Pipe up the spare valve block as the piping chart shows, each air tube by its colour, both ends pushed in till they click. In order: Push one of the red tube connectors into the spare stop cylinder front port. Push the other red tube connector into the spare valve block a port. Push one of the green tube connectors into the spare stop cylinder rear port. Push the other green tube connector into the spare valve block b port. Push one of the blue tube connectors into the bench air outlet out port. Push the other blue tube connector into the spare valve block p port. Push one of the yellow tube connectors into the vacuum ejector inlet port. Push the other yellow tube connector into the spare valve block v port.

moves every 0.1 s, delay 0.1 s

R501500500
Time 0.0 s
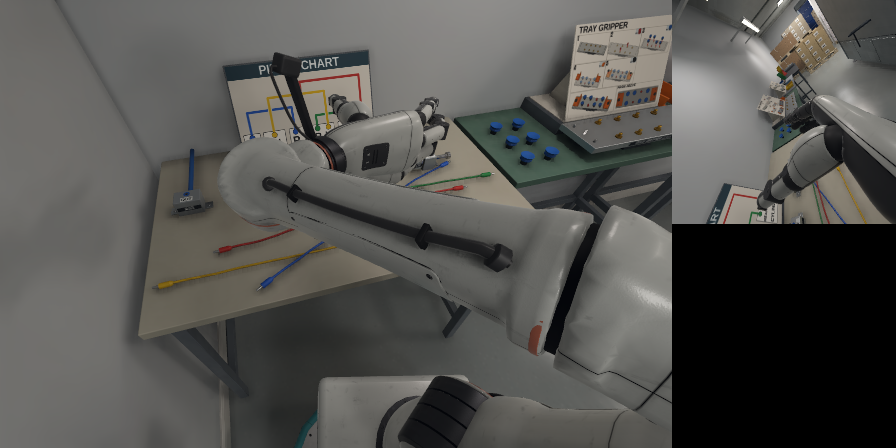C549 R518566375508522597600502491136t521485675i530648677m506649678r482650673l460647646e554531247

Ri499500500m500498500
Ri497500500m500473498r500485502l500497502
Ri494500500m501437479r501441491l502469509
Ri493500499m502423446r502417458l509424494
Rm503446439r503431425l510414454
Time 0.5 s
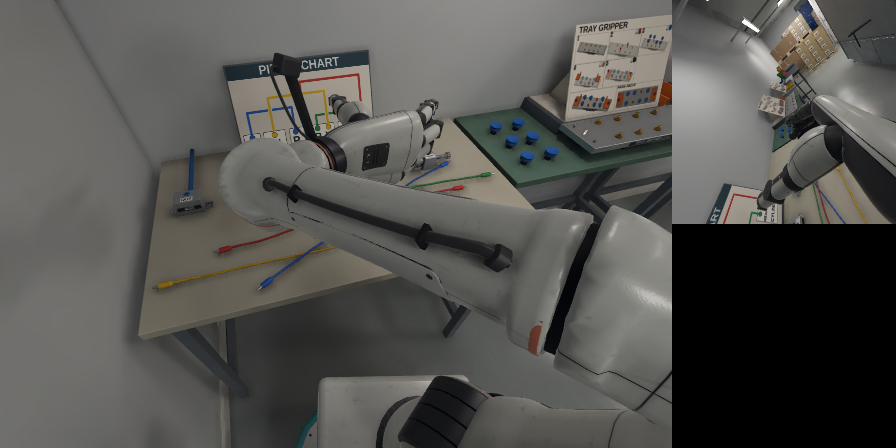C549 R518566375508522597600502491118t521484675i525648677m506599666r483606670l462626654e554531247

Rm502478458r502469435l506446436
Rl501487452
Rm500499491r501500492l499502479
Ri500501500m500500493r501500497l501502492
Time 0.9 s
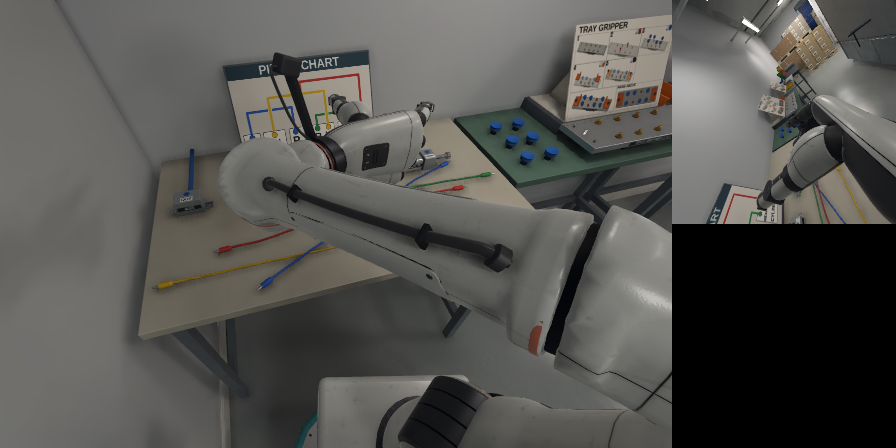C549 R518566375508522597600502491097t521484675i522643678m509562610r485557596l469555589e554531247

R500497505500499498500t500506501i500496500
R499493513499496496500t500511501i500490500l501500498
R498488525498492491500t500513501i500488500
R498482538497488485500t500513500i500489500
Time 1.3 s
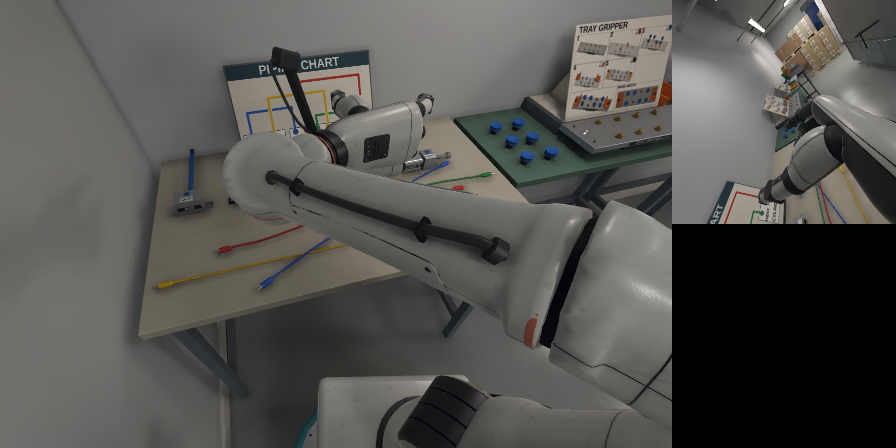C549 R517564380505522597600498495084t522493676i522635678m509562605r486557594l470555585e553531247

R499480545496486481500t500512500i500488500
R500480546496485478500t500512500i500488500
R501484542495485477500t500513500i500489500
R503488539494485477500t500512500i500488494
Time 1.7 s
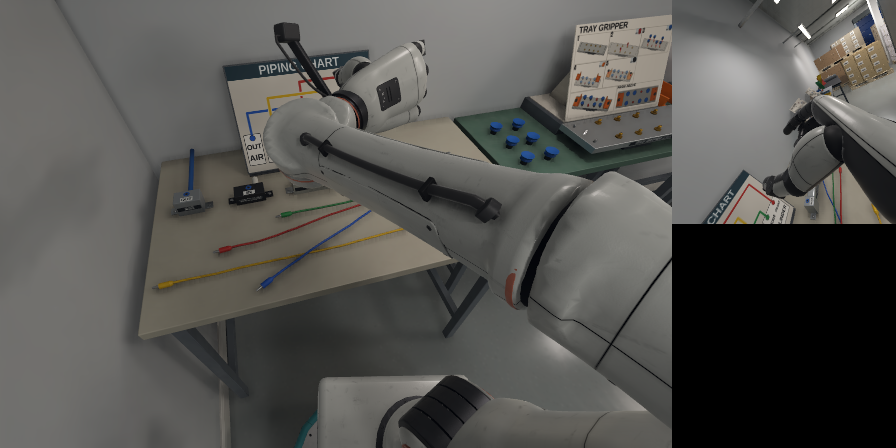C549 R516556401491531595592465520058t522511677i522618678m509562605r486557594l470555585e547530247

R505493535493486477500t500510499i499488488
R508497531492486477500t500509494i501488481
R511502526492487477500t500510486i502490485
R515506522491487476500t501508483i502490491
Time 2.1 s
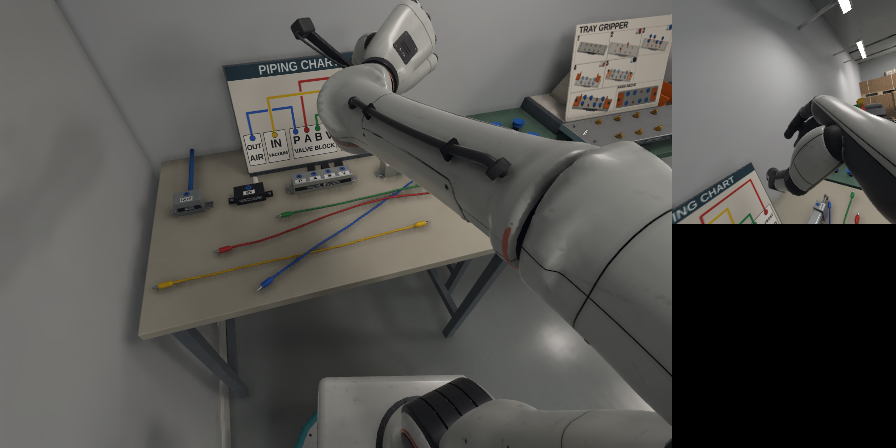C549 R518556414485545588572444541038t522523673i522602662m509562605r486557594l470555585e543530247

R518511518490488477500t500503491i502491497
R521515514490488478500t501506491i501494499
R525519509489489478500t501510495i500496500
R529523505487489478500t502511495
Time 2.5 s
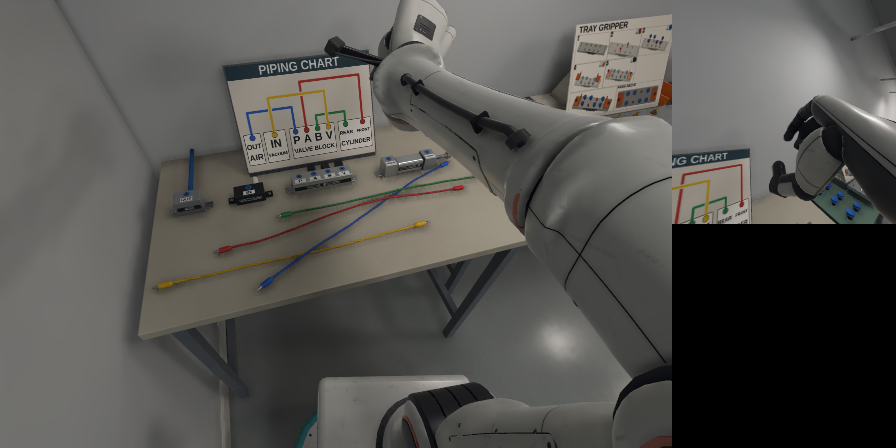C549 R526563421488563576540433562024t523532657i525593656m509562605r486557594l470555585e539530249

R532525499486489478500t500500501i500499500
R536527494486488479500t500502498i501493498m500500498r500501498l501501498
R538528489485489480500t500500499i500499500m500500501r500501500l501500500
R541530484484489482500t500503498i500498499m500500501
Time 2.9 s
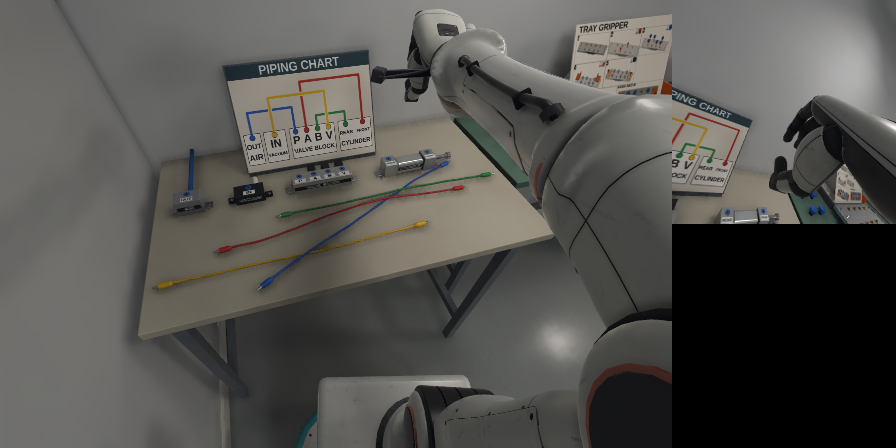C549 R540575420499580560506440580016t524538655i525589656m509561604r486557593l470556584e536529251

R543531478483490483500t501503501i500503501
R544529474484490484500
R541526472484491486500
R535521473485492489500
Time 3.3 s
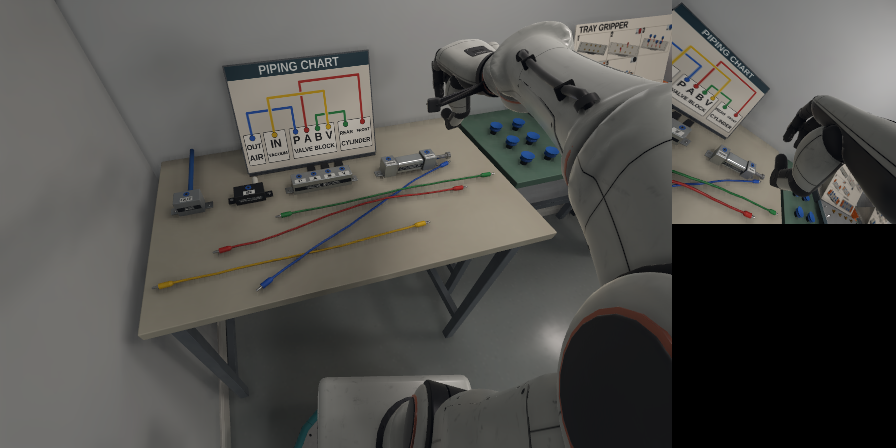C549 R559589409512591541479462590014t524541655i525591657m509561605r486558594l470555585e534529254

R526515478489495492500
R517510485492497495500
R509505492
R504501498498500499500
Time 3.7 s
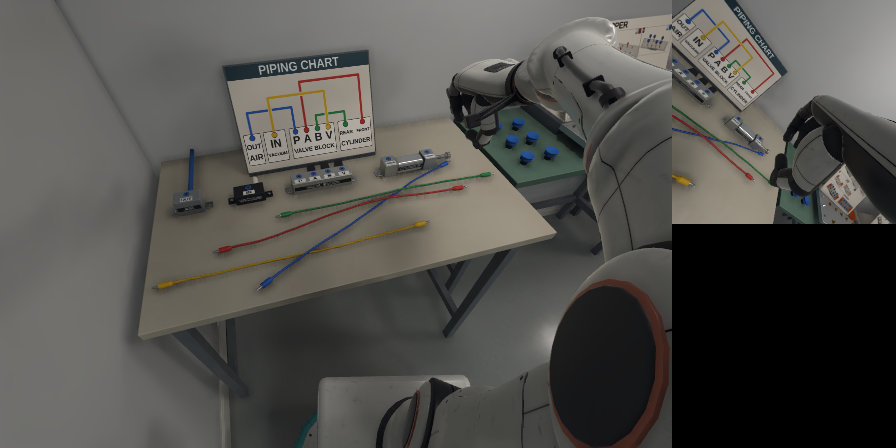C549 R570595400519594529469478593014t524542655i525591657m509561605r486558594l470555585e534529256

hold
R499499500
hold
hold
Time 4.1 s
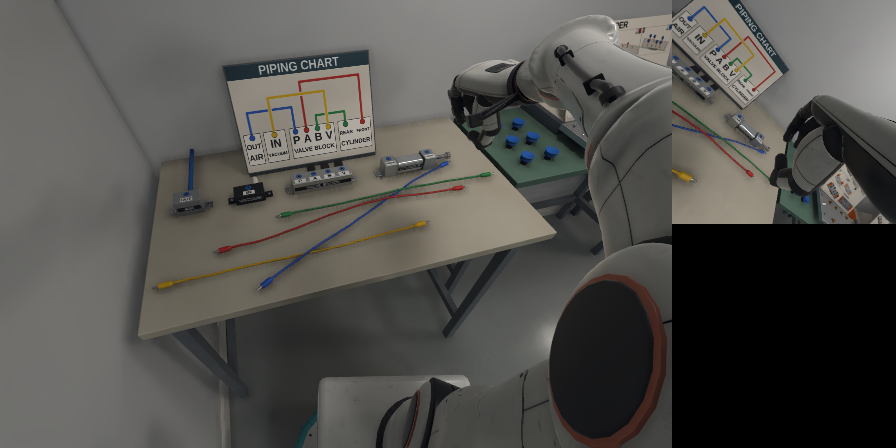C549 R570595399519594528469479593014t524542655i525591657m509561605r486558594l470555585e534529256

hold
R500499499
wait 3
B502496503
B507486512
B514473523
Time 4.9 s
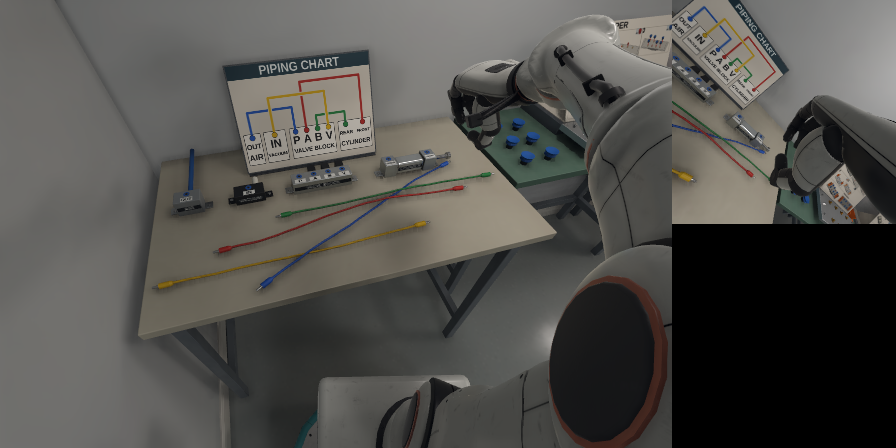C549 R570595399519594528469479593014t524542655i525591657m509561605r486558594l470555585e535529256

B520462532
B524454539
B527450543
B528449544
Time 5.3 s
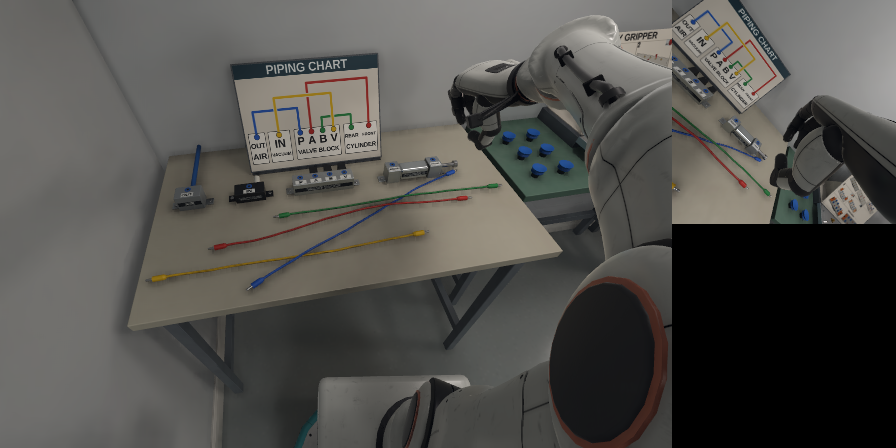C549 R570595399519594528469479593014t525542655i525591657m509561605r486558594l470555585e534529256

B526451542
B522457537
B517467529
B511480519
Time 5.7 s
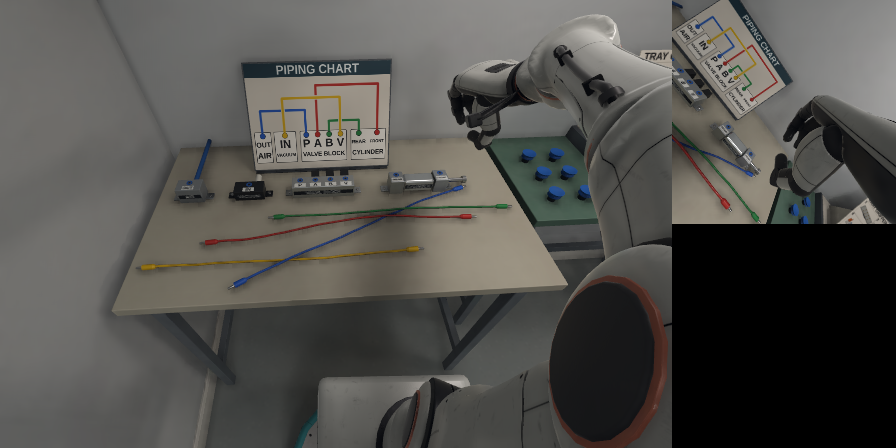C549 R570595399519594528469479593014t524542655i525591657m509561605r486558594l470555585e534529256

B504492508
R498498498
hold
hold
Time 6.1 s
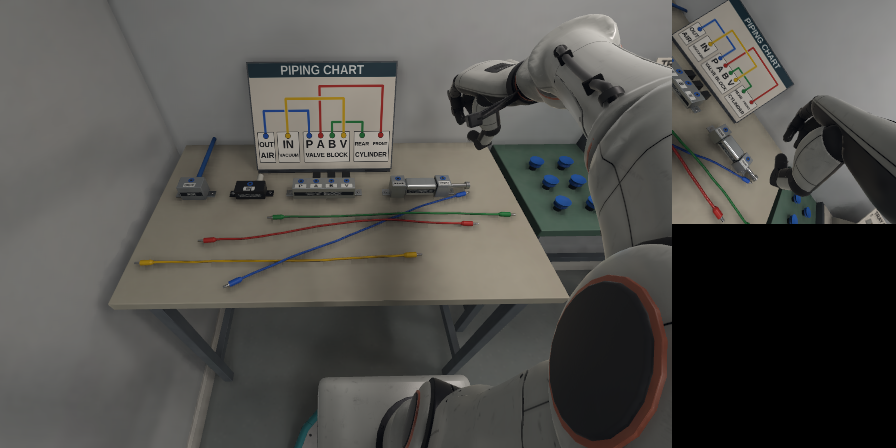C549 R570595399519594527469479593014t525542655i525591657m509561605r486558594l470555585e534529256

hold
R500492499499496499500
R499486499497492497500
R499492499494485495500
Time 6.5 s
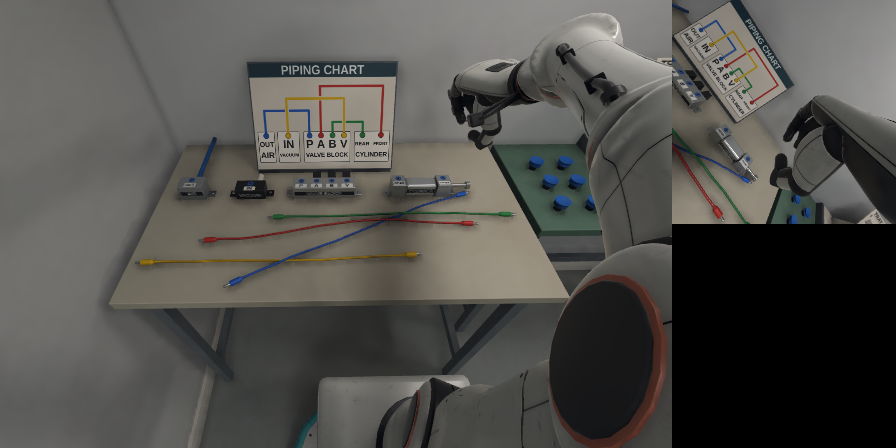C549 R570594399519594528467480592014t525542655i525591657m509562605r486558594l470555585e534529256

R498505499491479494500
R498515500489477493500
R499520499488476493500
R499521499488475493500
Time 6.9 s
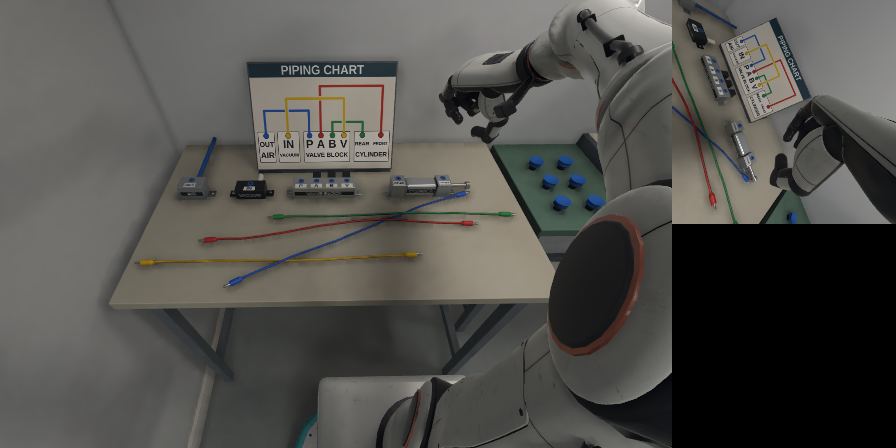C549 R569595399521595522441494581014t525542655i525591657m509561605r486558594l470555585e538528265

R500519499489475493500
R499519499490475493500
R499519499490476493500
R499519499489476493500
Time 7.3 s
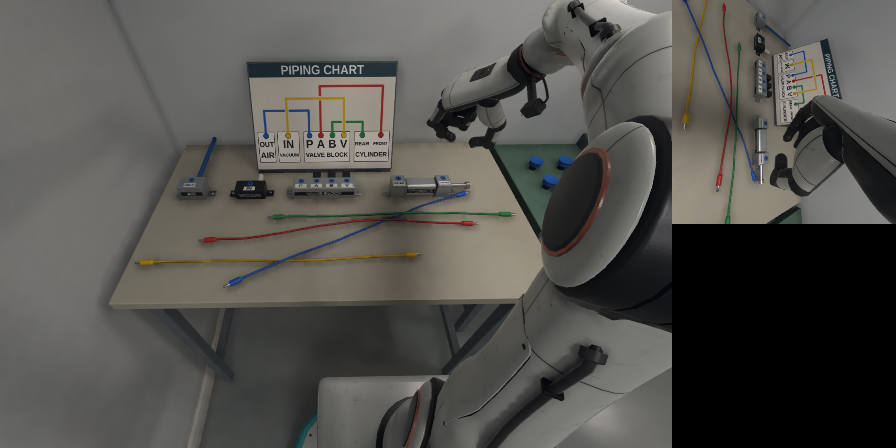C549 R569603398525595516416513553014t525542655i525591657m509561605r486558594l470555585e543530278

R500519498489475493500
R500519498489475494500
R500518499490475494500
R500518499489475494500
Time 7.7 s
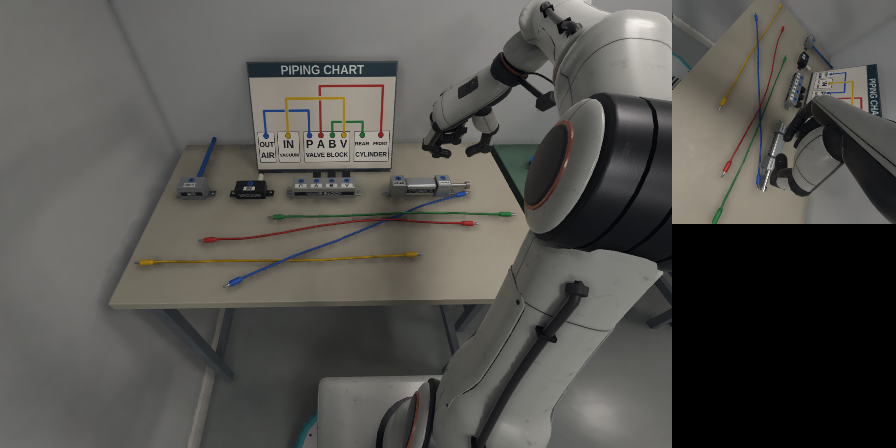C549 R569611397530595512405528515014t525542655i525591657m509561605r486558594l470555585e547534292

R500518498489476494500
R501519498489476494500
R501518498489475494500
R501518498489475494500
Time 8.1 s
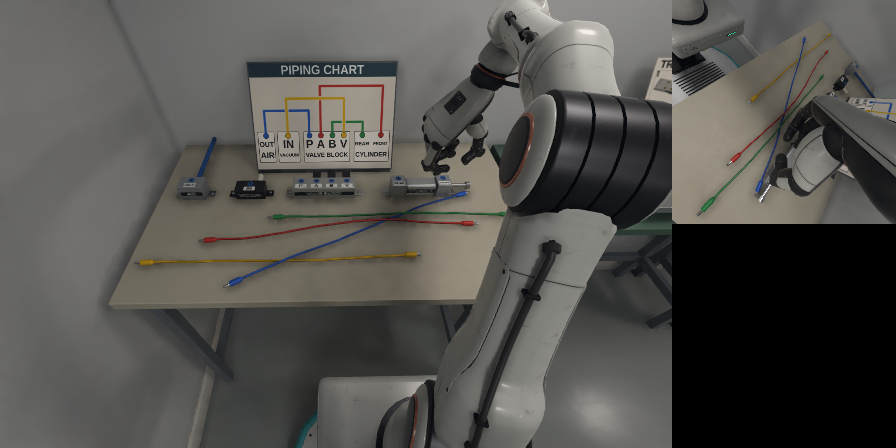C549 R570619397534593509410536475014t525542655i525591657m509561605r486558594l470555585e548540304

R501518498489476494500
R501518498488476494500
R502517499487477494500
R502518499487477495500
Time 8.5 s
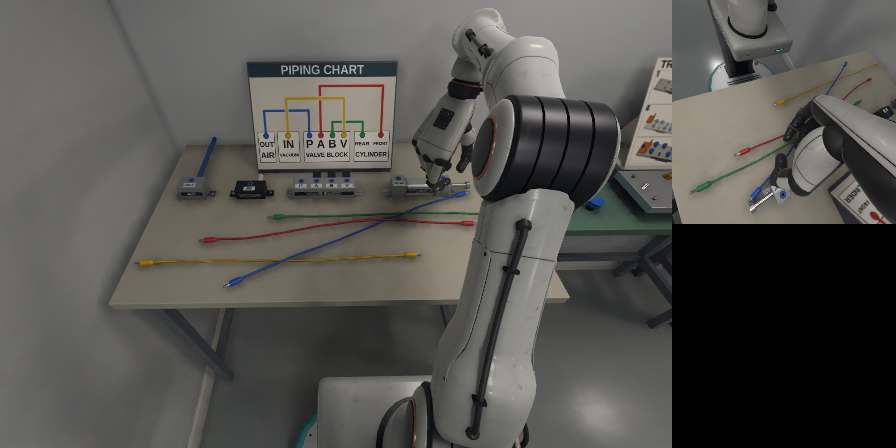C549 R571627396539592508430535438014t525542655i525591657m509561605r486558594l470555585e547546314

R502518499487476495500
R503518499487476494500
R503519499486477495500
R505520499486478495500
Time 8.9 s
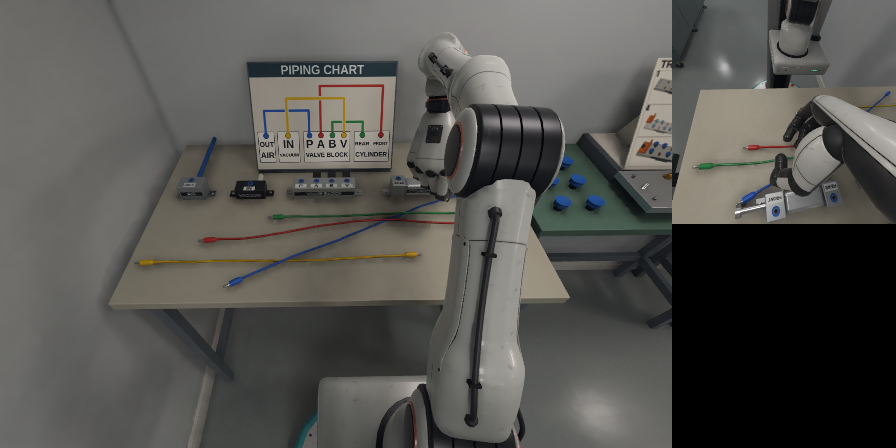C549 R572635396543590505460524411014t525542655i525591657m509562605r486558594l470555585e543552323

R507520499486478495500
R506517499488482496500
R505514500491488497500
R503508499496494498500
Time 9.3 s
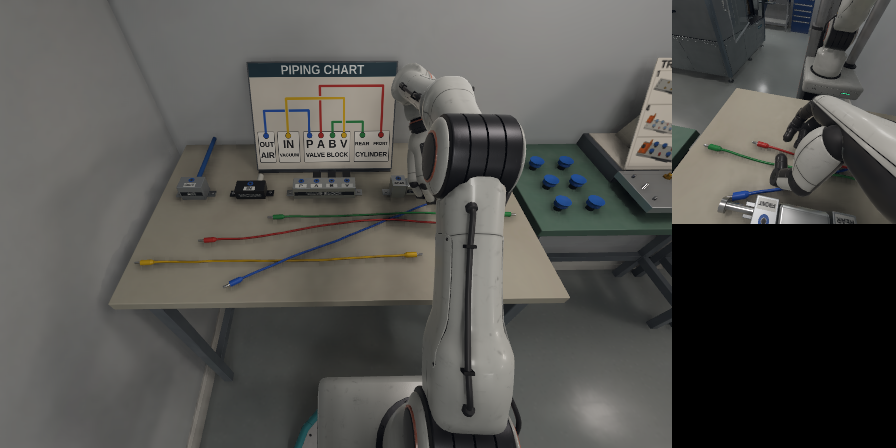C549 R575644396547588500491505401014t525542655i525591657m509561605r486558594l470555585e539559329

R501502499499498499500
hold
hold
R506504494500502500500
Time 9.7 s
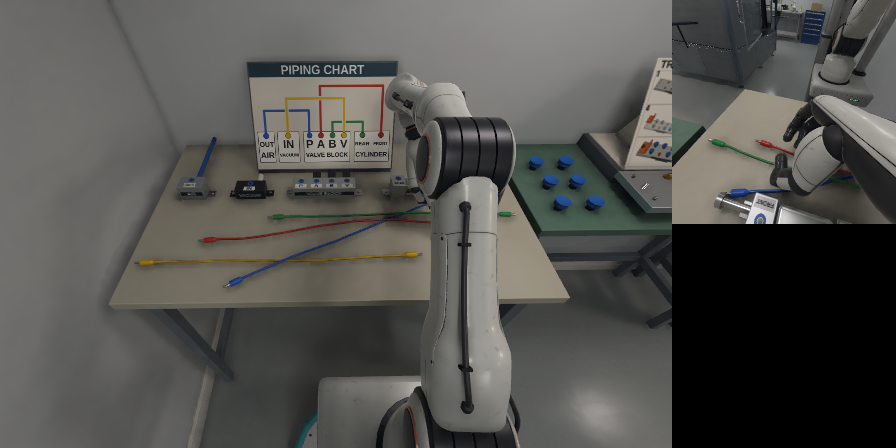C549 R576646396549587499497501400014t525542655i525591657m509561605r486558594l470555585e538560330

R513510489500504500500
R519517485499505500500
R521521485499505501500
R518522489500504501500
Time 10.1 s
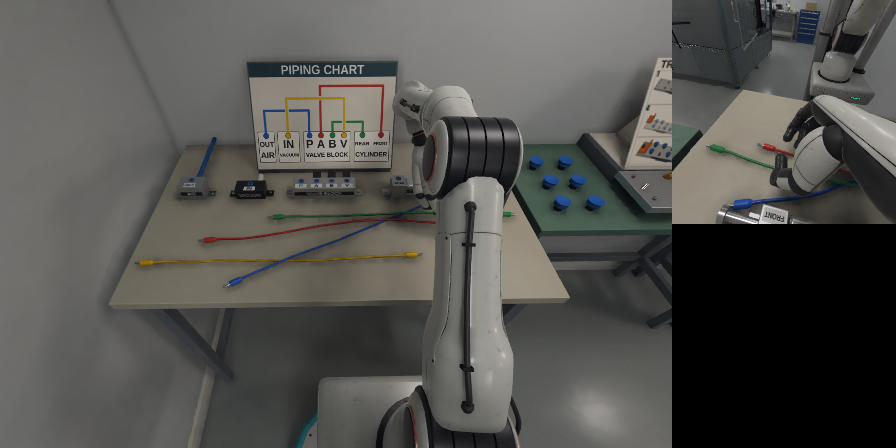C549 R581650392549587496492500400014t525542655i525591657m509561605r486558594l470555585e541560330

R514518493500502500500
R509514496
R506510498
R503506499
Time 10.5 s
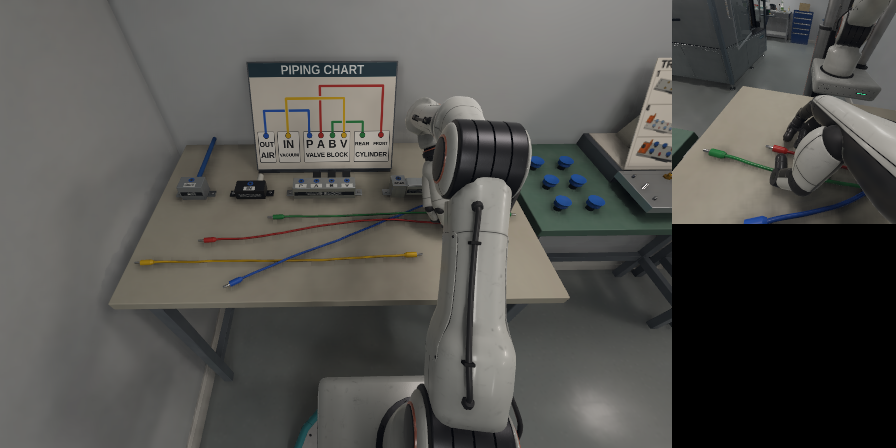C549 R587659388548587494488499401014t525542655i525591657m509561605r486558594l470555585e545562331

R502504500
hold
hold
hold
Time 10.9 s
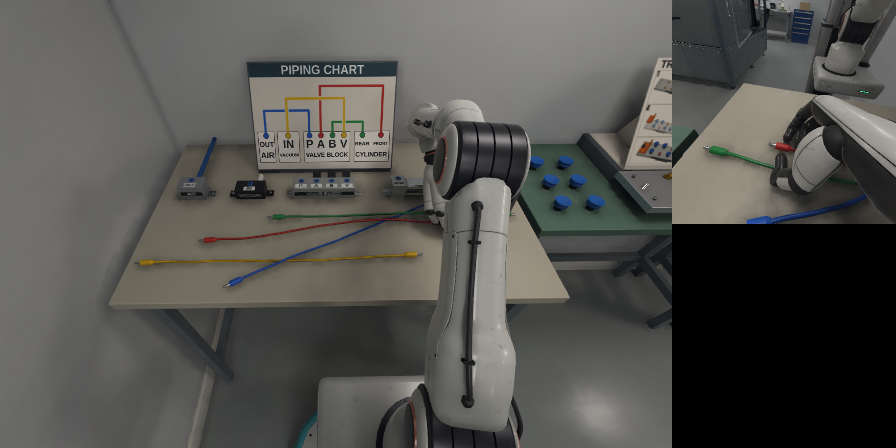C549 R588661388548588494488499401014t525542655i525591657m509561605r486558594l470555585e545563332

hold
R500502499
R500505499
hold
Ri499500500
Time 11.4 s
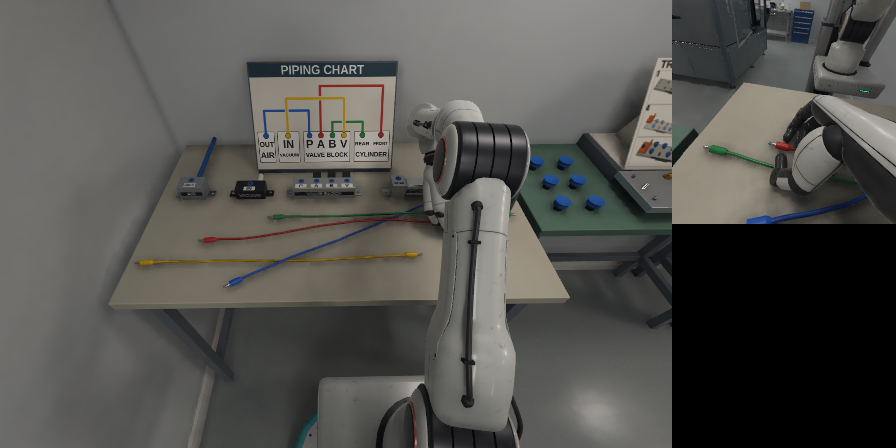C549 R588662389548587494488500401014t525542655i525591657m509561605r486558594l470555585e545564332

Rt499500500
hold
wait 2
R500500498t499503500i500497500
Rt499505500i500495500
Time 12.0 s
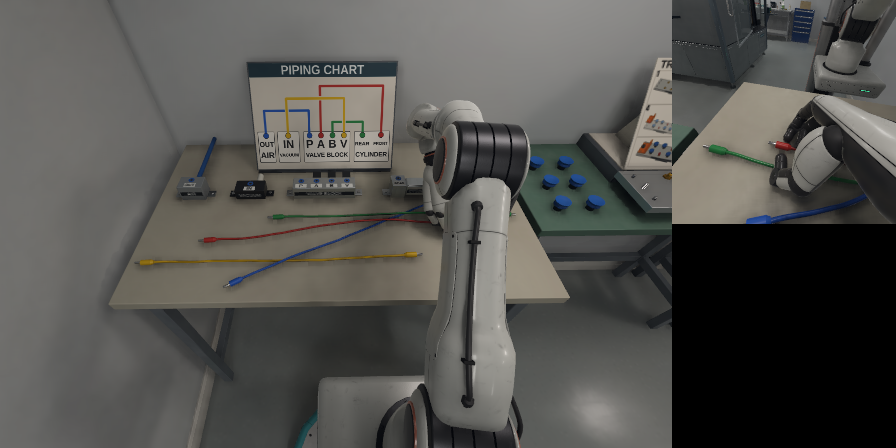C549 R588662389548588494489500401014t525542655i524591657m509561605r486558594l470555585e545563332

Ri501495500
Ri501495500
Rt500503500i501495500
Ri500495500
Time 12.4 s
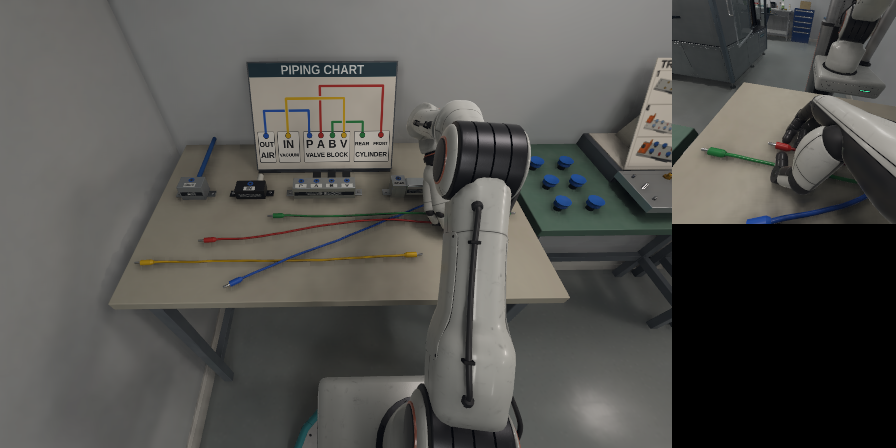C549 R588662388548588494489500401007t525546655i526586657m509561605r486558594l470555585e545563332

Rt499503500i500495500
Rt499504500i500495500
Rt499504500i501494500
Rt500504500i501494500
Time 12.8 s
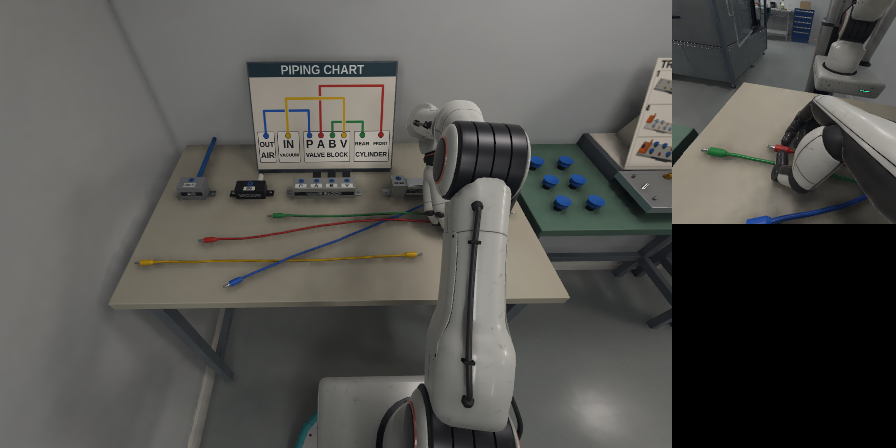C549 R588662388548588494488500401001t525548655i526580657m509561605r486558594l470555585e545563332

Rt499501499i500498498
Rt500505498i501496497m500500498r500500498l500500498
R501501499t500507497i501493496m500500495r499500496l500500496
Rt500508497l501500496
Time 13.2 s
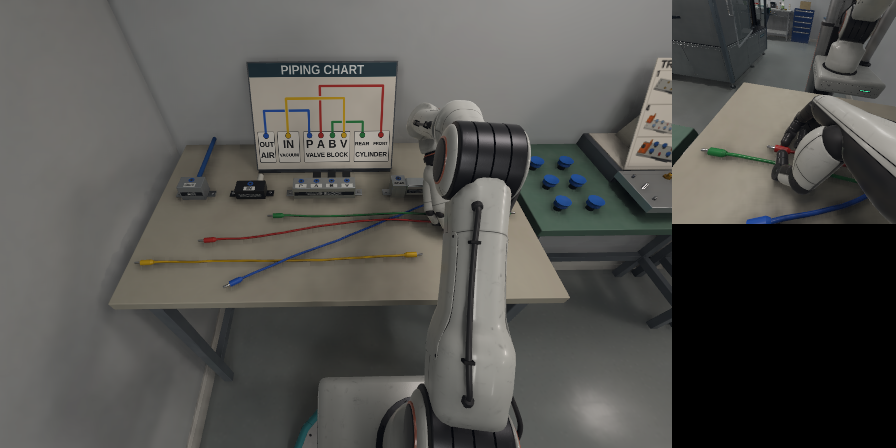C549 R588662388548588494488500401000t525549655i526578657m509561604r486557592l470555584e545563332

R500500499m500500495r500500496l501501496
R500497499m500500495r500500496l501501496
R500494499r500501496
R500490498m500500496r500501496l500501497
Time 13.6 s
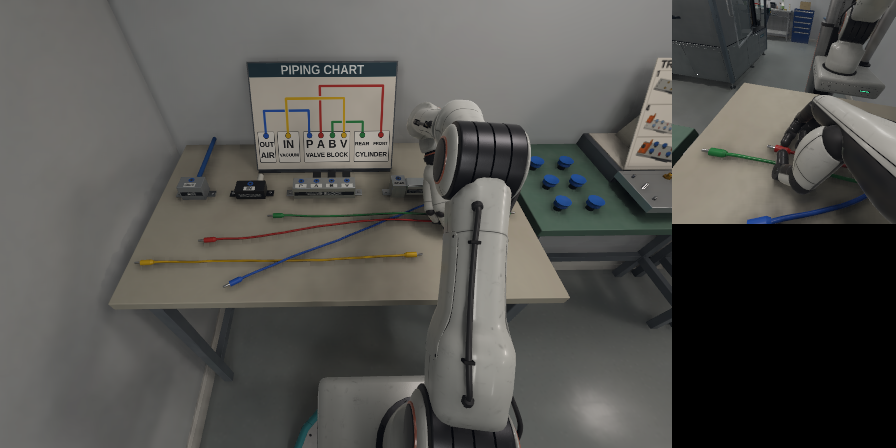C549 R588661388548588494488500401000t525550655i526577657m509562597r486557587l470556578e545563332

R500487498m500500496r500501496l500501497
R500484499500499500500
R500483500m500501496r499501496l500501497
R500489499t500506498
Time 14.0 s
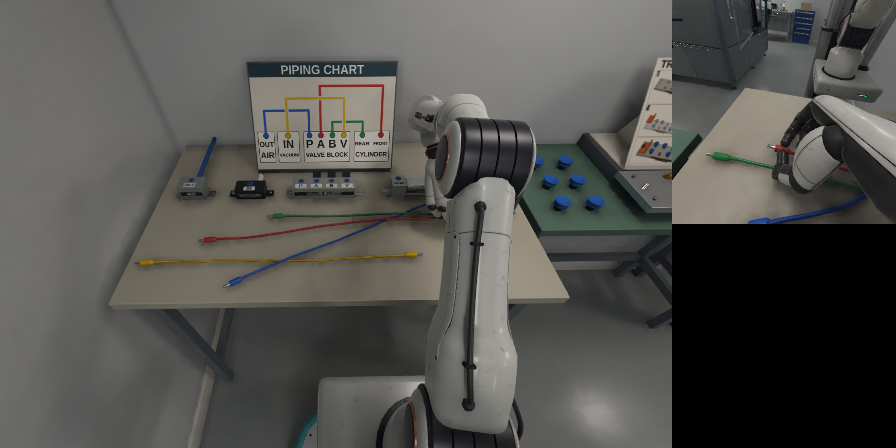C549 R588655388548588495489500401000t525550655i526577657m509562593r486558583l470557575e545561330

Rt500505498i501495497m500501497r500502498l500501498
Ri501495498m500501499r500502499l500501499
Rt500503498i500497498m500501501r500501500l501500501
R500497499501501500500t501504498i501496498m500500504r500500502l501499502
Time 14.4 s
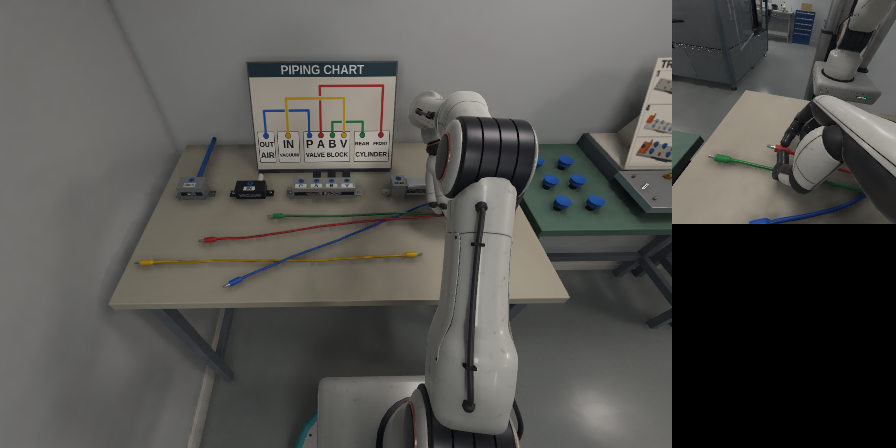C549 R588654388548588494489499401000t524550655i526577657m509563590r486560580l469559573e545560330

R501491500504503503500t501508497i502493496r500500503
R501484500508505508500t501511495i502490494m500500501r500500501
R501477501513508513500t501512495i502488494m500501498r499501499l500501499
R500475503517512516500m500501497r499501497l500501498
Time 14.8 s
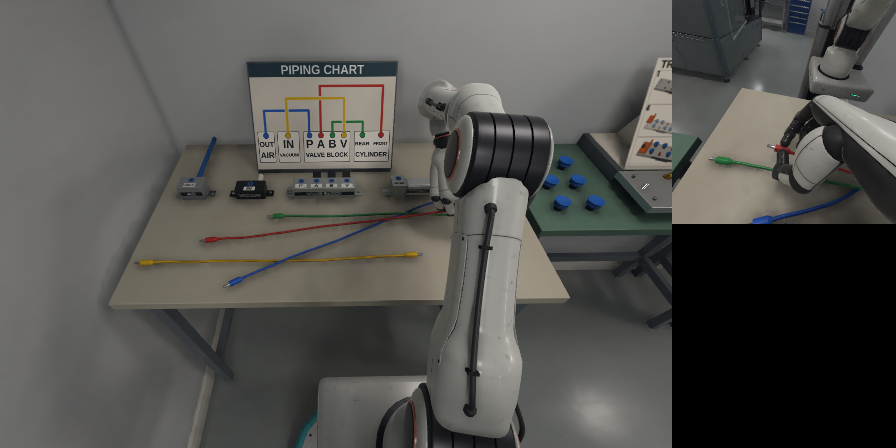C549 R587648389538592501481509402000t525550655i526578657m509563592r486560582l469558574e547555324

R500476506519513517500t502514493i503486492
R499479507519513518500t502517492i503484490
R498480508518513518500t502516492i503485490m500500499r500501499l500501499
R498481509518514518500i501484490
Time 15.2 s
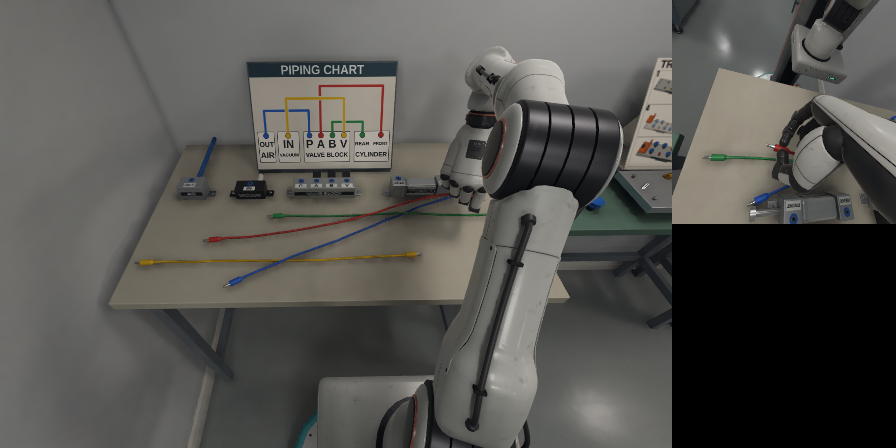C549 R586640393519596520461526412000t525551655i530577658m509564590r485561580l469559573e552548316

R497484510518514519500t502518491i497483488
R497486510519513519500t505520489i496481487
R496487511519513518500t507523488i503478485
R495487512518514518500t508524487
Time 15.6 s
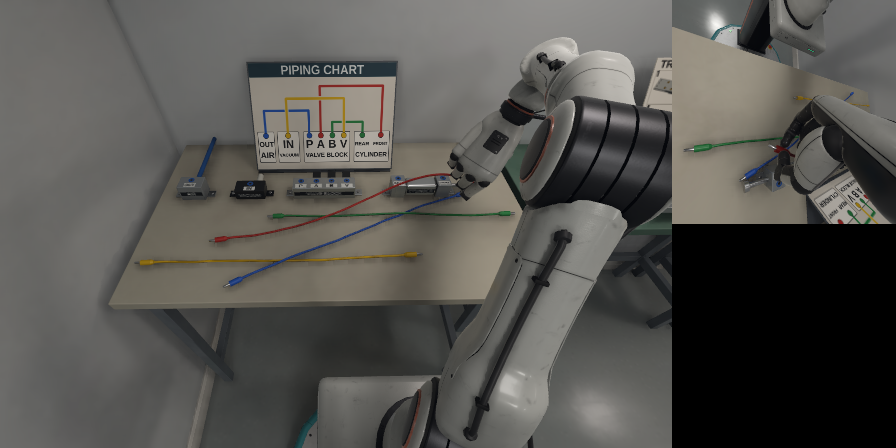C549 R583633399501590543436534431000t521549656i526577658m509564589r486561579l468560572e556543306

R495489513518514518500
R495492513518514518500
R493493514519514519500
R492495516519514519500
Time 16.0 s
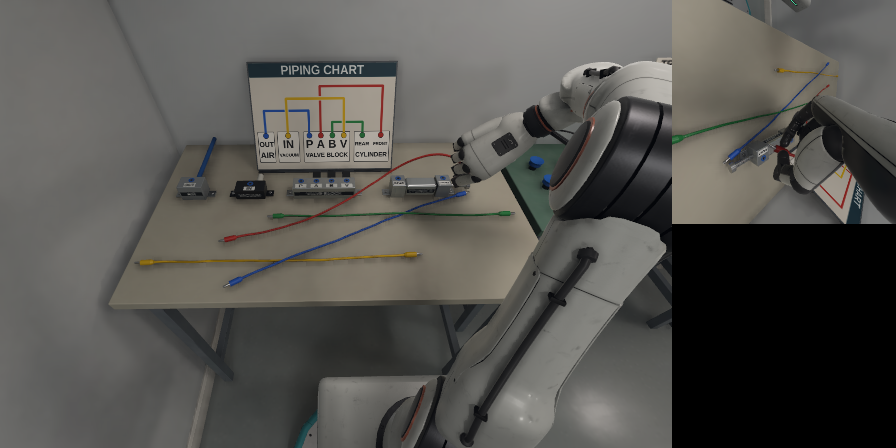C549 R580628407491574566415529456000t522550656i527577658m509564589r486561579l468560572e558539298

R492498517518514518500
R492502518518514518500
R492507519518514517500
R493513519517514516500
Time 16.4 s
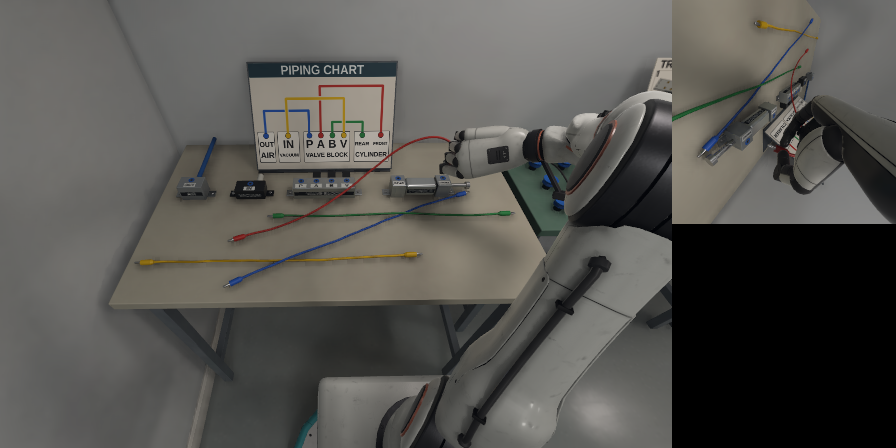C549 R577627416491551585402513482000t522550656i527577658m509564589r486561579l468560572e560538295

R495516515513512513500
R497516509510509508500
R498509503506505504500t507524486i503479486
R498504500
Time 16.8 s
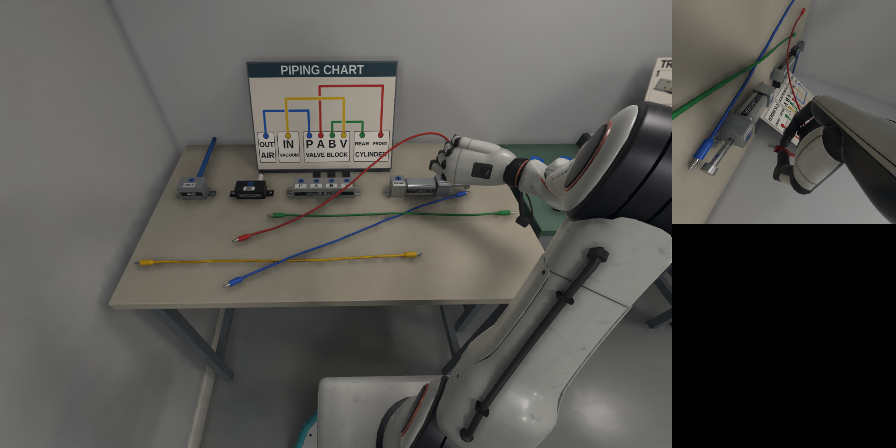C549 R576632423499535594400499499000t522549656i527577658m509564589r486561579l468560572e562540298

hold
Rt508521489i503483489m500500499r500500499
Rt507517492i502487492m500501497r500501498l500500499
Rt506513493i502491494m500501498
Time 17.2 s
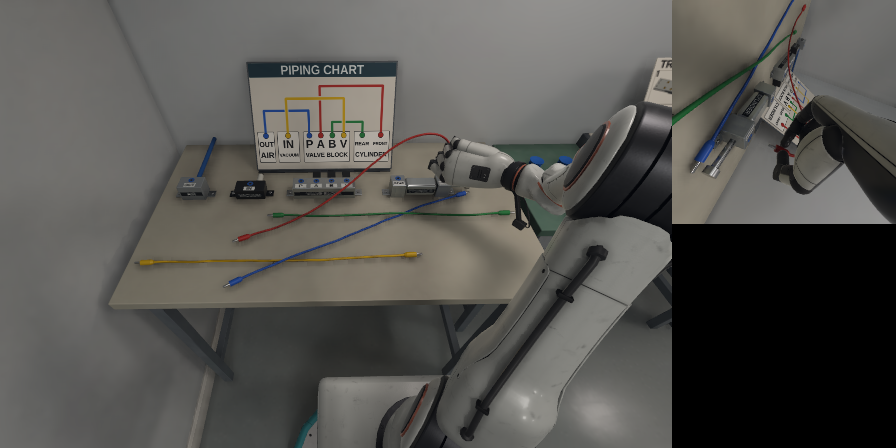C549 R575632423499534594400498499000t524549656i526577658m509564589r486561579l468560572e562540299

R499499498l501500500
R498499498m500499501r499500500
hold
Rt501513494r500500501
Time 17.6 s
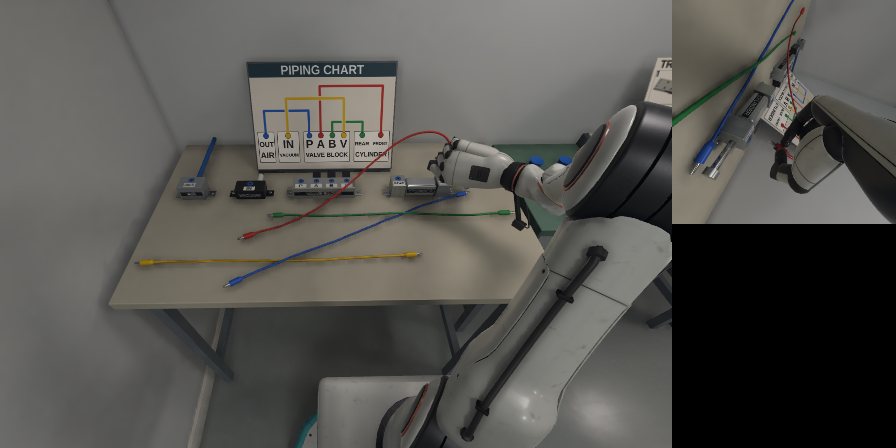C549 R575632423499534594400498499000t528549656i526577657m509564588r485562578l468560571e562540299

Rm500500501
hold
Rt500512494
hold
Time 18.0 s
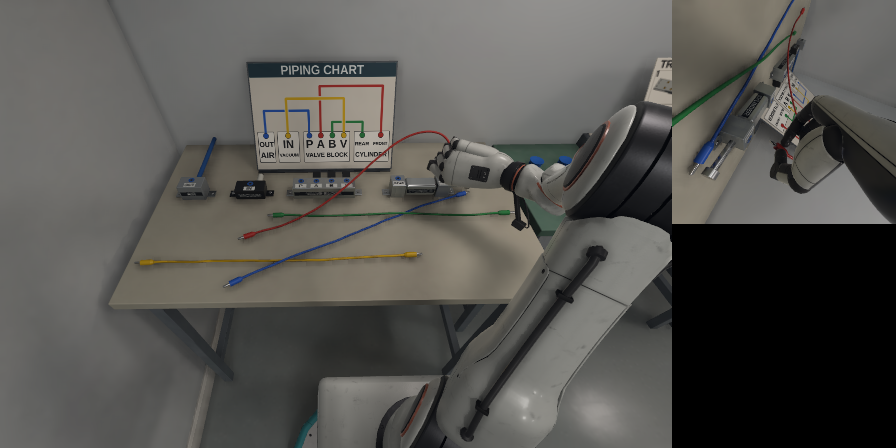C549 R575632423499534594400498499000t528549656i526578657m509564589r486562579l468560572e562540298

hold
hold
hold
hold
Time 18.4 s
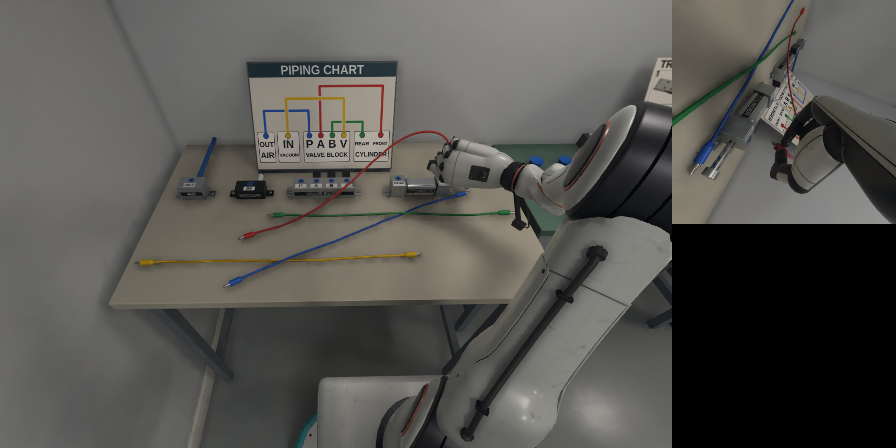C549 R575632423499534594400498499000t528549656i526578657m509564589r486562579l468560572e562540298

hold
hold
hold
hold
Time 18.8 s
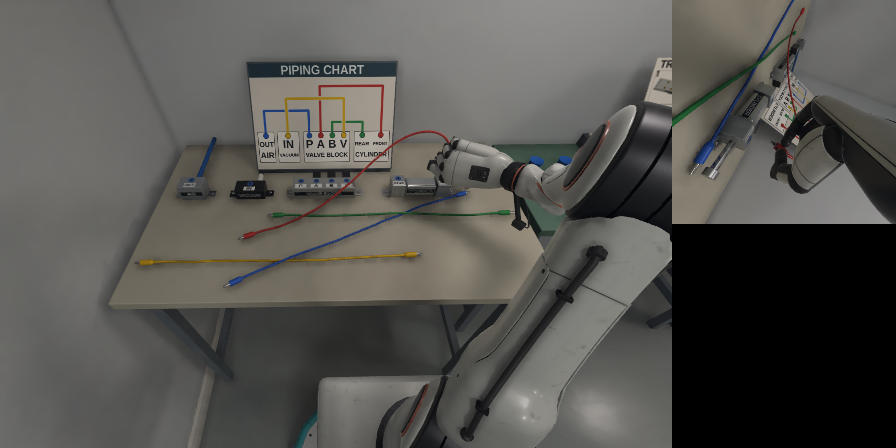C549 R575632423499534594400498499000t528549656i526578657m509564589r486562579l468560572e562540298

hold
hold
hold
Rt499512494i502490495
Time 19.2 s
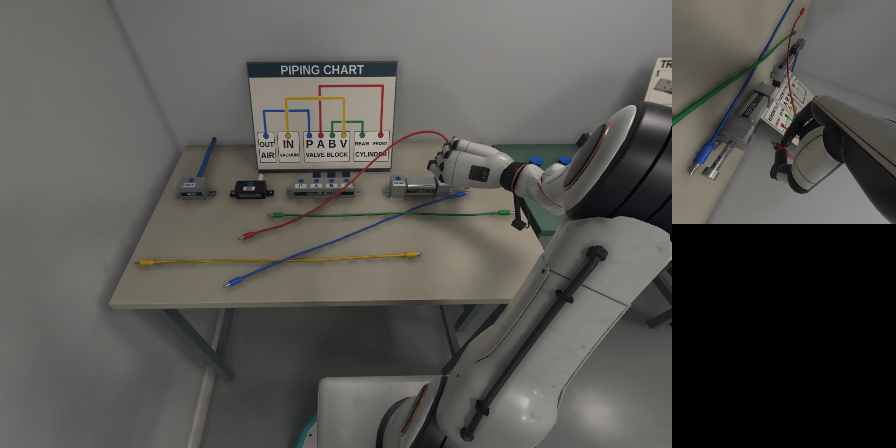C549 R575632423499534594400498499000t527549656i526578657m509564589r486562579l468560572e562540298

hold
hold
hold
hold
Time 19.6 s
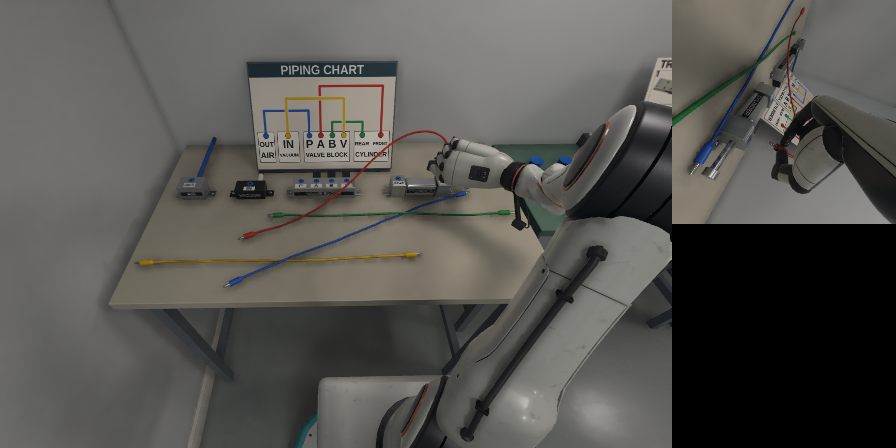C549 R575632423499534594400498499000t526550655i527578658m509564589r486562579l468560572e562540298

hold
hold
hold
hold
hold
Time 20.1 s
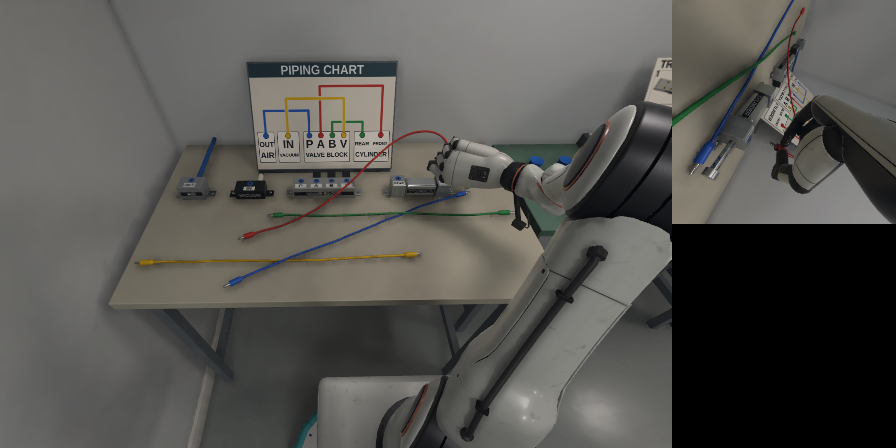C549 R575632423499534594400498499000t525550655i527578658m509564589r486562579l468560572e562540298

hold
hold
hold
hold
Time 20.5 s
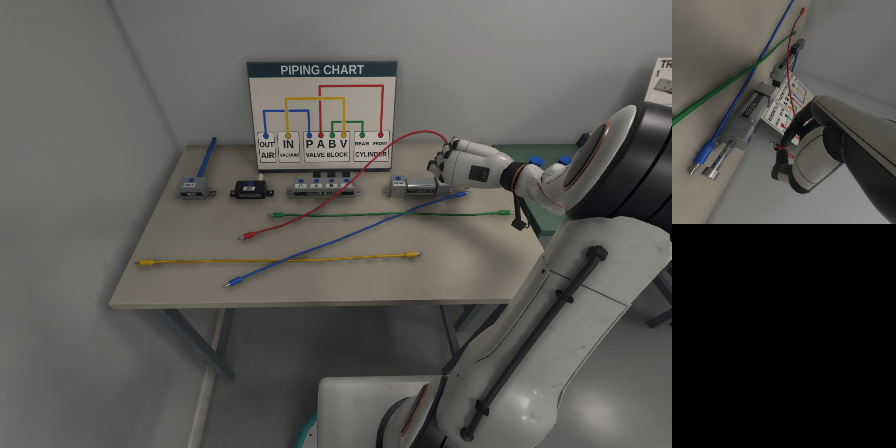C549 R575632423499534594400498499000t526550655i527578658m509564589r486562579l468560572e562540298

hold
hold
hold
hold
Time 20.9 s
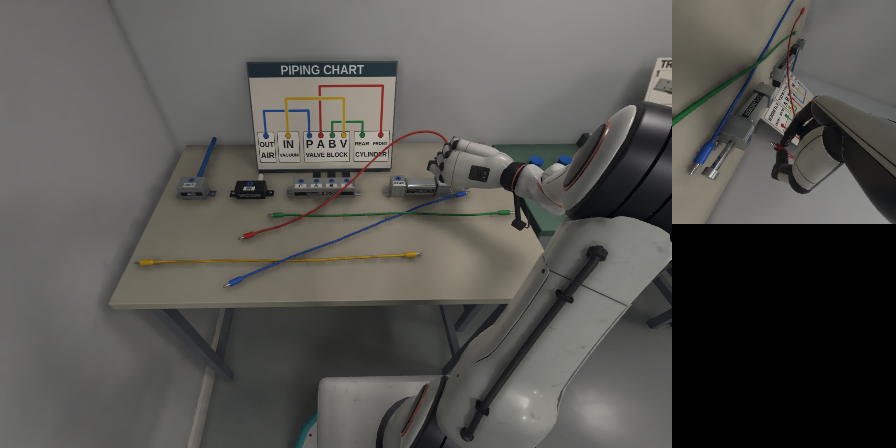C549 R575632423499534594400498499000t526550655i527578658m509564589r486562579l468560572e562540298

hold
hold
hold
hold
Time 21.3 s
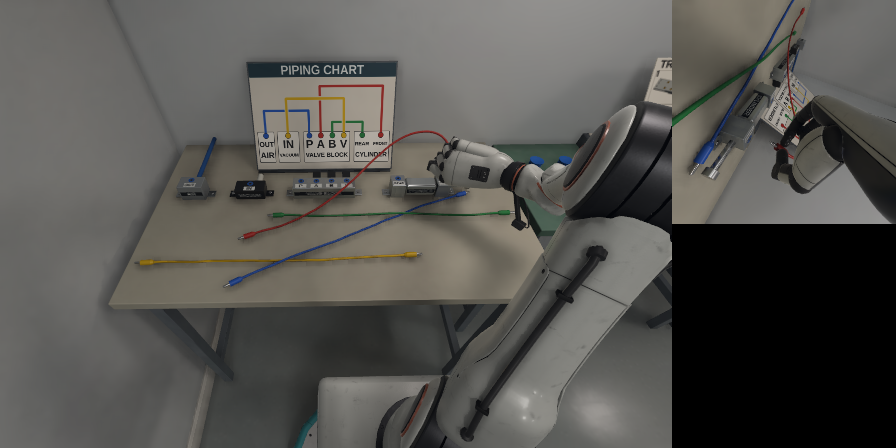C549 R575632423499534594400498499000t526550655i527578658m509564589r486562579l468560572e562540298

hold
hold
R500495499
R500492499
R500490499
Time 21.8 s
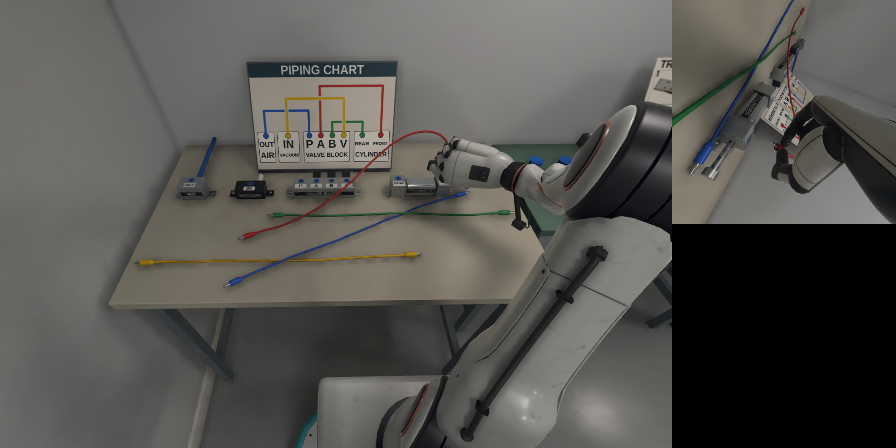C549 R575632423499534594400498499000t526550655i527578658m509564589r486562579l468560572e562540298

R499490499
hold
hold
hold
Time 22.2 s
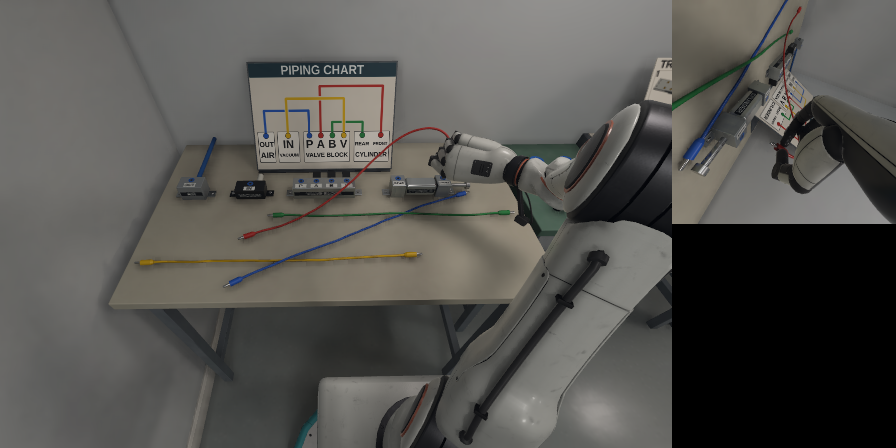C549 R575628423499534594400498499000t525550655i527578658m509564589r486562579l468560572e561539297

R500499499
hold
Ri502488494
hold
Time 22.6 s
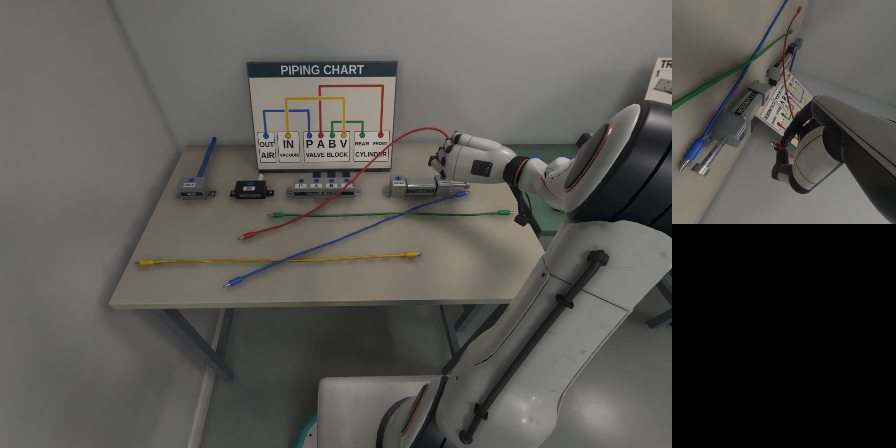C549 R575628423499534594400498499000t525550655i527578658m509564589r486562579l468560572e561539297

R501498499
hold
R500499499
hold
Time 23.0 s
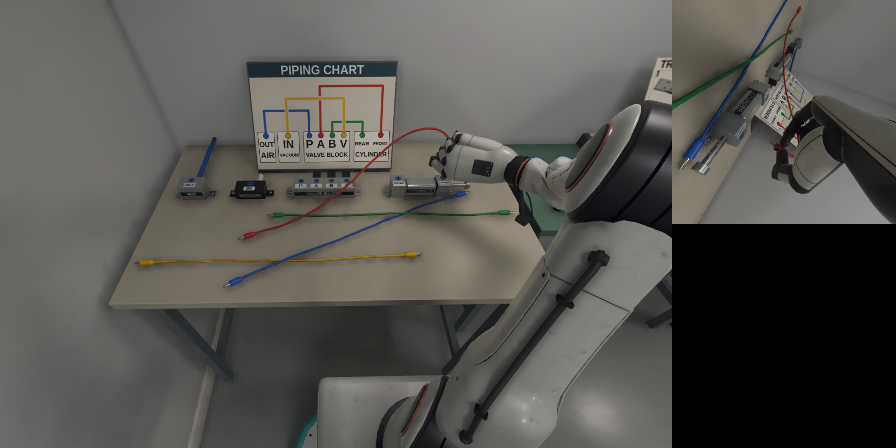C549 R575628423499534594400498499000t525550655i527578658m509564589r486562579l468560572e561539297

hold
R500495499
R500491499
R499489499
R499491499
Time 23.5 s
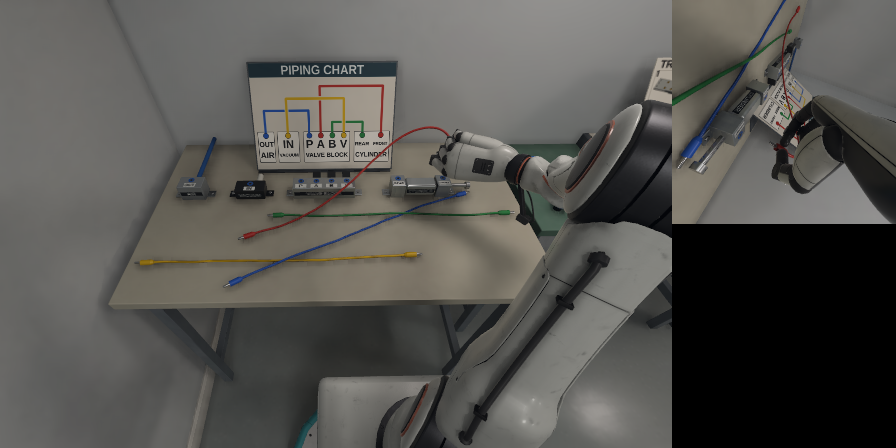C549 R575627423499534594400498499000t525550655i527578658m509564589r486562579l468560572e561539296

R500494500
hold
R500499499
hold
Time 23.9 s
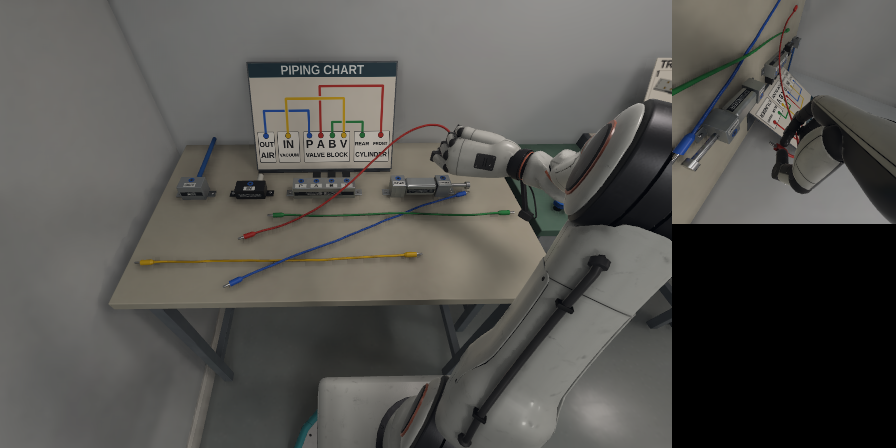C549 R575624423499534594400498499000t525550655i527578658m509564589r486562579l468560572e560538295

R499500499502500500500
R499503501507500498500t501511495i501488492
R499507502513500497500t501512495i501487492
R500514502514500497500t502514493i502485490
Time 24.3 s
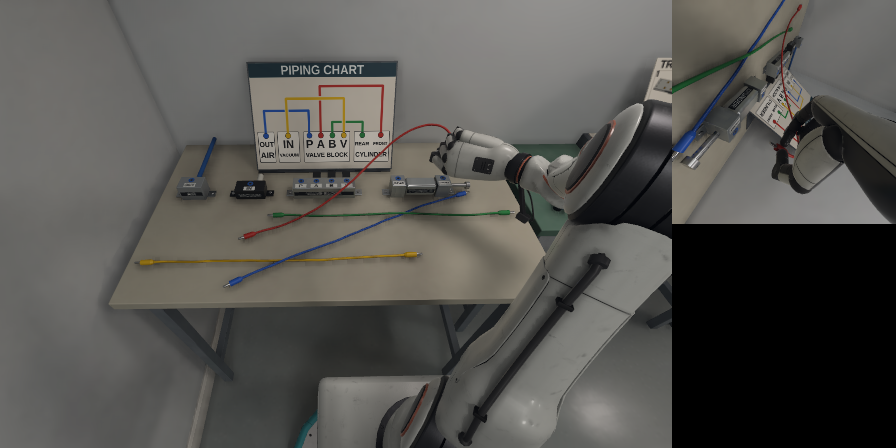C549 R575625424499525597400500499000t525550656i526578658m509564589r486562579l468560572e561539297

R500519501512500497500t503517491i504483489
R500523501507500498500t502515492i503486491
R500524500t502512494i503489493
R500521499i502489493
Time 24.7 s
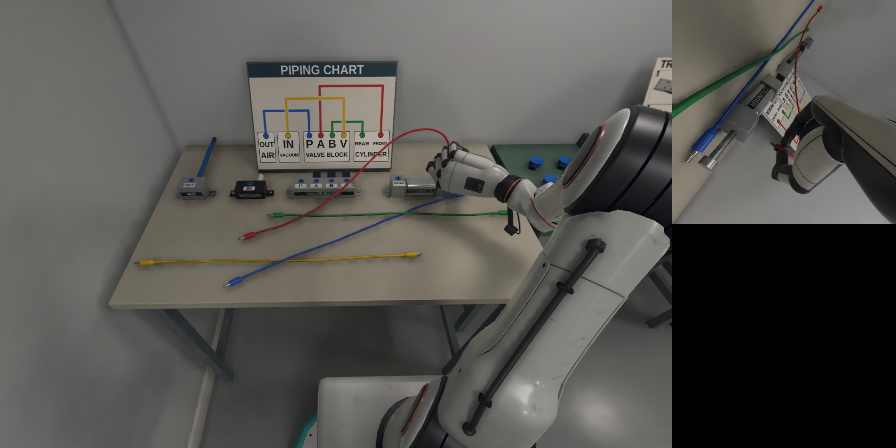C549 R575633424500514599400503499000t525549656i526578658m509564589r486562579l468560572e565543302

R499515499
R499508499
hold
hold
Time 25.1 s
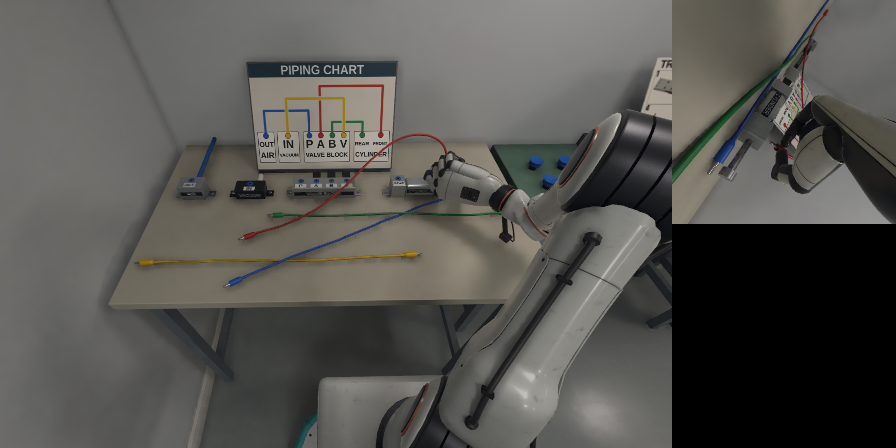C549 R575639424500514599400503500000t526549656i526578657m509564589r486562579l468560572e567546305

hold
R500502499
R501505499
R501505499
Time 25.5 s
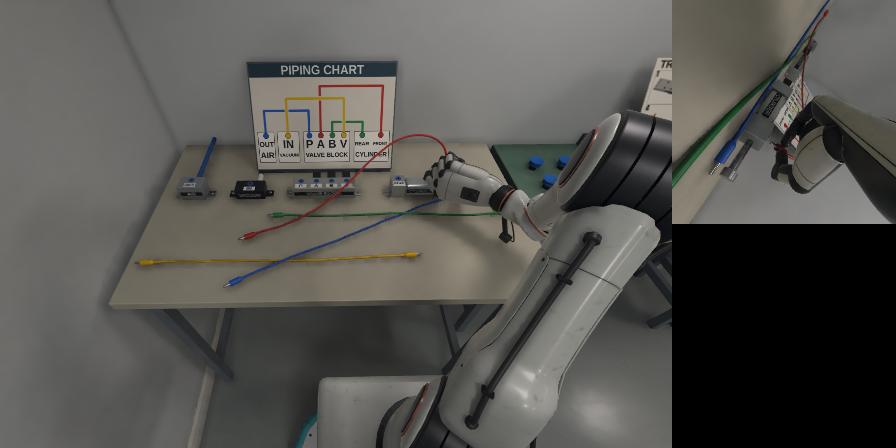C549 R575640424500514599400503499000t526549656i526578657m509564589r486562579l468560572e568546306

R500504499
R500505499
R500505499
Rt501513493i503488493
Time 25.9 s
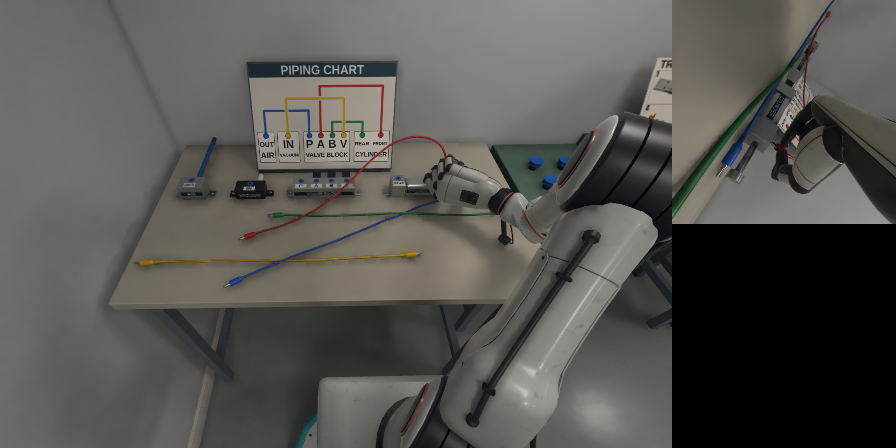C549 R575642425500514599400503499000t525549656i526578657m509564589r486562579l468560572e569547307

Rt502515493i503486492
Rt502515492i503486492
R500499499t501514493i502488493
Rt501516492i502486492
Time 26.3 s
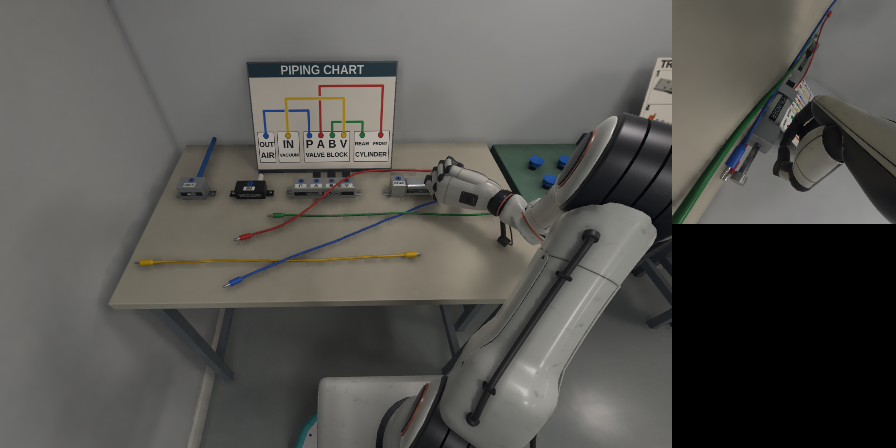C549 R575643424500514599400503499000t525556652i528571654m509564589r486562579l468560572e569548307

Rt502518491i503484491
hold
Rt502519490i503483490
Rt503519490
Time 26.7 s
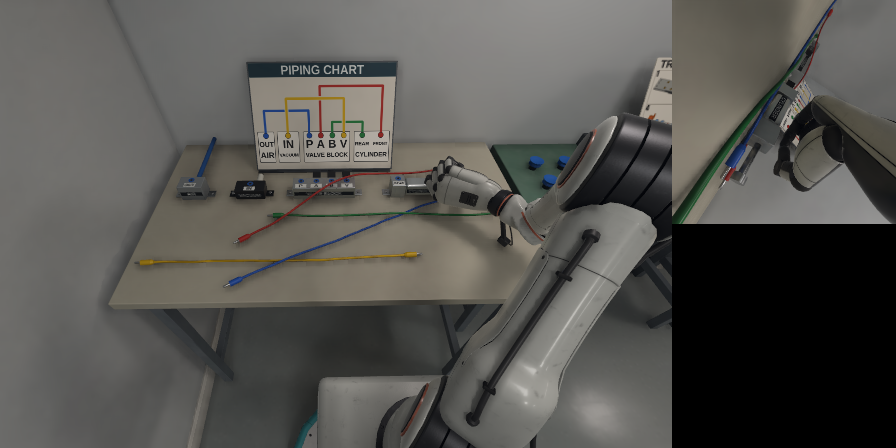C549 R575643424500514599400503500000t525556653i527571654m509564589r486562579l468560572e569548307

R499499497t502514493i503488493m500501497r499501497l500501498
R499498495t501510494i502492495m500501496
R500498495t500505497i501497498r500501497l500501498
Rt500500499i500502500m500501497r500501497l500501498
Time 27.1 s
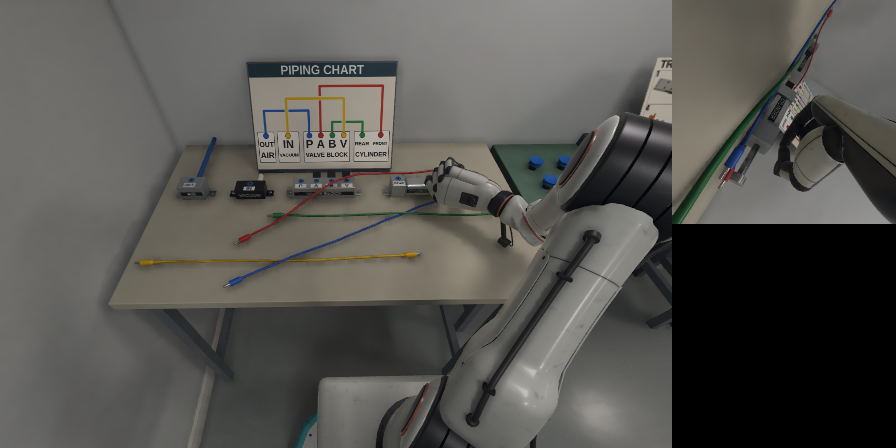C549 R575643423500514599400503500000t525556653i529571655m509565585r485562577l468561570e569547307

Rt499497500i498504501m500500501r500501500l500499501
Rt500497500m500498506r500499504l501498504
Rm500497509r500498507l502497506
Rt501507497i501494497m500498508r500497507l502497506
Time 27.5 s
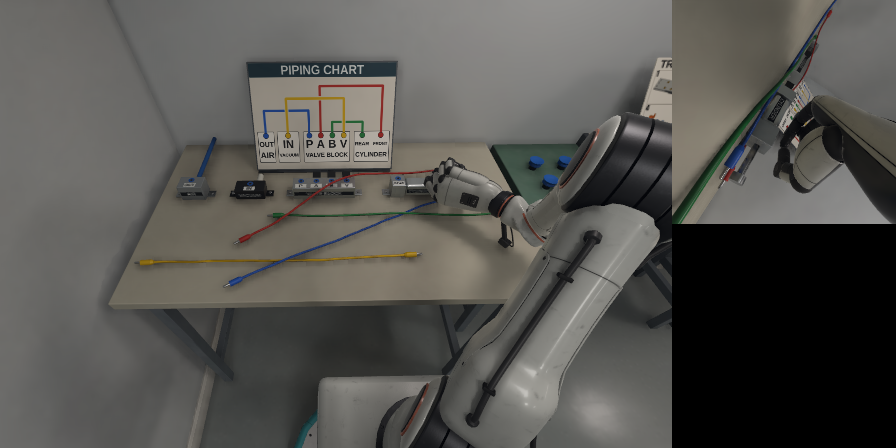C549 R575643423500514599400503500000t524553653i527575655m509564588r486561579l468560572e569547307

R500502499500500502500t500498501i499503501m499499513r500496512l502497510
R500505499500500504500t499501502i499502502m499499513r500497511l501497510
R500507499498500505500l501499507
R499497499502500500500t500502501r500500503
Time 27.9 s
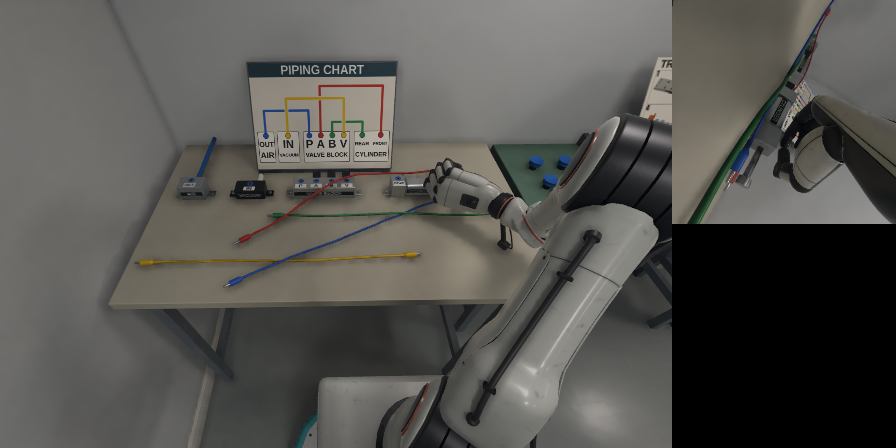C549 R576644423501517598400502500000t524554654i527577657m509561604r486557592l470555583e569548307

Rt500503500
Rt501505498i501496497m500501499r500500499l500500499
R500499500501499501500t502512493i502488492m500500496r500500496l501500496
Rt503519488i504482487m500500495r500500496
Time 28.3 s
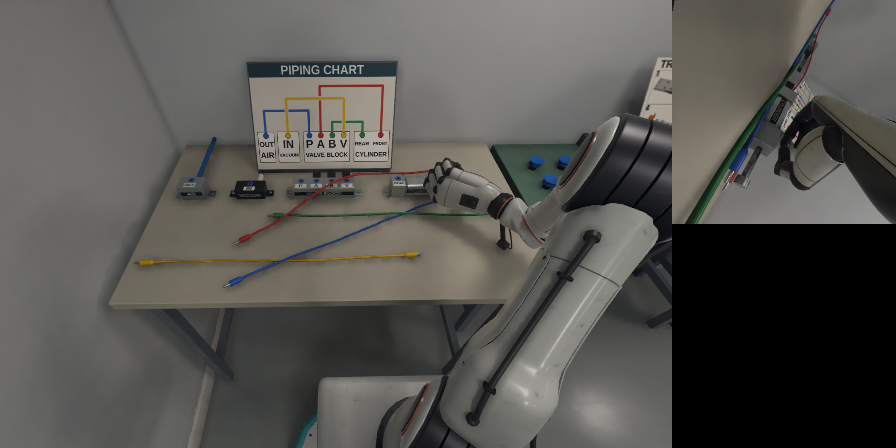C549 R575644423500515599400501500000t524558654i527576656m509562604r486557593l470556584e569548307

Rr500500497
R499495499t502512492i503488491
R499489498t501498498i501503497m500500502r500500502l500500502
R501480496496500500500t500484503i498517501m500500503r500500503
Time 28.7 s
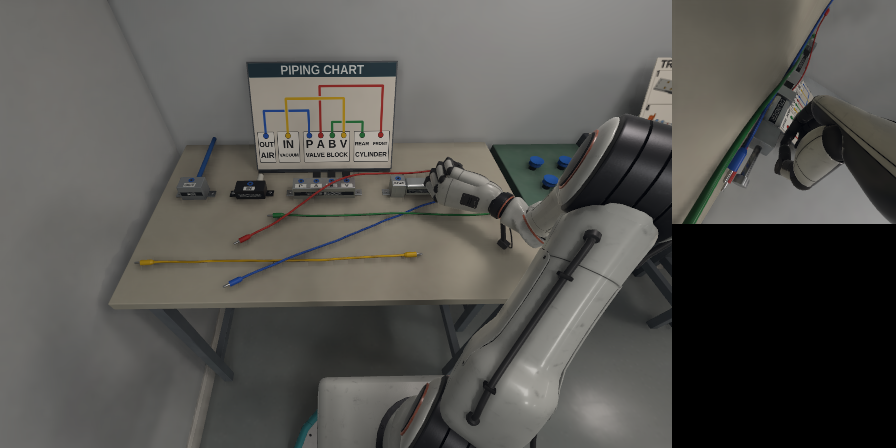C549 R575643423500515599400500500000t525559652i527575655m509561600r486557589l470556581e570548307

R503472492491499500500t499481503i497520503m500500505r500500503l500500503
R507474489484498501500r500500503l500500502
R512485487477498501500t500494500i499506501
R516495488474499501500i499501500
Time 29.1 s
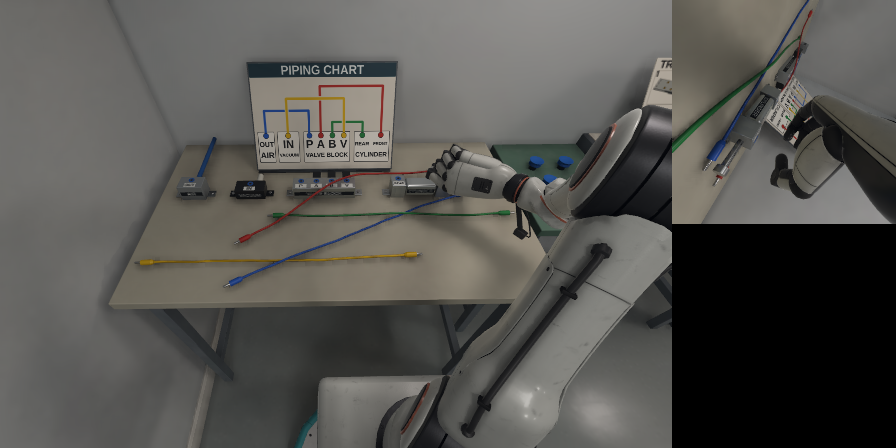C549 R578635419497532595400499498016t524541655i525595657m509561605r486557593l470555584e565542300

R517502490473500500500t500501500i499499500
R516508493472500499500t500501500i500498500
R514512496472501498500
R511515499476502498500
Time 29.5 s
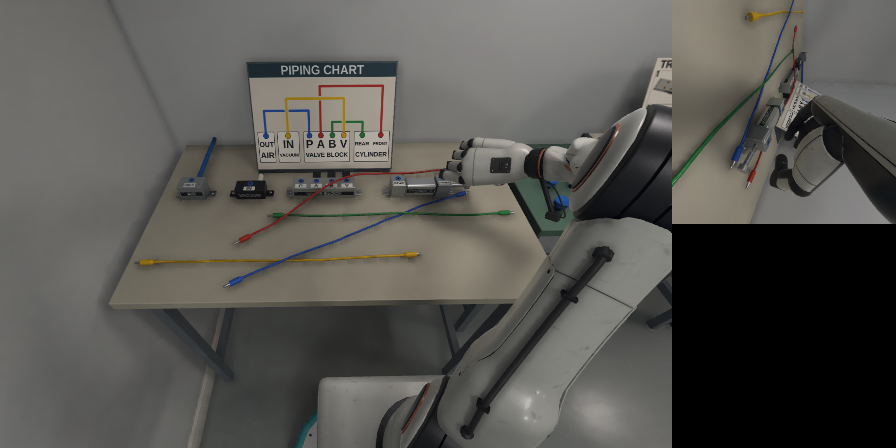C549 R585638414497567574400499497016t524541655i524594657m509561605r486557594l470556584e564541298

R506515501483501498500
R502510501490501499500t500501500
hold
hold
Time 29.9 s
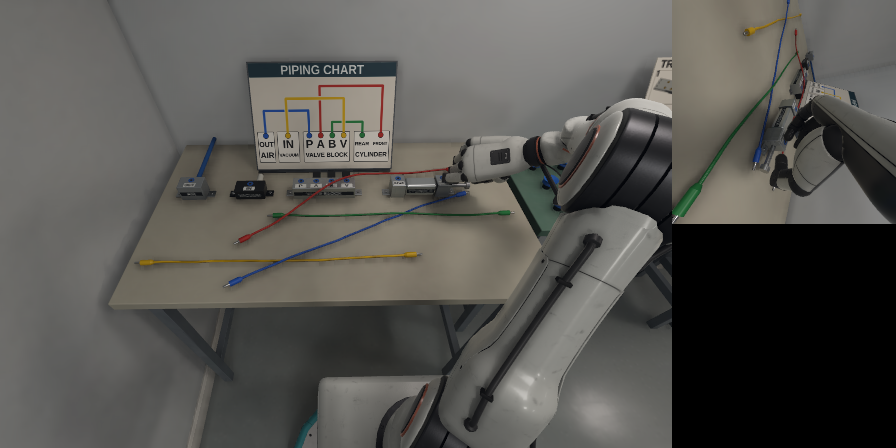C549 R587645413499582557400500499015t524541655i525593657m509561605r486557594l470556584e566545304

hold
R500494500
R500488499501500500500
R499478497
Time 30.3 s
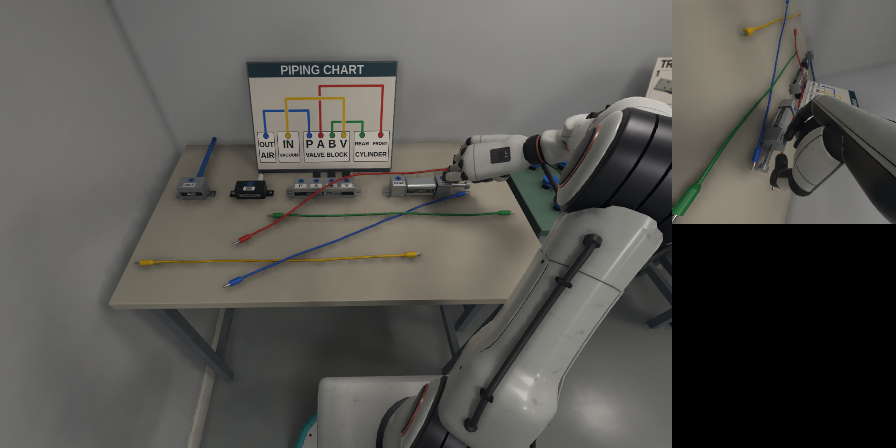C549 R587643414499582558400500499015t524542655i525593657m509561605r486557594l470556584e566545304

R499470493
R500463483
R500461472
R500463463499499500500
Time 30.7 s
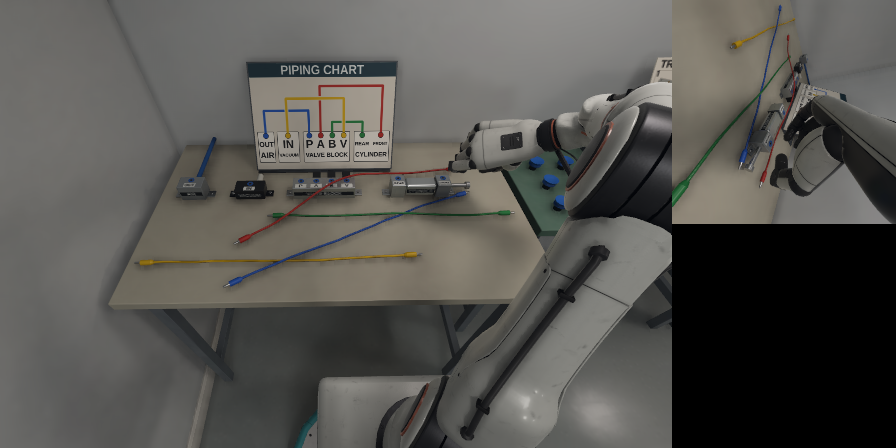C549 R587630409500581558400500499015t524542655i525593657m509561605r486557594l470556584e563541298

R500467457
R500474458
R500480464
R500487474
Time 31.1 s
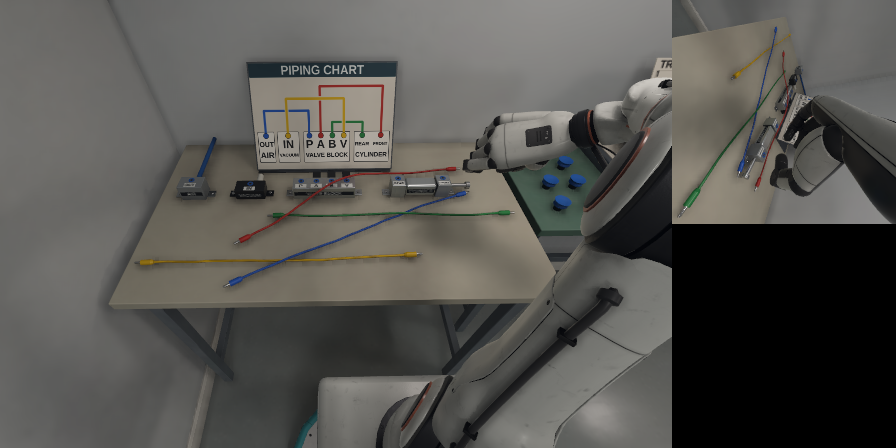C549 R588616392500581558400501499015t524542655i525593657m509561605r486557594l470556584e556534285

R500492483
R499497492
hold
hold
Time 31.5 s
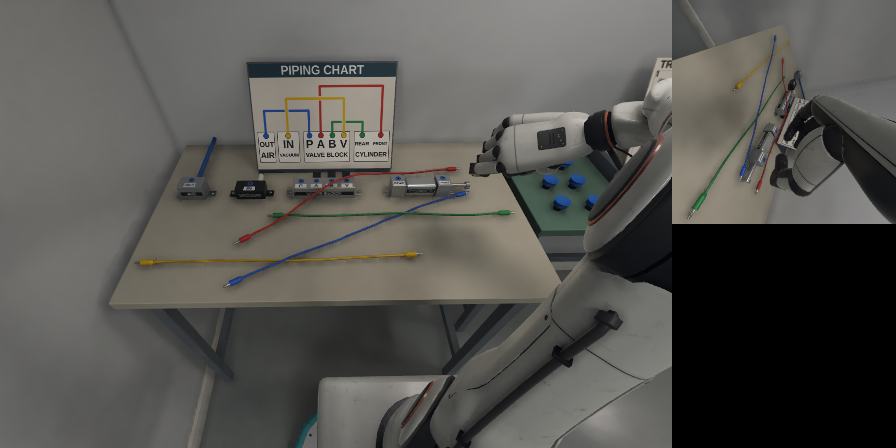C549 R588613386499582558400500498015t524542655i525593657m509561605r486557594l470556584e553532280

hold
R500491500499502501500
R501482504497506503500
R506477517493511506500
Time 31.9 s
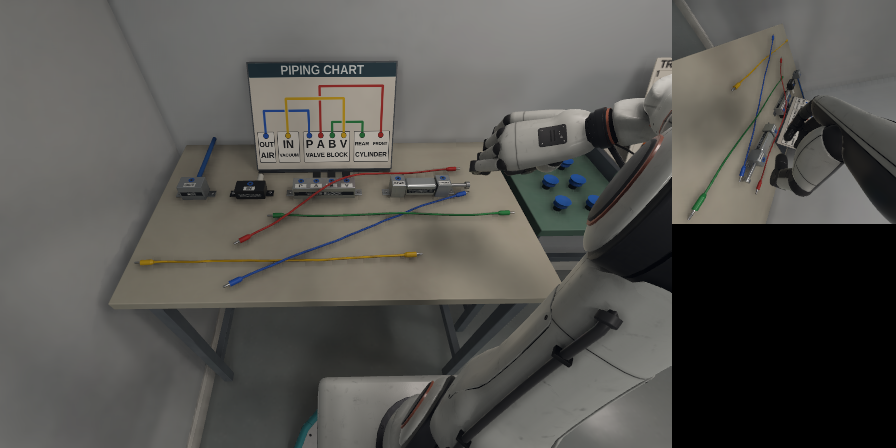C549 R588611386500582557400499501015t524542655i525593657m509561605r486557594l470556584e552532280

R511479531490516510500
R514490541488520512500
R515502543487521513500
R515511542487521513500
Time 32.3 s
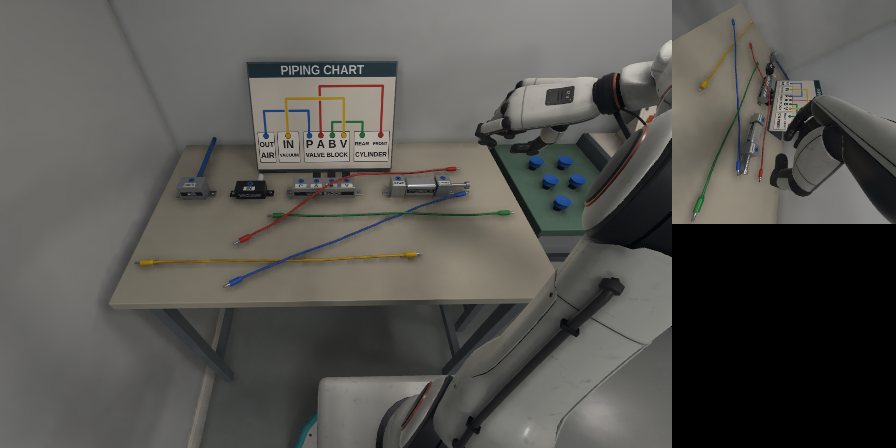C549 R593605399499591542405487527015t524542655i525593657m509561605r486557594l470556584e558535287

R514515539488522513500
R513518537489522513500
R512520536489522513500
R511523535488522513500
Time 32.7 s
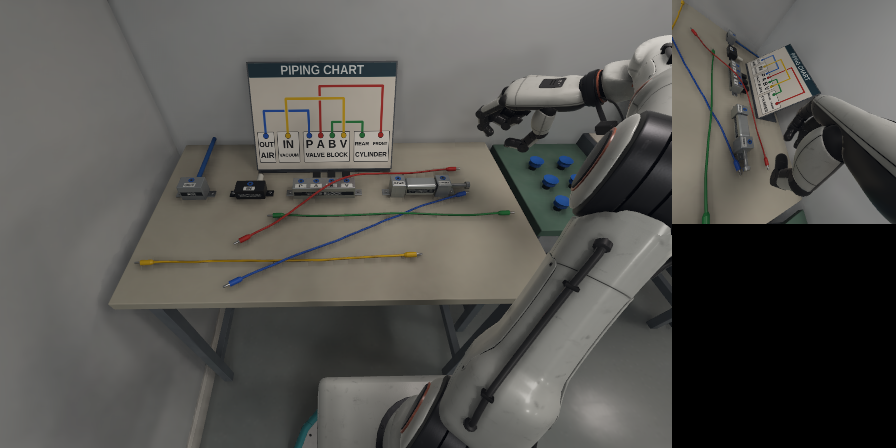C549 R598613415490597523422478559015t524542655i525593657m509561605r486557594l470556584e568544302

R510525534488522513500
R509528533488522512500
R508529531489522512500
R506532529488522513500
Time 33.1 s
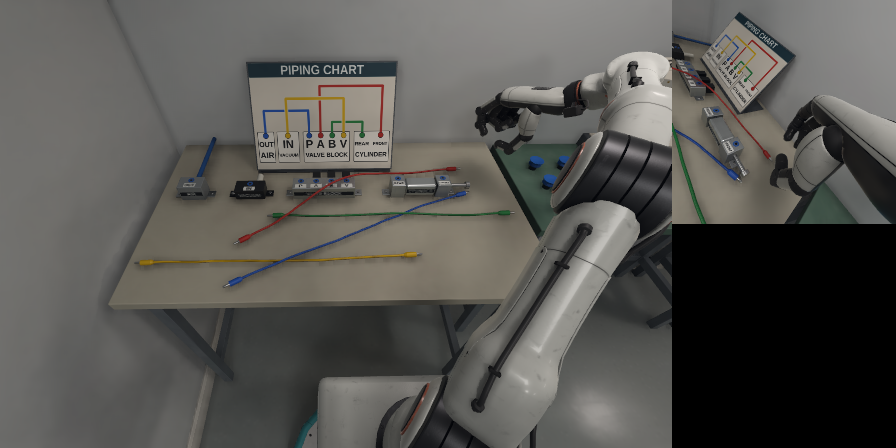C549 R601625429475597507450481585015t524542655i525593657m509561605r486557594l470556584e576557314

R504536527488521513500
R499540524488520512500
R495540519489517510500
R493531511492512507500
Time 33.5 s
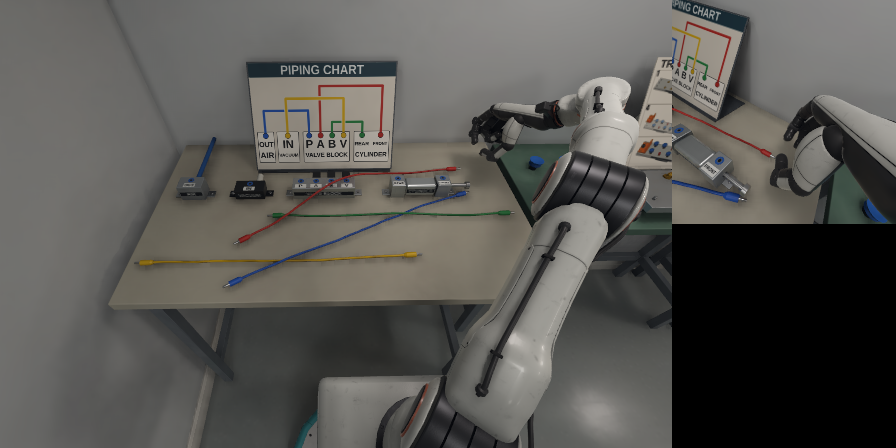C549 R601641439457590498481493598015t524542655i525593657m509561605r486557594l470556584e580571324

R494520504495507504500
R496510500498503501500
hold
hold
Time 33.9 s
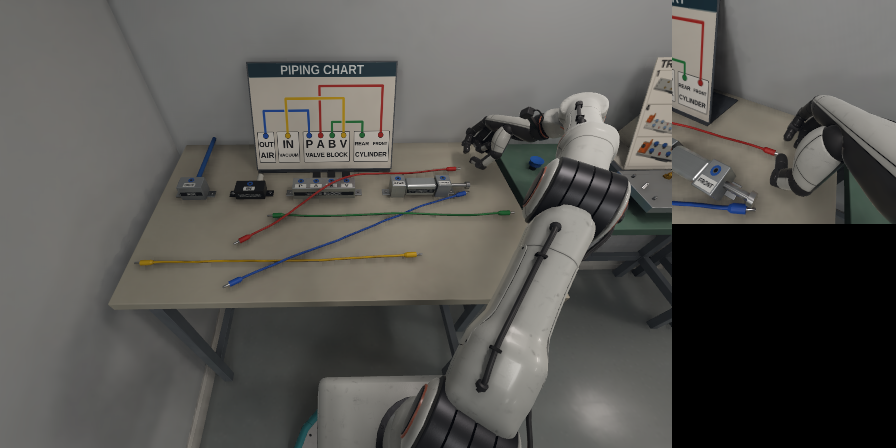C549 R599649441452587495489500599015t524542655i525593657m509561605r486557594l470556584e580576327

hold
R496506502500501500500
R492513505
R487521506500502500500
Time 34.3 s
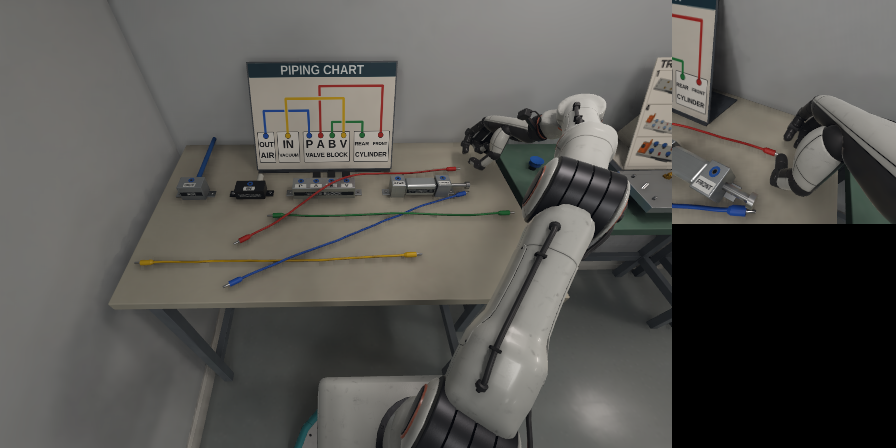C549 R598650442452588496490500600015t524542655i525593657m509561605r486557594l470556584e580576327

R486523505500502500500
R487521502
R490516500
R492511499
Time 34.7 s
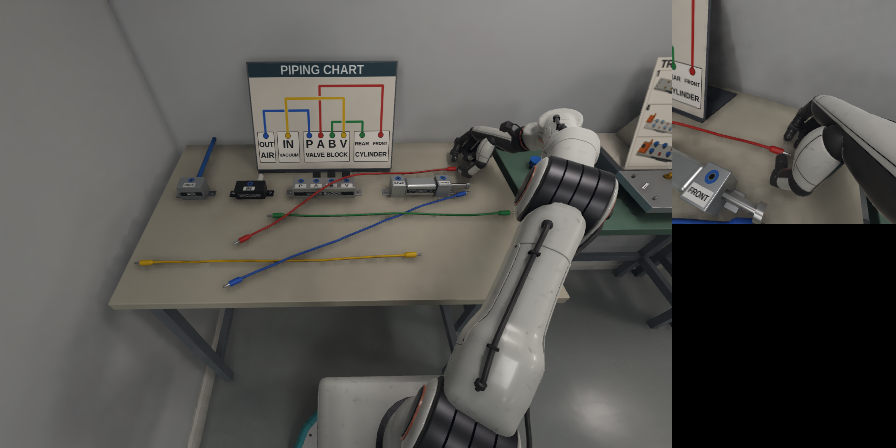C549 R593660444452587496492500600015t524542655i525593657m509561605r486557594l470556584e578577329

R494509499
R495506499
R497504498
Rr500500499
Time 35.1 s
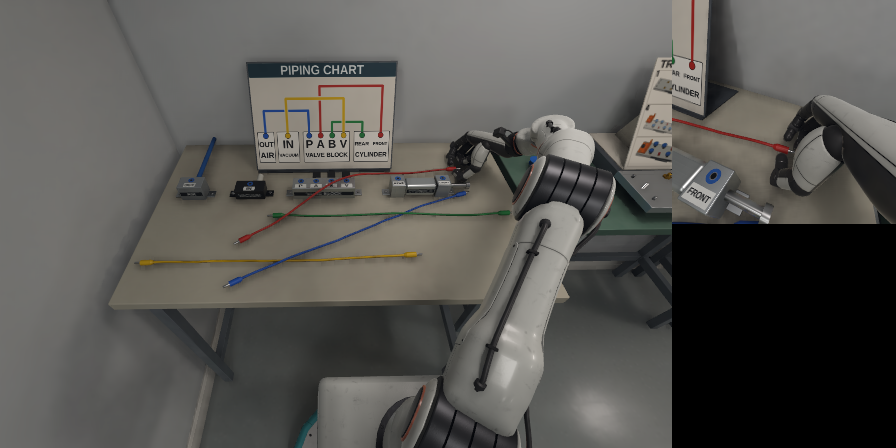C549 R591663445452587497492500600014t524542654i525593656m509561605r486557594l470556584e577576330

R498504499t500502500i500497499m500500497r500501497l500500498
Rt500504499i500495498m500499495r500500496l501501496
Rr500500496
R498500499t500504499i501496499m500500495r500500496l501501496
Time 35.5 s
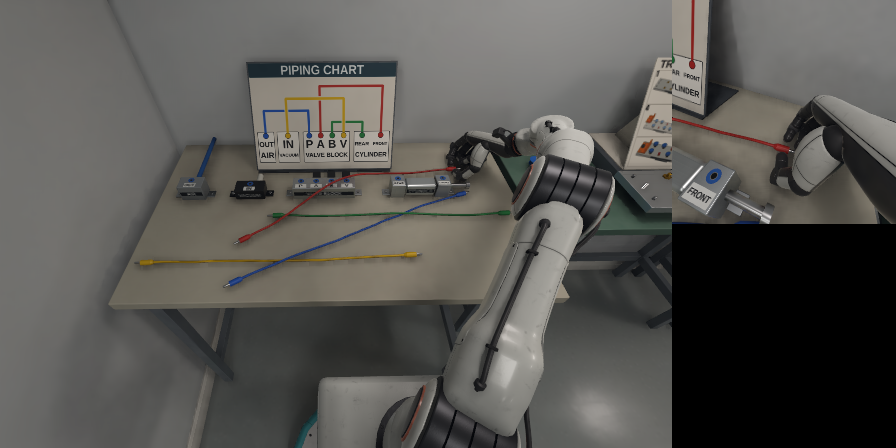C549 R591663445452588496492500600009t525545653i525589655m509561602r486557591l470556582e577576330

R498495499m500500495r500500496l501501497
R499490499500500500500i500497500m500500496r500500496l501501497
R500486499t500502500i500497500m500500496r500501496l500501497
R500483499t500503500i500497500m500500496r500501496l500500497
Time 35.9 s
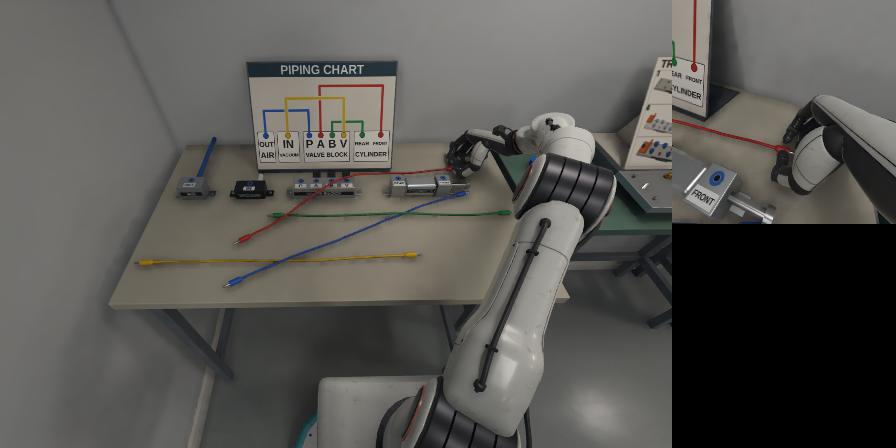C549 R590661444452588496492500600004t525548652i525586654m509561596r486557586l470557577e577575329

R500483498t499501502i500499502m500501510r499500509l500498508
R500488498t499502502i500498502
Rt499502502i500497502
R499499500t500503501i500496501
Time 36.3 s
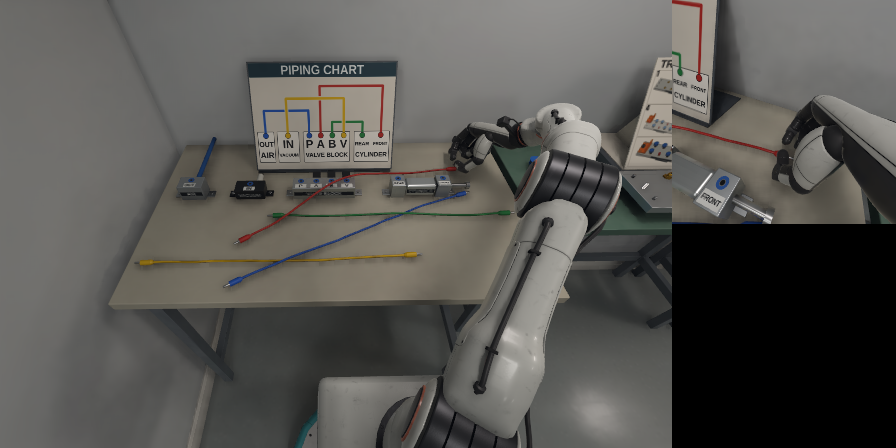C549 R590655444452588496492500600001t524550654i526584656m509561604r486557593l470555584e576573328

Rt500504500i500495500
R499499499t500504500i501494500
Rt500504500i501494499
R499497499t500495500i499506499
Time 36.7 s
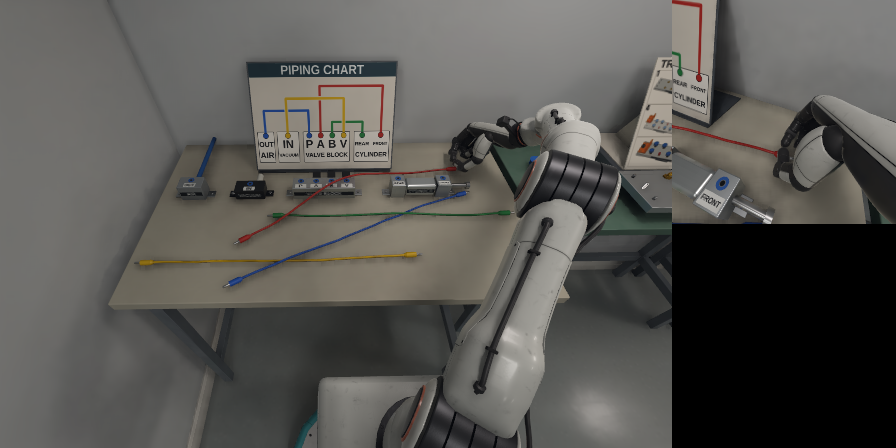C549 R590656444452588496492500600000t524554655i526578657m509561605r486557594l470556585e576573328

R499492499t500488500i498513499
R500485500t500487500i498514500
R502475502498501498500
R509474501497501498500
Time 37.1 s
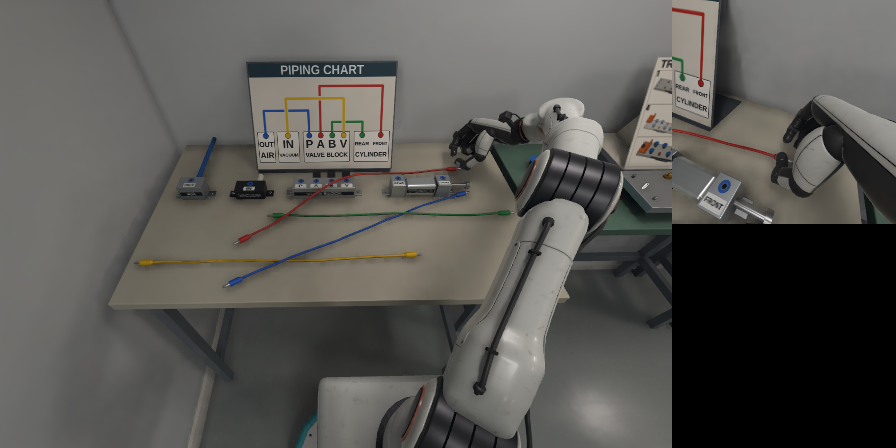C549 R590651445452588496492500600011t524543655i525590656m509562605r486557594l470556585e576572328

R523485492500501499500
R531503483503500501500
R518511486
R501513494501500502500
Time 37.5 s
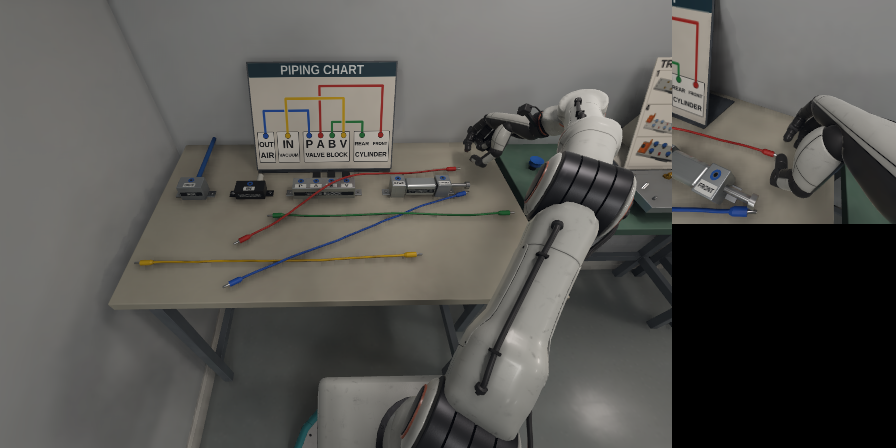C549 R600647441453588497493500600014t524541655i524591657m509562605r486557594l470556585e579572326

R494508499
hold
hold
hold
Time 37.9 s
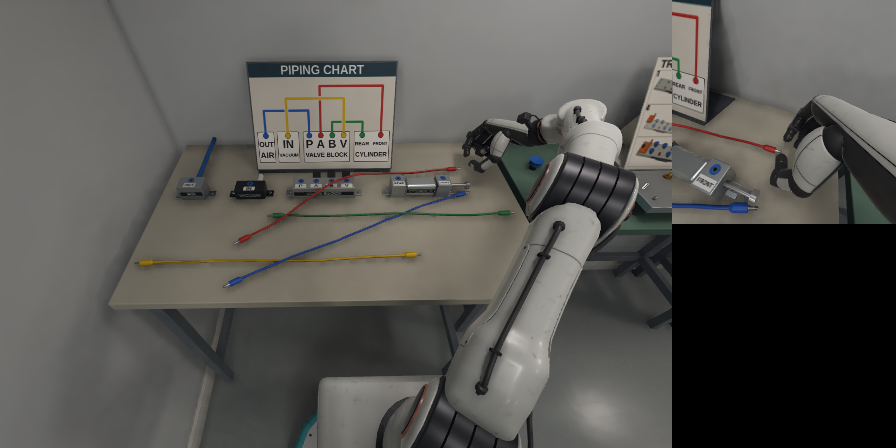C549 R599650441452587497493499600014t524541655i524591657m509562605r486557594l470556585e580573326

R495504503
R490510506
R486516508500499500500
R485518507
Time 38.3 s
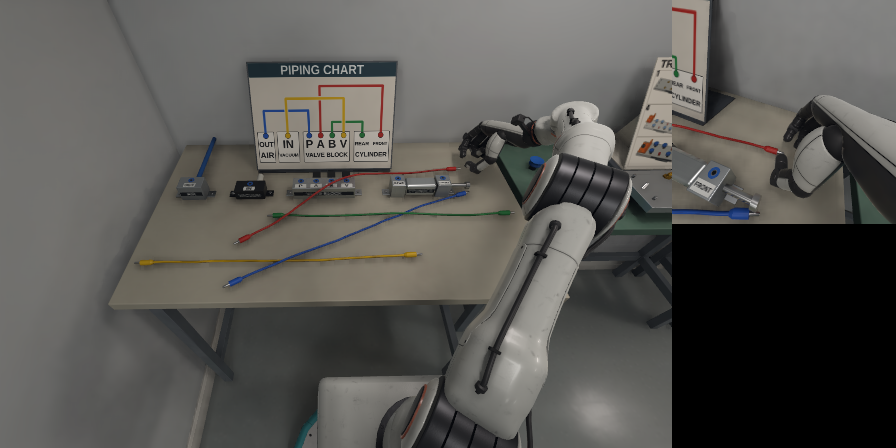C549 R596654443452587497493500600014t524541655i524591657m509562605r486557594l470556585e579574327

R487518504500499500500
R490514501
R492510500
R494508499
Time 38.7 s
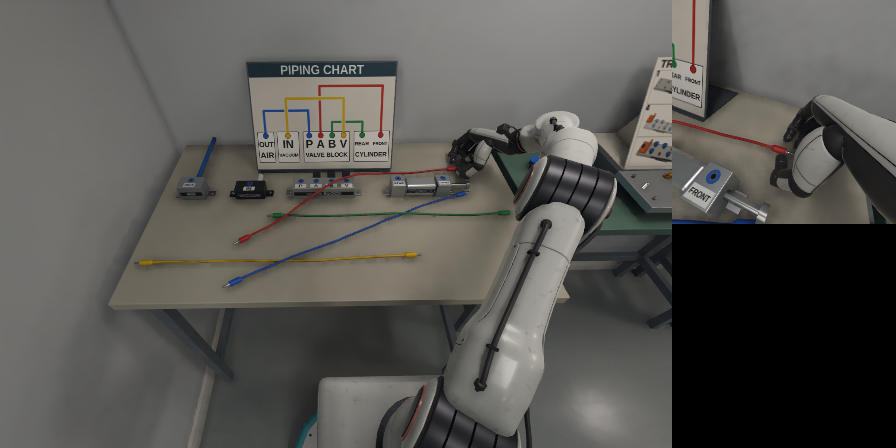C549 R591661444451587496492500600014t524541655i524591657m509562605r486557594l470556585e578576329

R496506498
R498503498500499500500
R498503498
hold
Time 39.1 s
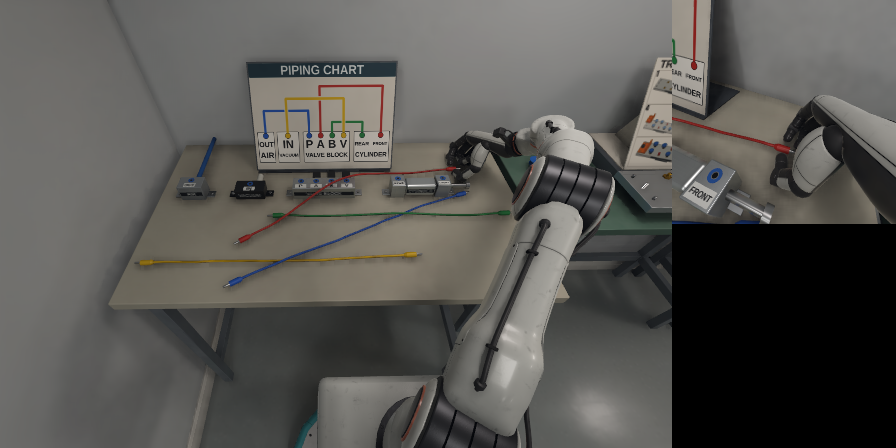C549 R590663444451587496491500600013t525542654i525591656m509562605r486557594l470556585e577577330

Rt499504501i500498501
Rt500506501i501496501
Ri500495500
Ri500495500
Ri500495500
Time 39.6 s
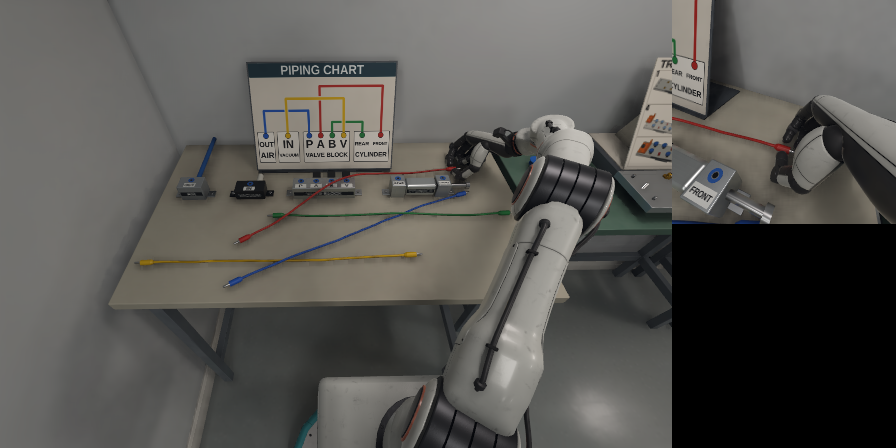C549 R590663444451587496491500600006t526547654i525588657m509562605r486557594l470556585e577577330

Rt499501500i501495500
Rt499502500i501495500
Rt499503500i501495500
Ri500496501
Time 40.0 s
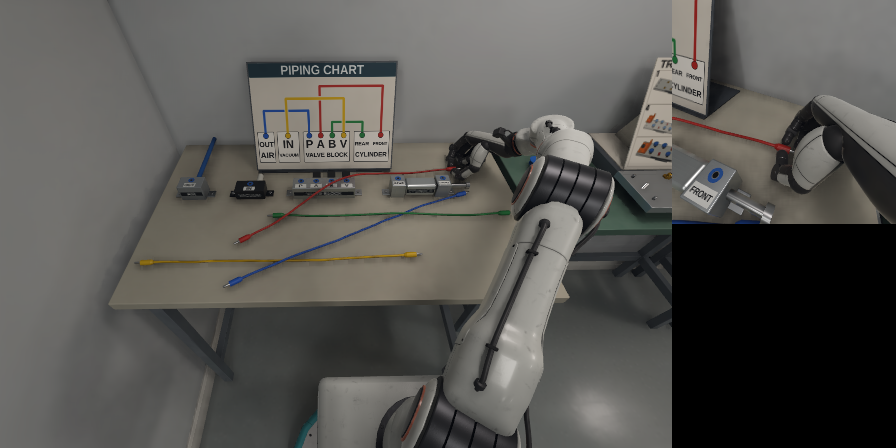C549 R590663444451587496491500600002t526549654i526582656m509562605r486557594l470556585e577577330

Rt499500500i500500499r500500499
Rt499502499i500498498m500500498r500500497l500500498
Rt499504498i500496497m500499495r500500496l501500496
Rr500500496
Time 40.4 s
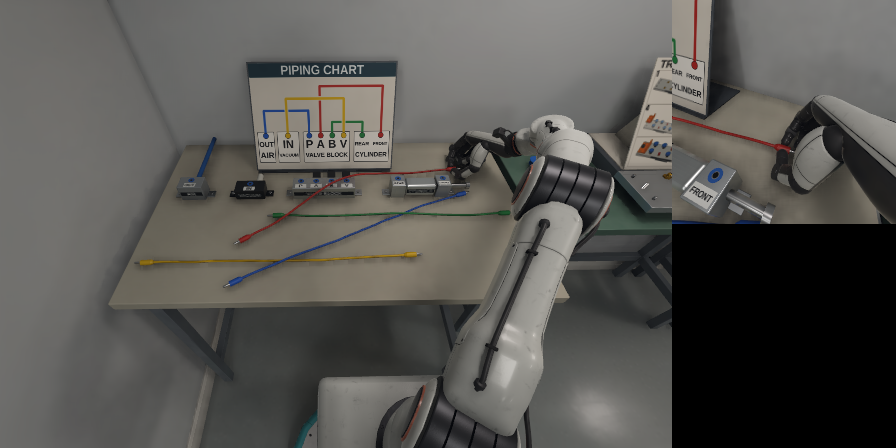C549 R590663444451587496491500600001t526549654i526580656m509562605r486557593l470556584e577577330

R499498499t499505499i501495499m500500495r500500496l501501496
R499495499m500500495r500500496l501501496
R500490499r500501496
R500486499t500503499i500498499m500500496r500501496l500501497
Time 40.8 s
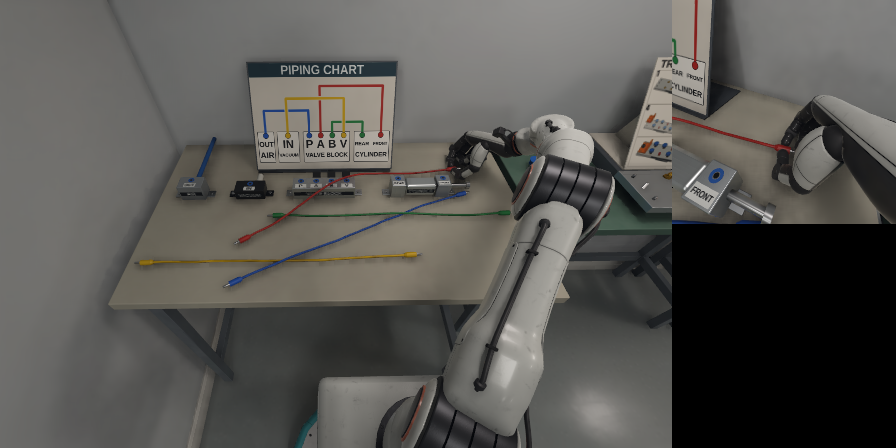C549 R590662444451587495491500600000t525550654i526579656m509561598r486557588l470557579e577576330

R500482499t501502499m500501496r500501497l500501497
R499482499m500502498r500502498
R499488499
Rt500503499m500500501l500500501
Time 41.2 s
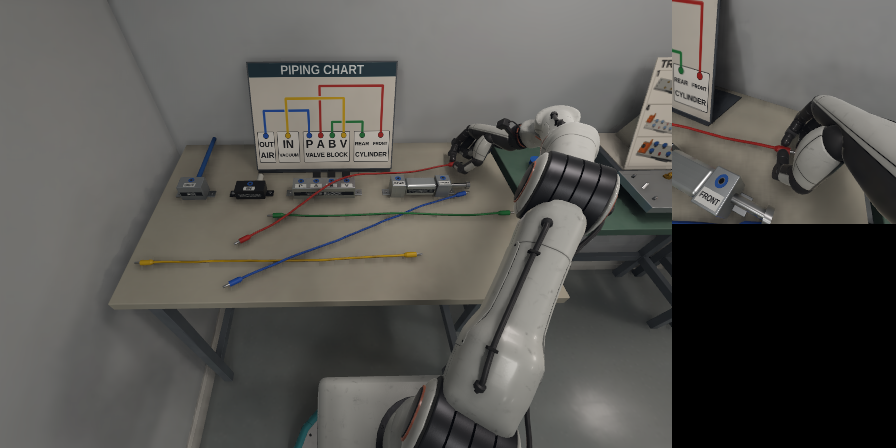C549 R590656444452587496491500600000t525550654i526579656m509562593r486558584l470558575e577574328

hold
hold
R500491499500501500500i501496499m500500501r500500501
R500480498501501500500t501507498i501493497l501500500
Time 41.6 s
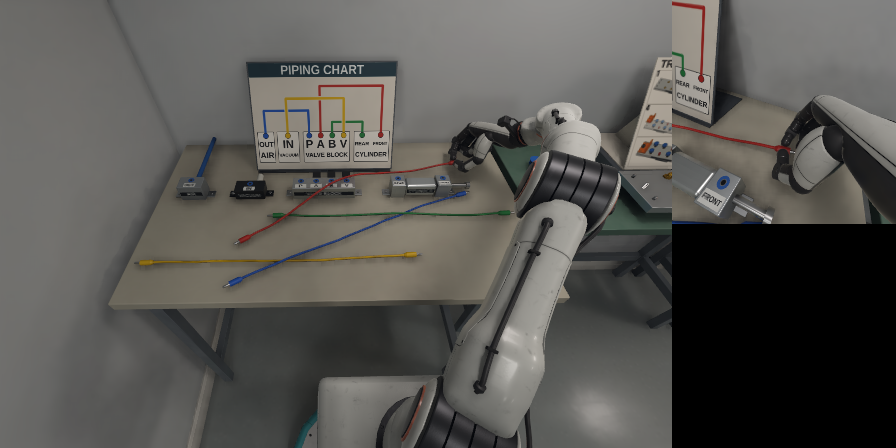C549 R590655444451587496491500600000t525550654i526579657m509562594r486559584l469558576e577574328

R499464495t501510496i502490495m500501499r499500499l501500499
R499452489m500501497r499501497l500501498
R499446477499500500500t501511495i502489494m500501496l500501497
R500449463498500500500t502514494i503487493m500501497r500501497
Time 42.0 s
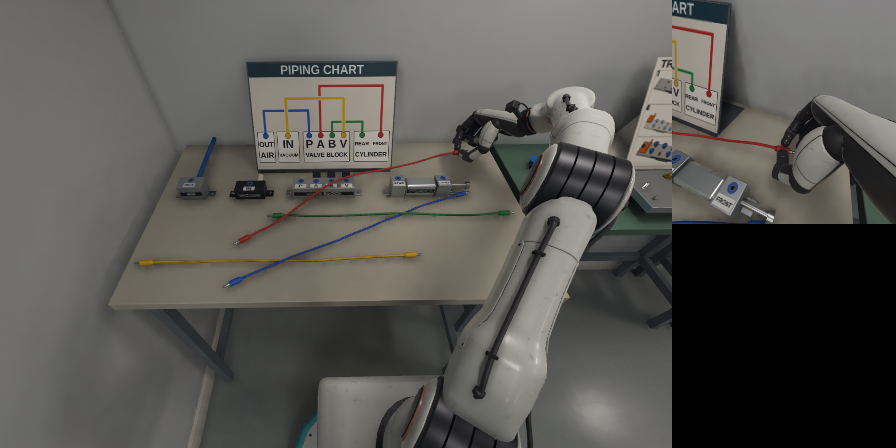C549 R590639441451587497492499600000t525551655i526579657m509563592r485560582l469558575e574563322

R502461450497500501500t502516492i503485491m500501498r500501498
R505476441496500501500t502518491i503483490r500501498l500501499
R508493436t502519490i502481488m500500499
R510505436498500501500t503522488i504479486
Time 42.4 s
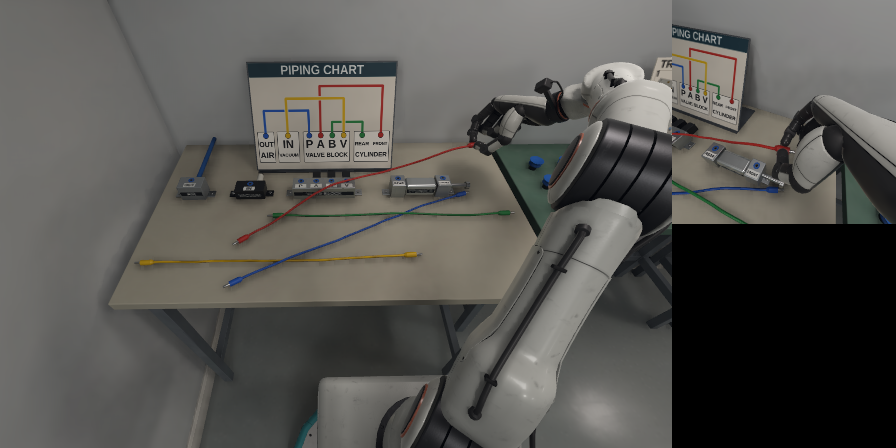C549 R591625422451587495493502600000t525551655i527579657m509564590r486561580l469559573e570550309

R512517436498500501500
R513524438498500500500
R514533445499501500500i504479487
R514540451
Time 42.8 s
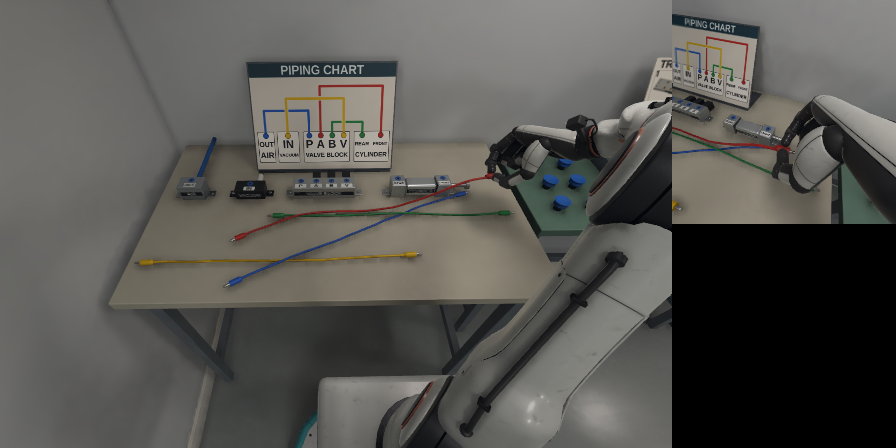C549 R596630396451587496495502600000t525551655i526579657m509564589r486561580l468560572e567540294

R513546464500501500500
R511545477501501499500
R508539488
R505531494500500499500
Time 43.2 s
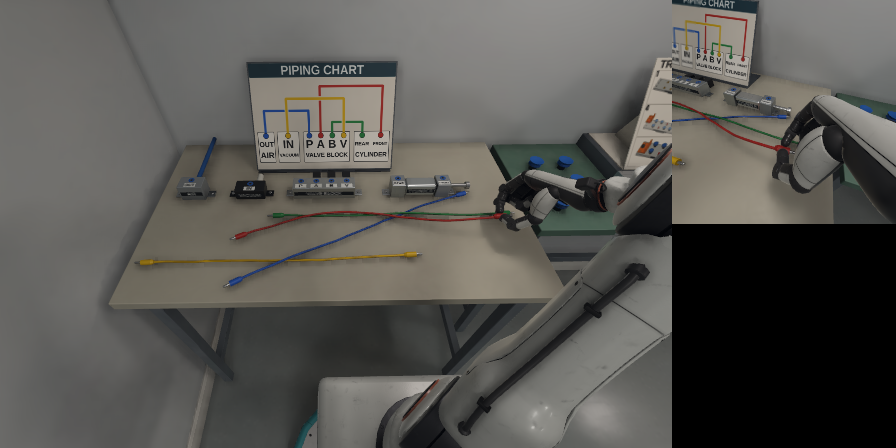C549 R602648380451587499498500600000t525551655i526579657m509564589r486561580l468560572e571540291

R504522497
R502516498
R501510499
R500506499500501499500t502515492i503485491
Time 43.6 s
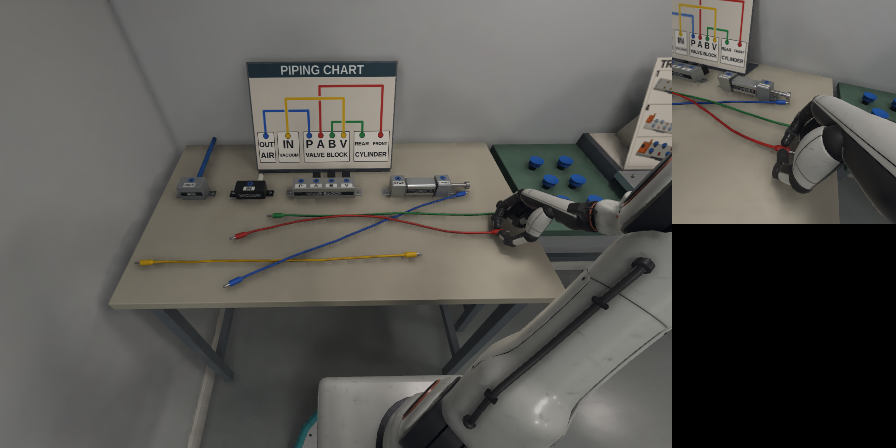C549 R604659379451587499498500600000t525551655i526579657m509564589r486561580l468560572e575544294

R500502499t501505498i501495498
Rt500499500i500501500
Rt500498500
Rt500498500i500503500
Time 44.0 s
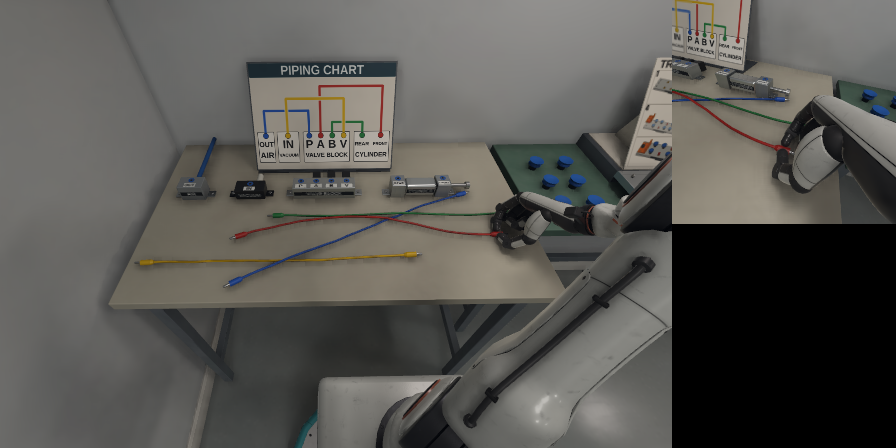C549 R604661379451587500499500600000t525551655i526579657m509564589r486561580l468560572e576544294

Rt500497500i500503500
Rt500495500i499507500m500499502r500499502l500499502
Rt499491500i498510500m500499508r500498506l500500504
Rt500494500m500497511r500498505l501498505
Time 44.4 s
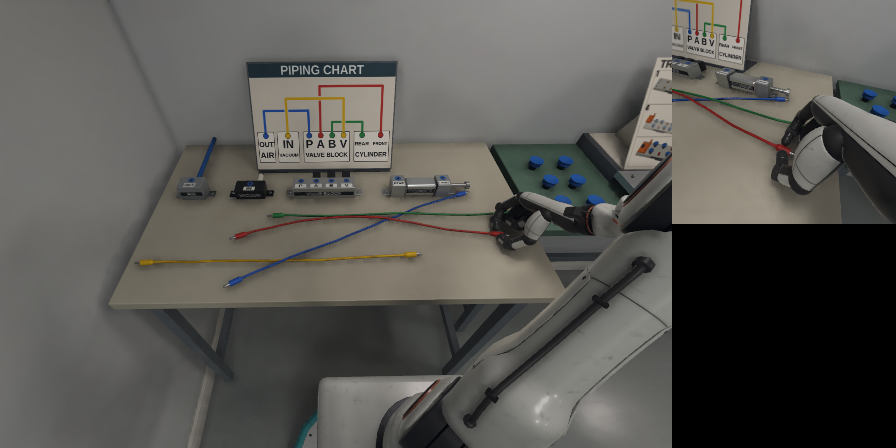C549 R604661378451587500499500600005t525547655i526583657m509564590r486560580l468559573e576544294

Rt500497500m500498510r500498509l502497508
Ri500501499m499500508
Rr500499507l501499505
Rr500500503
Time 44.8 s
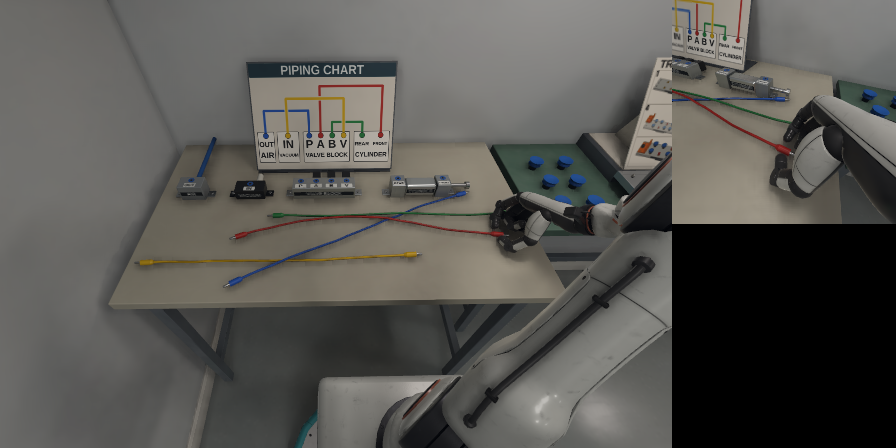C549 R604661378451587500499500600014t525541655i524591657m509561602r486557590l470556581e576544294

Rr500500502l500499502
Rm500500501
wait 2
R499494500
R499488500500499500500
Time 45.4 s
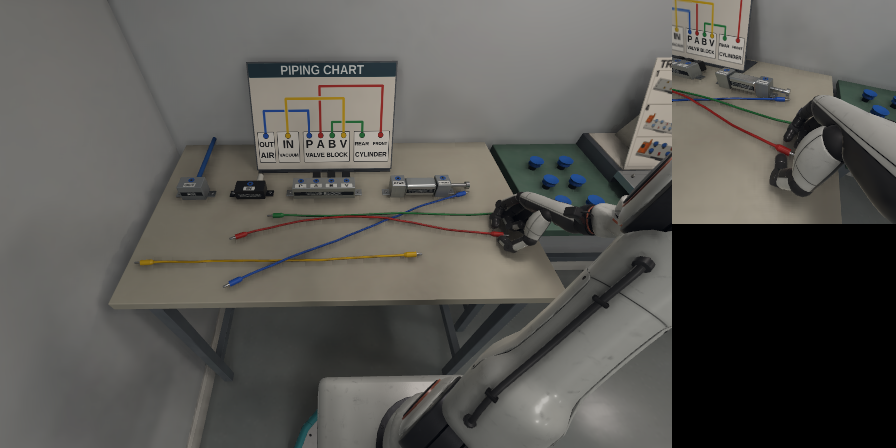C549 R604661378451587500499500600014t525541655i524592656m509561605r486557593l469555584e576544294

R499481500500496499500
R499478500500491498500
R498482502501482497500
R496490503501475496500
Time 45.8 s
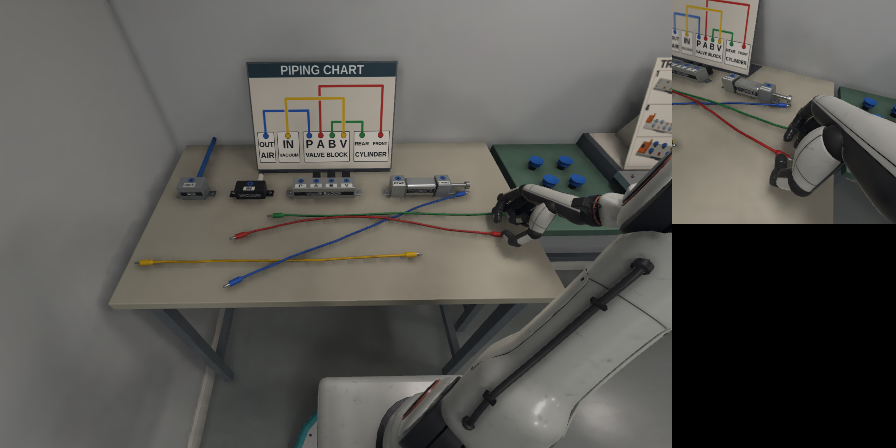C549 R604654379453588496492500600014t525541655i524592656m509561605r486557593l469555584e574543293

R495495503501472495500
R495496503501472495500
R495496502500472495500
R494496502500472496500
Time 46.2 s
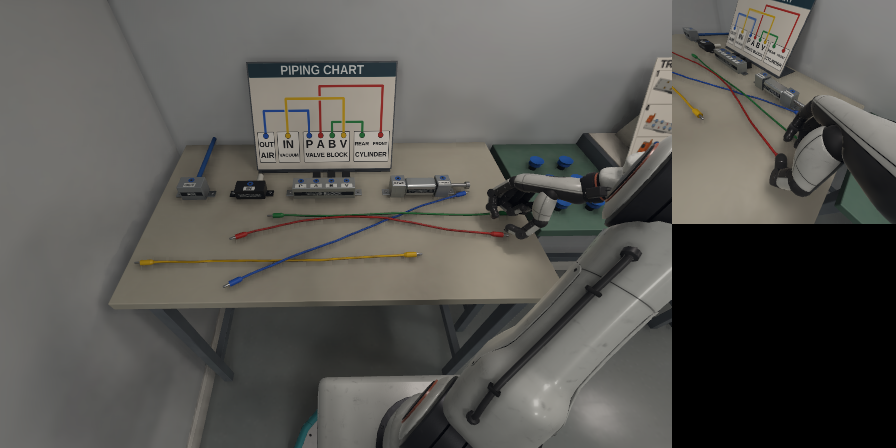C549 R603651379465592482454500589014t525542655i524592656m509561605r486557593l469555584e577548300

R493497502501472496500
R493497502501472495500
R493497501500472495500
R493497501500473496500
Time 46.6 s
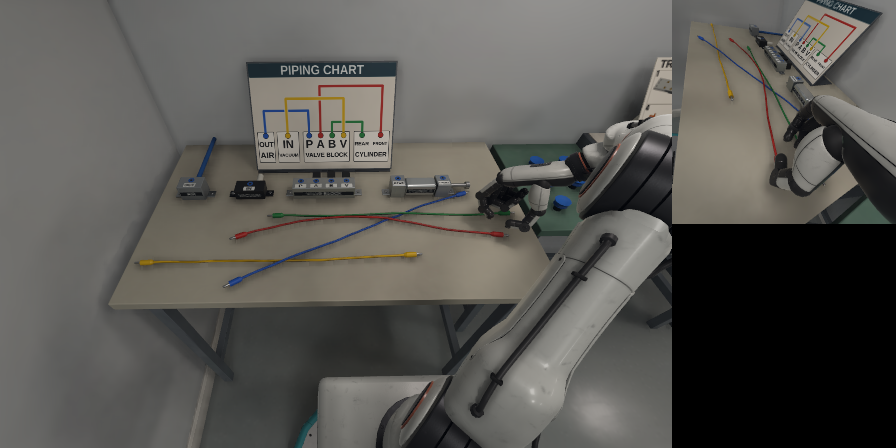C549 R602650379482594471421504562014t525542655i524592656m509561605r486557593l469555584e577553308

R493497501499472496500
R493497501499472496500
R493498501499472496500
R493498500499472496500
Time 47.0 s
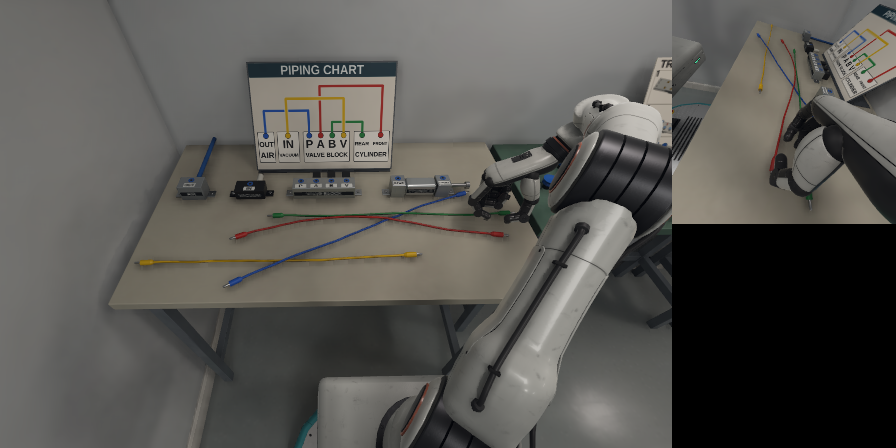C549 R600649380502595468403510524014t525542655i524592656m509561605r486557593l469555584e575558316

R493498500498473497500
R494497500497473497500
R494498500497472497500
R494498500496472498500
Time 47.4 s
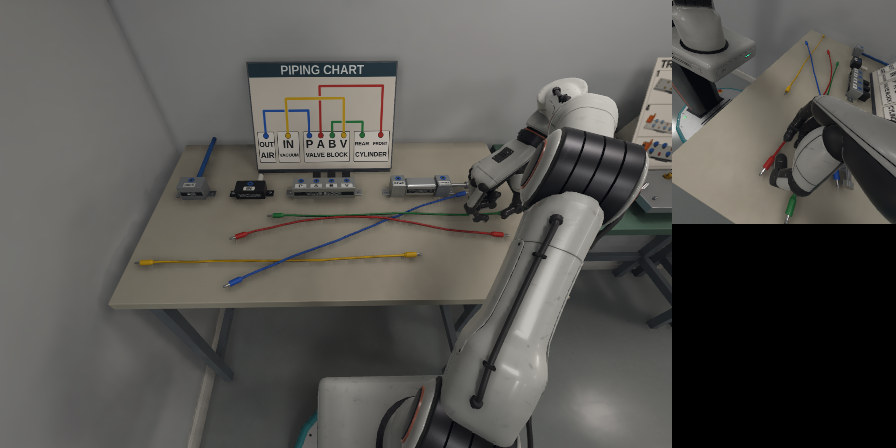C549 R599648381519594471403514482014t525542655i524592656m509561605r486557593l469555584e569560322

R494498500496472498500
R494499500495472498500
R494498500494473498500
R495498501494473499500
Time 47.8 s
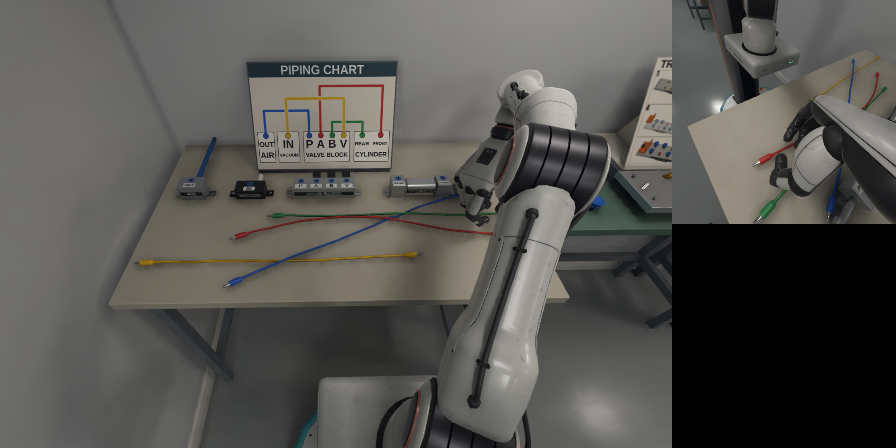C549 R597648382534591478423514437014t525542655i524592656m509561605r486557593l469555584e560561327

R495499501494472499500
R495499500493473499500
R495500501492473499500
R496501502492474499500
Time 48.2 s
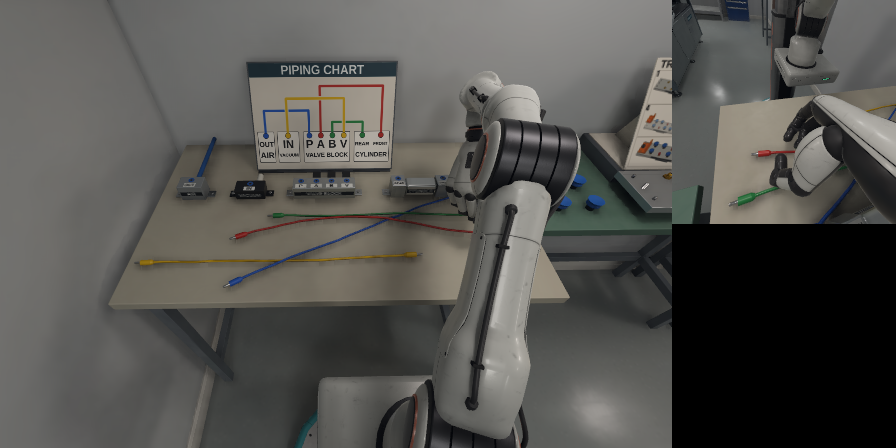C549 R596647383542589485451508413014t525542655i524592656m509561605r486557593l469555584e555560328

R498502501493479499500
R500502500495484500500
R501501499498491500500
hold
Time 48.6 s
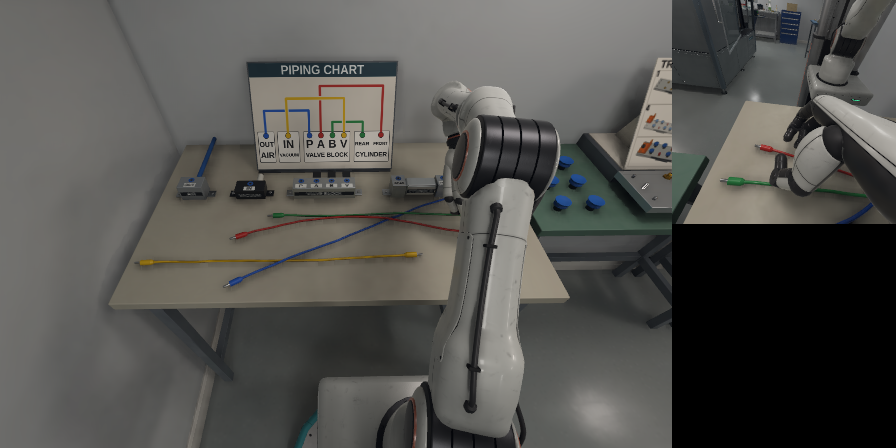C549 R596648384546588490482498402014t525542655i524592656m509561605r486557593l469555584e549559328

hold
hold
R504505495500503500500
R509511490500506500500
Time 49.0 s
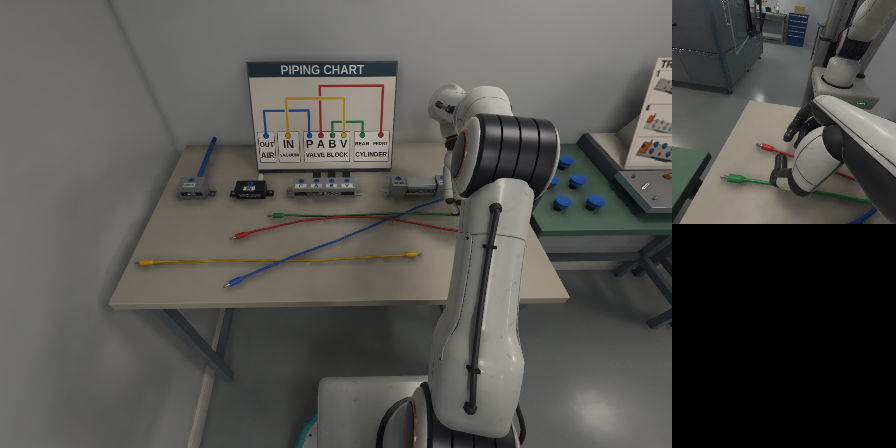C549 R596648384547588491485498401014t525542655i524592656m509561605r486557593l469555584e549558327

R514517487501507500500
R515520487501507500500
R512519490500505500500
R510516494
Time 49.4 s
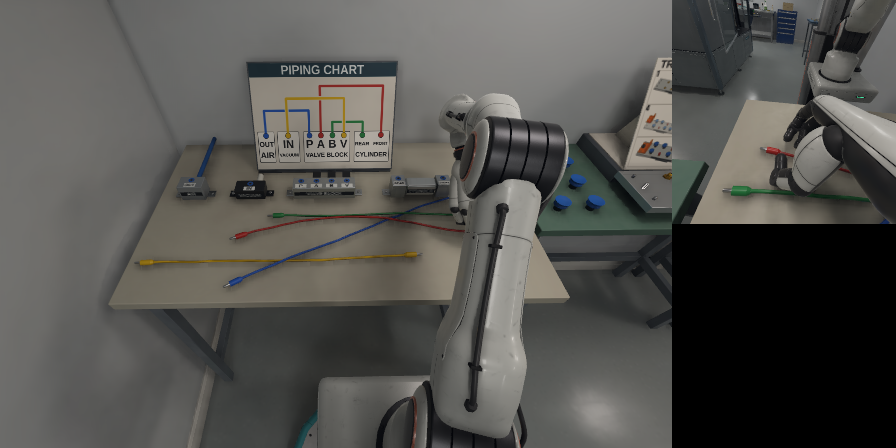C549 R601655379546588487475498403014t525542655i524592656m509561605r486557593l469555584e553560328

R507512497501501500500
R505509498
R503505498
R502503498
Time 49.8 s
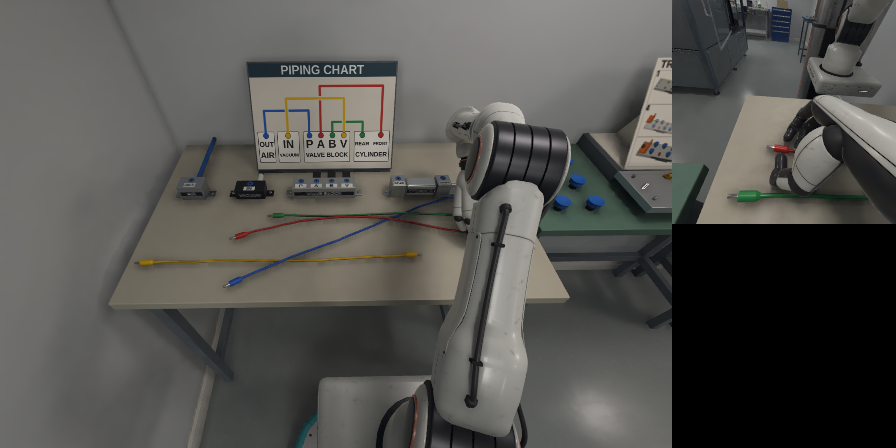C549 R604661378545588486472499404014t525542655i524592656m509561605r486557593l469555584e555562330

hold
Rt499500500
Rt499502500i500498500
Rt499504500i500496500
hold
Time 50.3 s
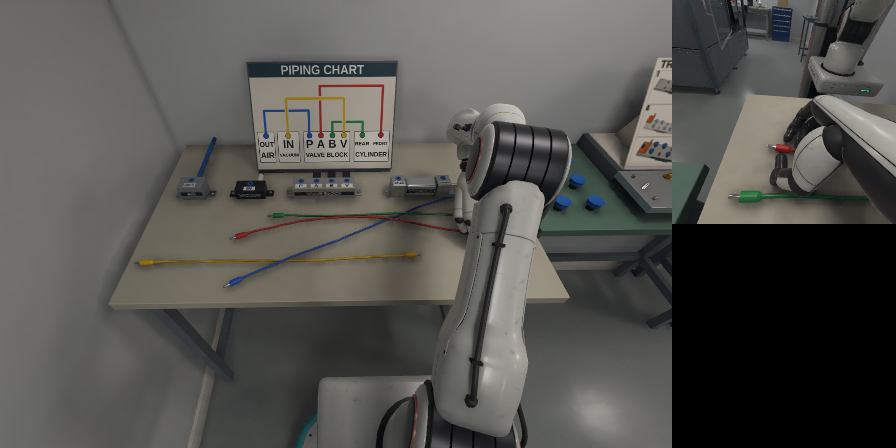C549 R605662378545588486473499404013t525542654i525591656m509561605r486557593l469555584e555562330

Rt500503500i501496500
Rt500502500i501496500
Rt500502500i501496500
R499501499t500503500i500496500
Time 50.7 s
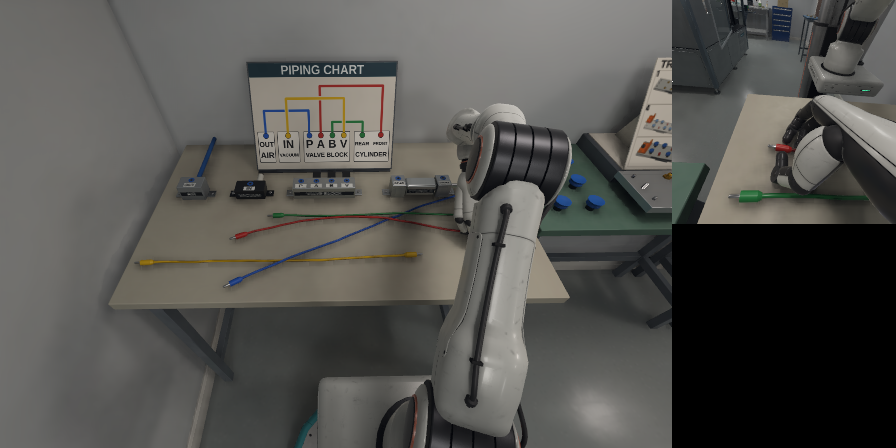C549 R605662378545588486473499404006t525546654i526586656m509561605r486557593l469555584e555562329

Ri500496500
Rt499503501i500496501
Rt499503501i500496501
R500501499t499503500i500495500
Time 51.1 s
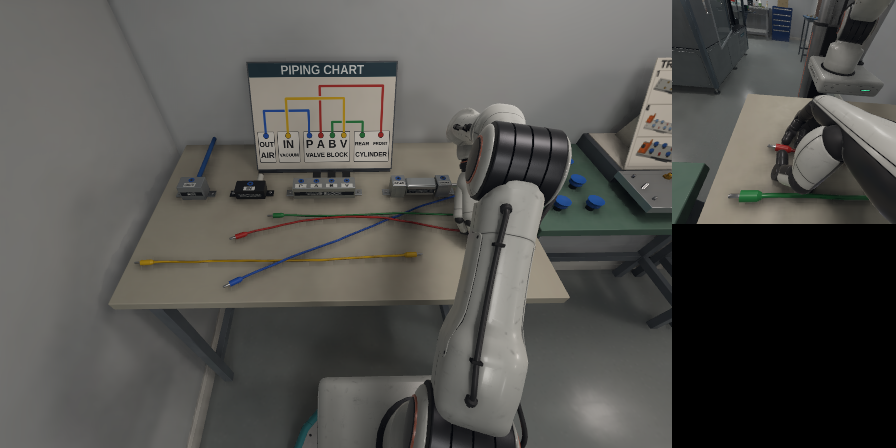C549 R605662378546588486473499404002t525549654i526582657m509561605r486557593l469555584e555562330

Rt499500499i500499499
Rt500502498i501498498m500500499r500500499l501501499
Rt500504498i501496497m500500495r500500496l501501496
R499500499i501495498
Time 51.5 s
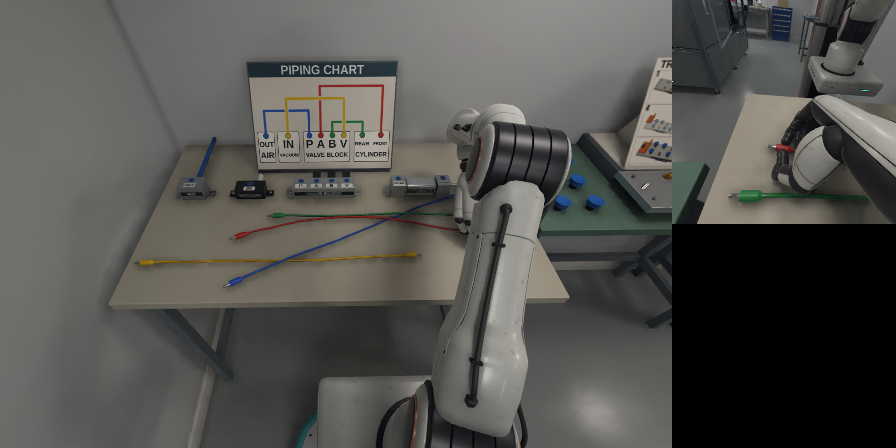C549 R605662378545588486473499404000t525550654i526580656m509562604r486557593l470556584e555562330

R499497499t500505499m500500495r500500496l501501496
R500493499m500500496r500500496l501501496
R500489499t500504499i500497499m500500496r500501496
R500487499500499500500t500502500i500498500m500500496r500501496l500501497
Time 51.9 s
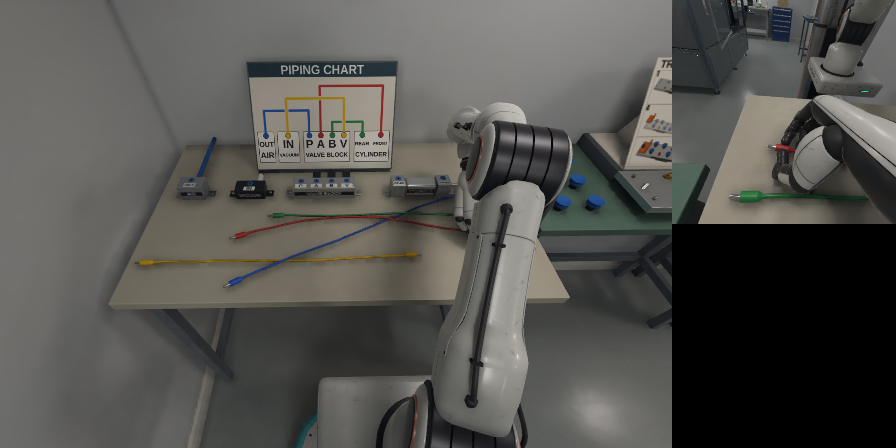C549 R605661378545588486473499404000t525550654i527580656m509562598r486557587l470557578e555562329

R500484499m500501496r500501497l500501497
R500483499t500502499m500501498r499502498l500501499
R500489499t500503499i500496499m500501500
hold
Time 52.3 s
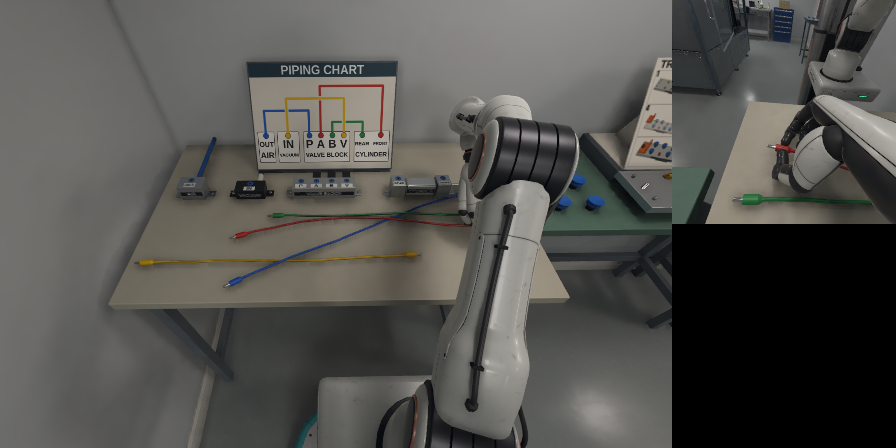C549 R605654378545588487474499404000t525550655i526580657m509563594r486559584l470558576e555559327

Rl500499501
Ri501497498m500500501
R499498499t501504498i501496497r500500501l501499501
R499491499503502502500t501508497i501493496l501500500
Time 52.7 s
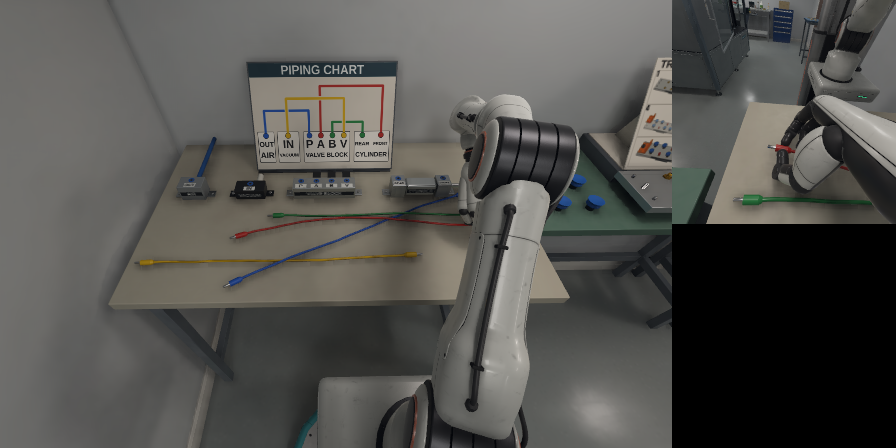C549 R605654378545588486473499404000t525550655i526579657m509563594r485559584l469558576e555559327

R499483500506504504500t501511495i501490495m500500498r500500498l501501498
R498474502512507509500t501512495i502489495m500501497r500501497l500501497
R496468505517509512500t501510496i502490495m500501496r500501496l500501497
R494468507519511514500t501512494i502489494r500501497l500501498
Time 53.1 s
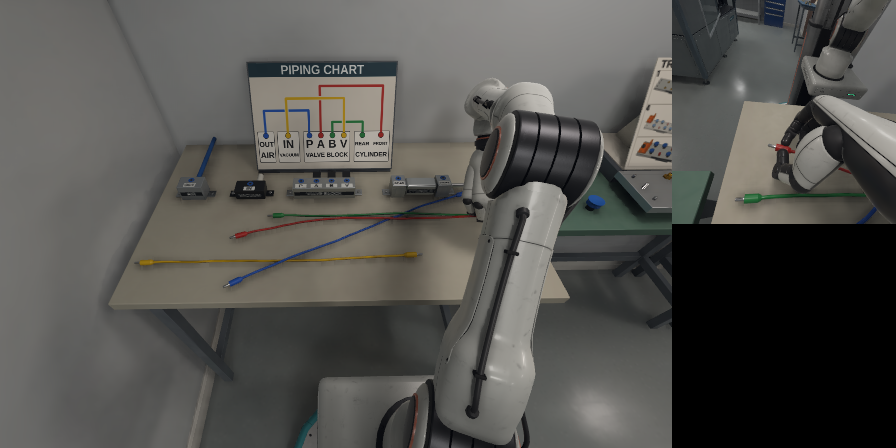C549 R604646379537593495466509406000t525551655i526579657m509563592r486560582l469558574e555555322

R492473509519511515500t502515493i503487493m500500498r500501498
R491476511519511515500t502517492i503485491
R490478512519512515500t502519491i503483490
R489481513519512516500t503520489i504481488l501500499
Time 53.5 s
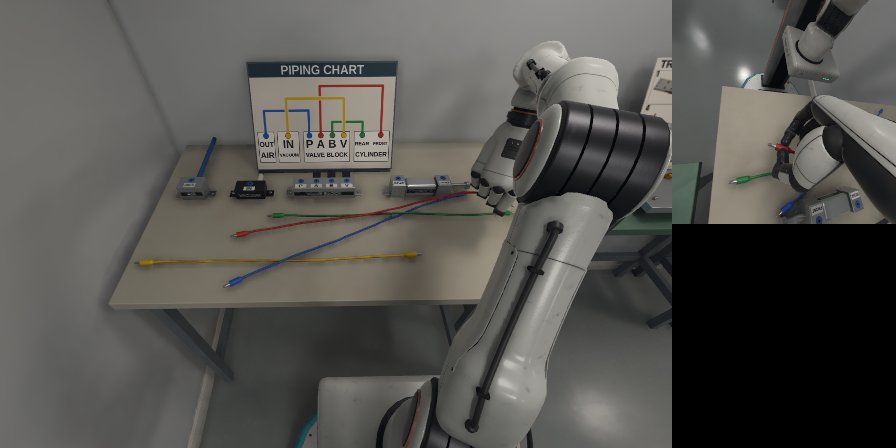C549 R599635385518597518447525419000t525552655i526578656m509563590r486561580l469559573e558546311

R488483514519512516500t502521488i503480487
R488485515519511516500t503521488
R487486516519512516500
R487488516518512516500
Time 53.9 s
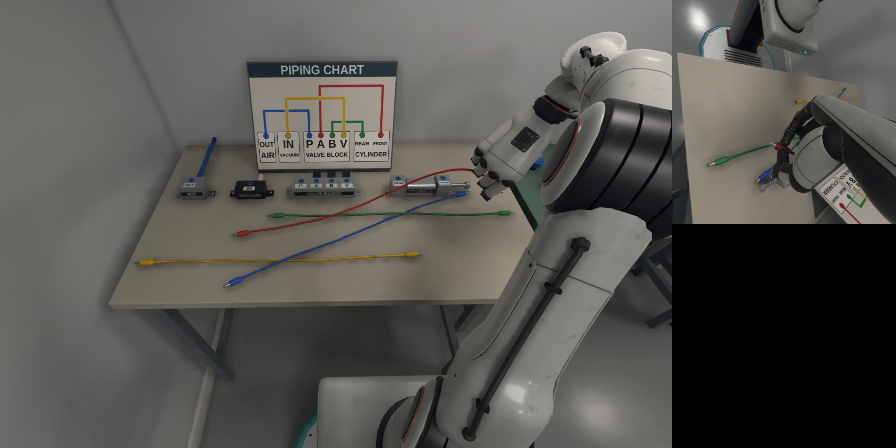C549 R593628393502591542428531438000t525552654i527579657m509563590r486561580l469559572e560541303

R486490517518512517500
R485492519518512517500
R484495520518512517500
R484497521518512517500
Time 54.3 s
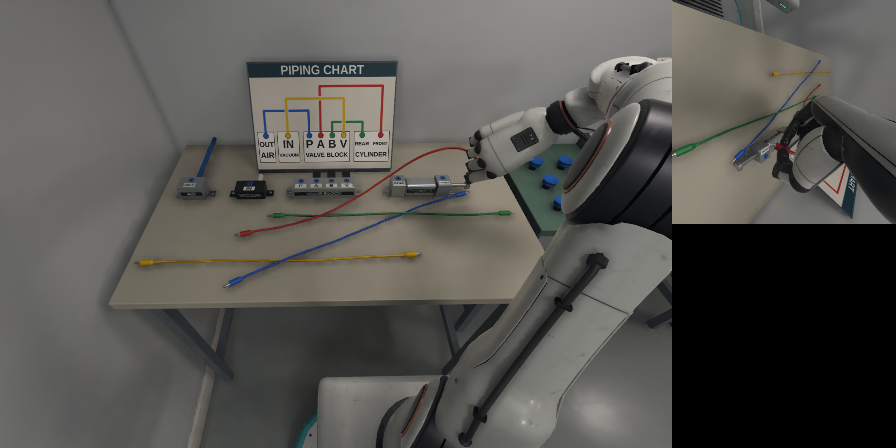C549 R585623404491573568410523464000t525552654i527579657m509563590r486561580l469559572e560538295

R484500522518512516500
R484505523518512516500
R484510524518513516500
R486517524517513516500
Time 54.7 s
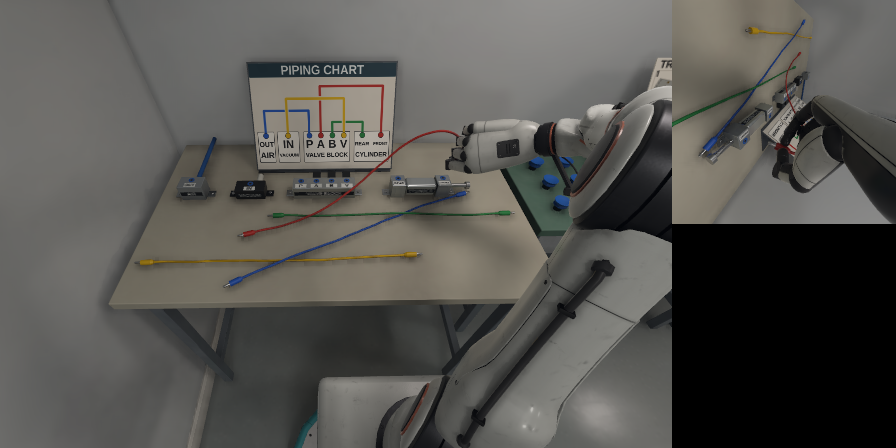C549 R579623414490554583402509483000t525552654i527579657m509563590r486561580l469559572e560537293

R488522522515512514500
R493522515512510509500
R496517508508507505500
R498509502504503503500
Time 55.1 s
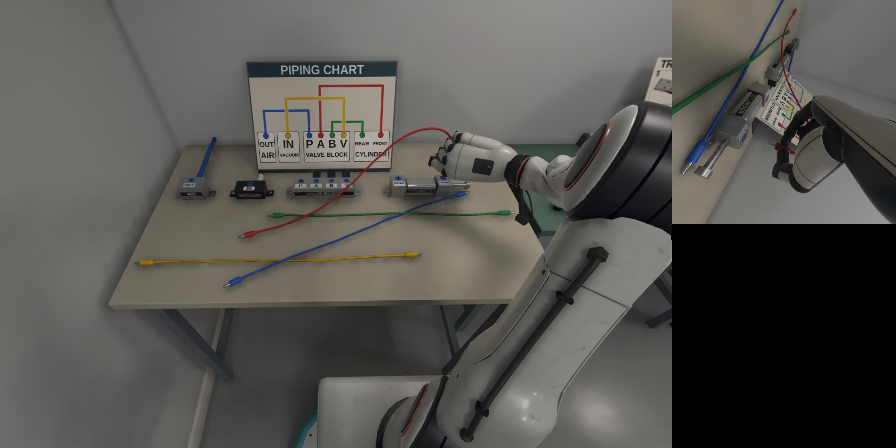C549 R575630424498536593400494500000t525552654i527579657m509563590r486561580l469559572e562540298

R499504500t503519490i502481489m500501499r499501499
Rt503515492i502485491m500501498r499501498l500501499
Rt502511495i500489494m500501497r499502498
Rt502509495i499491494m500500499r500501499
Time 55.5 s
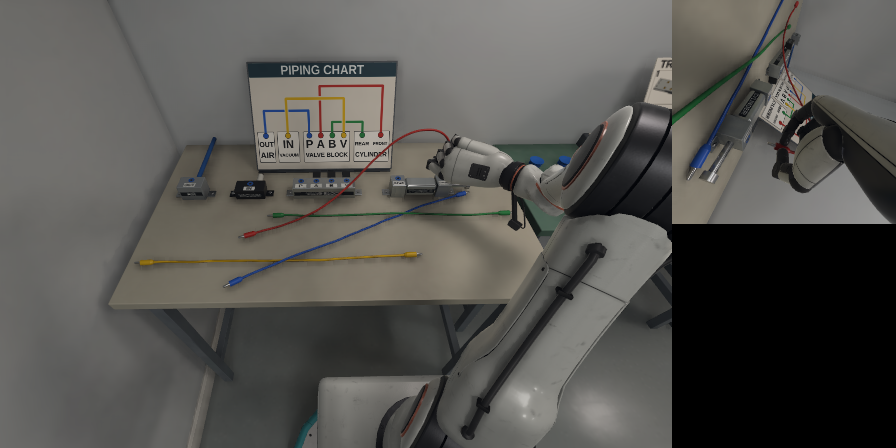C549 R575632424499534594400493501000t525552655i529579657m509564588r485561579l469560571e563541300

Ri500491495
Rm500500501l501499501
hold
hold
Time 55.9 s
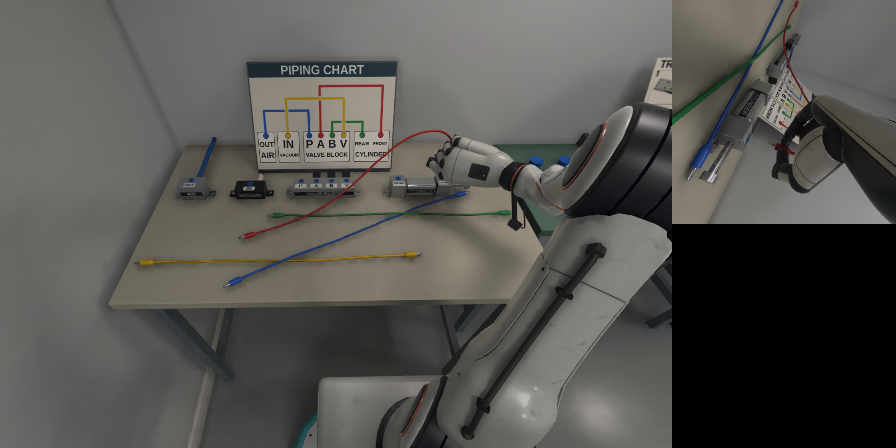C549 R575632424498534594400493501000t526551654i526579657m509565588r486562578l469560571e563541300

hold
hold
R500505499502500497500
R500510498504500494500
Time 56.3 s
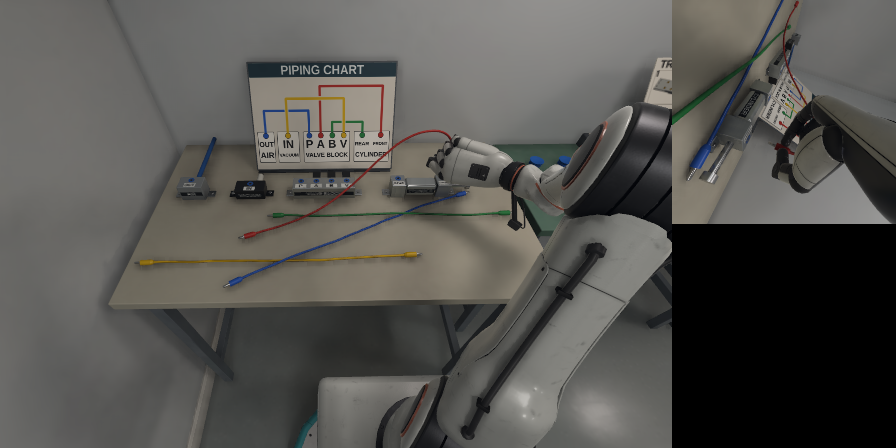C549 R575632424499534594400493501000t526551654i526579657m509565588r486562578l469559572e563541300

R500514498505500494500t502511495i502490495m500499501r500500501
R501513498504500495500t502510495i502491495
R501511499502500497500t502512494i502489494
R500507499t502510496i501491495
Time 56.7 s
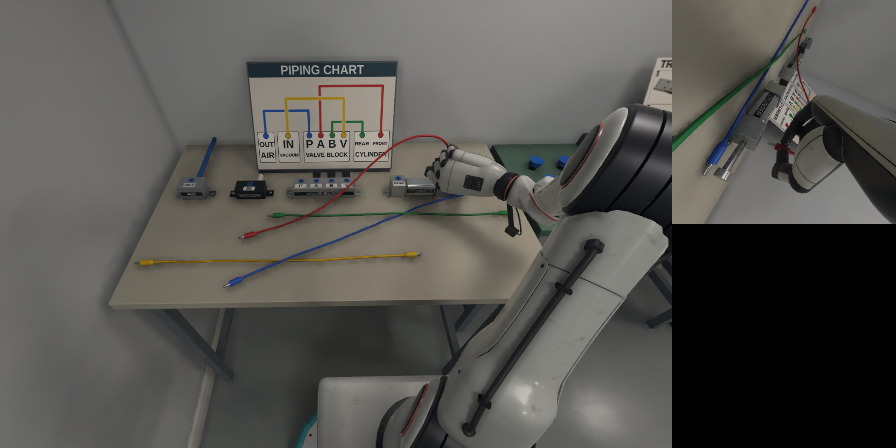C549 R575638424501528596400501501000t526552654i527579657m509564589r486562579l469559572e564542302

R500503499
hold
hold
hold
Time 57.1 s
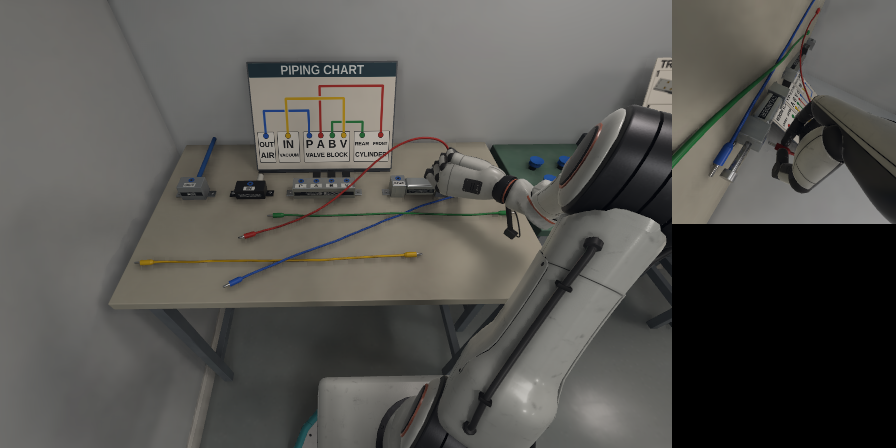C549 R575640424501528596400502501000t526551655i526579657m509564589r486562579l469559572e565543303

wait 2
R499501499500500499500
R499504499500500498500
R499505499
R500505499
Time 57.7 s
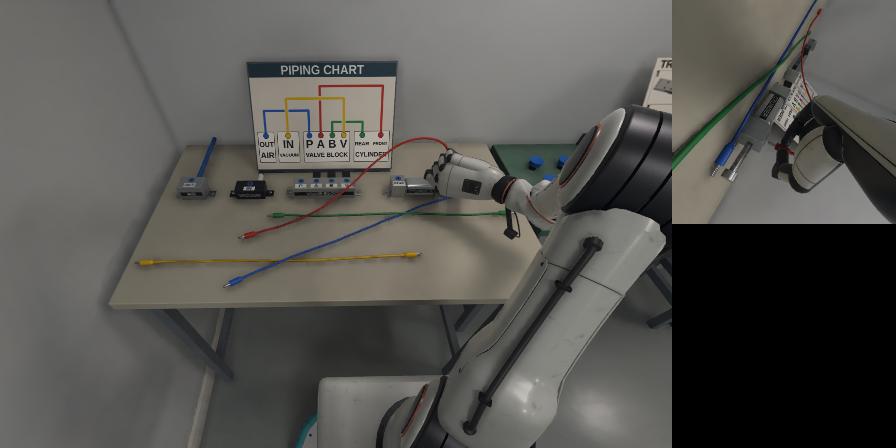C549 R575640424502528596400503501000t526551655i526579657m509564589r486562579l469559572e565543303

R500505499
R500505499
R500506499500500502500
R500508499499500505500t502512494i502489494
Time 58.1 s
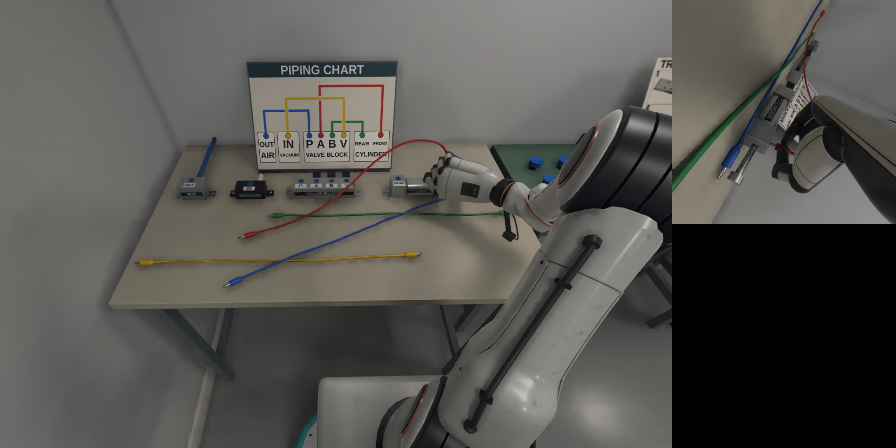C549 R575643424502528596400503501000t525551655i526579657m509564589r486562579l469559572e566544304

R500510499500500507500t503514493i503487493
R500511499500500506500t503516492i503485491
R500513499500500505500t504518491i503483490
R500513499t506520489i504481488
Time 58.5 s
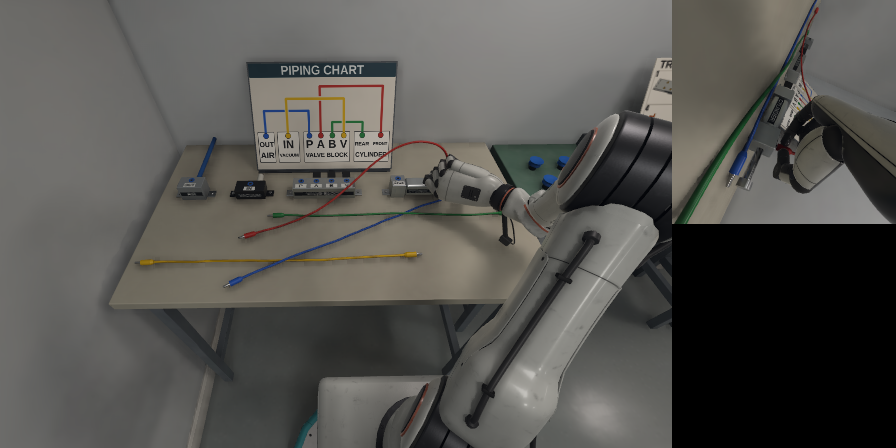C549 R576645424500528596400496501000t523552654i526579657m509564589r486562579l469559572e568547307

R500511499t506521489i503479487
R500511499t504521489
hold
hold
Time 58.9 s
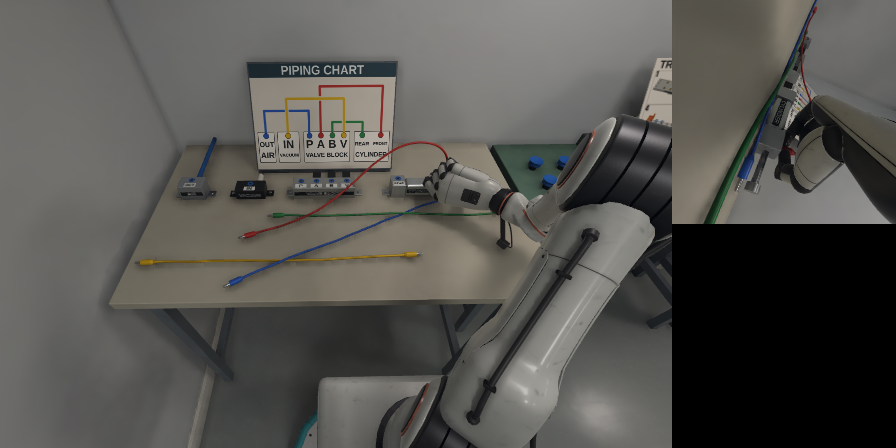C549 R576648424499527596400493501000t522552654i526579657m509564589r486562579l469559572e570549309

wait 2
R499505499
R499503499
R499501499
R500498499
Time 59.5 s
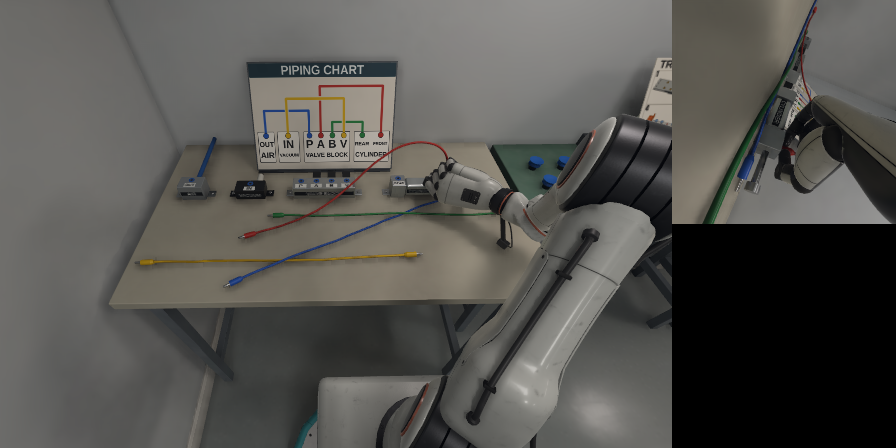C549 R576647424499528596400493501000t521552654i526579657m509564589r486562579l469559572e570548308

R500497499
Rt504516492i503484490
R500497499t501505498i501494497
Rt499499500i500501500
Rt499498500
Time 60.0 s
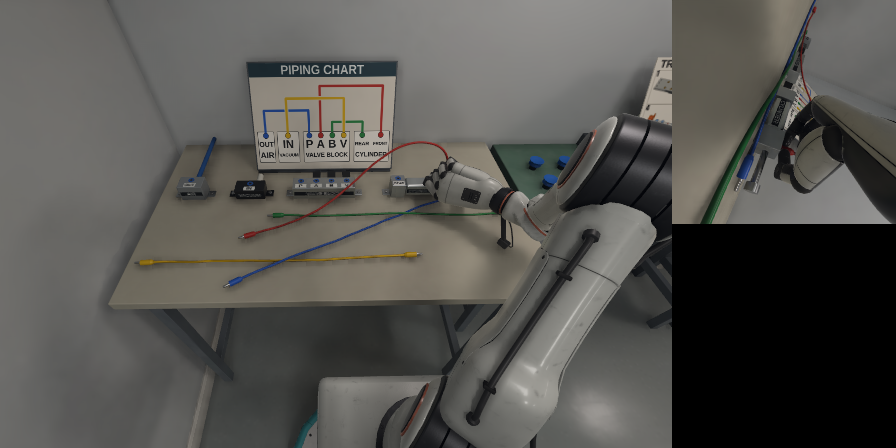C549 R576647424499528596400493501000t522552654i526579657m509564589r486562579l469559572e569548307

Ri500502500
Rt500497500i500503500
Rt500495500i499507500m500499503r500499502l500499502
Rt501490500i498512499m500499508r500500505
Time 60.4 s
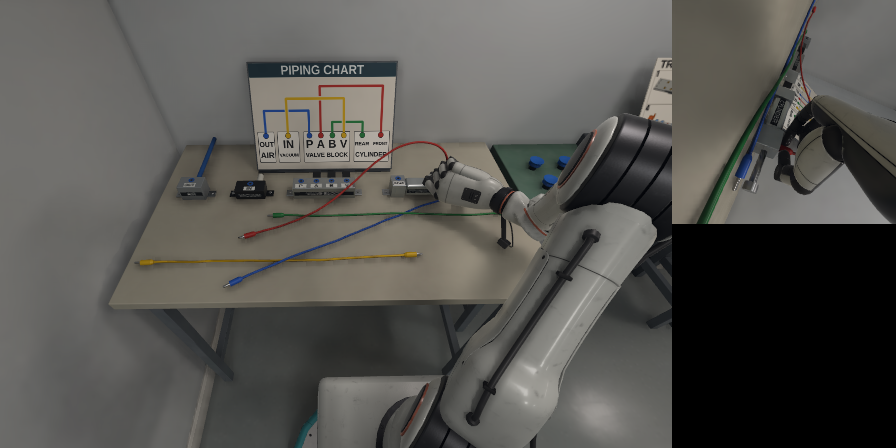C549 R576647424499528596400493501002t521550654i526582658m509564589r486562579l469559572e569548307

Rt502494500i499509499m500497510r500499506l501497507
Ri499504499m500499510r500497509l501499504
Rt502500500m500500508r500497507l501498507
Ri500499500r500499503l501499506
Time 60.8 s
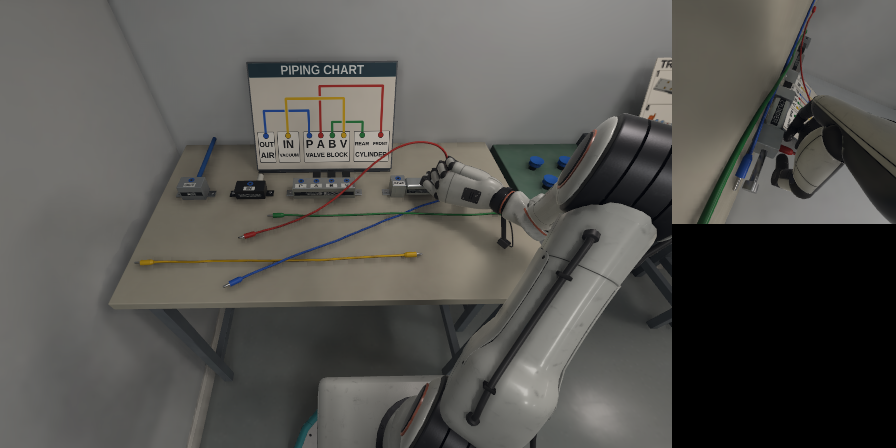C549 R576647424499528596400493501014t523542654i524592657m509561599r486560587l469557578e569548307

Rm500501503r500500503
R500498499
Rl500500501
R500496499r500499502
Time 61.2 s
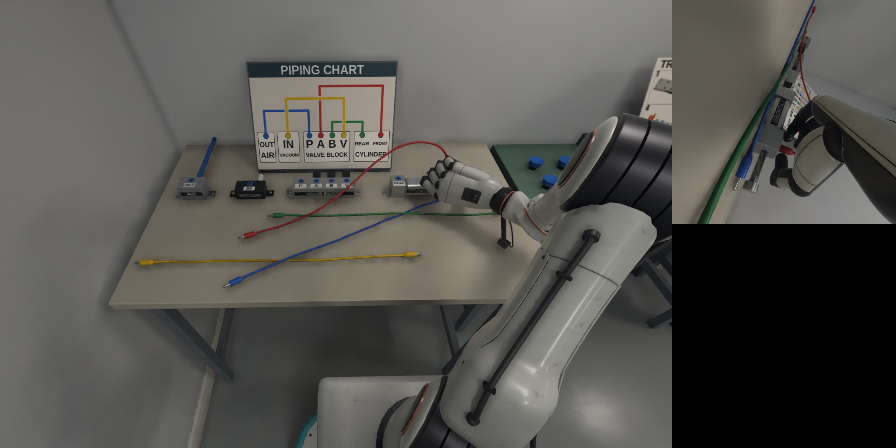C549 R576647424499528596400493501014t524542654i524592657m509562605r486558592l470556584e569548307

R500494499
hold
hold
hold
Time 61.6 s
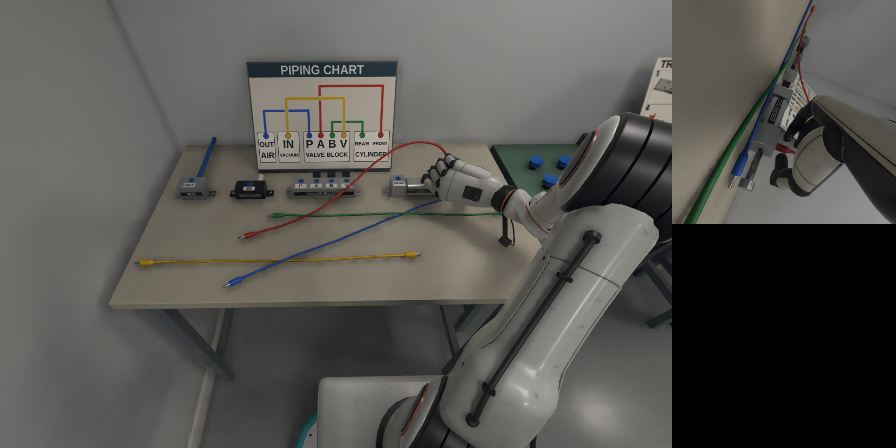C549 R576645424499528596400493501014t524542654i524592657m509562605r486557594l469555584e569547307

R500498494
R500496488
R499491479499500501500
R496484472497501502500
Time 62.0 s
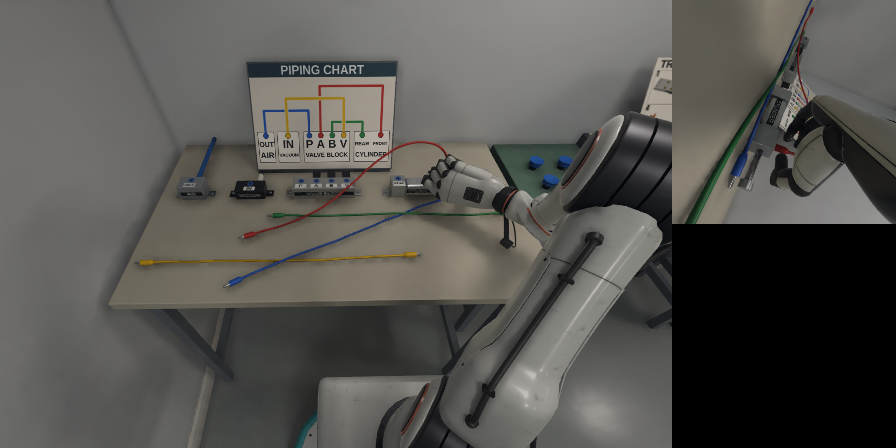C549 R576645421499528596400493501014t524542654i524592657m509562605r486557594l469555584e569546305

R485473468492503505500
R473464469487504508500
R459465473483504511500
R450472476481505513500
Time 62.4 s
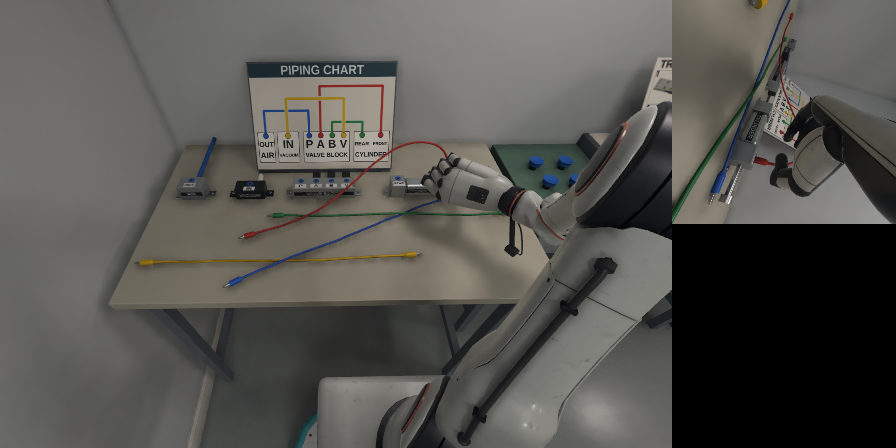C549 R570635409500538592401486506014t524542654i524592657m509562605r486557594l469555584e559536291

R447480480481506513500
R446484482481506514500
R446488485481506515500
R446491487481507515500
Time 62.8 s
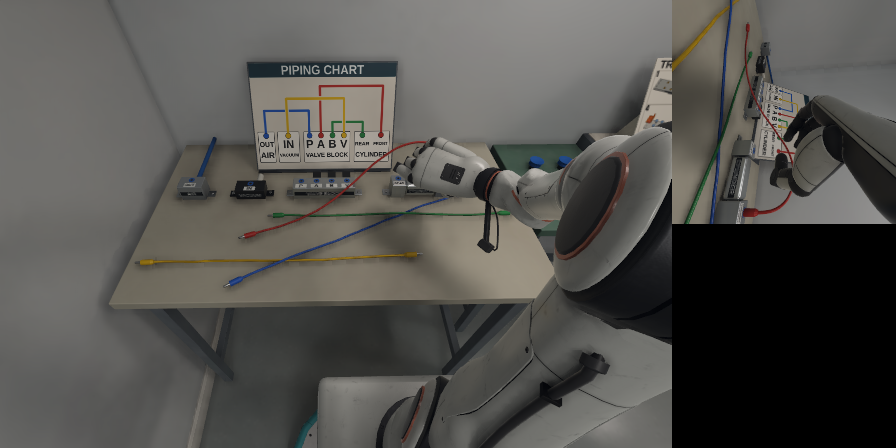C549 R548626400498563577407471522014t524542654i524592657m509562605r486557594l469555584e542529273

R446494488481507515500
R446496488481507515500
R447499489481507514500
R446500490481508515500
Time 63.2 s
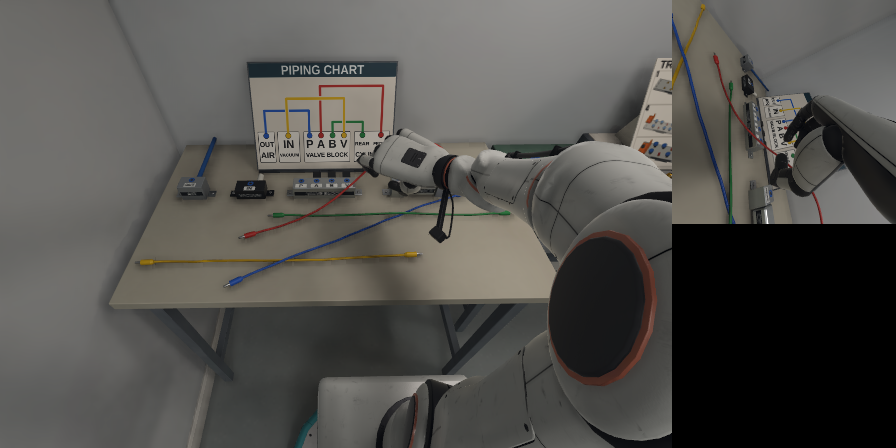C549 R524625393491582556418462543014t524542654i524592657m509562605r486557594l469555584e537528261

R447502491481508515500
R447504491481508514500
R446507491481509514500
R447510492482509514500
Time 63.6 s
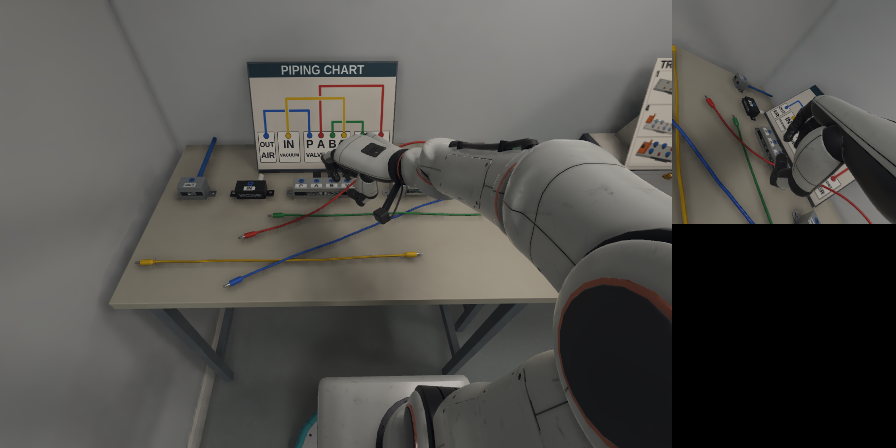C549 R500627388479593531433463564014t524542654i524592657m509562605r486557594l469555584e537529259

R447512492482509513500
R447515492481509513500
R446520491481509512500
R448523492481509510500
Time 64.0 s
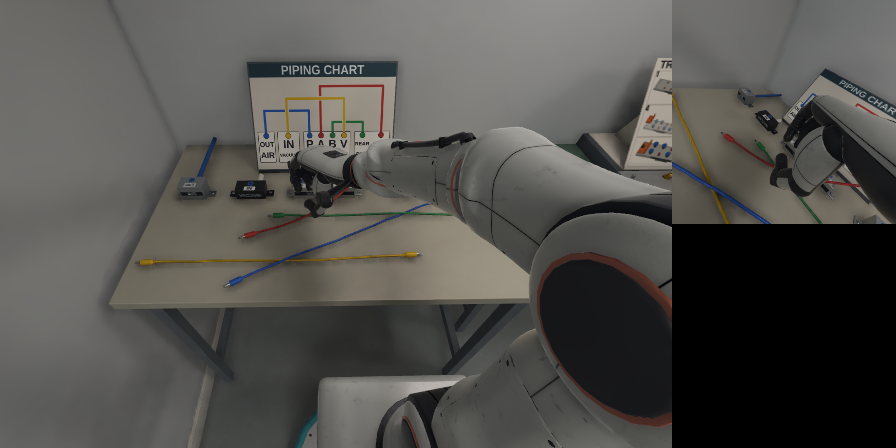C549 R476633383465593508450474583014t524542654i524592657m509562605r486557594l469555584e536529266

R455526492483508507500
R463528493486506505500
R476523495491504503500
R487515497495503502500
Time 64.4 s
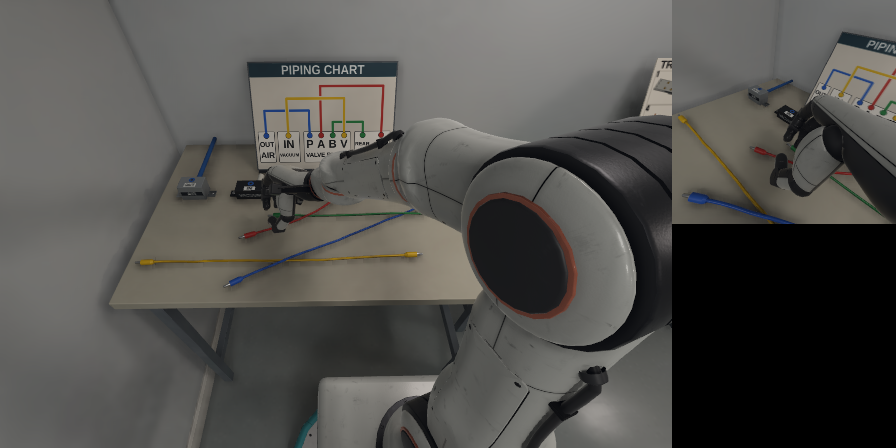C549 R455644378455589488462493592014t524542654i524592657m509562605r486557594l469555584e531530279

R495507498
hold
hold
hold
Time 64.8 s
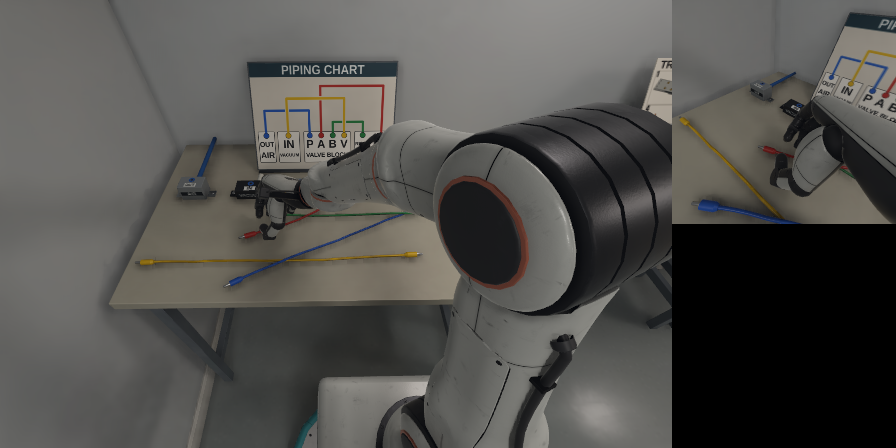C549 R451648377453587485465497594014t524542654i524592657m509562605r486557594l469555584e529531282

hold
hold
R502499500
R503499500
hold
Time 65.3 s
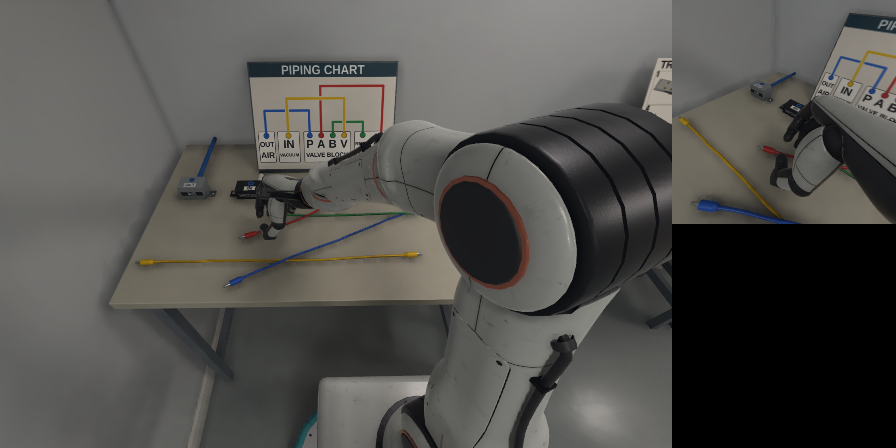C549 R452648378453587486465497594014t524542654i524592657m509562605r486557594l469555584e529531282

hold
hold
R495505502499500500500
R490511504
R487518504498501499500
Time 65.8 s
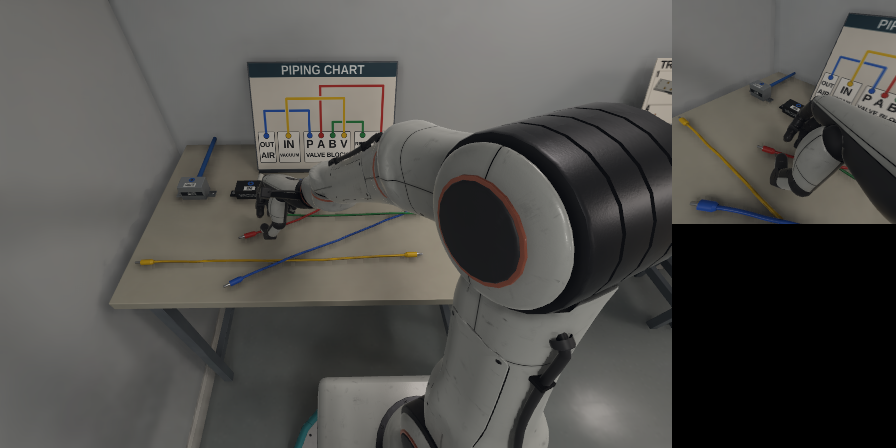C549 R451649378453587485465497594014t524542654i524592657m509562605r486557594l469555584e528531283

R486519503
R488517500499500499500
R491514498
R494511498
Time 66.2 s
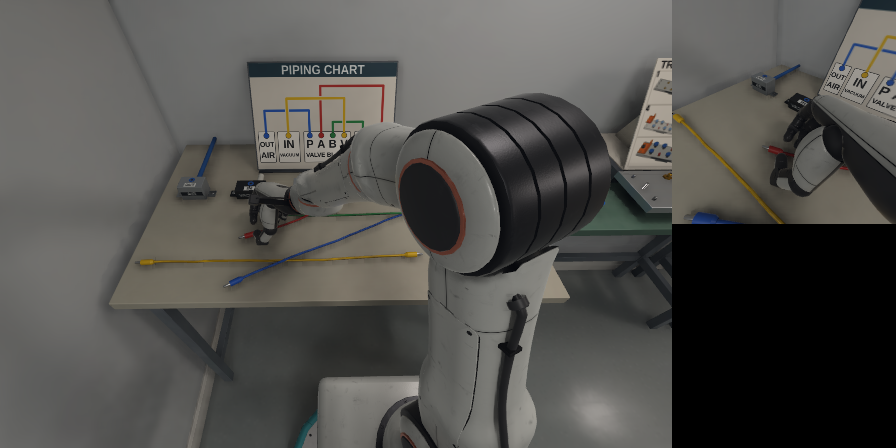C549 R445657379455587483465500594014t524542654i524592657m509562605r486557594l469555584e524534290

R496508497500500500500
R498505497
R499502498
R501501499
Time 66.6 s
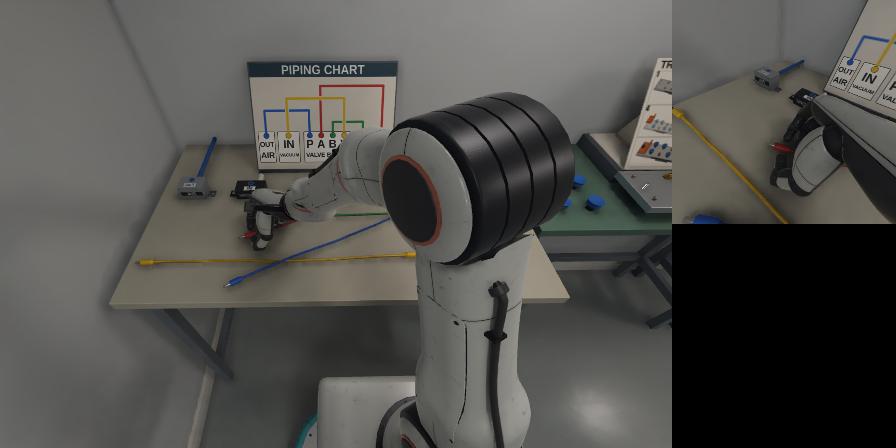C549 R443662378455588482465501593014t524542654i524592657m509562605r486557594l469555584e522535293

hold
hold
Rt500502500i500497500
Rt500504500i501495500
Rt500504500
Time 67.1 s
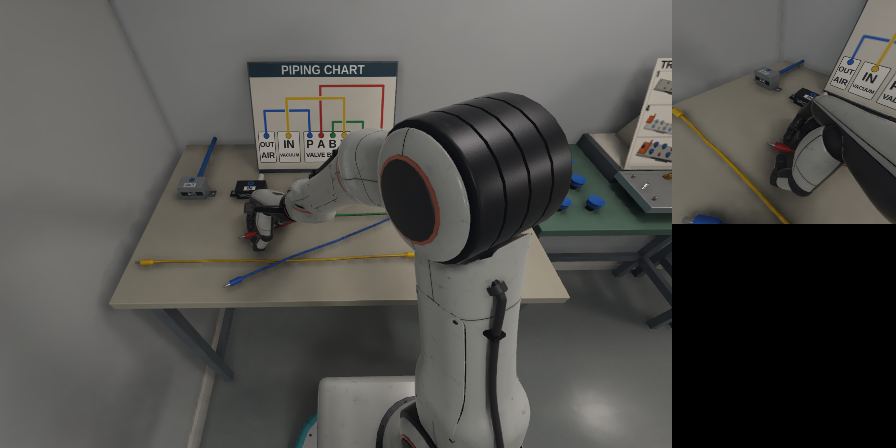C549 R443662378455588483465500594013t524542654i525591656m509562605r486557594l469555584e521535293

Rt500503500i501495500
Rt499502500i500495500
Rt499502500
Rt499503500i500495500
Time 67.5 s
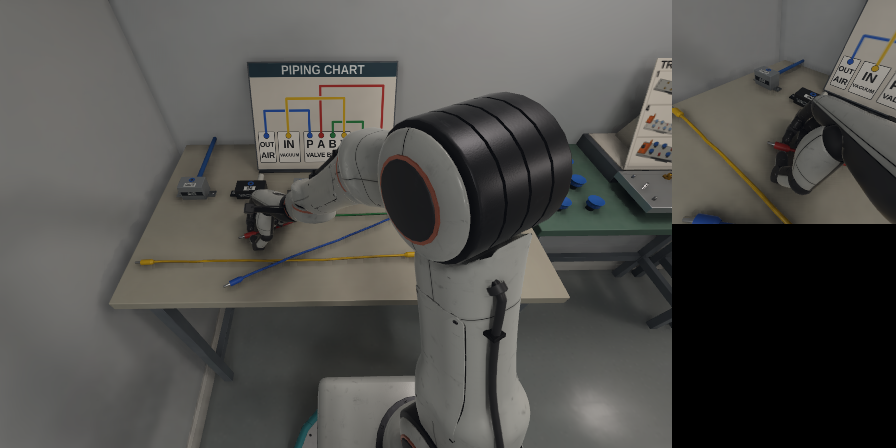C549 R443662378455588482465501594006t525546654i526584656m509562605r486557594l469555584e521535293

Rt500503500i501495500
Rt500504500i501495500
Rt500499500i500499500
Rt500501499i500499498r500500499
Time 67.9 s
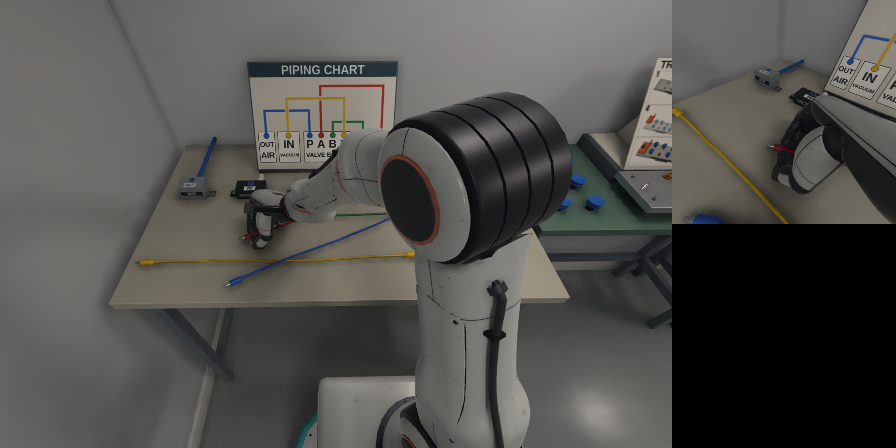C549 R443662378455588482465501594001t525549655i526580657m509562605r486557594l469555584e521535293

Rt500503498i500496497m500500496r500500496l501501497
R500499499t500506498i501495497l501501496
R500496499t500504499i500497499m500500495r500500496
R501492499t500503500i500498500m500500495r500500496l501501497
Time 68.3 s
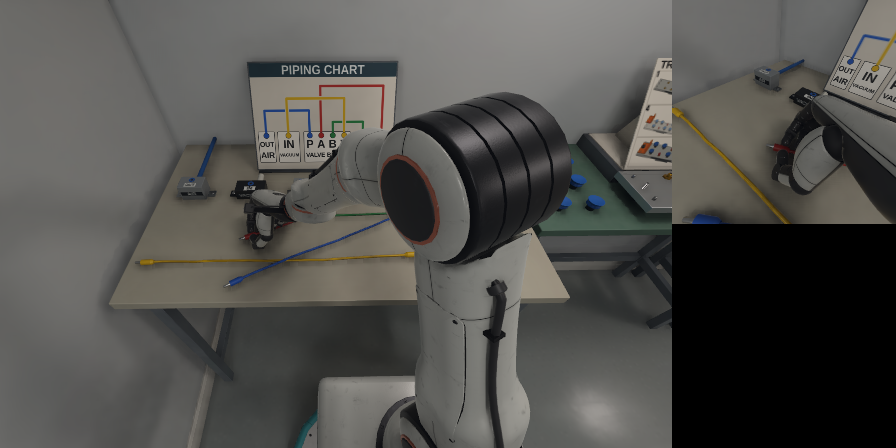C549 R443662378455588482465501594000t525549654i526578655m509562602r486557591l470556582e521535293

R501488500501500501500t500502500i500499500r500500496l501501497
R501486500501501501500m500500496r500501496l500501497
R501484499m500500497l500500498
R501483499t501503499i501497499r499502498
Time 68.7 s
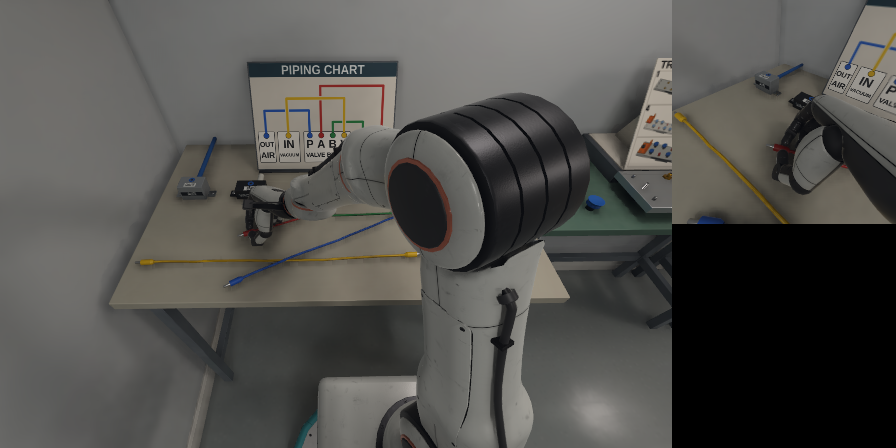C549 R442657378454587484466500594000t524549654i526579656m509562596r486558586l470558577e523534289

R501488500t501504499l500500499
Rt500503499i500497499r499501498
Rt500503499r500500499
hold
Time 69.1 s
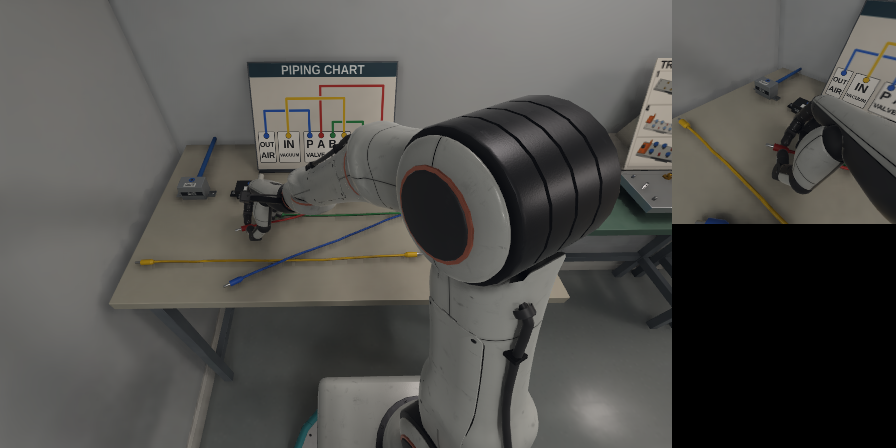C549 R442653378454587484466500594000t525550655i526579657m509562594r486559584l469558576e524533288

R502499499t501504498i501496498m500500501r500500501l501500501
R509498498t501507497i501493497l501500500
R519497498501500500500t502510495i502490495m500501498r500501499l501501499
R534492501504499500500m500501496r500501497l500501497
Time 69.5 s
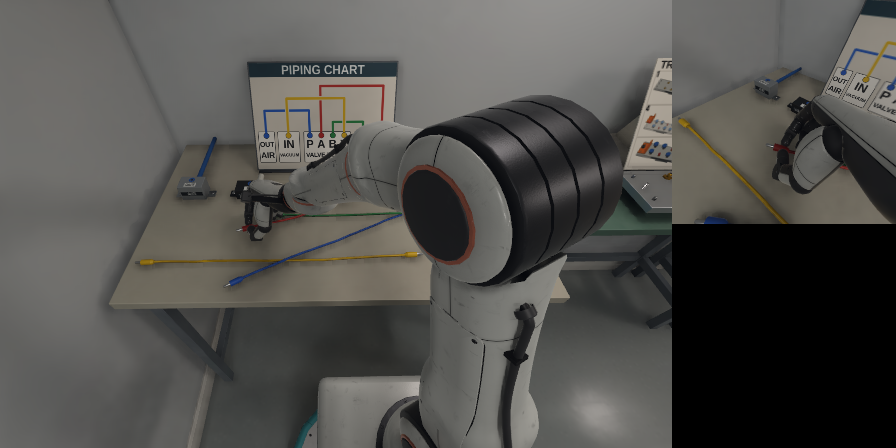C549 R445653378454587484466499594000t524550654i526578657m510562595r486559584l469558576e526532286

R545488505508497498500t501511495r500501496
R545483510514495495500t501512495i502490495m500501497r500501497l500501498
R539482515519493492500t501514494i502488494
R530483517521491490500t502516492i503485492r499501499
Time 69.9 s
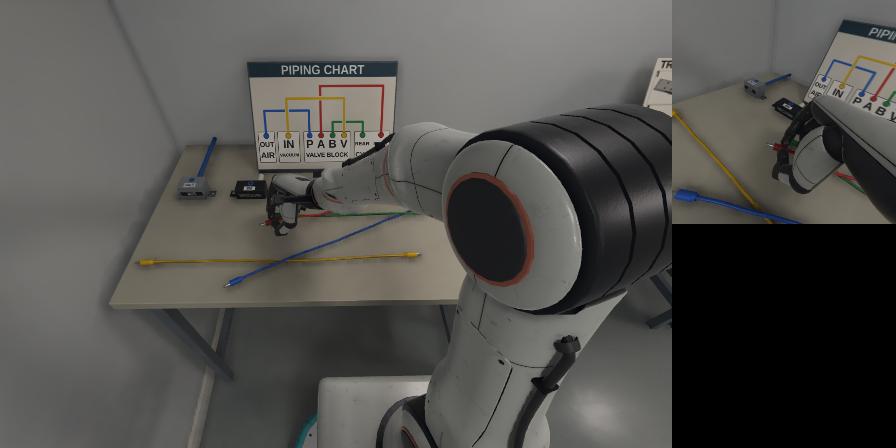C549 R460649381457590493462489592000t525551654i526578656m510564591r486560581l469559573e531531281

R522485517521490489500t502518491i503483490l500500499
R517487516520490488500t502520490i503481489m500500499
R514487516520490487500t502522488i501479487r500501499
R511489515520490487500
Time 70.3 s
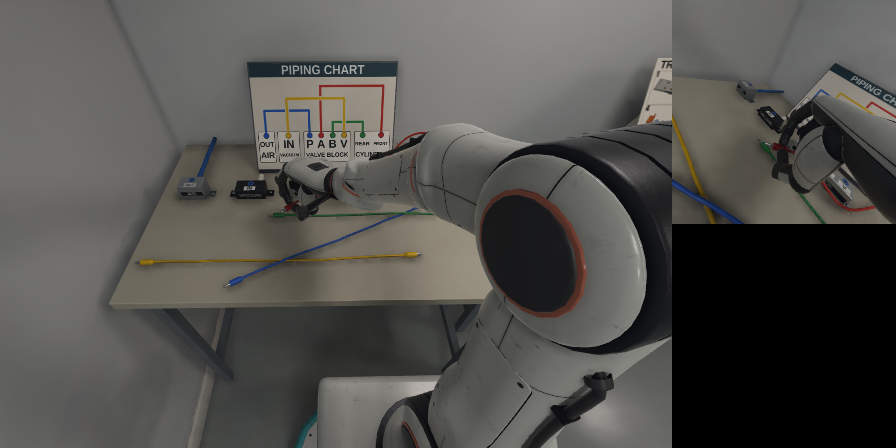C549 R472642390471594518446469578000t525551655i530578657m510564590r485561580l468559572e533530276

R510490515520489486500
R509491515520489486500
R508492515520489486500
R507493514520488485500
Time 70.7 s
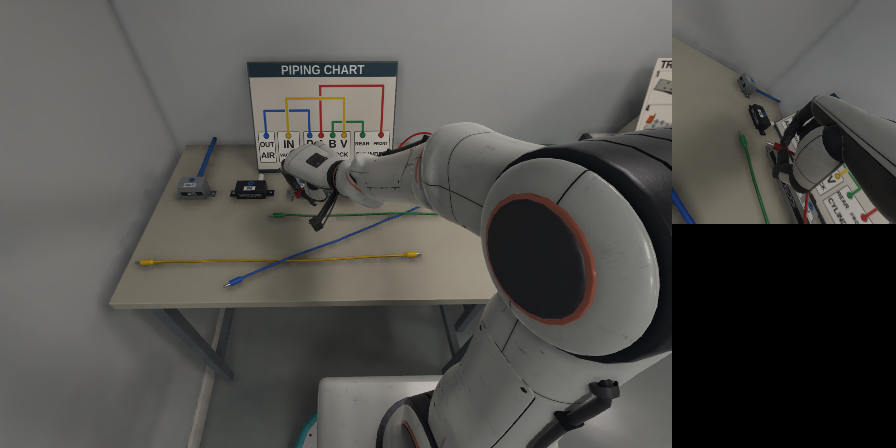C549 R477637400487588545425461554000t525551655i527578657m510564589r486561579l468559572e534529276

R507494514520488485500
R506495515520489485500
R506496515520489485500
R506496516521490485500
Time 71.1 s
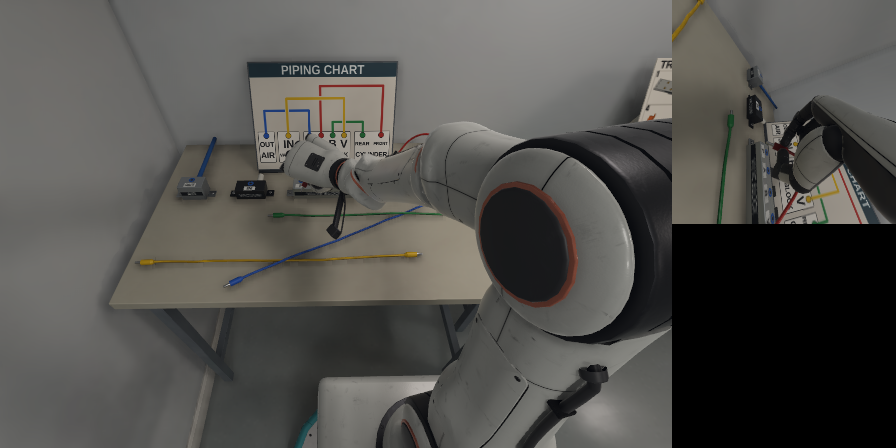C549 R480634407495575566411466531000t525551655i527578657m510564589r486561579l468559572e533530278

R506497518521490484500
R506499520521491484500
R506501521521492485500
R505502519518494488500
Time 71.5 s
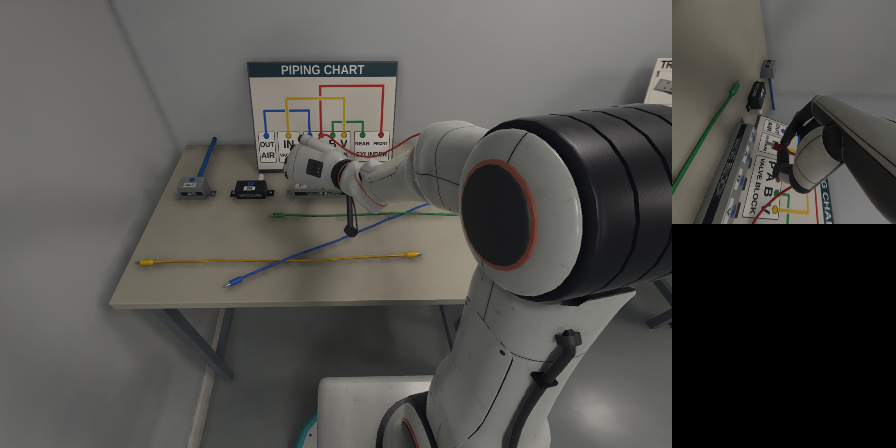C549 R482632416499552585402483509000t524551655i527578657m510564589r486561579l468559572e533531284

R503502515513496491500
R502501507507498495500t504520489i503481488
Rt504518490i503483489
Rt503516492i502485491
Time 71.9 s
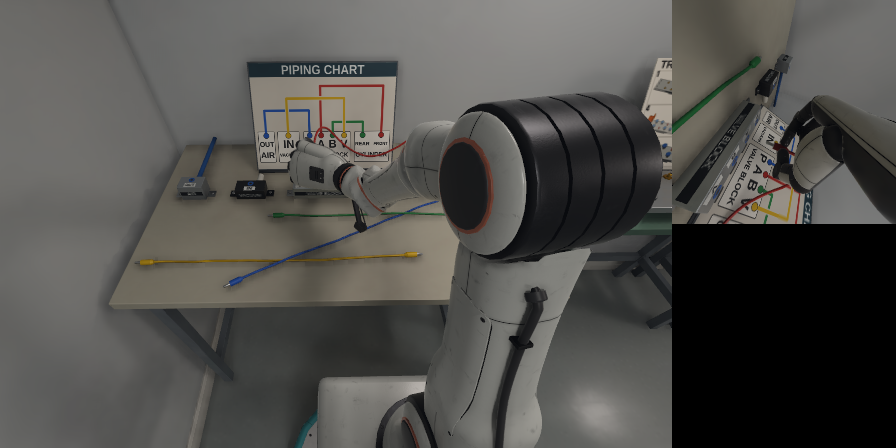C549 R483633423499535594400496500000t525551655i527578657m510564589r486561579l468559572e532533291

R501499499t502512494i502489494m500500499r500501498l501501499
R501500500501500500500t502510495i502491495r500501499
R501505500504500500500l501500500
R501511500507500499500
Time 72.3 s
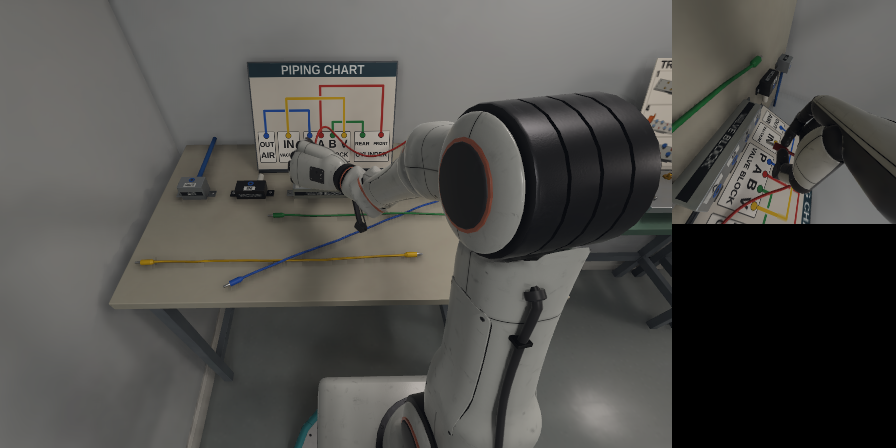C549 R484633423499534594400496500000t525551655i526578657m510564588r486562578l469560571e532534292

R502514500508500499500t502511495i502489494m500500501
R502514499507500499500i502490494
R502511499t502510495
R501507499502500500500t502513494i502489494r500499500
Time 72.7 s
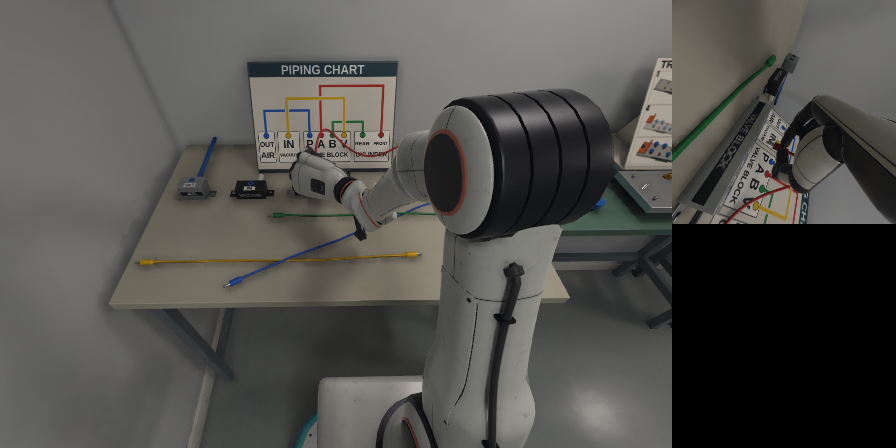C549 R484638423499524597400497500000t525551655i526578657m510564589r486562579l469560572e530536298

Rt501510495i501491495
hold
hold
hold
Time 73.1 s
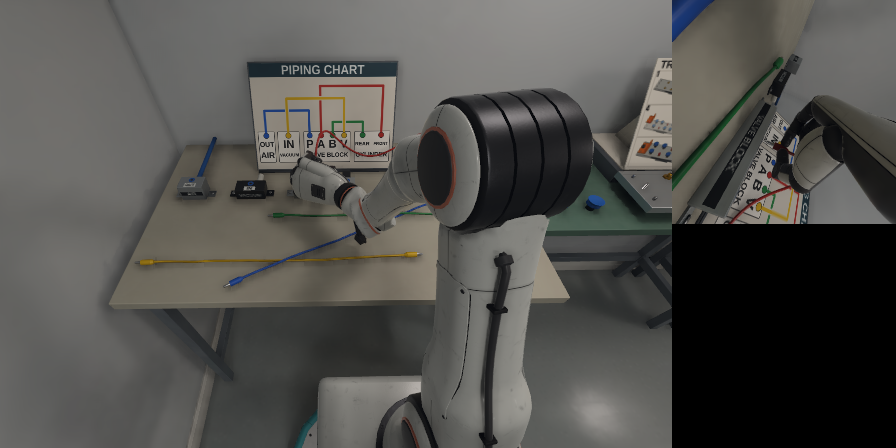C549 R484640423499523597400497500000t525551655i526578657m510564589r486561579l469560572e530537301

R501500499499500498500
R501501499499500496500
R500501499499500496500t502511494i502490494
R500501499499500497500t502511495
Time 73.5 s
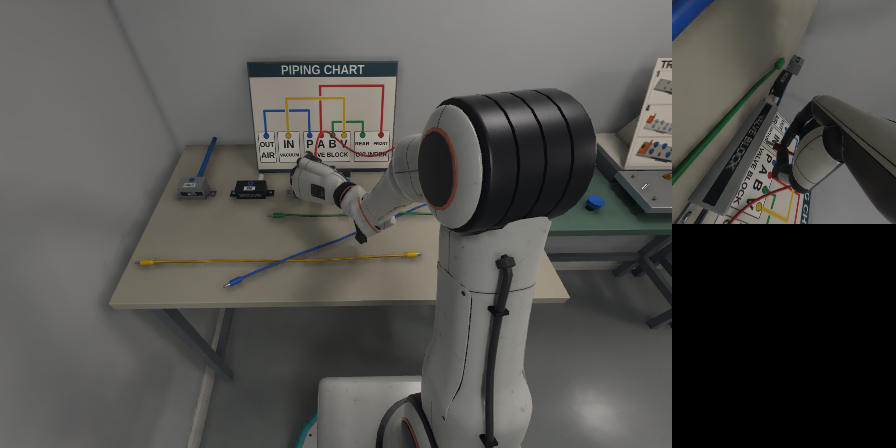C549 R484640423500523597400500500000t525551655i526578657m510564589r486561579l469560572e530537300

R500502499t502510495i502491495
R500504499499500500500
R501505499
R501504499
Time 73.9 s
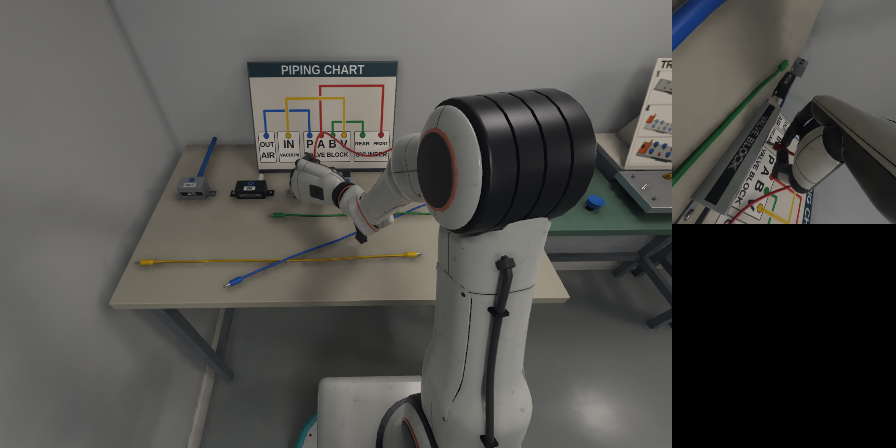C549 R484642423500525597400503500000t525551655i526578657m510564589r486561579l469560572e529537300

R501502499
hold
Rt502513494i502488494
Rt502515493i503486492
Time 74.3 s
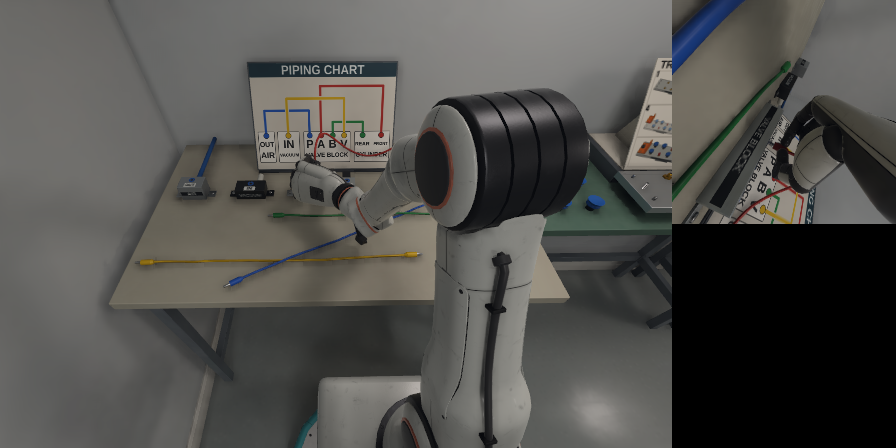C549 R484643423500525597400503500000t525551655i526578657m510564589r486561579l469560572e529538301

R501501499t502518491i503483490
R501503499500500502500t503520489i503481488
R503507499500500505500t503521488i502478486
R503510499500500506500
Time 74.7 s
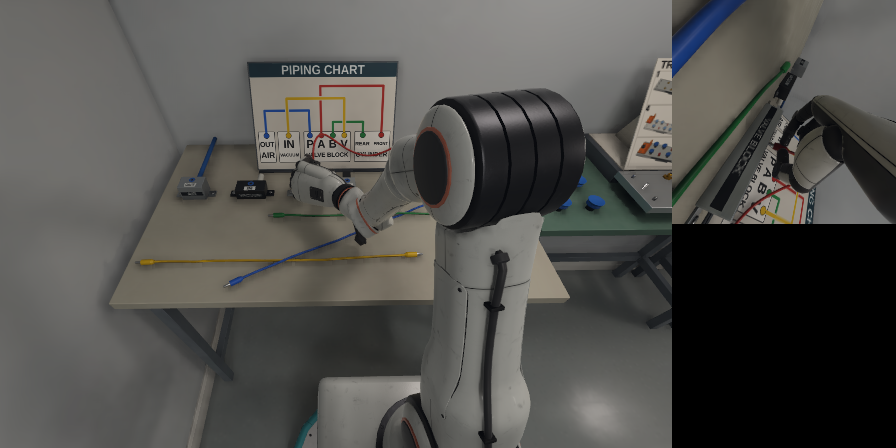C549 R484643423500525597400500499000t524552655i527578657m510564589r486561579l469560572e529538301

R502512499500500505500i504479486
R502512499500500504500
R502513499
R501512500
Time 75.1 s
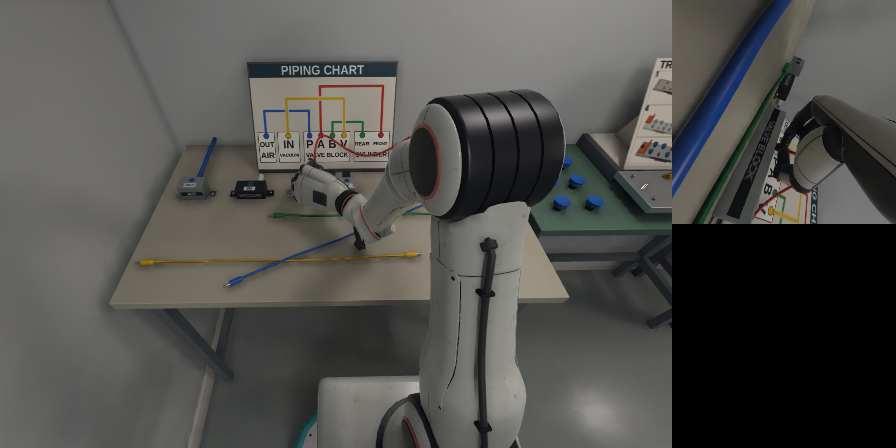C549 R484646423497524597400493499000t523552654i527578657m510564589r486561579l469560572e529540306

R501511499t504521489
R501511499
hold
hold
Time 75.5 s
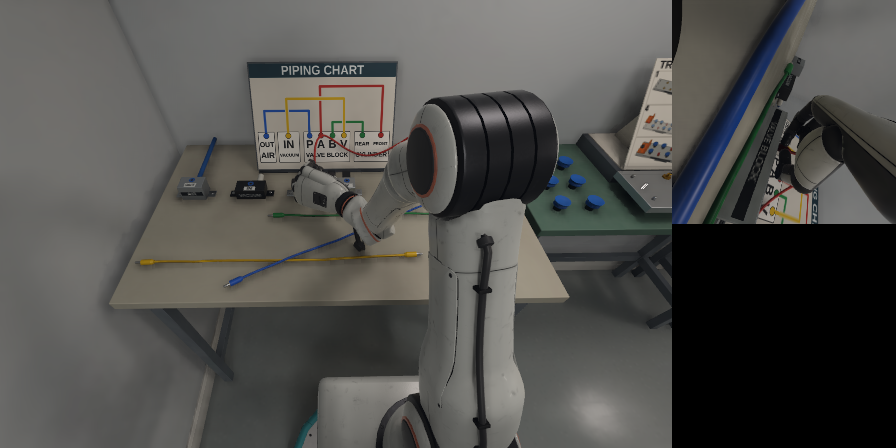C549 R484647423498524597400493499000t521552654i527578657m510564589r486561579l469560572e529541308

hold
R501506499
R501504499
R501501499
R501498499
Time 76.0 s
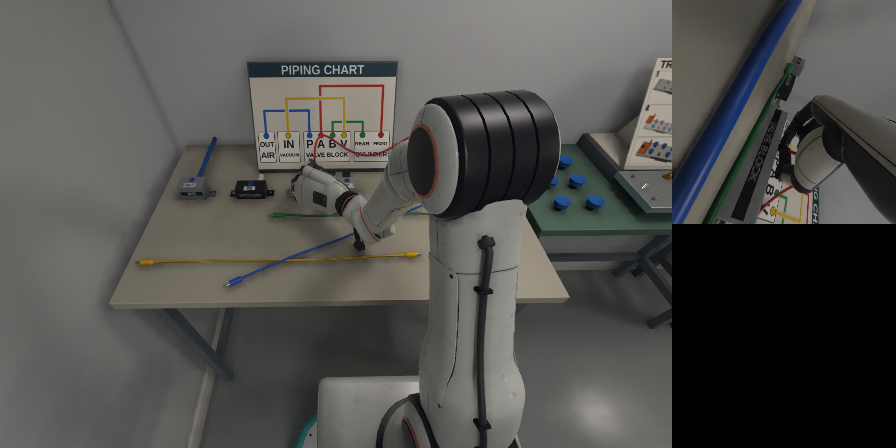C549 R484647423498525597400493499000t521552654i527578658m510564589r486561579l469560572e529541307

R501497499
R501497499t504516492i502483490
Rt501505498i501494497
Rt498500500i498500500
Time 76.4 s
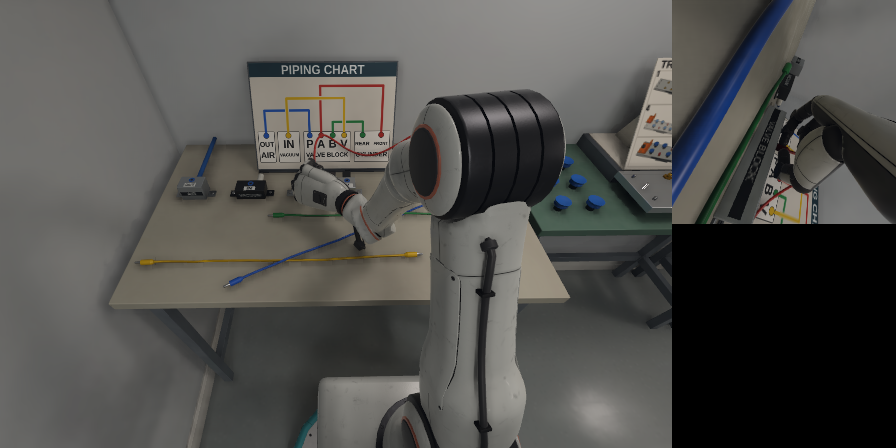C549 R484646423498525597400493499000t524552654i534578659m510564589r486561579l469560572e529540306

Rt497499500i494501499
R502498500t499498500i498502500
Rt500497499i499503499
Rt501494500i499507499m500499503r500499502l500499502
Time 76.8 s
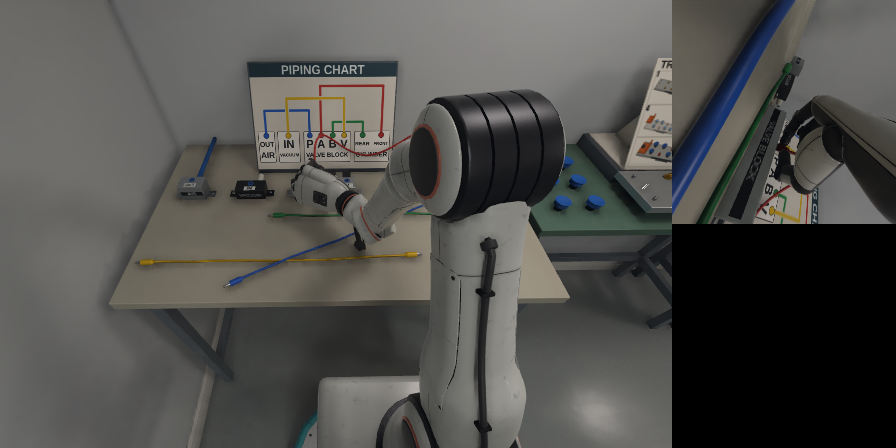C549 R484646423498525597400493499001t521550654i528581658m510564589r486561579l469560572e529540306

Rt502490501i498513499m500499508l501496504
Rt502493501i497510499m499499508r500497509l500498506
Rt502497500i498504499m499500509r500498506l501497505
Rm499499508l501499508
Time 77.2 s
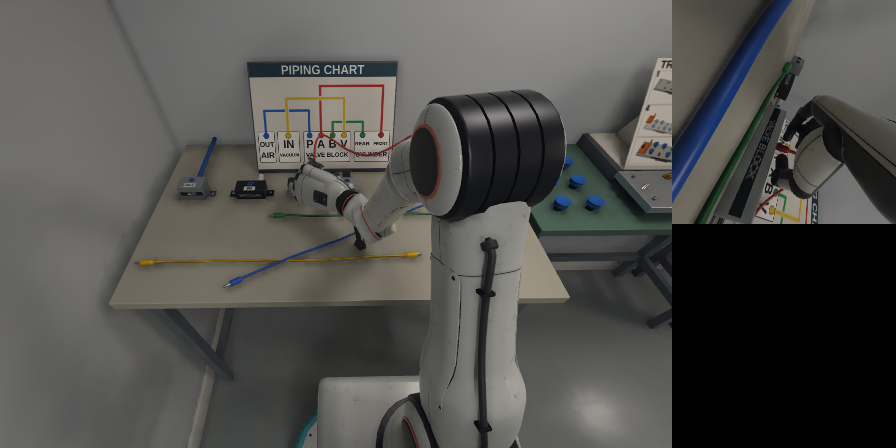C549 R484646423498525597400493499015t523541655i525593656m509563598r486558587l469556578e529540306

Ri500499500m500499507r500498505
Rm500500503
Rm500500502r500499504l501500502
Rr500501502
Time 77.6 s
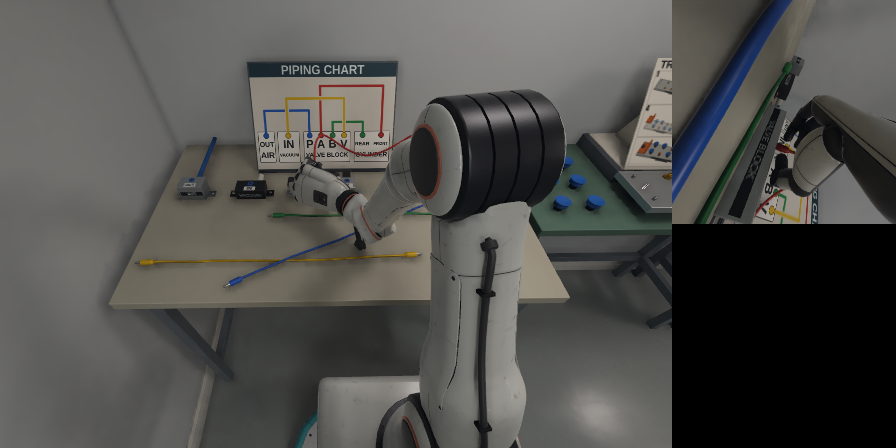C549 R484646423498525597400493499014t524542654i525592656m509562604r486556591l470555584e529540306

R501499499r500501502
R502499499
hold
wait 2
R500498494
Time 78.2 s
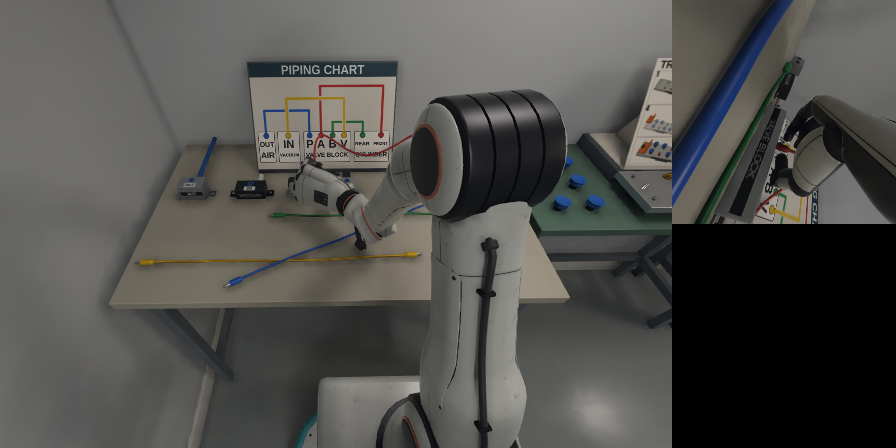C549 R485646423498525597400493499014t524542654i525592656m509561605r486557593l470555584e530540306

R501496488
R502491479500499500500
R504487473499498500500
R511478474497494498500
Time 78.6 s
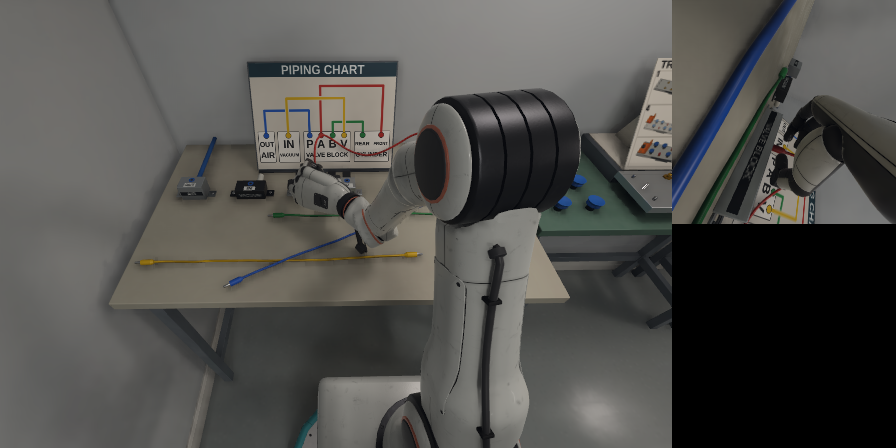C549 R485644418497525597400493499014t524542654i525592656m509561605r486557593l470555584e530538302

R518472479496491496500
R527473484495490494500
R532478487494490493500
R537481491493490492500
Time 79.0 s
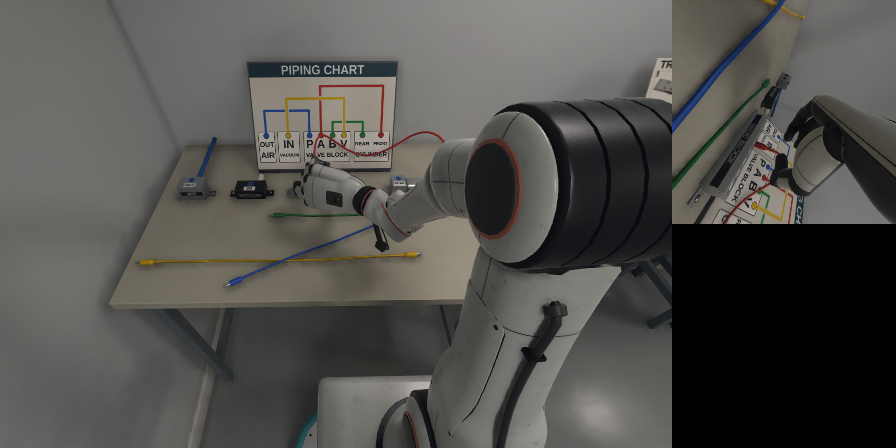C549 R491634408487530595401499487014t524542654i525592656m509561605r486557593l470555584e536532286

R540485493492490490500
R543486495492490487500
R545488496490490486500
R548489497488489484500
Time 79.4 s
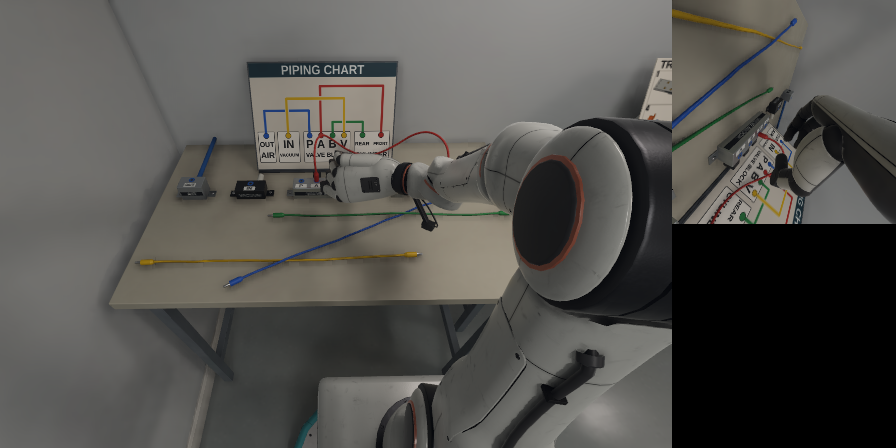C549 R507628404477541588405511470014t524542654i525592656m509561605r486557593l470555584e539530278

R550492498487488482500
R551493499486488480500
R551495499485489480500
R550496500485490479500
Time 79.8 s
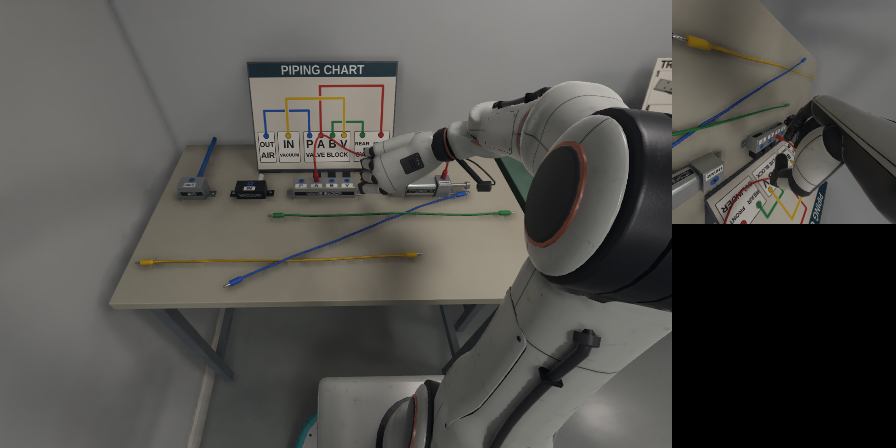C549 R528626402474562574418526450014t524542654i525592656m509561605r486557593l470555584e542531282

R548499501485490479500
R547500502485490479500
R547502502485489479500
R545503502485490479500
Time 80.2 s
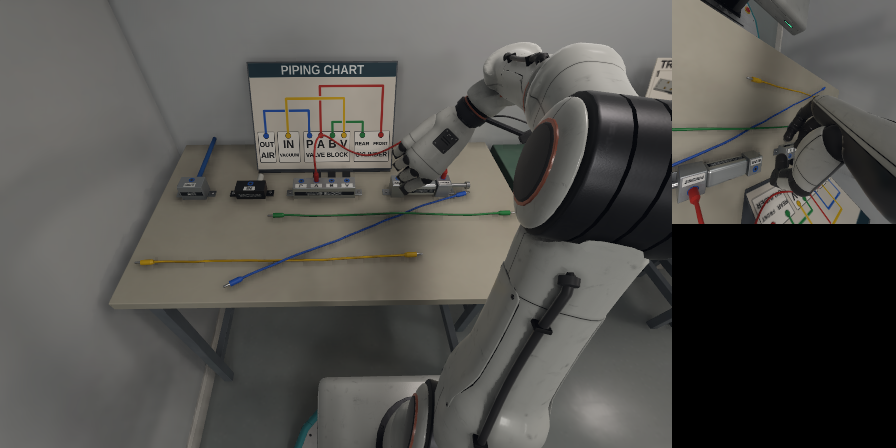C549 R549626401484582555437535430014t524542654i525592656m509561605r486557593l470555584e546535294

R545505502485490478500
R544507503485490478500
R543510503485490479500
R543512503484490479500
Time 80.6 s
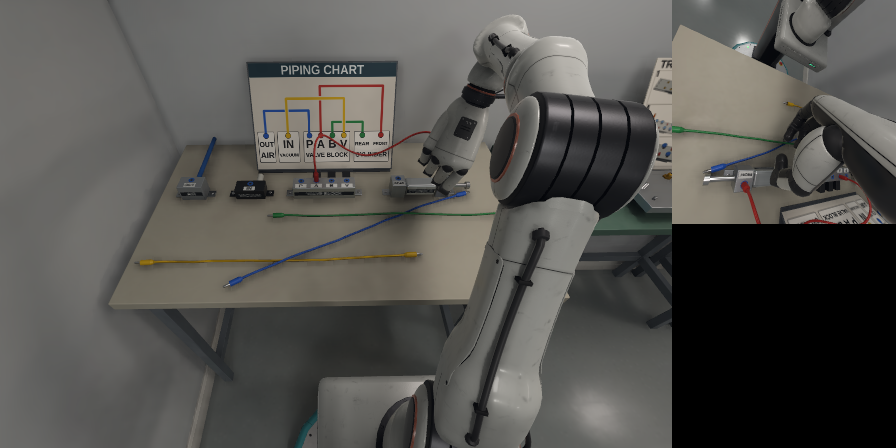C549 R572629400506595531464531412014t524542654i525592656m509561605r486557593l470555584e550546314

R543514503484490479500
R543518504484490479500
R544522504484491480500
R540527504485493482500
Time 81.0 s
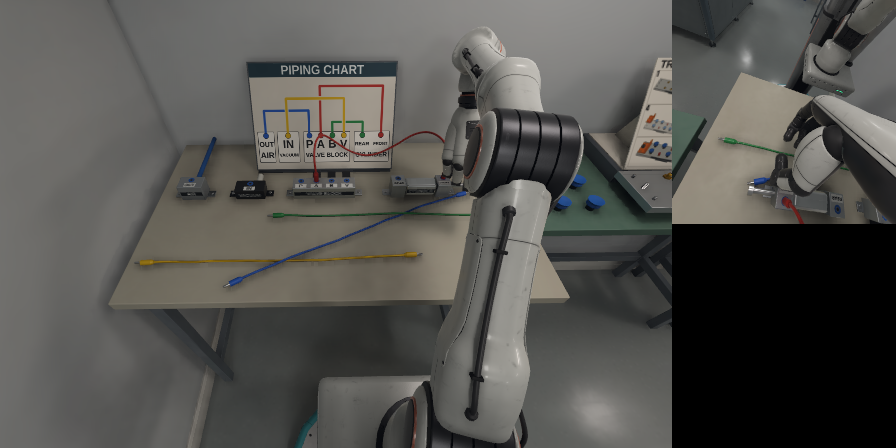C549 R590635401526596512483517403014t524542654i525592656m509561605r486557593l470555584e551556325

R533528503487494485500
R523523502491496489500
R513515501495497493500
R506507500498498496500
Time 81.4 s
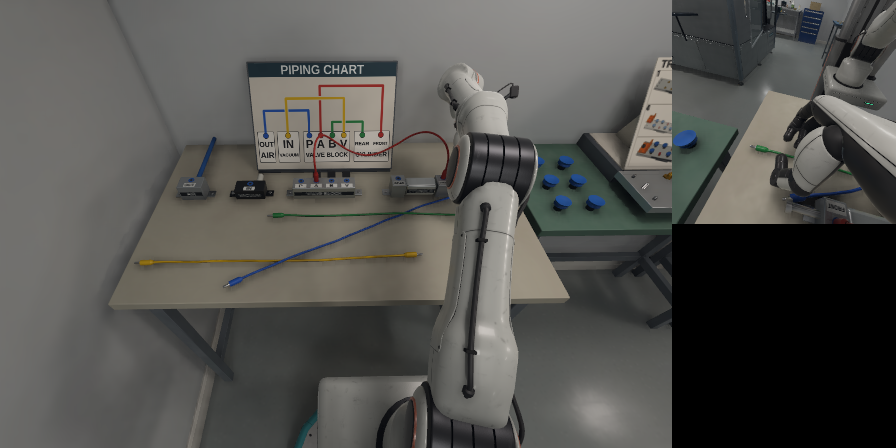C549 R605646401544590497494499400014t524542654i525592656m509561605r486557593l470555584e552571336

hold
hold
hold
hold
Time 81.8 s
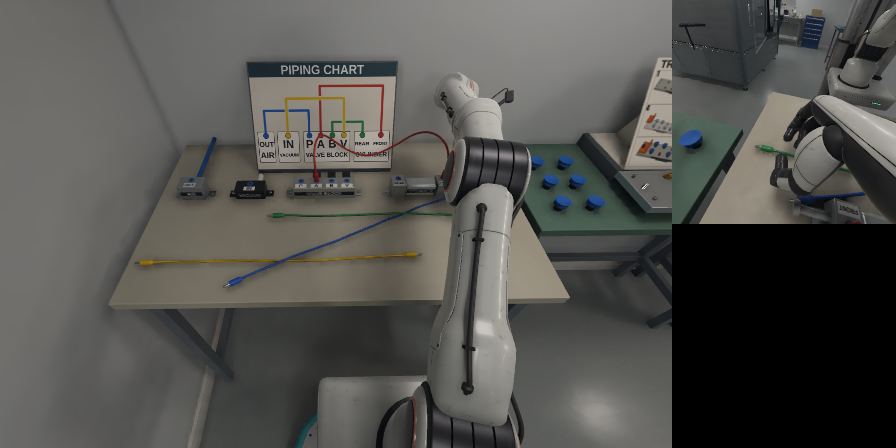C549 R606648401547588496495498400014t524542654i525592656m509561605r486557593l470555584e552573338

hold
R499499499
hold
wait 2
R505505495500502500500
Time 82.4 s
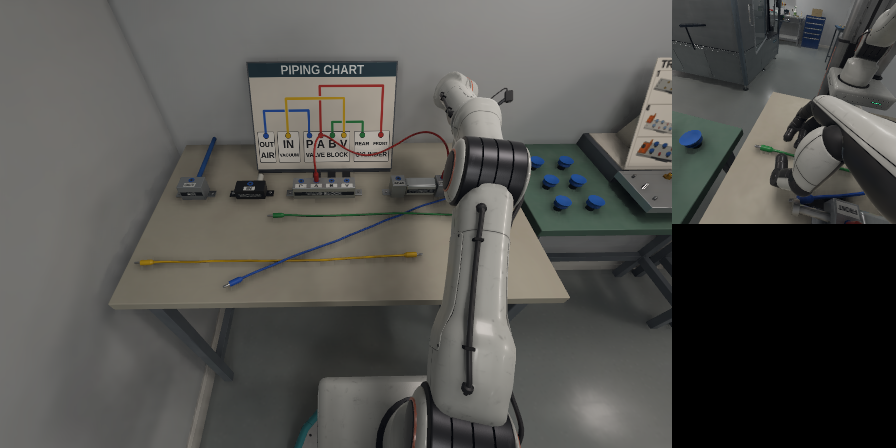C549 R606648401547588496495498400014t524542654i525592656m509561605r486557593l470555584e552573338

R510511492500505500500
R515518490501506500500
R516520490501505500500
R514520492500504500500
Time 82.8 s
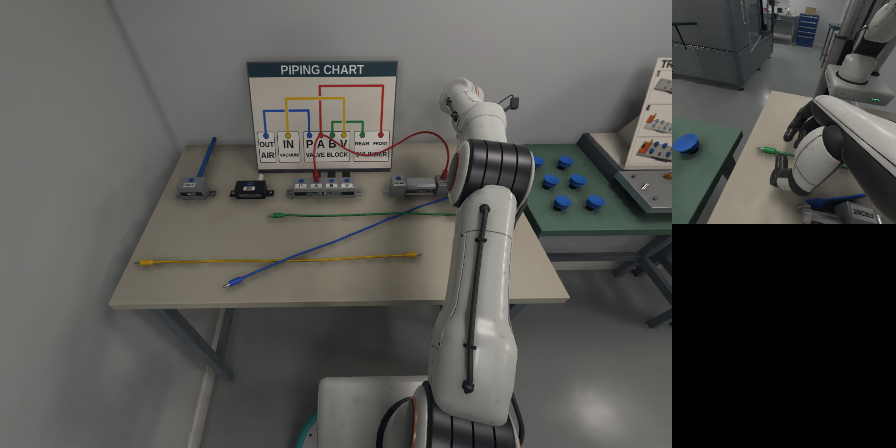C549 R610653399547588494490498401014t524542654i525592656m509561605r486557593l470555584e555575338

R510516496
R507512498
R505509498501500500500
R503506499
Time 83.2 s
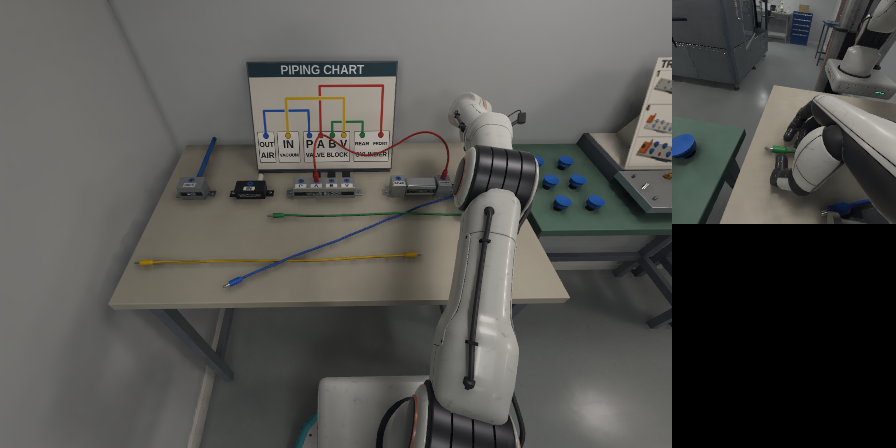C549 R615661396547588491486498401014t524542654i525592656m509561605r486557593l470555584e558578339

R502503499
hold
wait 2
Rt500504501i500496501
hold
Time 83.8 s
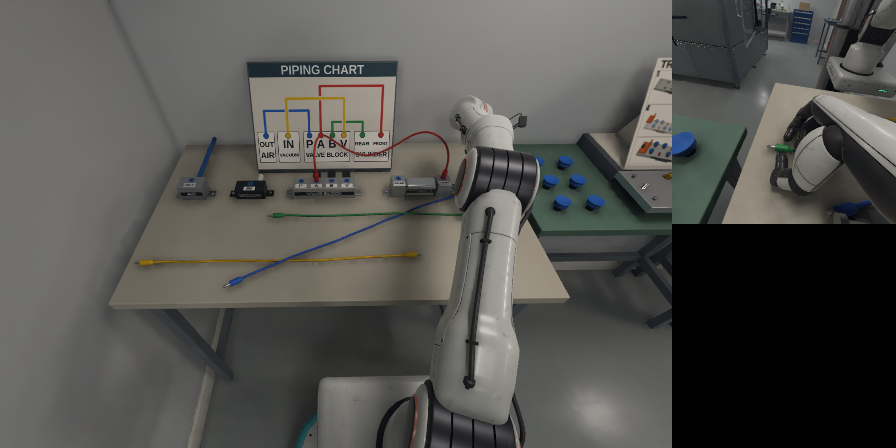C549 R616662396547588492486499401013t524542654i525592656m509561605r486557593l470555584e559579339

Ri500495500
Rt500503500i501495500
Ri501495500
Ri500495500
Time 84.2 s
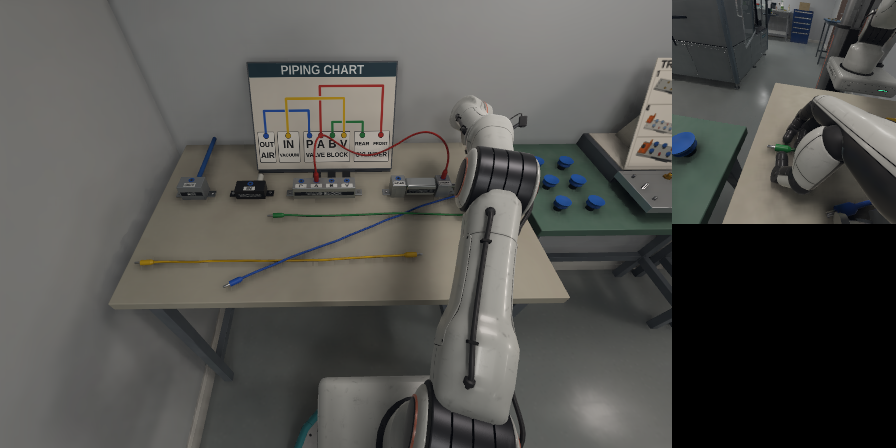C549 R616662396547588492486499401006t525547655i526586657m509561605r486557593l470555584e559579339

Rt499503500i500495500
Rt499503500i500495500
Rt499504500i500495500
Rt499499500i500499500
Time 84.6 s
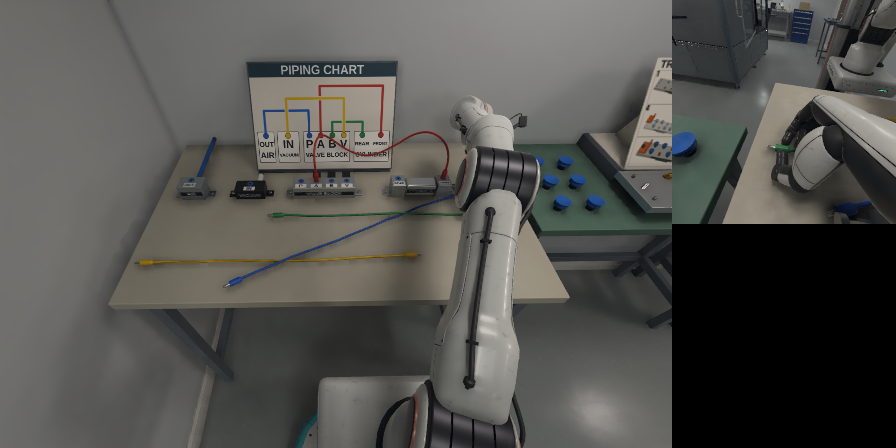C549 R616662396547588492486499401001t525549654i526581657m509561605r486557593l470555584e559579339

Rt500501499i501498499m500500499r500500499l500500499
Rt500503498i501496497m500500496r500500496l500500496
Rt500505498i501495497m500500495l501501496
Rm500500495r500500496l501501496
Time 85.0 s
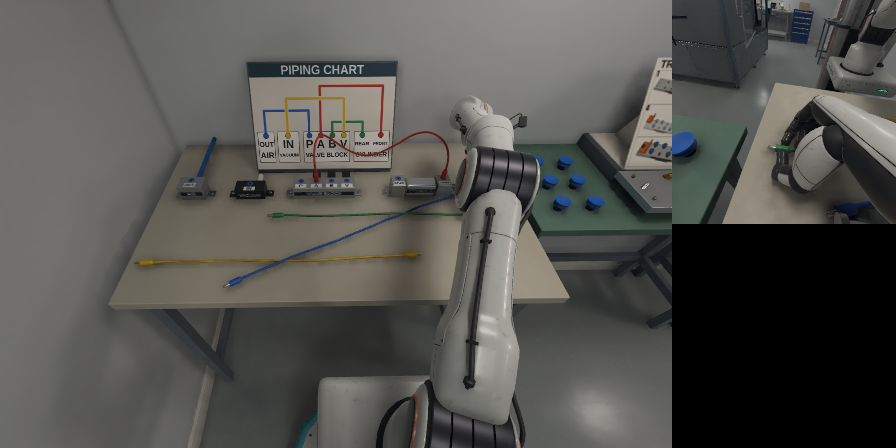C549 R616662396547588492486499401000t525549654i526580656m509562602r486557591l470555582e559579339

R500498499t500506498i501495498m500500495r500500496l501501496
R500495499m500500496r500500496
R500491499t500505499i500496499m500500496r499501496l500501497
R500488499500499500500t500502499i500498499m500500496r499501496l500501497
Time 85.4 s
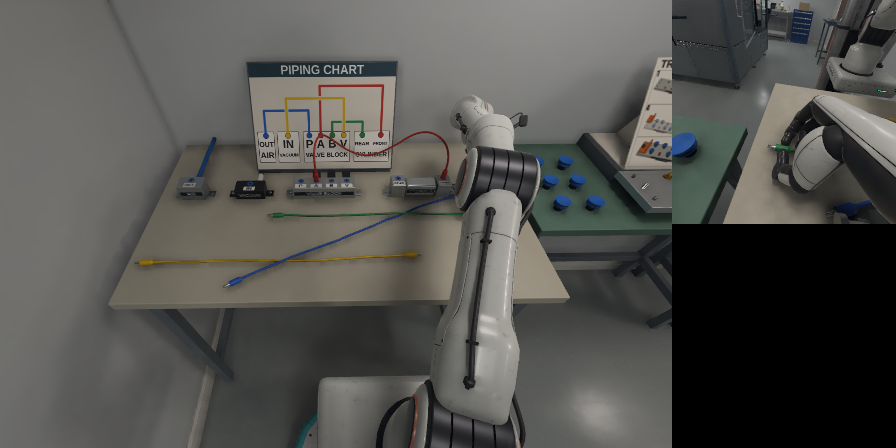C549 R616661396547588492486499401000t525550654i527579656m509562597r487557586l470557577e559578339

R499485499i500498499m500501497
R499483498t500502499i500498499r500502499l500501499
R500486499m500501501l500500501
R500492499r500502501
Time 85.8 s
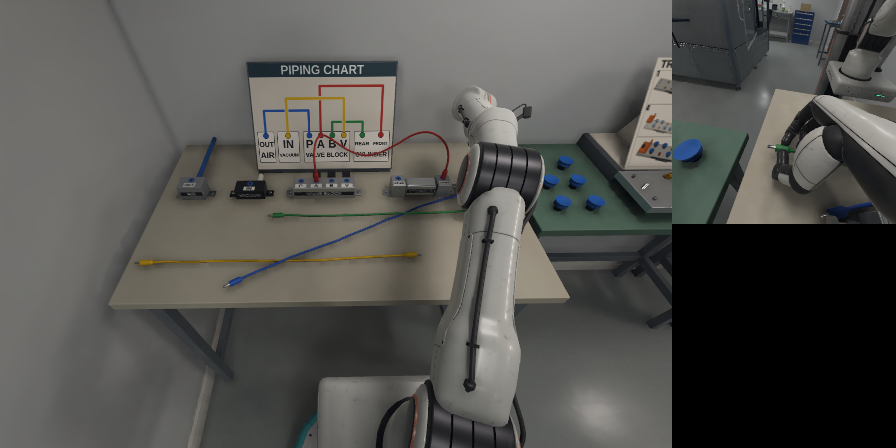C549 R616655396547588493487499401000t525550654i526580656m509562593r486558583l469558575e558576338

R500498499
hold
hold
hold
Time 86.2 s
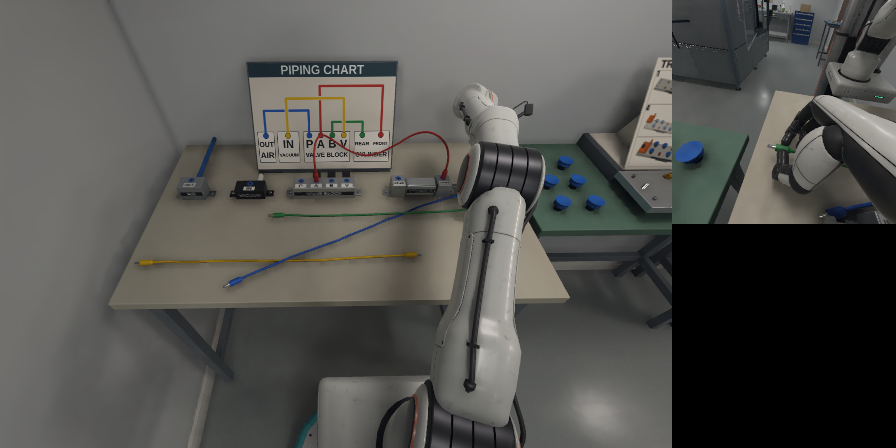C549 R616654396547588493487499401000t525550654i526580656m509563594r486560584l469558576e558575338

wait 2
R499491498503501502500t501505498i501495498m500500501r500500501l501500501
R498480498506503504500t501509497i501492497m500500499r499500500l501500500
R492467498512506508500t501511496i502490495m500500498r499501498l500501498
R485461499517508513500t501513494i502487493m500501497r500501497l500501497
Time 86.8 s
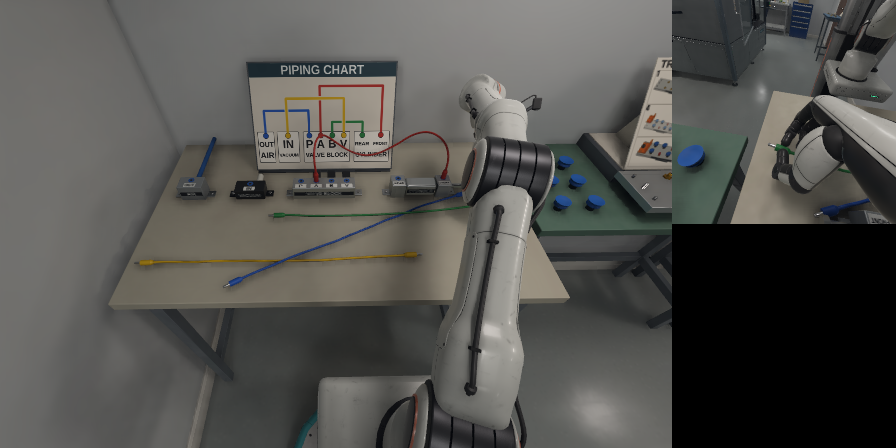C549 R615649396543590497483504401000t525551654i526579657m509563594r486559584l470558576e558572335

R480459500519510516500t501515493i503485492m500501497r500501497l500501497
R476464501520511517500t502517491i504483490m500501497r500501497
R472470502520512518500t502519490i504481489
R470473502519513519500t502521488i504480487
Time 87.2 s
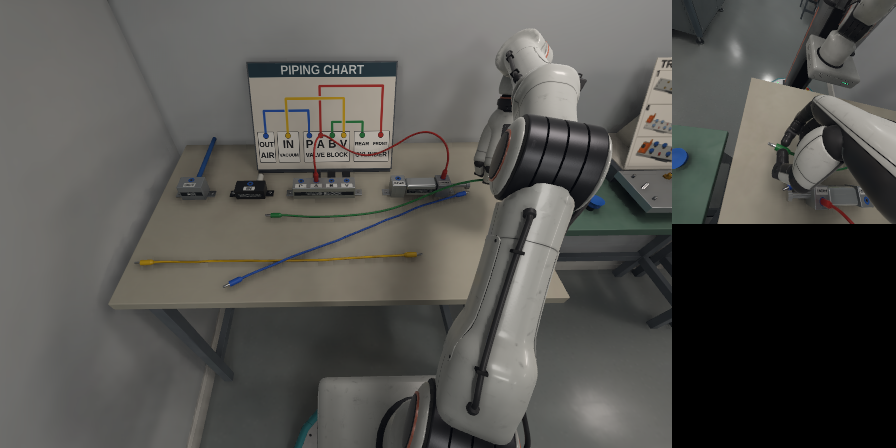C549 R605633399524595520465527410000t525551655i526579657m509564590r486561580l469559573e559556323

R469478503518512519500
R468481505518512519500i504480487
R466483505518513520500l500501499
R465485506518513521500
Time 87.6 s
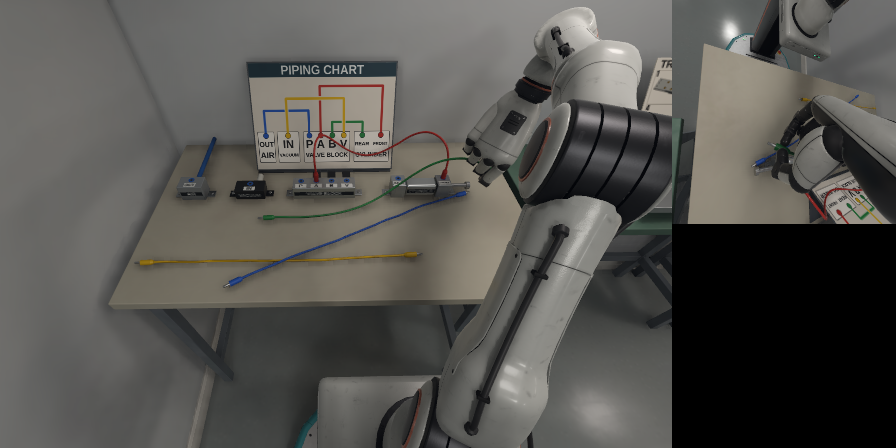C549 R590624402505590543441537429000t525551655i527579657m509564589r486561580l469559573e558545309

R464488507518513521500
R462490507517513521500
R461493508517512521500
R461496509517512520500
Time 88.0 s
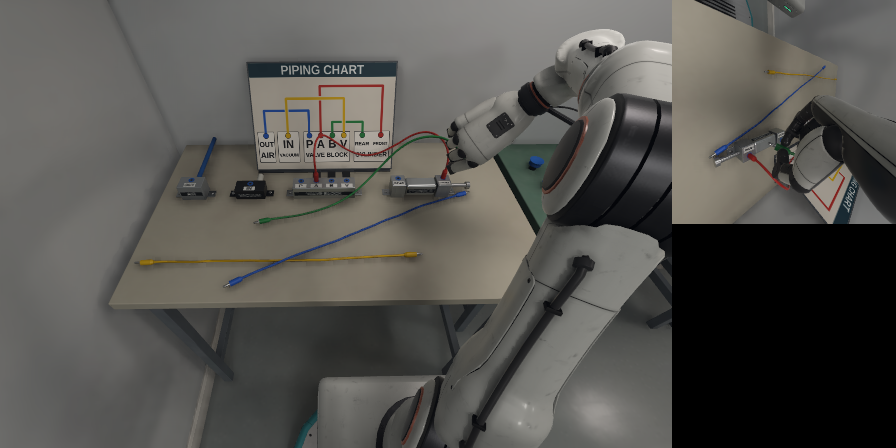C549 R573618407492575565418532453000t525551655i526579657m509564589r486561579l468560572e554537296

R460501511516513520500
R459504512516513521500
R459511515516514520500
R460517517515514519500
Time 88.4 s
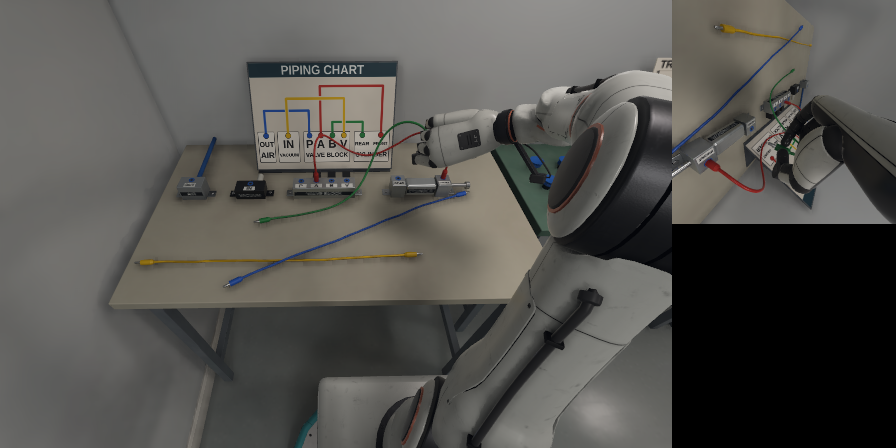C549 R556618414488555583404515477000t525551655i526579657m509564589r486561579l468560572e550533287

R466526518514513516500
R475531517512512513500
R486528512508509509500
R495520507505505505500
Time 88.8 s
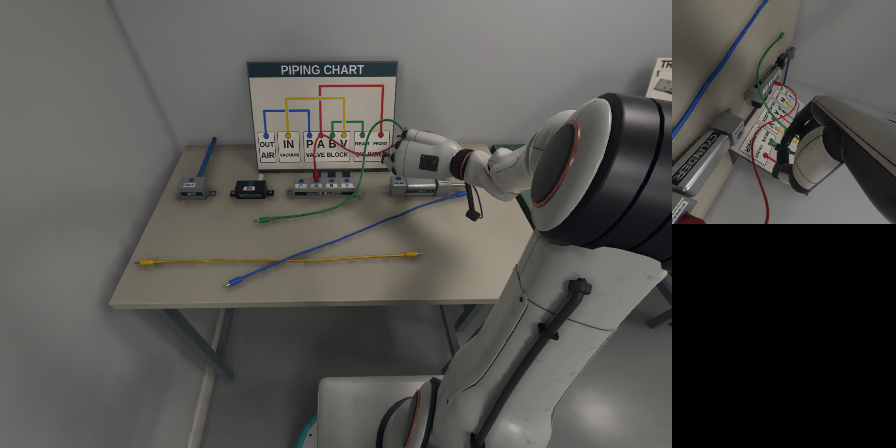C549 R543628423496537593400496498000t525552654i526579657m509564589r486561579l468560572e548534290

R499510503503502502500
R499504500t503519490i504482488m500500499
Rt502515492i503485491r500501499
Rt502511494i503489493m500501498l501500499
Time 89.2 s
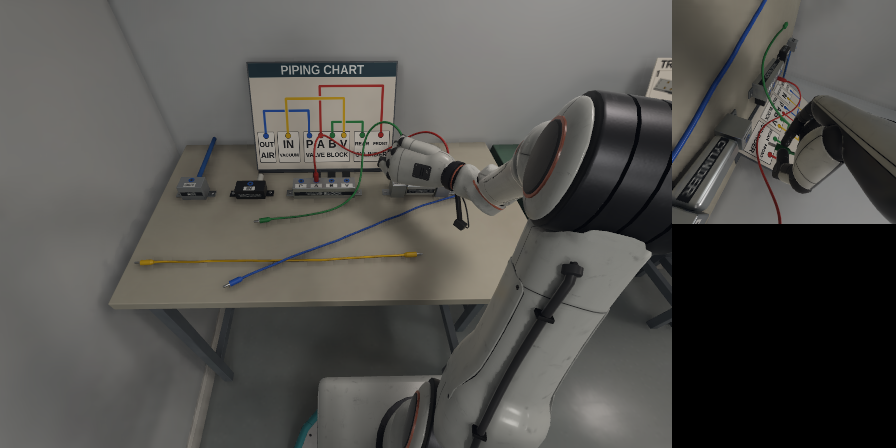C549 R542632424498534594400493501000t525551654i526579657m509564589r486561579l468560572e549536295

Rt502509496i502491495m500500499
Rt501509496l501500500
Rm500500501
hold
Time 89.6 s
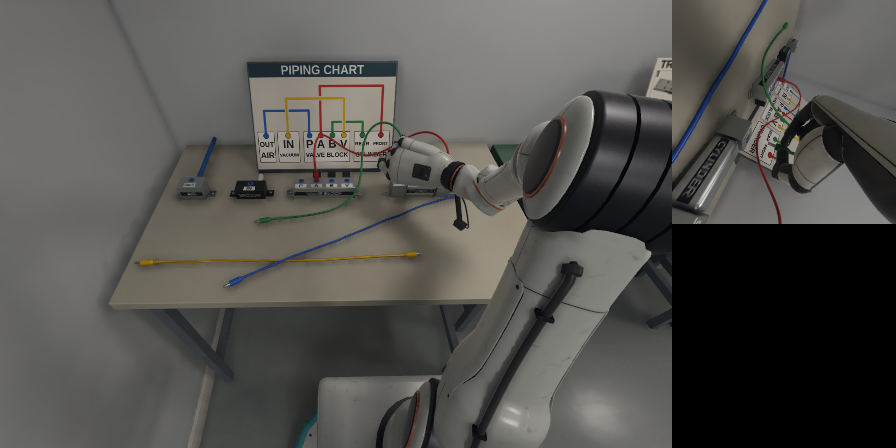C549 R542632424498534594400493501000t526551654i526579657m509564588r486562579l469560571e549536295

hold
hold
R501505498502500498500
R502511497505500496500
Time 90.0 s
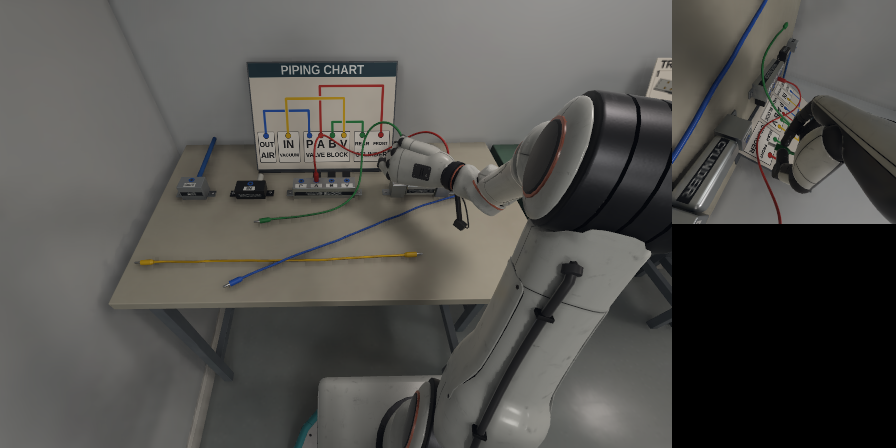C549 R542632424498534594400493501000t525551654i526579657m509565588r486562579l469560571e549536295

R502515497505500496500t501510495i501490494r499500500
R501514497504500497500t501509496i501491495
R501511498502500498500
R500507499
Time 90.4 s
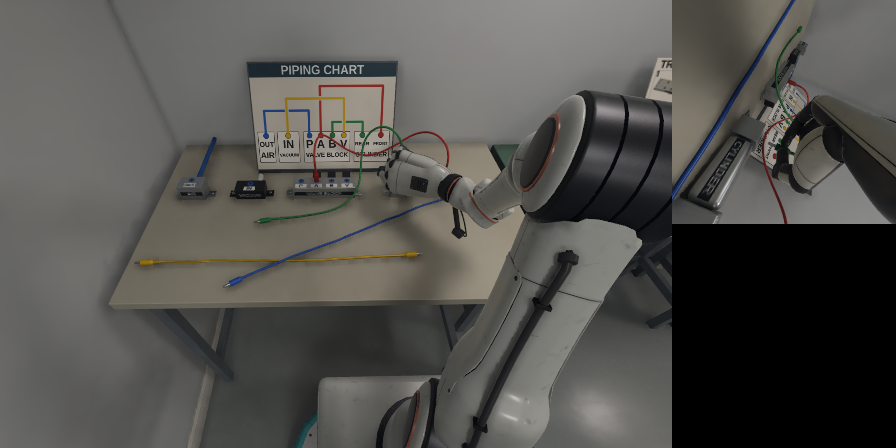C549 R543638423500528596400499500000t525551655i526579657m509565588r485561579l469560572e551537298

R500503499
hold
hold
hold
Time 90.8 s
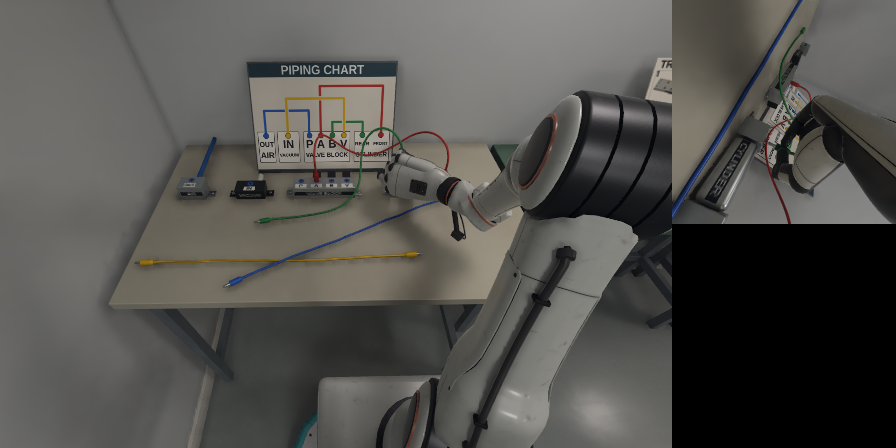C549 R543639423500528596400499500000t525551655i526579657m509565588r485561579l469560572e551538300

R500501499499500498500
R500503499498500496500
R499504499
R499504499
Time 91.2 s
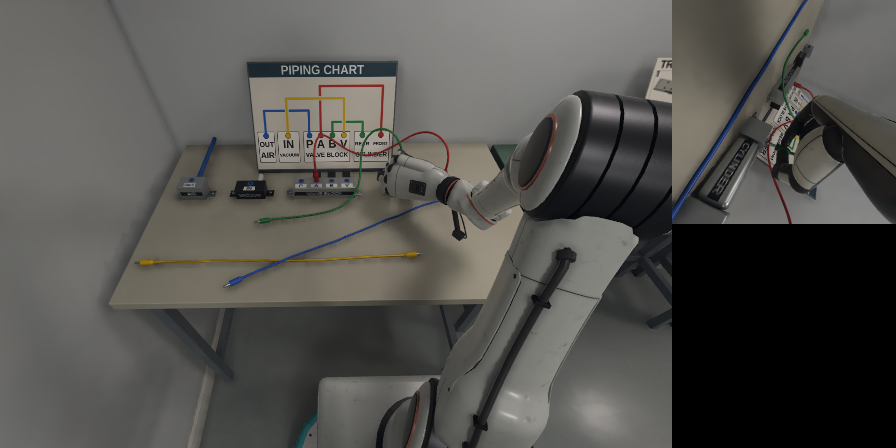C549 R543641423501529596400503500000t525551655i526579657m509565588r485561579l469560572e551538299

R500505499
R500505500
R500506499500500502500
R501508499500500504500t501511494i502489493
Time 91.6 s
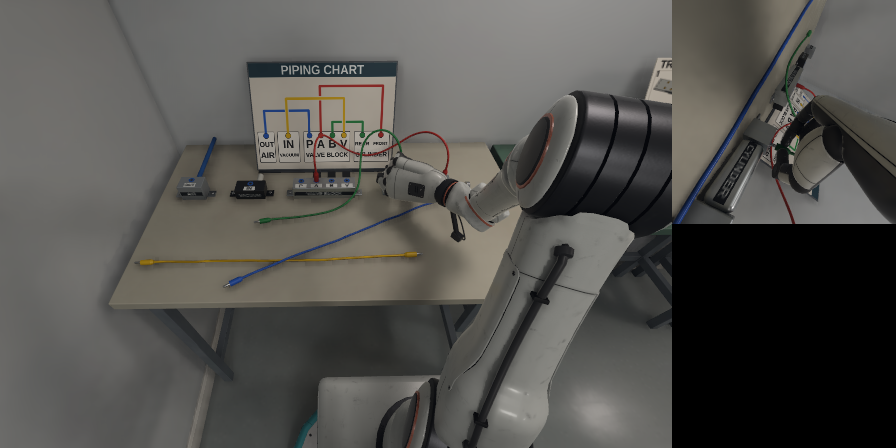C549 R543643424501529596400502500000t525551655i526579657m509565588r485561579l469560572e551538301

R501510499500500506500t503514493i503487492
R501511499500500506500t503516492i503485491
R501512499499500504500t504518491i504483489
R500513499t505519490i504481488
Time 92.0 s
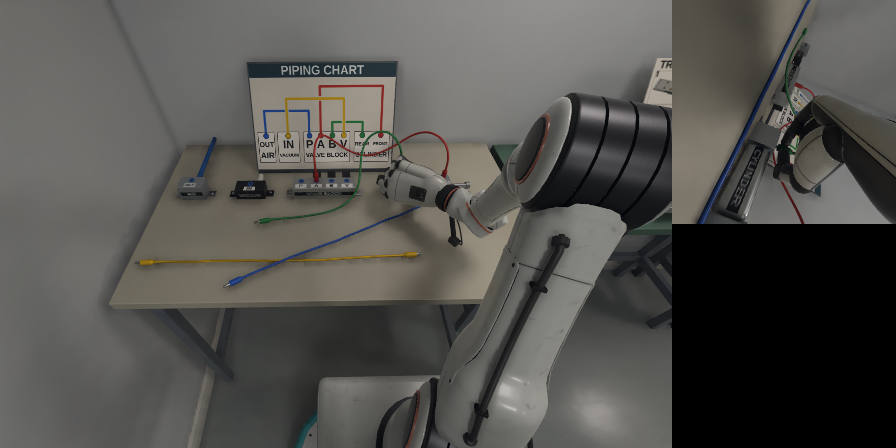C549 R543646424499529596400495500000t523552654i526579657m509565588r485561579l469560572e554541305

R500511498t506520490i504480487
R500509498500500501500
Ri504480487
Rt505520490
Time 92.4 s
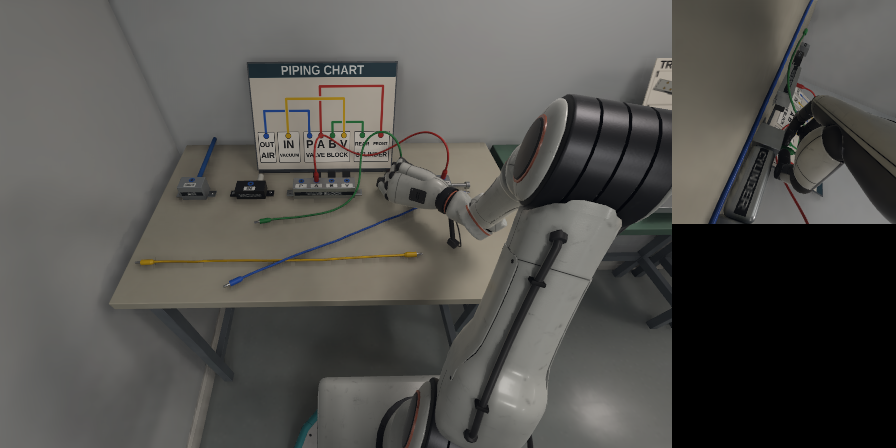C549 R543647424498529596400494500000t522552654i527579657m509565588r485561579l469560572e555542307

hold
hold
R500505498
R500503499
R500501499
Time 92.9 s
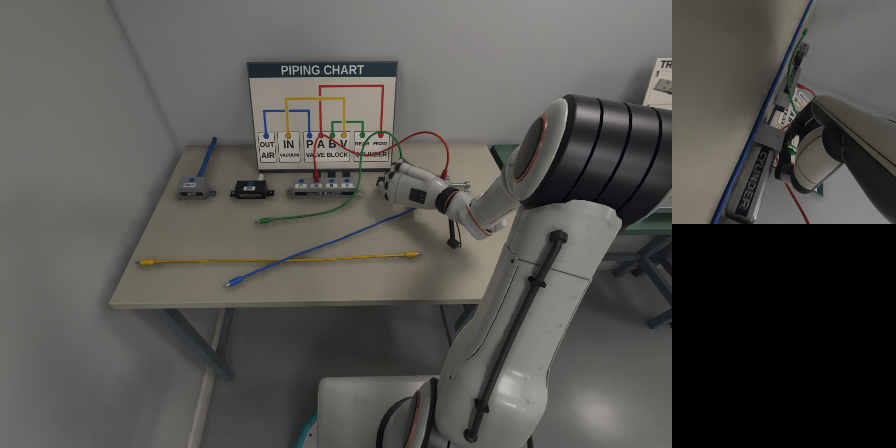C549 R543647424498529596400494500000t521552654i526579657m509565588r485561579l469560572e555542307

R500499499
R500497499
Rt504515492i503484490
Rt501505498i501494497
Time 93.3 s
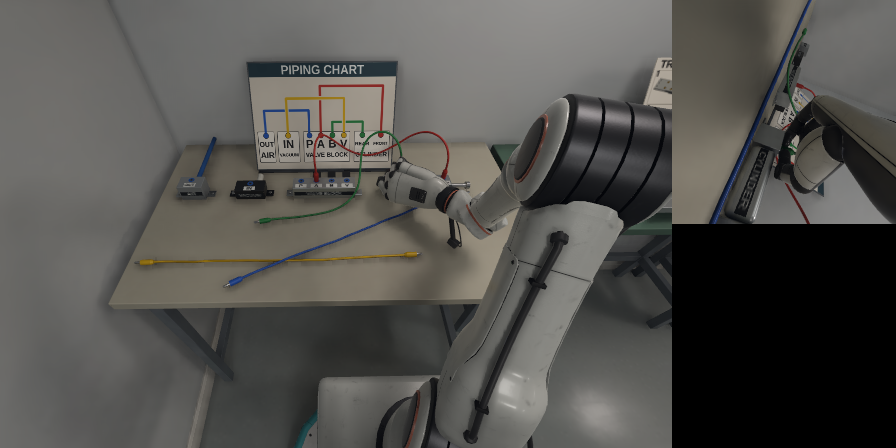C549 R543647424498530595400493500000t522552654i526579657m509565588r485561579l469560572e554542306

Rt499500500i500501500l500500501
Rt499499500i500502500l500500501
R501498499t500498500i500502500l501500500
Rt500497500i500502500l501500500
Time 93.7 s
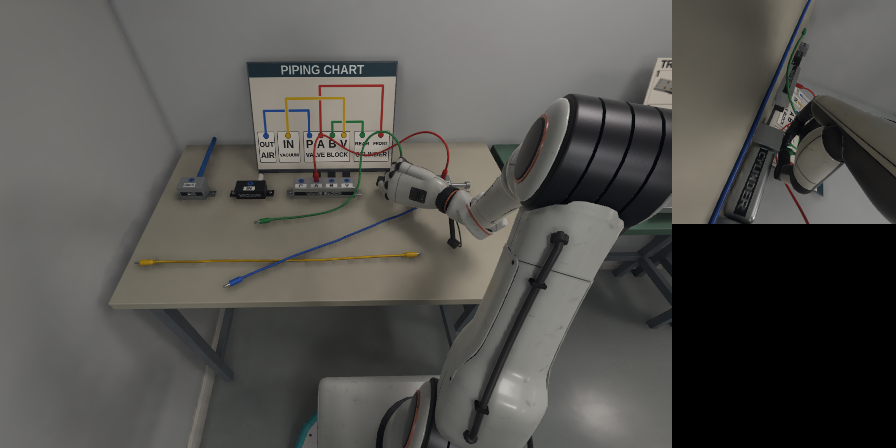C549 R543647423498530595400493500000t522551654i526580657m509565588r485562579l468560572e554542306

Rt500494500i499507500m500499503r500499502l501499501
Rt501491500i498513499m500498509r500500505l501497506
Rt502494500i499509499m500497510r500498505l501498505
Rm500498510r500497509l501498507
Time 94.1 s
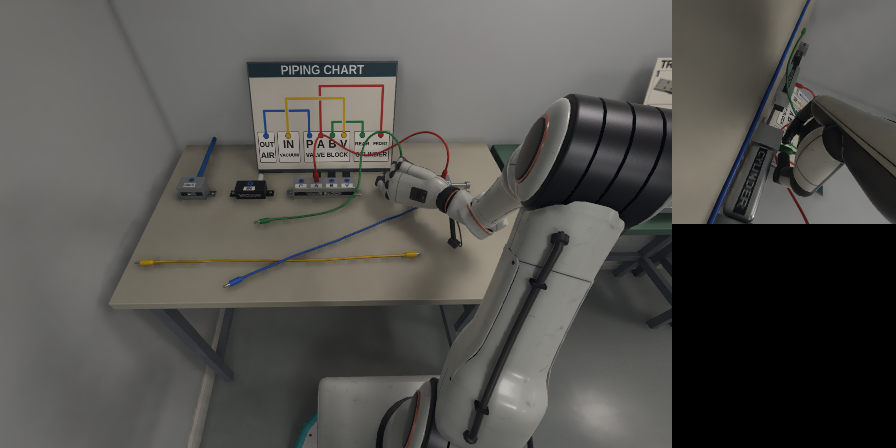C549 R544647423498530596400493500009t522545654i525588657m509563592r485561581l469559574e554542306

Ri500499500m500500508r500498506l500500505
Rr500501505
Rr500500503l501500502
R500498499m500500502l501500502
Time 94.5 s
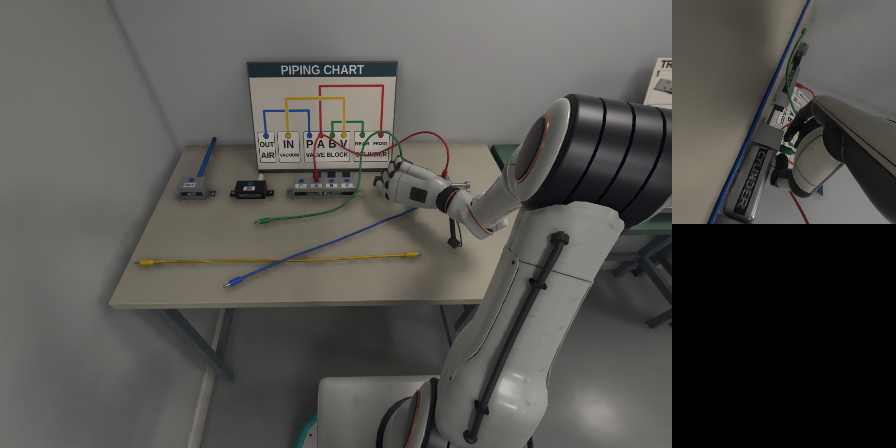C549 R544647423498530596400493500014t524542654i524592657m509562604r485559590l469557581e554542306

Rr500499502
R500496499r500499502l501499501
R501494499l501499501
hold
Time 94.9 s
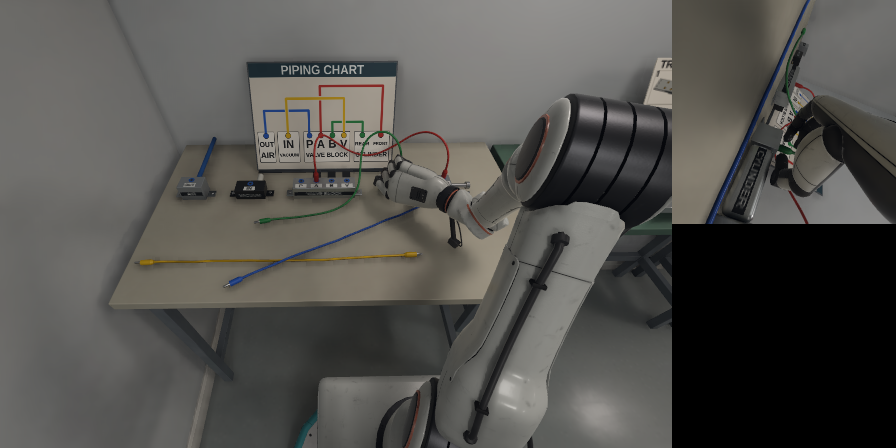C549 R544646423498530596400493500014t524542654i524592657m509562605r486558593l469556583e554541305

R500498499l501499501
hold
hold
R500498494
R500496487
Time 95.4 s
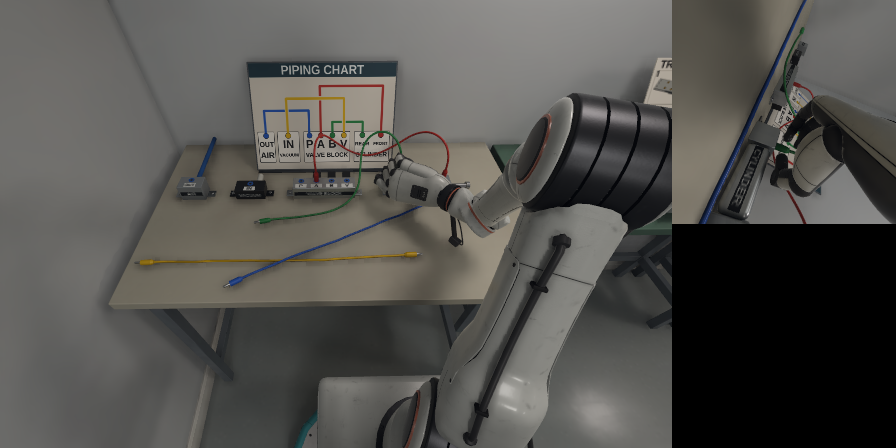C549 R544645423498530596400493500014t524542654i524592657m509562605r486557594l470555585e554541304

R500491479499501501500
R499484473497502502500
R492473471491504506500
R483465472485506511500
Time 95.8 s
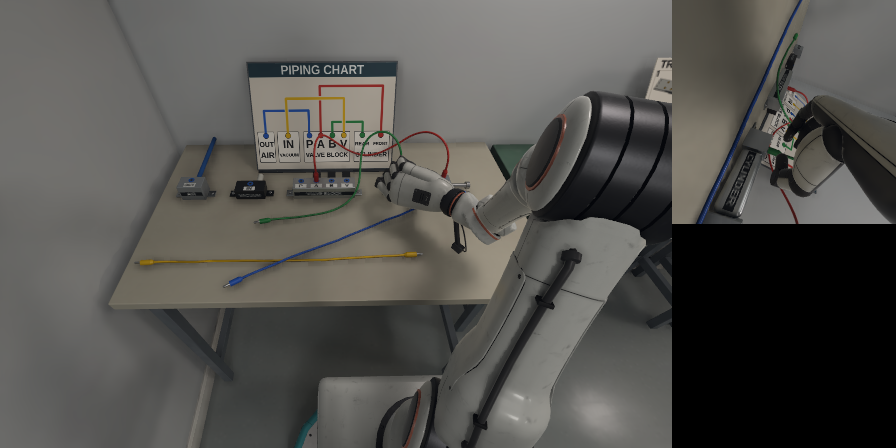C549 R543640414499533594400491503014t524542654i524592657m509562605r486557594l470555585e549534291

R473466476482507514500
R467472480481508516500
R463478483481509516500
R461483486481509516500
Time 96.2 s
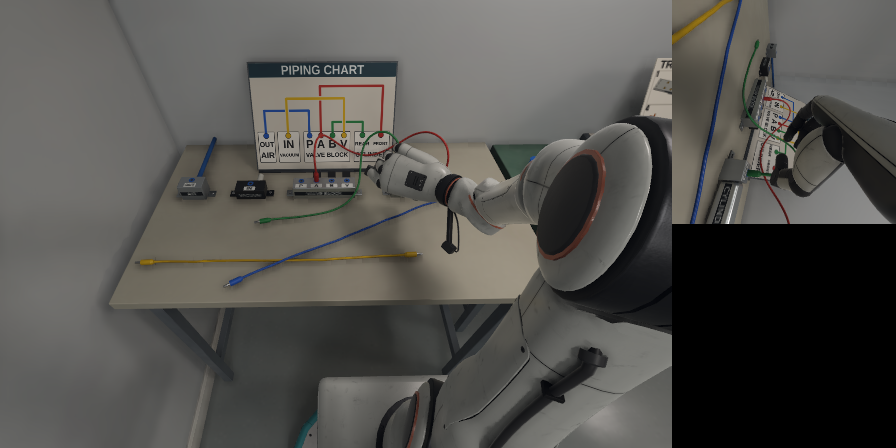C549 R533629405500554584405475517014t524542654i524592657m509562606r486557594l470555585e541529275

R460488488481508517500
R461491491481508517500
R461495492481509517500
R460498493481510517500
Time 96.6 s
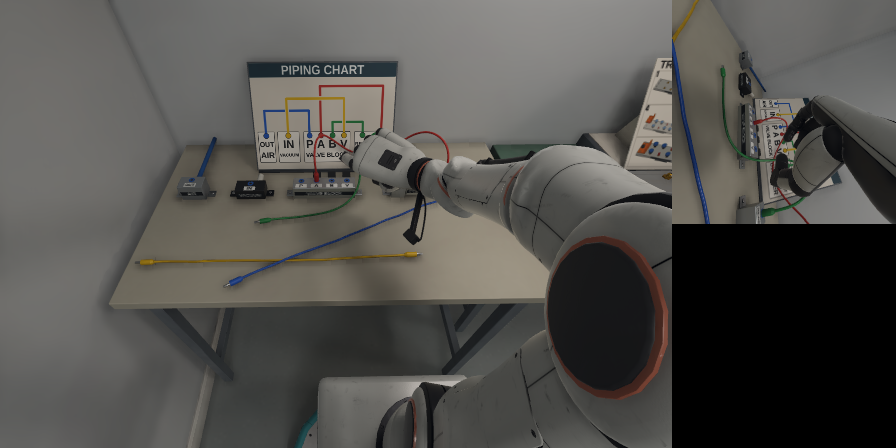C549 R516625399495576565416461539014t524542654i524592657m509562606r486557594l470555585e537528262

R460501494481510516500
R461503495481510516500
R461506495482510516500
R461509495482511516500
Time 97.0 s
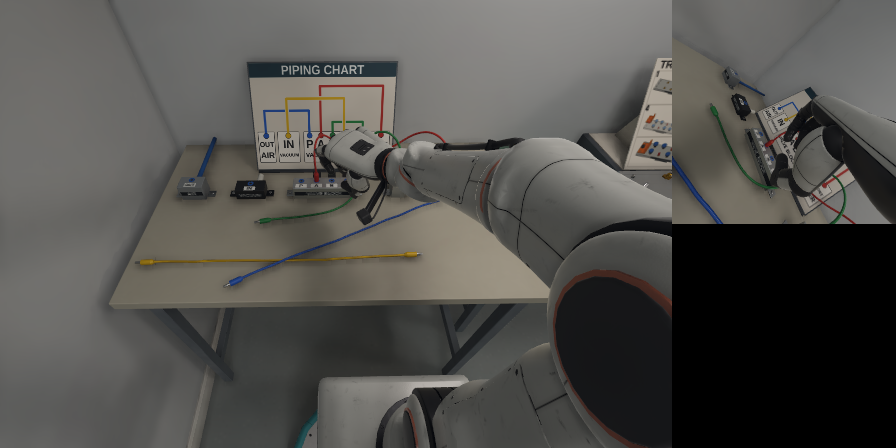C549 R497626395484590541435459564014t524542654i524592657m509562606r486557594l470555585e537528261

R462512496481511515500
R462515497480511515500
R462519497480511514500
R463522496481511513500
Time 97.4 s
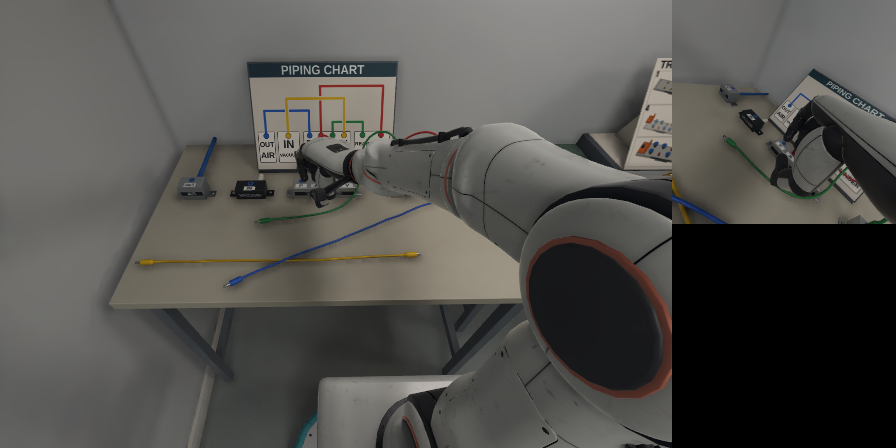C549 R479632392468593517456469584014t524542654i524592657m509562606r486557594l470555585e536529268

R465526497481511512500
R469529497483510510500
R478525497487507506500
R487517498492504503500
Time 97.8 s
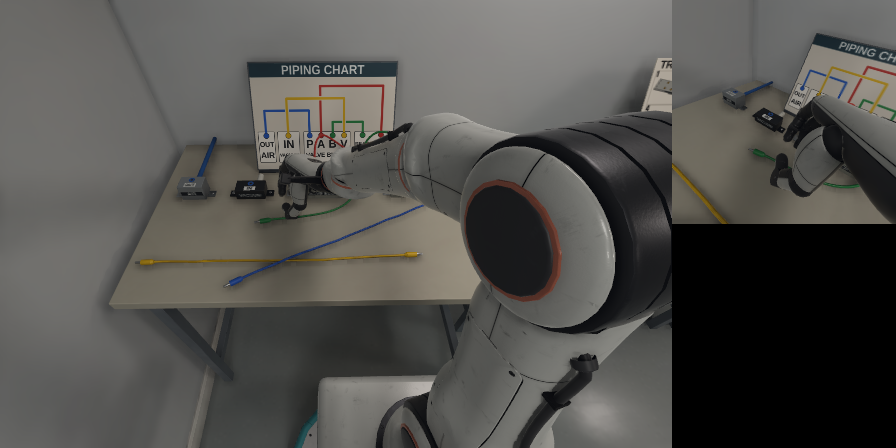C549 R463643389454589497474490596014t524542654i524592657m509562606r486557594l470555585e531530280

R495508499497502502500
hold
hold
R501498499500500500500
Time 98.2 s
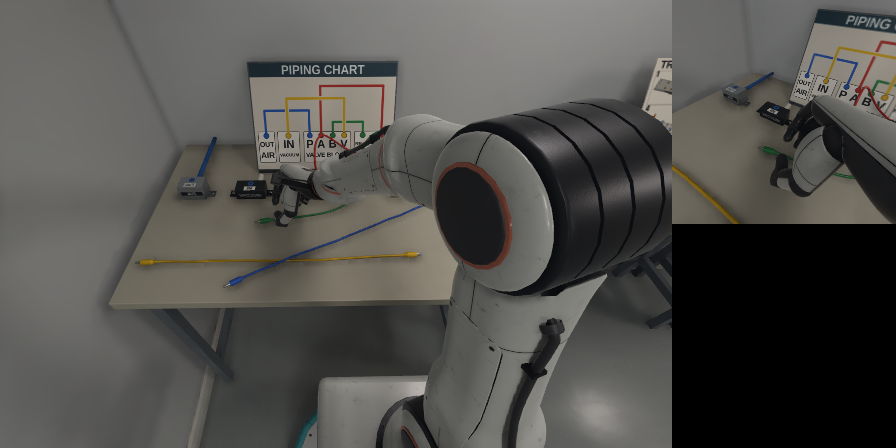C549 R459648389451587492478496598014t524542654i524592657m509562606r486557594l470555585e529532285

R501499499
hold
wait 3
R502499500
hold
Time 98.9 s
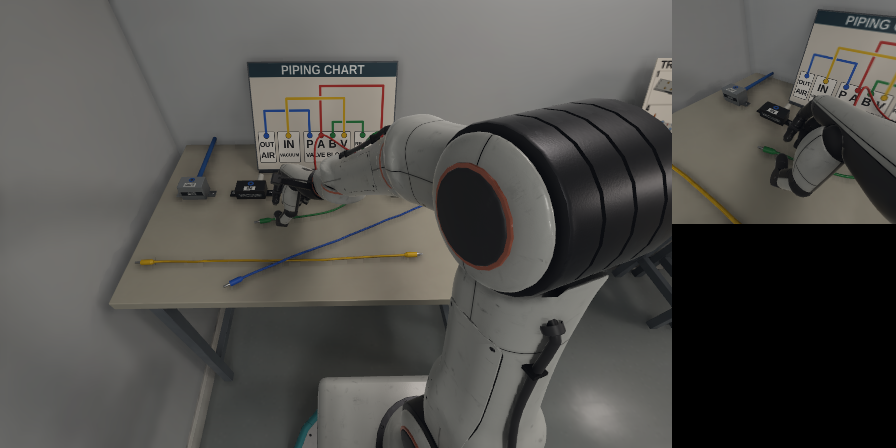C549 R459648389451587492478497598014t524542654i524592657m509562606r486557594l470555585e529532285

hold
hold
R496505502
R491512505499500499500
R487518506498500499500
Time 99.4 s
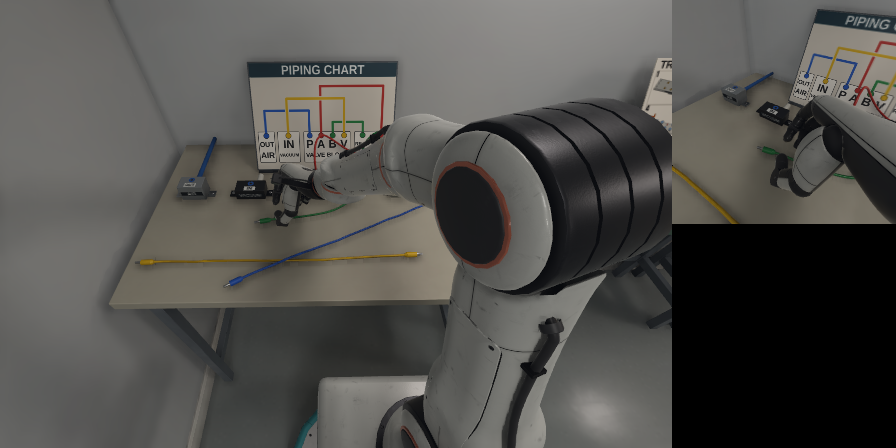C549 R459649389451587492478496598014t524542654i524592657m509562606r486557594l470555585e529532286

R485520506498500500500
R487519503499500500500
R491515500500500500500
R494510498500500500500
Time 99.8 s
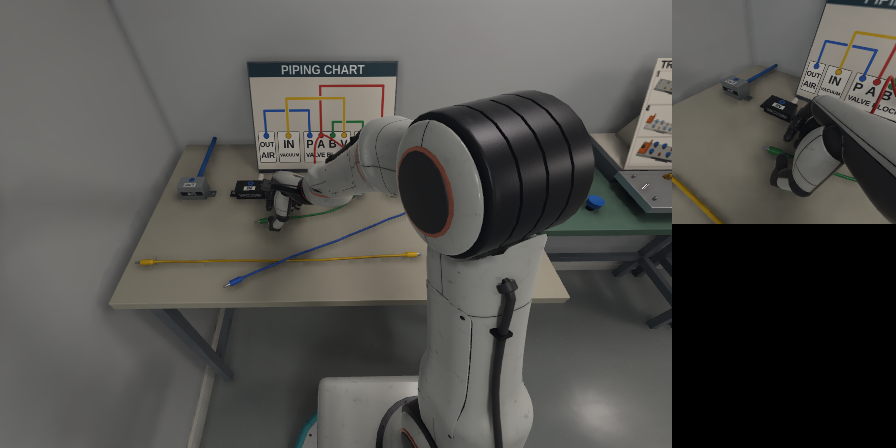C549 R453658391452587489478500597014t524542654i524592657m509562606r486557594l470555585e524535294

R496508498
R497505498500499500500
R499503498
Rt501500501
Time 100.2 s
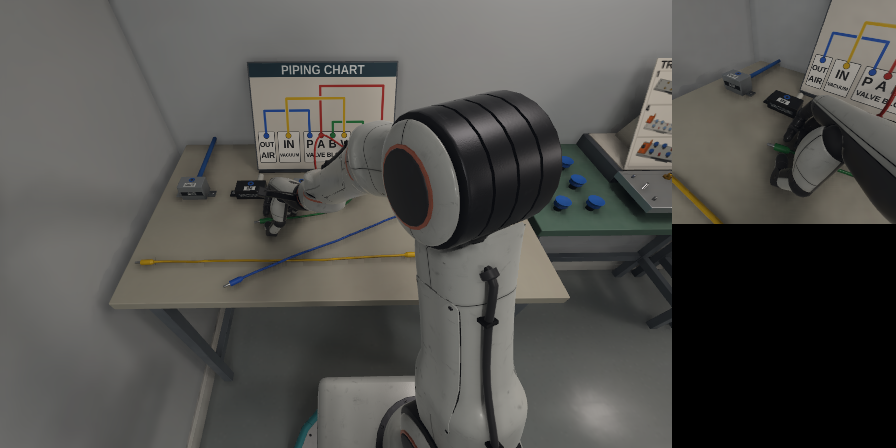C549 R450662391453587488477500597013t524542654i524591656m509562606r486557594l470555585e522537297

hold
Rt500502501i500498501
Rt500504501i501496501
Ri501496500
Rt499503500i500495500
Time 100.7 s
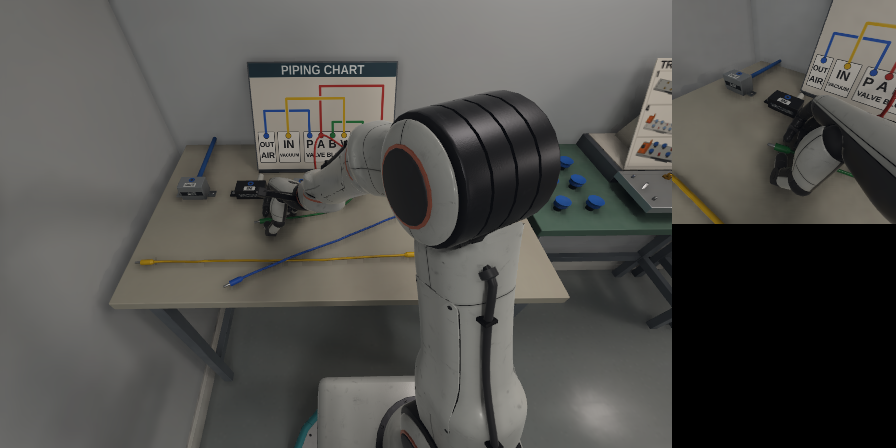C549 R450662391453587488477500597010t525544655i525589656m509562606r486557594l470555585e522537297

Rt499502500i500495500
Rt499502500
Rt499503500i500496500
Rt499503500i500496500
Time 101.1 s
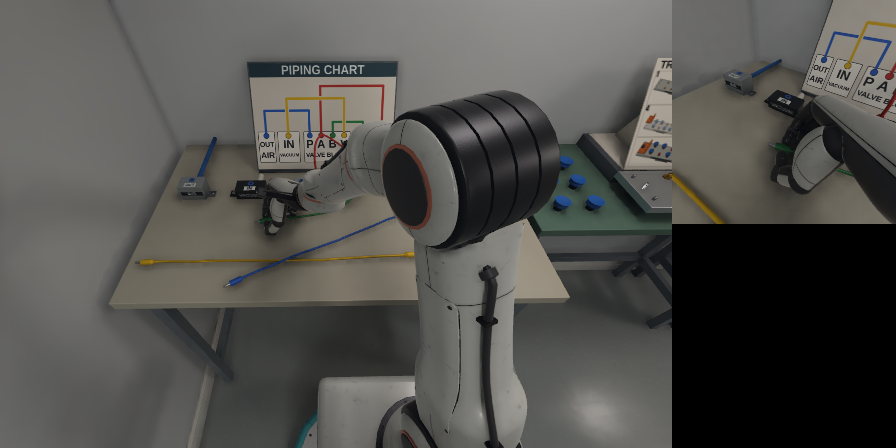C549 R450662391453587488477500597004t525547654i526583656m509562606r486557594l470555585e522537297

Rt499503500i501496500
Rt499504500i501496500
Rt499501500i500499500m499500499
Rt499503499i500498498m500500496r500500497l500501497
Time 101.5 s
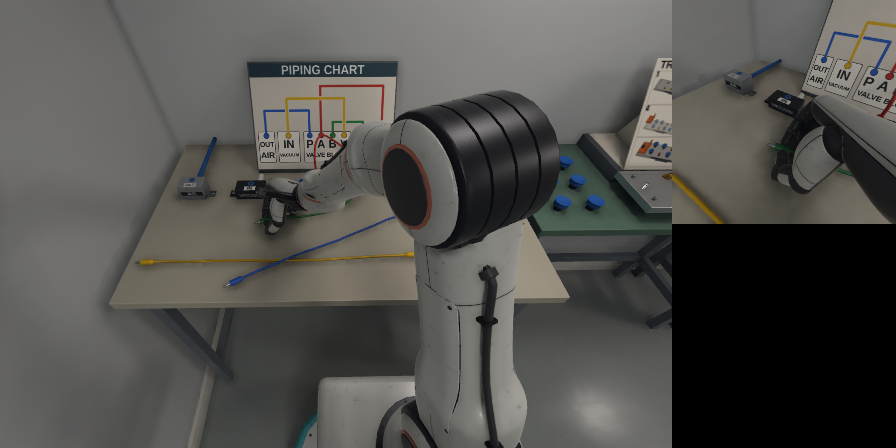C549 R450662391453587488477500597000t525549654i526580657m509562606r486557594l470555585e522537297

Rt500504498i501496497m500499495r500500496l501500496
R501498500m500500495r500500496l501501496
R501494500501501500500t500505498i501495498m500500495r500500496l501501496
R501490500t500504499i500496499m500500495r500500496
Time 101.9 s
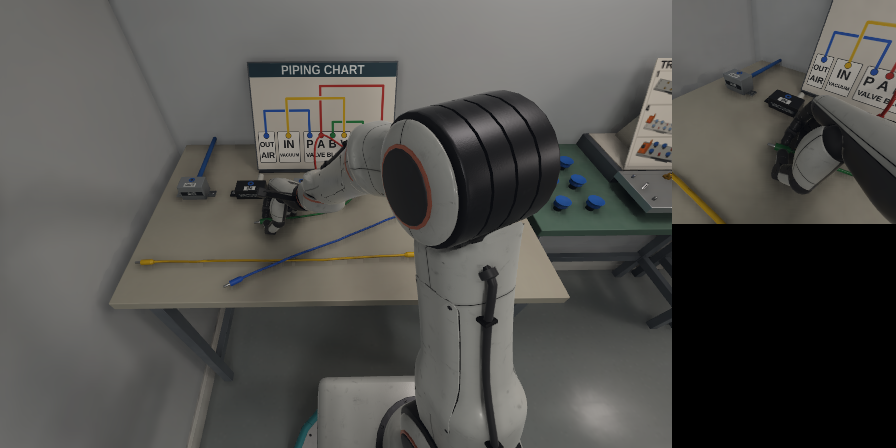C549 R450662391453587488477500597000t525550654i527580656m509561600r486557590l470556580e522537296

R501487499501501500500t500502500i500498500m500500496r500501496l500501497
R501483499m500500496r500501496l500501497
R501482499500501501500i500498499m500501497
R501488499m500501499r500502498
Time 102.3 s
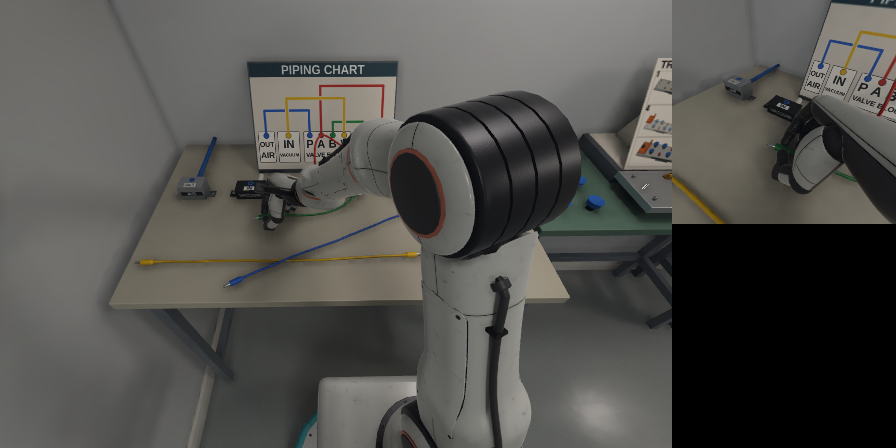C549 R450657391453588490478499598000t525550655i526580657m509562595r486558585l470558577e524535293

Rt500503499m500501500
Rm500501500r499502499
Ri500497499
R502499499501499500500t500504499m500500501r500500501l500500501
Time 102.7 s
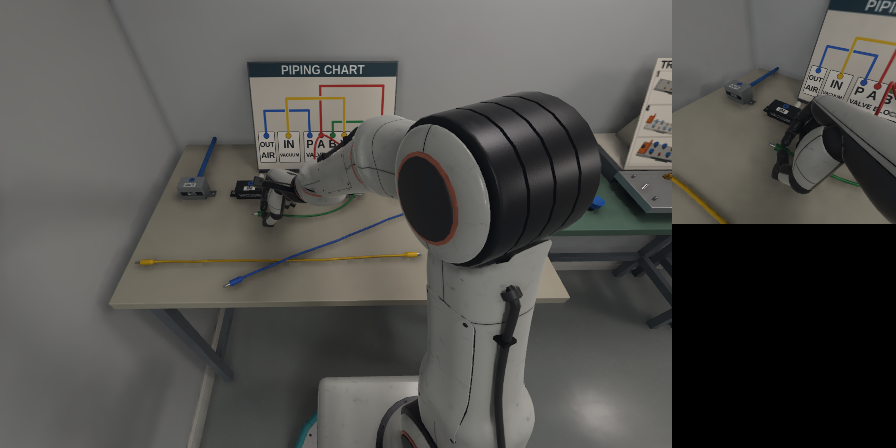C549 R450654391452587490479499598000t525550654i526579656m509563593r486559583l470558576e524534292

R508496498502498499500t501507497i501493497
R516493497505496497500t501510495i502490495m500500499r500500499l501500499
R527487495509492495500t501510495m500501497r500501497l501501497
R535483493513489492500t501511495m500501497
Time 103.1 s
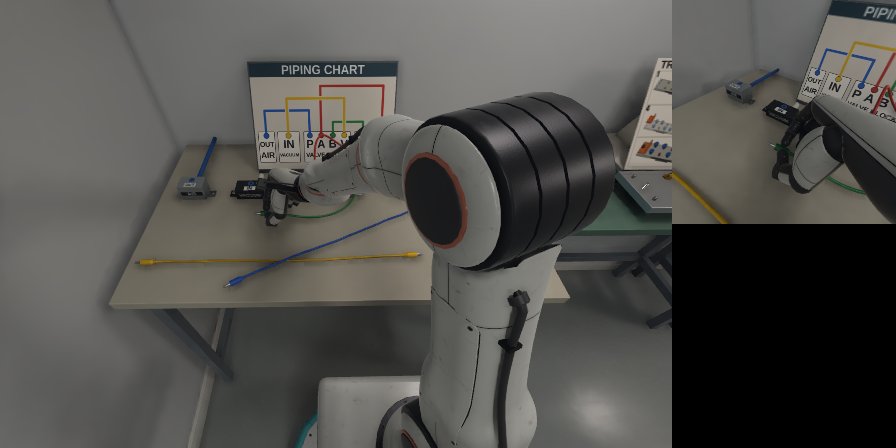C549 R453653391454589492476496597000t525551655i526579657m509563594r486559584l469558576e526534290

R538480493516486491500t501512494i502489494m500501497r499501497l500501498
R537480493518485489500t501514493i502487493
R534481494518485489500t502517492i503485492
R533481495518484488500t502519490i504483490r500501499
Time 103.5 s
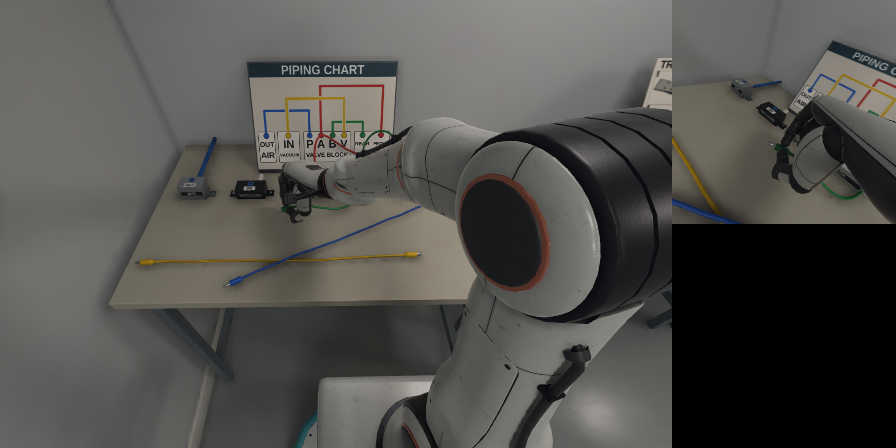C549 R469645389466594506456479587000t525551655i526579657m509564590r485560580l469559573e532530279

R531482497518484488500t502521489i504481488
R531481498518485488500t503523488i505479487
R531481499518486488500
R530480500519486488500
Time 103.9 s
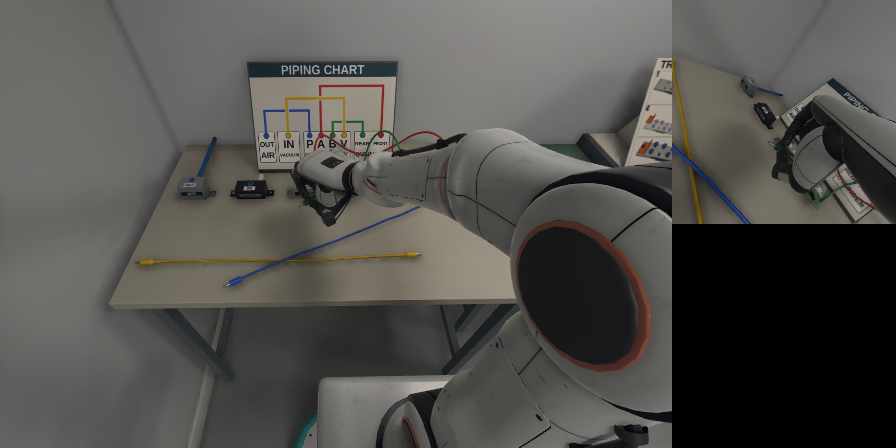C549 R484637389479594527434466567000t525551655i526579657m509564589r486561580l469559573e536529268

R529481501519486488500t502523487l500500499
R528481504519486488500
R528481508519487488500
R527482511519487488500
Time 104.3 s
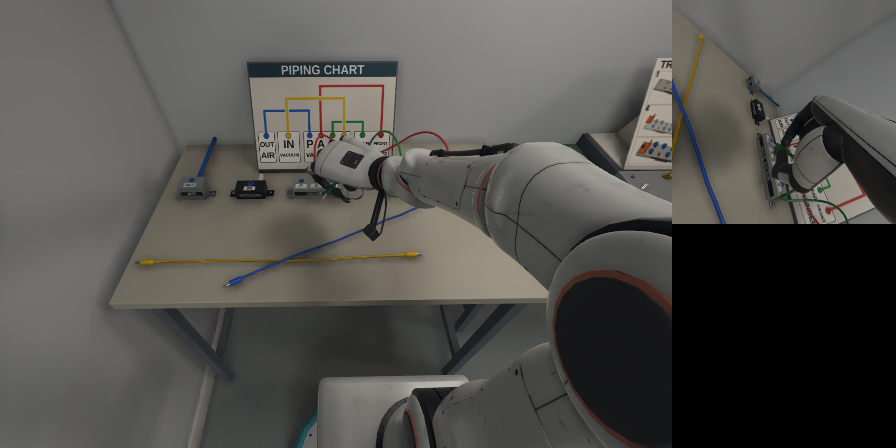C549 R497628391487585551416463540000t526551656i526579657m509564589r486561579l468559572e537528261

R523486518520487488500
R517490525520487488500
R507499530519487488500
R498506532519487489500
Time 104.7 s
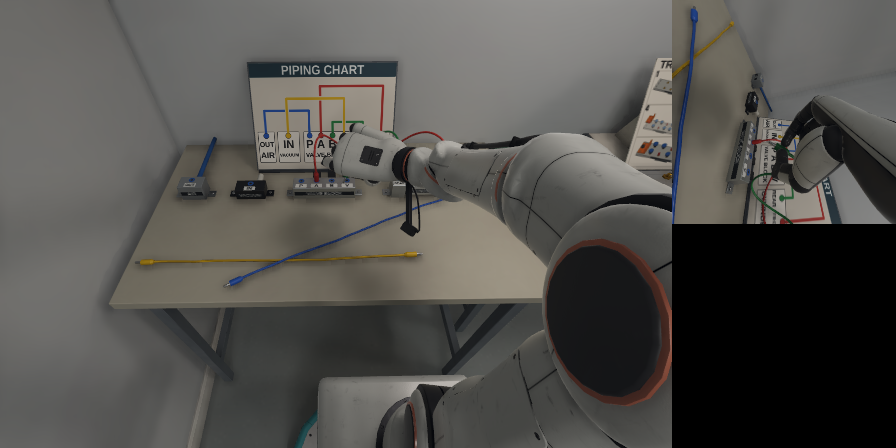C549 R507620401488566574404473508000t526551656i526579657m509564589r486561579l468559572e538529269

R489514532519486489500
R484519529518486489500
R480523526517488490500
R480524524516489492500
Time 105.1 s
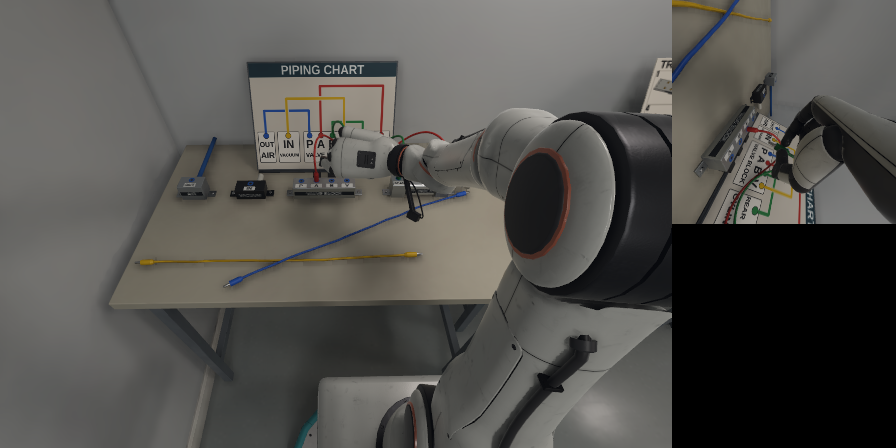C549 R502625414481549585402488485000t526551656i526579657m509564589r486561579l468559572e539531283

R483519517512492495500
R489512510507495497500
R495504503504498499500
hold
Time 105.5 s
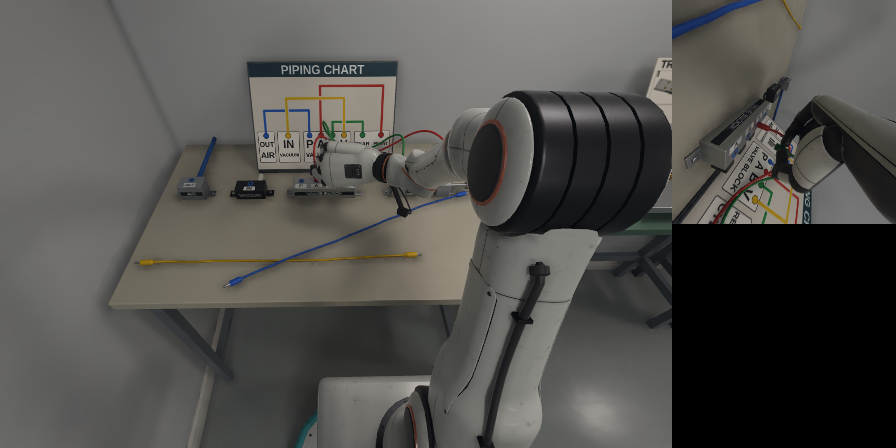C549 R495633422474535590404501472000t526551656i526579657m509564589r486561579l468559572e539536297

R500499499500500500500t502522487i504481489m500500499
Rt501518490i503485492m500501498r500501499l501501499
Rt501513492i502489494m500501498r500501498l500501499
R501501498501500500500t501512493i502491495m500500499
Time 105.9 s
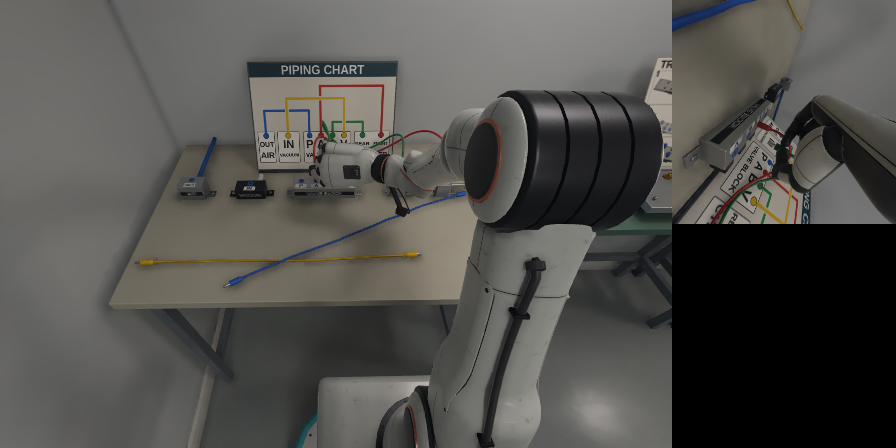C549 R494633423474534590404502472000t526551656i526579657m509564588r486561579l468559572e539536298

R501506498505500499500m500499501r499500500l501500500
R502512497509500498500l501500501
R501515497509500497500
R501515497508500497500
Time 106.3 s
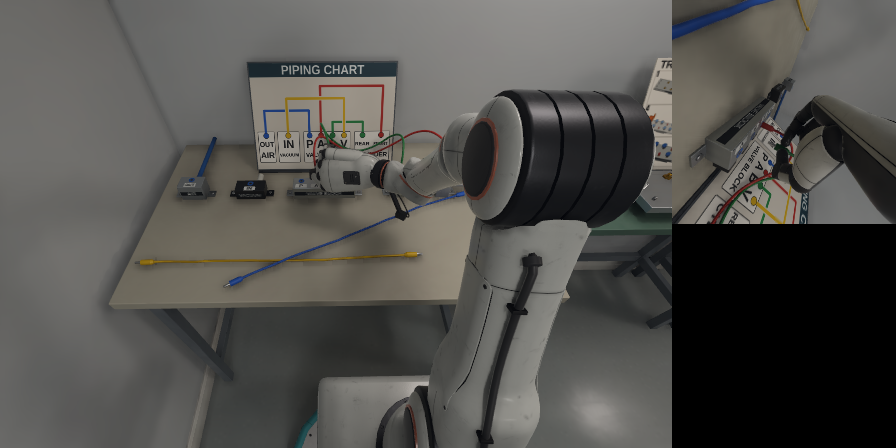C549 R494635422474528592404505472000t525551655i526579657m509564588r485562578l468560571e539537300

R501511498
R501507499
R501503499
hold
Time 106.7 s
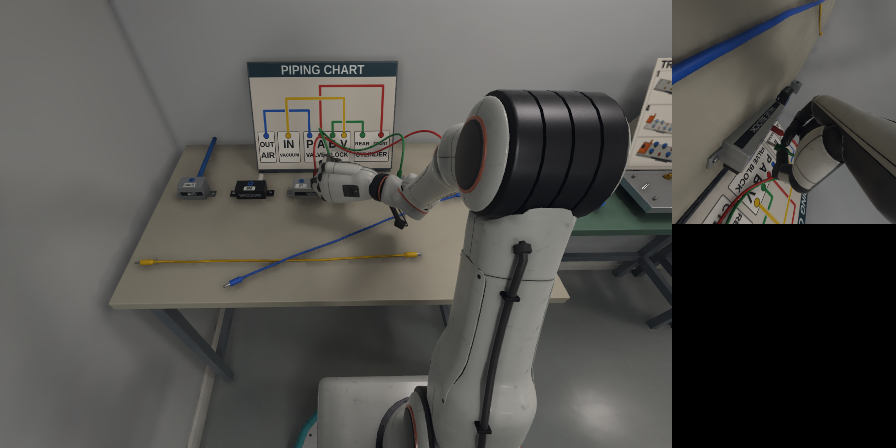C549 R495641422475522594404510473000t525551655i526579657m509564588r485562579l468560572e539539304

hold
hold
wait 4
R500500500500500502500
R500501500499500504500
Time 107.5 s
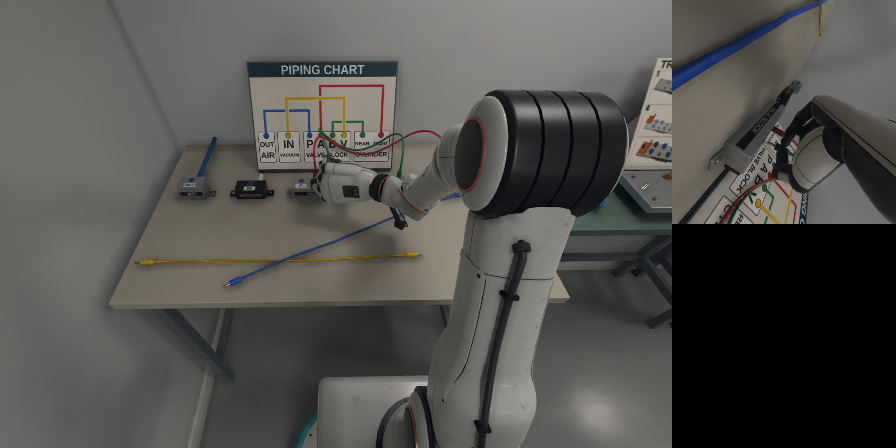C549 R495641422475522594404510472000t525551655i526579657m509564588r485562579l468560572e539539304

R501501500499500505500
R501501499500500504500
R501503499500500502500
R500504499
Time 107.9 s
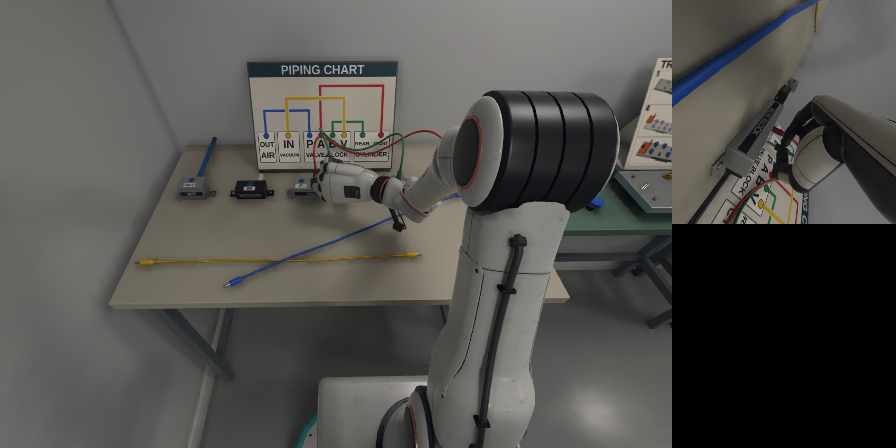C549 R495642422474522594404504472000t525551655i526579657m509564588r485562579l468560572e539540306

R500504499
R500504499
R501503499
hold
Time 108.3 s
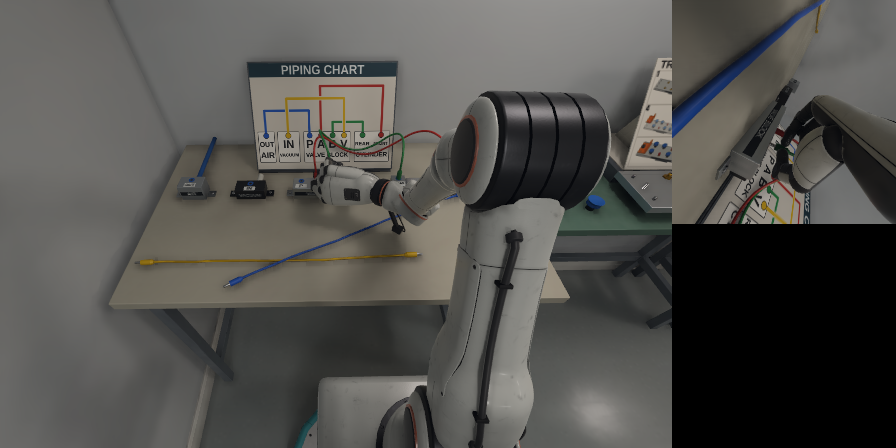C549 R494644422474522594404503472000t525551655i526579657m509564588r485562579l468560572e539541308

Rt502513493i502488494l501499501
Rt502515492i502486493
Rt503519490i503483491
R501503499499500502500t503521488i504481488
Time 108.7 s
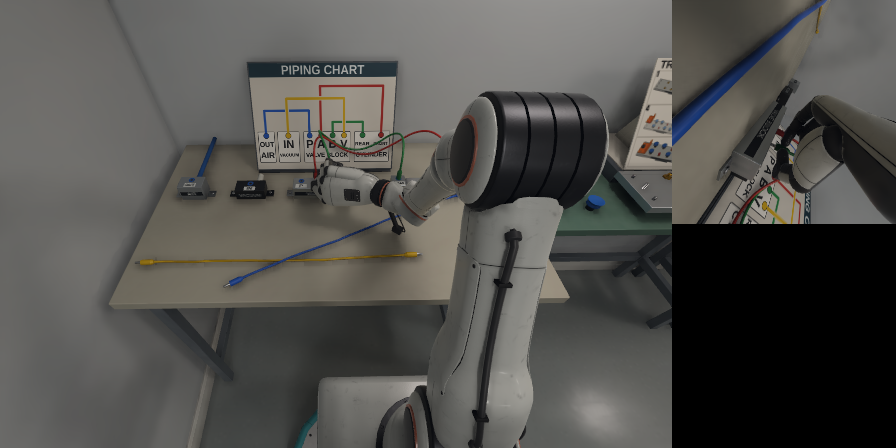C549 R495644422474522594404503472000t525551655i526580657m509564588r485562579l468559572e539541308

R501506499498500505500t504522487i505479486
R501510500497500506500i504478486
R501512500496500505500
R501512499496500503500
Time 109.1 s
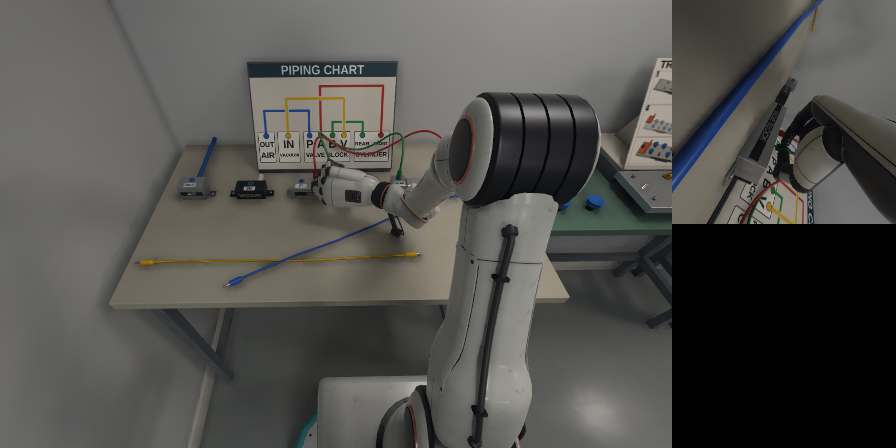C549 R495646422472522593404497472000t523552654i526580658m509564588r485562579l468559572e540543311

R501512498497500502500
R501512498
R500509498499500500500t505520489i505478486
R500509498
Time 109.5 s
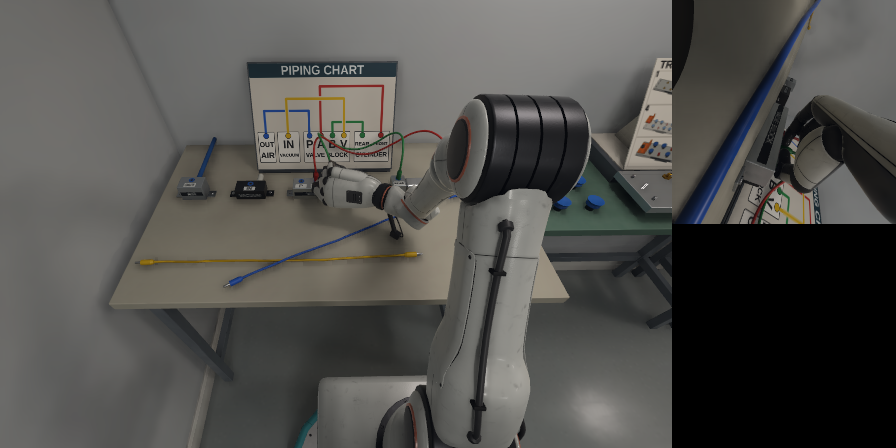C549 R495648423472525593404493473000t522553654i526580658m509564588r485562579l468559572e540544313

hold
hold
R500505498
R500503498
R500500498
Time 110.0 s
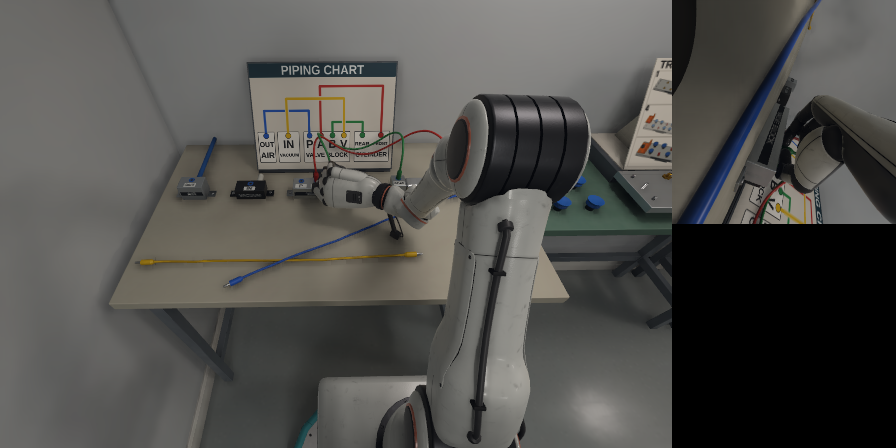C549 R495648423472526592404493473000t521553654i526580658m509564588r485562579l468559572e540544313

R500498498
R500497499
R500496499t505516492i504483490
Rt501506498i501494497
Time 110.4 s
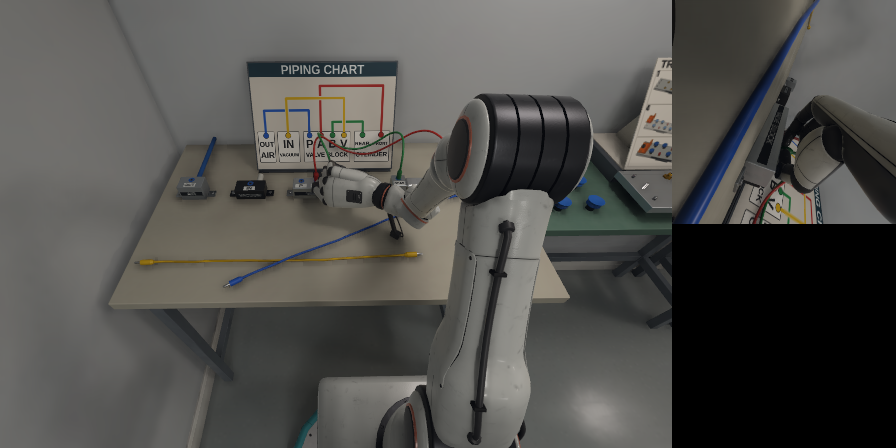C549 R495648422472527592404493473000t521552654i526579658m509564588r485562579l468559572e540544312

R501498498t498500500i498501500l500500501
Rt497499499i494502499l500500501
Rt499498499i498503500l501500500
Rt500497500i499503500l501500500
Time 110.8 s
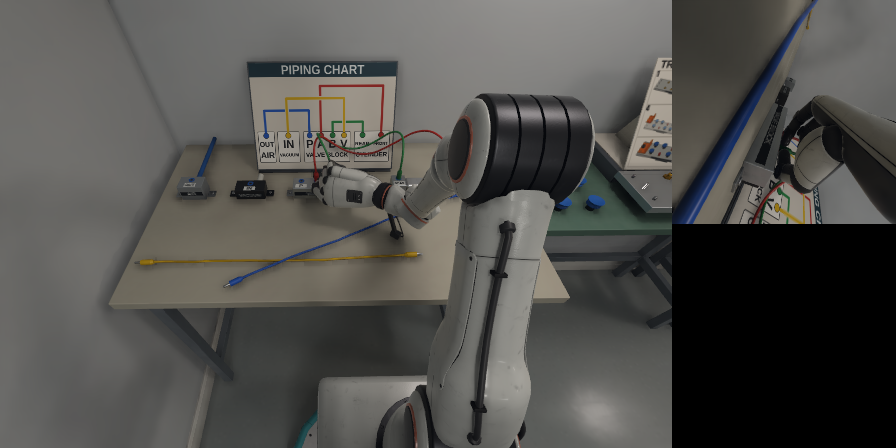C549 R495647422472526592404493473000t522552654i527580658m509564588r485562579l468559573e540544312

Rt500494500i498507500m500499503r500499502l501499501
Rt501490501i498510499m500499508l500500504
Rt502493500m500499508r501497508l501499505
Rm500500509r501498505l502496506
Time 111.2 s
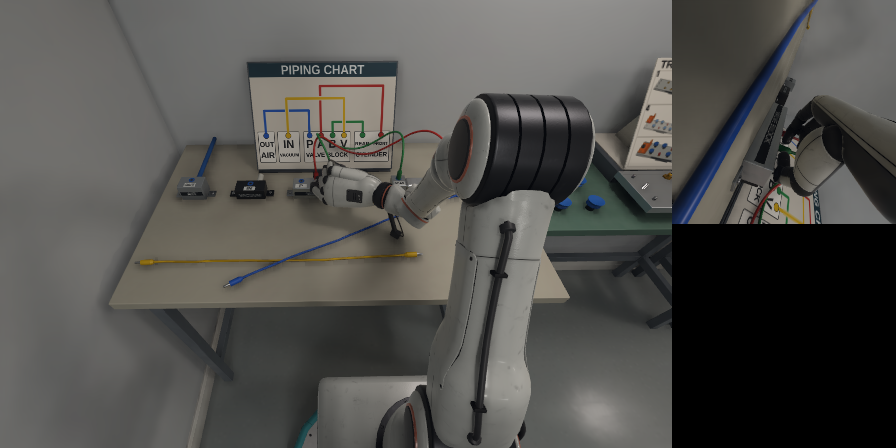C549 R495647422472526592404493473009t522545654i525588657m509563592r485561581l468559574e540544312

Rt502500500m499500508r500498509l502497507
Rm499499507r500499507
Rr500499506l500501504
Rm500500502l501500502
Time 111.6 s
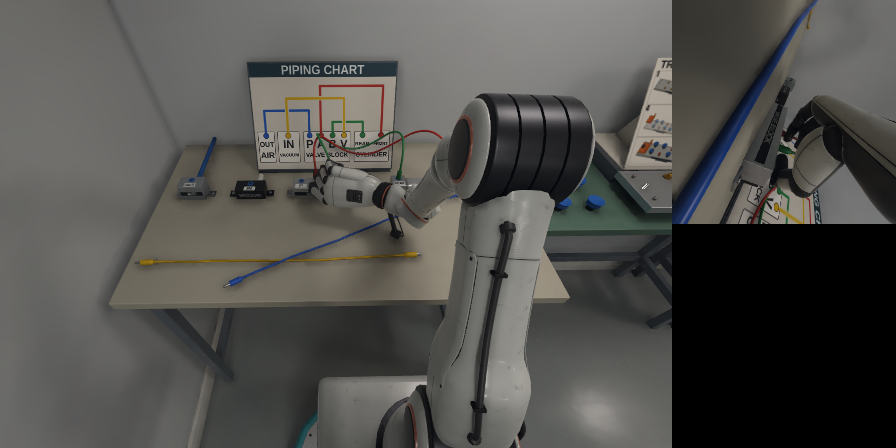C549 R495647422472526592404493473014t524542654i524592657m509562603r486558591l470555582e540544312

hold
R501497499r500500501
R501495499m500500501
hold
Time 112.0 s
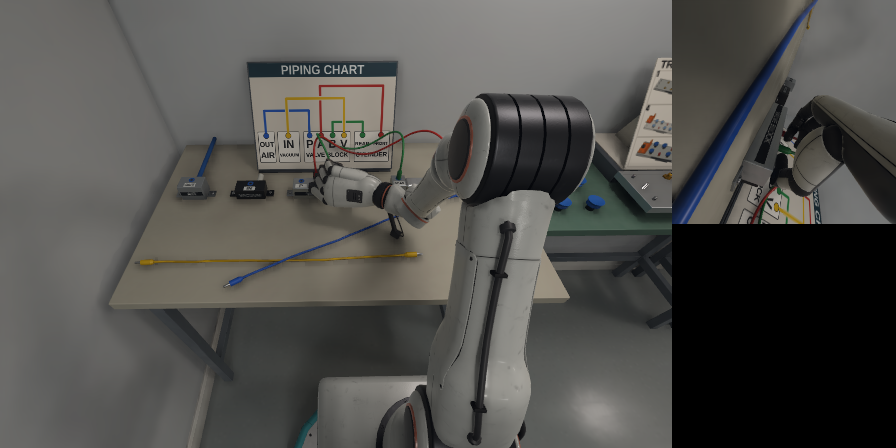C549 R495647422472526592404493473014t524542655i524593657m509562605r486557593l470555584e540544312

hold
hold
R502498494
R504496488
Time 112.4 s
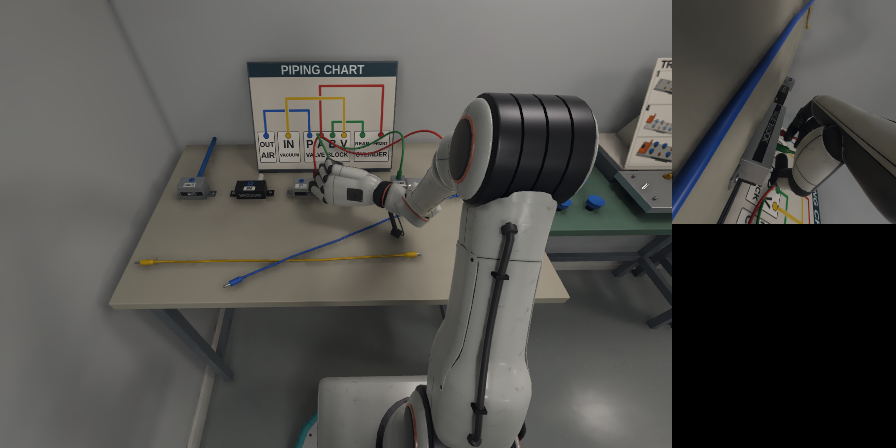C549 R495646422472526592404493473014t524542655i524593657m509561605r486557594l470555584e540543311

R506490480498500501500
R507484473495501502500
R504474468489503504500
R499466466483505506500
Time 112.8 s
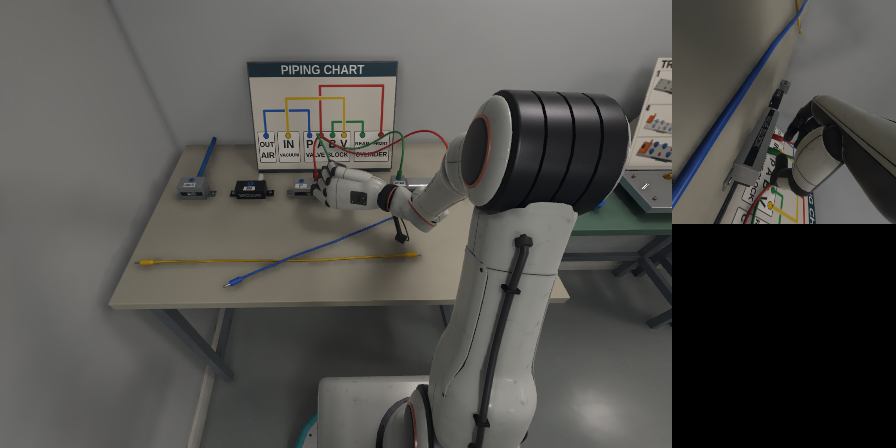C549 R497643414472529592404491474014t524542655i524593657m509561605r486557594l470555584e541539304

R492466466479507508500
R488472465477508509500
R484478465476508510500
R482482467477508510500
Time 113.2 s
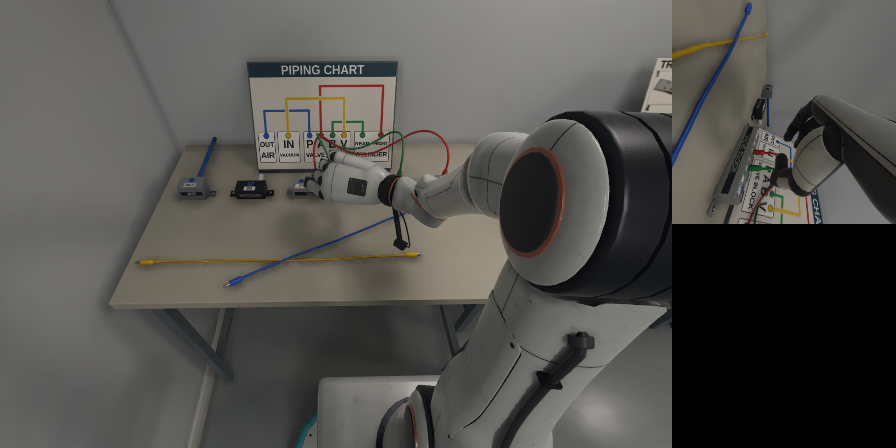C549 R495631399476552582404474488014t524542655i524593657m509561605r486557594l470555584e538530278

R480486468477508510500
R479490468477508510500
R478493470477508510500
R477496471477508510500
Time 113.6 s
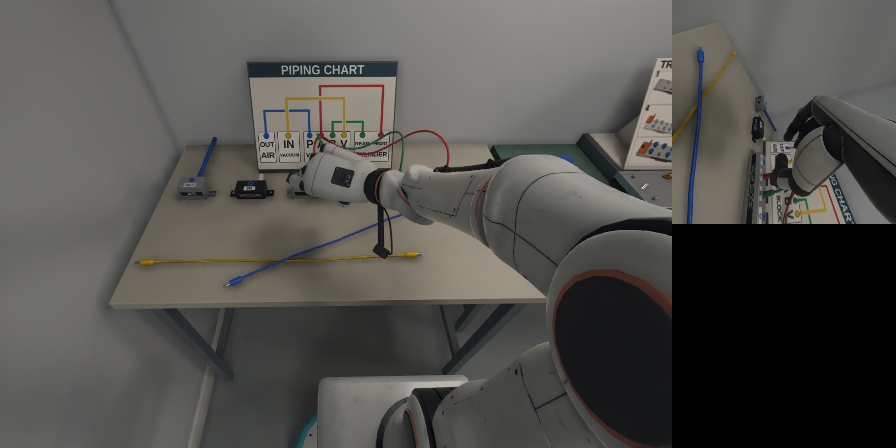C549 R486626384476574563409461512014t524542655i524593657m509561605r486557594l470555584e537528259

R477499471477509510500
R477502472477509509500
R475505473476509509500
R475508474477510509500
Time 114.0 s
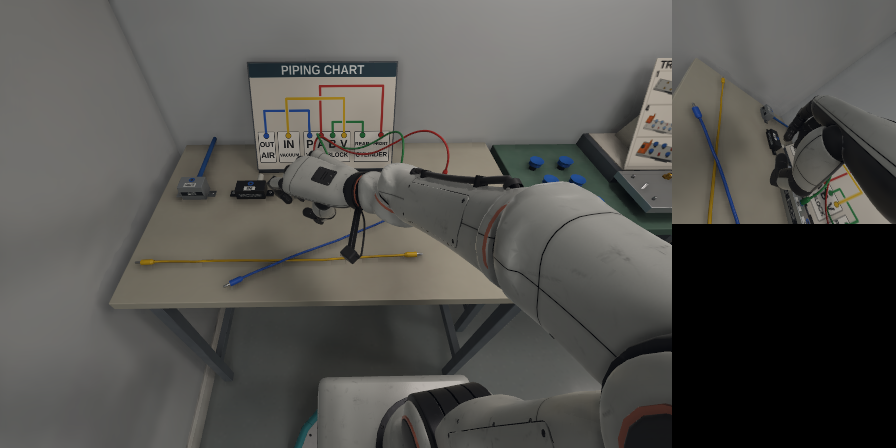C549 R475626371472589537418458539014t524542655i524593657m509561605r486557594l470555584e539529250

R475511474477510509500
R475514475476510509500
R475518477476511508500
R475522477476511506500
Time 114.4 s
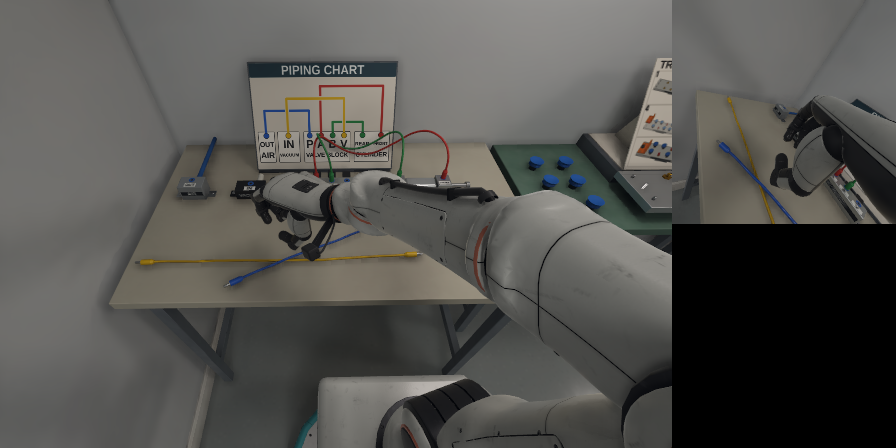C549 R464632358464593509431468565014t524542655i524593657m509561605r486557594l470555584e541529251

R476527479477511505500
R477529482480510504500
R484524487486507502500
R491516492491505501500
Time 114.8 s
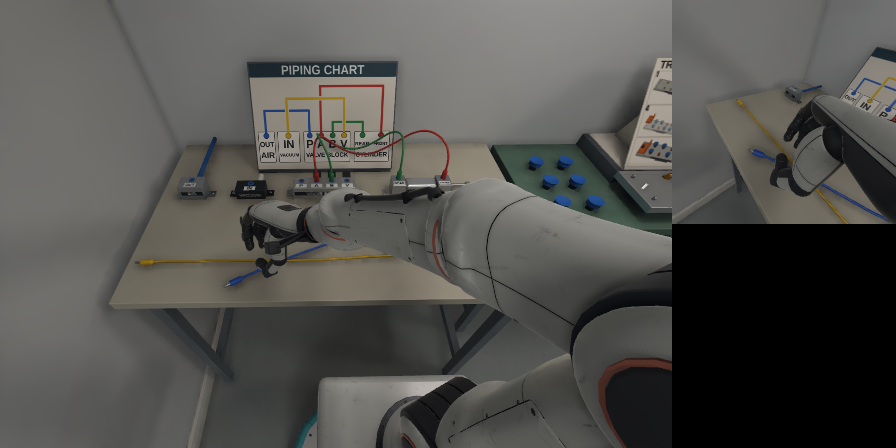C549 R452644347457589483446489583014t524542655i524593657m509561605r486557594l470555584e538528260

R496507496
hold
R501499500
R502499500500500500500
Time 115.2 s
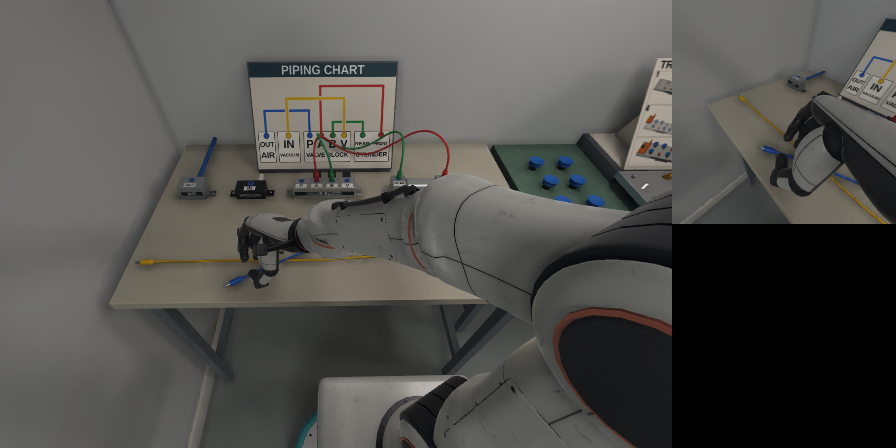C549 R449648345456587478449496586014t524542655i524593657m509561605r486557594l470555584e537528263

hold
R501499500
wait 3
R501500501
hold
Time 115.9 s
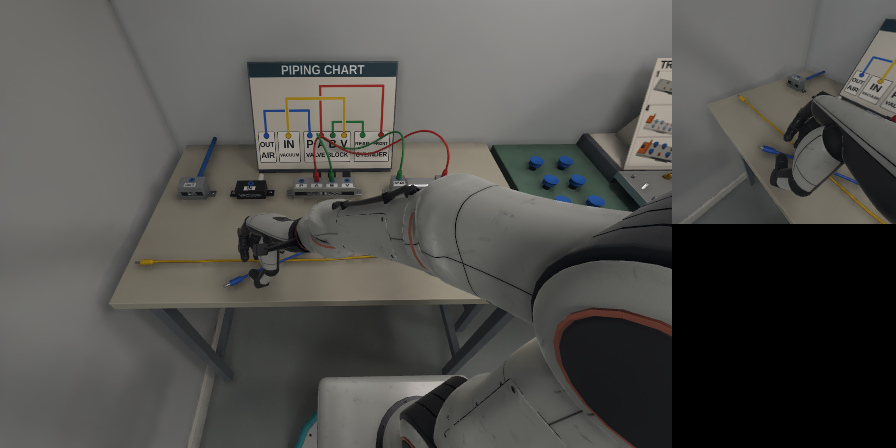C549 R449648345456587478449496586014t524542655i524593657m509561605r486557594l470555584e537528263

hold
hold
R495505501
R489511503499500499500
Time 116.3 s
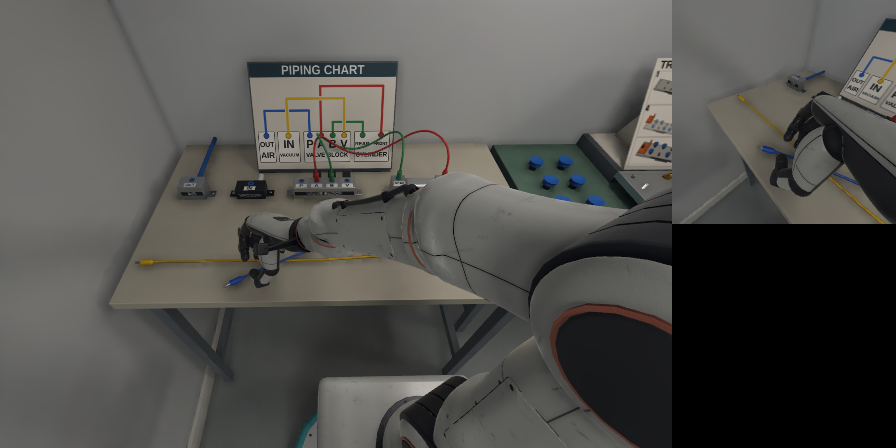C549 R449648345456587478449496586014t524542655i524593657m509561605r486557594l470555584e536528264

R485518503498500498500
R485521501498500498500
R488519498
R491515496500500500500
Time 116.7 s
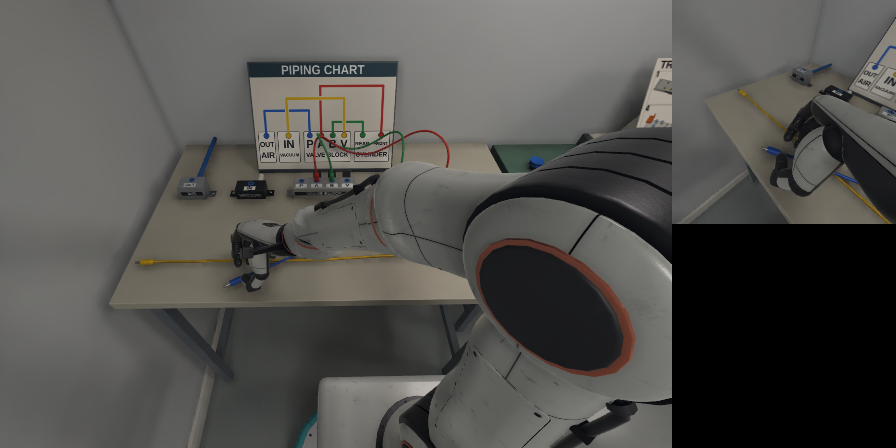C549 R443657346458588475449500586014t524542655i524593657m509561605r486557594l470555584e531529272

R494511496500500500500
R497509497
R499506498500500500500
R500503498i500499500
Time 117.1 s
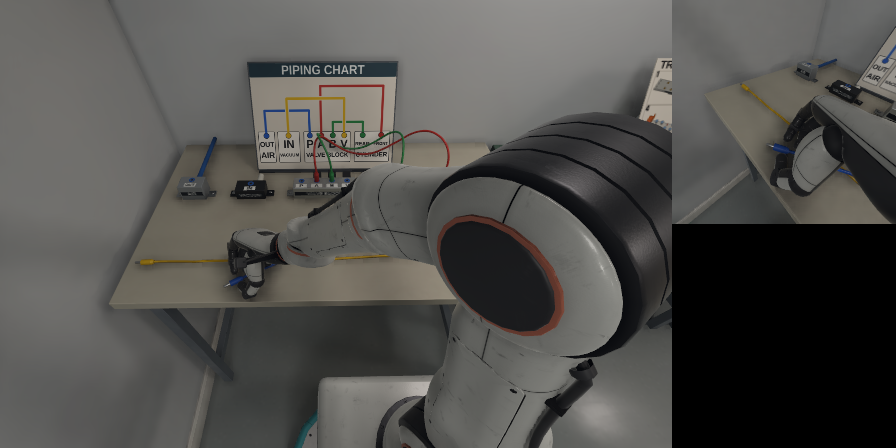C549 R440662345459588475449500586013t524542654i524592656m509561605r486557594l470555584e527530277

R500503497500499500500
hold
Rt500503501i500496501
hold
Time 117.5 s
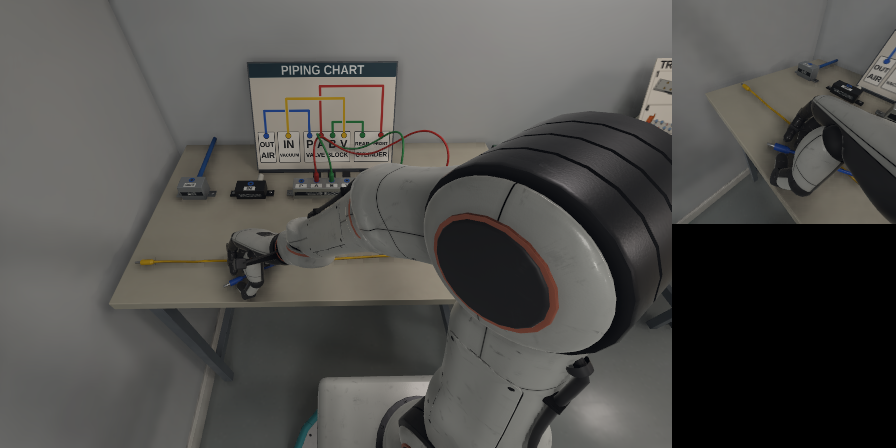C549 R440662345459588475448500585013t524543654i525592656m509561605r486557594l470555584e527530278

Rt500503501i501496501
Rt500503500i501495500
hold
Ri500495500
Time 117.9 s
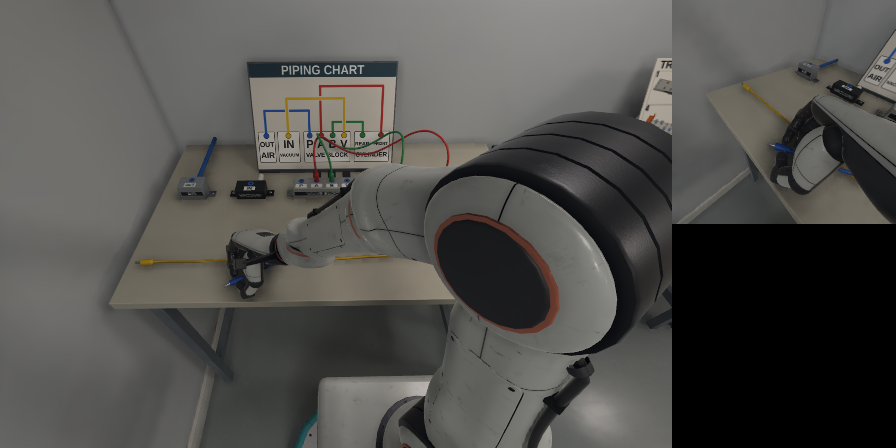C549 R440662344459588475448500585006t525546654i526586656m509561605r486557594l470555584e527530278

Rt499502501i500496501
Rt499502501i500496501
Rt499503501i500496501
Rt499504500i500495500
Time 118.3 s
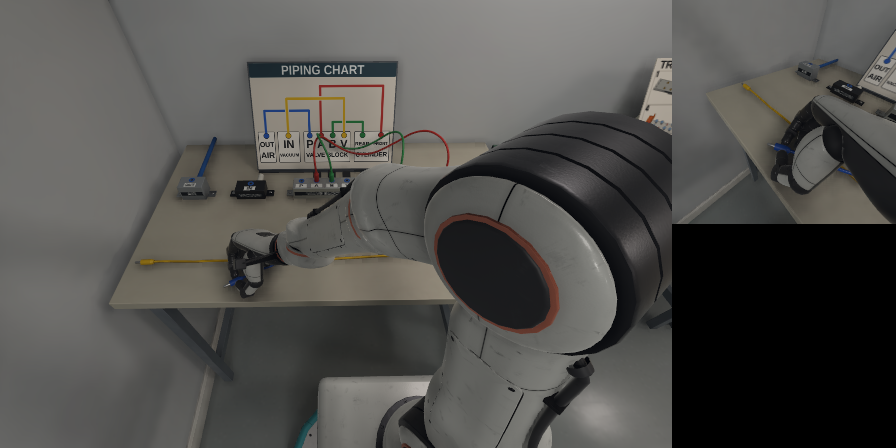C549 R440662344459588475448500585002t526548654i526581657m509561605r486557594l470555584e527530278

Rt499501500i500499500
Rt499503499i500497499m500500498r500500498l500500499
R501503499t499505498i501495497m500500495r500500496l500500496
Rt499506498i501494497r500500496l501501496
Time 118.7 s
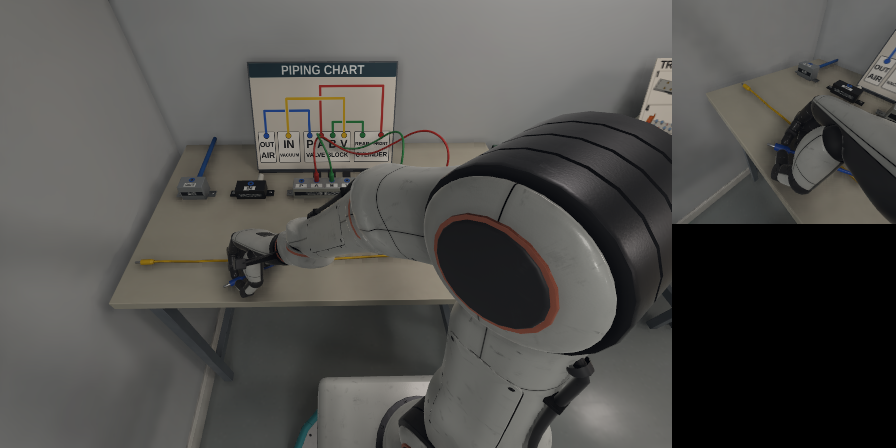C549 R440662344459588475448500585000t526549654i526580656m509561604r486557593l470555584e527530278

R501501499m500500495r500500496l501501496
R501497499500501501500m500500496r500500496l501501496
R501493499m500500496r500500496
R501488500500501501500i501495498m500500496r500501496l500501497
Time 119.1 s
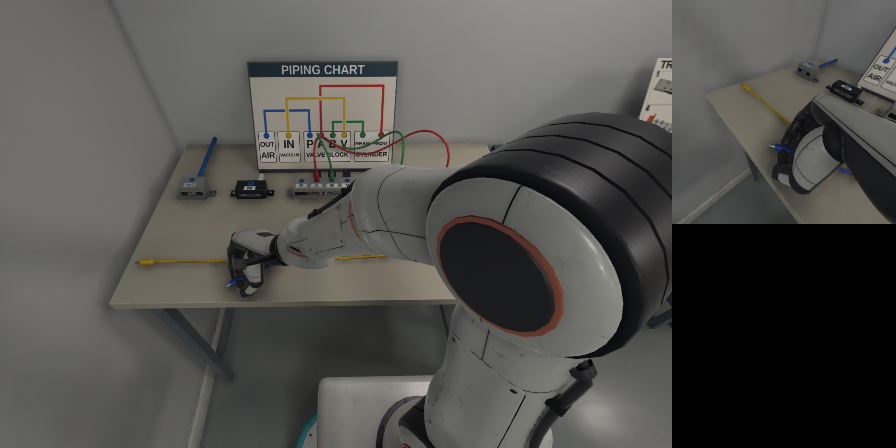C549 R440661344458587475449500586000t524550654i526579656m509562598r486557587l470557578e527530277

R501485500500501500500t500503499i500497499m500500496r500501496l500501497
R501483500501501500500m500501497
R501486500r499502498
R501493499
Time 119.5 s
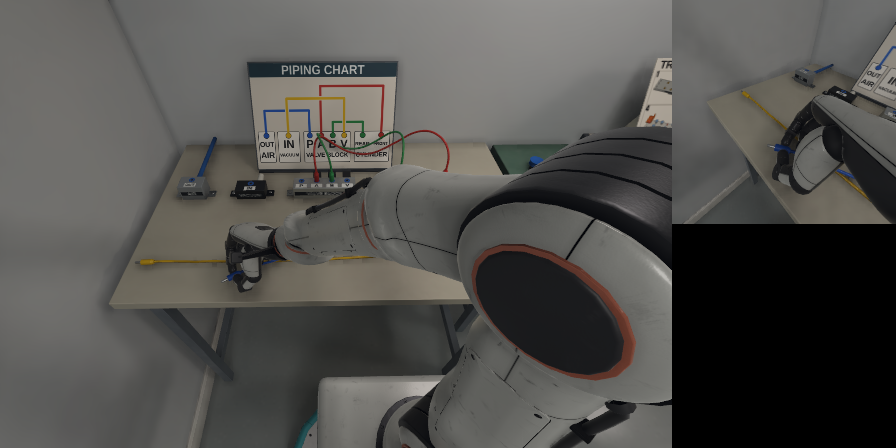C549 R440655344458587477450499587000t524550654i526579657m509562593r486558583l470558575e530529273

Rt501502499r499501500l500500501
Rm500500501r500500501
Rm500500502
R501499500t500503499r500500501l501500501
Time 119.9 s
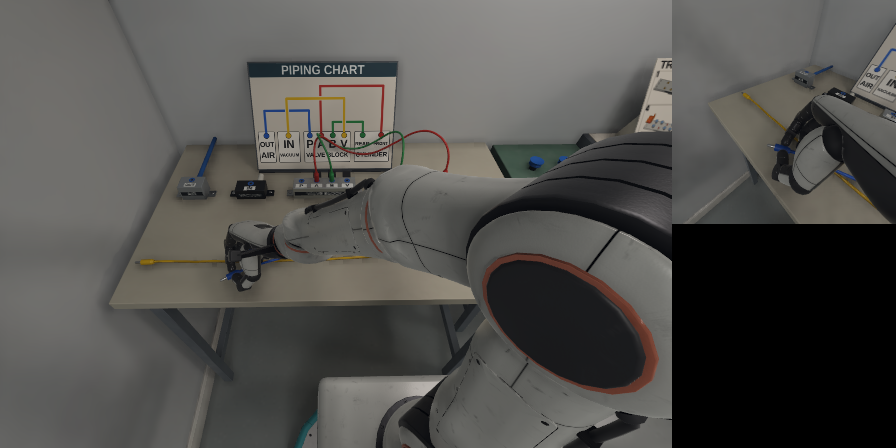C549 R440654344458587476450499587000t525549654i526579657m509562593r486559583l469558575e531529271

hold
hold
hold
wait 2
R494496498502499500500
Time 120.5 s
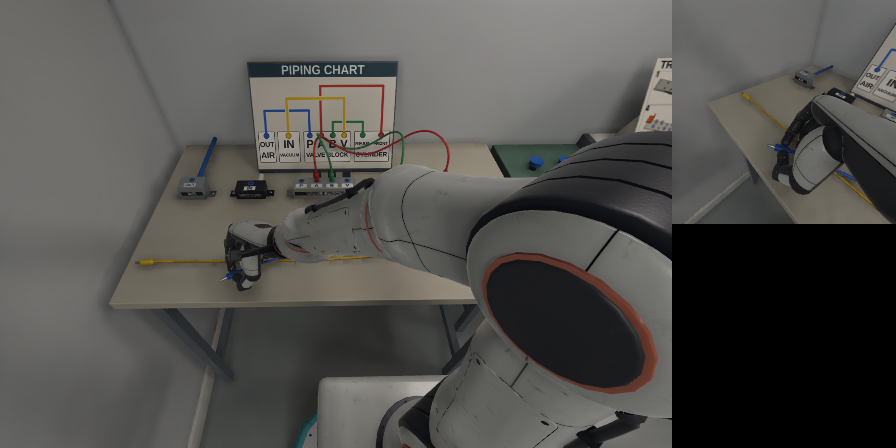C549 R440654344458587476450499587000t524549654i526579657m509562594r486559584l470558576e531529271

R485491495505498501500t500505498i501495497m500500501
R472483492509496500500t501509497i502492496m500500499
R462476490513493499500t501510496i502490495m500501497r500501498l500501498
R456471491516491499500t501511496i502490495r500501497
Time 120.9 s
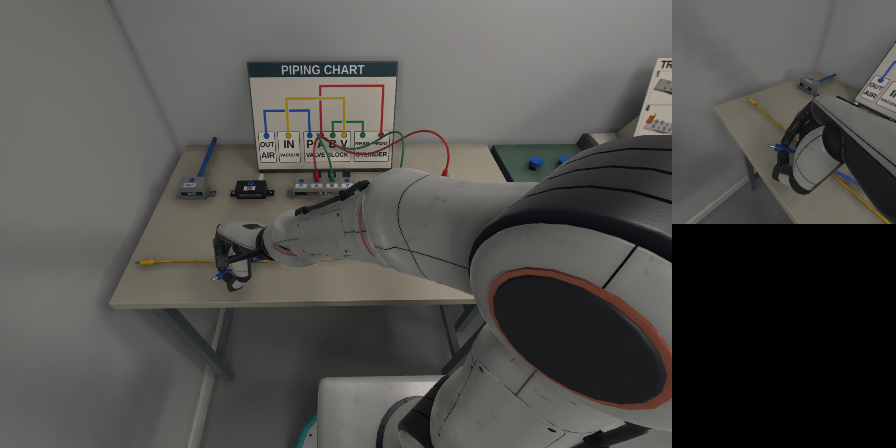C549 R433651343458589481447493585000t524550654i526579656m509562595r486559584l470558576e531529270

R456471492517489498500t502512494i502488493m500501497r500501497l500501497
R458471495517489497500t501510496i501490495m500501497r500501497
R460470499517489497500t502512494i502488493
R462469503517488496500t502514493i503486492r499501498
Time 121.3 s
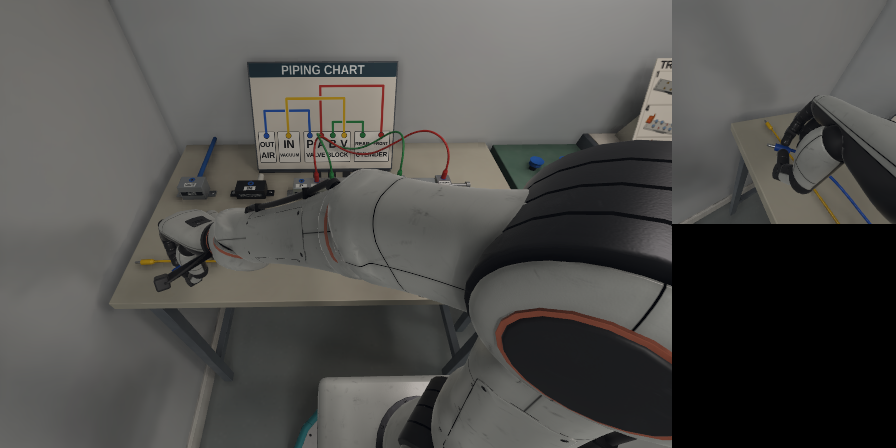C549 R414639341464593498434476571000t524551654i526578656m509564590r486560581l469559573e529529269

R464470508517488496500t502517492i503484491
R467471514517489496500t503518491i504482490
R471471520518490496500t503521489i504481488
R475472527518490496500
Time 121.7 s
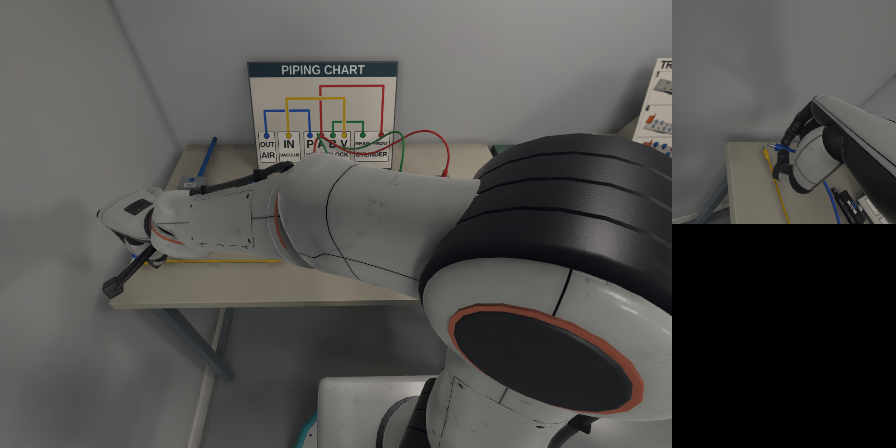C549 R397628345470594517421466551000t524551654i526578656m509564589r485561580l469559573e524530271

R481476533518491496500
R487481537518492496500
R492485538517494495500
R496489536516495496500
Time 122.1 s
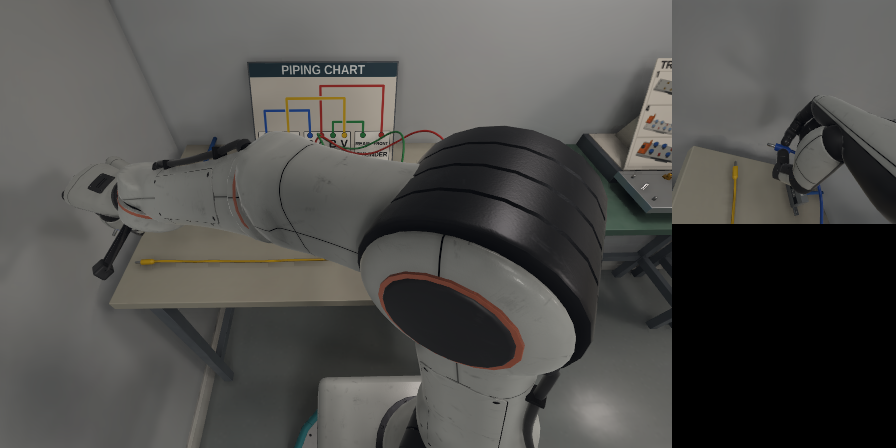C549 R388619358473589537413462530000t524551654i526578656m509564589r485561580l469559573e517532276

R499493531514496497500e492505510
R502496529513497496500e490500511
R502497536516496495500
R504512550522496491500
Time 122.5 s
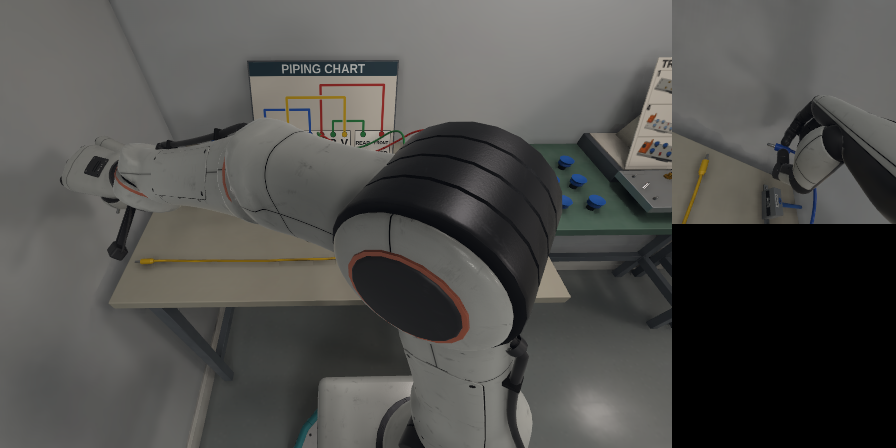C549 R386615369475583550409462517000t524551654i526578656m509564589r485561580l469559573e513534280

R505511562527495489500
R509515569530496487500t502518491i503483490l500501499
R511519570531497485500t502520489i504481488
R512523566530499485500
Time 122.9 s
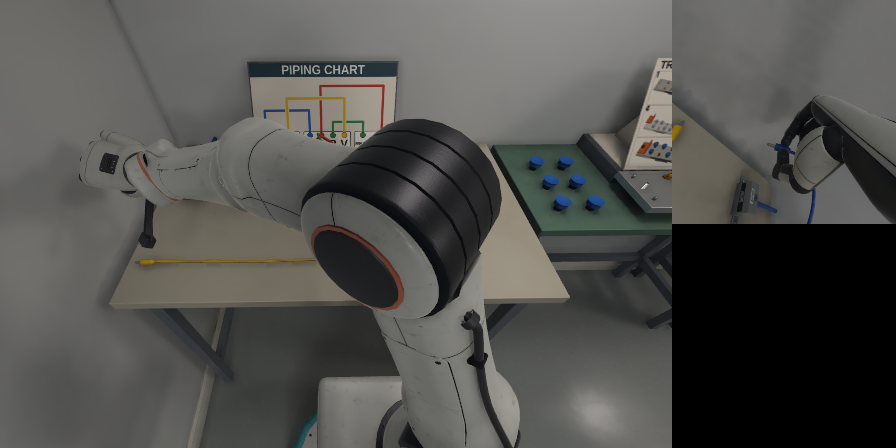C549 R387618386480571568405469504000t525551654i527578656m509564589r485561579l469559572e508537286

R511524557526500487500
R510522546520502489500
R509520539517503491500
R507516528512503493500
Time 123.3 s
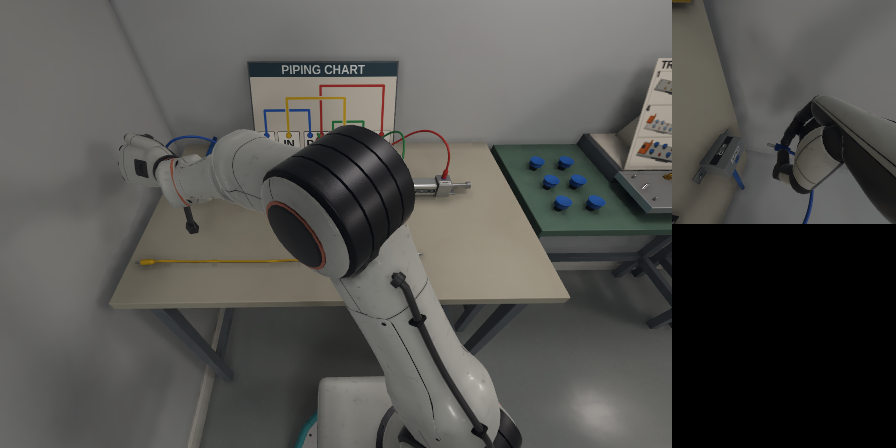C549 R392626412492545589401489497000t524551654i527578656m509564589r485561579l468560572e498545297

R504510517507502496500
R502503507504501499500
Rt503519490i503483489r500501500
Rt502515493i502487493m500500498r500501499
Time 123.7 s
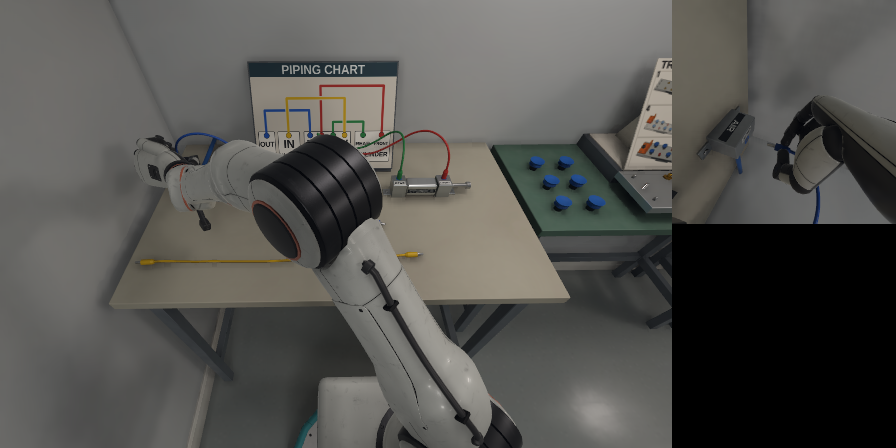C549 R394631422498535594400496499000t524551654i527578656m509564589r485561579l468560572e494551302

Rt502510495i501491495m500501498r500502498l500500499
Rt502509496i501492496m500500499r500501499
Rl501500500
Rt501509496r500499501
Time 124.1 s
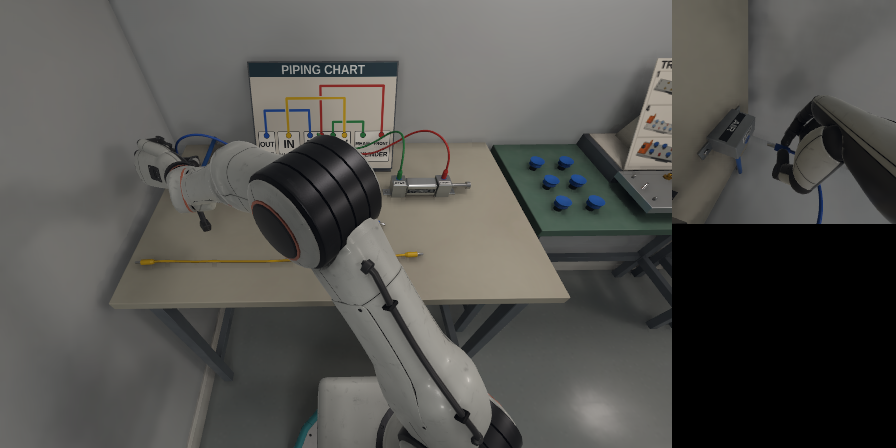C549 R394631422498534594400496499000t525551654i526578656m509565587r486562578l468560571e494551303

R502498498
hold
R501498499
hold
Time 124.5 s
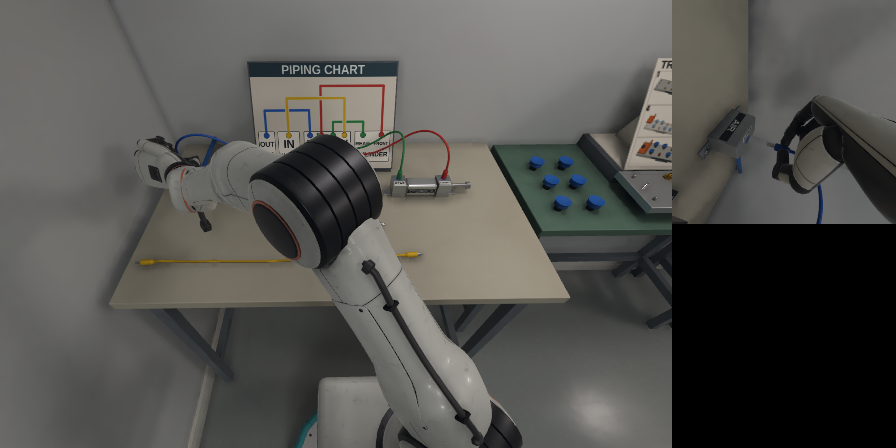C549 R394631421498534594400496499000t525551654i527578656m509564588r486561579l468560571e494551302

hold
hold
hold
hold
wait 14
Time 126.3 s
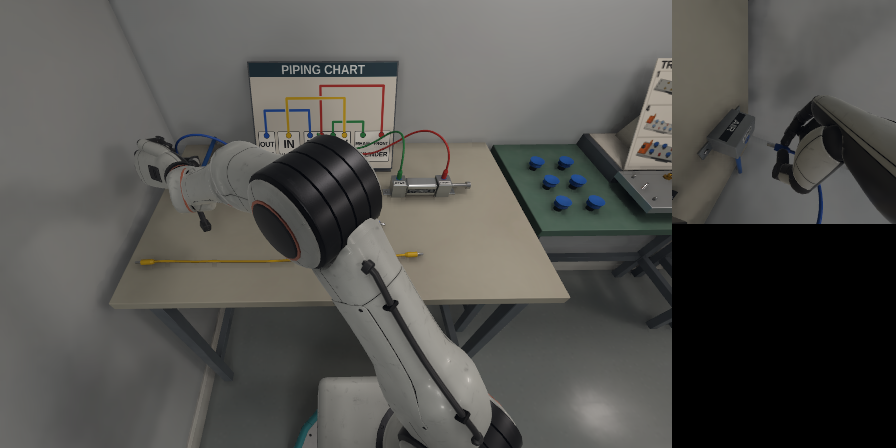C549 R394631421498534594400496499000t525551654i527578656m509564588r486561579l468560571e494551302

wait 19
R502504500498500500500
R503509501495500500500
R504512502495500500500
R504512501496500500500t501510495i502490494m500500501l501499501
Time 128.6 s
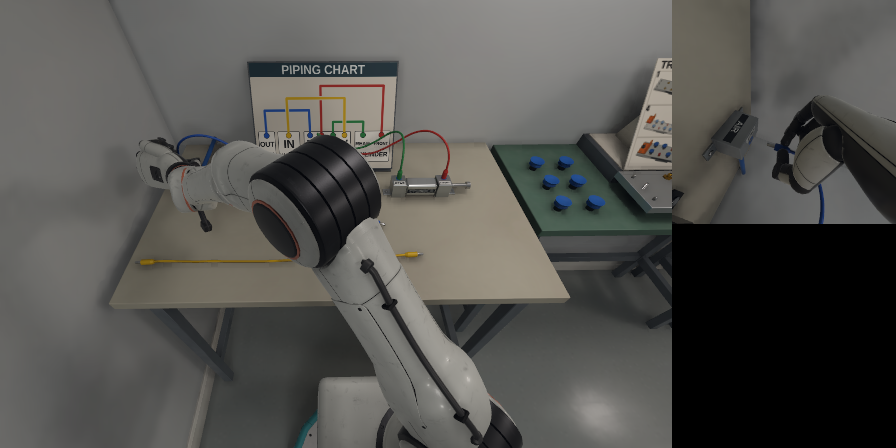C549 R394634422498538593400496499000t525551654i527578656m509564588r486561579l468560571e494551303

R503511500t500509496i501491495
R501507499499500501500t501509496
R501503499
R501500499
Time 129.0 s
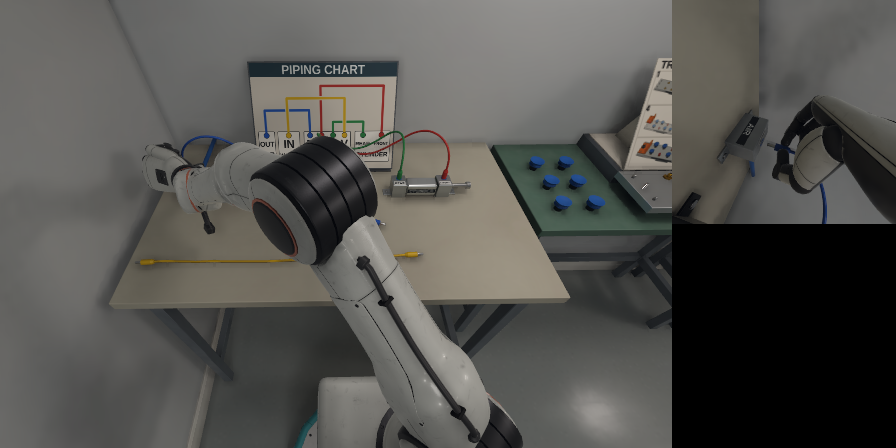C549 R395639422498541591400496500000t524551654i526578656m509564588r486561579l469559572e493553305

hold
hold
hold
hold
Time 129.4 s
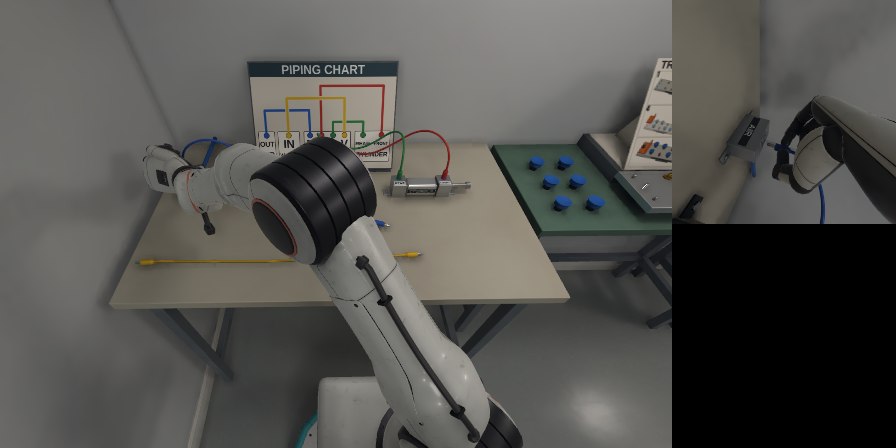C549 R395639422498541591400496500000t525551654i526578656m509564588r486561579l469559572e493553305

hold
hold
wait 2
R501500499500500499500
R501503499
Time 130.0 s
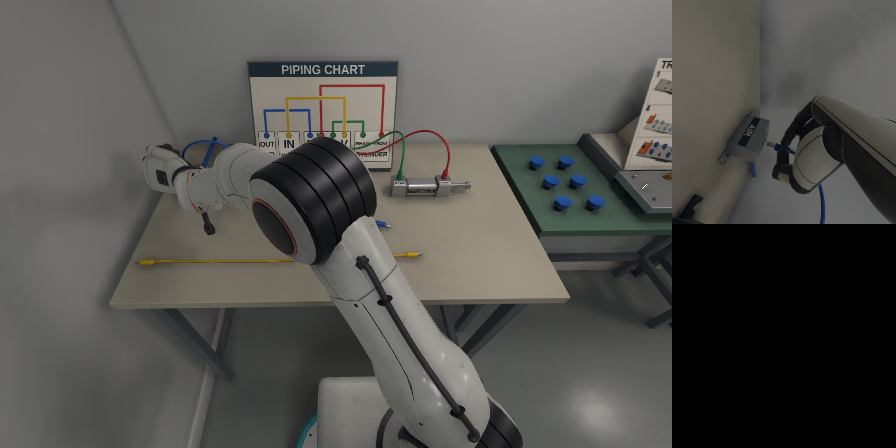C549 R395639422498541591400496500000t525551654i526578656m509564588r486561579l469559572e493553305

R501504499499500499500
R501504500
R501503500
R501504499
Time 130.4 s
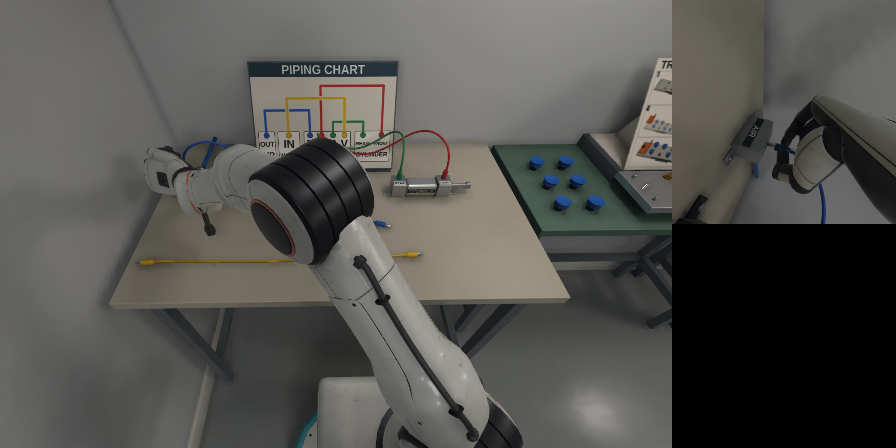C549 R395641422498542591400497500000t525551654i526578656m509564588r486561579l469559572e493554305

R501505499501500501500
R501507499500500502500
R502510499500500502500t501511495i502489494
R503513499500500502500t502513494i503487493
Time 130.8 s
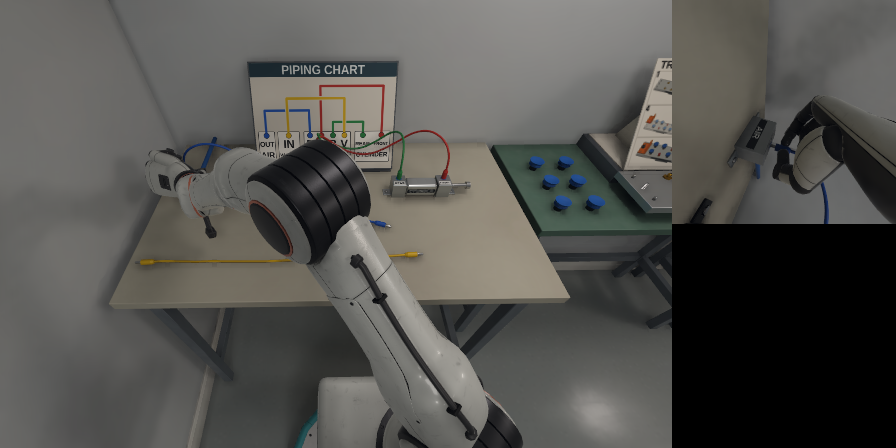C549 R395643422498542591400495500000t524551654i526578656m509564588r486561579l469559572e492555306

R502512499t503515493i503485492
R502513499t504517492i503483490
R502513499t505519490i503481488
R502512499t506520490i503480487
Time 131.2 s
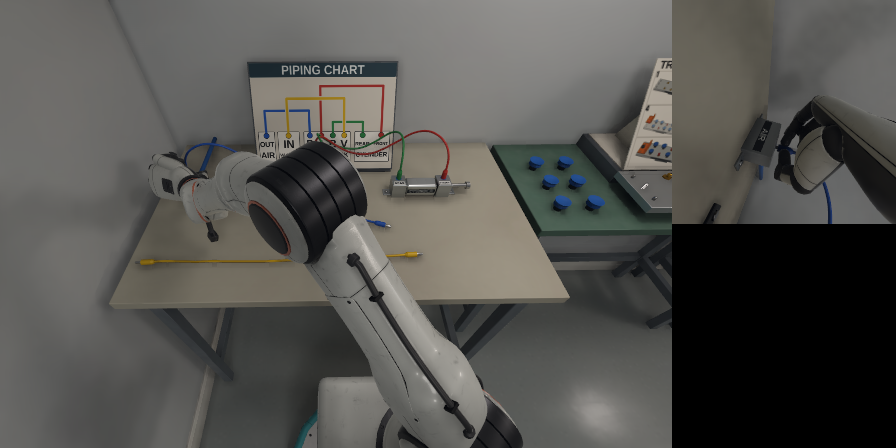C549 R395646423497541591400493499000t521551654i527578656m509564589r486561579l469559572e491556307

hold
R502509500
hold
hold
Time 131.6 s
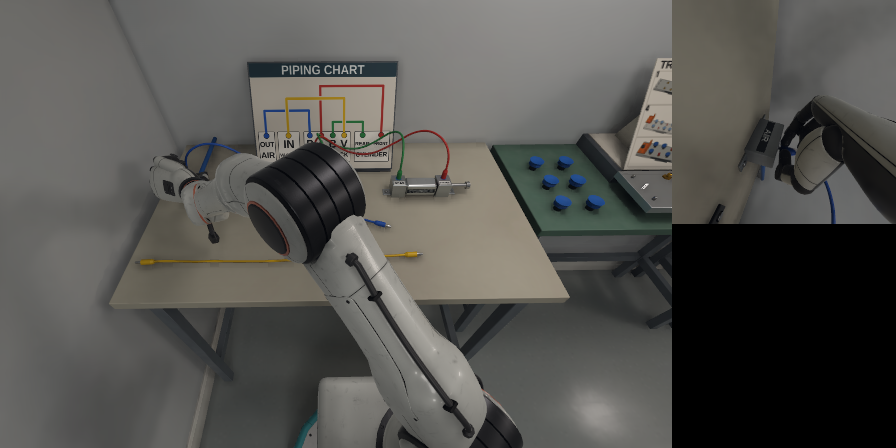C549 R395647422497541591400493499000t521551654i527578656m509564589r486561579l469559572e491556308

R502504500
R502502500
R502500500
R501498499
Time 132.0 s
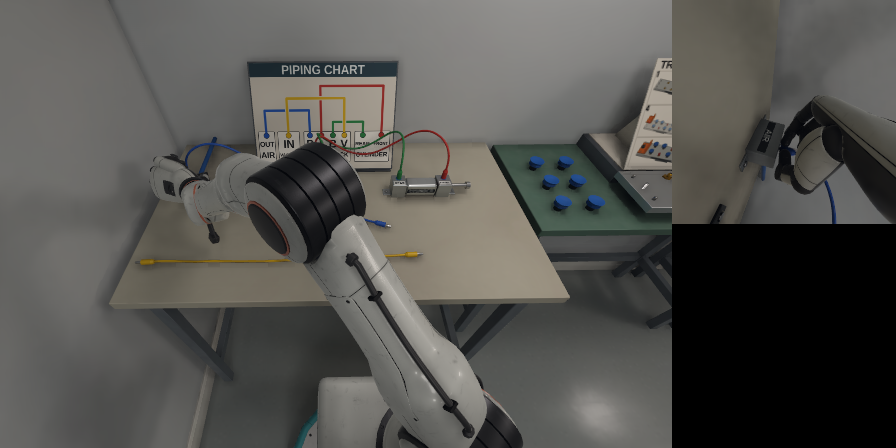C549 R395647422497542591400494499000t521551654i527578656m509564589r486561579l469559572e491556307

R501496499
Rt506515493i503485491
R502496500t502505498i501495497
R502497499t498499500i499500500
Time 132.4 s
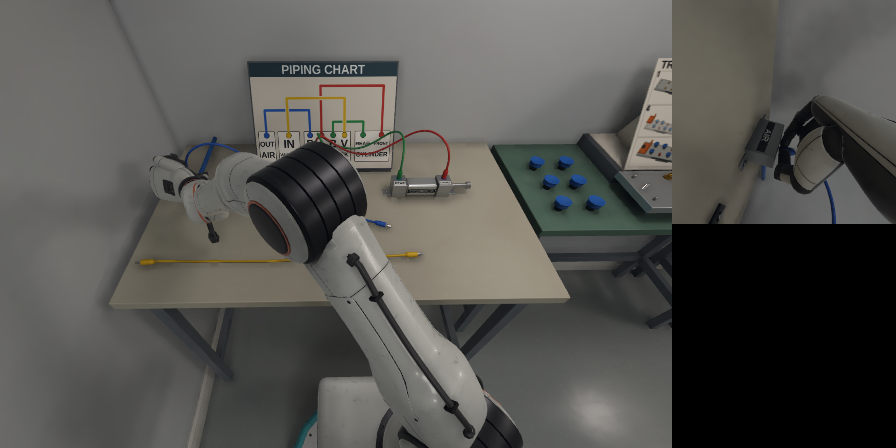C549 R395647422497542591400494500000t523551654i528578657m509564589r486561579l469559572e491556307

Rt497498500i497501500
Rt499497500i499502500
Rt500497500i499502500
Rt501495500i499507500m500499503r500499502l500499502
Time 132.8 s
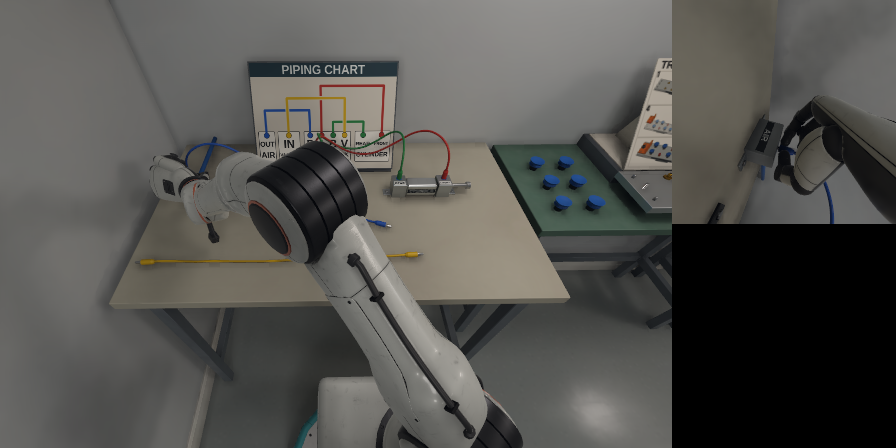C549 R395646422497542591400494500002t521549654i527580657m509564589r486561579l469559572e492555307

Rt502492500i498513499m500499508
Rt502495500i498511499m500499508r500497508l501497507
Ri499505500m500500509r500498506l501499505
Ri500499500m499499508r500496506l502497505
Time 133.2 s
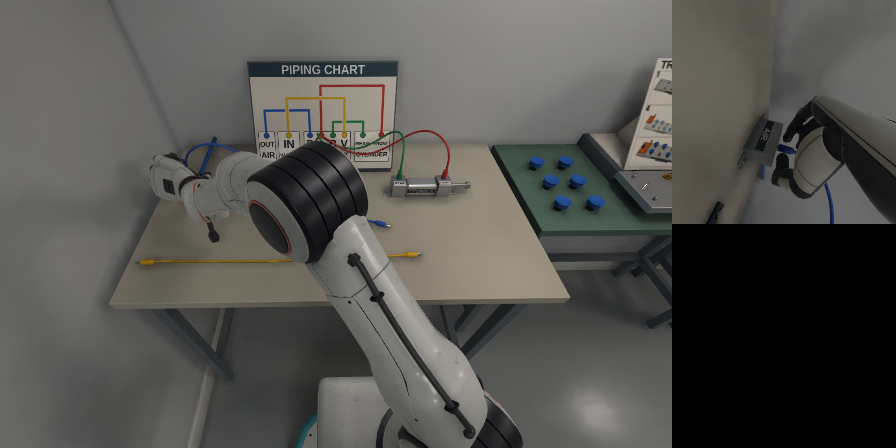C549 R395646422497542591400494500014t523542654i525592656m509563596r486559583l469557575e492555307

Rm499499507r500498505l501498504
Rt501500501i500499500m500500503l501498504
Rm500500502r500500503
R501498499r500501502l501501502
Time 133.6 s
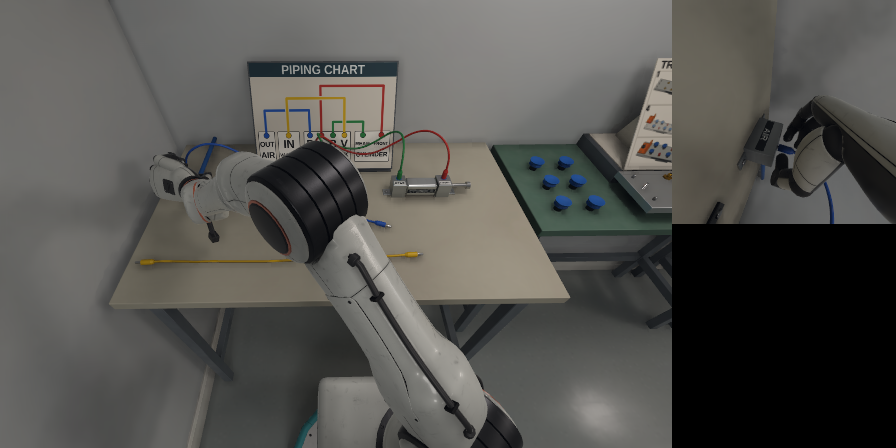C549 R395646422497542591400494500014t524542654i525592656m509562604r486556590l470554582e492555307

R502496499r500501502
R502495499m500500501r500501502l500501501
Rl500501501
R501498499
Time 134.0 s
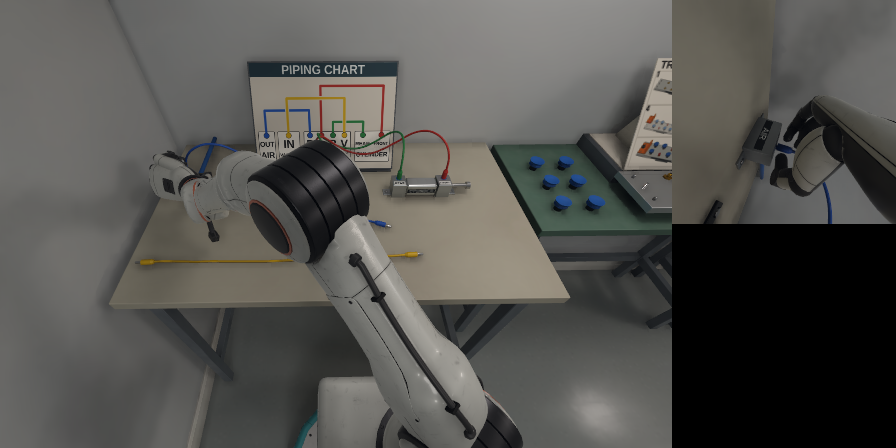C549 R396645422497542591400494500014t524542655i525592657m509562605r486557593l470555584e492555307

hold
hold
R499497500
R498496500t500502500i500497500
Rt500505500i500495500
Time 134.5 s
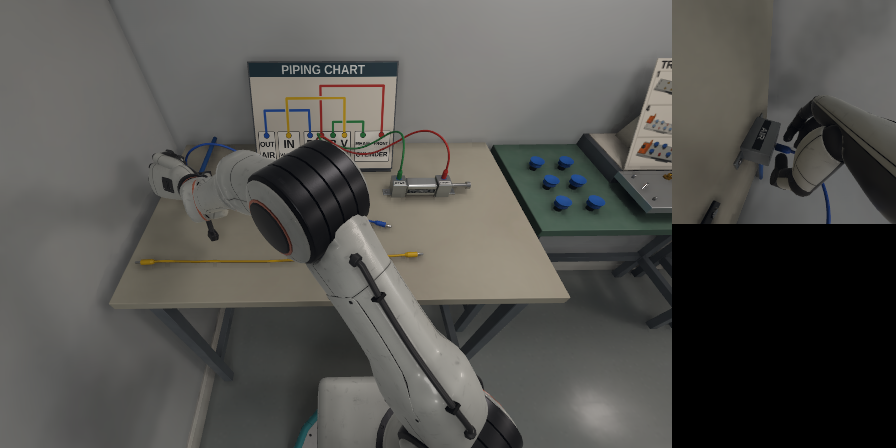C549 R395645422497542591400494500014t524542655i525592657m509562605r486557594l470556585e492555307

R500498499
Ri501495500
Rt500502500i501495500
Ri501495500
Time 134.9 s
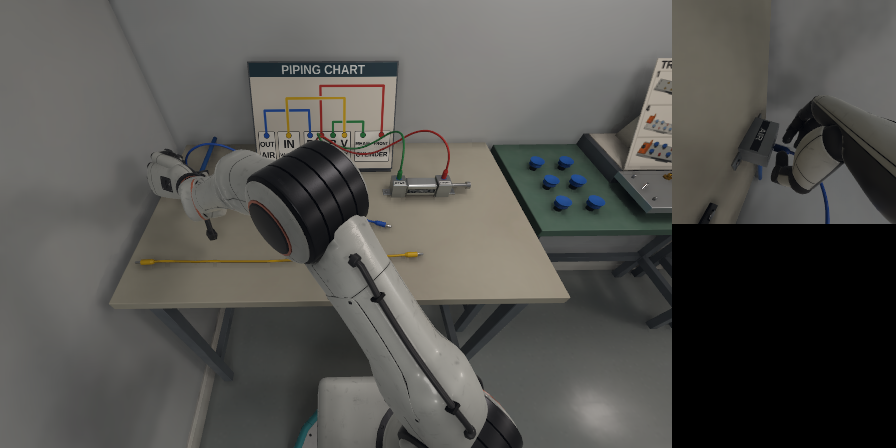C549 R395644422497542591400494500006t524547655i525586657m509562605r486557594l470556585e492555307

Rt500498500i500495500
Ri500495500
Ri500495500
Ri501494500
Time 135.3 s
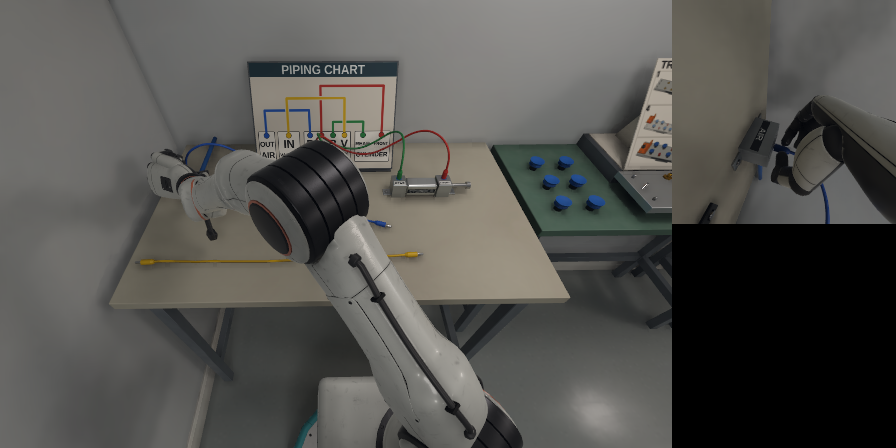C549 R395644422497542591400494500005t524545655i526581657m509562605r486557594l470556585e492555307

Ri501494500
Rt500504499i500498498
Rt501511496i501493494m500500497r500500497l500500497
Rt502518492i503486490m500499495r500500496l501500496
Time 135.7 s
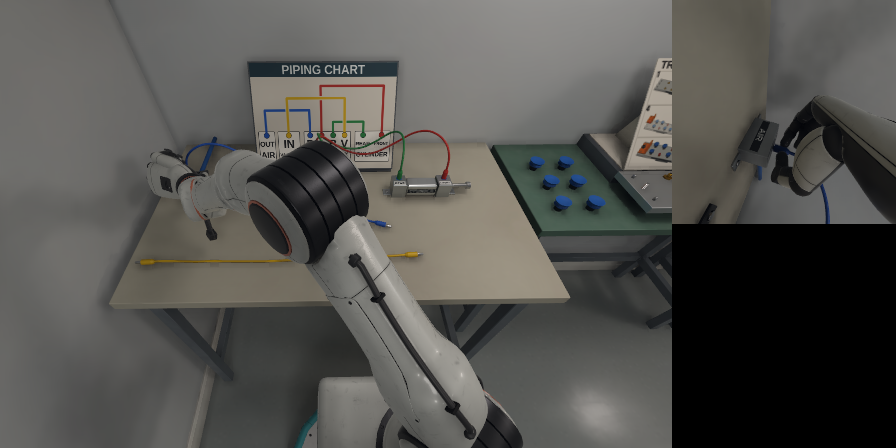C549 R395644422497542591400494500002t524547655i526577657m509562605r486557594l470556584e492555307

Rt503522490i504481488r500500496
Rm500500495r500500496l501501496
Rt503521490i503480488m500500495r500500496
Rt503521490r500501496l501501497
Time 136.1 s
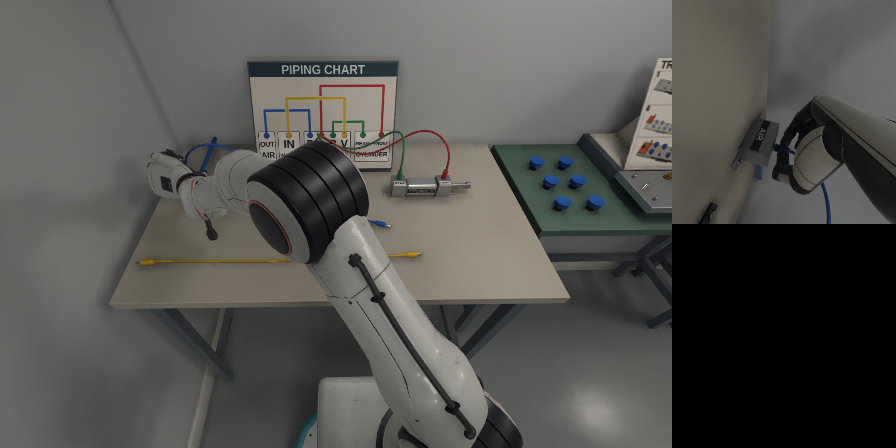C549 R395644422497542591400494500000t524550654i527577656m509561599r486557588l470556579e492555307

Rm500500496r500501496l500501497
R501499499m500500496r500501496l500501497
R501503499500500501500
R501506499t503521489m500501496r499501497l500501497
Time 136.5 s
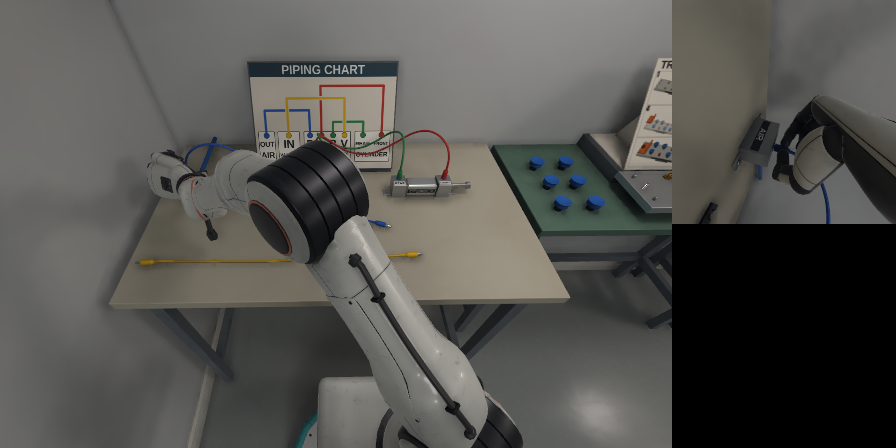C549 R395644422497542591400494500000t524550654i526576656m509561593r486558583l470558575e492555307

R501509499
R501512499m500502498r499502498
hold
R502509499499500500500
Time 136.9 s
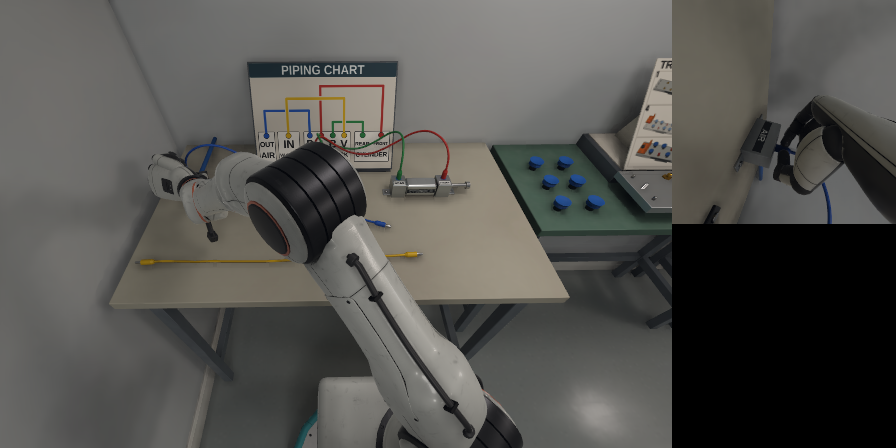C549 R394645423496541591400493499000t522550654i526577656m509563590r486559581l469559573e491556307

Rm500501499r500502498l500501499
hold
hold
R501506500
R501504500
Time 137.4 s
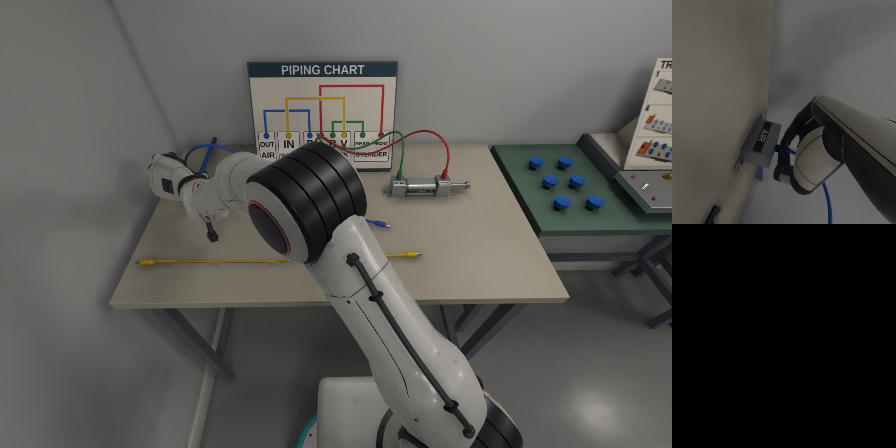C549 R394645423496542591400493499000t522550654i526577656m509564589r486561579l469560572e491556307

R501501499
R501499499t504516492i503485491
Rt501506498i501494498
Rt499500500i499500500
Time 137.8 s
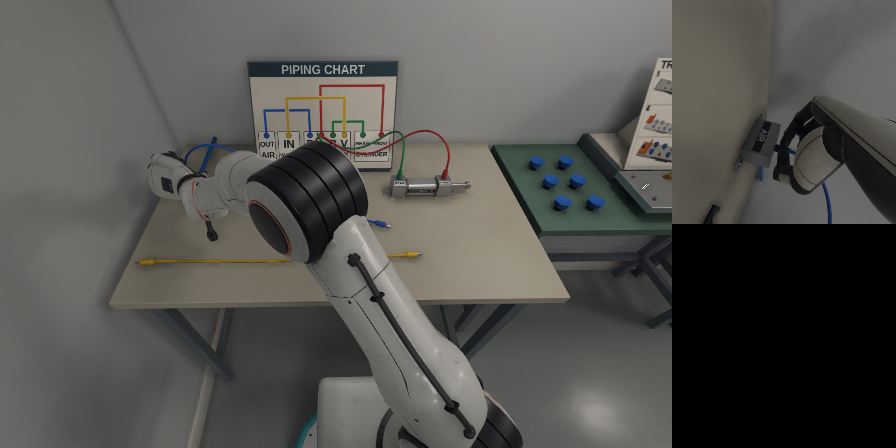C549 R394645422496542591400493499000t524550654i528577657m509564589r486561579l469560572e492555307

Rt499499500i499501500
Rt499498499i499502499
Rt500498499i499502499
Rt500494500i498507499m500499503r500499502l500499502
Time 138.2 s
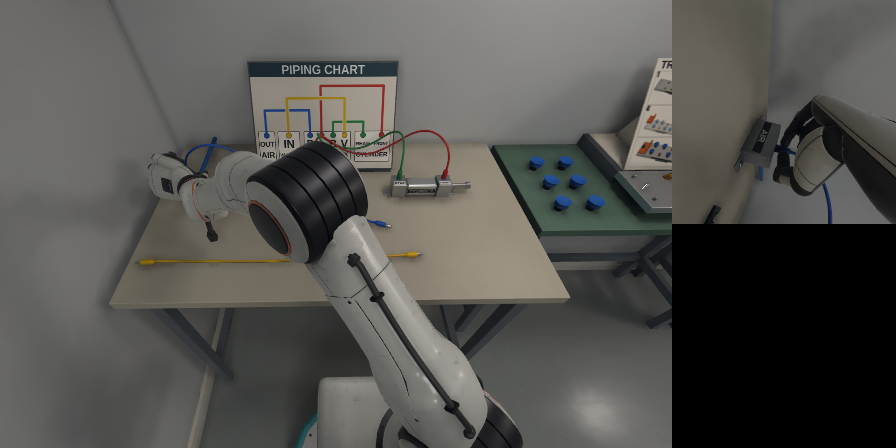C549 R395645422497542591400493499003t522547654i526579656m509564589r486561579l469560572e492555307

R501498500t501490501i498514500
Rt502493501i499511501m500497511r500497508l501497507
Rt502499500m500498511r500498505l502496506
Rt501503500i500501500m500499510r500498509l501498507
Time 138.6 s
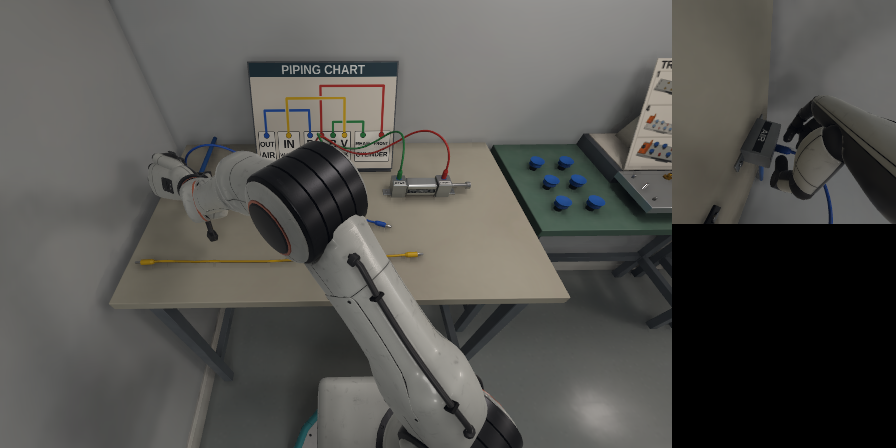C549 R395645422497542591400493500016t523539655i525591657m509561597r486559585l469557577e492556307

Rm500501506r500499507l501499505
R502499499r500499506l500501504
Rl501500503
R503498499
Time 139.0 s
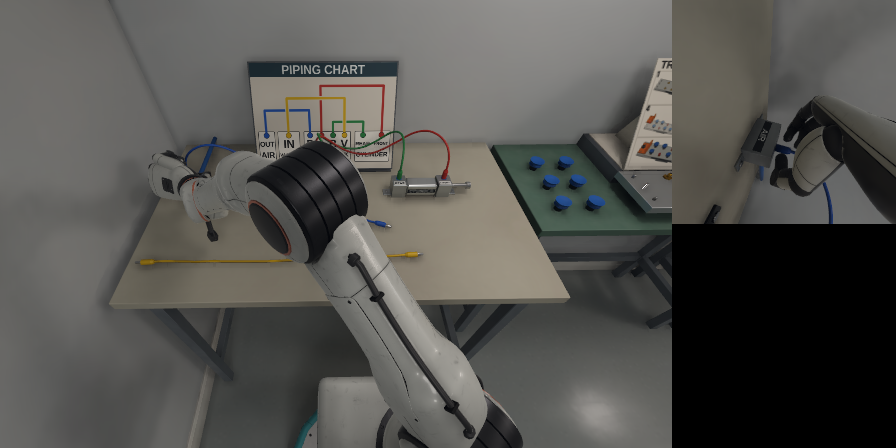C549 R395646422497542591400493500014t524542655i525592656m509562605r486557593l470556583e492556307

R502498499
hold
hold
R501498499
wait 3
R501497494
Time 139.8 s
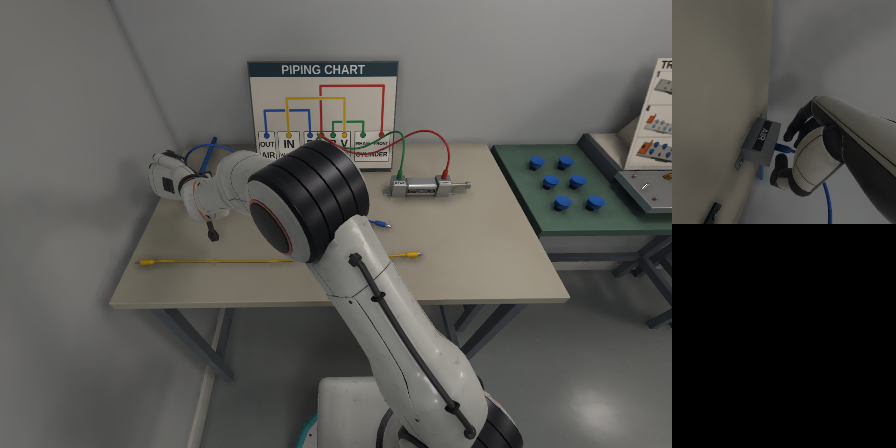C549 R395645422497542591400493499014t524542655i525592656m509562605r486557593l470555584e492555307

R502495488
R502491479500499501500
R505487474499497501500
R511479475499494500500
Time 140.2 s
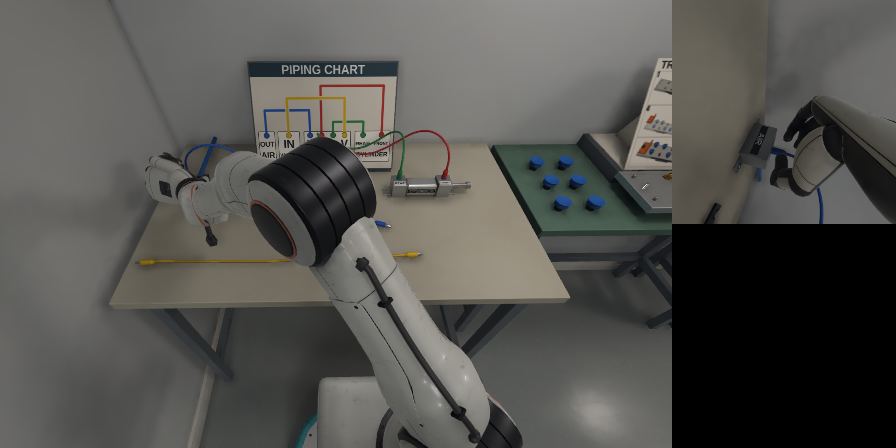C549 R395643416495542591400492498014t524542655i525592656m509562605r486557593l470555584e493552304

R518475481497492500500
R525477486496491500500
R530481489497491499500
R532485491497492498500
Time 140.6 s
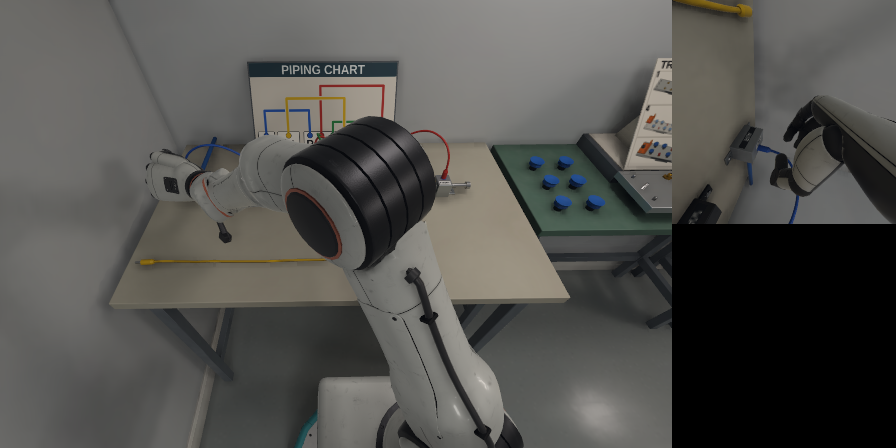C549 R404633407482545587402492484014t524542655i525592656m509562605r486557593l470555584e506541296

R534487493496492498500
R535489494496493498500
R536491495496493497500
R537491496495492495500
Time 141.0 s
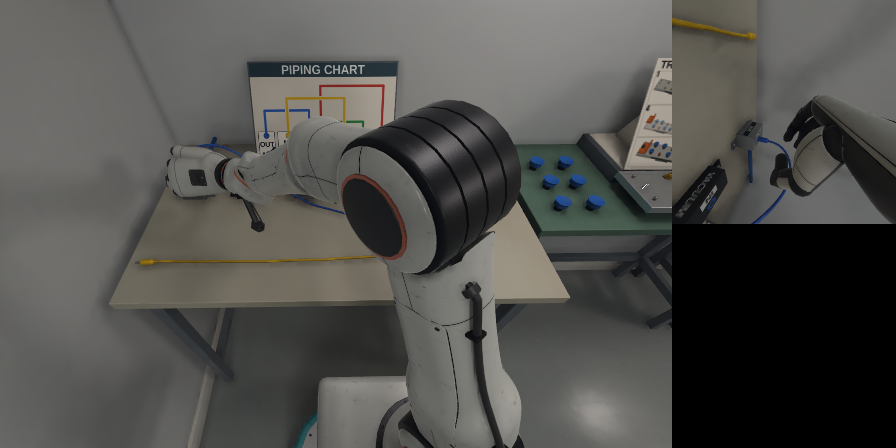C549 R416628404474549583404493474014t524542655i525592656m509562605r486557593l470555584e514537292

R539492497494491494500
R541494497493491493500
R542495498492491492500
R545495498490490489500
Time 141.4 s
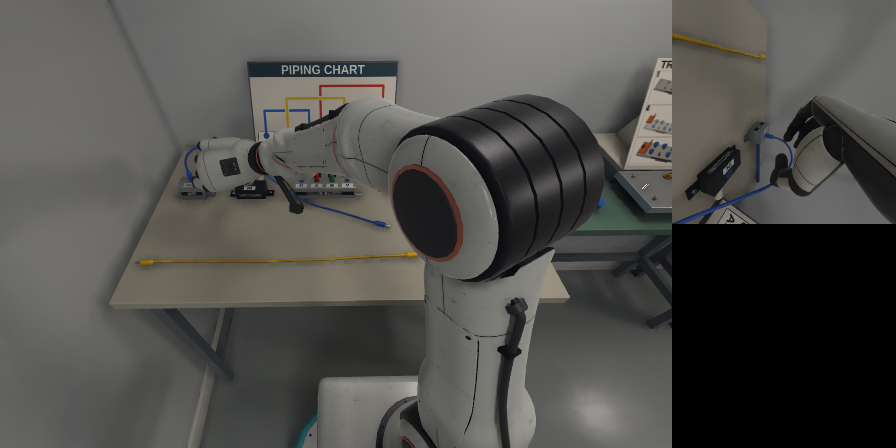C549 R434626401466559573409499459014t524542655i525592656m509562605r486557593l470555584e525533288

R548496498489489487500
R551497500487489484500
R553499500486489481500
R552500501485490480500
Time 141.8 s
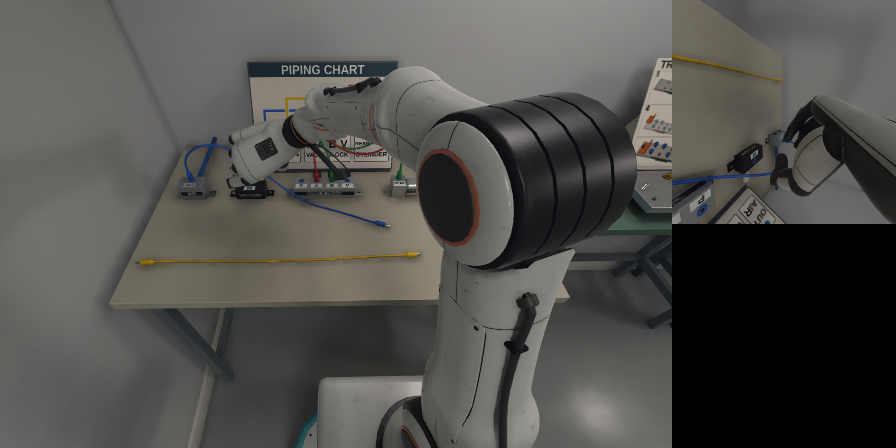C549 R452625400468575558417508444014t524542655i525592656m509562605r486557593l470555584e528533290

R550502501485490479500
R550504501485490478500
R548505501485491478500
R547507501486491478500
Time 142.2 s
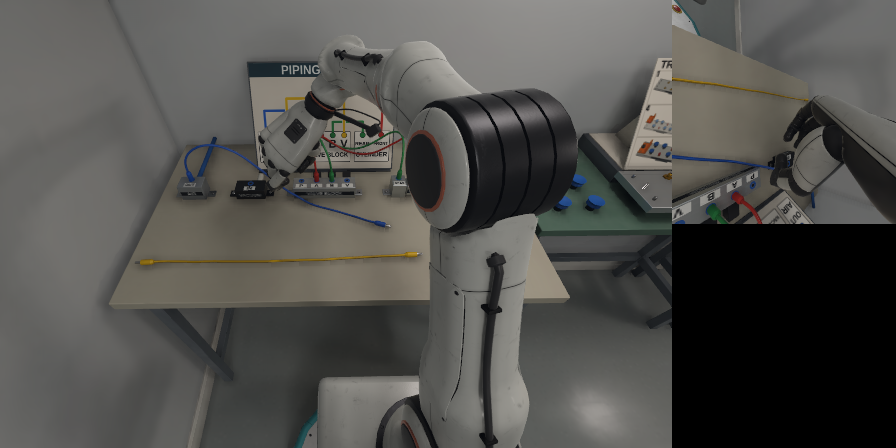C549 R475627398485592537432517429014t524542655i525592656m509562605r486557593l470555584e527538301

R547509501486491478500
R546512501486491478500
R546515501486490477500
R546519500485491477500
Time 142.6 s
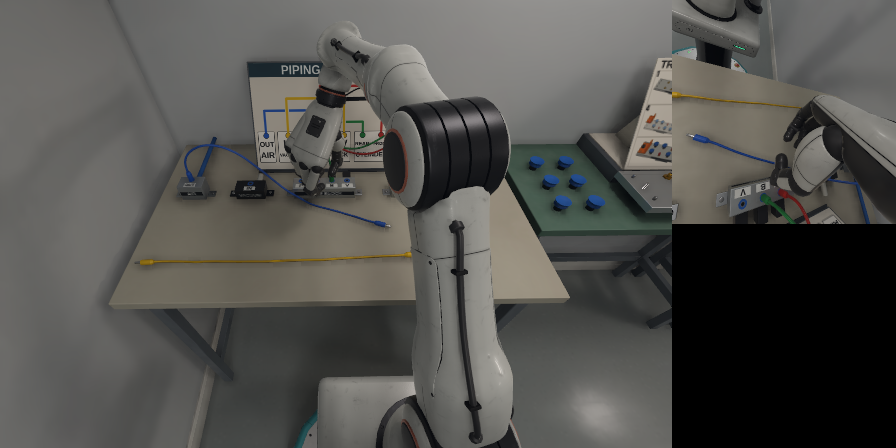C549 R496632398511598517449520416014t524542655i525592656m509562605r486557593l470555584e525547315

R545522499485492478500
R541527499486492481500
R535529498487493483500
R525525498490495487500
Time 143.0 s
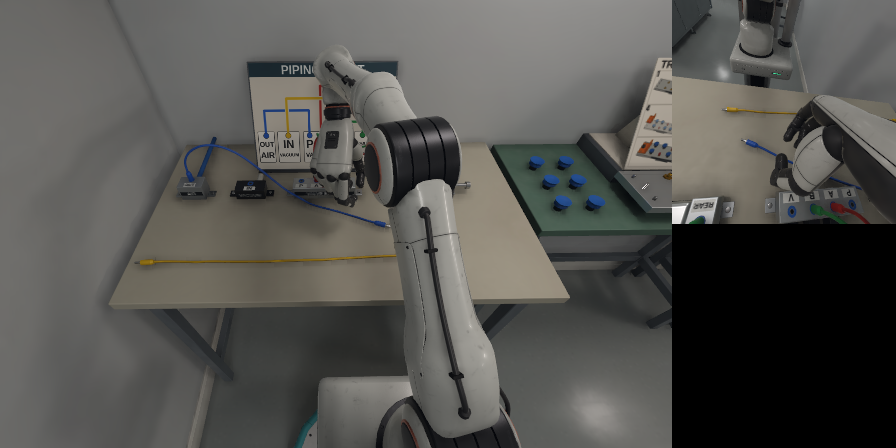C549 R515642396536593500466513407014t524542655i525592656m509562605r486557593l470555584e522560328

R515518498493497492500
R507508498497499496500
hold
hold
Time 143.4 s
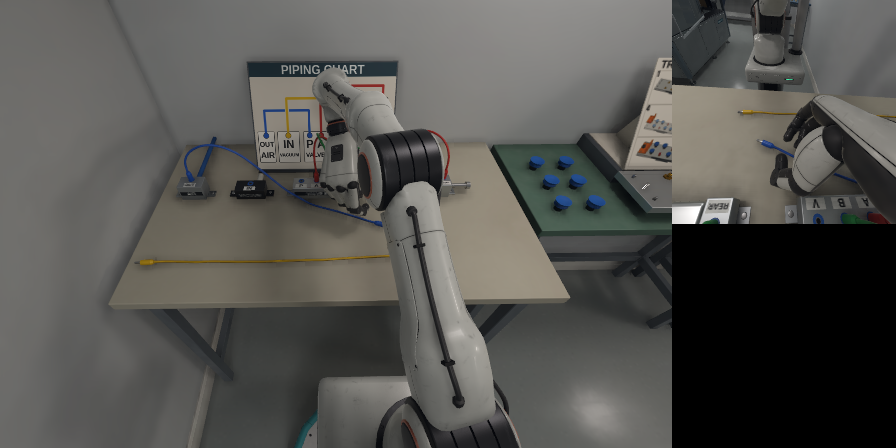C549 R521648395546589493470508405014t524542655i525592656m509562605r486557593l470555584e520568334

hold
R505505494498501500500
R508511489496502500500
R512518486495503500500
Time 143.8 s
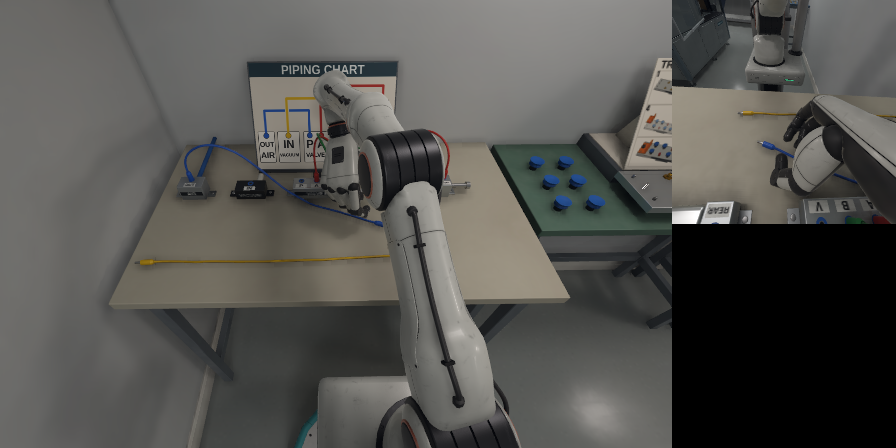C549 R522650394546588491469506405014t524542655i525592656m509562605r486557593l470555584e520568334

R514521485495503500500
R513520487496503500500
R510515492498502500500
R508512495
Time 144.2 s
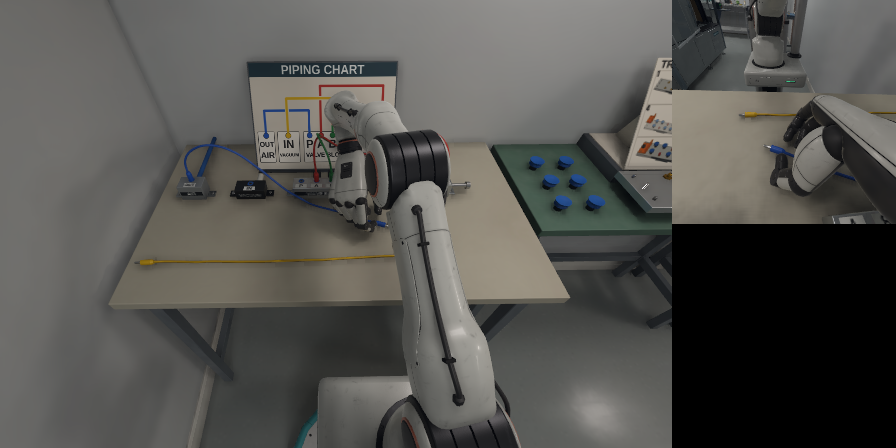C549 R527658388546587483465500406014t524542655i525592656m509562605r486557593l470555584e523569335

R506510497500501501500
R504507498
R503503499
hold
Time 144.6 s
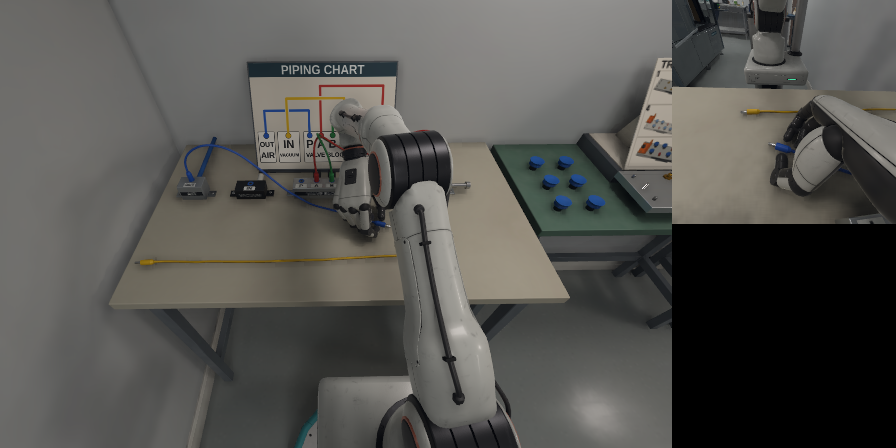C549 R529662387545587482464500407013t524543654i525592656m509562605r486557593l470555584e524569336

R501502499500500500500t500499501
Rt500503501i500496501
hold
Rt500504501i500496501
Ri501496500
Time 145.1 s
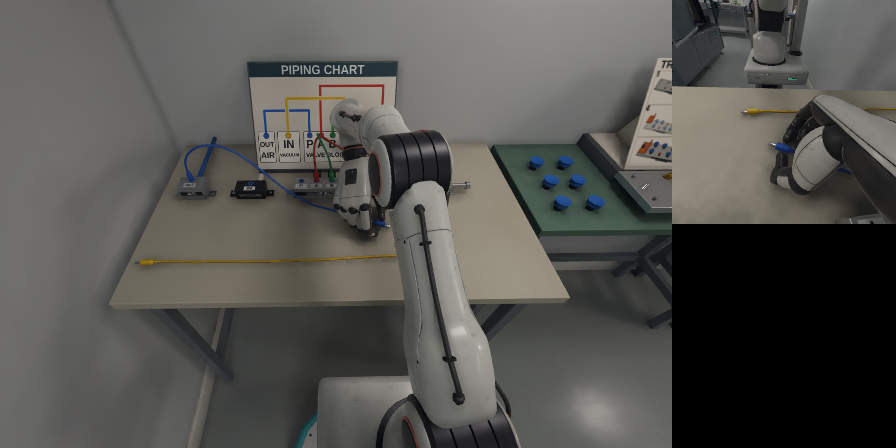C549 R529662387545587483464500407009t525545654i525588656m509562605r486557593l470555584e524569336

Rt499502500i500496500
Rt499502500i500496500
Rt499503500i500496500
Ri500496501
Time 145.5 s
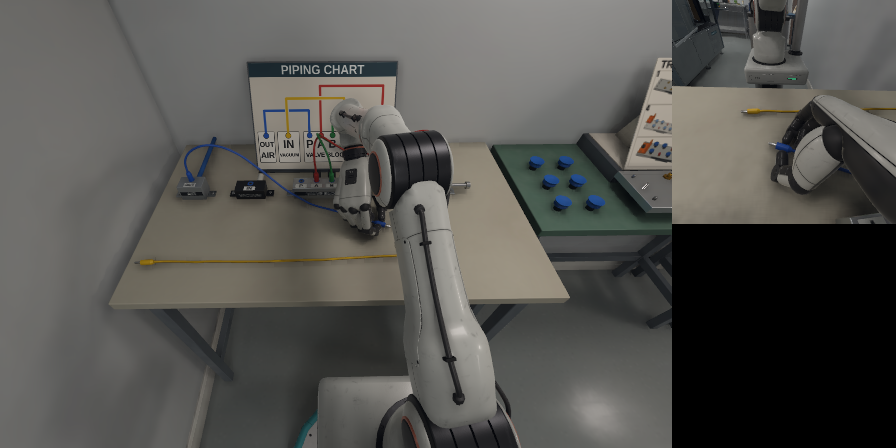C549 R529662387545587483464500407004t525547654i525584656m509562605r486557593l470555584e524569336

Rt499503501i500496501
Rt499503501i500496501
R501502499t499500500i500499500
Rt500502498i501498498m500500498r500501498l500500498
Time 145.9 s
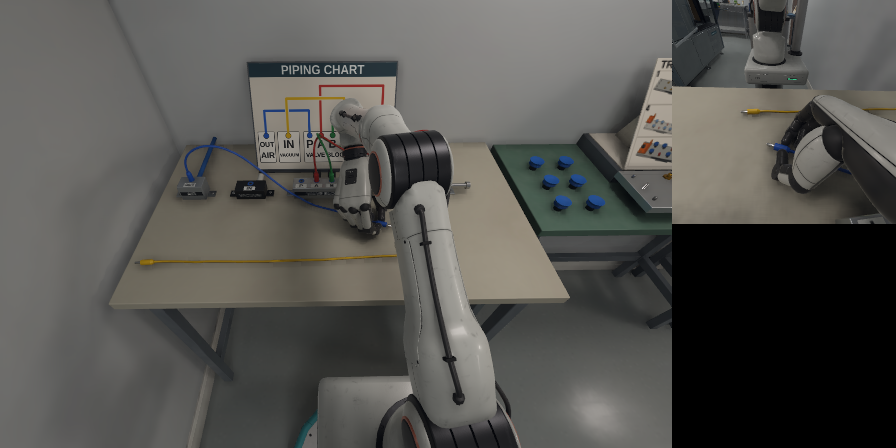C549 R529662387545587483464500407000t525550655i526580657m509562605r486557593l470555584e524569336

Rt500504497i501496497m500499495r500500496l501500496
Rr500500496
R500499499t500505499i501495498m500500495r500500496l501501496
R500496499m500500495r500500496l501501496
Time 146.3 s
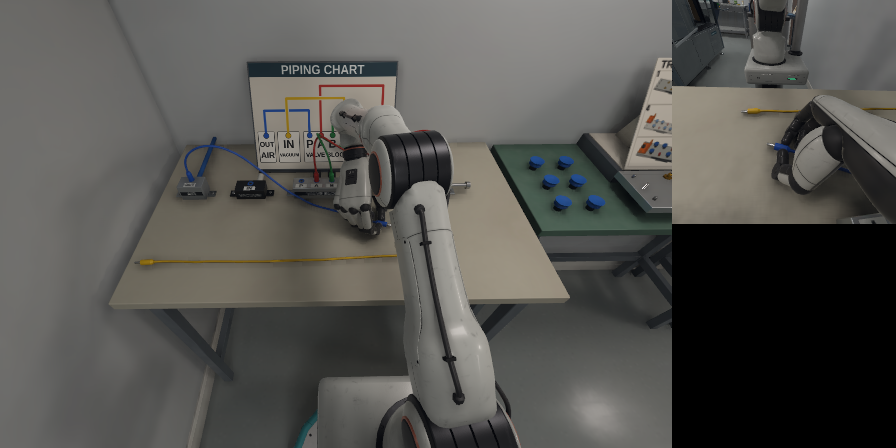C549 R529662387545587482464500407000t525550653i526580655m509561600r486557590l470556581e524569336

R500492499t500504499i500496499r500500496
R500488499t500502500i500498500m500500496r500501496l500501497
R501485499500499500500i500499500m500501497
R501483499t500503499i500498499m500502498r499502498
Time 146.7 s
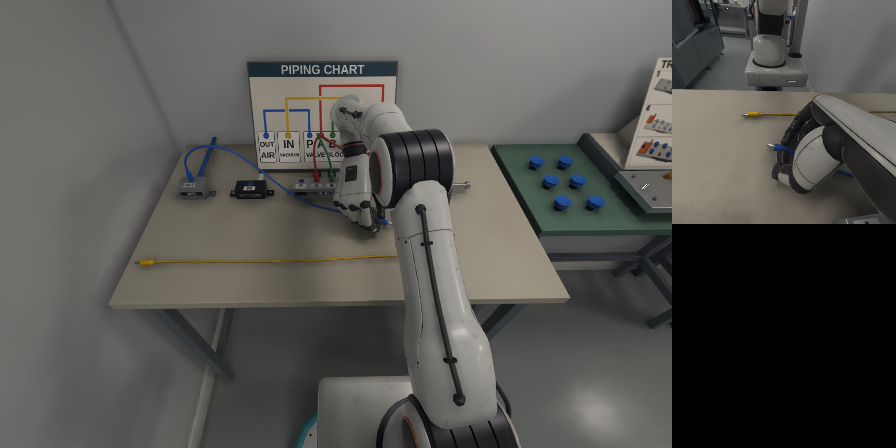C549 R529659387545587483464500407000t525550654i526579656m509561595r487557585l470557576e524568335

R500486498t500503499
R501493498i500497499m500500501
R501498499
Rr500501500
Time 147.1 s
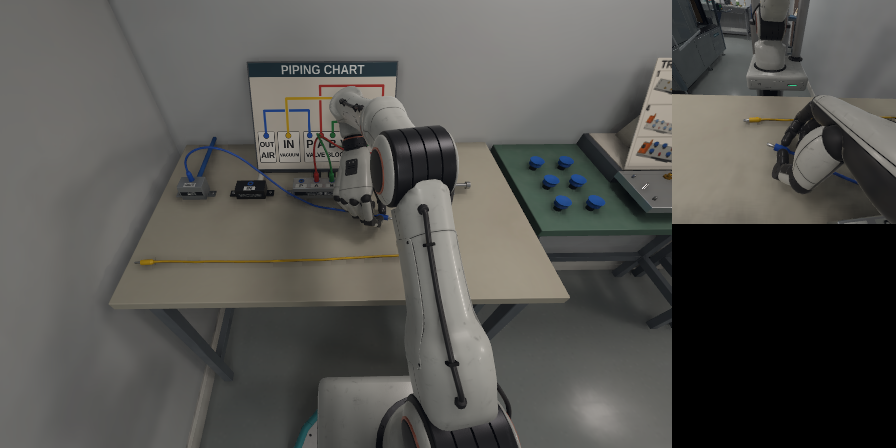C549 R529654387545588483465500406000t525551654i526579657m509562594r486559583l470558576e524566334

Rl500500501
Rr500500501
R500499499i501496498m500500501
R493498497t501507498i501493497
R483496496501500500500t501510496i502490495m500501498r499501498l501501498
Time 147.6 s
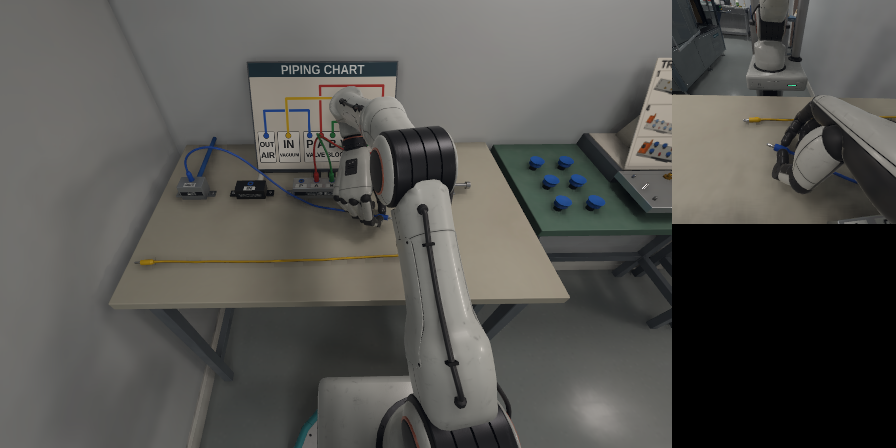C549 R529654387545587483465500406000t525551654i526579657m510562595r486559584l469557577e524566334

R469492495504501502500m500501497r499501497l501501497
R457489496507503506500t501511495i502489495m500501496r500501497l500501497
R455486499512506511500t501512494i502488494m500501497r500501497l500501498
R461485502517509515500t502515493i503486492r500502498
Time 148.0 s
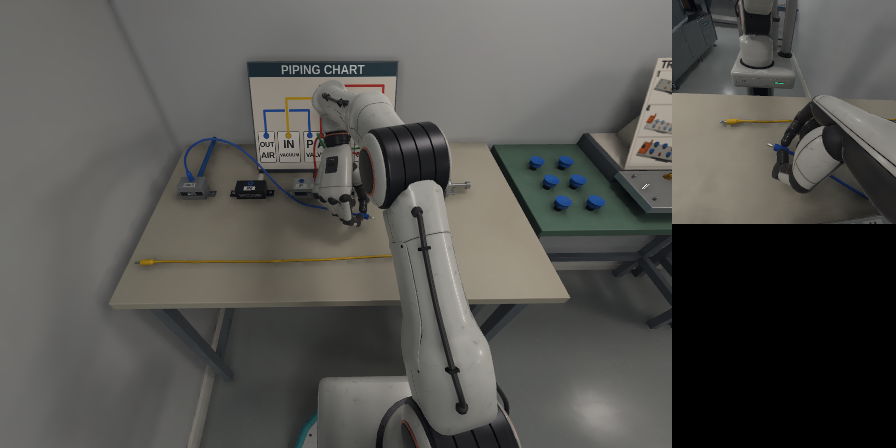C549 R513651386540591488462505408000t525551655i526579657m510563591r486560581l469559574e520563331

R469484504519511517500t502517492i503485491
R475486506519511518500t502519490i503483489m500500499
R480487507519511519500t503521489i504480488r500500499
R483488507519511519500t503522488i503479486l500500499
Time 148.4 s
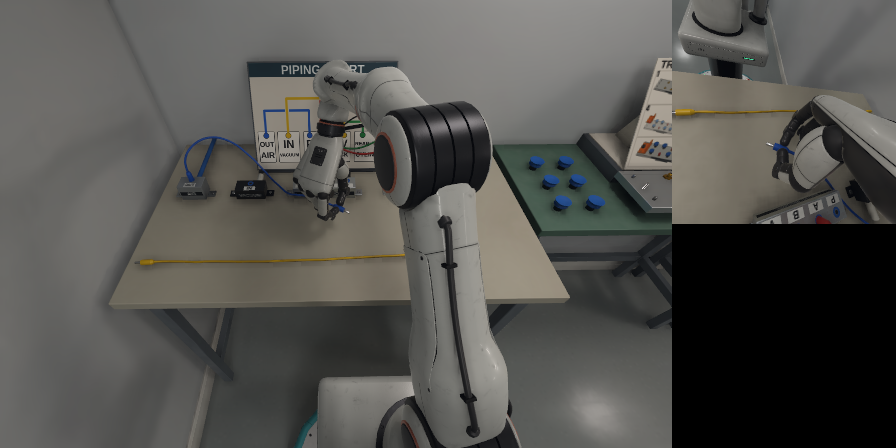C549 R498646390518598510445518418000t526552655i531579658m510564590r486561580l469559573e523550318

R485488507519512519500
R487489508519512518500
R489490508520512518500l501500500
R489491508520512518500
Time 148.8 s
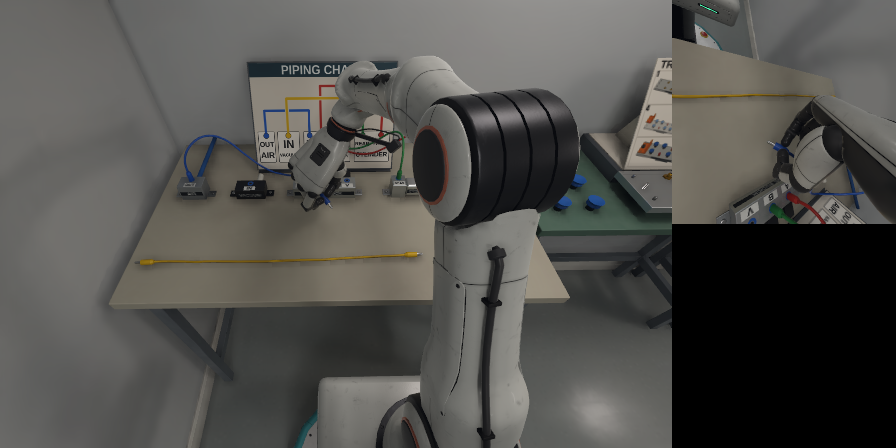C549 R490642395497594535427522435000t524551656i526579657m510564589r486561579l468559572e529539303

R490492507519513517500
R489492508519513516500
R490493509519514515500
R491493509518514514500
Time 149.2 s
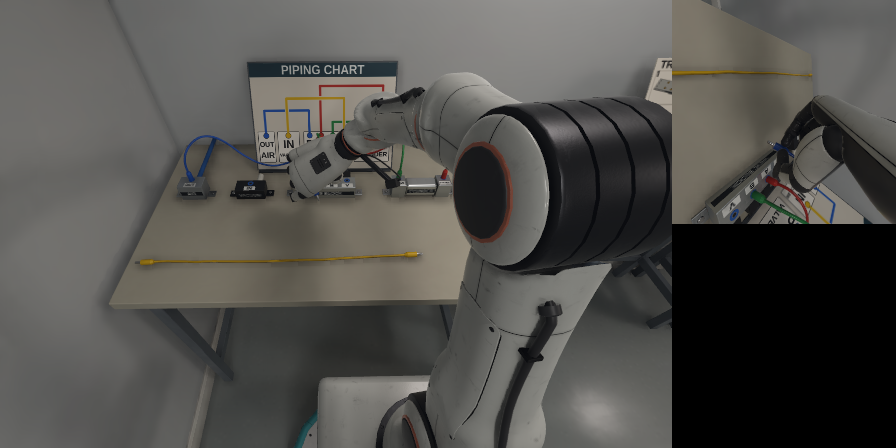C549 R482637401485575564410516460000t524551656i526579657m510564589r486561579l469559572e533532285

R492494509516514511500
R493495510514514509500
R493495510513513508500
R493496510511512507500
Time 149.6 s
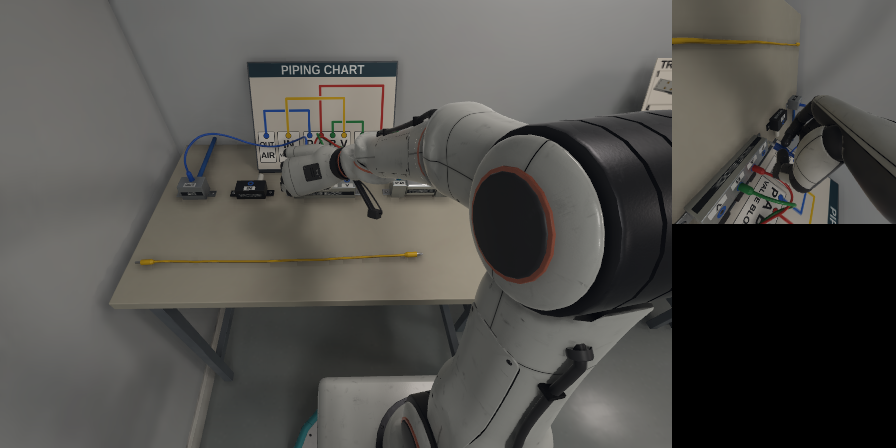C549 R479634406490561579402509481000t524551656i526579657m510564589r486561579l469559572e534530280

R493496509510511505500
R494497510509511504500
R495497510508511503500t505523486i505479487
R495497511507510503500
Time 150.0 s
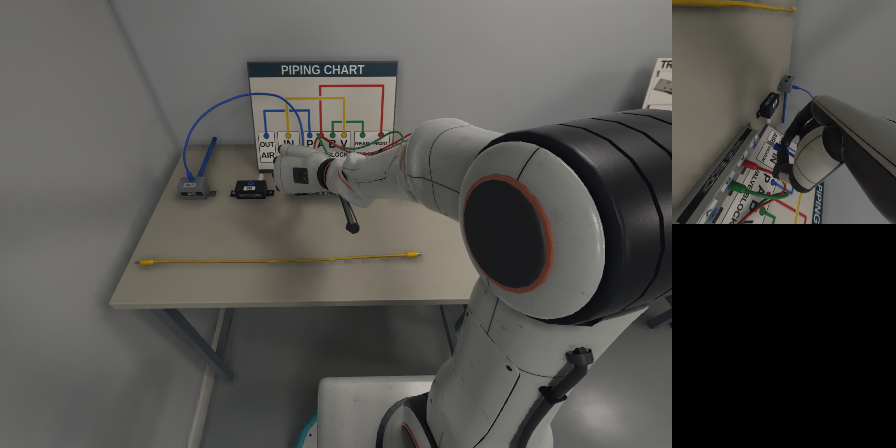C549 R476632412502548588400503501000t524551656i526579657m510564589r486561579l469559572e531530280

R494498512507510503500
R494500513507510502500
R494501514507511501500
R495502514507511500500
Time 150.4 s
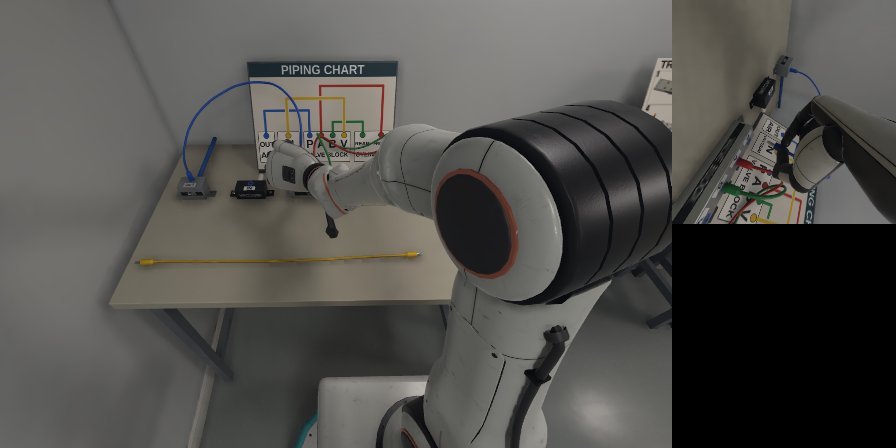C549 R473632418515541590401499517000t525551656i526579657m510564589r486561579l469559572e527532285

R496502513506510500500
R498503510505508499500
R500502505
hold
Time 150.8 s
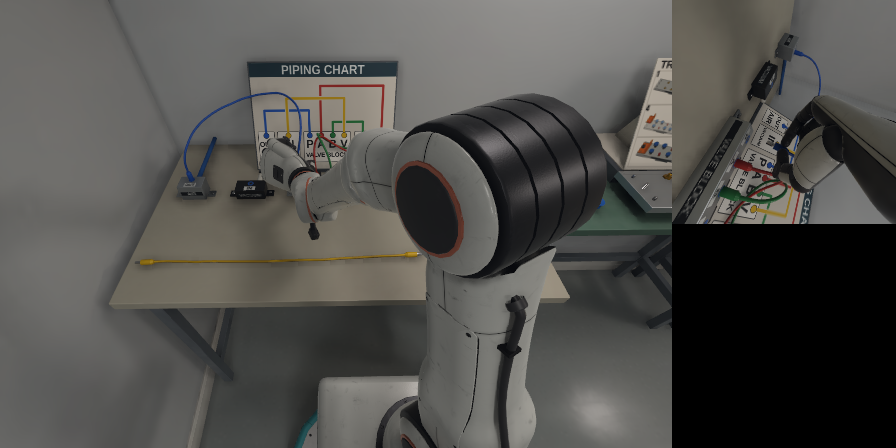C549 R472633423525535590404499527000t525551656i526579657m510564589r486561579l469559572e524534289

R502499500501501500500t504522487i504481488
Rt504518490i503484491m500501498r499501499l500500499
R501499499501500500500t503513493i502489494r499502498l500501499
Rt503511494i502491495
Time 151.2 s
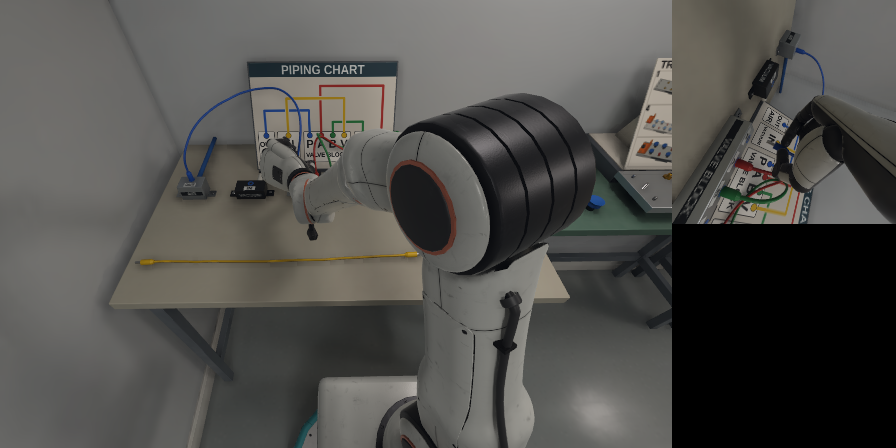C549 R473633423526534590404498528000t525552655i526579657m510564588r486561579l468560572e523534290

Rt502511494r500501500l501500500
Rm500499501r500499501
hold
hold
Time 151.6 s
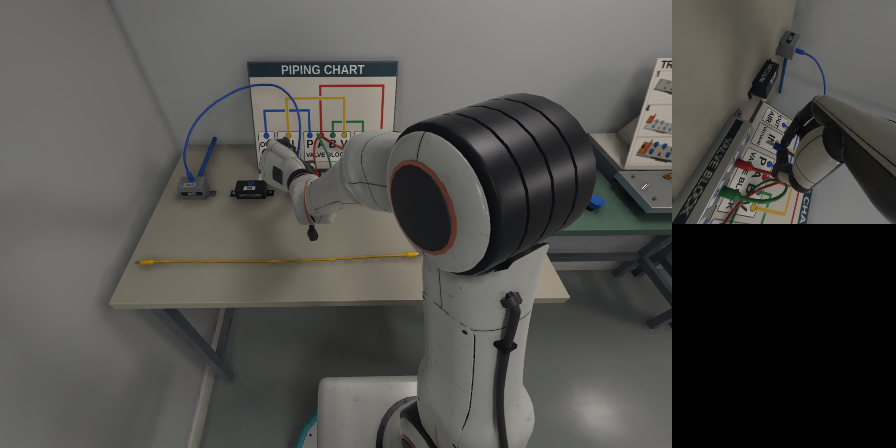C549 R472633423526534590404498528000t526552655i526579657m510564588r486561579l468560571e523534290

hold
hold
hold
hold
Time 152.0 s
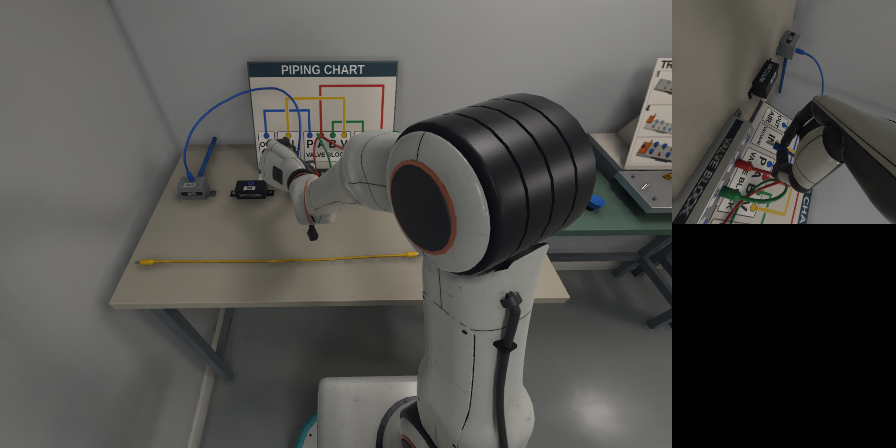C549 R473633423526534590404498528000t526552655i526579657m510564588r486561579l468560571e523534290

hold
R502504499502500496500
R503510499505500493500
R503514499505500493500t502512493i502489494l501500501
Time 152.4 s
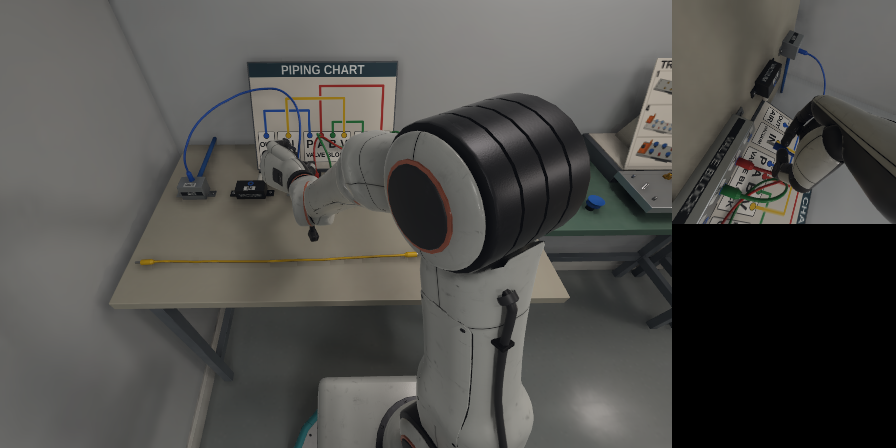C549 R473635423528530591404502528000t526552655i526579657m510564588r486561579l468560571e521535292

R502513499504500494500t502511494i501490495
R502509499503500496500
R501507499i502491495
hold
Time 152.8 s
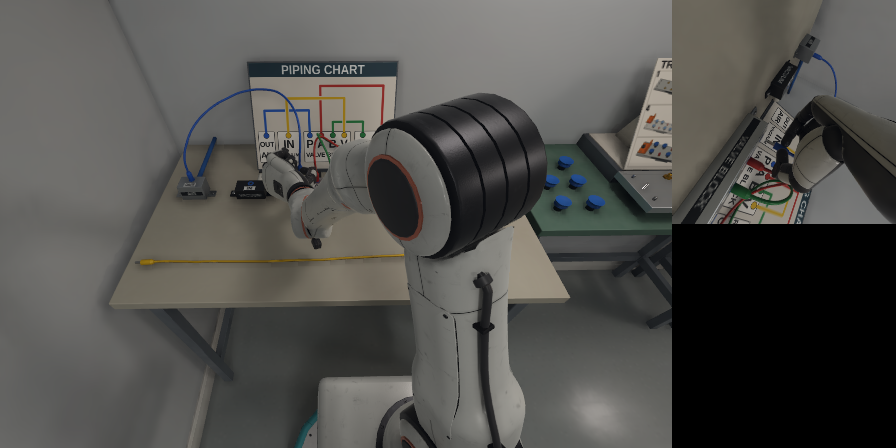C549 R474639423529524593404507528000t526551655i526579657m510564588r486561579l469560572e519537296

hold
hold
hold
hold
R502501499
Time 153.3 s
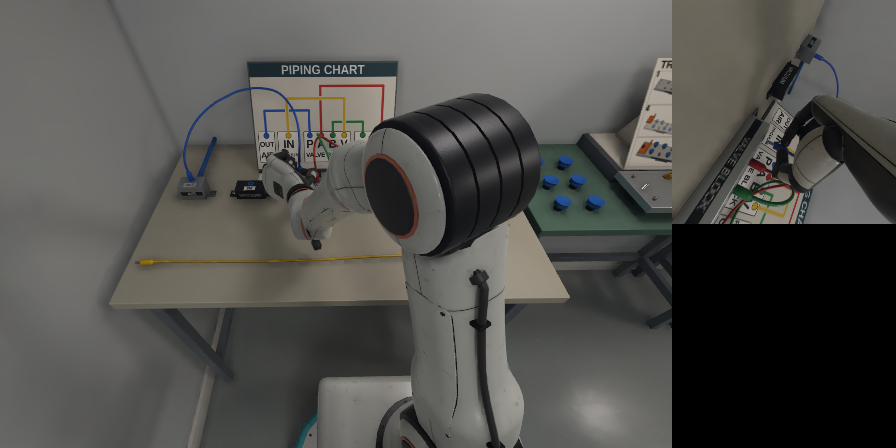C549 R473640423529524593404507528000t526551655i526579657m510564588r486561579l469560572e519537296

R502503499
R502505499
R501505499
R501504500
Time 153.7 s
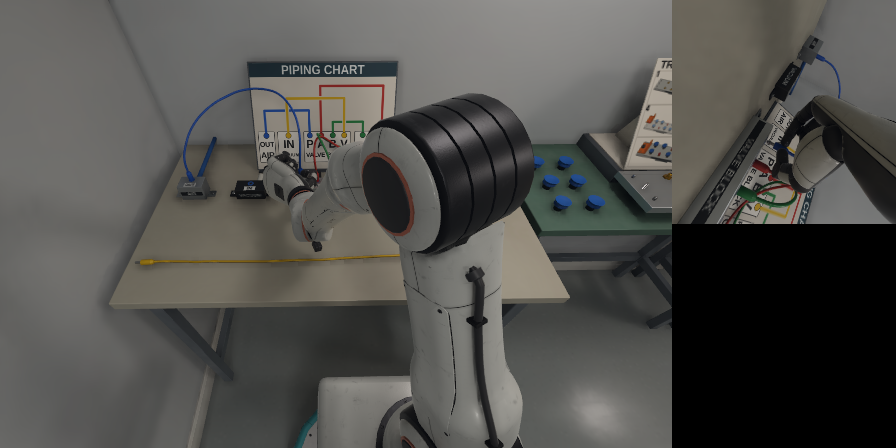C549 R474642423529524593404507528000t526551655i526579657m510564588r486561579l469560572e518538297

R501505500
R502506499501500503500
R502508498502500507500t502513493i501490494
R502510499502500508500t503515492i502487493
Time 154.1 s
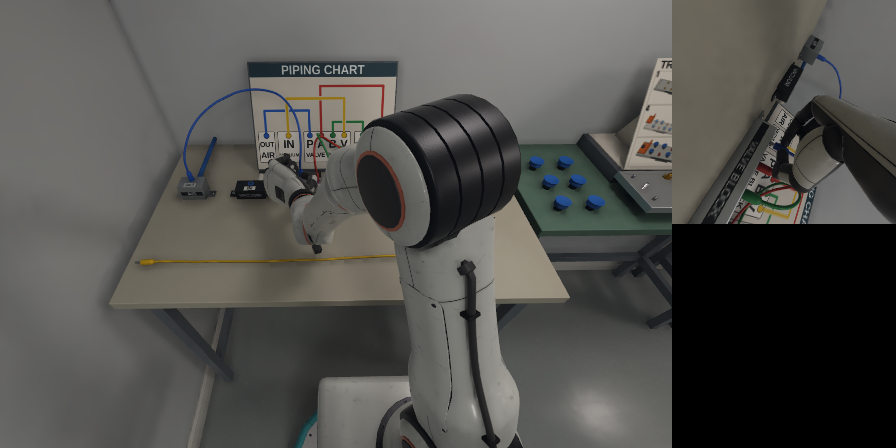C549 R474644423528524593404502528000t525551655i526579657m510564588r486561579l469560572e517539300

R502511499502500508500t504517491i503485492
R502512499501500505500t505519490i504483490
R502513499500500503500t506520489i504481489
R502512499t506522488i505479487
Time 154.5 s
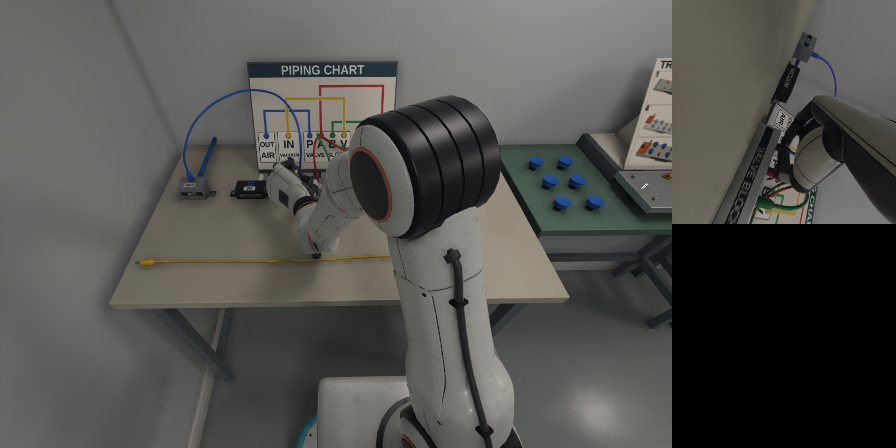C549 R474646423526524594404494528000t523552654i526579658m510564588r486561579l469560572e516541303

R502511498t504522489i505478486
hold
hold
R501507499
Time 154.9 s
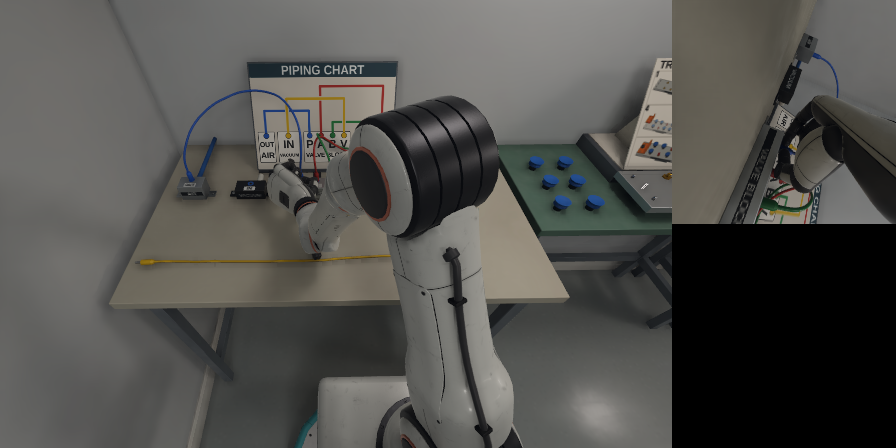C549 R474648423525526593404494528000t522552654i526579658m510564588r486561579l469560572e516541304

hold
hold
R502505499
R502503499
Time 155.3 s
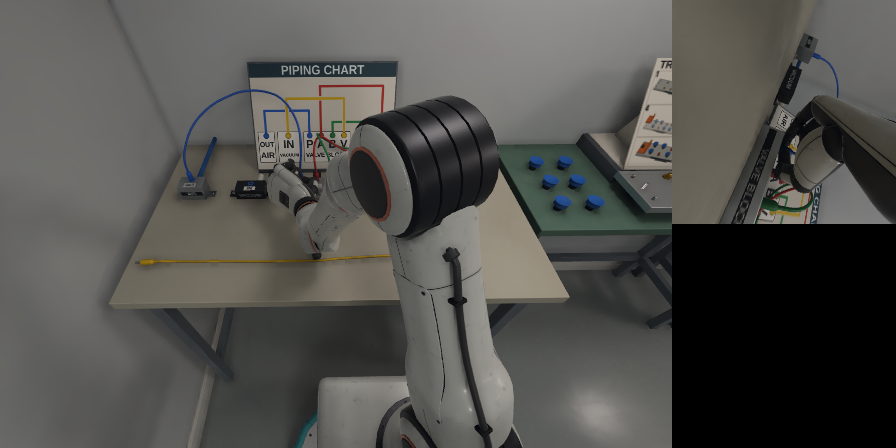C549 R474648423525526593404494528000t522552654i526579658m510564588r486561579l469560572e516541304

R501501499
R501499499
R501498499
R501497499t504516492i504483490
Rt501506498i501494497
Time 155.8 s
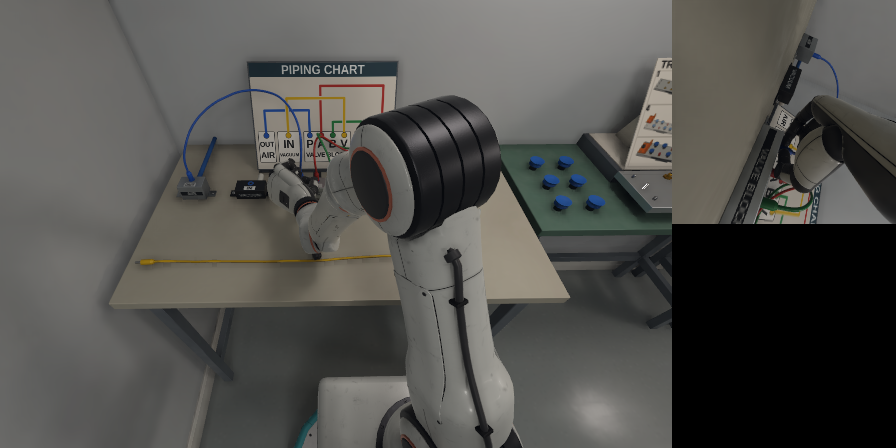C549 R474648423526526593404494528000t522553655i526579658m510564588r486561579l469560572e516541303

R502499499t498499500i498501500l500500501
Ri494502499l500500501
Rt500497500i499502500l501500500
Rt500497500i499502500l501500500
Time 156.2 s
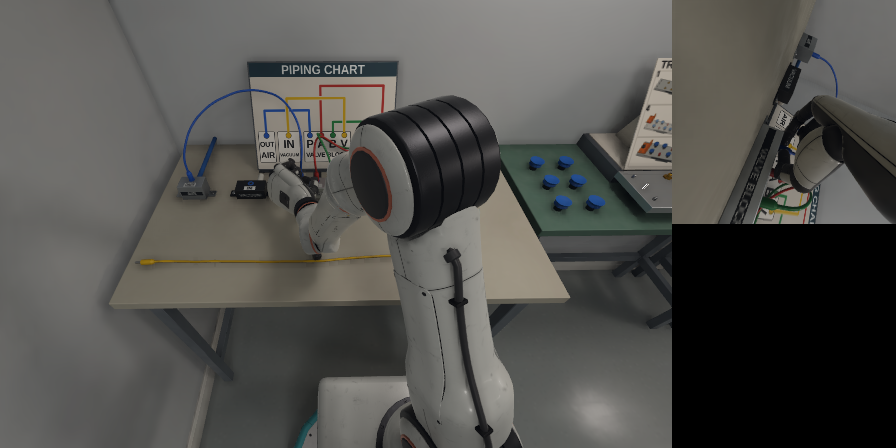C549 R474647423526525593404493528000t522552655i527581658m510564588r485561579l468560573e516541303

Rt500494500i498507500m500499503r500499502l501499501
Rt501490500i498513498m500499508r500500505l500499502
Rt501493500i498510499m499499508r500498505l501498504
Rt501496500i499504499m499500509r500497509l501497508
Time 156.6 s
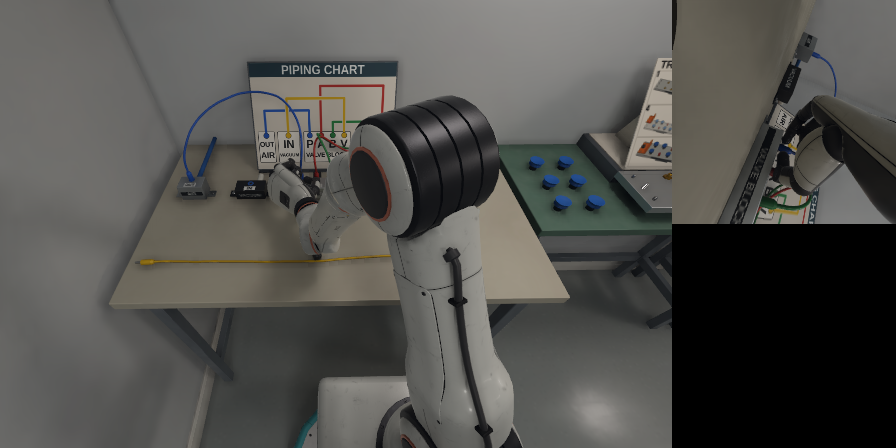C549 R474647423526525593404493528009t522545655i525588657m510563592r486560582l468559574e516541303

Rt501500500i500499500m499500508l501498505
Rm500499507r500501505
Rr500500503l501500502
Rm500500503r500500503
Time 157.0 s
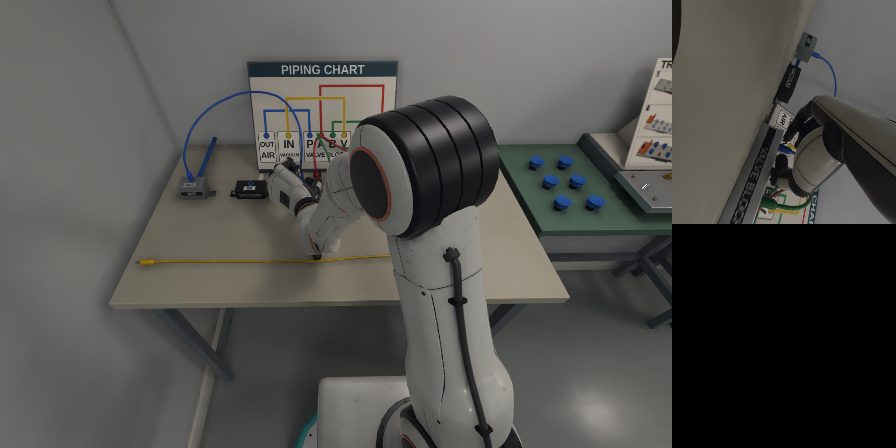C549 R474647423526525593404493528014t524542655i524592657m509562603r486558590l469556580e516541303

R501498499l500500502
R502496499r500499502l500500502
R502495499l500500502
hold
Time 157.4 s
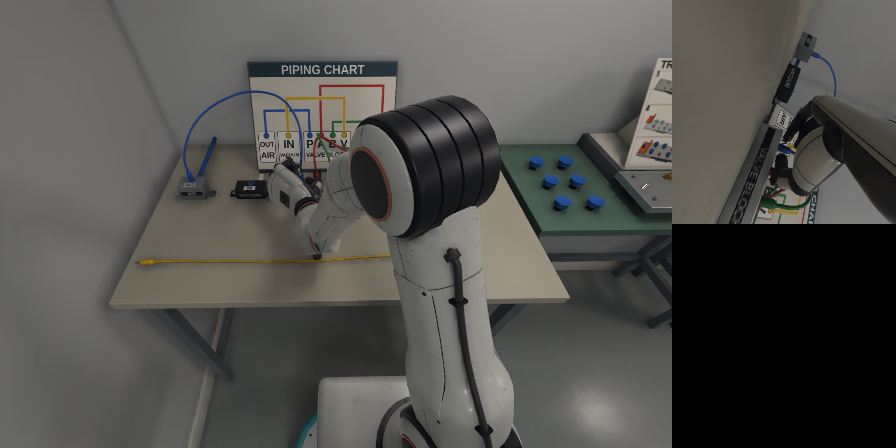C549 R474647423526525593404493528014t524542655i525592657m509562605r486558593l469556583e517541303

Rl501499501
hold
hold
R499498494
R498495488
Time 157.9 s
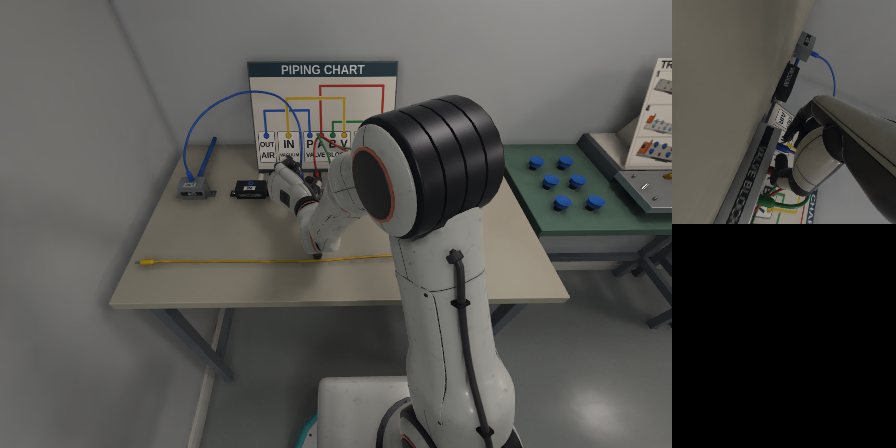C549 R474646423526525593404493528014t524542655i525592657m509562605r486557594l470555584e517541303

R495490479499501501500
R492484472498502504500
R485474466495504509500
R479465464491507515500
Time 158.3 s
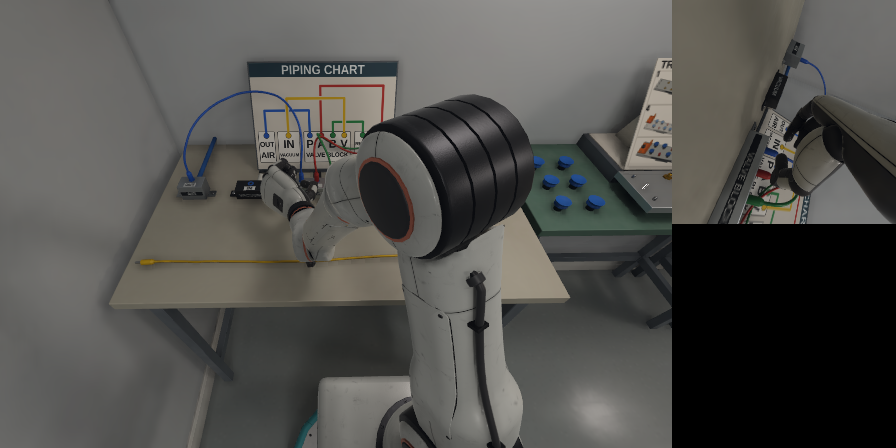C549 R471641413526528592405490530014t524542655i525592657m509562605r486557594l470555584e518537296

R473466464488508520500
R470472464486508522500
R467478466485508523500
R466482468485507523500
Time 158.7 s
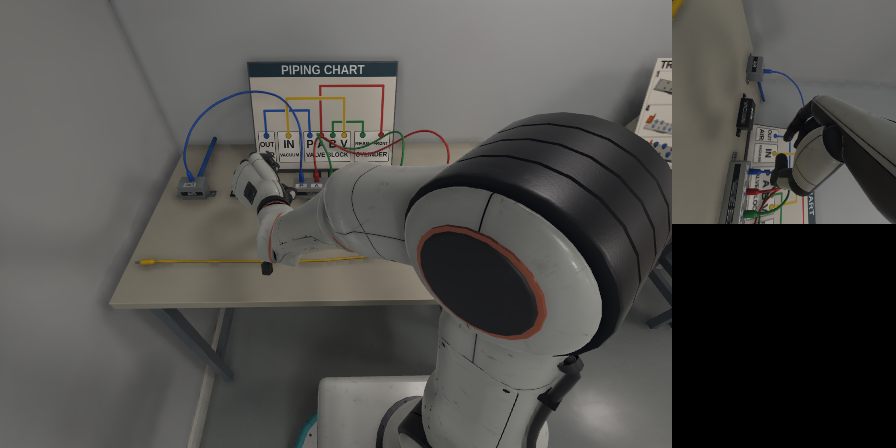C549 R457628395524555580418467547014t524542655i525592657m509562605r486557594l470555584e525530275

R467487470485507522500
R466489471484507522500
R466493472484506522500
R466495474484507522500
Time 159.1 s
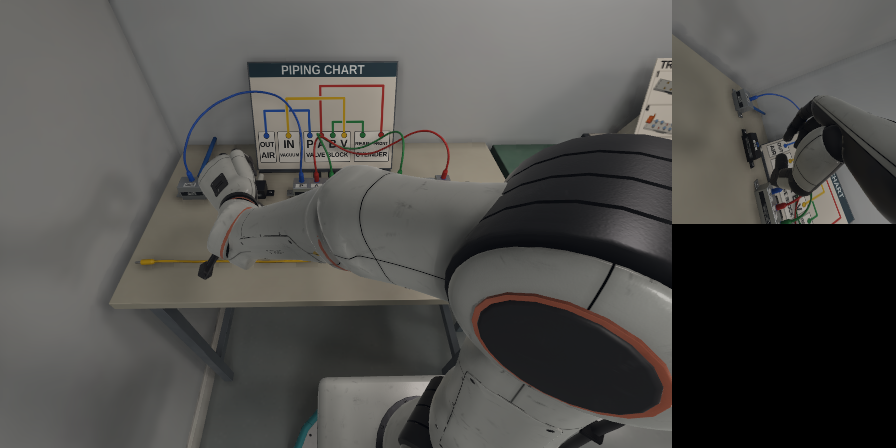C549 R443626383511575565435456562014t524542655i525592657m509562605r486557594l470555584e528529270

R467498475483507521500
R466501475482507520500
R465504476482507520500
R465507477482507519500
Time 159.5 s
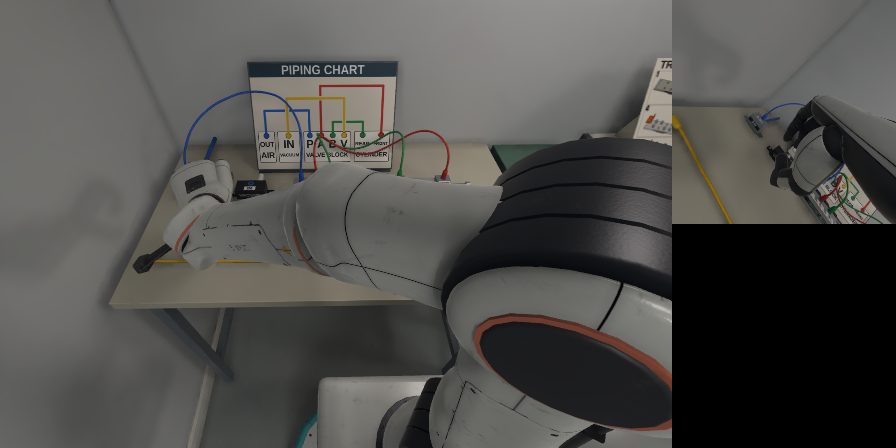C549 R427627371491590543457457580014t524542655i525592657m509562605r486557594l470555584e527529270

R465510479481508518500
R465513480481508518500
R464518480481508518500
R465523482481508517500
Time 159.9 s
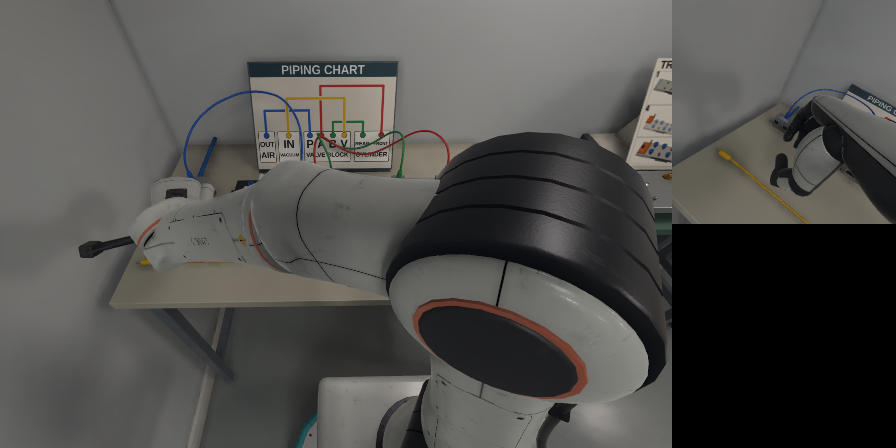C549 R409633361470593520478473594014t524542655i525592657m509562605r486557594l470555584e520531272

R466528486482508514500
R470530490484507511500
R480524494489504508500
R490515498494502504500
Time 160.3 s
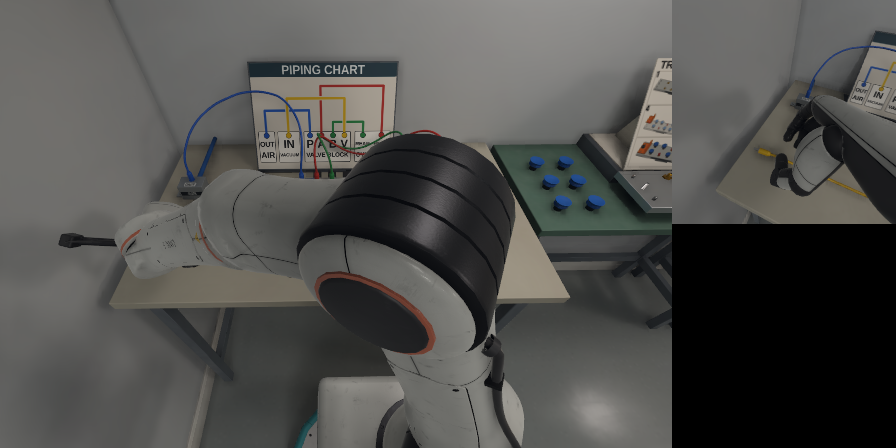C549 R394645354453588501493495600014t524542655i525592657m509562605r486557594l470555584e509534278

R497506500
hold
R502499500
hold
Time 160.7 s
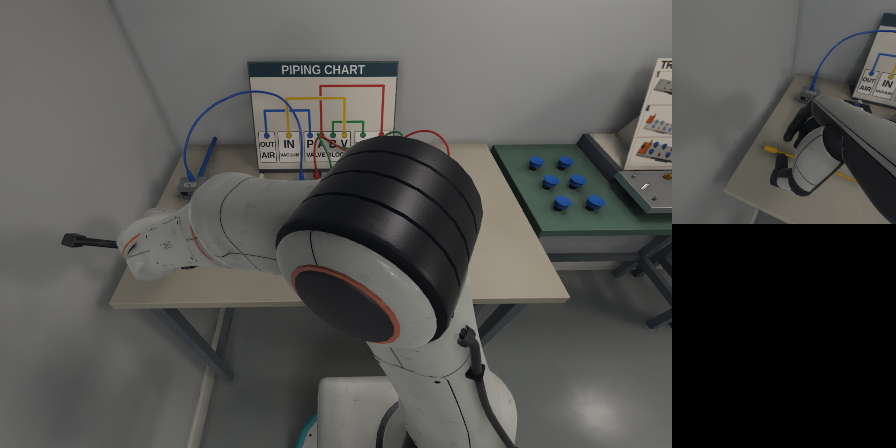C549 R392648354451587499494498600014t524542655i525592657m509562605r486557594l470555584e506536280

hold
hold
R497505504499501500500
R493511508
R490517510499501500500
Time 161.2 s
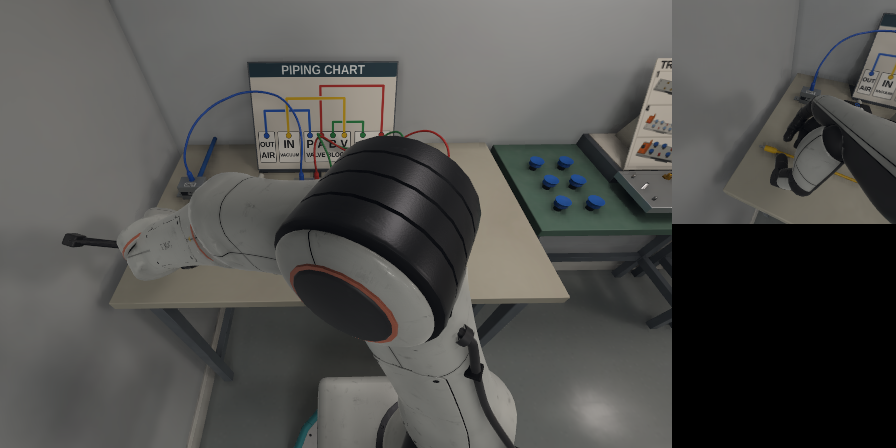C549 R391650355451587498495499600014t524542655i525592657m509562605r486557594l470555584e503538282

R489519509
R490519506500501500500
R492515502
R494510500
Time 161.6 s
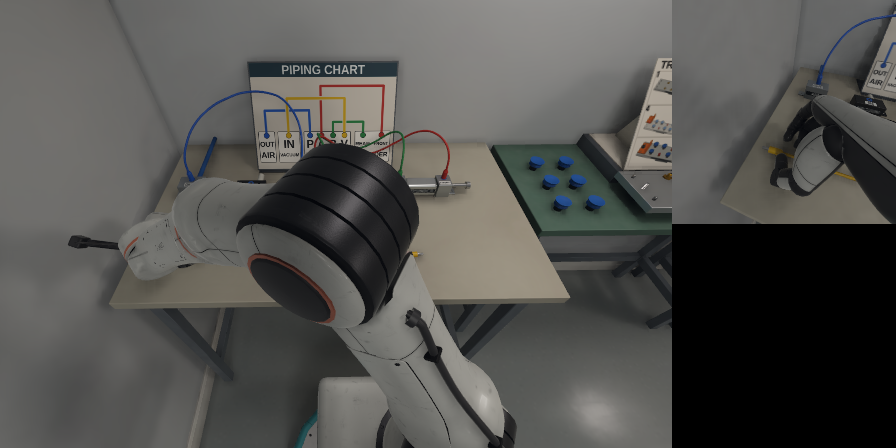C549 R387658358452588498496500600014t524542655i525592657m509562605r486557594l470555584e497541285

R496508499
R497506499500500500500
R498503499
hold
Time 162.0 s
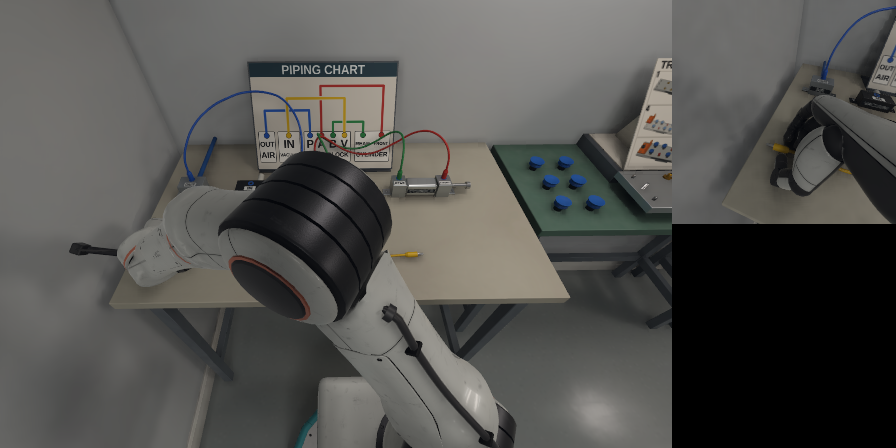C549 R385662358452588498496500600014t524542655i525592657m509562605r486557594l470555584e494544286

hold
Rt500502500i500497500
Rt500504500i500495500
Ri500495500
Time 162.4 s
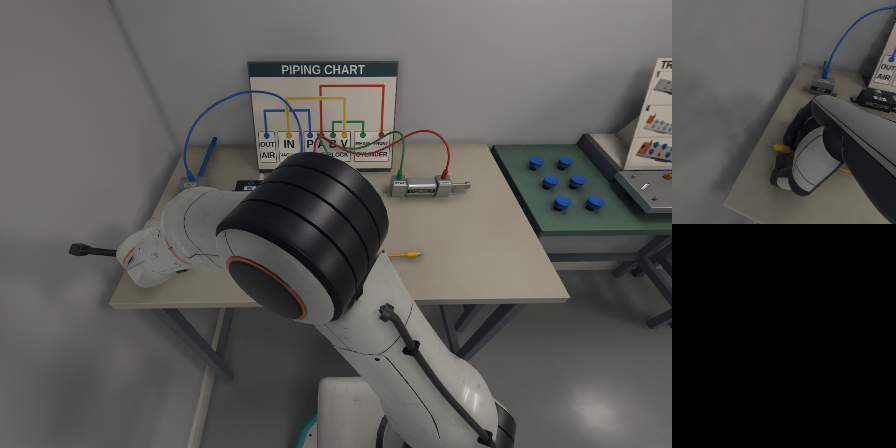C549 R384662358452588498496500600012t524543655i525591657m509562605r486557594l470555584e493544287

Rt500503500i500495500
Rt500502500i501495500
Rt500502500i501495500
Rt500503500i501495500
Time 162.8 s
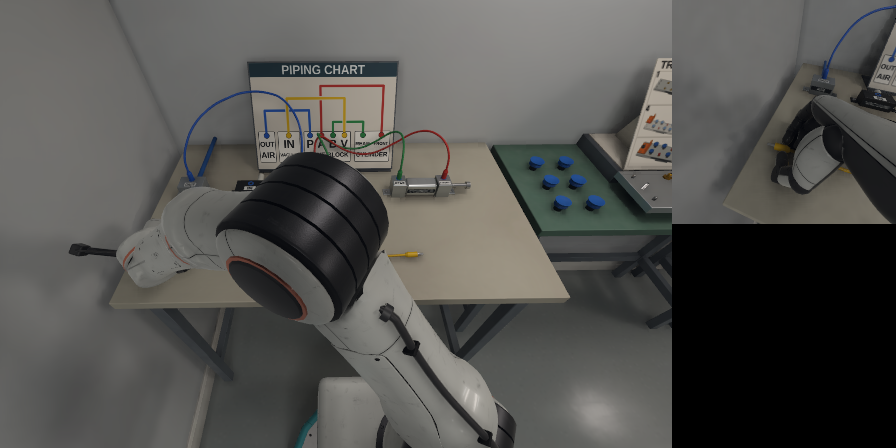C549 R384662358452588498496500600005t524547655i525585657m509562605r486557594l470555584e493544287

Rt500504500i500495500
Rt500504500i500495500
Rt500504500i500498500
Rt500501499i500498498m500500499r500500499
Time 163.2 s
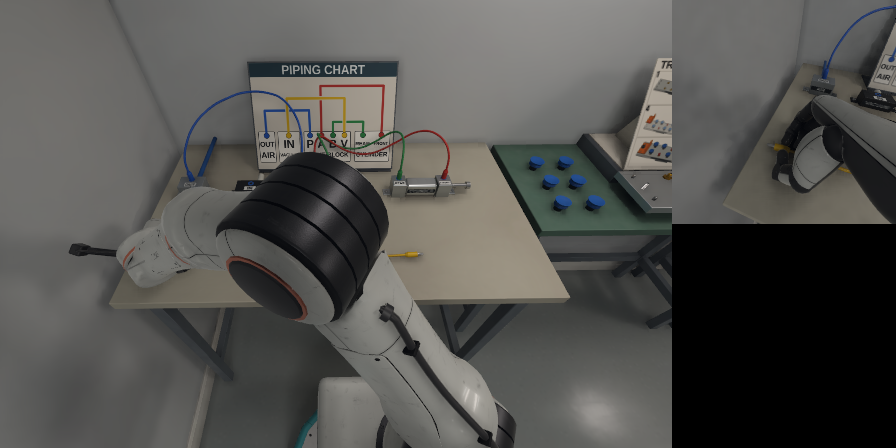C549 R384662358452588498496500600000t525550655i526581658m509562605r486557594l470555584e493544287

Rt500502498i501496497m500500496r500501496l500501497
Rt500504497i501493496m500499495r500500496l501501496
R501496500t500503498i501496498m500500495r500500496
R501492499t500501499i500499499m500500495r500500496l501501496
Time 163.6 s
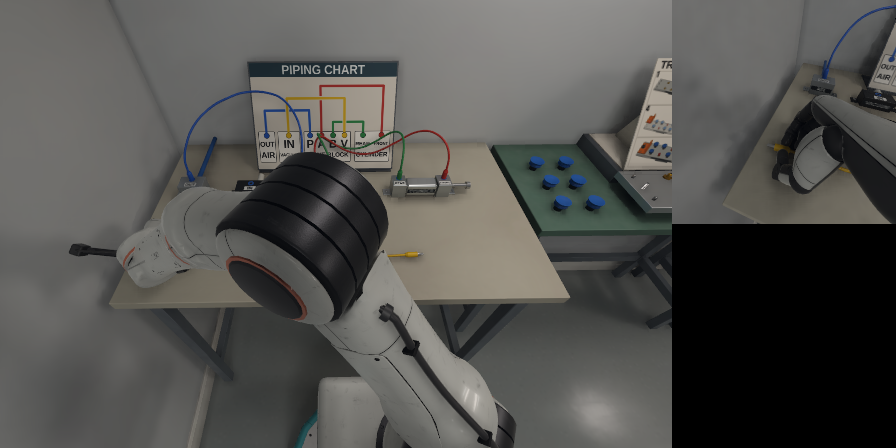C549 R384662358452588498496500600000t524550654i526579656m509561601r486557591l470556581e493544287

R501488499m500500496r500500496
R501486499501500501500m500500496r500501496l500501497
R500484500t500503500i500498500m500501497
R501483499
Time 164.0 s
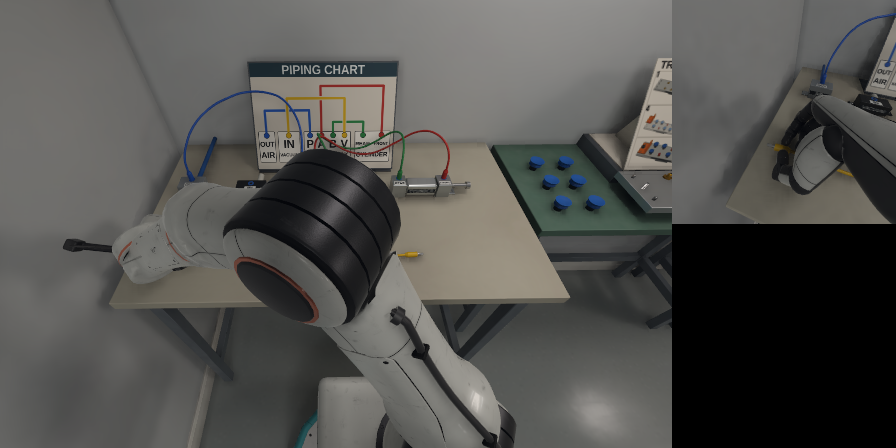C549 R384657358451587499496499600000t524549654i526580656m509562596r486557586l470557577e495542285

R501488499r499502499
Rt501503499i501496499
hold
hold
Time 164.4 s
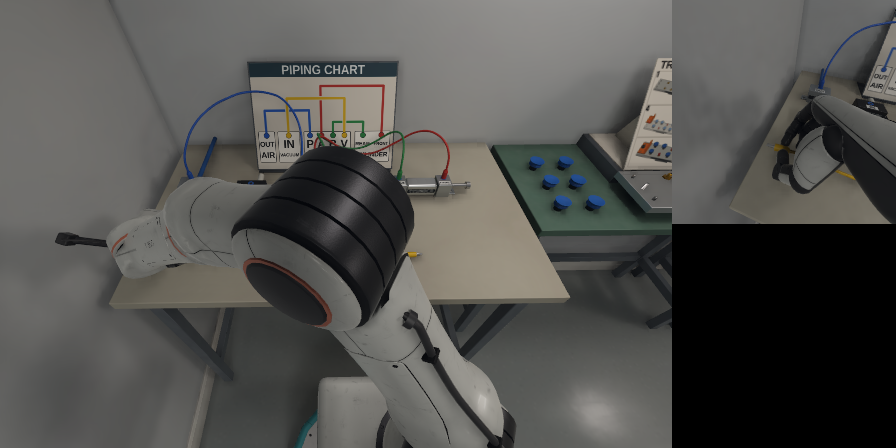C549 R384654358451587499496499600000t524550655i526580657m509563594r486559585l470557577e497541284

R501499500
hold
hold
R501499501
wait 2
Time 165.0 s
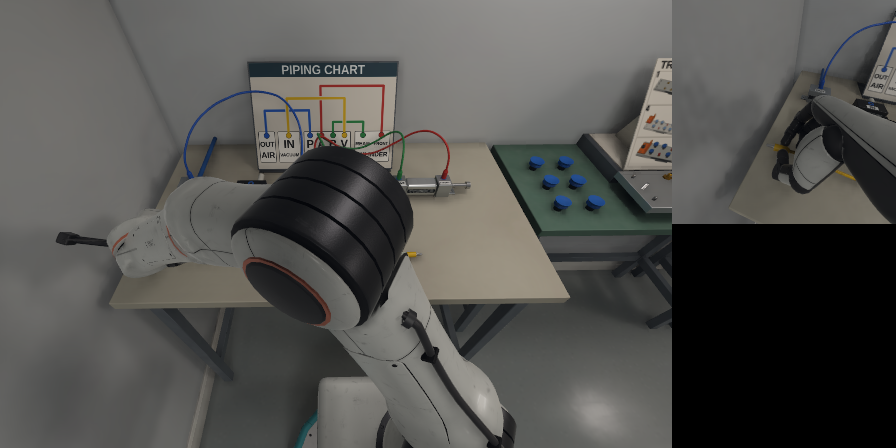C549 R384654358451587499496499600000t525550655i526579657m509563594r486559585l469557577e497541284

R501499499
hold
R501495499501499500500t501506497i501495497m500500501
R502487500504498499500t501509496i501491495m500500499r500500499l500500499
R505475503509495497500t501511495i501490494m500501497r500501497l500501498
R510463507515491493500m500501496r500501496l500501497
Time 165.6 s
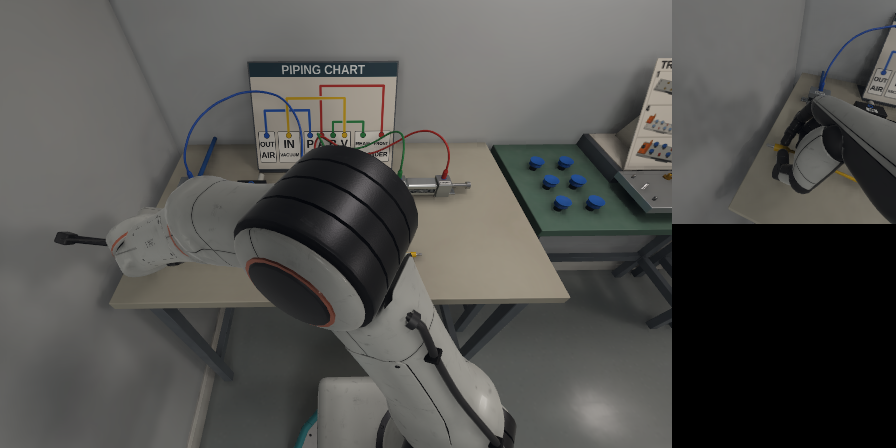C549 R384651358452588500494497600000t525551654i526579657m509563595r486559585l469557577e498540284

R515459512519488490500t501511495i502489495m500501497
R519463516521487489500t502514494i503487494m500500498r500501497l500501498
R521469520521487487500t502516493i503485492
R523473522521488486500t503518491i503484490m500500499
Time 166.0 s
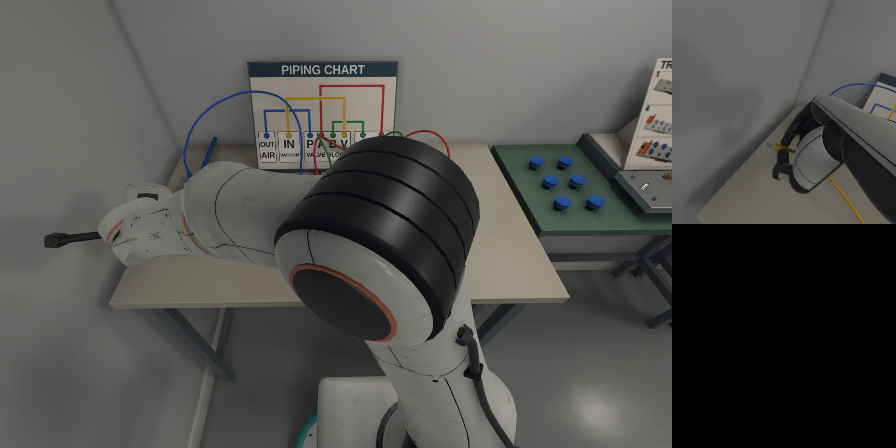C549 R392634365464591519473470591000t525551655i527578657m509564590r486560580l469559573e508535279

R524478523521488486500t503520490i503482489
R525481524520488485500t503522488i504480487
R525484525520488484500
R526486526520489484500
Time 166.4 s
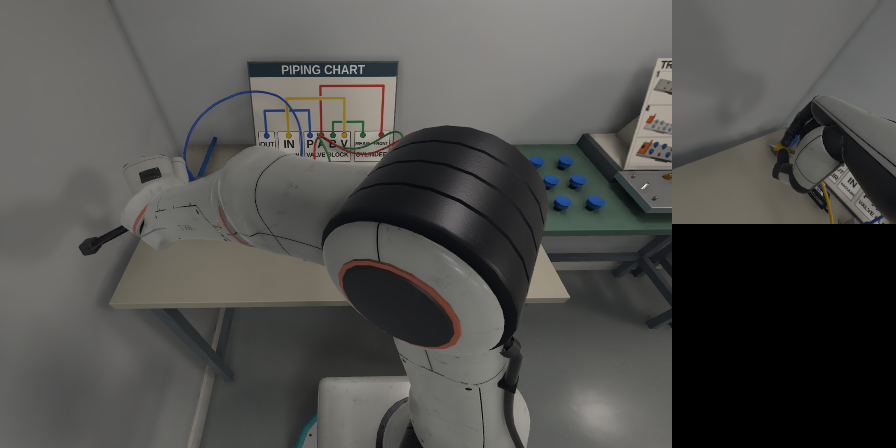C549 R401626376478589539451455575000t525551655i526578657m509564589r486561580l468559573e513533278

R526490526519490484500
R526492528519490483500
R526495529518490482500
R527498529518490482500
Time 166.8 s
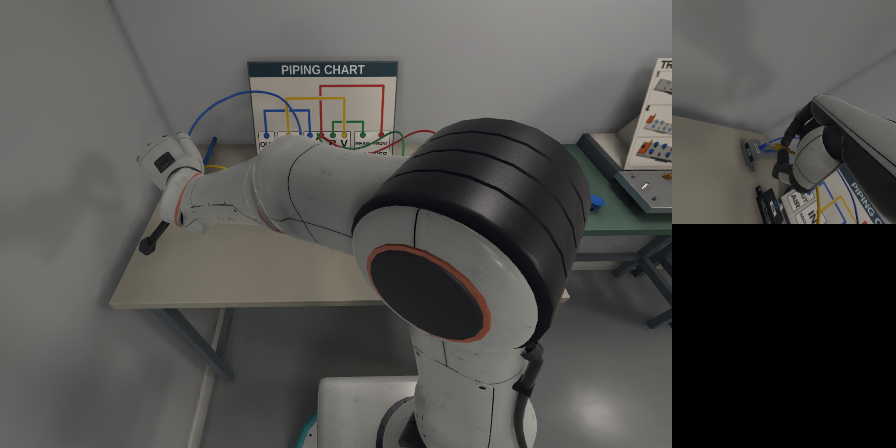C549 R413620389491578562428452550000t525551655i526578657m509564589r486561580l468559573e517532279

R527501529518490482500
R527505530518490481500
R526510532517491480500
R525515534517490480500
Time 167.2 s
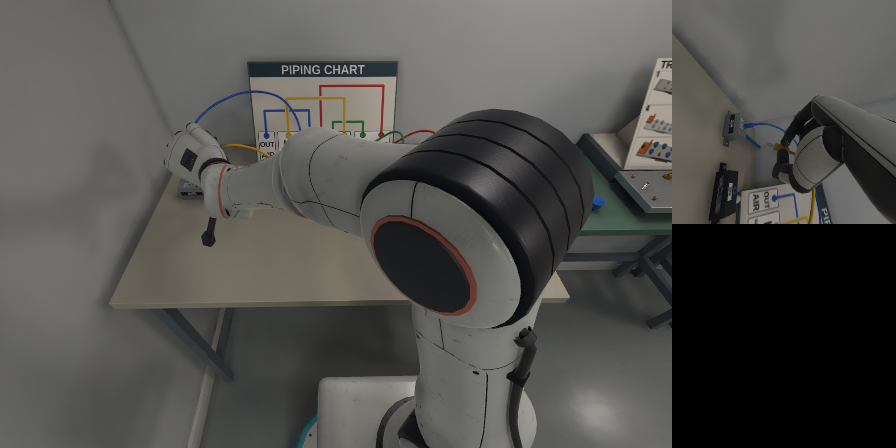C549 R424620403500560580410465526000t525551655i526578657m509564589r486561580l468559573e518533282

R523520533516490482500
R520528531513490484500
R513529525510491487500
R507521515507494492500
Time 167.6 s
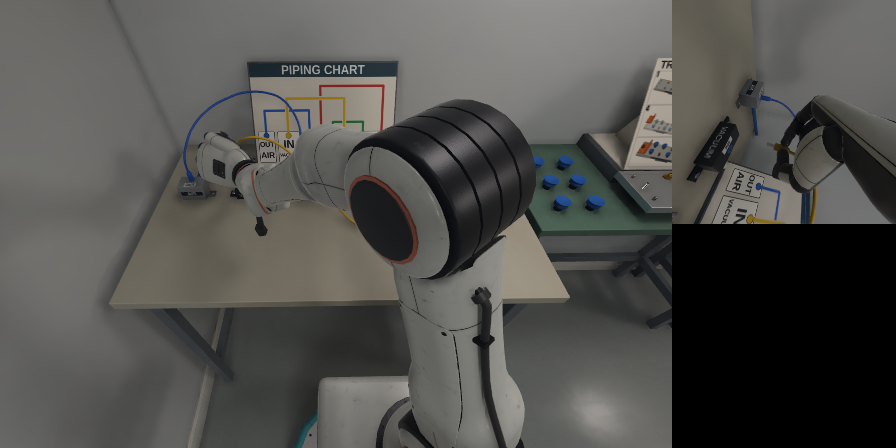C549 R434628418501540592401489506000t525551655i526578657m509564589r486561580l468559573e515537293

R503511506503497496500
R502504501t503520489i504482489r500501499l501500499
R501500500500500500500t502517491i503485491m500501499
Rt502513494i502489494m500501498r499501498l500501499
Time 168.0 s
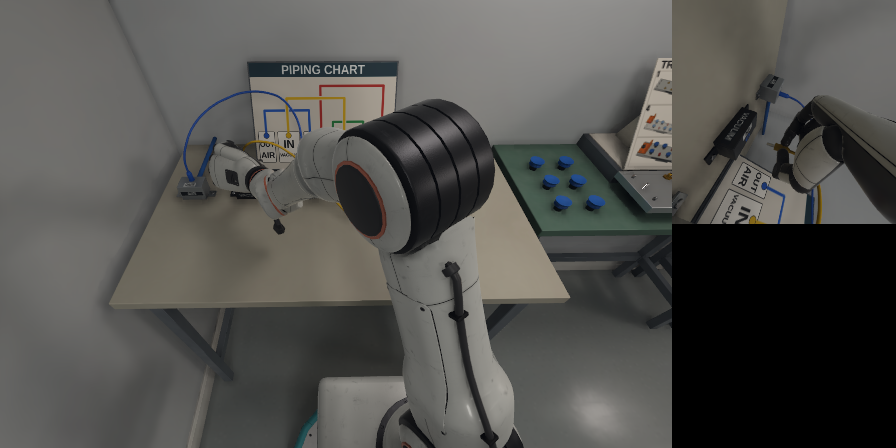C549 R436635422498534594400497499000t525551655i526578657m509564589r486561580l468559572e513540299

Rt502510495i502491495r499501499
Rt501510495
Rm500500501l501499501
hold
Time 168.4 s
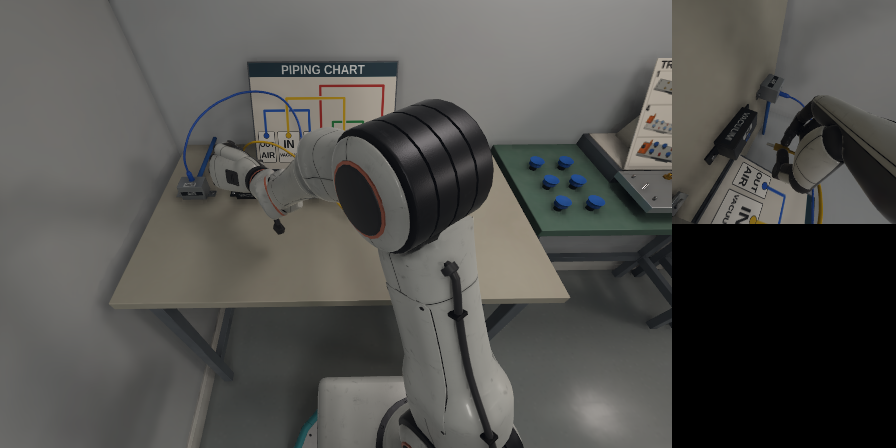C549 R436635423498534594400497500000t525551655i526578657m509565588r485562578l468560571e513540299

hold
hold
R501504499499500500500
R502509499497500500500
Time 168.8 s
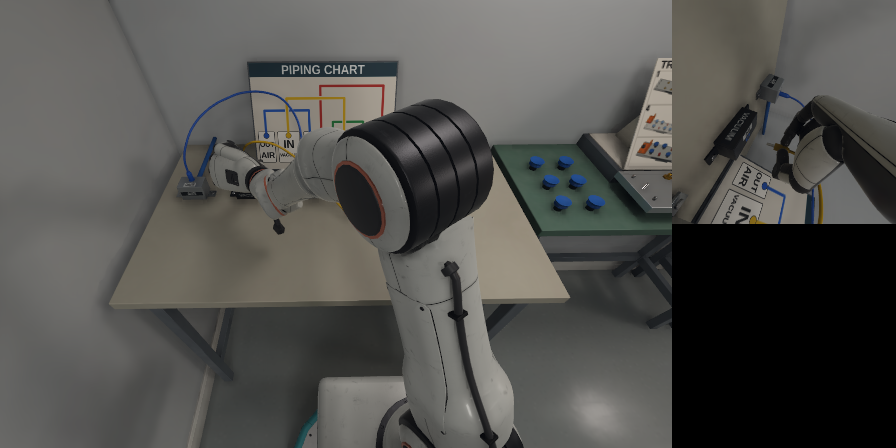C549 R435635423498534594400497500000t525551655i527578657m509565589r485562579l468559572e513540299

R502512499496500499500
R502512499
R501510499499500500500
R501507499
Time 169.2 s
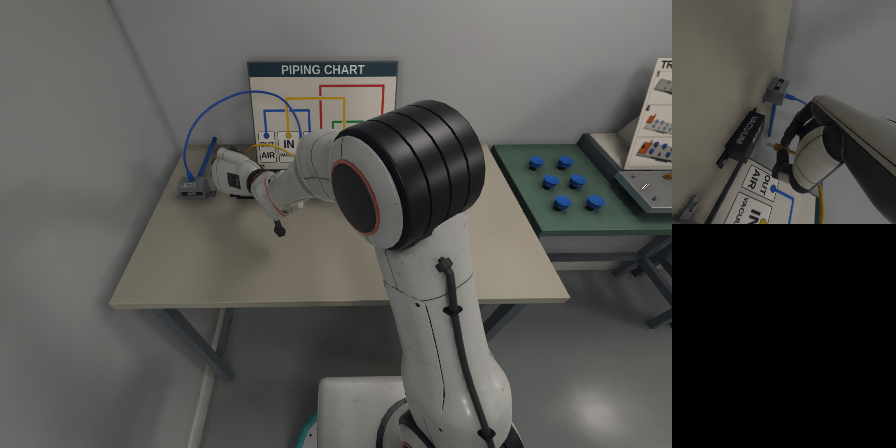C549 R436640422499538592400498500000t525551655i527578657m509565589r485562579l468559572e512541301

R501502499t501511495i501490495r500500501
R501500499t501510495i501491495
hold
hold
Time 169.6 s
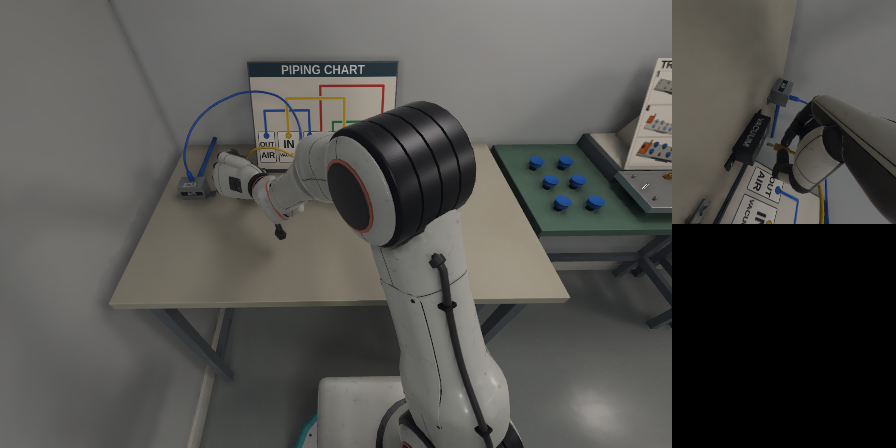C549 R436642422499539592400497500000t525551655i526578657m509565589r485561580l468559572e512542302

Rr500500499
hold
R501498498
hold
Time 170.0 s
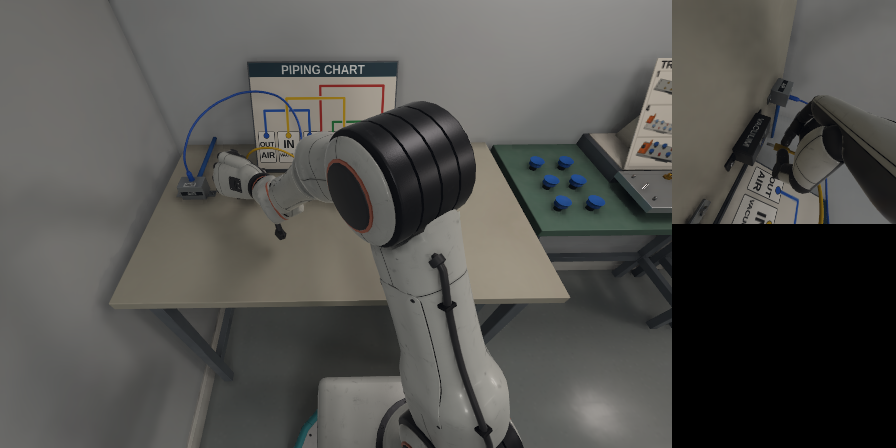C549 R436642422499539592400497500000t525551655i526578657m509565589r486561579l468559572e512542302

hold
hold
R500501500499500499500
R500504501499500498500
R501505500
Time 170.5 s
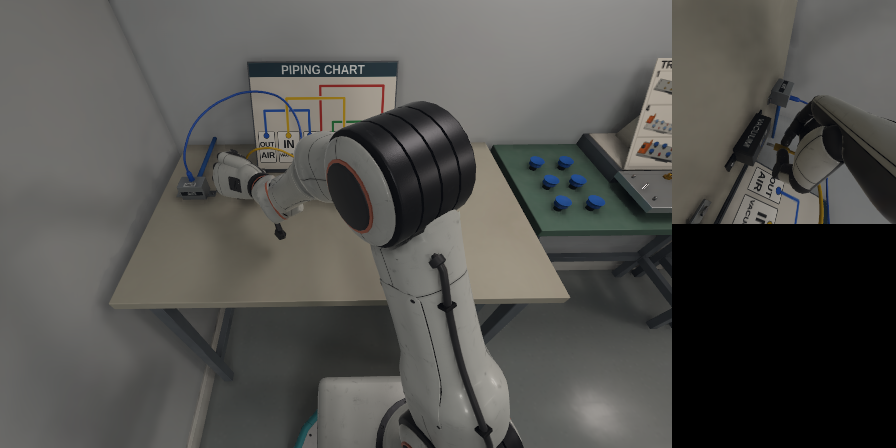C549 R436643423499539592400499500000t525551655i526578657m509565589r486561579l468559572e511542302

R501505499
R501504499
R501505499
R501505499500500502500
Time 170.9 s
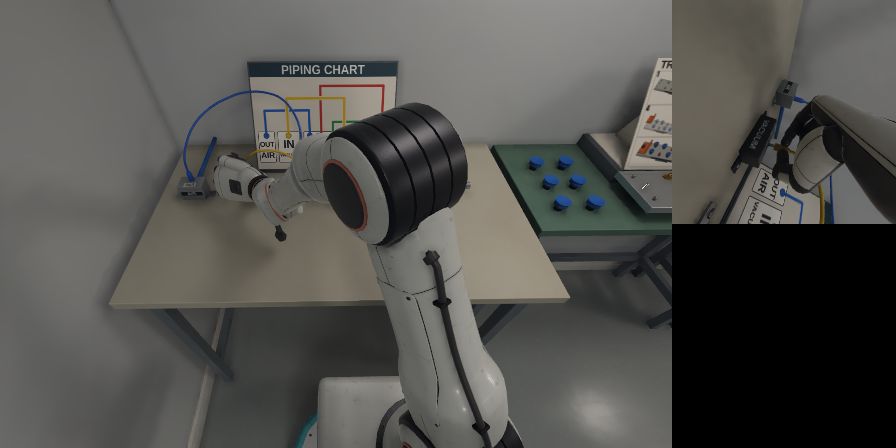C549 R436646423499539592400499500000t525551655i526578657m509565589r486561579l468559572e511543303

R501507499500500503500t502512495i502490495
R502510499499500503500t503514493i503488493m500499500
R502512499500500503500t503516492i503486492
R503513499500500502500t504518491i503484491
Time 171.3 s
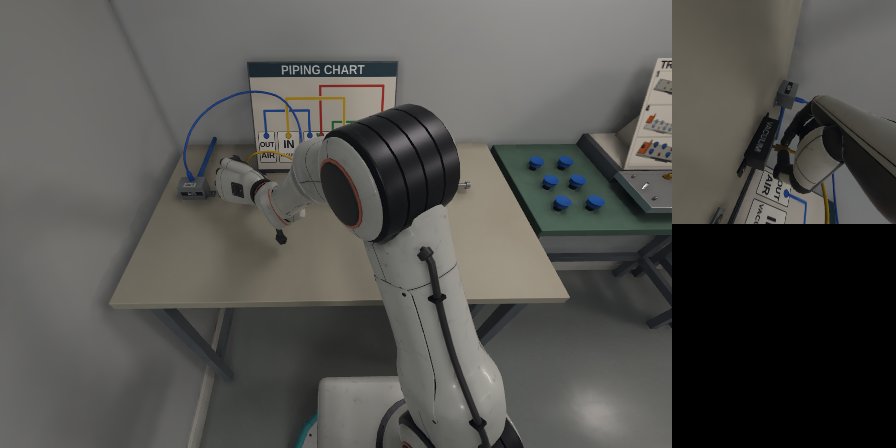C549 R435648423497539592400494500000t522551654i527578657m509564589r486561579l468559572e509544305

R503514499t506520489i503482489
R502512499t507522488i503480487
R502511499499500500500t507522489
Ri504480488
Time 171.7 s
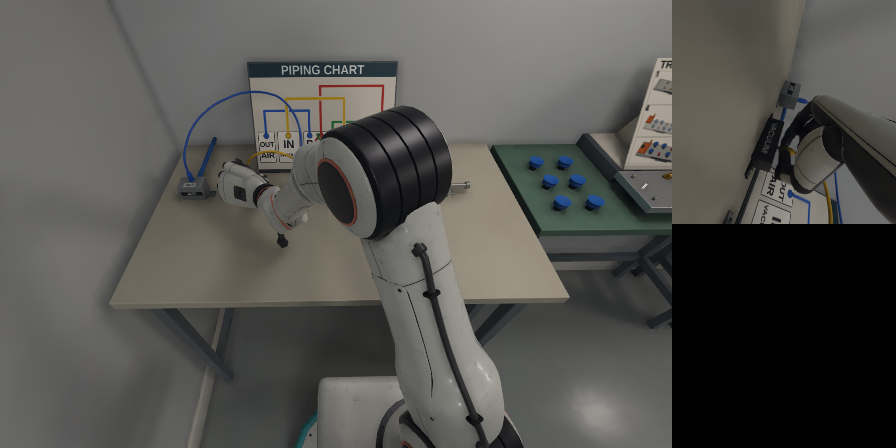C549 R436650423497539592400493499000t521552654i526578657m509564589r486561579l468559572e509545307

hold
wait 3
R501505499
R501503499
R501501499
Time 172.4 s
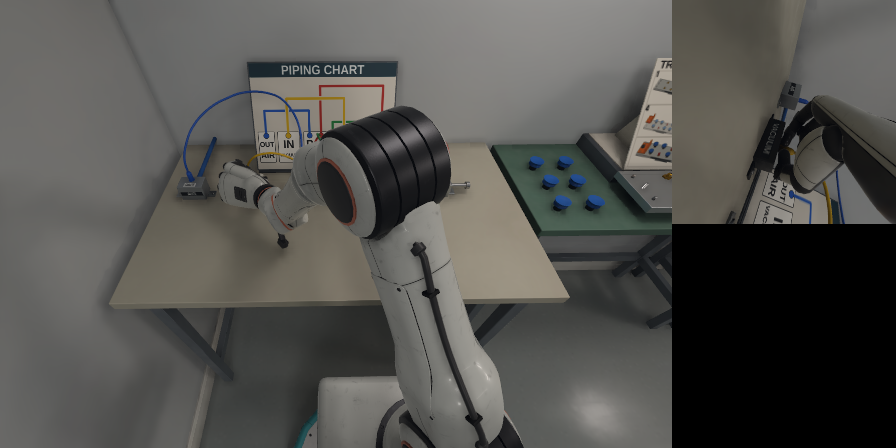C549 R436651423497539592400493499000t522552654i527578657m509564589r486561579l468559572e509546307

R501499499t507522488
R501498499
R501497499t506517492i502485491
Rt502506497i501494497
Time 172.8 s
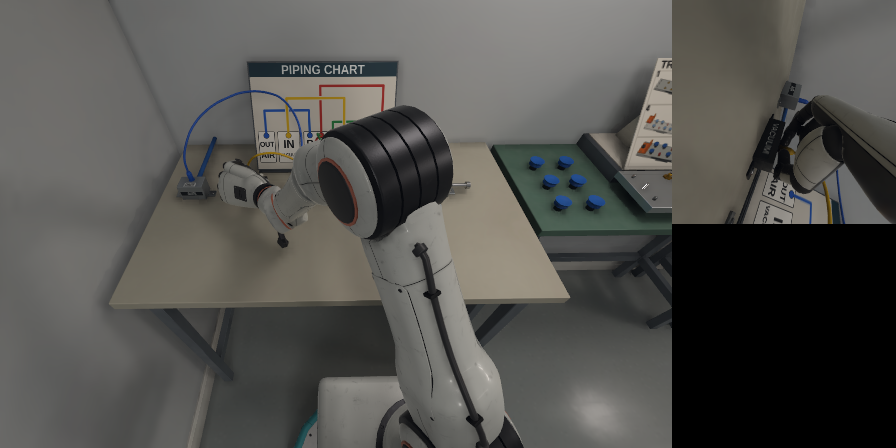C549 R436651422497540592400494499000t523551654i527578657m509564589r486561579l468559572e509545306

Rt499500500i500501500
Rt499499500
Rt500498500i500502500
R501498500t500497500i500503500
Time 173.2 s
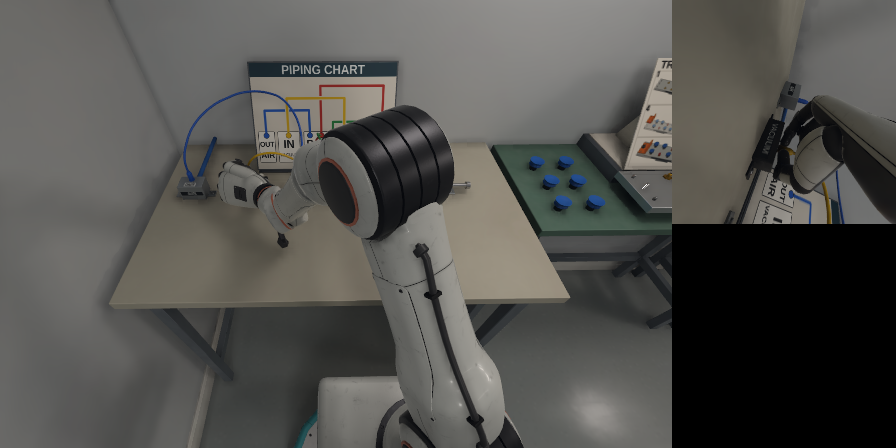C549 R436650422497540592400494499000t523550655i527579657m509564589r486561579l468559572e509545306

Rt500494500i499508500m500499503r500499502l500499502
Rt500489500i498512500m500499508
Rt501493500i498509499m500497510r500497508l501497507
Rt502498500m500498510r500498505l501499504
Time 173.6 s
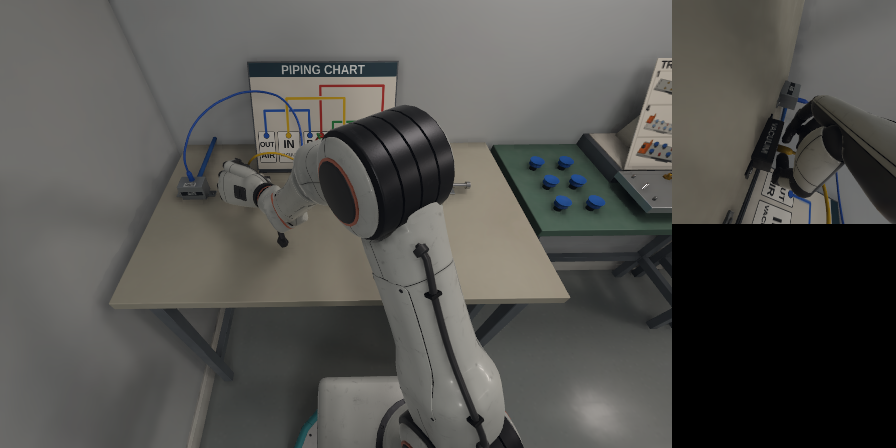C549 R436650423497540592400494499013t523541655i526590657m509562594r486560581l468558574e509545306

Rm500500508r500498509l502498507
Rm500501506r500499507l501499506
Rr500499506
hold
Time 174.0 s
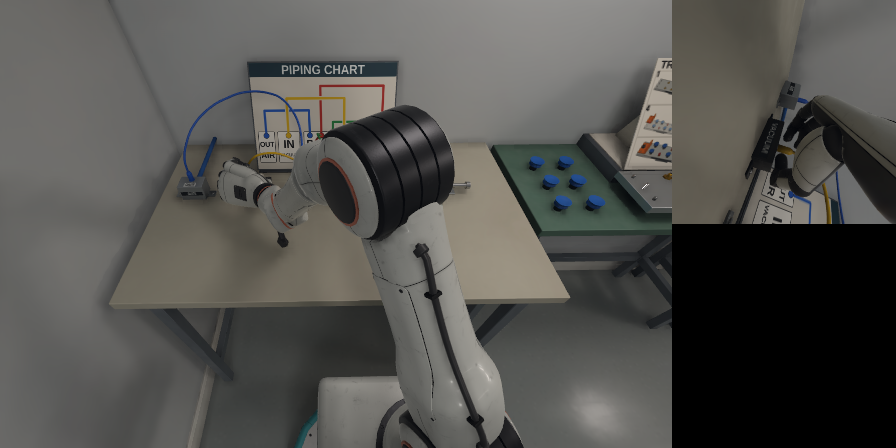C549 R436650423497540592400494499014t524541655i525592656m509561604r486557592l469555583e509545306

R502498499r500500501l501500501
R502496499
R502494499
hold
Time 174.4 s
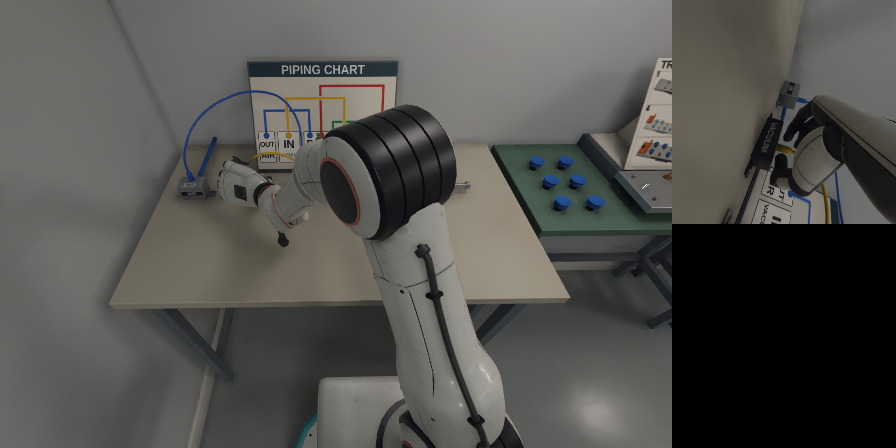C549 R436649422497540592400494499014t525542655i525592656m509562605r486557593l470555584e510545306

hold
hold
R501497494
R501495488
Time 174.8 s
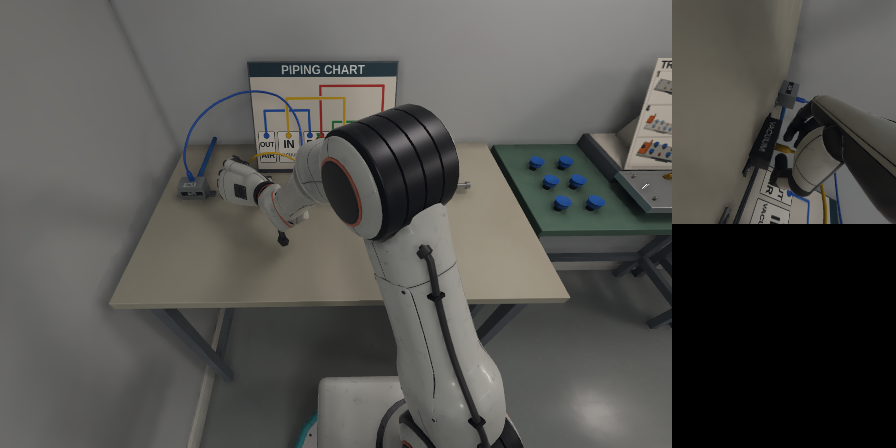C549 R436649422497540592400494499014t525542655i525592656m509562605r486557593l470555584e510544305

R502490479500499501500
R504485473498497501500
R510478472496494501500
R517473476494492501500
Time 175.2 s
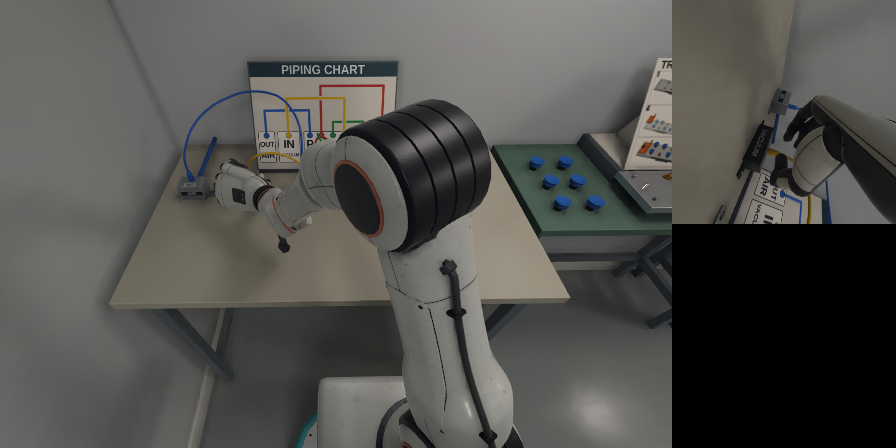C549 R437644413493541591400492496014t525542655i525592656m509562605r486557593l470555584e513540299

R524474480493491500500
R528477481493491499500
R531482483492492498500
R533485484492492498500
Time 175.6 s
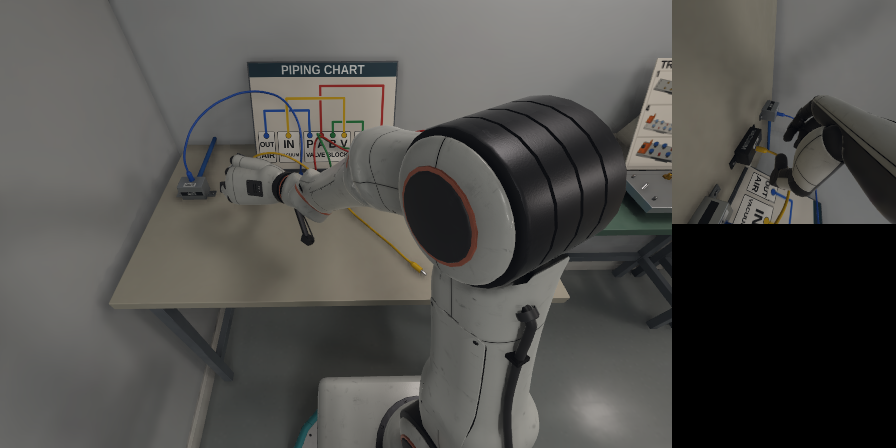C549 R446634403481549585402492483014t525542655i525592656m509562605r486557593l470555584e524533287

R536486485491492497500
R538488485489492495500
R539490486488492494500
R542491486487492492500
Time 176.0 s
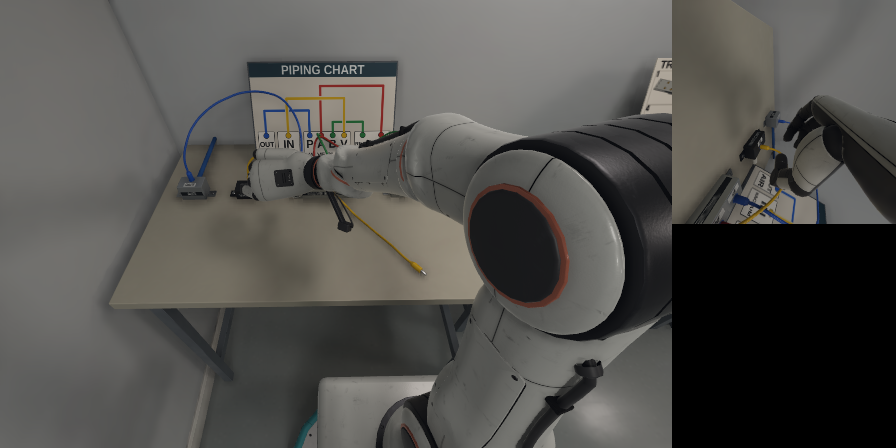C549 R461629396473561575404493471014t525542655i525592656m509562605r486557593l470555584e532530278

R545492485485491489500
R547494485482491487500
R549496486481491485500
R550498486480491484500
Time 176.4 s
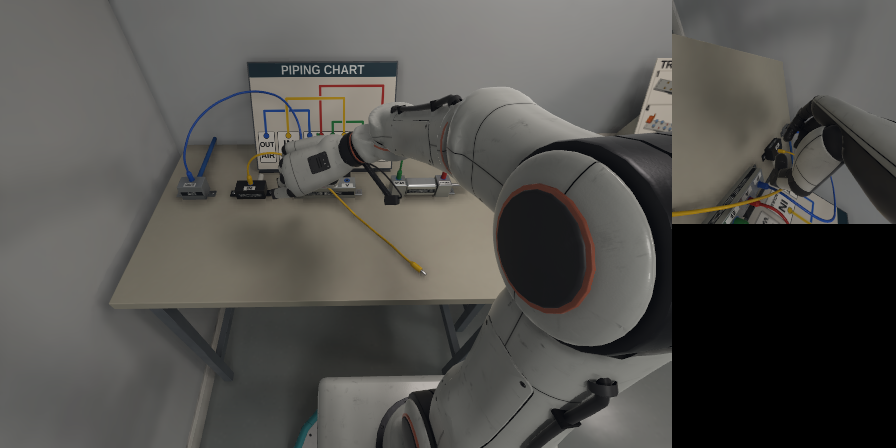C549 R480627388474579555409500458014t525542655i525592656m509562605r486557594l470555584e535529275

R550501486479491482500
R548503487479492482500
R547505488479492481500
R547507488479491481500
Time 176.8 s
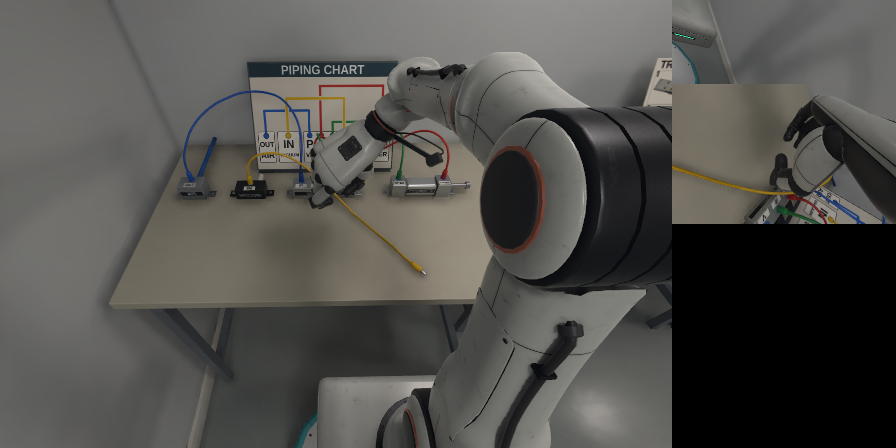C549 R502628380490596527417507445014t525542655i525592656m509562605r486557594l470555584e536531284

R546511488479491481500
R546515487479492481500
R545519487479492481500
R543523487480492483500
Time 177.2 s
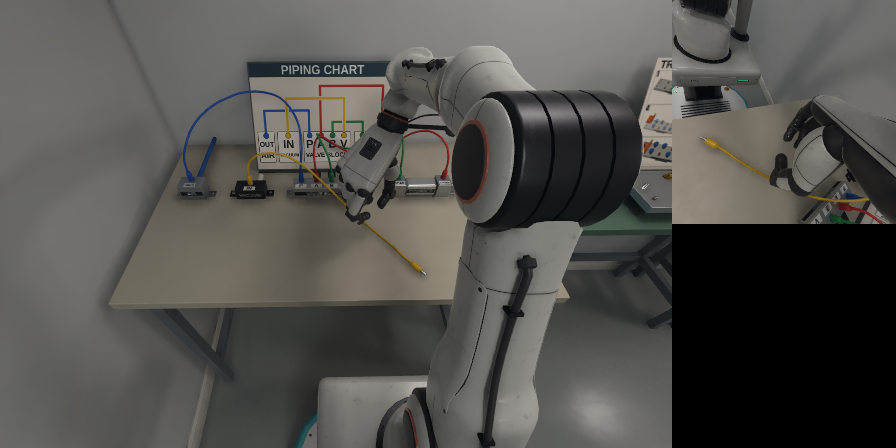C549 R523634373514599498427508432014t525542655i525592656m509562605r486557594l470555584e536536299

R539528487481492485500
R533530487482493486500
R522525490487496490500
R512517493493498494500
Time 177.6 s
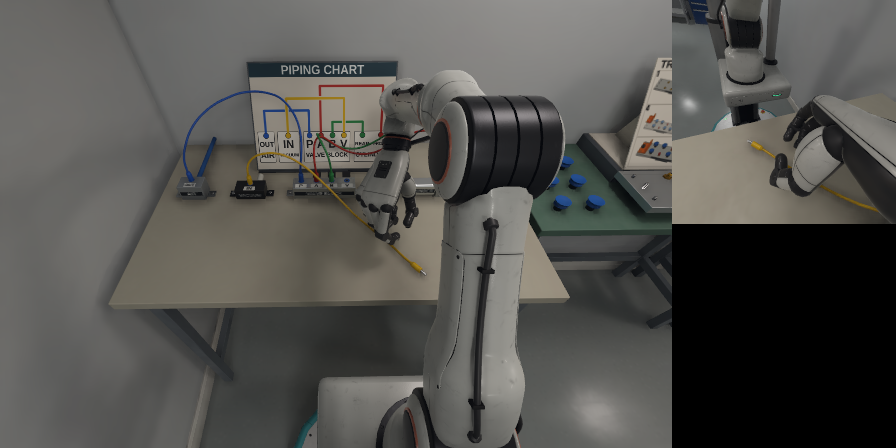C549 R539645366534590474436502423014t525542655i525592656m509562605r486557594l470555584e536545314

R506508496497499497500
hold
hold
hold
hold
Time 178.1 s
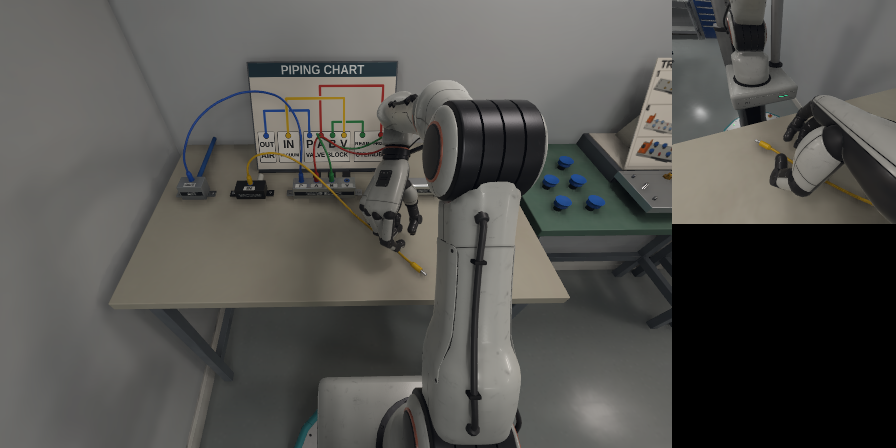C549 R542648365538588471437501422014t525542655i525592656m509562605r486557594l470555584e536548318

hold
hold
R500500500
hold
R500500499
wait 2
R503503493500503500500
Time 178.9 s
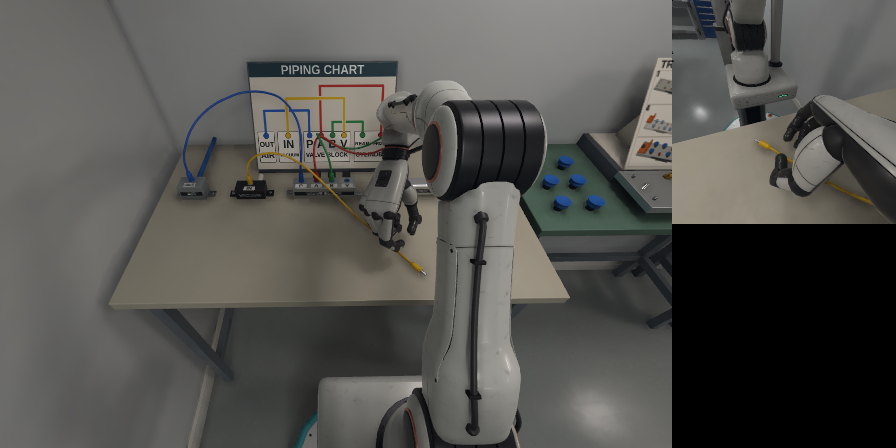C549 R542648365538588471437501422014t525542655i525592656m509562605r486557594l470555584e536549319

R506508486499507500500
R510515480499510500500
R511519478500511500500
R510519481500508501500
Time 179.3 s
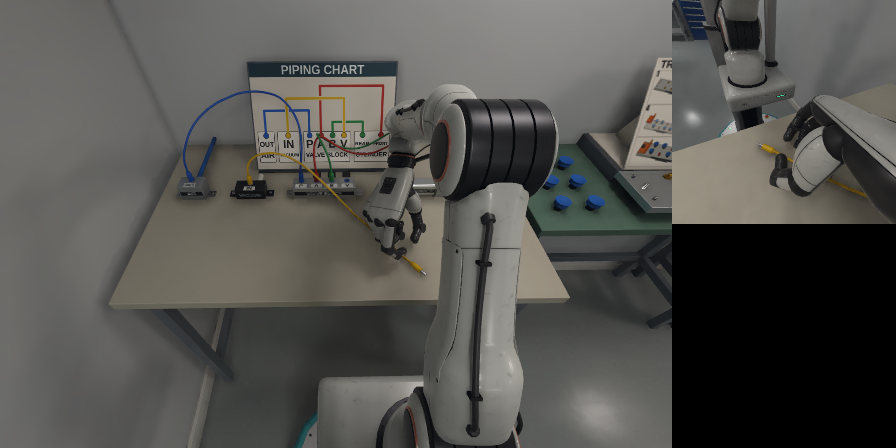C549 R544652360535587466430500428014t525542655i525592656m509562605r486557594l470555584e538547317

R508517487500504501500
R505514492
R504510494
R503506497
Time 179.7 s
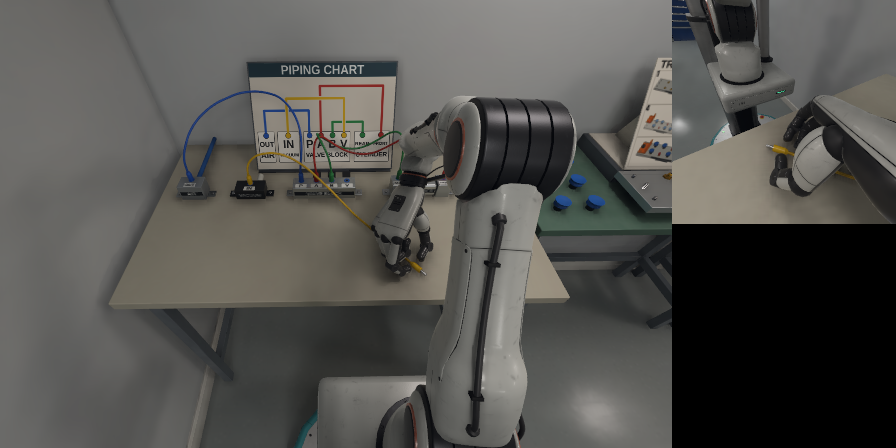C549 R547660353532587463425500434014t525542655i525592656m509562605r486557594l470555584e541547317

R502504498
hold
Rt499502501i499498501
Rt499504501i500496501
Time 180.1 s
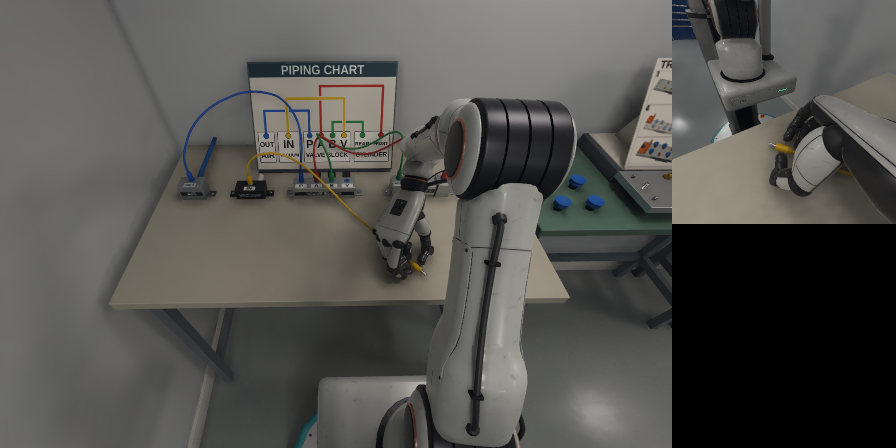C549 R547662353532588464425500434013t525542654i525591656m509562605r486557594l470555584e542547317

hold
Rt499503500i500496501
Rt499502500i500496501
Rt499502500i500496501
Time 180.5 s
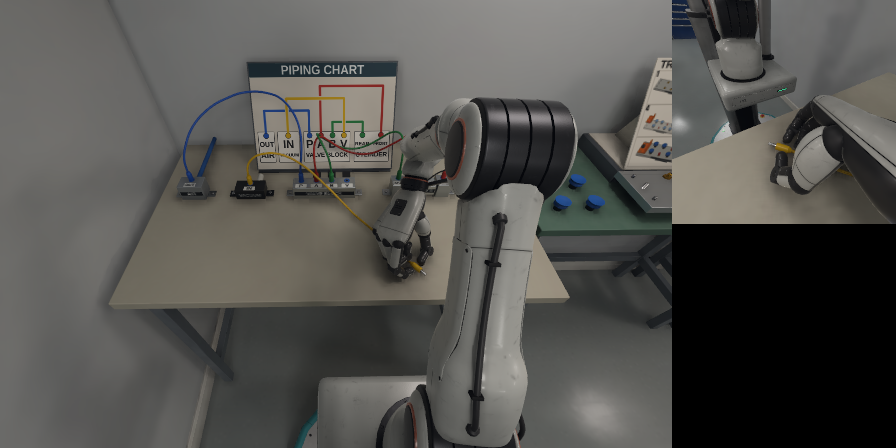C549 R548662353532588464425500434007t525546654i525587656m509562605r486557594l470555584e542547317

Rt499503500i500496500
Rt499503500i500496500
Rt499503501i500496501
Rt499503501i500496501
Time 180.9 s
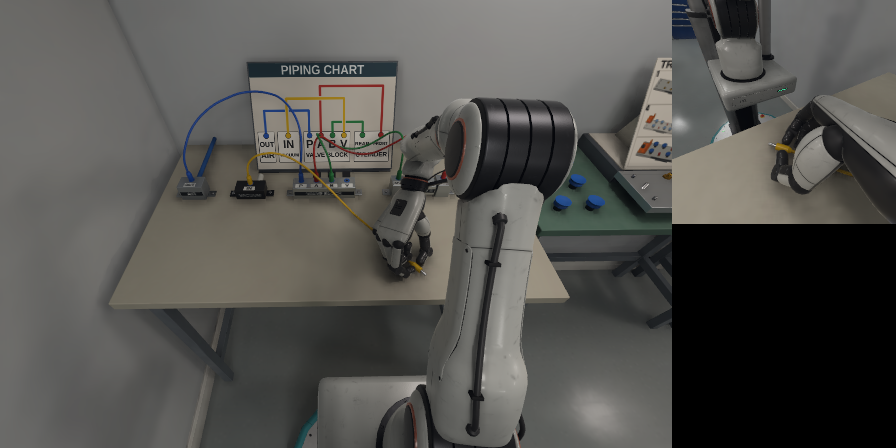C549 R548662353532588464425500434002t525549654i526582656m509562605r486557594l470555584e542547317

Rt499499501i500501501
Rt499501499i500499499
Rt500503498i501497498m500500496r500500497l500501497
Rt500504498i501495498r500500496l501500496
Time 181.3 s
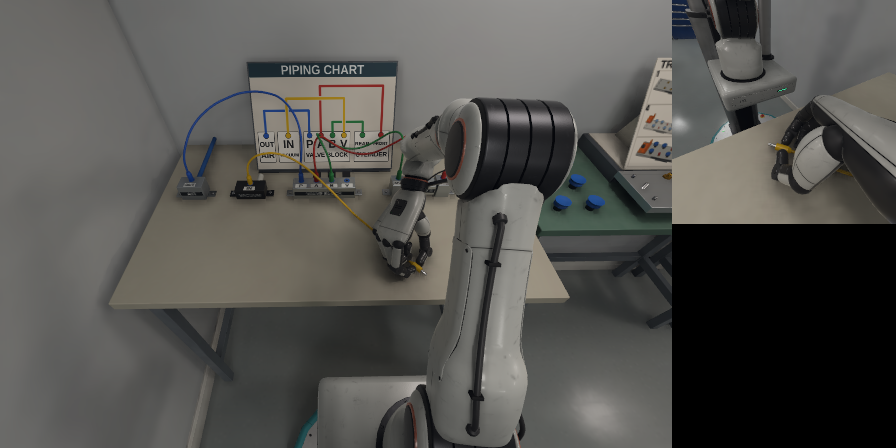C549 R548662353532588464425500434000t525549654i526581656m509562605r486557593l470555584e542547317

Rm500500495r500500496l501501496
R500498499t499505499m500500495r500500496l501501496
R500494499r500500496
R501490499t500505499m500500496r500501496l500501497
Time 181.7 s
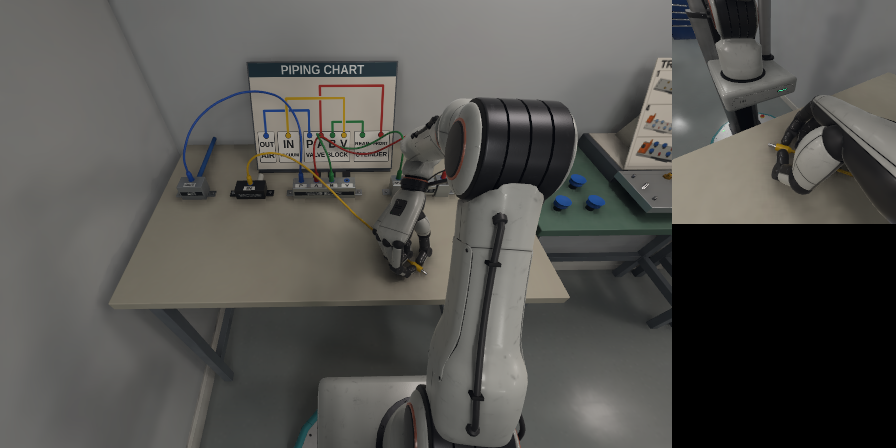C549 R547662353532588464425500434000t525550654i526580656m509562598r486557588l470557579e542547317

R500487499t501502499i500498499m500500496r500501496l500501497
R500484499m500500496l500501497
R500483499m500501498r499502498l500500499
R501489499
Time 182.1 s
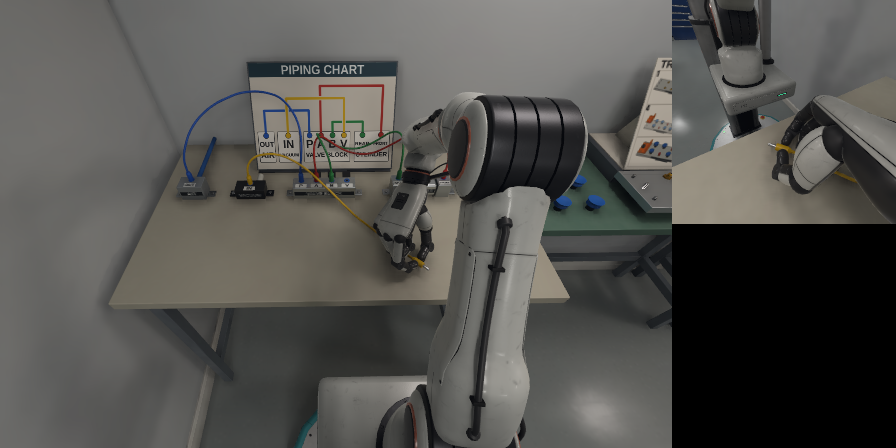C549 R548656353532588464425500434000t525550654i526580656m509562593r486558583l470558575e541546314

Rt500503499i500497499
Ri500498499
Rt500502499
Rm500500501r500500501l501500501
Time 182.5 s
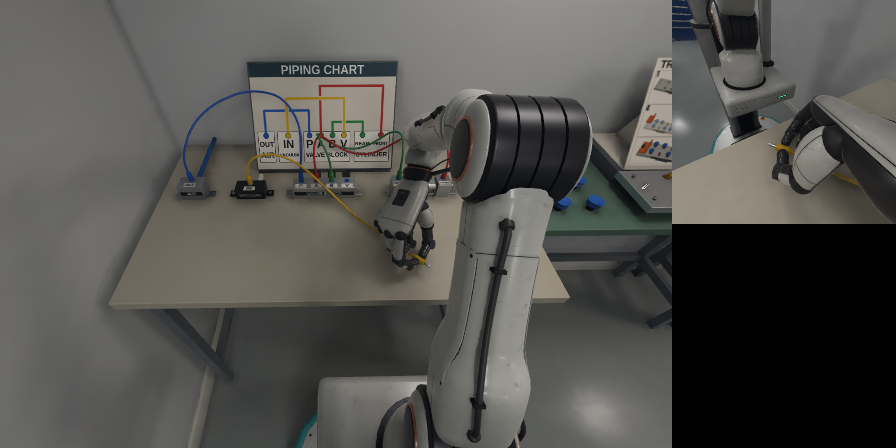C549 R548654353532588464425500434000t525550654i526580656m509563593r485559583l469558575e541545313

hold
hold
hold
hold
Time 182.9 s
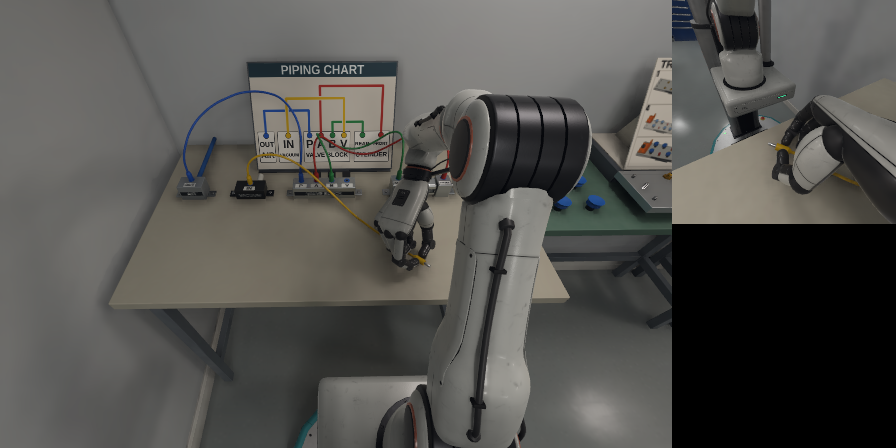C549 R548654353532587464425500434000t525550654i526580656m510563594r486559584l470558576e541545314

R499499498
R493498497t501505498i501495498m500500501
R484495497t501508497i501492497r500500499
R470490501501500501500t502510496i502491496m500501498r500501498l500501498
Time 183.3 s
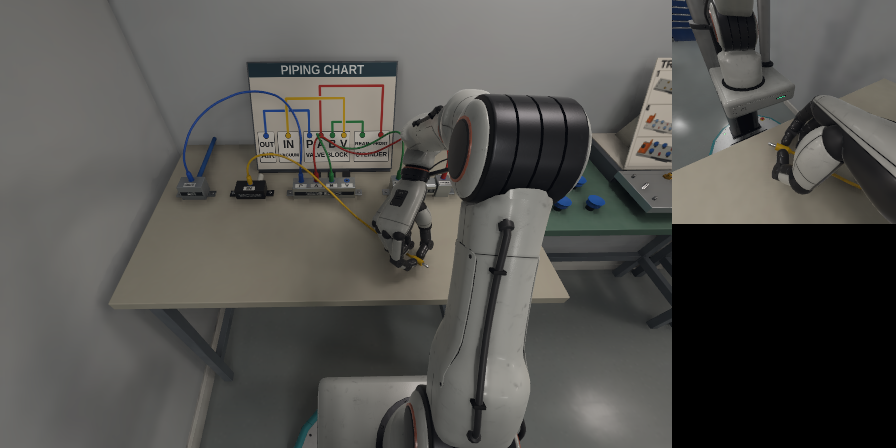C549 R545654352532588464425500434000t525550654i526579656m510562594r486559584l470558576e541545313

R459486508503500502500t501510496i502491496m500501496r500501497l500501497
R456482520508501505500r500501497
R460480531513503508500t501512495i502489494m500500497r500501497
R469480537517504511500t502514494i502487493l500501499
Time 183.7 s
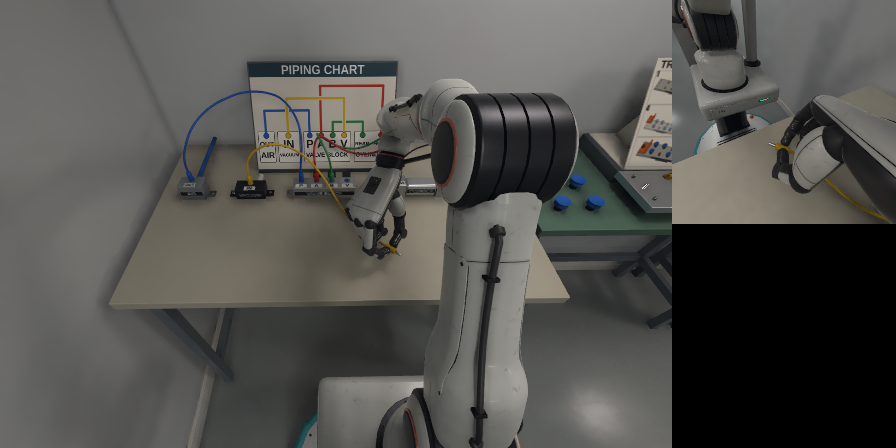C549 R528647359528592471425502434000t525551654i527579656m510563591r486560581l469559573e536543311

R476482539520505514500t502516492i502485491
R483484536522505516500t502518491i503483490m500501500
R488486533523505516500t502520490i504481489
R491488530523505516500t502521489i504480488
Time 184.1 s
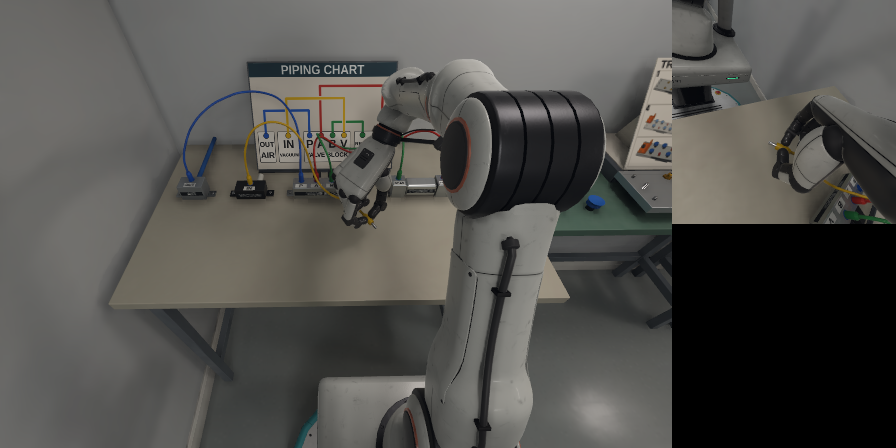C549 R517641377508600498420505441000t525552654i526579656m510564589r486561580l469560573e536540305

R493490529523505516500t503521489
R495492527523505515500
R496493525523506515500
R496494525524506515500
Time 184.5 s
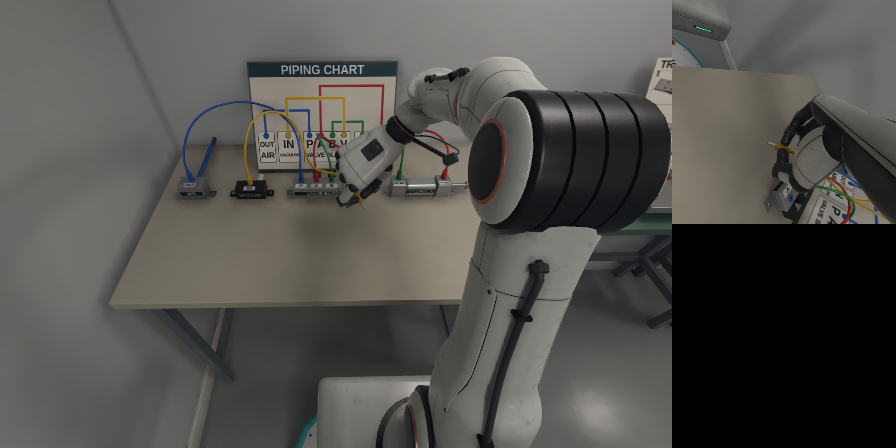C549 R512637391486594530414504449000t525552654i527579656m510564589r486561580l469560572e539536297

R497495524524506514500
R497496524523506513500
R496497524522506512500
R496499525522507511500
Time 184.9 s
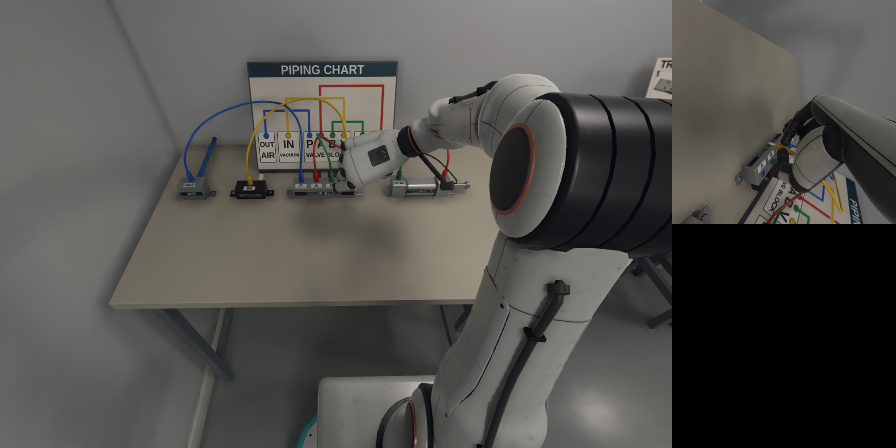C549 R508634404473575560410501457000t526552654i527578656m510564589r486561580l469560572e541534292

R496500527523507511500
R497501528522508510500
R497503528520508508500
R498504523516507506500
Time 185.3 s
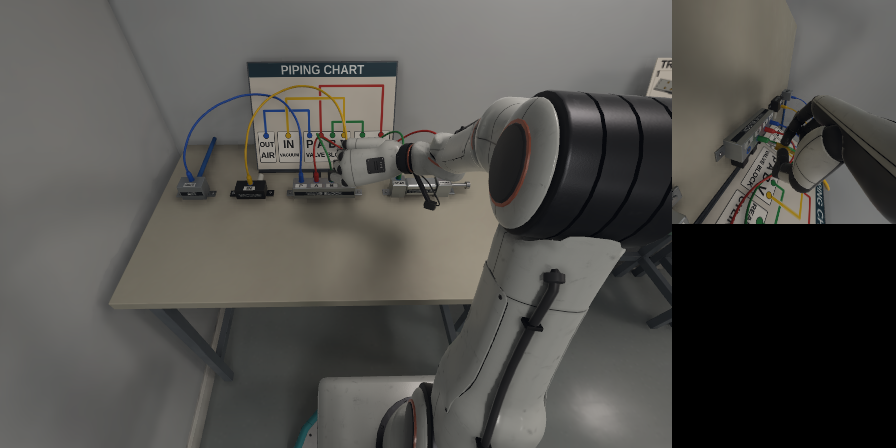C549 R505633417471548583405499468000t526552654i527578656m510564589r486561580l469560572e542534294

R499504516512505504500
R500502508507502502500
hold
Rt503519490i503482489m500500499
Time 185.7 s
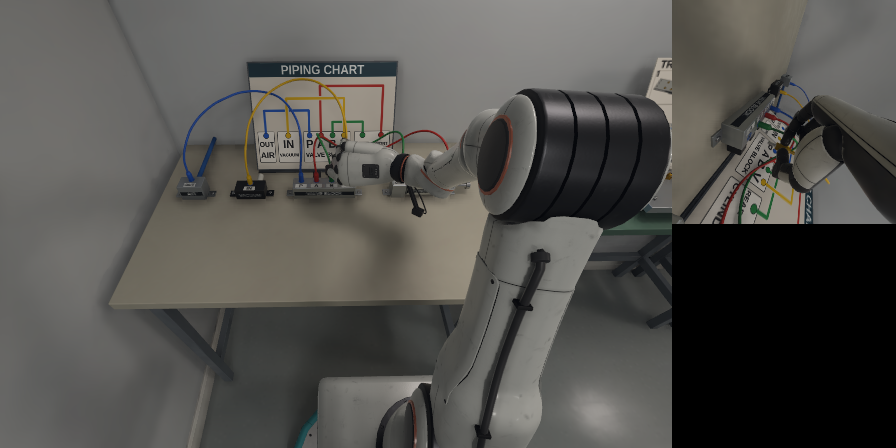C549 R505634424474534590404498473000t526552654i527578656m510564589r486561580l469560572e542537300

Rt502515492i502486492m500500498r499501498l500500499
Rt502510495i502490495m500501497l500501498
Rt502509496i502491496m500500499
Rl501500500
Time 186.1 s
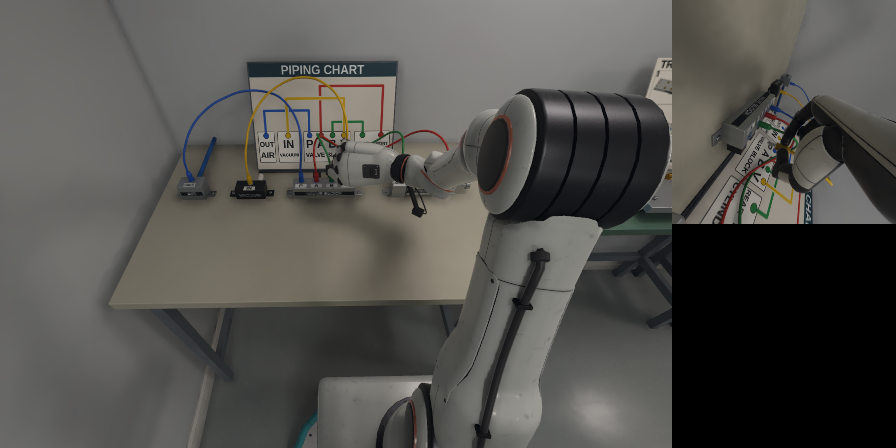C549 R505634424474534590404498473000t526552654i527579656m510565587r485562578l468560571e542537300

Ri501491495m500499501r500500501l501499501
hold
hold
hold
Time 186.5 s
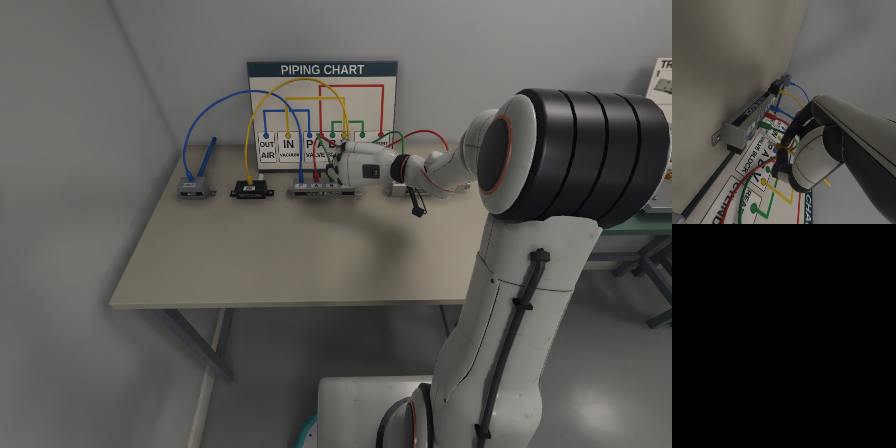C549 R505634424474534590404498473000t526552655i526579657m510564588r485561579l468560572e542537300

hold
R500505497504500500500
R501511496507500500500
R502514496507500500500t501511495i501490495m500500501
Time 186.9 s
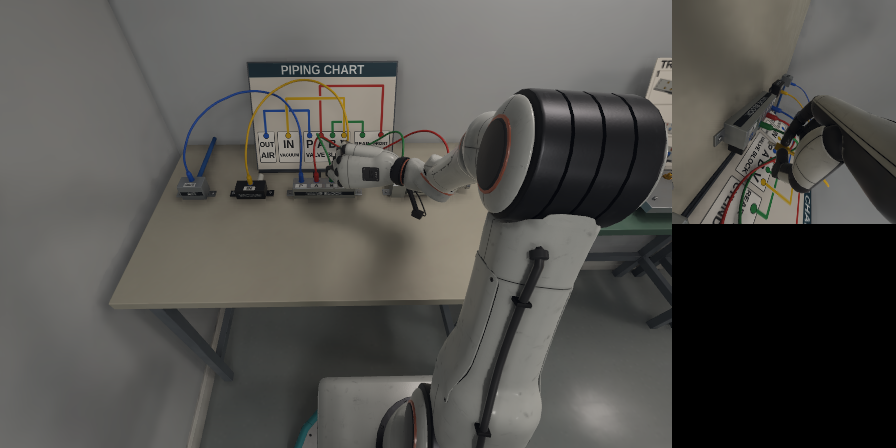C549 R505636423474530592404500473000t526552655i526579657m510564588r485561579l468560572e543538302

R502513497506500499500t501509495i501491495
R501510498
R501507498
hold
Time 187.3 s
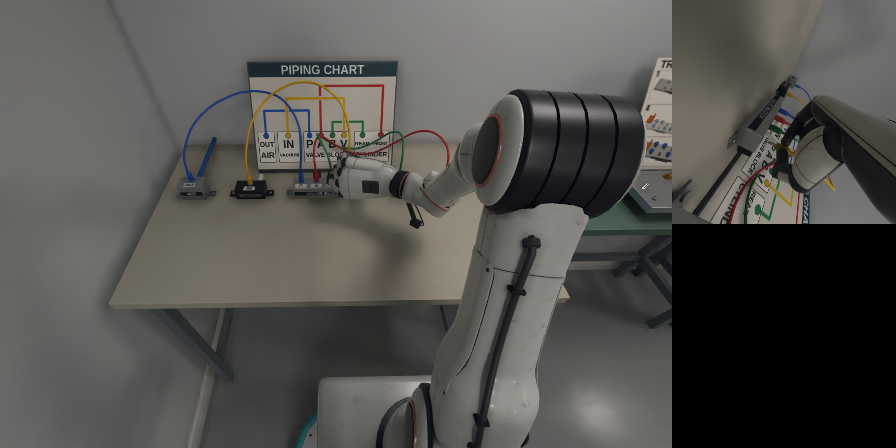C549 R505640423474525593404502473000t526551654i526578656m510564589r485561579l468560572e543540305

hold
R500499499
hold
hold
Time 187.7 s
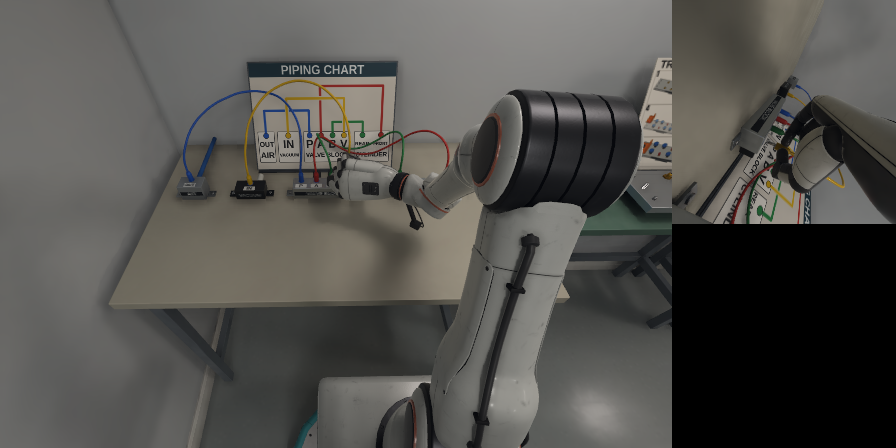C549 R505641423474525593404502473000t526551654i526578656m510564589r485561579l468560572e543540306

hold
hold
R501500500
R501503500500500499500
R501504499
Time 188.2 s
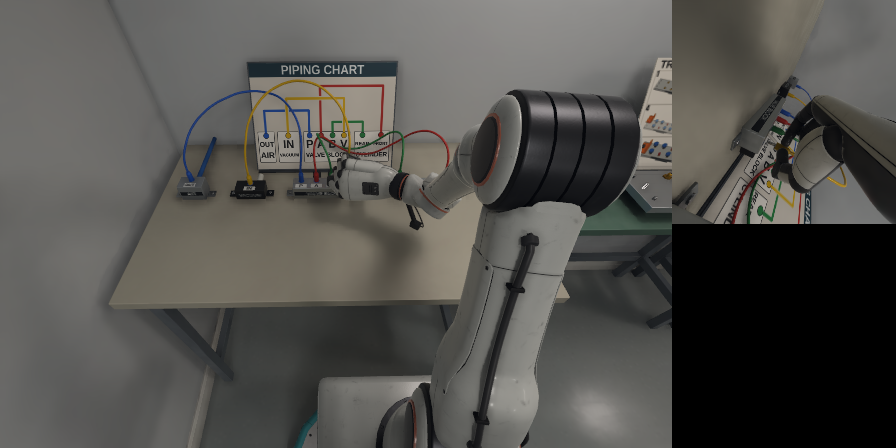C549 R506642423474525593404503473000t526551654i526578656m510564589r485561579l468560572e543540306

R500505499
R500505499
R500505499
R501505499499500502500
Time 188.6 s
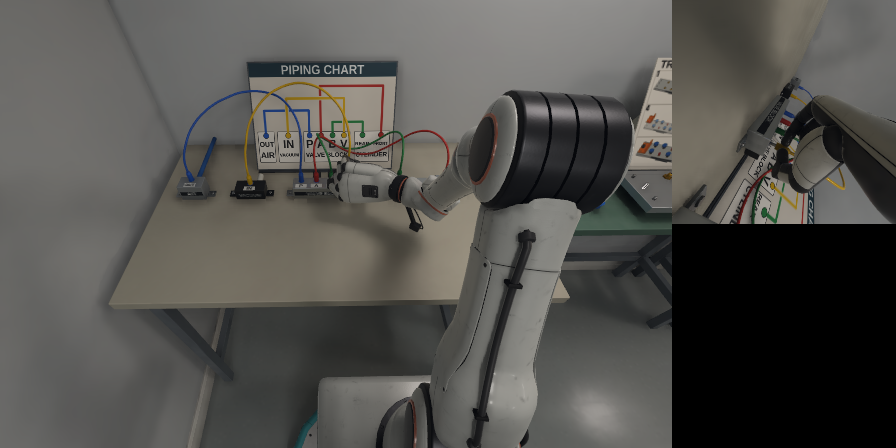C549 R505644423474525593404503473000t526551654i526578656m510564589r485561579l468560572e544541307

R501507499498500504500t501511495i502490495
R501510499498501506500t502513494i502488494
R501511500499500506500t503515493i503486492
R502512499499500504500t503517492i503484491
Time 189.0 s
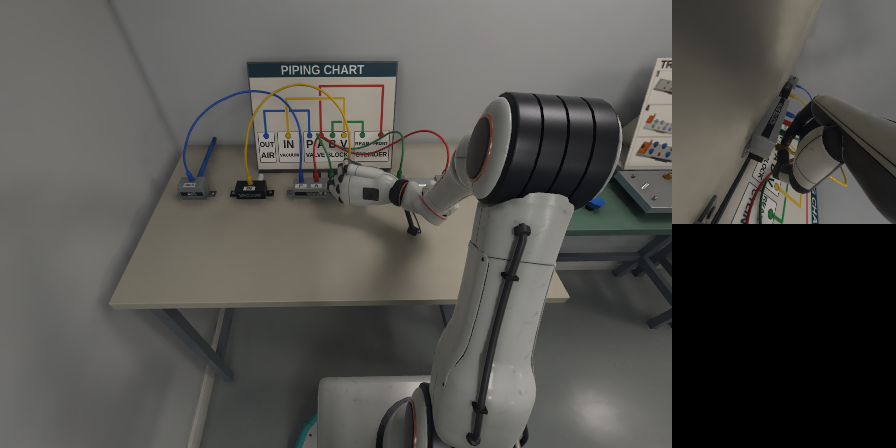C549 R506646423472525593404495473000t523552654i526579656m510564589r485561579l468560572e545544312

R501513499498500502500t505519490i504482489
R501512499t506521489i504480488
R501509499
Rt505520489i504480487
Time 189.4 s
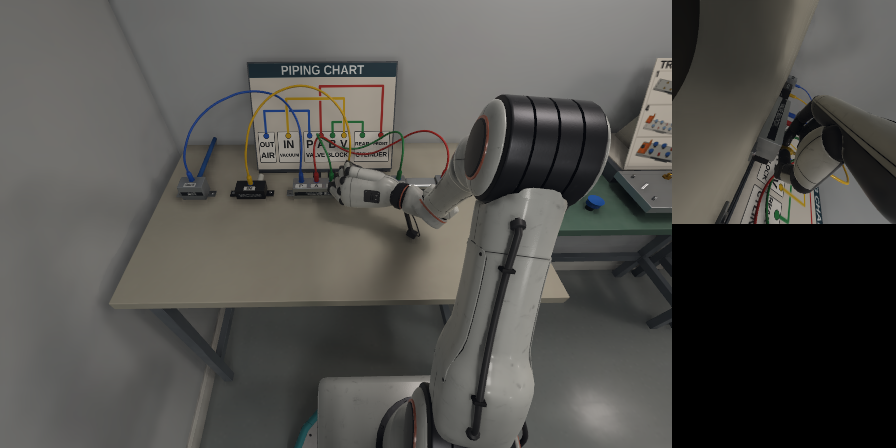C549 R506648423472526592404494473000t522552654i526579657m510564589r485561579l468560572e545545314

hold
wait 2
R501505499
R501503499
R501500499
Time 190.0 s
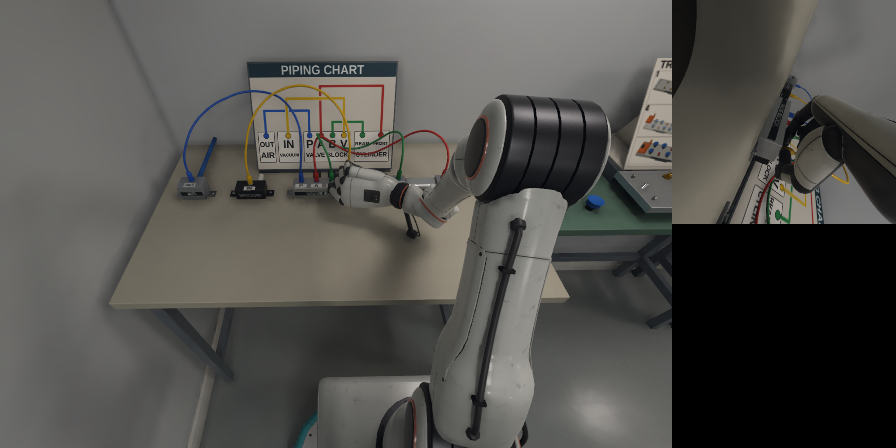C549 R506648423472527592404493473000t521553654i527579657m510564589r485561579l468560572e545545314

R501498499
R501497499
R501497499t504516493i502484491
R501497499t501505497i500494497
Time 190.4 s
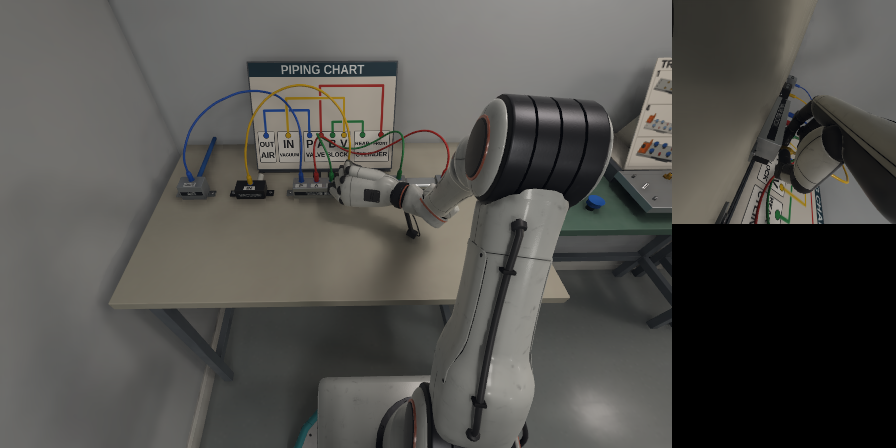C549 R506648423472527592404493473000t522552654i528579657m510564589r485561579l468560572e545545313

Rt499499500i499500500
Rt498498500i498501500
R501498500501500500500t499498500i499502500
R501498500t500498499i500502499
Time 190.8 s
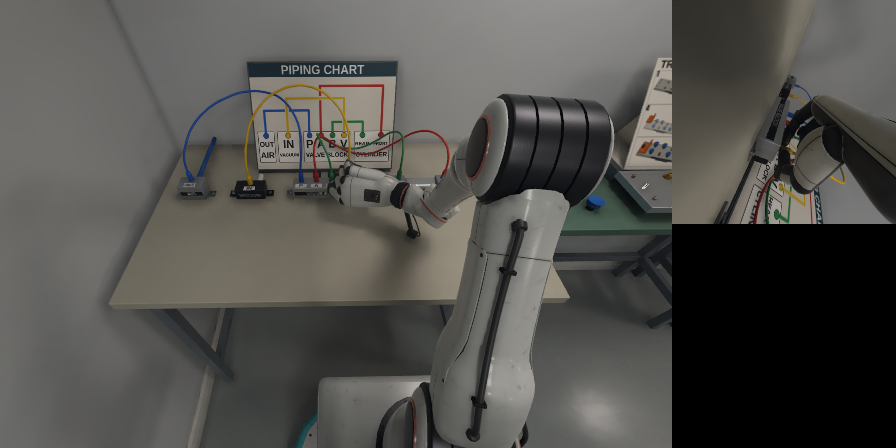C549 R506648423472526592404493473001t521550654i528581658m510564589r485561579l468560572e545545313

Rt501494500i499507499m500499503r500499502l500499502
Rt502491500i498512499m500499508l502496504
Rt502493501i497510500m499499508r500497508l501498506
Ri498504500m499500509r500498505l501498508
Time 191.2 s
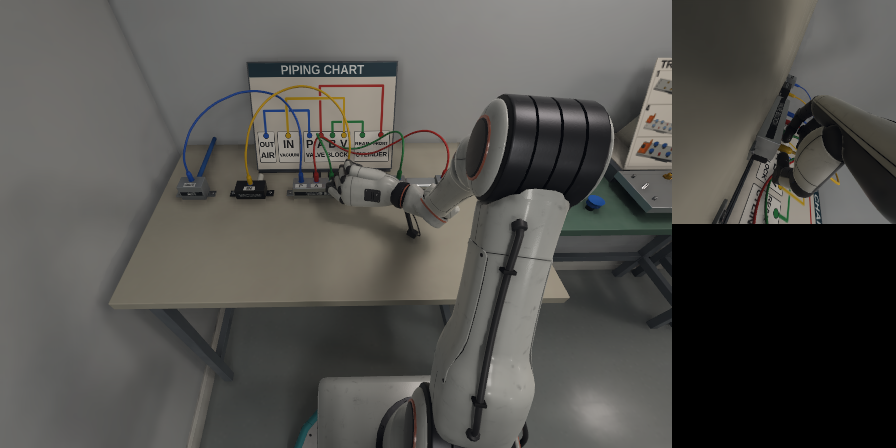C549 R506648423472526592404493473012t523543654i526590656m510563594r486560582l469557575e545545313

Rm499500508r500498509
Rm500499507r500499507l501499506
Rm500500503r500499506l501500502
Rm500500502l501500502
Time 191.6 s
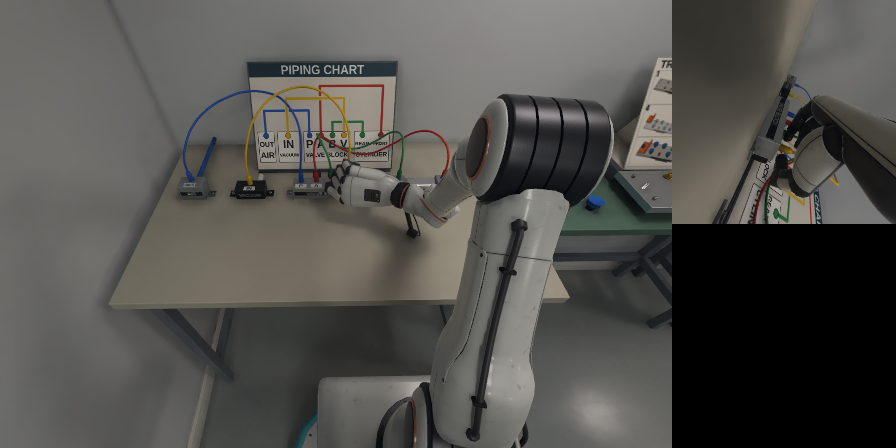C549 R506648423472526592404493473015t524541655i525592656m509562604r486557592l469556583e545545313

R501498499
R501497499
R501496499
R500496499
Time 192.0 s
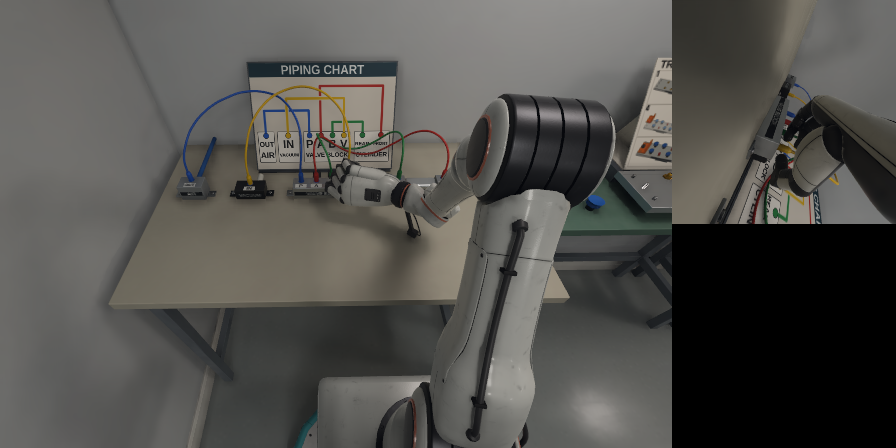C549 R506647423472526592404493473015t524541655i525592656m509562605r486557594l470556584e545544312

hold
hold
hold
R502499496
R503498492
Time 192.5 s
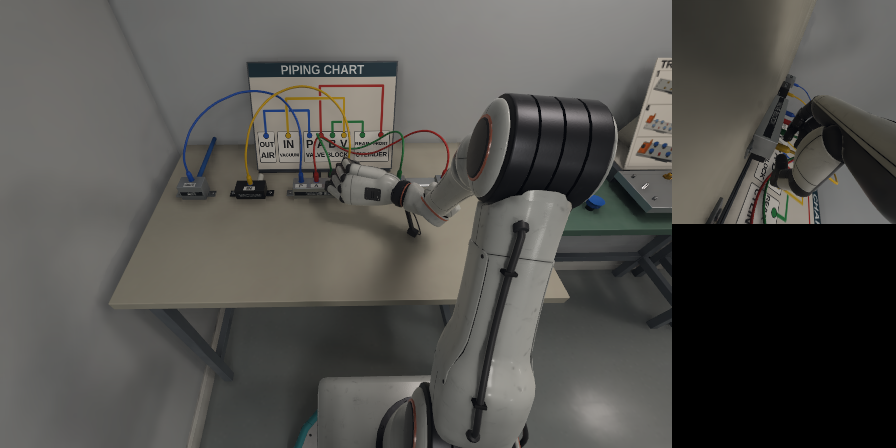C549 R506646423472526592404493473015t524541655i525592656m509562605r486557594l470556584e545544312

R504497486
R505495481t500497500i499503500
R507489476t500491500i499508500
R508482473t499490502i498510502
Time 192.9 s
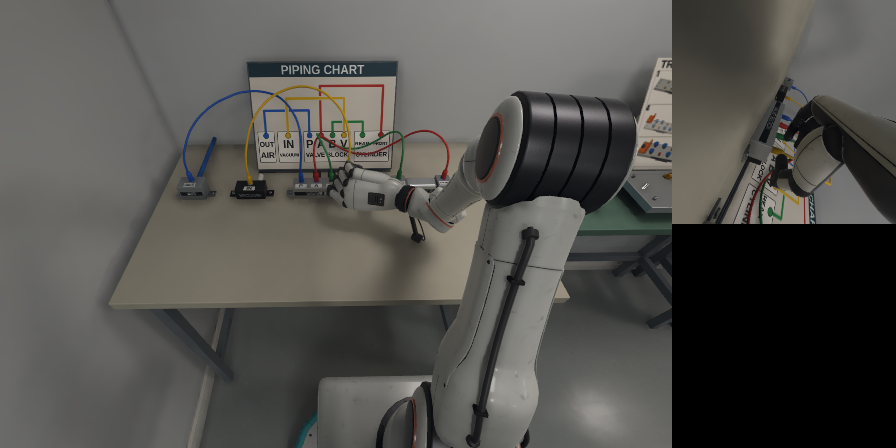C549 R508645417472526592404493473017t524540655i524594657m509562605r486557594l470556584e546542308

R509473472
R509465472
R508461473501500500500
R507461476
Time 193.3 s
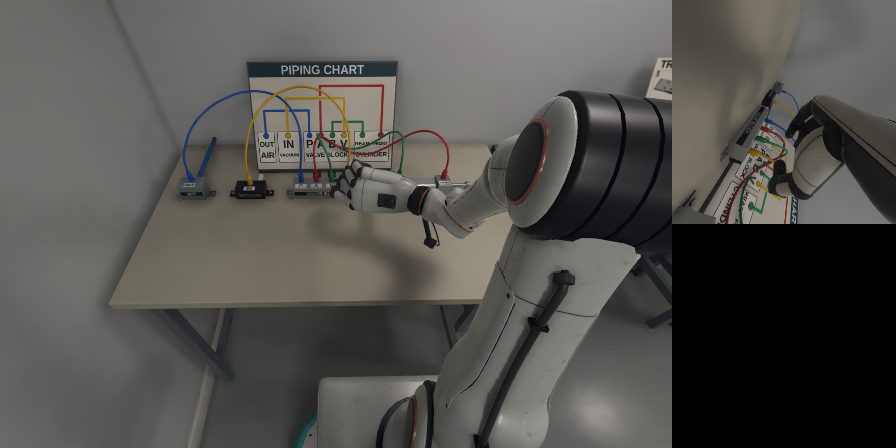C549 R512632405472525593404493473030t523531657i523602658m509562605r486557594l470556584e545534293

R506464480
R505469483
R504479488
R502486493
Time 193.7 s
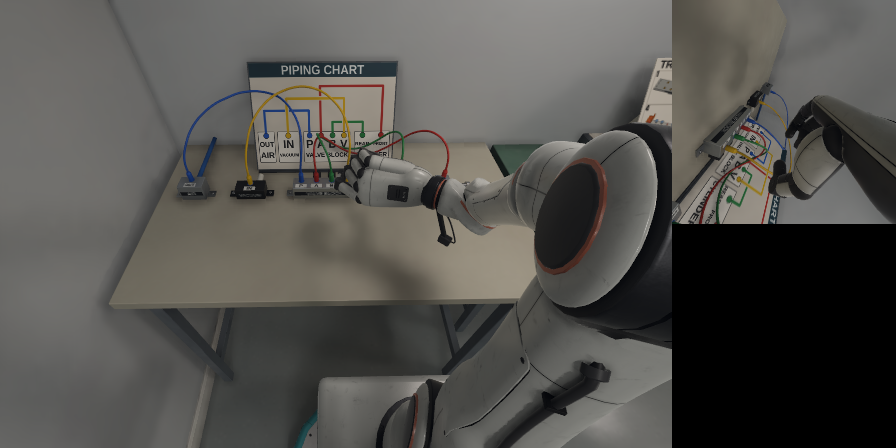C549 R514618396472525593404493473030t523531657i523602658m509562605r486557594l470556584e541529275

R501493497
hold
hold
hold
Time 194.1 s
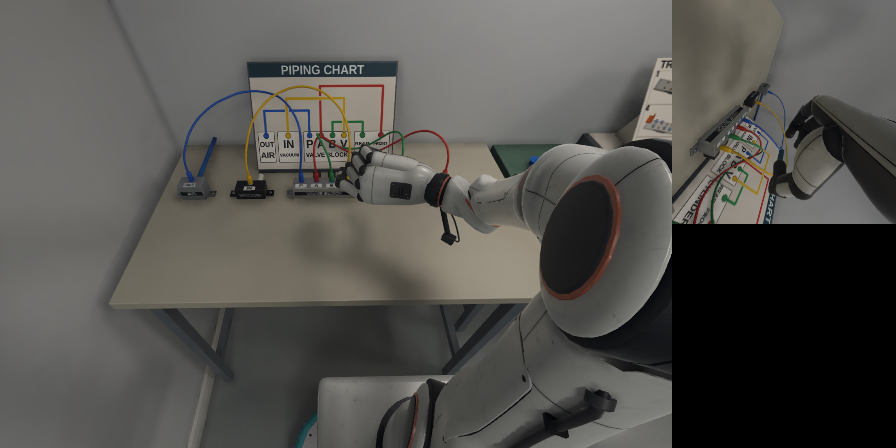C549 R515616395472525593404493473030t523531657i523602658m509562605r486557594l470556584e540529271

hold
hold
hold
hold
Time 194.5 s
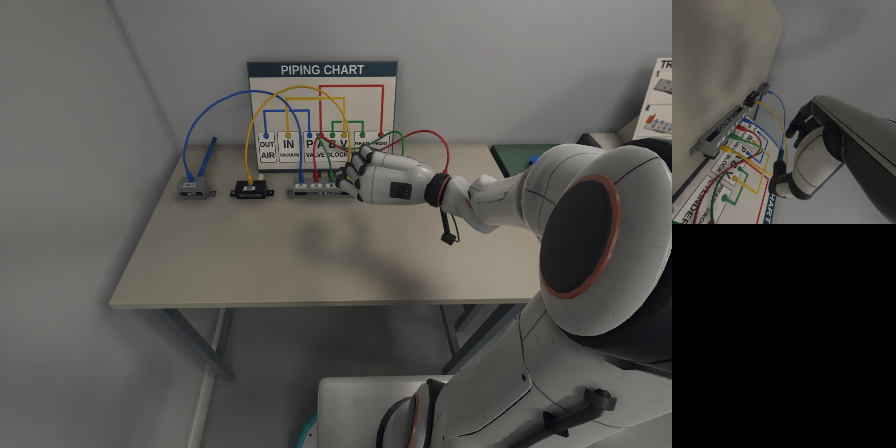C549 R515616395472525593404493473030t523531657i523602658m509562605r486557594l470556584e540529271

hold
hold
hold
hold
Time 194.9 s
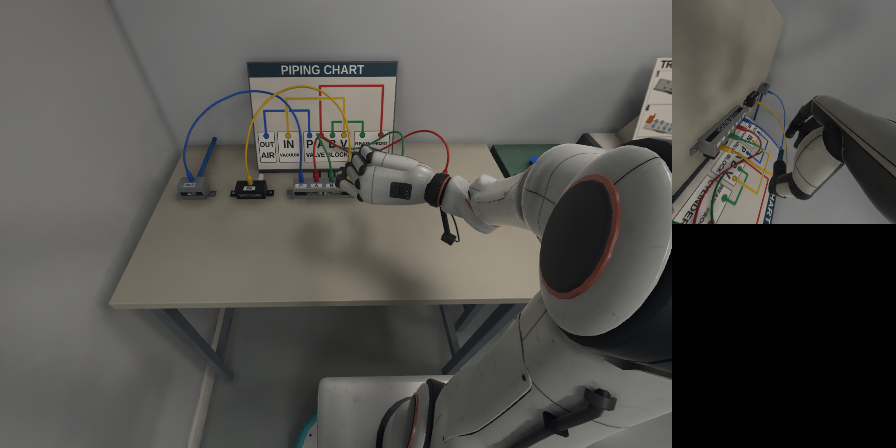C549 R515616395472525593404493473030t523531657i523602658m509562605r486557594l470556584e540529271

done
